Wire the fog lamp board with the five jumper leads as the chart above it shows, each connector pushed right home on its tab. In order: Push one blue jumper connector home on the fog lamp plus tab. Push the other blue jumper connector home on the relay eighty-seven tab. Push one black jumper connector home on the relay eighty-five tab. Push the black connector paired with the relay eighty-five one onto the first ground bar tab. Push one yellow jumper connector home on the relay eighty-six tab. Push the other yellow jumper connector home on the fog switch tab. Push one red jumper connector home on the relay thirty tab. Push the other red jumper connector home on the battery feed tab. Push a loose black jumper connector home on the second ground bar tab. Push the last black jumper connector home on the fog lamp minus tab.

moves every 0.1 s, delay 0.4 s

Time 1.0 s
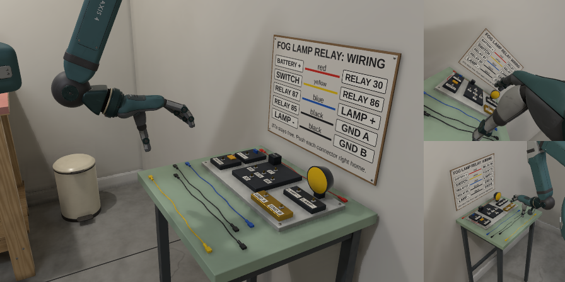C522 R476577453545588516585452522096t515488623i521606624m504606625e458461443

hold
Rm500498500
Ri498500500m500481499
Ri496500500m500456485
Ri495500500m501446462
Rm502461457
Ri498500500m502484470
Rm501496488
Rm500499494
Rm500500496
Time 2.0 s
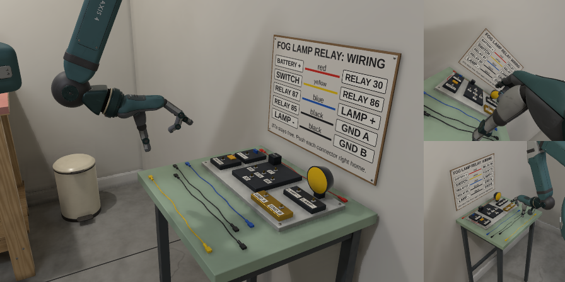C522 R476577453545588516585452522073t515488623i516604624m505547590e458461443

Rm500500497 B500500503
B500500509
B500500519
B500500529
B500500539
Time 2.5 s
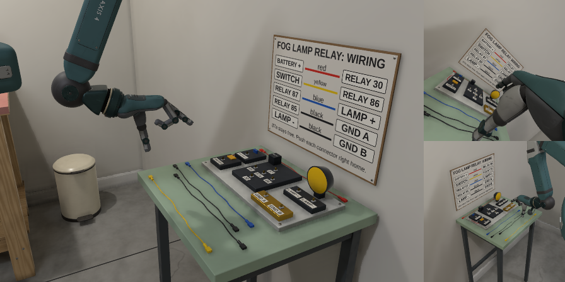C522 R476577454545588517585452523072t515488623i515606624m506544575e458461443

R499500501 B500500548
B500500556
B500500563
B500500569
B500500574
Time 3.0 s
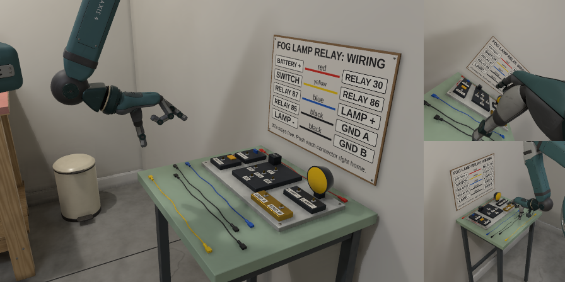C522 R471577465543588522582452532072t515488623i515606624m506544575e454461453

B500500579
B500500582
B500500584
B500500585
B500500585
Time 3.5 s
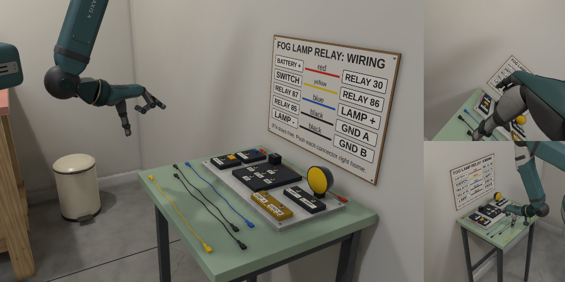C522 R453577487536588532571452551072t515488623i515606624m506544575e440461472

B500500584
B500500582
B500500578
B500500573
B500500566
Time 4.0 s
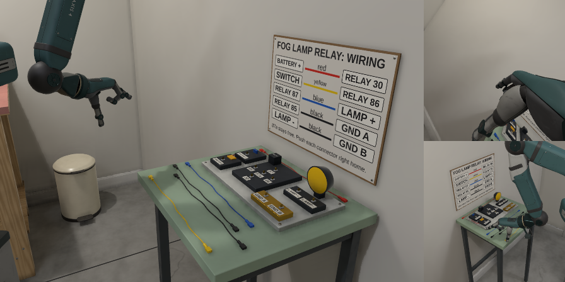C522 R423577509524588542550452572072t515488623i515606624m506544575e418461489

B500500560
B500500552
B500500544
B500500535
B500500526
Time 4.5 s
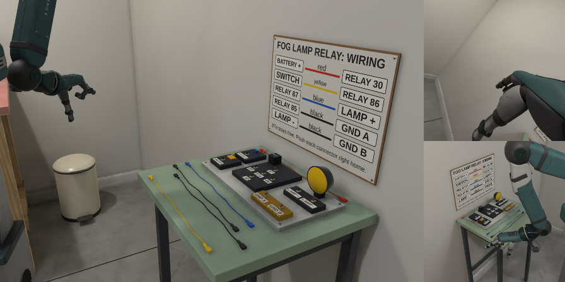C522 R397577518513588546531452582072t515488623i515606624m506544575e397461497

B500500516
R501500500 B498500506
B489500501
B474500499
B460500500
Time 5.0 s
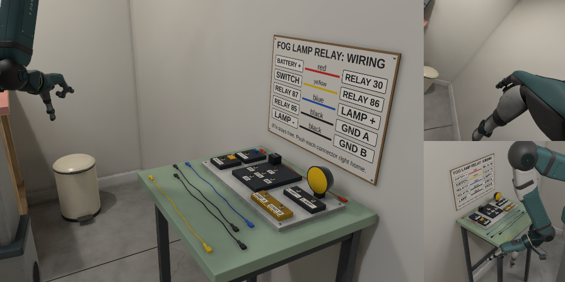C522 R386577520508588547523452585072t515488623i515606624m506544575e386461500

B451500500
B450500500
B456500500
B470500500
hold
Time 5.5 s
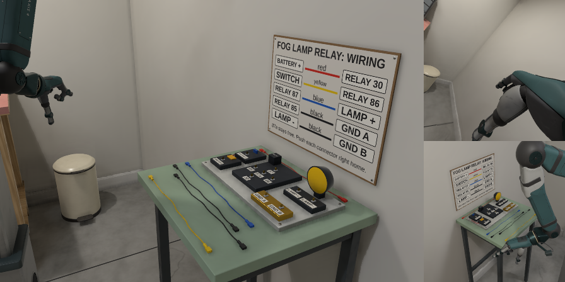C522 R392577506508588547523452585072t515488623i515606624m506544575e391461486

B498500496
B501500489
B500500479
R502499498 B500500471
B500500464
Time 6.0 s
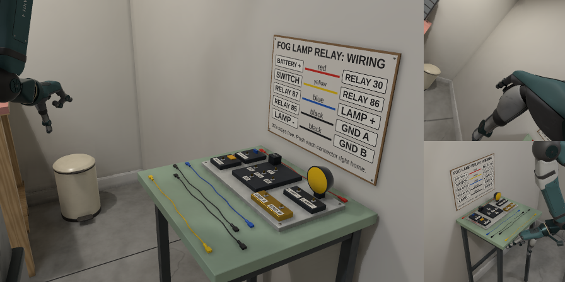C522 R396577494508588547523452585072t515488623i515606624m506544575e396461473

B500500457
B500500450
B500500443
R501499499 B500500437
B500500432
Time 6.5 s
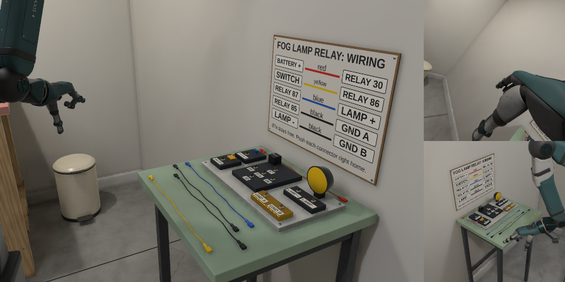C522 R408577492513588546532452582072t515488623i515606624m506544575e406461471

B500500428
B500500423
B500500419
B500500416
B500500415
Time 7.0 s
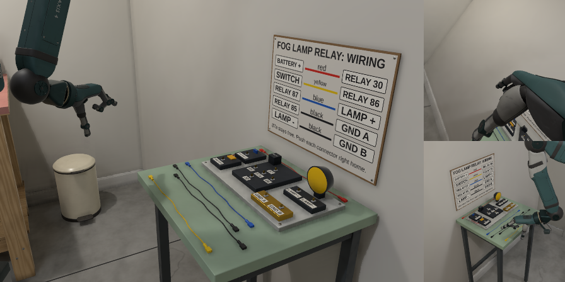C522 R432577483524588542550452572072t515488623i515606624m506544575e425461464

B500500413
R501500499 B500500413
B500500413
R500500500500500500500 B500500413
R500500500 B500500415
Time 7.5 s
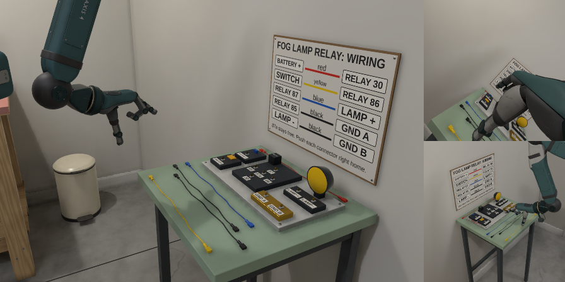C522 R460577464535588533569452554072t515488623i515606624m506544575e447461448

B500500417
B500500421
B500500425
B500500430
B500500434
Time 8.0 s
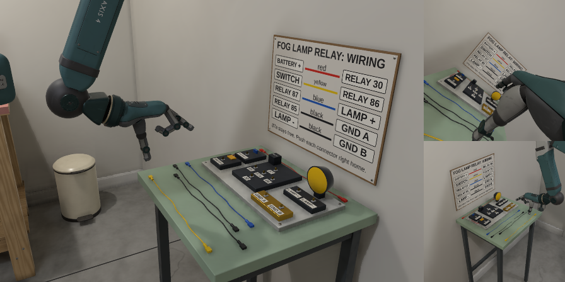C522 R483577433544588519583452527072t515488623i515606624m506544575e464461425

B500500440
R500500500 B500500447
B500500454
B500500461
B500500468
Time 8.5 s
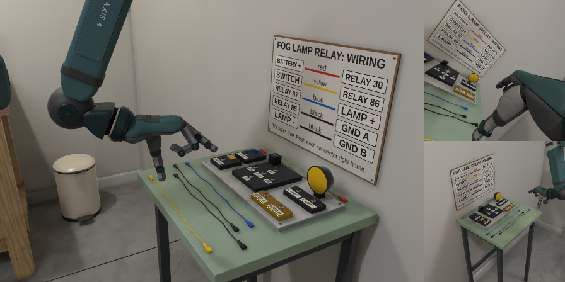C522 R492577408547588508588452507072t515488623i515606624m506544575e472461403

R500500501 B500500476
B500500484
R499500501 B500500492
hold
hold
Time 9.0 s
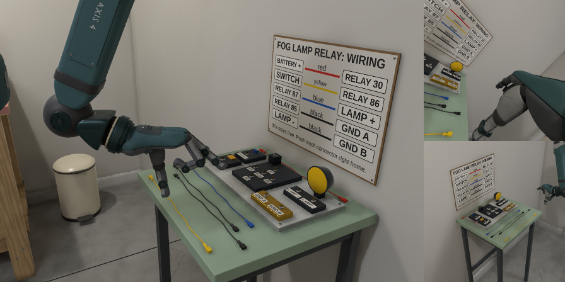C522 R494577395548588503588452496072t515488623i515606624m506544575e474461391

R499502515500496503500t500502501i500498501
R499504531501491507500t500505501i500496501
R499506543501488509500t500505501i500495501
R499506549501487510500t500506501i500495501
R498506551500486511500t500505501
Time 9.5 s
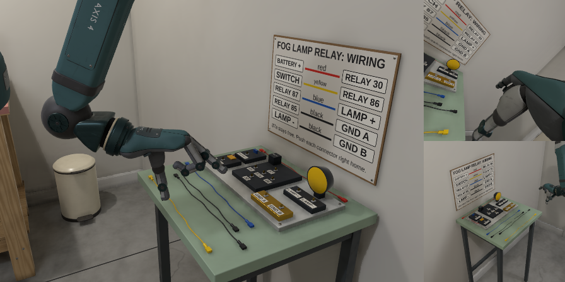C522 R494577398545589504589455499070t515489623i515604624m506544575e474460392

R498507552500487512500
R498507553499487512500
R498507554499487511500t500500499
R498507553498488511500t500500499
R498508553497488511500t500503500i500509498
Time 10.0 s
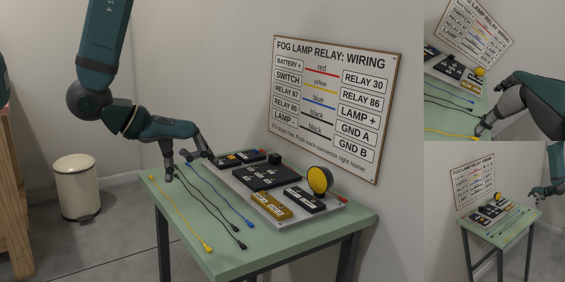C522 R492581420528595512594470518057t515496625i516593627m506544575e467453409

R498509553497489511500t500504500
R497509552497490510500t500504500
R497508544497492508500t500503500
R498508533498494506500t500503500
R498505518499497503500t500503500
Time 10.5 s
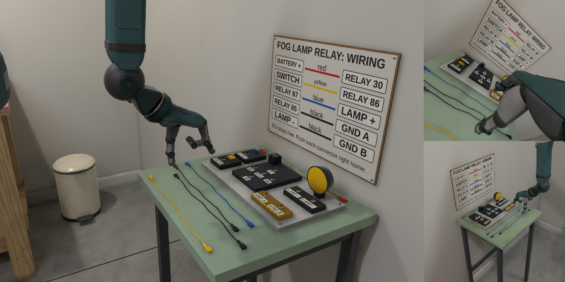C522 R491586447506599511592490539057t515499625i516599626m506544575e459448425

R499502507t500503500
Rt499503500
R499500500500500500500t499503500
Rt500503500
R500499500t500503500
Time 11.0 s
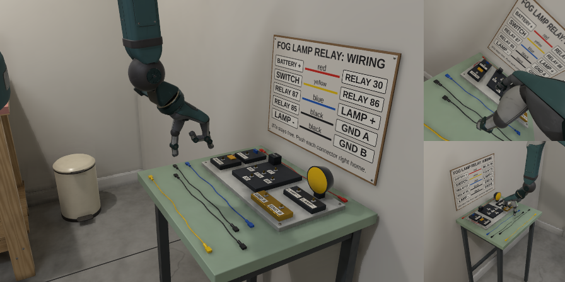C522 R490589461496600507588500547053t516504625i516601625m506544575e456450432

Rt500503500
Re498500499
R500500500t500502500e497501498
Rt500502500e495501497
Rt500502500e494500496
Rt500502500e493501496
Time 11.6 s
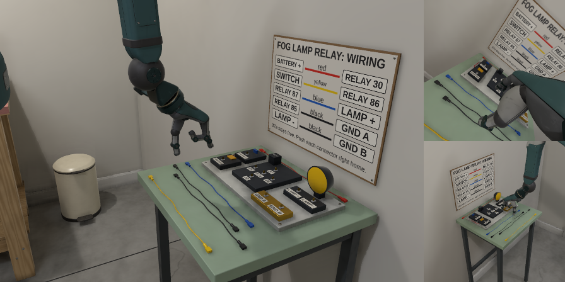C522 R489589461496600507588500547048t515509625i516601625m506544575e455450432

Rt500502500e493501495
R500499500t500502500e491501494
Rt500502500e490502493
Re489503492
Rt500502500e488503492
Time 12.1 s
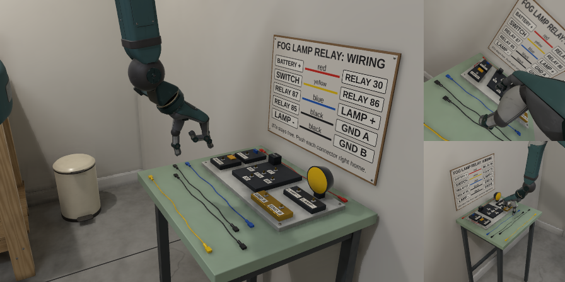C522 R490589461496600507588500547046t515512625i516601625m506544575e452451430

Rt500497500e487504491
Rt500501500i499497501m500500499e486505491
Rt500498500i499500500e486505490
Rt500502500i500497500e486506490
Re485506490
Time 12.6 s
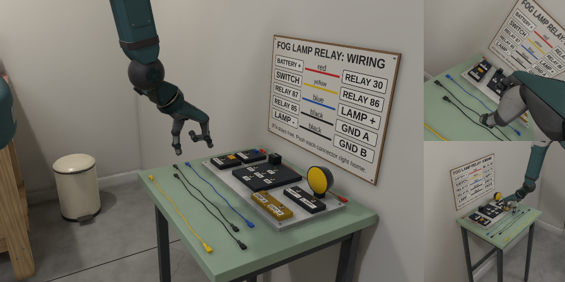C522 R489589461496600507588500547044t515513625i516601625m506544575e447452426

Ri500496500m500500501e485507490
Ri500496500e485508490
Rt500501500i500496500e485508490
Ri500496500e485509490
Rt500501500i500496500e485510490
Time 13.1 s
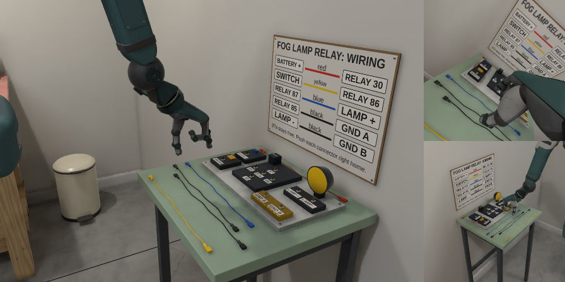C522 R490588461497600508588500547041t515514625i515596626m506544574e439456421

Ri500496500e485510490
Rt500497500i500497500e485511490
Ri500496500e485512490
Ri500496500e485512490
R500500500t500498500i500496500e488511492
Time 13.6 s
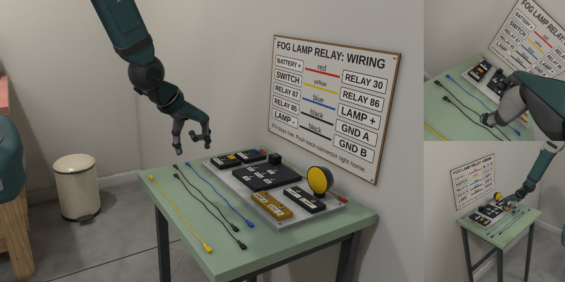C522 R489589461496600507588500547037t515515625i515589626m506544575e431460415

Ri500496500e491509494
R500501500t500498500i500496500e494507496
Ri500496500e495506497
Ri500496500
Rt500498500i500495500e498503498
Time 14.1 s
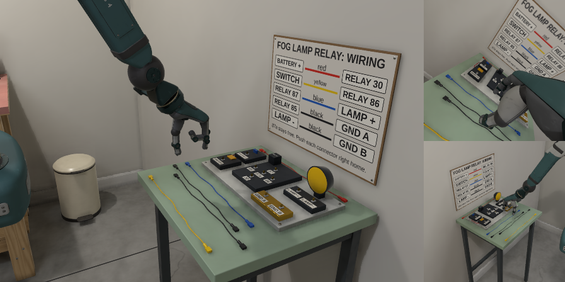C522 R489589461496600507588500547037t515511625i515584626m506544575e424466411

Ri500495500
Ri500494500
Ri500494500
Ri500494500
Rt500499500i500494500
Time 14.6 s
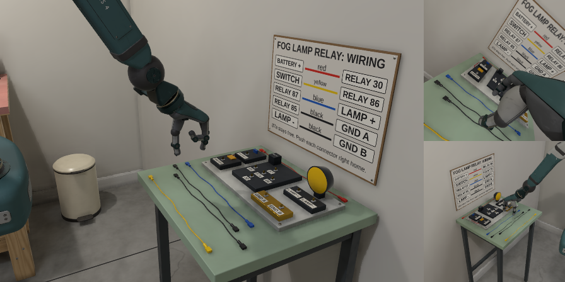C522 R489589461496600507588500547036t515509625i515576626m506544575e423468409

Ri500494500
Ri500494500
Ri500494500
Ri500493500
Ri500493500
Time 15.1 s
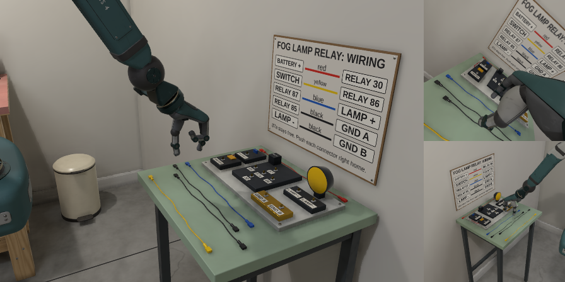C522 R489589461496600507588500547032t515508625i516567626m506544575e423467409

Ri500493500
Ri501493500
Rt500501499i501494499
Rt500506500i501494498m500500499
Ri500497500
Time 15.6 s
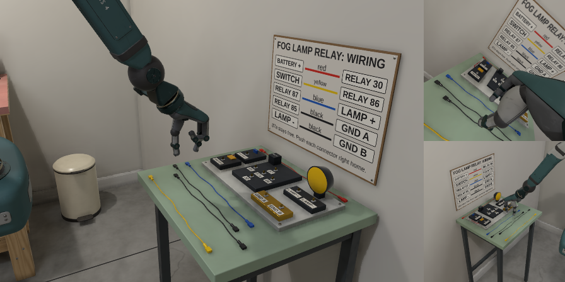C522 R489589461496600507588500547027t515508625i516557626m506544575e423467409

Rt500508500
Rt500509500
Rt500509500m500500501
Rt500508500
Rt500508500
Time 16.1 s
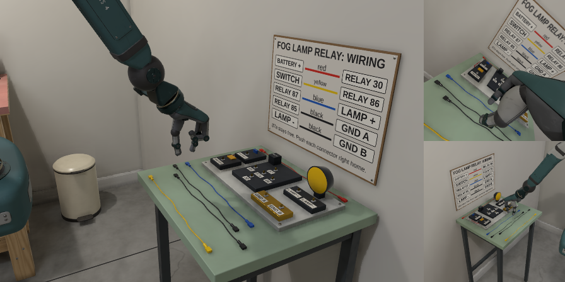C522 R489589461496600507588500547017t515515625i517551625m506544574e423467409

Rt500508499
Rt500508500i500501501
Rt500507500
Rt500505500i500501500
Rt500506500
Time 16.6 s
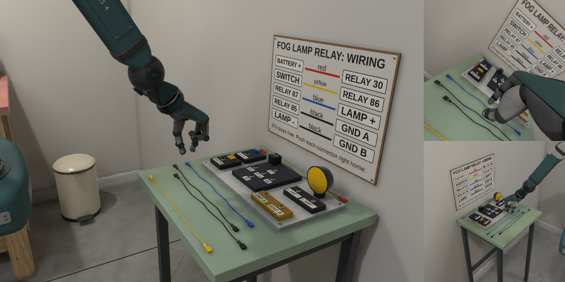C522 R489589461496600507588500547004t515528624i517551625m506544575e423467409

Rt500506500
Rt500506500
Rt500506500
Rt500502500i500499500
Rt500506498i501493498m500500498
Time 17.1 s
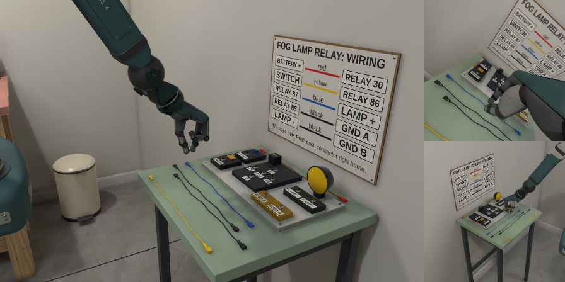C522 R489589461496600507588500547000t515537625i517552625m506544575e423467409

Rt501512495i502487495m500500497
Rt501516493i503483493m500500497
Rm500500497
Rt502515494m500500497
Rm500500497
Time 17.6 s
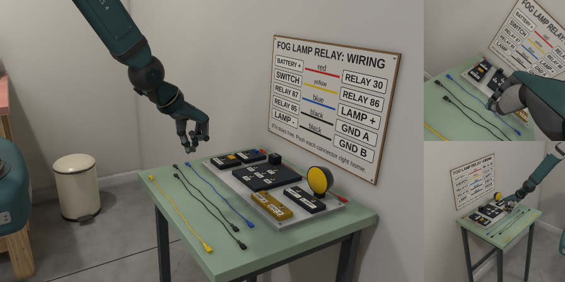C522 R489589461496600507588500547000t515541624i517551625m506544573e423467409

Rm500500497
R500500501t502513495i502486494m500500497
R499499513501499501500t501511496i501488495m500500497
R498499530502498502500t501510497i501490496m500500497
R497502544503498503500t501509497i501491497m500500497
R495506551504498504500t501508497i501492497m500501498
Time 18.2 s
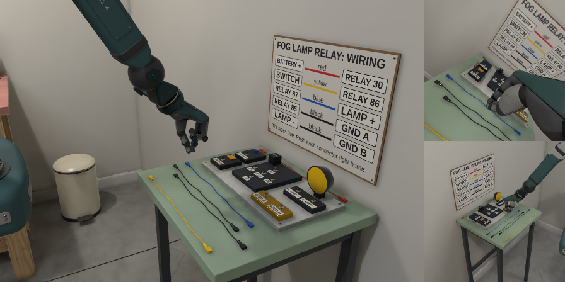C522 R489589461496600507588500547000t515541624i517551625m506544568e423468409

R494512552504498504500t501507498
R494520550504499504500i501493498
R495531543504501504500t501507498
R496540535504503504500
R497541522504504503500m500500501
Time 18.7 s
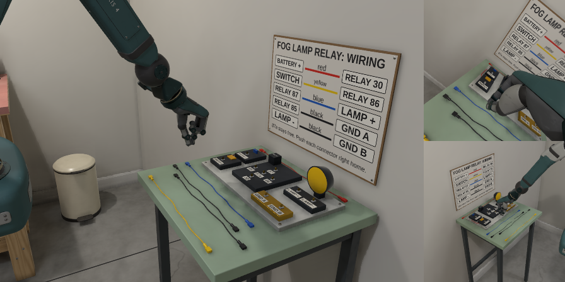C522 R488590479491599512587502550000t515540624i517551625m506544563e427472419

R498535511503504503500
R499521503
R499509500501501500500m500500501
hold
R500500500i501494498
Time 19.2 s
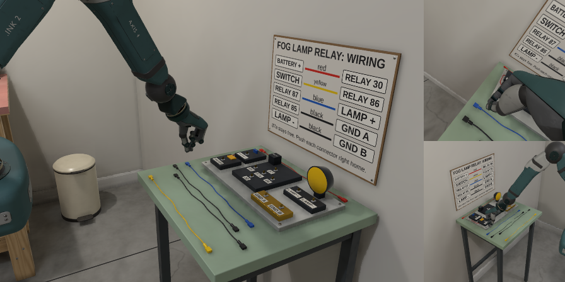C522 R486609497484597518588506547000t515540624i517551625m506545564e436485434

hold
hold
hold
hold
hold
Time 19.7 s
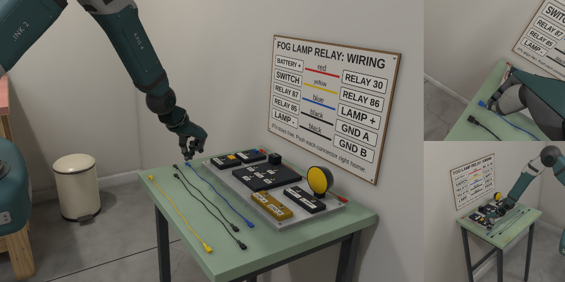C522 R486611498484597519588506546000t515540624i517551625m506545565e437486435

R500507499
R500513499
R500514500
R500510501
R498505504501500500500
R496502508
R493502513502500501500
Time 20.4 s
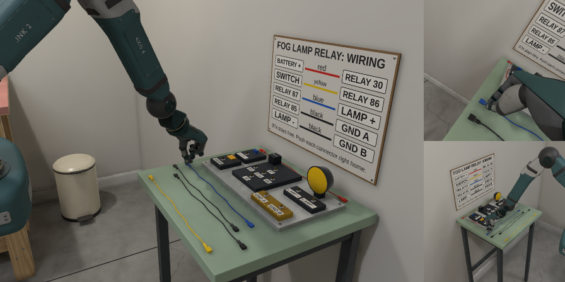C522 R486616498484597519588506546000t515540624i517551625m506545565e439488437

R491502517502500501500
R489502518502500502500
R489502518502500502500
R491502515502499501500
R494503511501498500500
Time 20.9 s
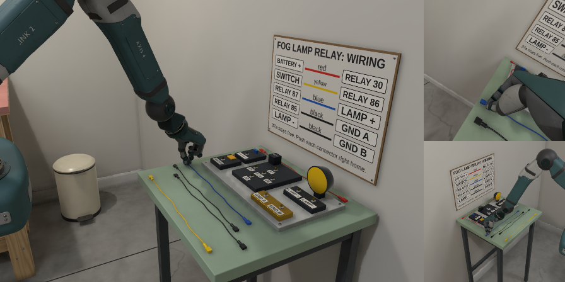C522 R483616502483596522588505546000t515540624i517551625m506545565e438490439

R496505508
R497504505500498500500t502505498
R498497503498496499500t501501499i500499499m500499503
R500490501495493497500t501494500i499508500m500500506
R501490500494491496500t501489500i498516501m500500506
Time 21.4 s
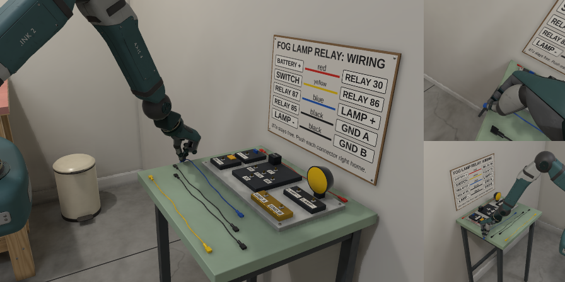C522 R480617509481595524588505548000t514541624i517550625m506545565e437492443

R501494498495492496500i498513500m500500503
R501497498497495498500i499507500m500500502
Rm500500502
R500499500499499500500
Rm500500502
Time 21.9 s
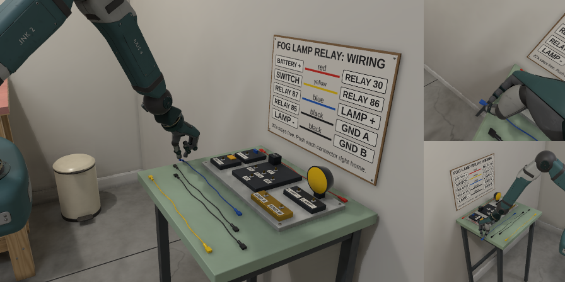C522 R480614509484598514581505558008t515531624i515564625m506544571e435490442

R500500500500500500500m500499501
Rm500499501
hold
Rt500499500
hold
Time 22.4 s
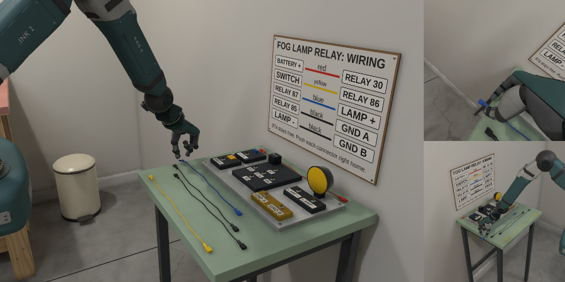C522 R480614509484598513581505559010t515529624i515565625m506544574e435490441

hold
hold
R500503500502504502500t500501500i500499500
R500505500504507503500t501503500i501496499m500500499
R500507500506510504500t500504500i500497500m500501500
R501508500507511505500t500502500i500497500m500500499
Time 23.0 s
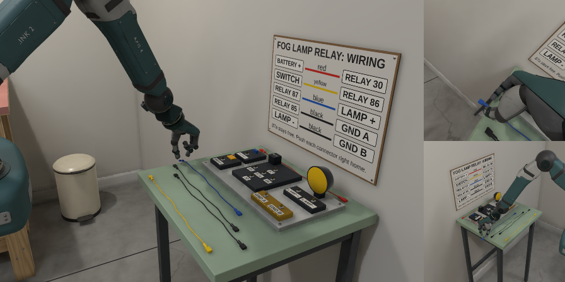C522 R480614509484598513581505559010t515529624i515565625m506543574e435490441

R501509500507511505500t500501500i500499500m500500501
R500509501507511505500t500502499i500497499m500500499
R499507501506509504500t500499500i500501500m500500501
R499505500505507503500t500501500i500498500m500500499
R500503499502504502500m500500498
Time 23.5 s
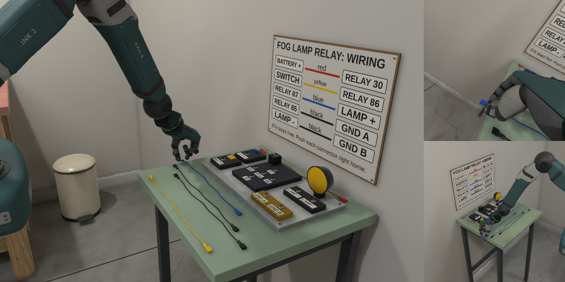C522 R480618509480594527590507543005t515532624i516561625m506543574e437493443

Rm500500497
Rt500499501i500502501m500500502
Rm500500502
Rt500504500i501496500m500500502
Rt500506500i501494500
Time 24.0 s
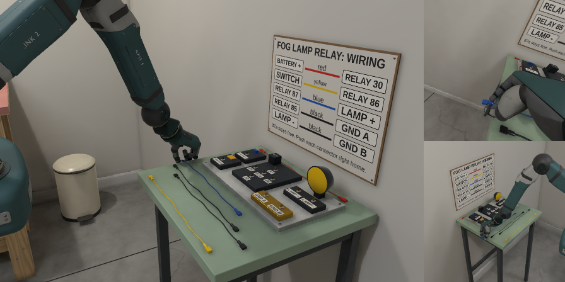C522 R480620510478592534593509536003t515533624i516559625m507544572e438494444

Ri501494500
Rt500505500i500494500
Rt500502499i500496499
Rt500503498i500496498m500500498
Rm500500497
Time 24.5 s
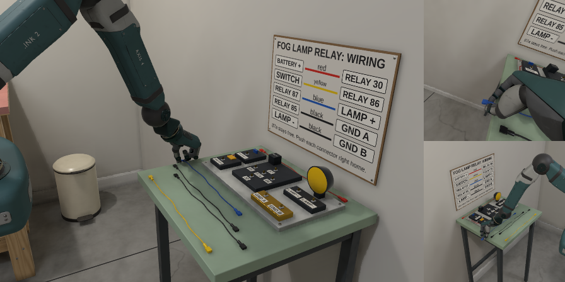C522 R480620510478592534593509536000t515536625i517556626m507543574e438494444

Rm500500497
R499498501m500500497
R498494501
R498488501
R500483499
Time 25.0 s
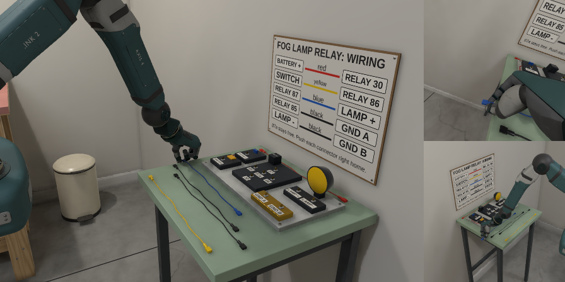C522 R480620510478592534593509536000t515536624i516554625m507544571e438494444

R501485499
R501492499
hold
hold
hold
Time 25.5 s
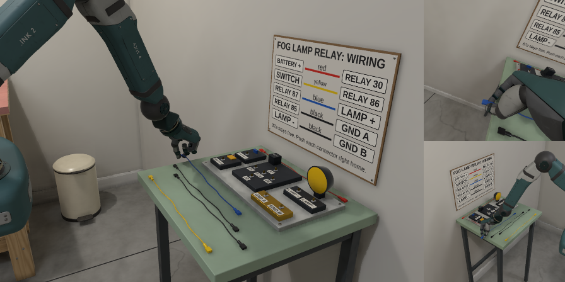C522 R479614510478592534593509536000t515536624i516554625m507544569e436490441

R503485497500498498500
R508469493499497496500
R517462485498497494500
R526465477497498494500
R534472472496500494500
R537478470496501494500
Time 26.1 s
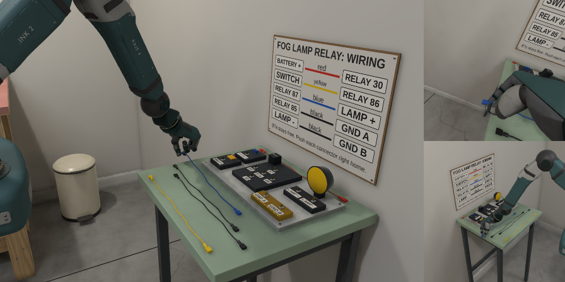C522 R481608508480592533592506538000t515536624i516554625m507544569e434486438

R539483468496501493500
R540486466496501493500
R541490465496502493500
R541493465496502494500
R542496465495502494500
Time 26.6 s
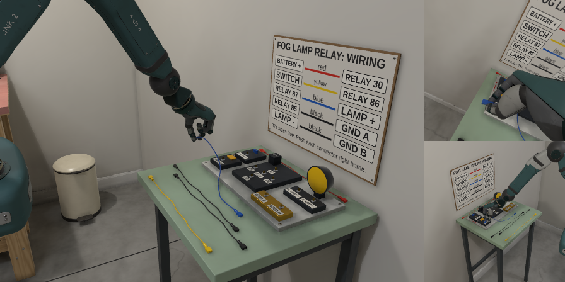C522 R498594495491596527592498538000t515536624i516554625m507544569e434479427

R542497465495501494500
R542499465495501493500
R541501464495501494500
R541504464494501494500
R541506465494501494500
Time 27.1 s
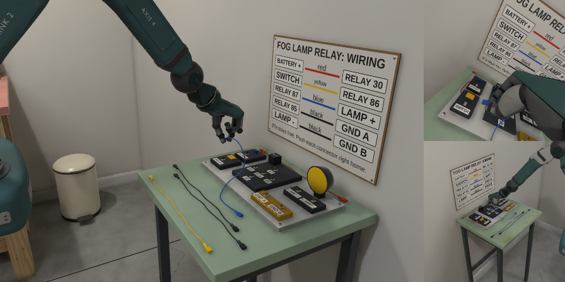C522 R519590477502598519593491536000t515537624i516554625m507544569e440480420

R541508466494500494500
R540511466493500494500
R539516467493500495500
R536521469494500495500
R526524477495499495500
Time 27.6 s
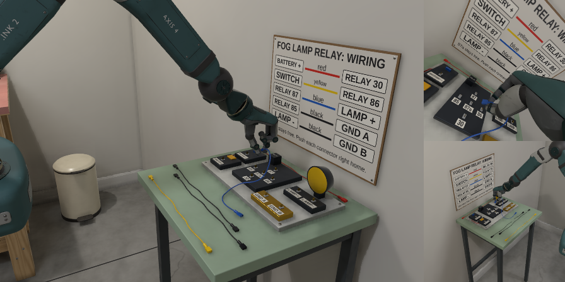C522 R541593460513599509592485536000t515537624i516554625m507544569e450485415

R515523486496498496500
R507515493497498498500
hold
hold
hold
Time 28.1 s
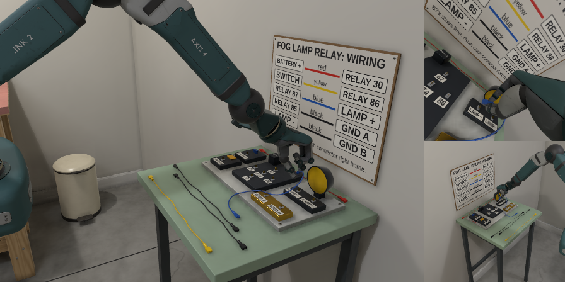C522 R556602447520598500590481539000t515537624i516554625m507544569e461495413

hold
hold
hold
hold
hold
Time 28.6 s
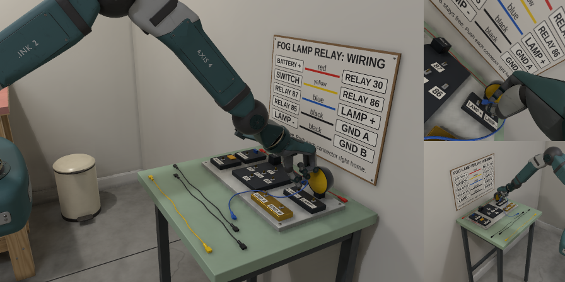C522 R557605446521598498590481540000t515537624i516554625m507544569e462496412

hold
hold
hold
hold
hold
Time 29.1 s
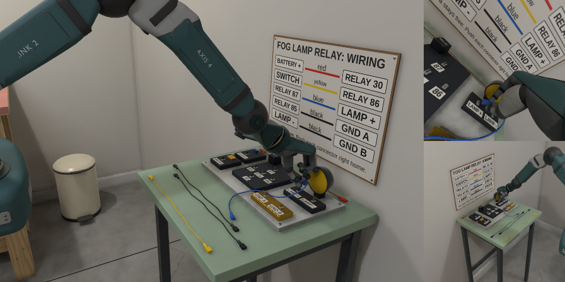C522 R557605446521598498590481540000t515537624i516554625m507544569e462496412

hold
hold
hold
hold
R501501499503503501500t501504499
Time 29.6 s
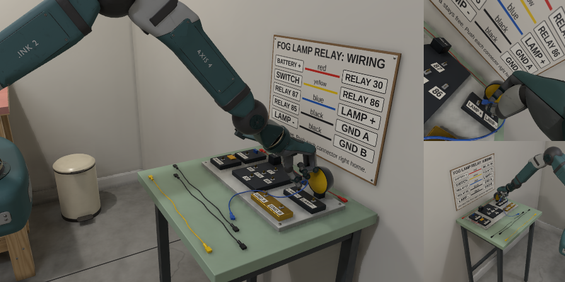C522 R557605446521598498590481540000t515537624i516554625m507544569e462496412

R502502498506506502500m500500499
R502502498507507502500
R502502498506507502500
R501502499504504501500
R500502500
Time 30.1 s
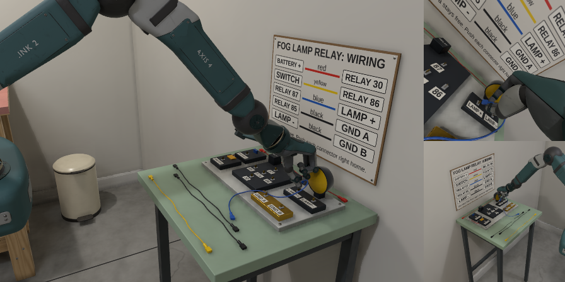C522 R557605446520598500591481537000t515537624i516554625m507544569e462497412

R499502501
R499502502
R500502502
R500502501
hold
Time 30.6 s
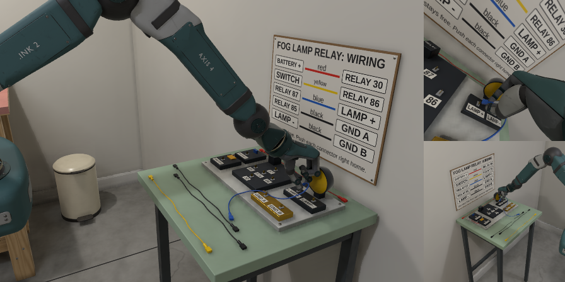C522 R558606446518598506594481529000t515537624i516554625m507544569e463498412

R499501501
R499499502
R499498503501500501500
R499497504
R499497505501500500500
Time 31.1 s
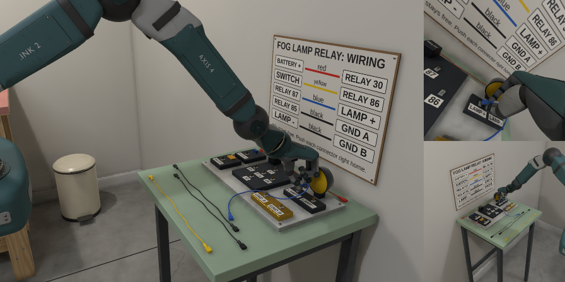C522 R558607446518598506594481529000t515537624i516554625m507544569e463498412

R498498507501500500500
R498499506502500500500
R499500504
R500501501t501503500
R500501500500500500500i500498499
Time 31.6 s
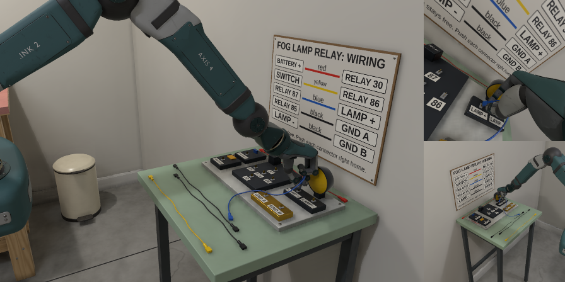C522 R557606448518598507594481529000t515537624i516554625m507544569e462497413

hold
hold
Ri500498500
hold
hold
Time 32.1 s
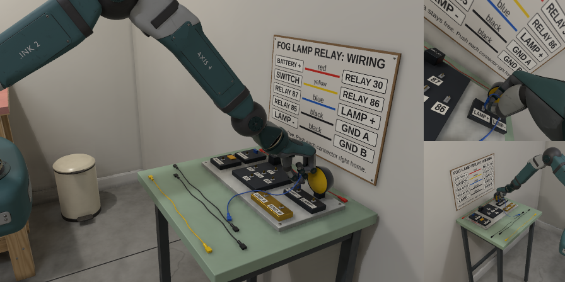C522 R556605449518598509594480528000t515539624i517552625m507544568e462497413

Rt500502499i500497499
hold
hold
hold
Rt501500500i500501500m500500501
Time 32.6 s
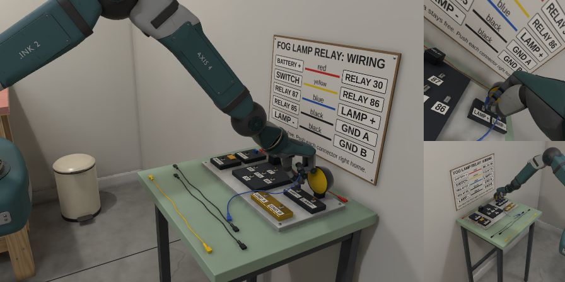C522 R556606449518598509594480528000t515539624i517552625m507544568e462497413

R501499499t500496501i499507501m500500504
R500499500499499500500t500493501i499510501m500500505
R499500503496495499500i499509500m500500504
R498500507492491498500t500496500
R499500509491489496500
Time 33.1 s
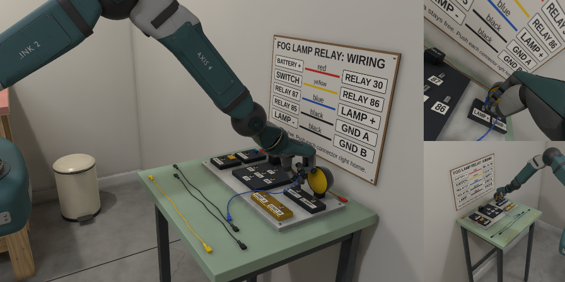C522 R557606449518598508594481528000t516538624i516554625m507543570e462497413

R499500510491489496500m499501501
R500501508494492497500m499501502
hold
R501501502m499502503
hold
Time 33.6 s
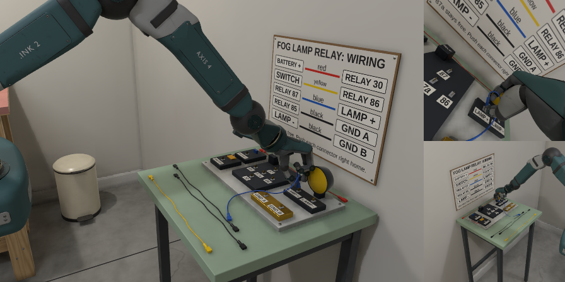C522 R556606451522598500588480543005t515532624i516562625m507542572e462497415

R501501500
Rm500501501
hold
hold
hold
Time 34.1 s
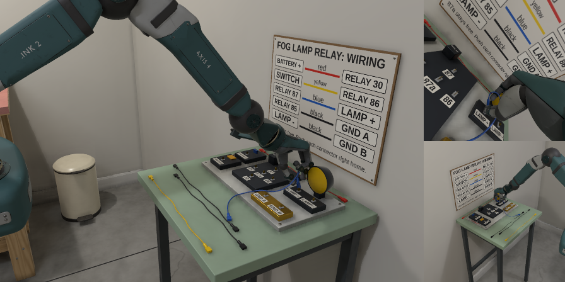C522 R556605453523597498586480546006t515532624i516562625m506544575e461498415

hold
R501502499504504501500i500501500m501500500
R501502498507507502500t500504499i500497499m501500498
R501503496509509502500t500507498i500495498m500500497
R501504495509509502500t500507498i500494498m500500497
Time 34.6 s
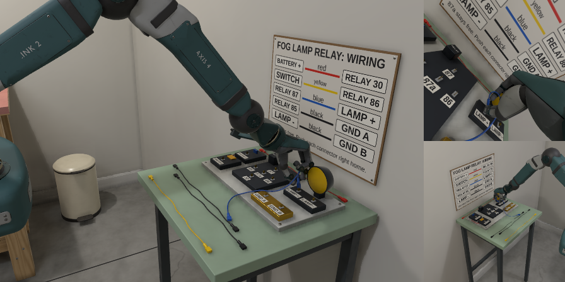C522 R556605453523597498586480546006t515532624i516562625m506544575e461498415

R501505496509509503500t501506498i501495499m500500497
R501503498510509503500i501496500m500500497
R500501499510509502500t500503499i500497499m500500497
R499501499510508501500t499492502i499507502m500500502
R500504498511509501500t499491503m500501503
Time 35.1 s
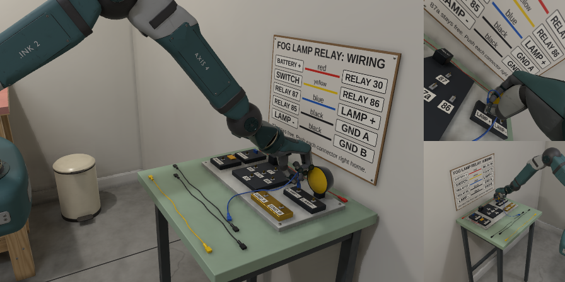C522 R556606451521597510593477529000t516540622i517556623m506544571e462498414

R501506498513511501500i499506502m500500502
R501506497515512501500m500500502
R501505497514511501500
R501503498509507501500m500500502
hold
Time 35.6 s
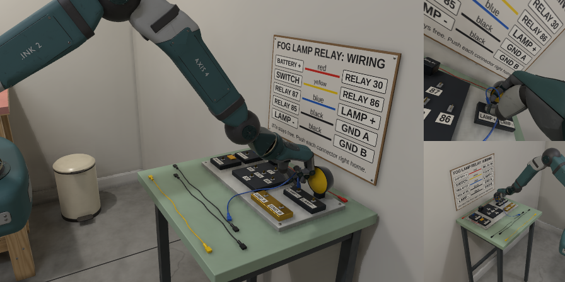C522 R556608451522594526597475508005t515532624i516561625m506544572e463499414

hold
R500500499
Rt500506500i500496500
hold
Rt500506500i501495500
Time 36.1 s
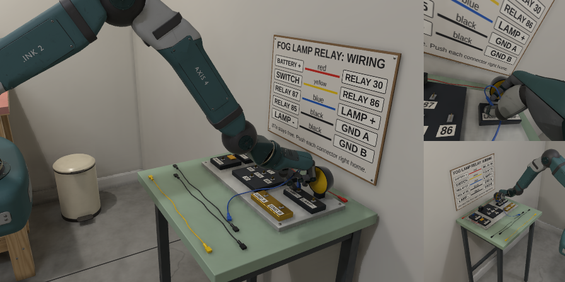C522 R556609451523591534597476497006t515531625i516562625m506544574e464500414

Rt500506500i501495500
Rt500504499i500497499
Rt501507498i501494498m500499498
Rt501512496i502488496m500500497
Rt501512496m500500497
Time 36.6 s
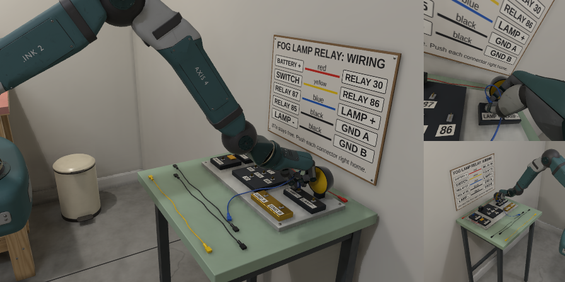C522 R556609451524591534597476497000t515538625i516557626m506544574e464500413

R500499500m500500497
R498496500m500500497
R494492501m500500497
R488488503500499500500m500500497
R481486505497497502500
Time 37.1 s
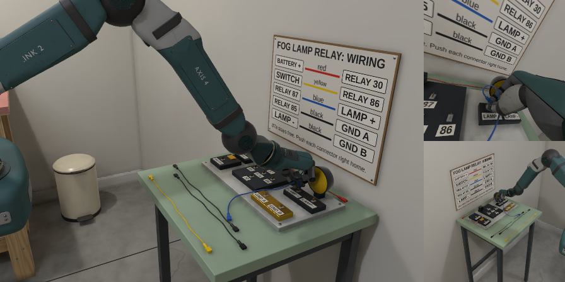C522 R556609451524591534597476497000t515540624i517555625m506544571e464500413

R476486508493493506500m500500497
R479489509492493506500
R489495505495496504500m500500497
hold
hold
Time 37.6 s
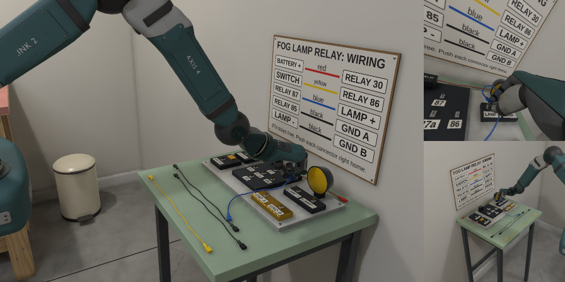C522 R549603453519593531598479503000t514540624i517555626m506544566e458493413

hold
hold
hold
hold
hold
hold
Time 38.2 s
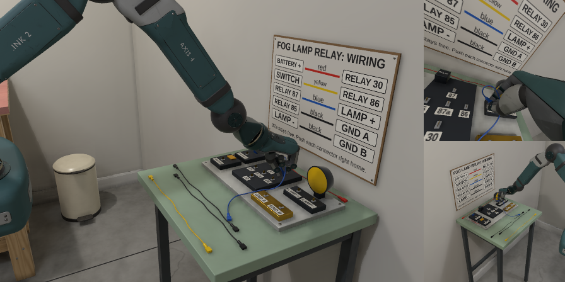C522 R546602454514595528598483507000t514540624i517555626m506544563e457491414

R489494505498497501500
R478488509495494503500
R468484513493491504500
R463484515493490505500
R461487517494490506500
R459491518495491506500
R459498520497492506500
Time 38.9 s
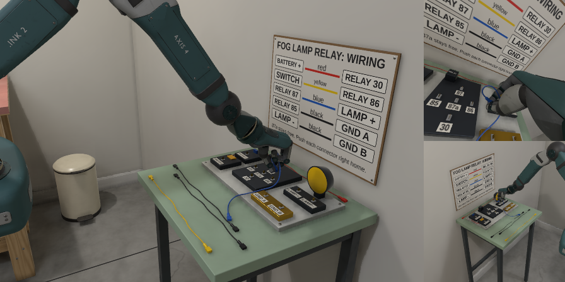C522 R538598457510597523598487515000t514540624i517555626m506544563e451486414

R459504522498493506500
R461510523499494506500
R462514524500495506500
R465517525500496505500
R466519527501496505500
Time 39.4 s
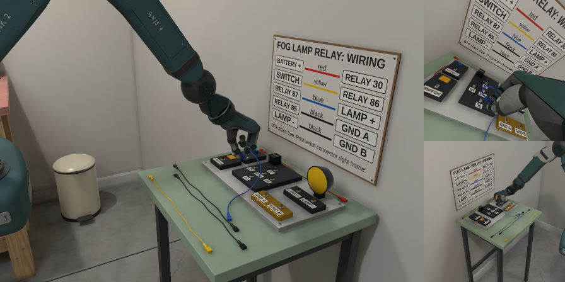C522 R517595465498599516595497531000t514540624i517555626m506544563e441478416

R469520529502496504500
R471521530503497503500
R474523531504498502500
R477525529505500502500
R485524521504501502500
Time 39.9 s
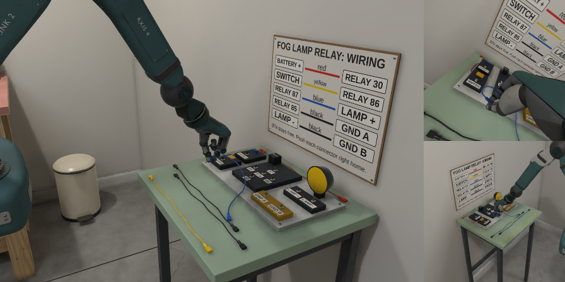C522 R498605479488598516592505538000t514540624i517555626m506544563e439480424

R492520512503501501500m500501499
R496511505t502507497i501493497m500500502
Rt501500499i500499499m500500504
Rt501495500i499503500m500500507
Rt501495500i499504500m500499505
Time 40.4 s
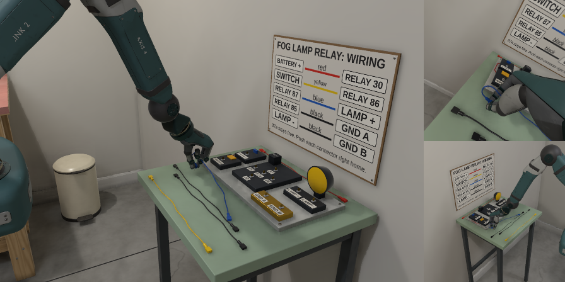C522 R490616490485596522592506539000t514540624i517555626m506544563e441488434

Rt501496500m500500503
Rt500498500m500500502
Rm500500502
Rt500497500i500503500m500500502
Rm500500502
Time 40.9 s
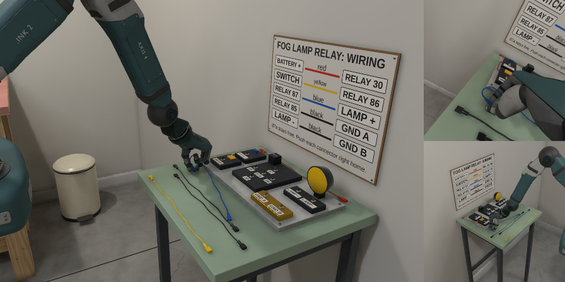C522 R489616490485596522592505539002t515534624i516559625m506544570e441488434

Rm500500502
hold
R500499501
R500494502500499500500
R499488504
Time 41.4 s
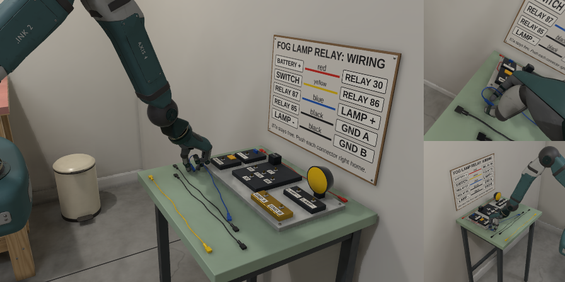C522 R489616490485596522592505539006t515532624i516561625m506544573e441488434

R497478506500499500500
R496473507500498500500
R497480505
R498492502
hold
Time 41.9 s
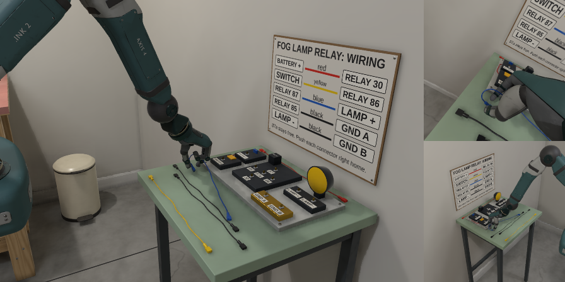C522 R489611492485596522592505540006t515532624i516562625m507544574e438485433

hold
hold
hold
hold
hold
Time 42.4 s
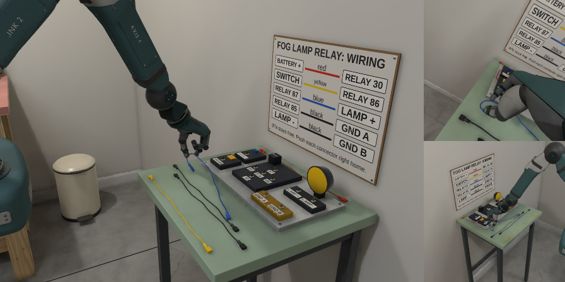C522 R488606493485596522591505541006t515532624i516562625m507544574e436482431

hold
hold
R500504499500498498500
R500509498500496496500t500503499i500498499m500500499
R499513497500495495500t500499500i500501500m499500500
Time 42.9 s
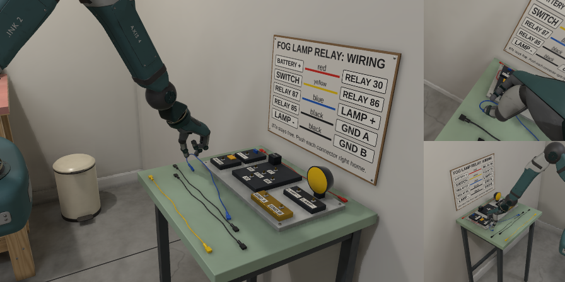C522 R488606493485596522591505541006t515532624i516562625m507544574e436482431

R499513496500495494500t500502500i500498500m500500499
R499514495500495493500m500500498
R499514496500495493500m500500497
R499512498500495494500t500499500i500501500m500500502
R499509499500496496500m500500502
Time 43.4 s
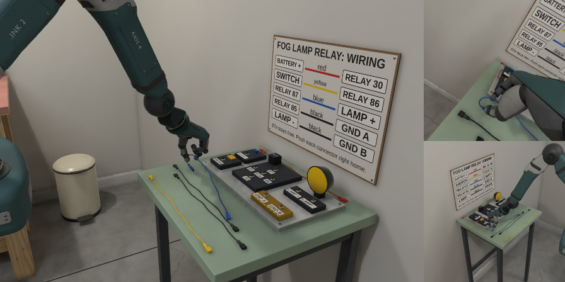C522 R488611492490597521588499547005t515532624i516561625m506544574e438485433

R499504499500498498500
Rm500500501
hold
Rt500504501i500497501
hold
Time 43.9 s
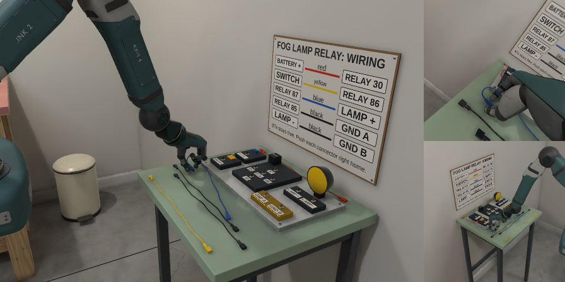C522 R488616490497598520584491553005t515533624i516561625m506544574e440488435

Rt500504500i500495500
Rt500506500i501493500
Ri501494500
Rt500503500
Rt500506498i501492497m500500499
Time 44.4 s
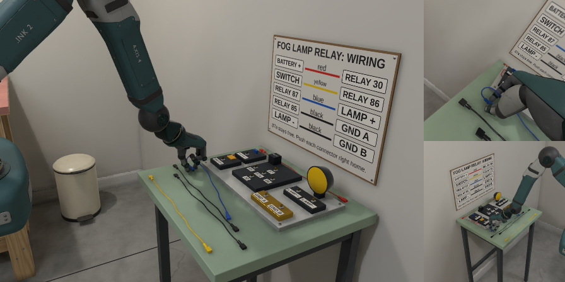C522 R488616490497598520584491553000t515536625i516557626m506544574e440488435

Ri501492498m500500497
hold
Rm500500497
R500501500
R501500499
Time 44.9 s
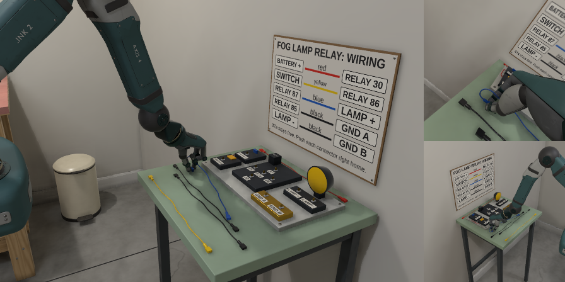C522 R488616490497598520584491553000t515538625i516554626m506544572e440488435

R502500498
R502500497499500500500
R502499497498500501500
R502499497498500502500
R503500497498500502500
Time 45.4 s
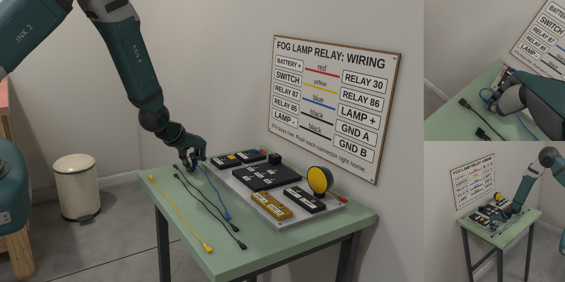C522 R488616490497598520584491553000t515538625i516554626m506544570e440488435

R503501497497500501500
R503501496498500501500
R503500496498500501500
R503500496497500502500
R503500496
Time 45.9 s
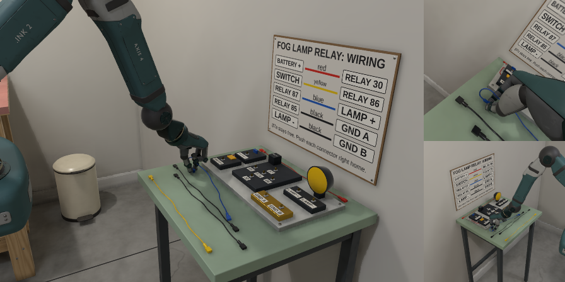C522 R489616488495599516585496553000t515538625i516554626m506544570e440488434

R503500496498500501500
R503501497498500501500
R503501498498500502500
R502502498498500502500
R501502498498500502500
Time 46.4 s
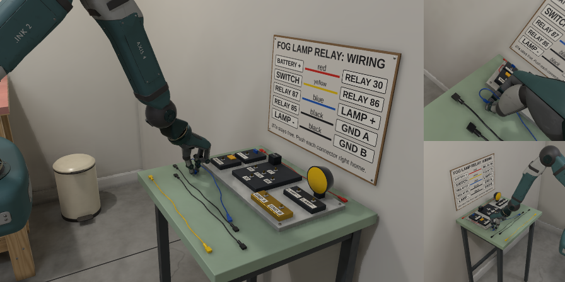C522 R490616486493599512585499553000t515538625i517554626m506544570e441487433

hold
hold
hold
hold
hold
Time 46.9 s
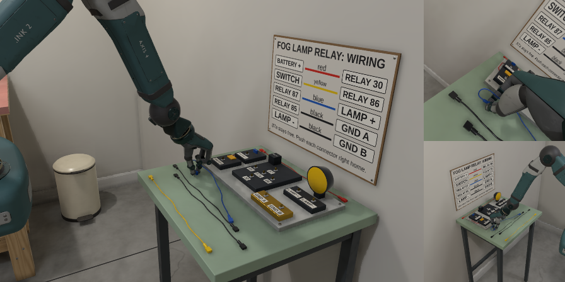C522 R491616486490599509585503553000t515538625i517554626m506544570e441487433

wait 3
R500499499i501493498m500500499
R501495499t501507499m500500498
R504486500t501507498
R509478501500500499500i501493498
R518476502500501499500
R527479503500502499500
R533485504500503499500
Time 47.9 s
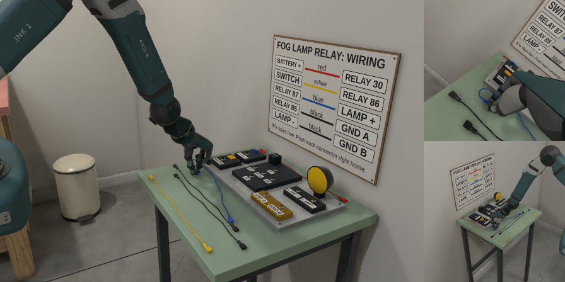C522 R491615485490599509585504553000t515538625i517553626m506544569e440486431

R535491504500503499500
R536496503500503498500
R536500503
R529505502500502499500
R520508501500502499500
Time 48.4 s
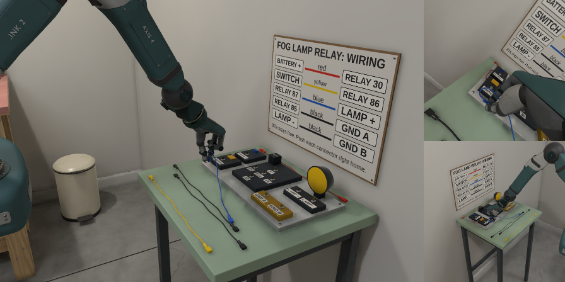C522 R503605487492599509586502550000t515538625i517553626m506544568e442485429

R510506500
R504503499
hold
hold
hold
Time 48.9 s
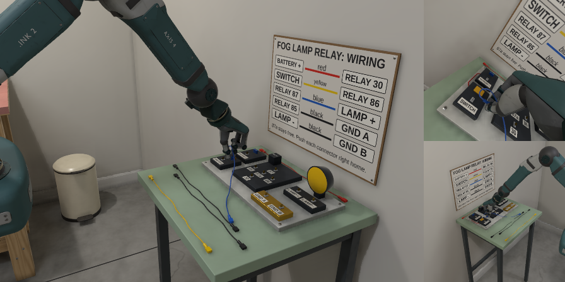C522 R518607489494599510588501547000t515538625i517553626m506544568e448491430

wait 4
R500505500
R500509500
R500510500
R500507500
R500505500
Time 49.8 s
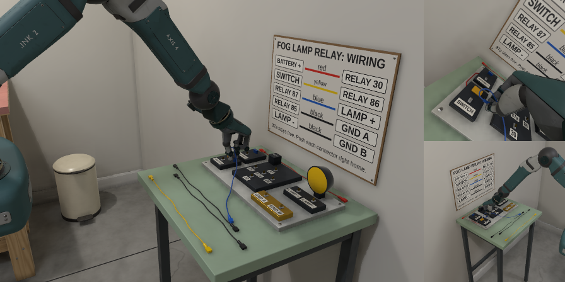C522 R518608488494599510588500547000t515538625i517553626m506544568e449492430

R500504500
R500504500
R500504500
hold
R500501500
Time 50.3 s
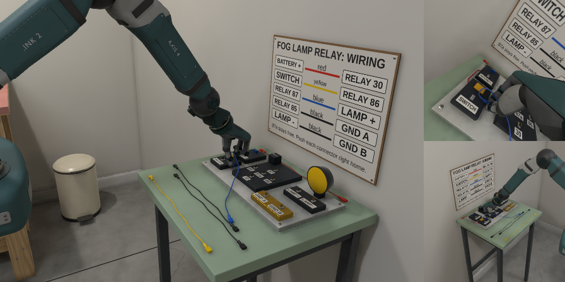C522 R518611488494599510588500547000t515538625i517553626m506544568e450494431

R501498498
R502494496
R505490491499500499500
R509488485498500499500
R514490478496500499500
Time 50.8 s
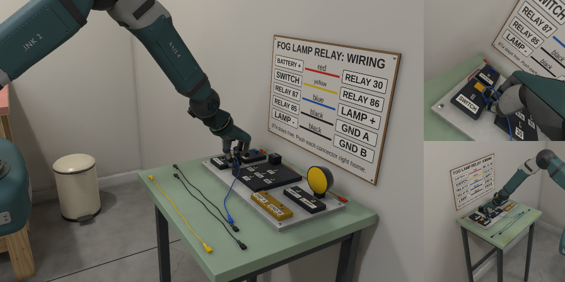C522 R518612488495599510588500547000t515538625i517553626m506544568e450494431

R516495474495500500500
R516500473495500500500
R514502476496500500500
R509502484497500500500
R504501493
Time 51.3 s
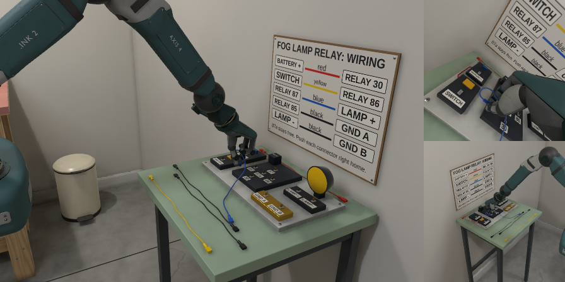C522 R524607480496600505588501547000t515538625i517553626m506544568e451491427

hold
hold
hold
hold
hold
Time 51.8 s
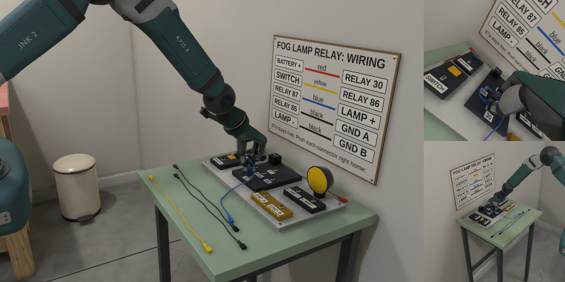C522 R527608473496600501588504547000t515538625i517553626m506544568e452492424

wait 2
R494488500501500499500
R486475500502500498500t501506498i501494498m500500501
R477467503503500498500
R471467507503500499500
R466472513504499501500i500496499m500500501
R462478517504499502500
R460485521504499503500t501508499
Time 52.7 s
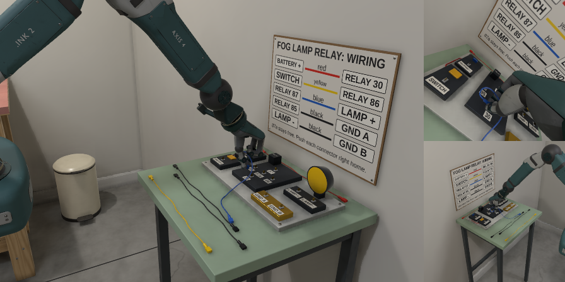C522 R522600473498600504588500547000t515536625i517552626m506544569e447485422

R460490524504498503500m500500501
R461496527504498503500
R462501529504497503500t501507498
R464508531504497503500
R467514533504497503500
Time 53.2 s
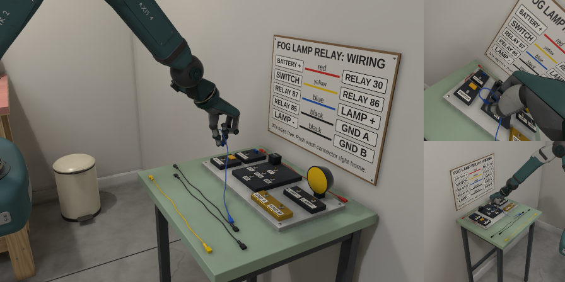C522 R505590481495599510587499548000t515537625i517552626m506544570e433476420

R471519534504498503500
R474522534504498503500
R480519527503498502500
R486514519503499501500
R492507510
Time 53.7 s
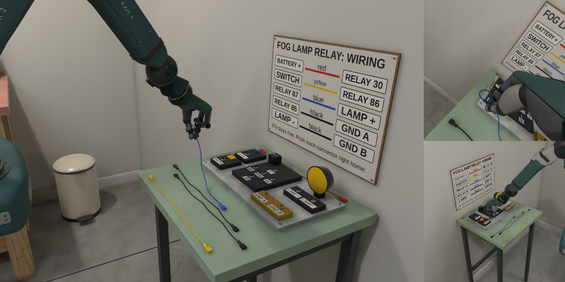C522 R487593496490598517585500553000t515537625i516553626m506544571e430477427

hold
R499500501500500500500
hold
hold
hold
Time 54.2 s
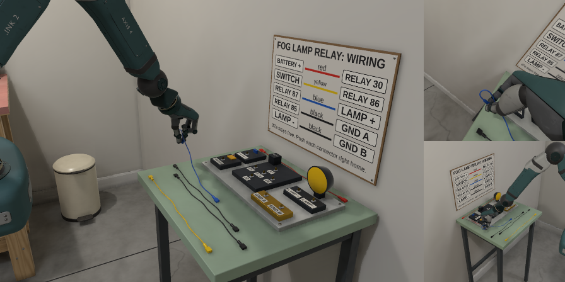C522 R480600506487597521584500555000t515537625i516553626m506544571e430481434

hold
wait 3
R498505504501501501500
R497512508501502503500
R497519509502503504500t501507498i501494498
R498523507503504504500
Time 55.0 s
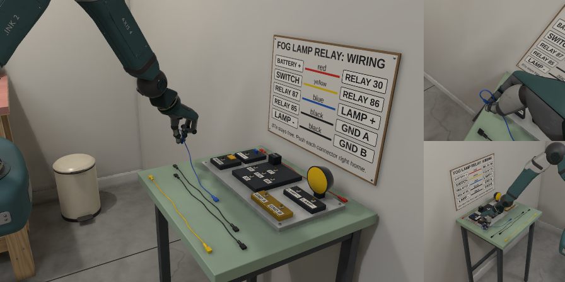C522 R480600506487597521584500555000t515537625i516553626m506544571e430481434

R499524504503505504500
R500525501503506504500
R501521499502505503500
R501516497502504502500
R502508496
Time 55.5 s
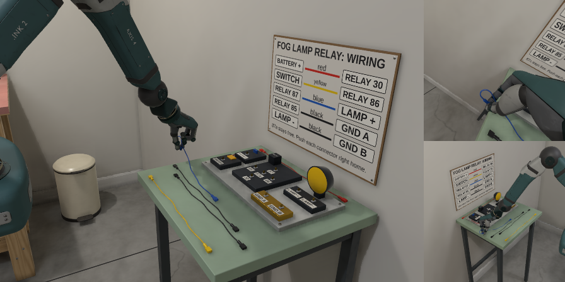C522 R478611510482595525587504548000t515538625i516553626m506544571e433487440

R503503494500501500500
R504500494499500500500
R503499494
R503499495499500499500
R503500495
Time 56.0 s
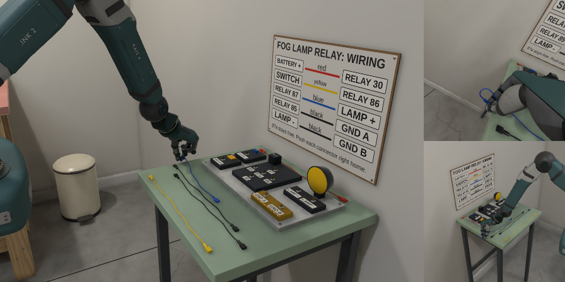C522 R479617509481594528590505544000t515538625i516553626m506544571e436491442

R503501494499500500500
R503501493498500500500
R503500493
R503500494
R503501494499500499500
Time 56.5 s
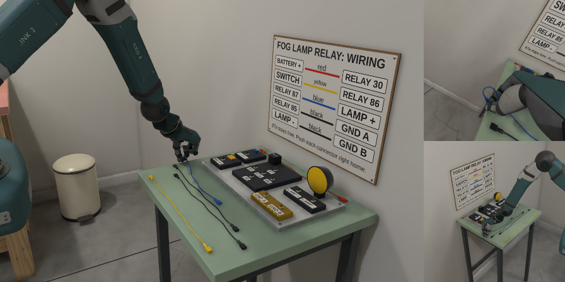C522 R480616506482595527590505544000t516538625i517553626m506544571e437491441

R503501495
hold
R501501498
R501501499
hold
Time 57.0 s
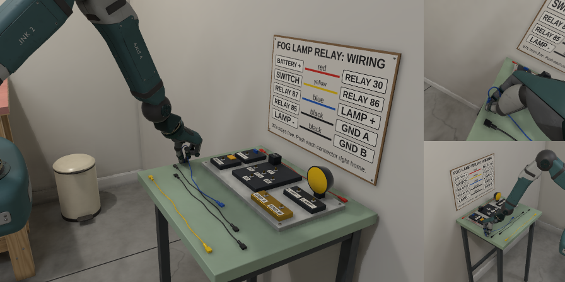C522 R482616503482595525590505544000t515537625i517553626m506544571e438490440

hold
hold
hold
hold
hold
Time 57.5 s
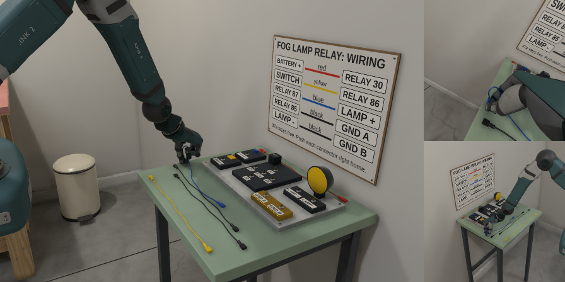C522 R482616503482595525590505544000t516537625i517553626m506544571e438490440

hold
Rt500508498i501492498
Rt501514496i502487496m500500499
Rt501520493i503480492m500500497
Rt502523491i504479491
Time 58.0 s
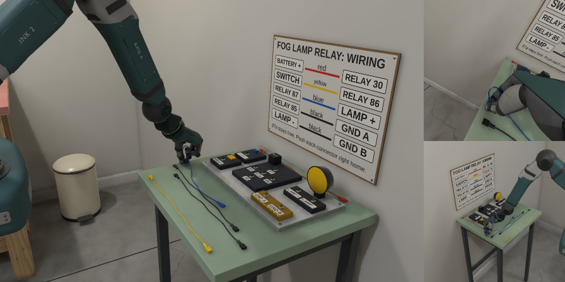C522 R482616503482595525590505544000t515537625i517553626m506544571e438490440

Rm500500497
Rm500500497
Rm500500497
hold
R500500500m500501498
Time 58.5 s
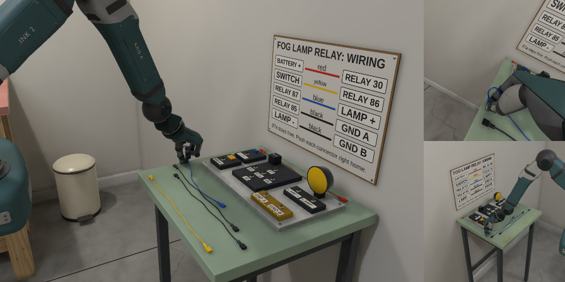C522 R482616503482595525590505544000t515538625i516552626m506544568e438490440

R500498500
R499496502
R496494509500498500500
R491493517500496500500
R488495523501497501500
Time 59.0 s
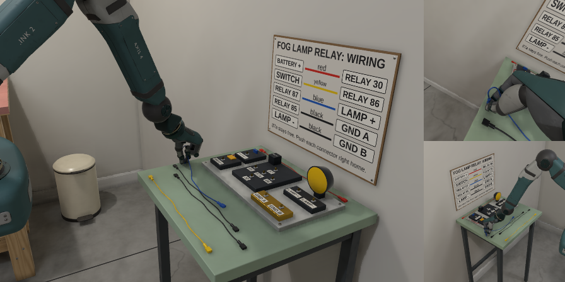C522 R482616503482595525590505544000t514538625i516552626m506545564e438490440

R488497523503499502500
R490499519
R492499514503500501500
R495500508
hold
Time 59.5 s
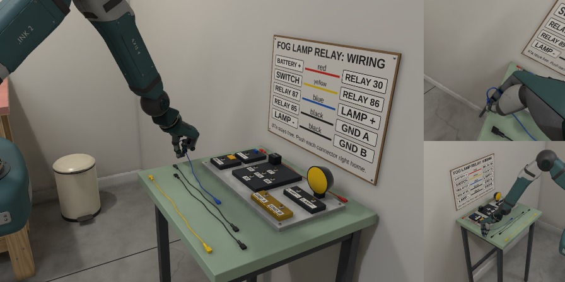C522 R477614512480594526588505547000t514538625i516552626m506545564e435490442

hold
hold
hold
hold
hold
hold
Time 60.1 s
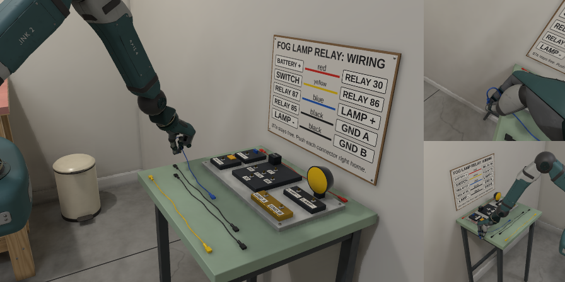C522 R475614515480594528588505547000t514538625i516552626m506545564e434491444

hold
R504499493497502503500
R509499486494504505500
R513500481493505507500
R514502479492506508500
R515502477491506508500
R515503478491506508500
R512504481493505507500
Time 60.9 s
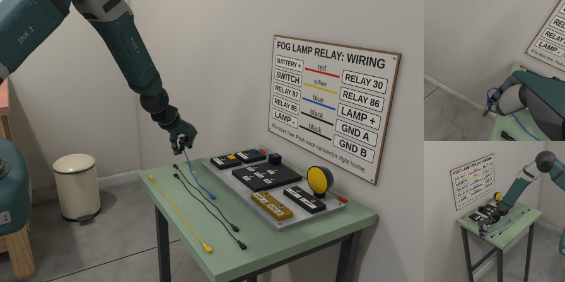C522 R478613511476594524589511543000t514538625i516552626m506545564e435490442

R509505487495504505500
R505504492497502503500
Rm500500499
R501500499t503514495i503487495m500499502
Rt502501498i500504500m500499507
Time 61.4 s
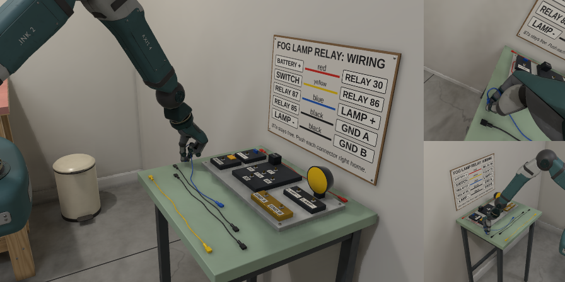C522 R484615500465593514591530531000t514538625i516552626m506545564e439491439

Rt501491499i498514500
Rt501489500i497513499m500500506
Ri498510499m500500502
Rt500496500i498508499m500500502
Rm500500502
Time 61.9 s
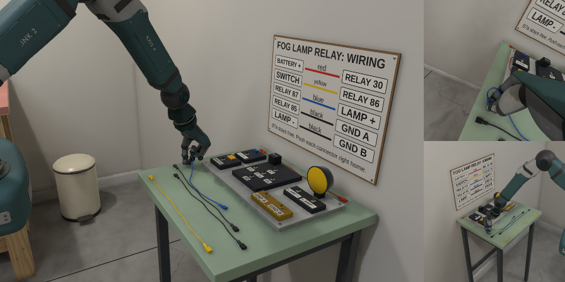C522 R485616499464593513590531530000t515537624i517557626m506544569e440491439

R500500500i499505501
R501495498m500500502
R502489497
R502486495502499497500i500500501
R502486494504497494500i500497500
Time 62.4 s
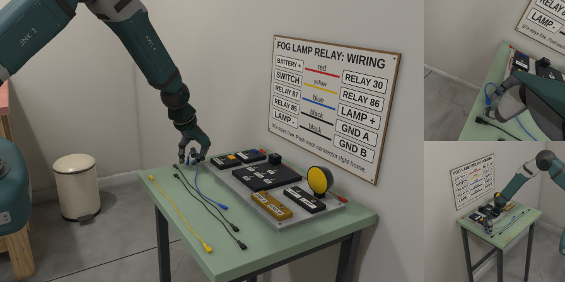C522 R485615499464593513590531530012t515528624i515566624m506544573e440491439

R502486494505495492500
R501486494504495491500i500497500
R501485495504494491500
R501484497503493491500
R500485497501493492500
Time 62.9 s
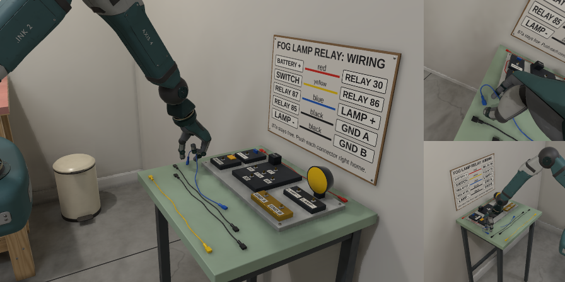C522 R486610497469594515591524533013t515528624i515567626m507544574e437486435

R500486497501493493500
R500491498501495495500
hold
R500500501500500500500
hold
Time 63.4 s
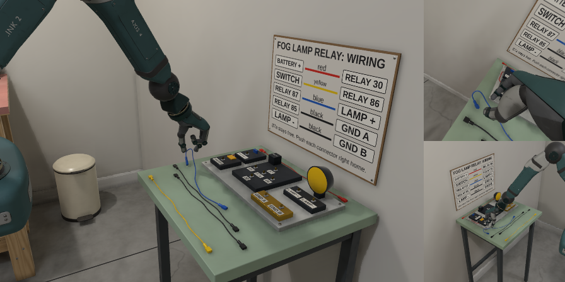C522 R487602495483597517589507546012t515528624i515566626m507544574e433480430

hold
hold
hold
hold
hold
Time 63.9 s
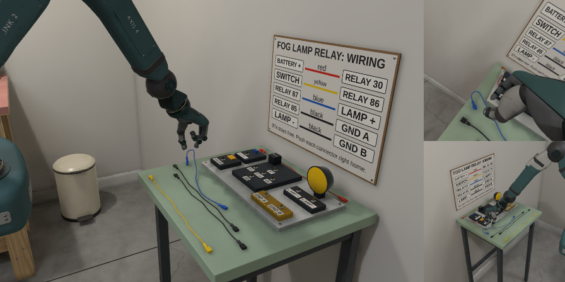C522 R487601495485597518588505547012t515528624i515565626m507544574e433480430

hold
hold
hold
hold
hold
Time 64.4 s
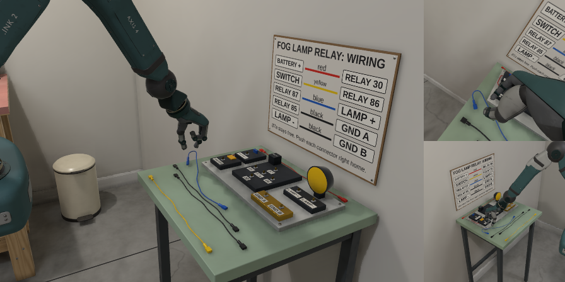C522 R487601495485597518588505547012t515528624i515565626m507544574e433480430

hold
hold
hold
hold
hold
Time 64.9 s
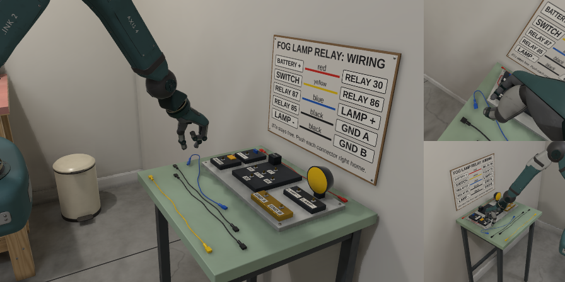C522 R487601495485597518588505547012t515528624i515565626m507544574e433480430

hold
hold
hold
hold
hold
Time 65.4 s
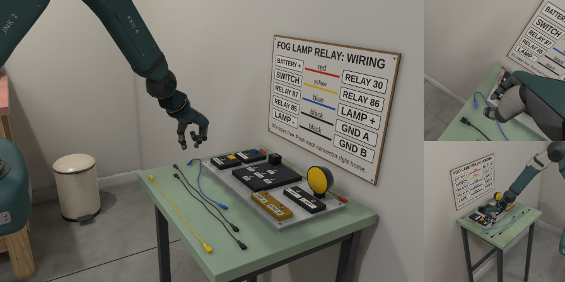C522 R487601495485597518588505547012t515528624i515565626m507544574e433480430

hold
hold
hold
hold
hold
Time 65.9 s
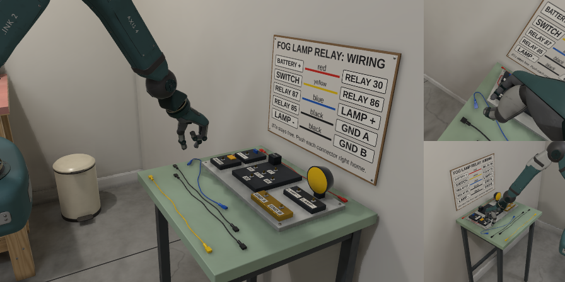C522 R487601495485597518588505547012t515528624i515565626m507544574e433480430

hold
R503487491498497498500
R507476481496495496500
R511474468494495494500
R515481459493495494500t500504500i501494500
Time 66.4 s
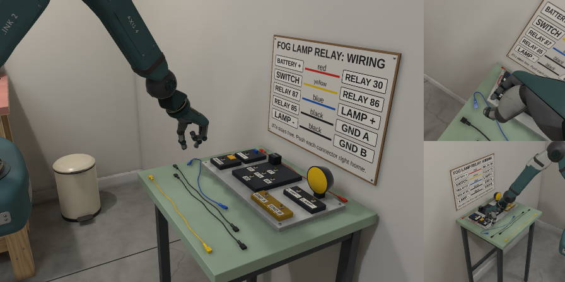C522 R487601495485597518588505547012t515528624i515565626m507544574e433480430

R518488454492496494500
R519494452492497494500t500504500i501493500
R520501450492497495500t500504500i501494500
R520506450491497495500t500504500i501494500
R520513451491497495500t500504500i501493499
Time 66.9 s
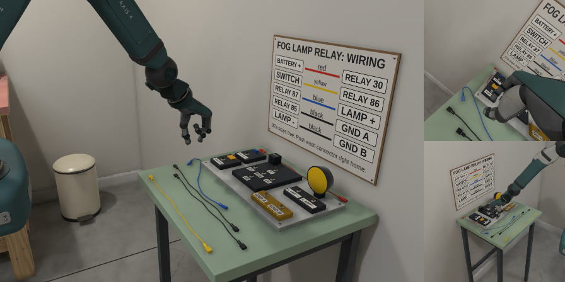C522 R493591478493600507584502554007t515531624i516561626m507544574e429473418

R519520454491496495500t500504500
R516530459491495495500t500504500
R513537467491494496500t500504500
R508536478492493497500t500504500
R504530489494493497500t500505500
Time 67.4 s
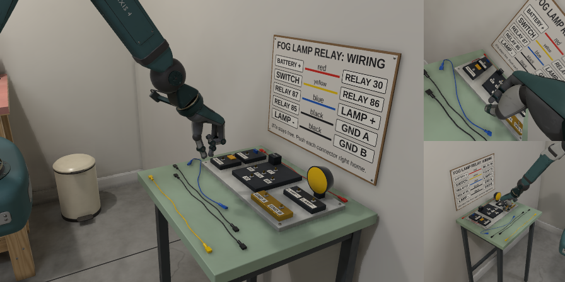C522 R503595454503600492581503558000t515536624i517552625m507544574e433472412

R501517495t500504499i500497499m500500499
R501506498t501506498i501493498m500500497
hold
Rm500500497
Rt501506498m500500497
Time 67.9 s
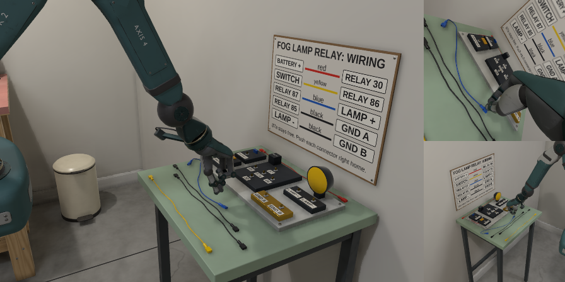C522 R507610444509598481575506566000t515540625i517552625m507544574e444480414

Rm500500497
Rm500500497
Rm500500497
Rm500500497
R500501500
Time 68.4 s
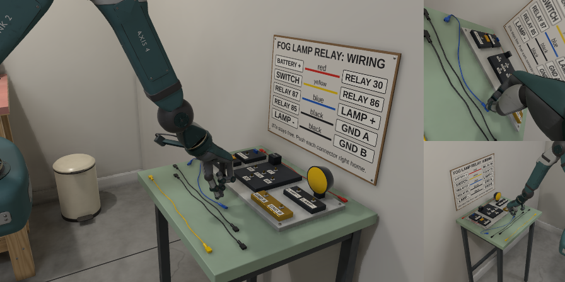C522 R507611444510598481575505566000t515540624i517551625m507544569e444480414

R500507500
R500513500500499500500
R500514501
R500511500
R502506497499500499500
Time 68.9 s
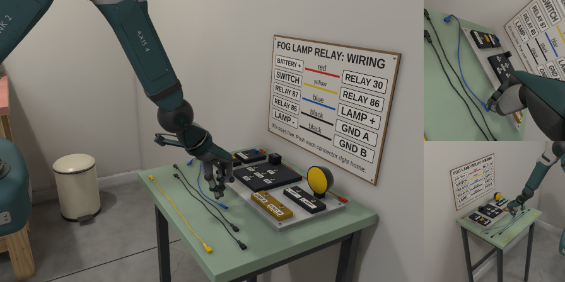C522 R507612444510598481575505566000t515540624i517551625m507544566e445481414

R506503493499499498500
R513502486498500498500
R519502480497501498500
R522502475498503499500t500507498
R522502474499505499500
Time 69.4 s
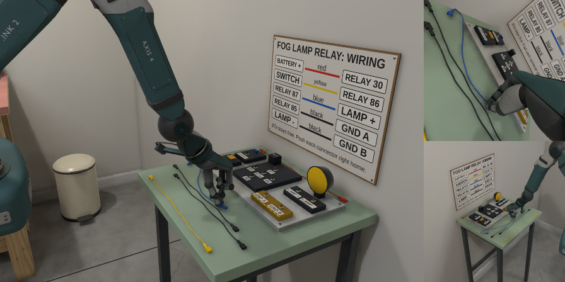C522 R508616443511597480574505567000t515540625i517550625m507544565e448483415

R522502473499506499500
R521502472499506500500
R520502472499506500500
R520502471499506499500
R520502471499505499500
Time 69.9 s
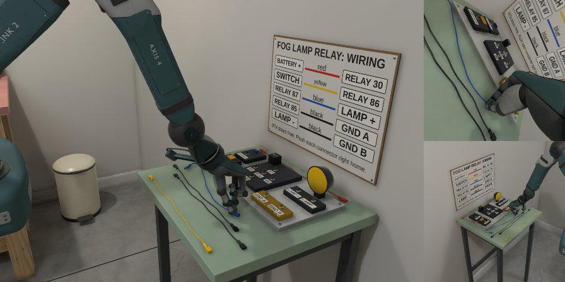C522 R518616432512597477578505562000t515539625i517550625m507544565e452485410

R519502470499505500500
R518502470499505500500
R517502469499505499500
R517502469499505499500
R516502470499505499500
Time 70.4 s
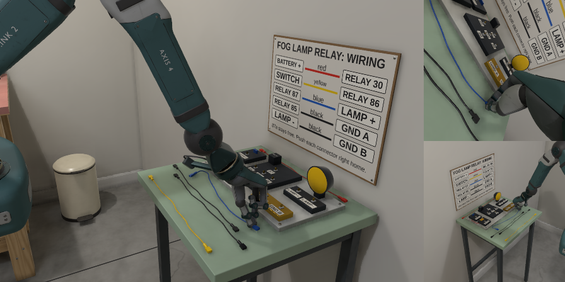C522 R527616420511596475583505555000t515540625i517549625m507544565e456487404

R513502477
R508502484499502500500
R505502490
R503502492500501500500
R502502494500501500500
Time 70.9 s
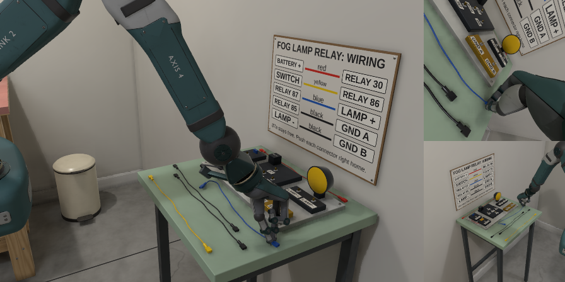C522 R535616406509596473588505547000t515540625i517550625m507544565e459490398

R501501496500501500500t501506498i500497499m500500502
R500498498500501500500t501503499i500499500m500500505
R500495497501502501500t500496500i499506500m500500506
R504494492501503501500t500488500i498516501m500500505
R507495487501504500500m500500504
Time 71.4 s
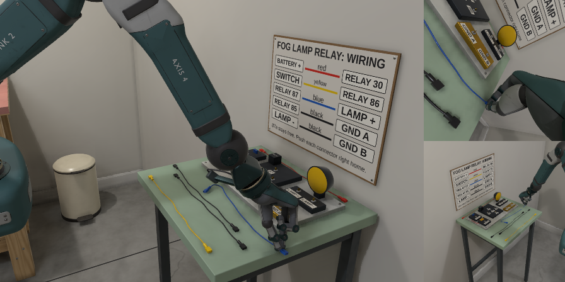C522 R537616402509596472589505546000t515540625i517550625m507544566e460490396

R506498490501503500500i499508500
R503500495
Ri500500499
hold
hold
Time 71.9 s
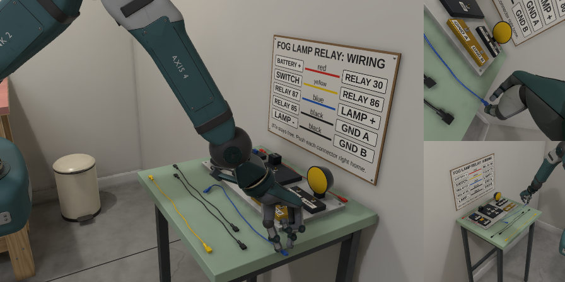C522 R539614398507596473591505541010t515530624i515565626m507544573e459490394

hold
R500500500500500500500
hold
hold
hold
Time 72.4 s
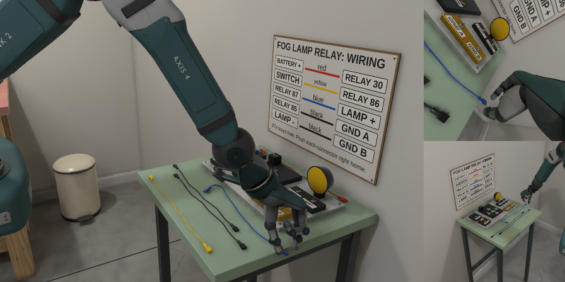C522 R539614398506596473591505541011t515528624i515565625m507544574e460490394

hold
hold
hold
hold
hold
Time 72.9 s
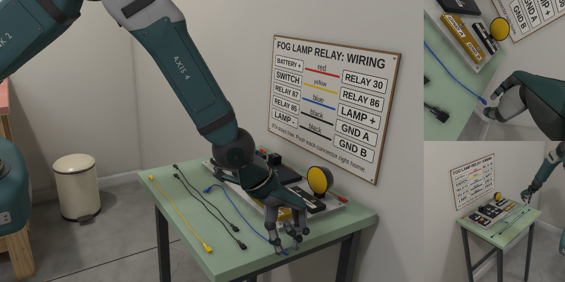C522 R539614398506596473591505541011t515528624i515565625m507544574e460490394

hold
hold
hold
hold
hold
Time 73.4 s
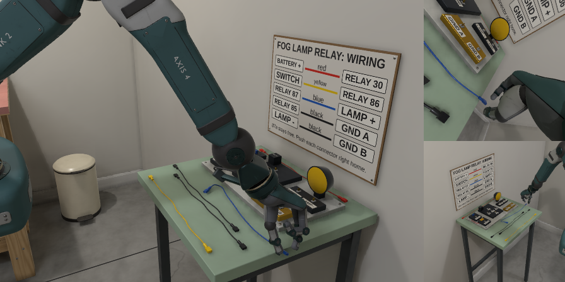C522 R539614398506596473591505541011t515528624i515565625m507544574e460490394

hold
hold
hold
hold
hold
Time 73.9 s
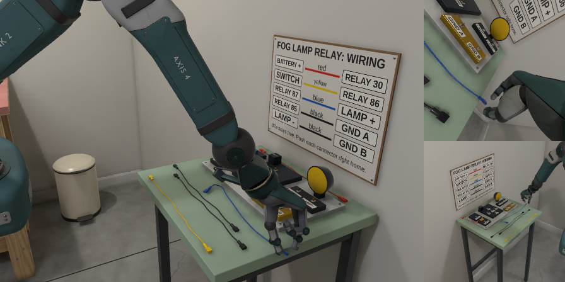C522 R539614398506596473591505541011t515528624i515565625m507544574e460490394

hold
hold
hold
hold
hold
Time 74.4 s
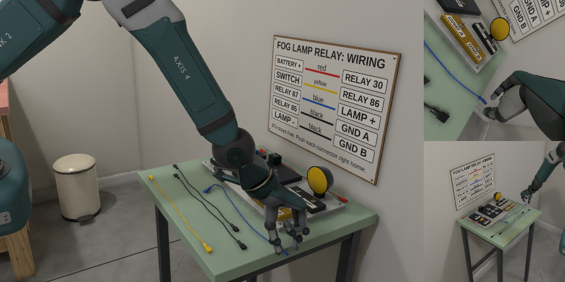C522 R539614398506596473591505541011t515528624i515565625m507544574e460490394

hold
hold
hold
hold
hold
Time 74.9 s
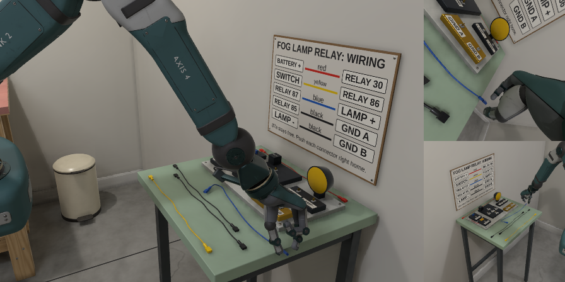C522 R539614398506596473591505541011t515528624i515565625m507544574e460490394

hold
hold
hold
hold
R501498500500500505500t500502500i500499500
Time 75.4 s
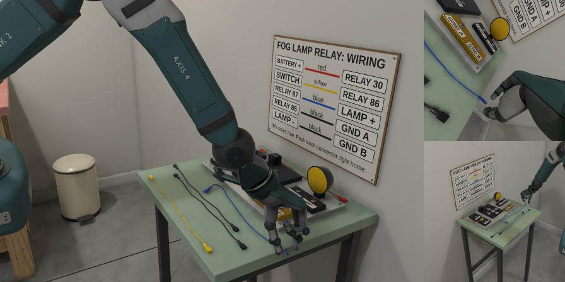C522 R539614398506596473591505541011t515528624i515565625m507544574e460490394

R503497501500501511500t501508498i501493498m500500499
R506498503500501515500t501504499i501497499m499500500
R507500504500501517500t501509498i501492498m500500498
R506502505500502518500t501513496i502488496m500500497
R505504504500502518500t501513496i502487496m500500497
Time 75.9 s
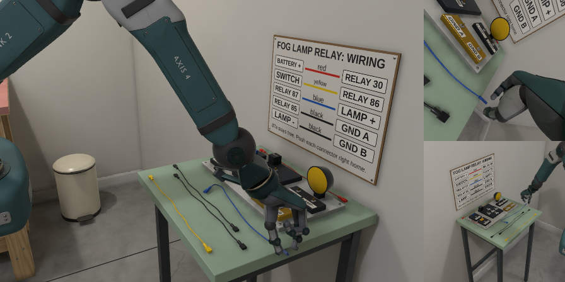C522 R540614398502596473591510541010t515529624i515564625m507544574e460490394

R504505503500502518500t499492503i498508503m500500502
R503506502500502518500t499489503
R501507502499502518500
R500508501499502517500m500500501
R500508500499503517500i500501500
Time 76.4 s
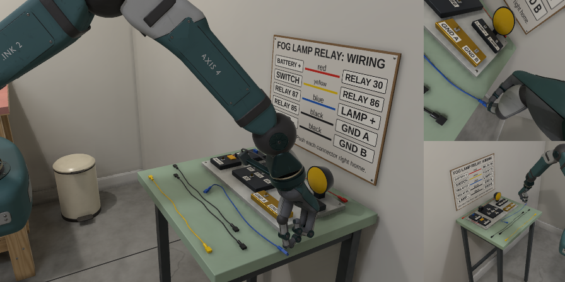C522 R541615400469591473584540538000t516540622i517554623m506544571e467499395

R499507499499503517500
R499505498499502515500
R498504498499501511500
R499502499500501506500
hold
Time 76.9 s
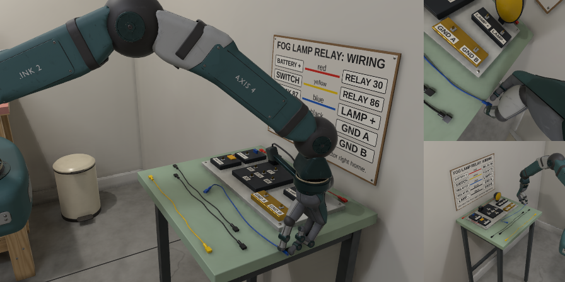C522 R540618401441576474569564534007t515531624i515562625m506544574e476516396

hold
R500500501500500500500
Rt500505500i500495500
R500500500
Ri501495500
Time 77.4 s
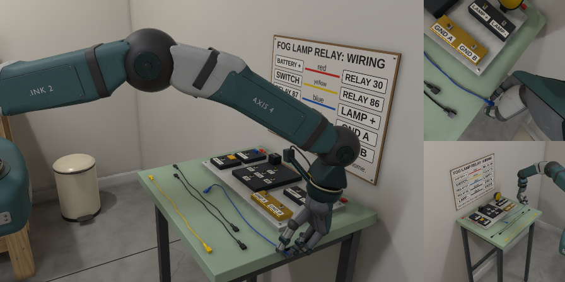C522 R540619400433570474562572532007t515531624i515562625m506544574e478524396

Rt500504500i501495500
Rt500501500i500499500
Rt501507498i501493497m500500499
Rt501514495i502486494m500500497
Rt502518493i503483493
R500499499500499497500m500500497
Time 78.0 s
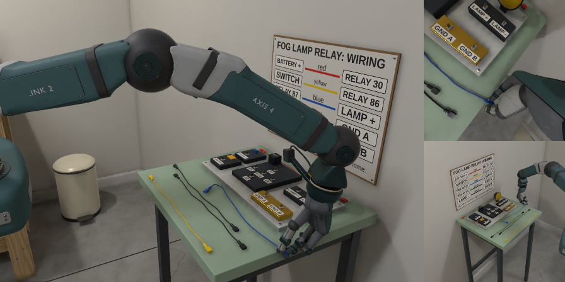C522 R540619400433570474562572532001t515535625i516557626m506544574e478524396

R500498497501498492500i503483493m500500497
R499497497501497487500m500500497
R498497498501496485500m500500497
R497497500501496484500
R497498501501495484500m500500497
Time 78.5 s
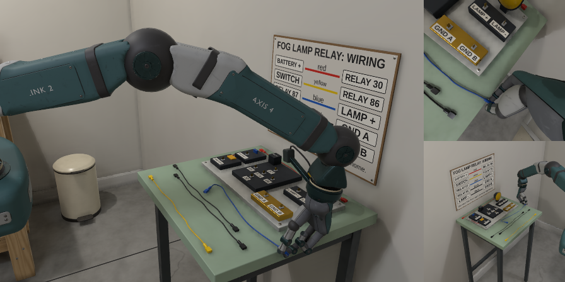C522 R540619400435572474564570533000t515537624i516556625m506544571e477520396

R497498501500495484500
R497499500500495484500m500500497
R497499500500496484500
R497499500500496484500
R497499500499496484500m500501498
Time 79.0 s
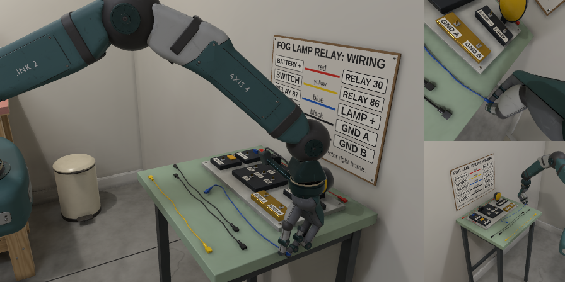C522 R540618399459586471577550539000t515537624i516556625m507544566e469503395

R497500500499495484500
R497501500499496485500
R497503500499497486500
R497506500499497488500
R497507501499497488500
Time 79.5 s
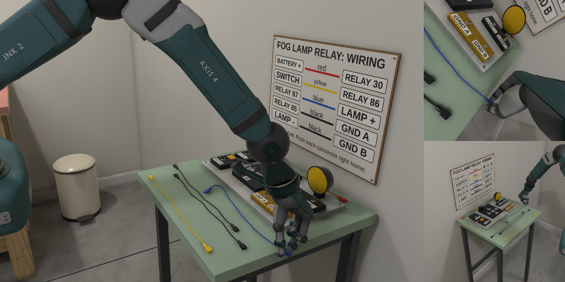C522 R539618399491594469585524546000t515537624i516556625m507545563e463494395

R498506501499498491500
hold
R500498500
R501492499
R501485498
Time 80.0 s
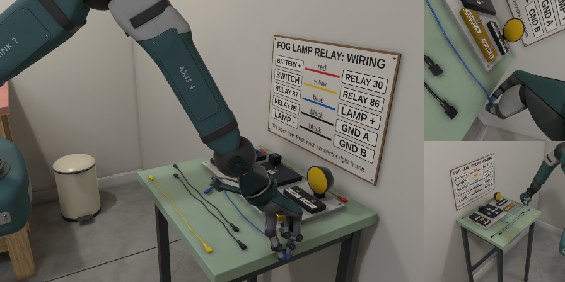C522 R539620399513594467586506551000t515537624i516556625m507545563e462493396

R500481499
R500483500
hold
R500498500
hold
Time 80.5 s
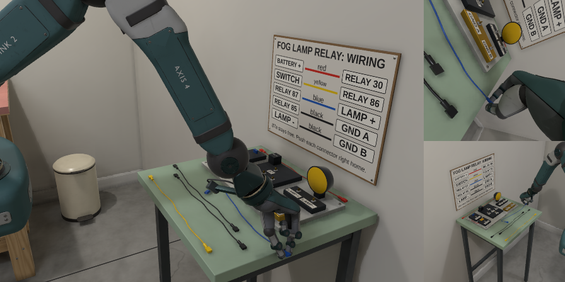C522 R539615399514593467586505551000t515537624i516556625m507545563e460490395

hold
hold
hold
hold
hold
hold
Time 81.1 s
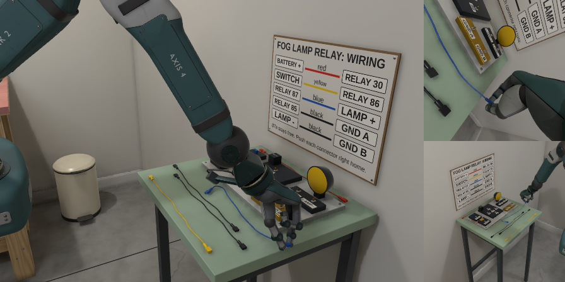C522 R539613399513593467586506551000t515537624i516556625m507545563e458489395

R501504498500500497500
R502509495499500495500
R501514494499500493500
R501515496499499492500
R500514498499499493500
R500511499499499495500
R500506499
Rt502512496i502487495
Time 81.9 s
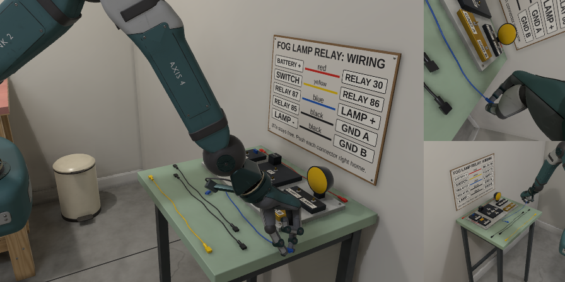C522 R540617397520592466586499551000t515537624i516556625m507545563e461492395

Rt501504499i501496499
Rt500499500i500501500
Rt500497500i500503500
Rt500495500i499505500
Rt500493500i499507500m500499505
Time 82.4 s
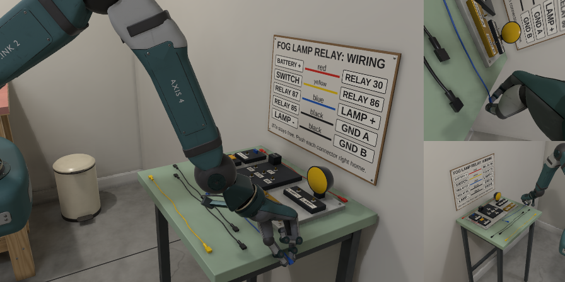C522 R540620397526590466585495552000t515537624i516556625m507545563e463494395

Rt500495500m500499504
Ri500503500m500499507
R500499500m500500504
R500495499m499501504
R501490499501501500500m499500502
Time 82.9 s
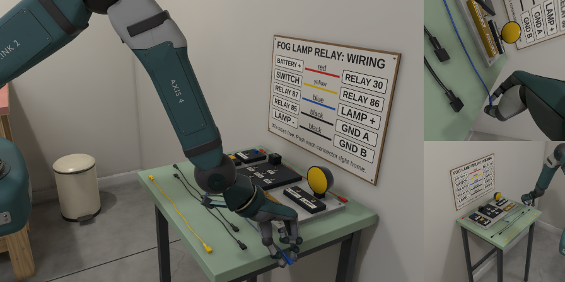C522 R540620397526590466585495552009t515530624i515563625m507544565e463494395

R502489498503504503500m500500502
R502491498505507507500m500500502
R503493497507508509500m500500502
R503494497507509509500
R503493498506509508500m500500501
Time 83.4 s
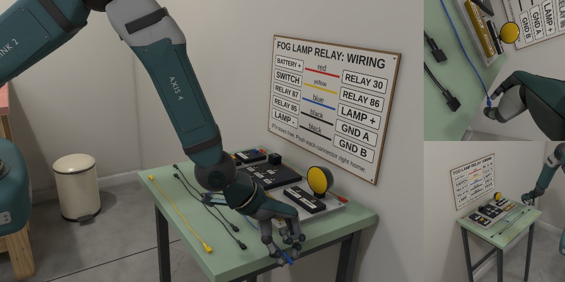C522 R540618396525591466586495551011t515529624i516565625m506544571e462492394

R502494498506508507500m500500501
R501496498503505505500
R501498499501502502500
hold
hold
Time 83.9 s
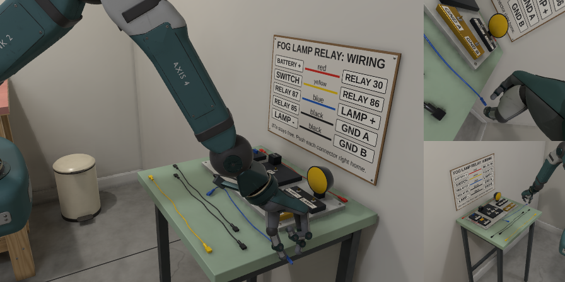C522 R541614396506597475593504536011t515529624i516565625m506544574e460490393

hold
hold
hold
hold
hold
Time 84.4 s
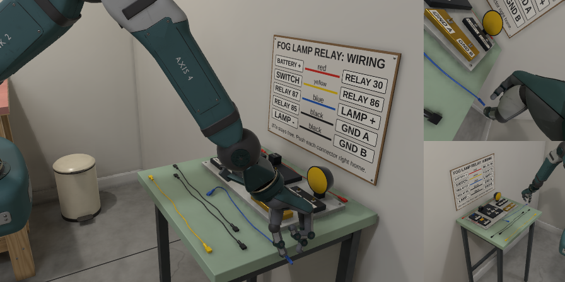C522 R541614395504597476594505534011t515529624i516565625m506544574e460490393

R500500500500500501500i500499500
R501499501500499505500t500501500i500498499
R503497502499499510500t500505499i500494498m500500499
R505498504499498514500t500501500i500499500m500500501
R506501506499497516500t500503500i500497500m500500499
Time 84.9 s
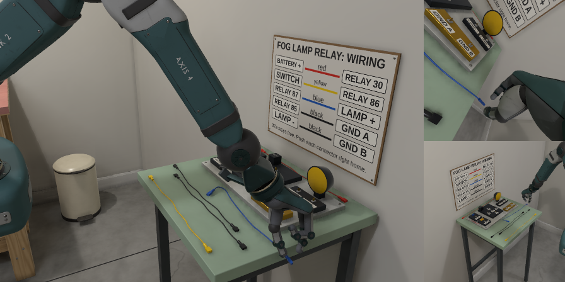C522 R541614395502597476594506535011t515529624i516565625m506544574e460490393

R505504506498497517500t501506499i501494499m500500497
R504505505498497517500t500501501i500499501m500500501
R503505505499497517500t500501500i500501500m500500501
R503506505499497516500t499497501i499503501m500500502
R502507504499497516500t500499500
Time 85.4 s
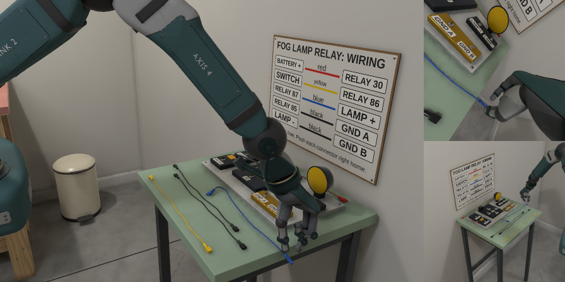C522 R542614398478594473587531538001t516534623i516558624m506544572e464495394

R501508502499497517500
R500508501499497517500
R500508501499498517500
R499507500499498517500
R498507499499498516500
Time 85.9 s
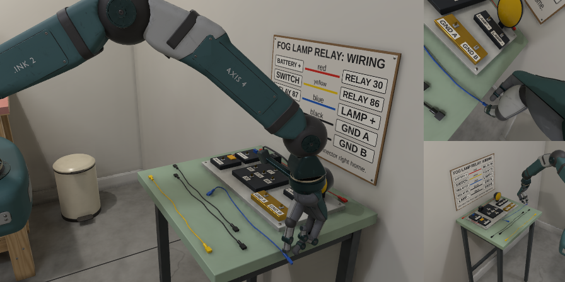C522 R542617399453583469571556542005t515533624i515561625m506544574e472509396

R498506499500498513500
R498505499500499510500
R498502499500500506500
R499501500
hold
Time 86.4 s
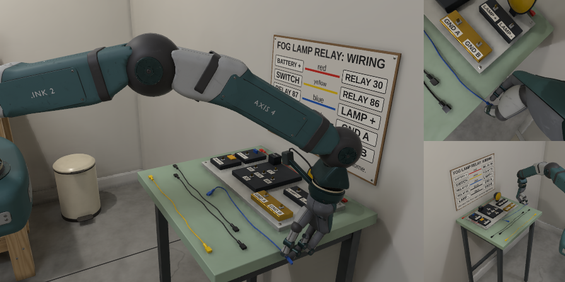C522 R541620399434567466552574543005t515533624i515561625m506544574e479530396

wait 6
Rt500504500i501495500
hold
Rt500504500i501495500
Rt500504500i501495500
Rt500499500i501495500
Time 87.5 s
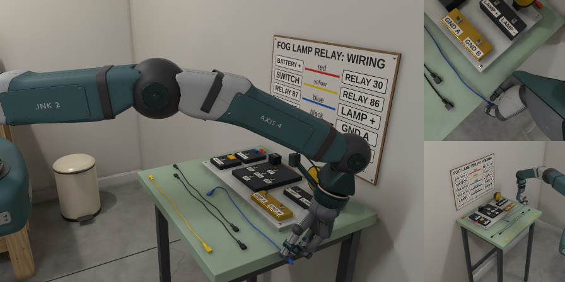C522 R541620399432564466550575543004t515533624i516560626m506544574e480535396

Rt500501500i500498499
Rt500503499i500497498m500500498
R500499499500500493500t500506499i500497499m500500497
R499498499501500486500m500500497
R497496499501501482500m500500497
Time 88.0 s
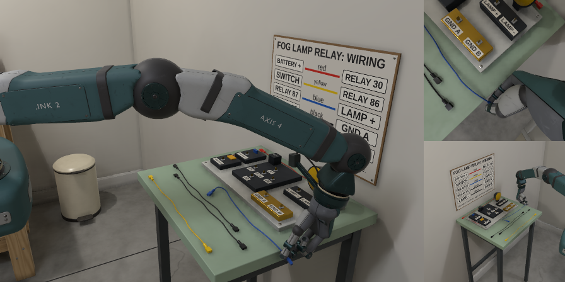C522 R541620399432564466550575543000t515535625i517555626m506544574e480535396

R497497499501501481500t501503499
R498498499501501481500
R497498499501501481500
R497498499501502481500
R497499499501502481500
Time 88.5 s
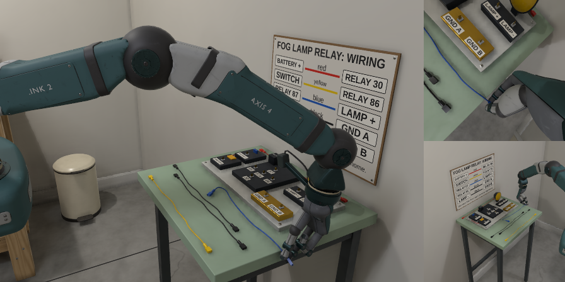C522 R541620398447579467566562543000t515537624i516555626m506544570e475516396

R497501500501501481500
R497504500501501481500
R497506500501501481500
R497507499501501481500
R497507499501501481500
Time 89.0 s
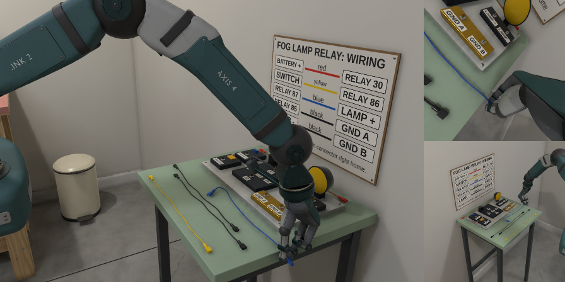C522 R540620398473591470582538542000t515537624i516555626m506544569e467500395

R497506499501501482500
R499498499501501488500
R501487498
R501477499500500498500
R499472501
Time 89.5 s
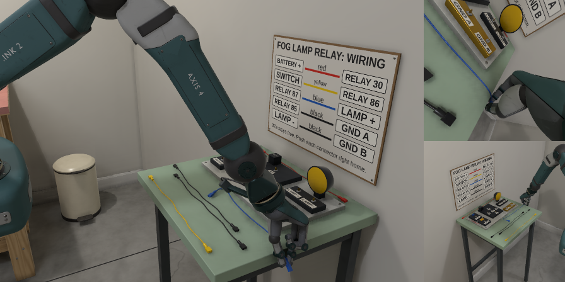C522 R540623398504596473591508541000t515537624i516554626m506544569e465496395

R499479502
hold
R500499500
hold
hold
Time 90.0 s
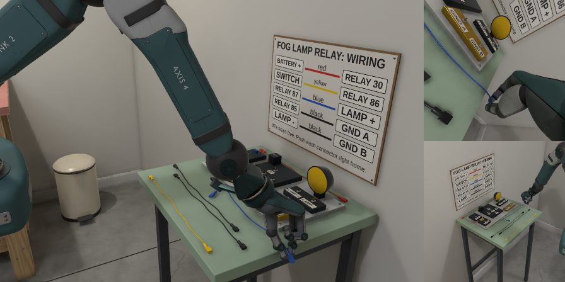C522 R540614398513596473591499541000t515537624i516554626m506544569e459489394

hold
hold
hold
hold
hold
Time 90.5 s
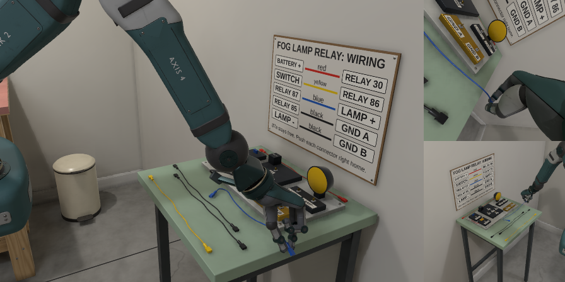C522 R540613398512596473591500541000t515537624i516554626m506544569e459489394

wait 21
R498502503498497501500
R496503507497495501500
R495505509496494501500
R495505509496493501500
R496506508497494502500
R497506506498496501500
hold
R499502501499499500500
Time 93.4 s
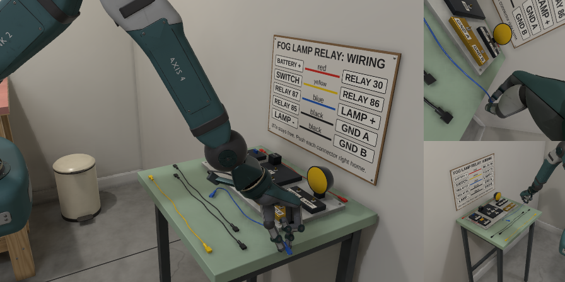C522 R538615401513594470587503548000t515537624i516554626m506544569e459490396

Rt500501500i500499500
R499501500500500501500t500499500i500501500
Rt500497500i500504500
R500502500t500495500i499506500
Rt500491500i499512499m500500502
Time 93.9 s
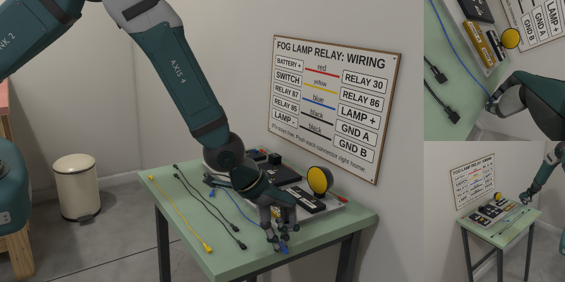C522 R537616402514594468585505552000t515537624i516554626m506544569e460490397

Rt500495500i499514500
Ri499513500m500500502
R500500500i499509500m500500502
R501496498m500500502
R503493496501502500500t500501500i500505501m500500502
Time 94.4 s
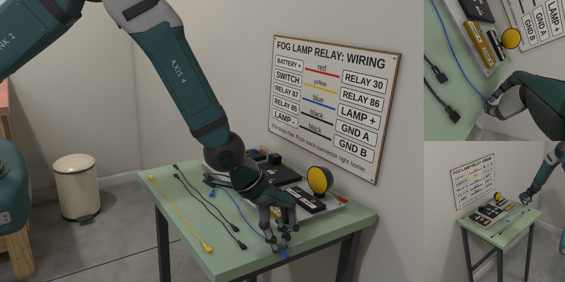C522 R537616402513594468585505552009t515529624i516562624m506544571e460490397

R506493490504507502500t500503499i500498500m500500499
R508496486506512503500i500496500m500500498
R506498489505509503500t500498500i500497500m500500501
R502499495502504501500i500498501
Ri500497501
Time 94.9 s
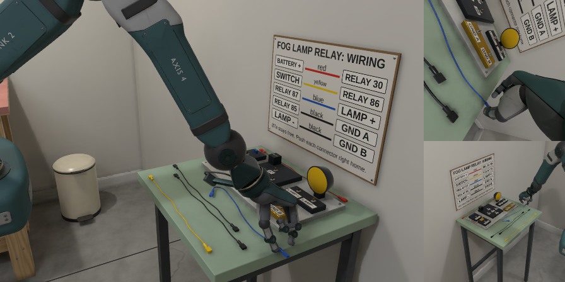C522 R538614400511595469587505548013t515530624i515571625m507544573e459489396

Rt501500500i500499500
Rt500503500i500497499m500500498
Rt500500501i500498500m499500500
Rt500499500i500499500m500500501
hold
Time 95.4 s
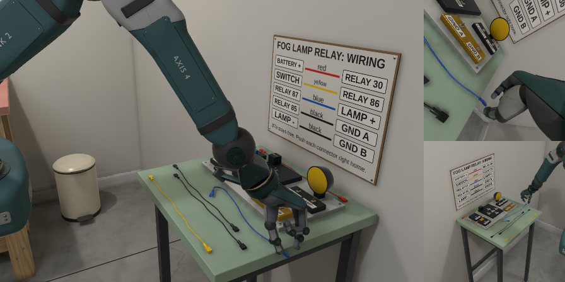C522 R540614398507596473591505541012t515528624i515567626m507544574e459490394

hold
hold
hold
hold
hold
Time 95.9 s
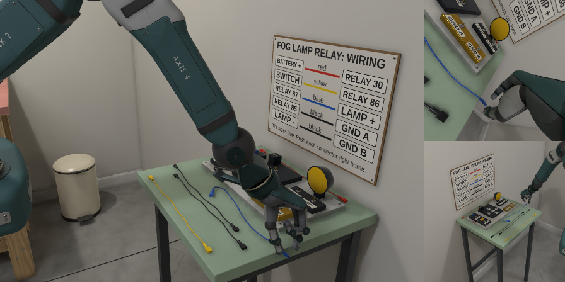C522 R540614398507596473591505541011t515528624i515565625m507544574e459490394

hold
hold
R502499501500500505500
R504499503499499511500t500505499i500495499m500500499
R505501504499498515500t500502500i500497500m499500500
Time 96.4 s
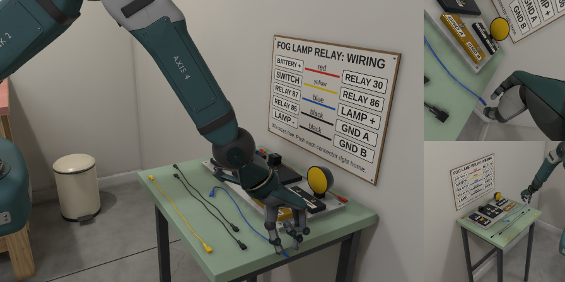C522 R540614398507596473591505541011t515528624i515565625m507544574e459490394

R504503504498498517500t500505499i500495499m500500499
R504505503498498517500t500500501i500500501m500500501
R504506502499498517500t500504499i500496499m500500499
R503507502499499518500t500498501i500502501m500500501
R502507501499499518500
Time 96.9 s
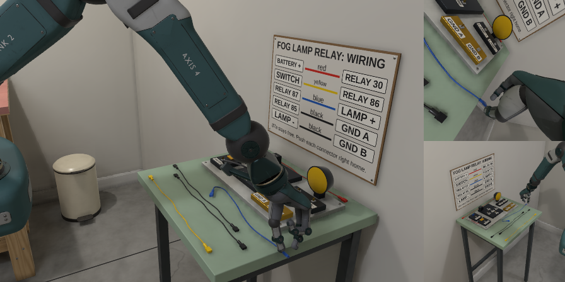C522 R540614399492595471588520542007t515531624i515562625m506544574e462493395

R501507500499498517500t500498501
R500507499499498517500
R500506499499499514500
R500504499499500511500
R499502499500500506500
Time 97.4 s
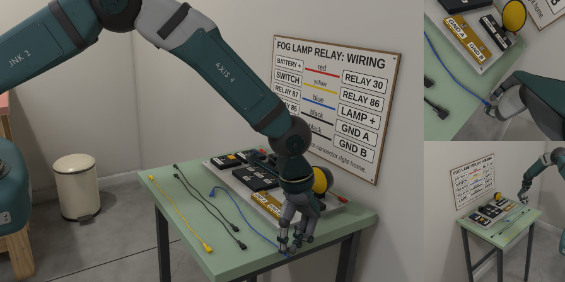C522 R541617400463587468576548544007t515531624i516563626m506544575e470505396

hold
hold
R500500500500500500500t500506500i501494500
hold
Rt500506500i501493500
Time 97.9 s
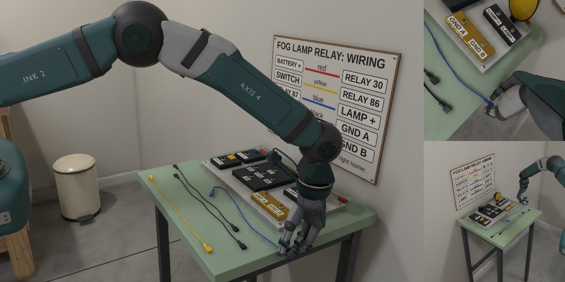C522 R540619399448578466565562544007t515531625i516563626m506544575e475514396

Ri500493500
Rt500507497i500492497m500500499
Rt501514495i502487494m500500497
R500499500500500499500t502520492i503483492
R498498501500499494500m500500497
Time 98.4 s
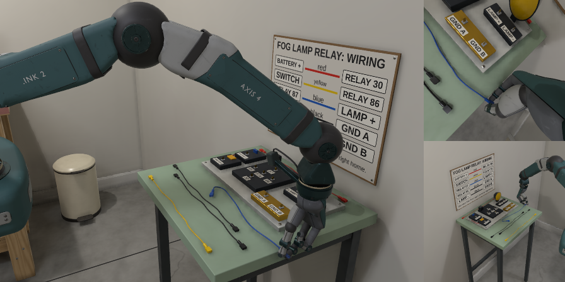C522 R540619399448578466565562544000t515536625i516558627m506544575e475514396

R497496501501498488500i503483493m500500497
R496496501501498484500m500500497
R496498500501498483500m500500497
R497499500501498482500
R497499500501498482500m500500497
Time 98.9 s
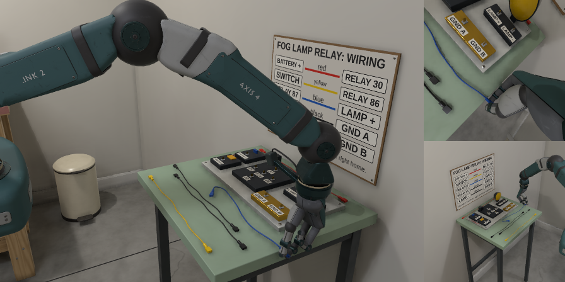C522 R540619399452581466568558545000t515537624i516556625m507544571e472509396

R496499500500498482500
R496500500500497482500m500500497
R497502500500498482500
R497503500500498483500m500500497
R497504500500498485500
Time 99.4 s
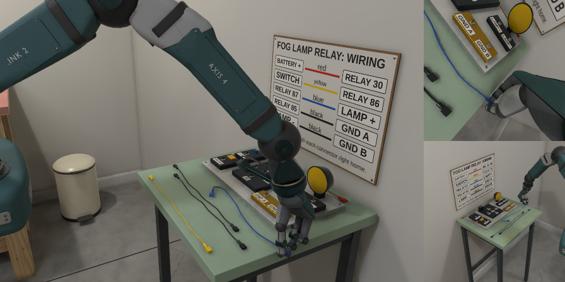C522 R539618399484593466581531549000t515537624i516556625m507544566e465496396

R497503501500498487500
hold
hold
R500501500500500500500
hold
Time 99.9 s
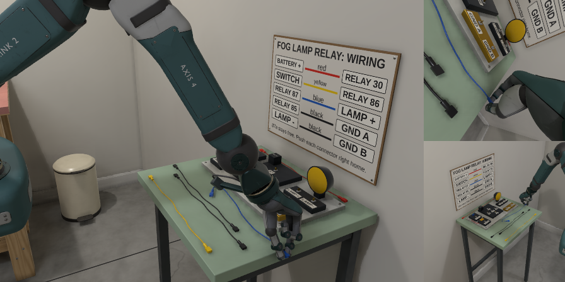C522 R539619399512593466585507552000t514537624i516556625m507544563e462493396

R500501500
hold
hold
hold
hold
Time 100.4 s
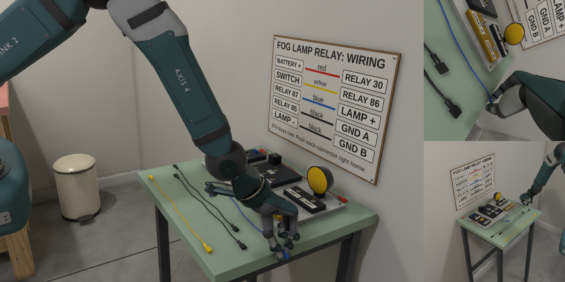C522 R538620400514593466585506552000t514537624i516556625m507544563e462493396

hold
R501497499
R501492498
R500485499
R499481501
R500486501
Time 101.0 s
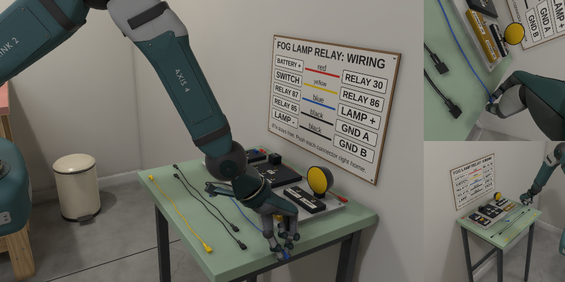C522 R539619399514593466585506552000t514537624i516556625m507544563e462493396

hold
hold
R500500500
Rt504518493m500501500
hold
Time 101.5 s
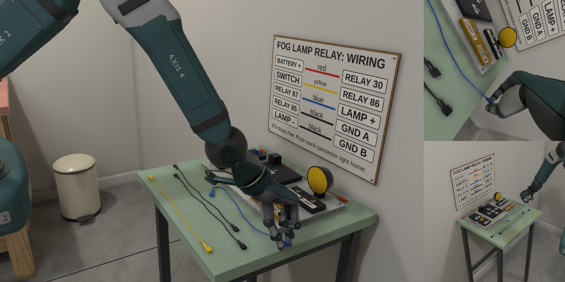C522 R539613400514593466585506552000t514537624i516556625m507544563e458489396

hold
hold
hold
R502493507502502498500
R503486514505503497500
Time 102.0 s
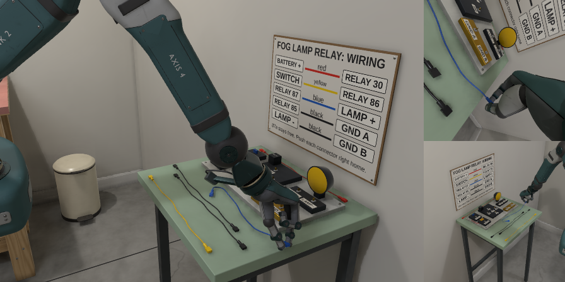C522 R539613400514593466585506552000t516537624i516556625m507545563e458489396

R504480522507504497500
R505479527508504497500
R507482533509503498500
R507485538509503499500
R508489541508502500500
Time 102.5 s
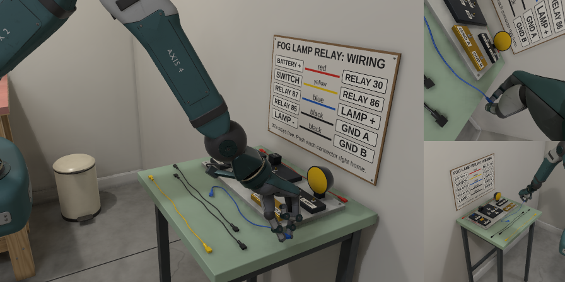C522 R540607406516595473588499548000t516537624i516556625m507545563e456486397

R508493542508501500500
R509497542507500499500
R511498543507500499500
R512500542508501498500
R514502541509502498500
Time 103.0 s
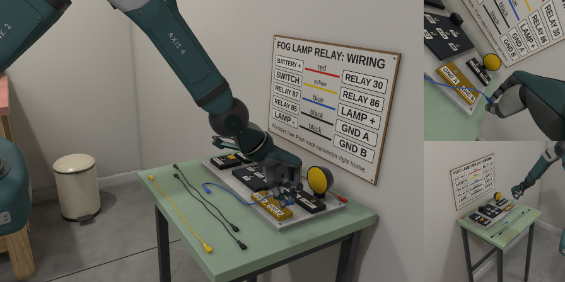C522 R544601426517598486589491544000t516537624i516556625m507545563e454485404

R515508539508501498500
R515513536507501498500
R512516526
R508515516502500499500
R504509507
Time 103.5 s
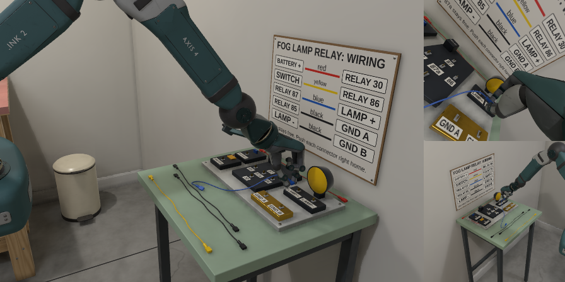C522 R550602445519598498590484541000t516537624i516556625m507545563e458492412

hold
hold
R499500500500500500500t501518494
R500500500
hold
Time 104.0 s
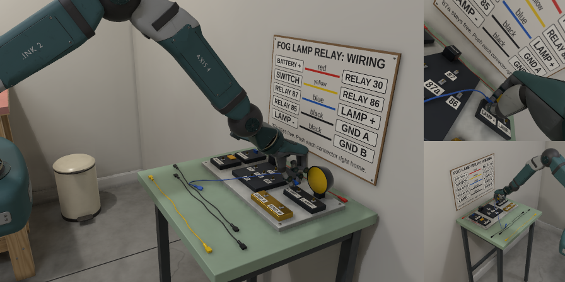C522 R554608453520598502590481540000t516537624i516556625m507545563e462498416

hold
hold
hold
R500501500497498502500
R501502499494496505500
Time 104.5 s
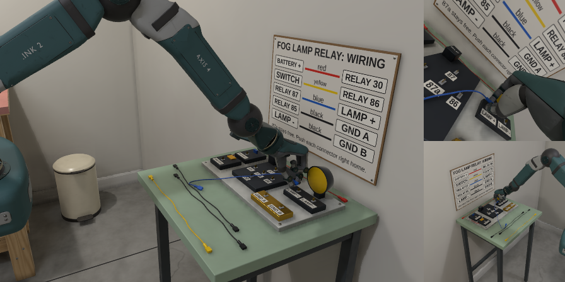C522 R554608453520598502590481540000t515537624i516556625m507545563e462498416

R502503499493495506500
R502503499494496505500
R502502498496497503500
R501501498
R501501497
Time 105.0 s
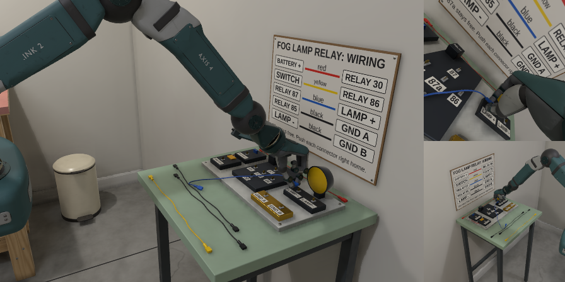C522 R555609453514599495588490546000t515537624i516556625m507545563e463499416

R501501497
R501499498500500500500
hold
R501498498
R501498498
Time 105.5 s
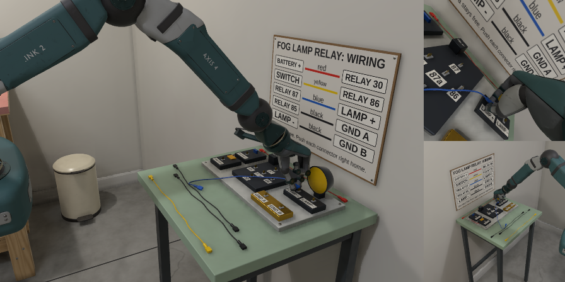C522 R555610452512599493588493548000t515537625i516556625m507545563e463500416

R501498498
R501498498500500500500
R501498497
R501498497
R501498497
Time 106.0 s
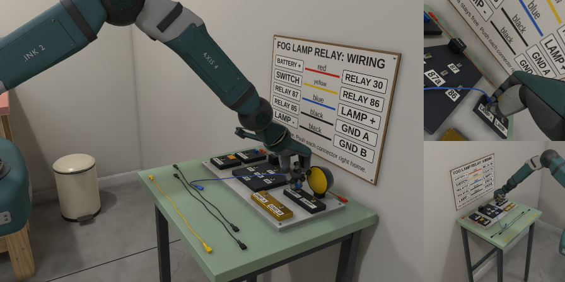C522 R555609451512599492588493548000t516537625i516556625m507545563e463500416

R502499497499500500500
R501500497
hold
R501501497
hold
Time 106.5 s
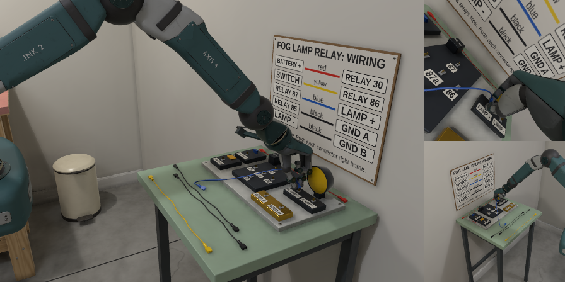C522 R556608450512599492588493548000t516537625i516556625m507545563e463500415

hold
hold
hold
hold
hold
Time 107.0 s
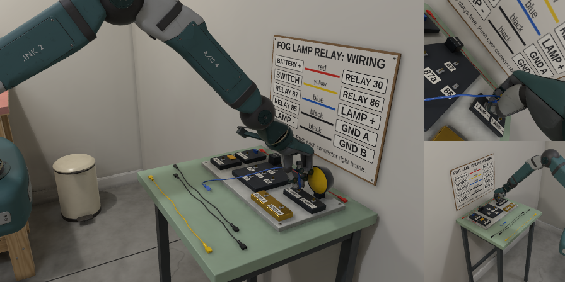C522 R556608450512599492588493548000t516537625i516556625m507545563e463500415

hold
hold
Rt500518493
hold
R499502499t502527487i505473487
R499503499t503535481i507466480
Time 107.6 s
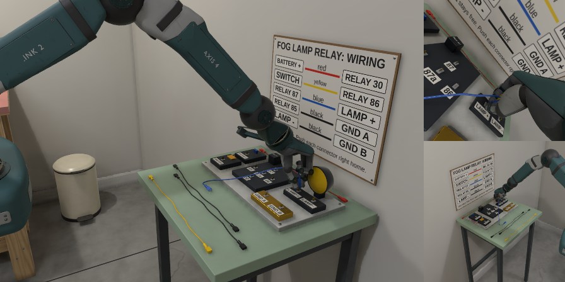C522 R556608450512599492588493548000t516537625i516556625m507545563e463500415

Rt504535480i507465479
R500504499t504534481
R499504499t506534481i507463478
R499504499
R499504498
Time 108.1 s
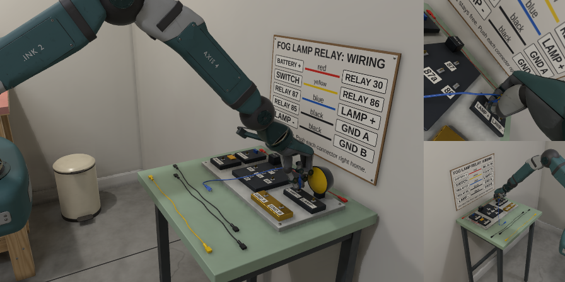C522 R556608450513599492588493548000t513539623i517557626m507545563e463500415

hold
hold
hold
hold
hold
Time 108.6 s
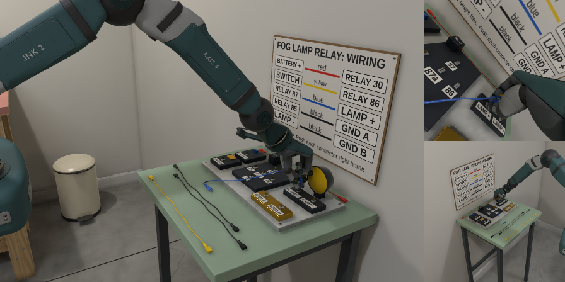C522 R556609450513599492588493548000t512540623i517557626m507545563e463500415

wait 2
R499504498501500497500
R498504498502500494500
R498504498503500492500
R498504498503500493500
R498504498502500496500
R499505498
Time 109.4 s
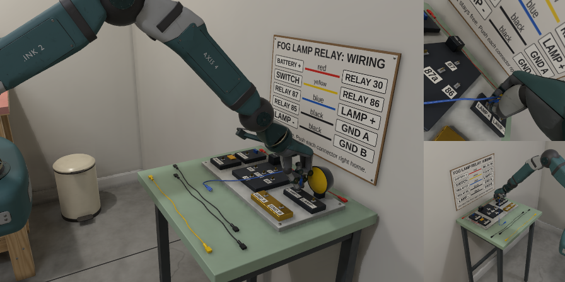C522 R556609450517598493587488548000t512540623i517557626m507545563e463499415

R499506498500500500500
R499507498
hold
hold
hold
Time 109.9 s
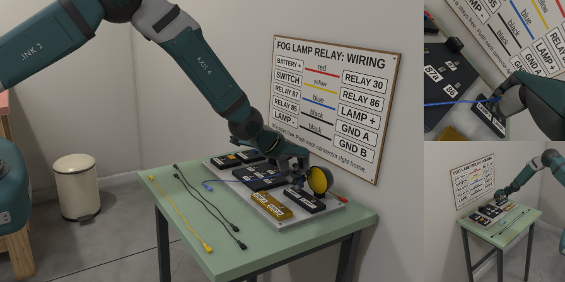C522 R556609450524597496586480547000t511541623i517557626m507545563e463499415

R499506498
hold
hold
hold
hold
R500504499t509530485i507465480
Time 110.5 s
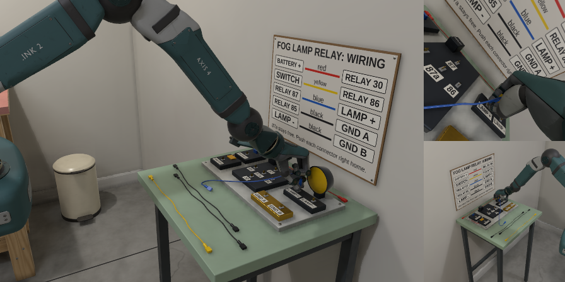C522 R555609450525597496586480547000t510541622i517557626m507545563e463499415

R501501499t508527487i505467482
R501500499t507519492i504475488m500500502
R501500499t506504498i501492496m500498504
Rt505493501i499503499m500499507
R501500500t503493501i498505500
R501497501t502493501i499505500m500500503
R501494501t500496501i499503500m499500503
R501493501t500499500i500501500m499500503
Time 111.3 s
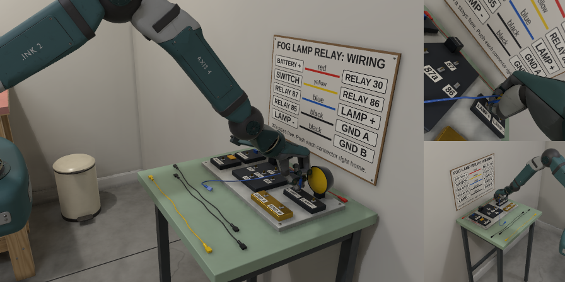C522 R556609450524597496586481547001t515536623i516559625m507544569e463499415

R501493500m499500503
R501495500t500501500m500500504
R501497501m500501504
R501498501m500501504
Rm500502503
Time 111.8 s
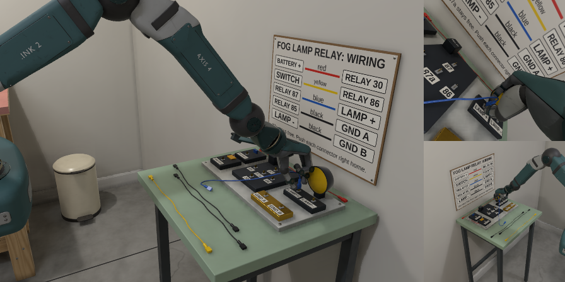C522 R556606450524597496586481547006t515531624i516562625m506543572e462498414

hold
Rm500503503
Rm500503502
R503498500
hold
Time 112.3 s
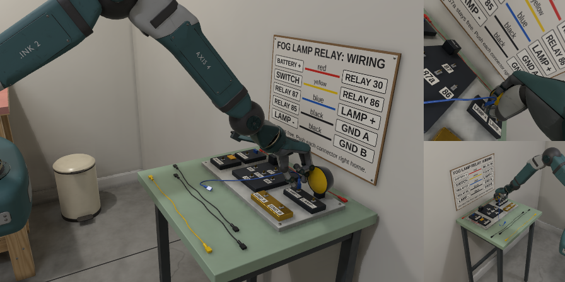C522 R556606450524597496586481547005t515532624i516562625m506542575e462497414

Rm499503502
Rm500502501
Rt500504499i500497499m500501500
R502497501t500509498i501492498m500500497
Rt501513496i502489496m500500497
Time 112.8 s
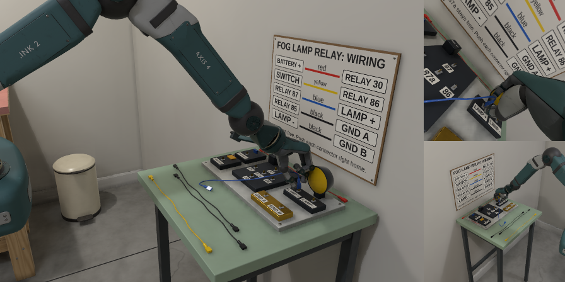C522 R556606449524597496586481547006t515532624i516562625m506543574e462497414

Ri502491497m500500497
Rm500500497
Rm500500497
Rt501502500i500498500m500500497
Rt500499501i499501501m500500497
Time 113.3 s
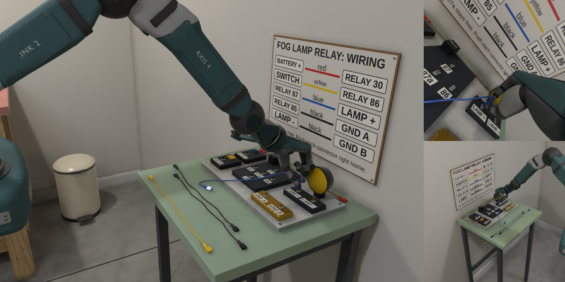C522 R556605450524597496586481547000t515539622i517555623m506543570e461497414

Ri499500500m500500497
Rt501501500m500501498
Rt501501500m500501500
Ri500500501m500500502
hold
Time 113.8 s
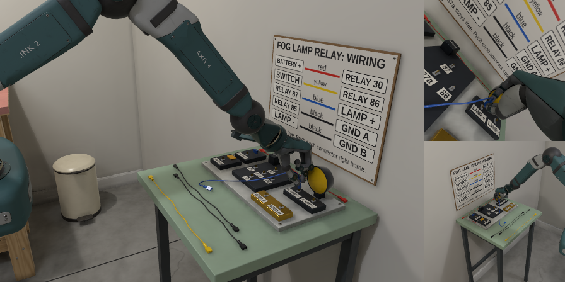C522 R556605450524597496586481547000t515538623i516556624m506543565e461497414

Rt500501500m500500502
hold
Rt500499500i500500499m500500502
R499501500t499496500i499503500m500499504
Rt499494501i499505501m500499504
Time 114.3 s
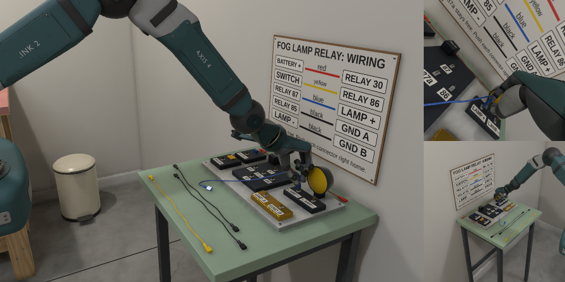C522 R556605450524597496586481547000t516538624i516557625m507544567e461497414

R498500501m500499504
Rm500500502
R499500501m500501502
hold
hold
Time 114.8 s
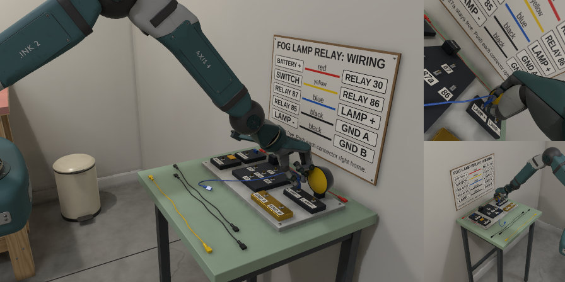C522 R556605450524597496586481547004t515533624i515561626m507543572e461497414

hold
hold
hold
hold
Rm499500501
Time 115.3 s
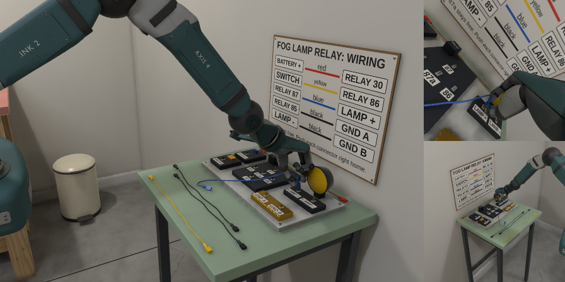C522 R555605450524597496586481547005t515532625i515562626m507544574e461497414

hold
hold
hold
hold
hold
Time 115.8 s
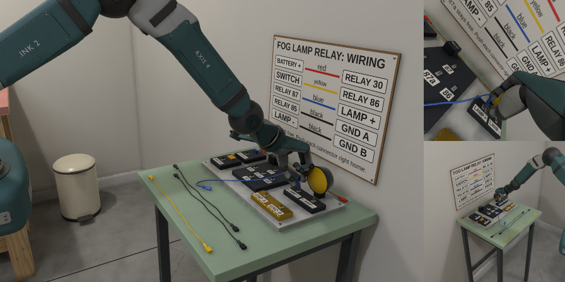C522 R555605450524597496586481547005t515532625i515562626m506543574e461497414

hold
hold
hold
hold
R500500501497497499500
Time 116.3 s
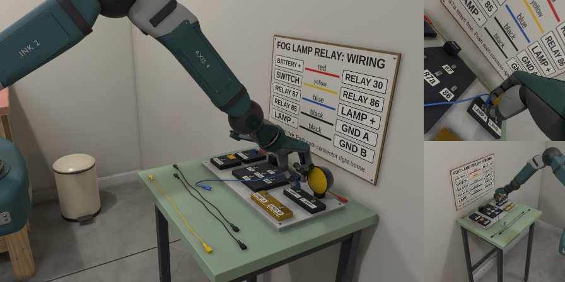C522 R555605450524597496586481547005t515532625i515562626m506543575e461497414

R499500503495494497500
R499500504493493496500
R498501503493492496500
R498501502493492496500
R498501503493492495500
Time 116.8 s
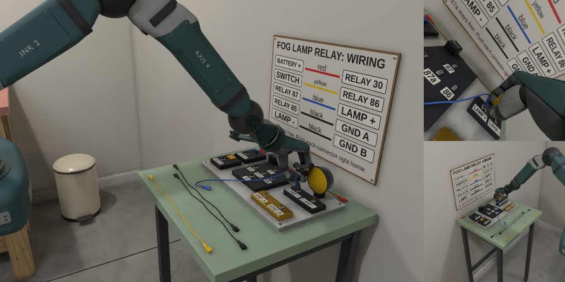C522 R555605451527596493583480552005t515532625i515562626m506543575e461497415

R498501503493492494500
R498501503494493494500
R499500502496496496500
hold
hold
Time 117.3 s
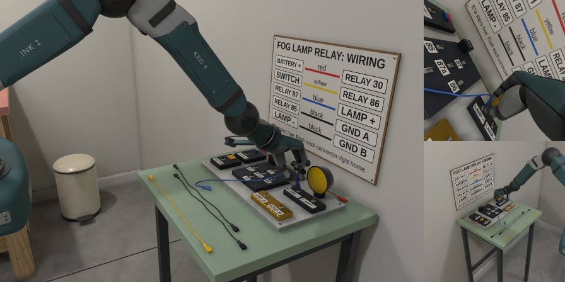C522 R555606452536592486574481565005t515532625i515562626m506544575e461497416

hold
R500500500500500500500
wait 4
R499501501t501506500i501494500
hold
Rt500506500i501493500
Rt500501499i500497499
Rt500505498i500494498m501500498
Rm501500497
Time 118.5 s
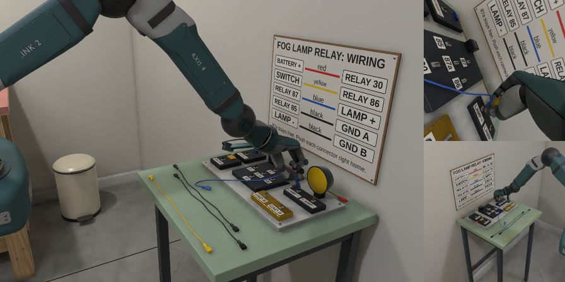C522 R555606452540591485570481568000t515536625i516558626m506544575e461497416

Rt501506499i501496499m500500497
Rt500505499m500500497
R501500500500501501500m500500497
R502499499503504503500m500500497
R503498497506507505500
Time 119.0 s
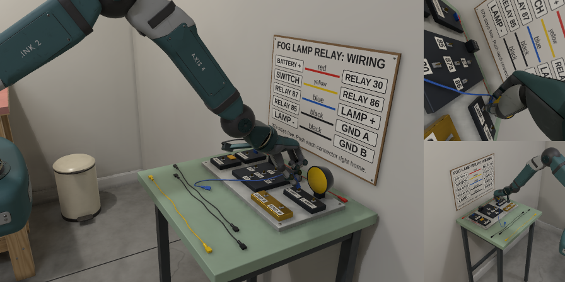C522 R554606452540591485570481568000t515536624i516555626m507544572e461497416

R504498496508509506500
R504499496509510507500
R504500496509510507500
R503500495508510505500
R502501496505506503500
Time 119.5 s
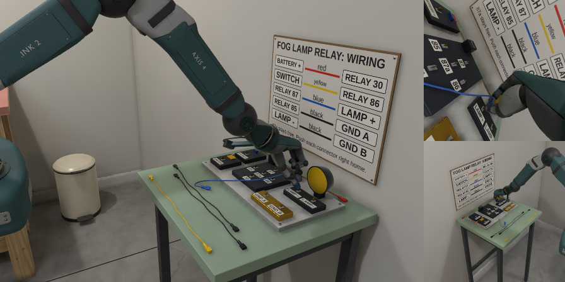C522 R555605451534593487576481562000t515537625i517555626m506544569e461497415

R501501498502503501500
hold
R500501500500500500500
hold
hold
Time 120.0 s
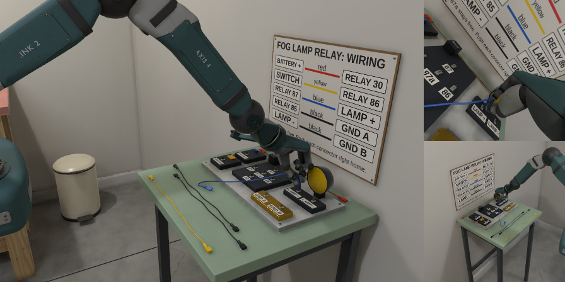C522 R556605450524597495586481548000t515537625i517555626m506544568e461497414

hold
Rt502505499
hold
hold
hold
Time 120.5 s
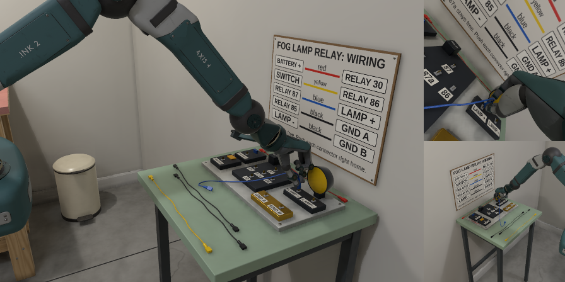C522 R556605450524597495586481548000t515537625i517555626m506544568e461497414

R502501499504504502500t501506498i500495498m500500499
R502500499508509504500t501507498m500500498
R502500498511511505500i501495498m500501498
R502500498511512504500m500501498
R502501498510511503500t501505498i500497499m500500499
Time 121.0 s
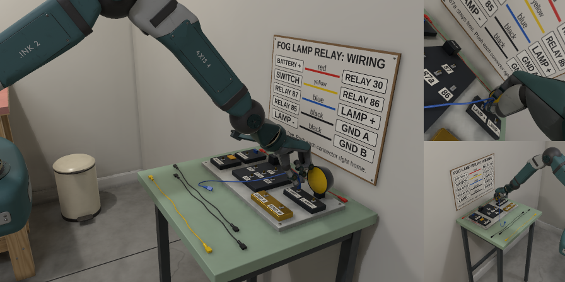C522 R556605450523597497587481546000t516537625i516555626m506544568e462497414

R502501498509509502500
R501501499506506501500m500499501
Ri500496499
Rt501506498i501495498
Rt501507498i501494498m500500499
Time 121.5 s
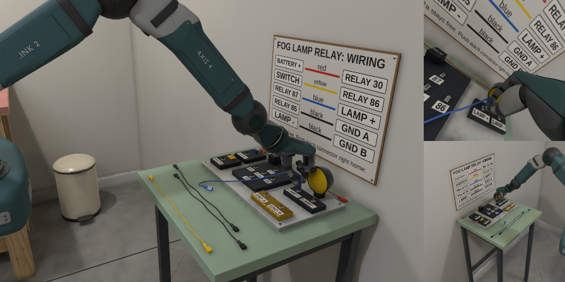C522 R556605449517598510595481526000t515537624i516555625m506545566e462497413

Rm500501498
hold
hold
hold
hold
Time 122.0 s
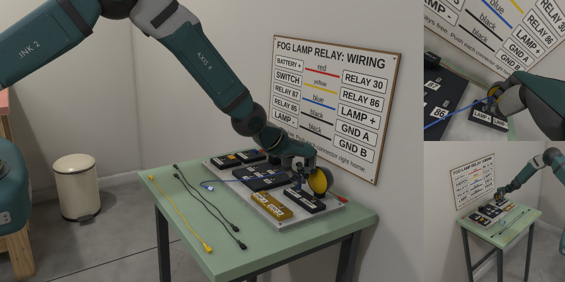C522 R556605449516598513596481522000t515538624i516555625m506544565e462497413

hold
R500502500
R500503500m500499501
R500504500
R500505500
R500505500m500500501
R500505500
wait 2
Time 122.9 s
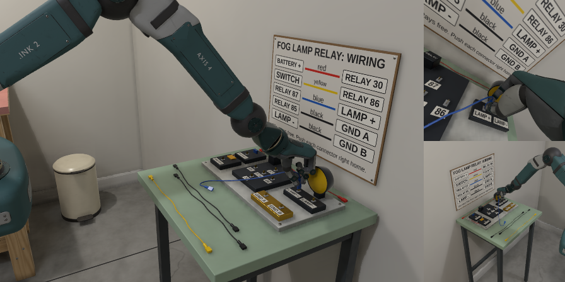C522 R556606449517598513596481522000t515538624i516555625m506544566e462498413

hold
hold
hold
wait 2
R500504500495495499500
R500504501490490498500m500500501
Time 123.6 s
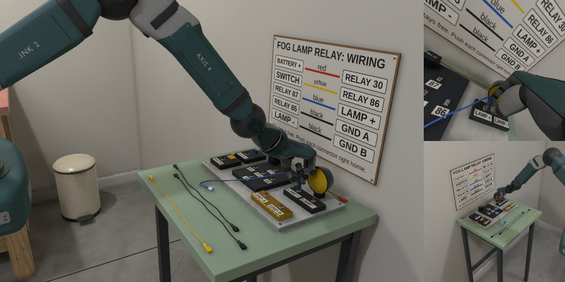C522 R556606449517598513596481522000t515538624i516555625m506544567e462498413

R500504501488488497500i501494498m500500502
R500504501489489496500
R499505501493492497500
R499506501t501507498i501493498
R499507500
R499509500
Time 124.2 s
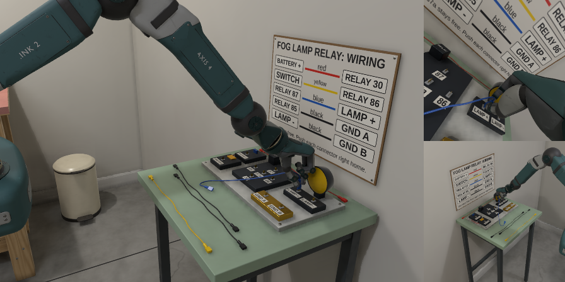C522 R556606449520598501590481538000t516538624i516555625m506544568e462498414

Rt501507498i501491497m500500499
Rt501505499i501493498
hold
hold
Rm500500501
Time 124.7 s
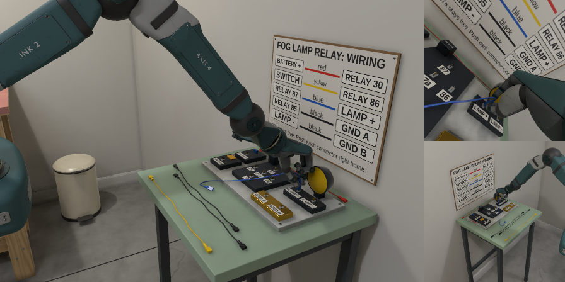C522 R556606449522598499589480541000t515539624i516556626m506544568e462498414

hold
hold
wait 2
R499509500i501492497
R499510500m500500501
R499511500
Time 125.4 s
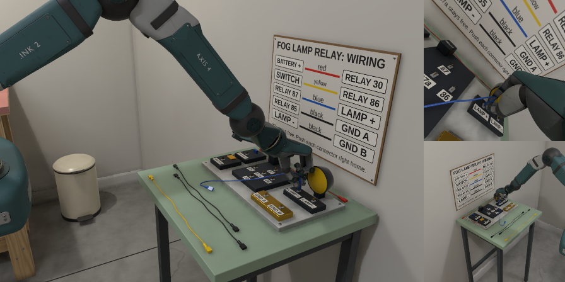C522 R556606449522598500589480541000t515538624i516556626m506544569e462498414

R498512500t501506498i501490497
R497511500t501507498i502488496
R498507500t501508498i502487496m500500499
Rt502509497i503486495
Rt502510497i503485495m500500498
Rt502511496i502483494
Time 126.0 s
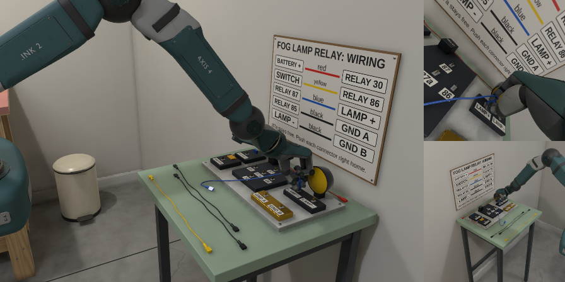C522 R556609449522598499589480541000t515538624i516558626m506544570e463499414

hold
Rt502512496i503481493m500500499
Rt503513495i504480492
hold
Rt503515495i504479491m500500498
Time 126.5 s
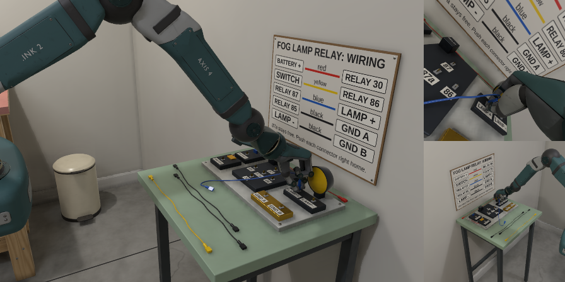C522 R556609449522598499589480541000t515539624i516558626m506544568e463499414

Rt502516494i501477490
Rt503517493i496477489m500500498
Rt503515494i498496498
R503499501499498499500t504512495i499496498m500501498
R504496501497497497500t505511496i499497498
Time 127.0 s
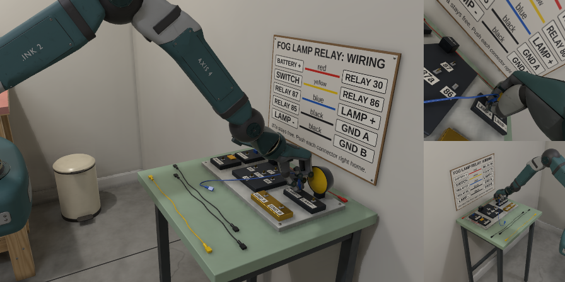C522 R555610449521598499589481541000t515542623i524547623m507544566e463499414

R504495502496495495500t504505498i499500500m500500501
R504495501495493493500t505496501i498511503m500500506
R503494501495494494500t506490503i497518505m500498508
R503494501496495496500t505490502i496521505m500499508
R503492501498498498500i496524506m500500507
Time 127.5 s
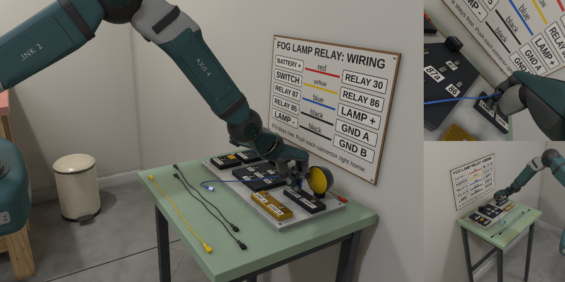C522 R555610450523597497587481545000t510544622i518542621m507545564e463499415

R504491501500500500500t505495501i495526506m499500505
R503495501501501501500i496522505m500500501
R503498502i497520504m500500499
Ri497516503
Rm500500499
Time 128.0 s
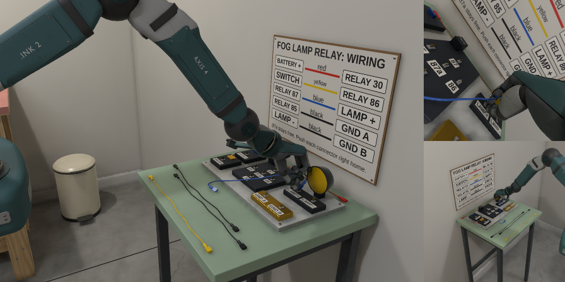C522 R555606449530595493582478552001t514533624i517555623m506544576e461497414

hold
hold
Ri498511501
hold
Ri498510501
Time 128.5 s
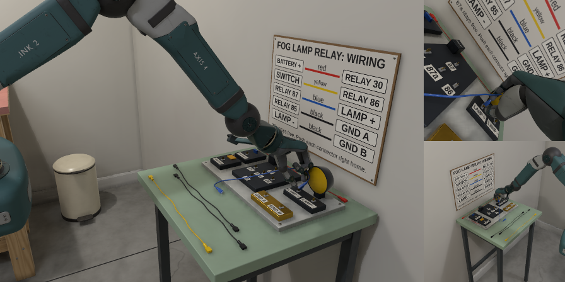C522 R555605450529595494583478552007t515532624i515564626m506544575e461497415

Ri498509502
hold
Ri498508502
R502502499
Ri498507501
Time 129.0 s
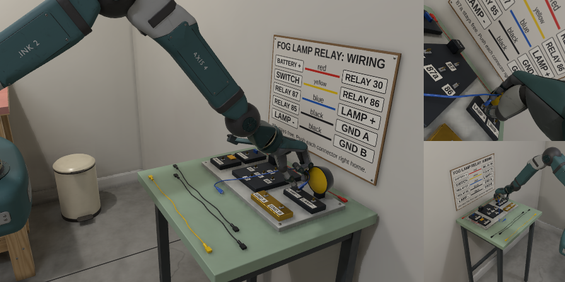C522 R555605450529595494583478552007t515532624i515564626m506544575e461497415

Ri499507501
R500499500499499499500
R498496500498497498500i499506500
R496493501498497499500
R495491502499499501500i500497499
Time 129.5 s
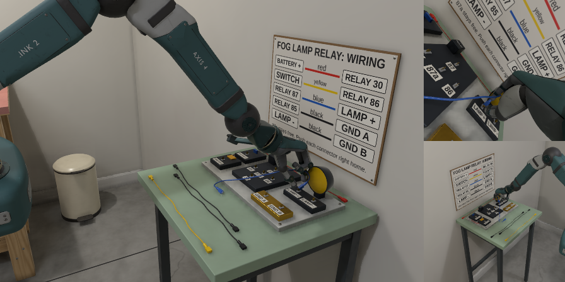C522 R555605450529595494583478552007t515532624i515564626m506544575e461497414

Ri501494499
R499497501500500501500i501494499
Ri501496499
hold
hold
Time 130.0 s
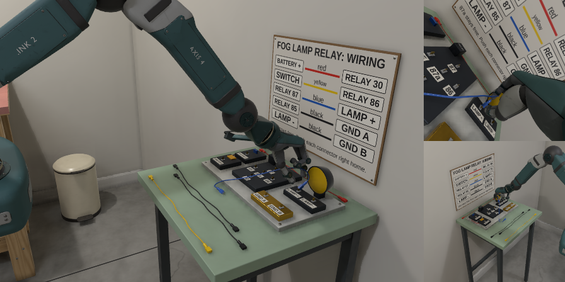C522 R554602450530595492581478555008t515532624i515566626m506544574e459494414

hold
hold
hold
hold
hold
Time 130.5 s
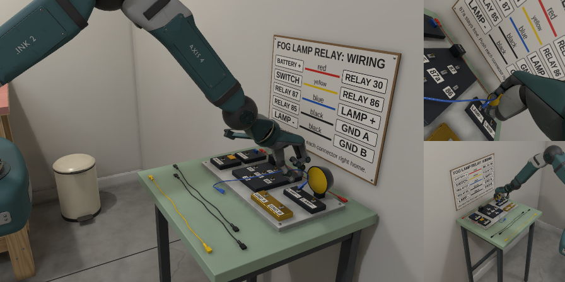C522 R554602451530595492581479555006t515532624i516562625m506544574e459494414

R500499500497497498500
R500498501493493496500
R500497502491491494500
R501497502490490493500
R501497502489489492500
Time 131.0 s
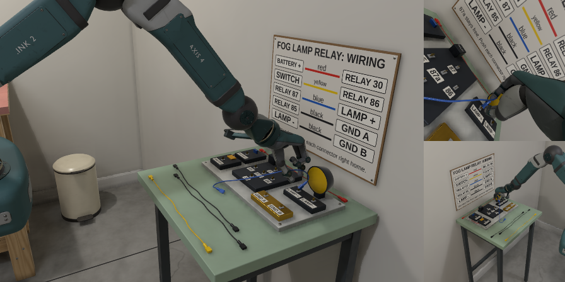C522 R554602450532594491579479558006t515532624i516562625m506544574e459494414

R501498502489489492500
R502498502490490492500
R502499502490490492500
R502499502489490492500
R501499502489491493500
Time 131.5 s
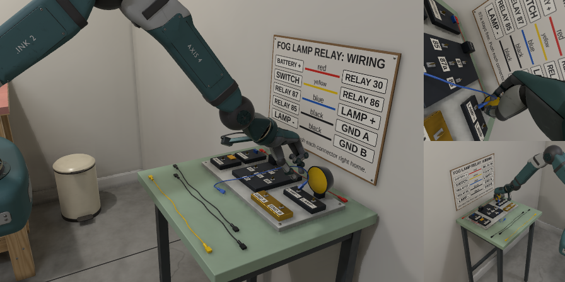C522 R555600451547586481564482575006t515532624i516562625m506544574e458493415

R501499502491493494500
R501499501494494495500
R501500501496497497500i499499500
hold
Ri499499501
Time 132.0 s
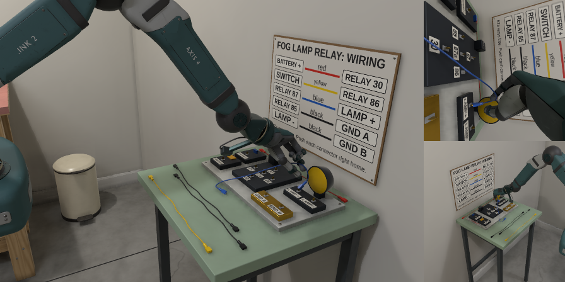C522 R556599452560576475550489586006t515532624i516562625m506544574e458494416

hold
hold
Ri500500499
hold
hold
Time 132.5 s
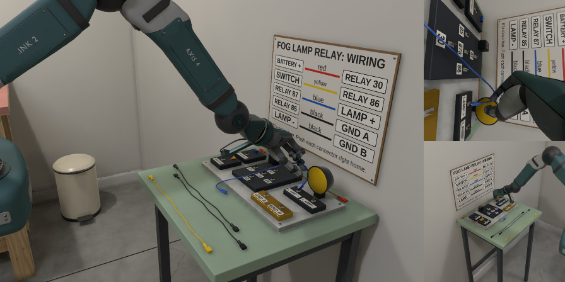C522 R556599452562574474548490587005t515532624i515561626m506544574e458494417

hold
R500498502501501501500
R501495505502502503500
R501493508503502505500
R501493509503502505500
R500495508503502504500i500501501
R500496506502502504500
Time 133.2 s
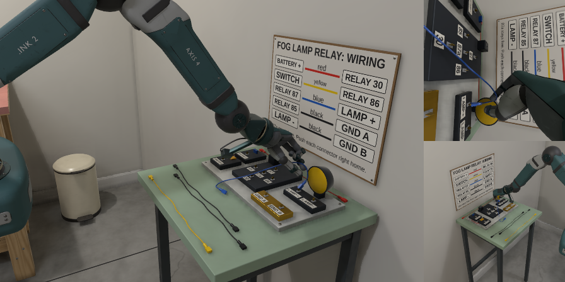C522 R557598453560576475549490586005t515532624i516561625m506544575e458494417

hold
hold
Ri500500499
hold
hold
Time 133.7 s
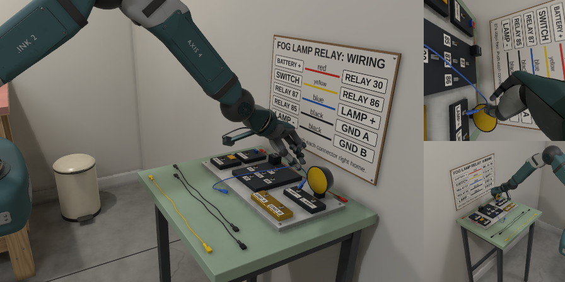C522 R557596456554581476552490585006t515532624i516562626m506544575e457493417

hold
hold
hold
hold
hold
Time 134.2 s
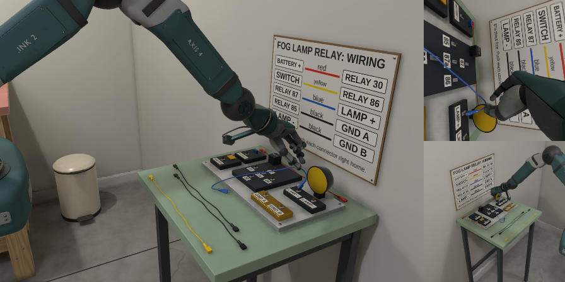C522 R557596456554581476552490585006t515532624i516561625m506544575e457493417

R501502499
R502504499
R503506498500500499500
R503506498
R501506498
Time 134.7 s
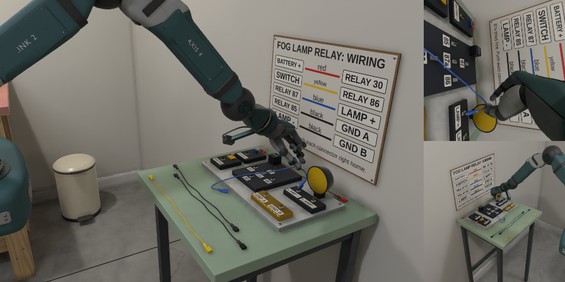C522 R557596456554581476552490585006t515532624i516561625m506544575e457494417

R501504499
hold
R500501500
Rt500505500i500497500
hold
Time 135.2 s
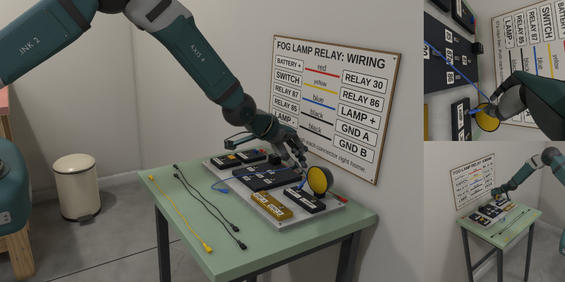C522 R558599455554580476553490584006t515532624i516561625m506544575e459495418

Rt500505500i500497500
Rt500504500i500496500
Rt500504500
Rt500504500i501496500
Rt500504500i501496500
Rt500505500i501496500
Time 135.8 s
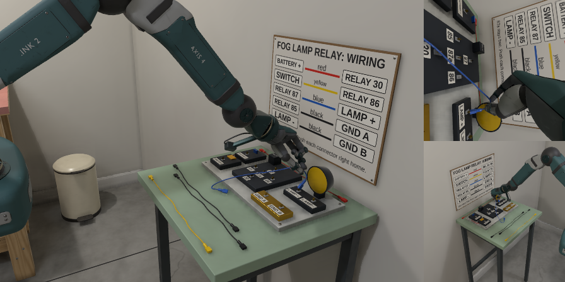C522 R558600455555580476553490584000t515537624i516558625m506544575e459496418

Rt499506500i500495500
Rt499507499i500494499
Rt500506499i501493498
R497499497502502502500t500508498i501495499
R493498494503504504500t500512496i501492497m500500498
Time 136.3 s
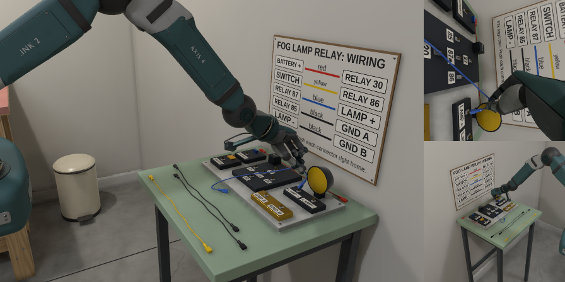C522 R558599455555580476553490584000t515541626i516555626m506544575e459496418

R490498493504505506500t501513496i502490497m500500497
R489499493505506507500m500500497
R489501493505506506500m500500497
R490501493504506505500m500500497
R494501495502504504500m500500497
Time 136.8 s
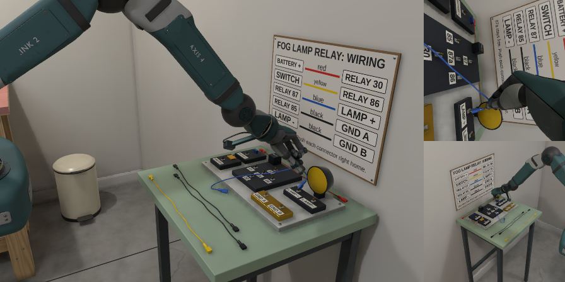C522 R556599454551583476556489582000t515543626i516554626m506544573e458494417

Rm500500497
Rm500500497
R500500500500500500500m500500497
hold
Rm500501498
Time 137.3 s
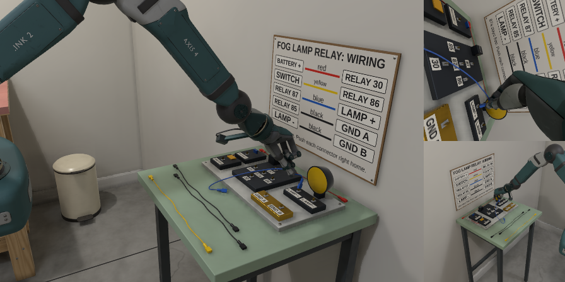C522 R551600451541589478564489576000t516543626i517554626m506544568e456491415

hold
hold
hold
hold
R499501499
R498501498
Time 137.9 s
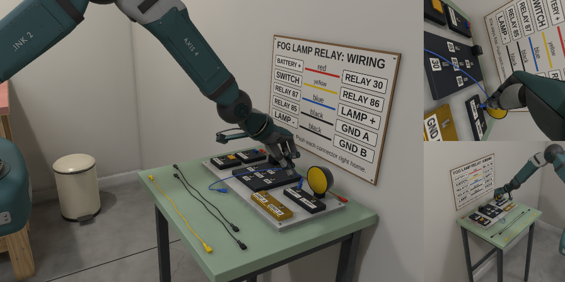C522 R551600451541589478564490576000t516543626i517554626m506545564e456491415

R497501498
hold
hold
hold
hold
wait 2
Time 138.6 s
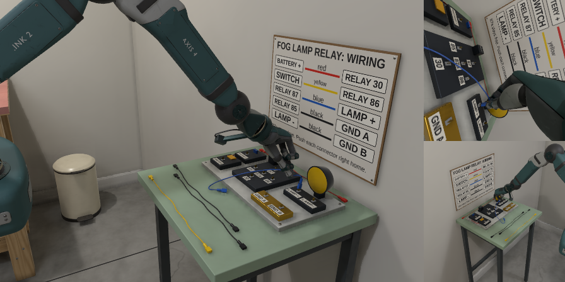C522 R550600451541589478564490576000t516543626i517554626m506545564e456491415

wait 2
R501500500t500510497i501491497m500500501
R503500501t500503498i500497498m500499504
R505499500t499494499i499504499m500498508
R505500500t500490499i499506499m500499508
R508502499500501500500t500490499i499507500m500500503
R510504499501502500500i499505500m500500502
R512506500502502500500t500498500i500502500m500500502
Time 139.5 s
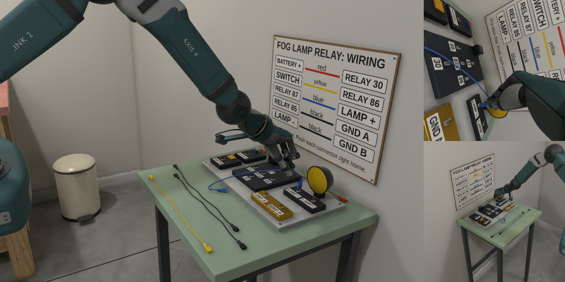C522 R551600451541589478564490576000t515541625i516555626m506544569e457492415

R510507500502502500500
R507508500502502500500
R503508499502502501500
R501507500
R500504500
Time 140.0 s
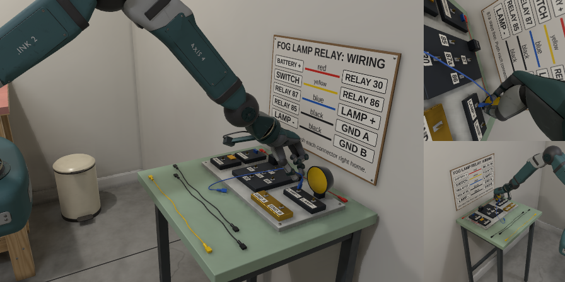C522 R556603451540589479566488574005t515532624i516561625m506543574e460495416

R500502500
hold
hold
hold
hold
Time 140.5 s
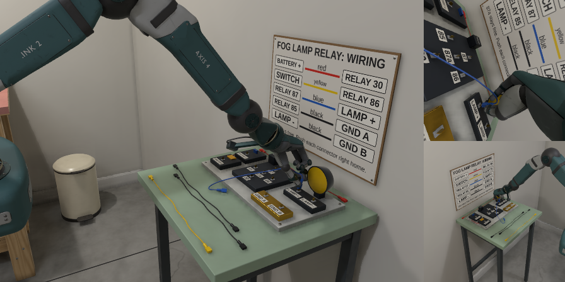C522 R557605450539590479568488573005t515532624i516561625m506543574e461497416

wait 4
R501500499
R502500499t500506500i500496500
hold
Rt500503500i500495500
Ri500499500
Rt500505498i500496498m500500499
Rt501508498i501494498m500500497
R500500499500500500500t501507498
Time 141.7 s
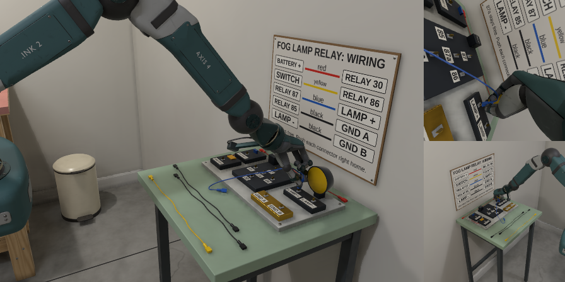C522 R557605450539590479568488573000t515536625i516559626m506543574e461498416

R500500500501501500500m500500497
R500500500502502501500t501504499i500497499m500500497
R500500500505506504500m500500497
R500500499508510507500i500498499m500500497
R500501499510511507500
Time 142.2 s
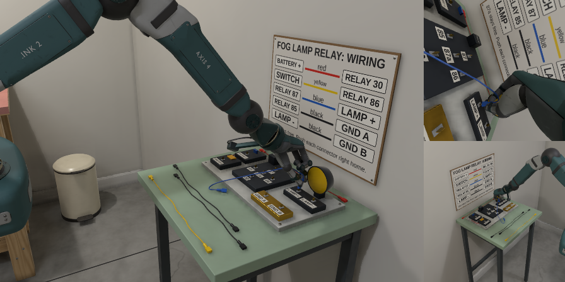C522 R557605450539590479568488573000t515538624i516556625m506544572e461498416

R500501498511512506500
R500501498510511505500
R500501498509510504500
R500501499506506503500t503504499i501497499
Rt503505499i501496499
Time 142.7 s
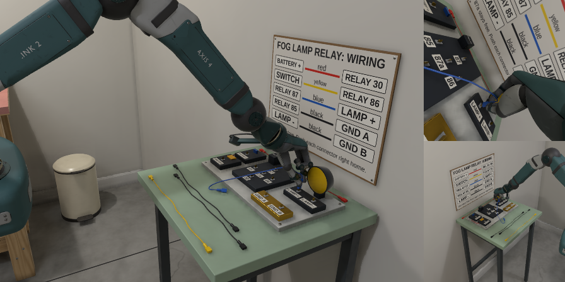C522 R557605450528595486578486561000t514538624i516557625m507544568e462498415

Rt503505498m500501499
R500501501500500500500t502506498i500495499m500501498
hold
Rm500500498
hold
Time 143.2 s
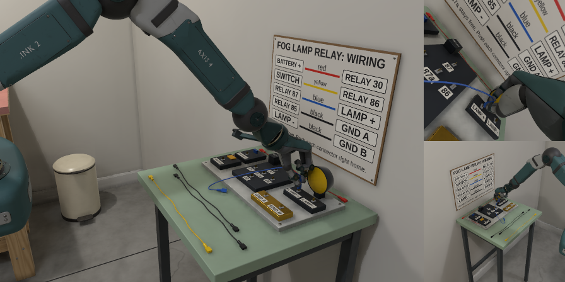C522 R556605450522597493585484550000t515539624i517556625m507544567e462497414

hold
hold
R500501499504504501500
R501501499508508502500t503504499i500496499
R501501499509509502500i500497499
R500501499507507502500t503503499m500500501
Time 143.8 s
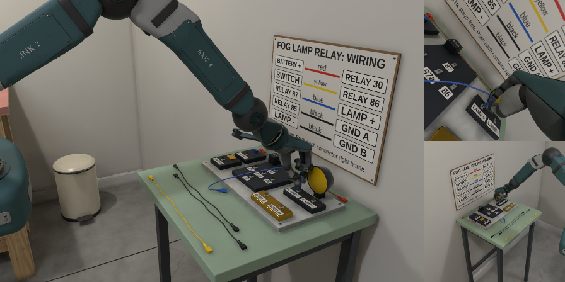C522 R556605450522597493585484550000t514539624i516556625m507545565e462497414

R500501499504504502500
Rm500500502
Ri500498499
hold
Rm500499501
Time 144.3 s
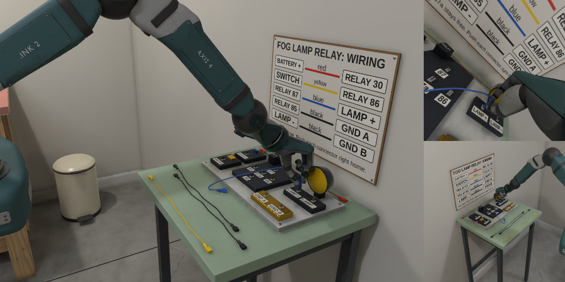C522 R556605449518598502591482537000t515539624i516556625m507545565e462497414

hold
hold
hold
Rt501502500
Rt502504499i501496499m500500501
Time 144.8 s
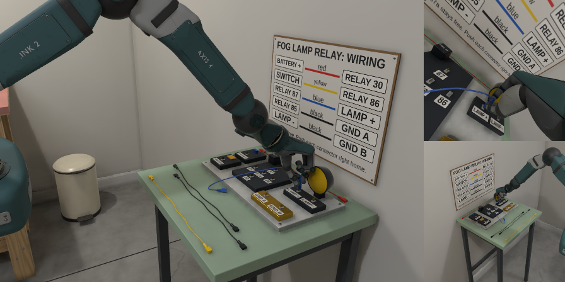C522 R556605449518598502591483536000t516539624i516557625m507544568e462497414

R500501501497496498500t503513496i502488496
R499501501494493497500t504522491i504479491m500500499
R499502501494494498500t504526488i505475487m500500497
R500504501t504526488
R500505500m500500497
R499506500m500501498
R500508500500500500500i505476488m500501498
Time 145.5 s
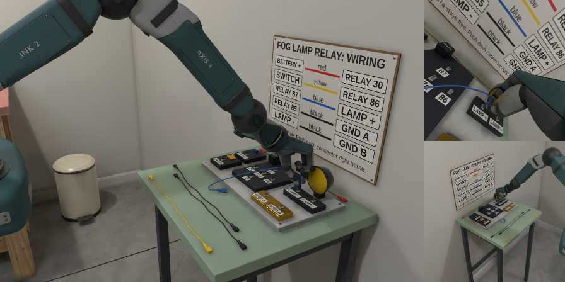C522 R556605449520598498589482543000t516540624i516555625m507544567e462497414

R500510500
R500511500
R500512500
R499514500
R499515499t504525488
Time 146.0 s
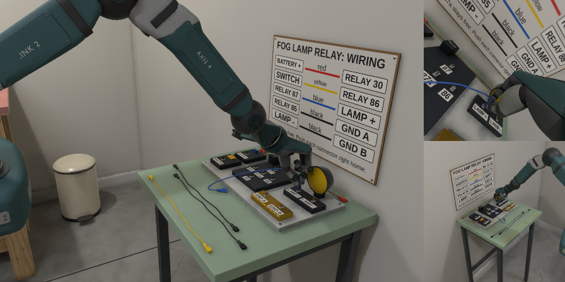C522 R556606449521598497588482544000t515540624i516555624m507545563e462498414

hold
R499512499
hold
hold
hold
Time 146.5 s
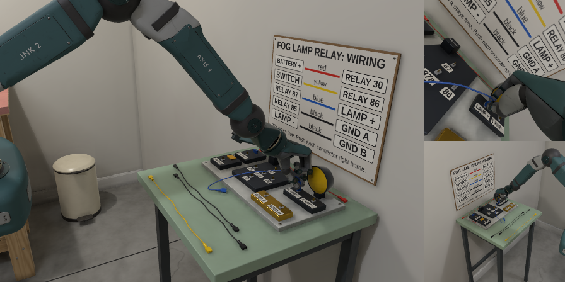C522 R556608449522598497588481544000t514541623i516556625m507545563e463499414

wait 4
R501508500t505521491i505477489m500500499
R501504501t504516494i503482493
R502501501t503512496i502486495
R502499501500500500500t503510497i502489496
R501499501498497497500t503509497i502491497
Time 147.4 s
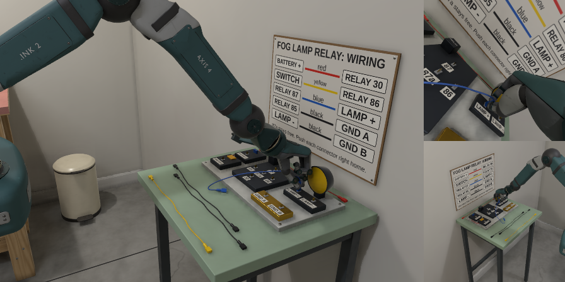C522 R556608449522598497588481544000t513542623i516556625m507545563e463499414

R500499501496495494500t502508497i501493498
R499498501495494493500i501495498
R499498501495493493500t501506498i501496498
R499498502495493492500t500502500i500498500
R498499501495494492500t500499500i500501500
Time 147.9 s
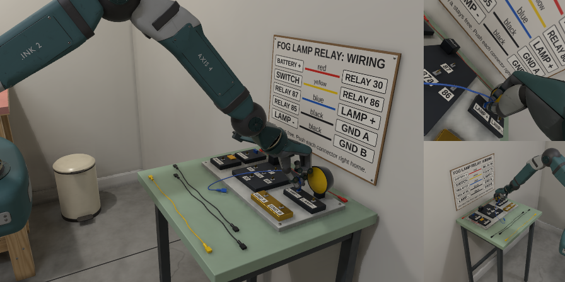C522 R556607450525597495585480548000t514539624i517555625m507545562e462498414

R498499501495494491500t500498500i500503500
R499501501495494492500t500498499
R499501500497496495500
R500500499
R500496499500500500500
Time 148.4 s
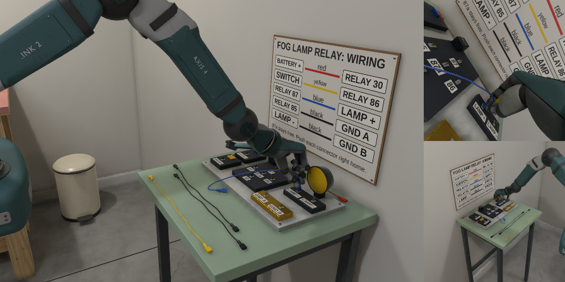C522 R556606450539592490576474560000t515536624i517557625m507545562e462498415

R499491499t500499500i499500500m500499505
R497481499t500499501i499501500m500499504
R495473499m499499507
R488471501498498501500
R479475504495495502500t501499500m500500503
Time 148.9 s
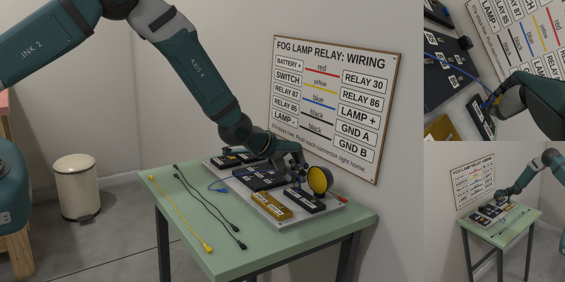C522 R556605450543589489573472563002t515535624i517559625m507545563e461497415

R468481508493492502500m500500502
R459487510492491502500t500506500i500496500m500500504
R453494511492490503500t500505500
R452499512492490503500t500505500i500496500
R453504512493489503500t500505500i500496500
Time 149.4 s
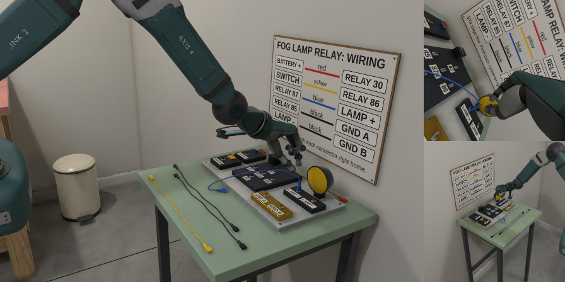C522 R547592451543589487569477569003t515533624i516560625m506543570e451485413

R453509512493489503500t500505500i500496500
R454515512492488503500i501495500
R457522511492488502500t501504499i501496499
R464530510493489502500t500508497i501493497m500500497
R471536508493490502500t501508497i501493497
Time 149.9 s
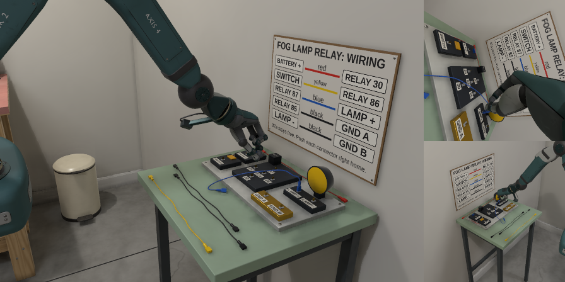C522 R523592456543589482555490583000t515541625i516554626m506543574e439477414

R482535506494492502500m500500497
R491529503495495502500t501507498i501493498m500500497
R497516502m500500497
R499506501m500500497
Rm500500497
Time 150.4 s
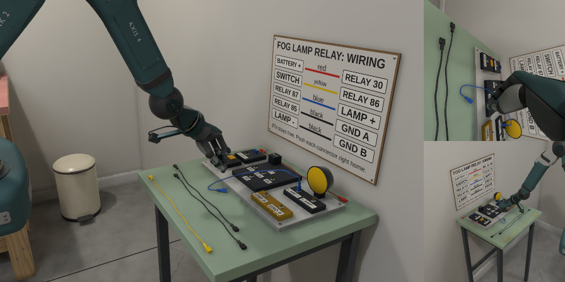C522 R506607460544587479539503592000t515543624i516553625m506543571e441480421

Rm500501498
Rm500501498
hold
hold
hold
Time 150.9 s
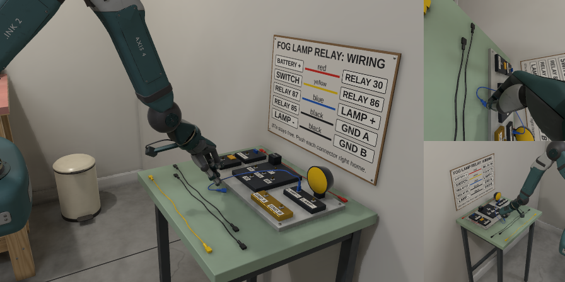C522 R506611460543587478537505593000t515542625i516553626m506544566e443483423

hold
R500507501
R499513502
R500514502
R501510501
R504504500502504503500
R507502498503508506500t501505498i501495498m500500501
R510501495504512509500t501506498
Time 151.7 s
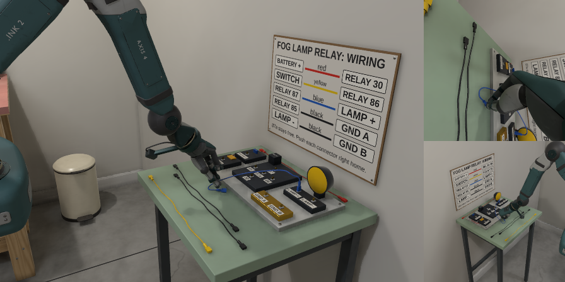C522 R505615461543588478537505593000t515542625i516553626m506544565e445485424

R511500493505514510500i501495498
R511501490505515509500t501506498i501494498
R511501488505515508500
R510501486506515507500m500500499
R510501484506515507500
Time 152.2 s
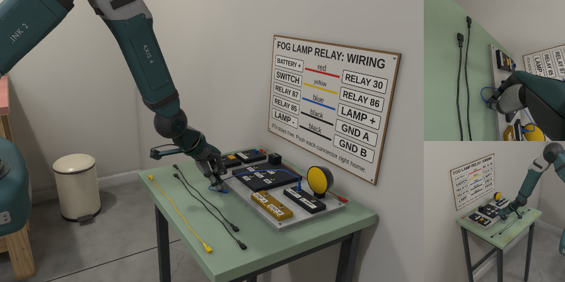C522 R508616460530593477550505586000t515544624i517552625m506544566e447486423

R509501483506515506500
R509501483506515506500
R508501483506515505500
R508501482506515505500
R508501482506515505500
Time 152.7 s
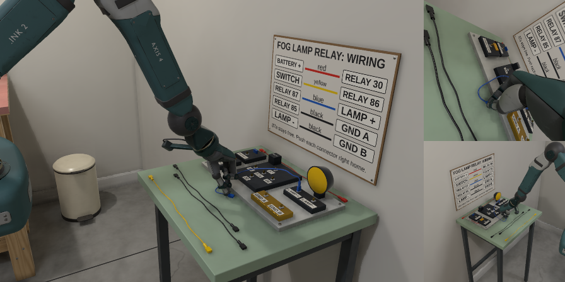C522 R513616454512598482571505570000t515544624i517553625m506544565e449486419

R508501482506515504500
R508502481506515503500
R509502478505514503500
R510502475501508501500
R511502472497502499500
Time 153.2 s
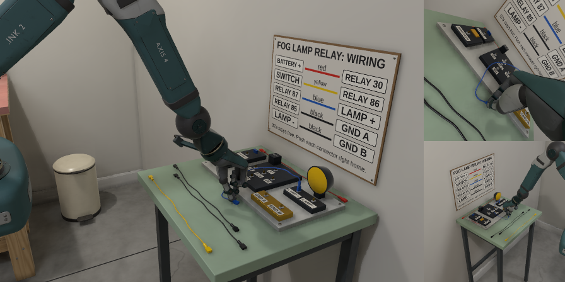C522 R516616446500600491587505550000t515544624i517552625m506544565e451486415

R512502469494498498500
R513502467493497497500
R514502465493497497500
R515502465494497497500
R516502465493497498500
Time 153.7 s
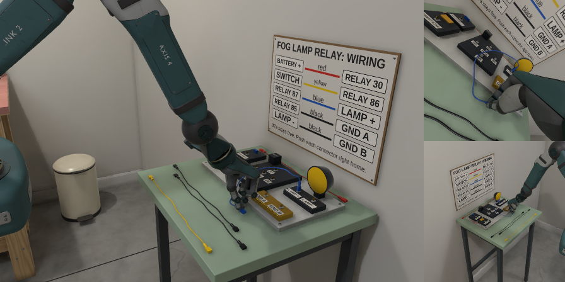C522 R521616434498600492592505540000t515544624i517552625m506544565e454487410

R516502465493497497500
R516502465495499498500
R516502466496501498500
R515502470497502499500
R512502475498503499500
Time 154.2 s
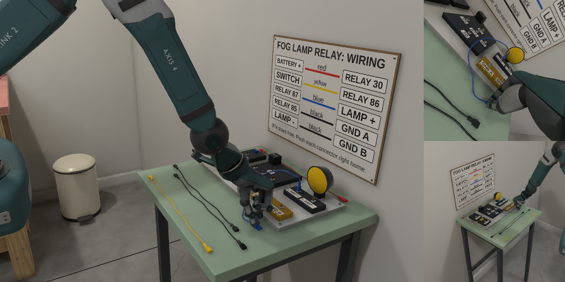C522 R529616417504598481590505544000t515544624i517552625m506544565e457488403

R509502481
R507502486499502500500
R504502490
R502502493500501500500
R501502495
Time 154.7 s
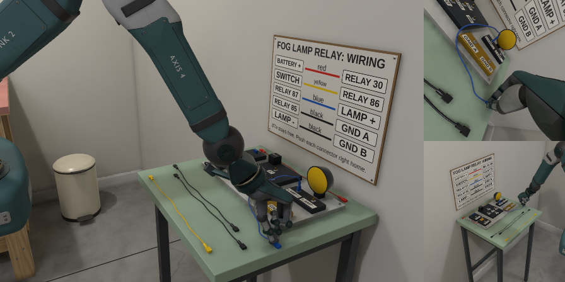C522 R535616405505597477591505541000t515544624i517552625m506544565e459490397

R501502496
R501498498499499500500t501500499i500499499m500500502
R501495497498498499500t501491500i499507500m500500506
R504495492498498499500t500486500i498512500m500500504
R506496487498499499500t500487501i498512501m500500502
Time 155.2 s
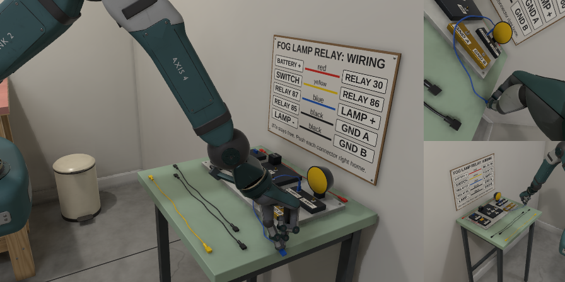C522 R537616402505597476592505539000t515544624i517552625m506544565e460490396

R505498490i499507500m500500502
Ri500503500
Rm500500502
R500500500m500500502
R500500500500500500500
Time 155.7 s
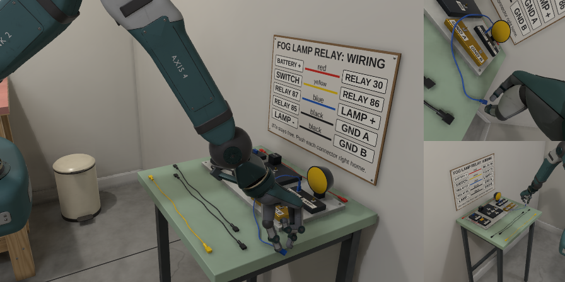C522 R539614398507596473591505541010t515529624i515564626m506544571e459489394

hold
Rm500499501
R500500499
hold
hold
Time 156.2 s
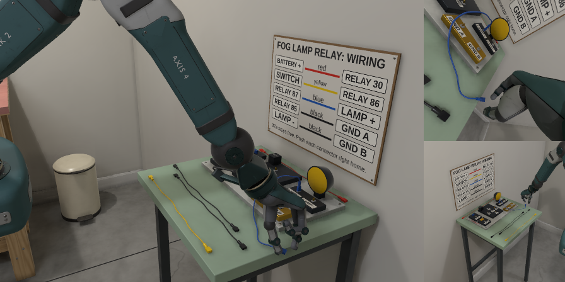C522 R539614398507596473591505541012t515528625i515565625m506544573e459489394

hold
R498499503498496498500t500506500i500495500
R495499505495492497500
R493499507493489496500t500506500i500495500
R492500508492488495500t500506500i500495500
R492501509492488495500t500506500i501495500
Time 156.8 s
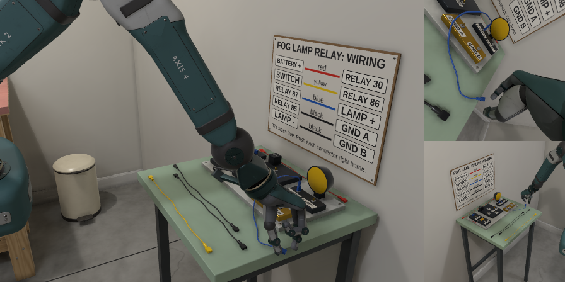C522 R539614398508596472590505542009t515529625i515564625m506543574e459489394

R491503508492488495500t500506500i501494500
R493503507493490496500t500506500i501495500
R495503505495493497500i500495500
R497503503497496498500t500506498i500495498
R499504501t501511496i502490496m500500497
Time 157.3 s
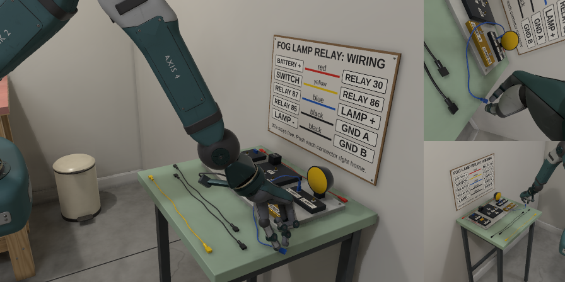C522 R535614401523590463580505560000t515539625i516556626m506543574e458488397

R500505500500500500500t502515494i503486494
R501505500501501501500m500500497
R503503498503505503500m500500497
R505502495506509505500t501510497i500490497m500500497
R504502493508512506500t500507498i499493498m500500497
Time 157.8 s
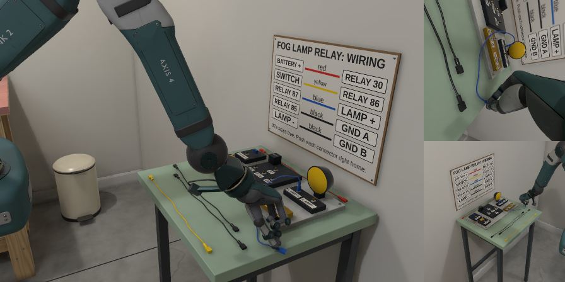C522 R534616403528587460576505565000t515543624i517553625m506543572e458489398

R502502491508513506500
R499502490508513505500
R497502490507512504500t502508497
R497502491506510504500t502509497i502492497
R498501493503506502500m500501500
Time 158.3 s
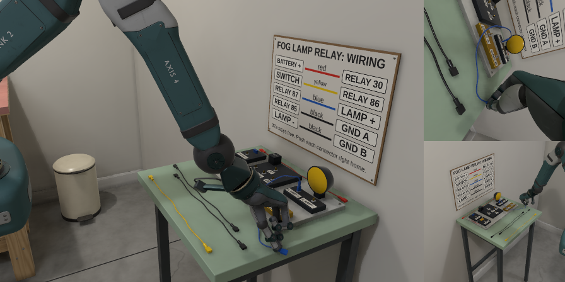C522 R535616401518592465583505555000t514542625i517552626m506543568e459489396

R498497497498498499500t501503498i500496498m500500501
R498494499493491496500t501493500i499506500m500500505
R502493498490488495500t500487500i498512500m500500506
R505495494490489495500t501487500m500500502
R505497495494493496500t500492500m500500502
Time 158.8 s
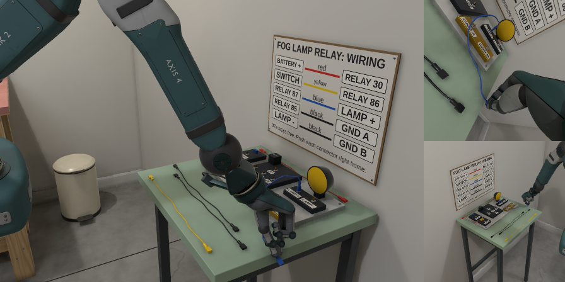C522 R534616397509595471590505544000t515542624i517553626m506544568e458489394

R502499497m500500502
hold
Rt500499500i500501500
hold
hold
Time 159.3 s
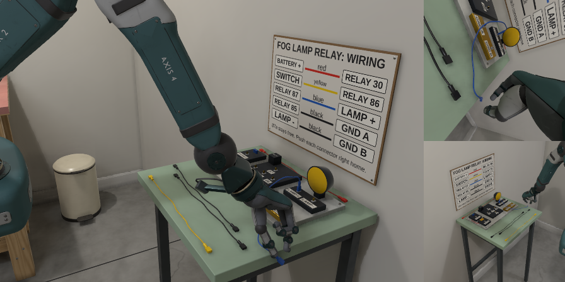C522 R536614396521590462583505556010t515529624i515564626m507544574e458488394

hold
hold
hold
hold
hold
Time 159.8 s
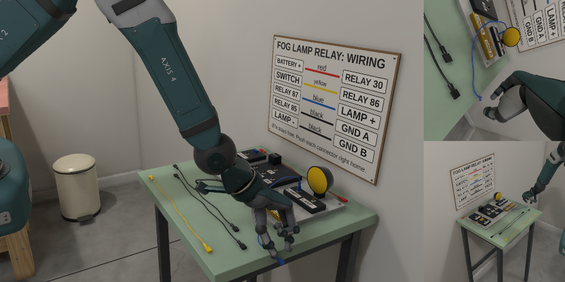C522 R536614395520590462583505556011t515528624i515565626m507544574e458488394

hold
hold
hold
hold
hold
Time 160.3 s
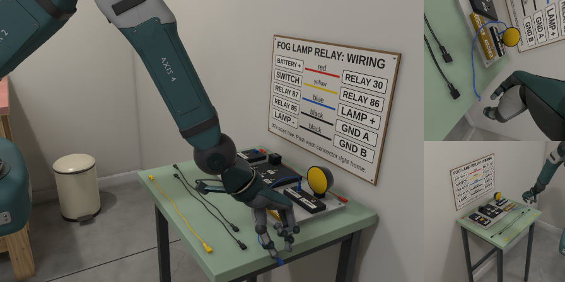C522 R536614395520590462583505556011t515528624i515565626m507544574e458488394

hold
hold
hold
hold
hold
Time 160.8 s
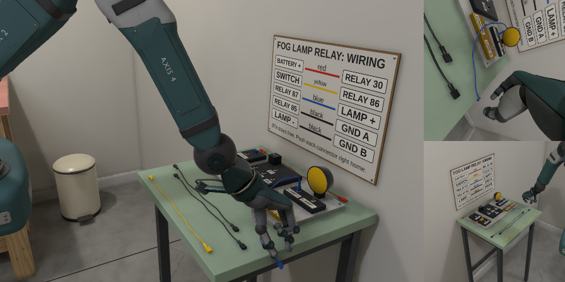C522 R536614395520590462583505556011t515528624i515565626m507544574e458488394

hold
hold
hold
hold
hold
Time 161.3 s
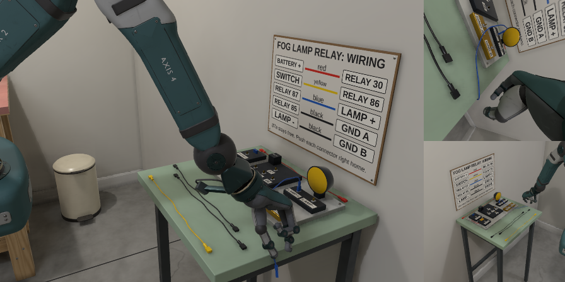C522 R536614395520590462583505556011t515528624i515565626m507544574e458488394

R500501500503504501500t500502500i500497499
R499503500507508502500t500506499i501493498m500500498
R499505500509511502500t500502500i500498500m499500500
R499505501510512502500t500504499i500497499m500500499
R499506501511513502500t500498501i500503501m500500501
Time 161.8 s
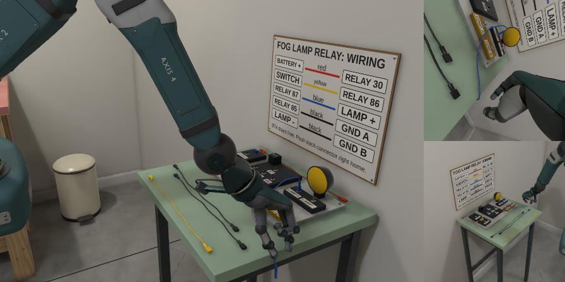C522 R536614395520590462583505556011t515528624i515565626m507544574e458488394

R498506500511514502500t500502500i500499500m500500499
R498506500510514502500t501506499i501495499m500500497
R499506500510513502500t500499500i499500500m500500501
R499507500510514502500m500500502
R500507499510514502500t499496501i499504501
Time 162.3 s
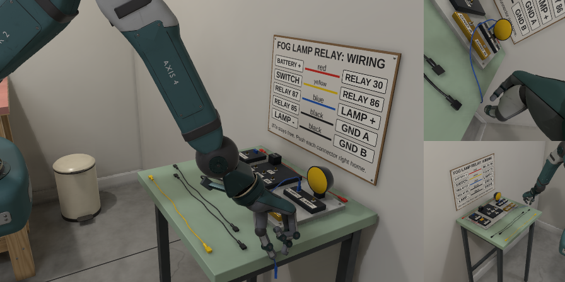C522 R535617396510596475593500537006t515532624i516562625m506544574e459489393

R500506499508512502500
R500505500506509502500
Rt502499500
R499502501501501500500t504498500
Rt505498501
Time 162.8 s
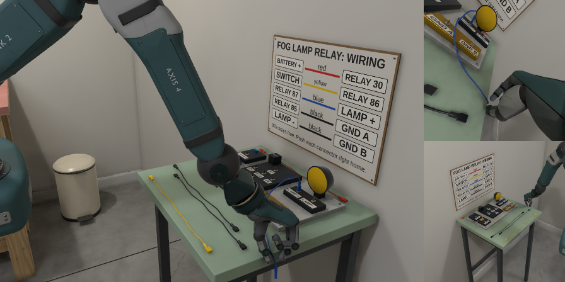C522 R534620397502600492599499513006t514532624i515562625m506544574e461491392

Rt504503501i501496500
hold
Rt503505500i500495500
Rt504505500i500496500
Rt503505500i500495500
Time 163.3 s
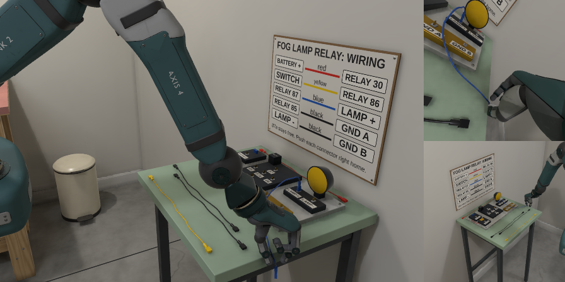C522 R534621397500600496600500507004t512533624i516561625m506544574e461492392

Rt503504500i500495500
Rt503504500i501495500
R500500499500500500500t503504500i501495499
Rt503505500i501494498
Rt503506500i501494498
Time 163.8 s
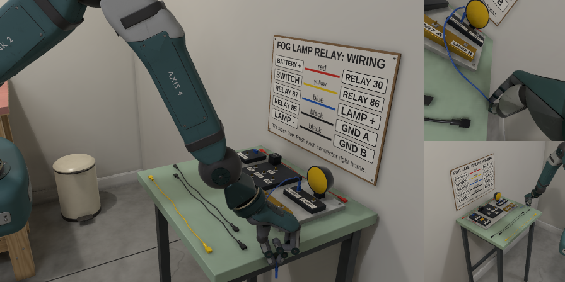C522 R534621397500600496600500507000t512539624i516555626m506544574e461492392

Rt502503499i500498499
Rt502506498i501493498m500500498
Rt502505498i501493498m500500497
Rm500500497
Rm500500497
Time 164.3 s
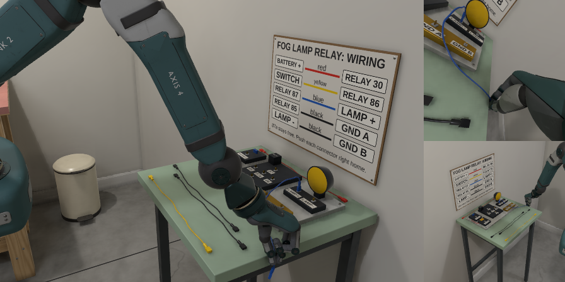C522 R534621397500600496600500507000t513542625i516554626m506544574e461492392

Rm500500497
R499495499
R499486498
R498477499499499500500
R498471502498497500500
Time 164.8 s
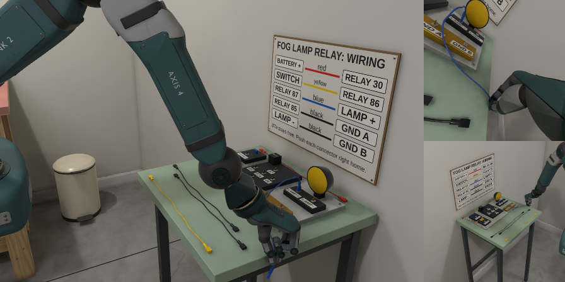C522 R534621397500600496600500507000t514541625i517552626m506544569e461492392

R497472507497494500500
R495476511496492500500
R494485513495491499500
R493495514495490499500
R494501512497493500500m500500499
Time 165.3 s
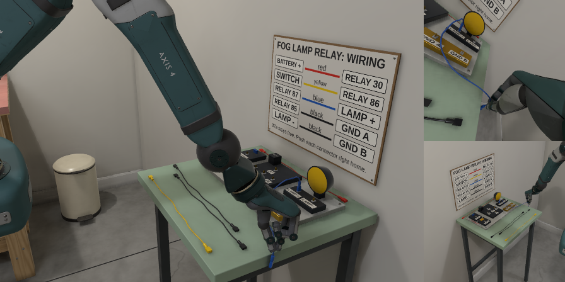C522 R533609398501600493599500513000t514541625i517552626m506544569e455485393

R498501506499497500500
Ri501494498
R500500500
Rt502506498m500500499
hold
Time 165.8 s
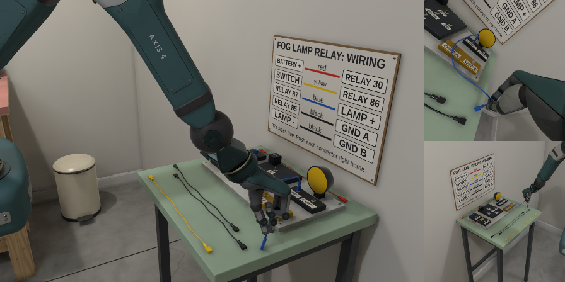C522 R530606403503599487597500524000t514541625i517552626m506544568e451482395

Rt502507498
Ri501494498
Rm500500499
hold
Ri501493498
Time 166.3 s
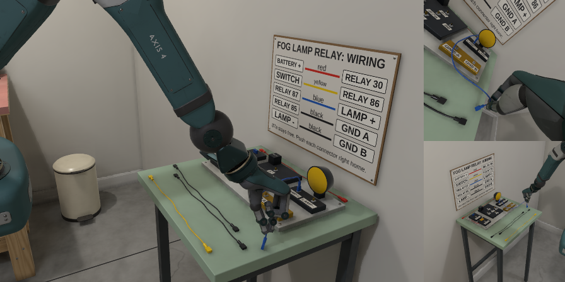C522 R530606403503599487597500524000t514541625i517552626m506544567e451482395

R501501503498497499500t502509497i502492497m500501499
R504502506496493499500t502510497i502491497m500501498
R501504510495491499500m500501498
R493507512494489498500m500500498
R486511513494488497500t502511496i501490496
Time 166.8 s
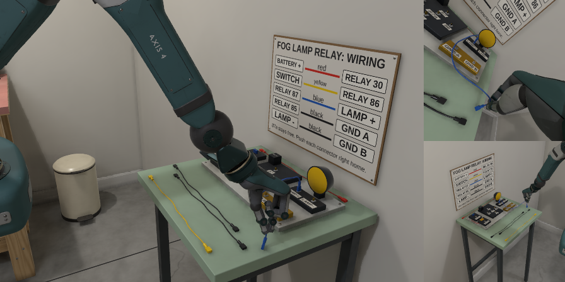C522 R531607403504599486597500526000t514541625i517551626m506544566e451482395

R485513514494488497500t502512496i501489496m500500499
R487516513494489498500
R489518510495491498500t502512496
R493514507497494498500t502510497i501492497m500500501
R496507504t501501498i499500499m500499505
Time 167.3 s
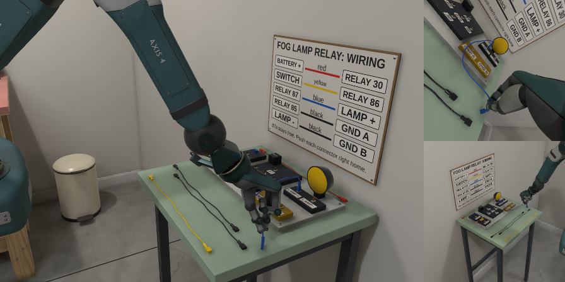C522 R527611409512596477589500546000t514541625i517551626m506545563e452483398

Rt501493499i498510500m500501507
Rt501490500i498512500m500499509
Rt501490501m500499507
R500499500t500495500i499504500
Ri500501500
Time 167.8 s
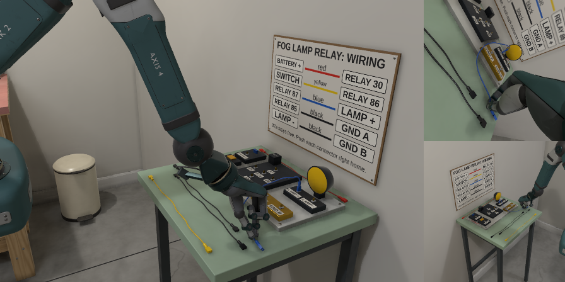C522 R524616411516595474585500552000t514540624i516553625m506544568e455485401

hold
hold
hold
R501497499
R503491498
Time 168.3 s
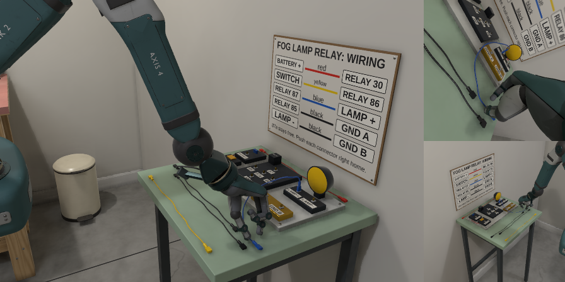C522 R524615411516595474586500552007t515531624i515562625m506543575e454485401

R505486496500501500500
R508485493500502500500
R507489494
R504495497
hold
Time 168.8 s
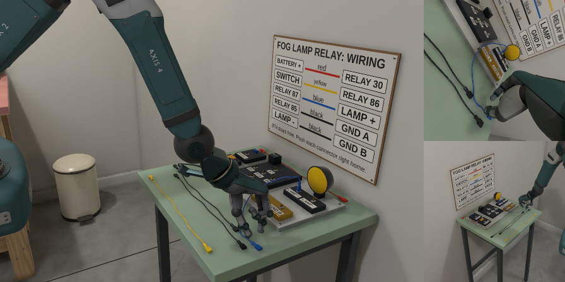C522 R525612410516595474586500551007t515531624i515562625m506543575e453483400

hold
hold
hold
hold
hold
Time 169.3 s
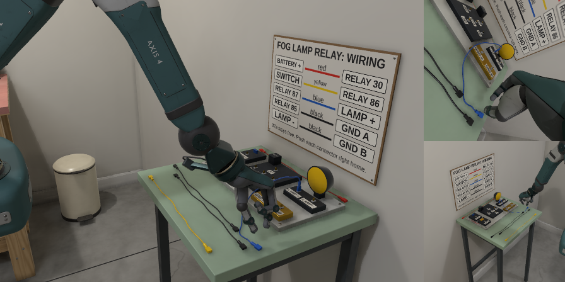C522 R527609409515595474587500550007t515531624i515562625m506543575e452482399

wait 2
R497502499498497499500t500504500i500495500
R494504497495494499500
R491506496493492499500i501495500
R491507496492491498500t500503501i501495500
R493507497493492498500t500503501i501495500
R495506498495493499500t500504500i500495500
R497506499497496500500t500506500i500496500
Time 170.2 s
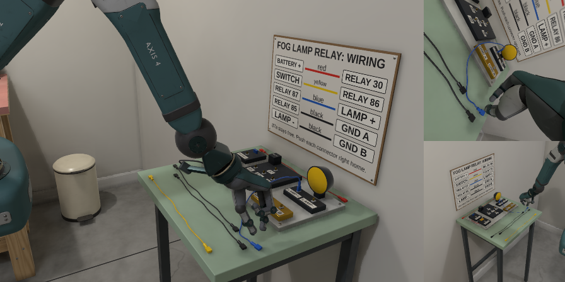C522 R525611407519593468582503557000t515535624i516557626m506543575e452482399

R499508499t500506500
R500509500500500500500t500503499i501496499
R501508499501501500500t501507497i502491497m500500498
R503504497503505502500t501511495i502487495m500500497
R505502494505508504500t500506498i501492497m500500497
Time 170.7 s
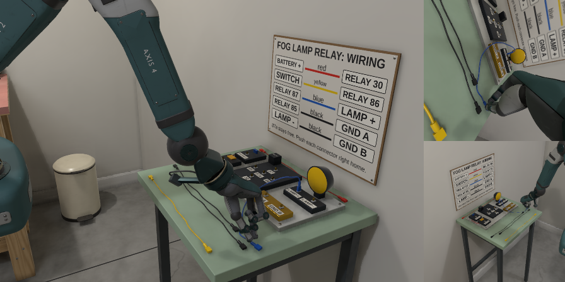C522 R523614407523590464577506564000t515540625i516552626m506543575e453484399

R507502491504508503500m500500497
R508502490502506502500m500500497
R508502487501504501500t501506498m500500497
R508502485500503500500
R508502486500503500500
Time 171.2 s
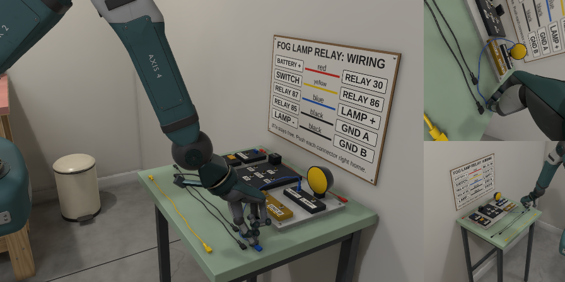C522 R525616405518593467582505557000t515541624i517549625m506544571e455486398

R506502489
R504502492500502500500
R503502494
R502502495
R502501496500501500500t502506499i500497499m500500502
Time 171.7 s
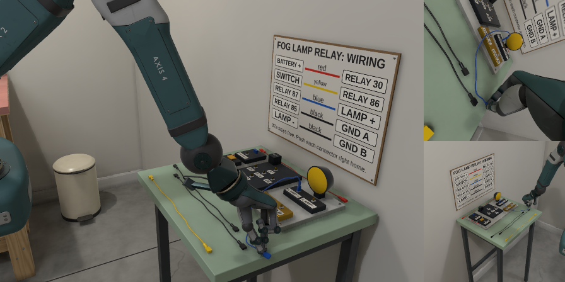C522 R528616399515593466585505552000t514540624i517549625m507544568e457487396

R501497497502503501500t502502499i500501500m500500504
R502494497504506502500t502494500i499509501m500500504
R505494491504508503500t502489500i498517501m500500503
R508496486504509502500t501490500i499513500m500500502
R506498490503506501500
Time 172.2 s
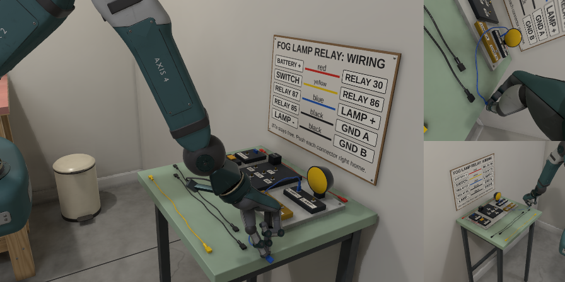C522 R529616397514593467586505550000t513539625i517550625m507543570e457487395

R502499496m500500501
hold
hold
hold
hold
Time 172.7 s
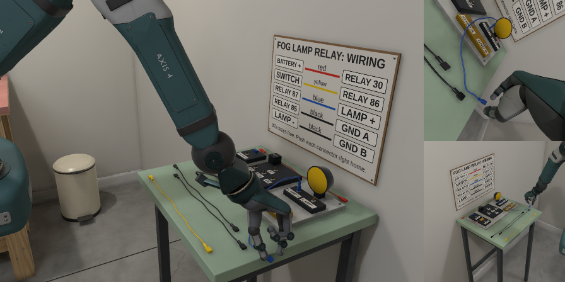C522 R531614394508595471591505541010t515529624i516565625m507543574e456486393

hold
R500500499
hold
R500500499
hold
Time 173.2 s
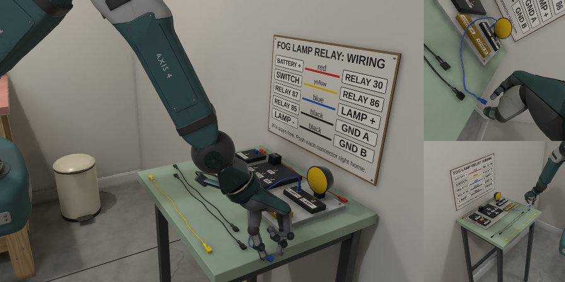C522 R531614394508595471591505541011t515529624i516565625m507544574e456486393

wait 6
R498500502498497496500t500502500i500499500
R495501504496494491500t500508498i500493498m500500499
R494503506495492488500t500503499i500497499m499500500
R494506507494492486500t501508498i501492498m500500498
R495509505494492485500t500500501i500501500m500500501
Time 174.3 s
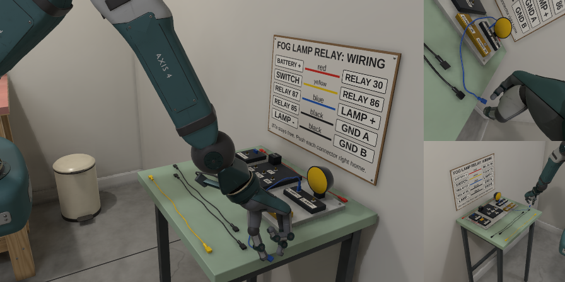C522 R531614394512595470590502543009t515530624i516564625m507543574e456486393

R496510503494493485500t501506499i501495499m500500498
R498509501495495488500t499495502i499505502m500500501
R499506500496496491500m500500501
R500503500497498495500t500494501
R500502500499499498500
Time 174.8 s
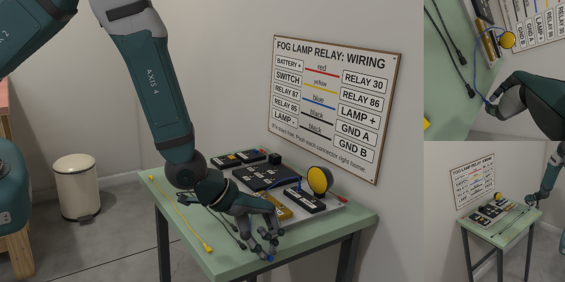C522 R529617396539585464582486555000t516537623i516558624m506543573e460490394

Rt500499500
R500500500
Rt500505500i500495500
hold
Rt500505500i501494500
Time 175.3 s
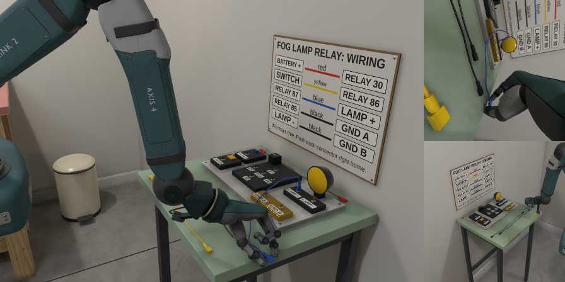C522 R530618396545581462580482558008t515530624i515563626m506543574e463493395

Rt500505500i501494500
Rt500501500i500498500
Rt501507498i501492497m500500499
R500499500t501514495i502486494m500500497
R500496500t502518493i503482492
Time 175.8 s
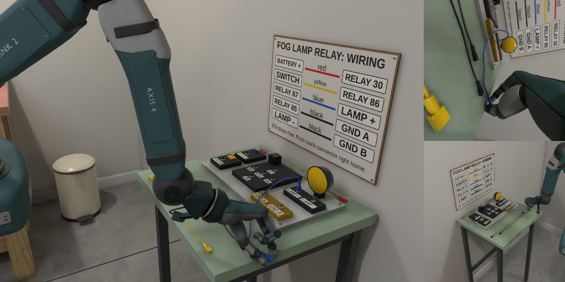C522 R530618396545581462580483558000t515535625i516557626m506543574e462493395

R500492500i503483493m500500497
R500488500t502518493i503482493m500500497
R500486500m500500497
R500490500m500500497
hold
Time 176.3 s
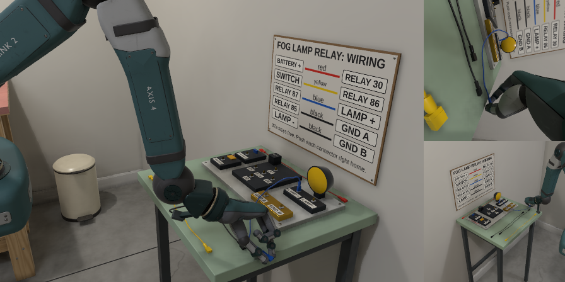C522 R530616396545581462580482558000t515537624i516556625m506544570e461492395

Rm500500497
hold
R500497500m500500497
R501484504503501501500
R503469510506502503500
R504463521507501505500m500501498
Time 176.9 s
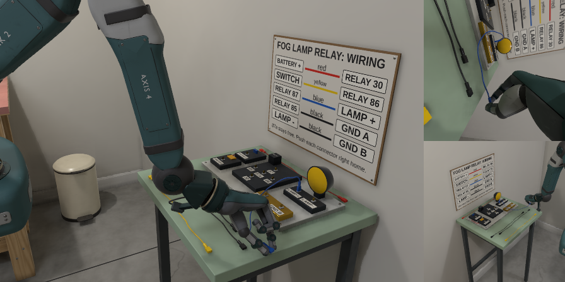C522 R530613396545581462580483558000t515537624i516556626m507544566e459489395

R506464533508500506500
R509470542509499506500
R510476547509498506500
R510483550508498507500
R510487552508498507500
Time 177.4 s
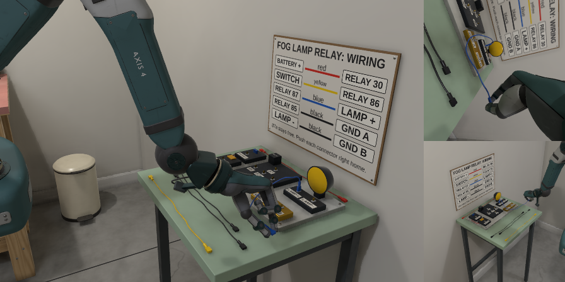C522 R531601402541586468581482555000t515537624i516556626m507545563e448479397

R510491554508498507500
R509494554507499507500
R510497554507499507500
R510500554507500507500
R510504554506500508500
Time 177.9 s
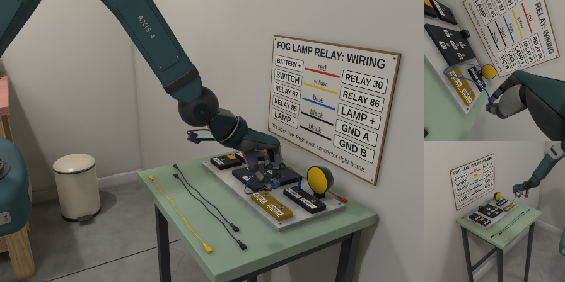C522 R535591427531594482582484555000t515537624i516556626m507545562e444477404

R509506554506500508500
R509510553506501507500
R509514552506502507500
R509521549505502508500
R508526544504503507500
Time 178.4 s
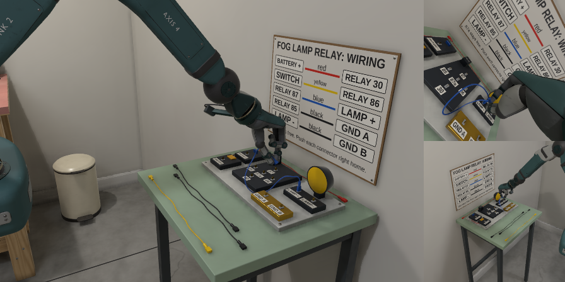C522 R540591455517598493583489554000t515537624i516556626m507545562e449484415

R506529531504504506500
R503526517503504504500t504517494
R501516507
R500506502501501500500
hold
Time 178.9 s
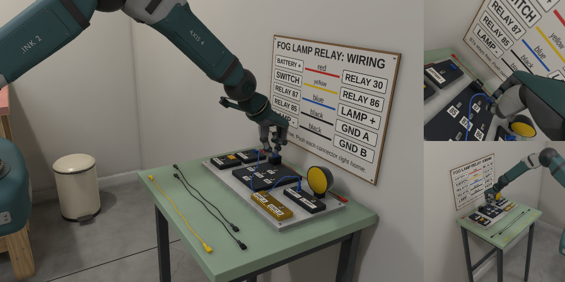C522 R545603480502600501587498549000t515537624i516556626m507545562e458500426

hold
hold
hold
hold
hold
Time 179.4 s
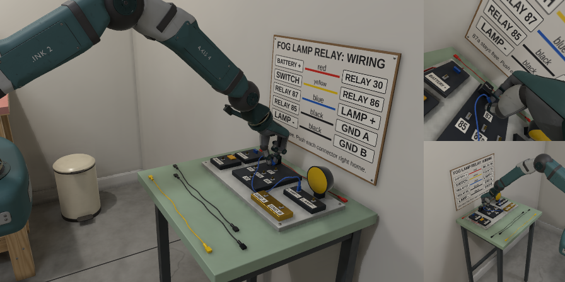C522 R545607482500600503588498547000t516537624i516556626m507545562e459503428

hold
R502502499
R503503498
R503503497
R502502497
R502501497499500500500
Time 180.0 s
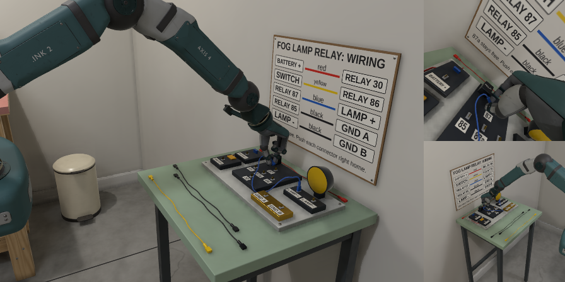C522 R545607482500600503588498547000t516537624i516556626m507545562e460503428

R502500497
R501499498
R501498498500500499500t500518493i503482492
R501498498
R501498498
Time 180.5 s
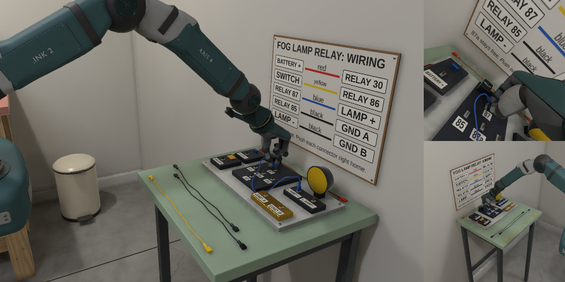C522 R546609481500600502588499547000t516537624i516556626m507545562e460504428

R501499497
R501499497
R501499497
R501500497
R501500497499500500500
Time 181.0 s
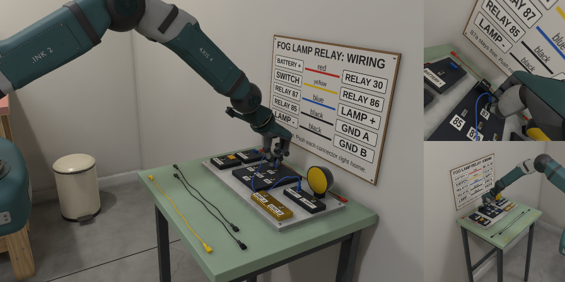C522 R546608480501600502588498547000t516537624i516556625m507545562e460503427

R501501497
hold
R500501499500500500500
R500501500
hold
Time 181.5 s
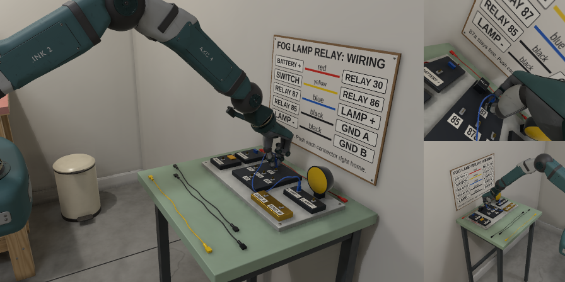C522 R547607479501600502588498547000t516537624i516556625m507545562e460503426

hold
hold
hold
hold
hold
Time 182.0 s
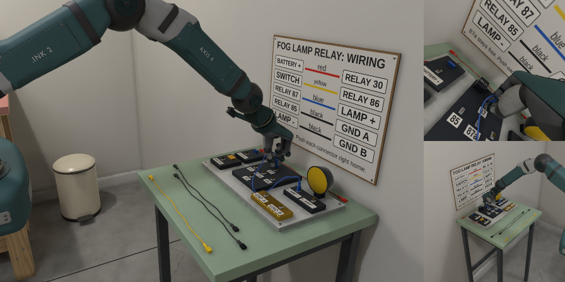C522 R547608479501600502588498547000t516537624i516556625m507545562e460503427

hold
hold
R500501499
R500502499
hold
R500502499
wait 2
R500501499
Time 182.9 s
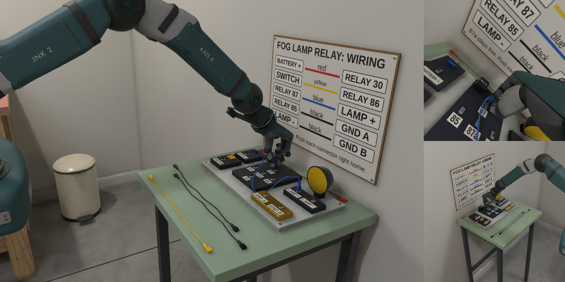C522 R547608479501600502588498547000t516537624i516556625m507545562e460503427

R500499499t500513496i503486495
Rt500504499i501495499
Rt500499500i499501500
Rt500497500i499503500
Rt500497500i499502499
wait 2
R500500501
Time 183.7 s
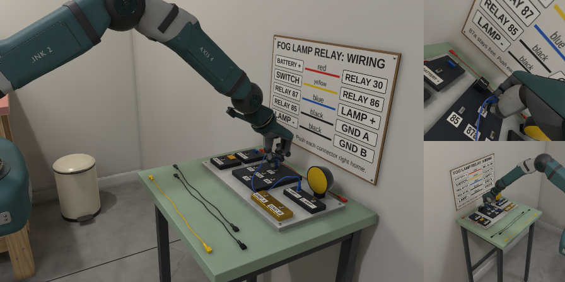C522 R547608478501600501588498547002t516535624i516558626m507545562e460503426

Ri500501500m500500502
Rm500499505
R500499500i500501500m500499508
R499497500501500498500t499500500m500500505
R499495500502500497500m500500502
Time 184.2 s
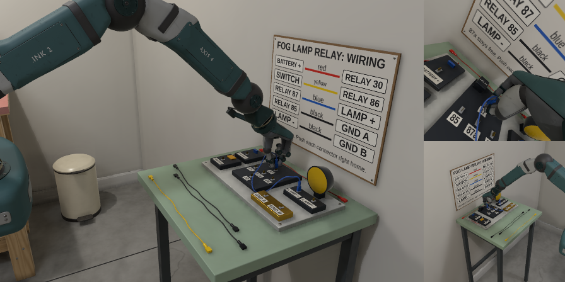C522 R547608478501600501588498547004t516533624i516559625m507545563e460503427

R499494500502500496500m500500502
R500494500502500496500
R500496500m500500502
R500498500501500499500m499500502
Rm499500502
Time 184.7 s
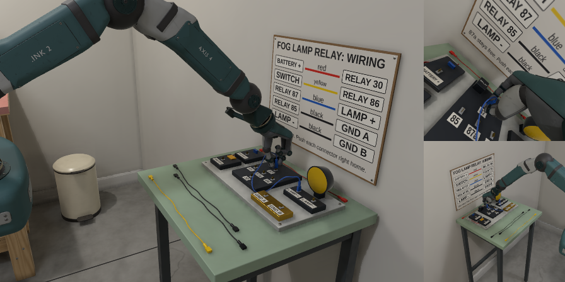C522 R547606479504600503588495547004t515533624i516560625m507544570e459501426

Rm500500502
hold
Rm500500501
hold
hold
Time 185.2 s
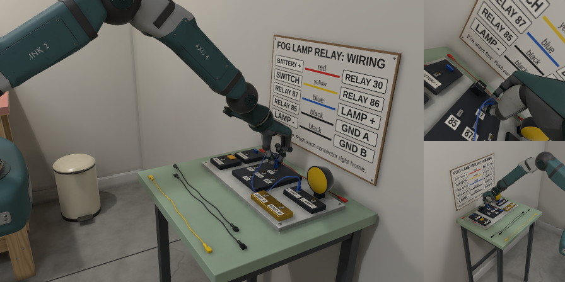C522 R547605479507600505588491547004t515533624i516560625m506544574e459500426

hold
R500501499
R500502498t500505500i500496500
hold
Rt500505500i500496500
R500500500t500499500i501496500
Rt500501500i500499500
Rt501505498i501496498m500500499
Rt501508498i501496498m500500497
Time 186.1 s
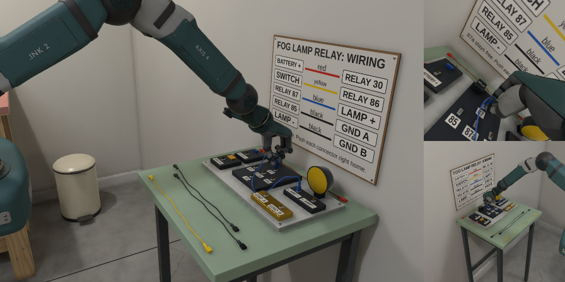C522 R547605478507600505588491547000t515537625i516557625m506544574e459501426

Ri501495498
R500500501m500500497
Rm500500497
R500501500m500500497
Rm500500497
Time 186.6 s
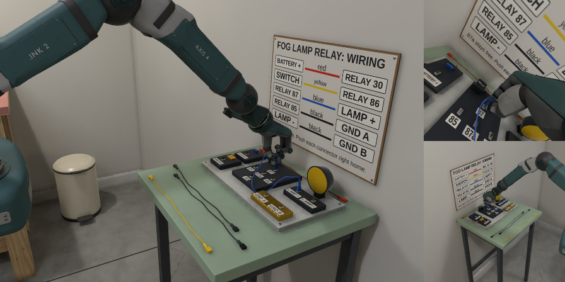C522 R547605478507600505588491547000t516538624i517556625m506544572e459501426

hold
Rt501508498i501493498m500500498
R500501500t502517494i503484494
R500502499t503526488i504476488m500500498
R500503499t503527487i504474487m500501498
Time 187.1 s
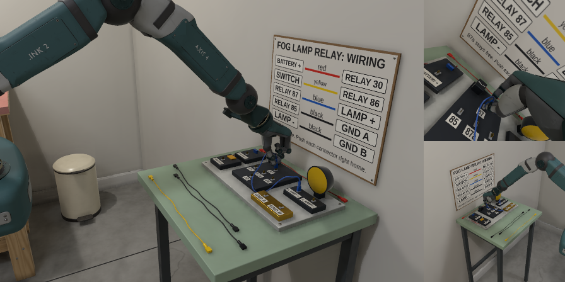C522 R547605478507600505588491547000t515538624i517556625m506544567e459501426

R500504499m500501498
R499505499t505526488m500501498
R499507499t506525488
R499509499
R499510499
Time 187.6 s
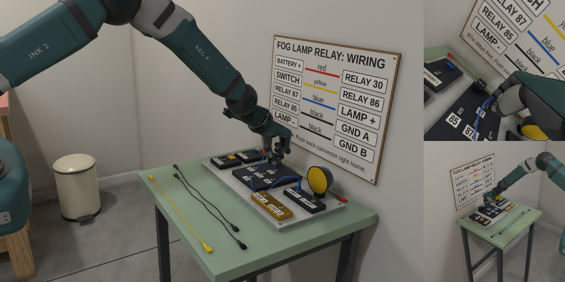C522 R547606478508600505588491547000t513541624i516555625m506545564e459501426

R499513499
R499515499
R499515499
R499516499
hold
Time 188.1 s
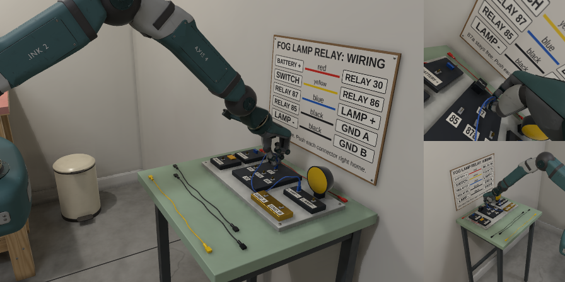C522 R547606478508600506588490547000t515541623i516555625m506545563e459501426

hold
hold
hold
hold
hold
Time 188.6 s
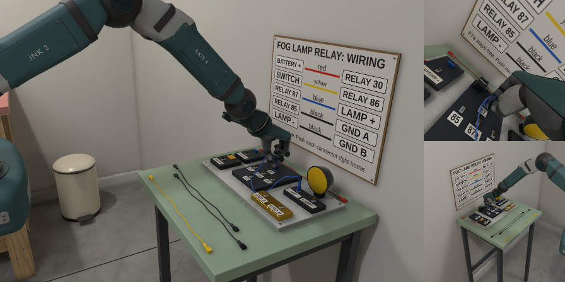C522 R547608478509599506588490547000t515541623i516555625m506545563e460502426

hold
R499509500t503522490i505476489m500500499
R500505501t502517493i503481492
R501502501t502513495i503485494
R501500501500500501500t501511496i498487495
R503497501t502505499i495500500
R504496500t503502500i498504501m500499501
R504495498t505499501i499506502m500499503
Rt505495501i498511503m500499504
Rt503492501i497514503m500498508
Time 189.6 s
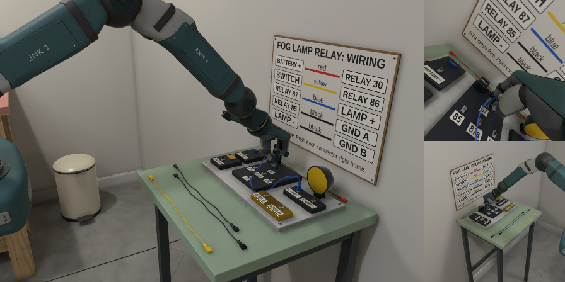C522 R546608479507600505588492547000t511542623i518546622m506545563e459502426

Rt502493501i497515503m500499508
Ri497514502
Ri499506501
R499500501i500501500m500500502
Ri500498500m500500501
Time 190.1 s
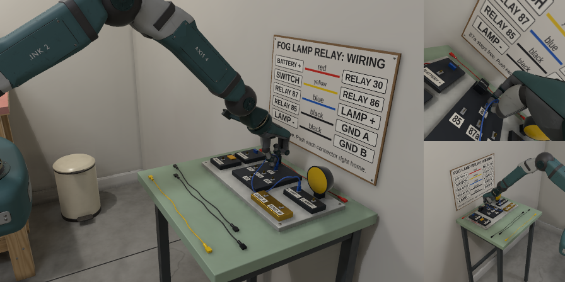C522 R546606479507600505588491547000t515535624i517555624m506543570e459501426

hold
R500499500
R500496500
R499491500
R498481499
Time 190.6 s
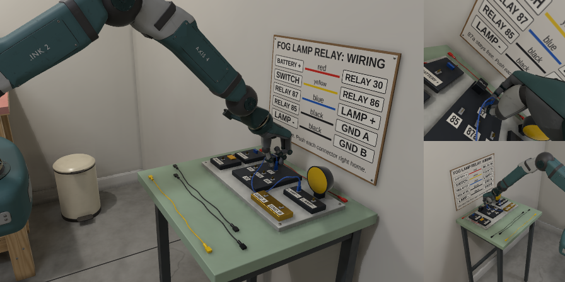C522 R547607478507600505588491547006t515532625i515562625m506543574e459501426

R497472497
R493470489498500500500
R488475479497499500500
R482482469496499500500
R478488462496500501500
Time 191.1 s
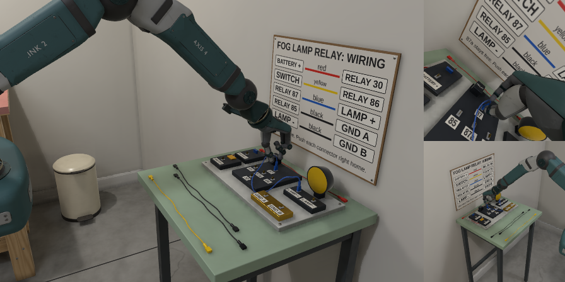C522 R546599478507600505588491547005t515532625i515562625m506543574e457497424

R475493458495500501500
R475496457495500501500t500507499i501495500
R475500456495500501500
R475503456495501501500i501494500
R476506456495501502500t500504500i500495500
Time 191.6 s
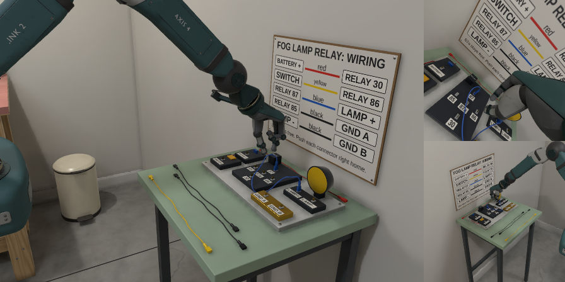C522 R536590462507600499588494548005t515532625i515562625m506543574e448483416

R476510457495501502500i500495500
R477515458495502502500t500503500i501495499
R478520459496502501500t500501500i501497499
R481528464496501501500t500505498i501493498m500500498
R484534470495500502500t501506498m500500497
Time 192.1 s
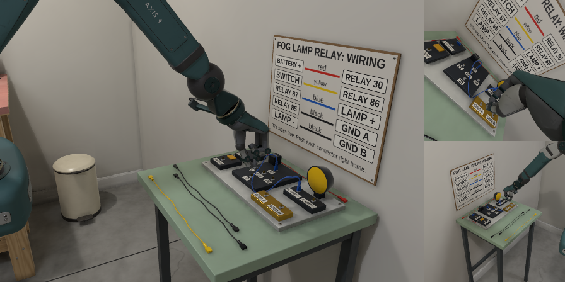C522 R523592440506599491588499547000t515540624i516554626m506543574e440475407

R490534481496499502500m500500497
R495528490497498501500i501494498m500500497
R499517495t500506498m500500497
R500506498m500500497
Rm500500497
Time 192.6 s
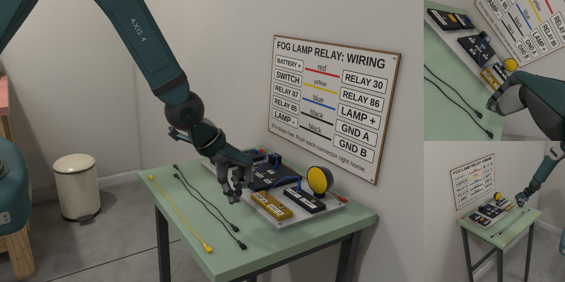C522 R514608423503599483589505546000t515541624i517552626m506543571e444477404

Rm500500497
Rm500501498
hold
hold
hold
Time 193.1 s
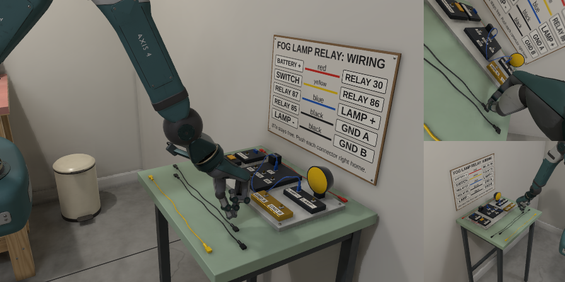C522 R514611422504598482588505547000t515541624i517551626m506544566e447480404

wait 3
R500507500
R500514500501501501500
R500515500
R501510500
R501505497499499499500
R502502494498498498500
R503502492495493497500
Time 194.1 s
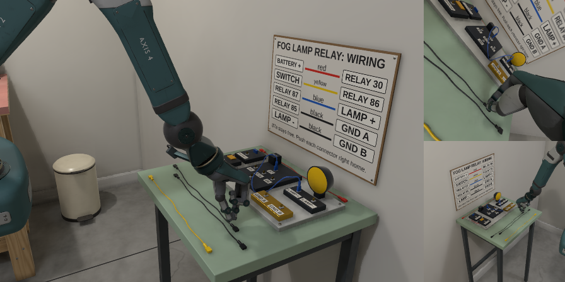C522 R514615422502598483589506546000t515541624i517551626m506544566e450482405

R504502492492488495500
R505502493491488495500
R505502493493490495500
R505502493494492496500
R504502493494492496500
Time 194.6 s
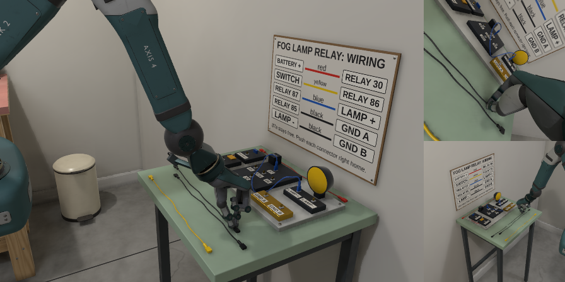C522 R515616420507597478586505552000t515541624i517550625m506544566e452483404

R507502491492491494500
R511503487492492493500
R516502482497500497500
R520501478502509502500
R522501473505514505500
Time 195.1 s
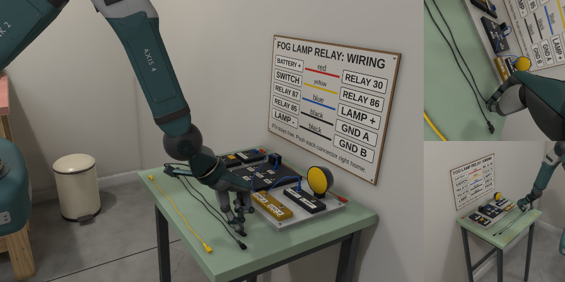C522 R518616417520593469576505565000t515542624i517551625m506544566e453484404

R521501471506514504500
R515501477506513503500
R510501484505511503500
R507501488503507502500
R505502489501504501500
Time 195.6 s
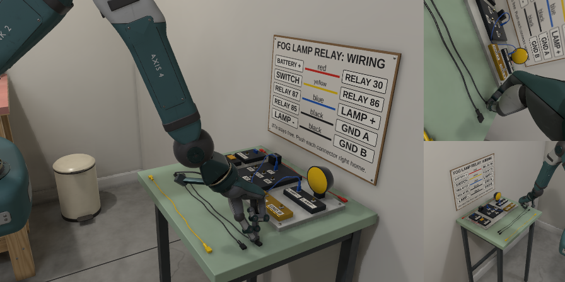C522 R527616407517593467582505558000t515542624i517550625m506544566e456487398

R503502492
R502502494500501500500
R502502496
R502501496500501500500
R501498497t501500500i500500499m500500502
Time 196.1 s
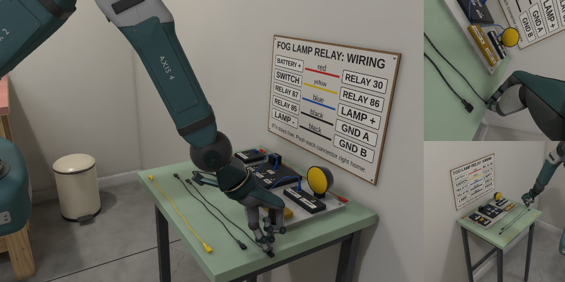C522 R531616400510595471589505546000t514542624i517550625m506544566e457487395

R501495497501502501500t501492501i499509501m500499505
R504494492501503501500t501487501i498514501m500499508
R507495487501504500500i499512500
R505498489t500493500m500500502
R502500496m500500501
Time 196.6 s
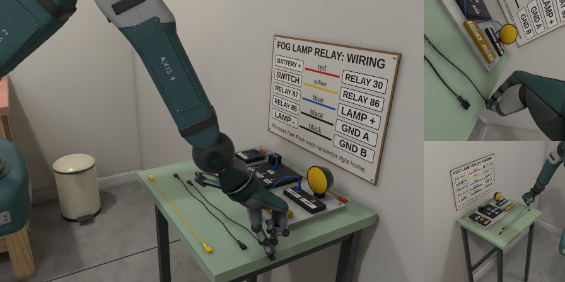C522 R532615398509595471589505545000t514541624i517552625m506544567e457487395

hold
hold
hold
hold
R500500499
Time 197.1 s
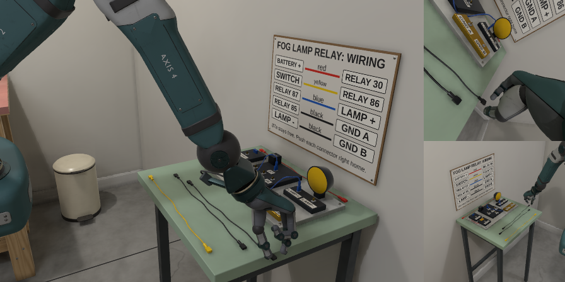C522 R533614395508596472591505541010t515529624i516565625m506543574e457487393

hold
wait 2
R498501502499498498500t500502500i500498500
R496503505497495496500t500506499i500496499m500500499
R495506506496493494500t500502500i500498500m500501500
R495509505496493494500t500506499i500495499m500500499
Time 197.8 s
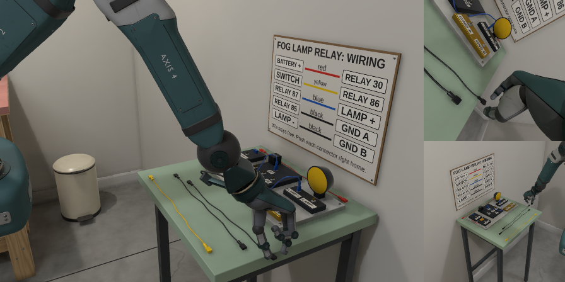C522 R534614395508596471591505541010t515529624i516565625m506543574e457487393

R496509503496494494500t500499500i499502500m500500501
R498507502497496495500i500501501
R500504501t500497501
hold
R500500500
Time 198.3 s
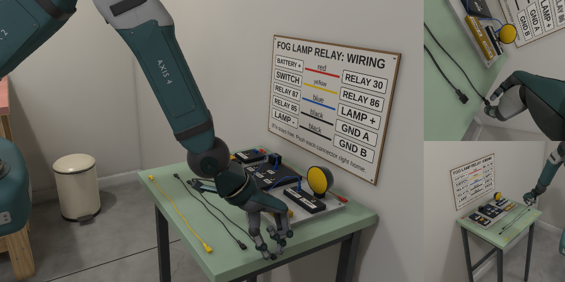C522 R532617396519592467587500550003t515534624i516561624m507543574e458489394

Rt500506500i500494500
hold
Rt500506500i501493500
Ri501494500
Rt501507498i502492497m500500499
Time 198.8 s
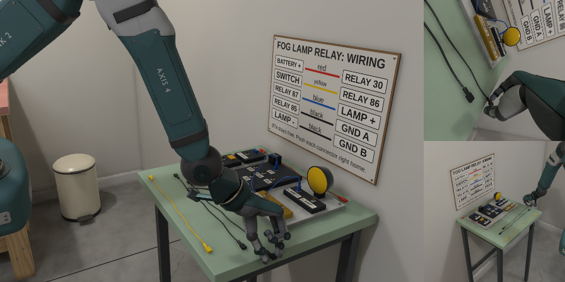C522 R532618397522591466586498551005t515532625i516561626m507543575e459489395

Rt501514495i502486494m500500497
Rt502519492i503482491
Rm500500497
Rt503519493i504481493m500500497
R500496500m500500497
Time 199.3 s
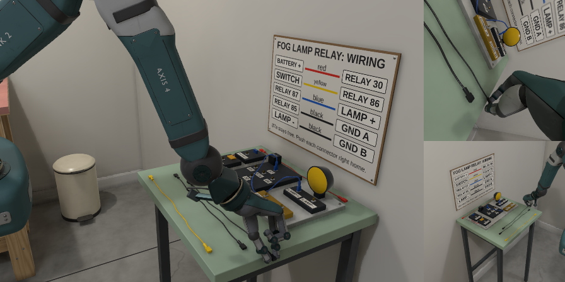C522 R532618397522591466586498551000t515536625i516556626m507543573e459489395

R499492500i499481492m500500497
R494489505500499501500
R495485506t506513495i492485493m500500497
R499489503t507510497i493488495m500500497
Ri497486494m500500497
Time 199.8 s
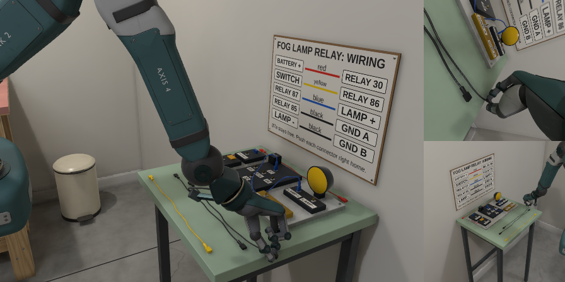C522 R533617395522591466586498551000t512542623i528552626m507544569e459489394

R500500500t511514496i502483493m500501497
R500500499t509516495
hold
hold
Rt507518494i503482492
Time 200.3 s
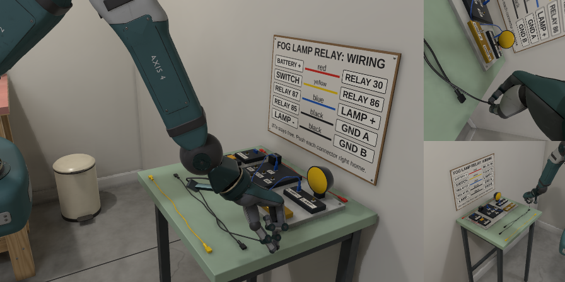C522 R532613397522591466586498552000t507539623i517555626m507544564e456486395

hold
Ri503481492
hold
Rt508518493i500485493
Rt511514495i496487494
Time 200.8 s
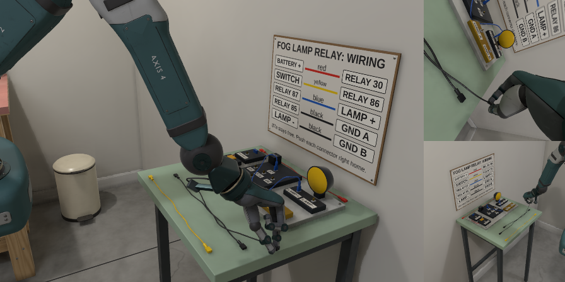C522 R532613397522591466586498552000t506538623i516554625m507545563e456486394

hold
hold
hold
hold
hold
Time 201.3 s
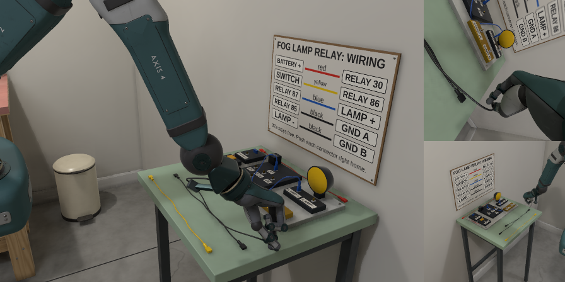C522 R532613397522591466586498552000t500547619i518546623m507545563e456486394

hold
hold
hold
hold
Rt513504500
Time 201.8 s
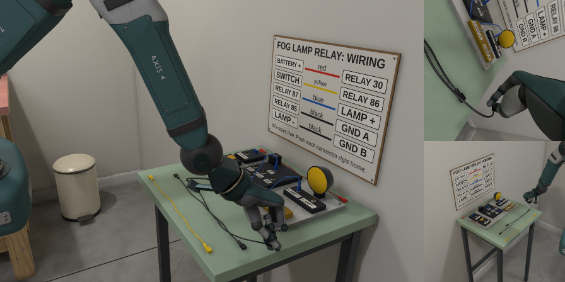C522 R532613397522591466586498552000t499547619i518543622m507545563e456486394

Rt509501501i500501501
hold
hold
Rt507496503i499507503
R500500501t507491505i498511505
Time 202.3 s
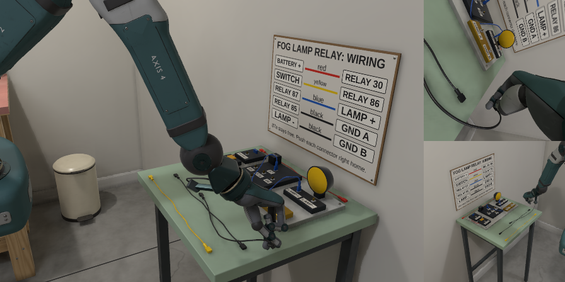C522 R532613397522591466586498552000t509555617i520534618m507545563e456486394

R499501506503502502500t507490505i498512506
R497501511505504503500
R496502516507506505500m500499501
R495502518508507505500
R496502517508506505500m500499502
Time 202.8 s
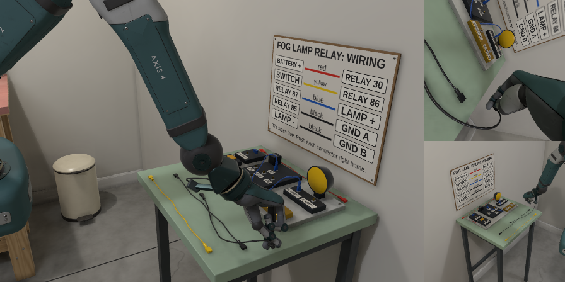C522 R532613397522592466586498551000t508555617i520535618m507545563e456486395

R497501513506505504500
R498501508
hold
R500500501
hold
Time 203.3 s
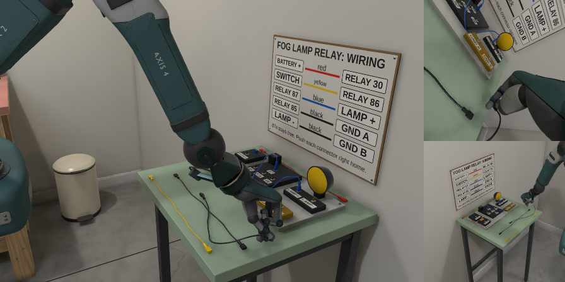C522 R529614405511597476591500542000t508555617i520535618m507545563e455486397

hold
Rm500499501
Rt508490505
R500500501i498510505m500499500
Rt508491505
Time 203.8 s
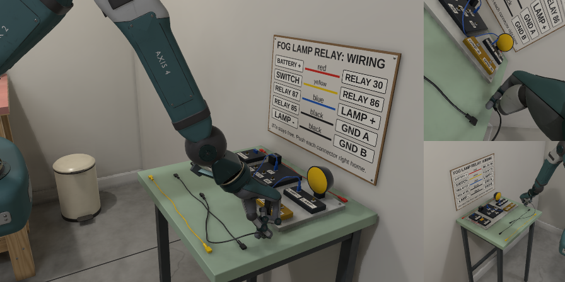C522 R529614406510597478591500541000t508555617i520535618m507545563e455486398

hold
hold
Rt507492505
Rt507491505i498511505m500499501
Rt506487506i497515506m500500502
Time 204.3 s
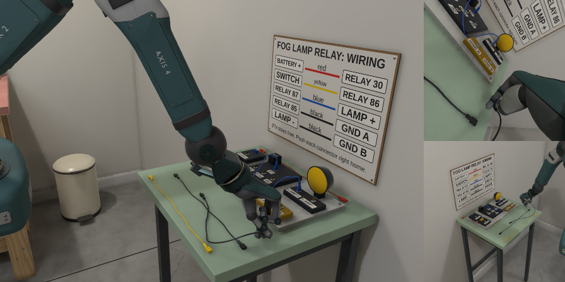C522 R529614407510597478591500541000t508555617i520535618m507545563e455486398

Rt505484507i496519507m500498509
Rt505483507i496520507m500499507
Rt506479508i496524508
Rt508475509i495528509
Rt509472510i494532511
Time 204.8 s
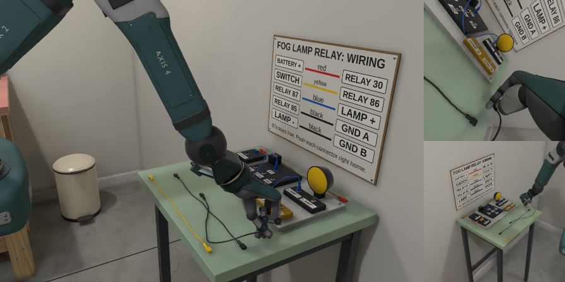C522 R529614407510597478591500541000t507555617i520536618m507545563e455486398

Rt511468511i494536511
Rt513464511i494540511
Rt515460511i493544510
Rt518457510i493548509
Rt520453510i492551509
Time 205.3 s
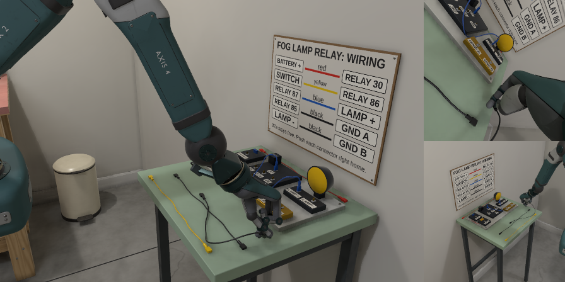C522 R529614407510597478591500541000t506556616i519537618m507545566e455486398

Rt522449510i492552509
Rt525447509i492553509
Rt526445509
R499500503501501500500t527444509i491554509
R499501508502502501500t528443508
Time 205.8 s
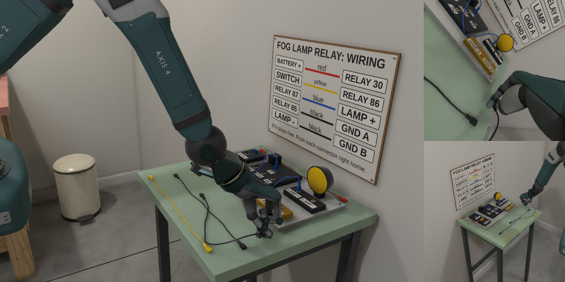C522 R529614407510597478591500541000t506556616i519538618m506545567e455486398

R498502512503502501500t528442508
R498502514503502502500t529442508
R497502513503502502500
R498501511503502501500t528442509i491556507m500500502
R499501507t528441509i491555507m500500502
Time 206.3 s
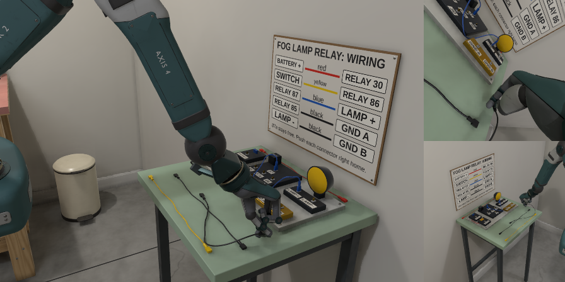C522 R529614410509598481592500540000t506555615i519538619m507545568e456486399

Rm500500502
R500500501i491554507m500500502
Ri492553507m500500502
Ri492552507m500500502
Ri492550507m500500502
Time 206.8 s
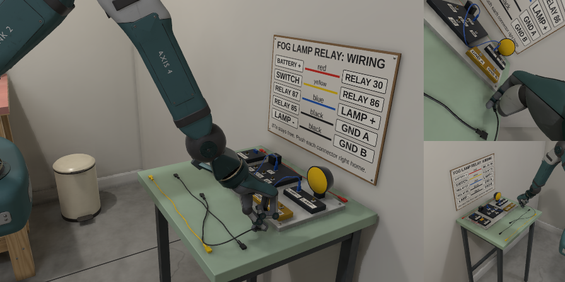C522 R528615414506599484593500537000t507555615i519537620m507545569e456486401

Ri492549507
Ri492548507m500500502
Ri492547507
Ri492546507
Ri493544507
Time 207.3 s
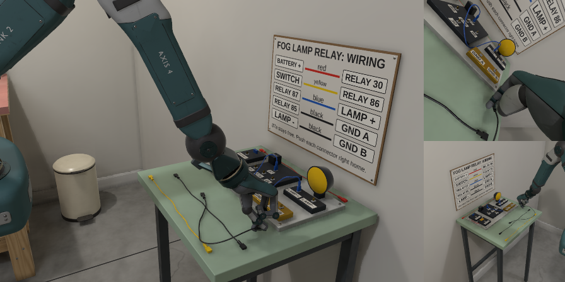C522 R528615414506599484593500537000t507555615i519537620m507545571e456486401

Ri493543506
Ri493543507
Rm500500501
Rm500499502
Rt498512500i500495501
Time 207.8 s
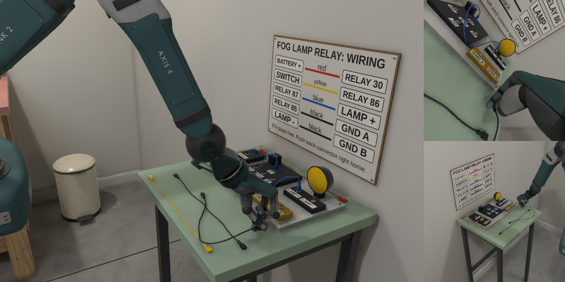C522 R528615414506599484593500537000t506554615i520537616m507545572e456486401

Rt487532500i502483500
Rt487531499i502483499
Rt490518498i501491499
hold
Rt497503499
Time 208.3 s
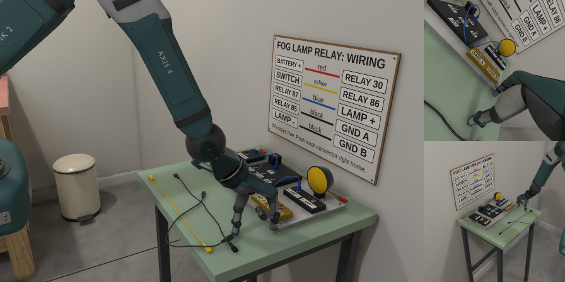C522 R528615414506599484593500537032t528511627i514571627m507544574e456486401

hold
hold
hold
hold
hold
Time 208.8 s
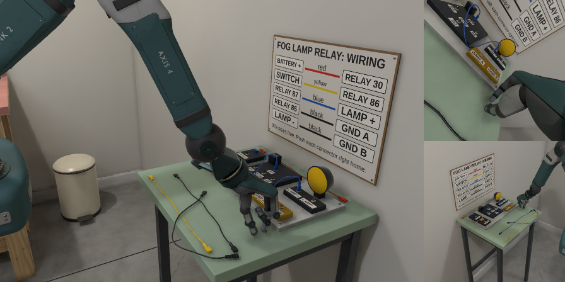C522 R528615414506599484593500537000t515536625i516558626m507544574e456486401

hold
hold
hold
hold
R499485501503504500500
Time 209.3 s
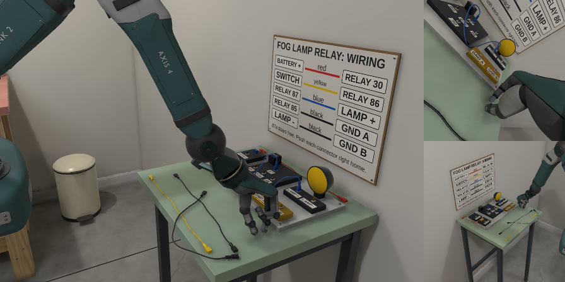C522 R528615414506599484593500537000t515536624i516558626m507544574e456486401

R497469503507509501500
R492459508510511501500
R487458515511511501500
R481463522512510501500
R476469528512509502500t500504500i501494500
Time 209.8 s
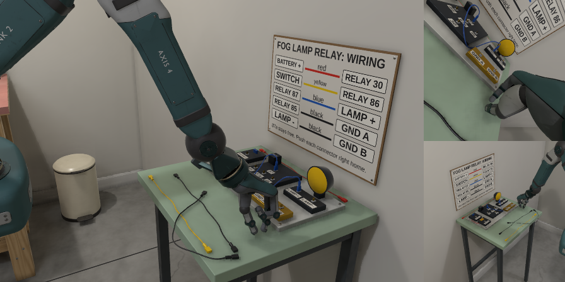C522 R527609415505599489595499532000t515536624i516558626m507544574e452482400

R473478533512507502500
R471487536512506502500t500504500i501493499
R470497538512505503500t500504500
R469504539512504503500t500501499
R470513538512504504500t500506498i501493498m500500498
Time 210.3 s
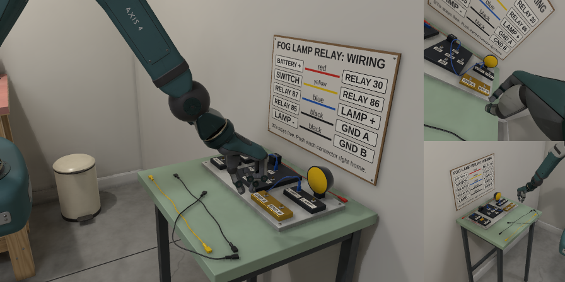C522 R517592427503600509599496515000t515538624i516555626m507544574e435471401

R472522535512505504500i501492498m500500497
R476532529512507504500m500500497
R481538523512508504500t501506498m500500497
R488536515510508504500m500500497
R493530507507507503500m500500497
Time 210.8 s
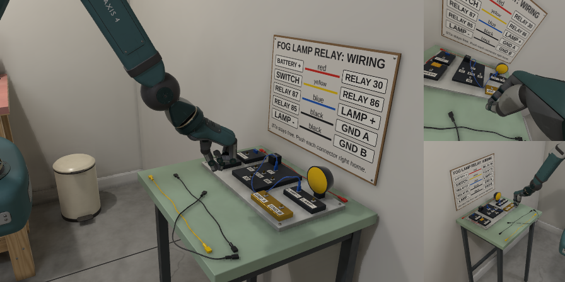C522 R502595446499596529600499505000t515540624i517551625m507544572e432471407

R497517502504504502500m500500497
Rm500500497
hold
R500500500
hold
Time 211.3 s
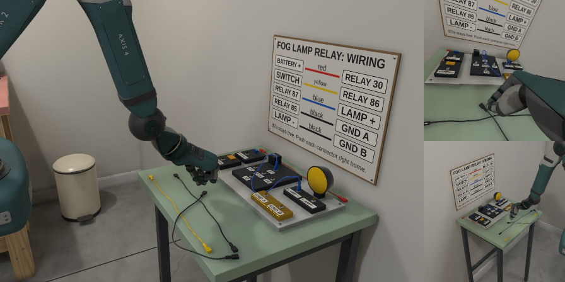C522 R496611453498590543600505493000t515540624i517551625m507544567e443480416

hold
hold
hold
hold
R500507500
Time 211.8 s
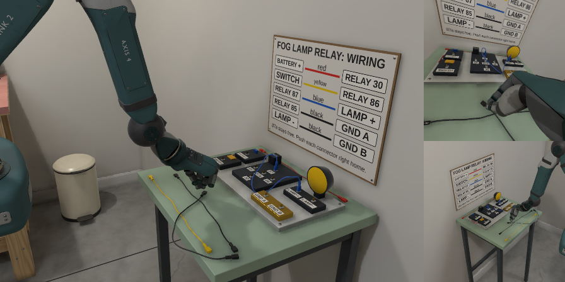C522 R496611453498590544600506493000t515540624i517551625m507544565e443480416

R500514501
R501515501
R501510501
R501505502
R502502506500499500500
R503502509
R503501510500498500500
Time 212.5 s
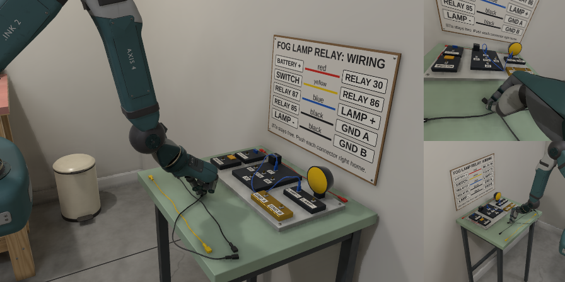C522 R496616453498590544600506493000t515540624i517550625m507544565e447484418

R502501512497494500500
R502501515494491500500
R500500518492487500500
R499500521491485499500
R496500524491485499500
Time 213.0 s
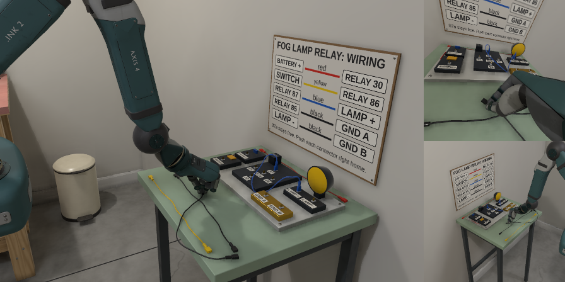C522 R497616458496591541600505499000t515540624i517550625m507544565e447485420

R493501525492485499500
R490501528494485499500
R487501532495485499500
R484501535495485499500
R483501535496486499500
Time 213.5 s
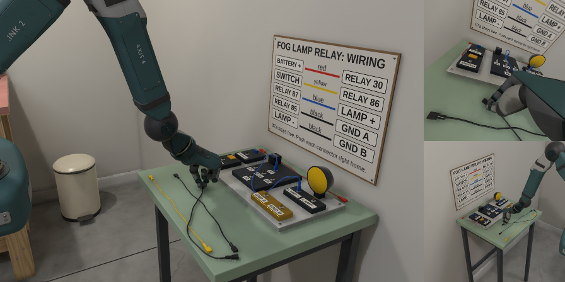C522 R495616468489596525597505524000t515540624i517550625m507544565e445485424

R482501535498489499500
R482502534501493500500
R482502534503496501500
R481502534504499502500
R481502535505500503500
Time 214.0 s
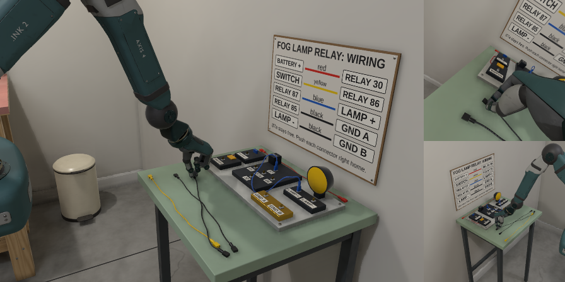C522 R488616485486598516589505545000t515540624i517550625m507544565e441486431

R481502533505500503500
R486501525
R491501515502499501500
R495501509501499500500
R496501506500499500500
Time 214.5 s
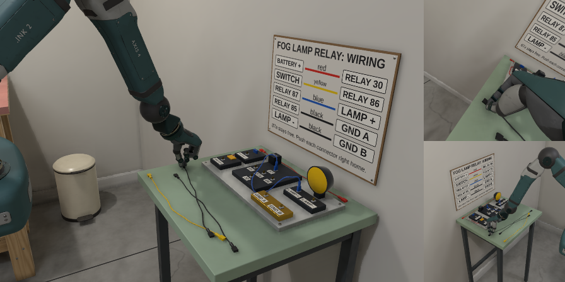C522 R480616500483596522588505547000t515540624i517550625m507544565e437488439

R497502504
R498501503500499500500
R499498502499498500500t500502499i500499499m500500502
R499494501498497499500t500494500i499508501m500500506
R499493501498497499500t500489500i498514500m500500506
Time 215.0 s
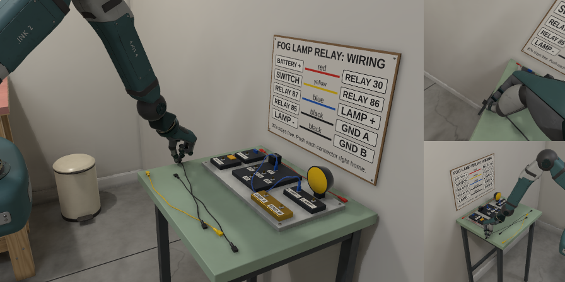C522 R477616505482596523587505549000t515540624i517550625m507544565e435489441

R500495500498497499500m500500506
Ri499508500m500500502
Rm500500502
hold
hold
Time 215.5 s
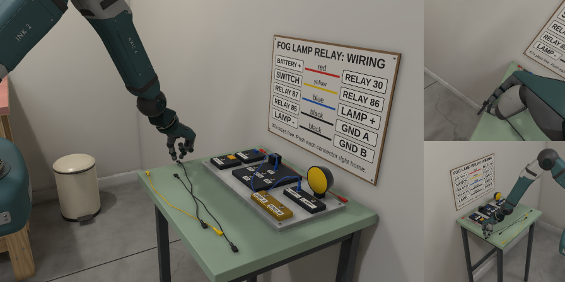C522 R477614505482597519585506552007t515531624i515562625m507544572e434488440

hold
hold
hold
hold
hold
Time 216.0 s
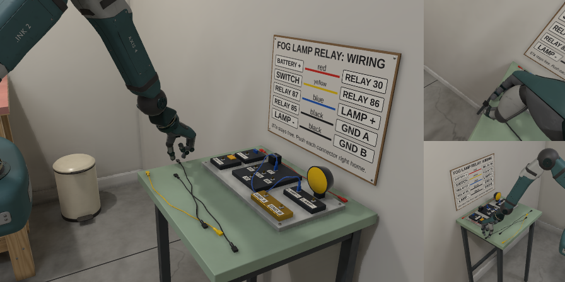C522 R477614505482597518585506553011t515529624i515565626m507544574e434488440

hold
R499504501503503501500i500499500
R499508502505506502500t501504500i501495499m499500499
R499511502506507503500t500502500i500498500m499500500
R499510502506507502500t500504499i500496499
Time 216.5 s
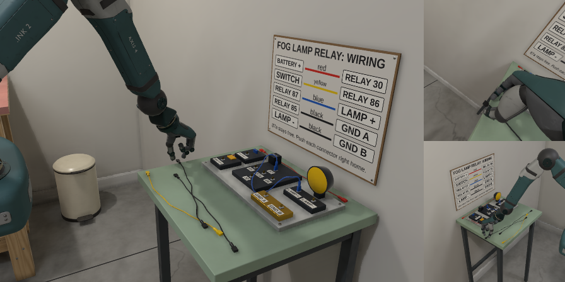C522 R477614505482597519585505552011t515529624i515565626m507544574e434488440

R499507501t500500501i500501500
R500502500501502501500t500499500
hold
hold
hold
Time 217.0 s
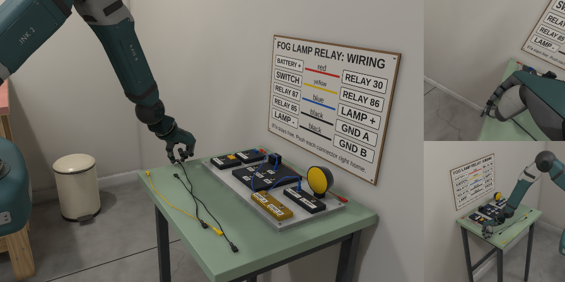C522 R476618506481594529590504544006t515532624i516561625m506544574e436491442

Rt500504500i500496500
hold
Ri500496500
Rt500503500i500496500
Rt500503500i500496500
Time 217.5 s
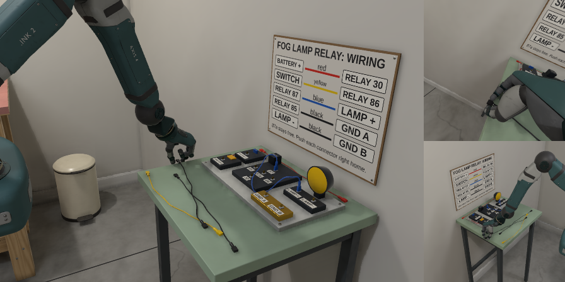C522 R476618506481594529590505544006t515531624i516562625m506544574e436491442

Rt500499500i500498500
Rt500503499i501496498
Rt501508498i502492497m501500497
Rt501512496i502490496
Ri501491497m500500497
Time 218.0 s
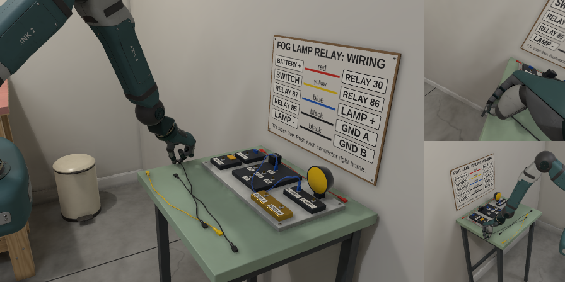C522 R476618506481594529590505544001t515534624i516557626m506544574e436491442

Ri501490497m500500497
Rm500500497
R500498500m500500497
R500494500m500500497
R500490500
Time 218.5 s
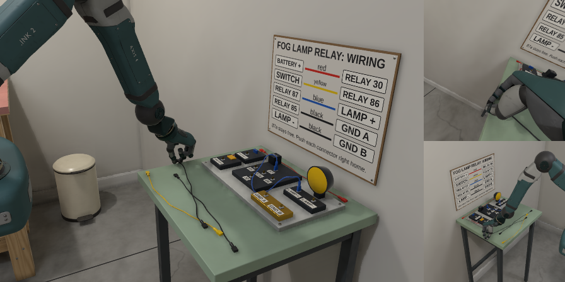C522 R476618506481594529590505544000t515536624i516556625m506544570e436491442

R500486500t502510497m500500497
R500488500
R500493500m500500497
hold
hold
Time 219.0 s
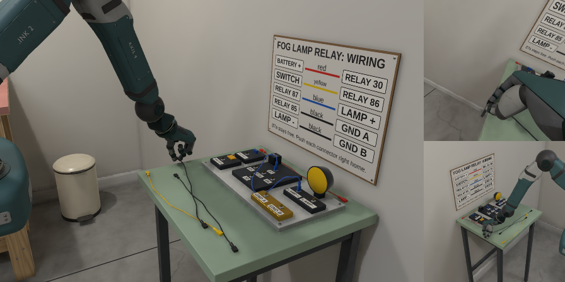C522 R476614506481594529590505544000t515536624i516556625m506544565e435489441

hold
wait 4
R500495499499497498500
R500491499497493496500
R500487498495491494500
R500486498494489494500
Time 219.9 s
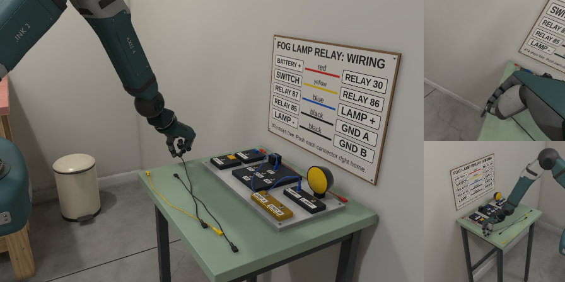C522 R476613506481594529590505544000t515536624i516556625m507544563e434488440

R500485497494489494500
R500485497494489494500
R500484497494489494500
R500483497493488494500
R500482497494488494500
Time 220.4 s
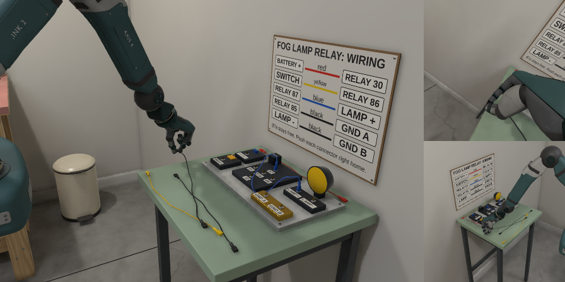C522 R477607505486597518582501557000t515536624i516556625m507544563e431483436

R500480496494489494500
R500473493494490494500
R500465489495491495500
R501457484497496497500
R503451480499501499500
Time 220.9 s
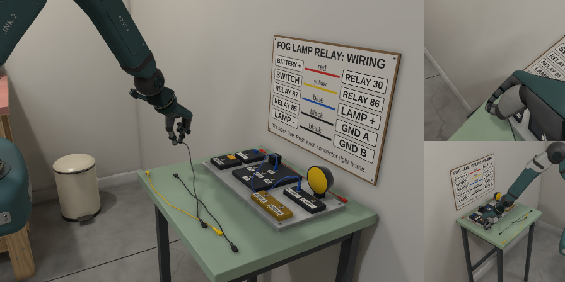C522 R477599503494600506570499571000t516536624i516556625m507544563e427478432

R504450476499504500500
R505451473499505501500
R506453470499505501500
R508455467500506500500
R510457464500507500500
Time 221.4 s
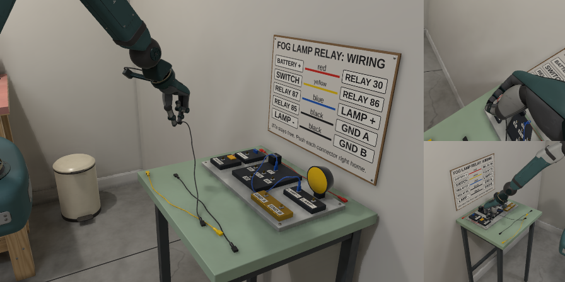C522 R478576494500600501565499576000t516536624i516556625m507544563e418468417

R512460461500508501500
R514462460499509501500
R515463459500510500500
R516462459500510500500
R515460464499509500500
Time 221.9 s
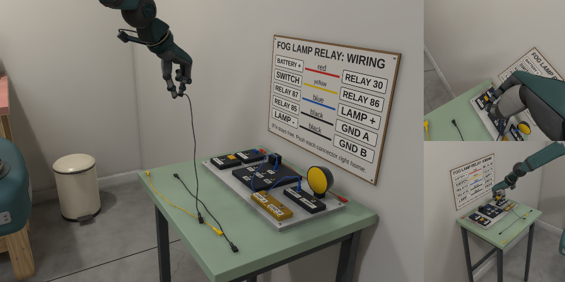C522 R481555479501600501572499570000t516536624i516556625m507544563e405462400

R512459484
R507460506499499500500
R501469529499494500500
R495480545500491500500
R491490553500489500500
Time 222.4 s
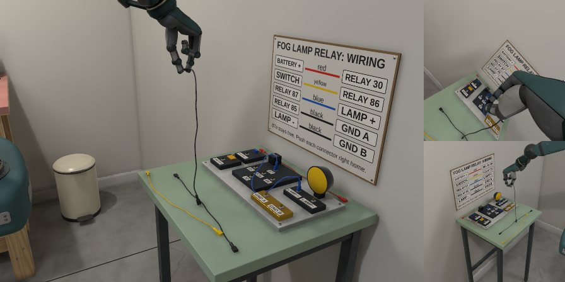C522 R488532461500600501582499557000t516536624i516556625m507544563e396461391

R488496556500489500500
R486501557500489500500
R486506555501490500500
R488507545501493500500
R490506532501495500500
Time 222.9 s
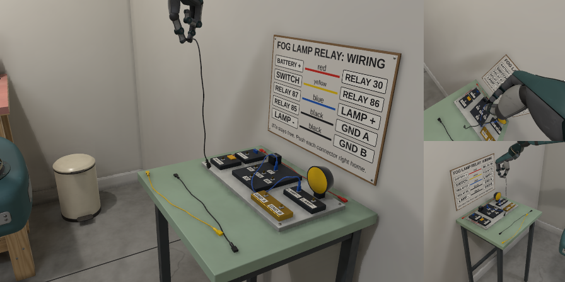C522 R486522482500600499572500570000t516536624i516556625m507544563e404462399

R494503517
hold
hold
R499500500
hold
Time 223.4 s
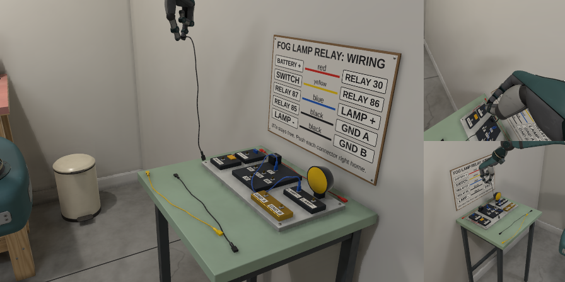C522 R481525501500600499563500578000t516536624i516556625m507544563e410464408

hold
hold
hold
hold
hold
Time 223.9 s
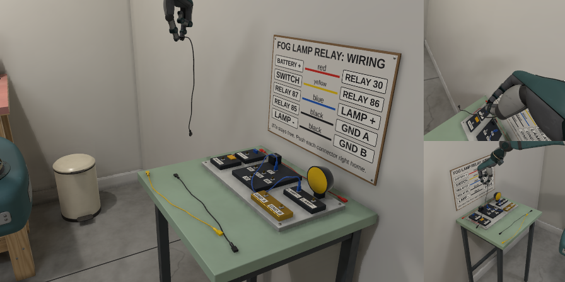C522 R481525501500600500563500578000t516536624i516556625m507544563e410464408

hold
hold
hold
hold
hold
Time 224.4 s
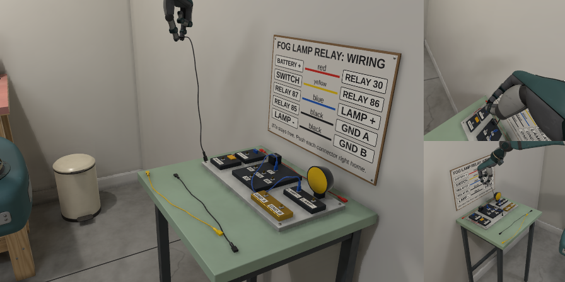C522 R481525501500600500563500578000t516536624i516556625m507544563e410464408

hold
hold
hold
hold
hold
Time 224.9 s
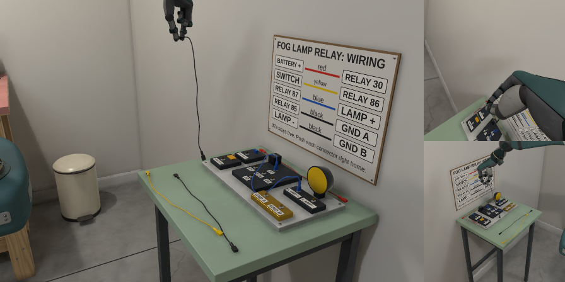C522 R481525501500600500563500578000t516536624i516556625m507544563e410464408

hold
hold
hold
hold
hold
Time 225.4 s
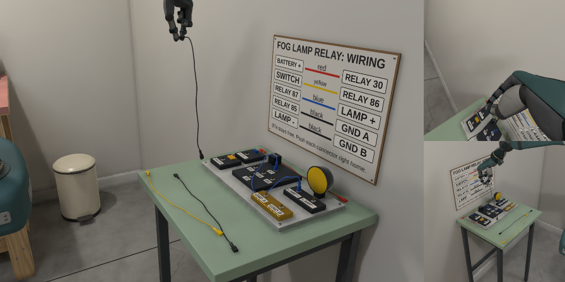C522 R481525501500600500563500578000t516536624i516556625m507544563e410464408

hold
hold
hold
hold
hold
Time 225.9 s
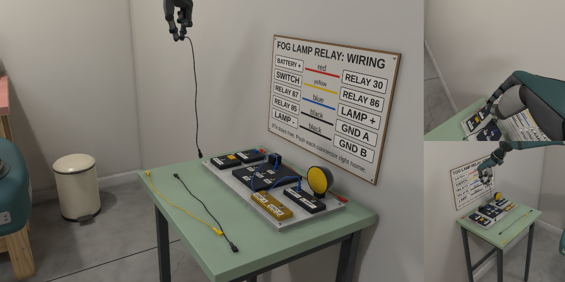C522 R481525501500600500563500578000t516536624i516556625m507544563e410464408

hold
hold
hold
hold
hold
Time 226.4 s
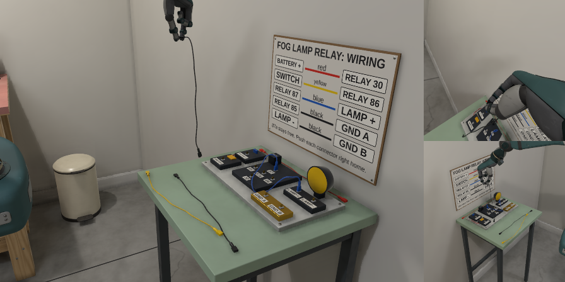C522 R481525501500600500563500578000t516536624i516556625m507544563e410464408

hold
hold
hold
hold
hold
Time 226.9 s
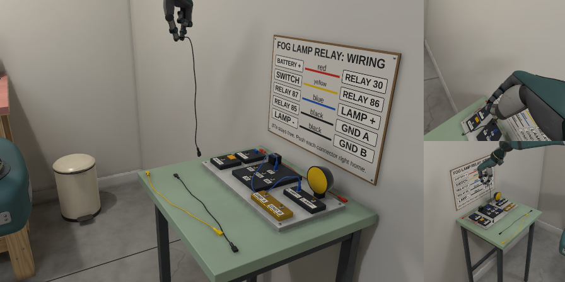C522 R481525501500600500563500578000t516536624i516556625m507544563e410464408

hold
hold
Rt501509497i502489495m500501499
hold
hold
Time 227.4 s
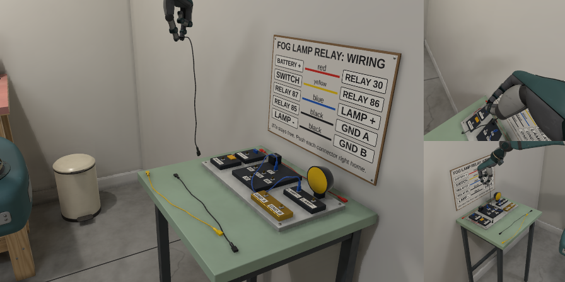C522 R481525501500600500563500578000t516536624i516556625m507544563e410464408

hold
hold
hold
hold
hold
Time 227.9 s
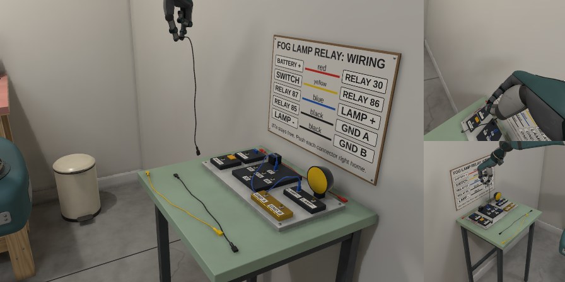C522 R481525501500600500563500578000t515535624i516555624m507545562e410464408

hold
Rt502511497i502491497
hold
hold
hold
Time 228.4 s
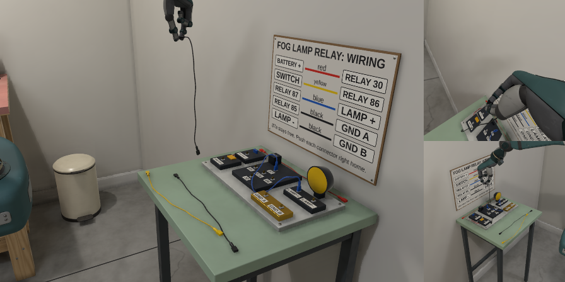C522 R481525501500600500563500578000t515535624i516555624m507545562e410464408

hold
hold
hold
hold
hold
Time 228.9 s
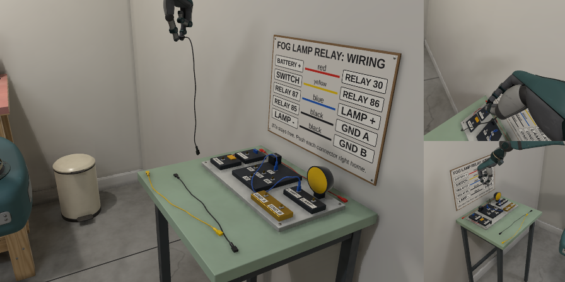C522 R481525501500600500563500578000t516536624i517556625m507545562e410464408

R491503508500498500500
R481508516500495500500
R475516522500493500500
R476524521500493500500
R484533514
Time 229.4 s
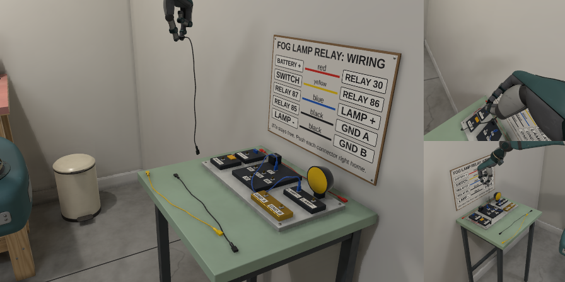C522 R480525502500600500563500578000t516536624i517556625m507545562e410464408

R493539505
R504539492501502500500
R511535482501504500500
R516531474500506500500
R519528471500507500500
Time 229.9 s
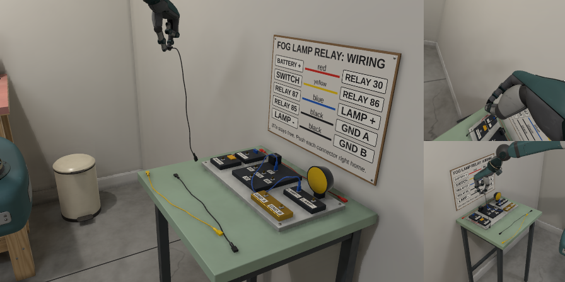C522 R471537510500600500555500583000t516536624i517556625m507545562e410465413

R521527470500507500500
R522527470500507500500
R523528472500507500500
R525529474500507500500
R527530476500508500500
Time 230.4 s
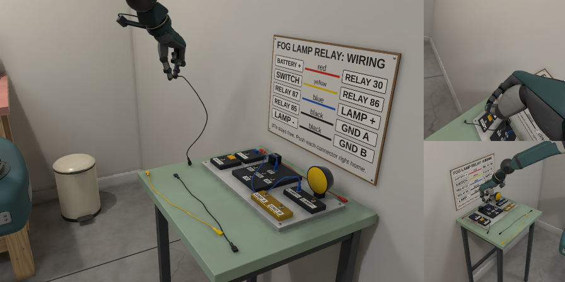C522 R477554500500600500563500578000t516536624i517556625m507545562e412465411

R529530478500509501500
R531528482501510501500
R533528484502511501500
R535527486502510501500
R537526488501509500500t503510497
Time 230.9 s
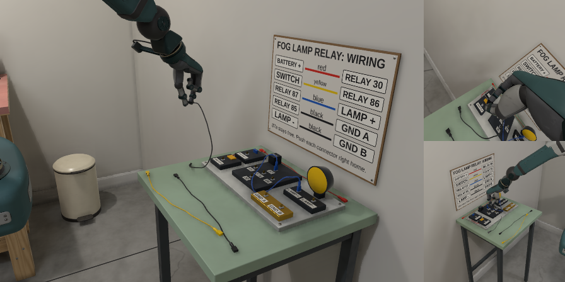C522 R491571486499600501574500567000t516536624i517556625m507545562e420468414

R539524491501507500500
R539522493500505499500
R539521494499504499500
R540520496499503499500
R541520498500504499500
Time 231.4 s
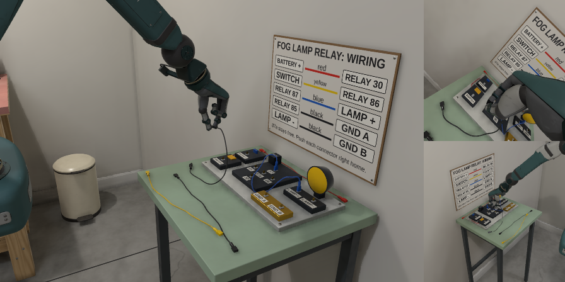C522 R507583480497600504583500555000t517536624i517556625m507545562e434475419

R539521500501504498500
R532527500501503498500
R524532501501502498500
R512529502
R503522501
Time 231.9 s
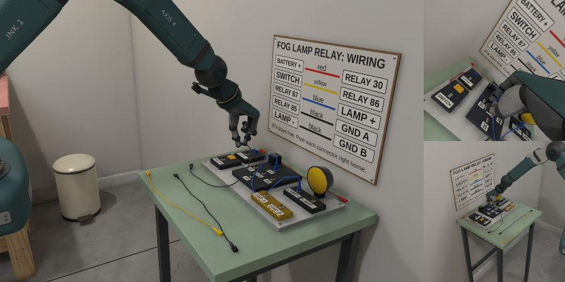C522 R527594479498600503587500549000t518536624i517556625m507545562e448488424

R498511500t499510497
hold
R500500500
hold
hold
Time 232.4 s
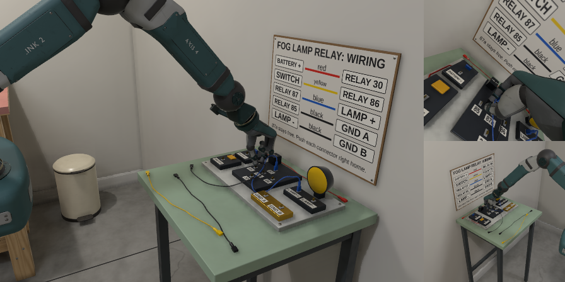C522 R535608480500600504588498547000t517536624i517556625m507545562e456497427

hold
hold
hold
hold
hold
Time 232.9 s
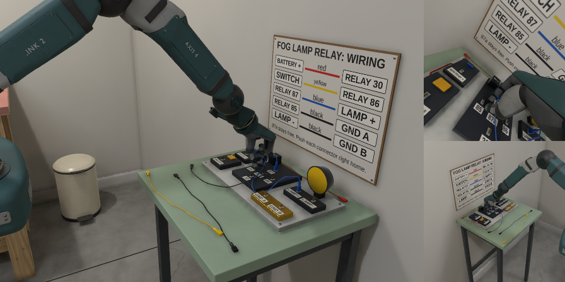C522 R535608480500600504588498547000t516536624i517556625m507545562e456497427

hold
hold
hold
hold
hold
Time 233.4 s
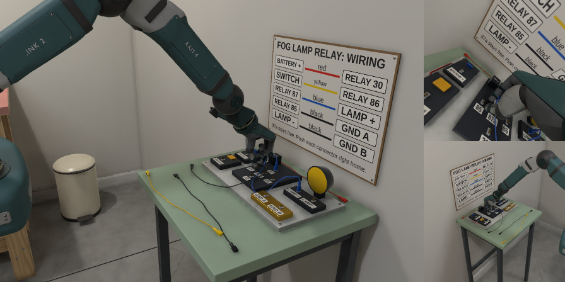C522 R535608480500600504588498547000t516536624i517556625m507545562e456497427

hold
hold
hold
hold
R500502501
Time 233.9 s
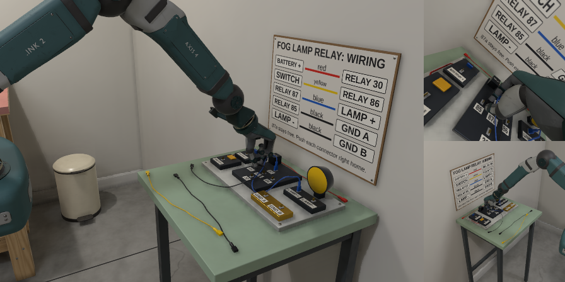C522 R535608480500600504588498547000t516536624i517556625m507545562e455497427

R499503502
R499503502500500500500
R499502502
R499501503
R498500503500500500500
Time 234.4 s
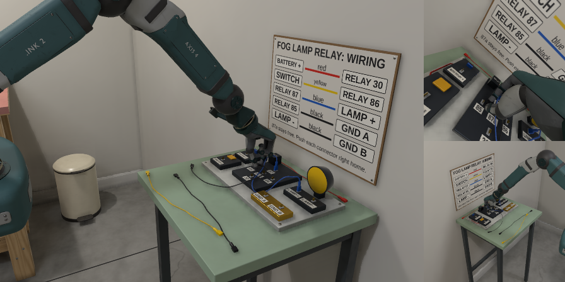C522 R535609480500600504588498547000t516536624i517556625m507545562e456497427

R499499502
R499499501
R499499501500500500500
R499498502
R498498503
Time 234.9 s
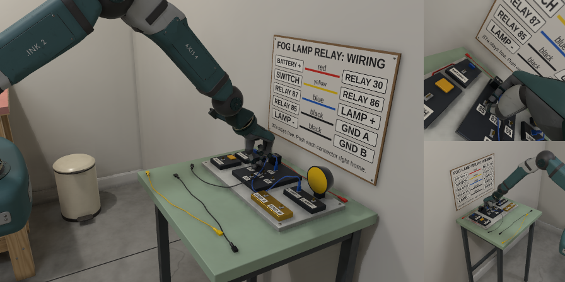C522 R534609481500600505588498547000t515536624i517556625m507545562e456498428

hold
R498499502
R499499502
hold
hold
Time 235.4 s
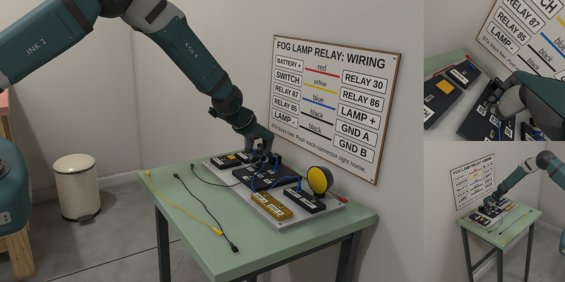C522 R534608482499600505588498547000t515537624i517555625m507545562e455497428

R499500501500501500500
hold
R499500501500500500500
R499500501500500500500
hold
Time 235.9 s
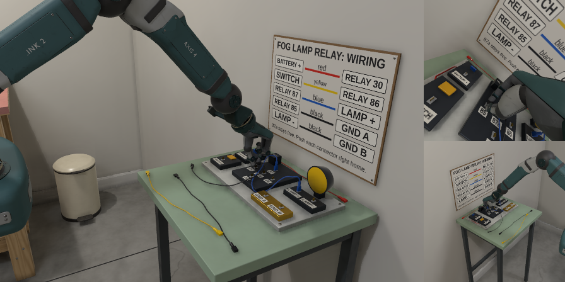C522 R533608483499600505588498547000t515536624i517556625m507545562e455497428

R500501500
hold
hold
hold
hold
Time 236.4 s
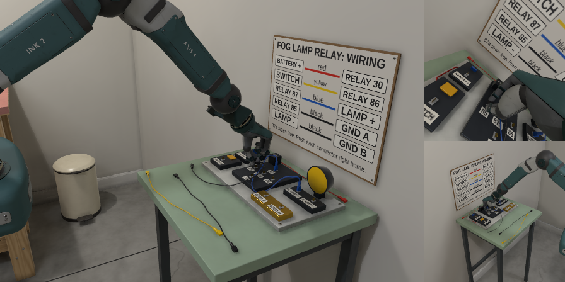C522 R533608483499600506588498547000t515536624i517556625m507545562e455497428

hold
hold
hold
hold
R498499504500500501500
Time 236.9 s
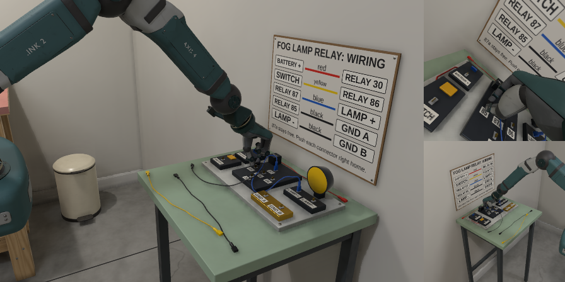C522 R533609483499600506588498547000t515536624i517556625m507545562e455497428

R495499509500500502500
R493502513501500503500
R494505513501501503500
R495508510500501503500
R497510506500501503500
R499508503
R499510501500501501500
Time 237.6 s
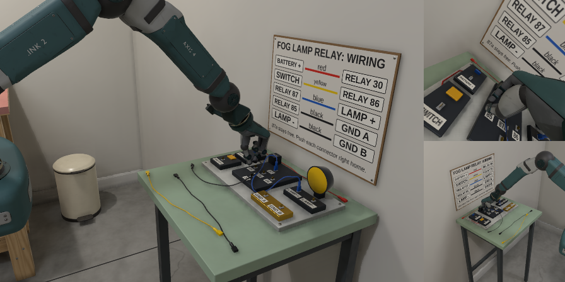C522 R531610488495600506589502547000t515536624i517556625m507545562e454498430

R499511501
R499512501501501501500
hold
R499512501501501500500
R499508500
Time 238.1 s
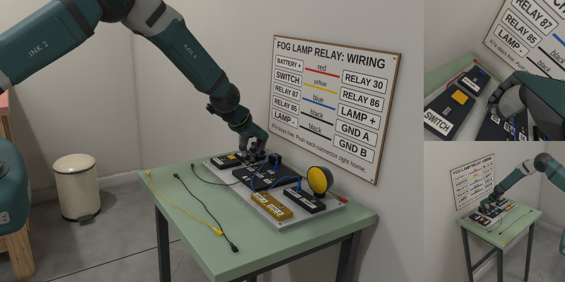C522 R530610489493600507589503545000t513536624i517556625m507545562e455500431

R499503500502501499500
R501497498502501498500
R502491494502501498500
R505489489501501497500
R507492485500501497500t501509497
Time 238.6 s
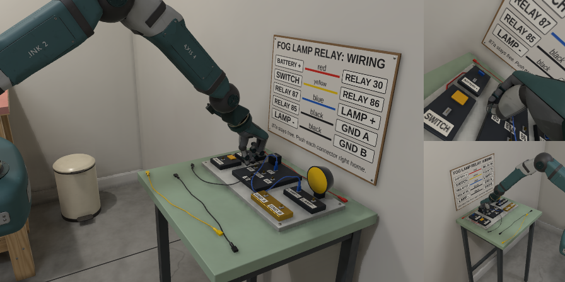C522 R530610489493599509590502544000t513537624i517556625m507545562e455499431

R509497485
R508501487499500499500
R505502491
R503501495499500500500
hold
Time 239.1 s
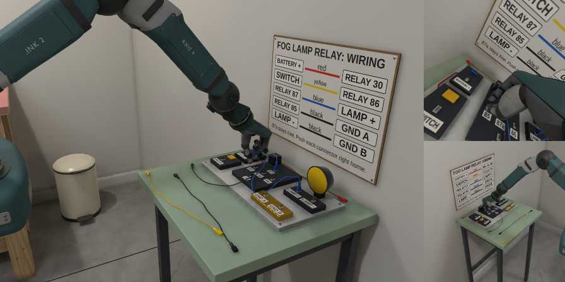C522 R533607483498600509590498543000t513536624i517556625m507545562e454496428

hold
hold
hold
hold
hold
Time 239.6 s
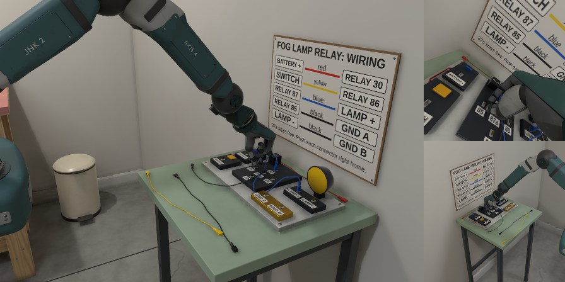C522 R535607481498600508590498543000t513536624i517556625m507545562e455497427

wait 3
R499497505500499500500t501508498i500491497
R500494512500498499500t501507498i500492498
R504492521500497499500i501493498
R509494527500496500500t501506498
R515497527499497500500i501494498m500500501
R518501523499497500500
R514504515i500495498
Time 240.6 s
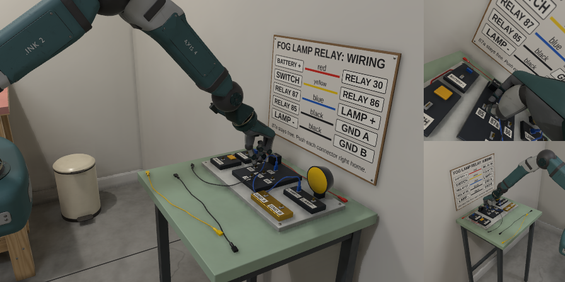C522 R535605485499600508589498545000t513536624i516556625m507545562e455497429

R509506508t500506499m500499501
R504506503
R502505500m500500501
R501504498500500499500m500500501
R501504497
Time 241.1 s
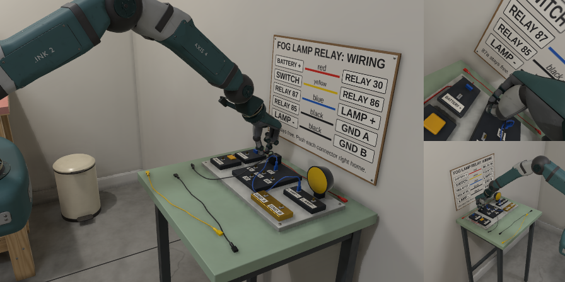C522 R542606495498600506587499549000t513535624i516556625m507545563e458506433

R501504497
R501503498
R501502498
hold
hold
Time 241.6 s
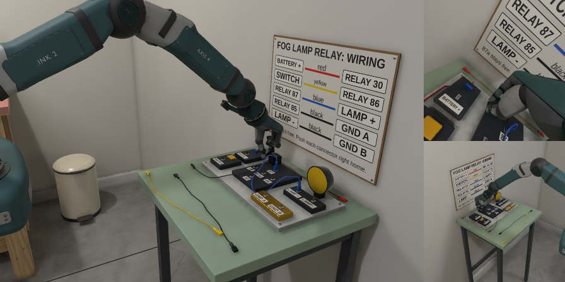C522 R543608495499600506587498549000t512535624i516556625m507544564e459507433

Rt504506498m500500501
hold
hold
hold
hold
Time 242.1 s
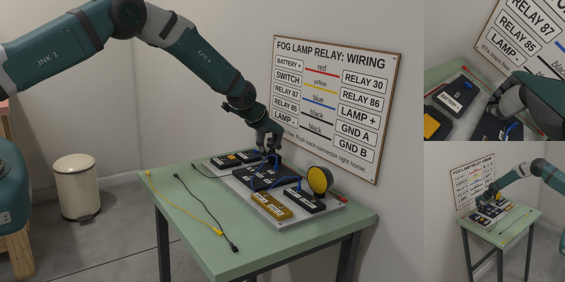C522 R543609494499600506587498548000t512535624i516556625m507544565e459508433

hold
hold
hold
hold
hold
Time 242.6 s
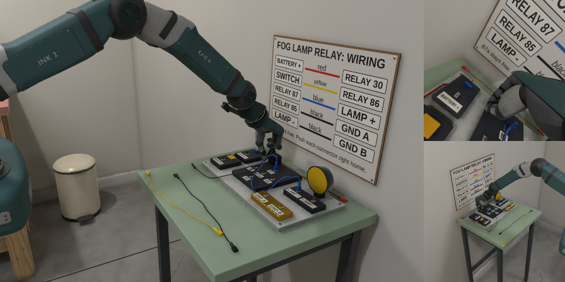C522 R543609494499600506587498548000t515536624i516556625m507544565e459508433

hold
hold
hold
hold
hold
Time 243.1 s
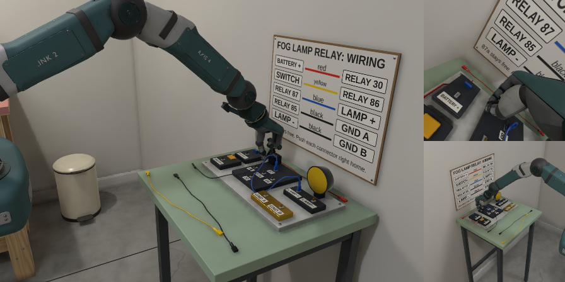C522 R543609494499600506587498548000t515536624i516556625m507544565e459508433

hold
hold
hold
hold
hold
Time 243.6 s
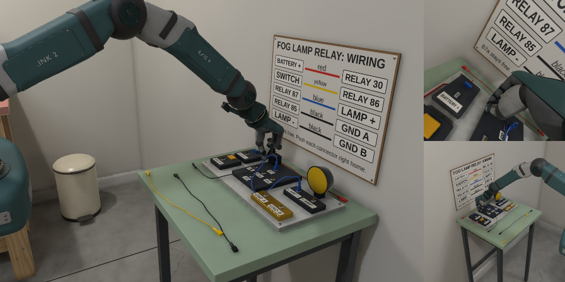C522 R543609494499600506587498548000t515536624i516556625m507544565e459508433

hold
hold
R499499501
R497497502
R494494500
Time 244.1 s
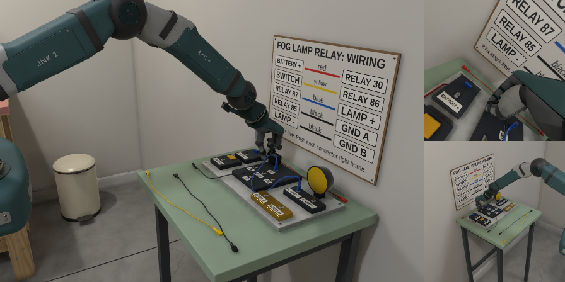C522 R543609494499600506587498548000t515536624i516556625m507544565e459508433

R490491496501502501500
R486491486
R483493476499501500500
R485499472498500499500
R490504475498500499500
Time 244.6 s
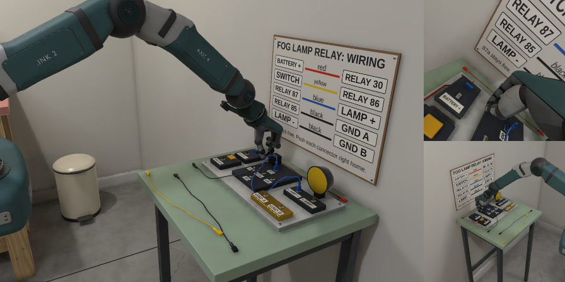C522 R541607494498600507588498548000t515536624i516556625m507544565e458505433

R494506483
R497505491
hold
hold
hold
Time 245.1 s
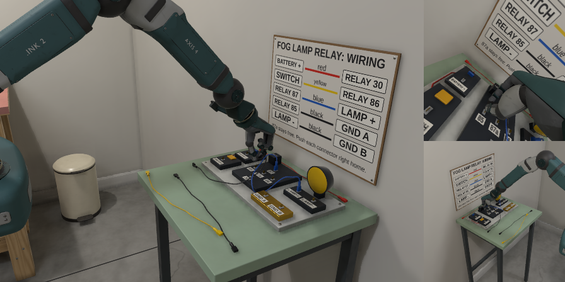C522 R534606482499600505588498547000t515536624i516556625m507544565e455496428

hold
hold
hold
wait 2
R501501500
R501503500
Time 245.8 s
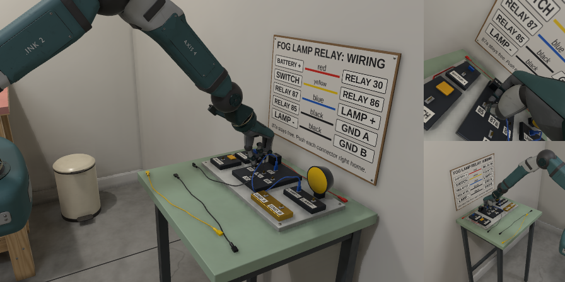C522 R534607481499600505588498547000t515536624i516556625m507544565e455497427

R501503499
R500502500
R499502501
hold
R499501501
R499500501
R499500502
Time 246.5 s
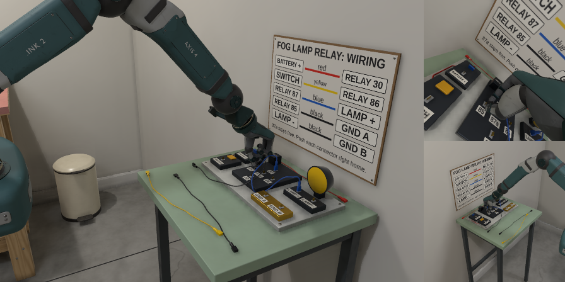C522 R534609482499600505588498547000t515536624i516556625m507544565e455497428

R499500502
R499500502
R498500502
R498500502
R498500502500500500500
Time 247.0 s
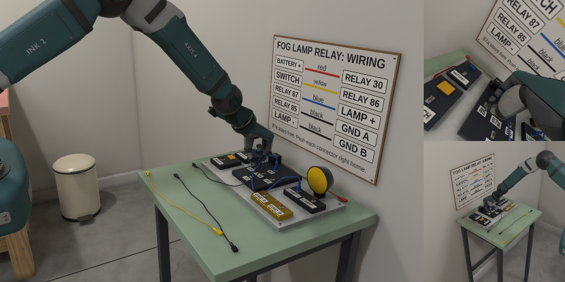C522 R534608482499600505588498547000t514536624i516556625m507544565e455497428

R499501501
hold
hold
hold
hold
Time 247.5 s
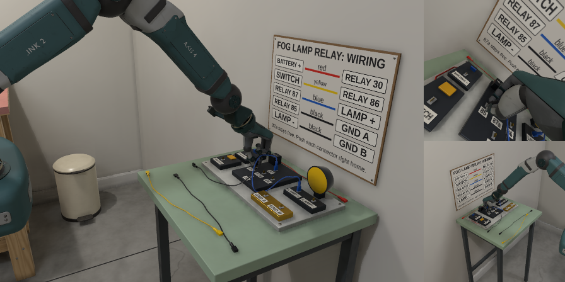C522 R534608483499600506588498547000t514536624i516556625m507544565e455497428

hold
R500501500
R499502500502500498500t502508498i502491497m500500498
R498502500503500496500
R498502501
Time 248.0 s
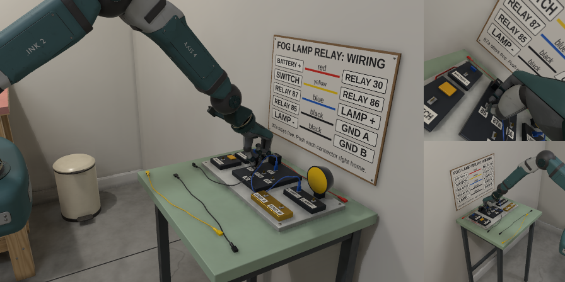C522 R533608483499600506588498547000t514536624i516556625m507544565e455497428

R498502501501500499500i501491497
R499503501m500501499
hold
hold
hold
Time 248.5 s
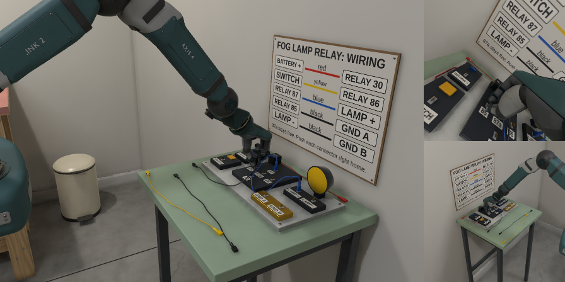C522 R533609483503600508588493547000t513536624i516556625m507545563e455497428

hold
hold
hold
hold
hold
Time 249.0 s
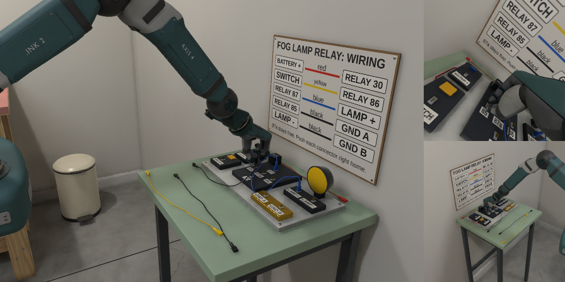C522 R533609483503600508588493547000t513536624i516556625m507546563e455497428

hold
hold
hold
hold
hold
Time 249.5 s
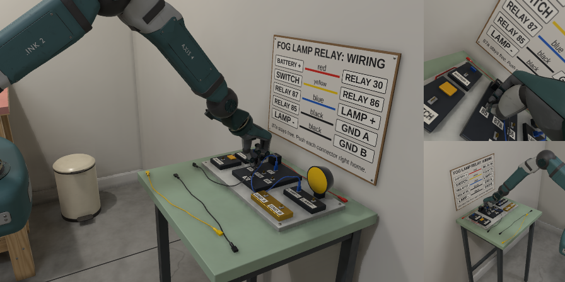C522 R533609483503600508588493547000t513536624i516556625m507546563e455497428

hold
hold
hold
hold
hold
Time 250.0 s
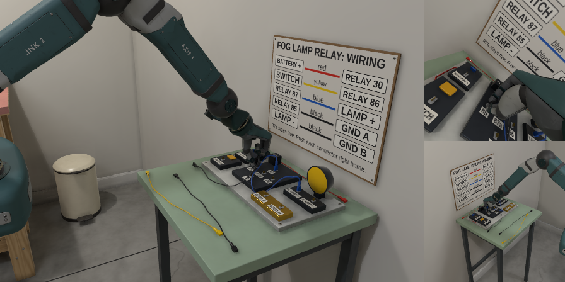C522 R533609483503600508588493547000t513536624i516556625m507546563e455497428

hold
hold
hold
hold
hold
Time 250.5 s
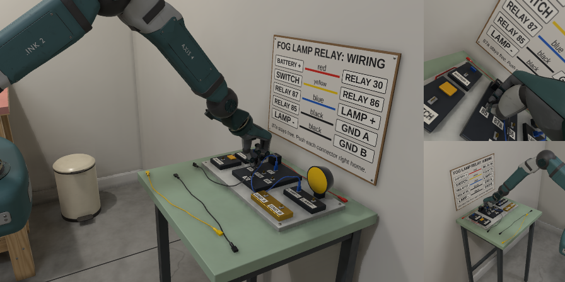C522 R533609483503600508588493547000t513536624i516556625m507546563e455497428

hold
hold
hold
hold
hold
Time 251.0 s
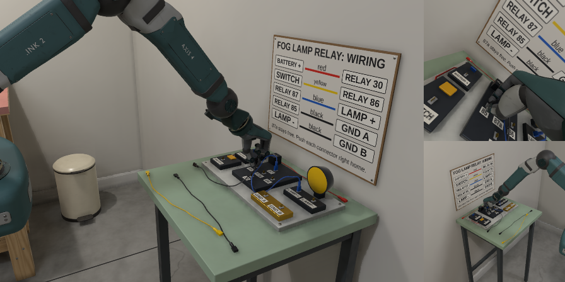C522 R533609483503600508588493547000t513536624i516556625m507546563e455497428

hold
hold
hold
hold
hold
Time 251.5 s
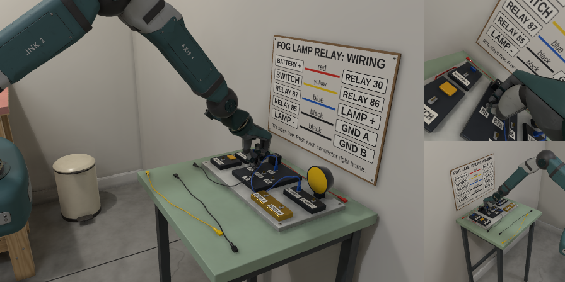C522 R533609483503600508588493547000t513536624i516556625m507546563e455497428

hold
hold
hold
hold
hold
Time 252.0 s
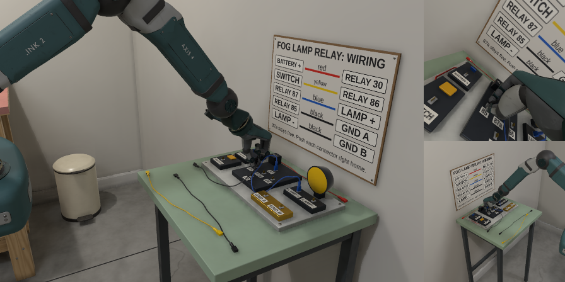C522 R533609483503600508588493547000t513536624i516556625m507546563e455497428

hold
hold
hold
hold
hold
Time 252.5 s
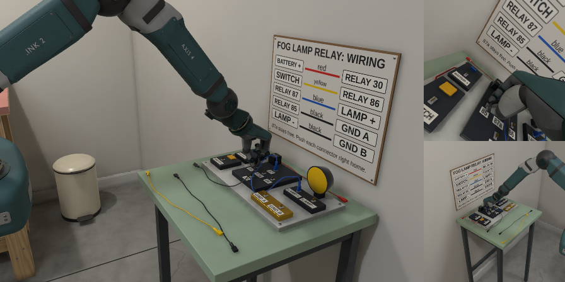C522 R533609483503600508588493547000t513536624i516556625m507546563e455497428

hold
hold
hold
hold
hold
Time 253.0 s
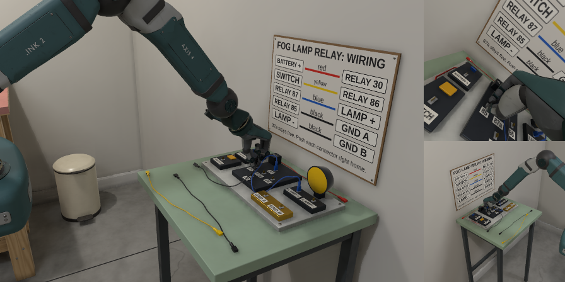C522 R533609483503600508588493547000t513536624i516556625m507546563e455497428

hold
hold
hold
hold
hold
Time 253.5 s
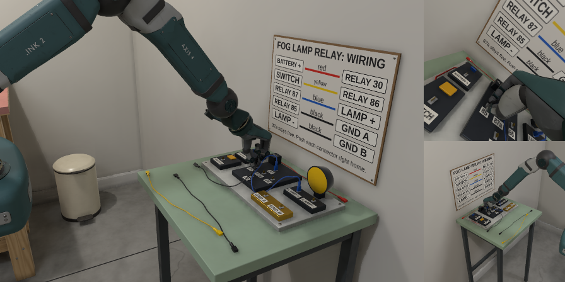C522 R533609483503600508588493547000t513536624i516556625m507546563e455497428

hold
hold
hold
hold
hold
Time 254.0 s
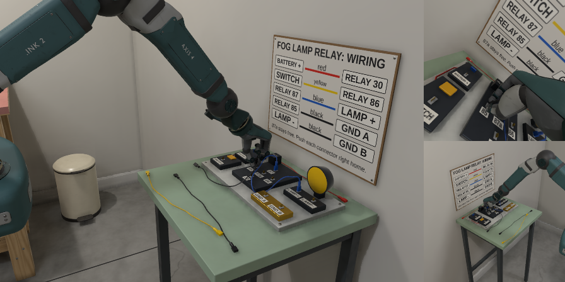C522 R533609483503600508588493547000t513536624i516556625m507546563e455497428

hold
hold
hold
hold
hold
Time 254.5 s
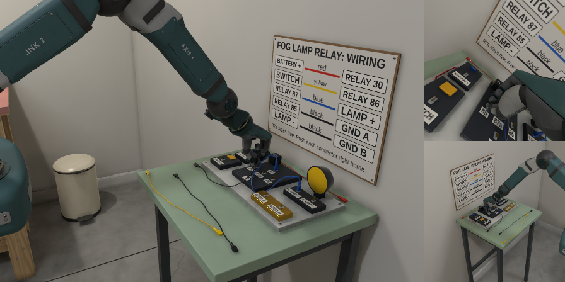C522 R533609483503600508588493547000t513536624i516556625m507546563e455497428

hold
hold
hold
hold
hold
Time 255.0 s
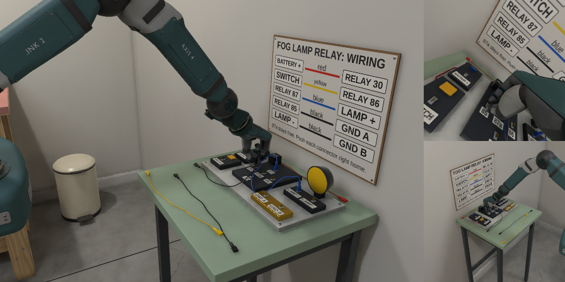C522 R533609483503600508588493547000t513536624i516556625m507546563e455497428

hold
hold
hold
hold
hold
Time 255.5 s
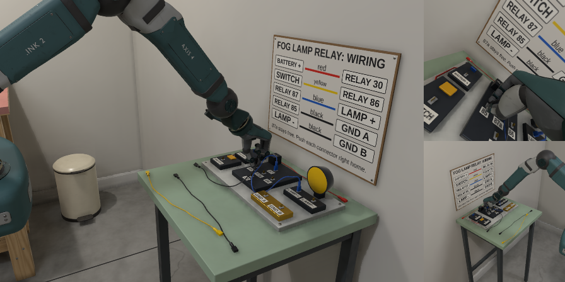C522 R533609483503600508588493547000t513536624i516556625m507546563e455497428

hold
hold
hold
Rt503510497i502489496
R500501500t503512496i502487495m500499501
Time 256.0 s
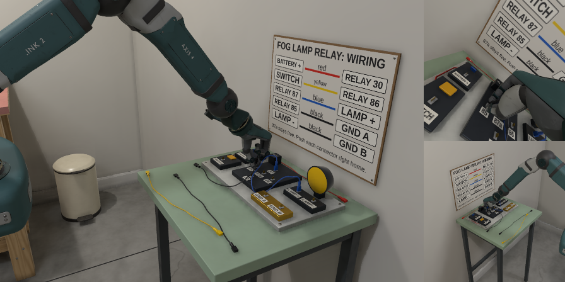C522 R533609483503600508588493547000t513536624i516556625m507546563e455497428

Rt502509498i501491497m500499503
Rt502502499i500498499m500500504
Rt502498500i500503500m499499510
R500501500t502497500i500504500
Rt502498501m499500507
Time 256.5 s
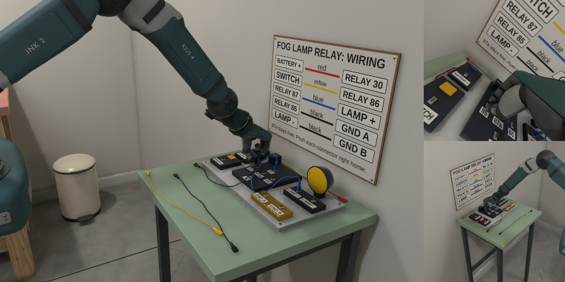C522 R533609483503600508588493547000t513536624i516556625m507545565e455497428

Rm500500504
Rm500500503
R500499500
R500496500500499499500t499500500
R500493499500499498500
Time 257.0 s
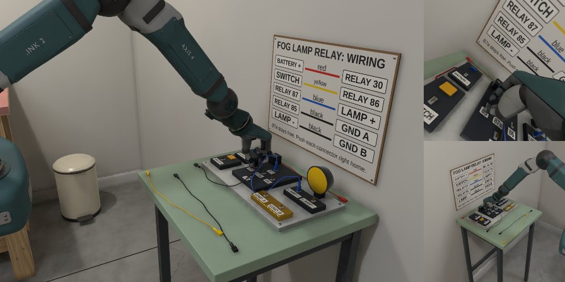C522 R533609483503600508588493547004t515533625i516560625m506544575e455497428

R500492499500499498500
R500492499499499499500m500500499
R500494500499499499500m500500498
hold
hold
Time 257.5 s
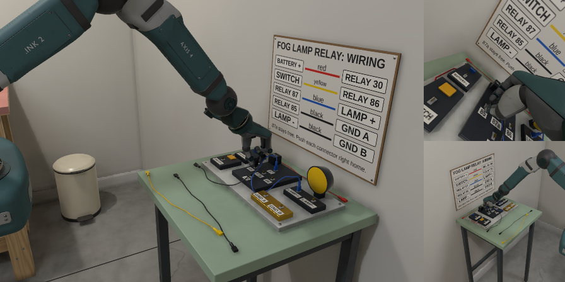C522 R533607482505600508587492548004t515533625i516560625m506544576e454495427

hold
hold
R500500500500500500500
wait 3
R502500499
R504501499t500506500i500496500
hold
Rt500506499i500495500
Rt501503499i500499500
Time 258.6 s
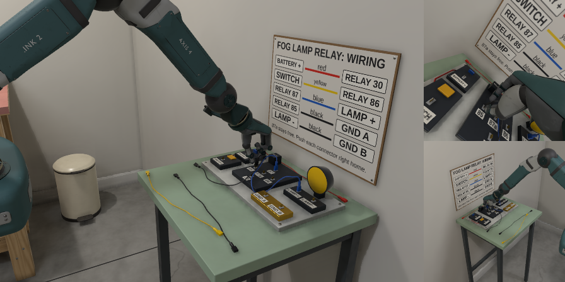C522 R534605482506600508587491549004t515533625i516560625m506544575e453495427

Rt501506498i501495498m500500498
Rt501507498i501494498m500500497
Ri501493498m500500497
Ri501494498m500500497
Rm500500497
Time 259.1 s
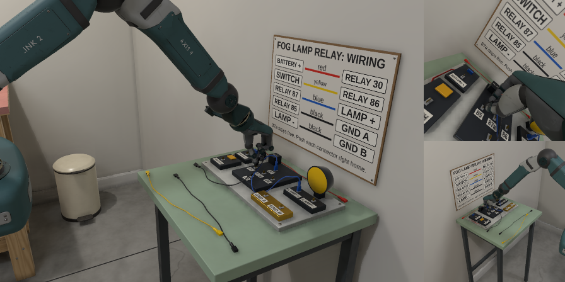C522 R534605482506600507587491549000t515538624i516557625m506544573e454495427

R500500500m500500497
R498500501
R497501501i500496499m500500497
R498501501
hold
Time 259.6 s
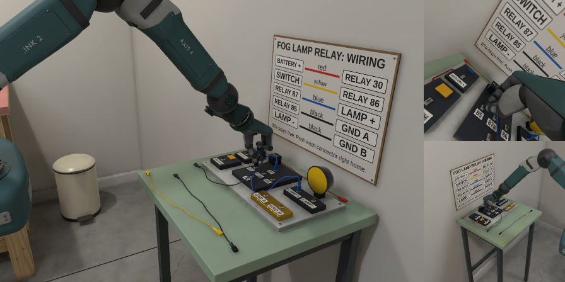C522 R534605482506600507587491549000t514538625i516555625m506544569e454495427

R499501500
hold
hold
hold
hold
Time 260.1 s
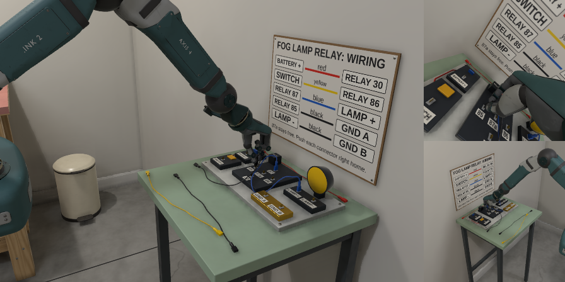C522 R533605482506600508587491549000t514538624i516556625m506544566e453495427

hold
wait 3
R500501500503504502500
R500501500506508503500
R500501499508510504500
R500501499508510503500
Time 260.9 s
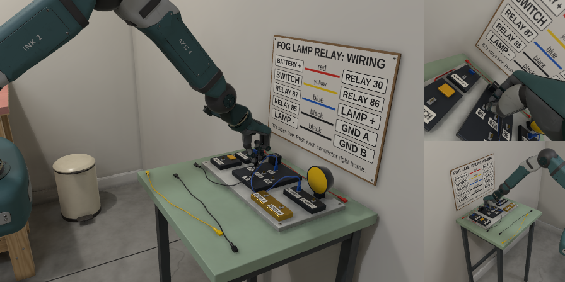C522 R533605482506600508587491549000t514538624i516556625m506544566e453495427

R500501500505506502500
hold
hold
Rt503506498i501495498m500500499
hold
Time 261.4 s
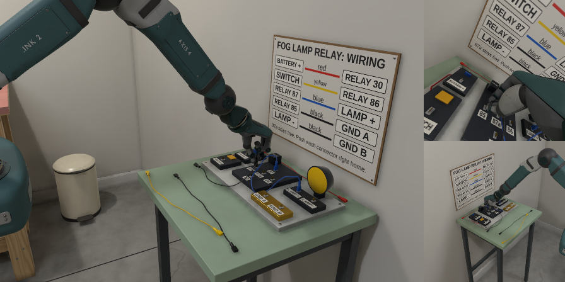C522 R533605482502598518593491536000t514538624i516556625m506544566e453494427

hold
Rt502504499i500497499
Rm500500501
Rm500500502
Rt502506499
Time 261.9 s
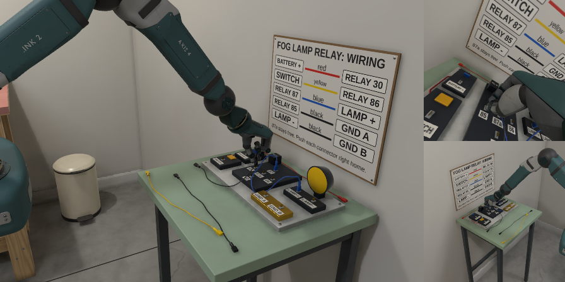C522 R533605483502598518593491535000t515538624i516556625m506544566e453494427

R500501500499499499500t502510497i501492497
R500502500498497499500t502514495i502488495m500500498
R500503500t503517493i503484493m500500497
R500504500499499500500t502520492i503482492
R500505500t503522491i504480491m500501498
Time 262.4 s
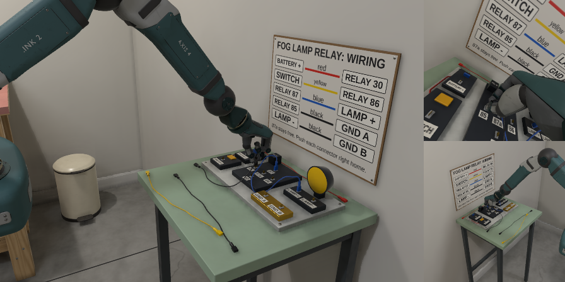C522 R533605483502598518593491535000t515538625i516556625m506544567e453494427

R500507500t503524489i504477489m500501498
R500508500t504527488i505475488
R500509500
R500511500i504475487
R500513499
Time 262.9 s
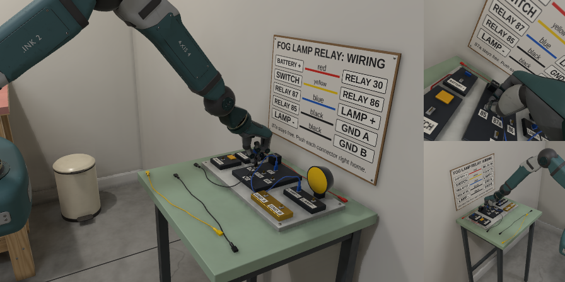C522 R533606482503599516592491538000t515540624i516555625m506545564e454495427

R500514499
R499512499
R499513500
hold
hold
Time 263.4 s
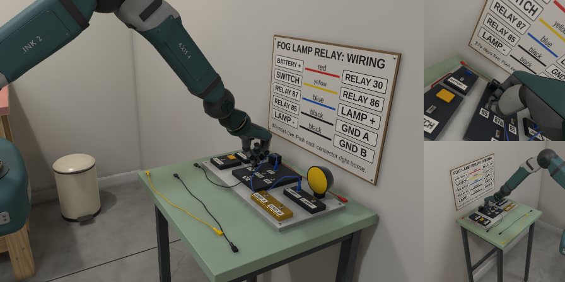C522 R533608482503599517592490538000t515540624i517555625m506545563e454496427

hold
hold
hold
hold
hold
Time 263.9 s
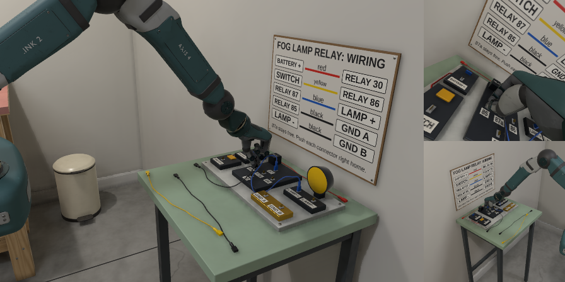C522 R533608482504598517592490538000t515540624i517555625m506545563e454496427

R500509500
R501506500t502521491i503480491
R502502500t502516494i502484494
R502500500t501513495i501488495
R502498501t501511496i501489496
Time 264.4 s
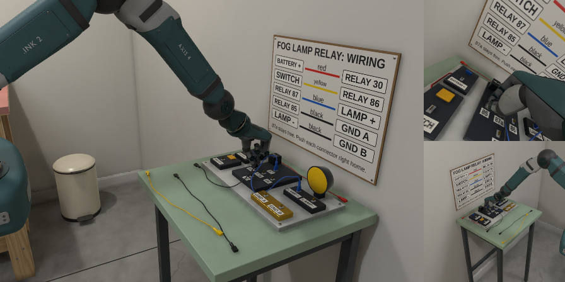C522 R533608482504598517592490538000t515541624i517555625m506545563e454496427

R501497500t501508497i501493497
Rt500503499i500498499
Rt501500500i500501500
Rt500498500i499503500
Rt500496500i499505500
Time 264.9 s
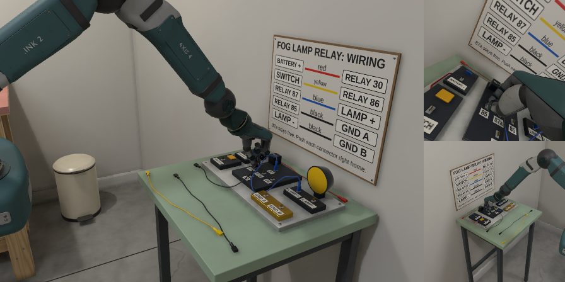C522 R533607482502599516592492538000t515539624i516555625m506545563e454495427

Rt500494499i499506500m500498503
Ri500503501m500499503
Rt501498500i500501500m500499507
Rm500500505
hold
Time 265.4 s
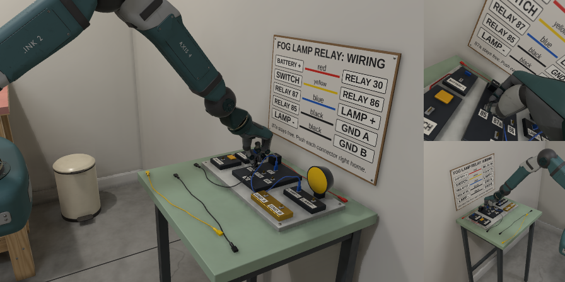C522 R533606482503599516592491538003t515534624i516561625m506545564e454495427

R500500500m500500502
R500496500m500500502
R499490500m500500502
R498480499m500500502
R496473499m500500502
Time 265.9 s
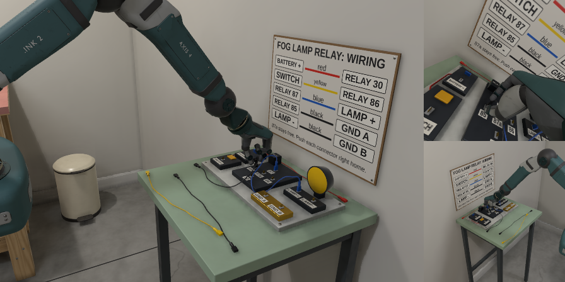C522 R533606482503599516592491538006t515532624i516562625m506544570e454495427

R489470502499498501500m500500502
R479474507498496502500
R467480512498495503500
R458488515498493503500t500504500i500497500
R454496517498492503500
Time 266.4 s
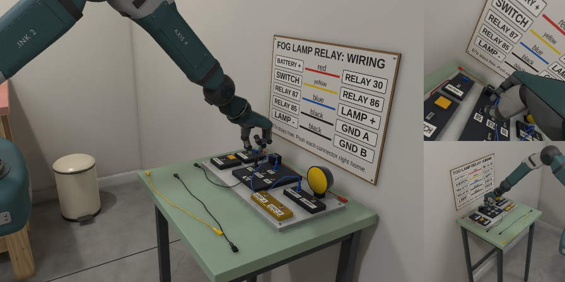C522 R530595483502599515592492539005t515532624i516562625m507543574e449489424

R453504518497492503500t499504500i500496500
R455513518497492503500t499504500i500496500
R457521517497492503500t500504500
R464532515497493503500t500504500i500496500
R472538512497495503500t500504500i500496500
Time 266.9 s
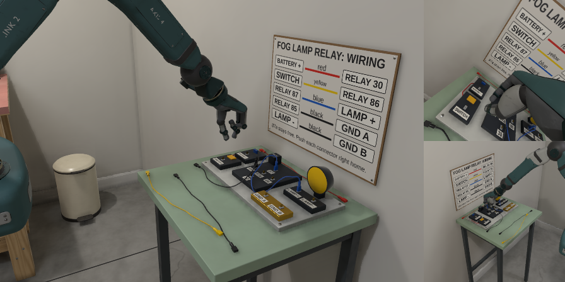C522 R508592490496599511586498551000t515536624i516558625m507543574e438481425

R483537508498497503500t500504500i500496500
R491529504t500502499i500498499
R496517502499499501500t501507498i501494498m500500498
Ri501494498m500500497
R500500500500500500500i501494498m500500497
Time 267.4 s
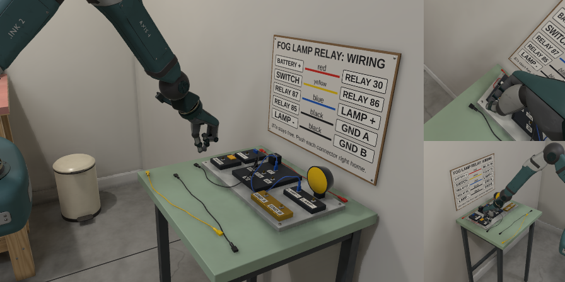C522 R494608495490599506581505559000t515541625i516554626m507543574e438485433

Rm500500497
Rm500500497
Rm500500497
Rm500500497
Rm500500497
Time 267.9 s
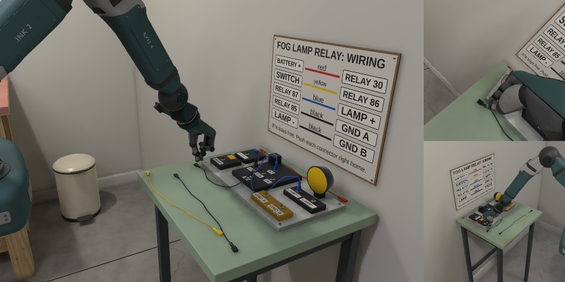C522 R493611496490599505580505559000t515542624i516553625m507543571e440488435

Rm500501498
R500501500
R498506499504498495500
R496512498507497490500
R496513498506498492500
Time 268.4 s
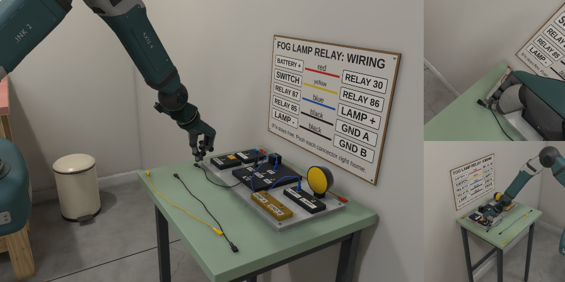C522 R493611496490599505580505559000t515542624i516553625m507544566e440488435

R498510499
R498506502498498500500
R497503504495496503500
R495502507494499506500
R493502508496503509500
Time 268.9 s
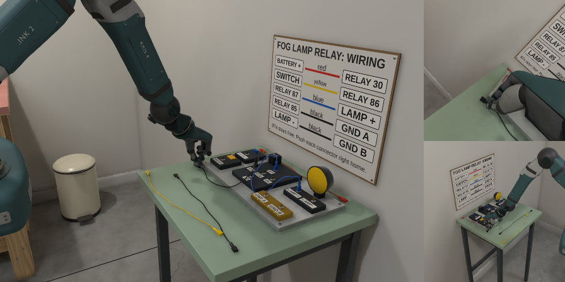C522 R492616495499599512579493561000t515542624i516553625m507544566e441490436

R490503510501507509500
R489502512505510507500
R489502516509512507500
R488503519510512507500
R490502518508508505500
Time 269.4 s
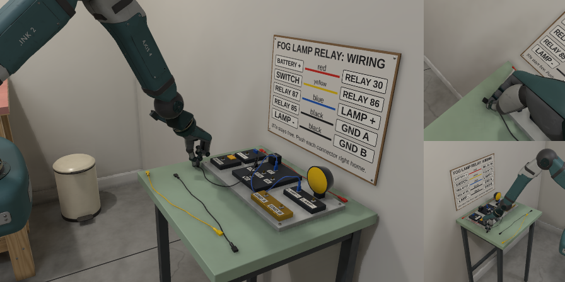C522 R489616499488599509581505558000t515542624i516553625m507544566e440490438

R492502513
R495502509502501501500
R496502507
R497502505
R498501503500500501500t501506498
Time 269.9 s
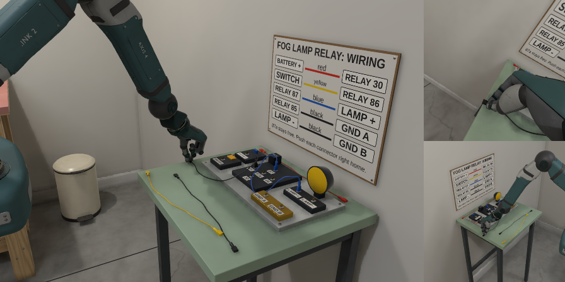C522 R484616507483596522588505547000t515542624i516553625m507544566e438492441

R498498502499499500500t501501499i500499499m500500501
R499494502498496499500t500493500i499507500m500500502
R500494500497495498500t500486501i498513501m500498505
R501495499496495498500t500487501m500500504
Rm500500502
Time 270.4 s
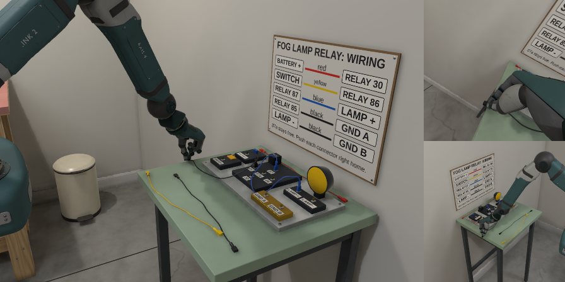C522 R483616509482596522587505548000t515542624i517552625m507544566e438492442

Ri500503500m500500502
Rm500500502
Rm500500502
Rm499500502
hold
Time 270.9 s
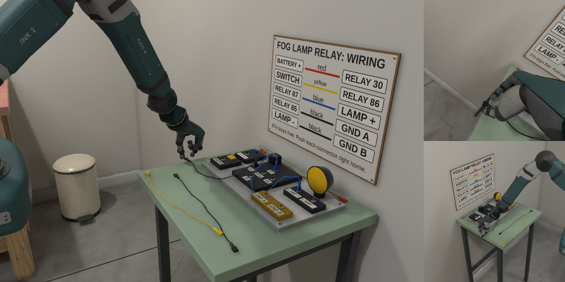C522 R483614508483597517585505553010t515529625i515564626m507544571e437491441

Rm500500501
hold
hold
hold
hold
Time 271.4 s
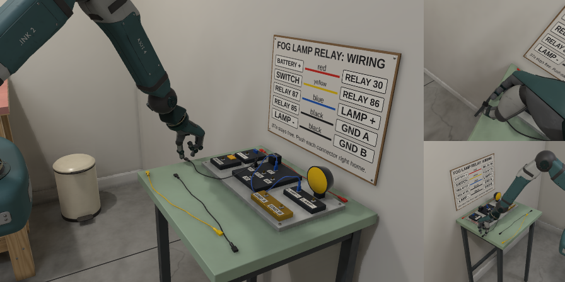C522 R483614508483597517585505553011t515528625i515566626m506544574e437491441

hold
hold
hold
hold
hold
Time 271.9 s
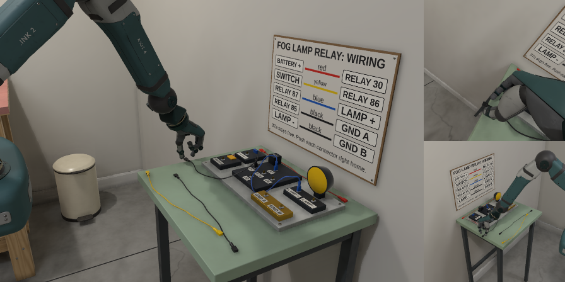C522 R484614508483597517585505553011t515528625i515566626m506544574e437491441

hold
hold
hold
hold
hold
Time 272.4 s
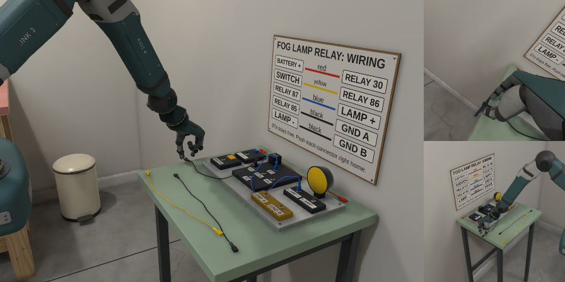C522 R484614508483597517585505553011t515528625i515566626m506544574e437491441

hold
hold
hold
hold
hold
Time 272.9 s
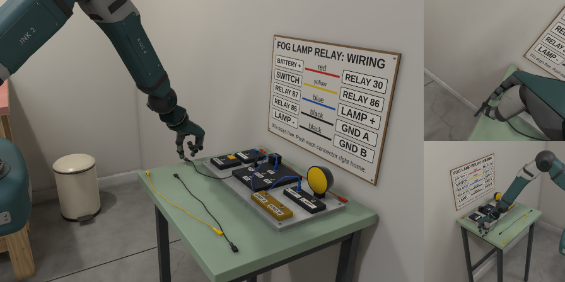C522 R483614508483597517585505553011t515528625i515566626m506544574e437491441

hold
hold
hold
hold
hold
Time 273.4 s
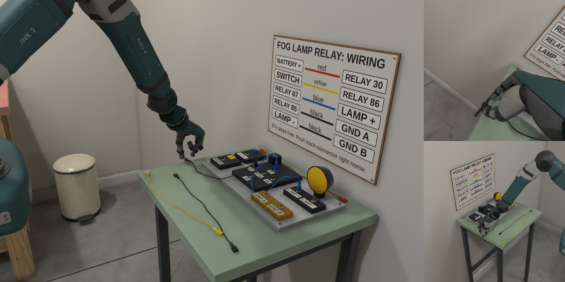C522 R483614508483597517585505553011t515528625i515566626m506544574e437491441

hold
hold
hold
hold
hold
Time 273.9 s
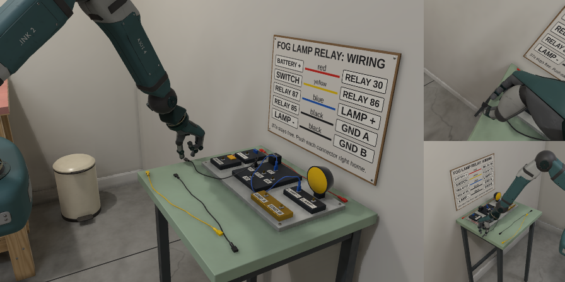C522 R483614508483597517585505553011t515528625i515566626m506544574e437491441

hold
hold
hold
hold
hold
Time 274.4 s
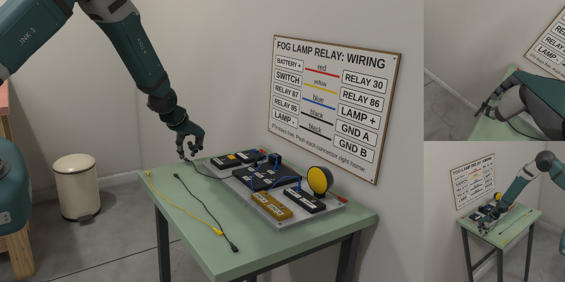C522 R483614508483597517585505553011t515528625i515566626m506544574e437491441

hold
hold
hold
hold
hold
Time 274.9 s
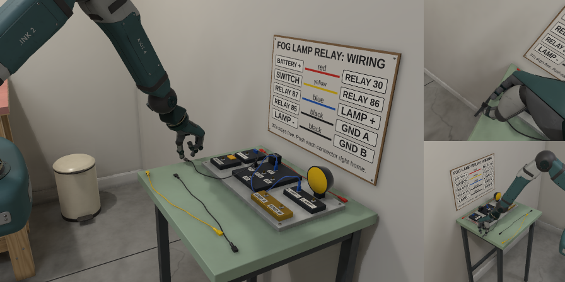C522 R483614508483597517585505553011t515528625i515566626m506544574e437491441

hold
hold
hold
hold
hold
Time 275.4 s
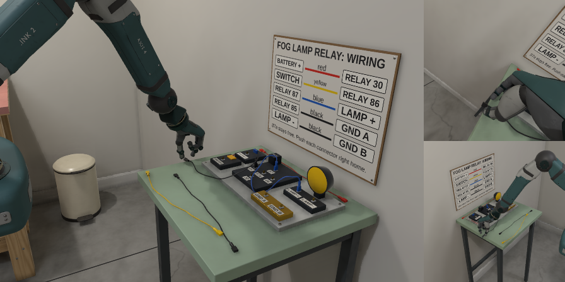C522 R483614508483597517585505553011t515528625i515566626m506544574e437491441

hold
hold
hold
hold
hold
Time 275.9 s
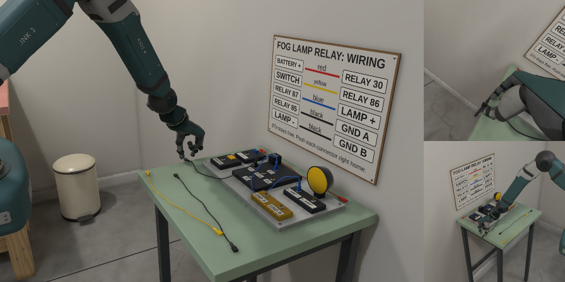C522 R483614508483597517585505553011t515528625i515566626m506544574e437491441

hold
R493501492503504501500t500504499i500497499
R488502486505507503500t501508498i501494498m500500498
R490504488t500503499i500498499m500500501
R497505495501502501500t500504499i500497499m500500499
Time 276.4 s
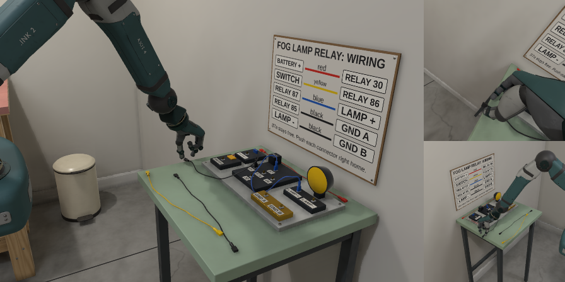C522 R483614508483597517585505553011t515528625i515566626m506544574e437491441

Rt500503499i500497499m500500497
Ri500497500
R501500501m500500497
R503501502m500500497
R504501502t499495502i499505502m500500504
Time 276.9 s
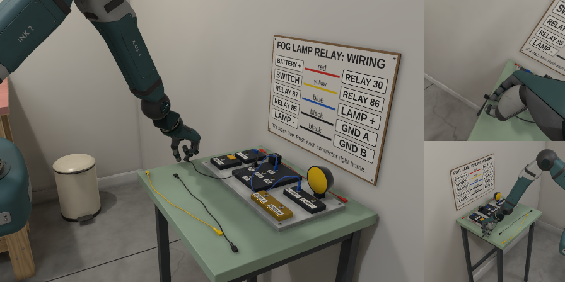C522 R480616505482596523588505547001t515536623i516559623m507544571e436490440

R504500502501500500500i499504502
R504500505504500497500t500496501i499506502
R505503508507500495500i499506501
R503507509509500493500i499507501
R500511508509499493500
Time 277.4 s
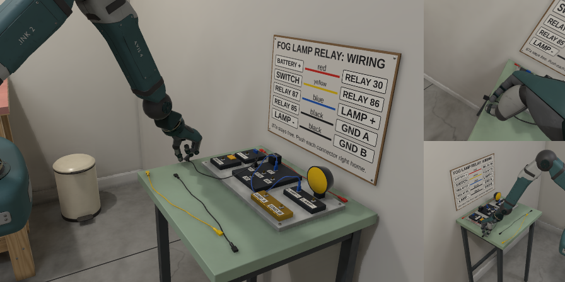C522 R482615506483596524588504547003t515532624i516558625m507543573e437490440

R498508505i500501500
R499505503502500498500i500499500
hold
Rt499499501
Ri500499500
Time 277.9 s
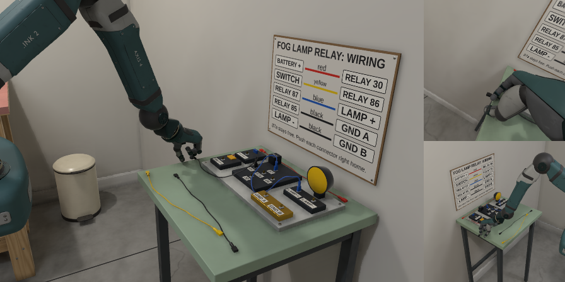C522 R483618510491593535588490547007t516532624i515564626m507544574e439494444

R500499500500500500500t499504500i500495500
Rt499506500
Rt500506500i501494500
Rt500505500i501494500
Rt500506500i501494500
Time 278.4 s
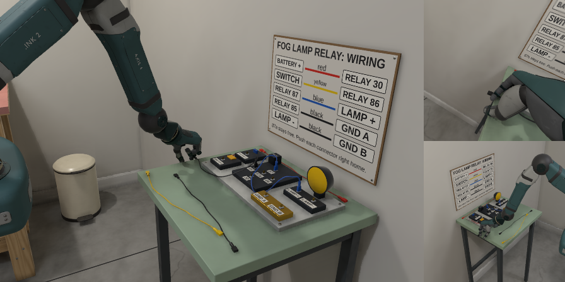C522 R483618510492593535587490547004t515533625i515560626m507544574e439495444

Rt500506500i501494500
Rt500504499i501495499
Rt500508497i501491497m500500497
hold
Rt500506498i500498499m500500497
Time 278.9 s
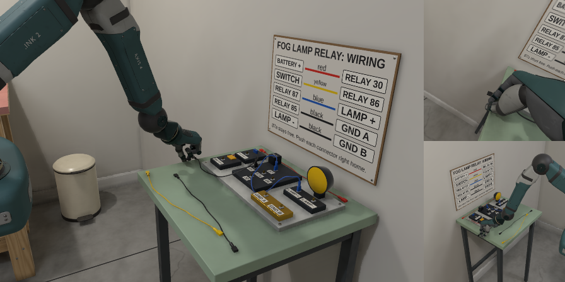C522 R483618510492593535587490547000t516540625i517553626m507544574e439495444

Rt500504499i500501500m500500499
Rm500500501
Rm500500503
Rt500504499
hold
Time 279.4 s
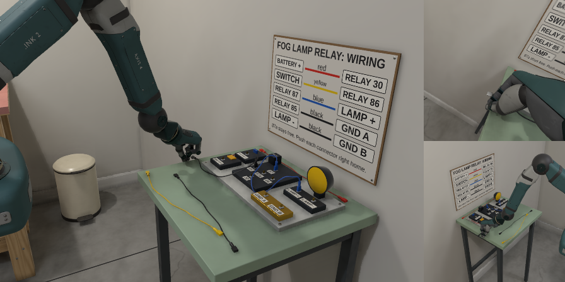C522 R483618510492593535587490547000t515539625i517550625m507544571e439495444

hold
hold
Rm500500501
hold
hold
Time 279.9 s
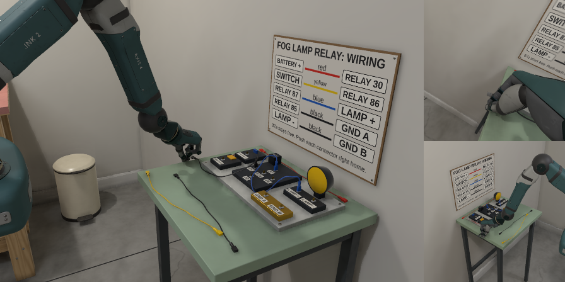C522 R483618510492593535587490547000t515539625i517550625m507544573e439495444

hold
hold
hold
hold
hold
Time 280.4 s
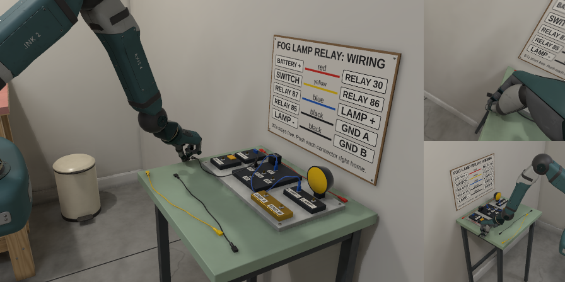C522 R483618510492593535587490547000t515539625i517550625m507544574e439495444

hold
hold
hold
hold
hold
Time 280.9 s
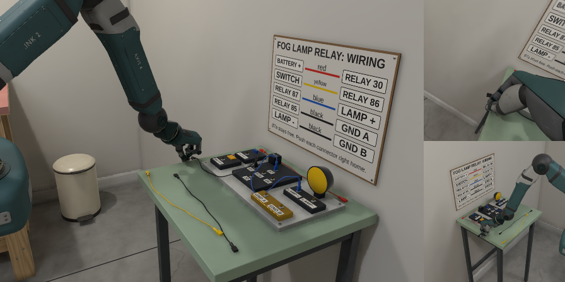C522 R483618510492593535587490547000t515539625i517550625m507544574e439495444

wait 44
Rt500505499
hold
hold
Rt500504499
hold
hold
hold
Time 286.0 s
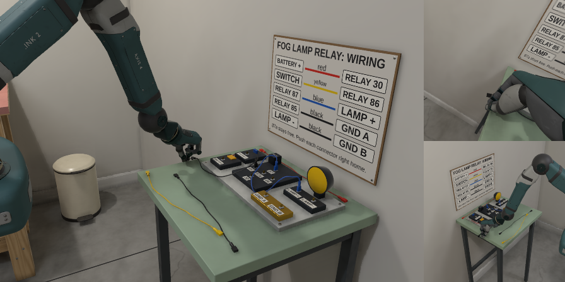C522 R483618510492593535587490547000t515539625i517551625m507544574e439495444

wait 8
Ri500499500
hold
Rt500508498i500496499m500500499
R499496500t501509497i501493498m500500497
R499492500500499499500
R499489501502496493500m500500497
R500489502504493487500i501494498m500500497
R502493503504492484500t500504498i500498499m500500499
R504498504504493484500t500496499i499506500m500500502
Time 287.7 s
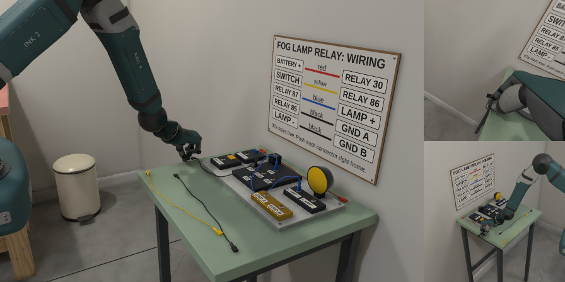C522 R483616510493593536587488548000t515541625i517551626m507544572e438494443

R505506504504494484500t500491499i498512500m500500505
R504510505504494485500i498513501
R503510505503495487500t500494500i499508499
R501508503502497491500
R500504501501498495500
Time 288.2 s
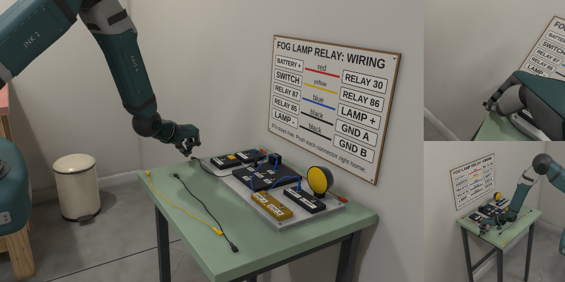C522 R485615512513589543573462557000t515535624i516557626m507544573e439496445

Ri500501500
hold
hold
hold
hold
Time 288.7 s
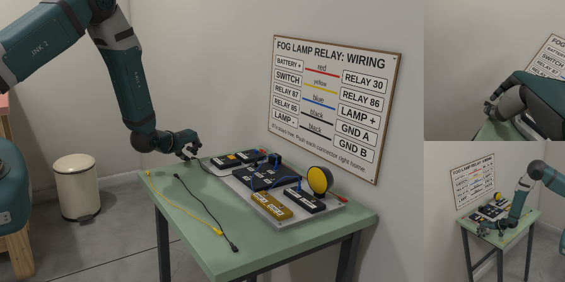C522 R486617513522587545566453559007t515531624i515563625m507544575e441502448

Rt500499501
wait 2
R500501502500498496500
R500502503500497492500
R500504503500496490500
R500505503500497490500t500500499
R501506502500498494500
R501506502
R501505501t497497501
Rt496496501
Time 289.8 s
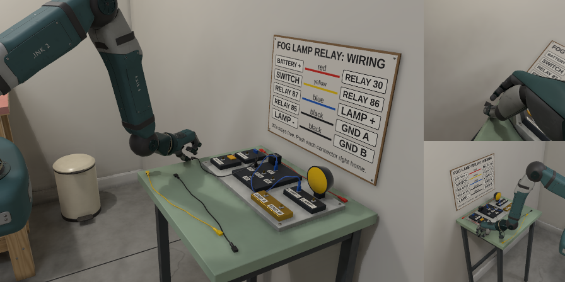C522 R486618514529584546558446562007t516531625i515563625m507544575e442505450

Rt495495501
Rt496502501i500495500
R500502500t497503500
Rt497504500i501495500
Rt497505500i501495500
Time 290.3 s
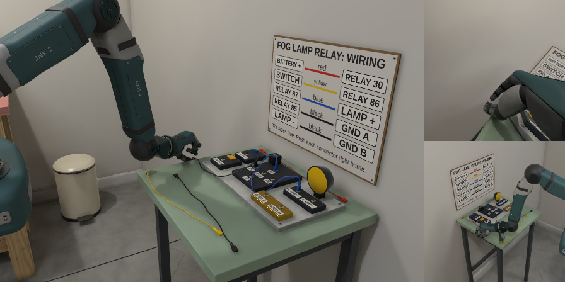C522 R486619515531583547555444562005t518533624i515563625m507544575e442507451

Ri501495500
Rt498504500i501494500
Rt499502499i500497499
R499500501t500505498i501494498m500500498
Rt500505499m500500497
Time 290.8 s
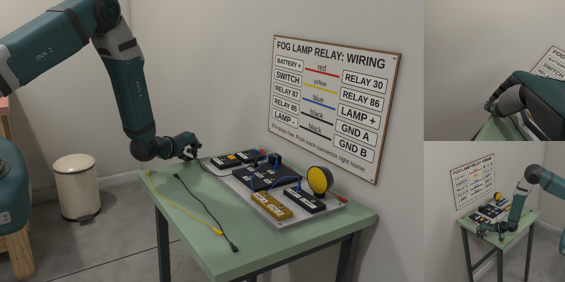C522 R487620515531583546555444562000t516539625i516555626m507544575e442507451

Rm500500497
Rm500500497
Ri500497499m500500497
Ri500496499m500500497
Rt501505498i500495498
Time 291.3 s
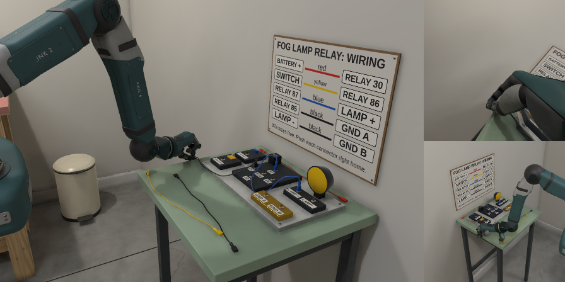C522 R486620515531583547555444562000t515542624i517551625m507544572e442507451

Rm500500498
Rt501506498i501495498
Ri501494498m500500498
R501500499m500500498
R500499499
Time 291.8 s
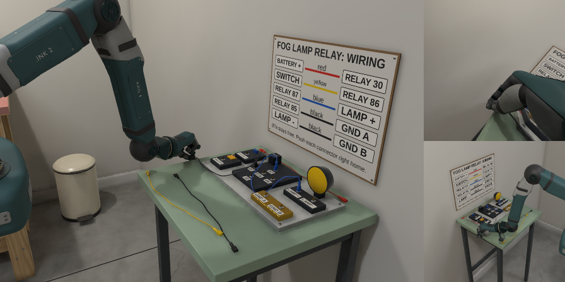C522 R486620515531583547555444562000t515542624i517551625m507544568e442507451

R498496498m500500499
R498494497499501503500t502505498i501496498
R499493496498503509500t501497500i500503500m500500504
R501494496498504513500t501490500i499511500m499499507
R501495497497505514500t500488500i498512500m499499508
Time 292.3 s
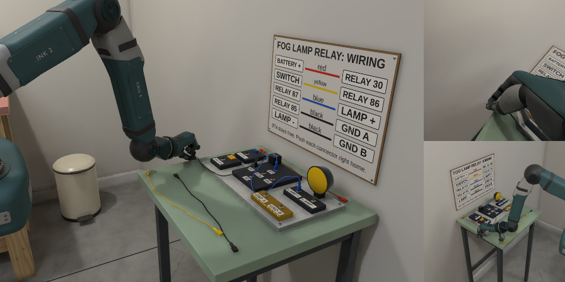C522 R486619515531583547555444562000t514541624i517552625m507544565e442507451

R501497498498504511500t500491500m500500502
R501497499499502505500m500500502
hold
Rm500500502
hold
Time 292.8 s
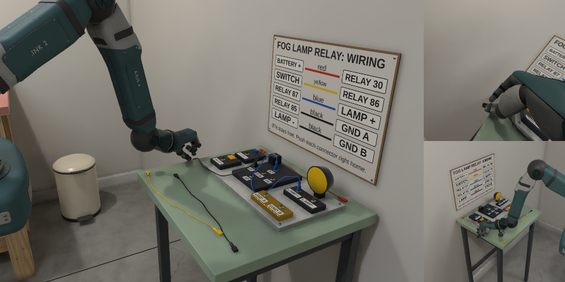C522 R486617513519589542567457560006t515532624i516562625m506543573e440500447

hold
hold
hold
hold
hold
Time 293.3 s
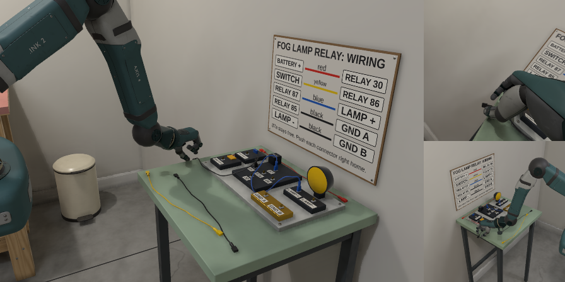C522 R486616513517589542569459560010t515529624i515565625m506543574e440499447

R500500500500500501500t500501500
R502501501498502505500t500503500i500498500m500500499
R505502502497504509500t501507499i501494499m500500497
R507503502496505513500t500502500i500499500m500501500
R508504501495507514500t500505499i500496499m500500499
R507505501494507515500t500497501i500501501m500500502
R506506502494507515500
R505506502495506512500
R503505501496505509500t500499500
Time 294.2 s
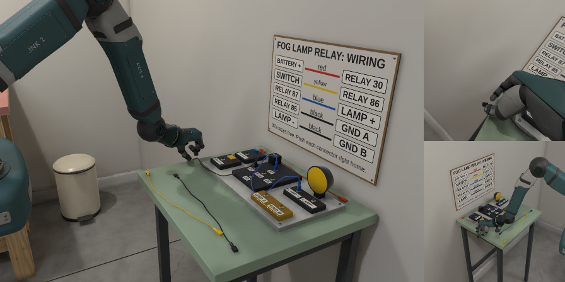C522 R487618514506593537577472557004t515534624i516562625m506544573e440498446

hold
hold
R501500500500500500500
hold
R500500500
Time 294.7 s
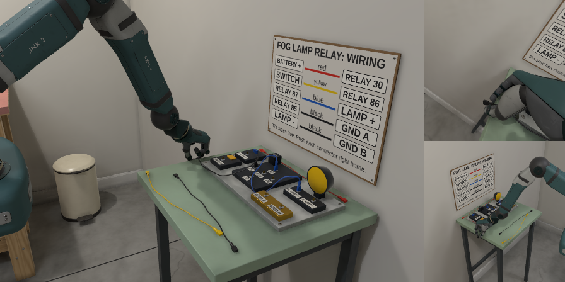C522 R489621514489595529587495550006t515531625i516562626m506544574e441499446

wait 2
Rt499499500
hold
Rt499505500i500494500
hold
Rt500506500i501493500
Rt500506500i501493500
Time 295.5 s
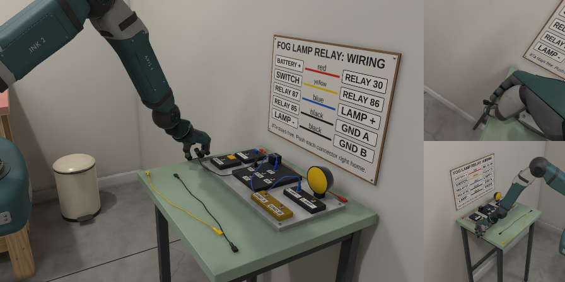C522 R489621514489595529587495549007t515531625i516562626m506544574e441499446

Rt500505499i501494499
Rt500503499
Rt501504498i501495498m500500497
hold
R500499500m500500497
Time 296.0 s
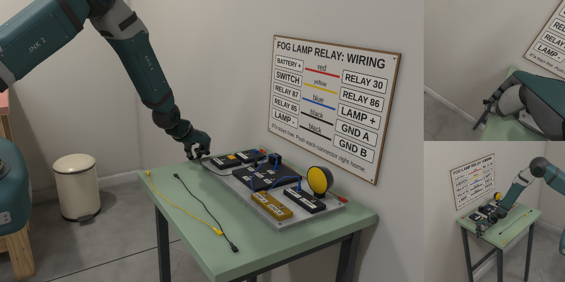C522 R489621514489595528587495549000t515537625i516555626m506544574e441499446

R500496500t500504499m500500497
R500492500
R500486499
R501481498
R501485498
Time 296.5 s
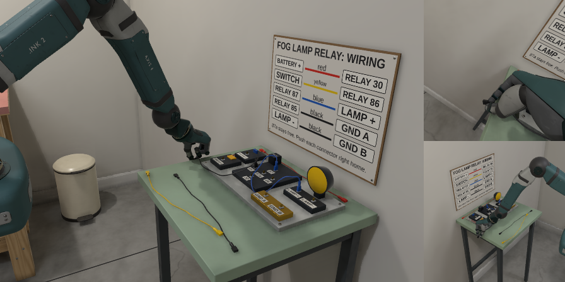C522 R489620514489595529587495549000t515537624i517554626m506544570e441499445

hold
hold
hold
hold
hold
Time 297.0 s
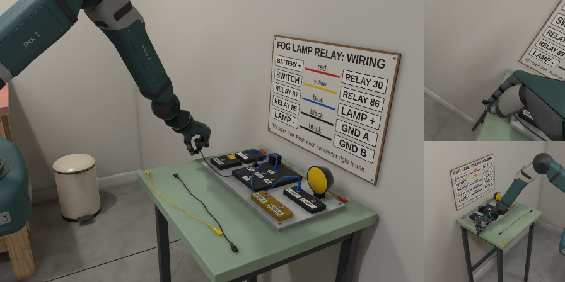C522 R489614514490595528587495549000t515537624i517554626m506544569e439494443

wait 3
R500497499498502505500
R500494497495505509500t502505499i500497499m500500499
R500493494493507512500
R499495492492508513500
R499497491492509514500
R499498491492509514500
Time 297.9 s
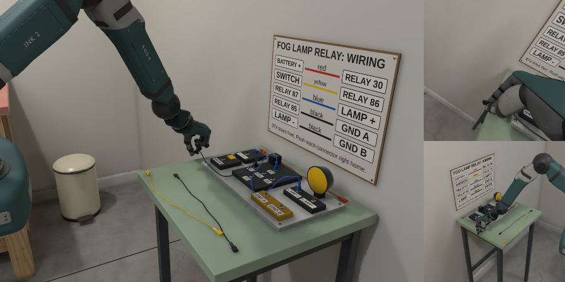C522 R489613513485595526588502547000t515537624i517554626m506544569e439493442

R499498491491509513500
R499500490491509513500
R499501490491510513500
R498501490490510512500
R498502490490510512500
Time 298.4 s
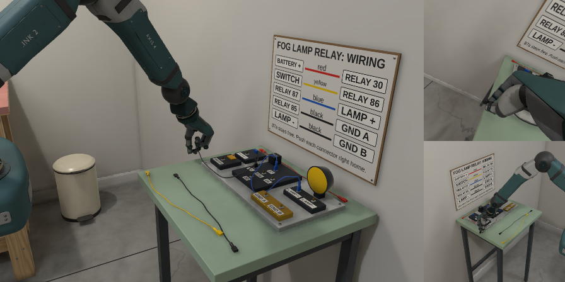C522 R487611508465592516591529530000t516537625i516554626m507544568e439493441

R498504490490510512500
R498505491489510511500
R498506493489509511500
R499507495491508509500
R500506497493506506500
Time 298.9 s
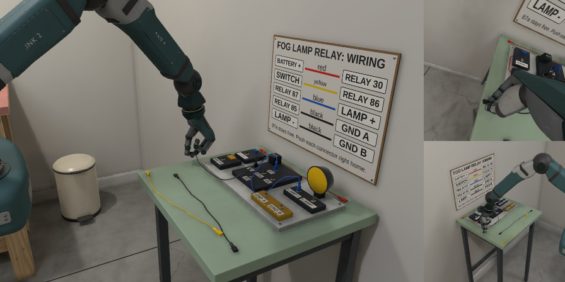C522 R486612504450586509586550509000t516537625i516554626m507544568e442497442

R500504499496503503500
Rt500503499
R501500500t500501500i500499500
R501499500500500500500t500499500i500501500
R501500500t500497500i499503500
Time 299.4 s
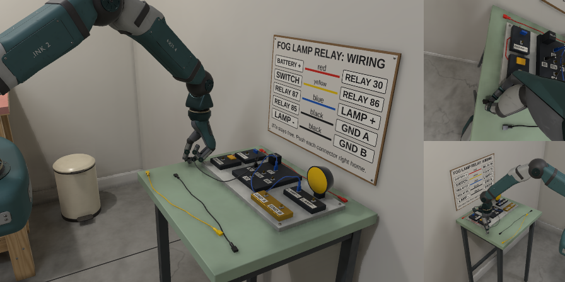C522 R485615501438578504577562488000t516537625i516554626m507544568e446504445

R501500501t500495500i499505500
hold
R500500500501499500500t500499500i500503500m500500502
R500499499503496497500m500499503
R499497500506493495500m500499503
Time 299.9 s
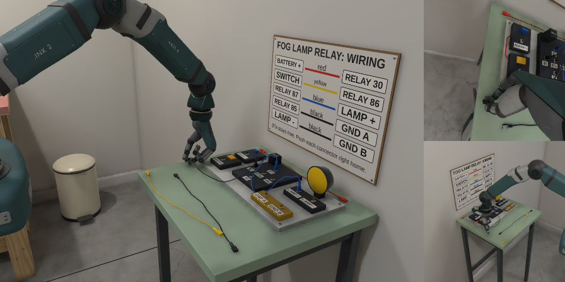C522 R485615501437578504577563488000t515535625i516556626m507544568e446504445

R499495500508491493500m500500502
R499495499508490491500m500500502
R499496499509489491500
R498496499508489490500t500506500i501494500m500501502
R498495499508489490500
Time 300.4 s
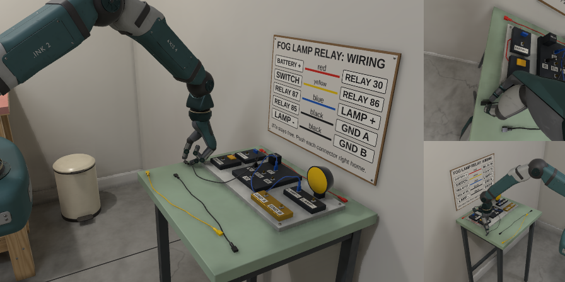C522 R485614501442581505581558499003t515533625i516560626m507543572e444500444

R498495499508490489500t500506500i501493500
R498496499508490489500t499506499i500494499
R498496498507490489500t500504499
R498497498506490489500t500506498i501493498m500500497
R498497497506490488500
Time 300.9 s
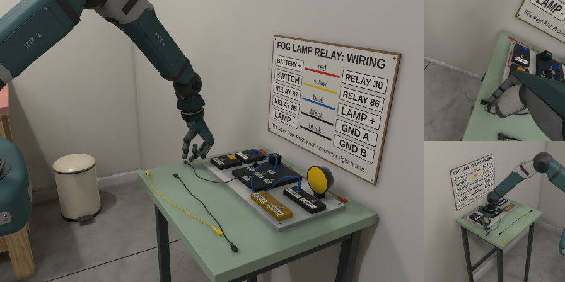C522 R485612501455589507588543521000t516538625i517555626m507544574e440492440

R498499497506490488500m500500497
R498501497506491488500m500500497
R498502498505492489500m500500497
R498501499503494492500m500500497
R499501499502497496500
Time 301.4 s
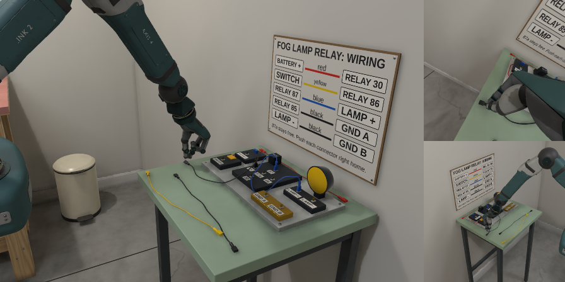C522 R485611499474596512588518543000t515541624i517551626m507544571e437487436

hold
R500500500
R500500500500500500500
hold
R500500500
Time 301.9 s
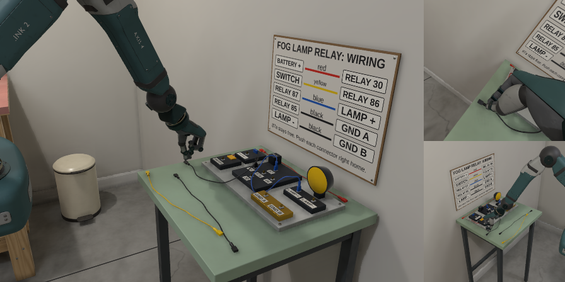C522 R485611499485598515586505551000t515541624i517551626m507544568e437486436

hold
hold
hold
hold
hold
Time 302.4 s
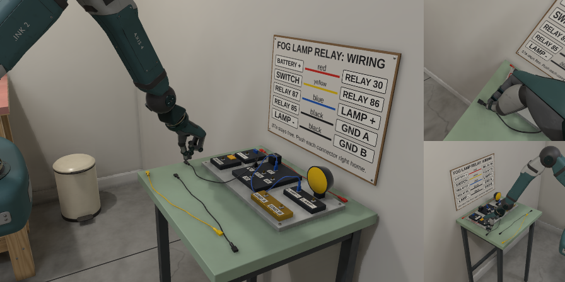C522 R485611499485598515586505551000t515541624i517551626m507544568e437486436

hold
hold
hold
hold
hold
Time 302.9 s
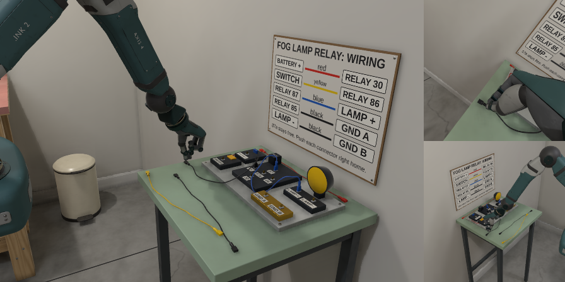C522 R485611499485598515586505551000t515541624i517551626m507544568e437486436

hold
hold
hold
R501507502499498499500t501506498i501494498
R501513504498496499500m500500499
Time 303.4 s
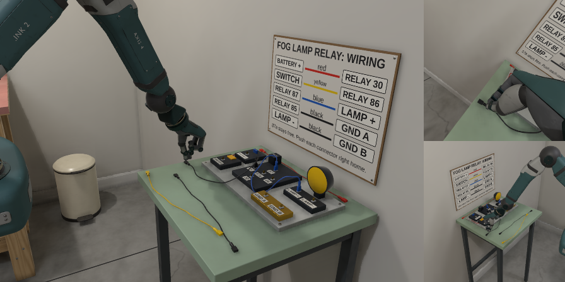C522 R485611499485598515586505551000t515541624i517551626m507544568e437486436

R501513504498497499500t501507498
R500509502i501493498m500500498
R498504502501501500500
R496503504502502501500
R495503506503504502500
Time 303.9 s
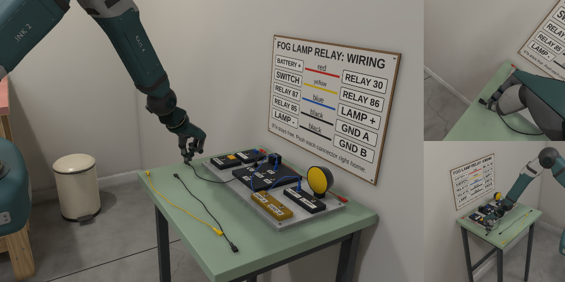C522 R485615500485598513584506554000t515541624i517551626m507544567e438489438

R495502508504505503500t500505499i500497499
R494502509504505503500t501504500i500499500m500500503
R494502509504504502500t502509498i501494498m500500504
R494503508504503502500m500500501
R495503507
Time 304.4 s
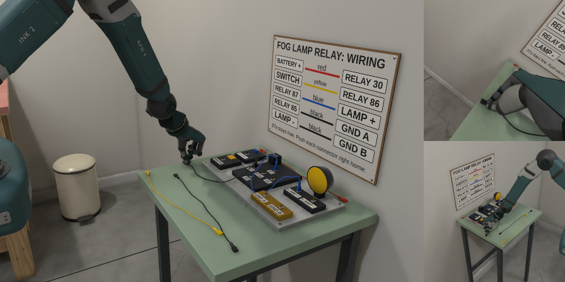C522 R484616502484597517586505551000t514541624i517550625m507544565e438490440

R496502506
R497503505m500500499
Rm500500498
hold
hold
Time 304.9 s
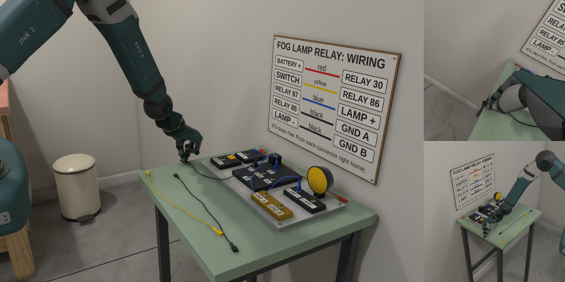C522 R481616506482596523588505547000t512542625i517550625m507544567e437491441

hold
hold
hold
hold
hold
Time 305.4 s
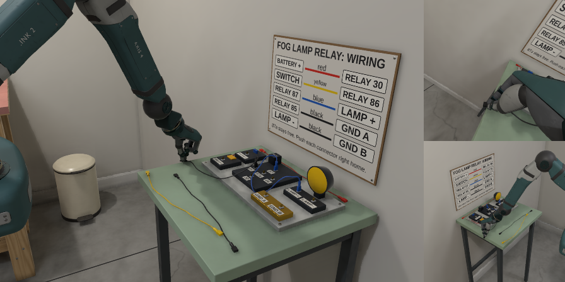C522 R481616507482596523588505547000t512543624i518549625m507544565e437491441

R500502501
R500501501i500494498
R499499501
R499498501501500500500
R498498502503500498500t505503499i500499500m500500501
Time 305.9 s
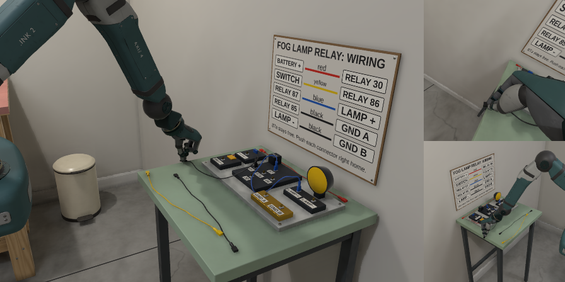C522 R481616507482596523588505547000t511542624i518549625m507544565e437491441

R497500503504499496500t505495500i499508501m500500506
R497503503505498495500t505489500i498515501
R497506502504497494500i498515501m499500506
R498508500503498496500t502493500i499509499m499500504
R499508500m500500502
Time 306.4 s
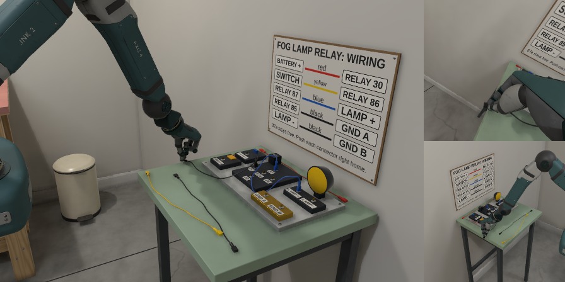C522 R480615508483595526588503548000t510541624i517549625m507544566e436491442

Rm500500501
hold
hold
Rt500506500i501495500
hold
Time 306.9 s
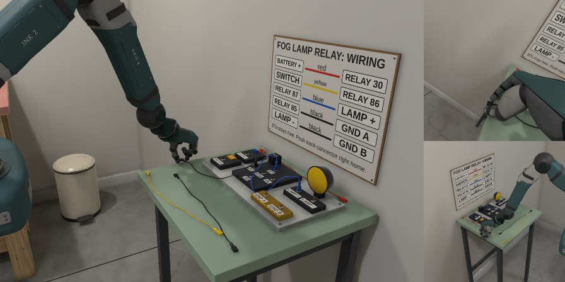C522 R480619509488595530586495550008t515530624i515563625m506544574e437493444

Ri500495500
Rt500505500i500495500
Rt500501499i500498499
Rt500505498i501495498m500500498
Rt500506498i501494498m500500497
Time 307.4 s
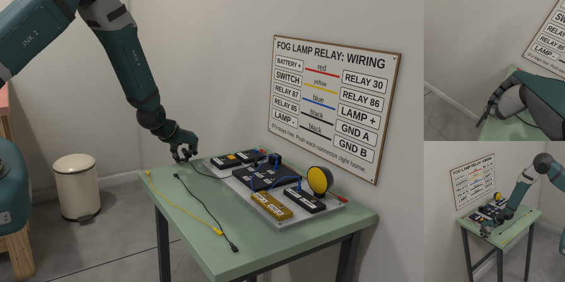C522 R480618509488595530586495550002t516535625i516559626m506544574e437493443

Rt500507498m500500497
Rm500500497
Ri501494498m500500497
Rm500500497
hold
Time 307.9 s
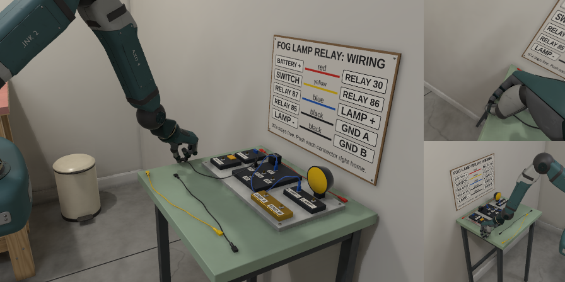C522 R480618509489595530586495550000t515536624i516557625m506544572e437493443

Rm500500497
hold
Rm500500497
R500501501499500501500t500503499i500497499m500500499
R498502504499501503500m500500501
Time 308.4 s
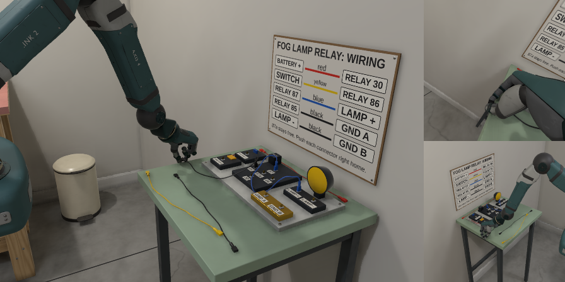C522 R480618509488595530586495550000t515536624i516557625m506544568e437493443

R498503505498501504500
R499505503498502504500
R501506500498502503500
R502506498
R502505497500501501500
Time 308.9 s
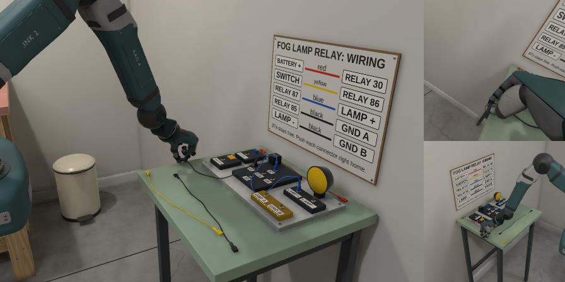C522 R479619510486595528587498550000t515536624i516557625m506544567e437494444

Rm500499501
R500501499
R500500499500500500500t500501501i500499501m500499507
R500498500m500500507
R500493501t500502501i500497501
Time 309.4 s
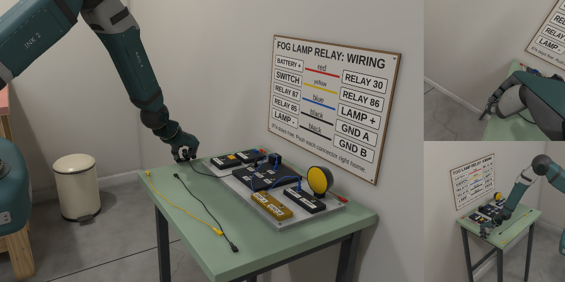C522 R479622509483595527588502547000t515539623i516554624m506544567e438495445

R499487501t500504500i501496500
R500482499t500502499i501497499
R502477494t501504498i501495498m500500497
R506473487499500499500t500504498i500497498
R509469478498500498500t500508499i500496499m500500497
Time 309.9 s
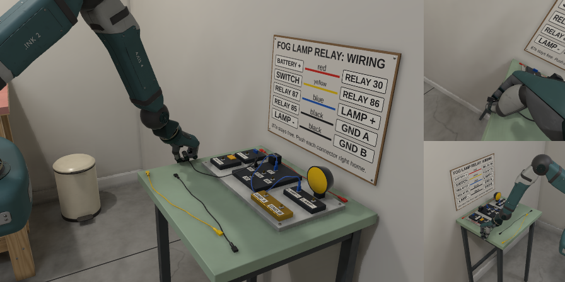C522 R479619510483595527588502547000t515540625i516554626m506543574e437494444

R512465471497500497500m500500497
R514466464495500496500m500500497
R517471459494499496500
R519479456493500496500i501494498
R521484454492500497500t501507498i501493498m500500499
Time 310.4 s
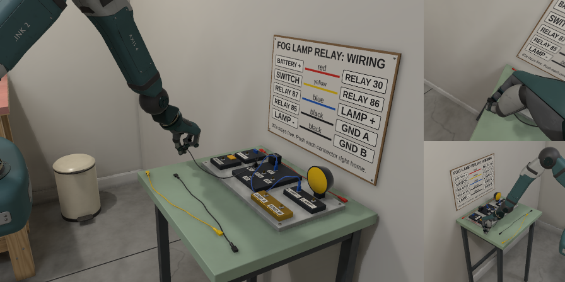C522 R483605501486596525588500547000t515540625i517551625m506544570e433483434

R522488452492500497500t501508497m500500498
R522492451492500496500i501491497
R522495451492500496500m500501498
R523497451492500496500m500501498
R525499453492500496500t501509497
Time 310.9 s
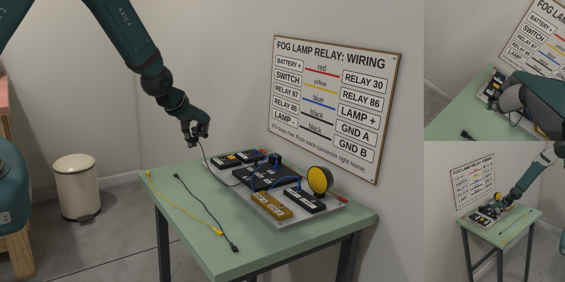C522 R491594481492599515588500547000t515541625i517552626m506544568e430474419

R527502456492500496500
R533504460492500496500m500500499
R540505465493500497500
R546506472494501497500
R550508480496501497500
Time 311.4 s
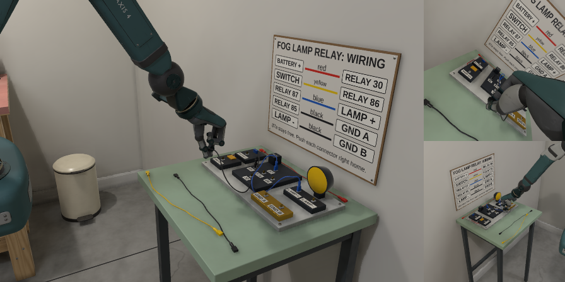C522 R503592457499600502588500547000t515541625i517551625m506545565e432472411

R549514488497501497500
R546522495498500497500
R533527500
R516527502
R504519502
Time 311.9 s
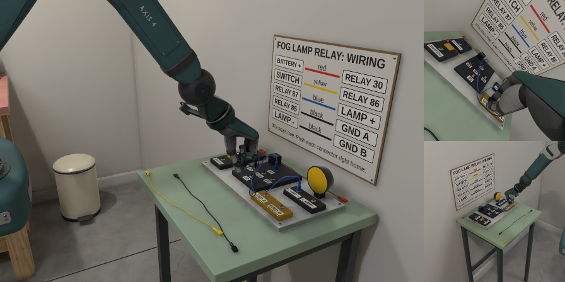C522 R527597443505600491589500547000t515541625i517551625m506545564e445479409

R500509501t501508498i501493498
R500503500500499499500t501506498i501495498m500500501
Rm500499502
R499500500m500499503
hold
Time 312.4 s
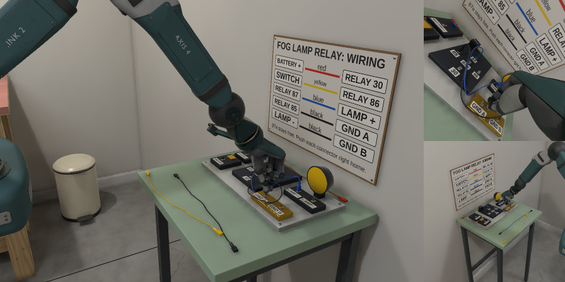C522 R536607443506599490588499547000t515541625i517551625m506545564e455488412

hold
hold
hold
hold
Rm500500501
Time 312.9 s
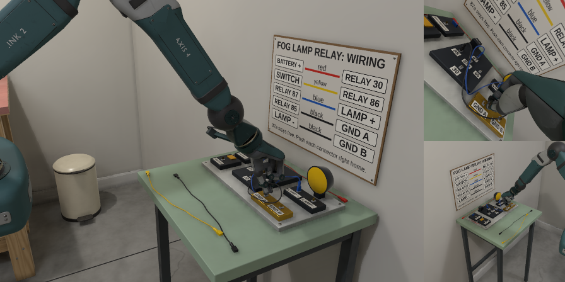C522 R536608443507599490588498547000t515541624i517552626m506544567e455488412

R495497498
R486492495500500501500
R475492493500500502500
R467498493
R463506498501500501500
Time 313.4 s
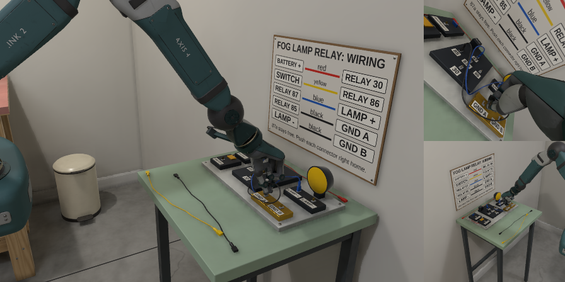C522 R536607443507599490588499547000t515541624i517552626m506544568e454488412

R462512505502500502500
R465515513503500502500
R470515521504500502500
R475513528505500503500
R478511533506500504500
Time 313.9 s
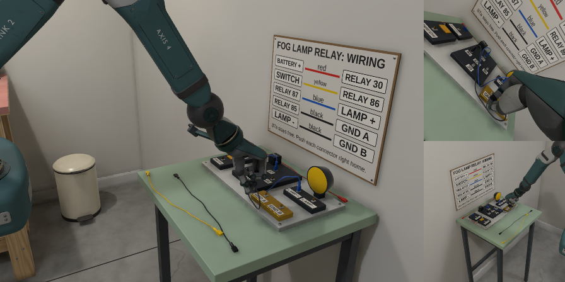C522 R519608441505600492588500547000t515541624i517552626m506544568e448482411

R479509536506500504500
R480506537506500503500
R480504537506500503500
R480503537507501503500
R479502537507501503500
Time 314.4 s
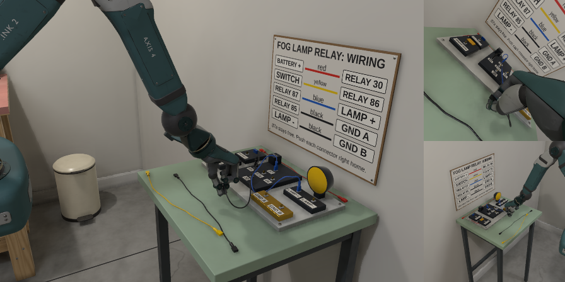C522 R507614453500600499588500547000t515541624i517552626m506544568e447484419

R479501537506500503500
R479500537505498503500
R480500537503498504500
R480501538502497504500
R480502538501496504500
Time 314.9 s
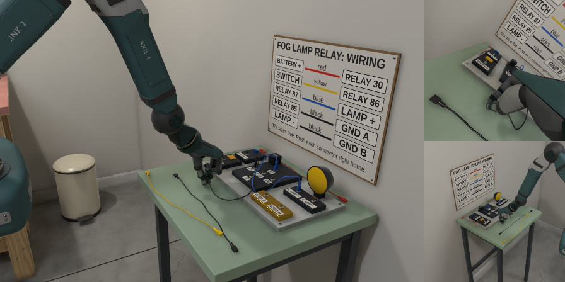C522 R495616474494599511588500547000t515541624i517552626m506544568e443485427

R482501534501496503500
R486500526500497503500
R491500516
hold
R499500503501500500500
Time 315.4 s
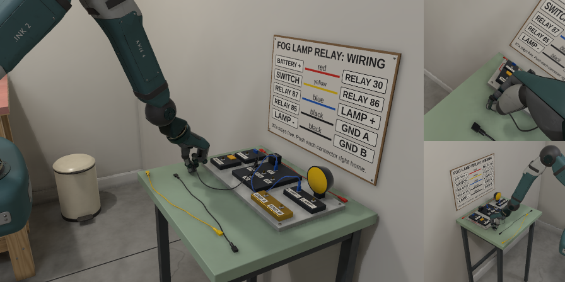C522 R486616491488598514586504551000t515541624i517552626m506544568e439488436

hold
hold
hold
hold
hold
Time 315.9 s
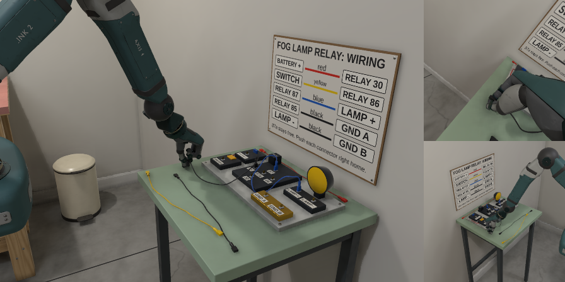C522 R483616497485598514585505553000t515541624i517552626m506544568e438489437

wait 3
Rt501504499i501496499
Rt501499500i500501500m500500503
Rt500493500i499506500m500500505
Rt500492500i499508500m500500505
Ri499507500
hold
hold
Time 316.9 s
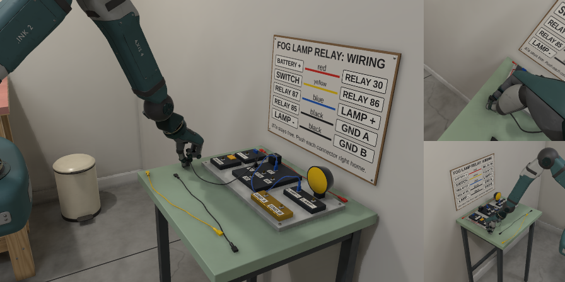C522 R483616497485598514585505553000t515538624i516555626m506543572e438488437

hold
hold
hold
hold
hold
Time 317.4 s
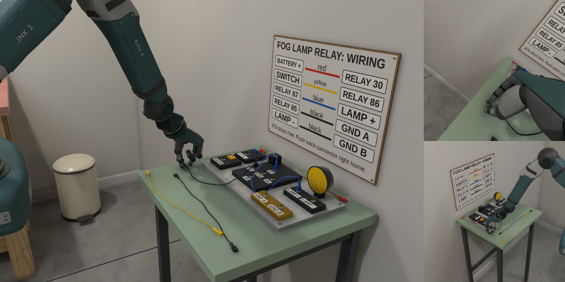C522 R483616497485598514585505553004t515533625i516560626m506544574e438488437

hold
hold
hold
hold
hold
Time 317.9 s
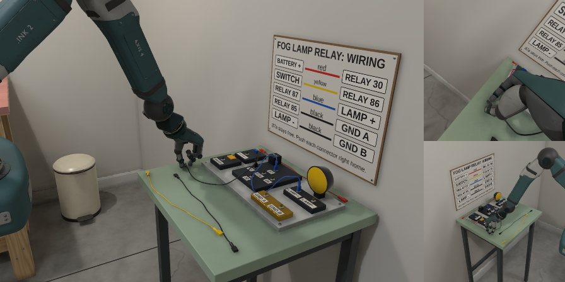C522 R483616497485598514585505553004t515533625i516560626m506544574e438488437

hold
hold
hold
hold
hold
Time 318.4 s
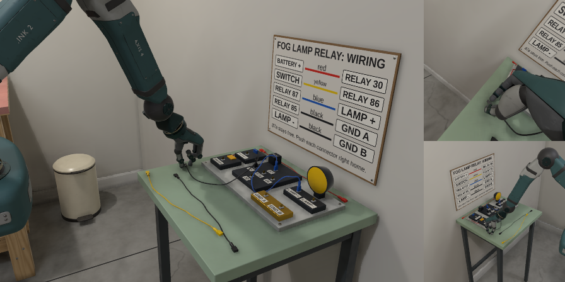C522 R483616497485598514585505553004t515533625i516560626m506544574e438488437

hold
hold
hold
hold
hold
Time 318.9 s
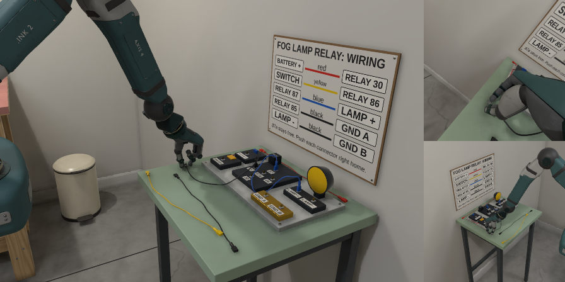C522 R483616497485598514585505553004t515533625i516560626m506544574e438488437

hold
hold
hold
hold
hold
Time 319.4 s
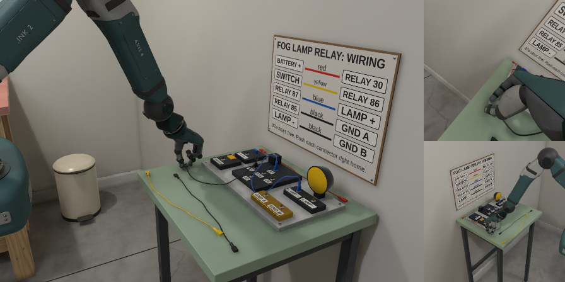C522 R483616497485598514585505553004t515533625i516560626m506544574e438488437

hold
hold
hold
hold
hold
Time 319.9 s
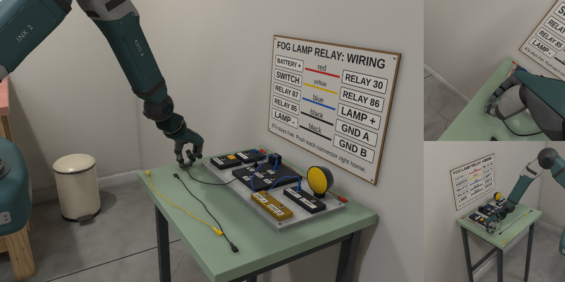C522 R483616497485598514585505553004t515533625i516560626m506544574e438488437

Rt500495500i499505500
R499499499
hold
R499497499i500502500
R499494500
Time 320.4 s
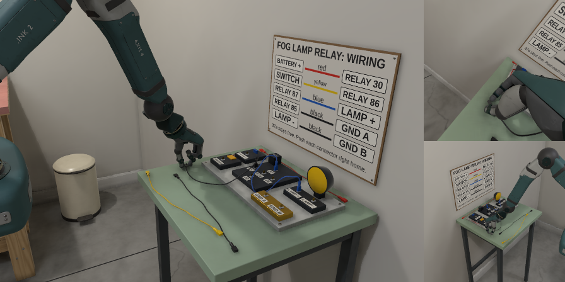C522 R483616497485598514585505553005t515532625i516561626m506544574e438488437

R499490499
R500489494503506502500
R500491489507512504500t500506500i500495500
R501495487509515504500
R503497490509514504500t500506500i500494500
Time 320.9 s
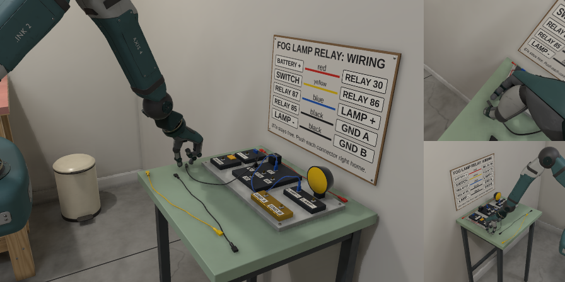C522 R483614496485598514585505553011t515528624i515565626m506544574e437487436

R503499494505509503500t500505500i501494500
R501500498t500505500i501494500
Rt500505500i501494500
Rt500505500i501494500
hold
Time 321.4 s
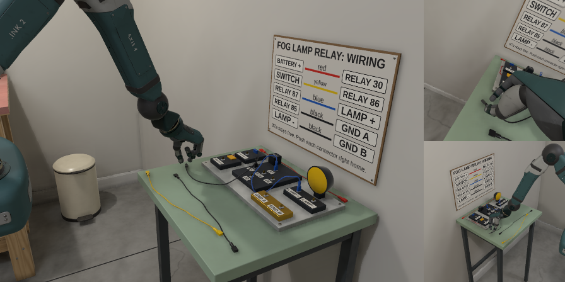C522 R483611492484594530594505535001t515535625i516559626m506544574e436484433

Rt501505498i501493498m500500499
Rt501508497i501492497m500500497
Rt501507498i501494498
Rt500506499i500497499m500500497
Rt500505499i499500500m500500499
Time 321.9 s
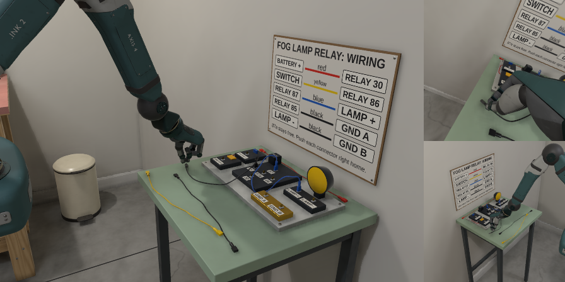C522 R483611492483594530594506534000t515540625i517551626m506544574e436484433

Rt500504499i499501500m500500501
Rt501507498i501497499m500500502
Rt501508498i501495498m500500501
Rt500505499i500499500
Rt501503499i500501500m500500501
hold
Rt501507498i501496499
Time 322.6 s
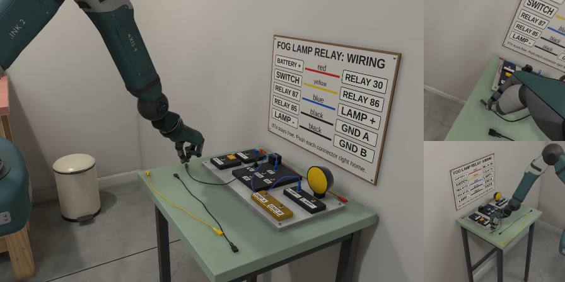C522 R483611492483594530594506534000t514540625i517551625m506544572e436484433

Rt501504499i500499500
Rt501505499i500499500
Rt501509498i501494498m500500499
Ri501493498m500500497
Rt501507498m500500497
Rt501506498i500494498
Rt501505498i500495498
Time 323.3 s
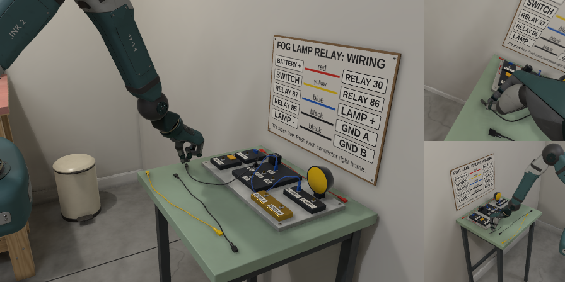C522 R483611492483594530594506534000t515541625i517552626m506544572e436484433

hold
Rt501503499i500499500m500500501
Ri500501500m500500503
Rm500500503
Rt501507498i501497499
Rt501504499i499500500
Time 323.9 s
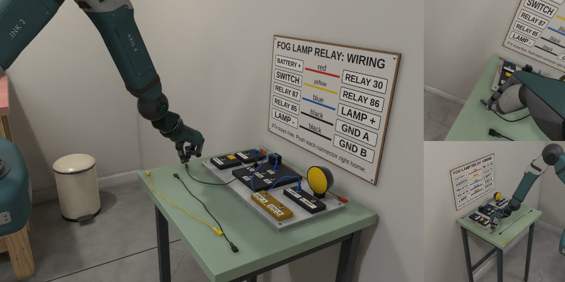C522 R483611492483594530594506534000t514539625i517551625m506544570e436484433

Ri499500500m500500501
Rt501505499i500499500
Rt501509498i501494498m500500499
Rt501508498m500500497
Rm500500497
Ri501494498m500500497
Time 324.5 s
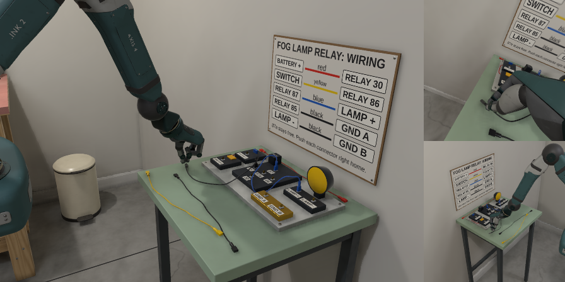C522 R483611492483594530594506534000t515541625i516552626m506544573e436484433

hold
hold
hold
hold
Rm500500499
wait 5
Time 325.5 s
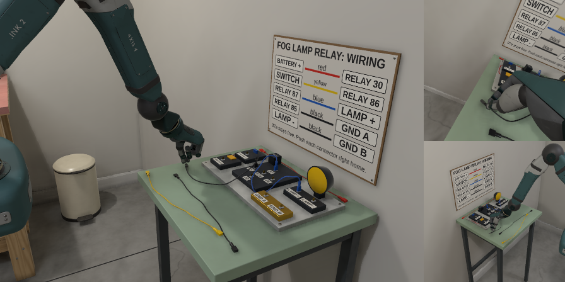C522 R483611492483594530594506534000t514542625i516552626m506544568e436484433

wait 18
R502504506505504501500t501505498i501495498
R503509511508508502500m500500501
R502511509506506502500t501506498
R500509504i501494498
R499505500
R498503499501500500500m500500499
R498502500
R498502500
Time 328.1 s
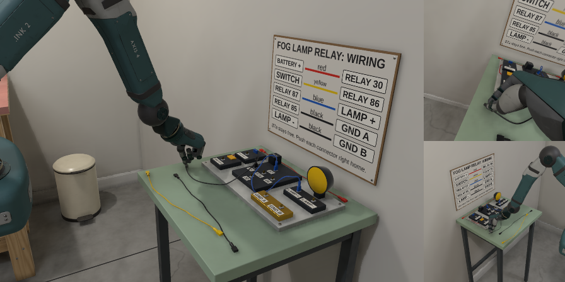C522 R484614496484591538596505528000t514542625i517552626m506544569e439488436

R498501500
R497501500
R498501500
R498502500
hold
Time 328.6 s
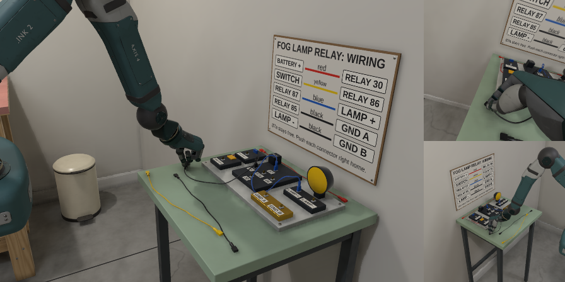C522 R483615496484591539596505528000t514542625i517552626m506544568e439488437

Rt501506499i501492498
hold
hold
hold
hold
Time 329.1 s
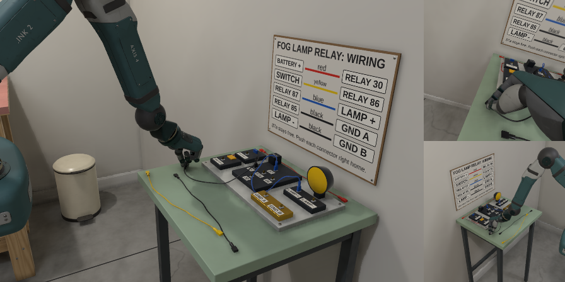C522 R482616496484591539596505528000t514542625i517553626m506544568e439488437

hold
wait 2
R500500499
R500498499500501500500
R500499496t501503499i501496499m500500501
R500500494501502500500m500500502
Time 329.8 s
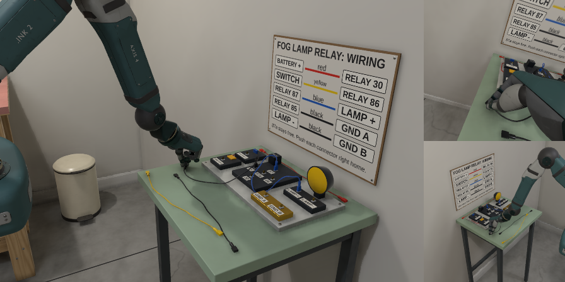C522 R482616496484591539596505528000t514542625i517552626m506544568e438488437

R500501494502503501500t501504498m500500503
R500502497502503501500m500500503
R500502501
R500502505501500500500t501506498i500495498
R500502509500498500500m500500499
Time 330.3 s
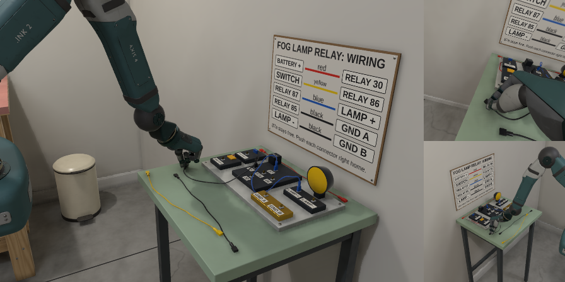C522 R482615494484590541597505526000t514541625i517552626m506544570e439488436

R499501511498496499500t501507499i501492498m500500498
R498500514495493499500m500500497
R497500516494491498500
R495500516495491498500
R493500514496492498500m500500499
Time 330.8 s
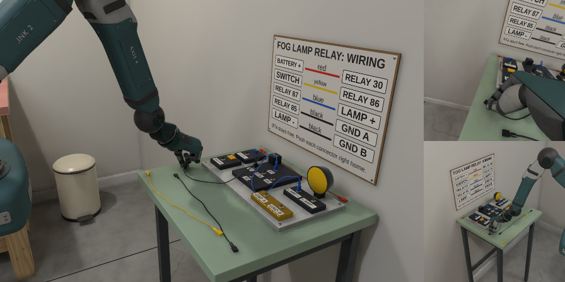C522 R482616497484590540596505528000t514541625i517551626m506544570e439489437

R494501512497494499500
R495501511
R496501508500498500500
R497501505
hold
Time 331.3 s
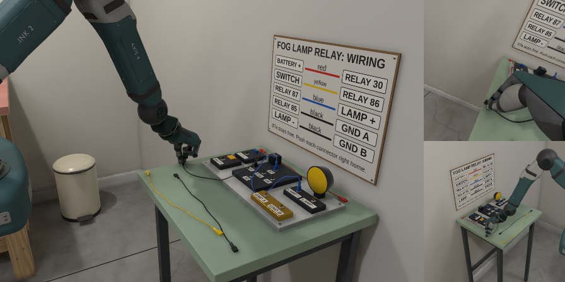C522 R480616503482593531592505540000t514540626i517550625m506544568e437490440

R499501501
hold
Rt502509497
hold
hold
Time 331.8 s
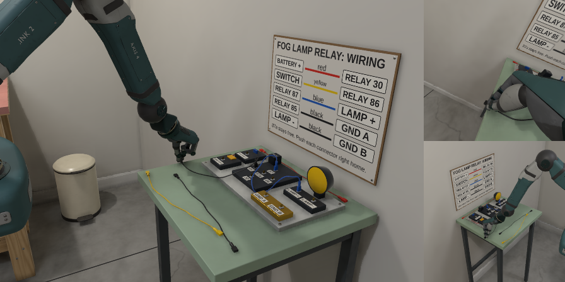C522 R479616506481593530591505541000t514540626i517549625m506544568e436490441

hold
Rt502509498
hold
hold
R500501501t502511497i501493498
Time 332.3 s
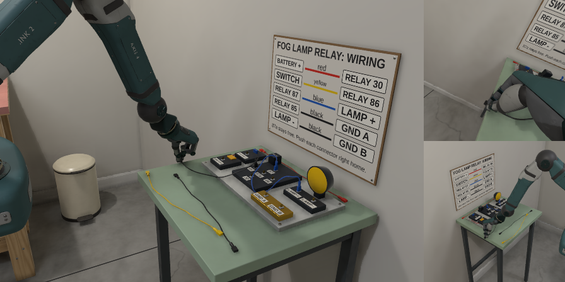C522 R479616506481593530591505541000t513540626i517549625m506544568e436490441

R499501503t502512496i501492497m500500498
R499499502
R500497502501501500500t502509497i501494498m500501500
R499497502502502501500t502504499i500498499m500500504
R498499502502502501500t502496499i500505500m500500506
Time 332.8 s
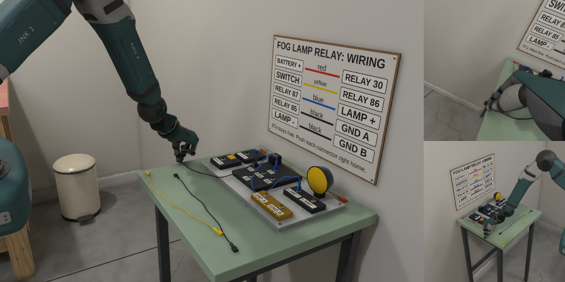C522 R478616506481593530591505541000t513541625i517550625m506544567e436490441

R499503501502502501500t502489499i498514500m500500505
R499506501i498514500m500500503
R500508500i499511499m500500502
R500507500
R500504500i500502500
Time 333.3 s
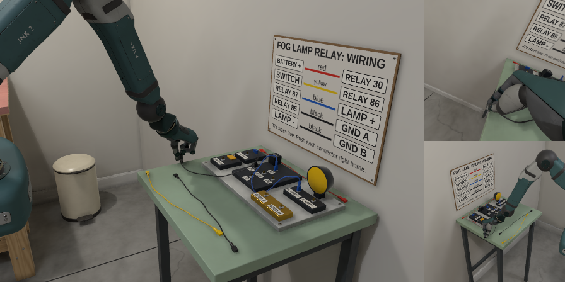C522 R478616507481592534592505539001t515534625i516556626m506544573e436490441

hold
hold
Rt500505500i500497500
hold
Rt500505500i500496500
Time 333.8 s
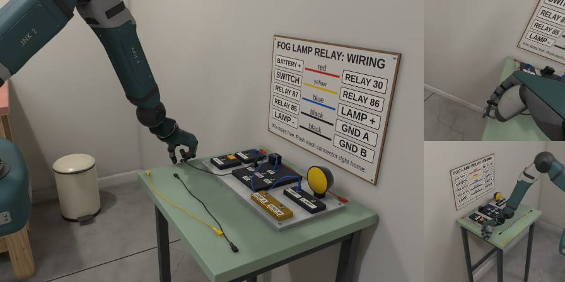C522 R478618507481592534592505539009t515530624i516564625m506544574e437492443

Rt500504500i500496500
Rt500504500i500496500
Rt500504500i500496500
Rt500505500i501496500
Rt500501500i500498500
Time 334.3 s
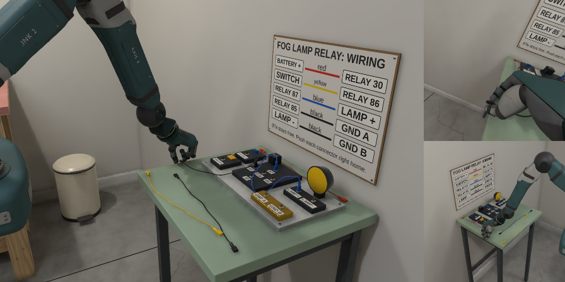C522 R478618507481592534592505539001t515536624i516559625m506544574e437492443

Rt500503498i501496498m500500499
Rt500505498i501495498m500500497
Rt500508498i501493498
Rm500500497
Rm500500497
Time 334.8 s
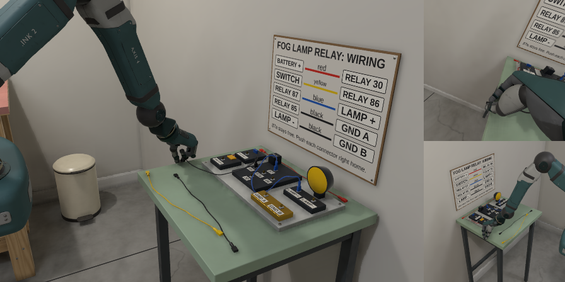C522 R478618507481592534592505539000t515538625i516556625m506544574e437492443

Rm500500497
Ri501493498m500500497
Rm500500497
Rm500500497
Rt500505498i501495498m500500499
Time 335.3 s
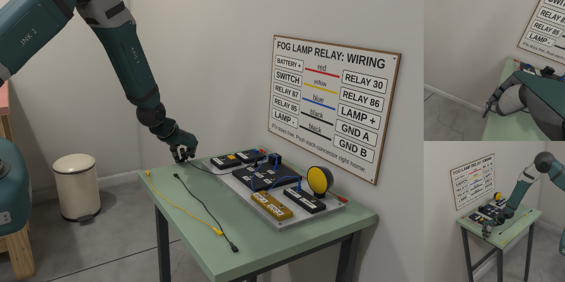C522 R478618507481592534592505539000t515540624i516556625m507544569e437492443

Rt500499499i500501499m500500502
R500499500t500491500i499507500m500499505
Rt500489500i499509500m500500503
Ri499508500m500500502
Rm500500502
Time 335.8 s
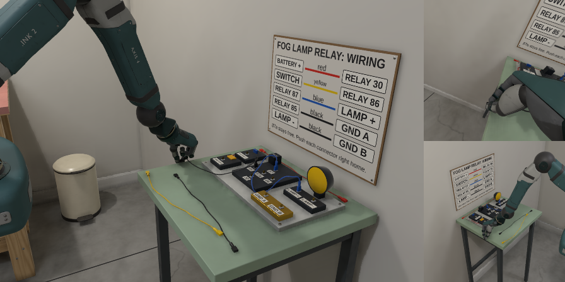C522 R478618507481592534592505539000t515538624i516557625m507544568e437492443

hold
Rm500500502
Rm499500502
hold
R500497500498499500500m500500502
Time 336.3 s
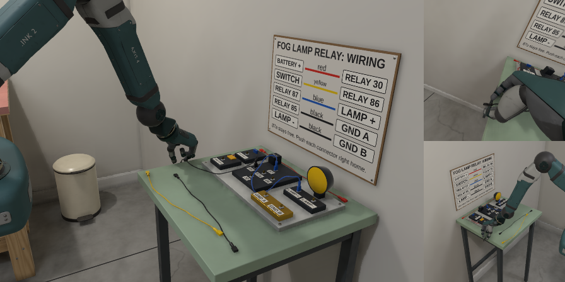C522 R478618507481592534592505539011t515528624i515565625m507544572e437492442

R500493501494496501500m500500501
R501490502491494501500
R502489502489493502500i500499500
R501492500491494502500
hold
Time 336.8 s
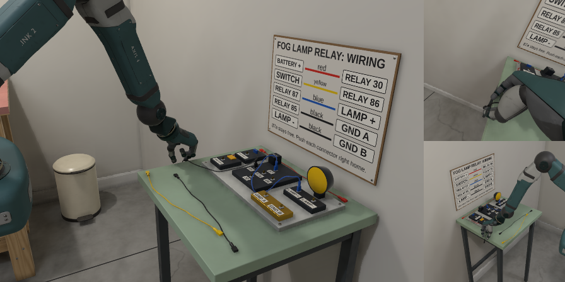C522 R478616507479594528591508542012t515528624i515566625m506543574e436491442

R500499500499499500500
hold
hold
hold
hold
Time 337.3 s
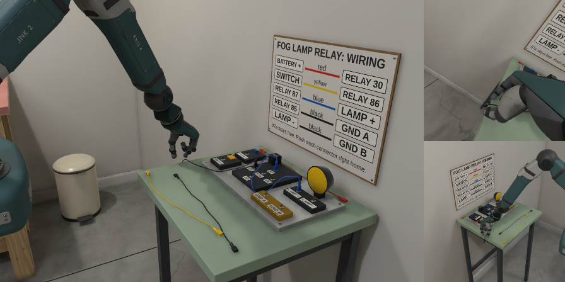C522 R478614507476595517587514547011t515528624i515565625m506543574e435489441

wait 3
R505499496501497496500t500501500
R509498492501494492500t500505499i500496499m500500498
R509501491501494493500t500501500i500499500m500501500
R506505493500496495500t500504499i500496499m500500499
R504507496t501504499i501496499m500500497
R502505499t500499500i500501500m500500501
Rt500502500i500499500m500500501
Rt500503500i500498500m500500497
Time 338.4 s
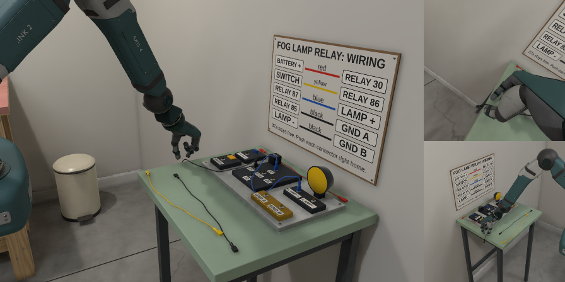C522 R481614504483597517585506552008t515530624i515564625m506544573e436489440

Rt500501501i500499501m500500501
Rt500502501i500499501
Ri500498501
Rt499504500i500496500
Rt499504500i500495500
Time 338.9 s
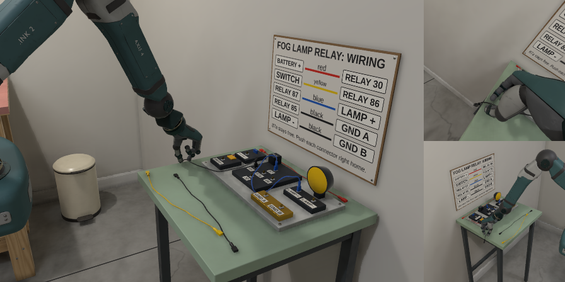C522 R482616504484597517585505553003t516534623i516560624m506544571e437490440

Rt500504500i501495500
Rt500504500i501495500
Rt500504500i501495500
Rt500505500i501494499
Rt500506499i501494498
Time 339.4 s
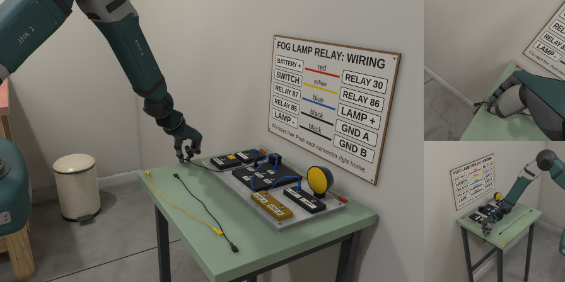C522 R482616504484597517585505553000t515538624i516557626m506543574e437490440

R500499499t500507499i501494498
R500494499t500504499i500496499
R500487498t500507497i501492497m500500498
R499482497t500508497i501490497m500500497
R499480495499500500500m500500497
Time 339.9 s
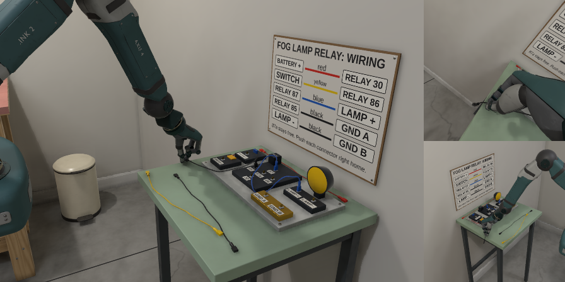C522 R482616504484597517585505553000t516541625i517553626m506544574e437490440

R500482491m500500497
R500486489m500500497
R500492492m500500497
Rm500500497
Rm500500497
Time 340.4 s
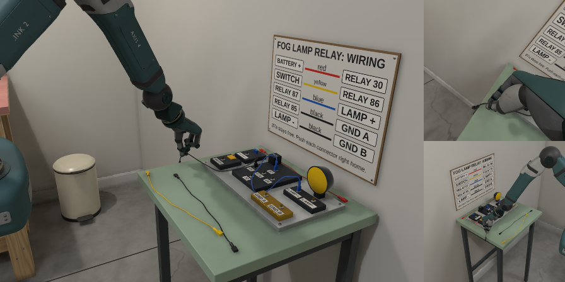C522 R482607501484597516585505553000t515541625i517551626m506544570e434484435

hold
R500500500500500500500m500501498
hold
hold
hold
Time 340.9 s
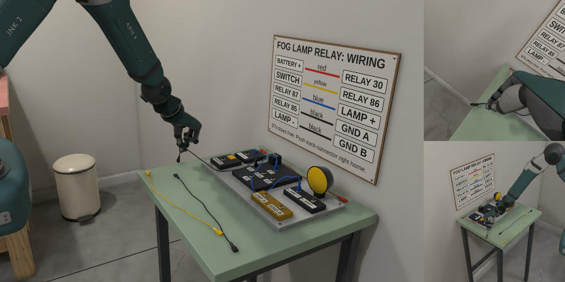C522 R482605500484598515585505553000t515541625i517551626m506544566e433482434

hold
hold
R501497497
R501494493499500499500t500508498i501493498
R503495488t500507498i501494498m500500501
R504500485498500499500
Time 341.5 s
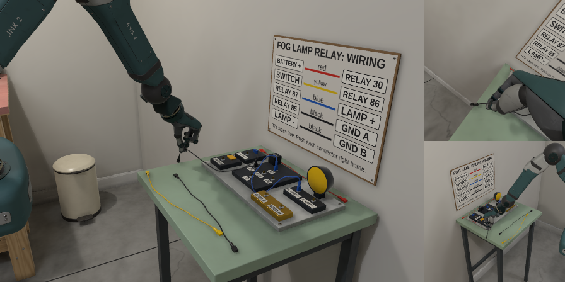C522 R482605499484598515585505553000t515541625i517551626m506545565e433482434

R504507485498499499500m500499502
R504511486498499499500
R505516486498500499500
R507518487498500499500m500500501
R507518488498500499500
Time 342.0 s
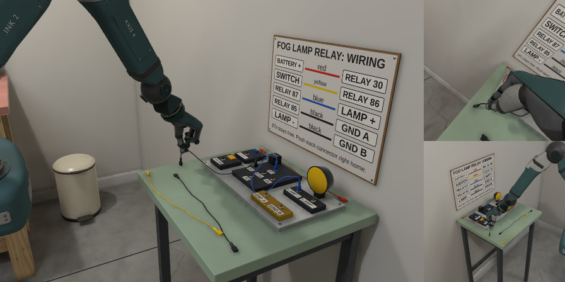C522 R483606493486598513584505553000t515541625i517551625m506544566e433481431

R506516489
R504512492499500499500
R503508495i501495498m500500501
R502504498t500503498i500498499m500500502
Rt500497499i499505500m500500505
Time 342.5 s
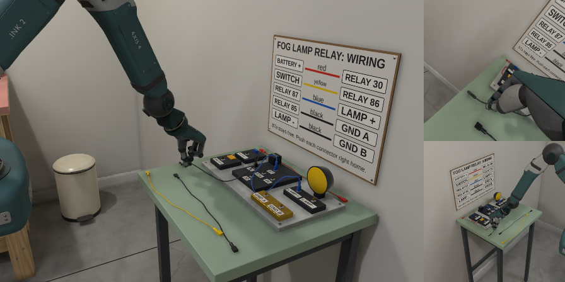C522 R486614487487599510585505553000t515541625i517551625m506544567e438485432

Rt500493499i499511500m500500506
Rt500493499i498513500
Ri499511499
Ri499504500
hold
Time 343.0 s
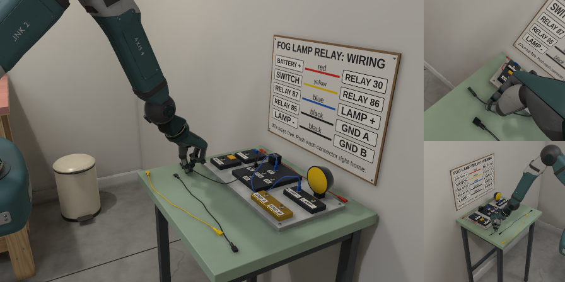C522 R487616486488599510585505553000t515536625i516554626m506544572e439486433

Ri500499500
Rt500500501i500499500
R500498500
R498492502t500501500
R496487506501500501500
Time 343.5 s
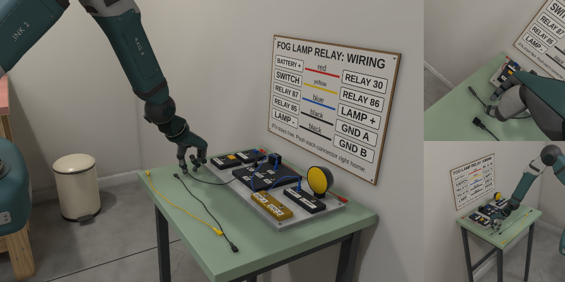C522 R487616486488599510585505553006t515532624i515562625m506544574e439486433

R493487513503502502500
R491491519505504503500t500505500i501495500
R491497517506505503500t500504500
R493500512505505503500t500504500i501495500
R496501506503503502500t500504500i501495500
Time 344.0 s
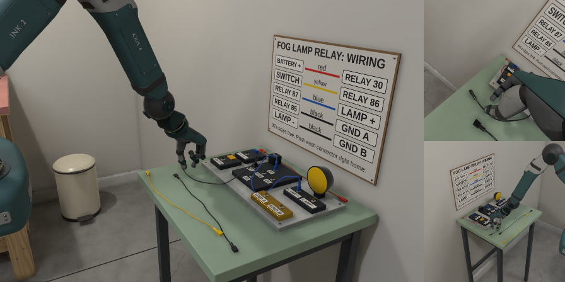C522 R485611490486598513585505552005t515533624i515561625m506544574e437484432

Rt499504500i500495500
Rt500504500i500495500
Rt500504500
Rt501504499i501494498m500500499
Rt500505498i501494498m500500497
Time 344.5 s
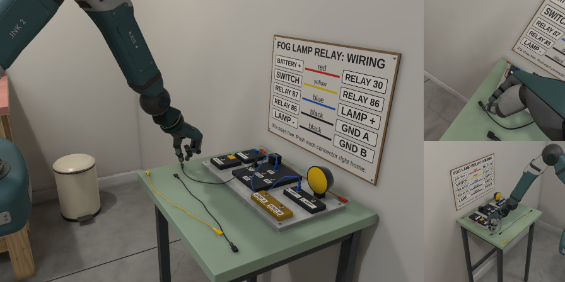C522 R482611495484597519588505547000t515539624i517554626m506544574e436484434

Rt500505499i500497499
Rt500505499i500501500m500500499
Rm500500501
Rt500504499m500500502
hold
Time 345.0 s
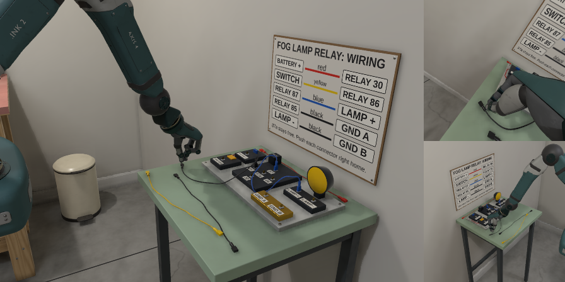C522 R482611494484597519588505547000t515539625i517549625m506544572e436484434

hold
Rm500500501
hold
hold
hold
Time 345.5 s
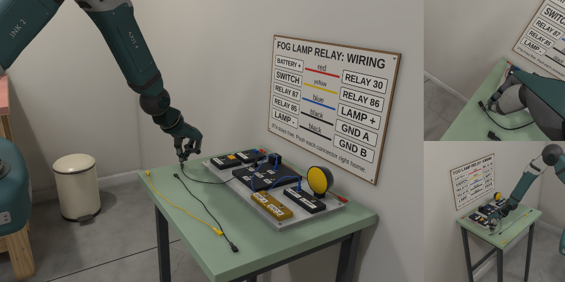C522 R482611494484597519588505547000t515539625i517550625m506544573e436484434

hold
hold
hold
hold
hold
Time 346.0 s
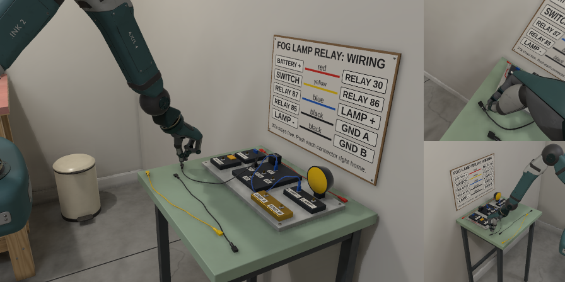C522 R482611494484597519588505547000t515539625i517550625m506544574e436484434

hold
hold
hold
hold
hold
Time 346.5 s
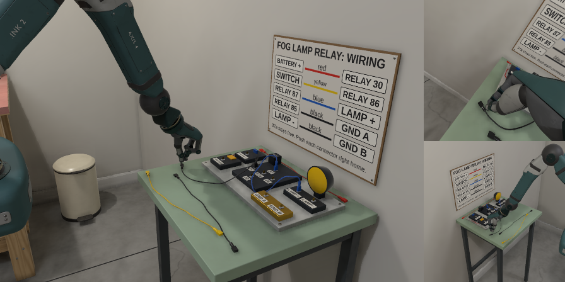C522 R482611494484597519588505547000t515539625i517550625m506544574e436484434

hold
hold
hold
hold
hold
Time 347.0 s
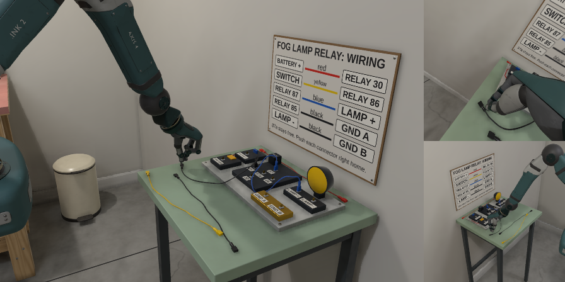C522 R482611494484597519588505547000t515539625i517550625m506544574e436484434

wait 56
R499503499504505501500t501505499
R497505497507509503500
R497506496509511503500
R497505496509511503500t500504499
R497506496509511504500i500499500
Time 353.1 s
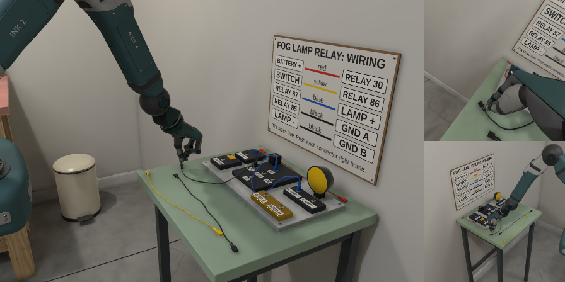C522 R482611494484596521589505545000t515539625i517551625m506544574e436484434

R497506497508510504500
R498507498505506502500t500506498i500497499
R499508499t501507498i501495498m500500498
R500505503m500500497
R499502507499498500500i501494498m500500497
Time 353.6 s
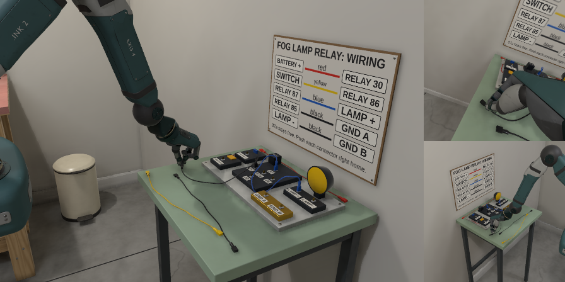C522 R480614493484591539596505528000t515540625i517552626m506544574e437486435

R497501509497494499500i501494498m500500497
R496500511494491498500
R495500512493489497500m500500498
R494500512492488497500
R493500511493488497500
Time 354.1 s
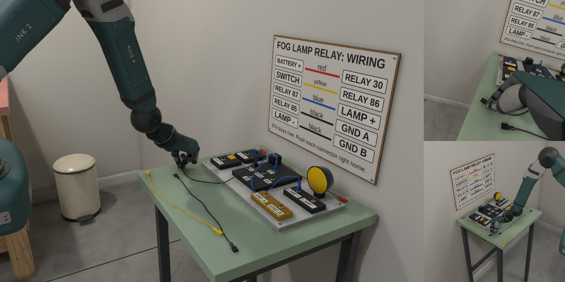C522 R480616495483590539596505528000t515542625i517551625m506544571e438488437

R491500510494489497500
R491501509496492498500i501495499
R493501508497494499500
hold
hold
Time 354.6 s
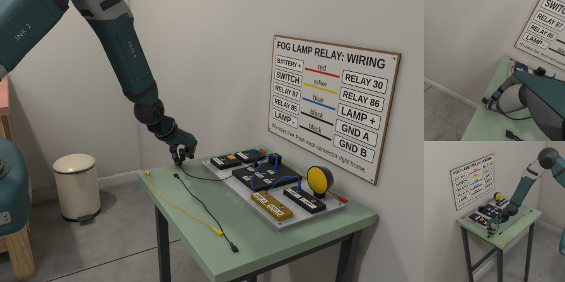C522 R477616500482595524589505546000t514541625i517551625m506544569e435488439

hold
hold
hold
Rm500500501
hold
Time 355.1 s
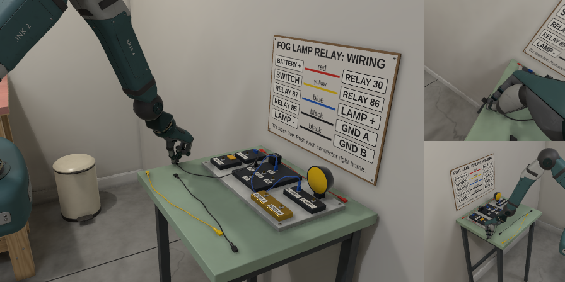C522 R475616502482596520585505552000t514541625i517551626m506544569e434488440

hold
hold
hold
hold
hold
hold
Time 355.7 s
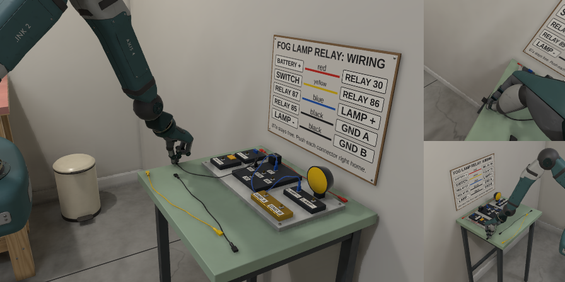C522 R475616502482596520585505552000t514541625i517551626m506544570e434488440

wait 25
R500499500t501507498i500494498m500500499
R500497501
R499498503501502502500t501503498i500498499m500500501
R498500505502504503500t501496499i499506500m500500504
R498505506503505504500t501491499i498514501m500500505
R498508506503505504500t501491500i499510500
R499508504502504503500i499507500
R500505501502503502500i500502499
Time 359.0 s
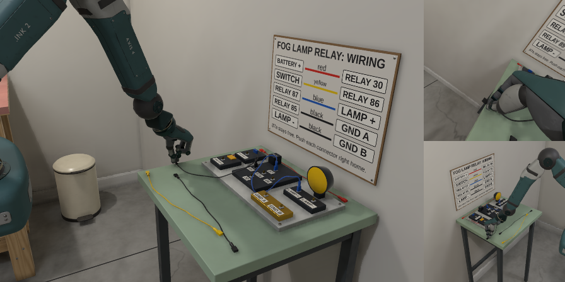C522 R474615503481596521587507550000t514540624i516553625m506544571e434488440

R500503500
hold
hold
Rt500505500i500497500
hold
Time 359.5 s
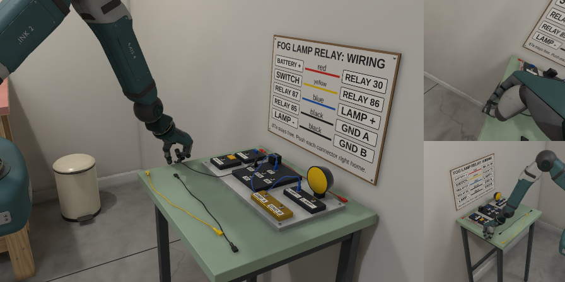C522 R474618505478594526589509544007t515531624i515563625m506544574e435490442

Rt500505500i500497500
Rt500504500i501496500
Rt499504500
Rt499504500i500496500
Rt500505500i500496500
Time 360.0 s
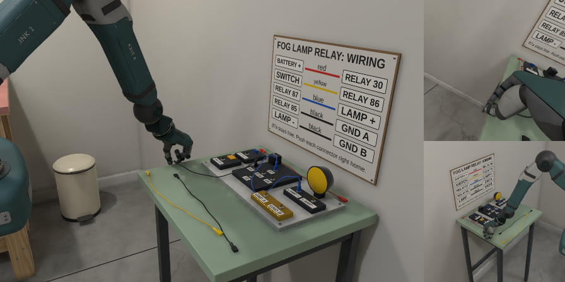C522 R474618505478594526589509544001t515536624i516560625m506544574e435490442

R500500500500500500500t500501500i500499500
Rt501504498i501496498m500500499
Rt501505498i501495498m500500497
Rt500507498i501493498
Rm500500497
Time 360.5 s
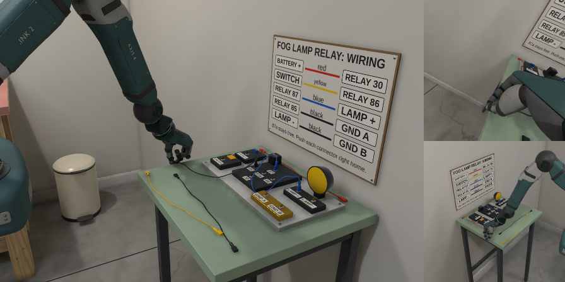C522 R474618505478594526589509544000t515539625i516557626m506544574e435490442

Rm500500497
R500499500m500500497
R500496500500498499500m500500497
R498494500499496497500
R495494499499493495500m500500497
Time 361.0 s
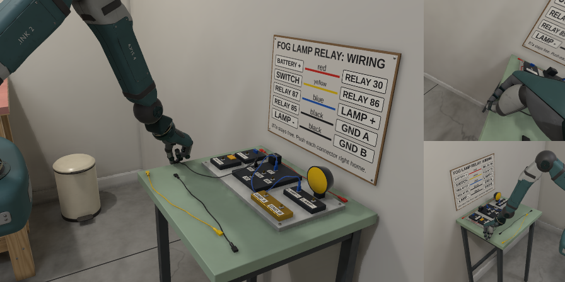C522 R474618505478594526589509544000t515540624i516556625m506544570e435490442

R493495498498491494500
R492495497498490493500
R491495497498490493500
R489497495499490493500
R489498495499491493500
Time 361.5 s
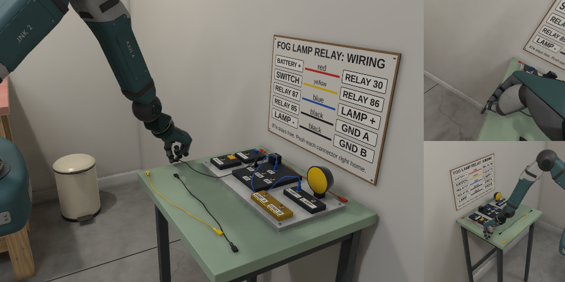C522 R472616504482596522586504552000t515540624i516556625m507544566e433488441

R488499494499491492500
R488499493500491492500
R488499493500491492500
R489499492499491492500
R489500492499491492500
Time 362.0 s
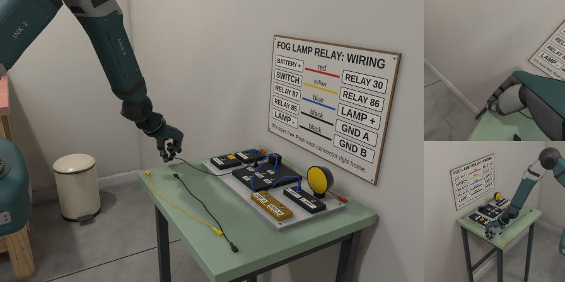C522 R468614502490598518576496564000t515540624i516556625m507544565e431486440

R490501492499491492500
R494501493499492492500
R498501494500493492500
R501502495500494492500
R502503495500494492500
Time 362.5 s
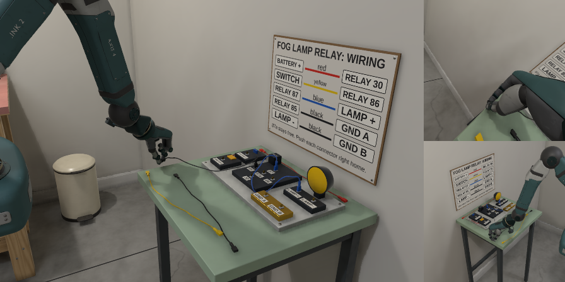C522 R463614498503599517564486576000t515540624i516556625m507544565e429484439

R504503496500494490500
R505503496501494489500
R503502497501496492500
R501501499t501504499i501495499
Rt500501500i500498500
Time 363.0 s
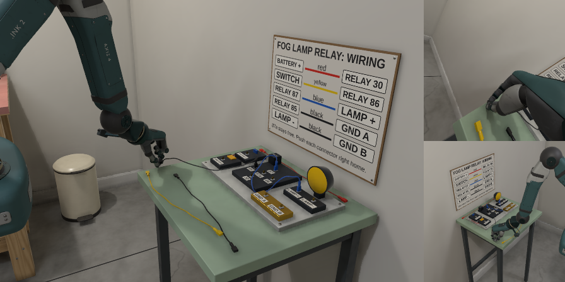C522 R463615495516597517551477583000t515540624i516556625m507544565e430486441

Rt500499500i500501500
Rt500497500i500503500
Rt500495500i500504500
Rt500496500i499504500
Ri500501500
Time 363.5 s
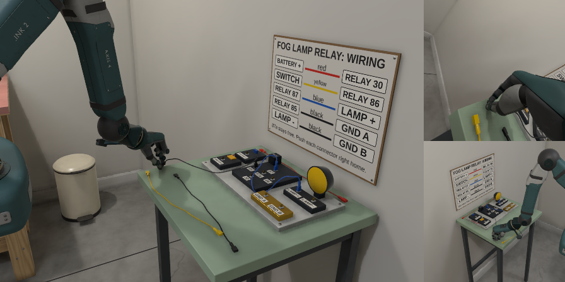C522 R464616494524595519545472585000t515540625i516557626m507544565e431487442

Rt500497500
Rt500497500
Rt500497500
R500500500499500501500
R502496500495501504500t500497501
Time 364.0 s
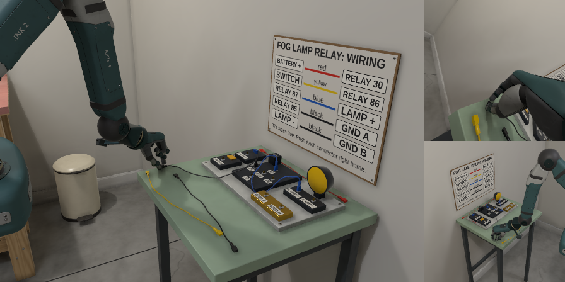C522 R464616494524595519545472585001t515537624i516561626m507544565e431487442

R504492500491501507500
R507488499489503510500m500500502
R510487497487504511500t501506500i500494500m500499509
R510491497487504511500
R508496498489503509500t500506500i500493500
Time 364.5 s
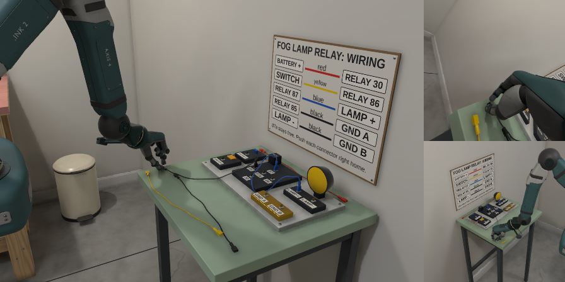C522 R465615494520597514546478586004t515534624i516560626m507544565e429484439

R504499499493501506500t500506500i501494499
Rt500502499
Rt500507498i501492498m500500498
R500500500m500500497
Rt501507498m500500497
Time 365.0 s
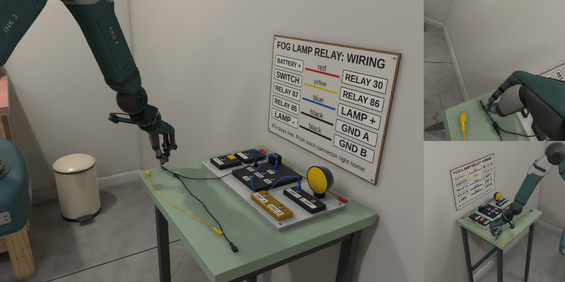C522 R468611493503600493553505585000t515540625i516553626m507543574e428481434

Ri501493498m500500497
Rm500500497
Rm500500497
Ri501494498m500500497
Rt501506498i501495498m500501499
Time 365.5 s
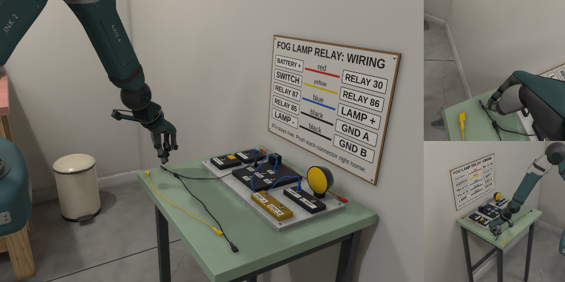C522 R468611493502600492553505585000t515541625i517552626m507543571e428481435

Ri501496499
Rt500504499i500499500m500500503
Rm500499504
Rt501509498i501495498
Rt501510498i501493498m500500499
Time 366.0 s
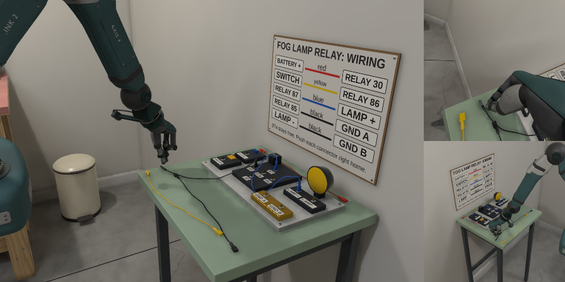C522 R468611493502600492553505585000t515539625i517550625m507544567e428481435

Rt501507499i501496499
Rt501503499i499500500m500501500
Rt501506498i501496499m500500502
hold
Rt501507498i501494498m499500500
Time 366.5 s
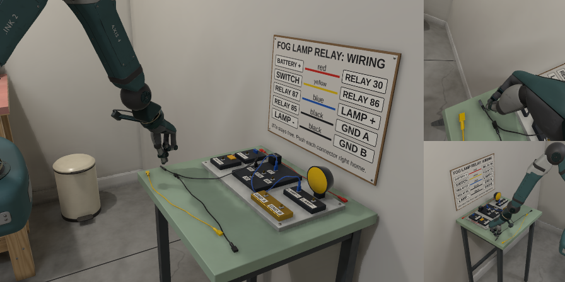C522 R468611493502600492553505585000t515541625i517551626m507543569e428481435

Rm500500499
hold
Rt501507498i501493498m500500498
hold
Rm500500498
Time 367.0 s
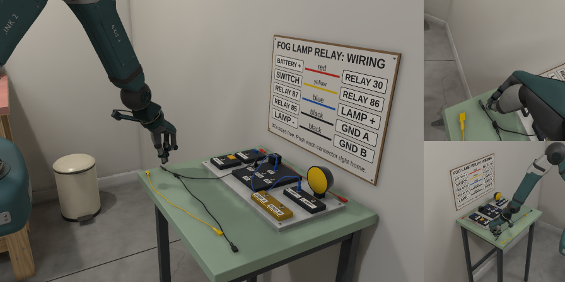C522 R468611493502600492553505585000t515541625i517552626m506544570e428481435

Rt501506498i501494498m500500499
Rm500500501
Rm500500501
Rt501507498i501493498
Rt501508498m500500499
Rt501507498
Rt501506498i501494498
Ri501495498m500500501
hold
Rt501508498i501493498
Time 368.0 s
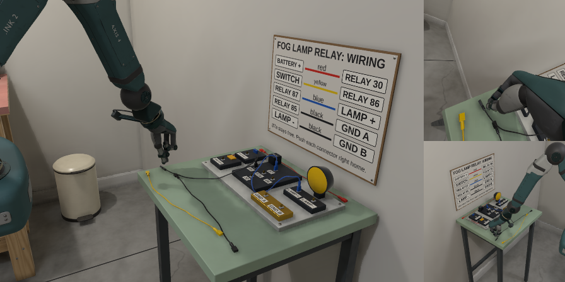C522 R468611493502600492553505585000t515541625i517552626m506544568e428481435

Ri501492498m500500498
R501501499501503501500t501507498
R501503497503507503500t501505498i500495498m500500499
R502505496504511505500t501504498m500500502
R502505496505512506500t501505498i501494498
R502505496505512506500t501506498m500500501
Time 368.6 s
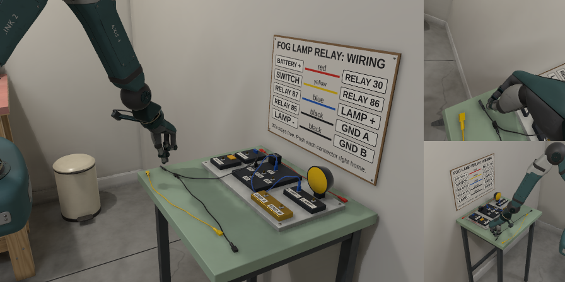C522 R468611493502600493554505584000t515542625i517552626m506544567e428481435

R502505495505512505500
R502506496504510504500m500500499
R502507498502506503500
R500507500
R497504503500499500500
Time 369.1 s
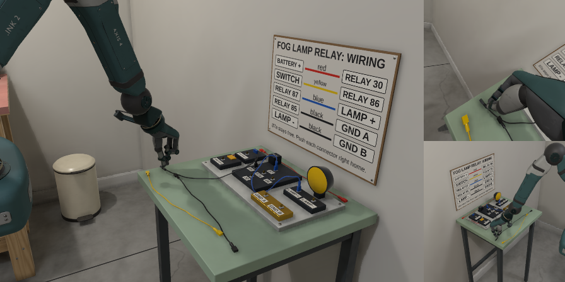C522 R468613491492600500568505573000t514542625i517552626m506544569e430482435

R494501506500496499500i501492498
R493500508499494498500
R493500508498493498500
R492500508498493498500
R492501507498493498500
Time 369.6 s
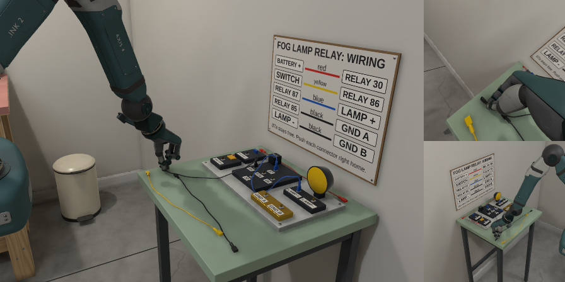C522 R468616492490599504572505570000t514542624i517551626m506544568e431483436

R493501506498494498500
R494500505499495499500
hold
R498500502
R499498500500500500500
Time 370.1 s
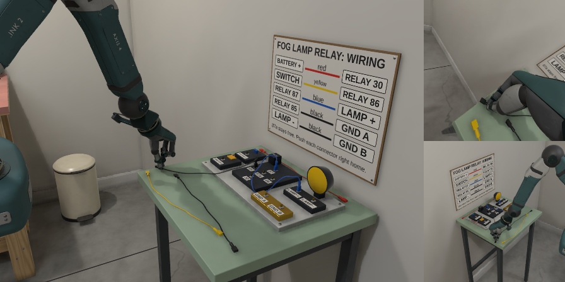C522 R465616495493600499564505577000t513540625i517550625m506544568e429484438

R500495501497500502500t502506499i500496499
R501493502492500506500t502501499i499502500m500500502
R502492504488500508500t502494500i498510501m500500505
R502495505487500509500t502491499i498513500m500500506
R502497505489500508500i499510500
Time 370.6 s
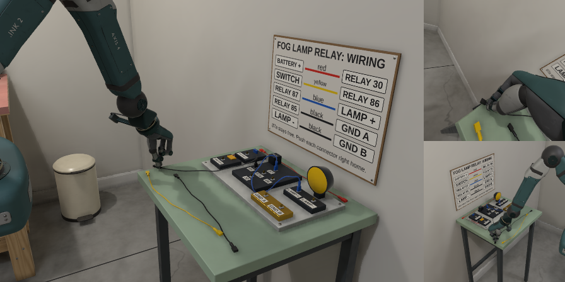C522 R463615496493600497561507579000t513540625i517550625m506544568e428483438

R501499503493500505500
Rt500498500
hold
hold
hold
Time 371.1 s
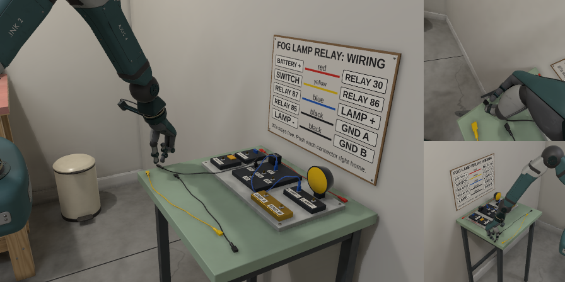C522 R464612497481596479559528576005t515532624i515562625m506544574e429484439

hold
hold
hold
hold
hold
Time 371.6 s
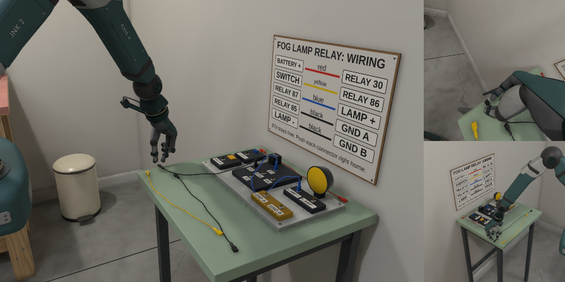C522 R464613497480595478559530575007t515531624i515563626m506544575e429485439

R503500496506505498500t500505500i500495500
R505500493511510496500
R505500490514512495500i500494500
R505501491514511495500t500504500i501494500
R504503492512509496500t500504500i501494500
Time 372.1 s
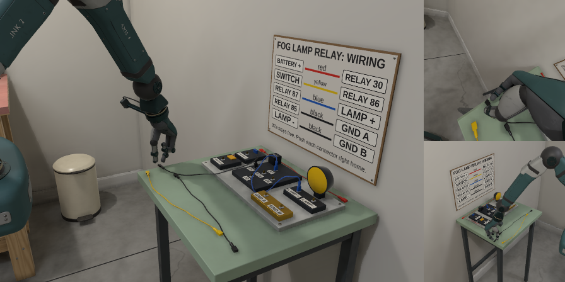C522 R464613497480596479559529575007t515531624i515563626m506544575e429484439

R503506494509506497500t500504500i501494499
R502507497505503498500t500504500
R501507499t500504500
R500504501t500502499i500498499m500500499
R499502503t501504499i501495499m500500497
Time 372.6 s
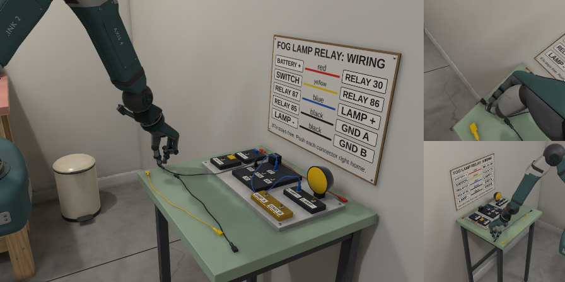C522 R466614494486599506574506566000t515539624i517553626m506544575e430482436

R500500505
R502500507499498500500m500500497
R503500507498497499500i500495498m500500497
R503500506498496498500t500504499i500495499m500500497
R502500505499496498500
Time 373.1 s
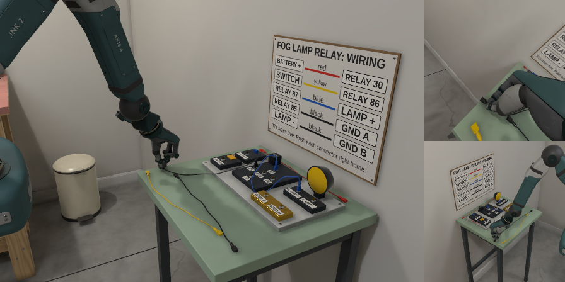C522 R466616495487599508575505566000t515540625i517551626m506544572e431484437

R501500504499497499500
R500500503t501506498i501495498
R500500502t501507498
R500498501
R501496501499500500500
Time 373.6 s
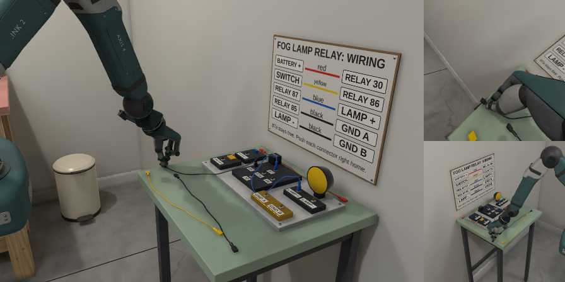C522 R468616497489599505571505570000t515540625i517549625m506544569e431485439

R501494502495500504500t501505498i500501500m500500501
R500492504491502508500t501498499i498511502m500500504
R500493505490502509500t501494499i498515501m500500505
R499495505492502508500t501493499i498516501m500500504
R499498503495502505500t500495500i499508499
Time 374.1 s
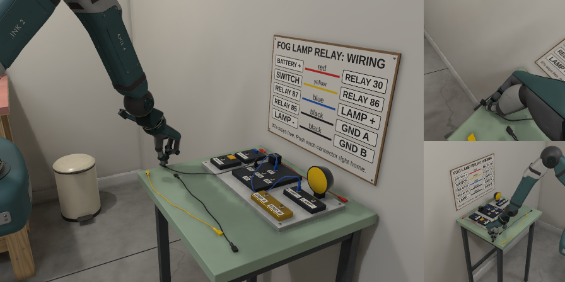C522 R468614498487599501571509570000t514538625i517548624m506544569e430484438

R500499501
R501499500500500500500
hold
R500500500
hold
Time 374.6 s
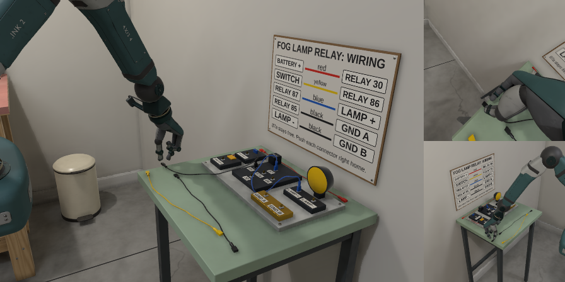C522 R467612500476596490571524566007t515531624i515563625m506544574e430485439

hold
hold
hold
hold
R498506501498502502500t500502500i500498500
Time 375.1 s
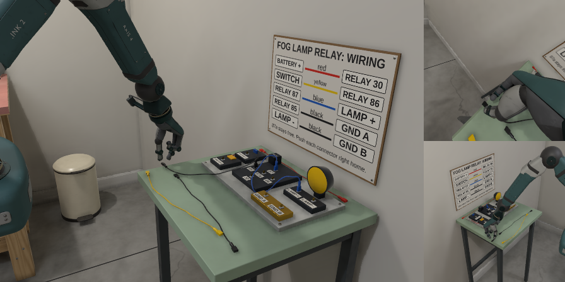C522 R467612500476597491571524566007t515531624i515562625m506544574e430485439

R497512502497504505500t501506499i501494499m500500498
R497513502497504504500t500503499i500497499m499500500
R499510501498503503500t500499500i500501500m500500501
R500506499
R500505499
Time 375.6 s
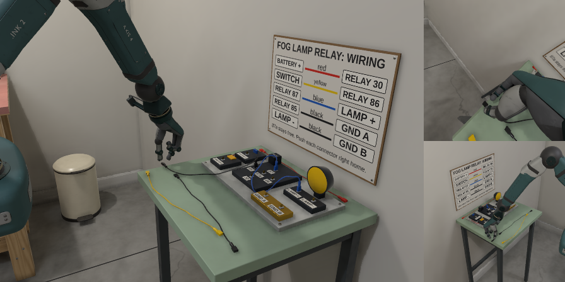C522 R467613500474596490572526565006t515532624i515561625m506544574e431487441

hold
hold
hold
hold
hold
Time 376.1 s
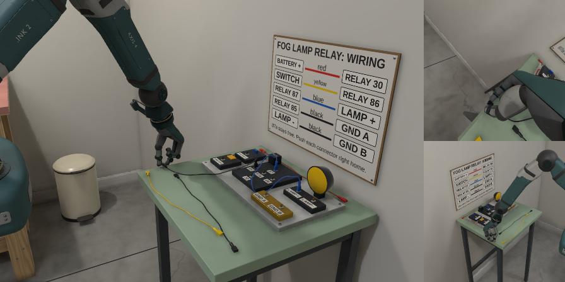C522 R466618500470595488573531561004t515533624i516560625m506544574e432489442

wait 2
Ri499501501
Rt500504500i500496500
Ri500495500
Rt500504500i501494500
Rt500502500i501494500
R500500499t500503499i501496498m500500499
Rt501505498i501495497m500500497
Rt500504498i500497498
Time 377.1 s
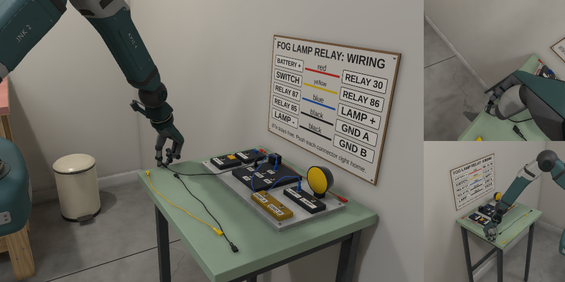C522 R466618500470595488573531561001t515535624i516558626m506544575e432489442

Rt500503499m500500497
Rm500500497
Rm500500497
hold
R501499500502501499500
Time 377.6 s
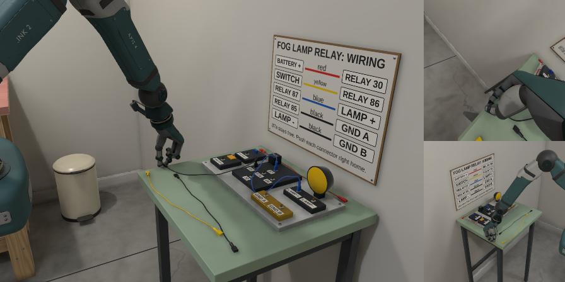C522 R466618500470595488573531561000t515535624i516557625m506544572e432489442

R500497500506504498500
R501497501509506497500
R502499502509507497500
R503500504509507497500
R503500504510507498500
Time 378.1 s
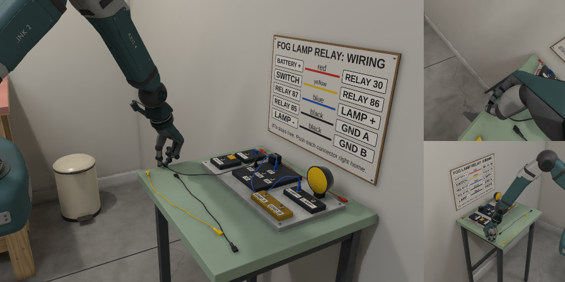C522 R466617500471595492575528561000t515535624i516557625m506544569e432488442

R503500504510507498500
R504501504511507497500
R506502504511507497500
R506503504511506497500t501504499
R505504503509505497500
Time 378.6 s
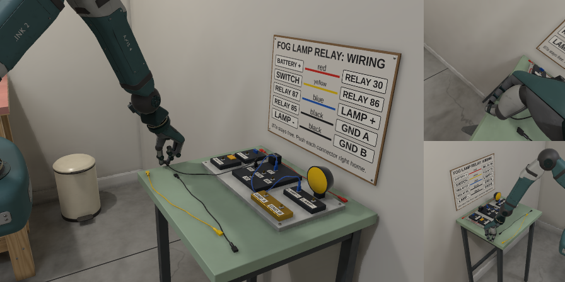C522 R467617503475596510582515555000t515535624i516556625m506544569e432487441

R502506502
R501507500502501499500
R501507499
R501506498
R501504498
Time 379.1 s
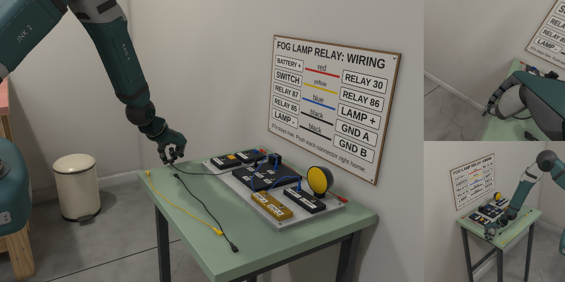C522 R470619505482594530588502548000t515535624i516557625m506544569e434490443

R501503498500501500500
hold
R500502499
R500501500
R500499501
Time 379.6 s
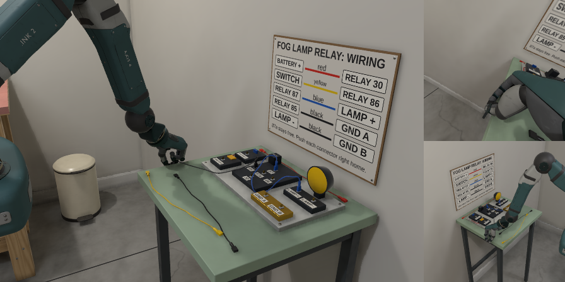C522 R471621505482594530588501547000t516535624i516557625m506544569e435492444

R499496502500499500500
R498490503
R499484501
R504478497500500500500
R511473492498501499500
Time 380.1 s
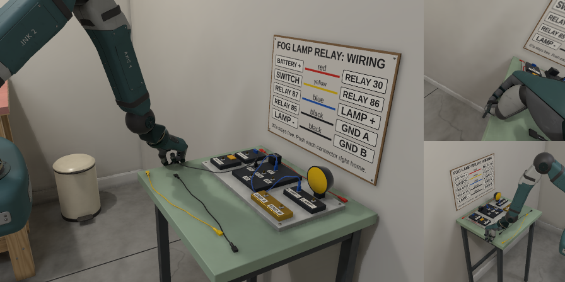C522 R470621505482594530588501547000t516535624i516557625m506544569e435492444

R519469486497500498500
R524466479496500496500
R527466472495500496500
R527470465493500496500
R526476459492500496500
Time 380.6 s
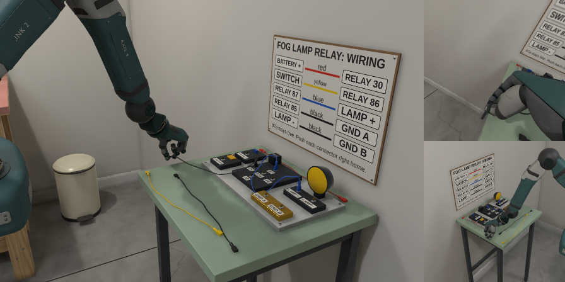C522 R474609502484595528588501547000t516535624i516557625m506544569e432484437

R525482455492499496500
R525487453492500496500i501496499m500500499
R525491451492500496500i501495499
R525494451492500496500t500505499m500500498
R525497451492500496500i501494498m500500498
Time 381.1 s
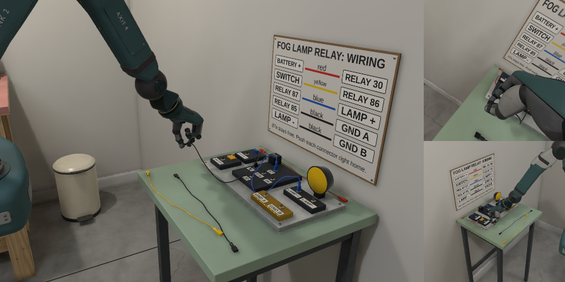C522 R486596486490598519588500547000t516535624i516557625m506544569e429474422

R526499453492500496500t500506499
R529500456492500496500m500500499
R534502460493500496500
R540505465493500497500
R546507471494501497500
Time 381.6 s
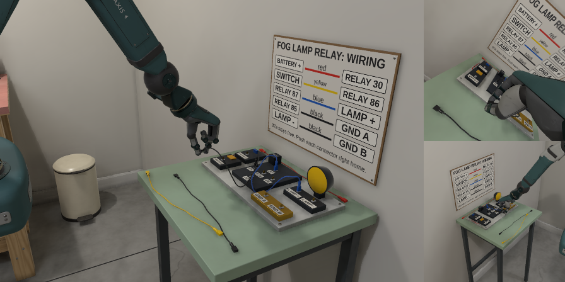C522 R499592462498600505588500547000t515535624i516556625m507544566e430471412

R550508479495501497500
R550513487497501497500
R547522494498500497500
R536527499
R519528502500499498500
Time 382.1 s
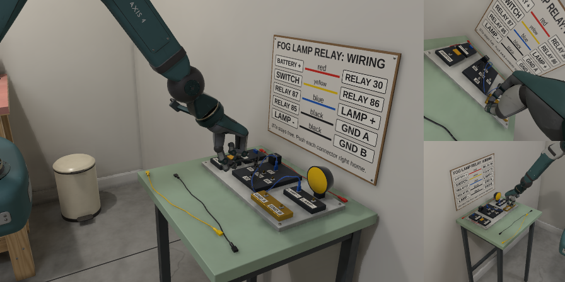C522 R522595444504600493588500547000t515535625i516556625m507544566e441476409

R505521502
R499511502t501505498i500496499
Ri500497499
Rm500500501
R500499500500500500500t501504499
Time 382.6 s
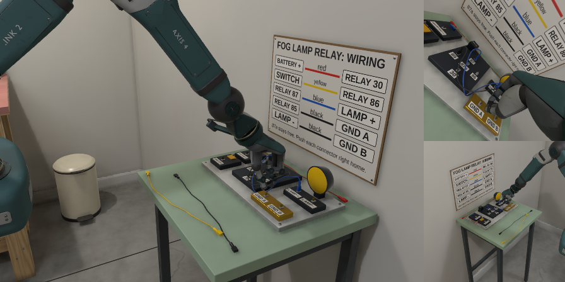C522 R536607443507599490588499547000t515535625i516556625m507544566e454488412

Rm500500502
R500500500
hold
hold
hold
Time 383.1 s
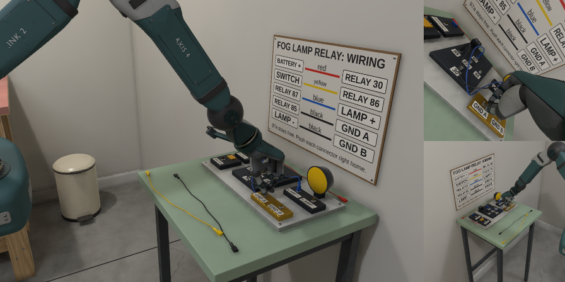C522 R536607443507599491588498547000t516536624i516557626m507544567e455488412

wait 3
R500500499
R500501498
R500502499
R499503501
R499503502
R499502502
hold
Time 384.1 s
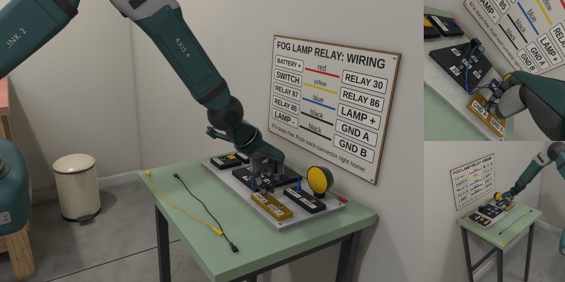C522 R536608443507599490588498547000t516535624i516557626m507544568e455489412

R499500502
hold
hold
R499500501
R499500502500500500500
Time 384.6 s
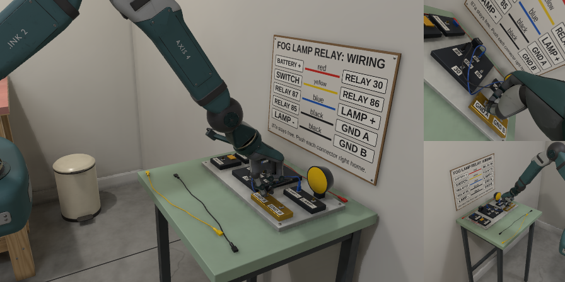C522 R536609444507599491588498547000t515536624i516557626m507544568e455489412

R499500502
Rt501504499i501494498m500500499
Rt501505499
R500501500m500500498
Ri501494498
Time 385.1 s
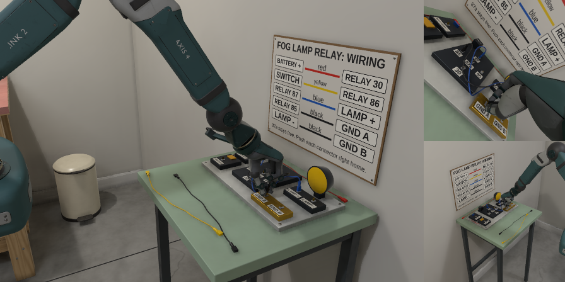C522 R535609444507599491588498547000t515536624i516557626m507544568e455489413

hold
Rm500500499
hold
hold
hold
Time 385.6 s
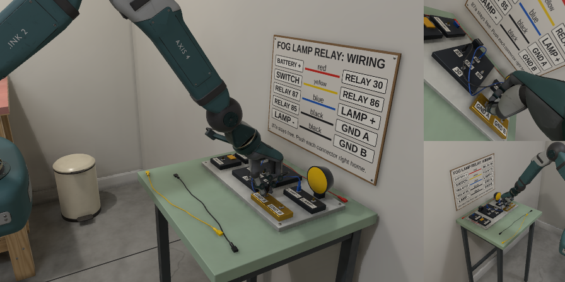C522 R536609444507599491588498547000t514536624i516556625m507544566e455489413

hold
R499501501
hold
hold
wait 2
R499501501
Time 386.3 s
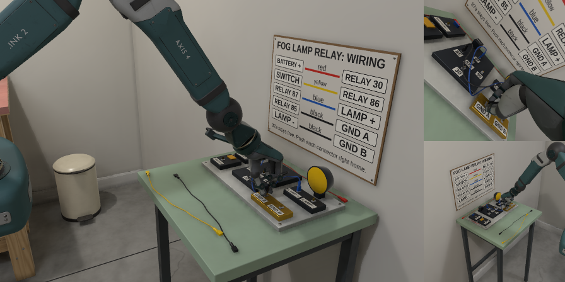C522 R535609444507599491588498547000t514536624i516556625m507544566e455489413

hold
hold
hold
hold
R499501501498497499500
R499501502495493498500
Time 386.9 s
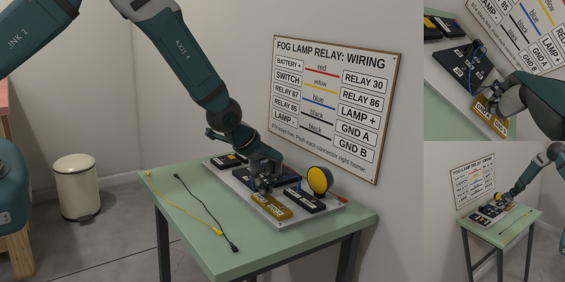C522 R535609444507599491588498547000t514536624i516556625m507544565e455489413

R498501503494491497500
R498501502494491496500
R498501502496494497500
hold
hold
hold
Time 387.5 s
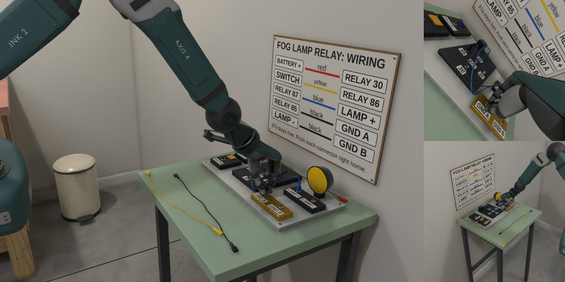C522 R535609444513598485582498557000t514536624i516556625m507544565e455489413

hold
hold
hold
hold
hold
hold
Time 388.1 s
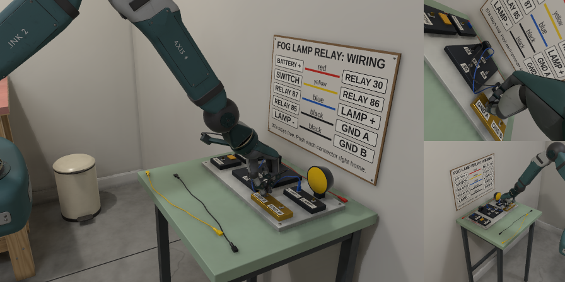C522 R535609445514598484581498559000t514536624i516556625m507544565e455489413

Rt502502499i501498499m500500502
Rt502499500i500502500m500501504
Rt501498500i499504500m500500505
R500500500t501498500m499500505
Rm499500502
Rm500500502
R500499500499499499500m500500502
R500498499498498499500
R501496498498497499500m500499501
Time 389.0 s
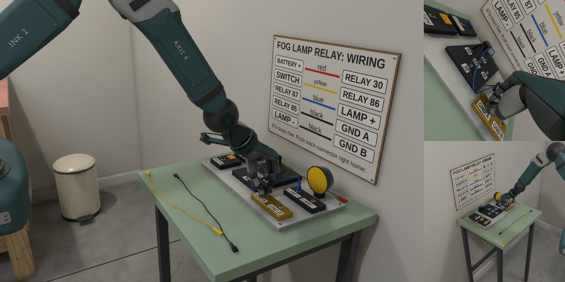C522 R535609445514598484581498559004t515534624i516560625m506544571e455489413

R501495498498498499500m500499501
R501497498
hold
hold
Rt500504500i500496500
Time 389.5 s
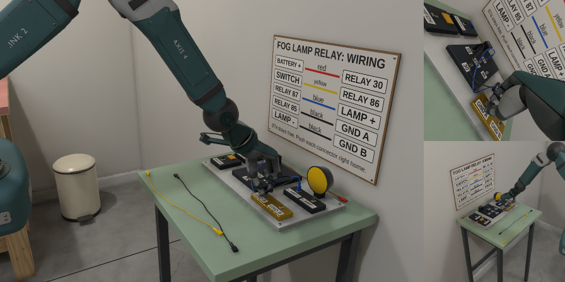C522 R535608444516597482579498561004t515533624i515561625m506544574e454488413

hold
Rt500504500i501495500
Rt500504500i501495500
Rt500502500i500497500
Rt500502499i500496498m500500499
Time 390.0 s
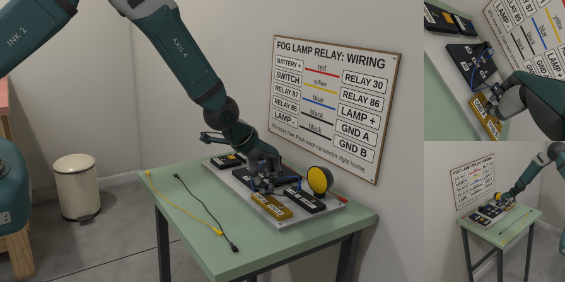C522 R535608444516597482579498562001t515535624i516559626m506543574e454488413

Rt501504498i501495497m500500497
Ri501495498
Rt500504499i501495499m500500497
Rm500500497
Rt500502500m500500497
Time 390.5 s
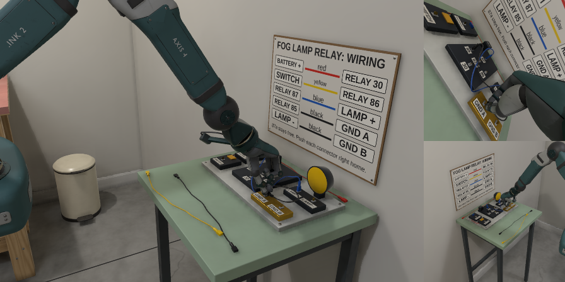C522 R536607444516597482579498562000t515539624i516555625m506544574e454488413

Rm500500497
Rm500500497
hold
R500500500m500501498
R500499500
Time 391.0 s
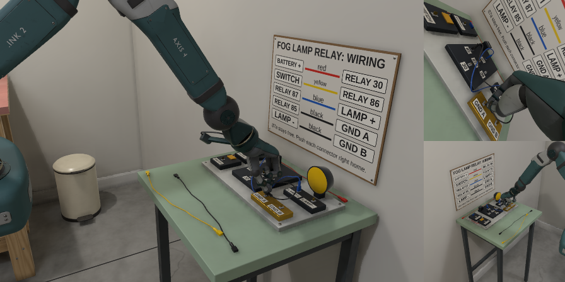C522 R536607444516597482579498562000t516543623i517553625m506544569e454488413

R499498500
R499498499
R500497499501502500500
R501496499502504501500
R502495499503505502500t500500499i500499500m500499501
R502495498504507503500t500495500i499505500m500498504
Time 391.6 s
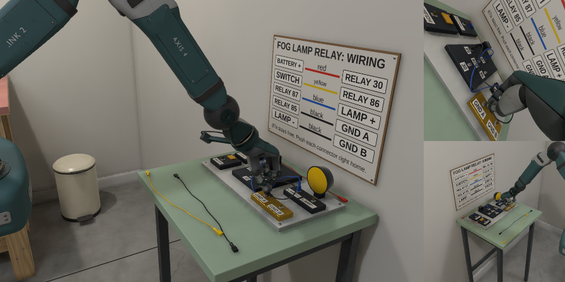C522 R535607444516597482579498562000t515542623i517552625m506545565e454488413

R502497497504507503500t500491501i499509500m500497506
R502498497504507503500i499509500m500500507
R501499498503505502500t500495501
Rm500501502
Rm500500501
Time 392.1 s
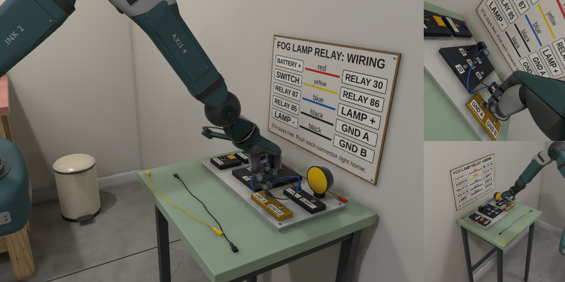C522 R536605443511598486584498554000t515536624i516556625m506542569e453487412

hold
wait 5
R499501499502501496500t500501500i500498500
R498502498504502493500t500504499m500500499
R497503498506503490500t500501500m500501500
R497503498507503489500t500504499i500498499m500500499
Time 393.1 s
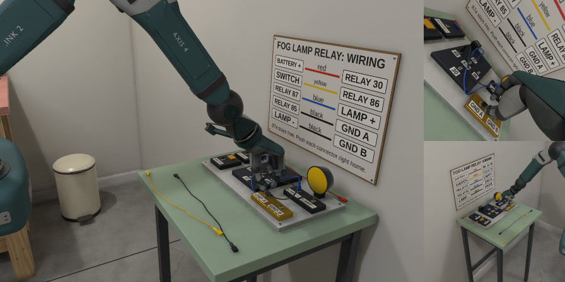C522 R536605443508599489587498550006t515531625i516562625m506543574e453487411

R496504498507503489500t500499500i500501500m500500501
R497504498507503489500i500501500
R498504498506503491500i500501501
R499503499505502493500
R501505500
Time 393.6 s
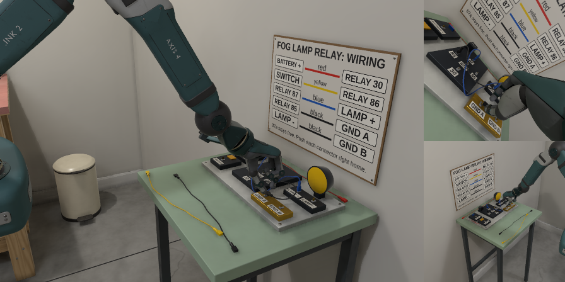C522 R535606442524597498587479545002t515535624i516560625m506543574e453487411

R502507500
R502506500
R501504500
hold
R501502500
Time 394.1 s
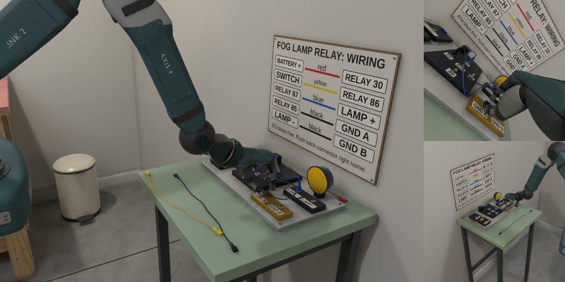C522 R536608442534594504586467540004t515533624i516561626m506543575e456490412

Rt500499501
hold
hold
hold
hold
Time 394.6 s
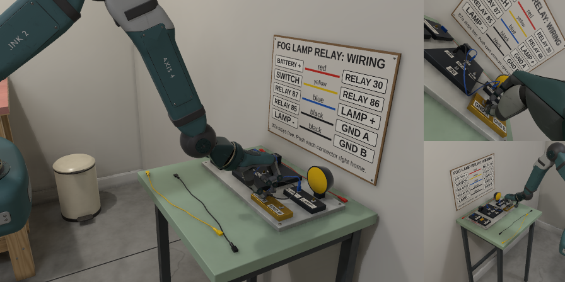C522 R536609442534594504586467540004t515533624i516561626m506543575e457490412

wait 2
Rt500498501
hold
R501502500499500502500t500498500
R501501500498500504500
R501501500498500506500t500497500
R501501500498500506500
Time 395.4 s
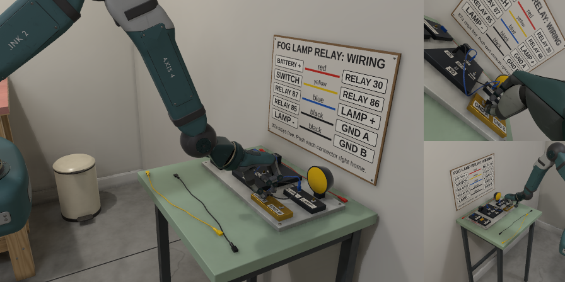C522 R536609442534594504586467540003t515534625i516561626m506543575e456490412

hold
R500500500
hold
hold
hold
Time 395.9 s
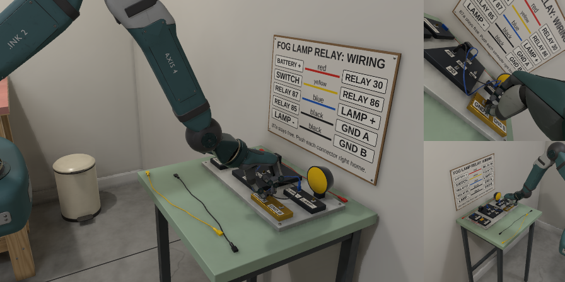C522 R536609442527596501588475541004t515533624i516561626m506543575e456489412

hold
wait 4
R500501501499500502500
R501501501499500503500t500503501i500495500
Rt500504500
Rt500505500i500494500
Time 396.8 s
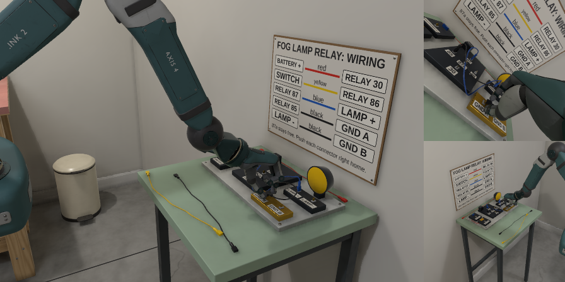C522 R536609442527596501588475541004t515533624i516561626m506543575e456489412

Rt500503499i500498499
Rt501506498i501494497m500500498
Rt501506498i501493497m500500497
Rt501506498m500500497
Rm500500497
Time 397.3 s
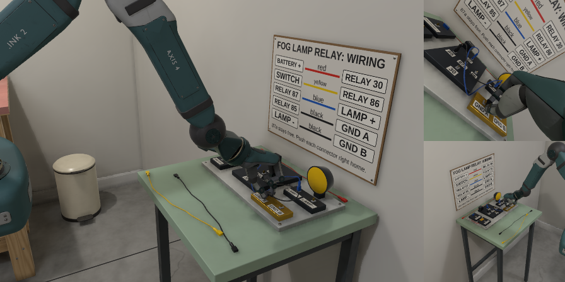C522 R536609442524597500588478541000t515535625i516557626m506543575e456489412

Rm500500497
Rm500500497
hold
Rm500500497
hold
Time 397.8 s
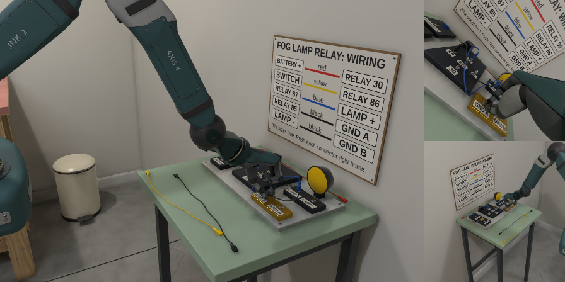C522 R536609442524597500588478541000t515536624i516557625m506544570e456489412

hold
R500498500
R501496499499500501500
R501491499497499505500
R500487499495498508500
R493483499495498510500
R485481500496498509500
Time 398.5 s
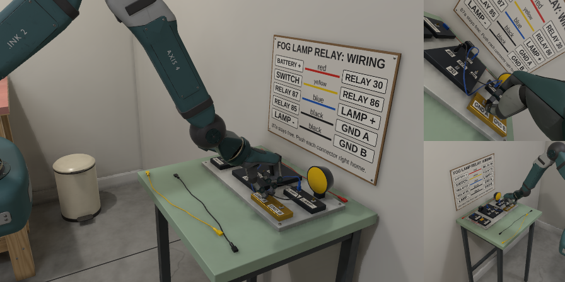C522 R536609442523597500588479541000t515536624i516557625m507544566e455489411

R474478504497497509500
R465476508498497508500
R459480515501498506500
R456487521504499504500
R456494528505500504500
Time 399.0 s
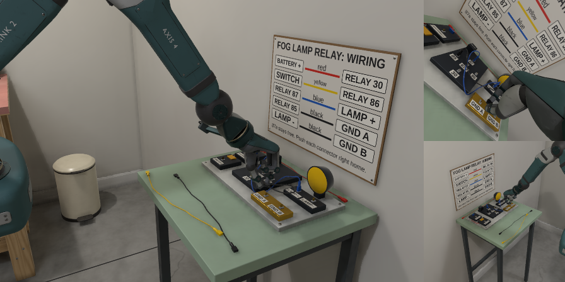C522 R530600442509599493589495546000t515536624i516556625m507544566e448481410

R458498532507500504500
R461502536507500504500
R464503539507500504500
R468504541507500505500
R470506541508500504500
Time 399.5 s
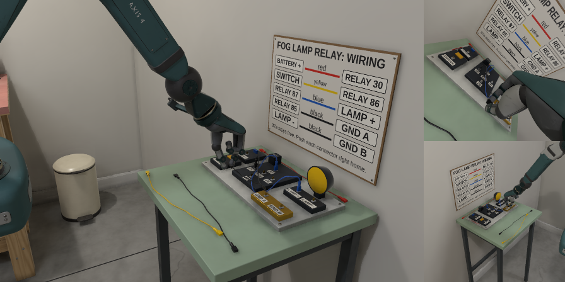C522 R508594453501600499588499547000t515536624i516556625m507544566e434473411

R472508543508500504500
R474509544508500504500
R475511545507500505500
R475514545507500505500
R476518545507500505500
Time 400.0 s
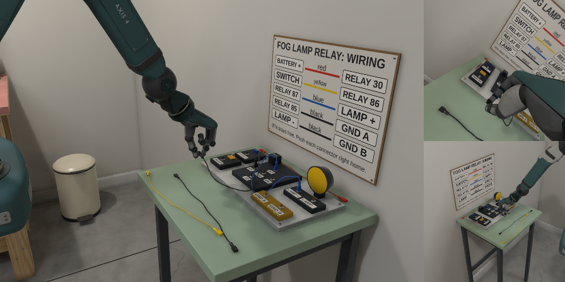C522 R490597475493599513588500547000t515536624i516556625m507544566e431473418

R477521544507500504500
R479528539506500504500
R481533533506500503500
R487532522504500502500
R493525512503500501500
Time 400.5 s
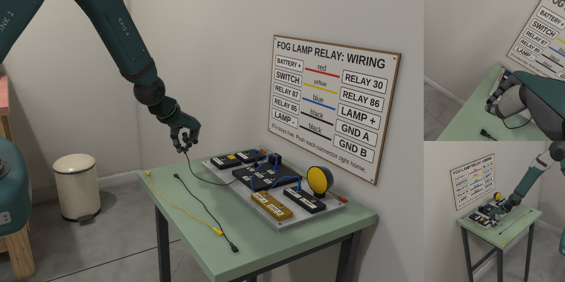C522 R478606498485596525588501547000t515536624i516556625m507544566e432480431

R497517504
R499510501
R500506500
R500505499
R501504499
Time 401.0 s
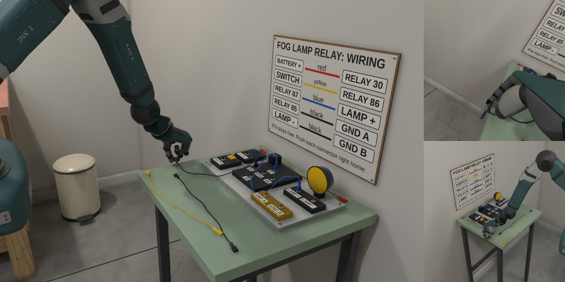C522 R474619506483594529588501547000t515536624i516556625m507544566e435491443

R501504499
R501502499
hold
R500500499
hold
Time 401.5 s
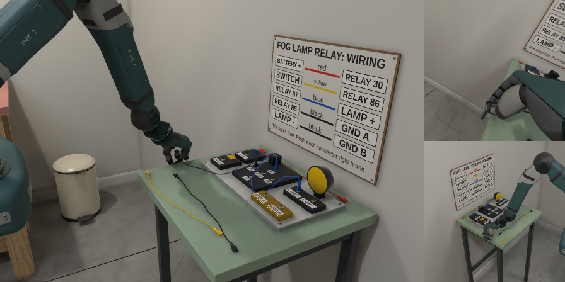C522 R474621506483594529588501547000t515536624i516556625m507544566e436493444

R499498501
R499495503
R499488502
R501482499
R505475492499500499500
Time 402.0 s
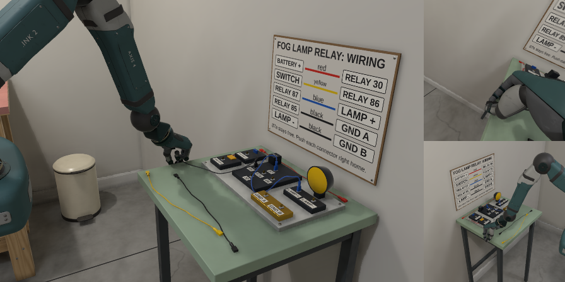C522 R474621506483594529588501547000t515536624i516556625m507544566e436493444

R510470485498500498500
R515466477496500497500
R519464470495500497500
R522468464494500496500
R523474460493500496500
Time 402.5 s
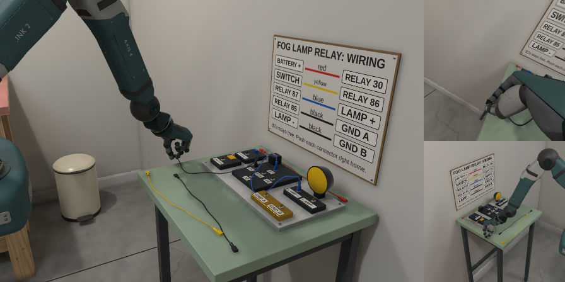C522 R476611504484595528588501547000t515536624i516556625m507544566e433485438

R524481457492500496500
R525485455492500496500
R525490453492500496500
R525493452492500496500
R525497452492500496500
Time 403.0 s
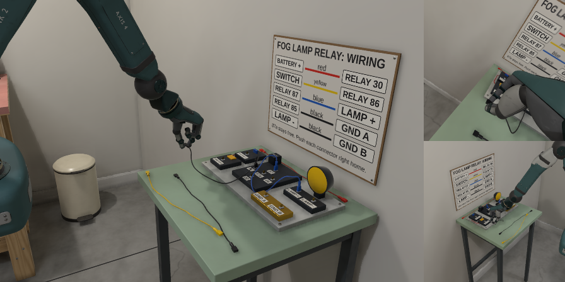C522 R488595483492598517588499547000t515536624i516556625m507544566e429475423

R526499453492500496500
R529501455492500496500
R532502458492500496500
R538503463493500496500
R543505468494501497500
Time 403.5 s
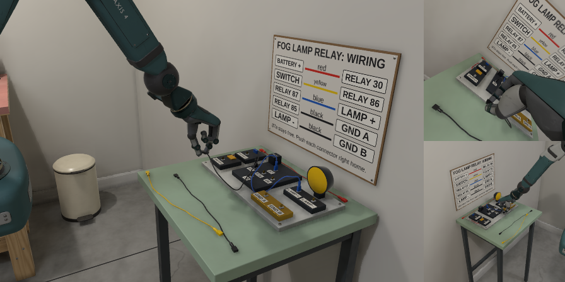C522 R501593459499600503588500547000t515536624i516556625m507544566e430471413

R549506476495501497500
R551509483496500497500
R549517491497500497500
R542525497498500497500
R525527500
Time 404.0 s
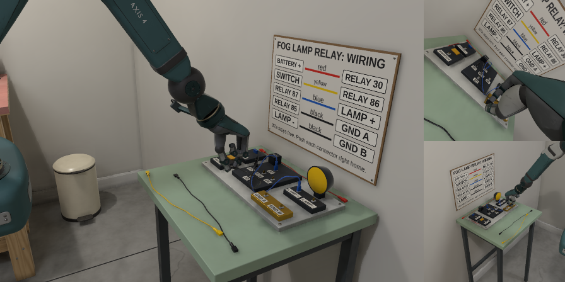C522 R520595444504600493588500547000t515536624i516556625m507544566e440476409

R509524502
R501514502
hold
hold
R499500500
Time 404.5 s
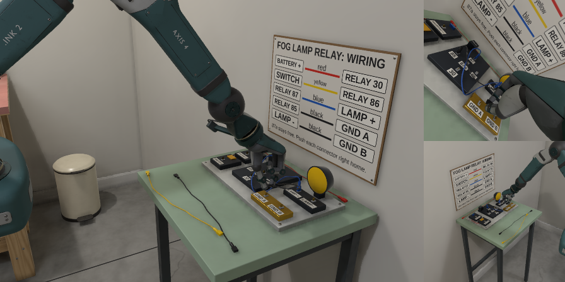C522 R536607442506599490588499547000t515536624i516556625m507544566e454487411

hold
hold
hold
hold
hold
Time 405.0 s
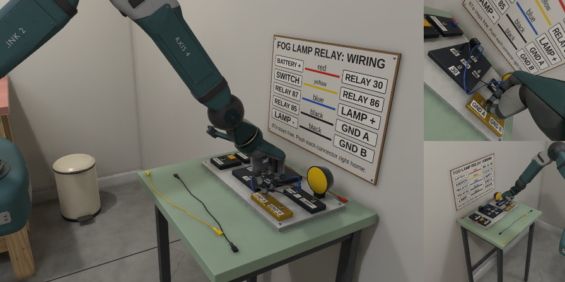C522 R536607442507599490588498547000t515536624i516556625m507544566e455488412

R496487499499500501500
R489474499
R474471501501500501500
R459479504502500502500
R454486512503500503500
R454490519504500503500
R457493527506500503500
R460496534507500504500
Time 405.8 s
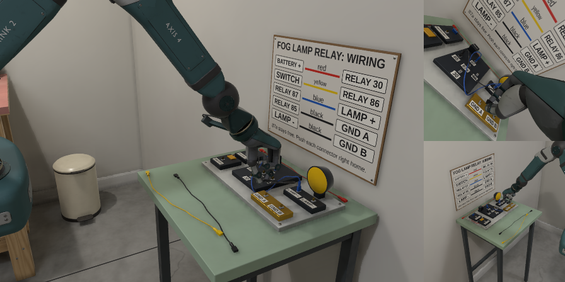C522 R526597443505599492588499547000t515536624i516556625m507544566e445479410

R463499538507500505500
R466501540507500505500
R468503541507500504500
R470505541507500504500
R471508542508500504500
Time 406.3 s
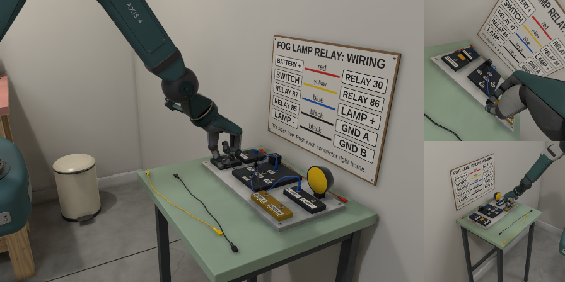C522 R505594457500600502588499547000t515536624i516556625m507544566e433473412

R472510543508500504500
R473512544507500504500
R474514545507499504500
R475517544507499504500
R476520543507500505500
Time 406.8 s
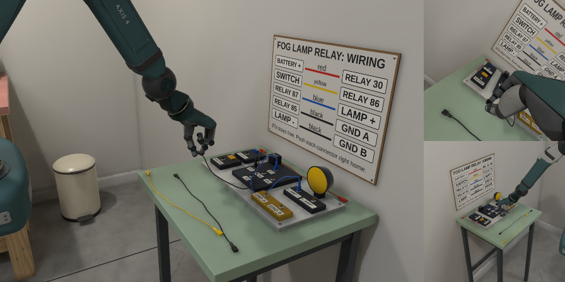C522 R489597478493599515588500547000t515536624i516556625m507544566e431474420

R479527539506501505500
R482533533506501504500
R489532522
R494526510503501501500
R497517503
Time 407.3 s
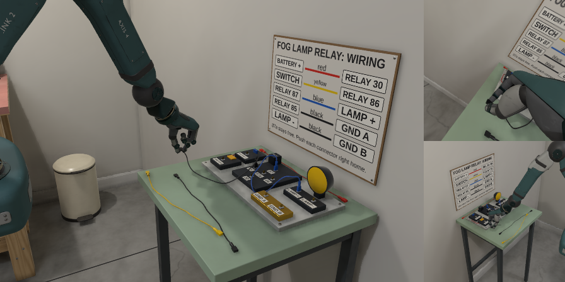C522 R477607500485596525588502547000t515536624i516556625m507544566e432482434

R498510502501500500500
R500506501
R500504500
R501503499
R500503499
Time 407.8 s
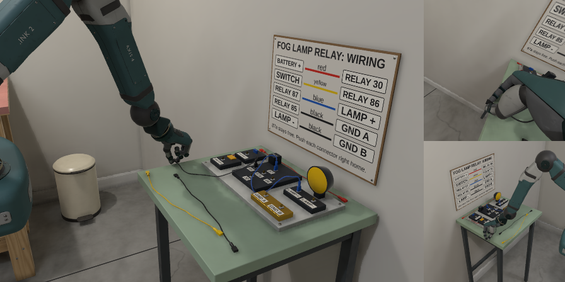C522 R474618506483594530589502546000t515536624i516556625m507544566e435491443

hold
hold
hold
hold
hold
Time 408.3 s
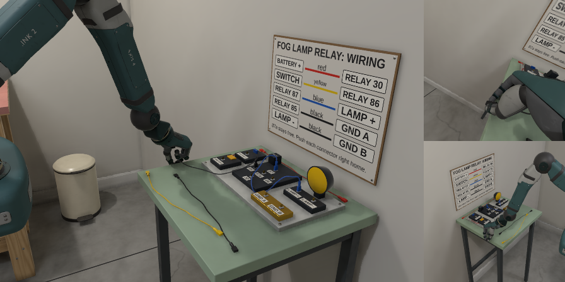C522 R474620506483594530588501547000t515536624i516556625m507544566e436492444

R501501500
hold
R500501499
hold
R500499500
R500497501t500504499i501496499
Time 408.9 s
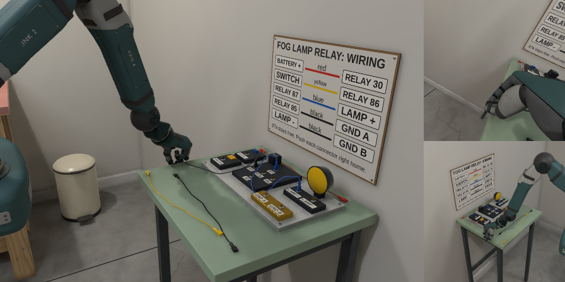C522 R474621506483594530588501547000t516536624i516556625m507544566e436493444

R499495502
R499492502m500500501
R499488500
R500485499
R501488499
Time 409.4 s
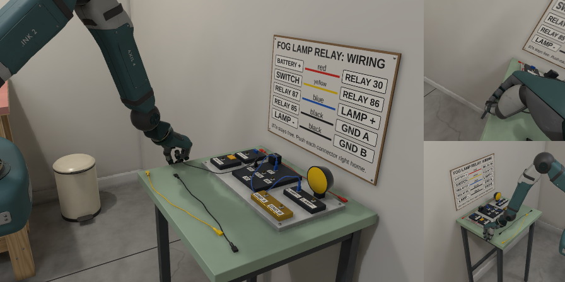C522 R474619506483594530588501547000t516536624i516557625m507544566e436492443

hold
hold
hold
hold
hold
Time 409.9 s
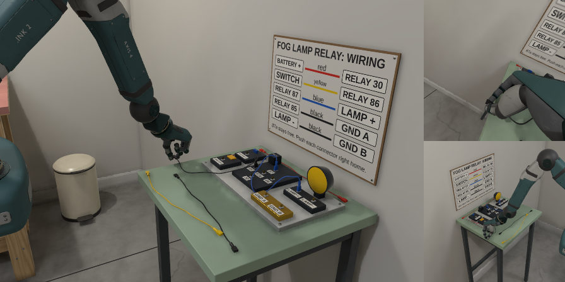C522 R474615506483594530588501547000t516536624i516557625m507544567e434488441

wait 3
R505488492498500499500
R511476483497500498500
R517468474496499496500t500505499
R520467469495499496500i500495499
R522471463494500496500i500494498
R523477459493500496500t500506498i501493498m500500499
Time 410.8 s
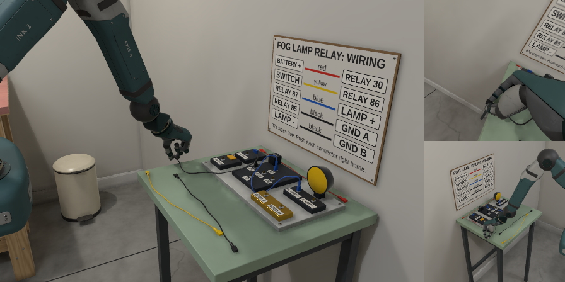C522 R475612504484595528588501547000t516536624i516557625m507544567e433485437

R524483456492499496500
R525487455491499496500
R525491453492500496500m500501499
R525494452492501496500
R525497453492501496500
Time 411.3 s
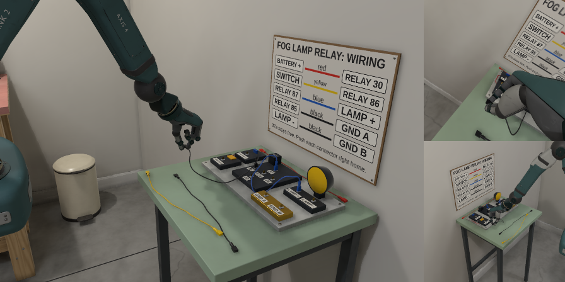C522 R486597486491598519588499547000t515536624i516556626m507544567e430475422

R527499455492500496500
R529501457492500496500
R532502460493500496500
R538503465493500496500
R544504469494501497500
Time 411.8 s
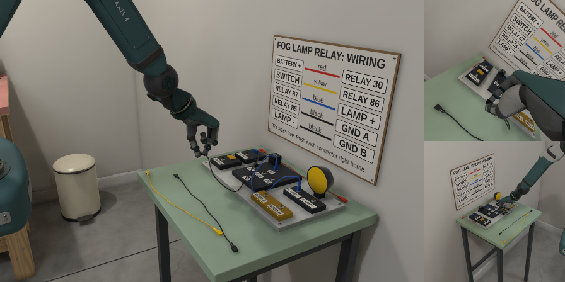C522 R500594460498600504588500547000t515536624i516556626m507545566e431472413

R549506476495501497500
R550508482496501497500
R547515490497500497500
R541523495498500497500
R525527499
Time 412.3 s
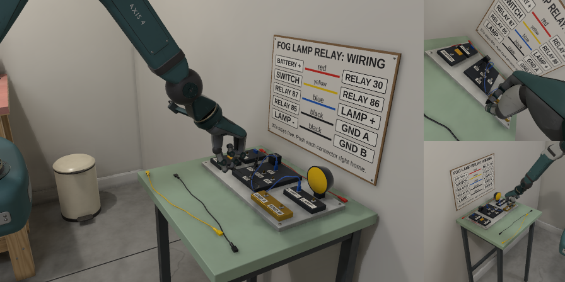C522 R518595445503600494588500547000t515536624i516556626m507545566e441476409

R509524502
R500514502500499499500
hold
hold
hold
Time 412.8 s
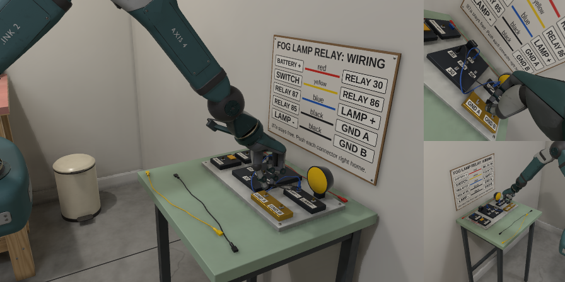C522 R537606441507599490588499547000t515536624i516556626m507545566e454488411

Rt502506499
hold
hold
hold
hold
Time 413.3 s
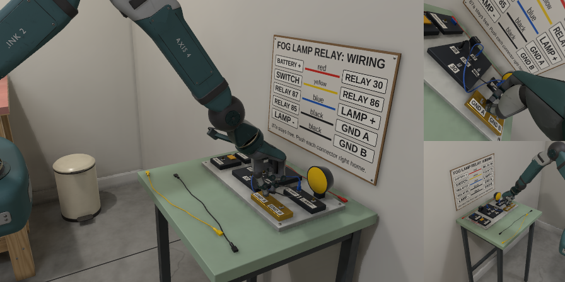C522 R537608442507599490588498547000t515536624i516556626m507545566e455488411

R500501500
R501503500
R500503501
R499502502
hold
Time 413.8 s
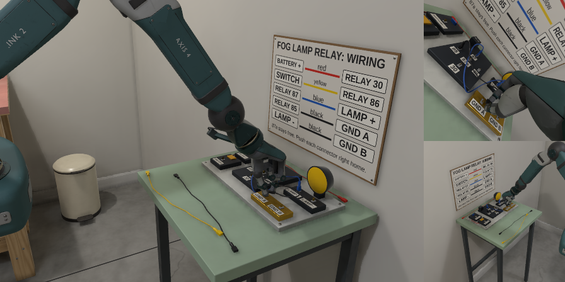C522 R537608442507599490588498547000t516536625i516556626m507545566e455488411

R499500502
R499499502501500500500
R499498502
R499498502
R499498502
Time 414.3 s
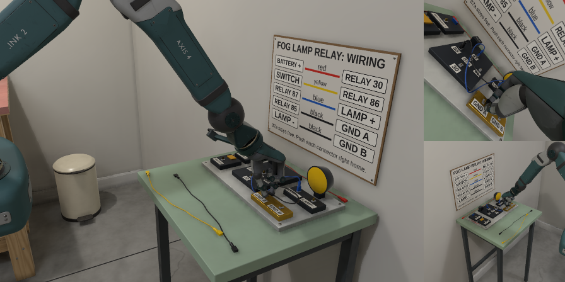C522 R537609442507599490588498548000t516536625i516556626m507545566e456489412

R499498503
R499499503
R499500502
hold
hold
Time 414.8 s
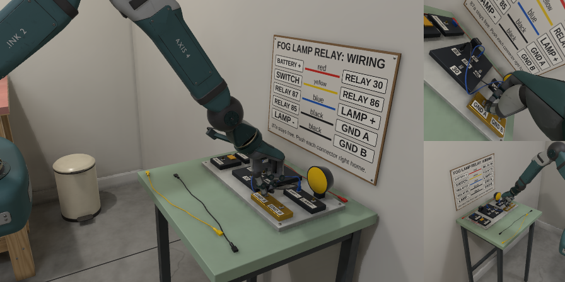C522 R536608443507599491588498547000t516536625i516556626m507545566e455488412

R500500500
hold
hold
hold
hold
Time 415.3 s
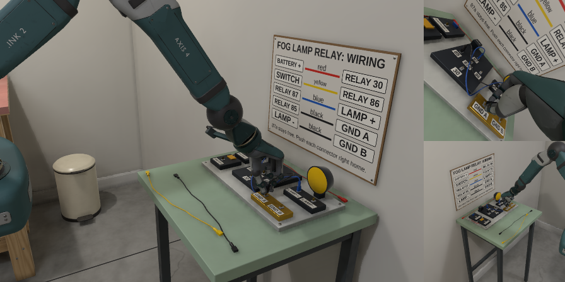C522 R536607444507599491588498548000t516536625i516556626m507545566e455488412

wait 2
R499501500
R499501501
R499501502
R499501502
R498501502t500507498i501493498
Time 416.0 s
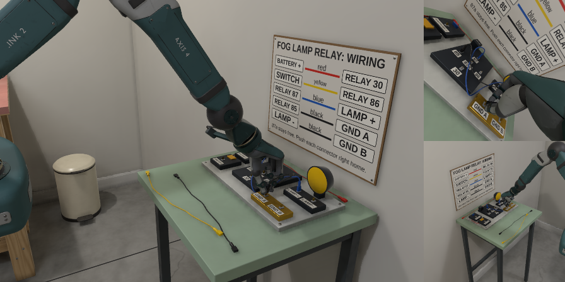C522 R536608444507599491588498548000t516536625i516556626m507545566e455488412

R498501502501501501500
R499501502
R500501501500500500500
hold
R499501501
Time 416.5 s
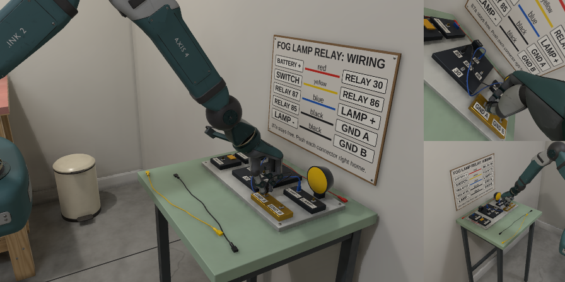C522 R535608444507599491588498547000t514536625i516557626m507545566e454488412

hold
hold
hold
hold
hold
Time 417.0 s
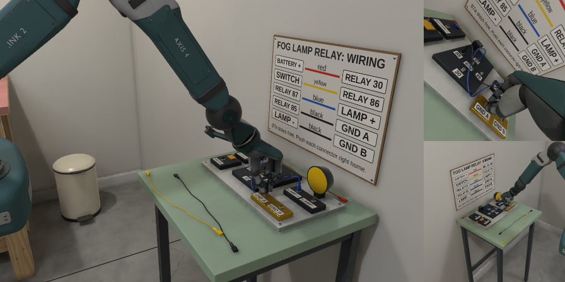C522 R535608445507599491588498547000t514536624i516557626m507545566e455488413

hold
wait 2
R500501500502503501500
R500501499504507502500
R501501499506509503500t502508498m500500499
R500501499505508503500
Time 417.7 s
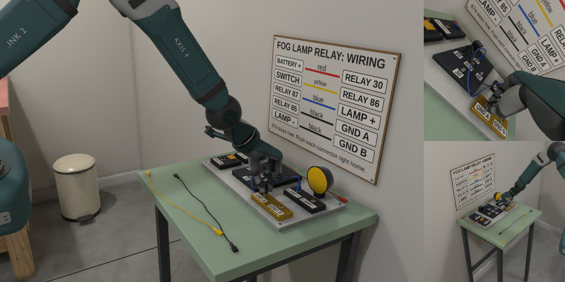C522 R535608445507599491588498547000t514536624i516557626m507545566e455488413

R500501500503505502500
Ri501492497
hold
hold
hold
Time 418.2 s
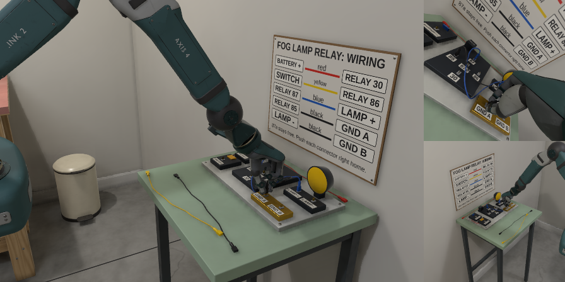C522 R535608444502600498593498536000t513537624i516557626m507545565e455488412

hold
hold
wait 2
R500502501i501491497m500500499
Rt503509497i502490497
R499502501m500500499
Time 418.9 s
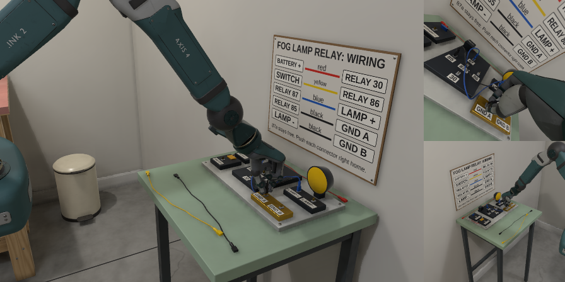C522 R535608444502600498593498536000t513537624i516557626m507545565e455488412

R499502500m500500499
Rm500500499
hold
R500502501
hold
hold
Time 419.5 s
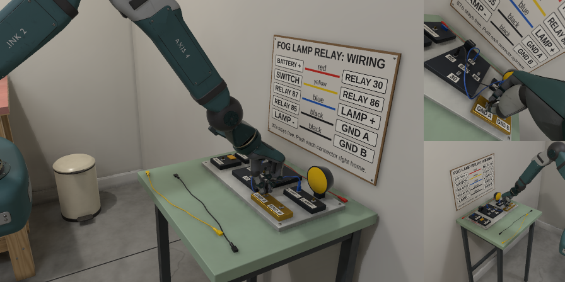C522 R535608444502600498593498536000t514537624i517557626m507545563e455489412

hold
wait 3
R499502500
R499503500
hold
R499503500
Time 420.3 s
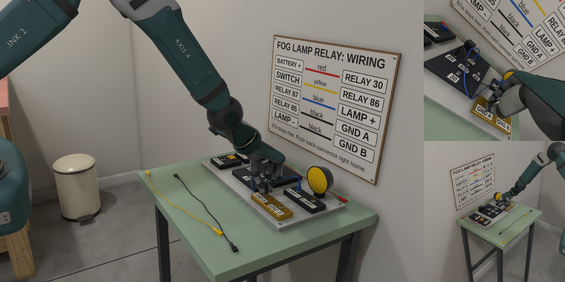C522 R535608444502600499593498536000t514537624i517556626m507545563e455489412

hold
hold
hold
hold
hold
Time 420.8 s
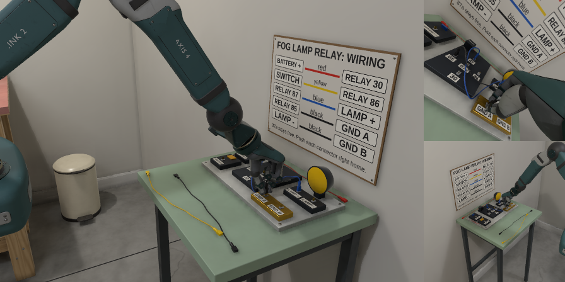C522 R535608444502600499593498536000t514537624i517557626m507545563e455489412

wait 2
R500502500
R500501500
Rt502506498i501493497m500500502
R500501501t502501500i500499499m500497504
Rt501497500i499503499m500499509
Ri499503500m499500508
Rt501497500i499503500m499501507
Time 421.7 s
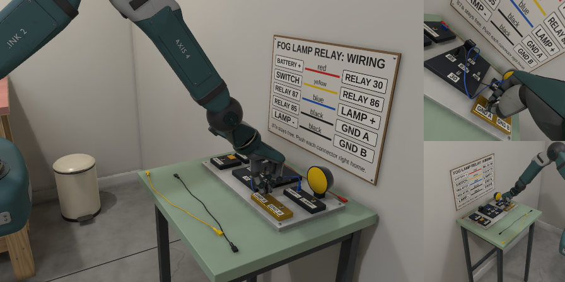C522 R535608444502600498593498536000t514537624i517557626m507545564e455489412

Rt501499500
R500499500500499499500i500501500m500500504
R500499500499498499500i500499500
R500496500498497497500i500499500
R500493499498496495500
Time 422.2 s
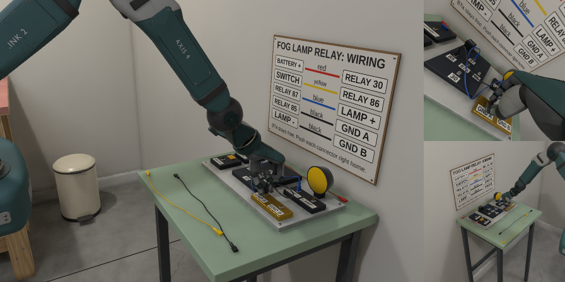C522 R535609445502600498593499536003t515533624i516560625m506544574e455489412

R500492499499497494500
R500493499500498495500m500500499
R500496500500499497500m500500498
R500498500
hold
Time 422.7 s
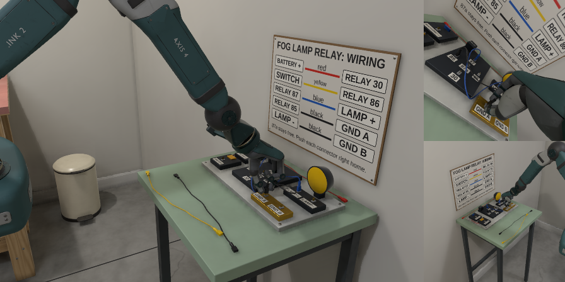C522 R535607444508600497591494541003t515534624i516560625m506543577e454487412

hold
hold
hold
hold
hold
hold
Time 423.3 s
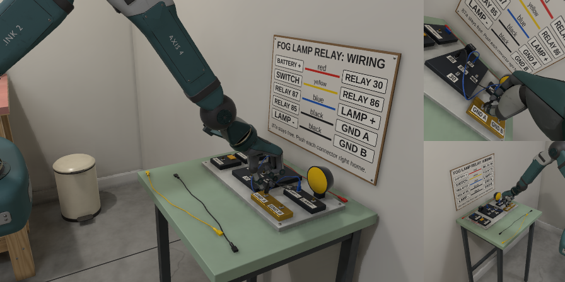C522 R535605444511599497590491542003t515534624i516560625m506544575e453486412

R501501500
R502502501t500504500i501495500
hold
Rt500504500i501495500
Rt500499500i500497500
Rt500504499i500496499m500500499
Rt501506498i501494497m500500497
Rt501508498i501494498
Rm500500497
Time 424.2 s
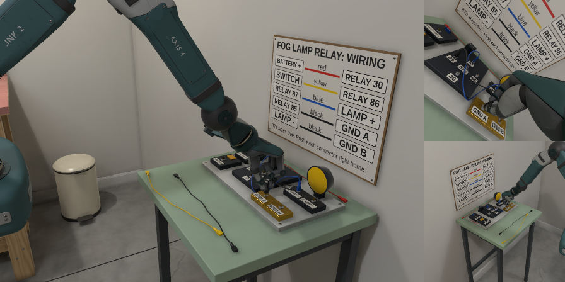C522 R536605444511599497590491542000t515536625i516556626m506543575e453487412

R500500500m500500497
R499500500m500500497
R498501499501501501500m500500497
hold
Rm500500497
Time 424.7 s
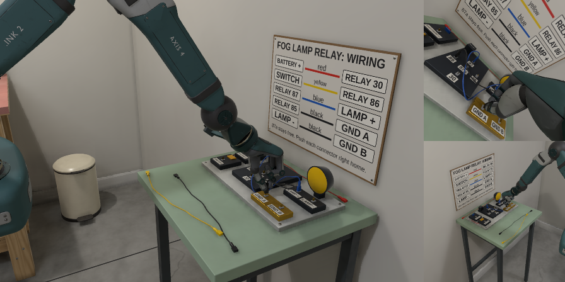C522 R536605444511599497590491542000t515537624i516554625m506544571e453487412

R500501500500500500500
hold
hold
hold
hold
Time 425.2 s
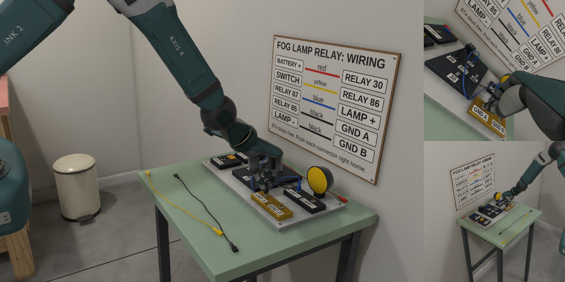C522 R535605444511599497591491541000t515537624i516555626m506544566e453487412

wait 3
R499501499t502512496i502488495
R499502499t503521491i504479490
R499504499t503527487i505474486m500501499
R499505500m500501498
R499507500t504526488m500501498
R499508499m500500498
R499509499
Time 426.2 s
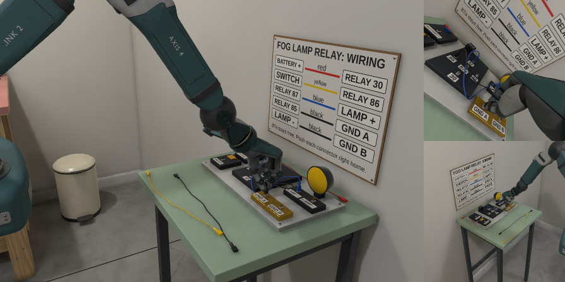C522 R535606444511599497591491541000t515539624i516554625m506544566e453487412

R499511499
R499513499
R498514499
R498513499
hold
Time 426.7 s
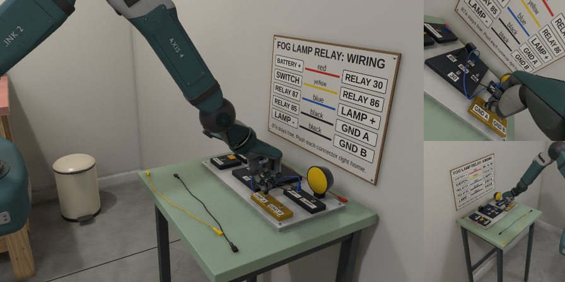C522 R535607444512599498591490541000t514539623i517554625m506545563e454487412

hold
hold
hold
hold
hold
hold
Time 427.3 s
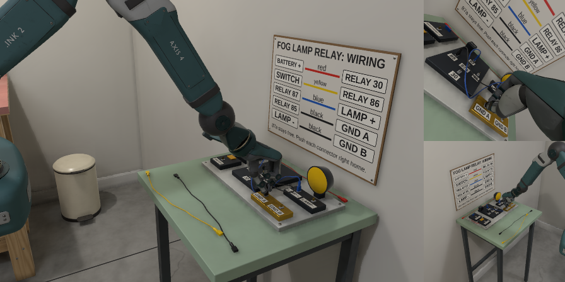C522 R535608444512599498591490541000t514540623i517554625m506545563e454488412

R499509500t504522490i505476488
R499505500t503517494i503481492
R500502500t503513495i503485494
R500500500t503511496i502487495
R500498500t501509497i500489496
R500497500t501506498i500492497
R500497501t501502499i501497499
R500498500t500499500i501501500
R500498500t500498500i501503500
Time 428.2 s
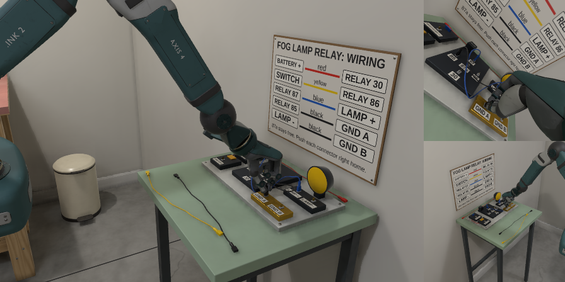C522 R535607444510599497591492541000t515539624i517555625m506545563e454488412

Rt500496500i500505500
hold
Rm500499503
Ri499502500m500500506
Rt500499501i498501500m500500506
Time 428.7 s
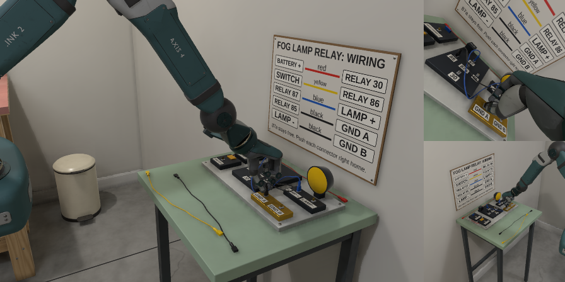C522 R535606444511599497591491541002t515535624i518559626m506545563e454487412

Ri499501500m500500502
Rt501499500i499500500m500499504
R500496500m500499504
R499490499
R498480499m500500502
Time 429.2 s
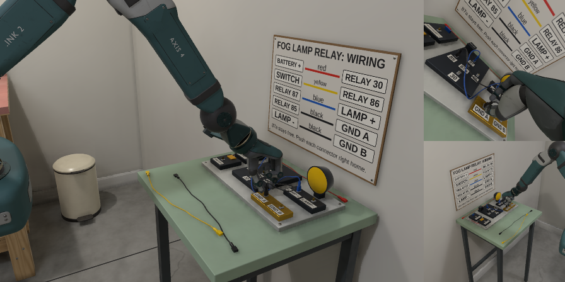C522 R535606444511599497591491541005t514533625i516562626m506544569e454487412

R495473499m500501502
R486472505503501501500
R475477511505503502500m500500501
R463483517507503503500
R455488522508502504500
R452492524508502504500
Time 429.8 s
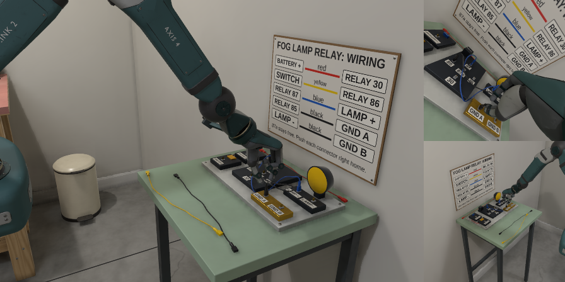C522 R532596445510599499591491540005t515532624i516562626m506544574e447481410

R451496525508501505500t500504500i501494500
R450498525508501505500
R449500526508500505500i501494500
R449503526507500506500t499504500i500494499
R450505526507499506500t500503500i500495499
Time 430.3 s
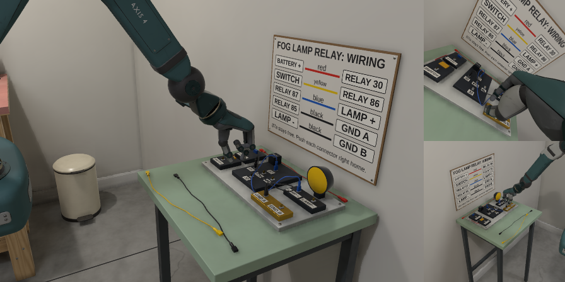C522 R510590455505599512593491535004t515533624i516560626m506543574e433472410

R450508526507499506500t500504501
R450510526507498506500t500504500i500498500
R451514526507498507500t500505500
R452519525507498507500t500505498i500496499m500500499
R456527523506499507500t501507498i501493498m500500497
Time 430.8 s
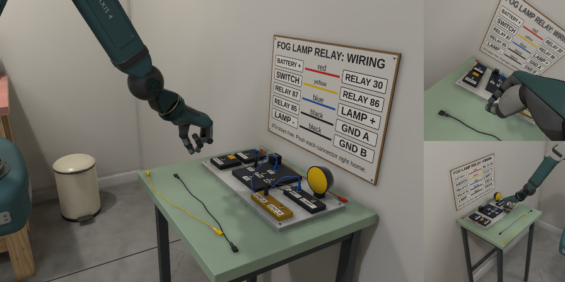C522 R484592468495597525594496535000t515538625i517552625m506543574e424469413

R461533520506500507500
R473534514505501506500i501493498m500500497
R485530508504503505500t501507498i501493498m500500497
R494518504i501494498m500500497
Rm500500497
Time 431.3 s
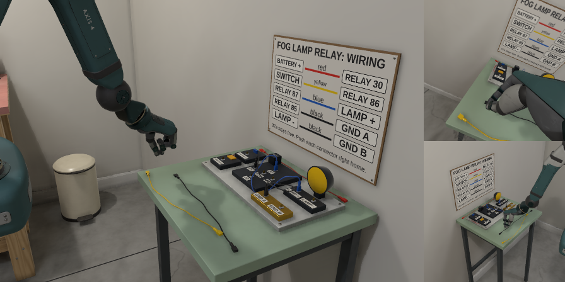C522 R463601478485593534593502537000t515541625i517552626m506543572e424473424

hold
R499500500i501493498m500501498
Rm500501498
hold
Rt501506499i501497499m500500501
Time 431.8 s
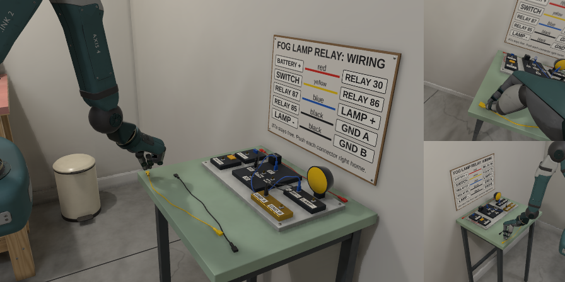C522 R457611481481590539594505534000t515541625i517551626m506543568e428478431

Rt500505499i500498500m500499503
Rt500504499i500499500m500499505
Rt501508498i501495499
Rt501508498i501493498m500500501
Rt501507498i501494498m500500499
Rt501506498i501496499
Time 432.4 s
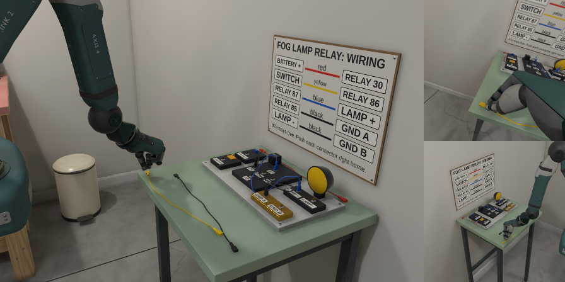C522 R457611481481590539594505534000t515541625i516552626m506543569e428478431

Rt501505498i501497499m500501500
Ri500497499m500500502
Rt501506498i500496498
Rt501506499i500497499
Rt500504499i500499500m500500501
Rt501504499i500501500m500500501
Rt501506498i501498499m500500502
Rt501507498i501495499m499500500
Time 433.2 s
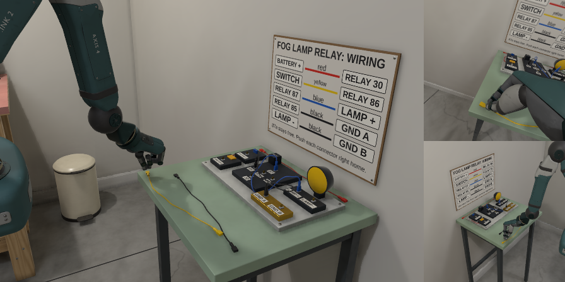C522 R457611481481590539594505534000t515540625i517550625m506543572e428478431

Rt501503499i499500500m500501500
Rt501506498i500497499m500501500
Rt501508498i501493498m500500499
Rt501508498m500500497
hold
Rt501507498i501495498m500500497
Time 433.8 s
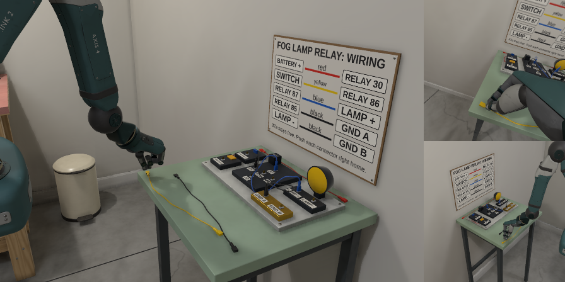C522 R457611481481590539594505534000t515541625i517552626m506544573e428478431

Rt501506498m500500499
Rt501504498i500498499m500500501
Rt501503499i499500500m500500503
Ri500501500m500500503
Rm500500503
Rt501505499i500499500
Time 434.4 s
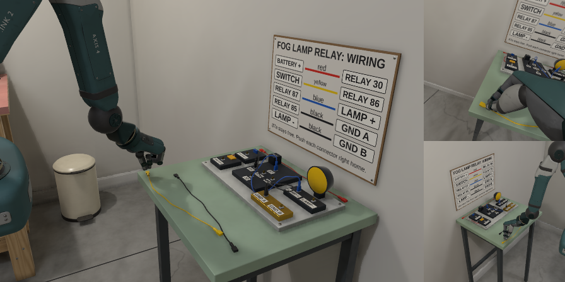C522 R457611481481590539594505534000t514539625i517550625m506544569e428478431

Rt501504499i499500500
Rt501507498i500497499
Rt501508498i501494498m500500498
Rt501508498i501493498m500500497
Rm500500497
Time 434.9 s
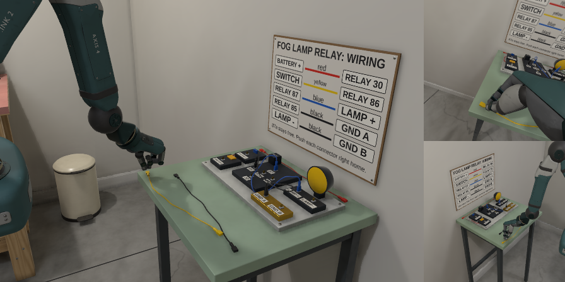C522 R457611481481590539594505534000t515540625i516552626m506544573e428478431

Rm500500497
Rt501506498i501494498
Ri501495498
hold
Rt501508498i501493498
R500501500m500500499
R500507501498498499500t501507498m500500498
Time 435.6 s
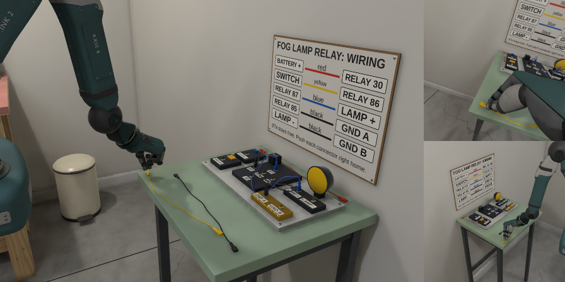C522 R457611481481590539594505534000t514541625i517552626m506544569e428478431

R501512501497496499500t501504498i501495498m500500499
R500513501497497499500i501496499m500500502
R500508501t501504499m500500503
R499504504501500500500t501504499i500499500m500500504
R498501507502500500500t501507499i500496499
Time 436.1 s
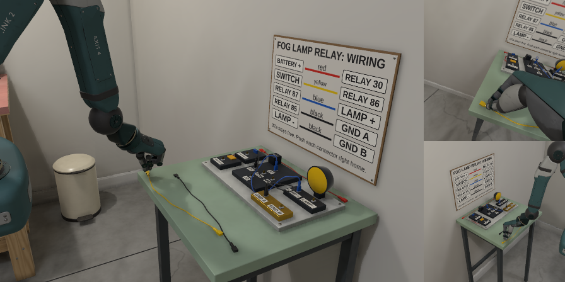C522 R457615481481592535593505537000t514540625i517551625m506544567e429480433

R496501512502499500500m500500501
R495501516501498501500t501508498i501493498m500500498
R496501518501498501500
R496501517501498500500m500500498
R497501513500497500500
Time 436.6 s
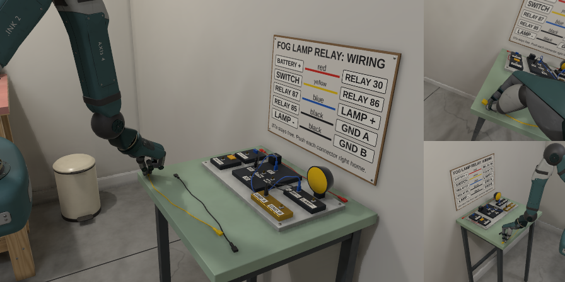C522 R456616484480591537592505538000t514541625i517552626m506544572e430482436

R497500509m500500499
R498501506
R499500503
R500498501
R500496501
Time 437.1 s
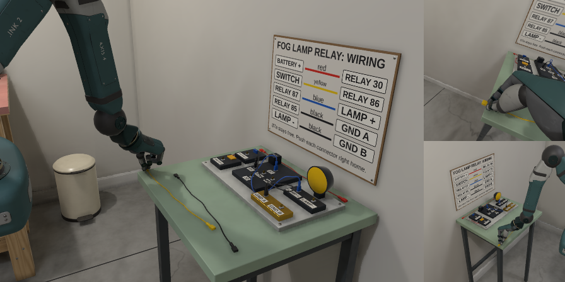C522 R455616491478591536591505542000t514541625i517549625m506544569e428483438

R500494502499499499500t503503499i500501500m500500501
R500494503499498499500t503496499i499510501m500500504
R500496503t503492499i498516502m500500505
R500498503i498513500m500500504
Rt500494500
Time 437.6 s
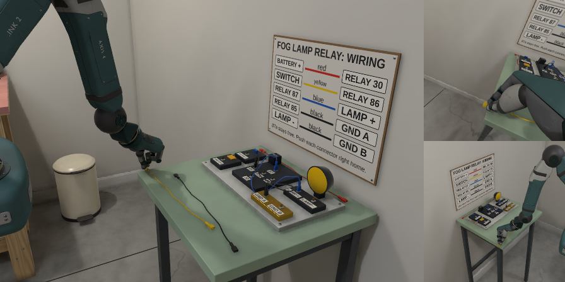C522 R454614493478591535590505543000t513539626i517550625m506544569e427482438

hold
hold
hold
hold
hold
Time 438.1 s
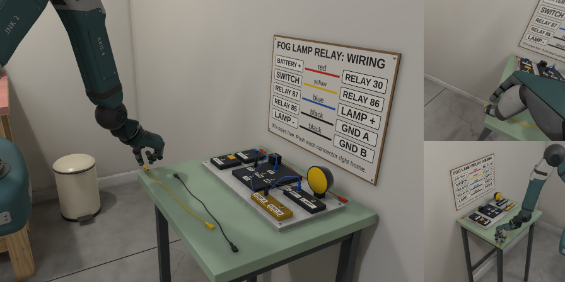C522 R454613494478591535590505544007t515531625i515562625m506544574e427482437

hold
hold
hold
R501501497499500500500t500507499i500496500
R501502494
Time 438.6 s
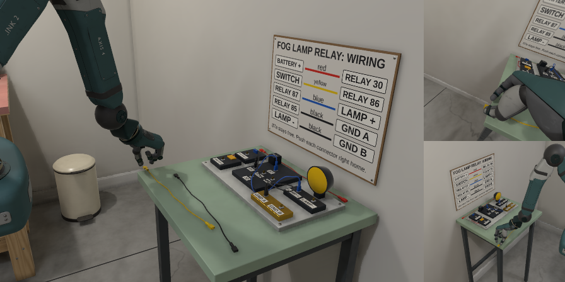C522 R454613494478591535590505544008t515531625i515563625m506544574e427482437

R501504493499500499500t500506500i501496500
R501505495t500503500i501496500
R501505498t500503500i501496500
R500504500t500504500i500496500
R499503503t500504500i500496500
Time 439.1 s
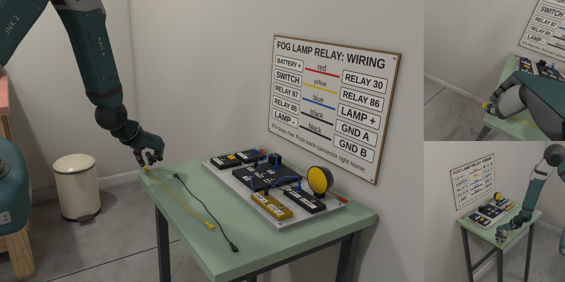C522 R455614492478591534590505544000t515537624i516559625m506544574e427482437

R498501505501500501500t500504500i500496500
R498501505t500502499i500497499
R498501504t501503499i501496499m500500497
Rt501504499i501496499
R499500501m500500497
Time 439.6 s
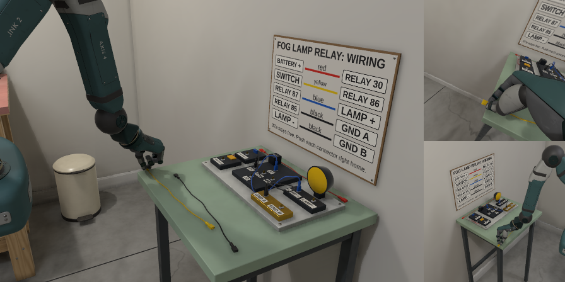C522 R454616492478591534590505544000t515542625i516553626m506544574e428483439

R500498500m500500497
R500496500t500503499
R499495502498499501500t500500499i500500499m500499500
R498495504496498502500t500494500i499505500m500500503
R498498503495497502500t500491500i499509500m500500505
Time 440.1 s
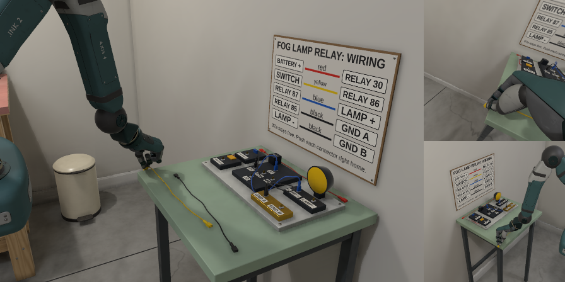C522 R454616493478591535590505544000t516542624i517552626m506544570e428483439

R498500502496497501500t500491500i499508500
R499501501i499505500
R500500500499499500500
R500500500
hold
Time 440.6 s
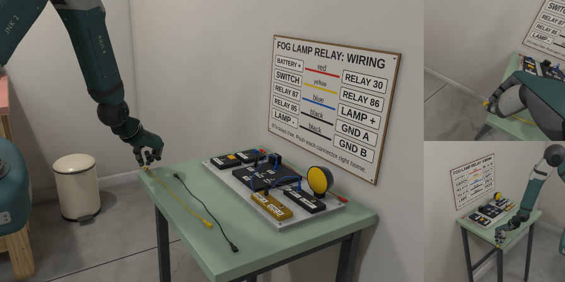C522 R453615494475593528588510547004t515533624i516561625m506544574e426482438

hold
hold
hold
hold
hold
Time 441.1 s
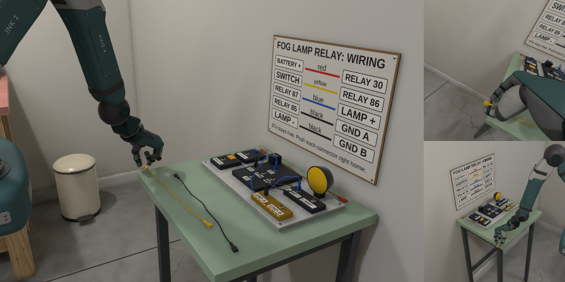C522 R453615494475593527588510547006t515532624i515561625m506544574e426482438

hold
R502502502497500502500i500499500
R503503503493499503500t500504499i500495499m500500499
R503505504490497504500t500499500i500499500m500499500
R502507504489497505500t500500501i500502500m500499500
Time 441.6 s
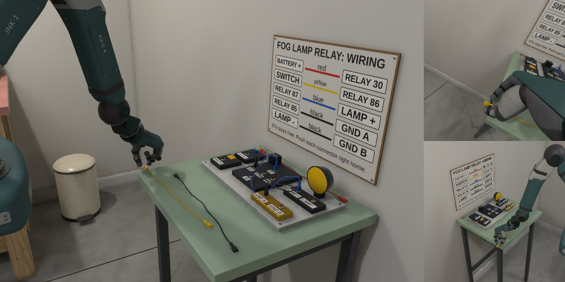C522 R453615494475593527588510547006t515532624i515561625m506544574e426482438

R501506504491497505500m500500501
R500505502493498503500
R500503501496499502500
R500503500
Rm500500499
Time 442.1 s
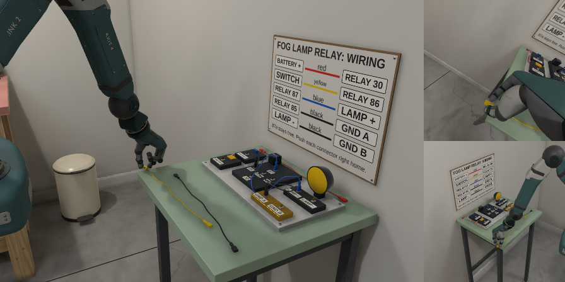C522 R454618496467594512585524548005t515532625i516561625m506543574e427483439

hold
hold
hold
hold
hold
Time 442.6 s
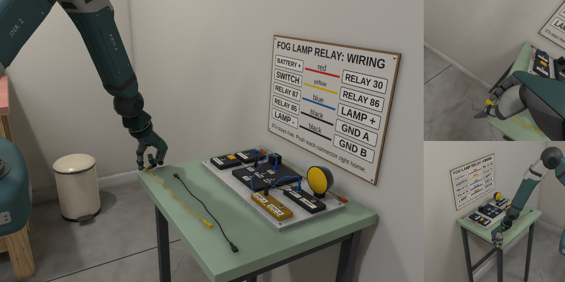C522 R453619496465593508584527548005t515532625i516561625m506544574e427484440

hold
hold
R499500499504501498500
R499499498508503497500
R498499497510504496500
R499500498509504497500
R499500499506503498500
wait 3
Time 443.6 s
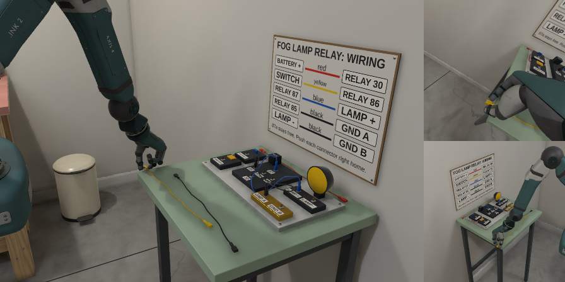C522 R453618495470593521587517546005t515532625i516561625m506544574e427484440

Rt500507499i500496500
hold
Rt500506500i500496500
Rt500501500i500499500
Rt501504498i501495498m500500498
Rt501505498i501494498m500500497
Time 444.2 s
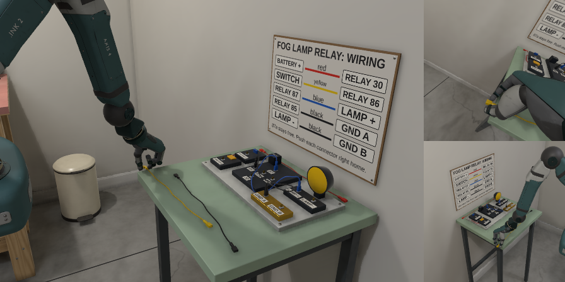C522 R453618495471593523588516546001t515536624i516559625m506544574e427484440

Rt500507498i501493498m500500497
Rm500500497
R500499500m500500497
R500496500t501506498m500500497
R500492500
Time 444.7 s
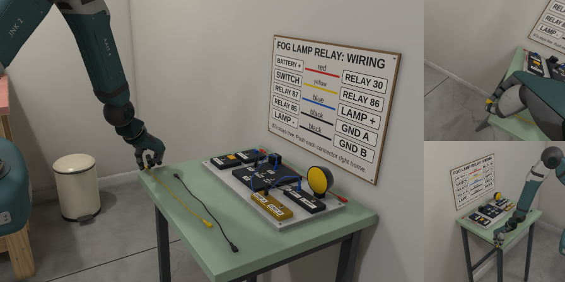C522 R453618495471593523588516546000t515537624i516558625m506544571e427484440

R500488500m500500497
R500489500
hold
hold
hold
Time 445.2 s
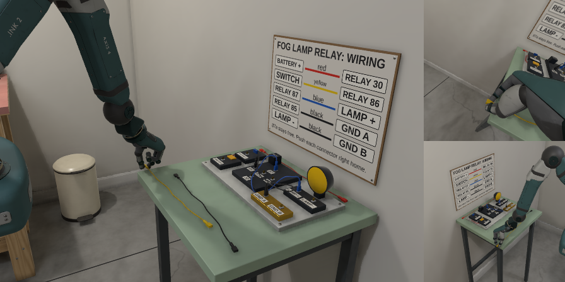C522 R453615495471593523588516546000t515537624i516558625m507544567e426482438

hold
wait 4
R502492496500498497500
R504484493501495495500
R505477490501494492500
R505475489501493492500
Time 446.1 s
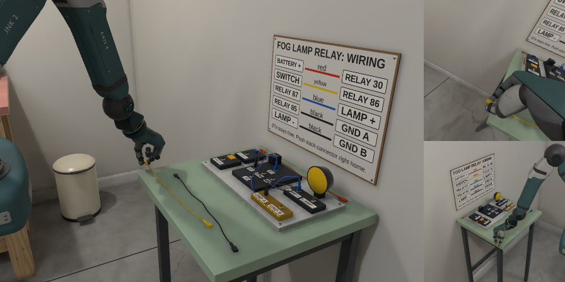C522 R453614495471593523588516546000t515537624i516558625m507544566e425481437

R506472488500493491500
R507470486499493491500
R508468485497493492500
R509468485495493493500
R509469486494493494500
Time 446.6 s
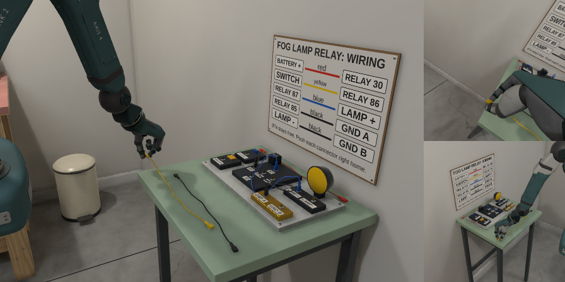C522 R455605491480595522584505554000t515537624i516558625m507544566e421474428

R509470486494493494500
R509470485494493494500
R510469484493493495500
R511466482493494495500
R513462479493495495500
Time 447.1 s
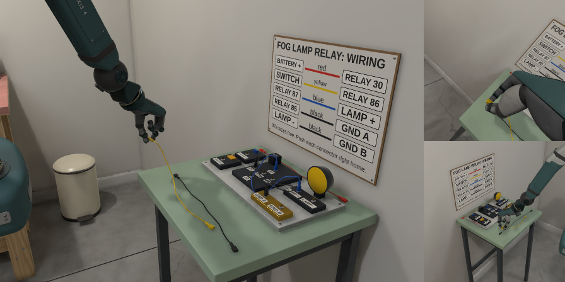C522 R461587483491599513576498565000t515537624i516558625m507544566e413466413

R513459475495499497500
R514458473496503498500
R515458472498505499500
R515458471499507500500
R516458470499509500500
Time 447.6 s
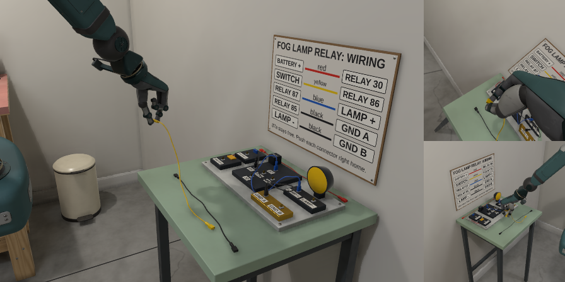C522 R466571474499600502570499572000t515537624i516558625m507544566e402462398

R517458469500510500500
R519460469500510500500
R522461468499510500500
R526463469499511500500
R530466469499511500500
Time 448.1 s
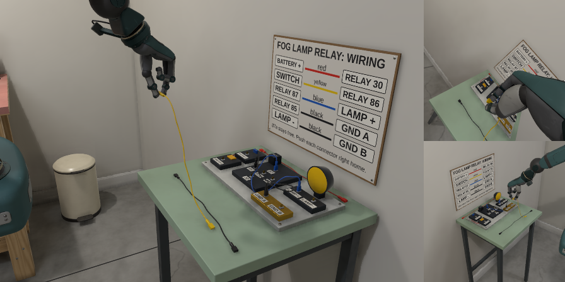C522 R474547458500600501578500562000t515537624i516558625m507544566e389462386

R536471470499511500500
R541478471500512500500
R546489473500511500500
R547499475500510500500
R540504480500508500500
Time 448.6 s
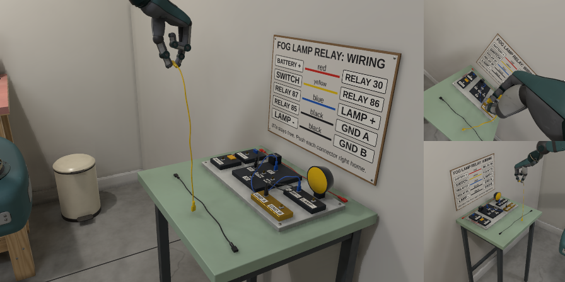C522 R487528443500600500588500547000t515537624i516558625m507544566e386462386

R529506485500505499500
R516504491
R506502496500501499500
hold
hold
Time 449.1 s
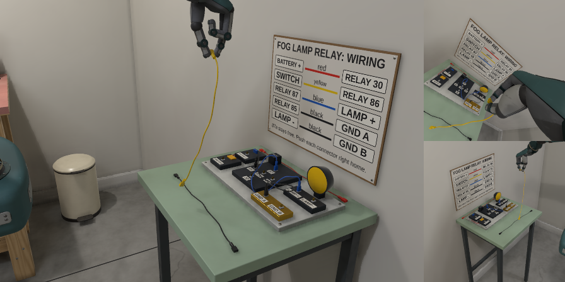C522 R506526433499600500595501533000t515537624i516558625m507544566e398461392

R501500499
hold
hold
hold
hold
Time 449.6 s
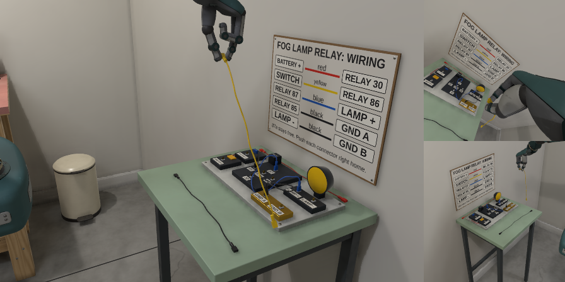C522 R508527433500600500595500532000t515537624i516558625m507544566e398461392

hold
hold
hold
hold
hold
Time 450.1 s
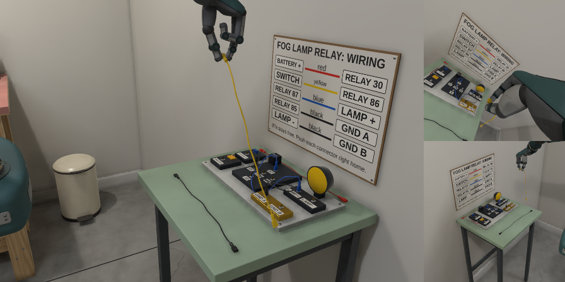C522 R508527432500600500595500532000t515537624i516558625m507544566e399461392

hold
hold
hold
hold
hold
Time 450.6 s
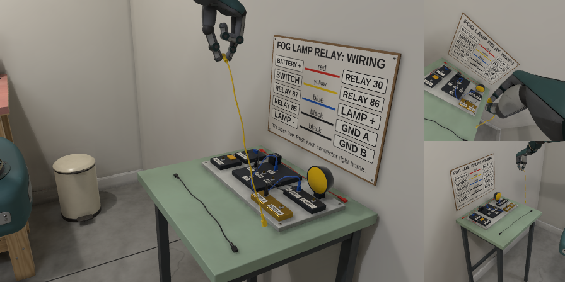C522 R508527432500600500595500532000t515537624i516558625m507544566e399461392

hold
hold
Rt502506498
hold
hold
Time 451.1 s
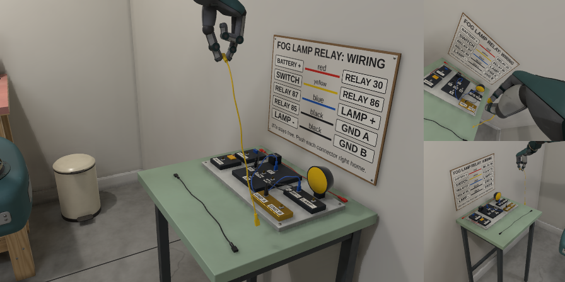C522 R508527432500600500595500532000t515537624i516558625m507544566e399461392

hold
hold
hold
hold
hold
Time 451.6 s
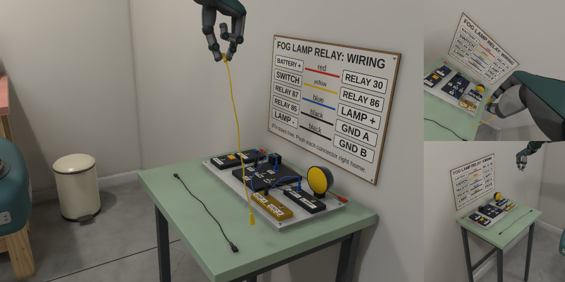C522 R508527432500600500595500532000t516537624i516558625m507544566e399461392

hold
hold
hold
hold
hold
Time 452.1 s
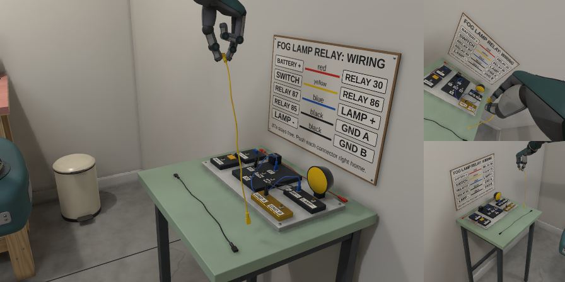C522 R508527432500600500595500532000t516537624i516558625m507544566e399461392

hold
Rt500506499
hold
hold
hold
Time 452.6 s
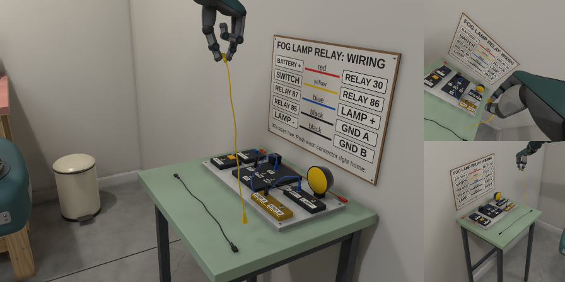C522 R508527432500600500595500532000t516537624i516558625m507544566e399461392

hold
hold
hold
hold
hold
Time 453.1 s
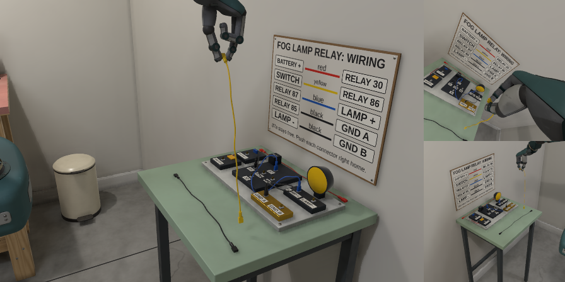C522 R508527432500600500595500532000t516537625i516557625m507544566e399461392

hold
hold
hold
hold
hold
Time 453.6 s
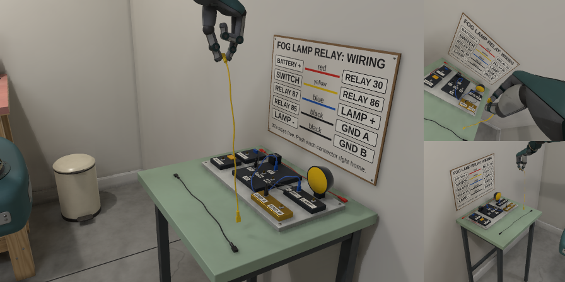C522 R508527432500600500595500532000t516537625i516557625m507544566e399461392

hold
hold
hold
hold
Rt499506498
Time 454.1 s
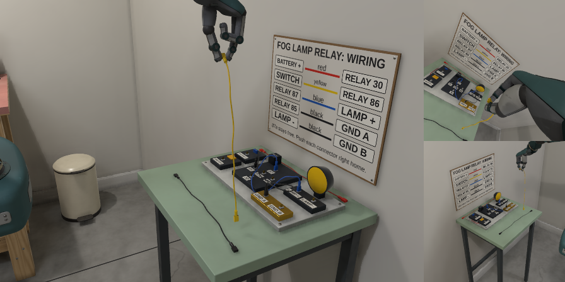C522 R508527432500600500595500532000t516537625i516557625m507544566e399461392

hold
hold
hold
hold
hold
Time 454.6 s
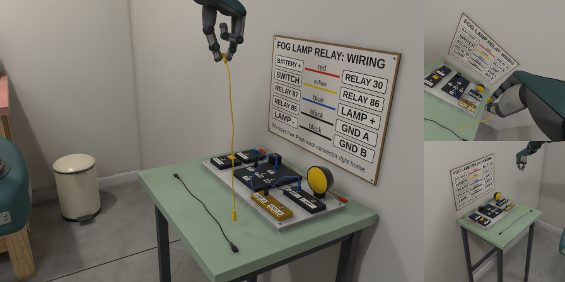C522 R508527432500600500595500532000t515537625i516558625m507544566e399461392

hold
hold
hold
hold
R504502498
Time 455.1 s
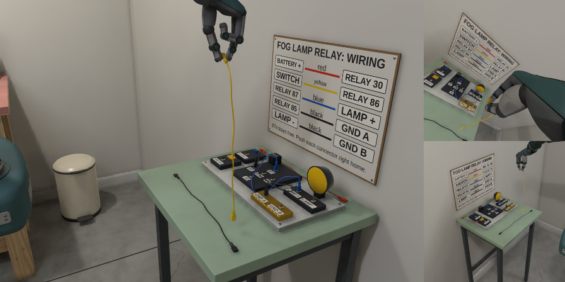C522 R508527432500600500595500532000t515537624i516557625m507544566e399461392

R508504497500501500500
R510505496500502500500
R510504496t502506498
R510504496500502500500
R510505496
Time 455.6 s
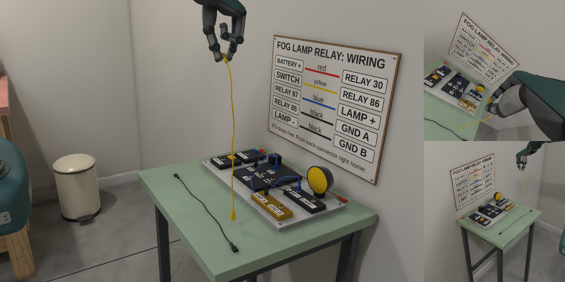C522 R509528432500600500595500531000t515537624i516557625m507544566e400461392

R510505496500501500500
R510504496500501500500
R510504496500502500500
R510507497
R507515500
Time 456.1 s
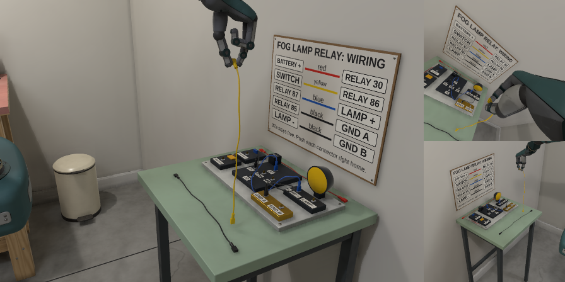C522 R514530430500600500596500529000t516537624i516558625m507544566e404462394

R503524504500499499500
R501533509500498499500
R502537514500497500500
R503539518500497500500
R503538520500496500500
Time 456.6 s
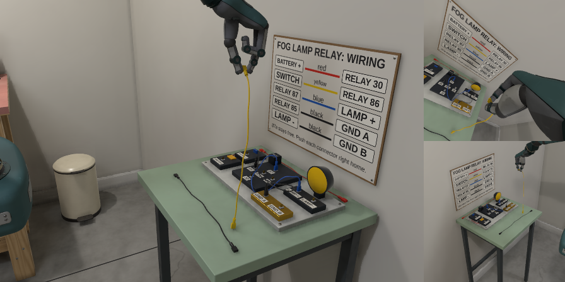C522 R519536430500600500596500527000t516537624i516558625m507544566e409462395

R502537522500496500500
R503537523500495500500
R505537523500495499500
R507537522499495499500
R509536522499495499500
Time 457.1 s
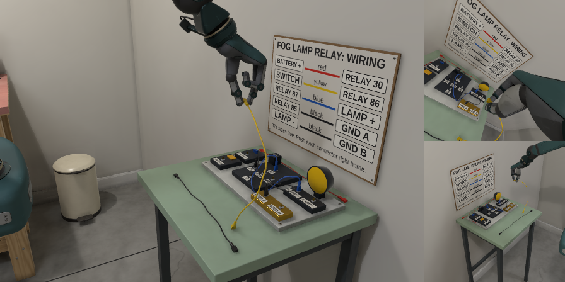C522 R520554437500600500595500533000t516537624i516558625m507544566e419465399

R512535521499495499500
R516535520499496499500
R518534518499496499500
R521533517499497499500
R524531515499497499500
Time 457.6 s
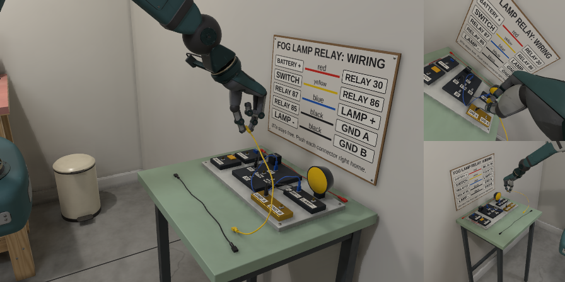C522 R523573449501600498591500541000t516537624i516558625m507544566e433471407

R526531514499498499500
R527530513500499498500
R525532512501500498500t500506498
R520533510501500498500
R511528506
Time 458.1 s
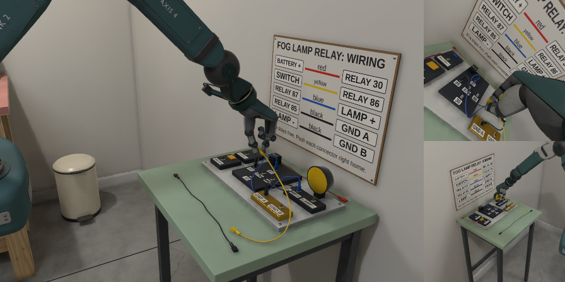C522 R534590457501600496588501547000t516537624i516558625m507544566e449484415

R504521503
R500511501
hold
hold
hold
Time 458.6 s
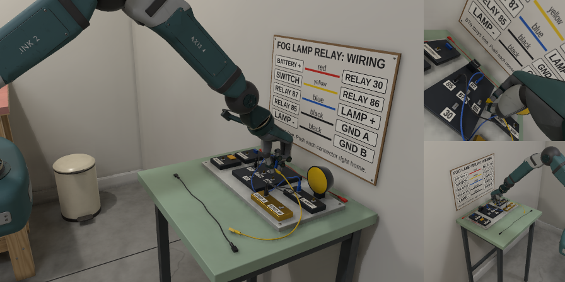C522 R544607462503600496588499547000t516537624i516558625m507544566e459496420

hold
hold
hold
hold
hold
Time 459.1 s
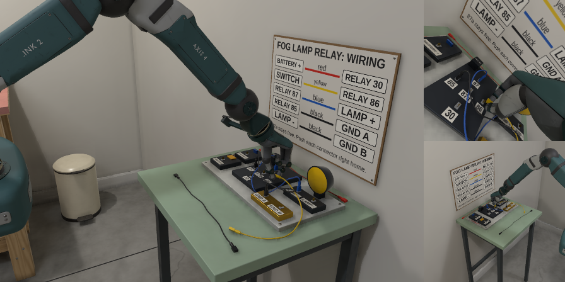C522 R544608462504600497588498547000t516537624i516558625m507544566e459497420

hold
hold
hold
hold
hold
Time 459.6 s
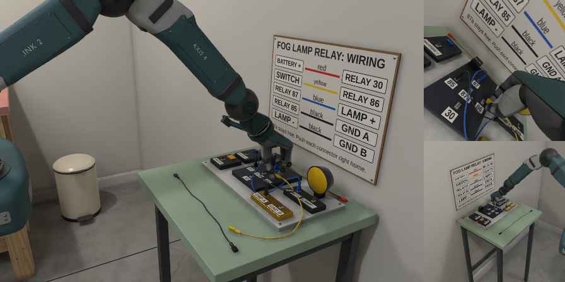C522 R544608462504600497588498547000t516537624i516558625m507544566e459497420

hold
hold
hold
hold
hold
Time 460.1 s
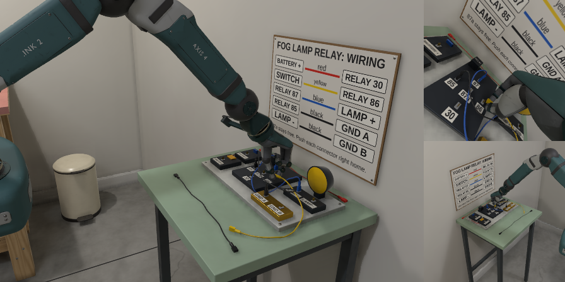C522 R544608462504600497588498547000t516537624i516558625m507544566e459497420

hold
hold
hold
hold
hold
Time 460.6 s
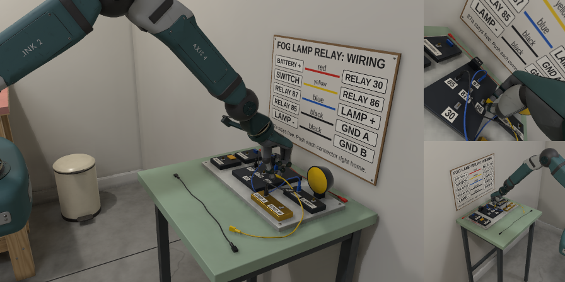C522 R544608462504600497588498547000t516537624i516558625m507544566e459497420

hold
hold
hold
hold
hold
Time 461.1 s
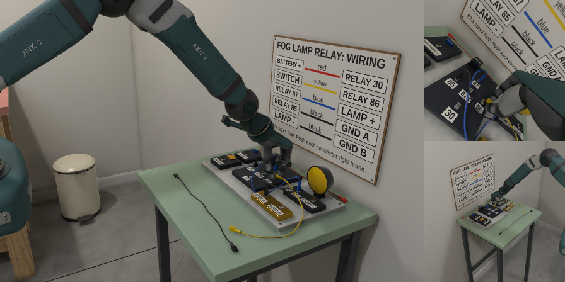C522 R544608462504600497588498547000t516537624i516558625m507544566e459497420

hold
hold
hold
hold
hold
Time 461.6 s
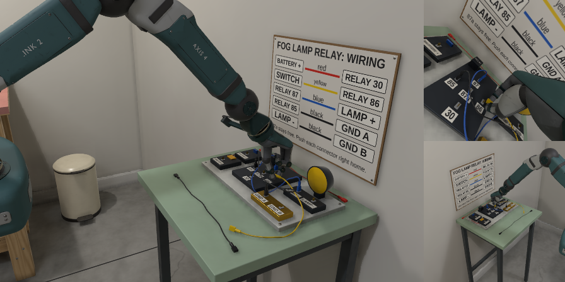C522 R544608462504600497588498547000t516537624i516558625m507544566e459497420

hold
hold
hold
hold
hold
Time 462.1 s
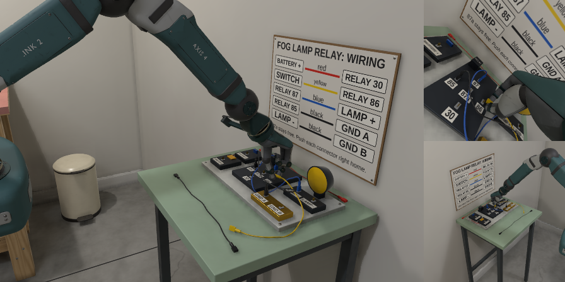C522 R544608462504600497588498547000t516537624i516558625m507544566e459497420

hold
hold
hold
hold
hold
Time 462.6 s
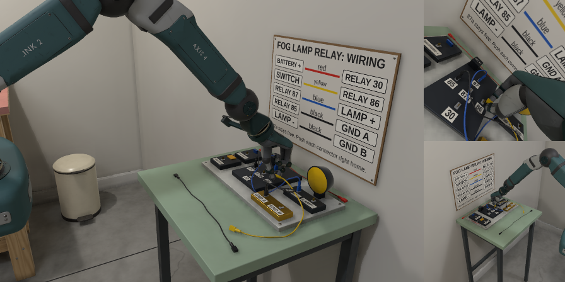C522 R544608462504600497588498547000t516537624i516558625m507544566e459497420

hold
hold
hold
hold
hold
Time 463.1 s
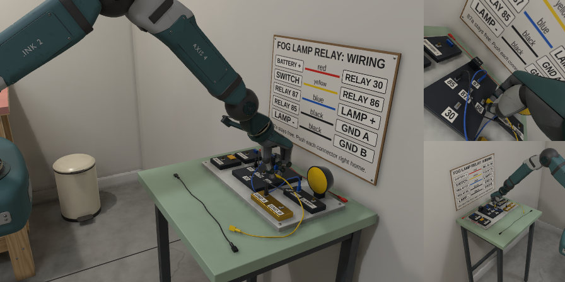C522 R544608462504600497588498547000t516537624i516558625m507544566e459497420

hold
hold
hold
hold
hold
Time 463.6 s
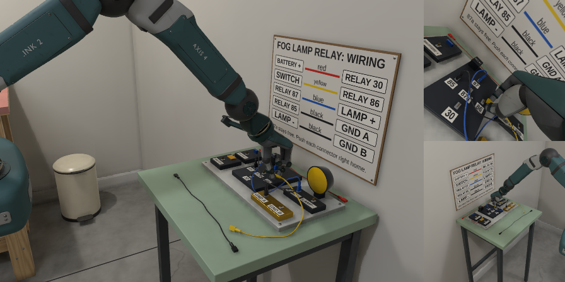C522 R544608462504600497588498547000t516537624i516558625m507544566e459497420

hold
hold
hold
hold
hold
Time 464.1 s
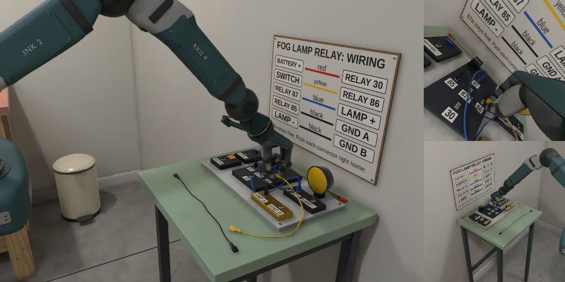C522 R544608462504600497588498547000t516537624i516558625m507544566e459497420

hold
hold
hold
hold
hold
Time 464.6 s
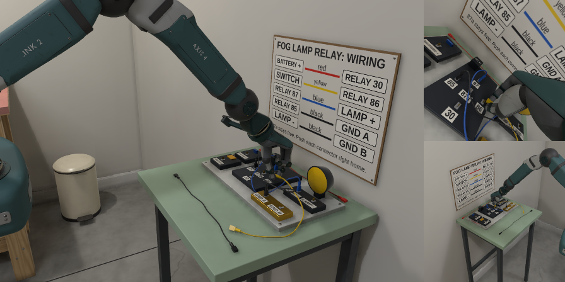C522 R544608462504600497588498547000t516537624i516558625m507544566e459497420

hold
hold
hold
hold
hold
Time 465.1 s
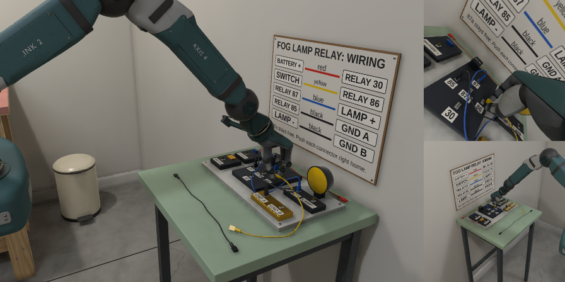C522 R544608462504600497588498547000t516537624i516558625m507544566e459497420

hold
hold
hold
hold
hold
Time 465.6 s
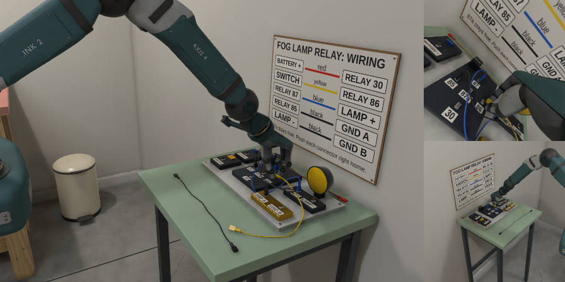C522 R544608462504600497588498547000t516537624i516558625m507544566e459497420

hold
hold
hold
hold
hold
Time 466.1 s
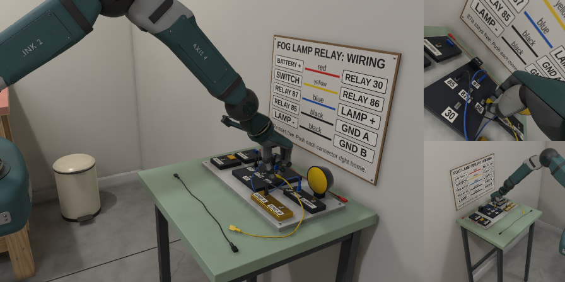C522 R544608462504600497588498547000t516537624i516558625m507544566e459497420

hold
hold
hold
hold
hold
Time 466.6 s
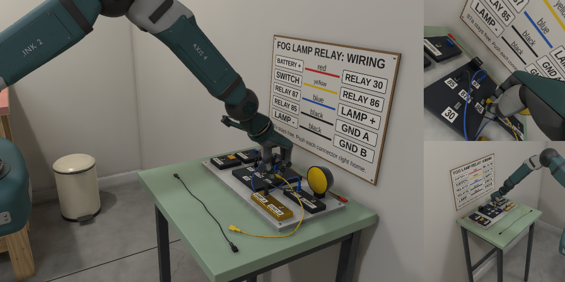C522 R544608462504600497588498547000t516537624i516558625m507544566e459497420

hold
hold
Rt499506498
hold
hold
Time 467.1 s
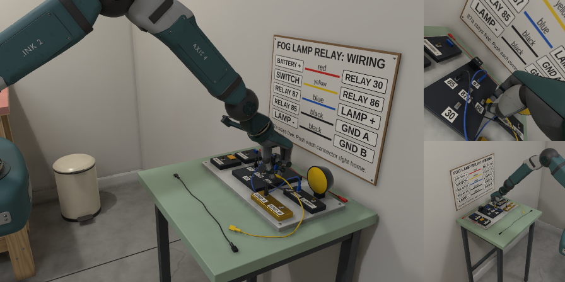C522 R544608462504600497588498547000t516537624i516558625m507544566e459497420

hold
hold
hold
hold
hold
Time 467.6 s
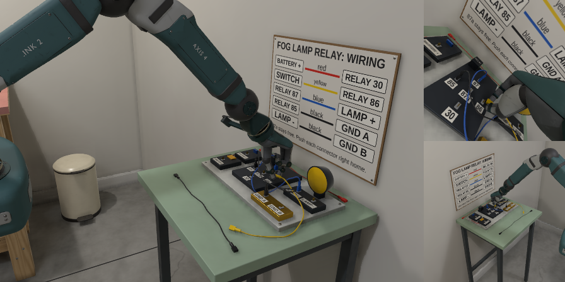C522 R544608462504600497588498547000t514537624i516558625m507544566e459497420

hold
hold
hold
Rt501506498
hold
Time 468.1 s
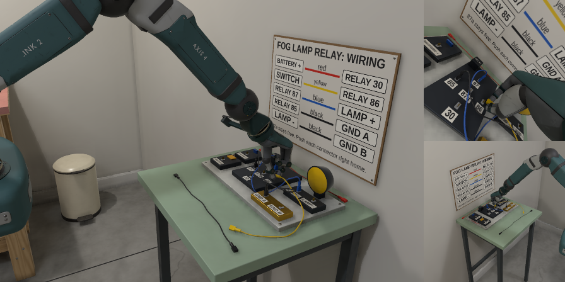C522 R544608462504600497588498547000t514537624i516558625m507544566e459497420

hold
hold
hold
hold
hold
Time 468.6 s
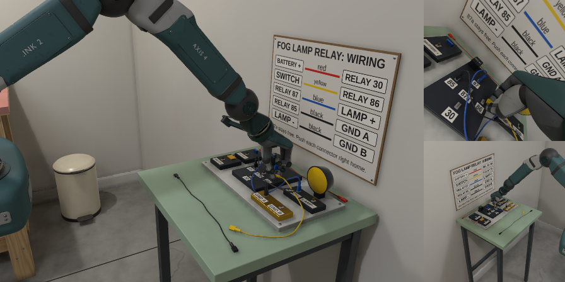C522 R544608462504600497588498547000t515537624i516558625m507544566e459497420

hold
hold
hold
Rt502506499
hold
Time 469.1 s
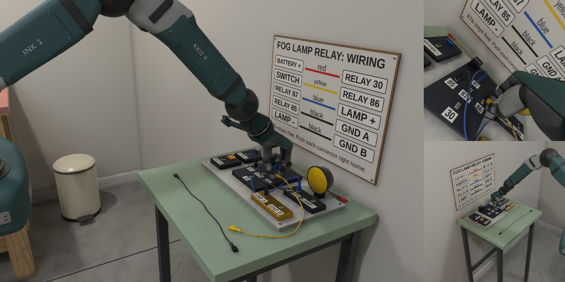C522 R544608462504600497588498547000t515537624i516558625m507544566e459497420

hold
hold
hold
hold
hold
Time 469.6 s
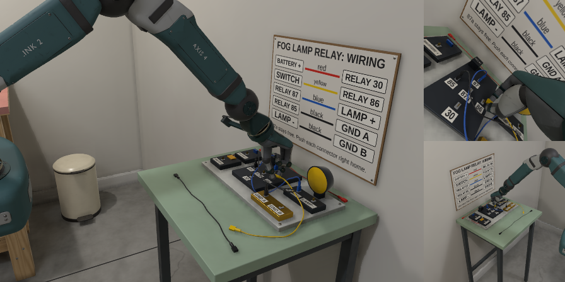C522 R544608462504600497588498547000t516537625i516557625m507544566e459497420

hold
hold
hold
hold
hold
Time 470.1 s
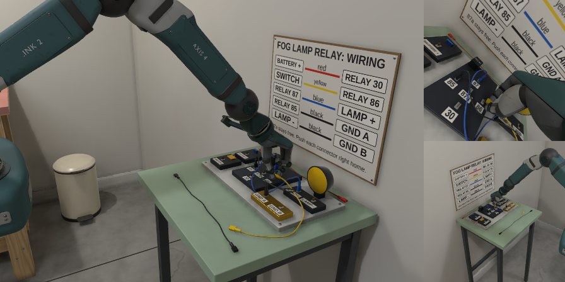C522 R544608462504600497588498547000t516537625i516557625m507544566e459497420

hold
hold
hold
R501502499501501500500
R501504498501502500500
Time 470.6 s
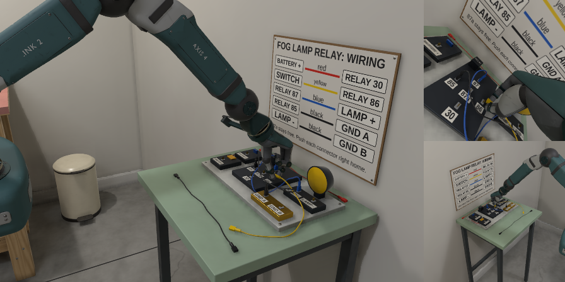C522 R544608462504600497588498547000t516537625i516557625m507544566e459497420

R500504499
R499502501
R498500502500500500500
R498500502
R499499502
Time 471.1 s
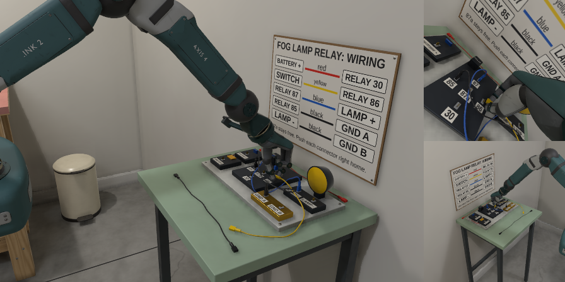C522 R544609462503600498589498546000t516537625i516557625m507544566e459497420

hold
R499498501
R499497502500500500500
hold
R499499503
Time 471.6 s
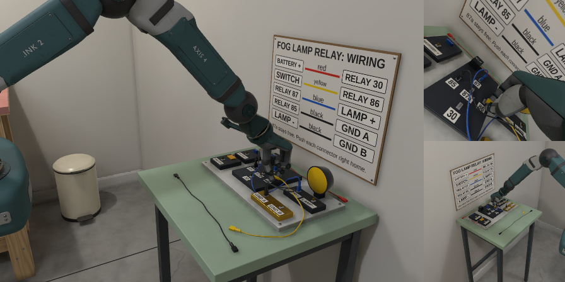C522 R544609463503600498589498546000t516537625i516557625m507544566e459497420

R498499503
hold
R499500502
hold
hold
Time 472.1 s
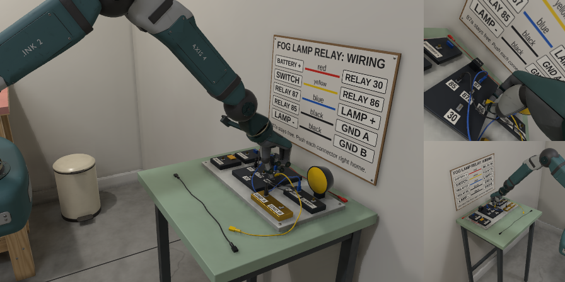C522 R543608464503600498589498546000t515537625i516558625m507544566e459497420

R500500500500501500500
hold
hold
R500501500500500500500
hold
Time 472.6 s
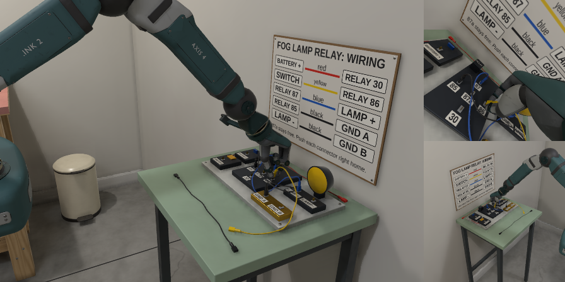C522 R543608464503600498589498546000t515537625i516558625m507544566e458496421

hold
hold
hold
R499500501
hold
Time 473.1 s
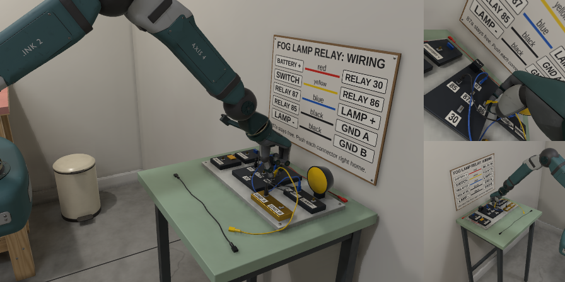C522 R543608464503600499589498546000t515537625i516558625m507544566e458497421

R499500502501501501500
R499500502502502501500
R498501502502502501500
R499501501502502501500
R499501501502502501500
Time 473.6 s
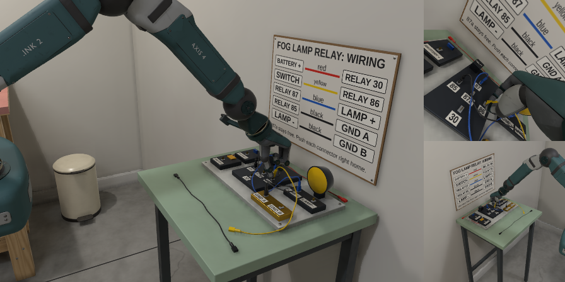C522 R543608464503600499589498545000t515537625i516558625m507544566e458496421

R500502500501502501500
hold
hold
R499501501
hold
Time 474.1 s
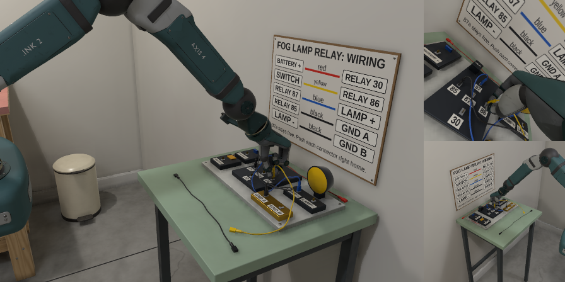C522 R543608465501600502591498542000t515537625i516558625m507544566e458496421

hold
hold
hold
hold
hold
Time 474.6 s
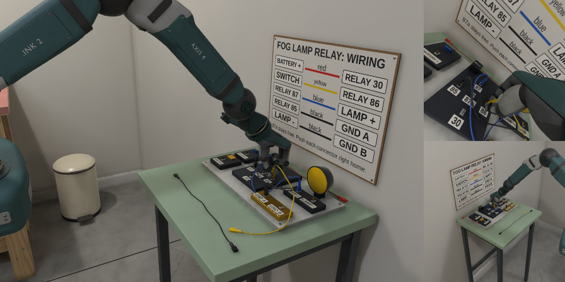C522 R542608465501600502591498541000t515537625i516558625m507544566e458496421

hold
R500502500t501508497i501492497m500501498
R499503500t501509497
R499503500m500501498
hold
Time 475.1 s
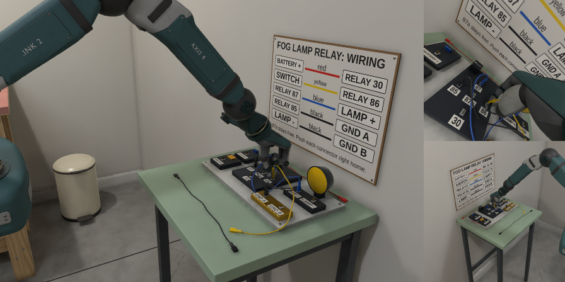C522 R542608465501600502591498541000t515537625i516558625m507544566e458496421

Rm500500499
R500501500
R500500500i501492498
Rt501505498i501494498m500500502
Rt501500500i500499500m500500504
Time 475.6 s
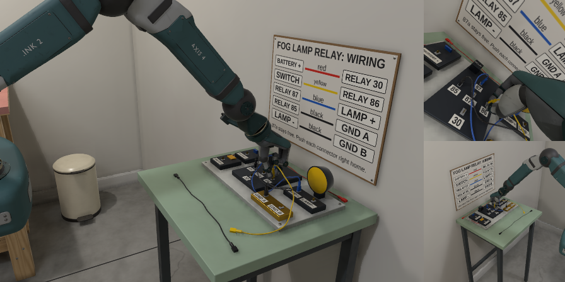C522 R542608465501600502591498541000t514538624i516558625m507545563e458497421

Rt501496500i500502500m500499506
Rm500499508
Rt501496500i500501500m499499508
Rt500498500m499499506
R501499500m499500505
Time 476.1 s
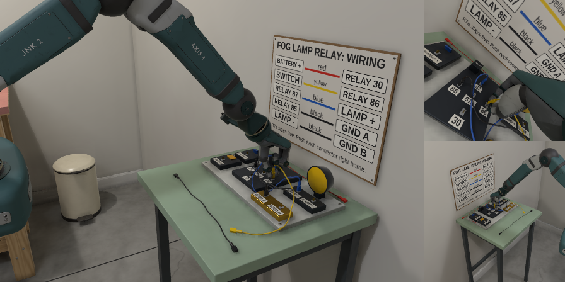C522 R542608465501600502591498541001t515536624i516559626m507545567e458496421

Rt500501500
R500497500501499498500
R499494500501498496500
R500492500500497495500m501500500
R500493500500497495500m501500499
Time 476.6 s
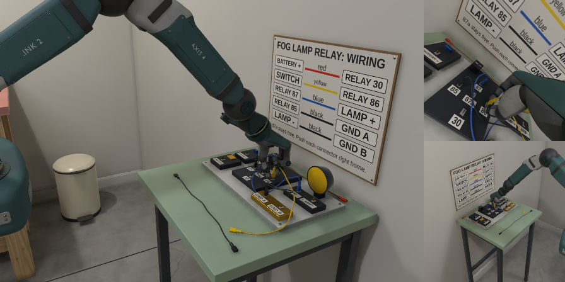C522 R543608465501600502591498541004t515533624i516561626m506543577e458497421

Rm500500498
hold
R500500500m500500498
hold
hold
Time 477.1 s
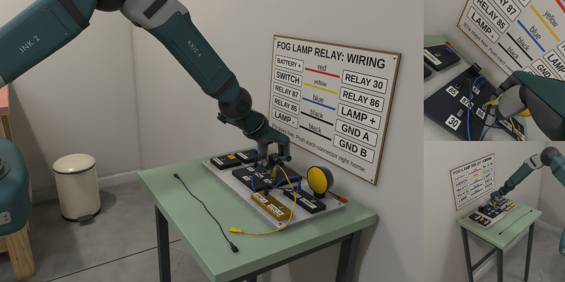C522 R543605465508600502589492544003t515534624i516560626m506544576e457494420

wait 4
R501500499500500499500
R502501499t500504500i501495500
hold
Rt500504500i501494500
Rt500499500i500494500
Rt500503499i500496498
Rt501506498i501495497m500500497
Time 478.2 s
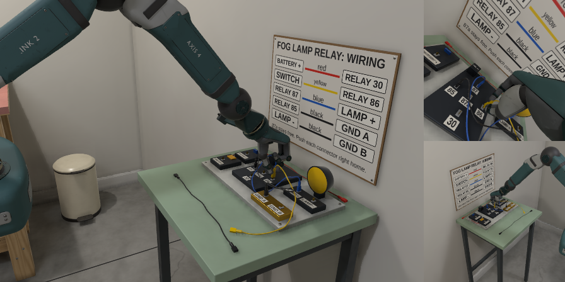C522 R543605465509600502589491544000t515536624i517556626m506544574e457494420

Rt501507498
Rt501508498i501495499m500500497
Rm500500497
R499500501t500506499m500500497
R498501501m500500497
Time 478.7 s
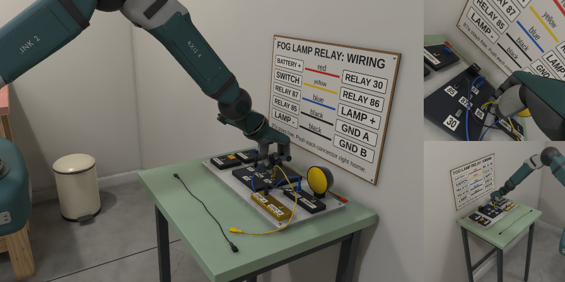C522 R543605465509600502589491545000t515537624i517554625m506544572e457494420

R498501500
Rm500500497
hold
hold
hold
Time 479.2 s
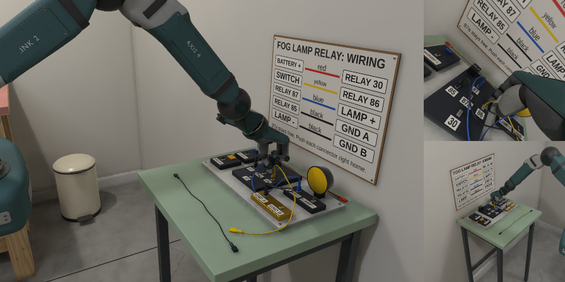C522 R543605465509600503589491545000t515537624i517555626m506544568e457494420

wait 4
R500501500503504502500t502508497i501491497
R500502499506507503500t503517494i503483493m500500501
R500503499504506502500t504526488i505474487m500501500
R500504499t504527487i504473485m500501498
R499505500i503472485
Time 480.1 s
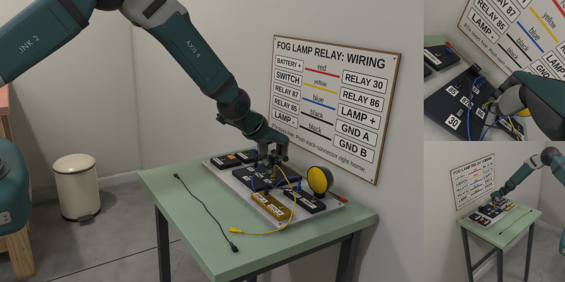C522 R543605465508600504590491543000t515538624i517555626m506544565e457494420

R499507500500500500500t506526488m500500498
R499508499i505473486
R499510499
R499512499
R499513500
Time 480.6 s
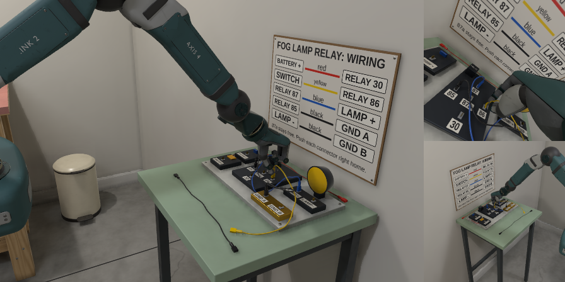C522 R543606465507599508592490538000t514540623i517554625m506545564e457495420

R498515499t504526488
R499514499
R498512499
hold
hold
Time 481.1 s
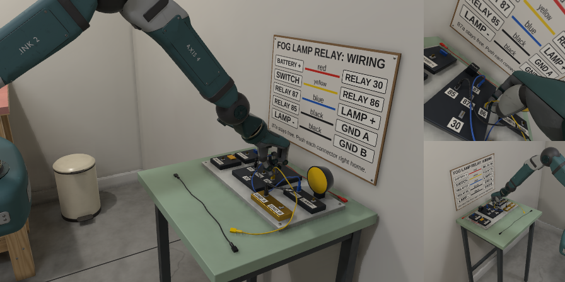C522 R543607465508599508592490537000t514540623i516554625m506545563e458496420

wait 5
R499509499t504523490i505475488
R500505500t504518493i504480491m500501499
R500502500t503514495i503483493
R500500500t503512496i503486495
R500498500t502510497i502488496
R500497500t501507498i501492497
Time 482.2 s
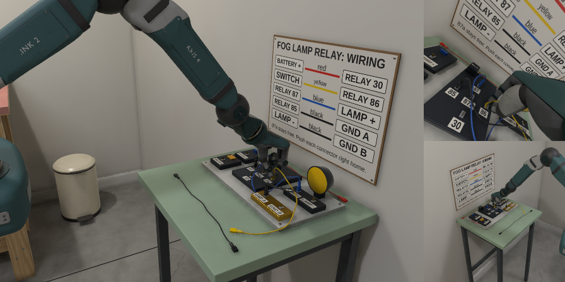C522 R543607465508599508592490537000t514540623i516554626m506545563e458495420

Rt500502499i500497499
Rt500499500i500501500
Rt500497500i500503500
Rt500496500i499504500
Rt501494500i499507499m500501503
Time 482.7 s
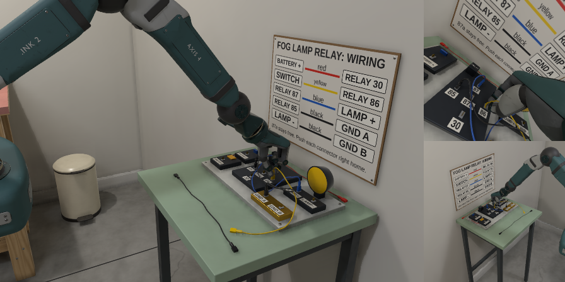C522 R543607465506600507592491538000t514538624i516555626m506546562e457495420

Rt501497500i499505499m500498507
Rm500498508
Rm500499504
Rm500500502
R500499500i500499500m500500502
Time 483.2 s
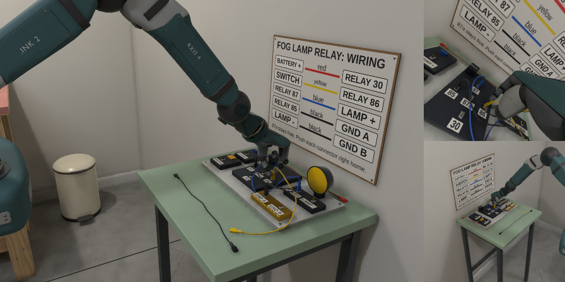C522 R543606465507600507592491538006t515532624i516562625m507544568e457495420

R500496500
R499491499m500500502
R498481499m500500502
R497472497
R493470490501503502500m500500502
R488475480502506504500
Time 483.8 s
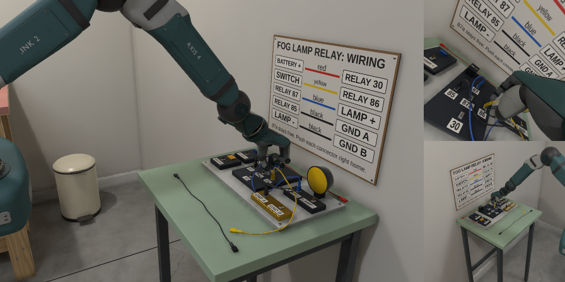C522 R543605465507600507592491538006t515532624i515562625m507544572e457494420

R483481469502509505500
R479487462502510506500t500504500i500497500
R477494457502512506500
R476499456502512506500t500504500i500496500
R476504455502513506500t500504500i500496500
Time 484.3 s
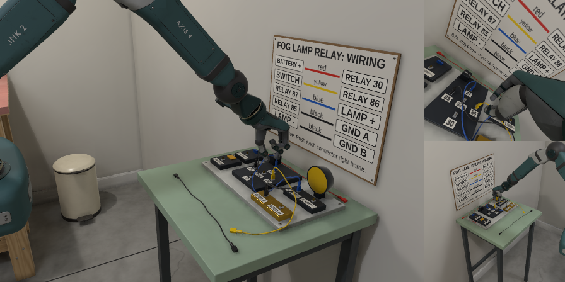C522 R539593459504600509594493532005t515532624i516562625m507544574e449483414

R476509455503513506500t500504500i500496500
R477516457503513506500t500504500i500496500
R479523460502513506500t500504500i500496500
R483531465502512506500t500504500i500496500
R487537472503511505500t500502499i500497499m500500499
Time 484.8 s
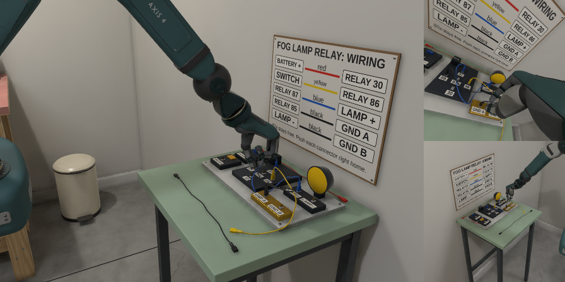C522 R525592435496599514600503509000t515538624i516556625m507544575e441475404

R492536482502509504500t501506498i501493498m500500497
R496529490501506503500t501507498
R499516495501503502500m500500497
Ri501494498m500500497
R500501499m500500497
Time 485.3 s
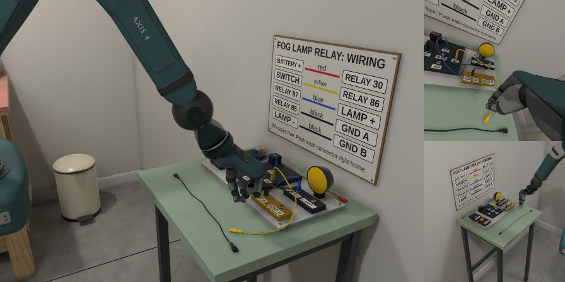C522 R517606421491598520599511490000t515541624i516553626m507544574e447479401

Rm500500497
Rm500500497
Rm500500497
hold
hold
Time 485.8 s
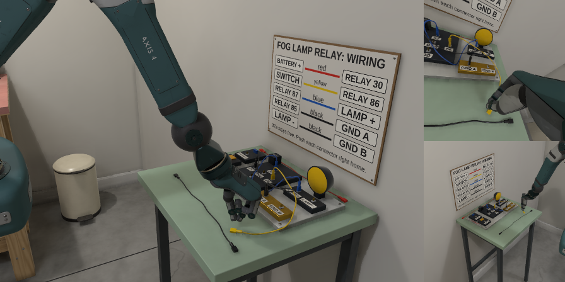C522 R516612419489597522598514486000t515542624i516552626m507544568e450481401

hold
R500507500
R499513500
R500513500
R500509499499499500500
R499504496497495500500
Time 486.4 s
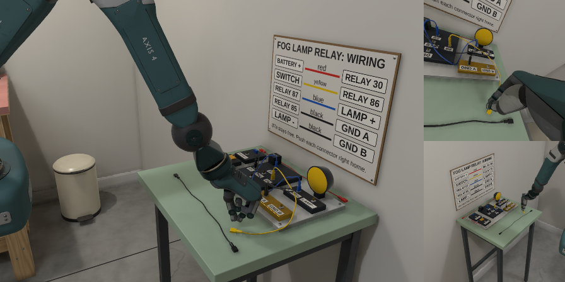C522 R516612419489597522598514486000t515542624i516552626m507544566e450481401

R498501493494491500500
R499500492492488501500i501494498
R501500493491486501500
R503501495491484500500
R502501495491484499500
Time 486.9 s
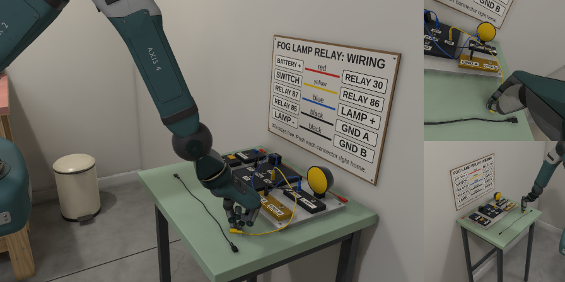C522 R516616418489598518599513490000t515542624i517552626m507544566e453484401

R502501494491484499500
R503501493491484499500
R504501494491484498500
R504501494491484498500
R504502493491484497500
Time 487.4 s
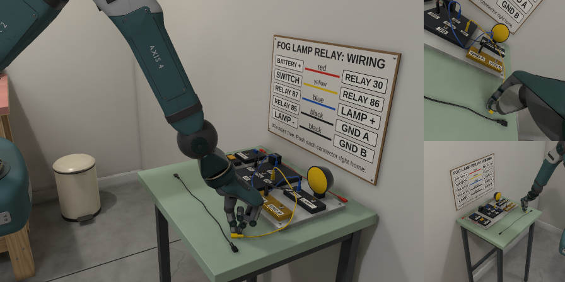C522 R516616415487599499598513514000t515541625i517552625m507544566e453484400

R504502493491484496500
R503502493491484495500
R504502493491485495500
R504502493491485495500
R504502493491486494500
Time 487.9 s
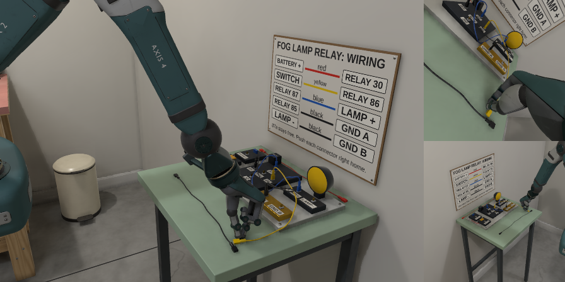C522 R519616410495597478590514542000t515541625i517552625m507544566e453484400

R503503493491486494500
R503502494492488494500
R501500497496494496500
R500498501501501499500
R500494503506508501500
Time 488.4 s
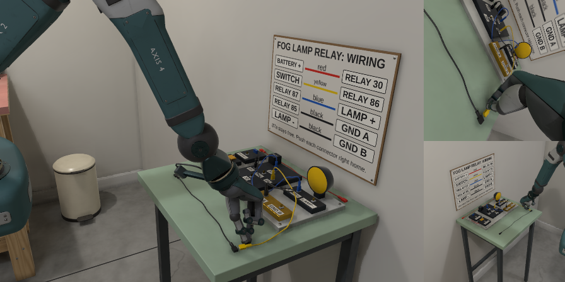C522 R521616407511593465579513560000t515541625i517552625m507544566e454484399

R501490503508512502500
R501489501509513502500
R501490501508512501500
R500494501505508501500
hold
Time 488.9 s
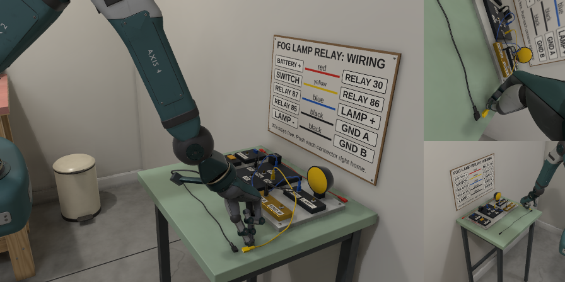C522 R522614407513593466580510559000t515541625i517552626m507544566e453483399

hold
hold
hold
hold
hold
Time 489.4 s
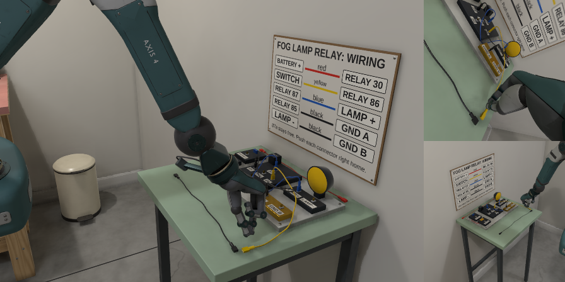C522 R522612408508596472586507550000t515541625i517552626m507544566e451482399

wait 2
R501500498504507501500
R503500495508513502500t501506498i501495498
R503500494510516502500
R502501494510517503500t501505498m500500501
R502501495510517503500
R502501494510517502500i500495499m500500501
R502501494509516501500t500505499m500500501
R501501495509515501500
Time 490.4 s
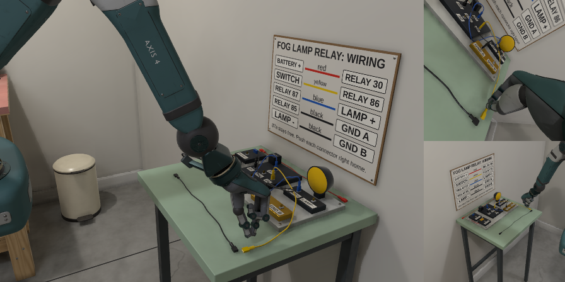C522 R522612406500599484595505532000t515542624i517552625m507544566e451482397

R500502496509515500500i501495498
R500502496509515499500m500500501
R500502496509515499500
R500502495509515500500
R500502495509515500500
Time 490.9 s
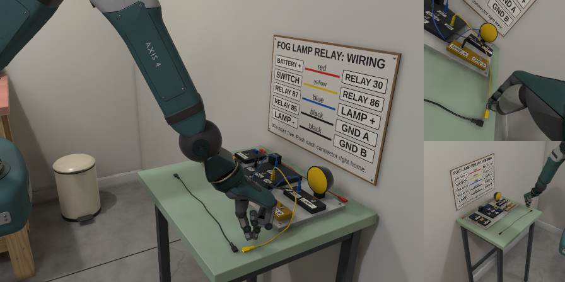C522 R523612405495600500600505507000t515541625i516552626m507544567e452483395

R500501496509514499500
R500502497510515497500
R499503496511515496500
R498504496511515495500
R498504496511515495500
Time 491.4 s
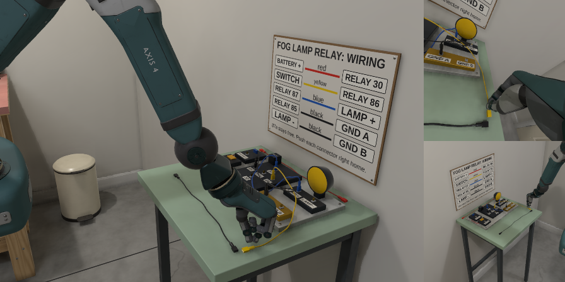C522 R523613403499598520598505478000t515542625i517553626m507544568e453483394

R498504497511515495500
R499504497511514495500
R499504498508509496500
R499504499504504498500
R499502498499499501500
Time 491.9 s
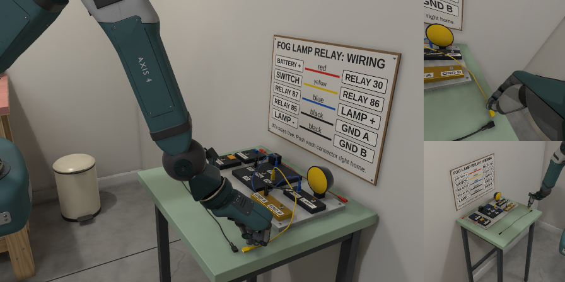C522 R523615402513593535590504456000t515542625i517553626m507544568e455485392

R500501497495495503500
R500500497493492504500
R500500498492492504500
R501500497492490504500
R502500497490489504500
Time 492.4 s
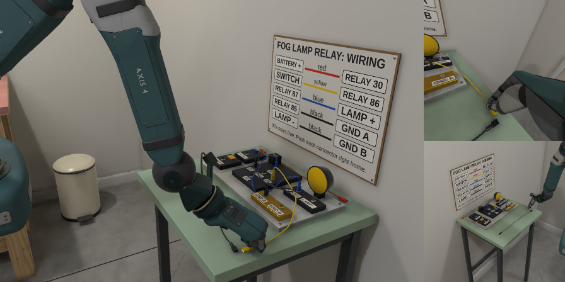C522 R523616401519590540586505449000t516542625i517553626m507544568e456486392

R503500497490487505500
R503500497490487504500
R503500497490487503500
R504500497490486503500
R504500497490486502500
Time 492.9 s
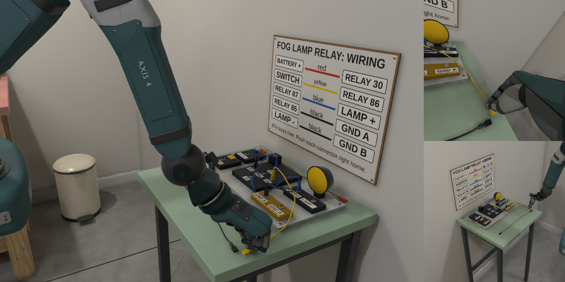C522 R523616400505596527593505465000t516541625i517553626m507544568e455485392

R504501498490486502500
R504501498491486501500
R505501498491486501500
R505501499491486500500
R505501499491486500500
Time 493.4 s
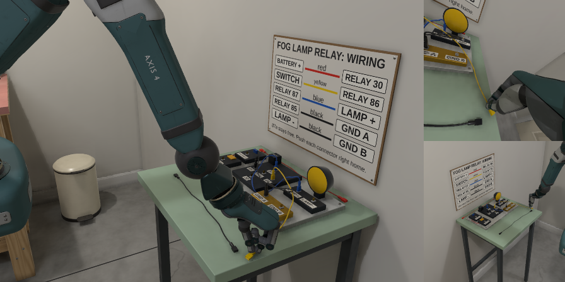C522 R524616398497599512599505485000t516541625i517553626m507544568e455485392

R504501499492487499500
R504502500492488499500
R504502500493489499500
R504502500493489499500
R505502501492487498500
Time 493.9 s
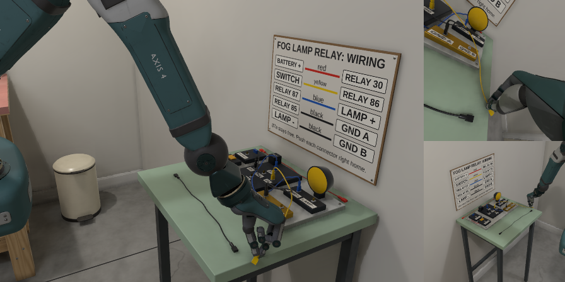C522 R526616396496600493599505511000t515541625i517552626m507544568e456486392

R505502501491486497500
R503502501494491498500
R501500501
R501496501503504501500t501502499i500498499m500500502
R501492500506510502500t501496500i499504500m500500504
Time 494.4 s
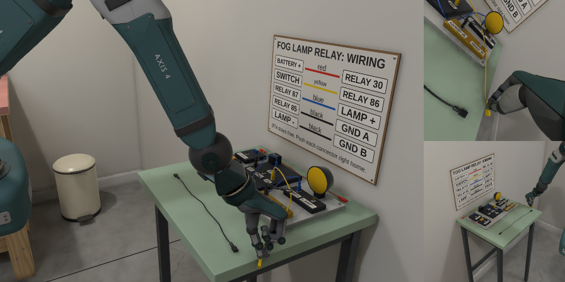C522 R529616396502598478595505532000t514542625i517552626m507544568e457487393

R501492498508512502500t501492500i499508500m499500506
R501495497507512501500t500492500
R502496497507511501500m500500502
R502496497506511501500
R501498498504507501500
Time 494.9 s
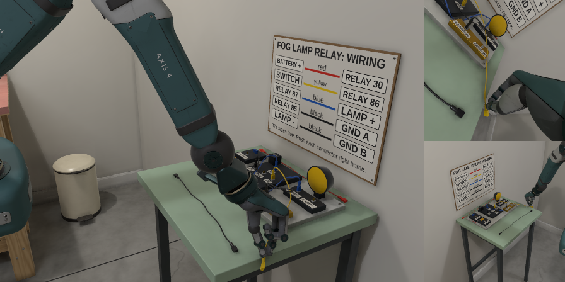C522 R529614396499598482596505526000t515540624i516555625m507544571e456485393

hold
hold
hold
hold
hold
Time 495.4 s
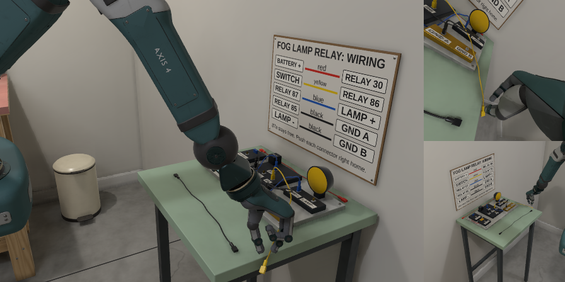C522 R529613395495600493599505511004t515533624i516560626m506544574e455485392

hold
hold
hold
hold
hold
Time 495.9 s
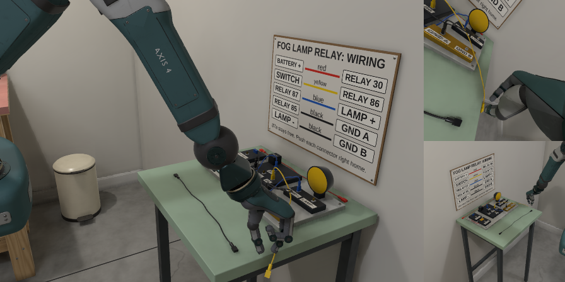C522 R530613395495600492599505511004t515533624i516560626m506544574e455485392

hold
hold
hold
hold
hold
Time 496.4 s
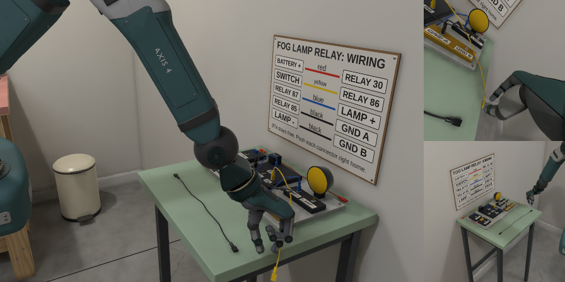C522 R530613395495600492599505511004t515533624i516560626m506544574e455485392

hold
hold
hold
hold
hold
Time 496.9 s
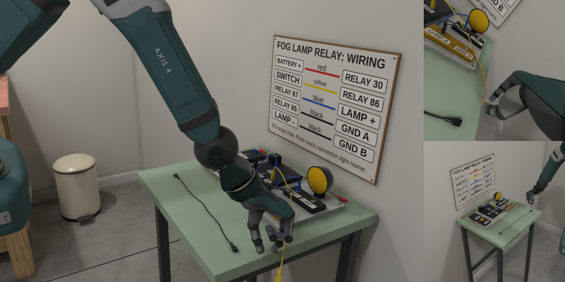C522 R530613395495600492599505511004t515533624i516560626m506544574e455485392

hold
hold
hold
hold
hold
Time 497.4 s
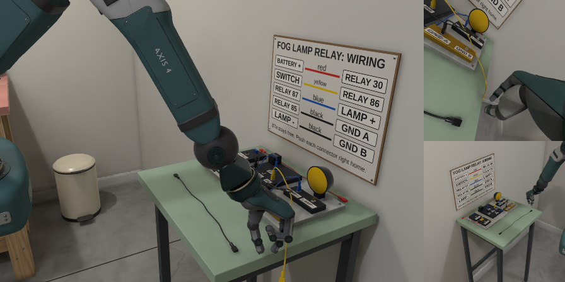C522 R530613395495600492599505511004t515533624i516560626m506544574e455485392

hold
hold
hold
hold
hold
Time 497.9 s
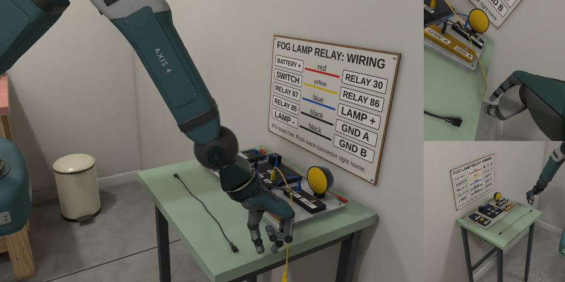C522 R530613395495600492599505511004t515533624i516560626m506544574e455485392

hold
hold
hold
hold
hold
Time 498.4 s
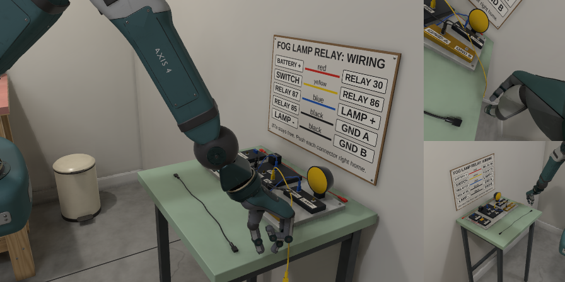C522 R530613395495600492599505511004t515533624i516560626m506544574e455485392

hold
hold
hold
R501500499501501500500
R503501494503505501500
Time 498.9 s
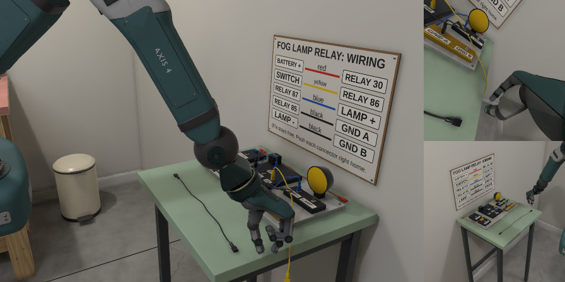C522 R530613395495600492599505511004t515533624i516560626m506544574e455485392

R504502489505510502500
R505502486506512502500
R505503486506512502500
R506505485506512502500
R507507484506513501500
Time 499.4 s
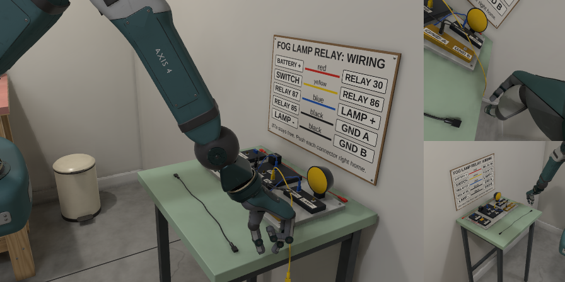C522 R531613393494600496600506504004t515533624i516560626m506544574e456486391

R507507485506513500500
R506507485505512500500
R505507488504510500500
R504507491504508499500
R502504494502505499500
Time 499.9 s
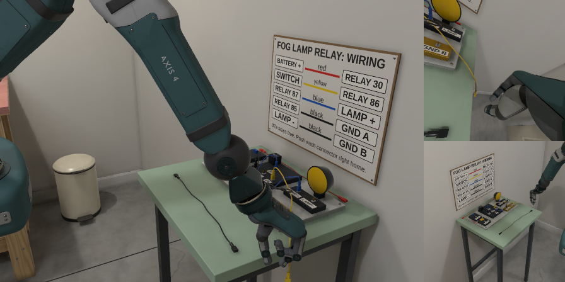C522 R534616386492599509598510482004t515533624i516560626m506544574e459489387

R500501497
hold
hold
hold
hold
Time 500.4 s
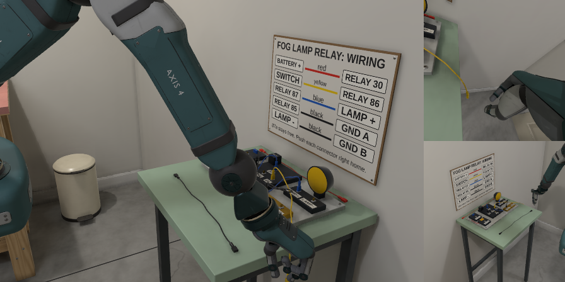C522 R536618383494599515595510471004t515533624i516560626m506544574e461491384

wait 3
R503505502498496502500
R507510503497493503500
R510514506496490505500
R510515507495488505500
R509515509495487505500
R509515510495487505500
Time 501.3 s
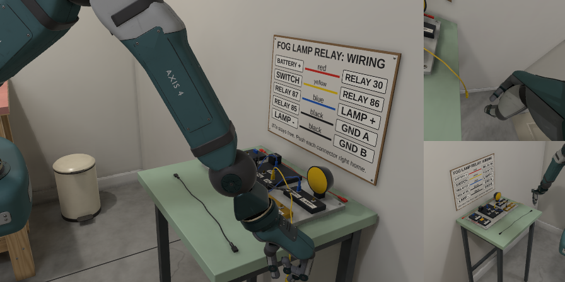C522 R536620383492599513596511474004t515533624i516560626m506544574e462493385

R509515510495487505500
R508515509496488505500
R505513508496490504500
R503510507497492503500
R502505504498495502500
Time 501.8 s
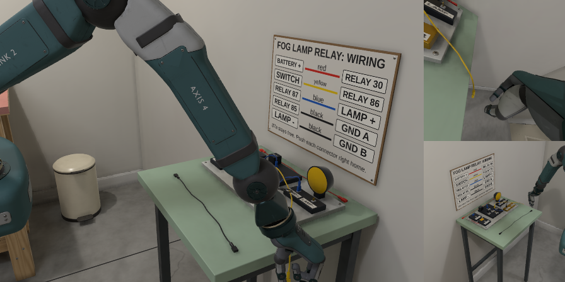C522 R541627387481598501598519494004t515533624i516560626m506544574e468502387

hold
R500500500500500500500
hold
hold
hold
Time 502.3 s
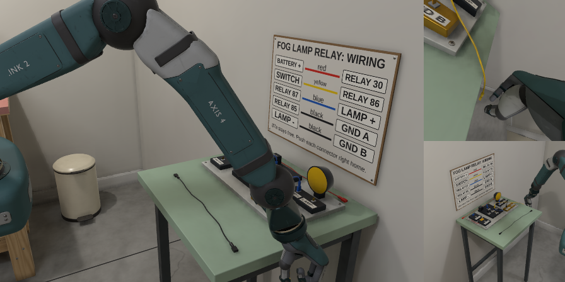C522 R543632389475597493596525507004t515533624i516560626m506544574e471507389

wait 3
R499500506
R499501511501500500500
R498501514501499500500
R498502513
R499501510500498500500
R500501506
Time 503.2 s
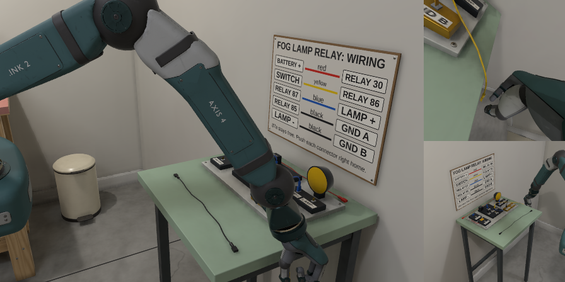C522 R542633391475597494597525507004t515533624i516560626m506544574e471507390

R500500503
hold
hold
hold
hold
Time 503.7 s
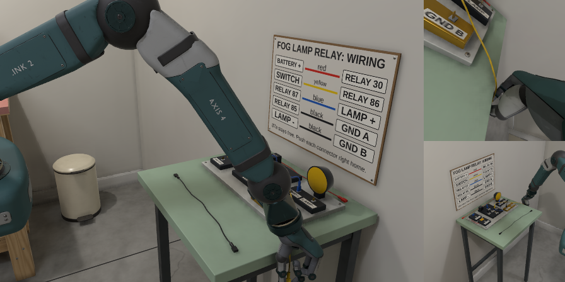C522 R542633396475597494596525509004t515533624i516560626m506544574e471507392

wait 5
Rt501506500i501495500
hold
Rt500506500i500494500
Rt500502499i500497499
Rt500506498i501493497m500500498
Rm500500497
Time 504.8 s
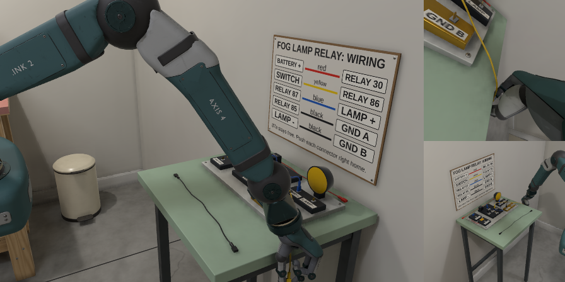C522 R542633396475597494596525509000t515536625i516558626m506544574e471507392

Rt501508498i501492498m500500497
Ri501493498m500500497
R500498500
R500494499m500500497
R501488498
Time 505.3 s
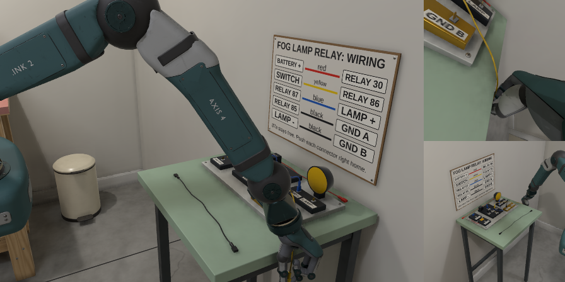C522 R542633396475597494596525509000t515536625i516557626m506544571e471507392

R502481498m500500497
R503474500500500498500
R504467502500500494500
R504464504500500491500
R505464507500499490500
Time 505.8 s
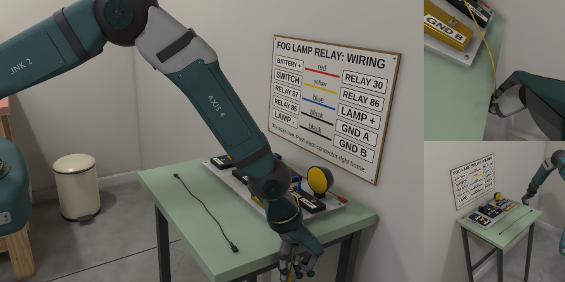C522 R542630395476597494596525509000t515536625i516557626m507544568e470504392

R504474507500499492500
R502488504500499496500
hold
hold
R500500500
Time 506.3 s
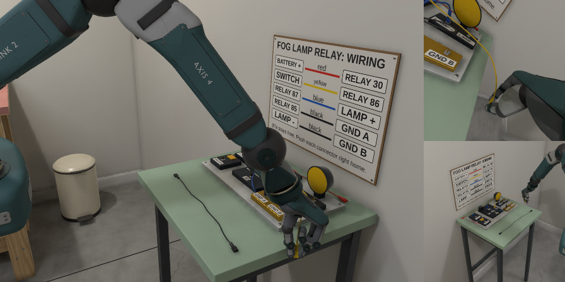C522 R545613397488599494599512510000t515536625i516557626m507544566e462492393

hold
hold
hold
hold
hold
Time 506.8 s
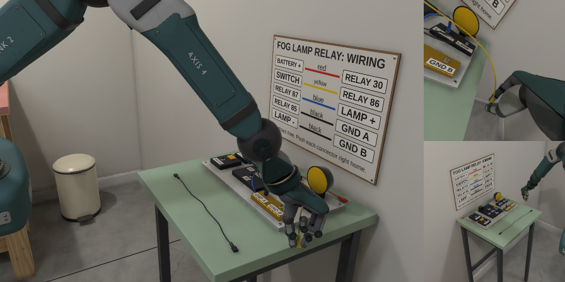C522 R545611398490599494599510511000t515536625i516557626m507544566e461492393

R496488505
R492475510501499499500
R487465514501499498500
R484463518501498498500
R481464522501497498500
R478468526501496498500
R476473529501495499500
R474477532501494500500
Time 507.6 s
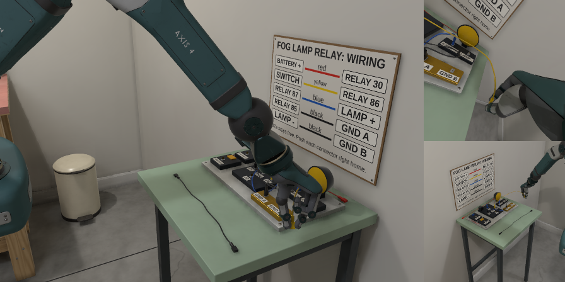C522 R540599403493600495599508512000t515536625i516557626m507544566e453483395

R473481535501493500500
R472484536501492499500
R472488537501492499500
R473490539501492499500
R473493540501492500500
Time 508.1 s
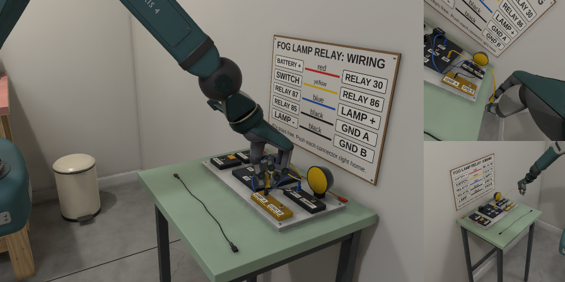C522 R526584420496600496597505523000t515536625i516557626m507544566e438472398

R474495541502492500500
R475497542502492500500
R476499543503493500500
R479502545504493500500
R481504545504494500500
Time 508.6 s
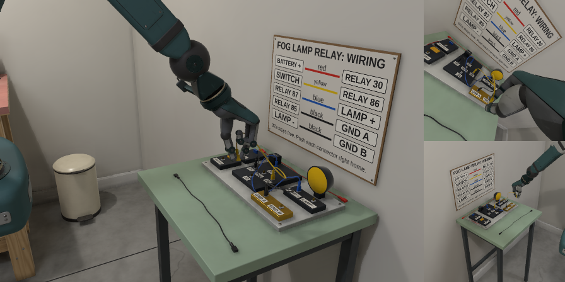C522 R514580437499600497593502536000t515536625i516557626m507544566e427468402

R483507545504494500500
R485509546504495501500
R489511546505496502500
R494512546505498502500
R499515545505499502500
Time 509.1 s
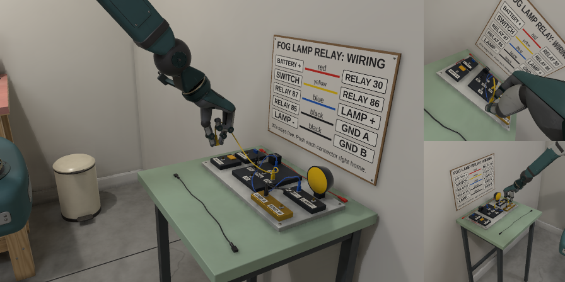C522 R503582461499600503588500548000t515536625i516557626m507544566e425468408

R504517544505500502500
R510519542505501502500
R516522538505502501500
R518527531504502501500
R518532523503502501500
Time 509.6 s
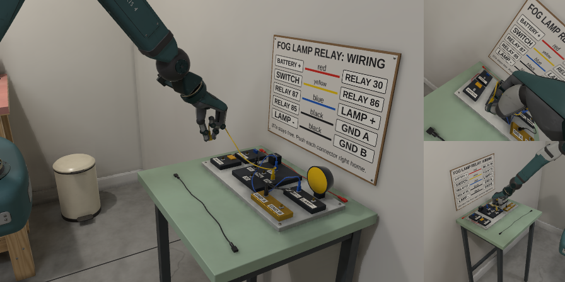C522 R502589484495599511587499550000t515536625i516557626m507544566e432475420

R512529513
R506523505
R502512500
R501504499
hold
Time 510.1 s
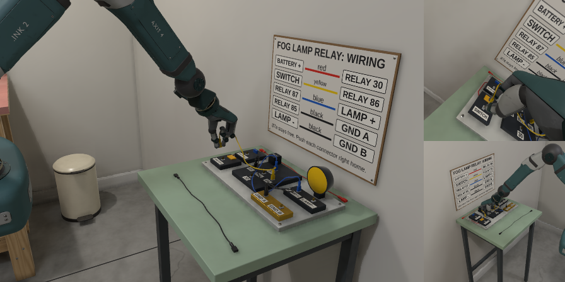C522 R510604496493599515588499548000t515536625i516557626m507544566e443488431

hold
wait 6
R501503500502501500500
R501505500503502499500
R501506499
R501504498
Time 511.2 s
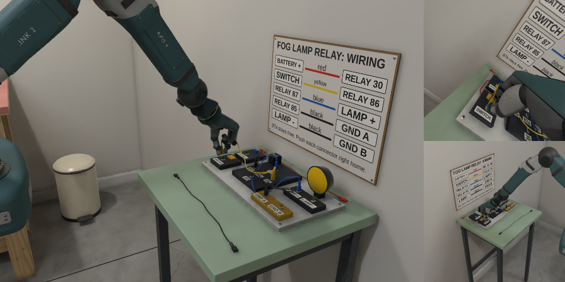C522 R510606496494599515588498547000t515536625i516557626m507544566e444490433

R501502498
R502501498500500500500
hold
R501501499
R500501500
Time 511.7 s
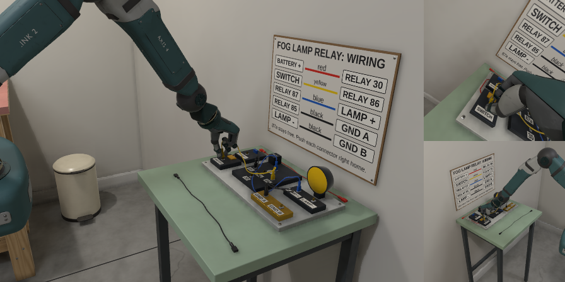C522 R511608496495598518589496546000t515537625i516557626m507544566e445491433

hold
hold
hold
R500502500t501509497i502491497m500501498
Rt501510497
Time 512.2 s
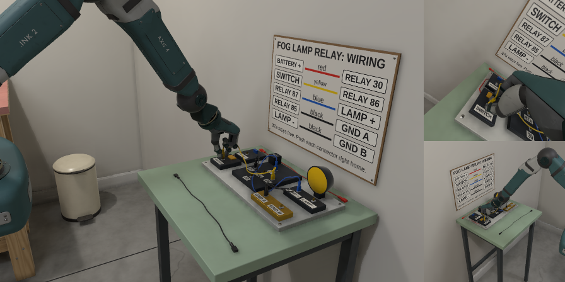C522 R511608496495598518589496546000t515536625i516557626m507544566e446491433

R500502500i501490497m500501498
R500503500m500500498
hold
hold
R500501500
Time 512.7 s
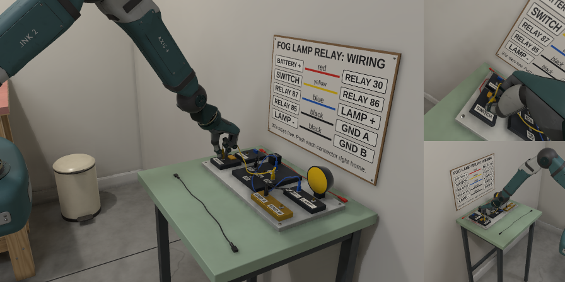C522 R511608496495598518589496546000t515537625i516557626m507545564e446491433

R501500500
hold
hold
hold
hold
hold
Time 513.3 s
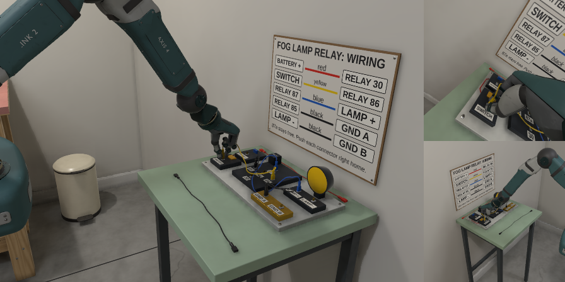C522 R511608496495598518589496546000t515537625i516556626m507545563e446491433

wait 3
Rt500509497i501491497
Rt500505498i501496498m500500502
R500500500t500499499i500502499m500499507
Rt500497500i500504500m500499510
hold
Rm499500505
hold
Rm500500501
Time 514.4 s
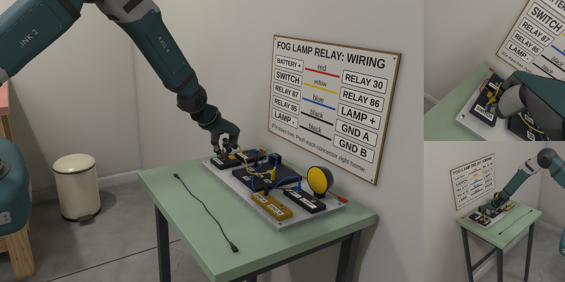C522 R511608496495598518589496546002t515534624i516559625m507544571e446491433

R500498500500499499500
R500495500499497497500
R499493501498495496500
R499493501498494495500
R499495501499495496500
hold
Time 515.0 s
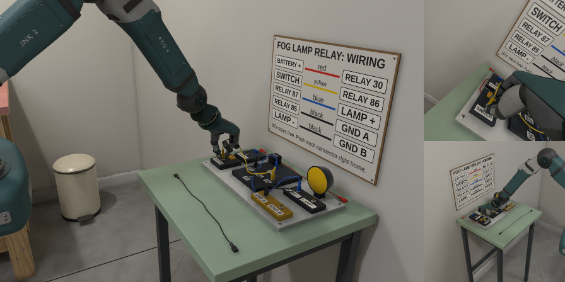C522 R511608496496598518588495546004t515533625i516560626m506544575e445491433

R500499500
R500499500500500500500
hold
R500500500
hold
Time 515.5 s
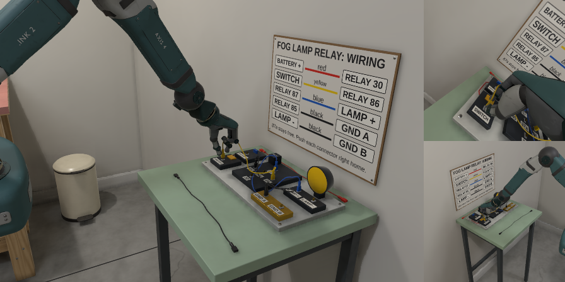C522 R511605496501599515584491553004t515533625i516560626m506544575e444489432

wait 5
R499501501
R499501502t500506500i500495500
R499501502
Rt500506500i501494500
Rt500502499
Rt500505498i501494498m500500498
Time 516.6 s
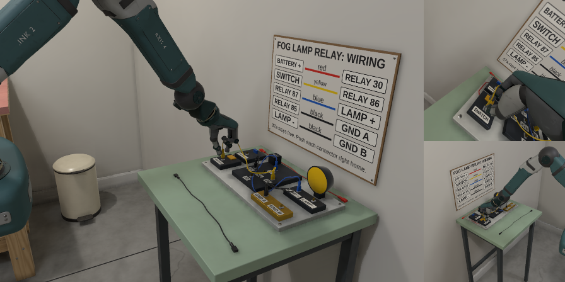C522 R511605496501599515584491553002t515534625i516559626m506544575e444490433

Rt501507497i501493497m500500497
Rt501509498i501493498m500500497
Rt500508498m500500497
Ri501493498m500500497
R501501499m500500497
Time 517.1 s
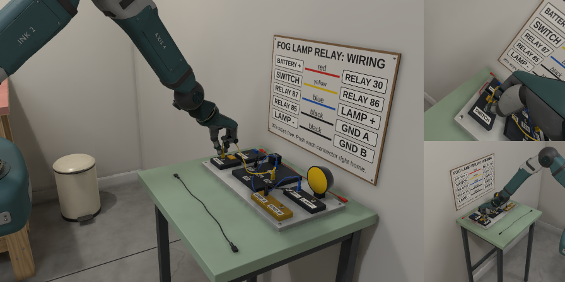C522 R510605497501599515584491553000t515537624i517555626m506544573e444490433

R501501497
Rm500500497
hold
hold
hold
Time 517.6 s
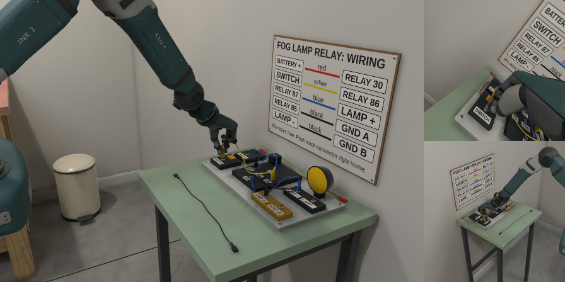C522 R510605496501599515584491553000t515538625i517555626m506544569e444490432

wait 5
R500500500t500504499i500497499m500500503
R500500500501502501500t500500499i500501499m500500506
R500500501503503501500t500502499i500497499m500500507
R500500501502502501500t500506498i501493498m500500503
Rm500500499
Rm500500497
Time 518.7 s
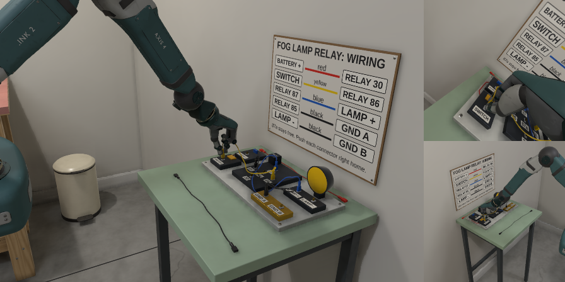C522 R510605496500599516585491552000t515538625i516556626m507544569e444489432

Rm500500497
hold
R500501499m500500498
hold
hold
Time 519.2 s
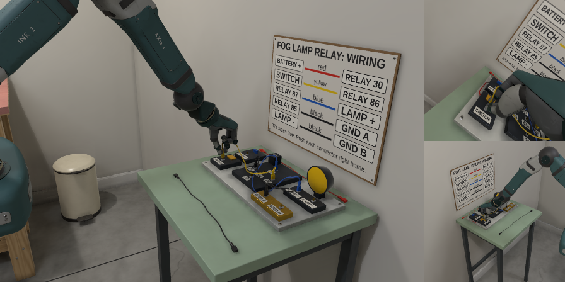C522 R510605496500598517586491550000t515538624i516555626m507544569e444489432

hold
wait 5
R501501499502503501500t501507498i501493498
R501502498504505502500t501514496i502486495
R501503498503504502500t503522491i504478490m500500499
R500504499t504529487i506472485m500500497
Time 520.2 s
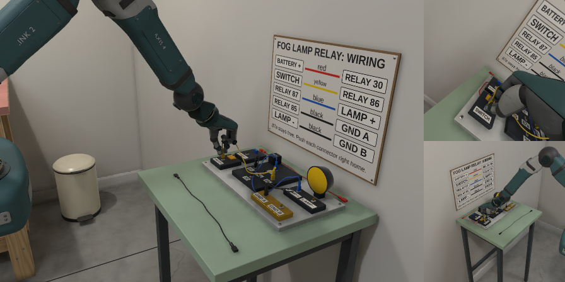C522 R510605496500598517586491550000t515538624i516555626m507544568e444489432

R500505499i506472485
R500507499500500500500m500500497
R500509499m500501498
R500510499m500501498
R500512499
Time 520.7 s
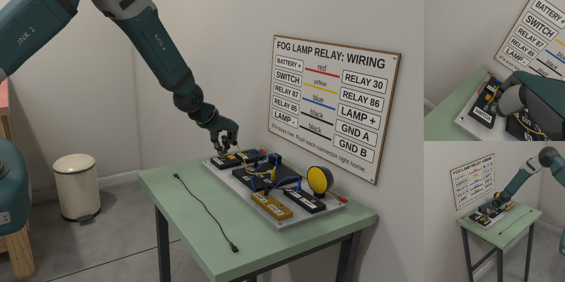C522 R510606496499598521589491546000t515539624i516553625m507544566e445490432

R499513499
R499514499
R499513499
hold
hold
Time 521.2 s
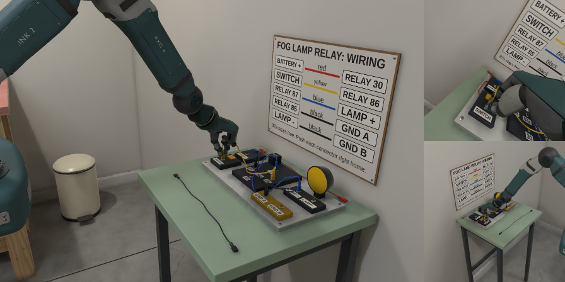C522 R511607496500598522589490545000t515539624i516553625m507545563e445491433

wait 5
R499509499
R499506500t503522491i505478490
R500503500t502518493i503482492m500500499
R500500500t502515495i503485494
R500498501t501512496i500487495
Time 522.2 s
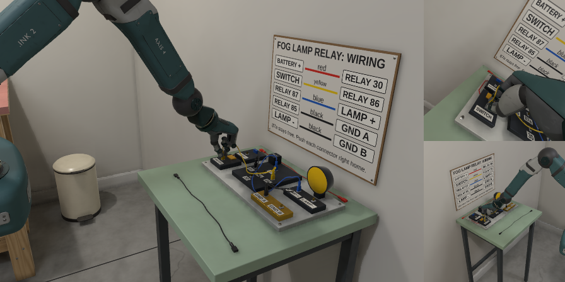C522 R511607496500598522589490545000t515539624i516554625m507545563e445491433

R501497501t502511497i497489496
Rt502507498i499492497m500500503
Rt503499499i499501499m500499506
Rt502494500i498507500m500498509
Rt502494500i498508500m500499506
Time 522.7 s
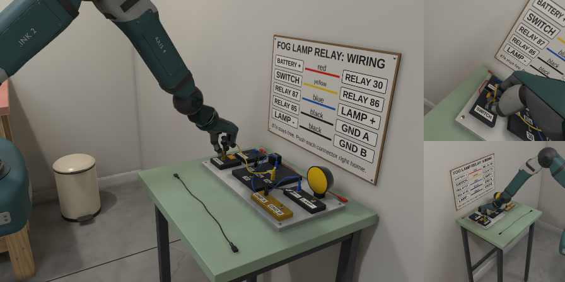C522 R510607496499598521589491546000t513539624i517554626m507545562e445490433

R500499499t501495500
Ri500503500m500500502
Rt500499500m500500502
Rm499500502
hold
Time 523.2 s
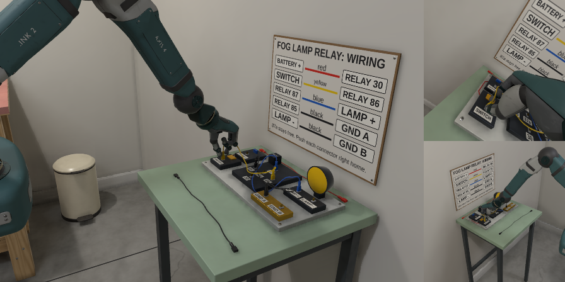C522 R511606496499598521589491545005t515532624i515561626m507543571e445490432

R499500501m500500501
R499496501
R499491500
R498480499
R497470498
R496462500498497499500
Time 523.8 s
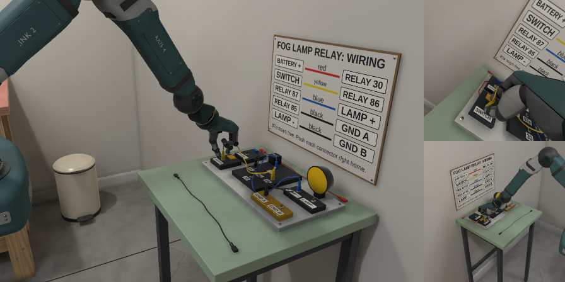C522 R510605496499598521589491546007t515531624i516562626m506543574e444490432

R498459503497495498500
R507469512497495498500
R518483520498496498500
R528499526498497498500
R534509529499497497500t500505500i500494500
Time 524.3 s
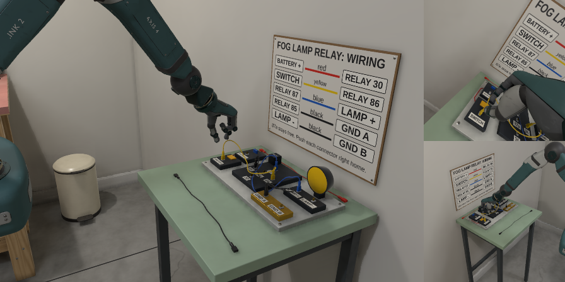C522 R509588496500598519586490550007t515531624i516562626m506543574e438481427

R536516529499497496500
R536520529499497496500t500505500i500494500
R536524527499497496500t500504500i501494500
R534527525499497496500t500504500i501494500
R532531523499497496500t500504500i501495499
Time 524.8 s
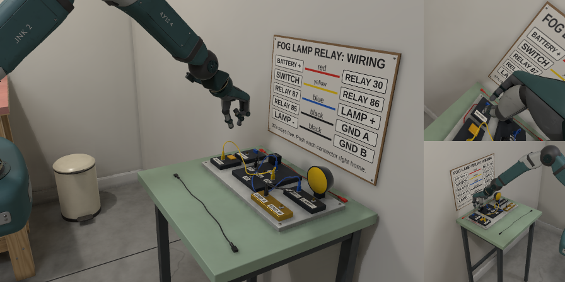C522 R523589509503599516583489555001t515535624i516558626m506543574e445491434

R529533520499497496500t500505500
R522532514499498496500t500502499i500497499
R514527507500498497500t500505499m500500499
R507516503t500504499
Rt501506498i501497499m500500499
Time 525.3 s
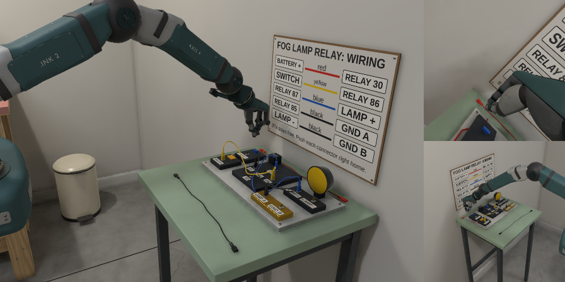C522 R540604521507599513579486560000t515539625i517550625m506543574e456516443

Rt500504499i500499500m500500499
hold
Rt500505499i500498499
Rt501507498i501495498m500500499
Rt501504498i501498499m500500498
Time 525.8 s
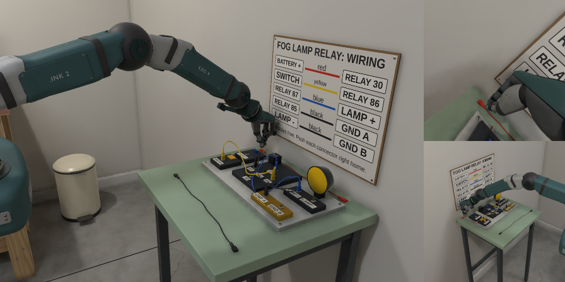C522 R544611524510599513578484561000t515539625i517551625m506543573e459525445

Rt501503499i500501500m500500499
Rm500500501
Rt501506499i500499500
Rt501505499i499500500
Ri500499500m500500501
Rt501507498i501495499m500500499
Rt501508498i501494498m500500498
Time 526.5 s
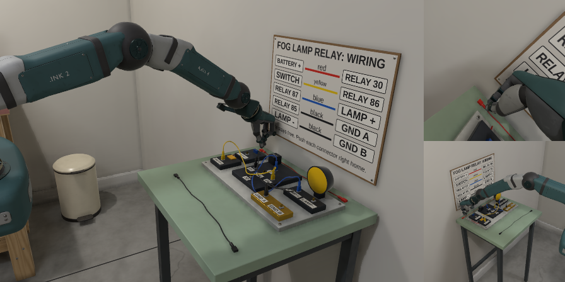C522 R544611524510599513578484561000t515538625i517549625m506543572e459525445

Rm500500497
Rt500504499i500498500
Rt500503499i500499500m500500501
Rt501507498i501495499
Rt501508498i501493498m500500499
R501505500501502502500t501507498i501494498m500500497
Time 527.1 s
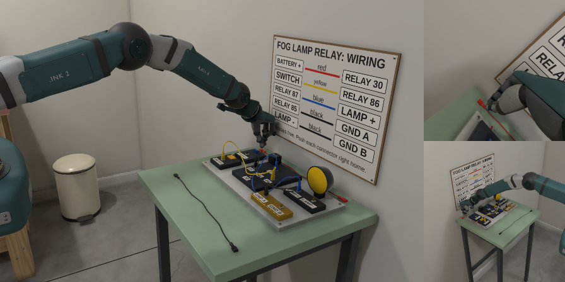C522 R544611524510599513578484561000t515540625i517550625m507543570e459525445

R503512500502504504500t501505499i500497499
R503514500502505504500t501506498i501496498m500500499
R502511500501504503500i501495498
R499506502499500501500
R497502506497496499500
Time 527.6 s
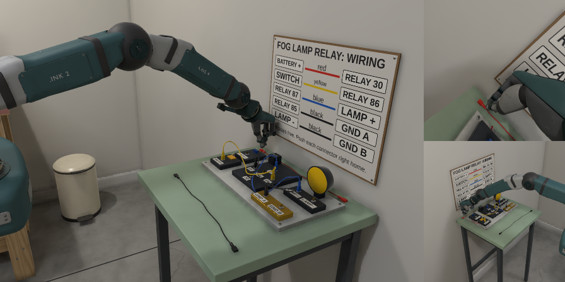C522 R544613524508599514580486559000t514541625i517551626m507543569e459527445

R494501510495493498500
R491501512494490497500i501491497
R489501513493490497500
R487501514493490499500i501495499
R487501514494493501500i501492497
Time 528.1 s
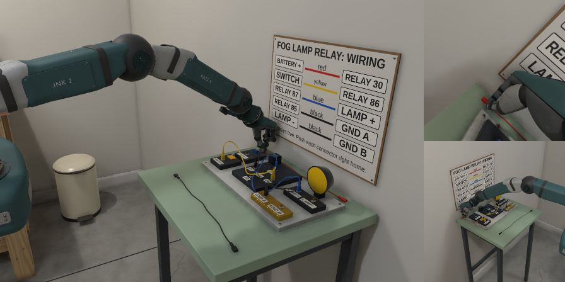C522 R544616526506599511579488561000t514541625i517552625m507543568e459532446

R487501514496497503500i501495498
R488501512499502505500
R490501510502506507500
R492502508504508506500i501492498
R494502506504507505500i501495499
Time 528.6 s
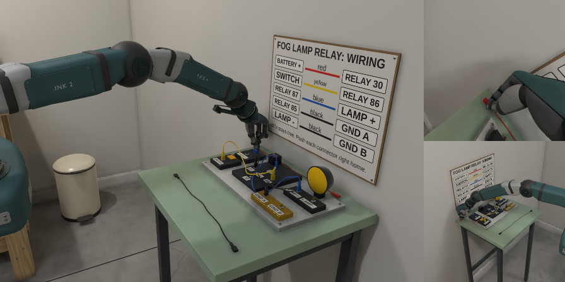C522 R538616532506600502569495572000t514540625i517551625m507543568e457537450

R496502504503505503500i501492497
R498502503502503502500i501495498
R499501501501502501500i501493497
hold
R500498500500500500500t501504498i500498499m500500501
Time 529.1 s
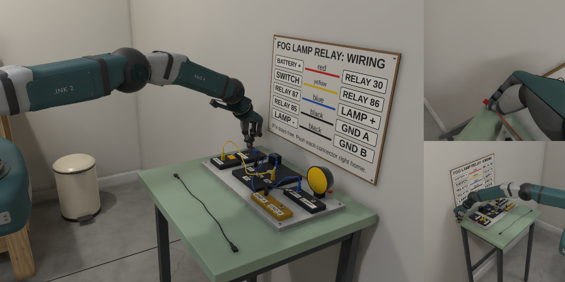C522 R534616536497600506576498564000t514540625i517550625m507543568e456539451

R500494500499499499500t501500499i499505501m500500503
R499491500499498498500t501496499i498512501m500500505
R498491501500497498500t502495499i498516502m500500505
R498494502500498498500i499510500
R499498501
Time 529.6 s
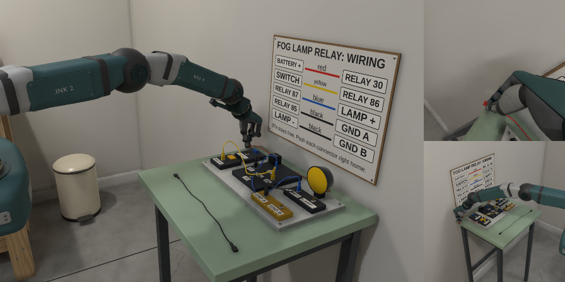C522 R533616536496600507577498563000t513538625i517548624m507543569e456538451

hold
hold
hold
hold
hold
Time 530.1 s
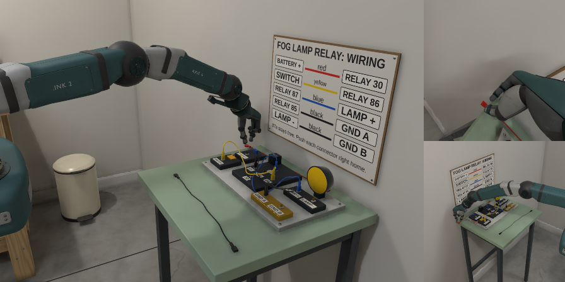C522 R533613537499600507575497566004t515533624i516561626m507543575e455535451

hold
hold
hold
R500500500501501500500
R500503500504503499500
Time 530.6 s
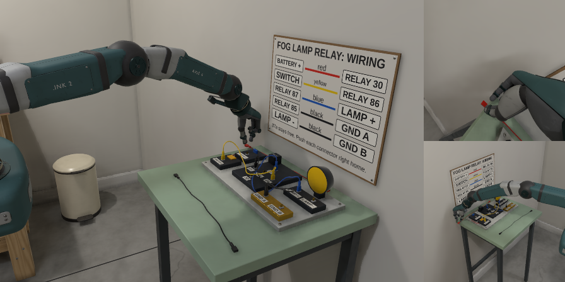C522 R533613537499600507575497566005t515532624i516561626m507543575e455535451

R500505499507505499500
R499508498510507499500
R499510499512508499500
R500509499511507499500
R500507499508505499500
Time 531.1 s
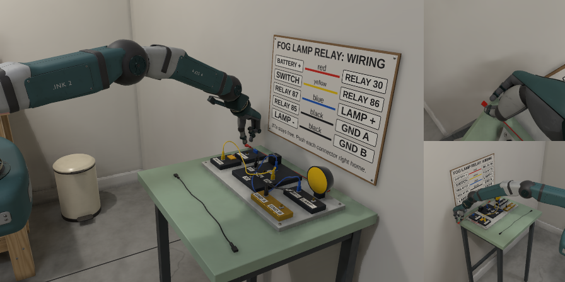C522 R533614537500599512578493563005t515532624i516561626m507543575e455532451

R500504500
R500503500502501500500
hold
hold
hold
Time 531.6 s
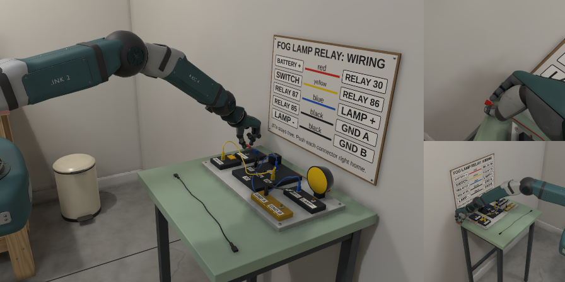C522 R533618537503596527583482552005t515532624i516561626m507543575e455529450

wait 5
Rt500504501i501495500
R500500501499499499500
Rt499504500i500494500
Ri500497500
R499496500t500505498i500495498m500500499
R499492501500500500500t501507498i501494497m500500497
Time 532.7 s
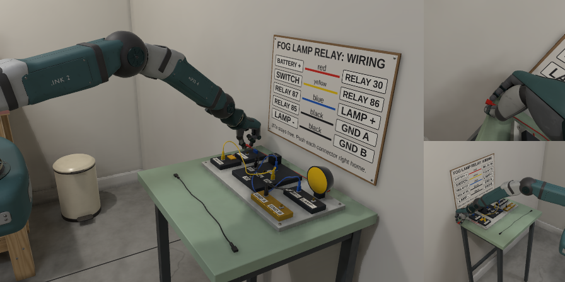C522 R533618537503596527584482552002t516534625i516559626m507543575e455530450

R497486504500499500500t501508498i501493498
R495481507i501493498m500500497
R493477508500499500500m500500497
R492478508500498500500m500500497
R495485506
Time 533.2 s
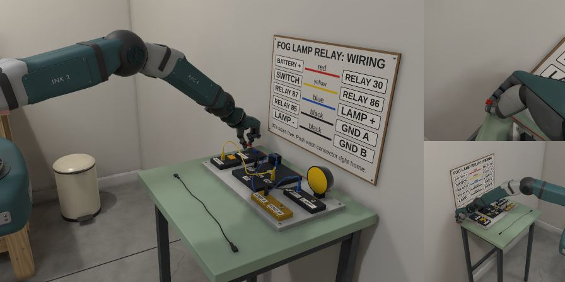C522 R532615538504596527583482553000t515536624i516557626m507543572e454528450

R498494503m500500497
hold
hold
Rm500501498
hold
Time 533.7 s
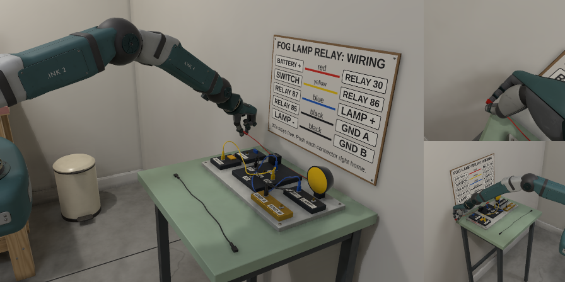C522 R530607541503596527581482555000t515536625i516557626m507544568e452523451

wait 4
R499497501499499499500
R498493502498497499500
R497487504496495497500
R495482506495493496500
R493475509493490494500
R490469511492488494500
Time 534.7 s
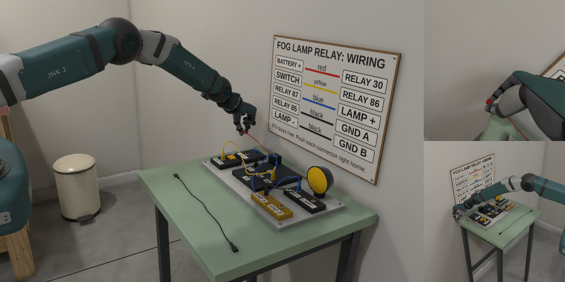C522 R529606542504597526580482557000t515536625i516557626m507545565e452522451

R488462513493489494500
R486457514495491496500
R485454515497493498500
R483454514499495499500
R481455513500496500500
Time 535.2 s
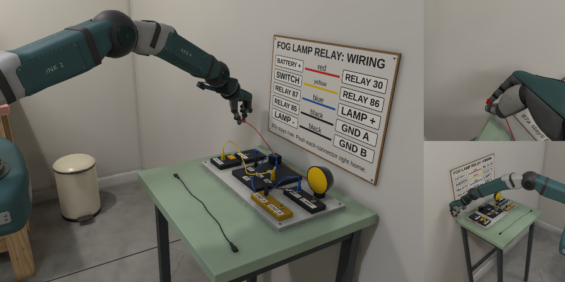C522 R526594545509598516569482570000t515536625i516557626m507545565e449517451

R479455510500497500500
R477456507500497501500
R475457503499497501500
R473459498497497503500
R471460494494497504500
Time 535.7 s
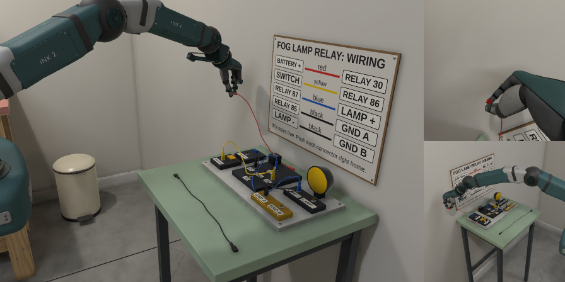C522 R518571552511598514561482577000t515536625i516556626m507545565e443508451

R470462488492497506500
R469466483491498507500
R469470477493498505500
R470474471495498503500
R471478465
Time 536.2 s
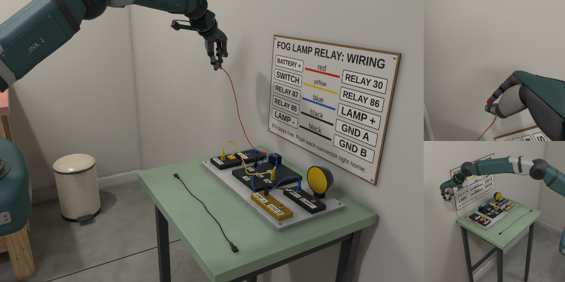C522 R502548550505600507557491582000t515536625i516556626m507545565e435497448

R473482461
R477486458499501501500
R480488455499502501500
R485491453500503501500
R489492451500504501500
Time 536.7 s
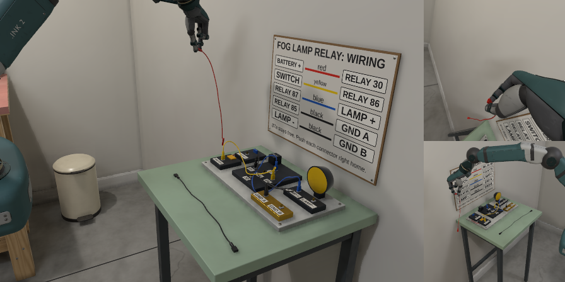C522 R487535534501600501555499583000t515536625i516556626m507545565e425479434

R494494450499505501500
R498496450499505500500
R503497449499506500500
R507497449499508500500
R512497450499509501500
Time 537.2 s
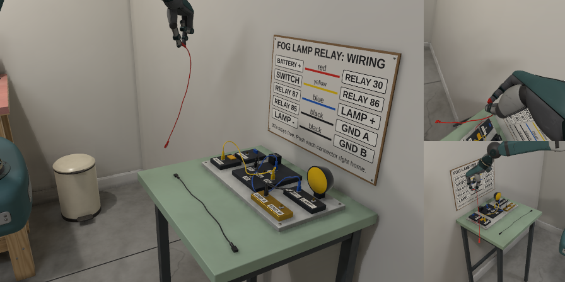C522 R479530510500600501560499580000t515536625i516556626m507545565e413466414

R516498450499510501500
R519499451499510500500
R522500451499511500500
R525500452499511500500
R527500453499512500500
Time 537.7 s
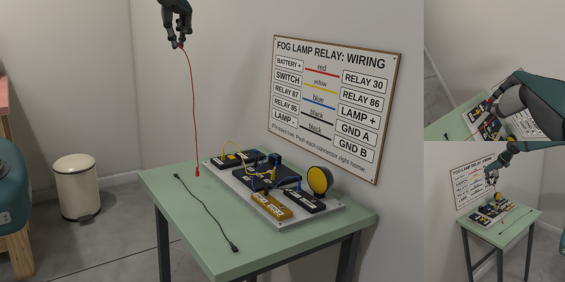C522 R482528488500600501569500572000t515536625i516556626m507545565e404462399

R529500454500512500500
R530501454500512500500
R531501454499512500500
R531501454499512500500
R530501456500512500500
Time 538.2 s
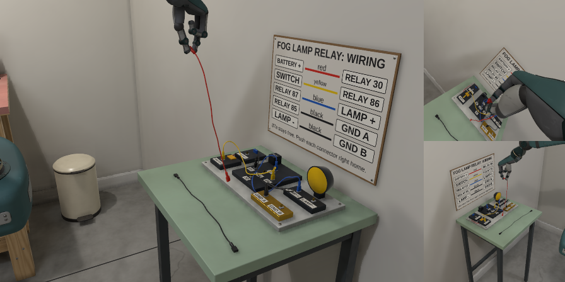C522 R494528462500600501583500555000t515536625i516556626m507545565e400461394

R529502458500511499500
R527501461499509499500
R524501465499508500500
R520501470500507500500
R517501475500506500500
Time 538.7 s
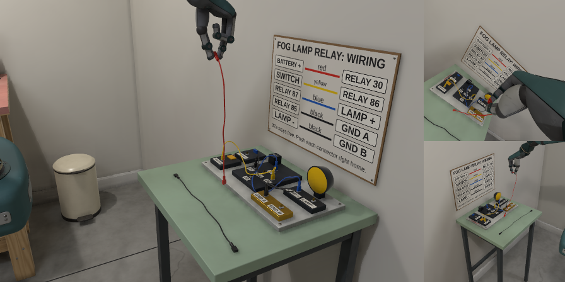C522 R507528443499600501592500539000t515536625i516556626m507545565e402461394

R513500479500505499500
R510500483500504499500
R507500488
R505500493499501500500
Rt502507498
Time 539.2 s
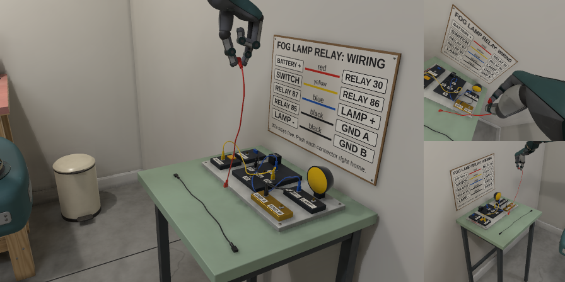C522 R518529428500600500597500525000t515536625i516556626m507545565e407462394

R501500498
hold
hold
hold
hold
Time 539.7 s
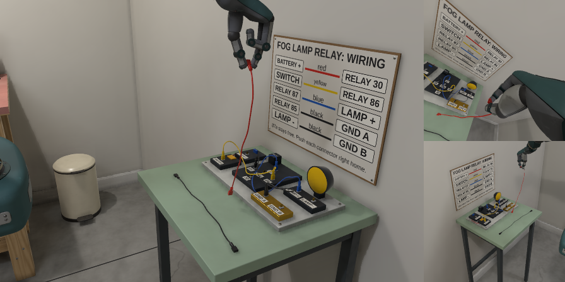C522 R520529425500600500597500524000t515536625i516556626m507545565e408462394

hold
hold
hold
hold
hold
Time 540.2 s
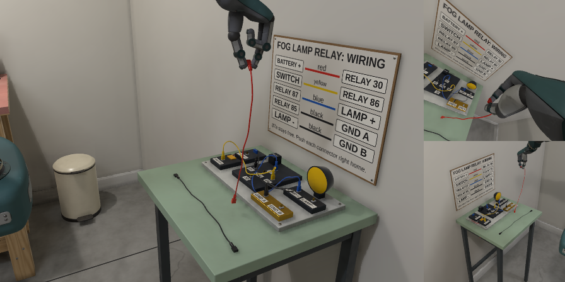C522 R520529424500600500597500523000t516536625i516556626m507545565e408462394

hold
hold
hold
hold
hold
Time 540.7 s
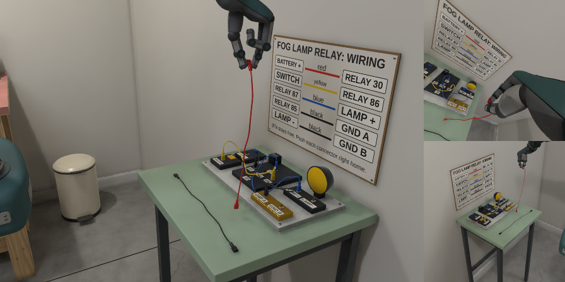C522 R520529424500600500597500523000t516536625i516556626m507545565e408462394

hold
Rt500507498
hold
hold
hold
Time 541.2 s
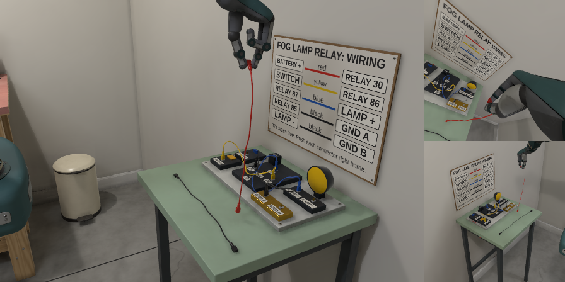C522 R520529424500600500597500523000t516536625i516556626m507545565e408462394

hold
hold
hold
hold
hold
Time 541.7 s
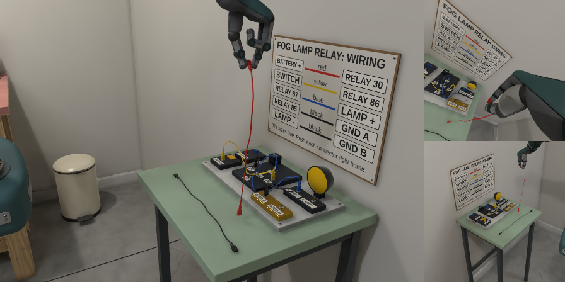C522 R520529424500600500597500523000t515536625i516556626m507545565e408462394

hold
hold
hold
hold
hold
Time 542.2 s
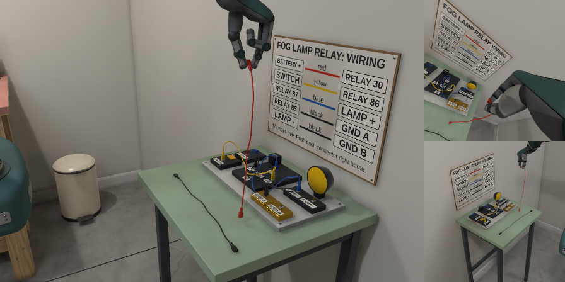C522 R520529424500600500597500523000t515536625i516556626m507545565e408462394

hold
hold
hold
hold
hold
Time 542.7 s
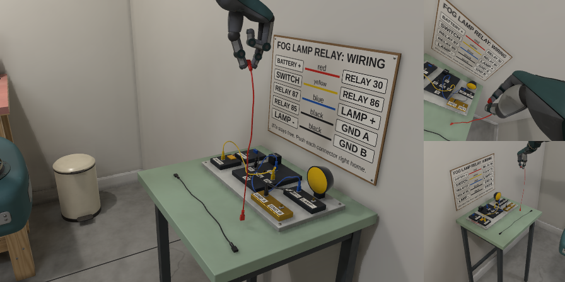C522 R520529424500600500597500523000t515536625i516556626m507545565e408462394

hold
hold
hold
hold
hold
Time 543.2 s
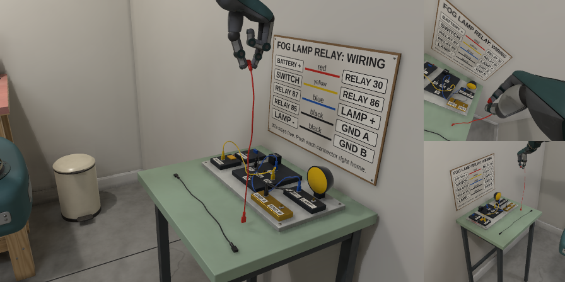C522 R520529424500600500597500523000t515536625i516556626m507545565e408462394

hold
hold
hold
hold
hold
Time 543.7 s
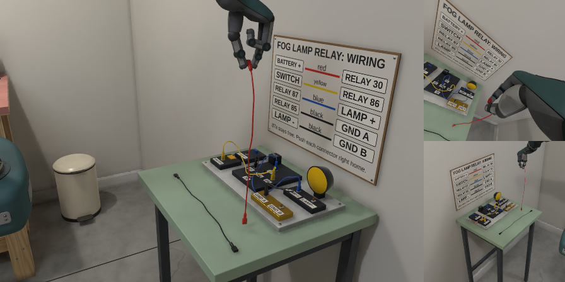C522 R520529424500600500597500523000t515536625i516556626m507545565e408462394

hold
hold
hold
hold
hold
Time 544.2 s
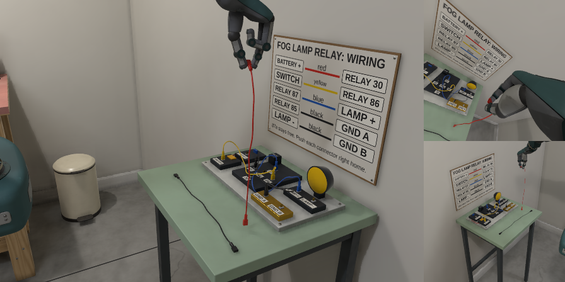C522 R520529424500600500597500523000t515536625i516556626m507545565e408462394

hold
hold
hold
R501500497500501500500
R502500493500502500500
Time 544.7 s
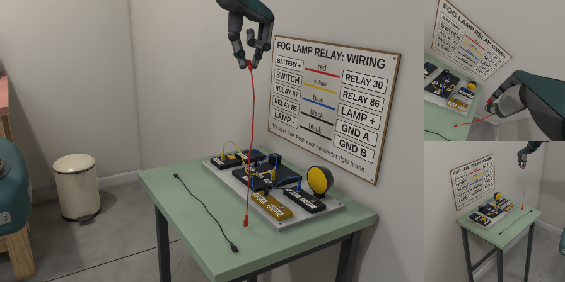C522 R520529424500600500597500523000t515536625i516556626m507545565e408462394

R503500491500502500500
R503500491500502500500t499506498i501492497
R503500491500502500500
R503499491500502500500
R503499490500502500500
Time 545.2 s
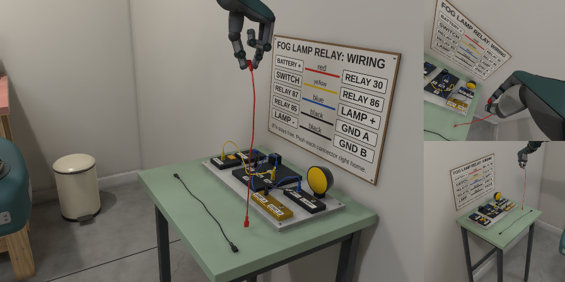C522 R521529422500600500598500522000t515536625i516556626m507545565e408462394

R503500490500502500500t502507498i501494498
R503500490500502500500
R502501492500502500500
R500503498
R498506506500499500500
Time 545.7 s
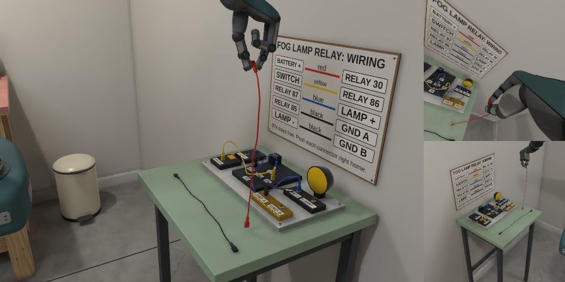C522 R522529418500600500598500518000t514535625i516555625m507545565e408462393

R496510516500496500500
R494514525500494500500
R491517534500492500500
R489517539500491500500
R487519541500491500500
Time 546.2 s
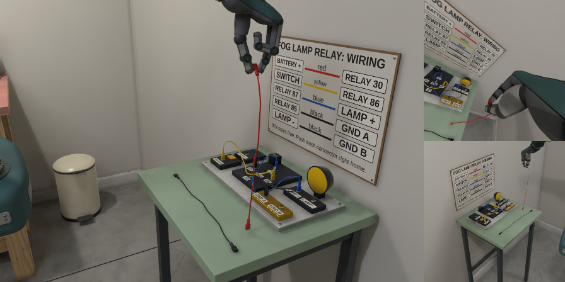C522 R522530418500600500598500518000t515535625i516555625m507545565e409462394

R488521541500491500500
R489523540501491500500
R490525540501492500500
R492527539501493500500
R493529537501493500500
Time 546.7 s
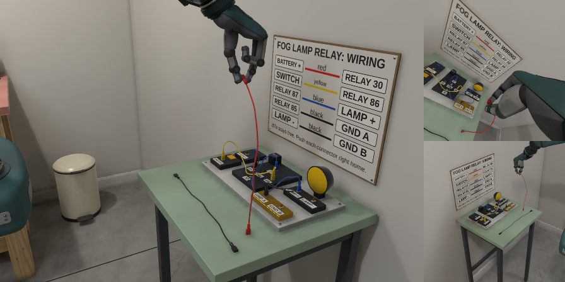C522 R517540435500600500595500532000t515535625i516555625m507545565e411463396

R495531536501495500500
R496532534502496501500
R498533533503498501500
R500534532503499501500
R501535529504500501500
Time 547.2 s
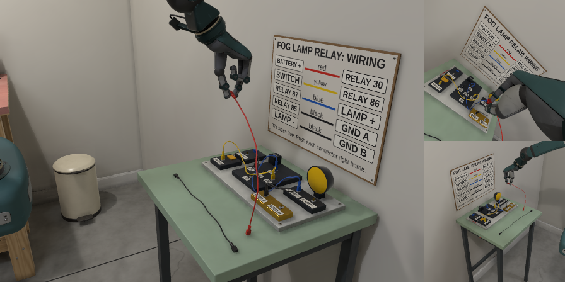C522 R513555456500600501589500545000t515535625i516555625m507545565e418465403

R502537527504502502500
R503538525505504502500
R504539523506505502500
R505541519506505502500
R505542516505505502500
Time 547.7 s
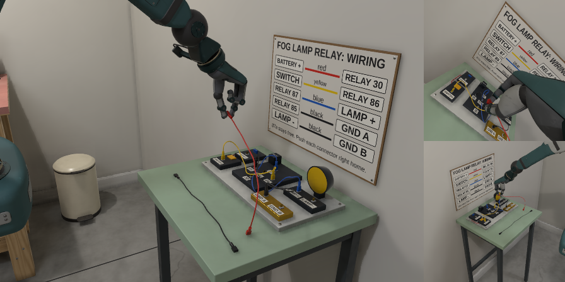C522 R513573472497600506589500546000t515535625i516555625m507545565e430471413

R506540511504505501500
R506537507504504501500
R505531504503504500500
R504524502502503500500t502508498i501495498
R503516501
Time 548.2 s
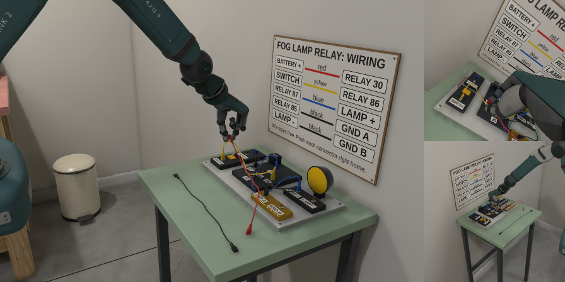C522 R515592481493599514592501539000t515535625i516555625m507545565e442482423

R502510500501501500500
R501505500
hold
hold
hold
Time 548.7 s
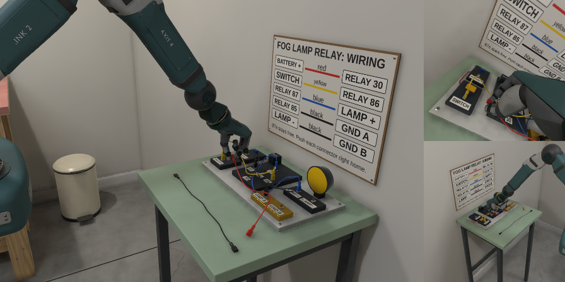C522 R517606483493598518594500535000t516536625i516556625m507545565e447489427

hold
hold
hold
hold
hold
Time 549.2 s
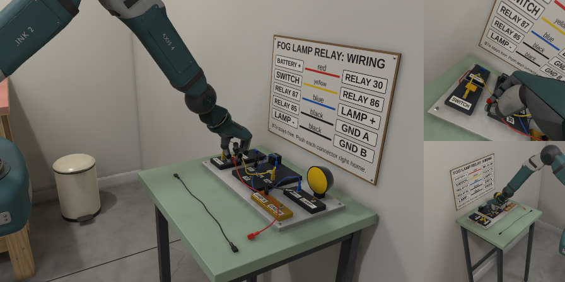C522 R518606483493598519594500534000t516536625i516556625m507545565e448489427

R501506500500501501500
R502511500500502502500
R502513501500502503500
R501512501500502503500
R501509501
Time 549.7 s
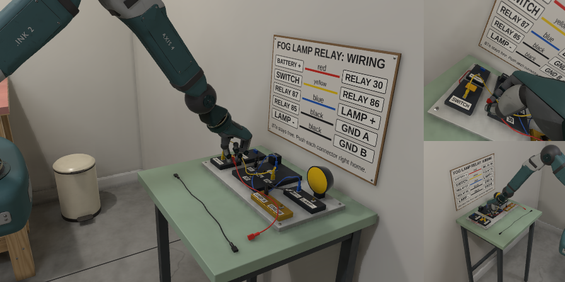C522 R518607483493598519594500534000t516536625i516556625m507545565e448489427

R500507500
R500504500
R500501500
R500494500500499499500
R500488499500498498500
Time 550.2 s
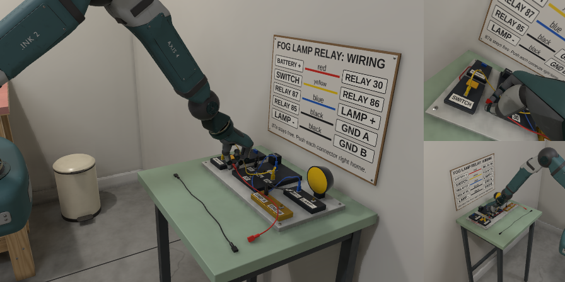C522 R518613483490598519595504531000t516536625i516556625m507545565e451493429

R503483495499497497500
R508483489497496496500
R514486482494494496500
R517491477492493496500
R519495474491493495500
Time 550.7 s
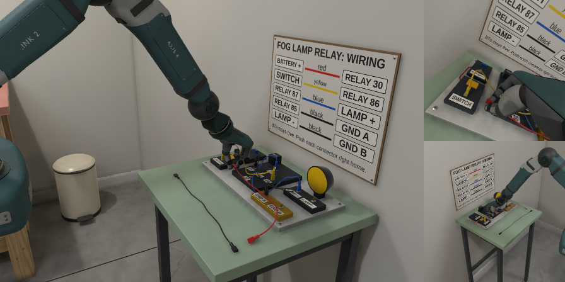C522 R519609483492598518594501534000t516536625i516556625m507545565e449491428

R519499474492493495500
R516505478494495496500
R512508484496497497500t500507498i501493498
R507506491
R502502497499499499500
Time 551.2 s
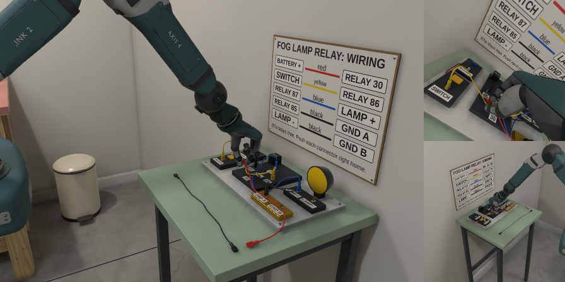C522 R527605471499600505590499544000t516536625i516556625m507545565e451489422

R500500499
hold
hold
hold
hold
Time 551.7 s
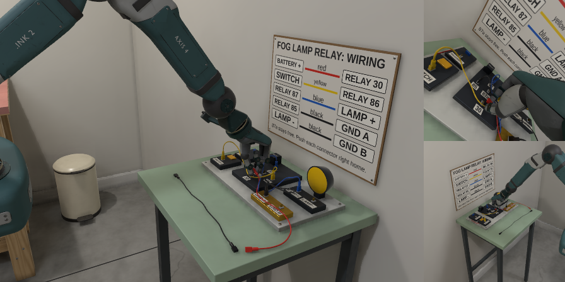C522 R531607467502600501588498547000t516536624i516556625m507545565e453490421

hold
hold
hold
hold
hold
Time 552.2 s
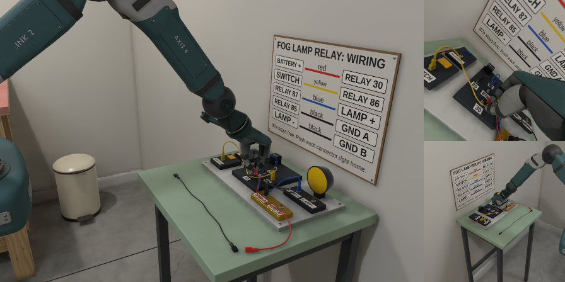C522 R531607466502600501588498547000t516536624i516556625m507545565e453490421

hold
hold
hold
hold
hold
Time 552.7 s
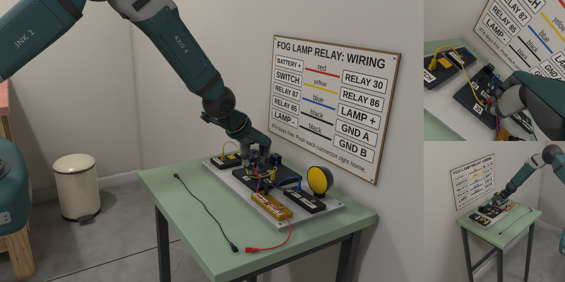C522 R531607466502600501588498547000t516536624i516556625m507545565e453490421

hold
hold
hold
hold
hold
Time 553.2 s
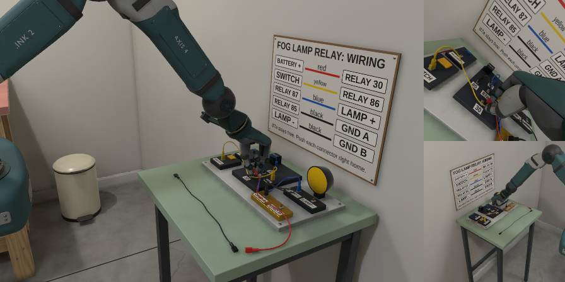C522 R531607466502600501588498547000t516536624i516556625m507545565e453490421

hold
hold
hold
hold
hold
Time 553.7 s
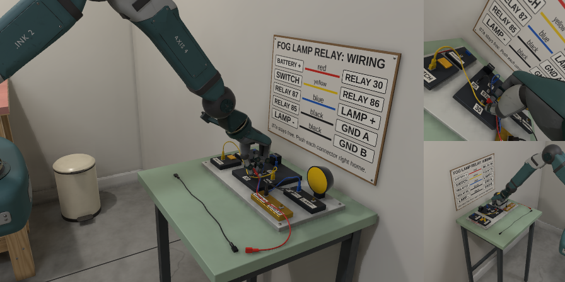C522 R531607466502600501588498547000t516536624i516556625m507545565e453490421

hold
hold
hold
R500499501502504503500
R500498503504507505500
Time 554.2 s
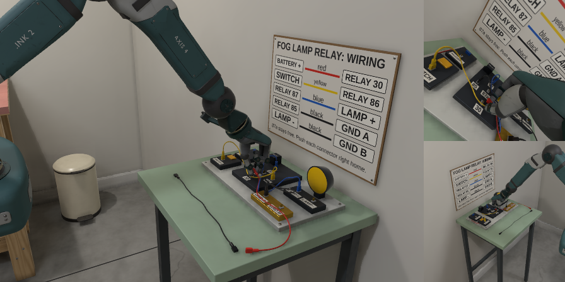C522 R531607466502600501588498547000t516536624i516556625m507545565e453490421

R499497503505508505500
R498497503505508504500
R498498504505509504500
R499500504506510505500
R499501505506510505500
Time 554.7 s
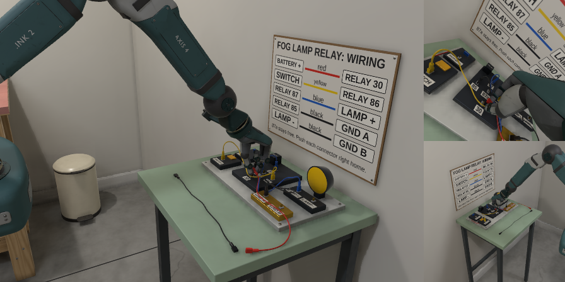C522 R530606467498600504591500541000t516536624i516556625m507545565e453490421

R498501504506510504500
R499502502506509503500
R500503500506509502500
R500504499506509501500
R500505499506508500500
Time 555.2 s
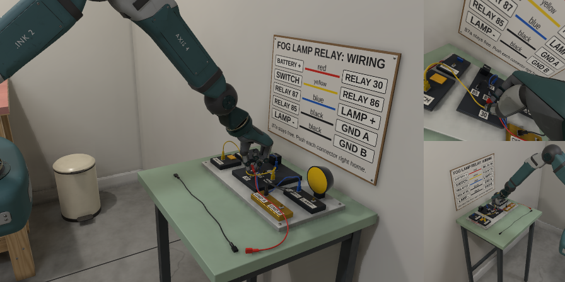C522 R529606470491598515597505526000t515536624i516556625m507545565e453490422

R500506499505506500500
R500506500503504500500
R500506500
R500505500
hold
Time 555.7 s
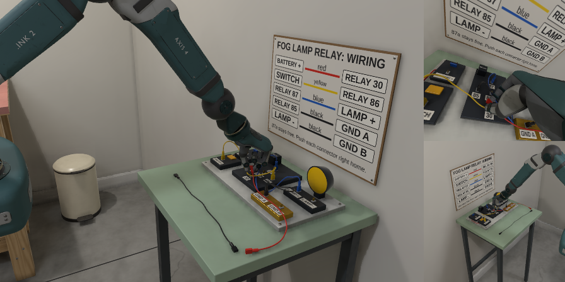C522 R529608470492596527599505511000t515536624i516556625m507545565e453491422

hold
R500497500498497500500
R500494500495494500500
R500494500494492499500
R500495500494492499500
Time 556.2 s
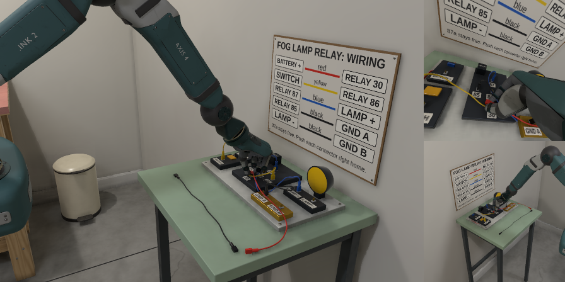C522 R529610471493595529599505509000t516536624i516556625m507545565e454492422

R500496500494491499500
R500496500494491499500
R501497498494491498500
R502498497495491496500
R502499496495491496500
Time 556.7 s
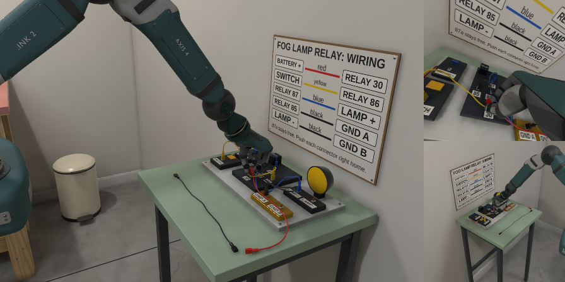C522 R529608470491598518598505521000t516536624i516556625m507545565e453491422

R501499496495491496500
R502500495494489494500
R502501495493488493500
R501501496495492495500
hold
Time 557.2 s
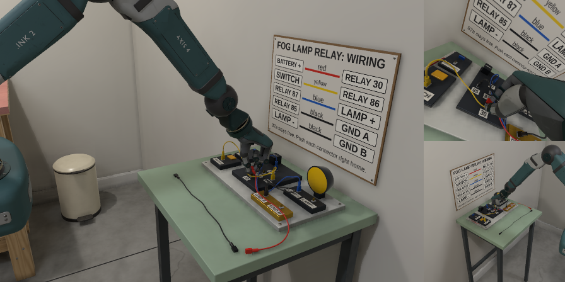C522 R530607468495600507593502537000t516536624i516556625m507545565e453491421

hold
hold
hold
hold
hold
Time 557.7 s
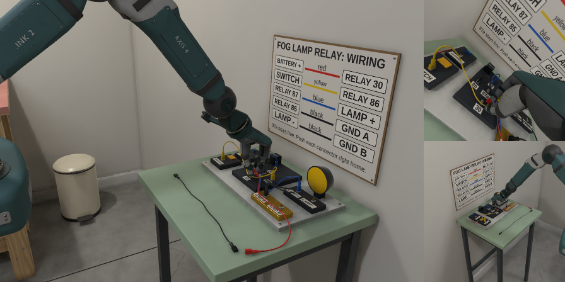C522 R531607466501600500588499547000t516536624i516556625m507545565e453490421

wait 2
R501501500499499499500
R502503501496494499500
R503506502491489500500
R501507503489486500500
R500506503490486500500
R499503502494491500500
R500501500
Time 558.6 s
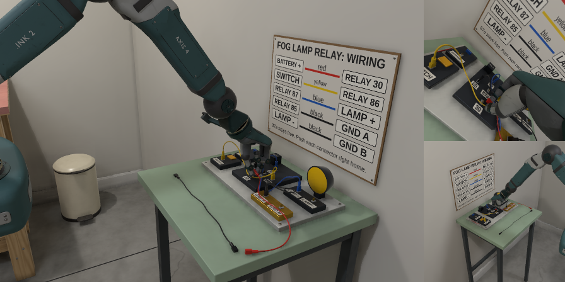C522 R531608466502600494584501554000t516536624i516556625m507545565e454492422

R500501500499499500500
hold
R500501500500500500500
hold
hold
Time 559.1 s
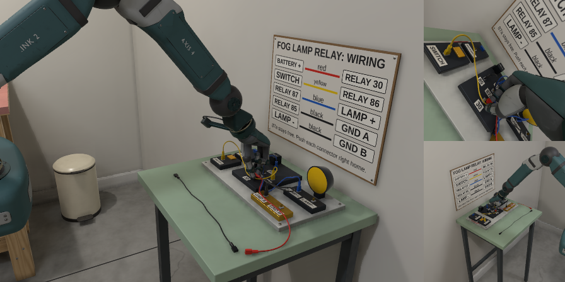C522 R531610467504599485577507564000t516536624i516556625m507545565e455494423

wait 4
R499502500
hold
R498502500
R498502501
R498502501501501501500
R499502501501503502500
R499501500502505502500
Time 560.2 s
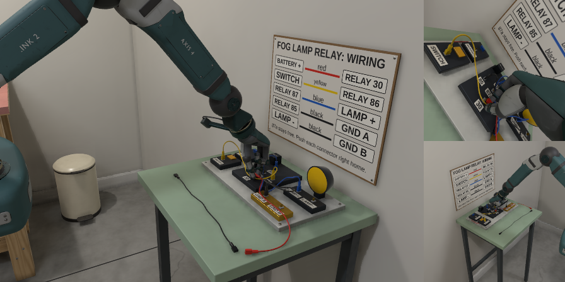C522 R531610467504599485576506564000t516536624i516556625m507545565e455493423

R499500500503507503500
R498499500505508502500
R499498500506509502500
R498497501506509501500
R498497501505508501500
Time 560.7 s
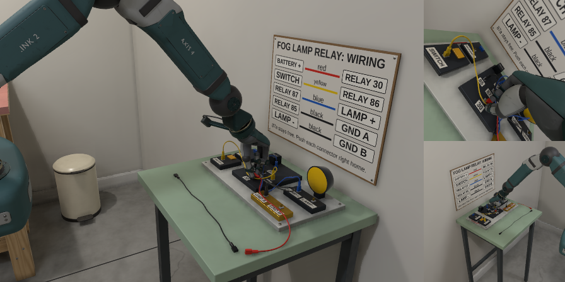C522 R531610467500599488580507560000t515536624i516556625m507545565e454493423

R499498501
R499500501501502500500
hold
R499500501
hold
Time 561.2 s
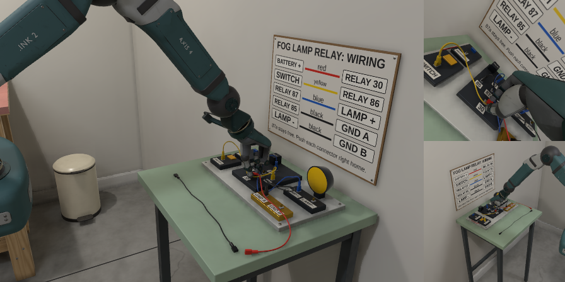C522 R530609467497600497587504549000t515536624i516557626m507545565e454492422

R500500500
hold
hold
hold
hold
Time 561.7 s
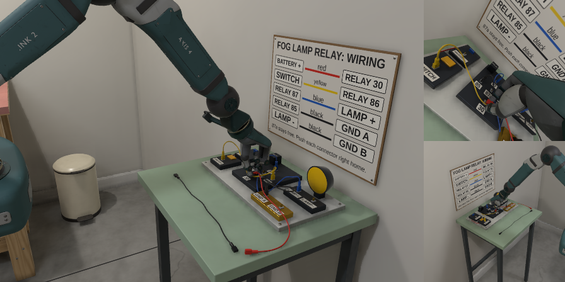C522 R530609467497600497587504548000t515536624i516557626m507545565e454492422

R499499501501501499500
R498499502502502499500
R498499502502502498500
R499499502502501498500
R499499502
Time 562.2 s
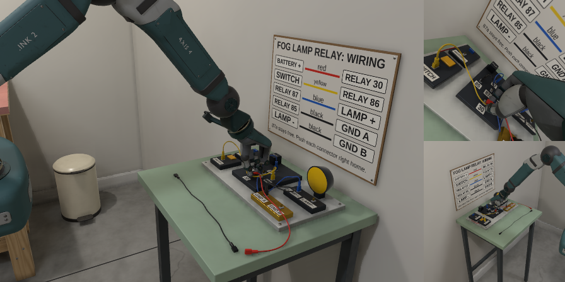C522 R530609467497600498587504548000t515536624i516557626m507545565e454492422

hold
R499500501
hold
hold
hold
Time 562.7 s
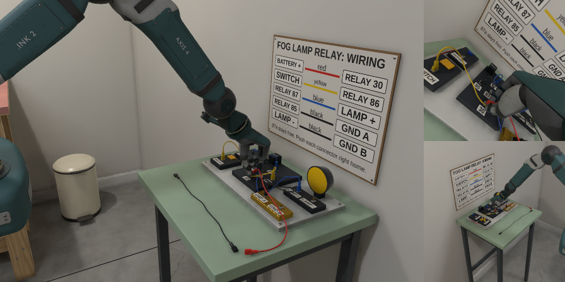C522 R530608468500600501588500547000t515536624i516557626m507545565e453491422

hold
hold
hold
hold
hold
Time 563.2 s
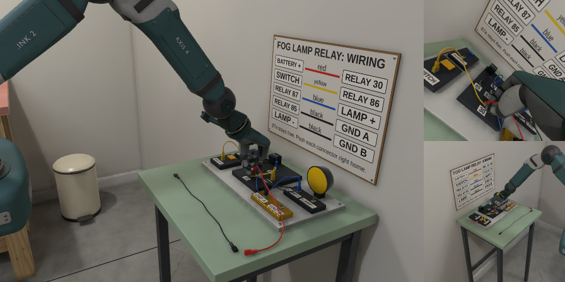C522 R530608468500600501588500547000t515536624i516557626m507545565e453491422

hold
hold
hold
hold
hold
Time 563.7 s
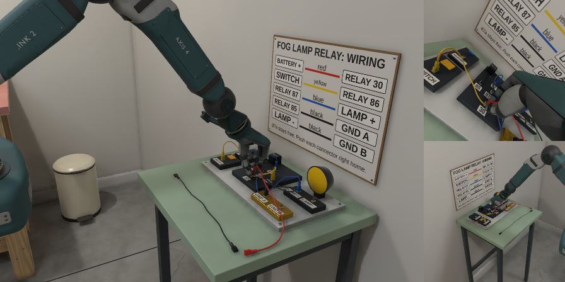C522 R530608468500600501588500547000t515536624i516557626m507545565e453491422

hold
hold
hold
hold
hold
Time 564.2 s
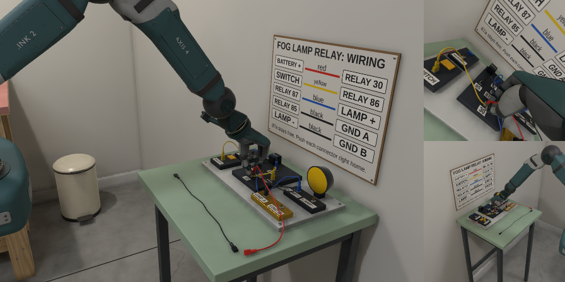C522 R530608468500600501588500547000t515536624i516557626m507545565e453491422

hold
hold
hold
hold
hold
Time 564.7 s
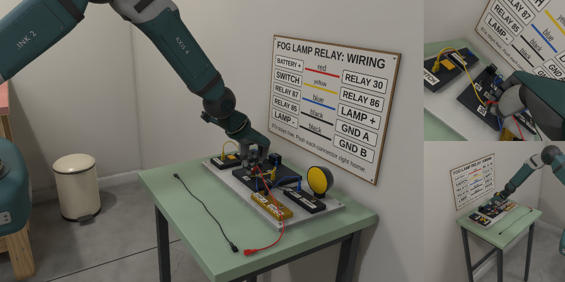C522 R530608468500600501588500547000t515536624i516557626m507545565e453491422

hold
hold
hold
hold
hold
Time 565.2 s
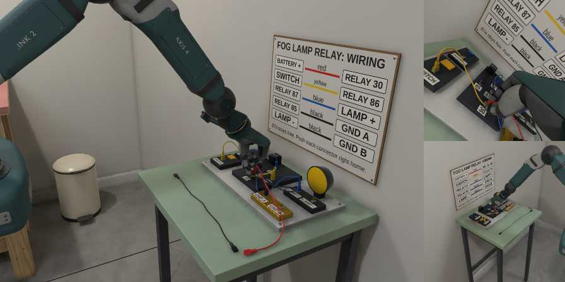C522 R530608468500600501588500547000t515536624i516557626m507545565e453491422

hold
hold
hold
hold
hold
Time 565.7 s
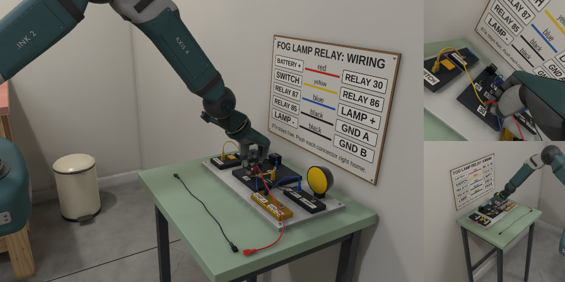C522 R530608468500600501588500547000t515536624i516557626m507545565e453491422

hold
hold
hold
hold
hold
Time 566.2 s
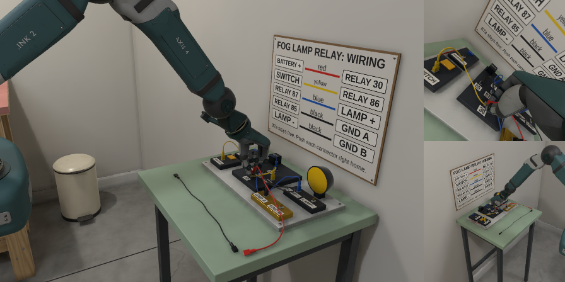C522 R530608468500600501588500547000t515536624i516557626m507545565e453491422

hold
hold
R499500501
R499500502
R499500502501501500500
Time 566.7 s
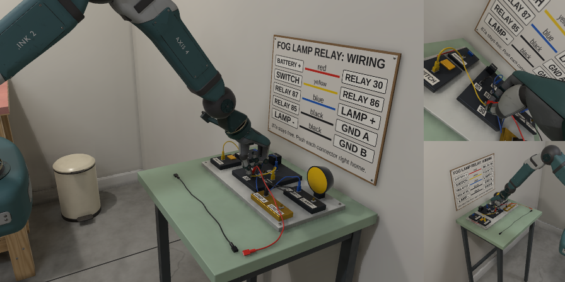C522 R530608468500600501588500547000t515536624i516557626m507545565e453491422

R499501502501502501500
R499501502501502501500
R499501501501502501500
hold
R499501501501501500500
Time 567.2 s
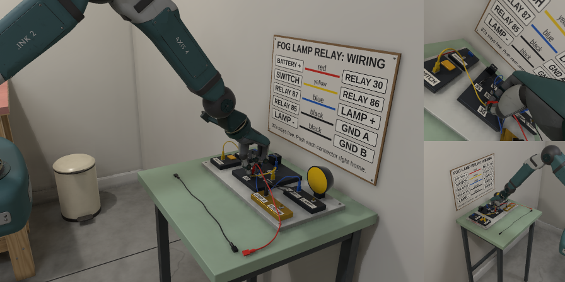C522 R529608469499600502589500546000t514536624i516557626m507545565e453491422

hold
hold
hold
hold
hold
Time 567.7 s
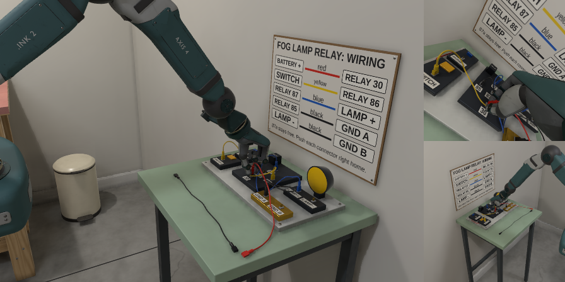C522 R529608469499600503590500544000t514537624i516557626m507545565e453491422

hold
hold
hold
R500500500502504501500
R500500499505508502500
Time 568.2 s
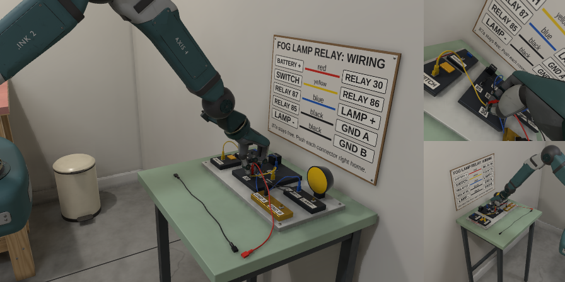C522 R529608469499600503590500544000t514537624i516557626m507545565e453491422

R500501499506510503500
R500501499506510503500
R500501499506509502500
R500501500505507501500
R499501500503504501500
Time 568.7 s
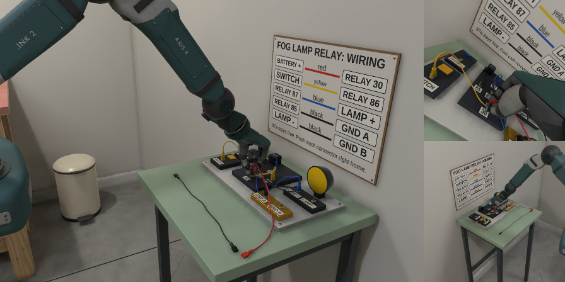C522 R529608469497600508593500537000t514537624i516557626m507545565e453491422

hold
hold
hold
hold
hold
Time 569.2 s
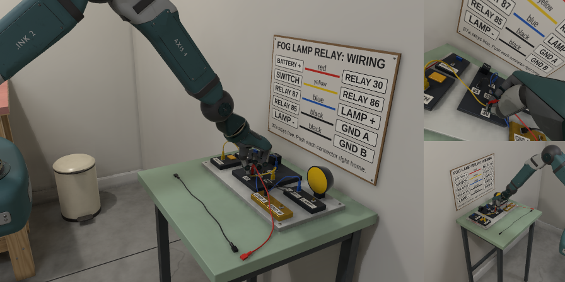C522 R529608469495599516596500526000t514537624i516557626m507545565e453491422

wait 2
R500500501500500502500
R500500501499500503500t502506498i501494498
R500500502498500503500t502505499m500499501
R500500502499500503500i501494499
Rt502504499i501495499m500500502
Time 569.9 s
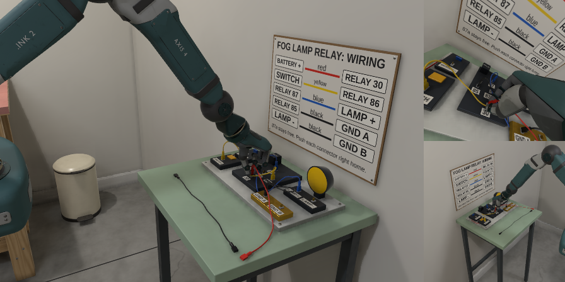C522 R529608469495599516597501526000t514537624i516557626m507545565e453491422

Rm500500502
hold
Rt501504499
Rm500500501
hold
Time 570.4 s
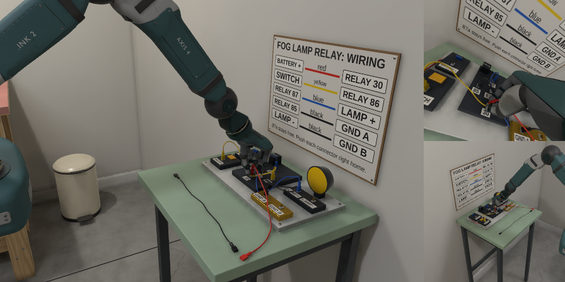C522 R529608469491598515597505526000t514537624i516558626m507544567e453491422

Rm500500501
hold
Rt502505499i501493498
R500500501500499499500t502509498i501490497m500500499
R499501501499498498500m500500497
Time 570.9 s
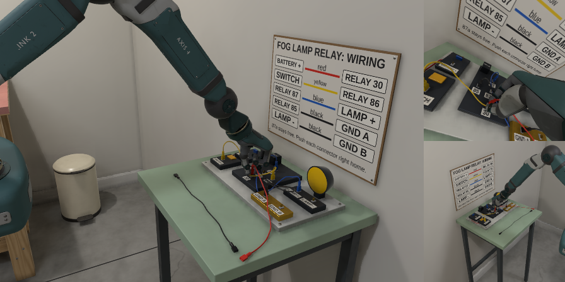C522 R529608469491598515597505526000t514537624i516558626m507544569e453491422

R499501501499498498500t502509497i501490496
R499502500500498498500t502510497i502489496m500500497
R499502500500499499500
R499502500m500501498
hold
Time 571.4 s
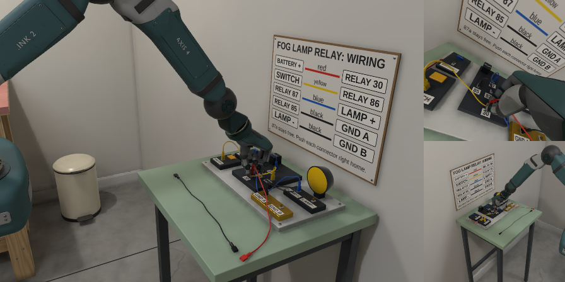C522 R529608469493599514596503528000t514537624i516557626m507544566e453491422

hold
hold
R500501500
hold
hold
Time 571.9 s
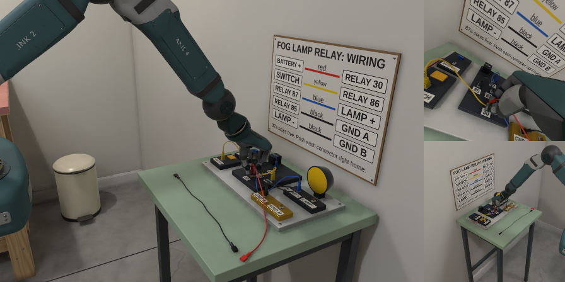C522 R529608469494599514596502529000t514537624i516557626m507545564e453491422

hold
hold
R499501500501502501500t502512496i502487496m500500499
R499502500502503501500
hold
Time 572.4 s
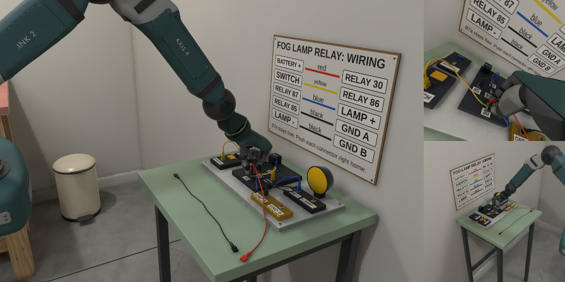C522 R529608469493599514596502529000t514537624i516557626m507545564e453491422

Ri502486495
R499503500
hold
hold
hold
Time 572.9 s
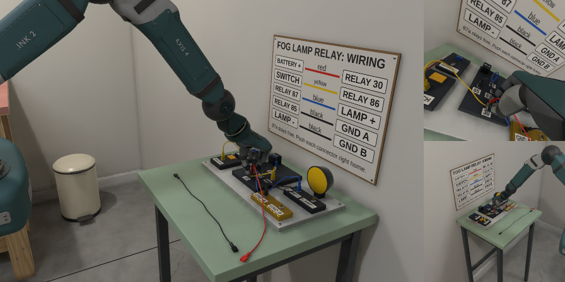C522 R529609469493599516597502526000t513538624i516557626m507545563e453491422

R500502500499499500500
R500501500499498500500
hold
hold
hold
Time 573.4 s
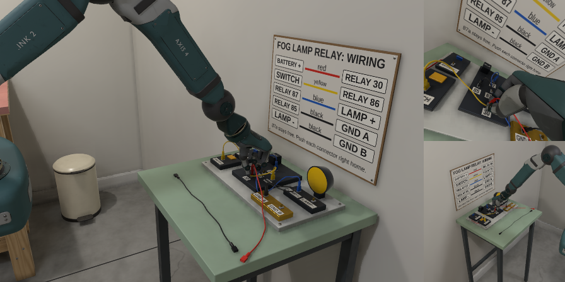C522 R529609469493599515596502527000t514538624i516557626m507545563e453491422

hold
hold
hold
hold
hold
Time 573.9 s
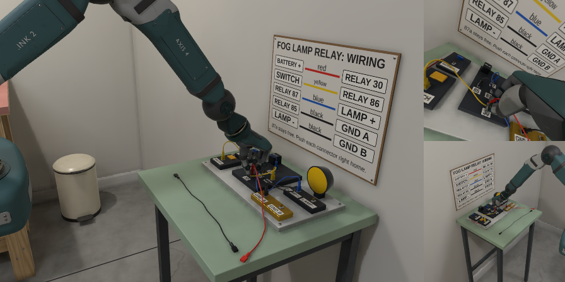C522 R529609469493599515596502528000t514538624i516557626m507545563e453491422

R500501500t503509497i502490496m500500502
Rt502502499i501497498m499500504
Rt502497500i500502499m500497508
R500500500500500500500t501496500i499503500m500499508
R500500500i499503500m500500506
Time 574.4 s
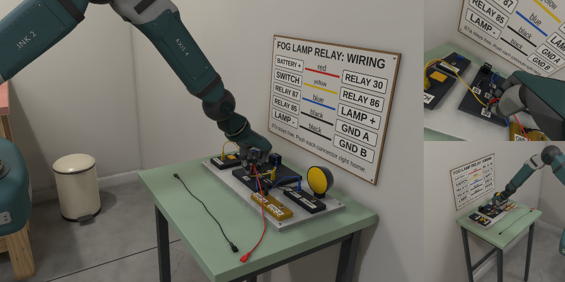C522 R529609469493599514596502528000t514537624i516557626m507545564e453491422

Rm499501505
hold
R500499500500499500500i500499500m500500503
R500497500498495496500i500499500
R499494500495489492500
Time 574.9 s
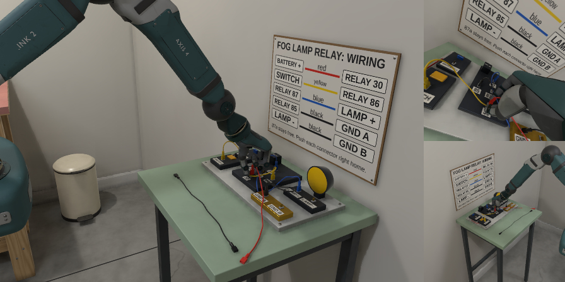C522 R529609469493599514596502528004t515533624i515561625m506544574e453492422

R499492501494486490500
R499492501494487489500m500500499
R499495500496491493500m500500498
hold
hold
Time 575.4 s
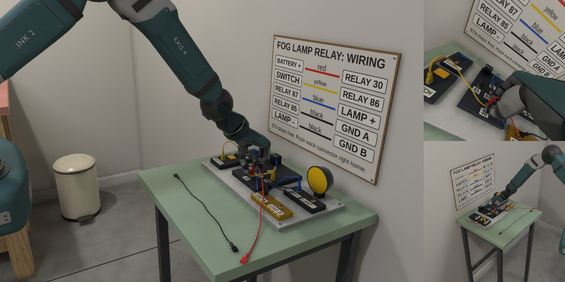C522 R529606469503600507591494542004t515533624i516560626m506544576e452490422

hold
hold
hold
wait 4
R501499502
R502499503t500504500i501495500
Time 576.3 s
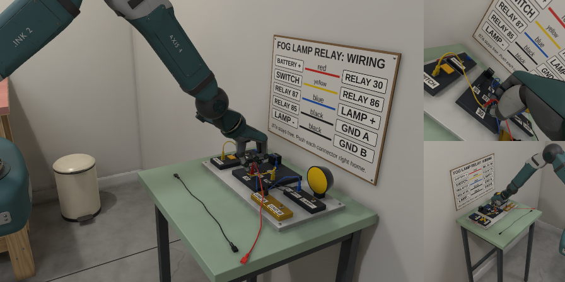C522 R529605469507600505588492547004t515533624i516560625m506544575e451489421

R501500502
Rt500504500i501495500
Rt500499500i500495500
Rt500502499i500497499
Rt501506498i501494497m500500497
hold
Rt501509498i501494497m500500497
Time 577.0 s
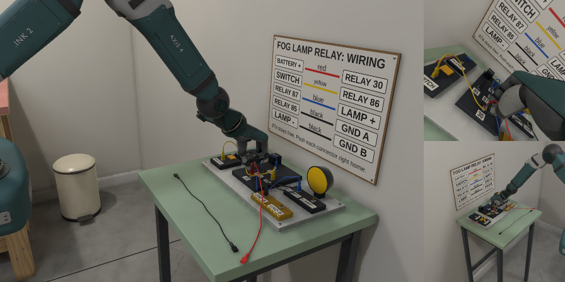C522 R529605470507600505588492547000t515536624i516556626m506544574e451489422

Ri501494498m500500497
R500500499t500507499m500500497
Ri501493498m500500497
R499501499
Rm500500497
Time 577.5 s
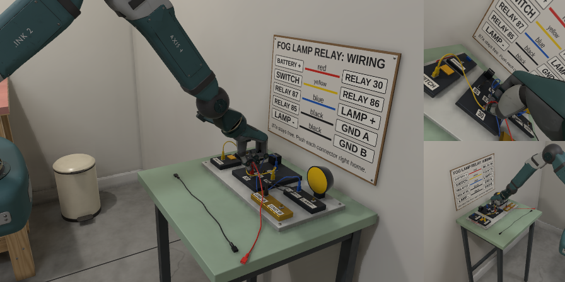C522 R529605470507600505588492547000t515537624i516554625m506544570e451489422

R500501500
hold
hold
hold
hold
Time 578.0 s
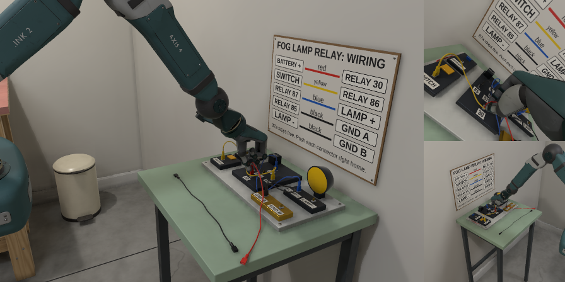C522 R529605469507600505588492547000t515537625i516554626m506544566e451489422

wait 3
R500502500t502514495i502486495
R500503499t503523491i504477490
R500504499t504529487i506472486m500501499
R500505499500500500500t504528487i506472485m500501498
R500506500
R499507500
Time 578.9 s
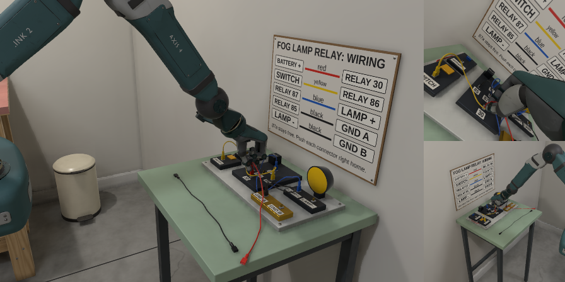C522 R529605469507600505588491547000t515539624i517554626m506544566e451489422

R499508500m500500499
hold
hold
hold
hold
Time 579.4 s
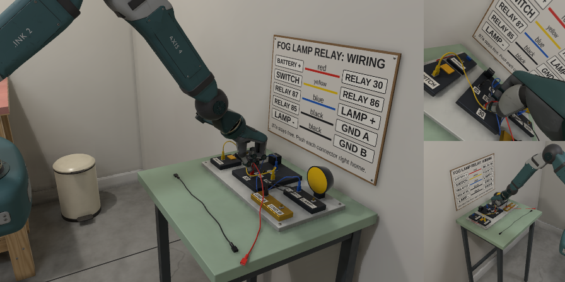C522 R529606469508600506588491547000t514539624i516554626m506545564e452489422

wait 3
R500506500
R500504500t505521491i505477489
R500502500t504517493i503481492
R500500500t503512496i502487495
R500500500t500505499i500495499
Rt499499500i498500500
R500500500t499498499i499503499
Rt500497499i499503499
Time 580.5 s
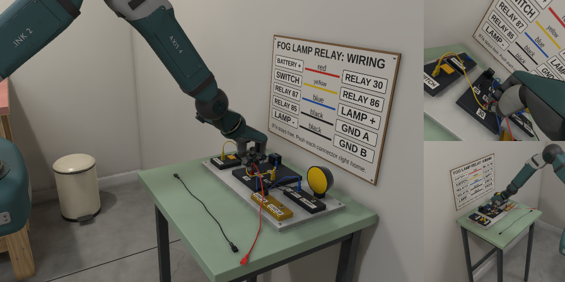C522 R529606469507600505588491547000t515539624i519554626m506545563e451489422

hold
Rt500498500
R500499501t500500501i500502500m500500503
R499498503i500501500m500500504
R498498509498496500500t501500500m500499504
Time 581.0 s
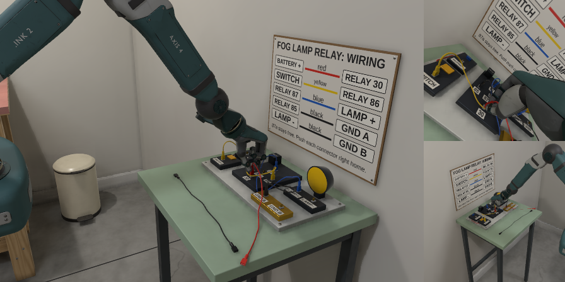C522 R529606469507600505588491547001t514535624i516557625m506545563e451489422

R499499514495493501500t501505500i500495500m500499509
R502503517492490501500
R506506517492489501500i500494500
R506509511494492500500t500505500i501495500
R504510506496495500500t500502499i500497499
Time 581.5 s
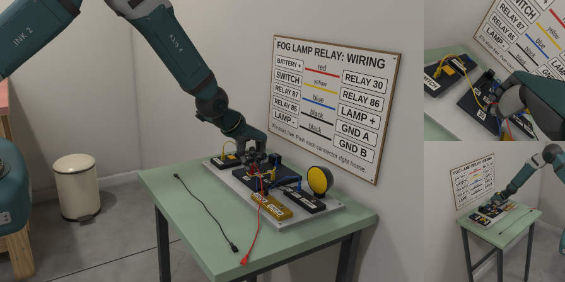C522 R529605471507600503586492550001t515535624i516559626m507544568e451490423

R501508502t500507498i501492497m500500498
R499505500t501510497i502491497m500500497
R495503498t500507499i500497499m500500497
R492501496t500506499i500499500m500500498
R489500494t500504499i499501500m499500500
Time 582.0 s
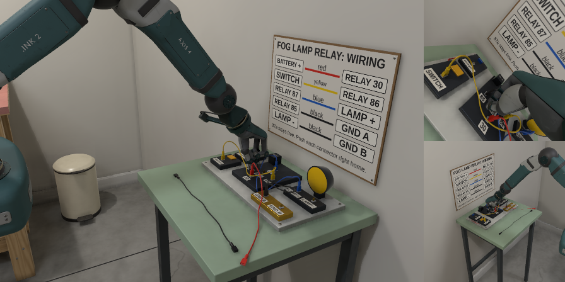C522 R531609477506600493579500562000t515539625i517550625m506544574e454495427

R488500493t501513496i502490496m500500497
R488500494500500501500
R490500495m500500497
R494501497m500500497
R498499498500501500500
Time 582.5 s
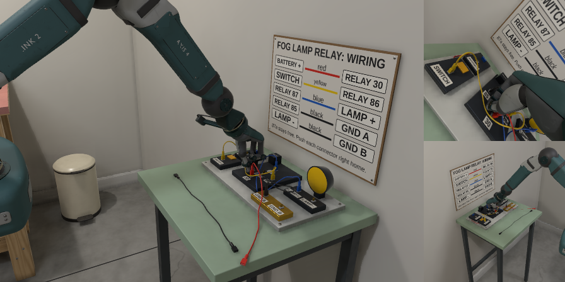C522 R527610475506600493579499562000t515540625i517551625m506544571e452492426

R501494499503503500500t502508498i500497499m500500501
R503489499505506499500t501500499i498507501m500500505
R508488497508509499500t501495499i498513502m500500506
R511490493509512500500t501494499i499510500m500500506
R511495491507509500500
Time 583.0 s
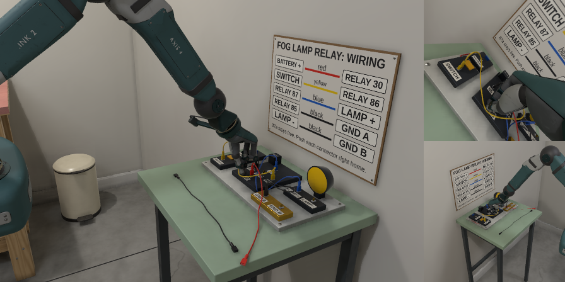C522 R524609473505600494579500561000t514539625i518548625m506544566e451490425

R508499491503505499500
R505501493501502499500
R503501495
hold
hold
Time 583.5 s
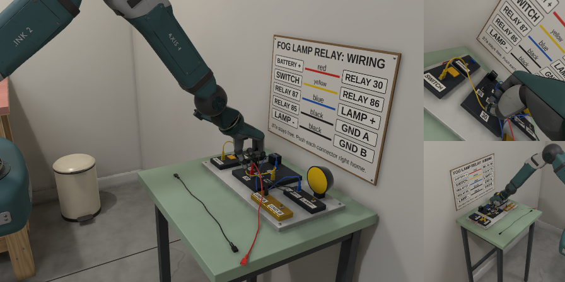C522 R528605470506600505588492547003t515533624i516559625m506544575e451489422

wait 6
R500501500
Rt500505500i500496500
R500501500
Rt500505500i500496500
Rt500499500i501496500
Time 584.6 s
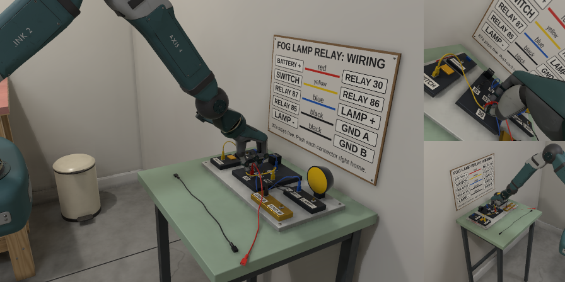C522 R529605469507600505588491547003t515533624i516560625m506544575e451489422

Rt500501500i500499500
Rt500505498i500496498m500500498
Rt501508498i501496498m500500497
Ri501495498m500500497
Rm500500497
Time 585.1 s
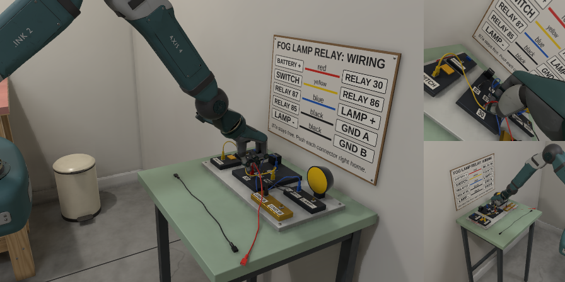C522 R529606469507600505588491547000t515536625i516556626m506544575e451489422

Rm500500497
Rm500500497
R501501500t501508498i501493498m500500497
R501502499501501500500t501515495i502486495m500500497
R500503499502503501500t501516494
R500504499t502517494i503485494
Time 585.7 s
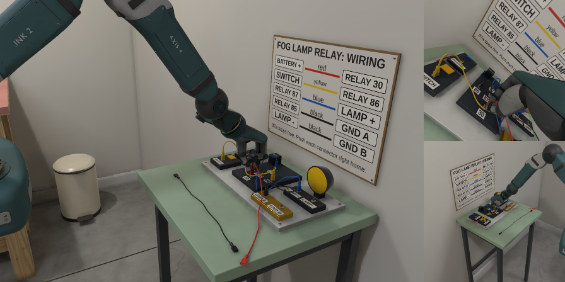C522 R529606469507600505588491547000t515538624i516555625m506544569e451489422

R500506499t502517493i503484493
R500507499t503518493i503483492
R499508500i503482492
R499509500t503519492i504481491m500500499
R500509500t503520491i504480491
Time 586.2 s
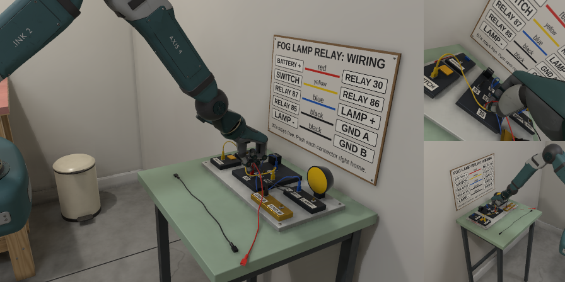C522 R529606469507600507589491544000t515539624i517555625m506544566e452489422

Rt503521491i504479491
Rt503522491i504479490m500501499
Rt503523490i504477489
hold
Rt504525489i504476488m500500499
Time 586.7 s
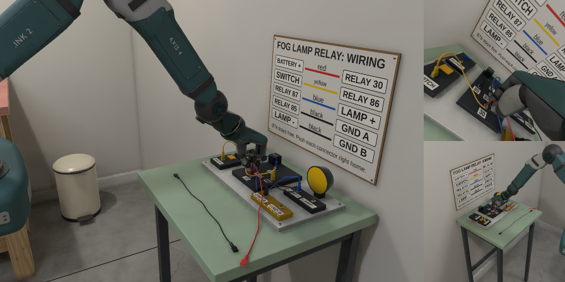C522 R529606469507599507589491544000t515540624i516555625m506544566e452490422

Ri504475487
Rt504526488i504474486m500500498
hold
hold
hold
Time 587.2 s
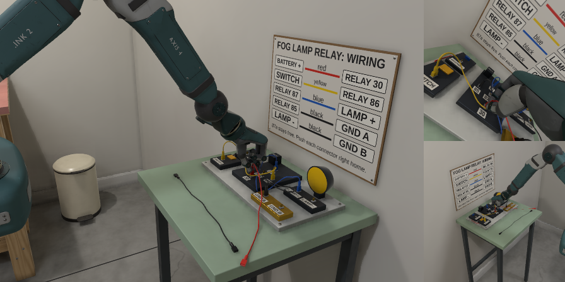C522 R529606469507599507589491544000t515540624i517554625m506545564e452490422

R500509500
R499510500
R499512500
R500514500500500501500
R500514500
R499513499
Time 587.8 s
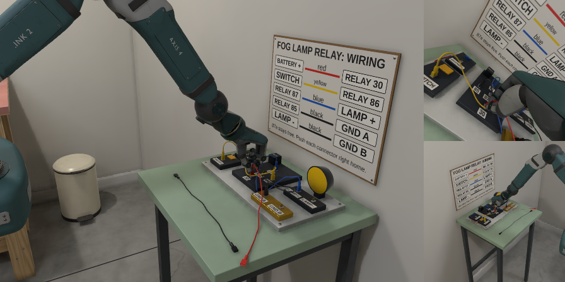C522 R529607469507599507589490544000t515540624i517554625m506545563e452490422

hold
hold
hold
hold
hold
hold
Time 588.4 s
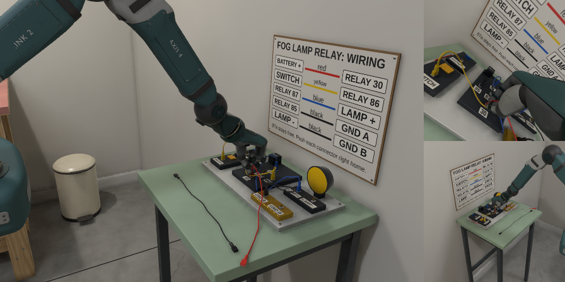C522 R529608469507599508589490544000t515540624i517554625m506545563e452491422

hold
R500509500t503524490i504477489
R500505500t502518493i503482492
R501502500t502515495i502486495
R501500500t502512496i502489496
R501498500t502511497i502491497
R501497500t501508498i501493498
Rt500503499i500498499
Rt500499500i500501500
Rt500498500i500503500
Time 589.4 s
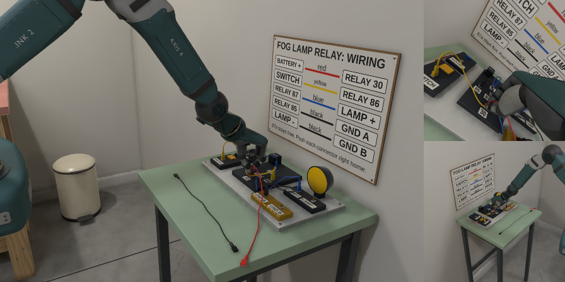C522 R529607469506600507589491544000t515538624i517555625m506545563e452490422

Rt500496499i499505500
Rt500496499i499505500m500499505
Ri499504500m500499504
Rm500499507
Rm500500504
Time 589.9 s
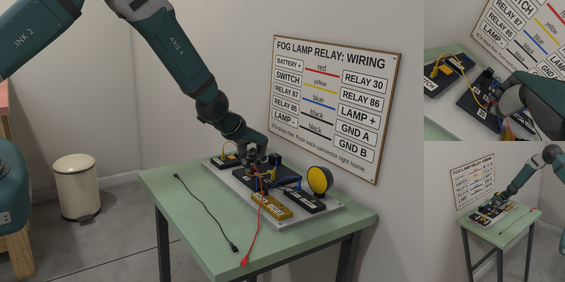C522 R529606469506600507589491544001t515535625i516558625m506545563e452490422

Rm500501504
R499500500m500500502
R499496500m500500502
R499491499m500500502
R498481499m500500502
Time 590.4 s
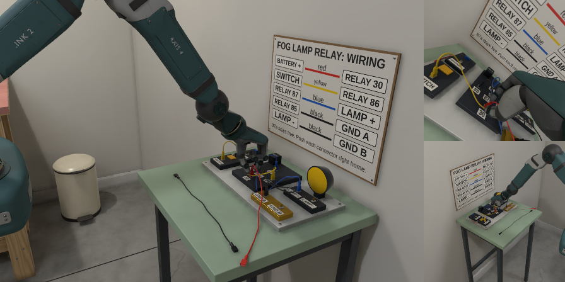C522 R529606469506600507589491544006t515532624i515562625m507544571e452490422

R497472496500501500500
R495473486500503501500
R493481473500505502500
R492489461500508503500
R493495453501510503500
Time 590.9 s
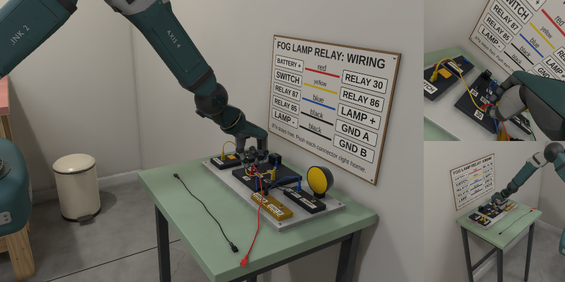C522 R528599468506600508590491544006t515532624i515562625m507544573e448485420

R493499449501511503500
R494503448501512503500t500503500i500495500
R495505447500512503500
R496507447500512504500t501503501i501495500
R496510447501513504500t501503501i501495500
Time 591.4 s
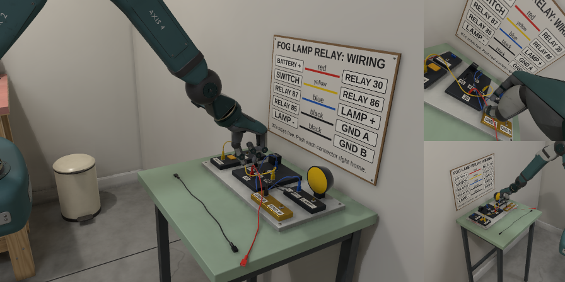C522 R524594446503600508596495528005t515532624i515561625m507544574e442477410

R496512447501513503500t500504500i500495500
R496513447501513503500t500505500i501495500
R497515448501513503500t500505500
R496519450501513503500t500505500
R497523453501512502500t500504499i500495499
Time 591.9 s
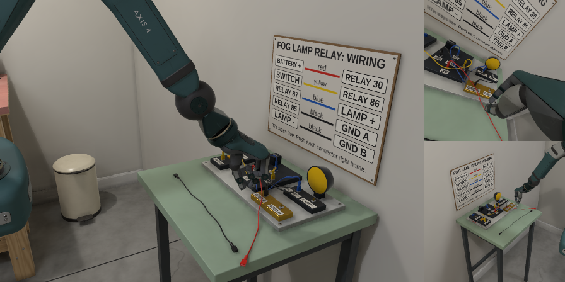C522 R522598420499599510600500505000t515537625i516554626m507544574e442475401

R497523462501510502500t501506497i501492497m500500497
R498521474501507502500t501506497
R499513486m500500497
Rm500500497
Rm500500497
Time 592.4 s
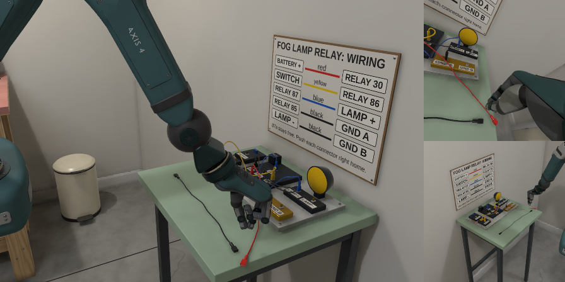C522 R520609399497599513599505484000t515540624i517551625m507544572e448479393

Rm500500497
R500500499500500500500m500500497
hold
hold
R500500499
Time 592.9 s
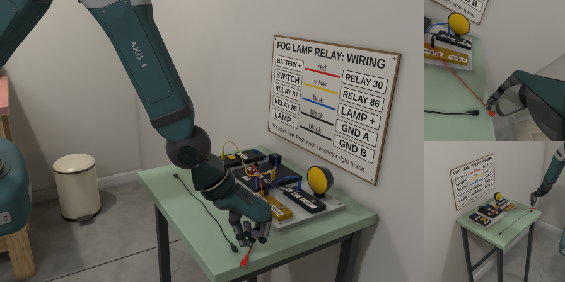C522 R520611397497599513598505483000t515540624i517551625m507544567e450480391

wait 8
R500503498503504499500
R499506497505509498500t500506499
R498508496507511498500i500495499
R498508496507511498500t500505499m500500501
R499508496506510498500
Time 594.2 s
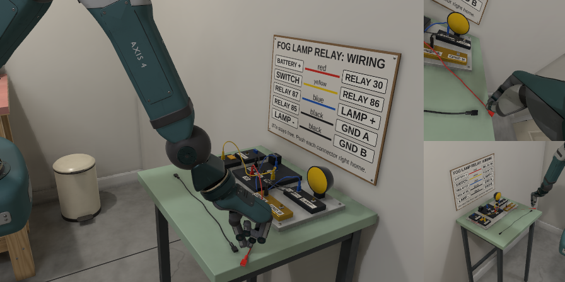C522 R520612396498599515598505479000t515540624i517551625m507544566e450481391

R500509497505507498500
R504506498501502500500m500500501
R509502498497496501500
R512501498494492502500
R513502498493490502500m500500501
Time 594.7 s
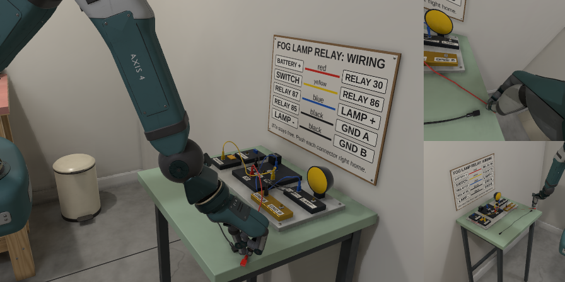C522 R520616395505597525593505464000t515540625i517551626m507544567e453483390

R514504498492489502500
R516505499492488502500
R517507501492487502500
R518509503492487501500
R518511505493489500500
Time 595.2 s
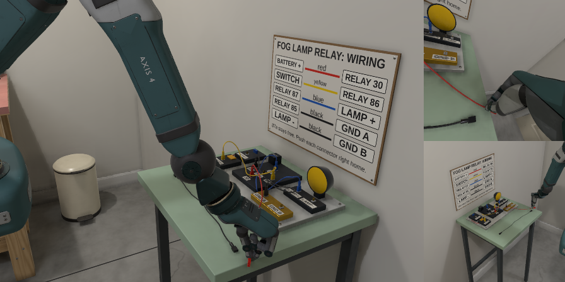C522 R525615394498599515597505478000t515535626i517548625m507544568e455485390

R519511506495491499500i500499500
R517511507496493499500
R513511506497495499500t503521496i500501500
R507496501499499499500t501505498i499504501m500500502
R499485493501503500500t501499499i498510502m500500504
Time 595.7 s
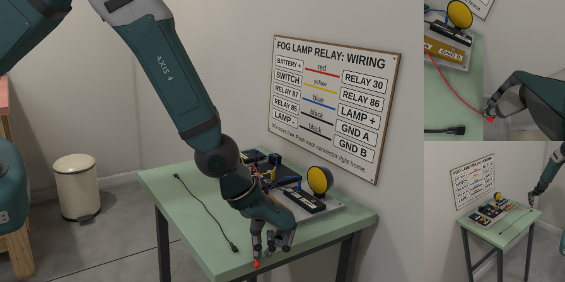C522 R533616395494600503600507496000t513532626i517546624m507544568e458488391

R498487481503508501500t501496499i498514501m500500506
R498495471504512502500t501496500i498515502
R498504470504512502500i499507499
R498509474503510501500
R499508484502506501500
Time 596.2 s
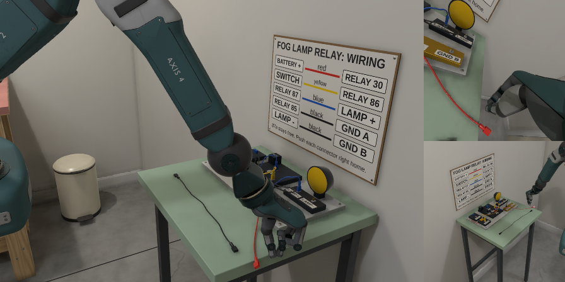C522 R535614391493600504599508492000t515535624i516556626m507544573e458488390

R500503493
hold
R499500499500500500500
hold
hold
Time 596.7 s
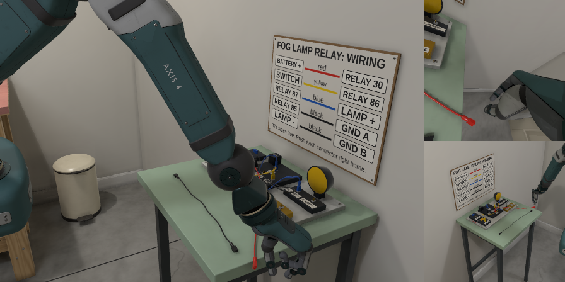C522 R534617383491599509597510480004t515533625i515561625m507544574e459490385

hold
hold
hold
hold
hold
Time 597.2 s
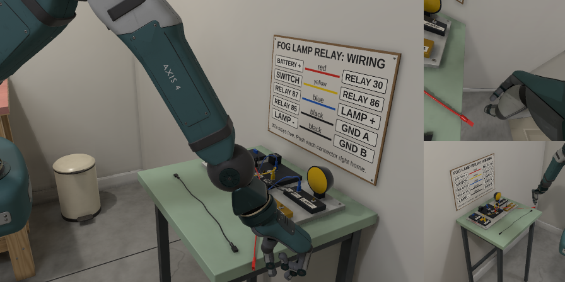C522 R534617383491599509597510480004t515533625i515561625m507544574e459490385

hold
hold
hold
hold
hold
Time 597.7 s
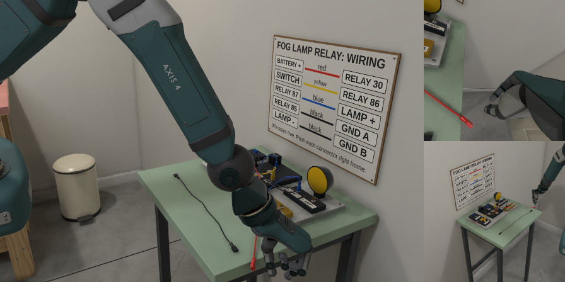C522 R534617383491599509597510480004t515533625i515561625m507544574e459490385

hold
hold
hold
hold
hold
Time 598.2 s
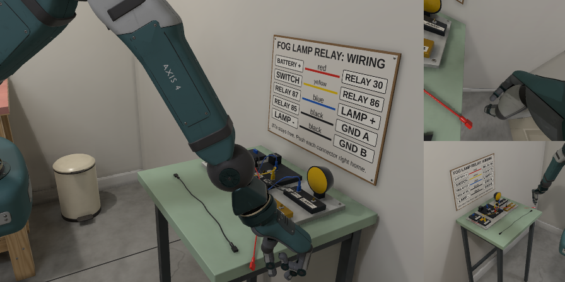C522 R534617383491599509597510480004t515533625i515561625m507544574e459490385

hold
hold
hold
hold
hold
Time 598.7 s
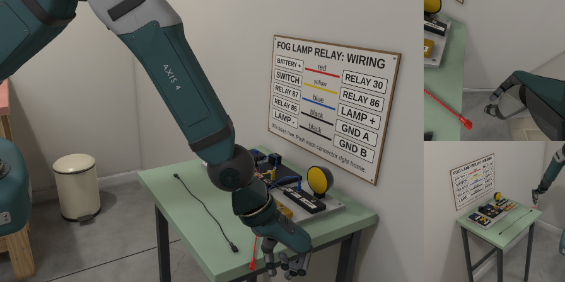C522 R534617383491599509597510480004t515533625i515561625m507544574e459490385

hold
hold
hold
hold
hold
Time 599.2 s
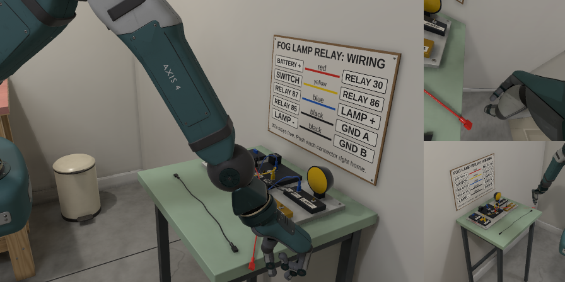C522 R534617383491599509597510480004t515533625i515561625m507544574e459490385

hold
hold
hold
hold
hold
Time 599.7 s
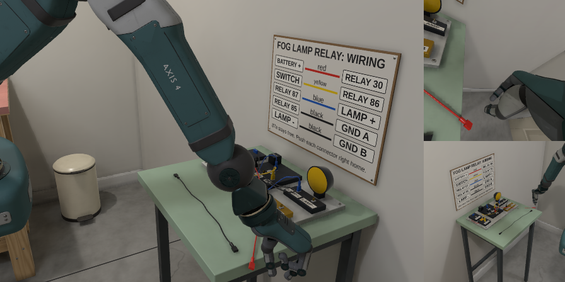C522 R534617383491599509597510480004t515533625i515561625m507544574e459490385

hold
hold
hold
hold
hold
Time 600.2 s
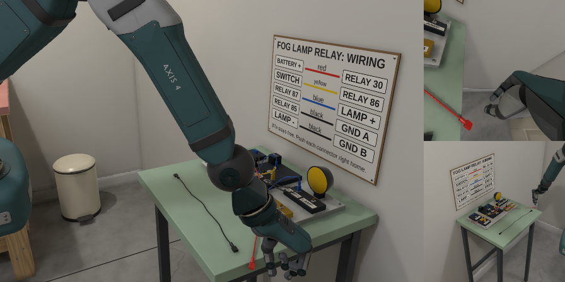C522 R534617383491599509597510480004t515533625i515561625m507544574e459490385

hold
hold
hold
hold
hold
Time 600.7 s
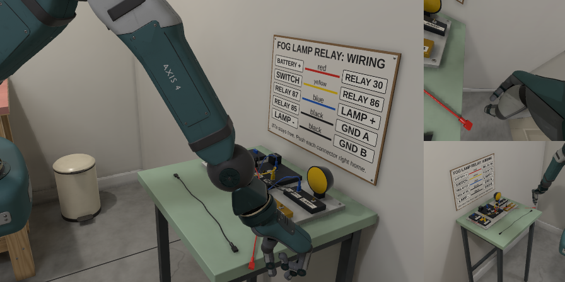C522 R534617383491599509597510480004t515533625i515561625m507544574e459490385

hold
hold
hold
hold
hold
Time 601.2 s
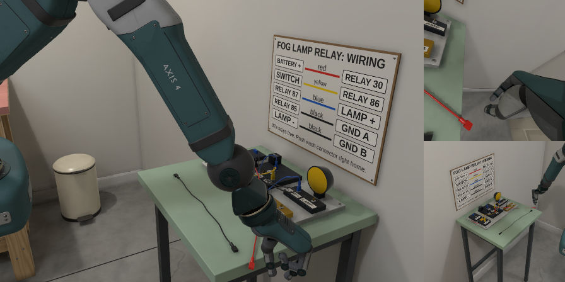C522 R534617383491599509597510480004t515533625i515561625m507544574e459490385

hold
hold
R485500499496494499500t500507499i500496500
R470500498492488497500
R461500503490484497500t500506500i500495500
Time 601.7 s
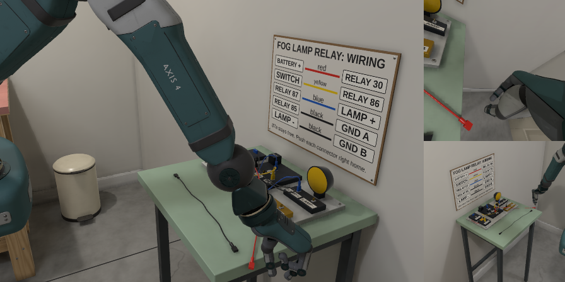C522 R534617383491599509597510480004t515533625i515561625m507544574e459490385

R462503509490483498500t500504500i500495500
R473505513491484499500t500504500i500495500
R485505514494487500500t500502500i500495500
R500504514496491500500t501505498i501495498m500500499
R511503512498494500500t501507498i501493497m500500497
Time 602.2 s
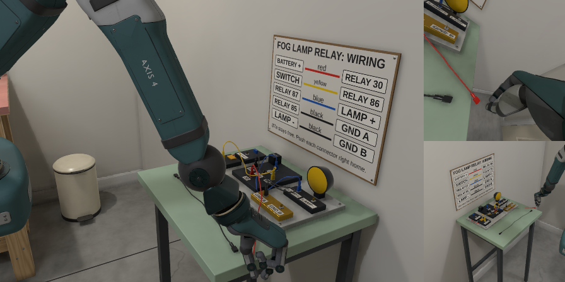C522 R520617383495600495600505499000t515540624i516556626m507544574e454485386

R519502512500497501500t501508498i501494498
R522501513501499501500t500504500i500498500m500500497
R524501513502500500500t500503499i500500501m500500499
R525500513502500500500t501507498i501496499m500500501
R525500514502500500500t501507498i501494498m499500500
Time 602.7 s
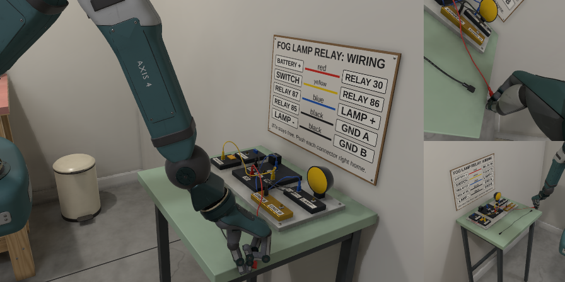C522 R522619390496599488599505514000t515540625i517550625m507544572e456486389

R523500513502500500500t501507498i501493498m500500499
R519500510t501510497i501492497m500500497
R513499507502501500500m500500497
R503496499503504501500m500500497
R495493490504508501500t501510498m500500498
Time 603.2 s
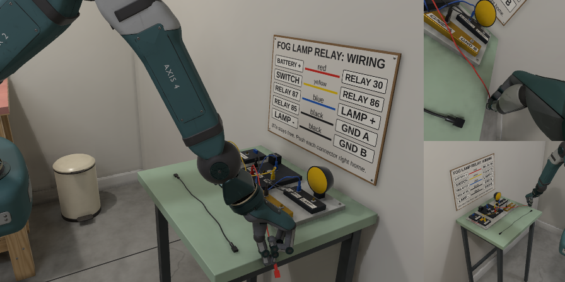C522 R533619396496599491599506514000t515542625i517552626m506544571e460491392

R493493483504510502500t501504499i501495498m500499500
R495495481504510502500t501496500i500503500m500500504
R496498480503510501500t501490499i499507499m500500506
R496499480503510501500i499507499m500500506
R500501478504512501500i499506500m500500502
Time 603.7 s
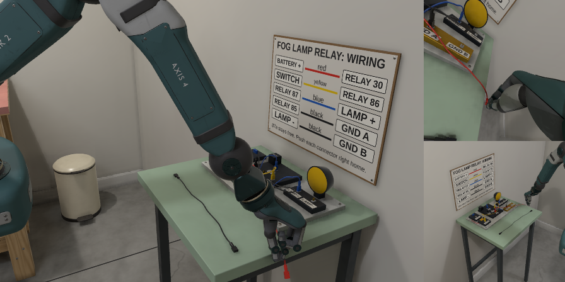C522 R535617394493600496600507505000t514543625i516553626m506544567e460490391

R503504479505513502500m500500501
R503504485504509501500
hold
R500500498
hold
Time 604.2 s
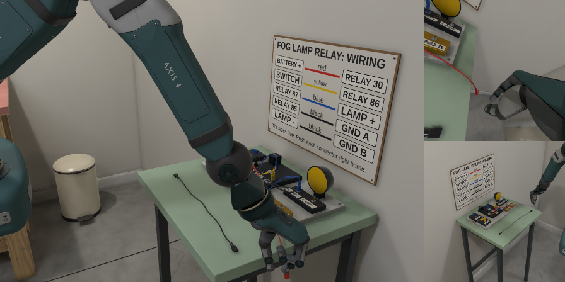C522 R534618384491599507598510484004t515533624i515561625m506544574e460490386

hold
hold
hold
hold
hold
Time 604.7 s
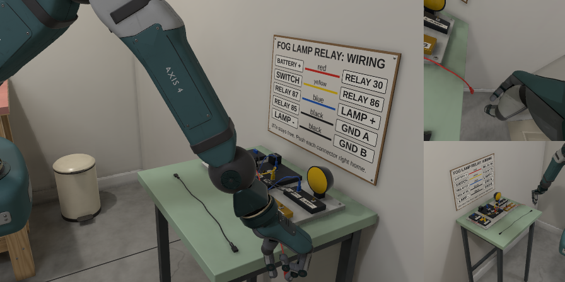C522 R534618383491599507598510483004t515533624i515561625m506544574e460491385

R503505502498496499500
R505510504496493498500
R507513506495490498500
R508513509494488497500
R509512512493487496500
R508512514493487496500
R506510516493487497500
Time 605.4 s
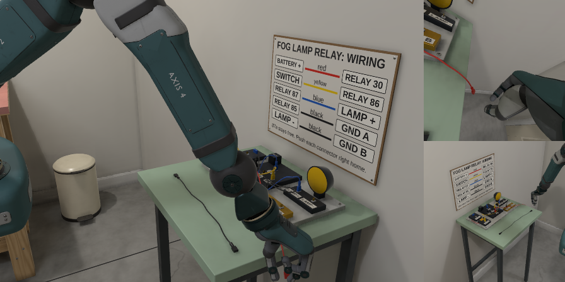C522 R536621384493600502599508491004t515533624i515561625m506544574e462493386

R504507518494487497500
R501504516495489497500
R499502513496492497500
R498501509498495498500
R499500506
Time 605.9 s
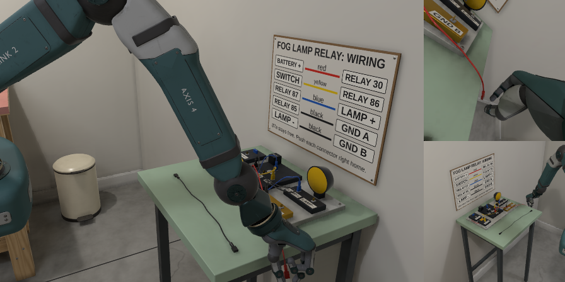C522 R540627391501599487599501516004t515533624i515561625m506544574e466498390

R499500504
hold
hold
hold
hold
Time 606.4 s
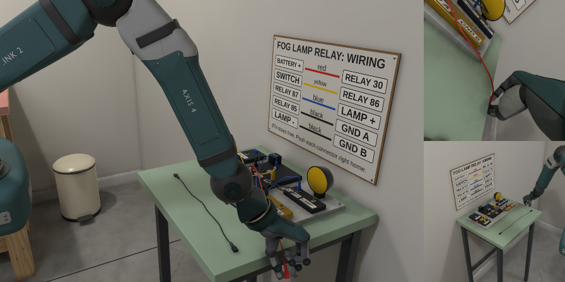C522 R540627395504599485598500522004t515533624i515561625m506544574e466498392

hold
hold
R500500501
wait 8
R500500499
Rt500505500i501495500
R500500499
Ri501495500
Rt500501499i500498499
Rt501505498i501494498m500500498
Rm500500497
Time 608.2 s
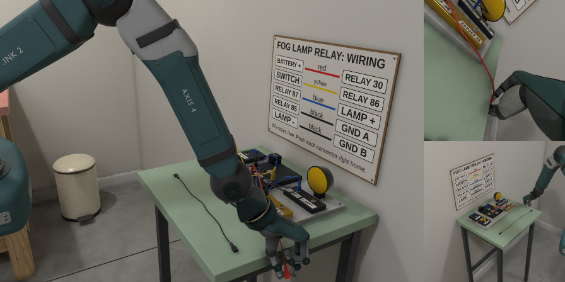C522 R540627395504599485598500522000t515536625i516558626m506544574e466498392

Rt501506498m500500497
Rm500500497
Rt500505499m500500497
R500496499m500500497
R501491499
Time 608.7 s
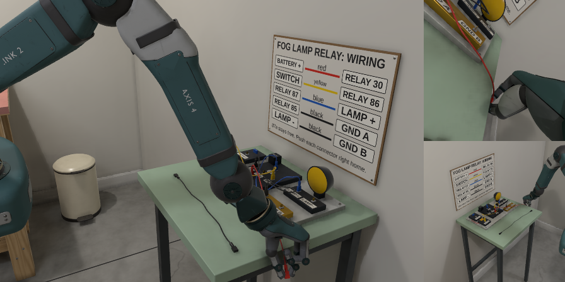C522 R540627395504599485598500522000t515537624i516557626m506544571e466498392

R501483500m500500497
R502474503
R504465506504504503500
R505462509507508505500
R503474507505506504500
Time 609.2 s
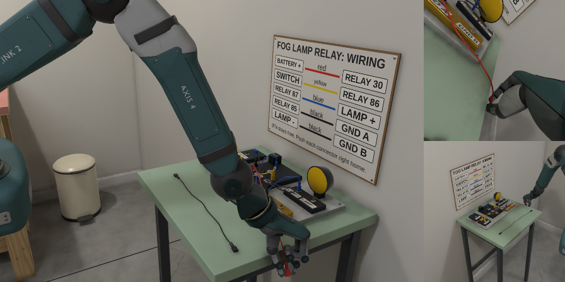C522 R540624394504599485598500522000t515536624i516557626m506544567e465496392

R501490503502502502500
hold
hold
hold
hold
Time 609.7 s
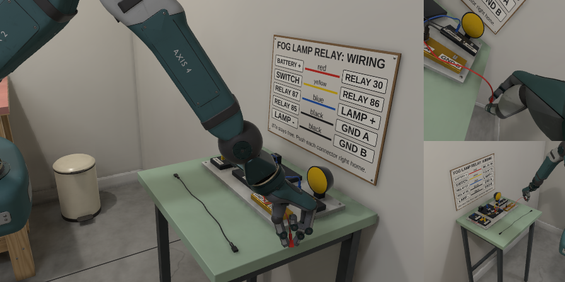C522 R541610398498600491599503514000t515536624i517557626m507544566e458488393

hold
Rt502505498i500495498
hold
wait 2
R500495502
R499489505
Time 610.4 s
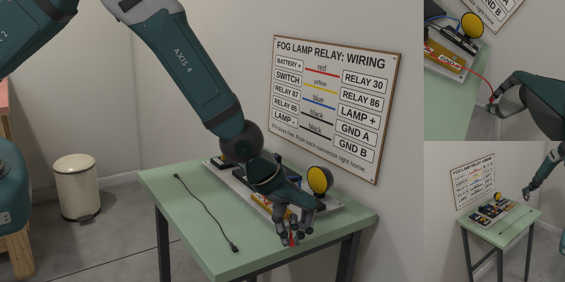C522 R541610398498600491599504514000t516536624i516557625m507544566e458488393

R499479509501500499500
R499470514501499499500
R500463520501498500500
R502460526502497500500
R505461531502496499500
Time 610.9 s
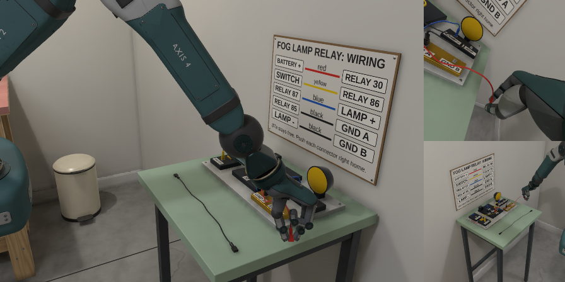C522 R541604400499600492599502515000t516536624i516557625m507544566e456486394

R507465536502495499500
R509469539502495499500
R509473542501494499500
R510475544501494499500
R510478546502494499500t500505499
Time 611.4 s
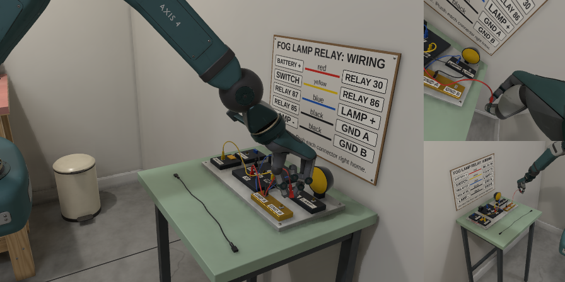C522 R543587413500600494598501520000t516536624i516557625m507544566e447478398

R509482548502494499500
R507485549502494499500
R505488549502494499500
R504490550502495499500
R502492551503495500500
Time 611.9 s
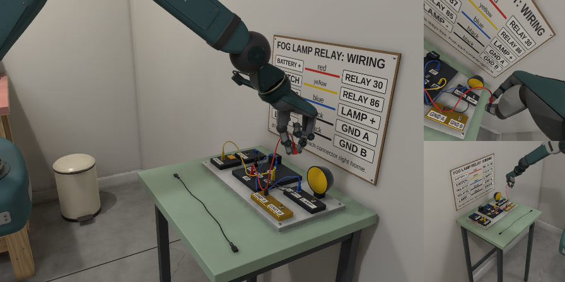C522 R548573438502600497595499532000t516536624i516557625m507544566e446479405

R498496552503495500500
R494499551503495500500
R491502551503496501500
R489506549503496501500
R486510548504497501500
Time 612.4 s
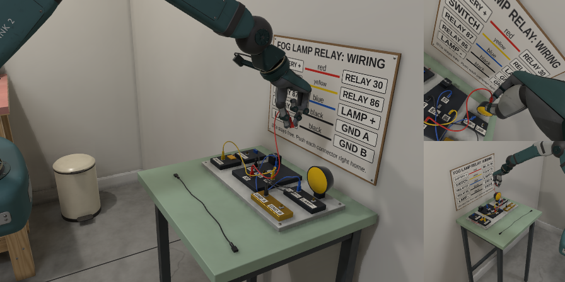C522 R549569461503600501592497540000t516536624i516557625m507544566e448483414

R482514546504497501500
R480517544504498502500
R480524540504498502500
R480529535504499502500
R479535530504500502500
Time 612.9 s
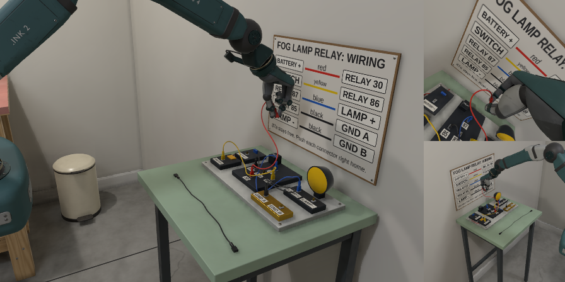C522 R542574488500600507589497546000t516536624i516557625m507544566e449488424

R480538525503500503500
R484539519502500502500
R488538513502500502500
R492534507
R496527503
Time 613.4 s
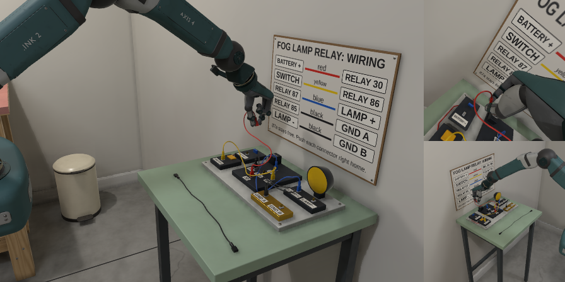C522 R533589503496599512588498547000t516536624i516557625m507544566e450495433

R499518501
R499511500
R499505499
R500502499
hold
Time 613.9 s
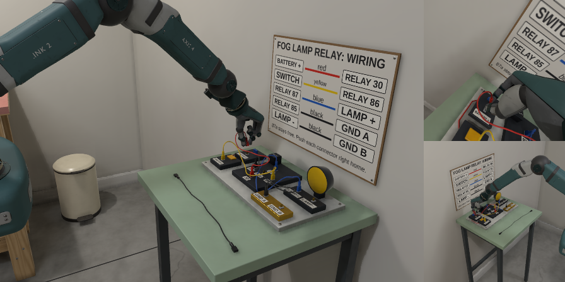C522 R529605507494599514588499547000t516536624i516557625m507544566e453503437

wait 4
Rt499506499
hold
hold
hold
R500501500503503500500
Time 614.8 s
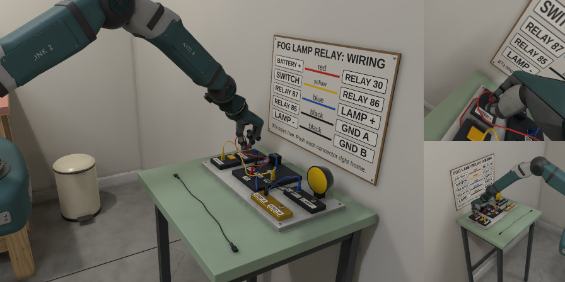C522 R529606507494599514588499547000t515536624i516557625m507544566e453503438

R499503500506507501500
R500504499505506501500
R501503499
R501502498
R501502498t502505498
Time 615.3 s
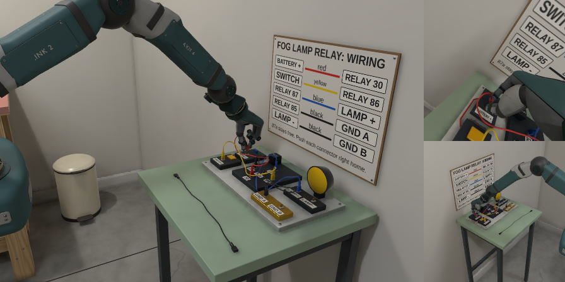C522 R529606507494598517590497544000t514537625i516557625m507544566e453503437

R501501498
R501501498
hold
hold
hold
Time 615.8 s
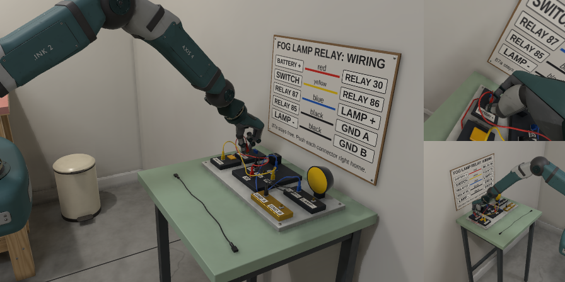C522 R529608506494598520591497541000t515536624i516557625m507544566e453503437

R500501499
hold
hold
hold
Rt500507498i501494498m500501499
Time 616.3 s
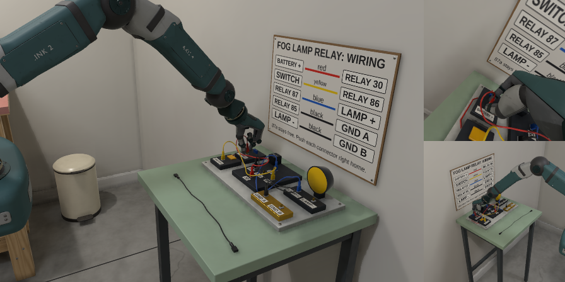C522 R529608506495598520591497541000t516536624i516557625m507544566e453503437

R500501499t500508498i501493498m500501498
Rm500501498
Rm500500498
R500502499
hold
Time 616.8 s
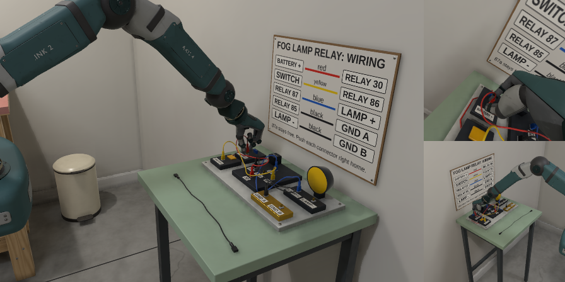C522 R529608506495598520591497541000t516537624i516557625m507545565e453503437

R500503499
hold
R500501500
R501500500
hold
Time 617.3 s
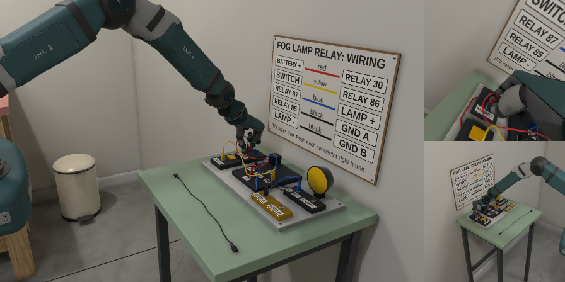C522 R529608505495598520591497540000t516537624i516557625m507545563e453503437

hold
hold
hold
hold
hold
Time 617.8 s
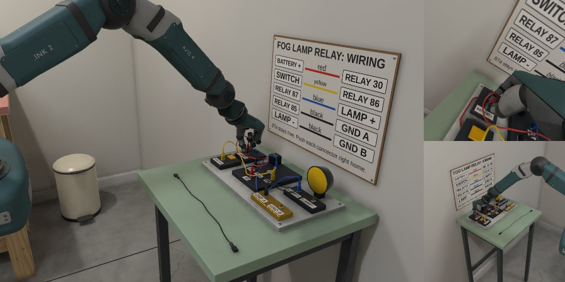C522 R529608506495598520591497540000t516537624i516557625m507545563e453503437

hold
hold
R500501500
Rt500506498i501494498
R500501501t500502499i500498499
Rt500499500i500501500
R500500500t500498500i500502500
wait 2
R500499500500499499500
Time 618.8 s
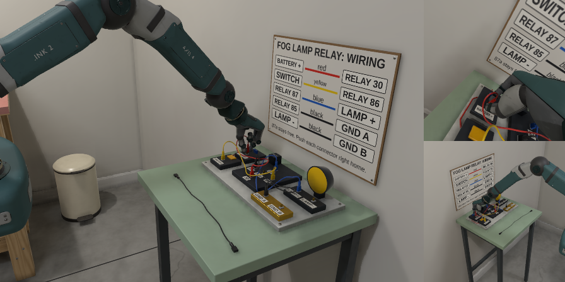C522 R529608506495598520591497541000t515536624i516558625m507545563e453504437

R500496501498496497500
R499494501496493495500t500499500m500500502
R499492502496491494500
R499493502496491494500
R500495501497494496500m500500502
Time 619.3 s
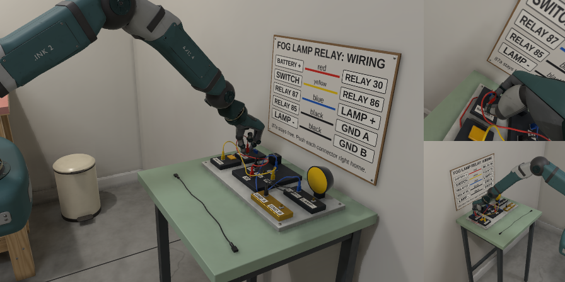C522 R529607506496598518590495544002t515534624i516559625m507545563e453503437

Rm500498505
Rm500499504
Ri500501500
Rm500500502
hold
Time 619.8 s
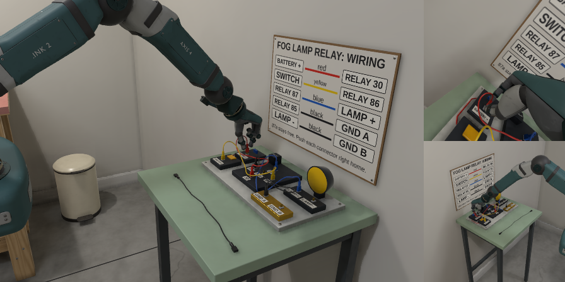C522 R529605506502599513584492553003t515534624i516560625m507543568e452501437

Rm500500502
Rm500500502
Rm500500502
Rm499500502
Rm499500502
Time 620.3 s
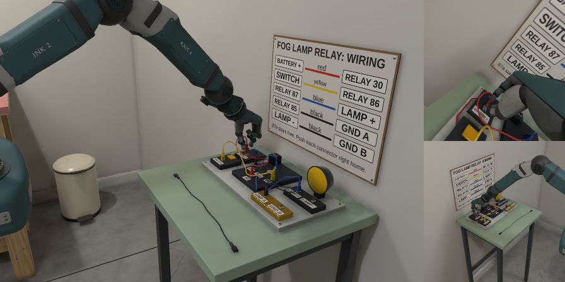C522 R529605506502599513584492553003t515534624i516561625m507543571e452501437

hold
hold
hold
hold
hold
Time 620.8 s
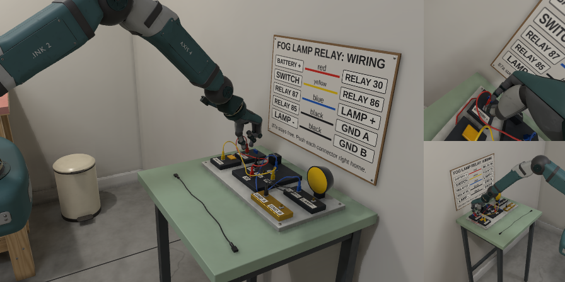C522 R529605506502599513584492553003t515534624i516561625m506543574e452502437

hold
hold
hold
hold
hold
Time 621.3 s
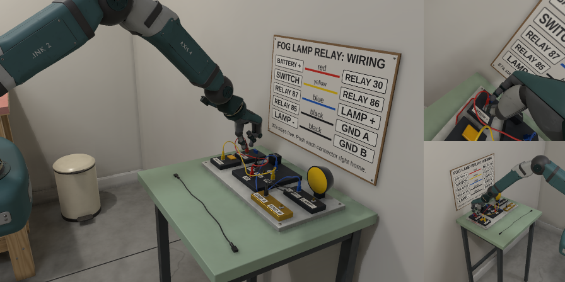C522 R529605506502599513584492553003t515534624i516561625m506543574e452502437

hold
hold
hold
hold
hold
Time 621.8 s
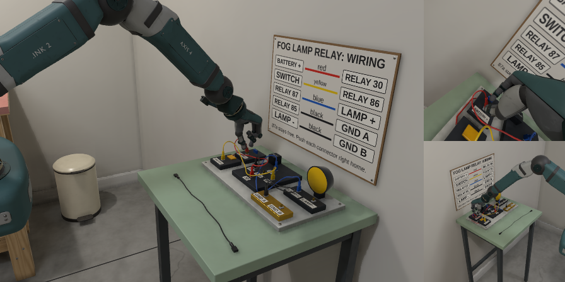C522 R529605506502599513584492553003t515534624i516561625m506543574e452502437

hold
hold
hold
hold
hold
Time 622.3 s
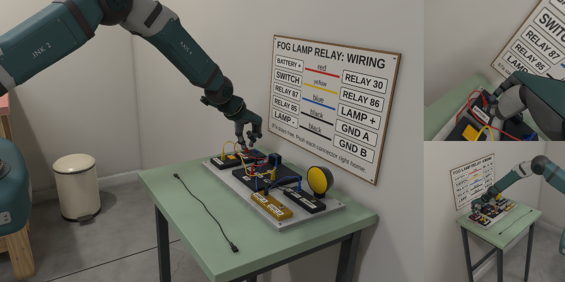C522 R529605506502599513584492553003t515534624i516561625m506543574e452502437

R500500502501502502500t500499500
R499500504501504504500
R498502506502504504500
R497504506503505503500
R498505506504505503500
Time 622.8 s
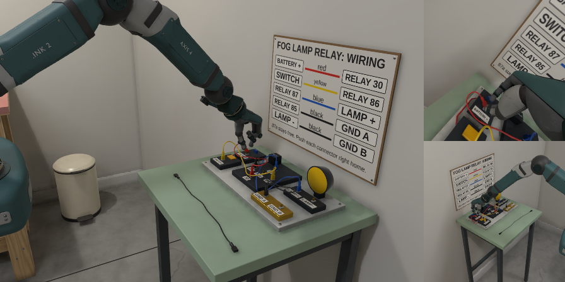C522 R529605507500599514585493551003t515533624i516561625m506543574e452502437

R498506505504505502500
R499505503
R499504501501501500500
hold
hold
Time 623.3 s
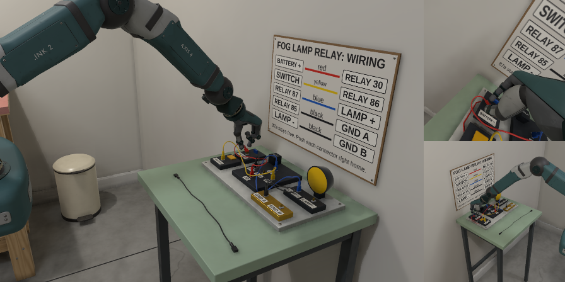C522 R528607510496598519589495545004t515533624i516561625m506543574e452504438

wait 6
R501501500
Rt500504500i500496500
R500501500
Rt500504500i500495500
Rt500499500i501495500
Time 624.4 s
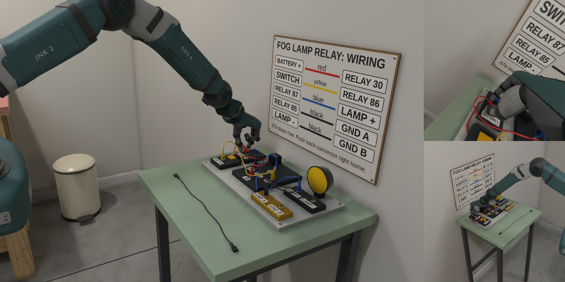C522 R528608510496598520590495544004t515533624i516561625m506543574e453504439

Ri501495500
Rt500503499i500498499
Rt500506499i500498499m500500498
Rm501500497
Rt500506499m501500497
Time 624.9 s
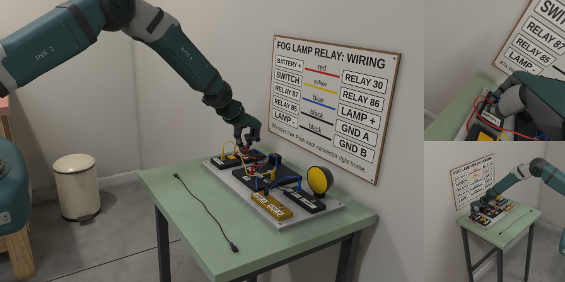C522 R528608510496598520590495544000t515534624i517554626m506543574e453504439

Rt500505499i500497499m500500497
hold
Rm500501498
hold
hold
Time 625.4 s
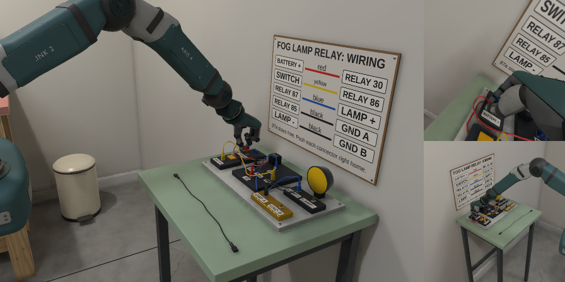C522 R528608510496598520590495544000t516537625i516555626m506543570e453504439

R500500500499499500500
R500500499498498499500
R501499498
R501497498499498498500
R501496497499498498500
R501496497499497498500t499505498i501496498m500500499
R501497497498497498500t499506498i501495498m500500498
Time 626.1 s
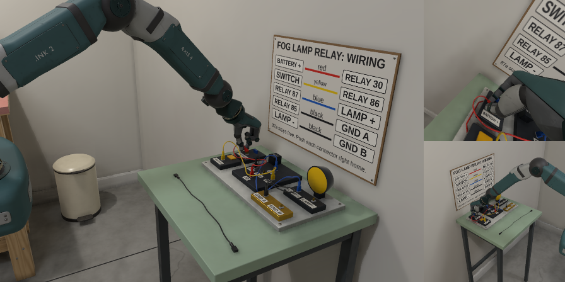C522 R528608510496598519589495546000t516537625i516555626m507544569e453504439

R501498496498498499500
R501498496m500500498
R502499496
R502499496499500499500
R502499496
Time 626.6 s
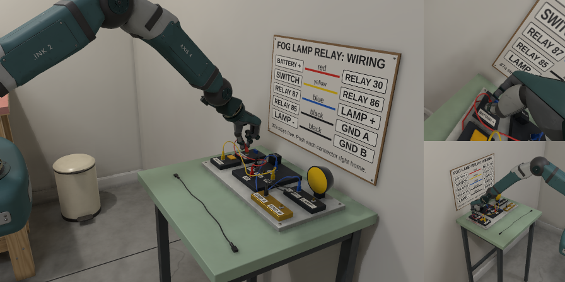C522 R528606508499599516587493550000t516537624i516555625m507544567e452503438

R502500497
R502501497
hold
hold
hold
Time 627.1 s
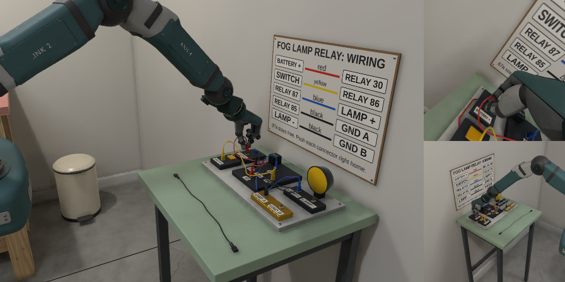C522 R529605506500599515586493550000t516537624i517554625m507544566e452502437

hold
hold
R500501501
hold
hold
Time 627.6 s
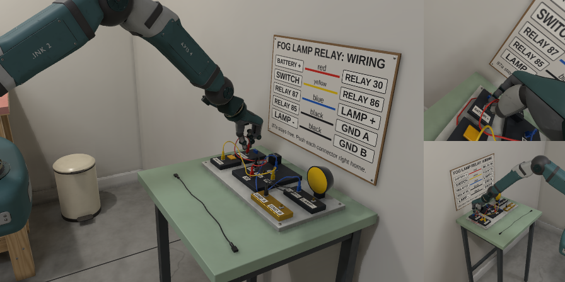C522 R529605506500599515586493550000t516538624i517554625m507544566e452502437

hold
R500500500
R500500500499499500500t499504499i500497499
R500500501498497499500t500501500i500499500
R499500502496494497500t500499500i501500500
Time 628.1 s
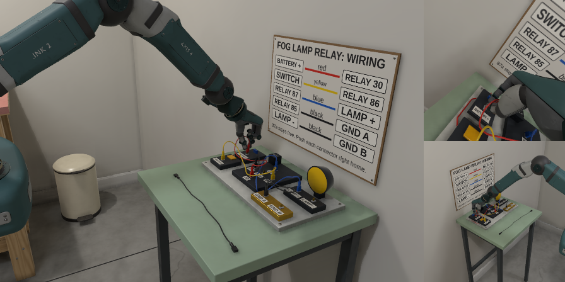C522 R529605506500599515586493550000t516538624i517554625m507544566e452502437

R498500503494491496500t501500500i500499500
R498500504492488495500
R497501504492487494500t500501500
R497501504493489494500
R498501502496493496500
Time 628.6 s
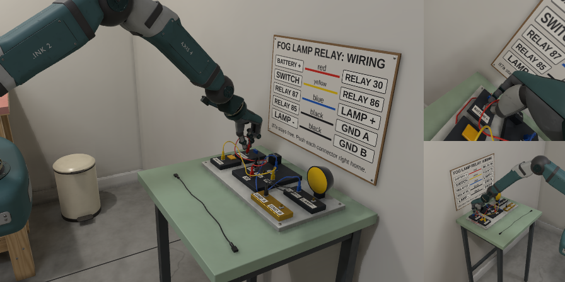C522 R529605506503600508581493559000t516537624i517554625m507544566e452502437

Ri500500499
hold
hold
Rt499501499
hold
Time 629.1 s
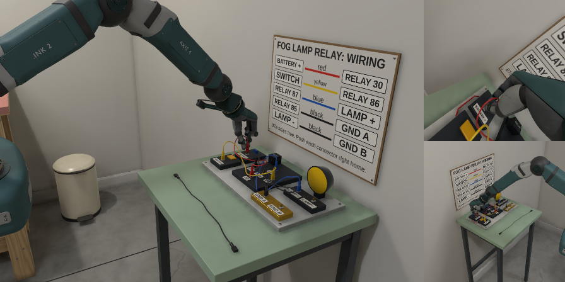C522 R528605507509600501571493570000t516537624i516554625m507544566e452502438

Ri500500501
hold
hold
Rt500500501
hold
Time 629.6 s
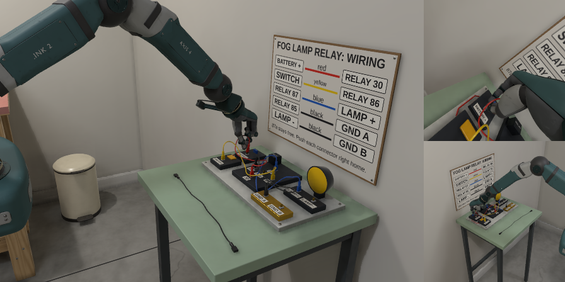C522 R528606507509600501572493570000t515538624i516554625m507544566e452502438

hold
hold
R501499500499499500500t501497500i500503500
R502499499499498499500t501496500
R503500498499498498500
R503500497499498498500t500499500i500502500m500500501
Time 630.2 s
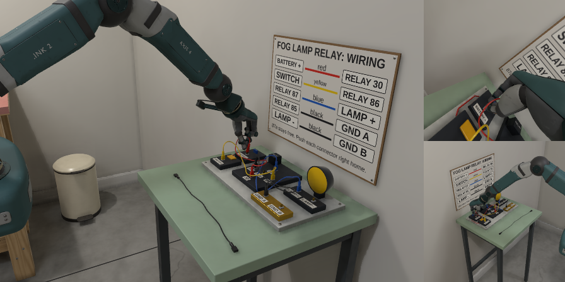C522 R528606507509600501572493570000t515538624i517554625m507544566e452502438

R503500498
hold
hold
Rt499501500i500497501m500499508
hold
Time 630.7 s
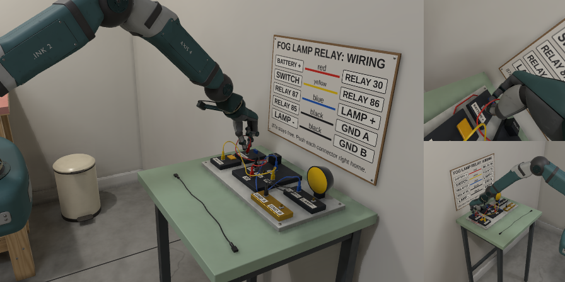C522 R530605507512599499569492572001t516535624i517557625m507544566e452503438

Ri500494500
Ri500493499
Ri501493498
Rt500503499i501497499
Rt500509498i501495498m500500498
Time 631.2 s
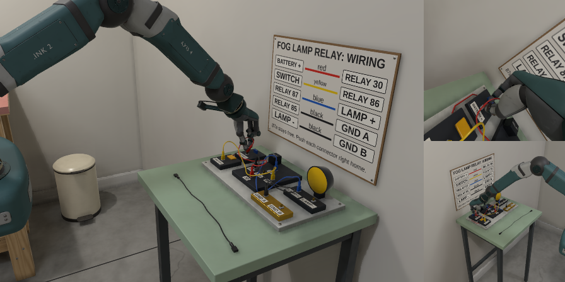C522 R530605506512599499569492572000t516535625i516554626m507543574e452503438

Rt500511498i501494498m500500497
Rt501511497i501494497m500500497
Rt501509498i501496499m500500497
Rt501509498i501493498m500500497
Rt500507498i500494498m500500497
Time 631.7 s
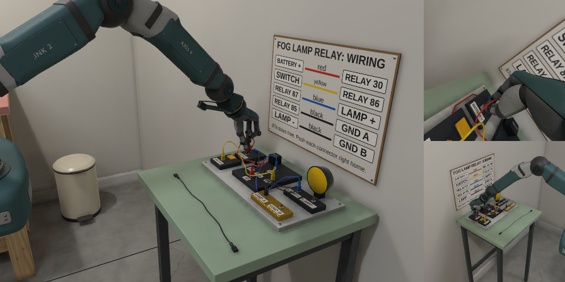C522 R530605506512599499569492572000t515536625i518547624m507543573e452503438

Rt501507498i501492497m500500497
Rt501508497m500500497
Rm500501498
R500500500500500501500t501508498
R499499501501501501500
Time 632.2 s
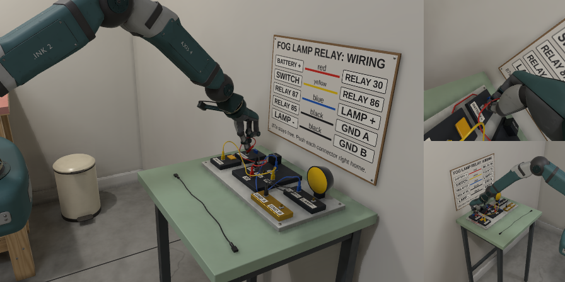C522 R530605506512599499569492572000t515538625i517548625m507543568e452503438

R498499502502503502500i501492497m500500499
R498500502502504503500t501509497
R498500502503504503500
R498500501503504503500
R499500501503504502500
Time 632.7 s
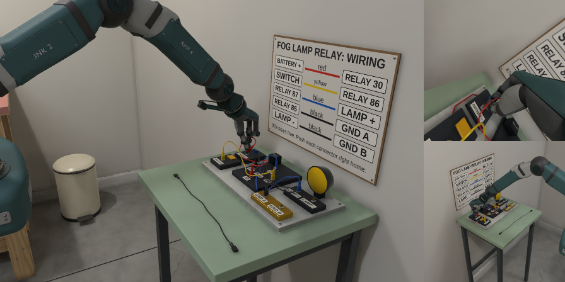C522 R530605507511599500570493571000t515539625i518549625m507544566e452502438

R500500500502503502500i501491497m500500499
hold
R500500500t501509497
Rt501510497i501492497m500501499
Ri501492497
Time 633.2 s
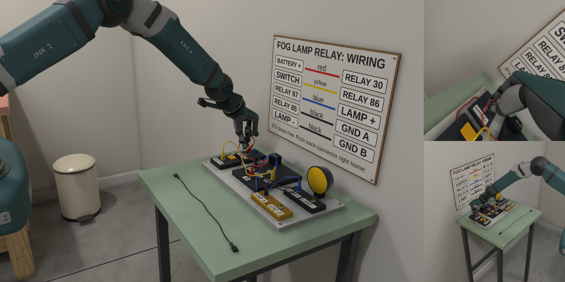C522 R529605508506600504576493565000t515539625i518549625m507544565e452503438

hold
hold
hold
Rm500500499
hold
hold
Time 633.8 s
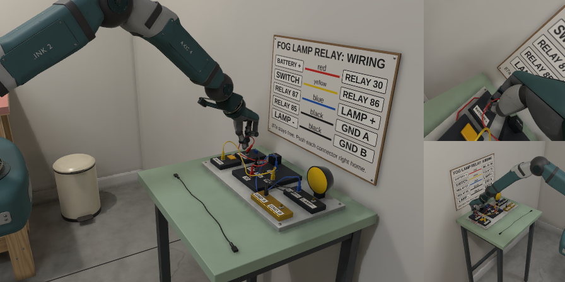C522 R529605508505600504576493565000t514538625i517548624m507545563e452503438

Rt501509498i501494498m500500501
Rt501503499i500502500m500499505
Rt501497499i499511501m500499507
Rt501495500i498515502m500498509
Rm500499507
Rt500497500i499505500m500500502
Ri500500499m499501502
hold
Rm500500501
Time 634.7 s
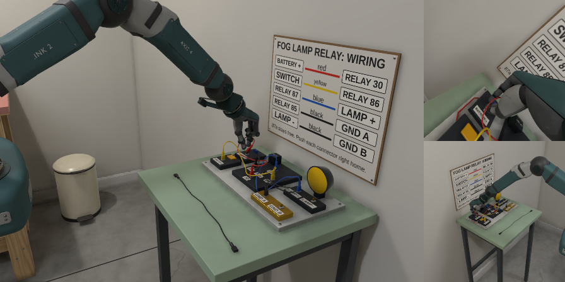C522 R529605508505600504576493565004t515534625i515562626m507543573e452503438

hold
hold
hold
hold
R503500500497501505500
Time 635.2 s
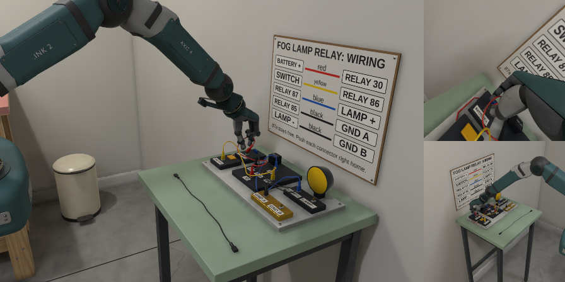C522 R529605508505600504576493565004t515533624i516561625m506544574e452503438

R505500501494502510500
R507500501492503512500
R507500500492503512500
R507500499492502511500
R506500499493502510500
R506501498494502509500
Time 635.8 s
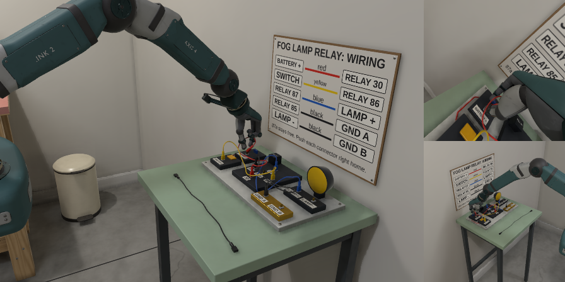C522 R530605508494600497578506563004t515533624i516561625m506544574e454507439

R505501498495502507500
R503501498497502504500
R501501498499501502500
hold
R501500500
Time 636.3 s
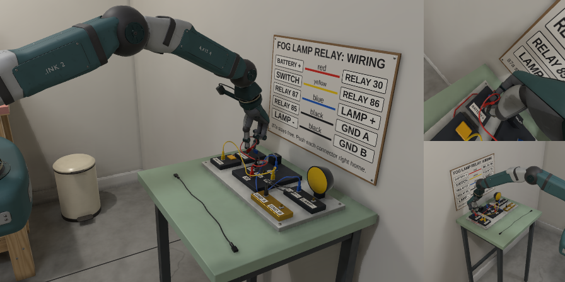C522 R532606507476596485577528557004t515533624i516561625m506544574e459519442

hold
hold
hold
hold
hold
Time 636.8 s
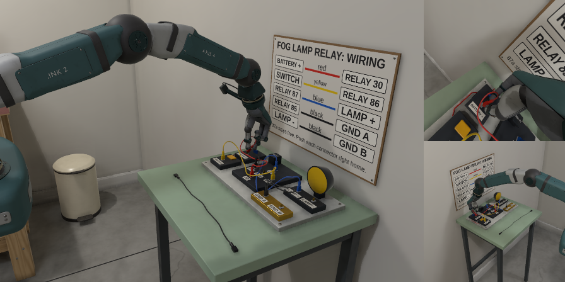C522 R533606506475596485577529556004t515533624i516561625m506544574e459521442

hold
hold
hold
hold
hold
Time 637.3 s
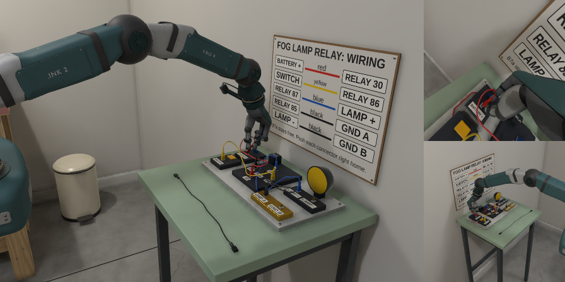C522 R533606506475596485577529556004t515533624i516561625m506544574e459521442

hold
hold
hold
hold
hold
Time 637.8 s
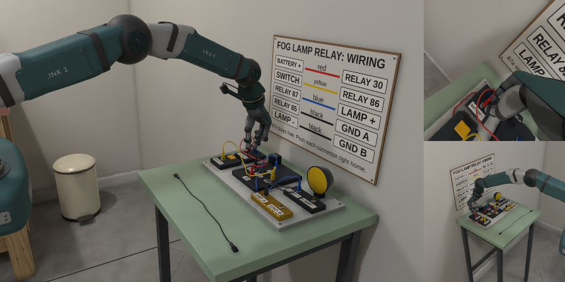C522 R533606506475596485577529556004t515533624i516561625m506544574e459521442

hold
hold
hold
hold
hold
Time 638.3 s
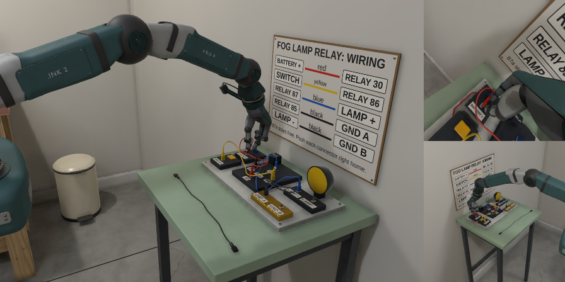C522 R533606506475596485577529556004t515533624i516561625m506544574e459521442

hold
hold
hold
hold
hold
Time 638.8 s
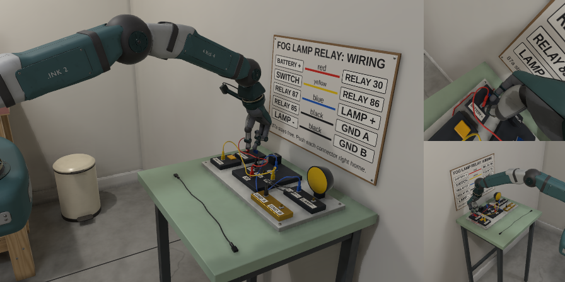C522 R533606506475596485577529556004t515533624i516561625m506544574e459521442

hold
hold
hold
hold
hold
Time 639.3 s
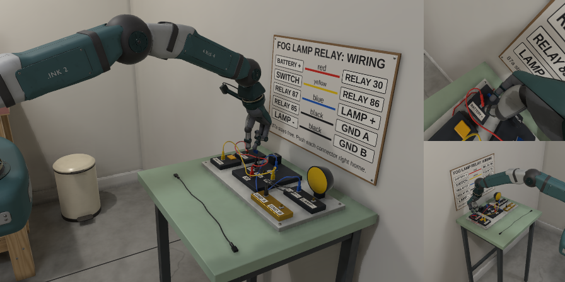C522 R533606506475596485577529556004t515533624i516561625m506544574e459521442

hold
hold
R497499501499502502500
R494499503499504504500
R493501504499505505500
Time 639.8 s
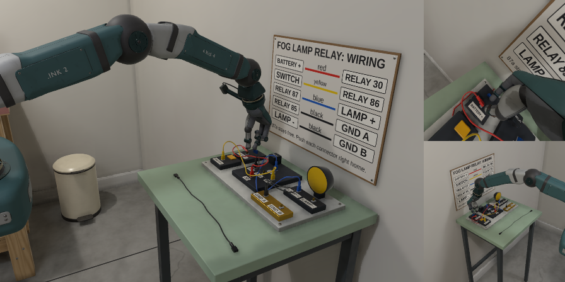C522 R533606506475596485577529556004t515533624i516561625m506544574e459521442

R493502504499505505500
R495505503499505504500
R498505503499505503500
R499506501500504502500
R499505500
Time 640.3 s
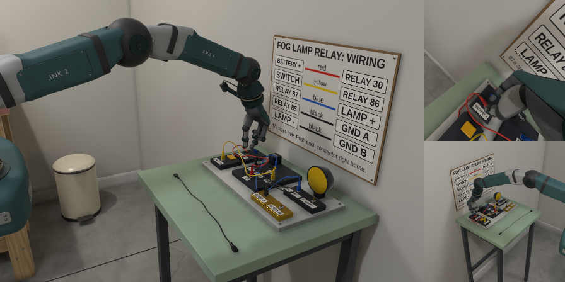C522 R530606508468593485579535550004t515533624i516561625m506544574e459524443

R499503500500500501500
R500502500499499501500
hold
hold
hold
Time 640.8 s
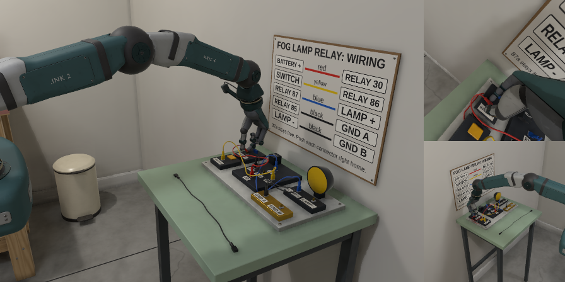C522 R529608508465593486580538546004t515533624i516561625m506544574e460527444

R500501500
hold
hold
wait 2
Rt500505500i500496500
R500501499501500499500
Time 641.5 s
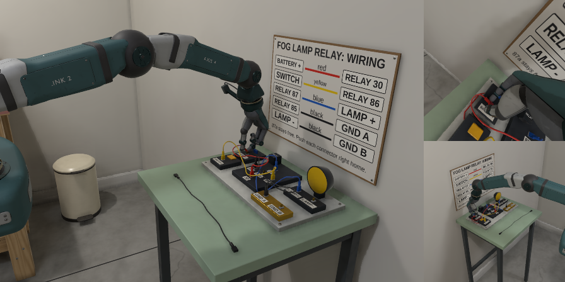C522 R529609508464592485580538547004t515533624i516560625m506544574e460529444

Rt500505500i500495500
R499501500t500503499i500498499
Rt500506498i501495498m500500497
hold
Rt501507498i501494498m500500497
Rm500500497
Rm500500497
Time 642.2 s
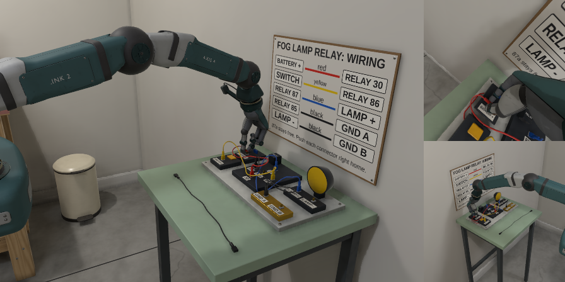C522 R529609508465593486580537547000t515536625i516557625m506544573e460527444

hold
R500500500501501500500m500500497
R499500500504502496500
R498499499508503492500
R497499498511503489500
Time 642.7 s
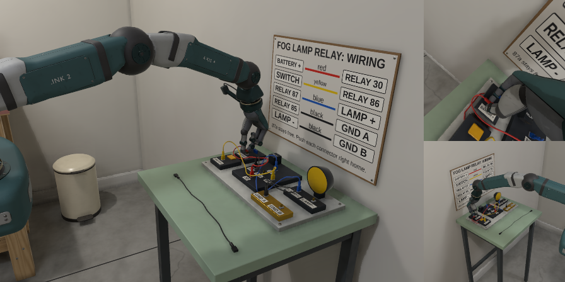C522 R529609508465593486580537547000t515536624i516557625m507544569e460527444

R497499497512504488500
R498499497513504488500
R498499497514505488500
R498499497513504488500
R498500497512503489500
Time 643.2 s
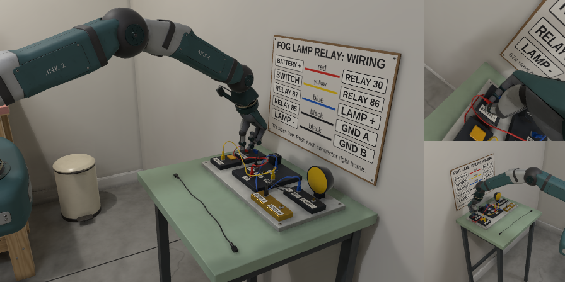C522 R528609509476597499586522547000t515536624i516557625m507544566e456512441

R498500498509502492500
R499500499506502496500
R500500499503501498500
hold
R500500500
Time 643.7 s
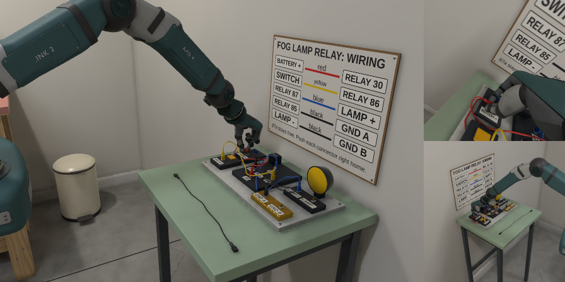C522 R528609508498597523590492542000t515536624i516557625m507544566e453504438

hold
hold
hold
hold
hold
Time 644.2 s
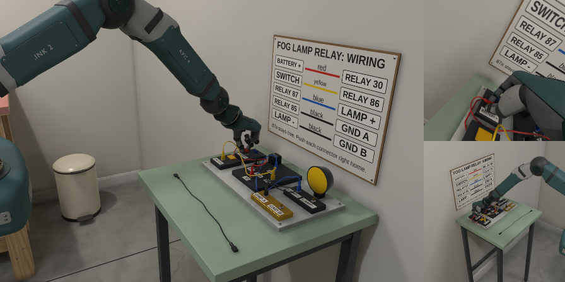C522 R528609508500597525591489541000t515536624i516557625m507544566e453503438

hold
R500501500498499502500
R501501501496499504500
R501501501496499504500
R501500500497499503500
R501499499
R501498498
R501498499500500500500
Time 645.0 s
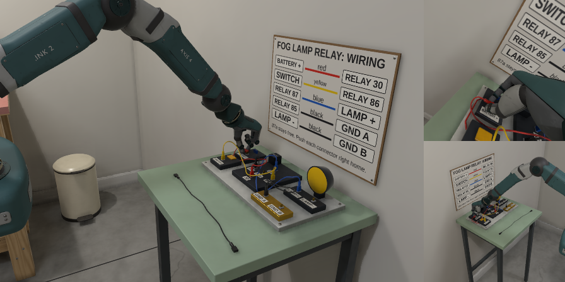C522 R528610508496598521591495542000t515536624i516557625m507544566e453504438

R500498499
hold
hold
hold
hold
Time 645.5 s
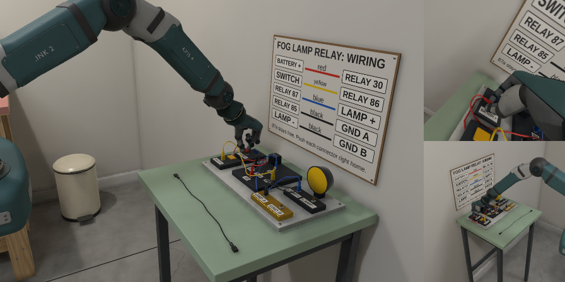C522 R528609508495598520590496542000t515536624i516557625m507544566e453504438

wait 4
Rt500504499i500497500m500500499
R500500500t500501500i500499500m500500499
Rt500498500i500501500m500500501
Ri500501499m500500501
R500501500
R500501501
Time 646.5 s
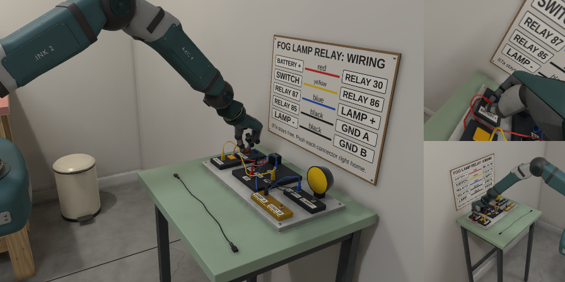C522 R528609508495598520590496542000t515536625i516558626m507544566e453504438

R500501501t500506500i500502501m500500507
hold
Rt500501499
Rt500504498i500495498m499500501
Rt500505498i500494498m500500497
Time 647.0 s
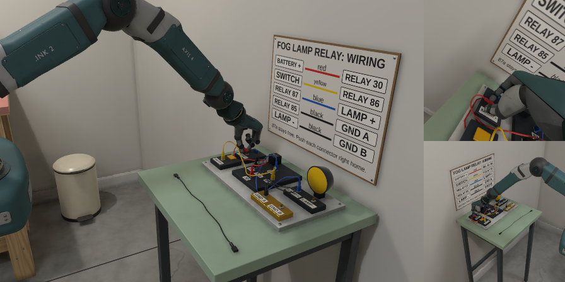C522 R528609508495598520590496542001t515535625i516559625m507544569e453504438

Ri501494498
Rt501506498i501496499m500500497
Rm500500497
Rm500500497
Rm500500497
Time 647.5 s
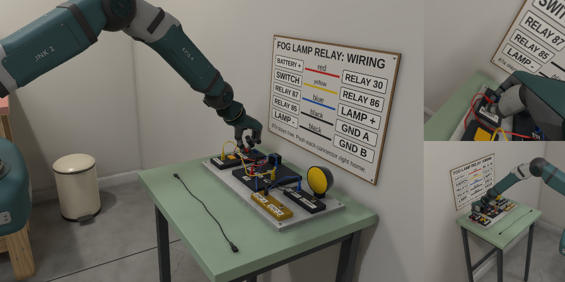C522 R528609508495598520590496542000t515537624i516558625m507544571e453504438

R500500500499499500500
R500500500498498499500
R501499499t500505499m500500498
R501499499499499500500
R501498499499499500500
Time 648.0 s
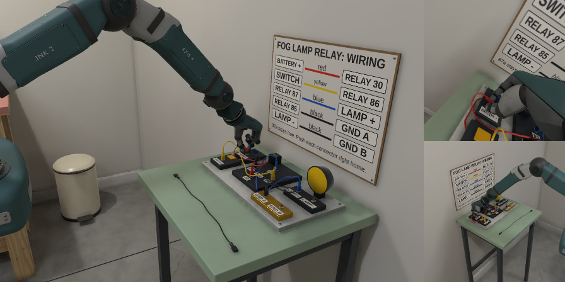C522 R528609508495598519590497543000t516537624i516558625m507544567e453504438

R501498498499498499500
R501498498498498499500
R501498498
R501499498499499500500
R501499498
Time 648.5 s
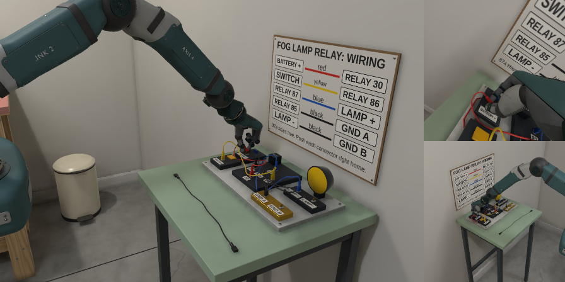C522 R528609508495598517589497545000t516537624i516558625m507544565e453504438

R501500498
R501500498
R501500498
R501500498
R501501498500500500500
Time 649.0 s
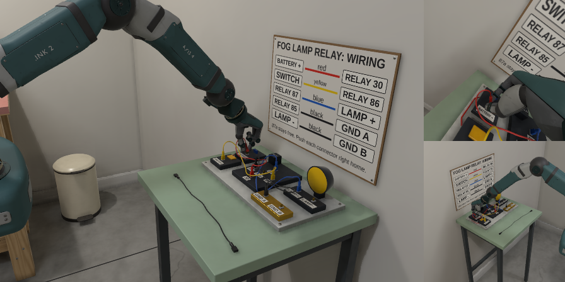C522 R529608507496599515588497547000t516537624i516558625m507544565e453504438

R500501499
hold
hold
hold
hold
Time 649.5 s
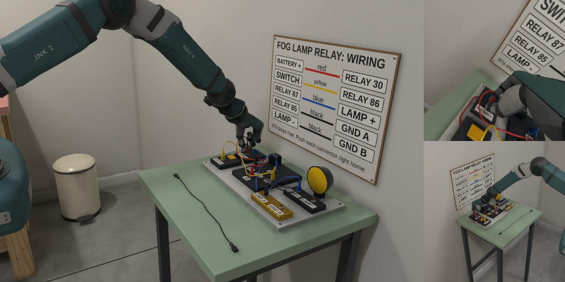C522 R529608506496599515588497547000t516537624i516558625m507544565e453504437

hold
hold
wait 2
R501501499501501500500
hold
R500501498502502500500
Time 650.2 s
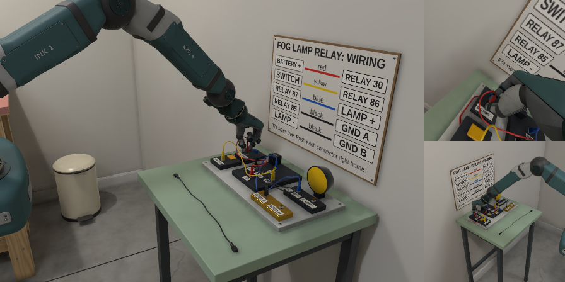C522 R529608506496599515588497547000t516538624i516558625m507544565e453504437

R500501499502501499500
hold
R500502500
Rt498505498
hold
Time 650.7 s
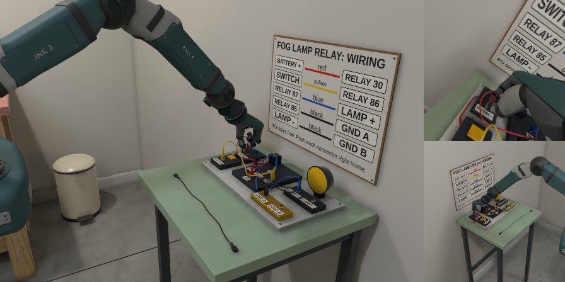C522 R529608506497598517589495545000t516538624i516558625m507544565e453503437

hold
hold
hold
hold
hold
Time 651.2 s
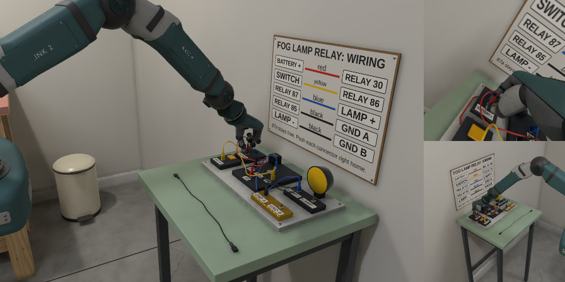C522 R529608506497598518589495545000t515538624i516559625m507544565e453503437

hold
R500501500501501500500
R500501499503504502500
R500501499506507503500
R500501498507509503500
R500501498508509503500
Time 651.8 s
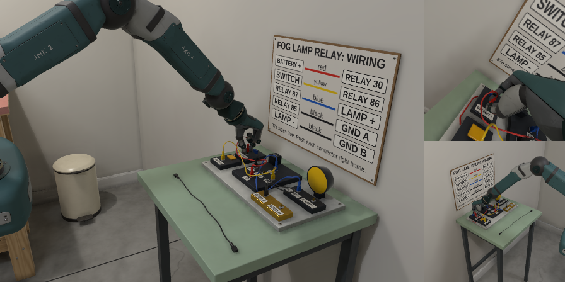C522 R529608506497598519590494544000t515538624i516559625m507544565e453503437

R500501499506508503500
R500501499505505502500t501505499
hold
R500501499501501500500
hold
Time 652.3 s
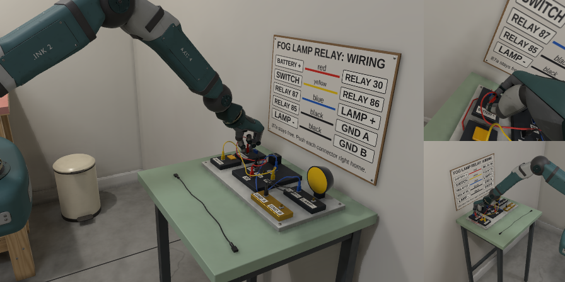C522 R529608506495595530595495531000t514538624i516559625m507544565e453503437

hold
hold
hold
hold
hold
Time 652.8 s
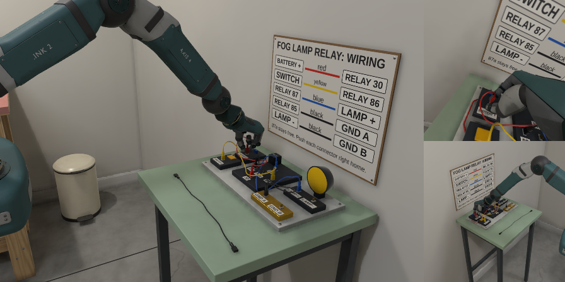C522 R529608506496595532596495528000t515538624i516559625m507544565e453502436

hold
Rt501506498i500494498
Rt502510497i501490497
R500502500m500501499
Rt502511497m500501498
R500502500t501510496
R500503500i502489496
hold
R500503499
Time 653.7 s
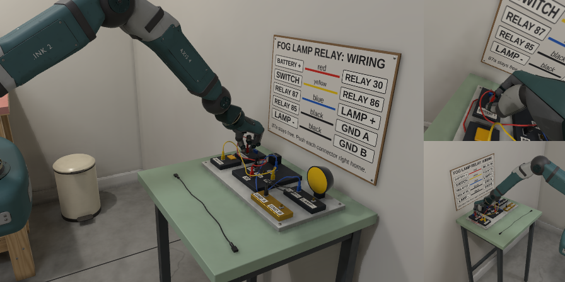C522 R529608506496595532596495528000t516539624i516559625m507545564e453503437

hold
R500502500
R500501500
hold
hold
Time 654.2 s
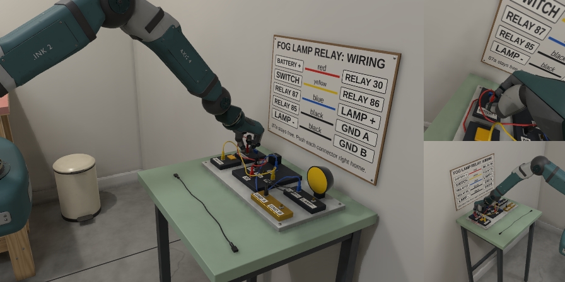C522 R529609505496595532596495528000t516539623i516558625m507545563e453503437

R499501500497497499500t501512496i502488496
R499501501495495499500t501516494i502485494
R500502501495494498500i502484494
R500503501496495498500t501516494
R500503500497497499500m500500499
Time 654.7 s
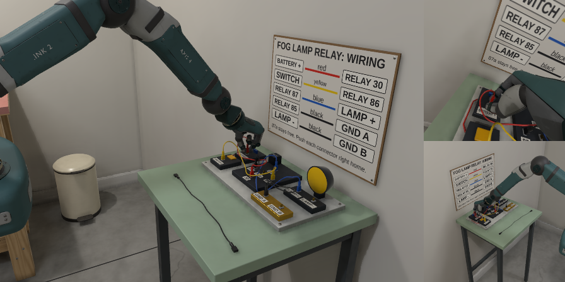C522 R529609506496595530595495531000t516539623i516558625m507545563e453503437

R499504500
hold
R499505500
hold
hold
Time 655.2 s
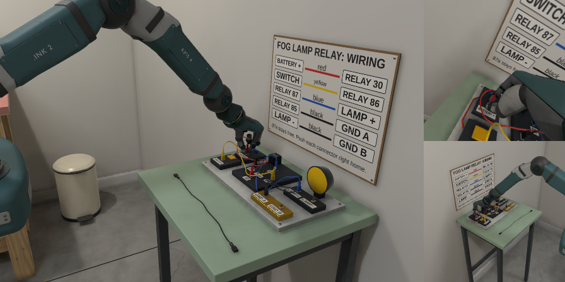C522 R529609506496597525593494537000t516539623i516558625m507545563e453503437

R500503499
R500502500
R500502500
R500502500
hold
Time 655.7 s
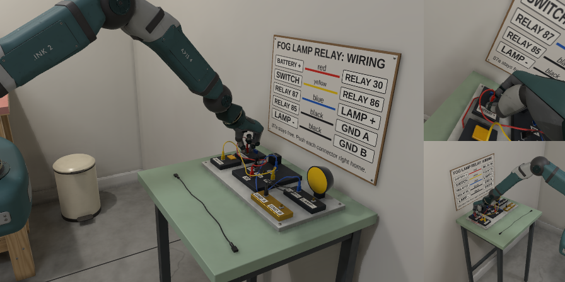C522 R529609506496597525593494537000t516539623i516558625m507545562e453503437

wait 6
R500502499502503501500t501518493i504480492
R500503498504505502500t501523490i504476489
R500503498504505502500i504475488
R500504499503503501500t502523489
R500505499t504523489
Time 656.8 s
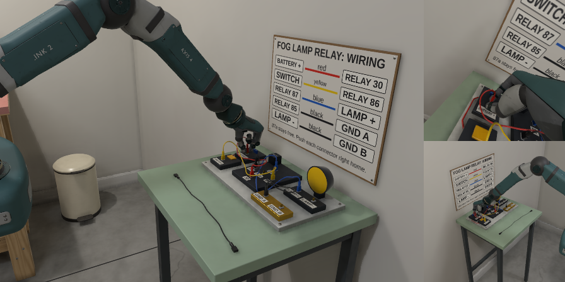C522 R529609506496596527594495534000t516540623i519558625m507545562e453503437

R500506499
R500507499
R499507499
R499507499
R499507499
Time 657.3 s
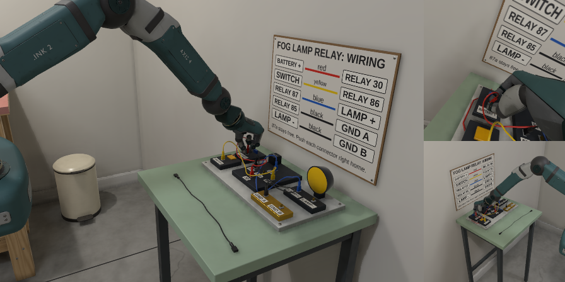C522 R529609505496595531595494531000t514540623i516558625m507545562e453503437

hold
hold
R500505499
R500503500
hold
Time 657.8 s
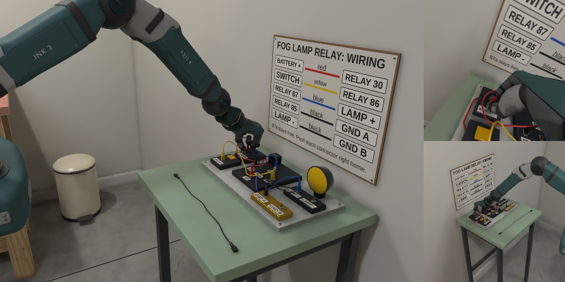C522 R529610505496595531595494530000t515540623i516558625m507545562e454503437

hold
hold
hold
hold
hold
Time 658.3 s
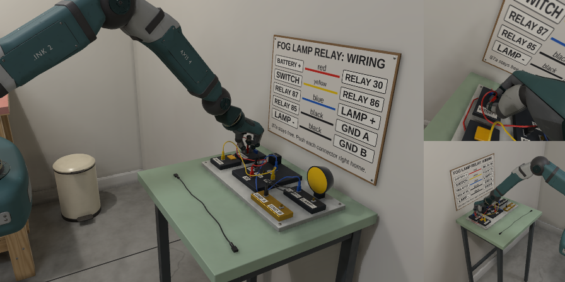C522 R529609506496595531595494531000t514540623i516558625m507545562e453503437

Rt505523490
hold
R500503499t504521491i504478490
R500502500t503519492i504480491
R500501500t502511496i502488496
R500500501t500501500i498498500
Rt500499500i497502500
R500500501
R500499501499499500500i499500499
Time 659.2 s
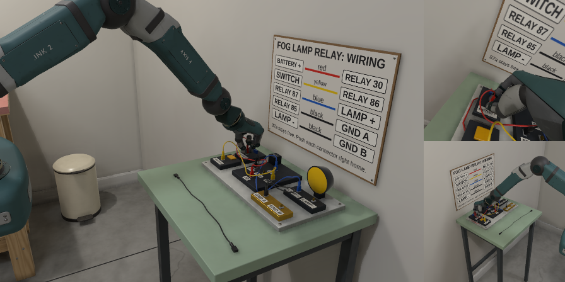C522 R529609505496595530595495530000t516539623i520558625m507545562e453503437

R501497501497496498500
R501495501495493497500
R501495502494492496500
R500495502494491496500
R500495502494491496500
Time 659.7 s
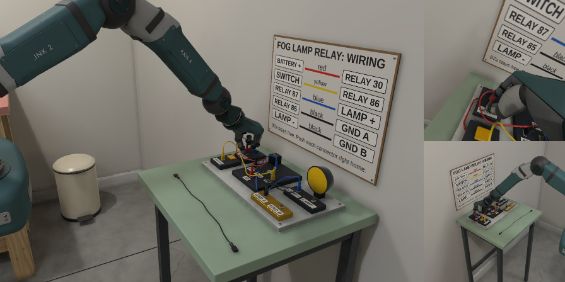C522 R529609506496596528594494533001t515537624i516560625m507545562e453503437

R500495501494492496500t501502499
R500495501495492496500t501503499
R501496501496493496500i500498500
hold
Rt500502499
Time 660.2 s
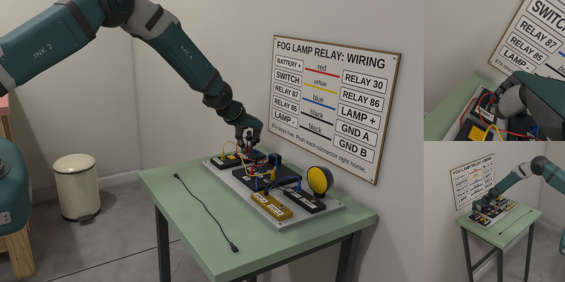C522 R529607506499599517588492547001t515537624i516560625m507545562e453502437

hold
hold
hold
hold
hold
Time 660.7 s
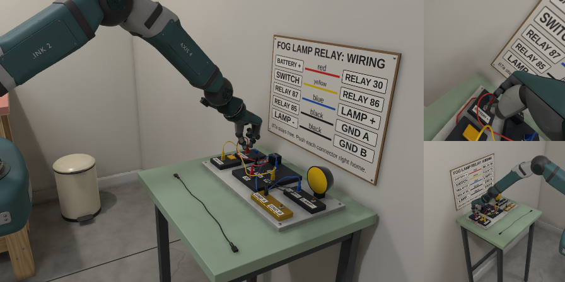C522 R529606506502599513584491553000t516538623i516558625m507545562e452502437

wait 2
R500500501
R500500502t499496502i500497501m500498512
Rt499495502
Ri501495500
Rt500501500i501495500
Rt501506499i501495498m500501499
R500501498t501507498i501494497m500500497
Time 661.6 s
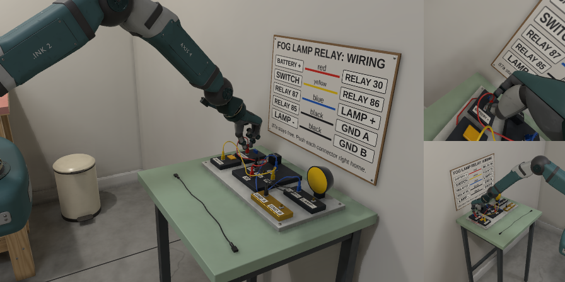C522 R529606507502599514584491553000t515536624i516557626m507543569e452502437

R499501498t501508498i501493497m500500497
Rm500500497
Rt500506499m500500497
Rm500500497
Rm500500497
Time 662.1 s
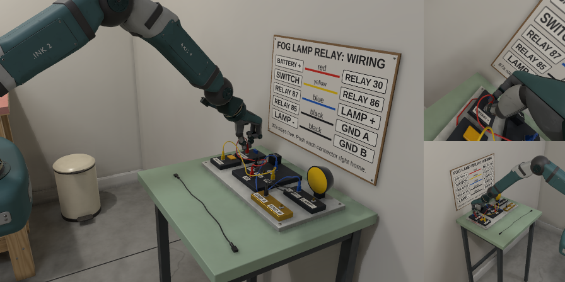C522 R529606506502599514584491553000t515536624i517554625m507543572e452502437

hold
Ri501494498m500501498
hold
hold
hold
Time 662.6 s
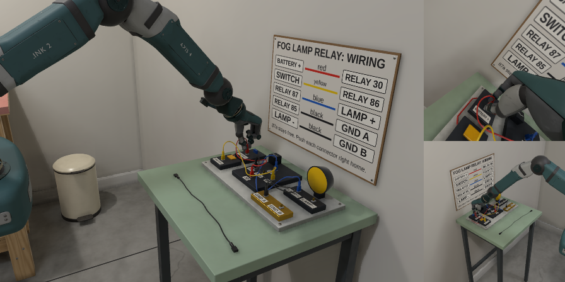C522 R529606506502599514584491553000t515537625i517554625m507544567e452502437

R500501499
R500502499t501513495i502487495
R500504499t502522491i504478490
R500506499t503527487i505472486m500500499
R500507499m500500498
R500509499499500501500
R499511499m500500498
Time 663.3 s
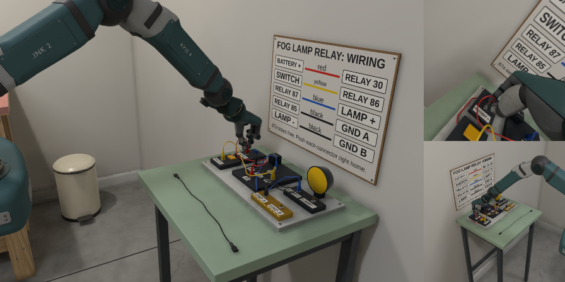C522 R529606506502599514584491553000t515538624i516553625m507544566e452502437

R499513498t505524489
R499515498
R500515498
R500515498
hold
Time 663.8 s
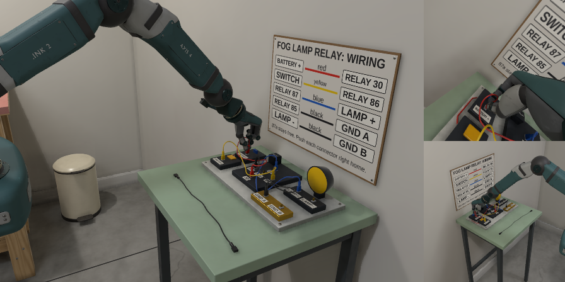C522 R529607506503599514584490553000t512543622i518551625m507545563e453503437

R500515498
hold
hold
hold
hold
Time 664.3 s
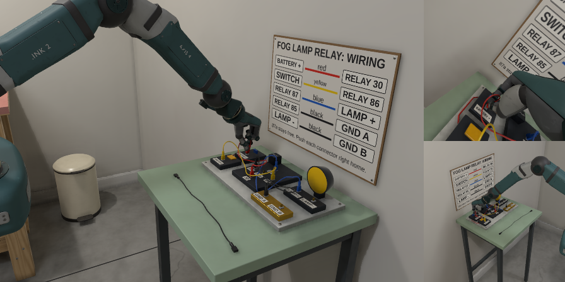C522 R529607506503599514584490553000t512543621i518552625m507545563e453503437

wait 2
R500511498
R500508499t505517493i503477488
R501505500t505514495i503480490
R501502500t505512496i502482492
R501500500t505511497i502483493m500501500
R501499500t505511496i502485493
R500499501500500500500t504506498i501490496m500500502
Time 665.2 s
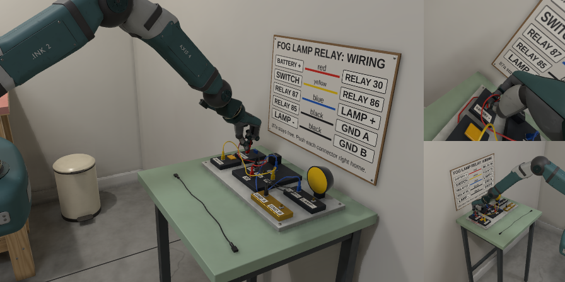C522 R529607506502599514584491553000t512543622i518552625m507545563e453503437

R500498500t503497501i499501499m500499506
Rt503491502i498509500m499499510
R501499500t502490502i497513501m499499508
R502499499t501493501i497513502m500500505
Ri498508501
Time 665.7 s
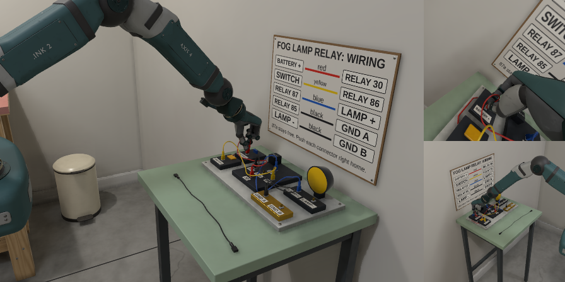C522 R529606506502599513584492553000t512541623i518551625m507545564e452502437

Ri500501500m500500501
hold
Ri500498500
hold
hold
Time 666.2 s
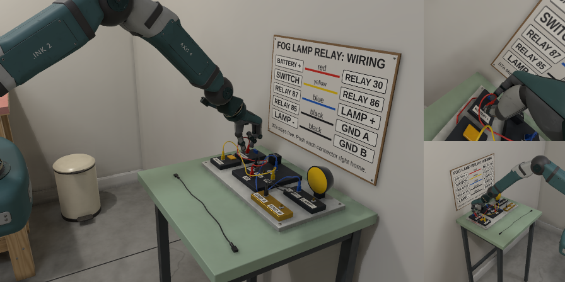C522 R529606506502599513584492553007t515532625i515564626m506544574e452502437

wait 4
R502502499501503502500
R502505498503506504500
R502506498504507504500
R501506498503506504500
R501504499502504503500
hold
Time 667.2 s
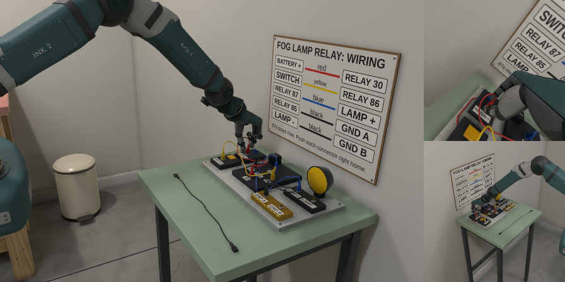C522 R530607506499599516587493548006t515532625i515562626m506544574e453503437

R500501500
hold
hold
hold
hold
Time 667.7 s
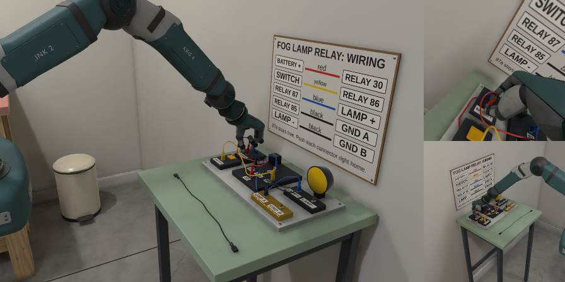C522 R530608506497598518590495544006t515532625i515562626m506544574e454504437

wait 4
R500499500499499500500t500505500i501494500
R499499500499498499500
Rt500505500i501494500
Rt500505500i500498500
Rt500504499i501493498m500500499
R499501499t501509497i502488496m500500497
Rt501513495i502485494
Rm500500497
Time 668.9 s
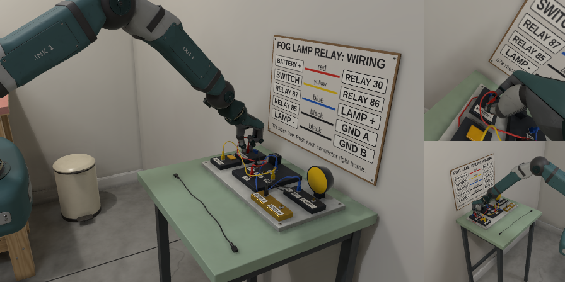C522 R530608506497598517589494545000t515536625i516558627m506544574e453503437

R499500500m500500497
Rm500500497
Rm500500497
R499500499
Rt501511496m500500497
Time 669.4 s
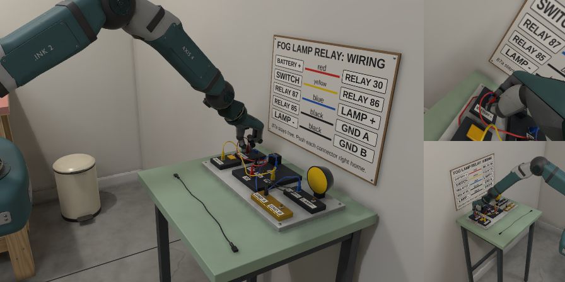C522 R529608506497598517589494545000t515537624i516557626m506544570e453503437

hold
Rm500500497
hold
Rm500501497
Rt501514495i503483493m500501498
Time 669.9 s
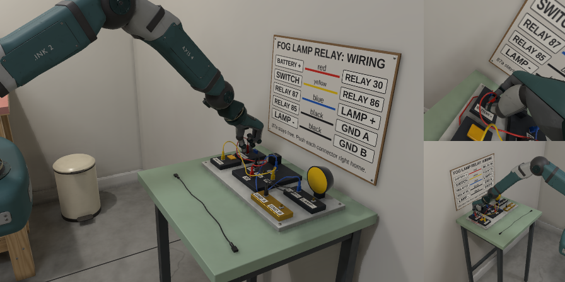C522 R529608506497598517589494545000t515537624i516557626m506544565e453503437

Rt503523490i505474487m500500499
Rt504530485i507468482
R499501500
R499502499
R499503499
R499504499
R499505499
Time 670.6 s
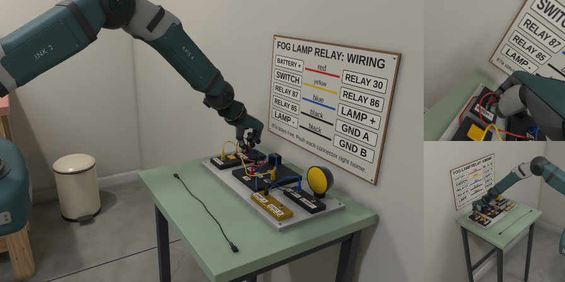C522 R529608506497598517589494545000t515538624i516556625m506545563e453503437

R499507499
R499508499
R498509499
R498510499
R498510499
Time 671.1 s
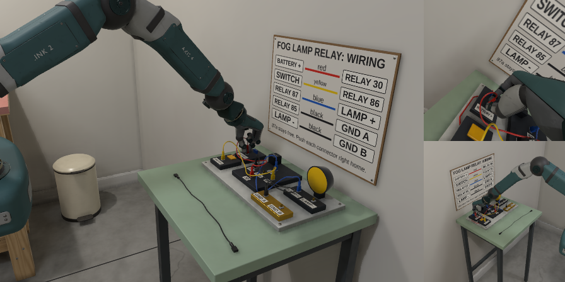C522 R529609506498598518589494545000t515538624i516556625m506545563e453504437

R499510499
hold
R499507500
R499505500
R499505500
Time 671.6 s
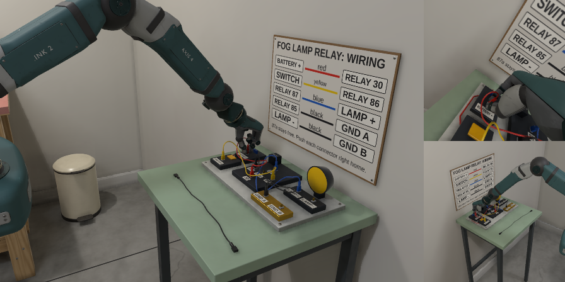C522 R529609505498598518589493545000t516539623i516557626m506545563e454504437

hold
hold
hold
hold
hold
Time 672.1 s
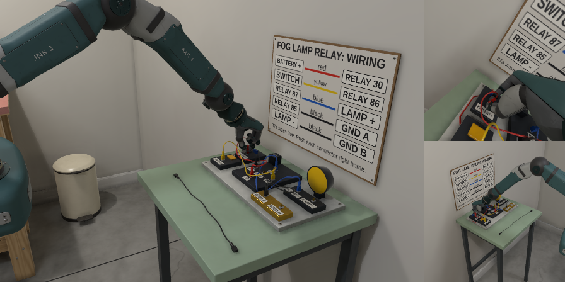C522 R529609506498598518589494545000t515539623i516556625m506545563e453504437

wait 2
R499506499t504530485i508465480
R499507499t504532483i508464478
R499509499i508463478
R498510499i508464478
R498511499
R498512499
hold
R498510499t505533482i508464479
hold
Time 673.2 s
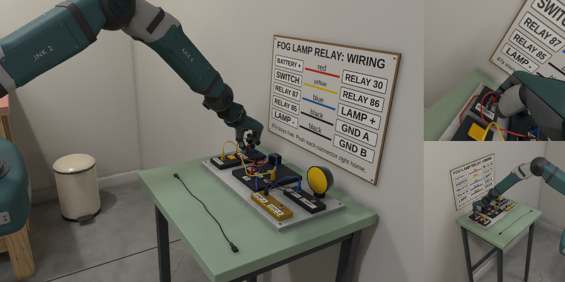C522 R529610505498598518589494545000t515539623i516557625m506545563e454504437

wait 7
R499507499t504531483i508464479
R499505500t504530484i507465480
R500502500t504529485i507466481
R500501500499500501500
R500500500t504529486i507467482
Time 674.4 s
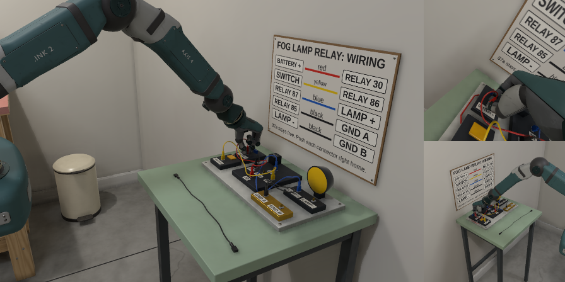C522 R529610505498598518589493545000t516540623i516557626m506545563e454504438

R500500500t503522490i505475488
Rt501508497i502491497
Rt500499500i500501500
Rt500497500i500503500
Rt500496500i499504500
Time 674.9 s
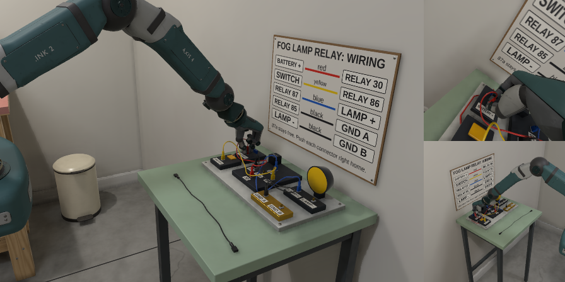C522 R529610506497598517589495545000t515539623i516557626m506545563e454504437

Rt500495500i499504499m500498503
Rt500496501m500499507
Ri500501500m500500506
Rm500500503
Rm500500502
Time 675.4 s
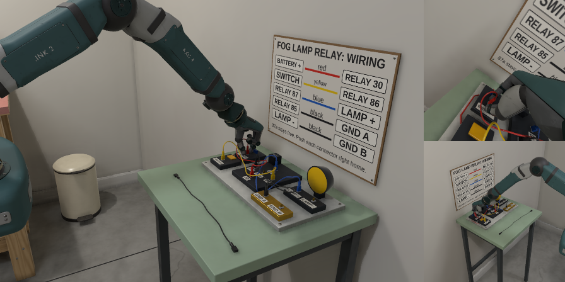C522 R529610506497598517589495545004t515534623i516561626m506544564e454504437

R500499500m500500502
R500495500t500499500m500500502
R500490500m500500502
R500482500m500500502
R499476499m500500502
R499470499m500500502
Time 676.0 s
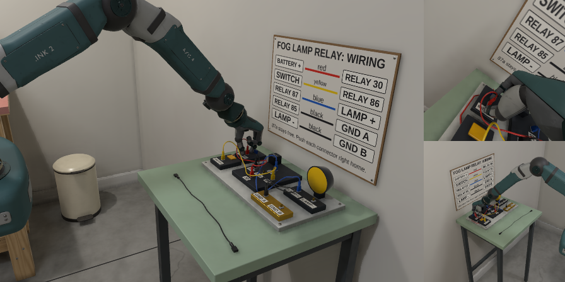C522 R529609506497598517589495545006t515532624i516563626m506543571e453504437

R497467498
R490467495500500501500
R481470490
R469478483499500502500
R459487478499499503500t500505500i500495500
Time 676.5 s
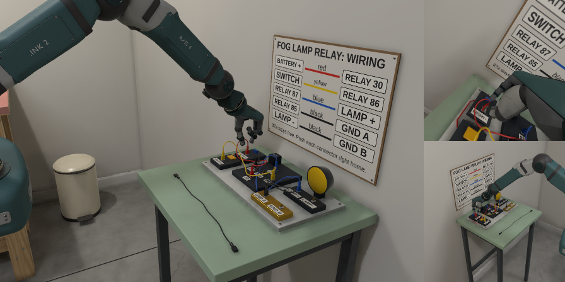C522 R529596505497598517589495545007t515531624i516562626m507543574e450496434

R453497476499499503500
R452503475499499503500i500494500
R453510475499499503500t500504500i501494500
R454514475499499503500t500504500i501494500
R455520477499499503500t500504500i501495499
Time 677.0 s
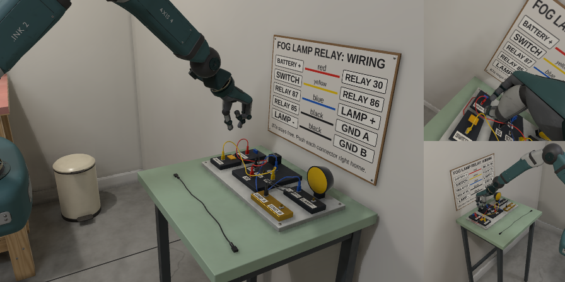C522 R512586496494598517589497546002t515534624i516559626m507543574e438481426

R458525478499499503500t500504500
R463533481498499503500t500504500
R469538484499499503500t500504499i500495499
R479537490499500502500t501513495i502485495m500500498
R489530495499500502500t503524489i505474488m500500497
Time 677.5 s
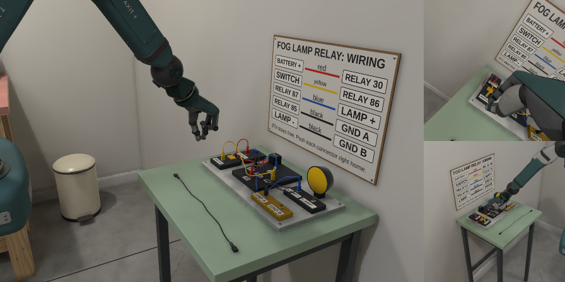C522 R491593484491598516588501547000t515539624i517552626m507543574e430474421

R496518498t504531484i507468482m500500497
R499507500t504528487i506473486m500500497
R500501500t505528486i506472485m500500497
Rt505526488i505475487m500500497
Rt505524489i505477488m500500497
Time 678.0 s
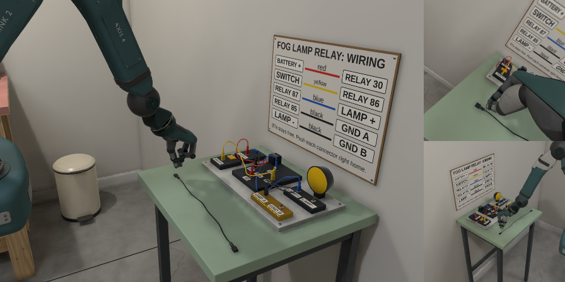C522 R479611478487598514588505548000t514542624i517549625m507543571e434479427

Ri505476488m500500497
Rt506530485i506471483m500500497
Rt506531484i506470482m500501498
Rm500501498
Ri506471483m500501498
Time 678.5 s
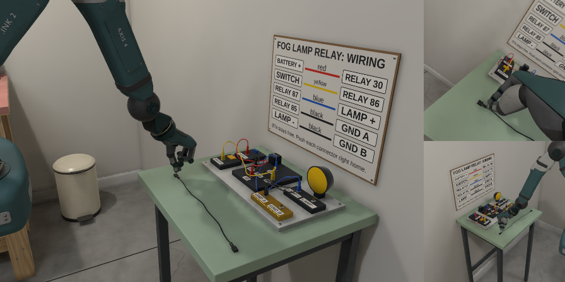C522 R479611478486598513588506548000t513542624i517549625m507543567e434479427

Rt508530485
hold
R500504500t507523490i504478489
R500510500500499500500t506517493i503483492
R500513501t506513495i502486494
R500511501t505510497i502488496
R499507502t503508497i499491496
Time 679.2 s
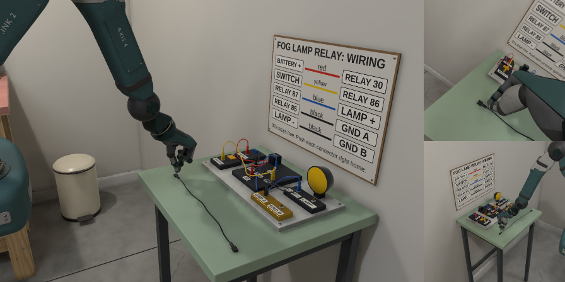C522 R479611478486598513588506548000t511543623i517549625m507545563e434480428

R498503505501500500500t502504499i497496498
R495501510502500501500i499495498m500499503
R492501515502500501500m500499504
R489501519503500502500
R487500523504500502500m500500502
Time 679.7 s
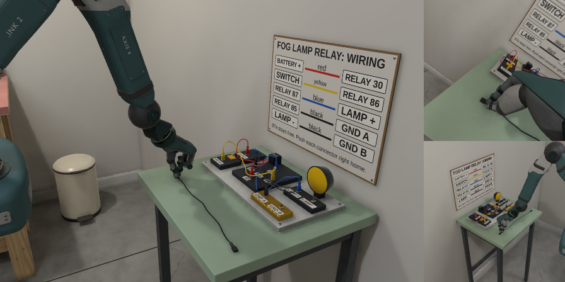C522 R479616479486598514587505548000t512539624i517548624m507545563e437483430

R486500526505500502500
R487501526505500502500m500500501
R488501523504500502500t503504500i500502501m500500503
R489501519503500502500t503507498i501497499
R491501515503500502500m500500501
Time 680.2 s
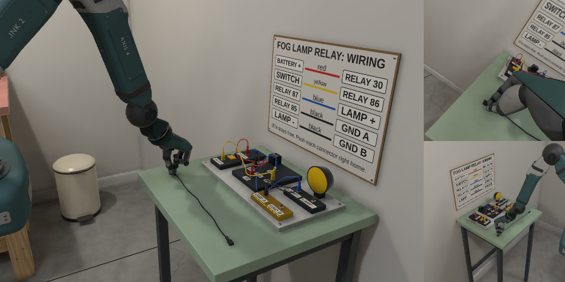C522 R473616490484597519587505549000t512539625i517548624m507544567e434484435

R493501511m500500499
R496501507501500501500i500495498
R497501505
R498501504m500500499
R499501502501500500500
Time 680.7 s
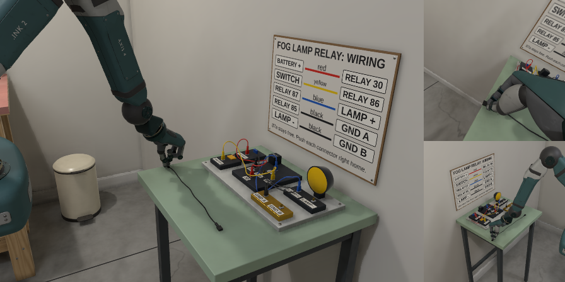C522 R468616499481595524587505549000t513540624i518549625m507544569e432486439

R499498501500500500500t503505499i500497499m499500500
R500494500499499500500t502497500i499506501m500500503
R500493500498497499500t502490500i498516502m500500505
R501495500497496498500t502488500i498516501m500500505
R501497500498496498500i499510500
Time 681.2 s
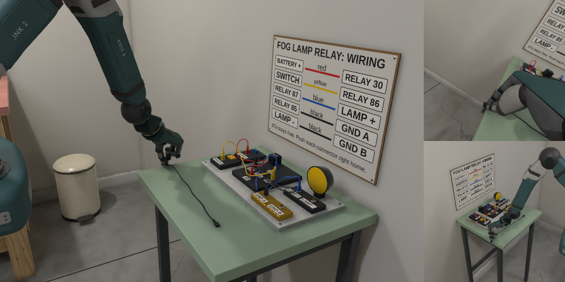C522 R467616500480595525587505549000t513541624i517549625m506544568e432486439

R501499500499498499500i500504499
hold
hold
hold
hold
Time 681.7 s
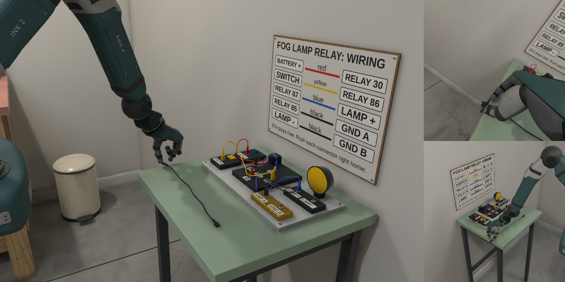C522 R468614500481596521585505553010t515529624i515564626m506544574e431484438

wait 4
R498503501t500502500i500499500
R497507503501499499500t500506499i500495499m500500498
R497510504t500502500i500499500m500500501
R498509504501499499500t500505499i500496499m500500499
R499507502501499499500t499500500i499500500m500500501
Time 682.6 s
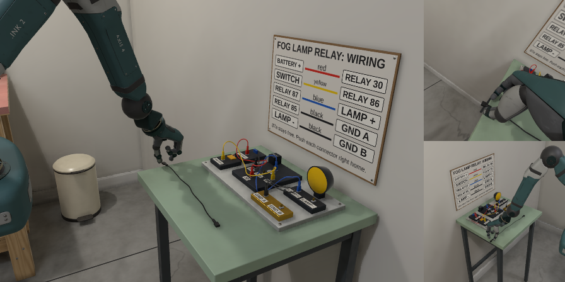C522 R467614500481596521585505553011t515528624i516565625m506544574e431485439

R499504501t500504499i500496499m500500498
Rt500499500i500501500m500500501
Rt500503499i500497499m500500499
Rm500500497
hold
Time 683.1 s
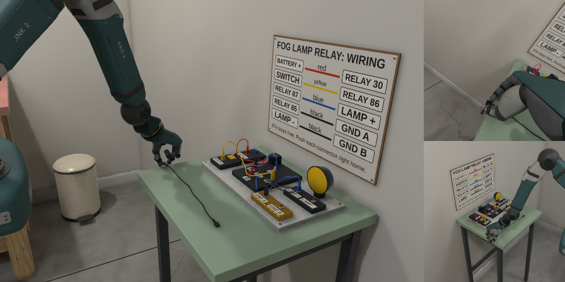C522 R467618502482596522584503555004t515533624i516561625m506543573e432488441

Rt500502500i500499500m500500497
Rm500500497
Ri500499500m500500497
Ri500498500m500500497
Rt500502500
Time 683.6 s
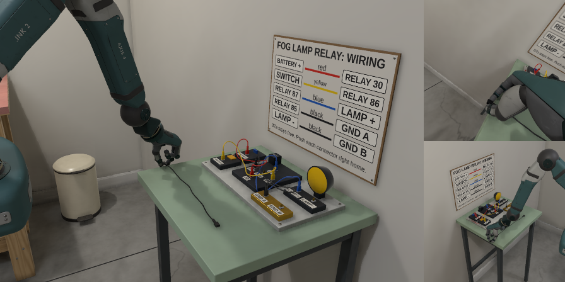C522 R466618502482596522584503555001t515535623i516559624m506544570e432488441

Rm500501498
Rt500503499i500497499
hold
Rt500503499
hold
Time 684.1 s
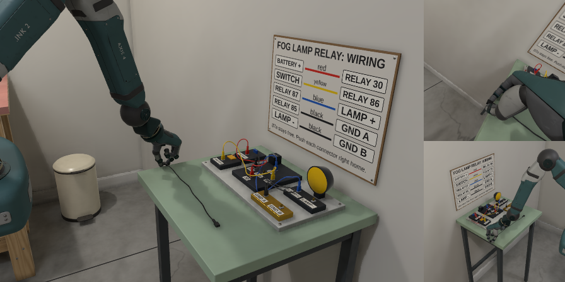C522 R466618502482596522584503555000t515536624i516558624m507544566e432488441

hold
R500498500
R500494500
R500487500
R501482500
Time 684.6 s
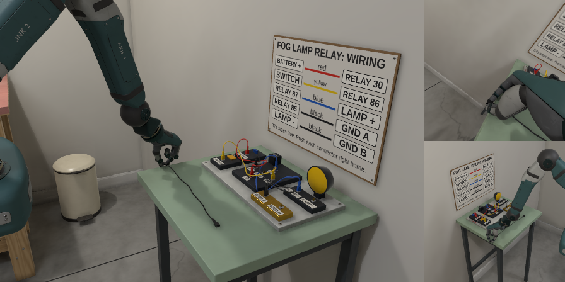C522 R466618502482596522584503555000t515536623i516558624m507545565e432488441

R501487500
R500495500
hold
R500500500
hold
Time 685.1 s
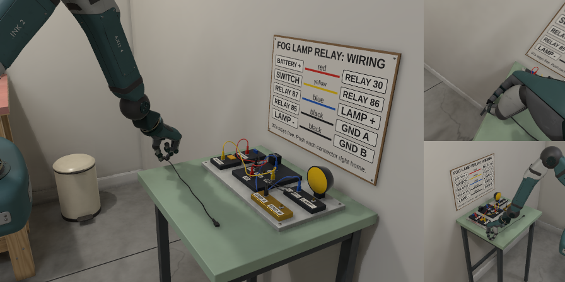C522 R467612502483596522584503555000t515536623i516558624m507545565e430484438

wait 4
R502495498
R504489495500500499500
R507480490500501498500
R511472485499501498500
R517467478498501497500
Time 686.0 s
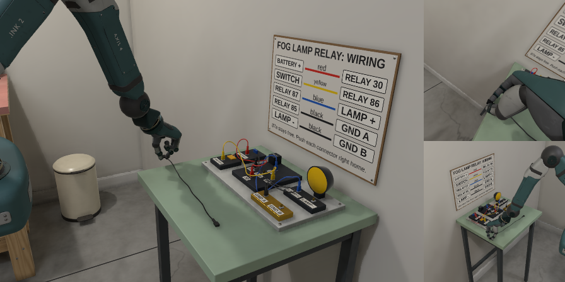C522 R467612501483596522584503555000t515536623i516558624m507545565e430484438

R522467472497502497500
R525472467496502497500t501503499
R528478464495502497500
R530484461494503497500
R531487460494503497500
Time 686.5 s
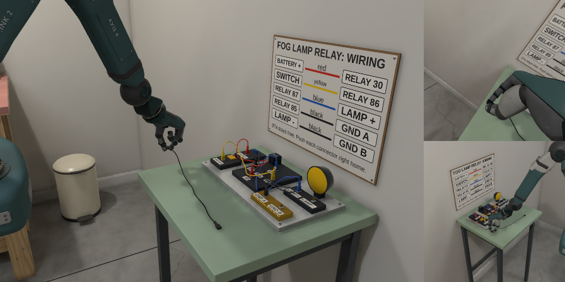C522 R473600494487597521585500553000t515536623i516558624m507545565e426475426

R532490459494503497500
R532492459494502497500
R533495459493502496500
R533496458493501496500
R533499458493501496500
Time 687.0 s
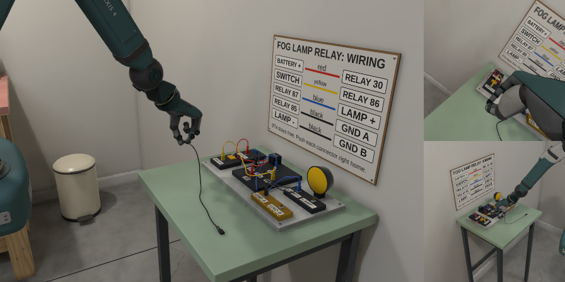C522 R489589473494599512588500548000t516536623i516558624m507545565e425470415

R533500459493500496500
R534502460492499496500
R534504460492499496500
R535506460493500496500
R535508461493500496500
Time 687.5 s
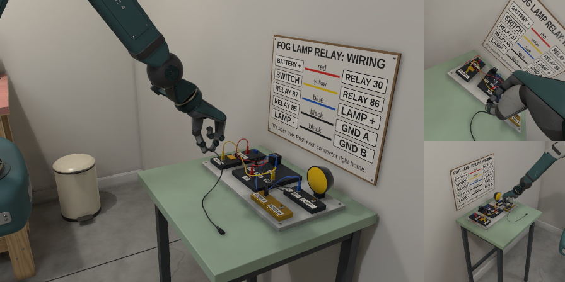C522 R505588453500600500588500547000t516536623i516558624m507545565e429470409

R535511462494501497500
R536513464495501496500
R536515467495500496500
R535517473495500496500
R532519482497500497500
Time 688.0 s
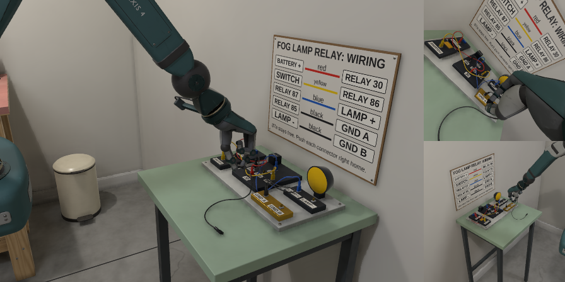C522 R521591435506599488588500547000t516536623i516558624m507545565e439474405

R528521492
R521520502500501499500
R514518509502502500500
R507513513502501500500
R502509513501499500500
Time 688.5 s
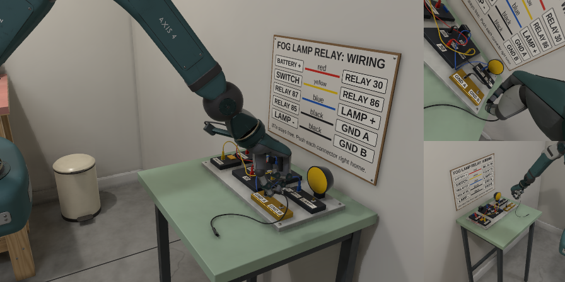C522 R539599422511598481588499547000t516536623i516558624m507545565e453484403

R499506510
R498503506500499499500
hold
hold
R499500501
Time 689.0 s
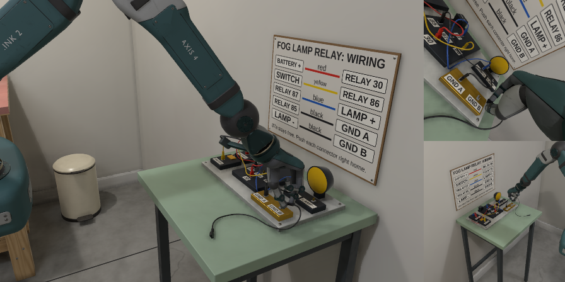C522 R544607427510598483589499546000t516536623i516558624m507545565e458490406

hold
hold
hold
Rt499503499
hold
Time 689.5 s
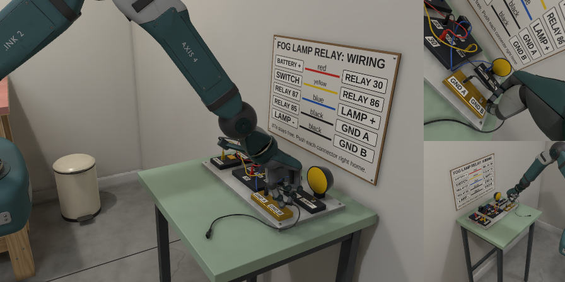C522 R544608428511598483588498547000t516536623i516558624m507545565e458490406

hold
hold
hold
hold
hold
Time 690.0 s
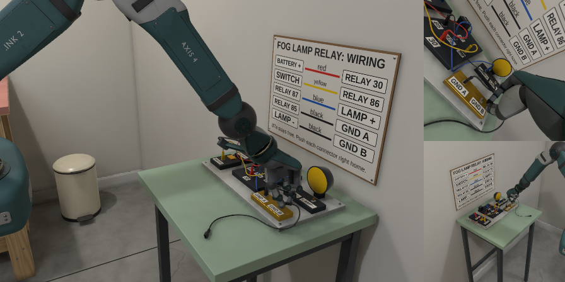C522 R544607428511598483588498547000t515537623i516558624m507545565e458490406

hold
hold
hold
hold
Rt501502500
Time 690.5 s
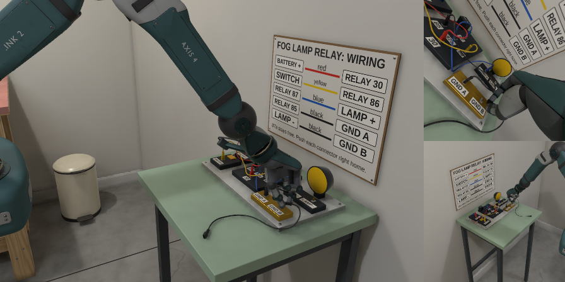C522 R544608428511598483588498547000t515537623i516558624m507545565e458490406

hold
hold
Rt501503499
hold
hold
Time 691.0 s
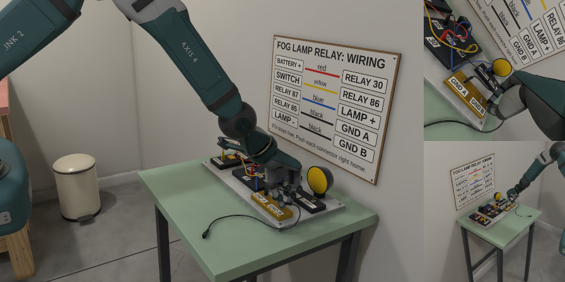C522 R544608428511598483588498547000t515536624i516558624m507545565e458490406

hold
hold
hold
R500502501
R500504502500500500500
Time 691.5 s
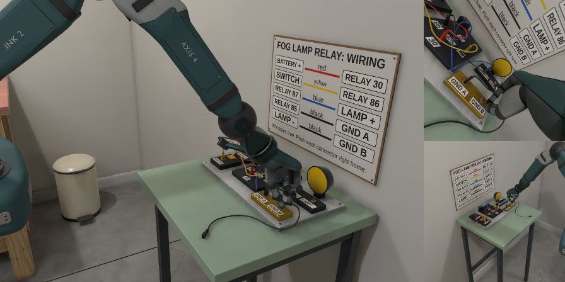C522 R544608428511598483588498547000t516536623i516558624m507545565e458490406

R499504503
R499503503
R498501502500500501500
R499500502
R499499502
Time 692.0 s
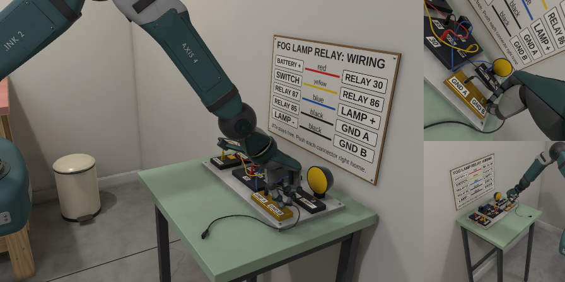C522 R544609429511598484588498547000t516536623i516558624m507545565e458490407

R499499502
R499498502
hold
R498499502500500500500
R498499502
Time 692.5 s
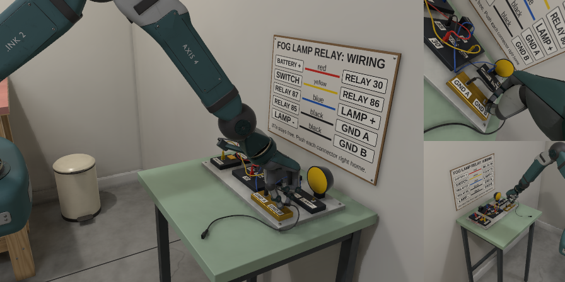C522 R543609430510598484588499547000t515536623i516558624m507545565e458490407

R499499502
R499500502501500500500
hold
R499500501
R499500501
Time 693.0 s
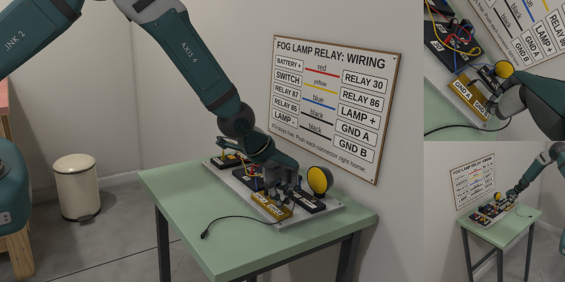C522 R543608430510598484588499547000t515536623i516558624m507545565e458490407

hold
hold
hold
R500501500
hold
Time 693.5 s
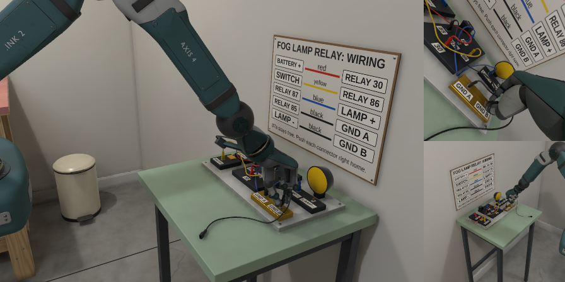C522 R542608431510598485588498547000t515536623i516558624m507545565e457490407

hold
hold
hold
hold
hold
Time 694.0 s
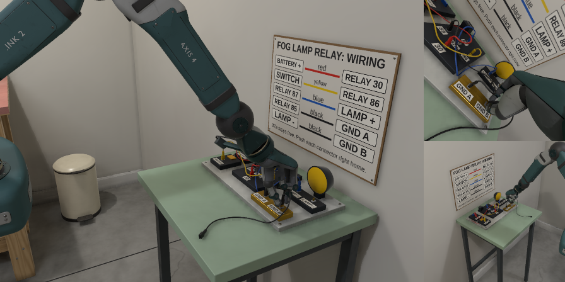C522 R542608431510598485588498547000t515536623i516558624m507545565e457490407

hold
hold
R499500501
hold
R499501501
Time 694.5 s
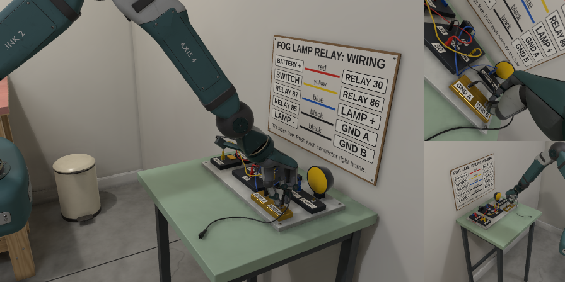C522 R542608431510598485588498547000t515536623i516558624m507545565e457490407

hold
R500501500
hold
hold
R500501500
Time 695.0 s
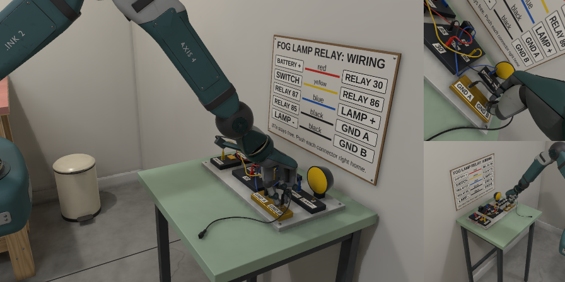C522 R542608431510598485588498547000t515536623i516558624m507545565e457490408

hold
hold
hold
hold
hold
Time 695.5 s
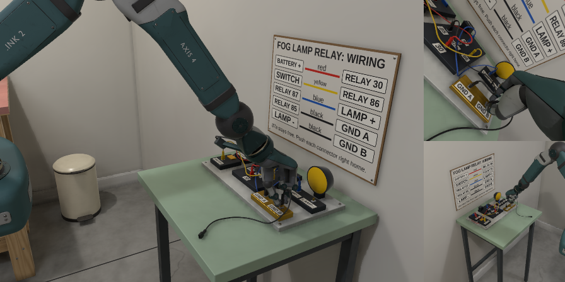C522 R542608431510598485588498547000t515537623i516558624m507545565e457490408

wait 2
Rt501504499i501496499
Rt501509498i501492498
Rt501510497i501490497m500500499
R500501500m500500498
Rt502510497i502490497
R500502500
R500503500m500500499
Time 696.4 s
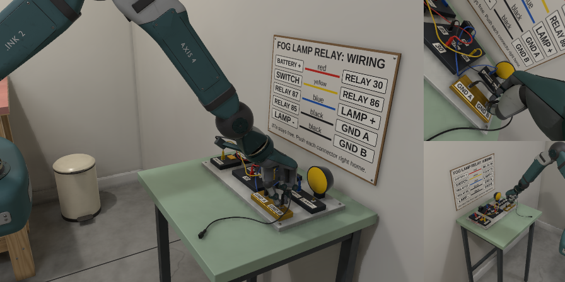C522 R542608431510598485588498547000t515537623i516558625m507545565e457490408

Rt501510497i501489496
R500503500
hold
hold
R500501500
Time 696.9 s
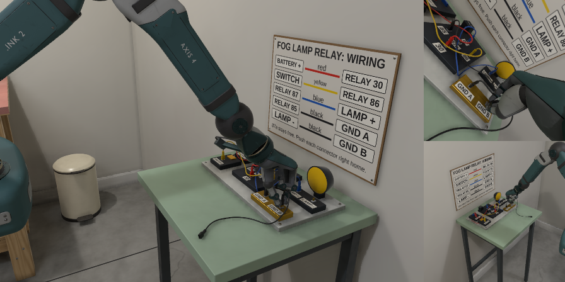C522 R542609431510598485588498547000t515538623i516557625m507545563e458490408

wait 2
R500502499501502501500t502514495i502487495
R500502499503504502500t503521491i504480491
R500503499503504502500t503522491i504479491
R500503499502503501500
R499504499
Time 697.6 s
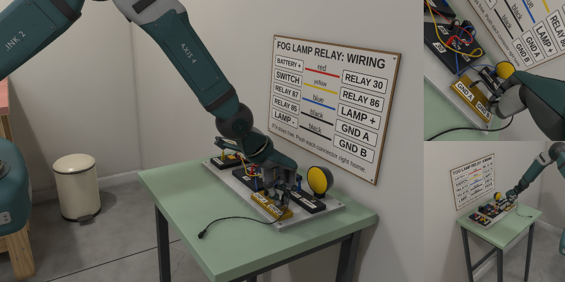C522 R542609431510598485589498546000t515538623i516557625m507545563e458490408

R499505499i504479490
R499506499
R499506500
R499506500
hold
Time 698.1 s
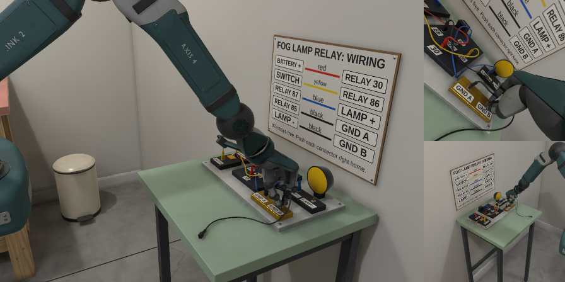C522 R542609431508599488591498542000t514539623i516557625m507545563e458490407

R500503499
R500501499
R500501500
R500501500
hold
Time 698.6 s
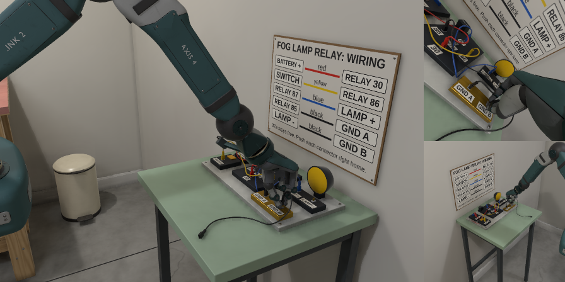C522 R542609431508599488591498542000t513539623i517557624m507545563e458490407

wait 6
R500501500t504519492i503480492
Rt503510496i501489496m500499504
R500500500t502498500i500501500m500497506
R501500499t501493501i499505501m500499510
R501499499499498499500t501493501i499505500
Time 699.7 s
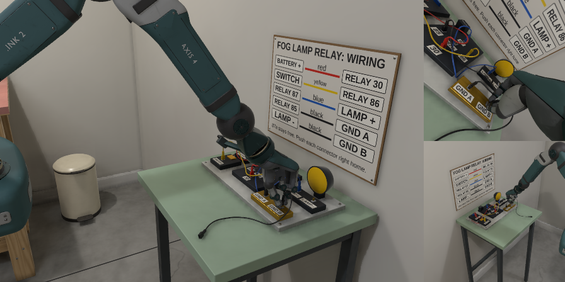C522 R542609431508599488591498542000t514538623i516557625m507545563e458490407

R501497500497496499500t500494501i499504500m499502505
R500497500497496499500t500498500i500501500m499501503
R500498500498497499500m500500501
hold
hold
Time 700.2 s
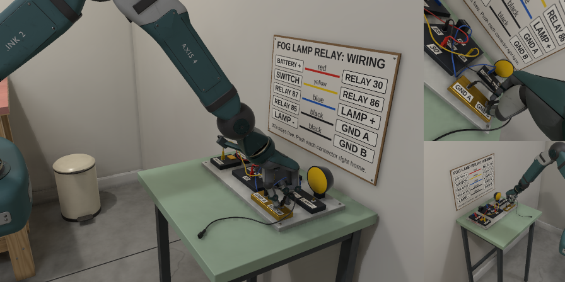C522 R542608431509599486589498545007t515531624i515562625m506543573e458490407

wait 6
Rt500504500i500496500
R501499500
Ri500495500
Rt500503500i501495500
R500500499t500503500i501495500
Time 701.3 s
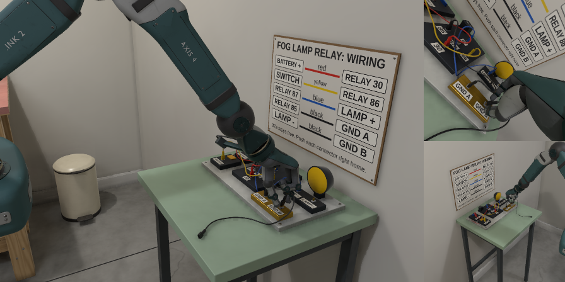C522 R542608431510598485588498547006t515532624i515562625m507544574e457490407

Rt500499500i500499499
R499501500500499500500t500504499i501494498m500500499
R498501501499498499500t500508498i501490497m500500497
R498500502499498499500t501511497i502487496
R498500502499498499500i502488496m500500497
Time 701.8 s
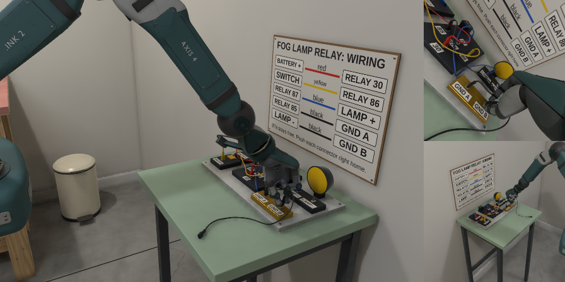C522 R543608431510598484588498547001t515535624i516557626m506544574e457490407

R498501501499498500500m500500497
Rm500500497
Rm500500497
hold
Rm500500497
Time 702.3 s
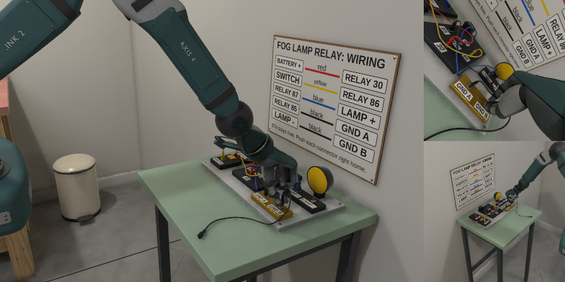C522 R542608431512598483587498550000t515536624i516556626m507544570e457489408

hold
Rm500500497
hold
hold
Rm500501498
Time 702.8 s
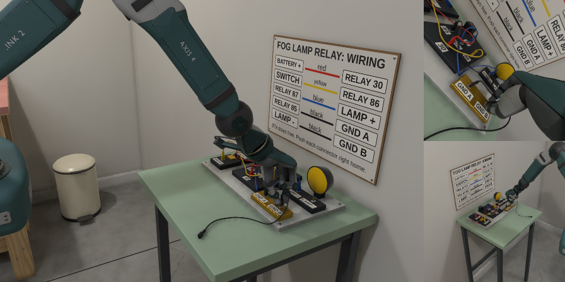C522 R542608431512598483586498550000t515536624i516556626m507544566e457489408

hold
Rt501512496i502485495m500501499
Rt503523490i505475488m500500501
Rt505535482i508464479
R500502499500500500500t505535482i508463478
Rt505535482
R499503499m500500499
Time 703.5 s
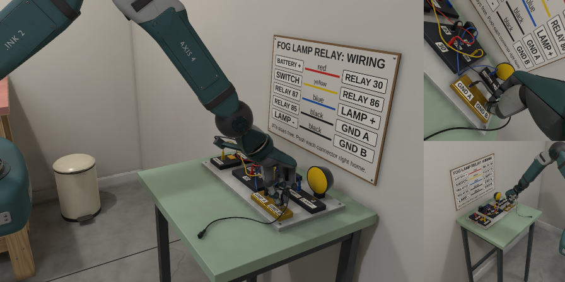C522 R542608431512598483586498550000t515537624i516556626m507545563e457489408

R499505500t505535481i508463478
R499506500
R499507499
R498508499
R498510499
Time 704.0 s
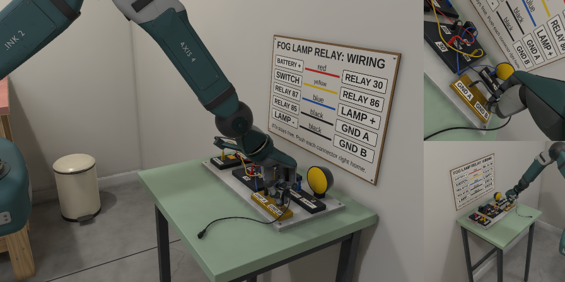C522 R542608431512598483586498550000t514538624i516556626m507545563e457490408

R498511499
R499512499
R499513499
R498513499
hold
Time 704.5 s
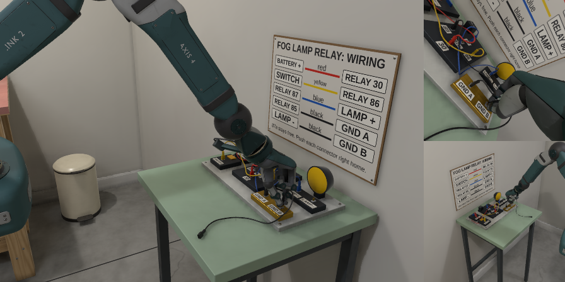C522 R542609431513598483586497550000t513540623i516557626m507545563e458490408

R499513500
R499513500t508532483i509460477
hold
hold
hold
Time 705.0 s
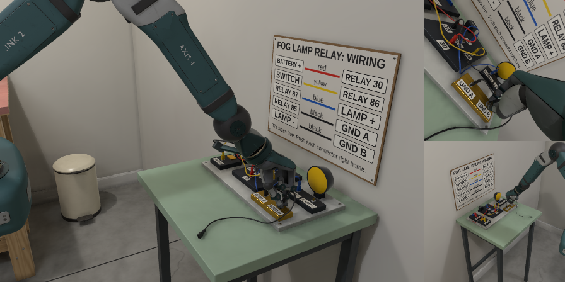C522 R542609431513598483586497550000t512541622i516557626m507545563e458490408

hold
hold
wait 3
R500509500
R500506500t507526488i507465482
R501504500t506521491i506469485
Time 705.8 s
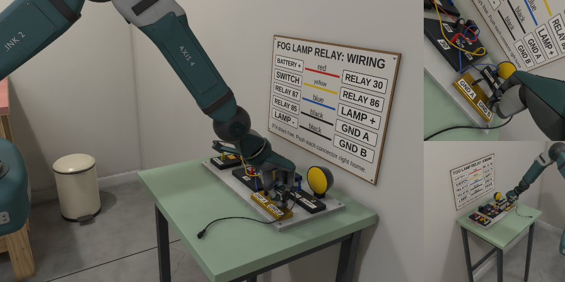C522 R542610431513598483587497550000t512541622i516558626m507545563e458491408

R501502500t506519492i505472487
R501501500t505513495i504479491m500500502
R501500500t504501500i501493497m500500504
Rt502492502i497503499m500498508
R501500501t501490502i493506499m499500507
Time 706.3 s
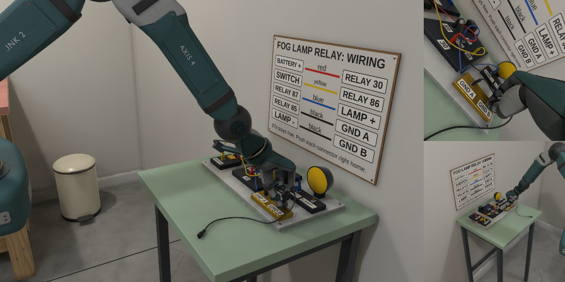C522 R542609431512598483587498550000t513541622i517558627m507545563e458490408

R501498499502501497500t501491502i496505499m499500506
R500495499503502493500t501496500m500500502
R500496499504502493500i499501500m500500502
R500498499503502495500t500501500
Ri500499500
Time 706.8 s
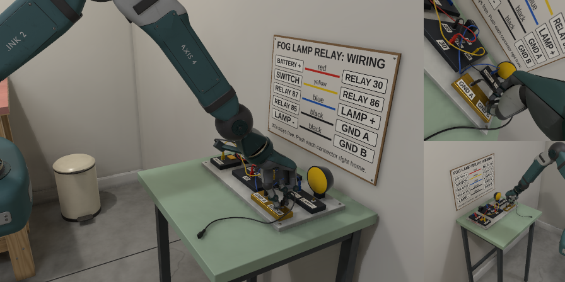C522 R542609431513598484587497550006t515531625i516562625m506544572e458490408

R500500501
hold
hold
hold
R500500499
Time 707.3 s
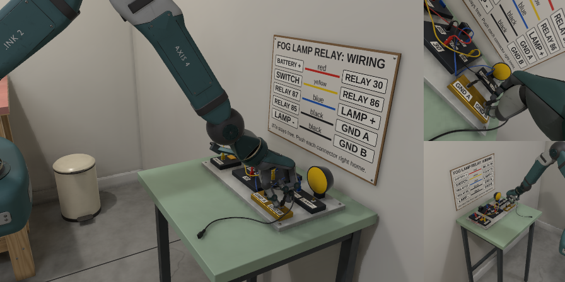C522 R542608431520597487587488547007t515531625i515563625m506544574e457489407

hold
R501500498
hold
hold
hold
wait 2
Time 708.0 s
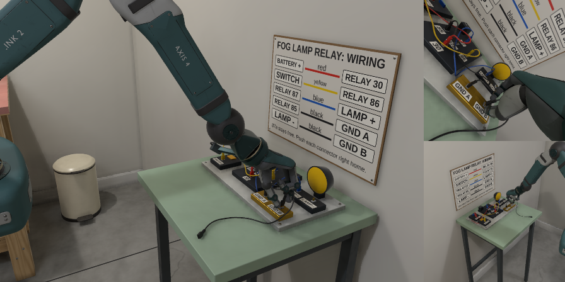C522 R543608431520597487587488547007t515531625i515562625m506544574e457489407

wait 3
R501499500504505502500
R502497500508509505500
R502495499509512506500
R502495498509512506500
R502496498507510504500
R501498499505506502500
R500499500503503501500
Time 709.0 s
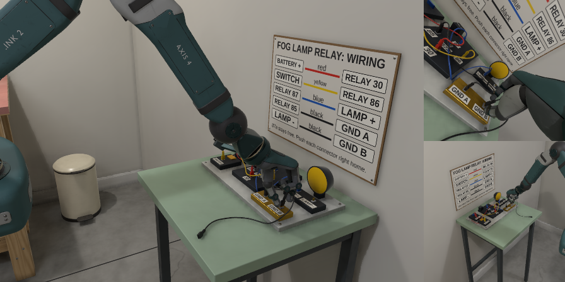C522 R543607431514599494593490536007t515531625i515562625m506544574e457489406

R500500500
R500500500500500500500
hold
hold
hold
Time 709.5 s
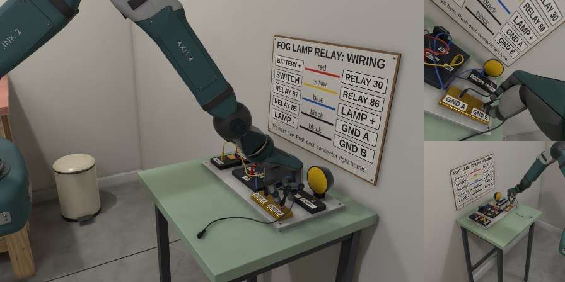C522 R543606431509600501596491526007t515531625i515562625m506544574e457488406

hold
hold
R500500501
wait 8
R500500499
R501500499t500506500i501495500
hold
Rt500506500i501495500
Rt500501499i500495500
Ri500495500
Rt500505499i500498499
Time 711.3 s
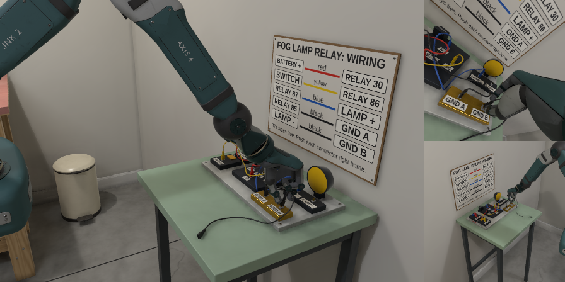C522 R544606431509600500596491526001t515535625i516558625m506544574e457489406

Rt501510498i501495498m500500498
Rm500500497
Ri501494498m500500497
Rm500500497
Rt501506498m500500497
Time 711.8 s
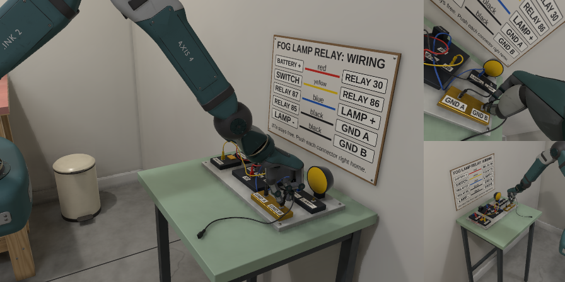C522 R543606431509600500596491526000t515537625i516556626m506544573e457488406

Rm500500497
hold
R499500500m500500497
R498500501
R498500501
R498500501
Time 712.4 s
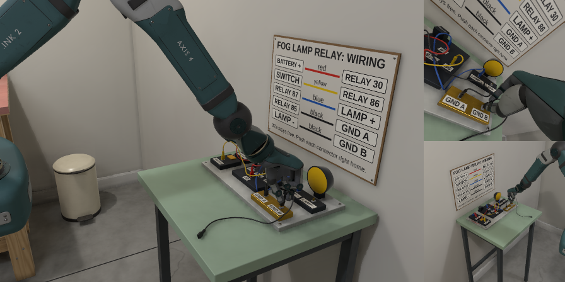C522 R543606431509600500596491526000t515538624i516556625m506544568e457488406

R498500501
R498500501
hold
hold
hold
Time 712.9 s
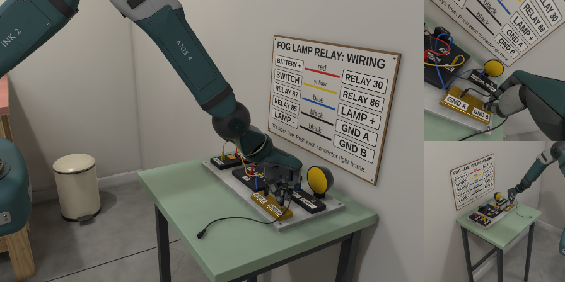C522 R542606431509600501596491526000t515538624i516556625m506544566e456488406

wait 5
Rt502508498i501492497
R499501499t503517494i503483493
R499502499t504526488i505475487m500500499
R499503499t504526488i505474487m500500498
R499504500t503526488i505474487
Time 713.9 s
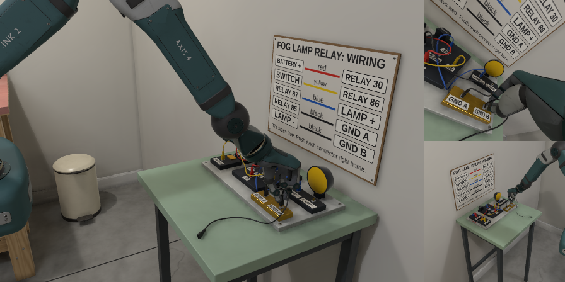C522 R542606431509600501596491526000t515538624i516555625m506544566e456488406

R499506500t503526487i505475487
R499508500m500501499
R499509501t505521490
R498509502t503498503i499505502m500499511
R498509502
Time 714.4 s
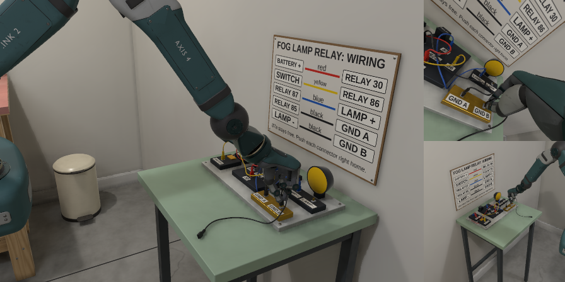C522 R542606431510600501596491526000t514544622i517551624m506544564e456488406

R497509502t503501502
R498510503t504504500
Rt505509497i502488496m500500499
R498505502t507518492i504476490m500500497
Rt508525487i506468485
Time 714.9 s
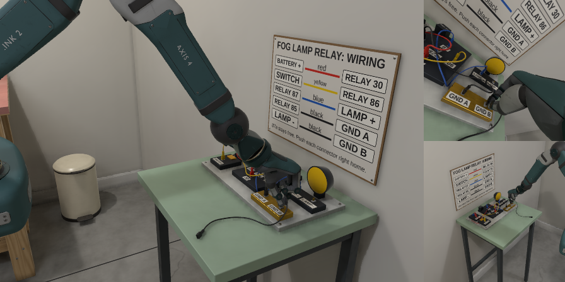C522 R542608430510600501596491526000t512544624i516556626m506543573e458490406

Rt507520489i505470485m500500497
Rt506515492m500500497
R495502499m500500497
Rm500500497
Rt507515492m500500497
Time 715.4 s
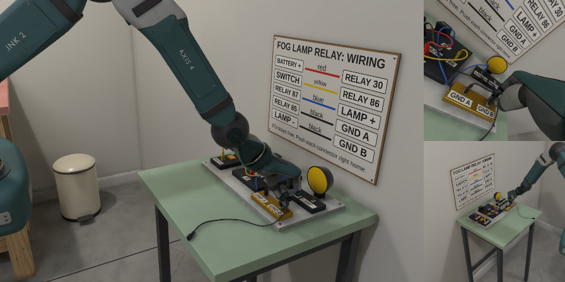C522 R543610431510600501596490526000t511556620i517554625m506544571e458491407

Rm500500497
Rm500500497
Rm500500497
Rm500500497
hold
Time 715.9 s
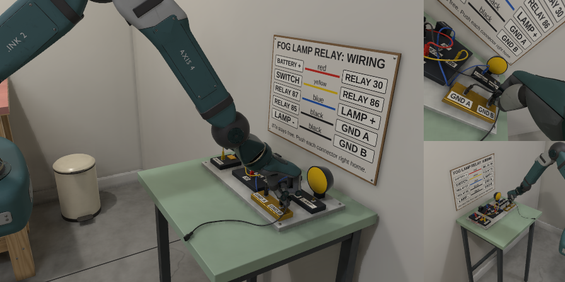C522 R543610431510600501596490526000t511556620i517553625m506545568e458491407

Rm500500498
hold
Rm500499498
hold
hold
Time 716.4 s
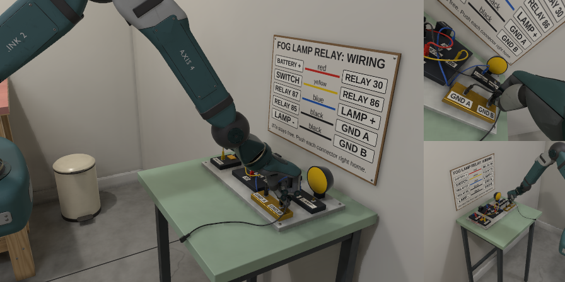C522 R543610431510600501596490526000t511556619i517553625m506546565e458491406

hold
hold
hold
hold
hold
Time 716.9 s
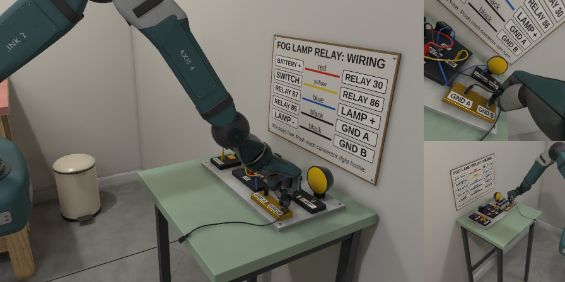C522 R543610431510600501596490526000t511556619i517553625m506546564e458491406

hold
hold
hold
hold
hold
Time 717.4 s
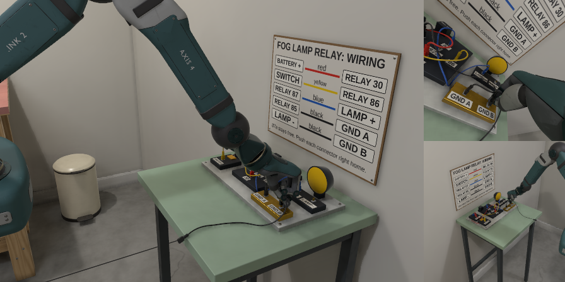C522 R543610431510600501596490526000t511556619i517553625m506545563e458491407

hold
hold
hold
R498501499t507512494i505476488
R500500499t507509496i504479490
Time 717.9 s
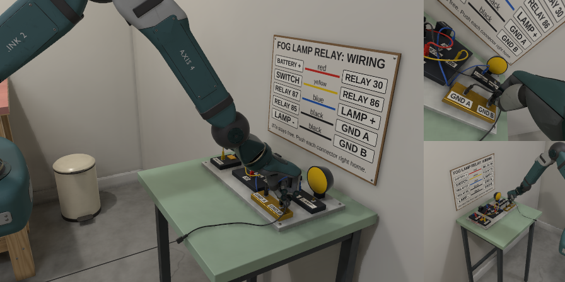C522 R543610431510600501596490526000t511556619i517553625m506545563e458491407

R501499498t506507497i503482492
R502499497t506506497i503484493
R503498496t505505498i502486494
R502498496499500500500
R501498496t505498500i500493496m500500502
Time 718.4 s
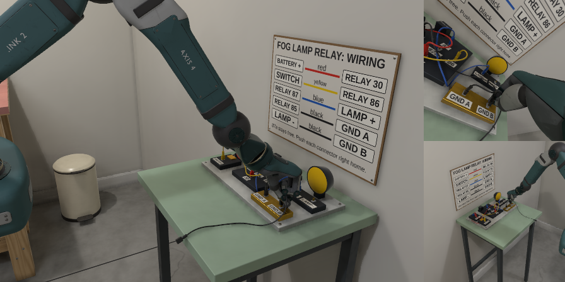C522 R543610431509600501596491526000t511554620i517552625m506545563e459491406

R500498497t505487503i499505500m500500504
R500498498t505480504i498513502m500497508
R499498499t506481504i497514502m500499508
R498497501498497499500t506483504m500499507
R497497503496495499500m500500502
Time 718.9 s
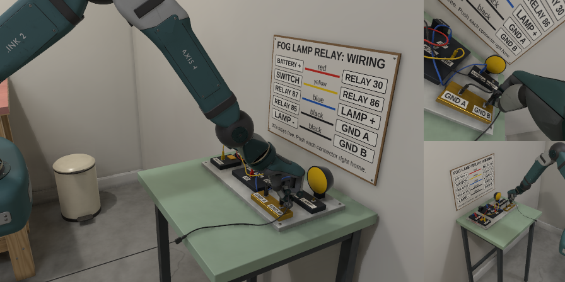C522 R545610429509600499596491526000t509551620i518548623m506545565e459491406

R496497505495493499500m500500501
R496498505495493499500
R497499503497495499500m500500501
R498500502498497499500
hold
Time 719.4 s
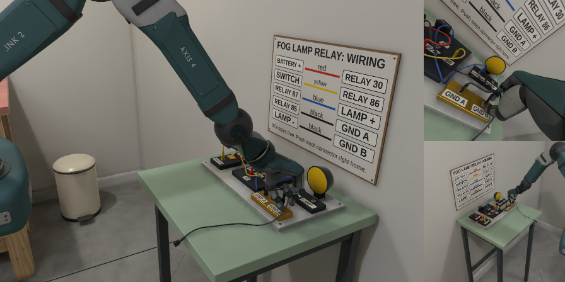C522 R544608430510599496595491531006t515532624i516562625m506543574e458490406

hold
hold
hold
hold
hold
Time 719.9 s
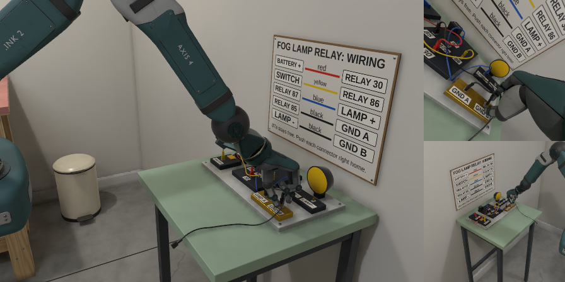C522 R543608431512599493592491537006t515531624i516562625m506543574e457489407

hold
hold
hold
R501499500502503502500
R501499500503505505500
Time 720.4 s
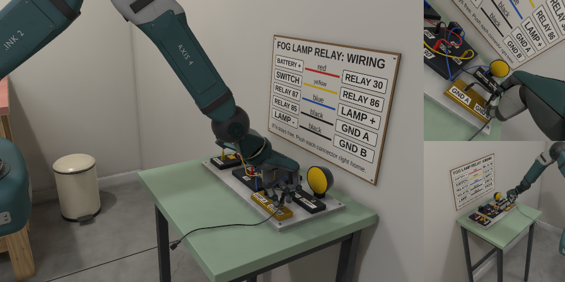C522 R543608431512599493592491537006t515531624i516562625m506543574e457489407

R501499500504507507500
R501500500504507507500
R502499500504507507500
R502500500504507507500
R502500500504507507500
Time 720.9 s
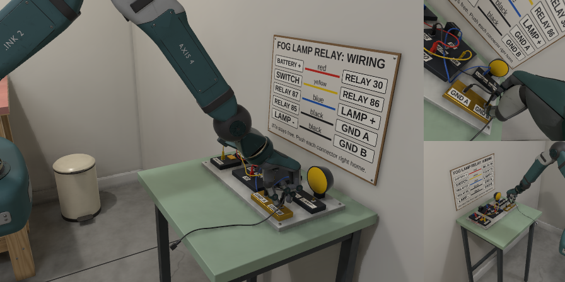C522 R543608431507600495594495533006t515531624i516562625m506543574e458490407

R501500500503507507500
R501499500503506506500
R501499500502505505500
R500499500501503503500
R500500500
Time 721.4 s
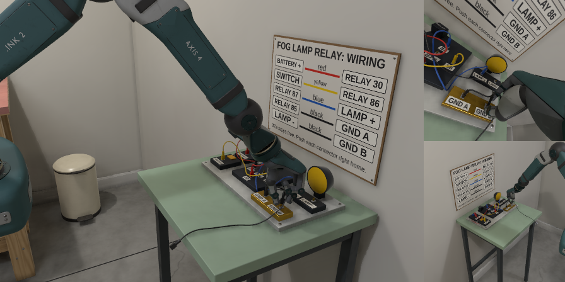C522 R543608431493600502598506519006t515531624i516562625m506543574e459491406

hold
hold
hold
hold
hold
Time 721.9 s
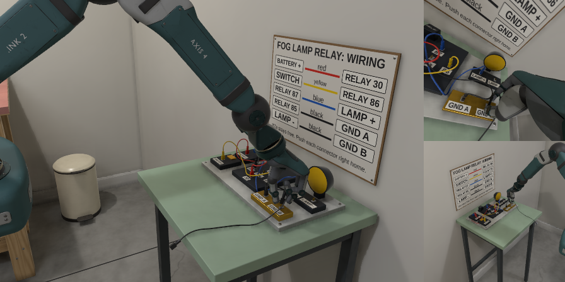C522 R543608431489599504598511514006t515531624i516562625m506543574e459491406

hold
hold
hold
R501500502499500504500
R501500503499500507500t500505500i500497500
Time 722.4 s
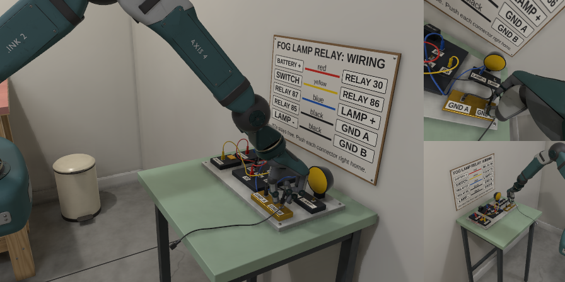C522 R543608431489599504598511514006t515531624i516562625m506543574e459491406

R501500502499500505500
hold
Rt500504500i500497500
Rt500499500
Rt500501500i500500501
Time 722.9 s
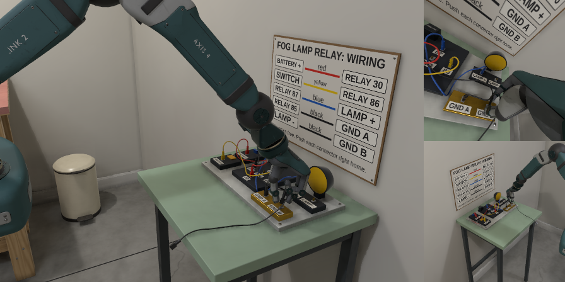C522 R543608432483598503598516514003t515534624i516561625m506543574e460493407

Rt501506499i501496499m500500498
R500500500t501509498i501494498m500500497
Ri501493498m500500497
Rm500500497
Rm500500497
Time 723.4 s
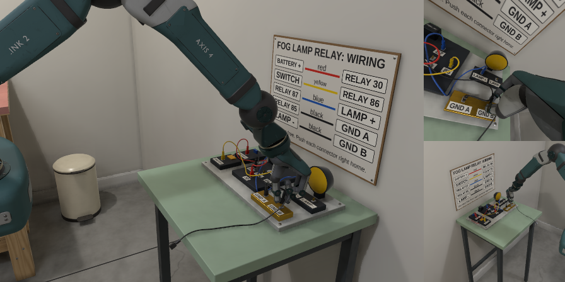C522 R543607432483598503598517514000t515536625i516559626m506543574e460493407

Rm500500497
Rm500500497
hold
Rm500500497
hold
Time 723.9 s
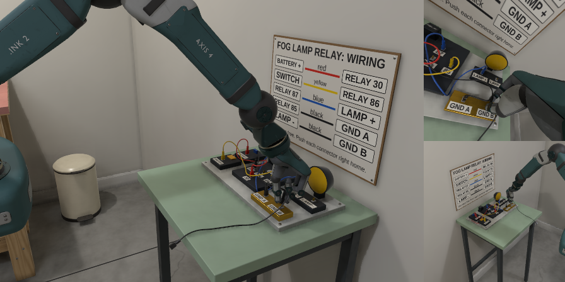C522 R543607432482598503598517514000t515537625i516558625m506544569e460493407

hold
R499500500500498495500
R497500500501496489500
R496500500501495485500
R496501500500495485500
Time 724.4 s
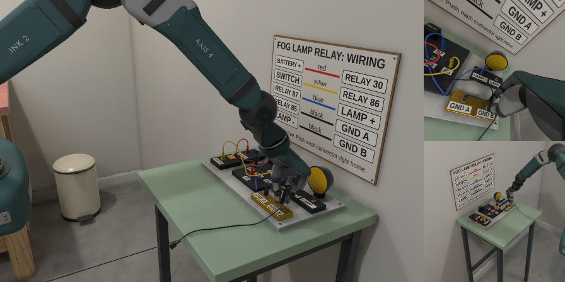C522 R543607432483599503598516514000t515537625i516558625m506544565e460493407

R496501500499494485500
R496501500499494485500
R496501500499495487500
R497501499498496489500
R499501499498497493500
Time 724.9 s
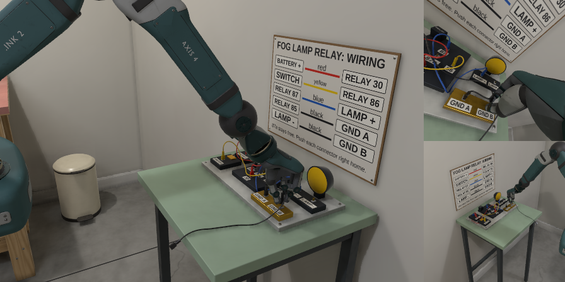C522 R542607432509600503597491524000t515537625i516558625m506544565e457489406

R500501499498498497500
R501501499497498500500
R501500498497498502500
R501500498498499502500
R501501498499500502500
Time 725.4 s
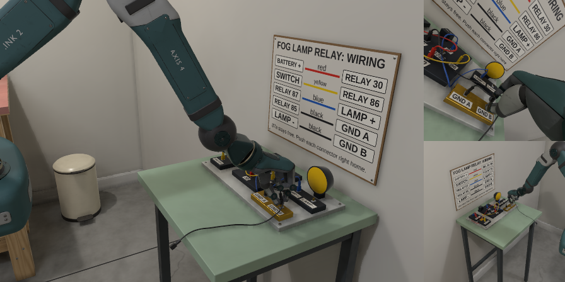C522 R542608432522598501593479530000t515537625i516558625m506544565e457489407

R501501499
hold
hold
hold
hold
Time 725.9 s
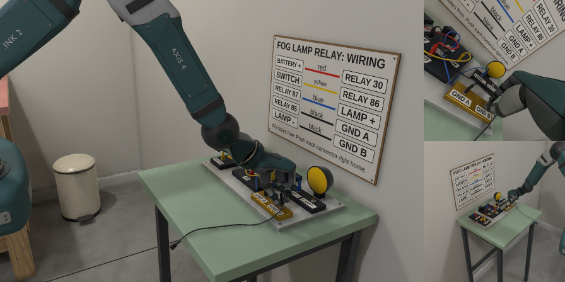C522 R542608431519598498593482532000t516537625i516558625m506544565e457489406

hold
hold
hold
hold
hold
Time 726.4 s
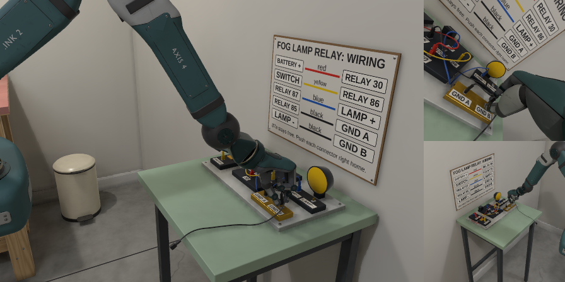C522 R542608431519598499593482532000t516537625i516558625m506544565e457489406

R501501499
hold
R501501499
hold
hold
hold
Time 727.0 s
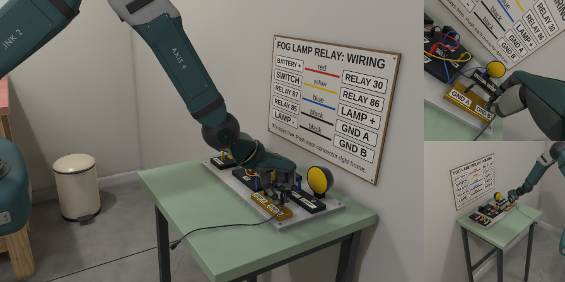C522 R542608431519598498593482532000t516537625i516558625m506544565e457489406

R501501500
hold
hold
R501501500499499500500
R500501500497497499500t500512496i501490496m500501499
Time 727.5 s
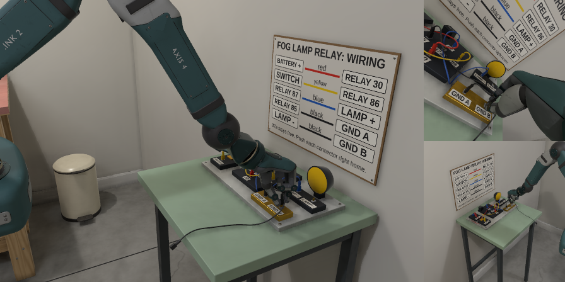C522 R542608431519598498593482532000t516537625i516558625m506544565e457489406

R500501500496496498500t500514495i502488495m500501498
R501501500496496498500
R501501500497497499500t500514495i502488496
R501501500m500500499
R501502500
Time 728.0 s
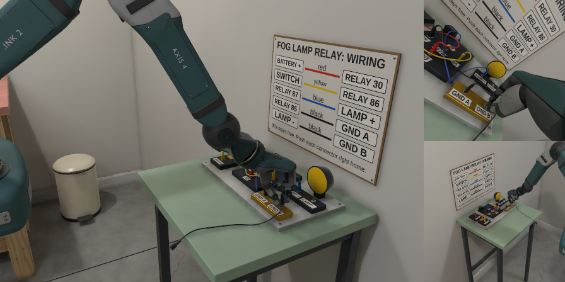C522 R542608431520598496592482535000t516537625i516557625m506545565e457489407

hold
R501502500
R501503500
hold
hold
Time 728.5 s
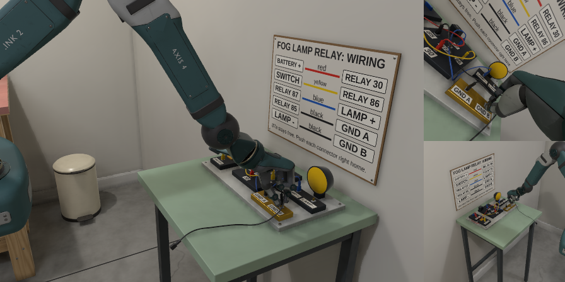C522 R542608431521598494591482538000t516538624i516557625m506545563e457489407

R501501499
hold
hold
hold
hold
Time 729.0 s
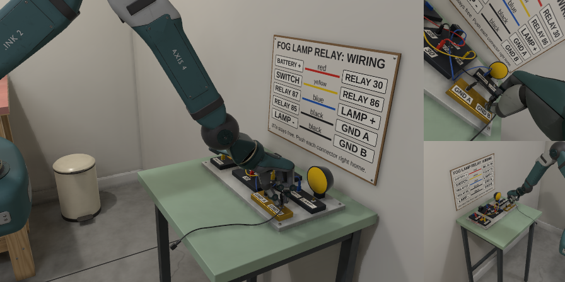C522 R542608431521598494591482538000t516538624i516557625m506545563e457489407

R501502499501501501500
R502501499503503501500
R502501498504504501500
R502501498504504501500
R502502499
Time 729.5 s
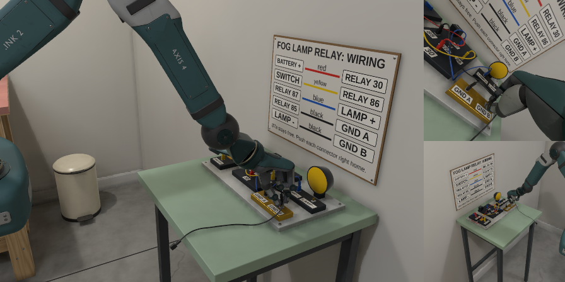C522 R542608431521598494591483538000t516538624i516557625m506545563e457489407

hold
hold
hold
hold
hold
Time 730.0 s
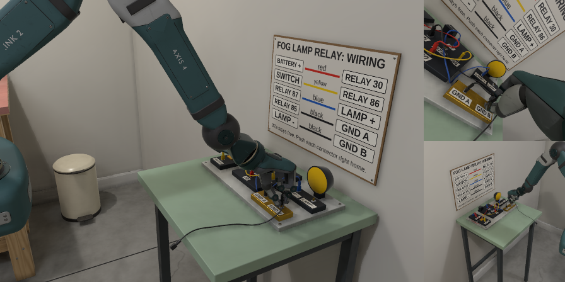C522 R542608431519598498593482532000t516538624i516557625m506545563e457489406

hold
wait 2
R501502500499499500500t501516494i503486494
R501502500497497499500t501519493i503484493
R500502500496496499500i502483493
R500503500496496499500
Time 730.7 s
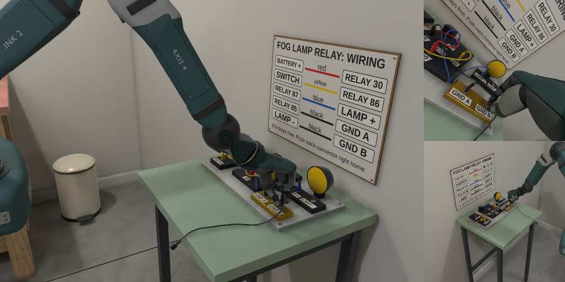C522 R542608431519598498593482532000t516538624i516557625m506545563e457489406

hold
R500504500499499499500
hold
hold
hold
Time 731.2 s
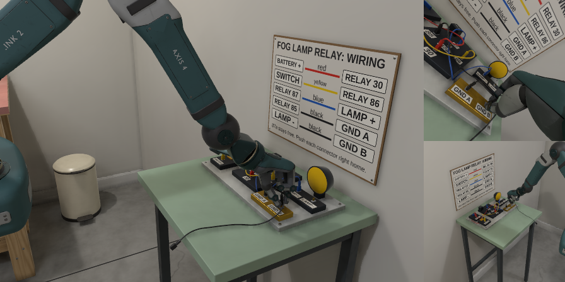C522 R542608431521598494591483538000t516538624i516557625m507545563e457489407

hold
hold
hold
hold
Rt502523491i504480492
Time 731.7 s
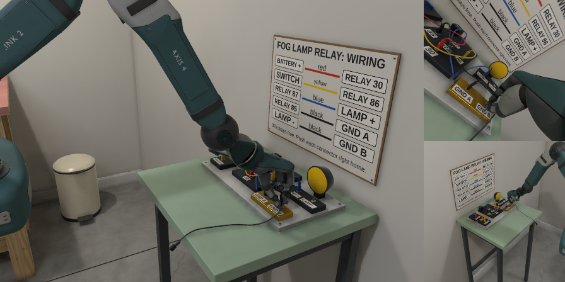C522 R542608431522597494591482539000t516538624i516557625m507545563e457489407

R502504499t502523490i504479491
Rt502523490
Rt502523490i503478490
R501505499
hold
hold
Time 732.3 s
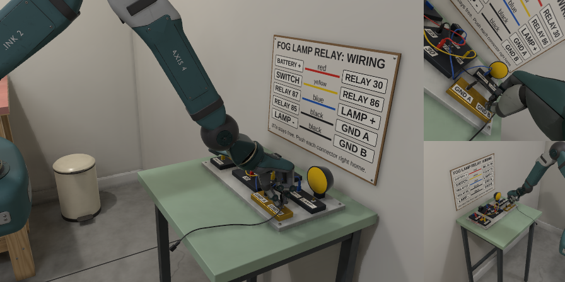C522 R542609431522597494591482539000t516539624i517557625m506545563e458490407

hold
hold
hold
hold
hold
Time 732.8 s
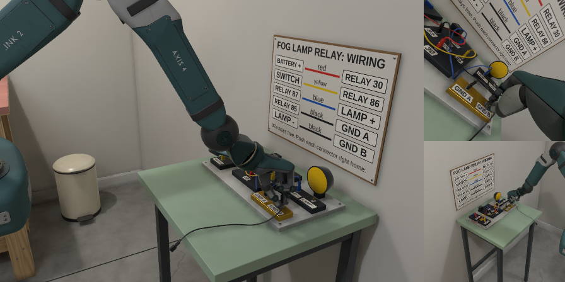C522 R542609431522597494591482538000t516539624i517557625m506545563e458490407

R501506500t502526489i504476489
Rt502526488i504475488
R501507500
hold
hold
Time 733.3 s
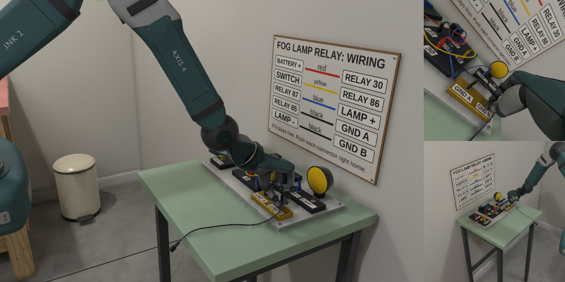C522 R542609431522597494591482538000t516539624i517557625m506545563e458490407

hold
hold
hold
hold
R501507499t504530486i505471486
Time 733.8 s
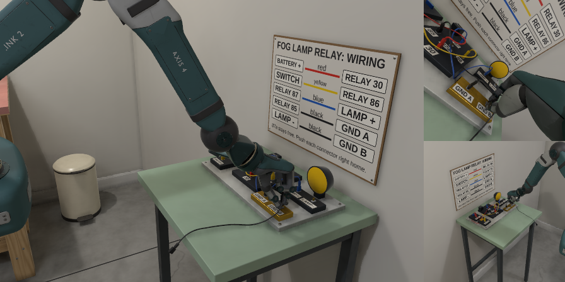C522 R542609431522597494590482539000t515539624i516557625m506545563e458490407

R501508499t504530485i505471485
hold
R501509500
hold
hold
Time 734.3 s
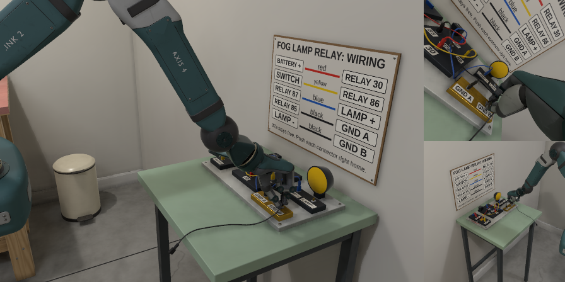C522 R542609431522597494590482538000t515539624i516557625m506545563e458490407

hold
hold
hold
R501506500t504525489i504475488
R501504500t503522491i503478490
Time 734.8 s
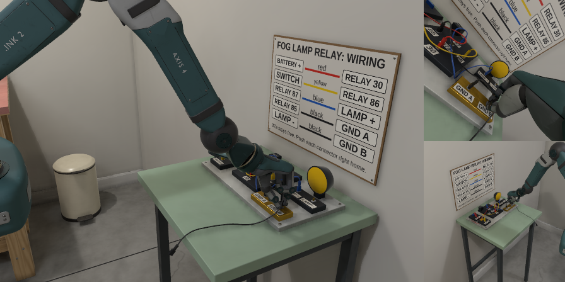C522 R542610431522597494590482538000t514540624i517557625m506545563e458490407

R501503500t503519493i503481492
R501502500t503518493i502482492
R501502501t502512496i499487495m500500502
Rt501501499i498496498m500499506
Rt500494500i498504500m500497509
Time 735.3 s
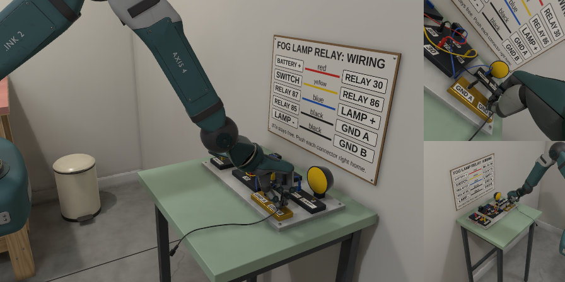C522 R542609431522597494591482538000t514539624i519557625m506545563e458490407

Rt500493500i498505500m500499505
Rt501494500i498505500m500500504
R500501500t501494501m500500505
R500500500501501501500t501494501i500501500m499501505
R500498500502502501500t501494501m499501505
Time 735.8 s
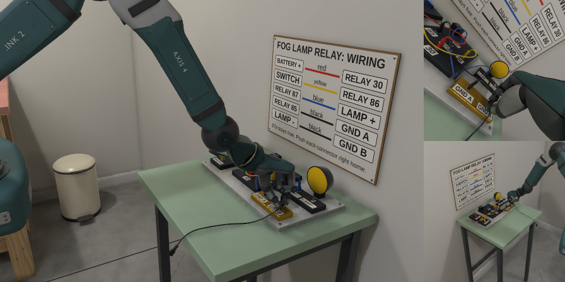C522 R542609431522597494591482539001t514535624i516560625m507542571e458490407

R500498500503503501500m500502503
R500497499503503501500t500499500i500499500m500501501
R500498499502502501500t500502500
Rt500503500m500500499
Rm500500498
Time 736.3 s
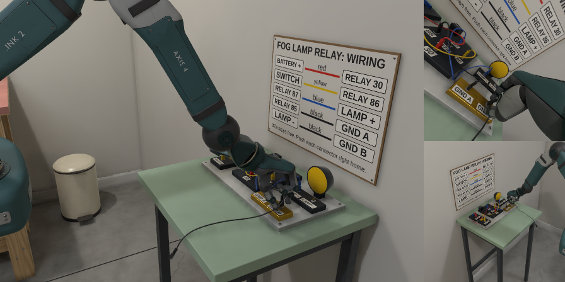C522 R542609431521598495591482537009t515529624i516563625m506543577e458490407

hold
Rm500499498
hold
hold
hold
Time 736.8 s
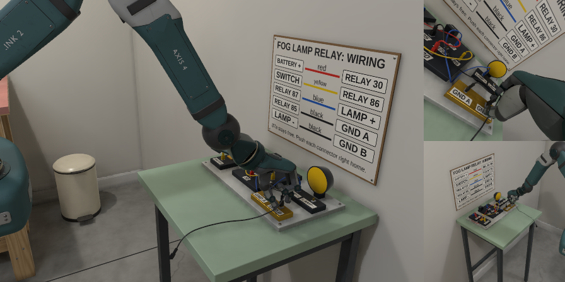C522 R542608431519598497593483534007t516531624i516562625m506544575e457489407

R500500500499499499500
R500499501498498499500t500505499i500497499m500500499
Rt499505500i500497500m500500499
R500500500499499500500m500500501
Rt500503500i500498501m500500501
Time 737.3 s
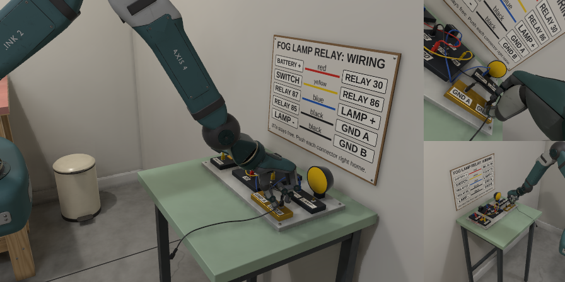C522 R542608431520598497592483534007t516531624i516562625m506543574e457489407

Rt500505500i500497501
Rt500500499i500495500
Rt500506498i501493498m500500499
Rt501514496i502486495m500500497
R500500500t502518494i503483493
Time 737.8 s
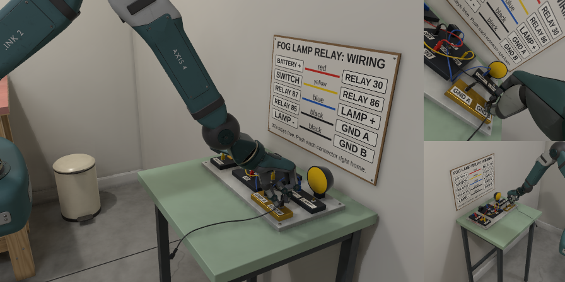C522 R542608431520598495592483536000t515536625i516559626m506543575e457489407

Rt502512497i502489496m500500497
Rm500500497
Rm500500497
Rm500500497
hold
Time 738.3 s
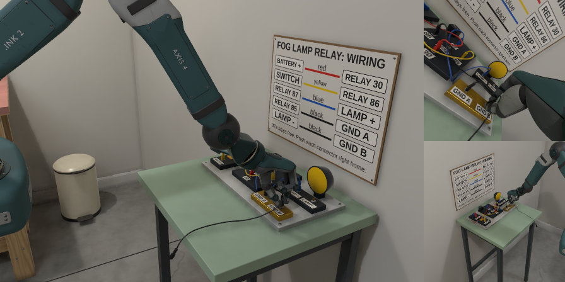C522 R542608431520598495592483536000t514537624i516557626m506544572e457489407

Rm500500497
hold
Rm500500497
hold
Rt502514495i502487495m500501498
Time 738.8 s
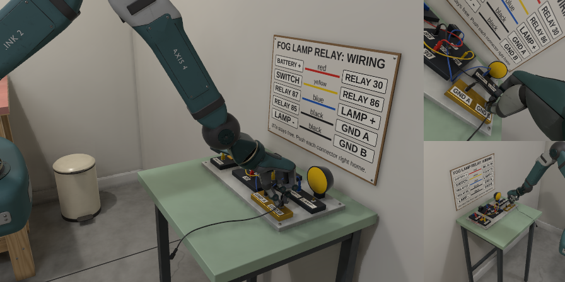C522 R542608431520598495592483536000t515537625i516557626m506544567e457489407

R500502500t503521492i504480492
R500503500t503523491i504479491m500501499
R500504500t503524490i499477489m500500499
R503504500t504523489i499489493
R504506498t508526487i503485490
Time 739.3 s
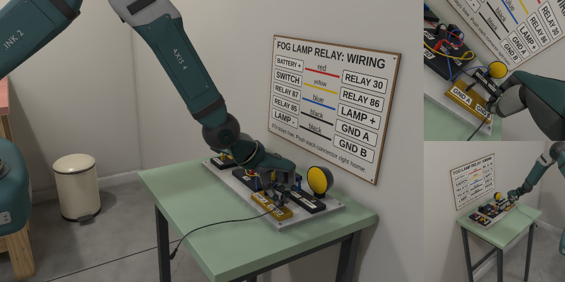C522 R542609431520598495592483536000t514540624i524549624m506545564e457489407

R504506499t508528485i503485490
R504506501t509530483i503484489
R504506502t511526485i503489492
R501504503t511519489i502494496
hold
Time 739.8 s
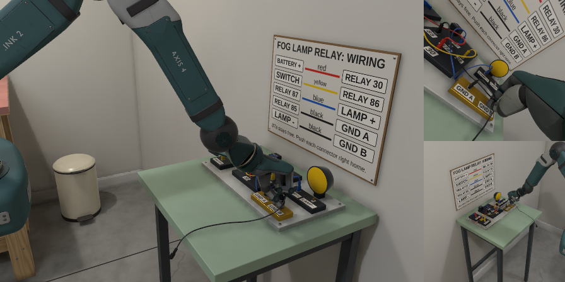C522 R541610430520598495592483536000t508548620i520536616m506545563e458490407

Rt510516491
Ri501495496
Rt509515492
Ri501496497
hold
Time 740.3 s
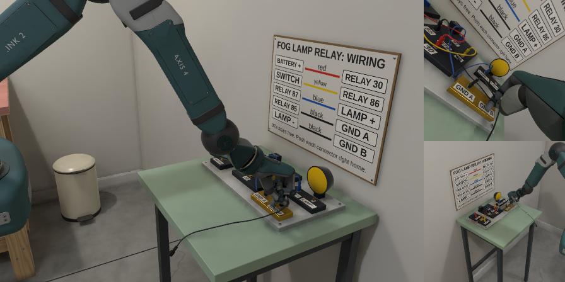C522 R542611430521598496592482536000t509557616i521530613m506546563e459491407

Rt509514492
hold
hold
hold
R501501502t508511494i500499499
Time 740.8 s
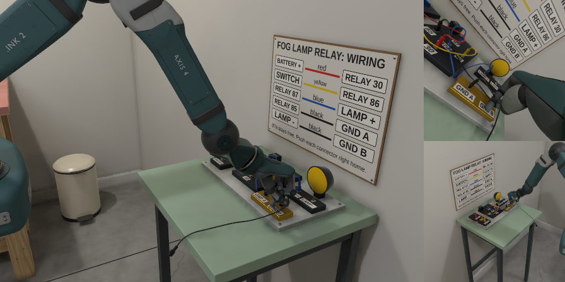C522 R542611430521598496592482536000t509558616i521530613m506547563e459491407

R501499501t507505499i499504503m500499499
R501497501t507499502i498509506
R501496501t505499501i498510506
R500496502t504495502i497514507m501499501
R500497501t502486505i496522509m500498504
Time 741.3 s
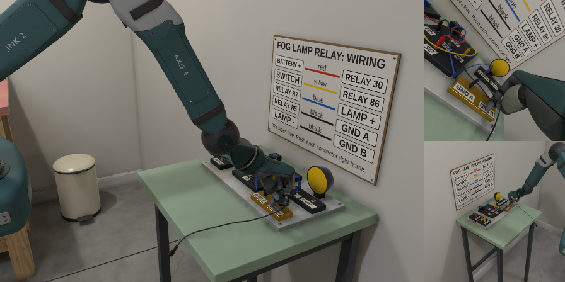C522 R542611430520598496592482536000t509557616i521530613m506547563e458491407

R501497501t502479506i495527509m500498507
R501497501t503479505i496526507
Rt506484504i496525507m500500504
R502499500t507493502i497520506m500500502
Ri496521506m500500502
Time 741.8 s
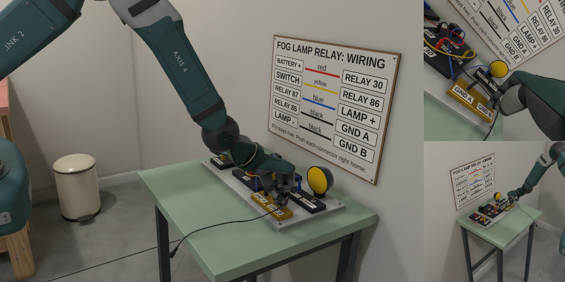C522 R542609431520598495592483536000t507543621i518544620m506544569e458490407

R504500500i496523506m500500502
Ri496525506
Ri496528506
Ri495529505m500499501
Ri495532505
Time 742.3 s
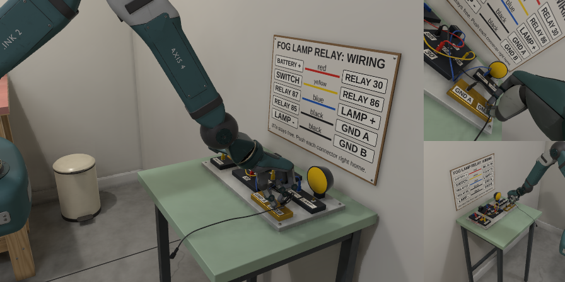C522 R541608431520598495592483536001t515531624i517551622m506544573e457489407

Ri495533505
Ri495535504
Ri494536504
Rt500506500i497519505
R505502500i498508504
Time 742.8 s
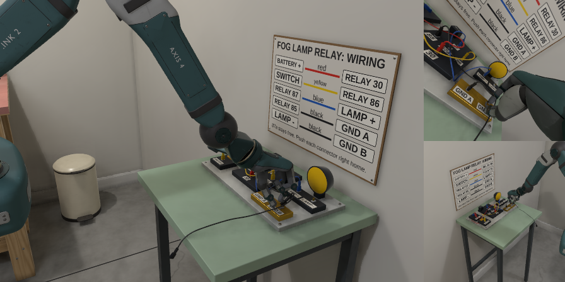C522 R540608431520598495592483536002t515531624i517553622m506544574e457489407

R503502499t500506500i499505503
R500503498t500505500i499504503
R498503497t500505500i499503503
R497503497t500505500i499502502
Rt500507500i500499501
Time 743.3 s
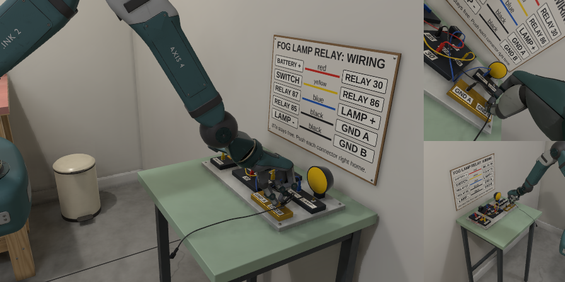C522 R541607431520598496592483536000t515537624i517551623m506543574e456488407

Rt500507499i500498500
R500503499t500508499i500497500
Rt501506498i500499500
Rt501511497i501493498m500500498
Rt501513496i501492497m500500497
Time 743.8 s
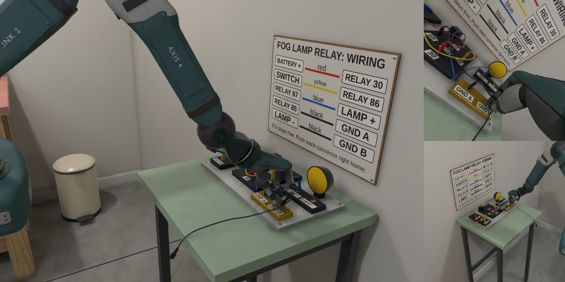C522 R540607430521598496592482536000t514540626i517550625m506543574e456488406

Rm500500497
Rt502513496m500500497
Rm500500497
Rm500500497
Rm500500497
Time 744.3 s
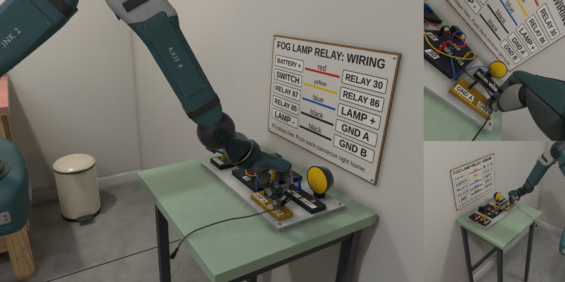C522 R540608430520598496592482536000t514540626i517550625m506544570e456488406

Rm500500497
Rm500501498
hold
hold
hold
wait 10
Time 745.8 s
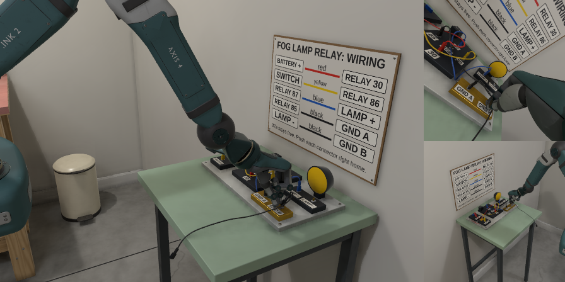C522 R540608430520598496592483536000t514541626i517550625m506545565e456488406

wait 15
R499500499501501500500
R498498500502502501500
R498498504503503501500t502512497
R498499508504502501500i501492497
R500500509503502501500t502506498i501496499m500499502
R503501508503502501500t501497499i499505500m500499505
R506501506502501501500t501490499i498513501m500500506
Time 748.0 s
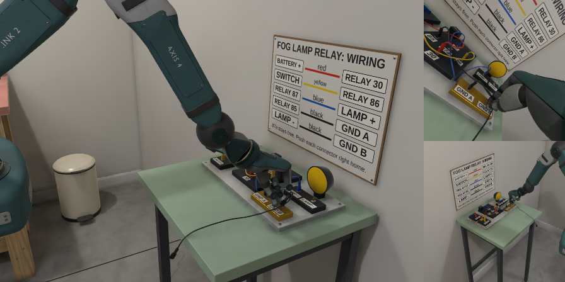C522 R539607431519598498593482533000t514541626i517551625m506545565e455487406

R508501505t501490499i498514501m500500506
R508501503i499512500m500500504
R507501501
Ri500503499m500500501
Ri500499499
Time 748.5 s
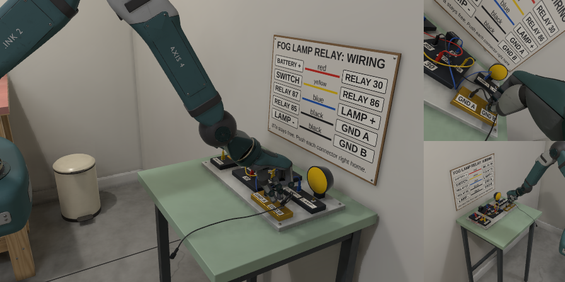C522 R541608435518598501594483531004t515533625i515560628m506544573e456489408

Ri500498499
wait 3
R500500499t500498500i499503500
R500501498500500500500
R500501496
R501501495499500500500i500501500
R502501495
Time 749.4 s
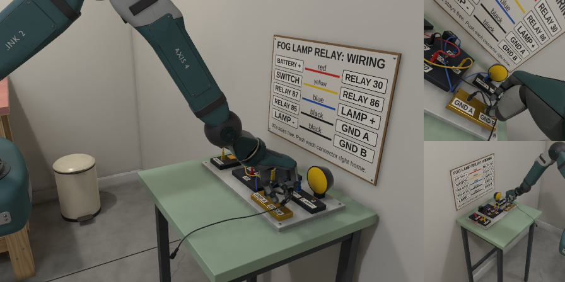C522 R543608435518598501594483531009t515530625i515564625m506544574e457490408

R502501495
hold
R501500498
R501500499500500500500
R500500499
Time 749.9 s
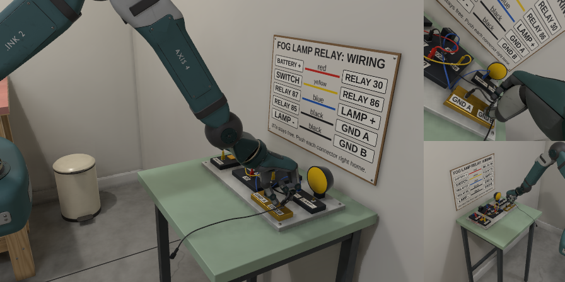C522 R543608433518598500594483531010t515529624i515565625m506544574e458490407

hold
hold
hold
hold
hold
R499500499
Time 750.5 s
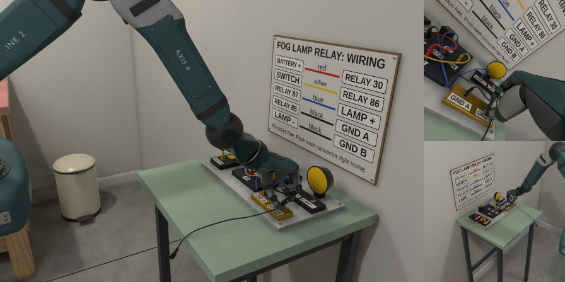C522 R543608432518598500594483530010t515529624i515565625m506544574e458490407

R498500499
R497500498
R497500498
R497501498
R497501499
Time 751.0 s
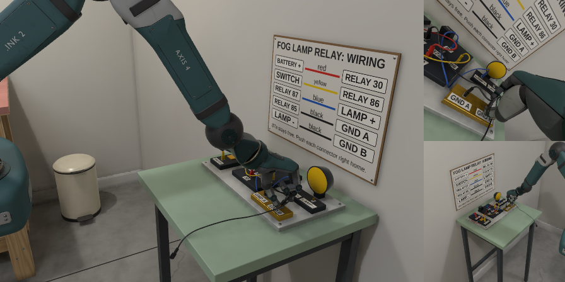C522 R543608432518598500594483530011t515529624i515565625m506544574e458490407

hold
hold
hold
Rt500501500
R499499499t501504499i501496499
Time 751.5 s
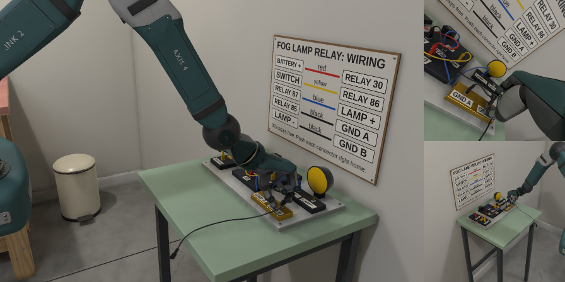C522 R542609431518598500594483530011t515529624i515565625m506544574e457489407

Rt501508498i501493498m500500497
R499499499500500499500t501509498i501491498
R499500499m500500497
Rm500500497
R499500499t500503499i501494498m500500497
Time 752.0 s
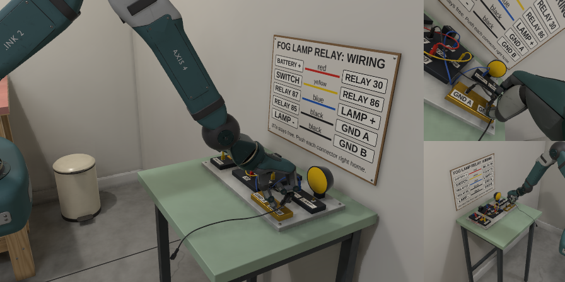C522 R541608431518598500594483530008t515531624i516564625m506544574e457489407

R500500499m500500497
R501499499m500500497
R502499500m500500497
Rt500502500i500496500m500500497
Rt500499500i500499500
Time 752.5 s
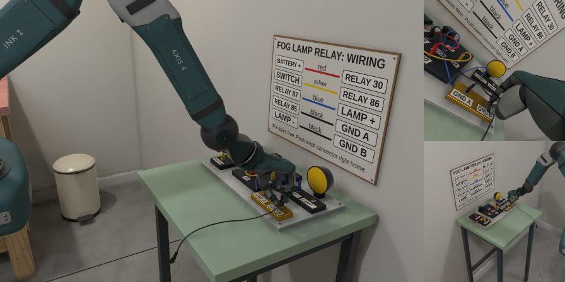C522 R541608431519598500594482530000t516538623i516559624m506544569e457489406

R501500500t500499500i500501500
Rt500501500i500499500m500500501
Rm500500502
Ri500499500
Rm500500502
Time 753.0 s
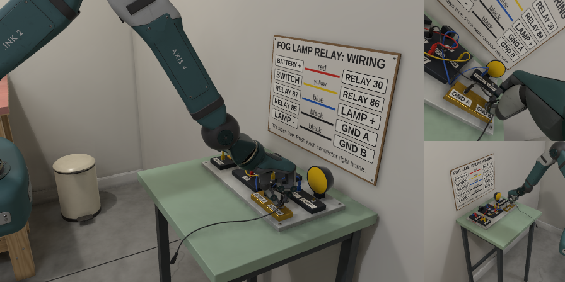C522 R542608431519598500594482530001t516536623i516558624m507544565e457489406

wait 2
Rt500505499i500496499
R501501501t500508498i501493498m500501498
R501502501m500500497
R501503501t501509497i501494498m500500497
R501504500t501511496i501492497m500501498
R501505500t502513495i502490496
Rt502515495i502488495
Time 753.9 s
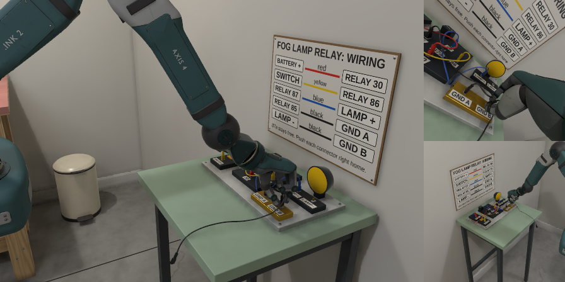C522 R542608431519598500594482530000t515536624i516557624m507544566e457489407

Rt502517494i502486494m500500499
Rt503519493i503484494
Rt503520492i503483493
hold
hold
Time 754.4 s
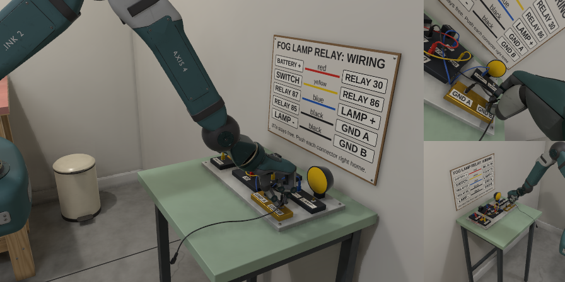C522 R542609431519598500594482530000t515537623i516556624m507545563e458490407

hold
R501503500500501502500t504526489i504477489
R501503500501501503500t505527487i505476487
R501503499501502503500t505528487
R502502499501502503500i504475487
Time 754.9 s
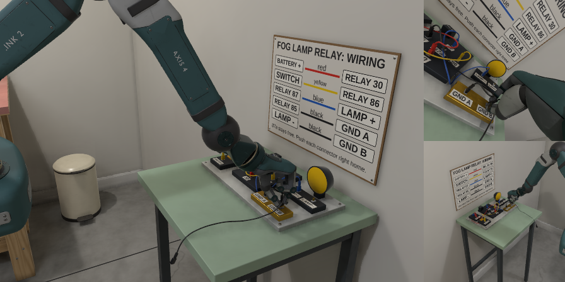C522 R542609431519598500594482530000t515537623i516556624m507545563e458490407

hold
R501503500
hold
hold
hold
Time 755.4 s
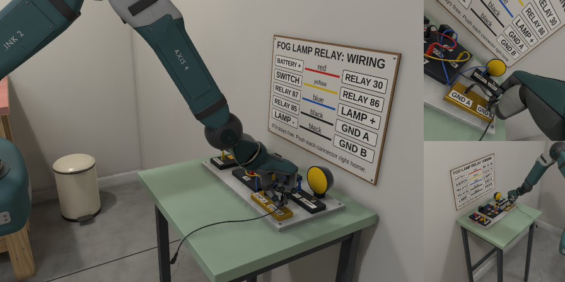C522 R542609431515599500595486528000t515537623i517556624m507545563e458490406

R501504500
R501505500
R501506500
R501507500
R500507500
R500508500
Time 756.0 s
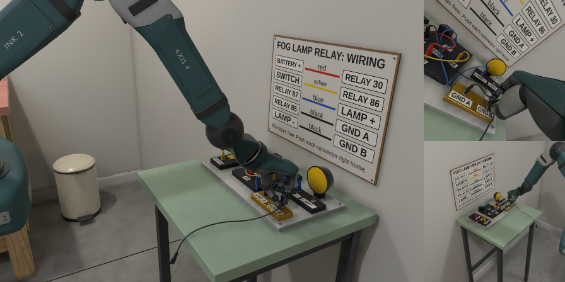C522 R542609431515599501595486528000t515537623i517556624m507545563e458490406

hold
Rt506528487i504476488
R501507500
hold
hold
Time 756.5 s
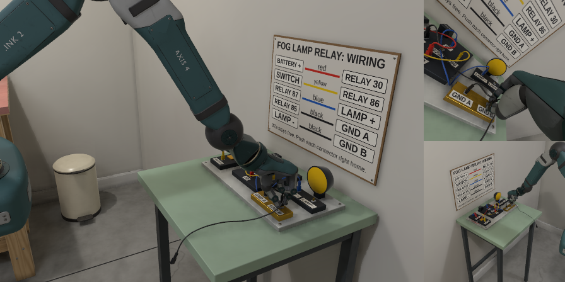C522 R542609431515599501595485528000t515538623i517556624m507545563e458490407

Rt507530485i505474486
Rt507531484i505473486
hold
hold
R501508500
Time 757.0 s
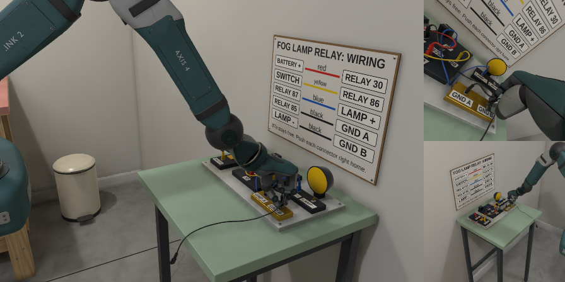C522 R542609431515599501595485528000t515538623i517556624m507545563e458490407

R501509500
R501510500
Rt504531485i506470484
hold
R502510499
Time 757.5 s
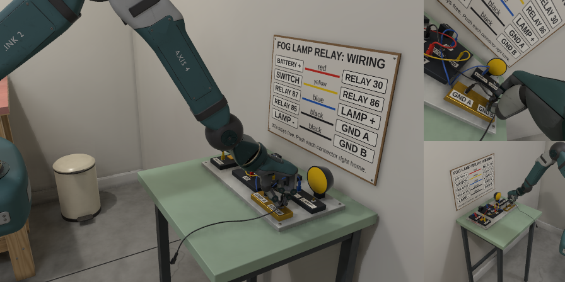C522 R542610431515599501595485528000t515538623i516556624m507545563e458490407

hold
hold
hold
R501506500t505529486i505472485
R501504500t505527488i505474487
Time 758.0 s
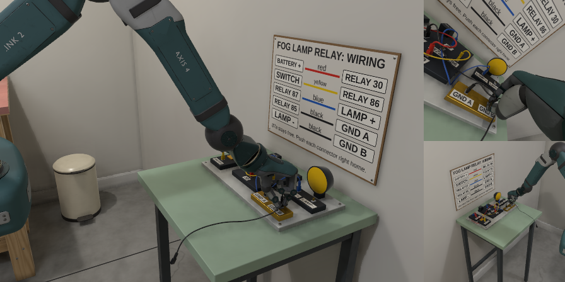C522 R542610431515599501595485528000t514538623i517556624m507545563e459491407

R501502499t504526489i504475488
R501501499t503520492i503481492
Rt501507498i501493498
R501502500t500499500i499501500
Rt500497500i499503500
Ri499502499
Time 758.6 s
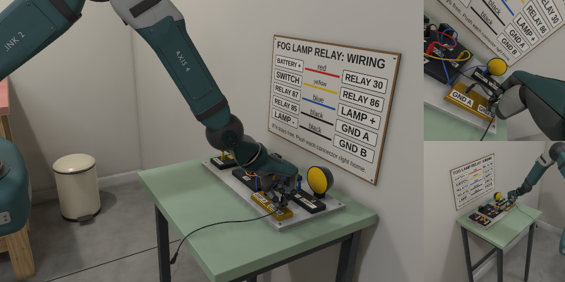C522 R542610431515599501595486528000t514538623i517556624m507545563e458490407

hold
R500501500i499501500
R500500501
R500499501t500500499i500499500
R500498500
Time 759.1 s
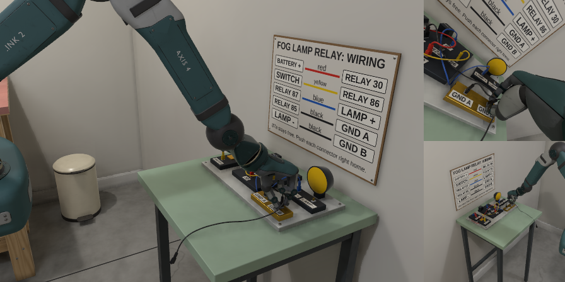C522 R542610431514599501595486528002t514535623i516559624m507545563e458490407

R500498500t501497501i499503501m499499512
R500498500t502503500i500498499m499498511
R500499500t502513497i501488496m500500505
Rt503522492i504479491m500500497
R500500499t502521492
Rt502518493i501484493m500500497
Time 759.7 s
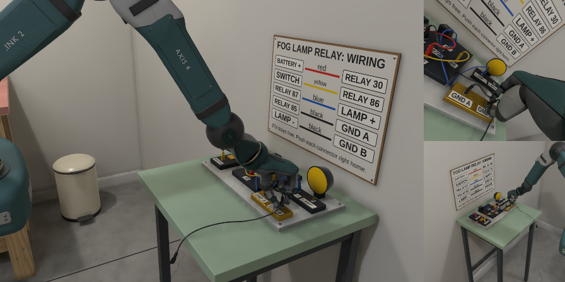C522 R542609431514599501595486528003t515534623i516560625m506543572e458490406

Rt503519493m500500497
Rt503520492i500482492m500500497
Rm500500497
Rt504522491i504480491m500500497
Rm500501498
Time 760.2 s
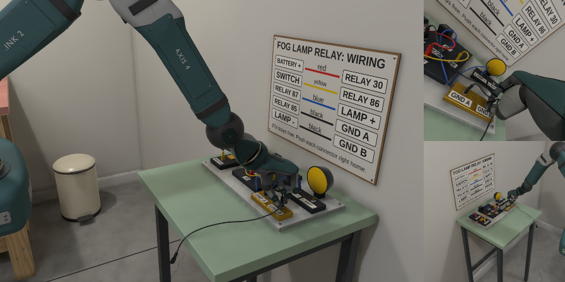C522 R542609431514599500595486528000t514537623i516556624m506543567e458490406

Rm500501498
Rm500501499
hold
hold
Rt505528487i505475487
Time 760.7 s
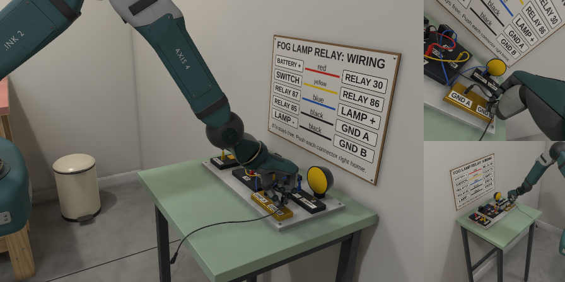C522 R542609431514599500595486528000t514537623i516556624m506545563e458490406

R501501500t505530486i505474486
Rt505530485i506473485
Ri505473486
R501501500
R501502500
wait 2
R501503500
R501504500
R501506500
R501507500
R501507500
R501508500
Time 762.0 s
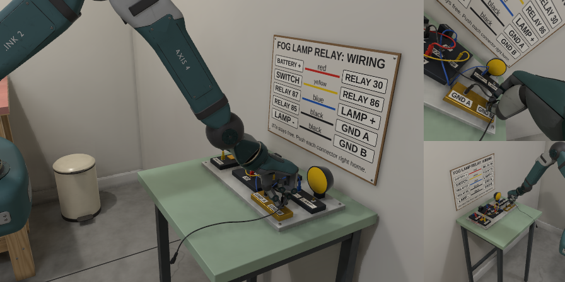C522 R542609431515599501595486528000t513538623i517555624m506545563e458490407

R501509500
R501509500
hold
hold
hold
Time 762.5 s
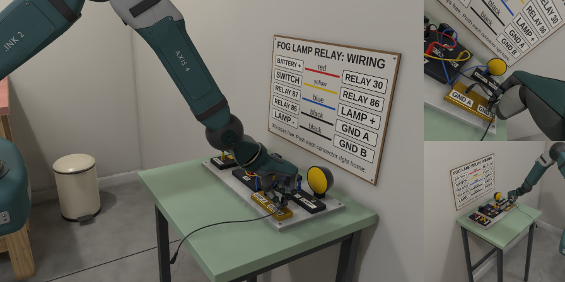C522 R542610431515599501595485528000t513538623i517556624m506545563e458491407

R501509500
hold
R501510500
hold
hold
hold
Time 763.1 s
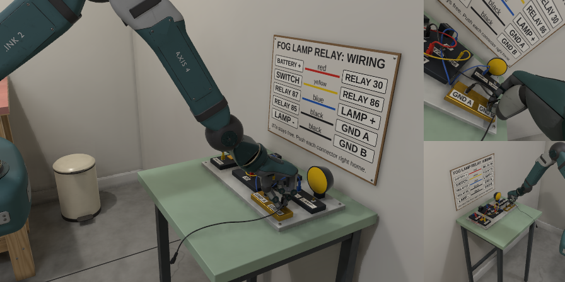C522 R542610431515599501595485528000t513538623i517556624m506545563e459491407

hold
R501507500t506524490i504477489
R501505500t505520492i503481491
R501503500t505517494i503484493
R501501500t503512496i501489496
R501500500t501504499i498496499
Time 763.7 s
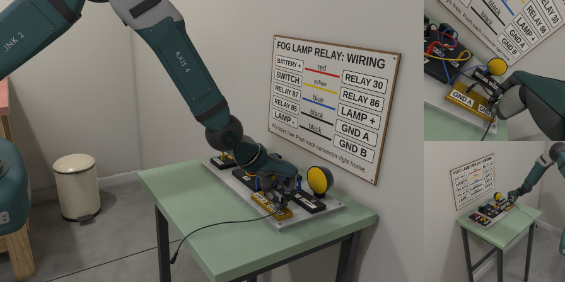C522 R542610431515599501595486528000t513538623i517556624m506545563e458491407

R500501501t499500500i498501500
Rt499498500i499503500
hold
Rt500499499
Ri499500500
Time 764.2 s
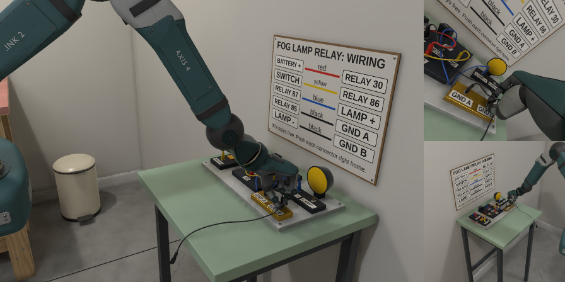C522 R542609431515599501595486528000t513536623i518557625m506545563e458490407

R500499500i499499500
R500497500i500499500
R500493500
R499491501
R499493501
Rt501498501i499501500m500500502
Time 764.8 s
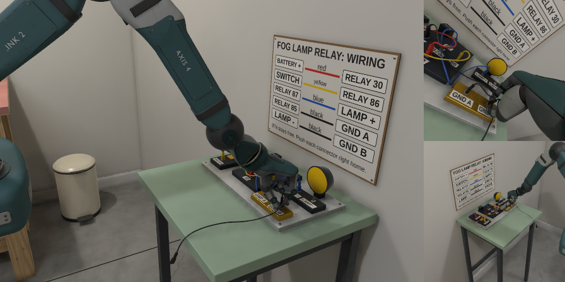C522 R542609431514599501595486528002t512534623i517559625m506545563e458490407

Rt502498501i499502500m500499507
Rt502498501i499503500m500500505
Rm500500503
Rt501499501i499502501m500498504
Rm500498504
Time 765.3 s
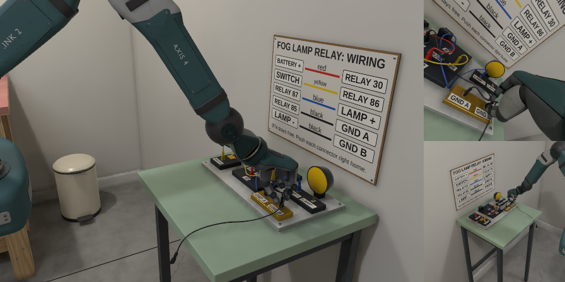C522 R542607431514599501595486528004t514533623i516560625m506544567e456488406

Rm500500505
Rm500501502
R500499500m500501501
R500495500m500501501e500496500
R500488500e500488500
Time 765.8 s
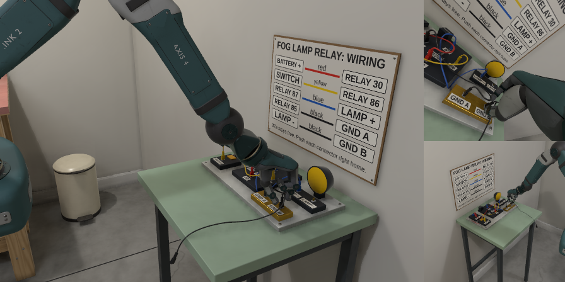C522 R542607431514599501595486528006t515531624i515563626m506542573e456488406

R500480500e500481500
R500474500e498476499
R500473500e497475499
R500476500e499477500
R500479500e500478500
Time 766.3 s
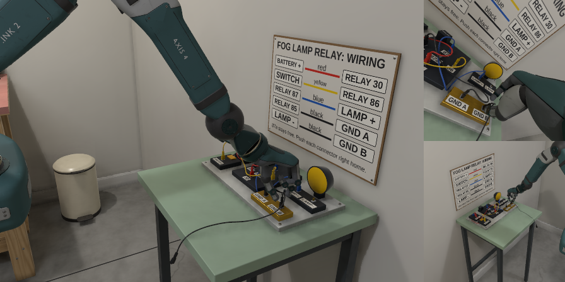C522 R542602431514599501595486528007t515531624i515563626m506544574e456484406

R500483500e503481501
R500491500e504488501
hold
hold
R500499500
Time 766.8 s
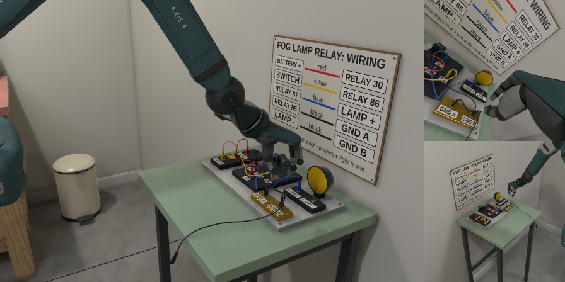C522 R542590431514599501595486528007t515531624i515563626m506544574e456472406

hold
Ri500498500
R497501500500500501500t500501500
R492502499499499502500
R483505498496496503500
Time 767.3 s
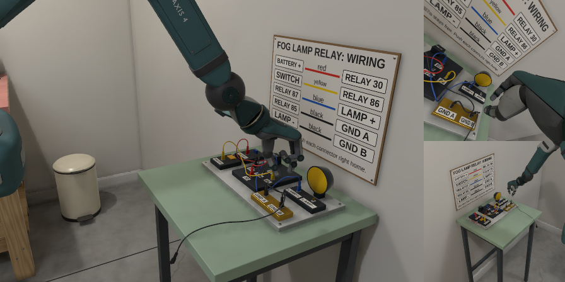C522 R542589431514599501595486528007t515531624i515563626m506544574e456471406

R476507496494494504500
R469509496493492505500
R466511495492491505500
R465512495491490505500
R466511495491489505500
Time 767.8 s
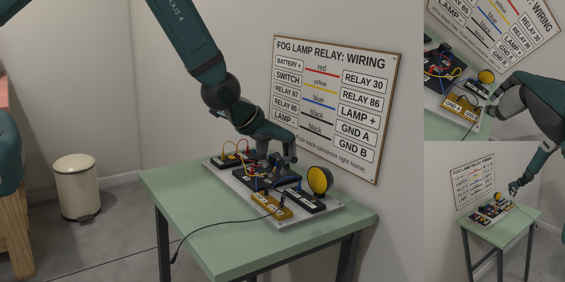C522 R534592430510599495594492534005t515532624i515561626m506544574e455469406

R466510496491488505500
R467510496491488505500
R468510496492488504500
R469510495492488503500
R471510495492487503500
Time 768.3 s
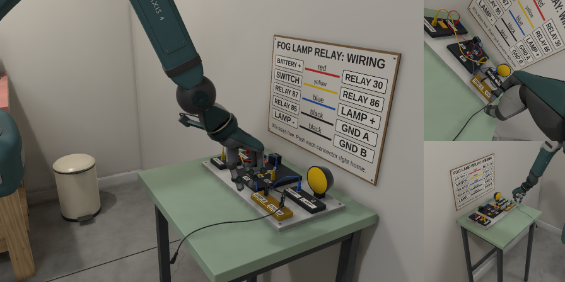C522 R516597427504598481585506552005t515532624i515561626m506544574e451466407

R473510496492487503500
R475509497492487503500
R477509496493487503500
R477509496493487503500
R478510496493487502500
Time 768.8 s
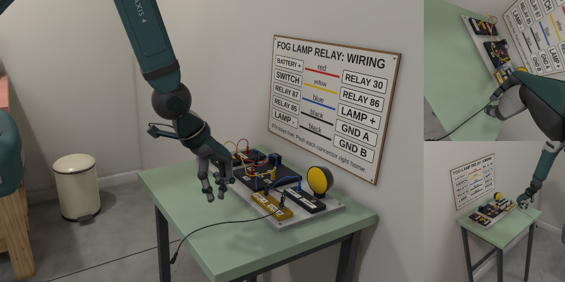C522 R501602424505595468571519568005t515532624i515561626m506544574e449464408

R479511496493487502500
R479511495493486501500
R479512495494486500500
R479513494494487500500
R481514494495487498500
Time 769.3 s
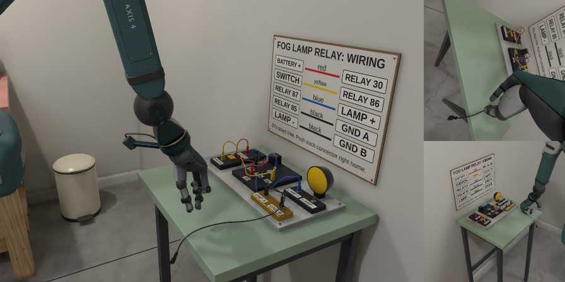C522 R490607421510591459554530579005t515532624i515561626m506544574e449465410

R483515494496487495500
R485515494497488493500
R487514494498490491500
R489514494499491490500
R491514493499492489500
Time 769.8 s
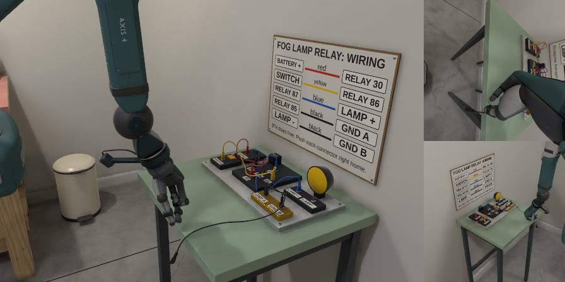C522 R480614418526585454533536587005t515532624i515561626m506544574e453469413

R494514493499493488500
R496513493500495487500
R498512494500496488500
R499511494501497489500
R500509495501498490500
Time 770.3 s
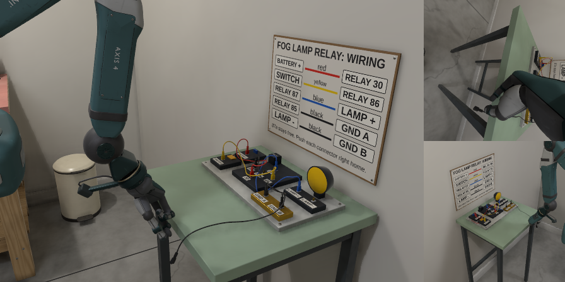C522 R477621415546578457527533590005t515532624i515561626m506544574e462481416

R500507496501499492500
R500504498501499494500
R500502498501500496500
R500501499500500498500
hold
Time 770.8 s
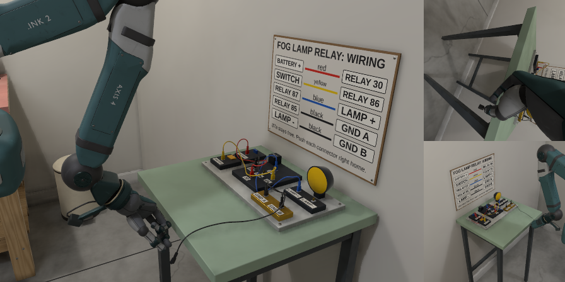C522 R477625412562568461529527592005t515532624i515561626m506544574e470497418

hold
hold
hold
hold
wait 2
R504503498501502499500
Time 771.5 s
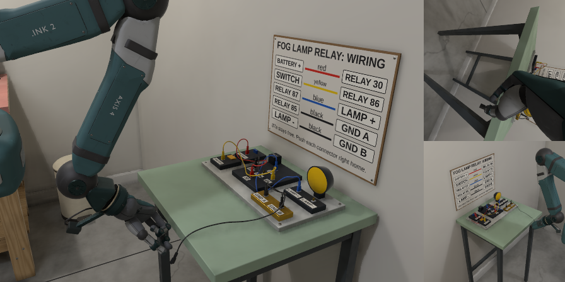C522 R477626412564566461530526592005t515532624i515561626m506544574e472500418

R507506496502504499500
R508508495502504499500
R507507495
R505506496500502500500
R505505497
R504504498500501500500
R503503498
hold
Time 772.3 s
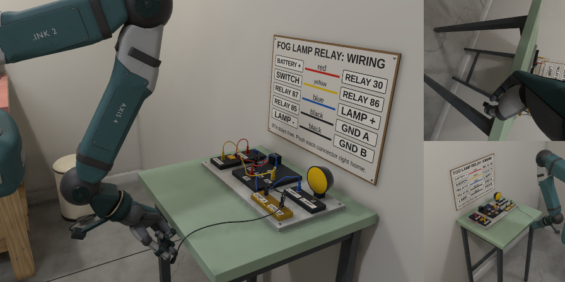C522 R480629410563566459535523591005t515532624i515561626m506544574e474504415

hold
hold
hold
hold
hold
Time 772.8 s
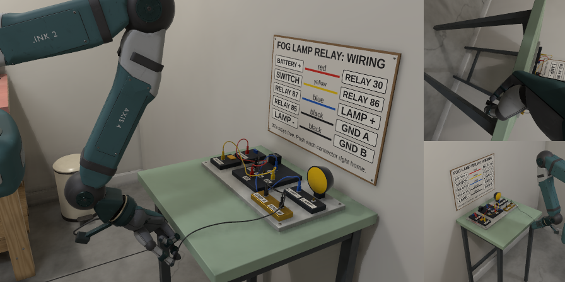C522 R481631409562566458536523590005t515532624i515561626m506544574e474505414

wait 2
Rt500505500i501494500
hold
Rt500505500i501493500
Rt500502499i500496498
Rt501506498i501492497m500500497
Ri501494497
Rt501509498i501494498m500500497
Rt501508498m500500497
Rm500500497
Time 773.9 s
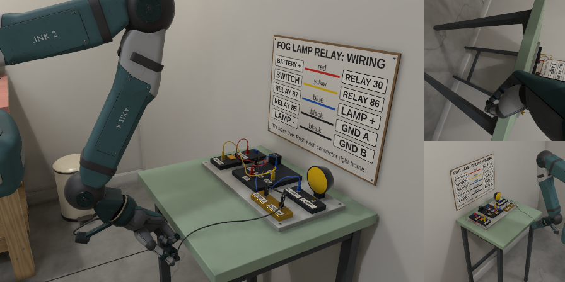C522 R481631409562566458536523590000t515534625i516555626m506544574e474505414

hold
Ri501493498m500500497
hold
hold
R499498501500500501500
R497495502500500502500
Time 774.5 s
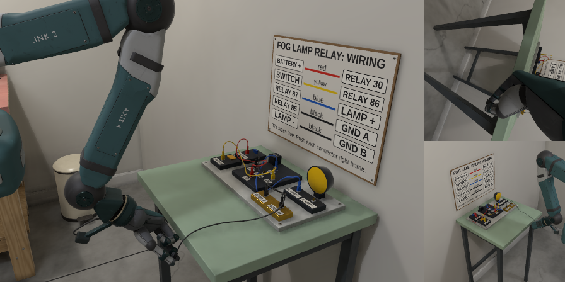C522 R481631409562566458536523590000t515535625i516556626m507544568e474505414

R496492503500499504500
R495489504499500506500
R496487504500501509500
R498486504500502511500
R501486504500503512500
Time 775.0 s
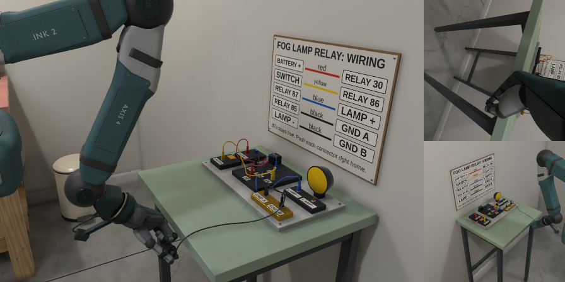C522 R480629410561568458535524591000t515535625i516556626m507544567e473501415

R502486503500505513500
R505485503501507513500
R507484503501508513500
R509483503502509511500
R512482503503511510500
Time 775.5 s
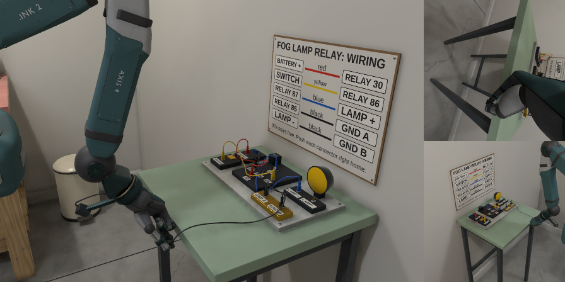C522 R479622412545578456533531589000t515535625i516556626m507544567e465484414

R515482503504513509500
R518483503504514507500
R521483502505514505500
R524483502505515503500
R526484502506515502500
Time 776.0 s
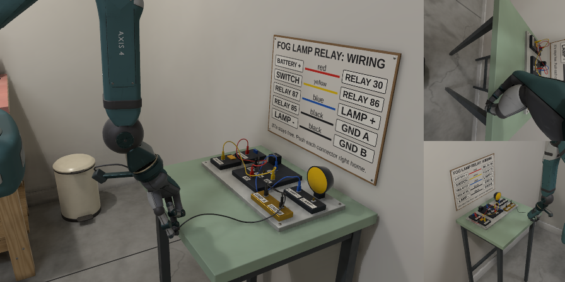C522 R483614413521586454543535584000t515535625i516556626m507544567e454470409

R527486502506515500500
R529487501506515499500
R530487501507515498500
R533487501507515497500
R536488502507514496500
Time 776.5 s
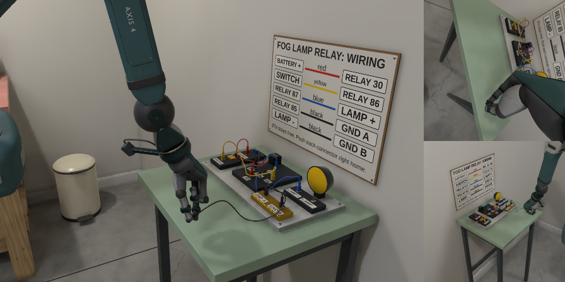C522 R496605415503591460564529571000t515535625i516556626m507544567e450465406

R540488502507512495500
R544489502506511494500
R545490503506509493500
R545491504505507492500
R545494505505506490500
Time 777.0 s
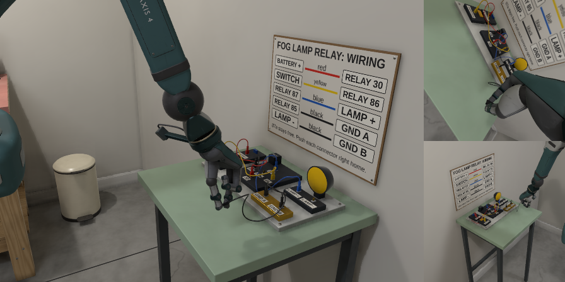C522 R515599416500596471581517556000t515535625i516556626m507544567e451465403

R545496506505505490500
R545500509505504490500
R543504511504503490500
R540508514504502490500
R537510515504501490500
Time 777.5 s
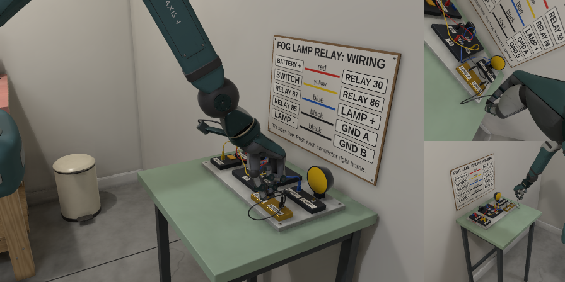C522 R539596419511597480588499547000t515535625i516556626m507544567e458471403

R531512516504500491500
R525513517503500493500
R518514517502499495500
R513515516501498497500
R508513513
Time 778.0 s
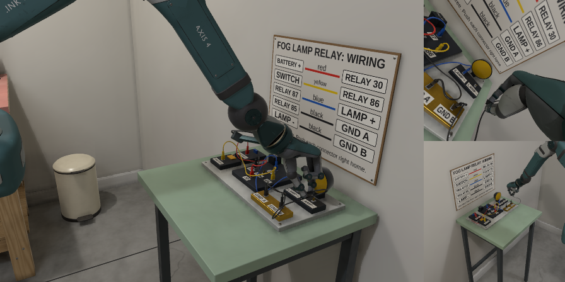C522 R558599426524596486588484544000t515535625i516556626m507544567e467484406

R504511510
R501507508500499499500
R500505506
hold
R500501501500500500500
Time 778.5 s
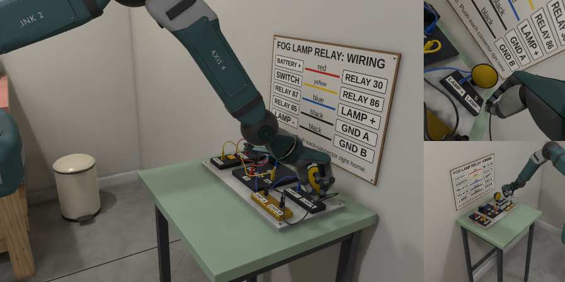C522 R564607433529595489587479545000t515535625i516556626m507544567e471493409

R500500500
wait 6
R499501502500500501500
R497502504
R497502504
R498501503501500500500
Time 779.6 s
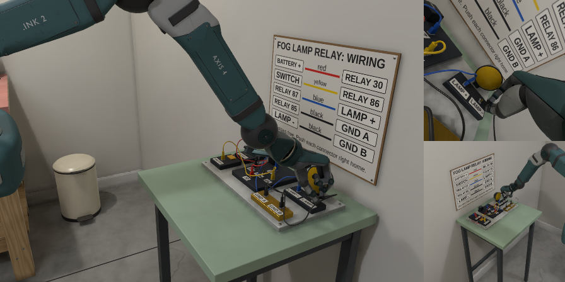C522 R564607435529595489586479546000t515535625i516556626m507544567e472495410

R499501502
R499500502
R499499502
R498499502
hold
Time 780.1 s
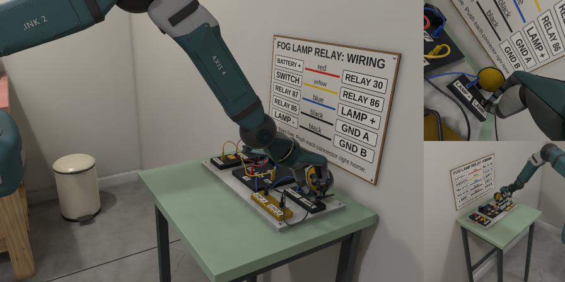C522 R563608436529595490586479546000t515535625i516556626m507544567e471495411

hold
hold
R499500501
R499500502
R499500503
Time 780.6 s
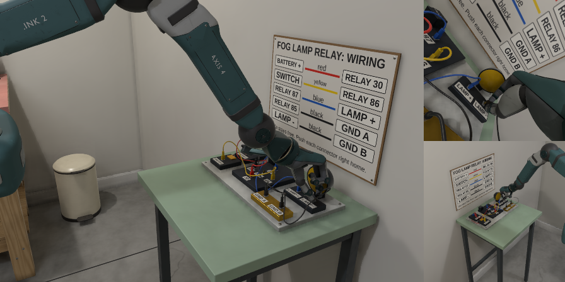C522 R563608437529595490586479546000t515536625i516556626m507544567e471494411

R498500503500500501500
hold
R499500502500500500500
hold
hold
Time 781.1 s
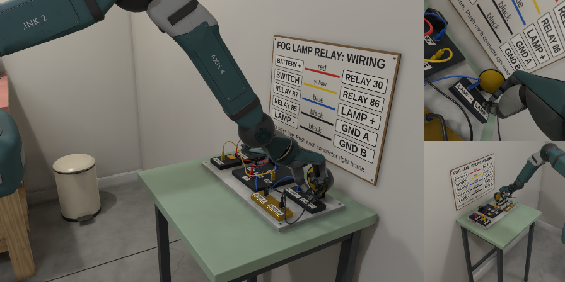C522 R562608438528595491586479546000t514536624i516556626m507544567e471494411

hold
R500501501501501501500t502508498i502491497m500500498
R500501501502502501500
R500501501502502501500
R500501501502502501500i501491497m500500499
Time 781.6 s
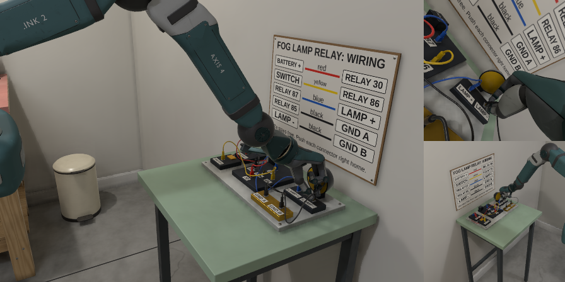C522 R562608438528596491586479546000t514536624i516556626m507544567e471494412

R500501501502502501500
R500502501502502501500
hold
hold
hold
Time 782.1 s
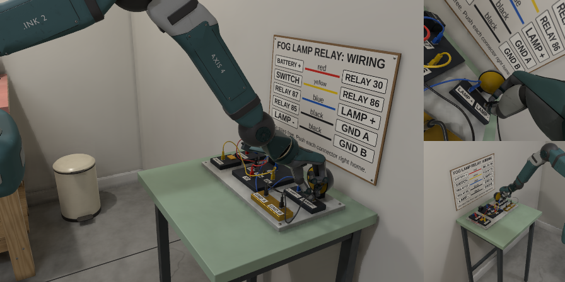C522 R562608438526596493588479542000t513536624i516556626m507544564e471494412

R500501500502502501500
R500500500503503502500t502506498i501493498
R501500500505505502500t503505498i501494498m500500501
R501501500505505502500t503505499m500500502
R500501500505504502500m500500503
R500500500503503501500t503505499i501495499
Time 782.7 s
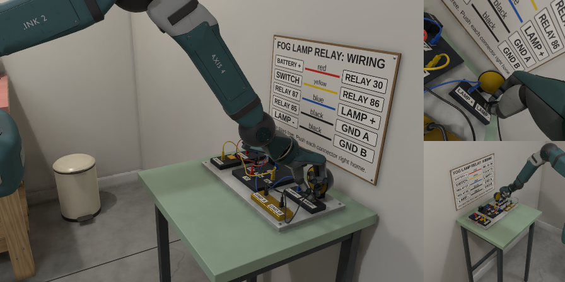C522 R562608438525597495589479540000t513536624i516556626m507544564e471494411

Rm500500502
hold
R500501500m500499502
hold
hold
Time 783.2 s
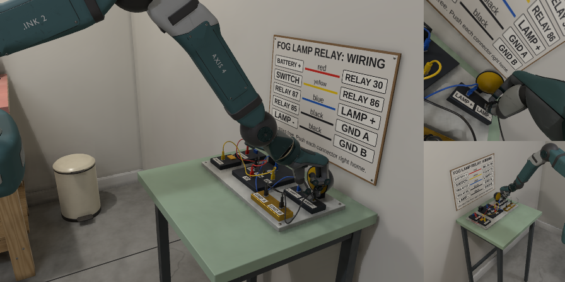C522 R562608438522598500592479532000t513535625i516556626m507544567e471494411

hold
R500501500502502501500t502505499
R500501500503503501500
R500501500503503501500
R500501501503502501500
hold
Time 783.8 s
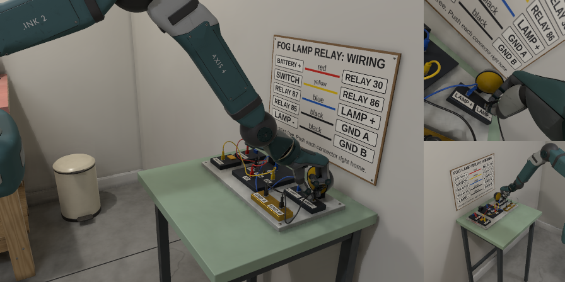C522 R562608438522598501593479531000t513535624i516556626m507543569e471494411

R500500501501501500500
hold
R500501500500500500500
hold
hold
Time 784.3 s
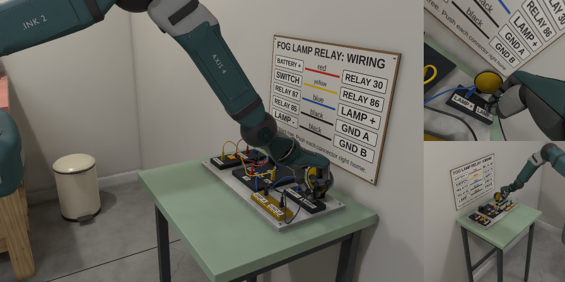C522 R562608438521598504594479527000t513535625i516556626m507543569e471494411

R500500501500500499500
R500500500501500497500t503506499i501494498m500501499
R499500500501500496500
R499501500501500497500
R500501501501500498500
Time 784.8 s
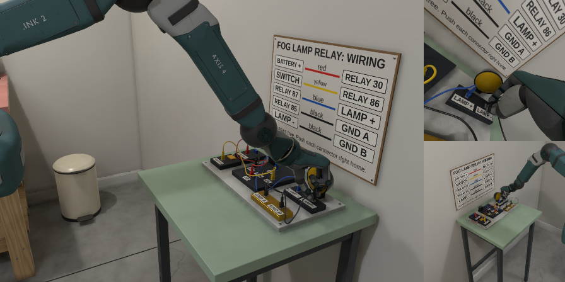C522 R562608438521598504594479527000t513535625i516556626m507543569e471494411

hold
hold
R501500501500500501500
R501500501499500502500
hold
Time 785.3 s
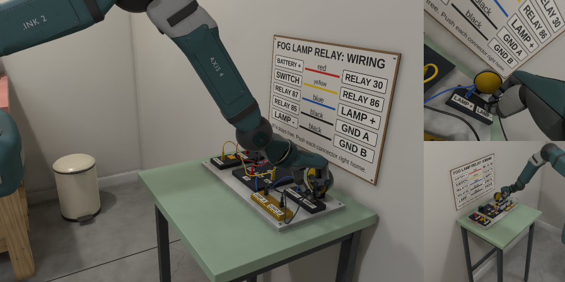C522 R562608438526597505593474526000t513535625i517555626m507544568e471494411

R501501502500500501500
R501501502500500501500
hold
hold
Rt503508498i501492498
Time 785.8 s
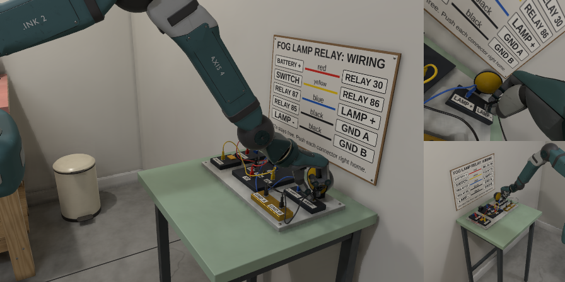C522 R562608438524597504593476527000t513535625i517555626m507544568e471494411

Rt503515495i502486495
Rt504522492i503479491m500500498
Rt505524491i504477490m500500497
Rt505523491m500500497
R501500500m500500497
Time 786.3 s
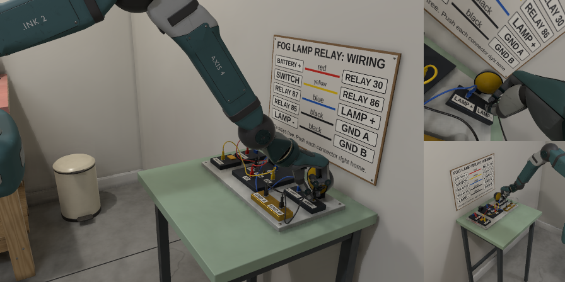C522 R562608438523597504593477527000t513535625i517555626m507544568e471495411

hold
hold
hold
hold
R500501500
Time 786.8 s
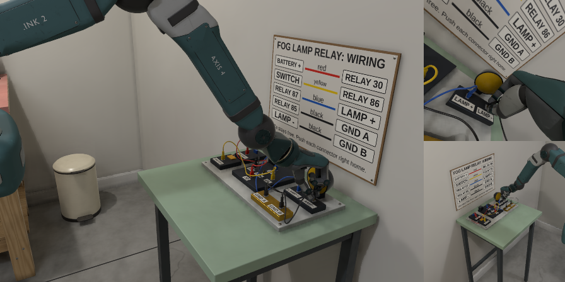C522 R562608438523597504593477527000t510536624i516554626m507544564e471495411

R500502500
R500503500
R500504500
hold
R500504500
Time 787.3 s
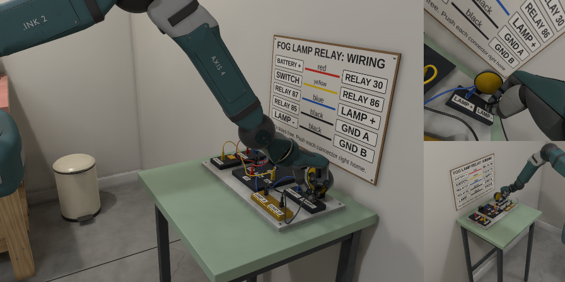C522 R562608438523597504593477527000t510536624i516554626m507544564e471495411

hold
hold
hold
R500503500t507521493i504479491m500501499
R500502500
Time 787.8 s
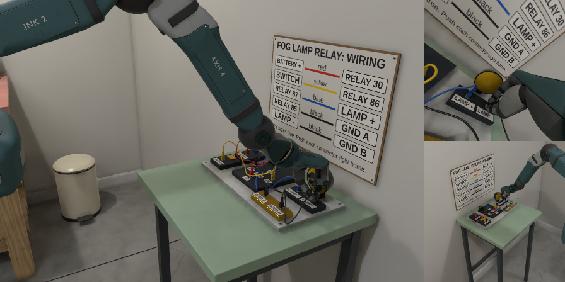C522 R563608438523597504593476527000t510537624i516554626m507544564e472495411

R500501500t507519493i504481492
R500501500
hold
Rt507519494i504482493
R500501500
hold
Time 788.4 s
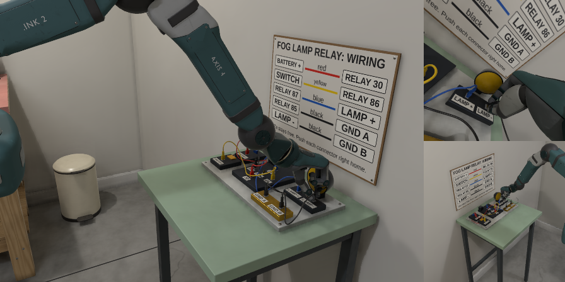C522 R562608438523597504593477527000t510536624i516554626m507545563e471495411

Rt506517495i503484494
Rt505514496i502487495
R500501501t505512497i501489496
Rt505510498i501490497
Rt505509498i501491497
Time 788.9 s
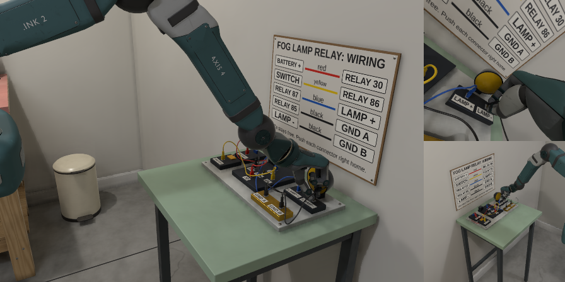C522 R562608438523597504593477527000t511536624i516554626m507545563e471495411

Ri502492497m500499501
R500501501m500499502
Rt504509498i501492498m500499503
Rt504508498m500500503
Ri501492498
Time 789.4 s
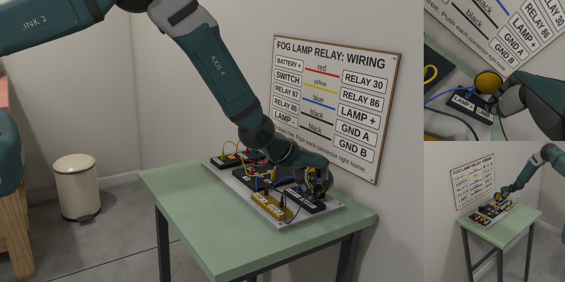C522 R562608438523597504593477527000t511535625i516554626m507545563e471495411

R500501502m500500502
R500501501
hold
Rm500500501
Rt504509498i501492498
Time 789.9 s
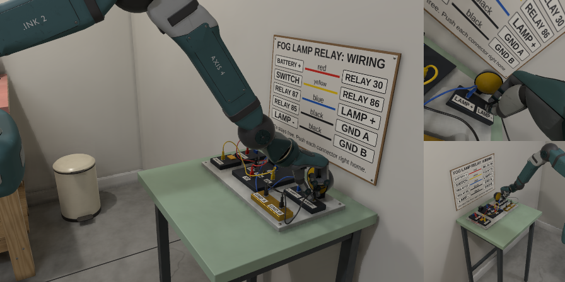C522 R562608439523597504593477527000t512535625i517554626m507544567e471495411

R500501500498498499500t504510498i501491497
R500501500495495498500m500500499
R500501501494494498500t504511497m500500498
R501501501494494498500i501490497
R501501500494495498500
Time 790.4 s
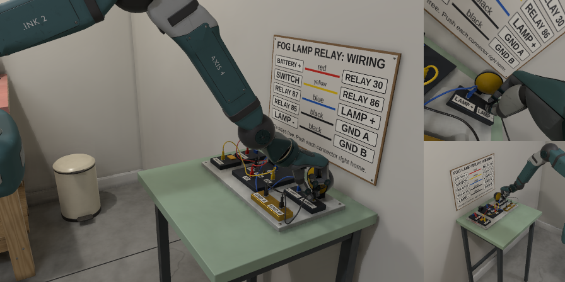C522 R562608439524597503593476529000t512535625i517554626m507544568e471495411

R501501500495495498500
hold
hold
R500501500500500500500
hold
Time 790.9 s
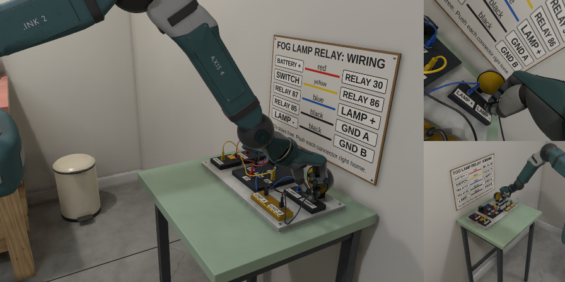C522 R563608438527596496589477539000t513535625i516554626m507544566e471495411

hold
R500501501
hold
R499501502
hold
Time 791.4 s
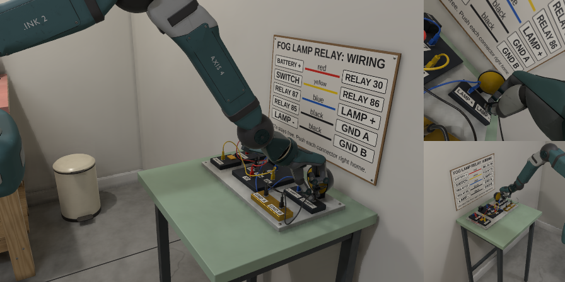C522 R562608438528596495588477540000t513535625i516554626m507544566e471495412

hold
R500500501
hold
hold
R500501502500500500500
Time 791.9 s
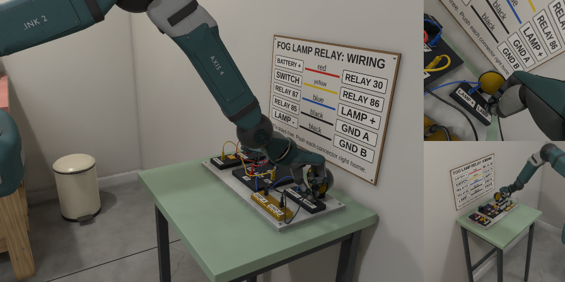C522 R562608439527596495588477540000t512535625i516554626m507544566e471495412

hold
hold
hold
Rt504516495i502486495
R500500500t505522493i504480492m500500499
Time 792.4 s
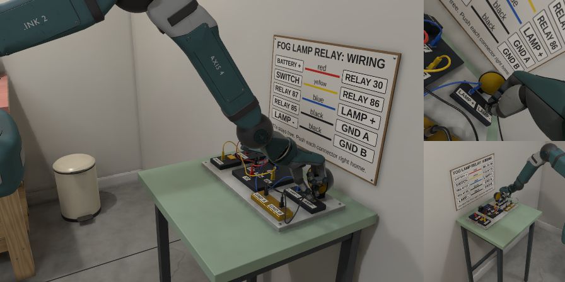C522 R562608439527596495588477541000t512535625i516554626m507544566e471495412

Rt505524492i504479491m500501498
Rm500501498
R501500499i504479491m500501498
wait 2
R501501499
hold
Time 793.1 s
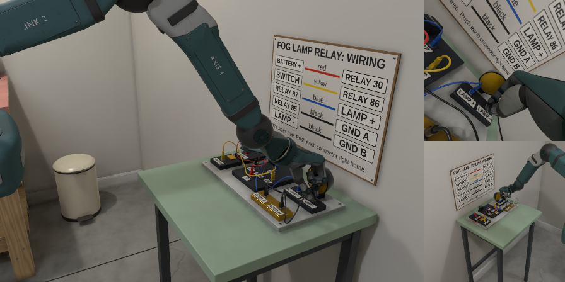C522 R562608439527596495588477541000t511535625i516553626m507545564e471495412

hold
R500501499
hold
hold
hold
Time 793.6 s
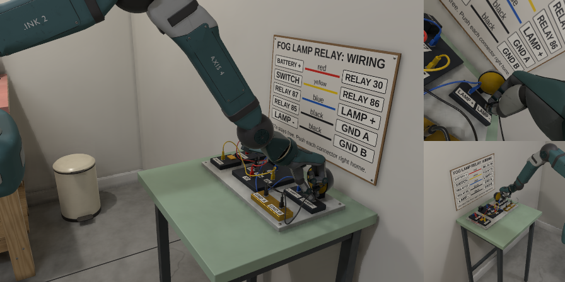C522 R562608439527596495588477540000t511535625i516553626m507545563e471495412

R500500500t505519494i503483494m500500499
R500500500501501500500t505515495i502487495
R500500500503503501500t504512496i501489496
R501500499505505502500t504511497i501490497m500500501
R501500499507506503500t504510498i502491498m500499502
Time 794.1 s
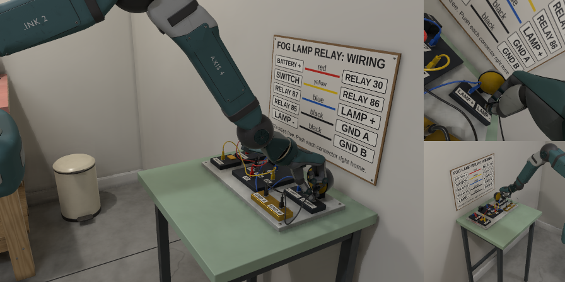C522 R562608439527596495588477540000t511536625i517554626m507545563e471495412

R501500499508507503500t504509498i501492498m500499503
R500500500508507502500t503508498m500499503
R500501500507506502500i500494498m500499504
R500501499505504501500
Ri501494498m500500503
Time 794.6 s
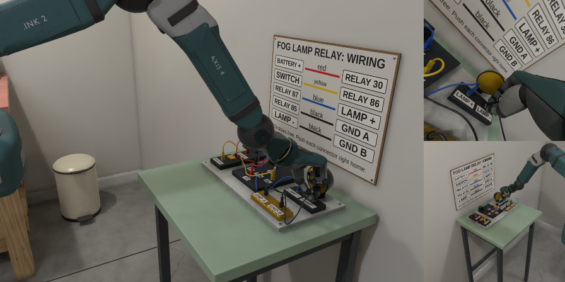C522 R562608438524597501592477532000t512535625i517554626m507545564e471494411

R500500500501501500500t503507498
Rm500500502
Rt503507499
Rm500500502
hold
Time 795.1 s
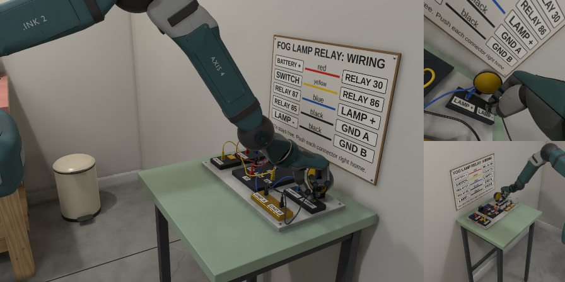C522 R562608438523597508595476522000t512535625i516555626m507544569e471495411

R500500501499499500500t503508498i501493498
R501501500496496499500t503509498i501492498m500500499
R500501501492493498500i501491498
R500500502490491497500m500500498
R500501502490491497500t503509498
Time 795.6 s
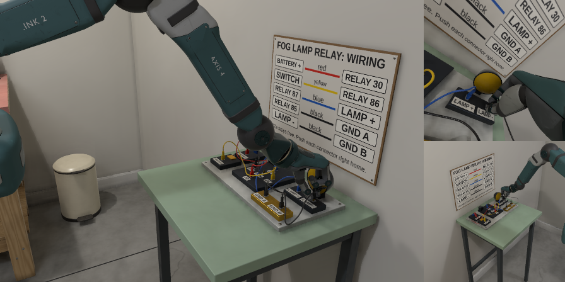C522 R562608438523597508595476522000t512535625i516555626m507543571e471494411

R500501502490491496500
R499501502491491496500
R499500502494494497500
R500500501
hold
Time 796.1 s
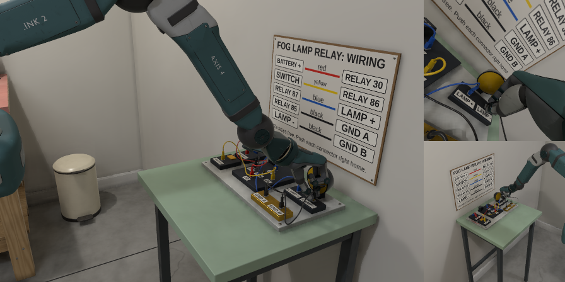C522 R562608439527596496589477540000t513535626i516554626m507544569e471495412

hold
hold
R501500500504504502500
R501500499508507504500
R501500499510509504500
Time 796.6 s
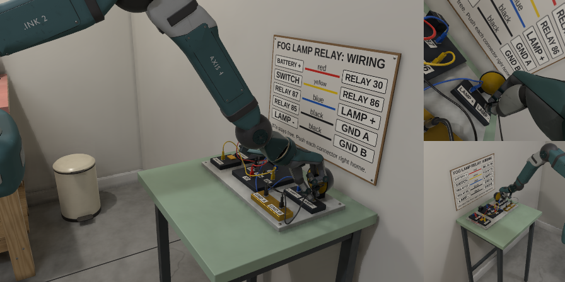C522 R562608439530595492586477546000t513535626i516554626m507544569e471494412

R501500499510509504500
R501500499509509504500
R501500499508508504500
hold
R500501501502502501500
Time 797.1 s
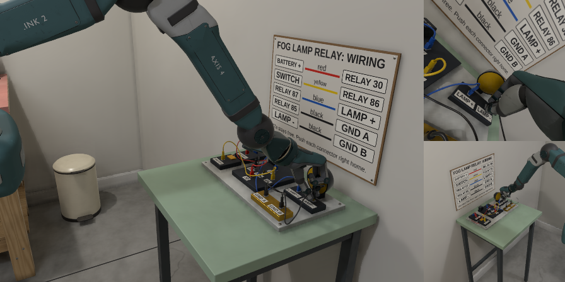C522 R562608439524597502592477530000t512535626i516554626m507544569e471494411

R500501501
R500500501500500500500
Rt504511497i502490497
Rt504517495i503485495m500500499
R501501501500500501500t505523492i504479492m500500497
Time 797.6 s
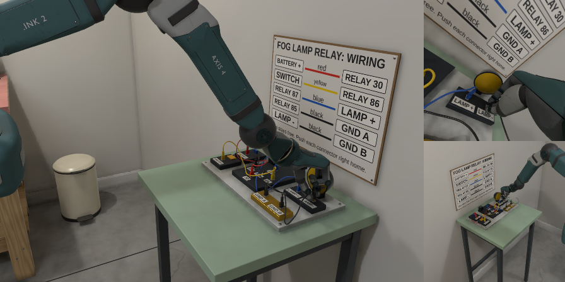C522 R562608439521598507595478523000t512535626i516554626m507543569e471495411

Ri503479491
Rm500500497
R500501499m500501497
hold
hold
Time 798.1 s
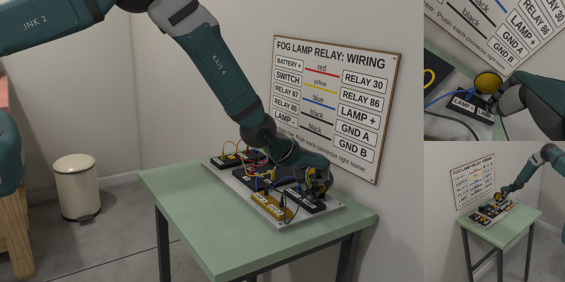C522 R562608439520598506595479523000t511535626i516552626m507544566e471495411

hold
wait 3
R500500500498499500500t506521493i502482493
R500500500497497499500t506513496i501491497m500499504
R501500500496496499500t505503499i498501499m499499509
R500500501495496499500t505499500i495509501m499499509
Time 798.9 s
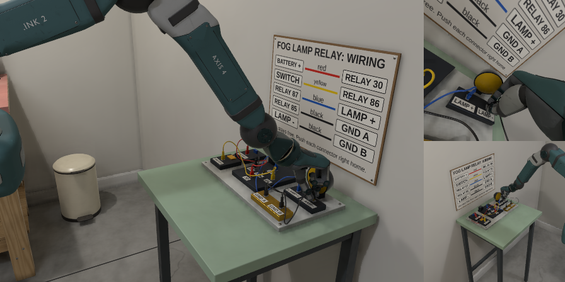C522 R562608439520598506595479524000t510535625i518552626m507545564e471495411

R500501500495496499500t505501499i497509500m500500507
R500501500496496498500t504502498i497510499m500501505
R500500500t503502499i498504497
Ri500500499
Ri500499501
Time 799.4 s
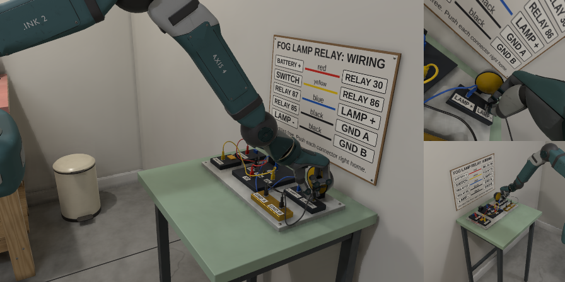C522 R562608438522598500593479532001t514534625i516558627m506543574e471494411

Rt500502499i500499500m500499498
R500500501t500508498i501494498m500499497
Rt500509498i501493498m500500497
R501500500m500500497
Rm500500497
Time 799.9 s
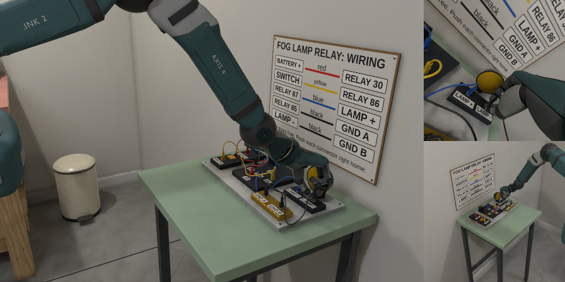C522 R562608438523597499592479533001t516535624i516559625m506544575e471494411

Rm500500497
Rt500507498i500497499m500500497
Rt500506498i500498499m500500497
Rt500505499i500499500m500500497
Rt500504499m500500499
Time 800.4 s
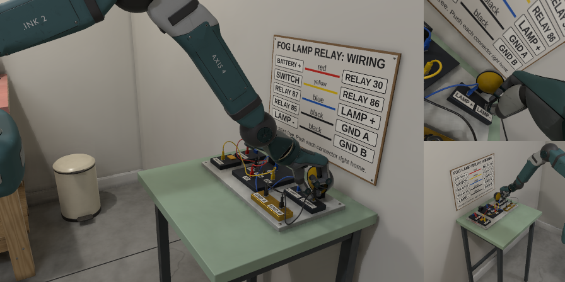C522 R562608438523597499592479533000t515536624i516557625m506544571e471495411

Ri500499500m500500501
R500500500499499500500
R500501499498498500500t500505499i500498499m500499502
Rt501509498i501494498
Rt501513496i502489496m500500498
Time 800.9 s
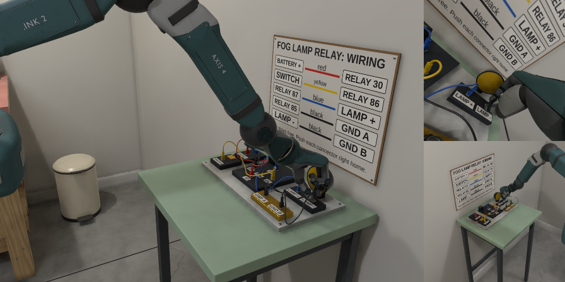C522 R562608438523597499592479533000t515536625i516558625m506544568e471494411

Rt501515495i502487496m500500497
Rt501514495i502488496m500500497
Ri502489496m500500497
Rt501512496i502491496m500500497
Rt501511497i501492497
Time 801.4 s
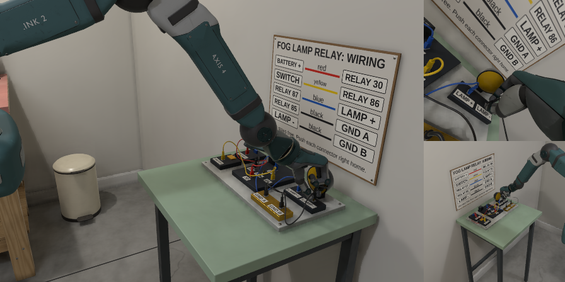C522 R562608438523597498591480535000t515537624i516557625m506544568e471494411

Rt501510497m500501498
Rt501513496i501490497
hold
Rt501512496i501491497
Rt501511496i501492497m500500499
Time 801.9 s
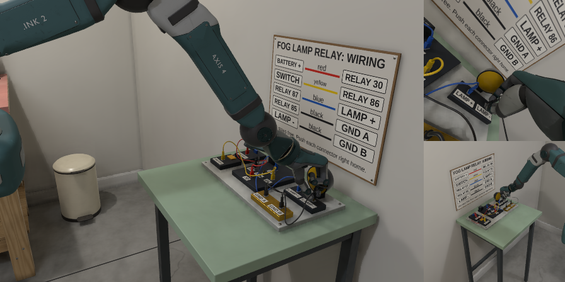C522 R562608438523597498591480535000t515537625i516557625m506544564e471494411

Rt501509497i501494498
hold
hold
R501501500499499499500t501510497i501493498
R500501501498498499500
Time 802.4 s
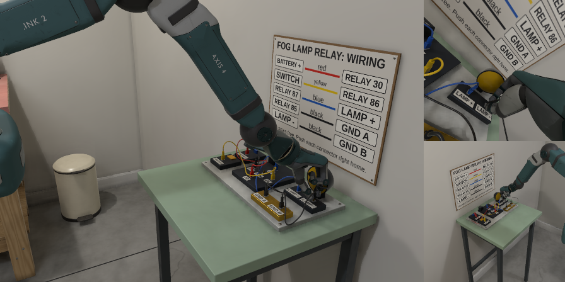C522 R562608438523597498591480535000t515537624i516557625m507545563e471494411

R500501501497497499500
R500502501497497499500
R501502501498498499500t501509498i501494498
hold
R501502500t501508497i501495498
Rt501508498i500496499m500500501
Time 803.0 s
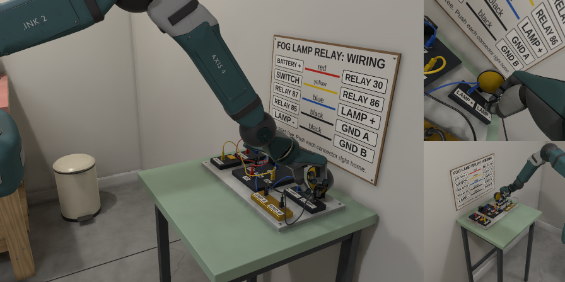C522 R562608438524597496590479539000t515537624i516557625m507545562e471495411

Rt501507498i500497499m500500502
R500502500t501509497i501494498
hold
Ri501494498m500500499
Rt501511497i501492497
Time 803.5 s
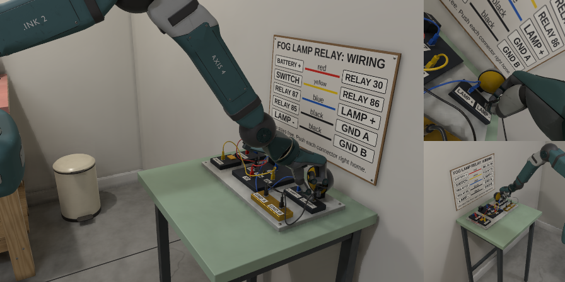C522 R562608438525597495589479540000t515536625i516558625m507545563e471495411

R500501501t502513496i502490496
Ri502489496
Rt502514495
Rt502517494i502487495
R500501500t504526489i504479490
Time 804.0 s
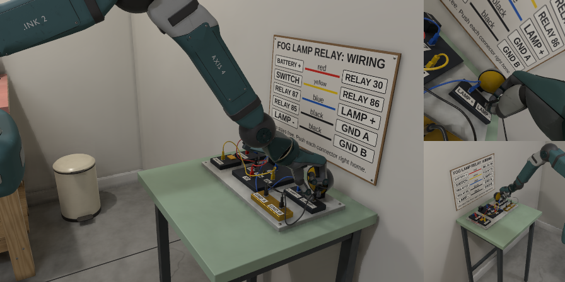C522 R562608438525597495589479540000t515537624i516557625m507545563e471495411

Rt504528487i504476488
Rt504528487
hold
hold
Ri503476488
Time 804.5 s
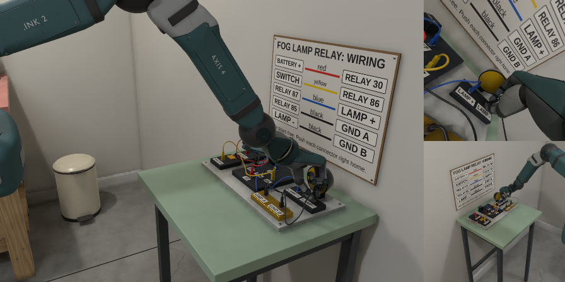C522 R562609438525597495589479540000t515538624i516556624m507545563e471495411

hold
hold
hold
hold
R500500500501501500500t506524489i504478490
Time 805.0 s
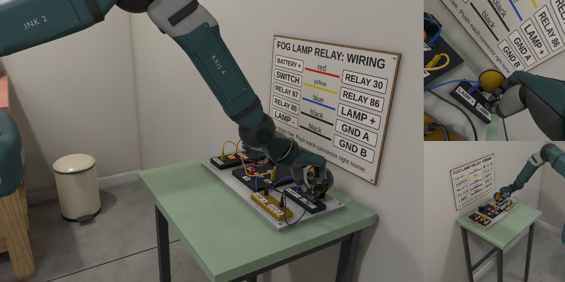C522 R562609438525597495589479540000t512539624i517556625m507545563e471495411

R500500500502502501500t504514495i502487495m500500502
R501500500502502501500t503501500i500498500m500499508
R501500500502502501500t503497501i500502501m500499510
R500500500i500502501
Rt502499500m500500503
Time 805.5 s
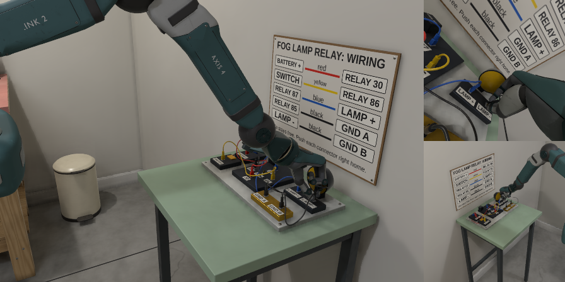C522 R562609438525597496590479539000t512539624i516557625m507545563e471495411

Rm500500502
Rt501502499i500498499
Rt501506498i501494498m499500500
Rt501509497i501491497m500500497
Rt500509497i501491497
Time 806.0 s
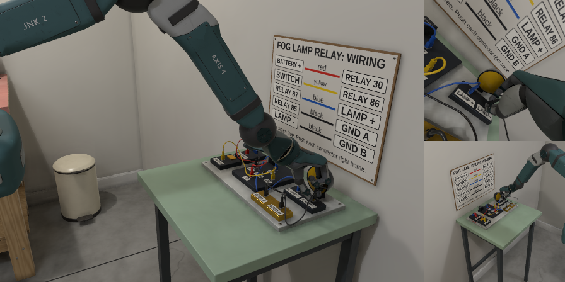C522 R562608438523597497591479536001t515535625i516559626m507543573e471495411

Rt501510497i501490497m500500497
Rm500500497
R500501500m500500497
Rm500500497
Rt501509498i501492498m500500497
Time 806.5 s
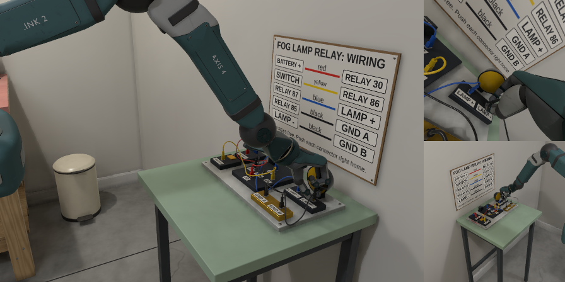C522 R562609438523597497591479537000t515537624i516557625m507543571e471495411

Rt501508498i501493498m500500497
R501501499m500500497
hold
Rt501507498m500501498
R500501500i501494498
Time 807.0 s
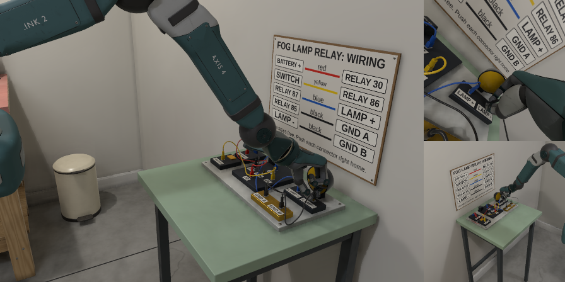C522 R562609438523597497591479537000t515537624i516557626m507544566e471495411

hold
Rt500507498
R500501501499499499500m500500501
R500501501498497499500i501494498
R500501501497497499500
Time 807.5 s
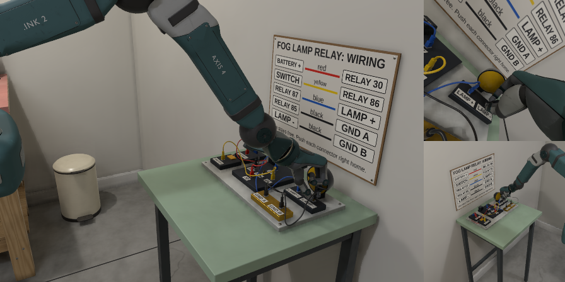C522 R562609438523597497591479536000t515537624i516557626m507545564e471495411

R500500501497497499500
hold
hold
Rt500504499i500496499m500500501
Rt501506498i501495498
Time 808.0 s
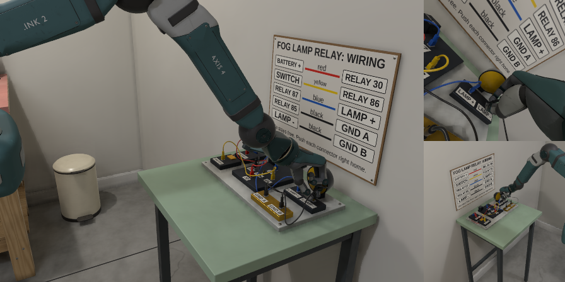C522 R562609438525597495589479540000t515537624i516557625m507545564e471495412

R500501500t501507498i501494498
hold
R501502500
Rm500500499
Rt501508498i501493498
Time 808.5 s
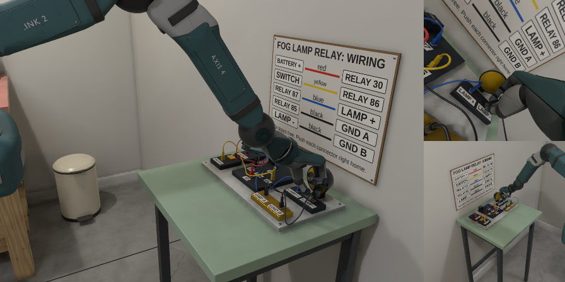C522 R562609438525597494589479541000t515537624i516557625m507545565e471495412

Rt500509497i501492497
Rt501511497i502490497m500500499
Rt501512496i502489496
Rt501514496i502488496m500500499
Rt502515495i502487495m500500499
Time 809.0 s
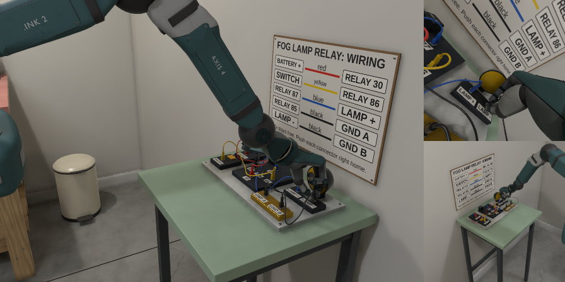C522 R562609438525597494589479541000t515537624i516557625m507545564e471495412

hold
hold
R501502500t502519493i503483493
R501502499
R501503499t502520492i502482492
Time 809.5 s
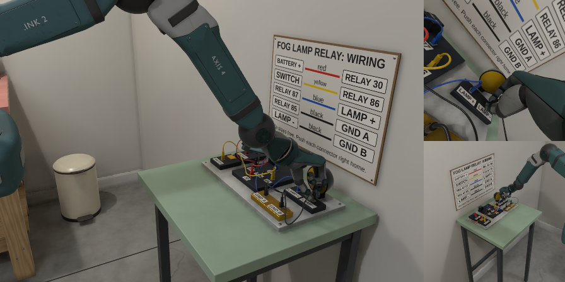C522 R562609438525597494589479541000t515537624i516556625m507545563e471495412

hold
hold
R501503500
hold
hold
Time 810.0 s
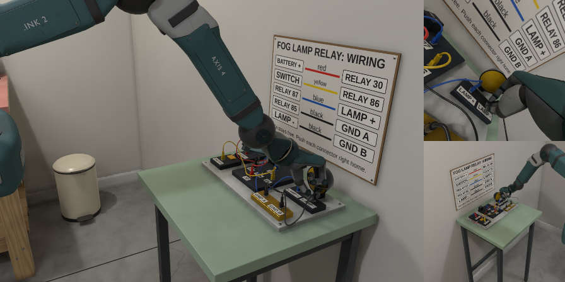C522 R562609438525597494589479541000t515537624i516556625m507545563e471495412

hold
Rt504527488i505476488
R501503500499500501500t504529487i505474487
hold
R501503500500500501500
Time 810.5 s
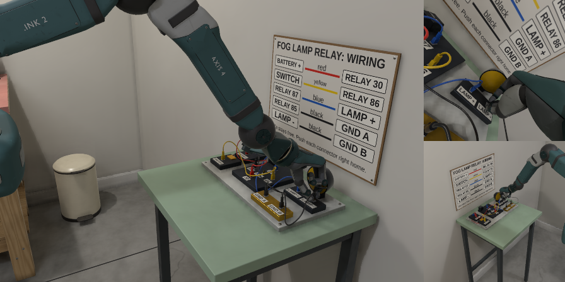C522 R562609438525597494589479541000t515537624i516556625m507545563e471495412

R501503500500500501500
hold
hold
R501504500
hold
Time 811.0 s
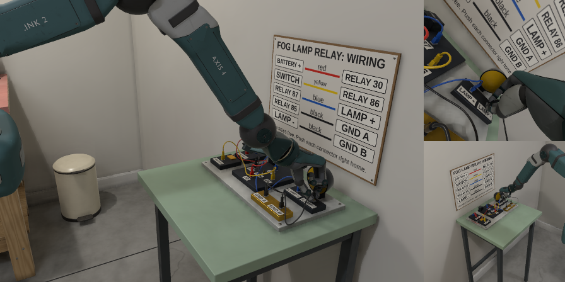C522 R562609438524597494589481541000t514537624i517555625m507545563e472495412

R501505500
R501506500
hold
R501506499
hold
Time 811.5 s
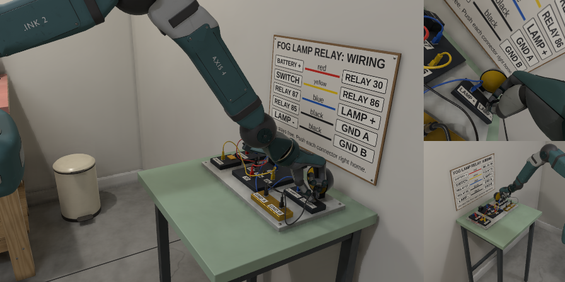C522 R562609438524597494589481541000t514538624i517555625m507545563e472496412

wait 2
R501504500
R501503500t505527488i504475488
R501501499
R501500499t505526488i504476488
R501500499501501500500t504520492i503482492m500500502
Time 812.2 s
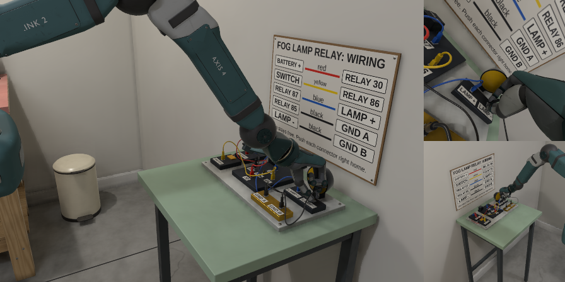C522 R562609438524597494589481541000t513538624i517556625m507545563e472496412

R501500499502502500500t502507498i501493498m500500504
R501500500502502499500t501499500i499501500m500497509
R500500500502502499500t500498500i497502500m499498508
R500499499503503500500i498502500m499500506
R500498500503503501500t501500500m500502504
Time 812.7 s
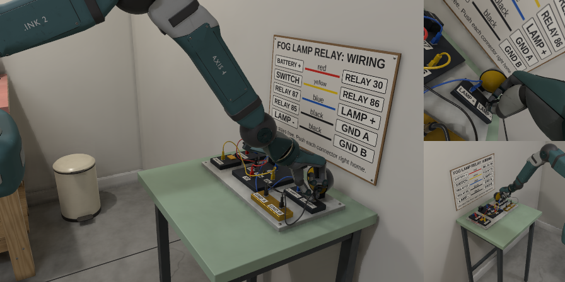C522 R562609438524597494590480540000t515537624i519556625m507545565e471495411

R501498500503503502500
R501497500502502501500
hold
Rm500499499
Ri500499500
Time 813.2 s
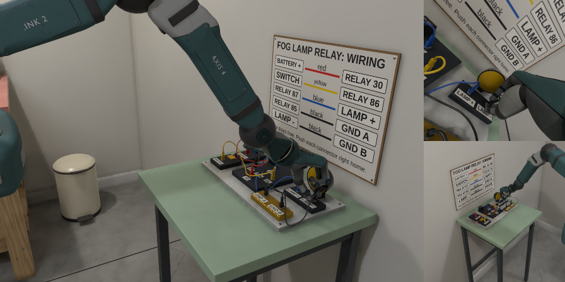C522 R562608438522597499592479534002t515534624i516559626m507544575e471495411

hold
Rt500502500
R500500499
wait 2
Rt500502499
R500500500501501500500
R500499499502502501500
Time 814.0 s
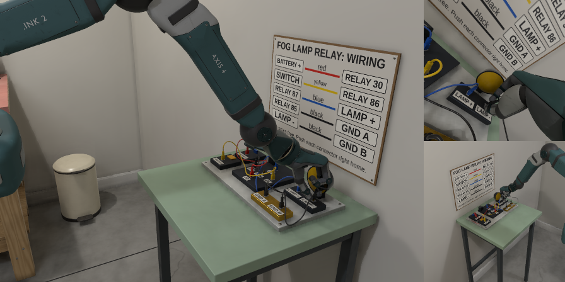C522 R562608438523597499592479534001t515535625i516559626m507543574e471494411

hold
R501499499
R501499499i500499499
hold
Ri501498499
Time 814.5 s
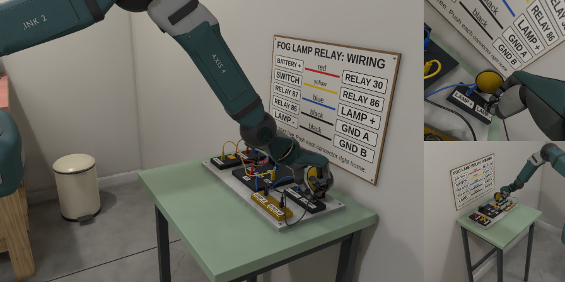C522 R562608438522598500592479532001t515535624i516559626m507543574e471494411

Rt500506499i501494499m500500499
Rt500507498i501493498m500500497
hold
Rt501507498m500500497
Ri501495499m500500497
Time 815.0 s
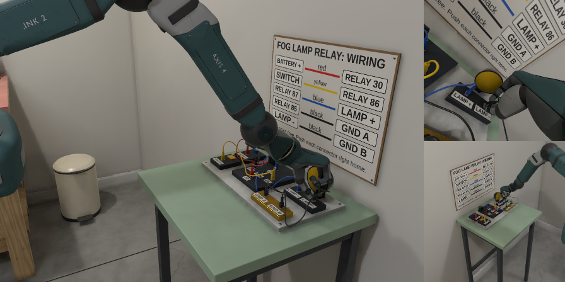C522 R563608438522598500592479532000t515535624i516558625m507543574e471494411

Rm500500497
Rm500500497
hold
Rm500500497
R500500501
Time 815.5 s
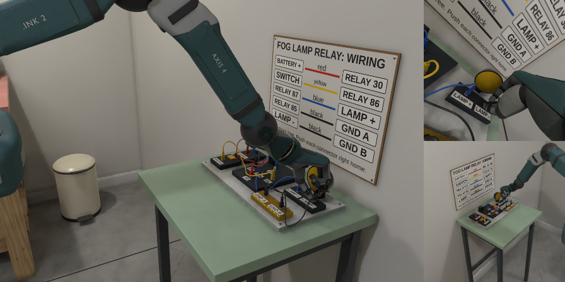C522 R563608438522598500592479532000t515536624i516557625m507543569e471494411

R499501501
R499501502i500494498m500501498
hold
Rt501505499i500496499m500501500
R500500501t501504499i500497499m500500502
hold
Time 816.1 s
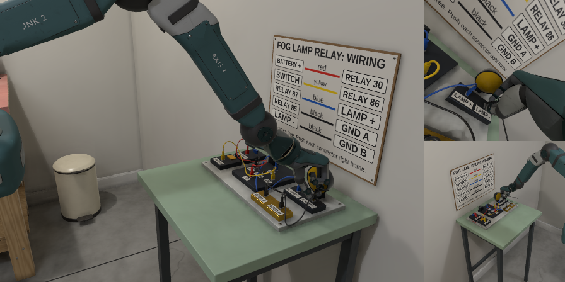C522 R562608438522598500592479532000t515536624i516557625m507544565e471494411

R500501501m500499502
Rm500499502
hold
hold
Rt500507498i501493498
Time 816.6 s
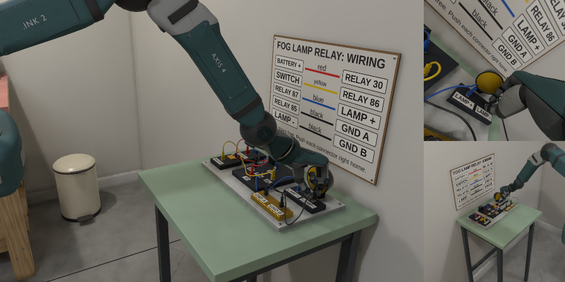C522 R562608438522598500592479532000t515536624i516557626m507544566e471494411

R500501500499499499500t500508498i501492498m500501498
Rt501508498
R500501500499499500500m500500497
R501502500t501510497i501490496m500501498
Rt501511496i502489495m500501498
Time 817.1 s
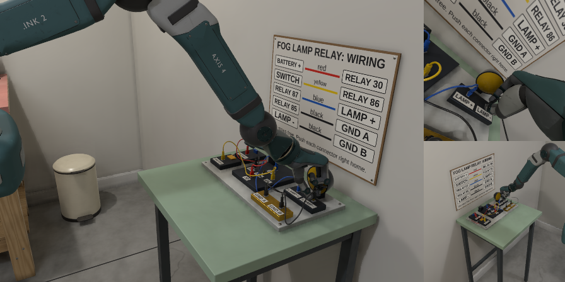C522 R562608438523597500592479533000t515536624i516557626m507544566e471494411

R500502500t501513495i502488495
Rt502515495i502487495
Rt502517494i502485494
Ri503484494m500500499
hold
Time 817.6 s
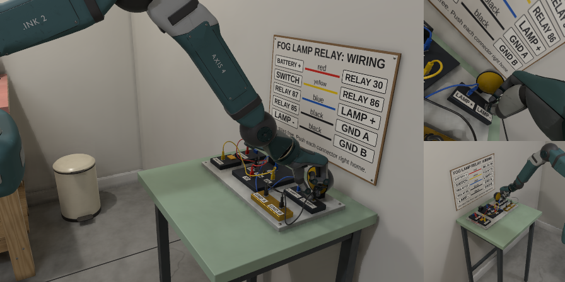C522 R562608438522597499592479534000t515536624i516556625m507545564e471494411

hold
Rt503523491i503479491
R501502500499499499500t503524490i503477489
R501502500498498499500i503477489
R500503500497498499500
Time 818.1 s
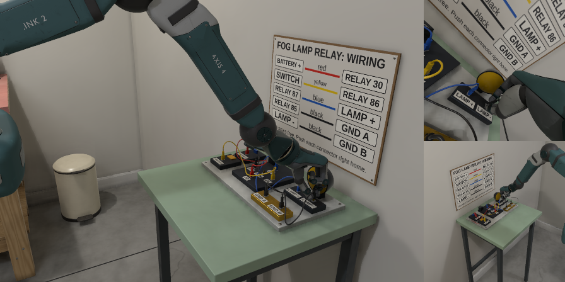C522 R562608438522597499592479534000t514537624i517556625m507545563e471494411

R500503500498498500500
R500503500498498500500
R500504500498498499500
hold
R500505499
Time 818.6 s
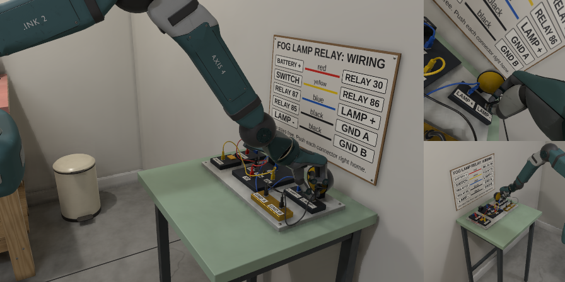C522 R562608438524597497590479537000t512537624i516555625m507545563e471495411

hold
hold
hold
hold
R500504500
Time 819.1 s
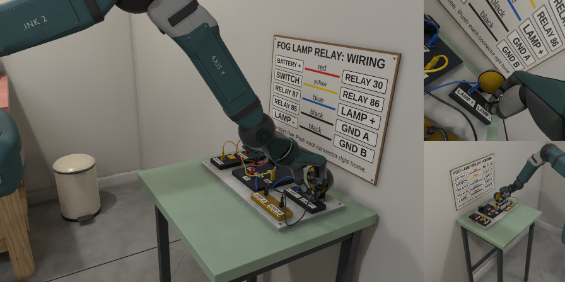C522 R562608438525597496590478539000t512537624i516555625m507545563e471495411

hold
hold
R500504500
hold
hold
R500504500
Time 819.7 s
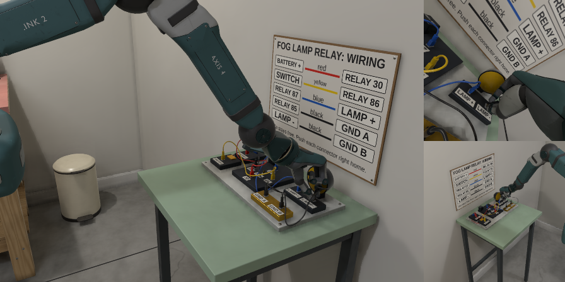C522 R562608438525597496590478539000t512537624i516555625m507545563e471495411

hold
hold
R500504500500500501500
R500504500502502502500
R500504500505505503500
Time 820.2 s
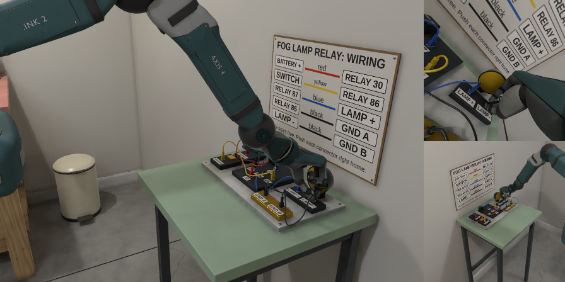C522 R562608438525597496590478539000t512537624i516555625m507545563e471495412

R501504499507507503500
R501504499506506502500
R500504500504504501500
R500504500
hold
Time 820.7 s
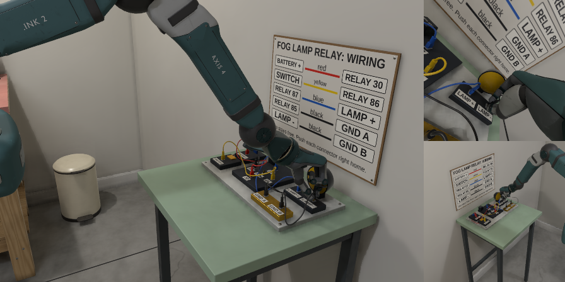C522 R562608439522598500592479532000t511537624i516555625m507545563e471495411

hold
R500504500501501501500t507528488i505474487
R500505500503503501500i505473486
R500505499503503501500t507529487
R500505499502502501500i505473486
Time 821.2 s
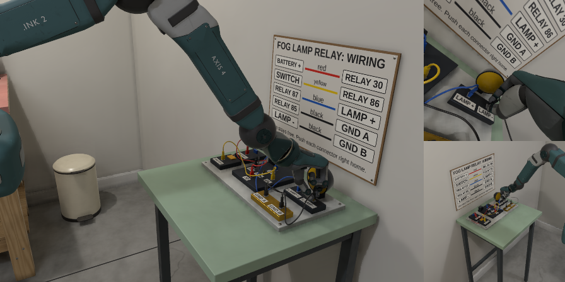C522 R562609439522598503593479528000t511537624i516555625m507545563e471495411

R500506500
R500506500501501501500
hold
hold
R500504500
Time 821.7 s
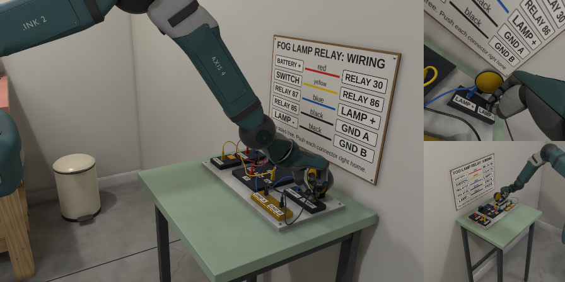C522 R562609439521598506595478524000t510538623i517555625m507545563e472495411

R500502500
R500501500
R500500500
Rt508521492i504480491m500500502
R500501499t506508498i501493497m499499506
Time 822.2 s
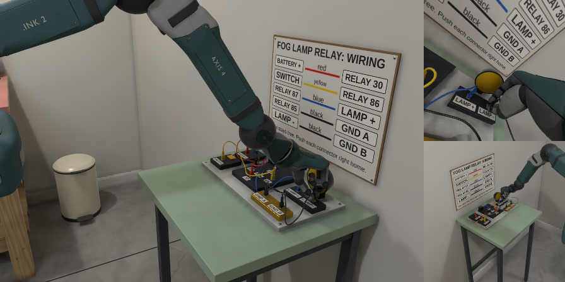C522 R562609439520598506595479523000t510538623i517555625m507545563e472495411

Rt505499500i500502500m500497508
Rt505498500i500503500m500499508
Rt504498500i500502500m500500505
Rt503499501
R501500501t501500500m500500502
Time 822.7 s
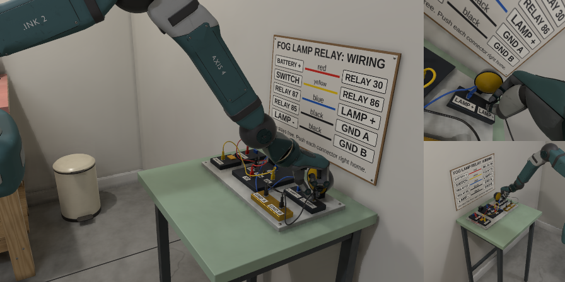C522 R562608438520598506595479523000t512536624i516557625m506544568e471495411

R501499500t500505499i500495499m500500501
R501498499t500510497i501490497m500500497
R501498498499500500500
R501499498t500507498i501493498m500500497
Rt500506499i501496499m500500497
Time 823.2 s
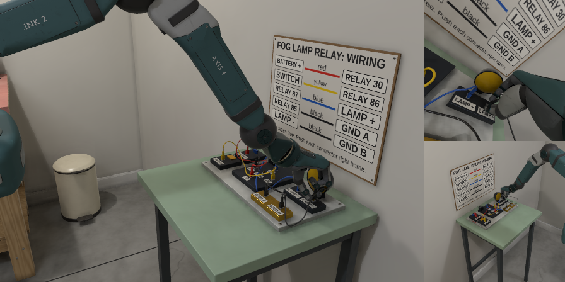C522 R562608438520598506595479523000t516536624i516557625m507543573e471495411

R500500499t499501500i500499500m500500497
Rm500500497
Rt499501500m500500499
Rt499501500m500500501
Rt499500500i500499500
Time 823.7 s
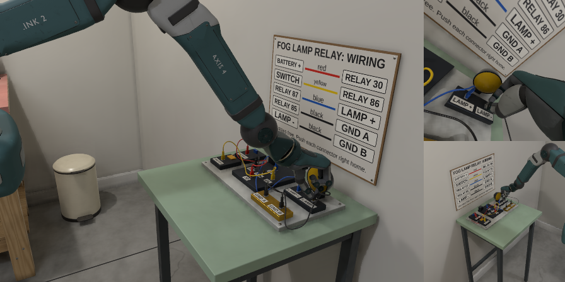C522 R562608438520598506595479524000t516539624i516555625m507544568e471494411

Ri500501500m500500502
Rt500499500m500500502
Rm500500503
hold
hold
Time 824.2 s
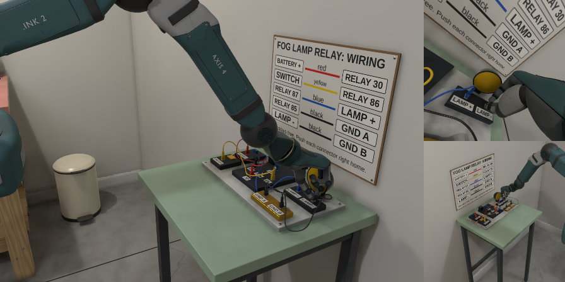C522 R562608438520598506595479524000t516538624i516555625m507544569e471494410

R500499500500500499500
R499498500501500498500m500500501
R498497499501500497500t500498500i500501500
R498497499501500496500t499496500i499504500m500500502
R499497498t499494501i499506501
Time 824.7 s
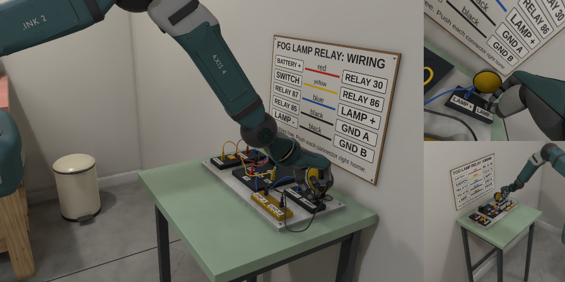C522 R562608438520598506595479524000t516538624i516556625m507544571e471494410

R501497498
Rt500497500
Ri500501500
hold
hold
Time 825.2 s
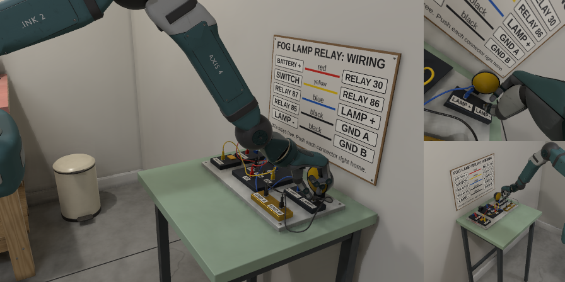C522 R562606437525597507594474523005t515532625i515561626m507544574e471493410

R501499497498498494500t500502500i500498500
R502499494496496488500t500504499i500495499
R503501492495496485500t500502500i500498500
R503503493495496485500t500503500i500496499
R501505495495496486500t500498500i500501500
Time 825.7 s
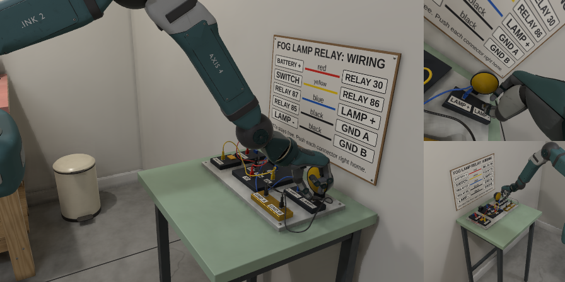C522 R563606437527596506593472525006t515532624i515561626m507544574e471493410

R500506498496497488500t500499500
R500505500497498492500
R499504500498498496500
R500502500499499498500
hold
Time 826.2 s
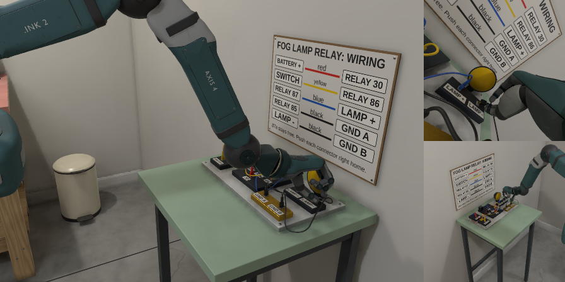C522 R564607434551586501580452534003t515533624i516559625m507544574e473498410

hold
hold
hold
hold
hold
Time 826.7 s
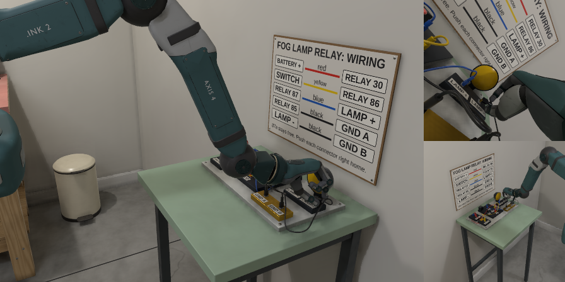C522 R565608434554584500579450536003t515533624i516559625m507544574e474500410

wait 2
R499501501497499503500
R499501501495498505500t500504500i500496500
R500501501496499504500
R500500500i500496500
Rt500503500i501495500
R500500500500500500500t500501500i500498499
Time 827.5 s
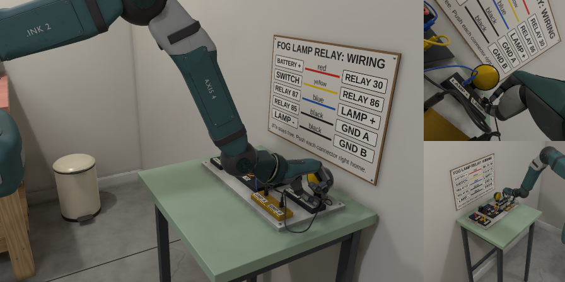C522 R564609434550587497580455539000t515535624i516557625m507544574e473499410

Rt501504499i501495498m500500498
Rm500500497
Rt501506498i501494498m500500497
Rm500500497
Rt500505499m500500497
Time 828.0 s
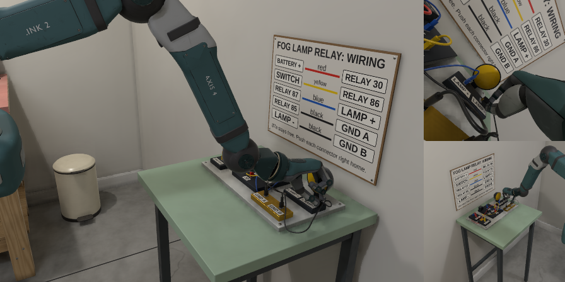C522 R564609434549587497581456540000t515537624i516555625m507544573e473499410

Rm500500497
R500499500500500501500m500500497
R500499501499500503500
R500499501499500506500
R499498501499500509500
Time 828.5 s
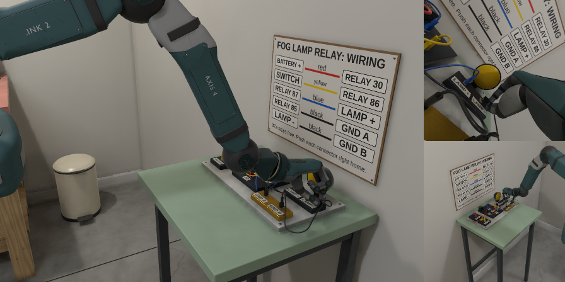C522 R564609434549587497580456540000t515537624i516555625m507544568e473499410

R499496502499501510500
R499495503500501510500
R500496503500501510500
R500497504500501509500i501495499
R500497504500501508500
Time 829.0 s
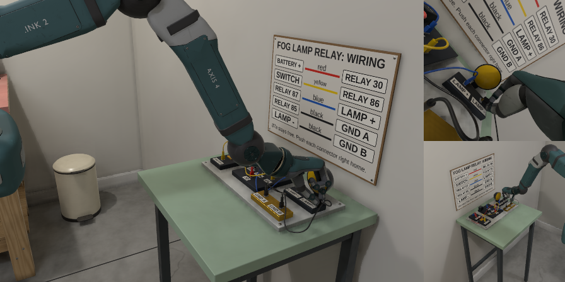C522 R564608434539592495585466540000t515537624i516555625m507544566e472496410

Rt502504499
R499499501500500502500
hold
hold
hold
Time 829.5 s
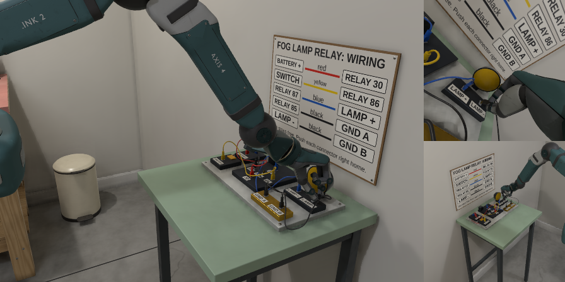C522 R563606435526597495590478538000t514538624i516555626m507544566e471493410

R500501500
hold
hold
hold
hold
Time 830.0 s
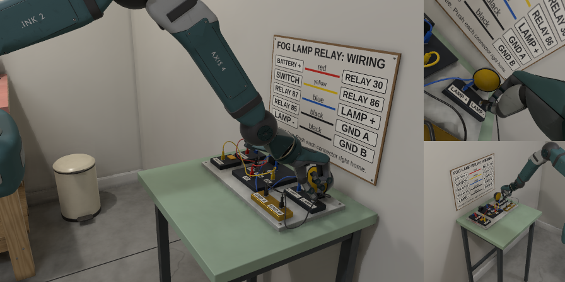C522 R563606435525597495590479538000t514538624i516555626m507544566e471493410

R499499502501501502500
R498497503502502504500
R498497505503503504500
R499498505503503503500t502503499i500496499
R499499504502502502500m500500501
R499499503502501502500t501504499i501494498
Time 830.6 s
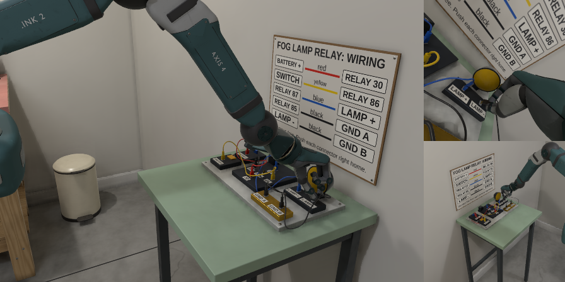C522 R563606436523597495591480537000t515538624i516555626m507544566e471493410

R499500503502501502500
R500501502502501501500
R500501501501501500500
hold
Rt501506498
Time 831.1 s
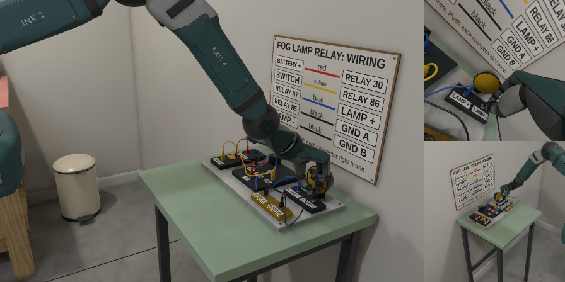C522 R562605438518598499593483533000t515537624i516554626m507544567e470492411

Ri501494498
hold
Rm500500499
hold
hold
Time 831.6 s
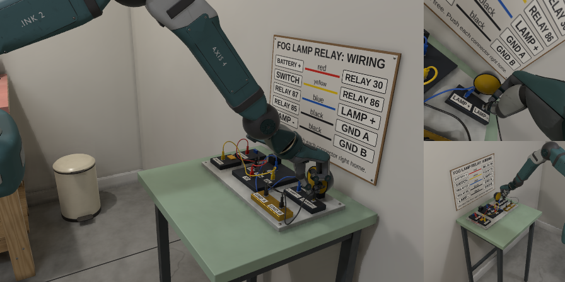C522 R562605438518598499593483532000t515537624i516554626m507544567e470492411

hold
R500501500501501500500
Rt501508498i501492497
R501502500502502501500m500501498
hold
R501502500m500501498
R501502500
hold
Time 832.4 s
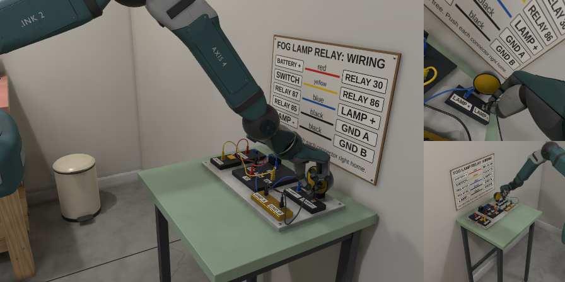C522 R562605438518598500594482531000t515537624i516554625m507544566e470492411

hold
hold
hold
hold
hold
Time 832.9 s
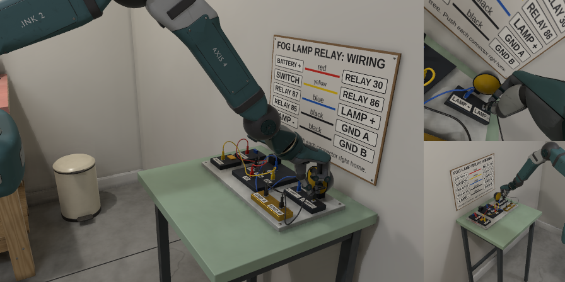C522 R562606438518598501594483529000t515537624i516554625m507545564e471493411

hold
R500503500501501500500t502511496i502489496
R500503500502502499500t503520493i504481492
R501504500t504528487i506473486
R501505500501501499500
R501507500m500500499
R501508500
R501509500
R500509501
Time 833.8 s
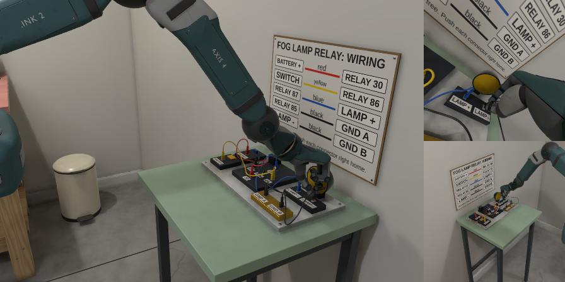C522 R562606438519598503594481527000t514539624i516553625m507545564e471493411

R500509501
R500509501500500501500
hold
R501509500
hold
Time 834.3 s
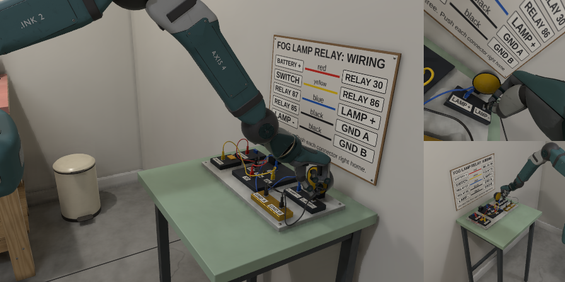C522 R562606438520598503594480527000t512540623i516554625m507545563e471494411

R500510500501501501500
R500511501502502501500
R500512501502502501500
R500513501502502501500
R500514500
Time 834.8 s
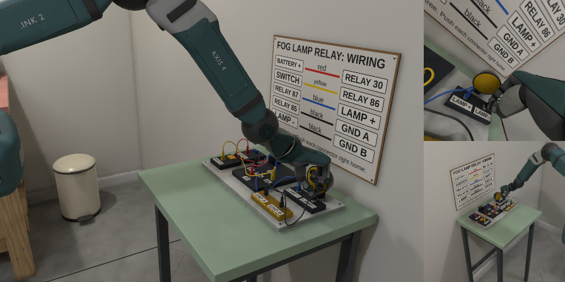C522 R562607438519598504594480526000t512540623i516554625m507545563e471494411

R501512500
hold
hold
R500508501
R500506501499499501500
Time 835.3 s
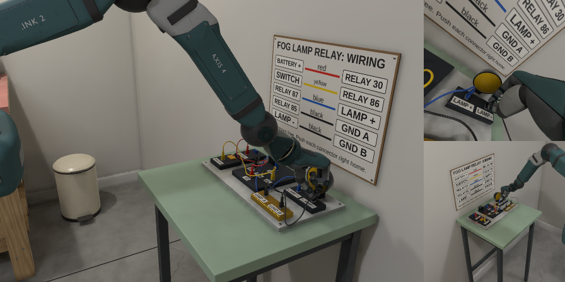C522 R562608438519598506595480523000t511541623i516554625m507545563e471495411

R500503500
R500501500499499501500
R501499500499499500500
R500498500498498500500
hold
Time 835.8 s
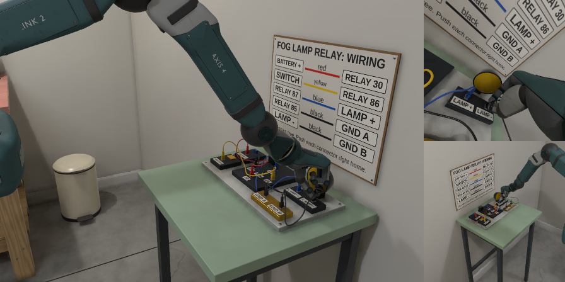C522 R562608438519598505595480524000t511541623i516554625m507545563e471494411

hold
hold
R500499500501500499500
R499500500501500498500t506525489
R499500499501500497500t505518493i504480491m500500502
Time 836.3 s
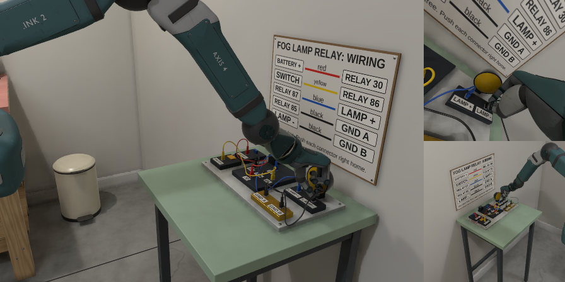C522 R562607438518598504595481526000t512540623i516554625m507545563e471494411

Rt504505498i501494497m500499503
R499499499500500498500t504495501i500504500m499499509
R499498499t503494501i499505500m499499505
R499493500t503494501i499505500
R499487500m500500502
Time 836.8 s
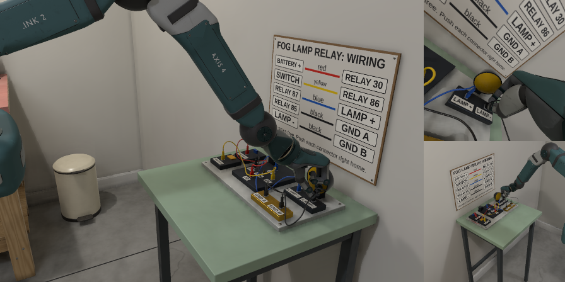C522 R562607438522598505594478526000t512539623i516555625m507544566e471494411

R497479500t500499500i500501500
R495473499500500501500m500500502
R492470499500500503500m500500502
R491471499499500504500t500501500
R493482500
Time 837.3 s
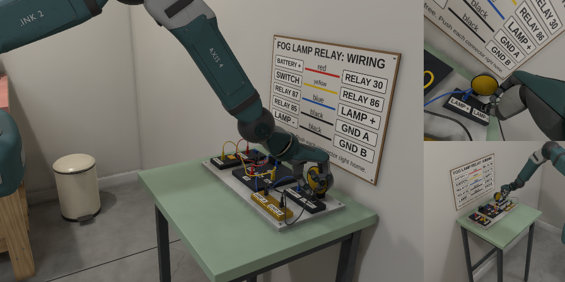C522 R562602438523597505594477526004t516533624i516560625m506544572e469490410

Rm500500501
hold
hold
R489488500499499501500
R477477500498498503500
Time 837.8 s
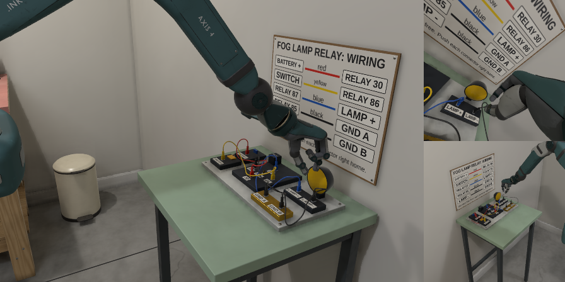C522 R558591438519598504595481526003t515534624i516560625m506544574e464481409

R464473501497496504500
R455478502497495504500t500493500i500506500
R450481502497495504500t500481500i500518500
R449483502497495505500t500471500i499529500
R448485502496494505500t500468500i499532500
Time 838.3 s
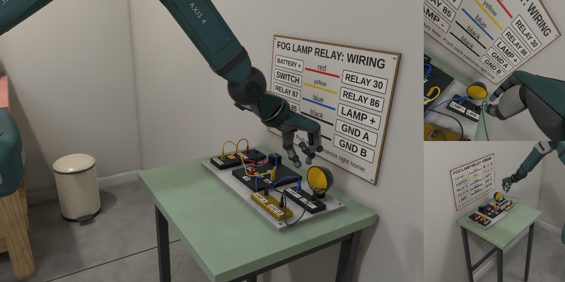C522 R547583437515599502594485530003t515534624i516560625m506544574e457472408

R447487502496494505500
R447488502496494505500
R448488503497494505500
R456491503497494505500
R467494502498495504500
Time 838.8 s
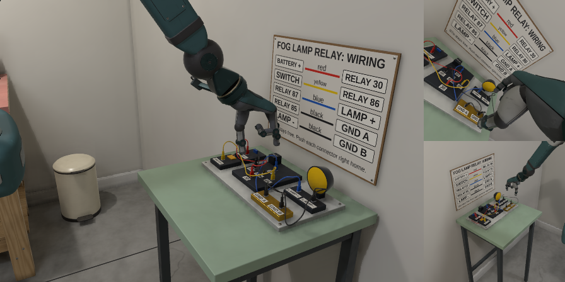C522 R520575438509600497591493540059t515497625i515598626m506544574e440457406

R482497502
hold
R499500501
hold
hold
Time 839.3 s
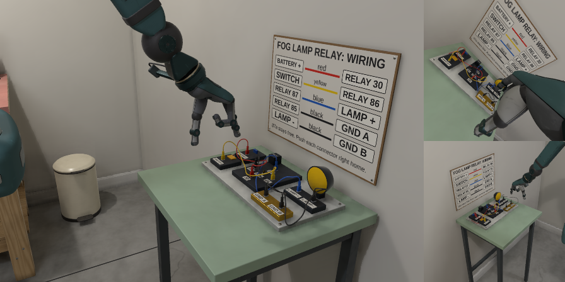C522 R503571438504600494588500547062t515495624i515599626m506544574e426450404

hold
hold
hold
hold
hold
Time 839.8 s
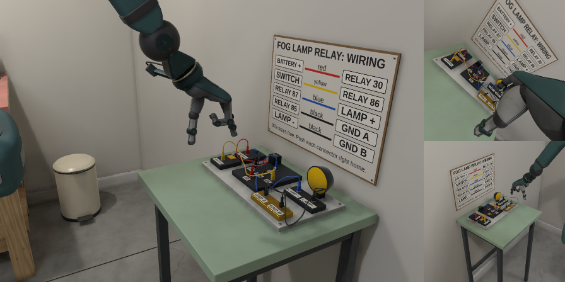C522 R503571438503600494588500547062t515495624i515599626m506544574e426450404

R500500500500500500500
hold
hold
hold
hold
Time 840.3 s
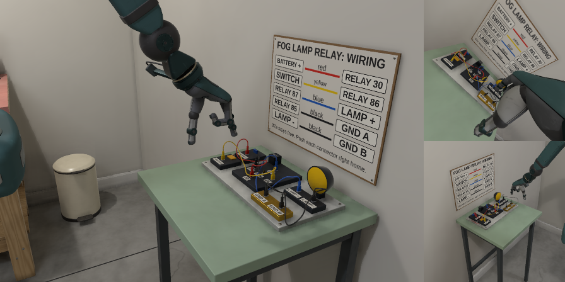C522 R503571438503600494588500547062t515495624i515599626m506544574e426450404

done
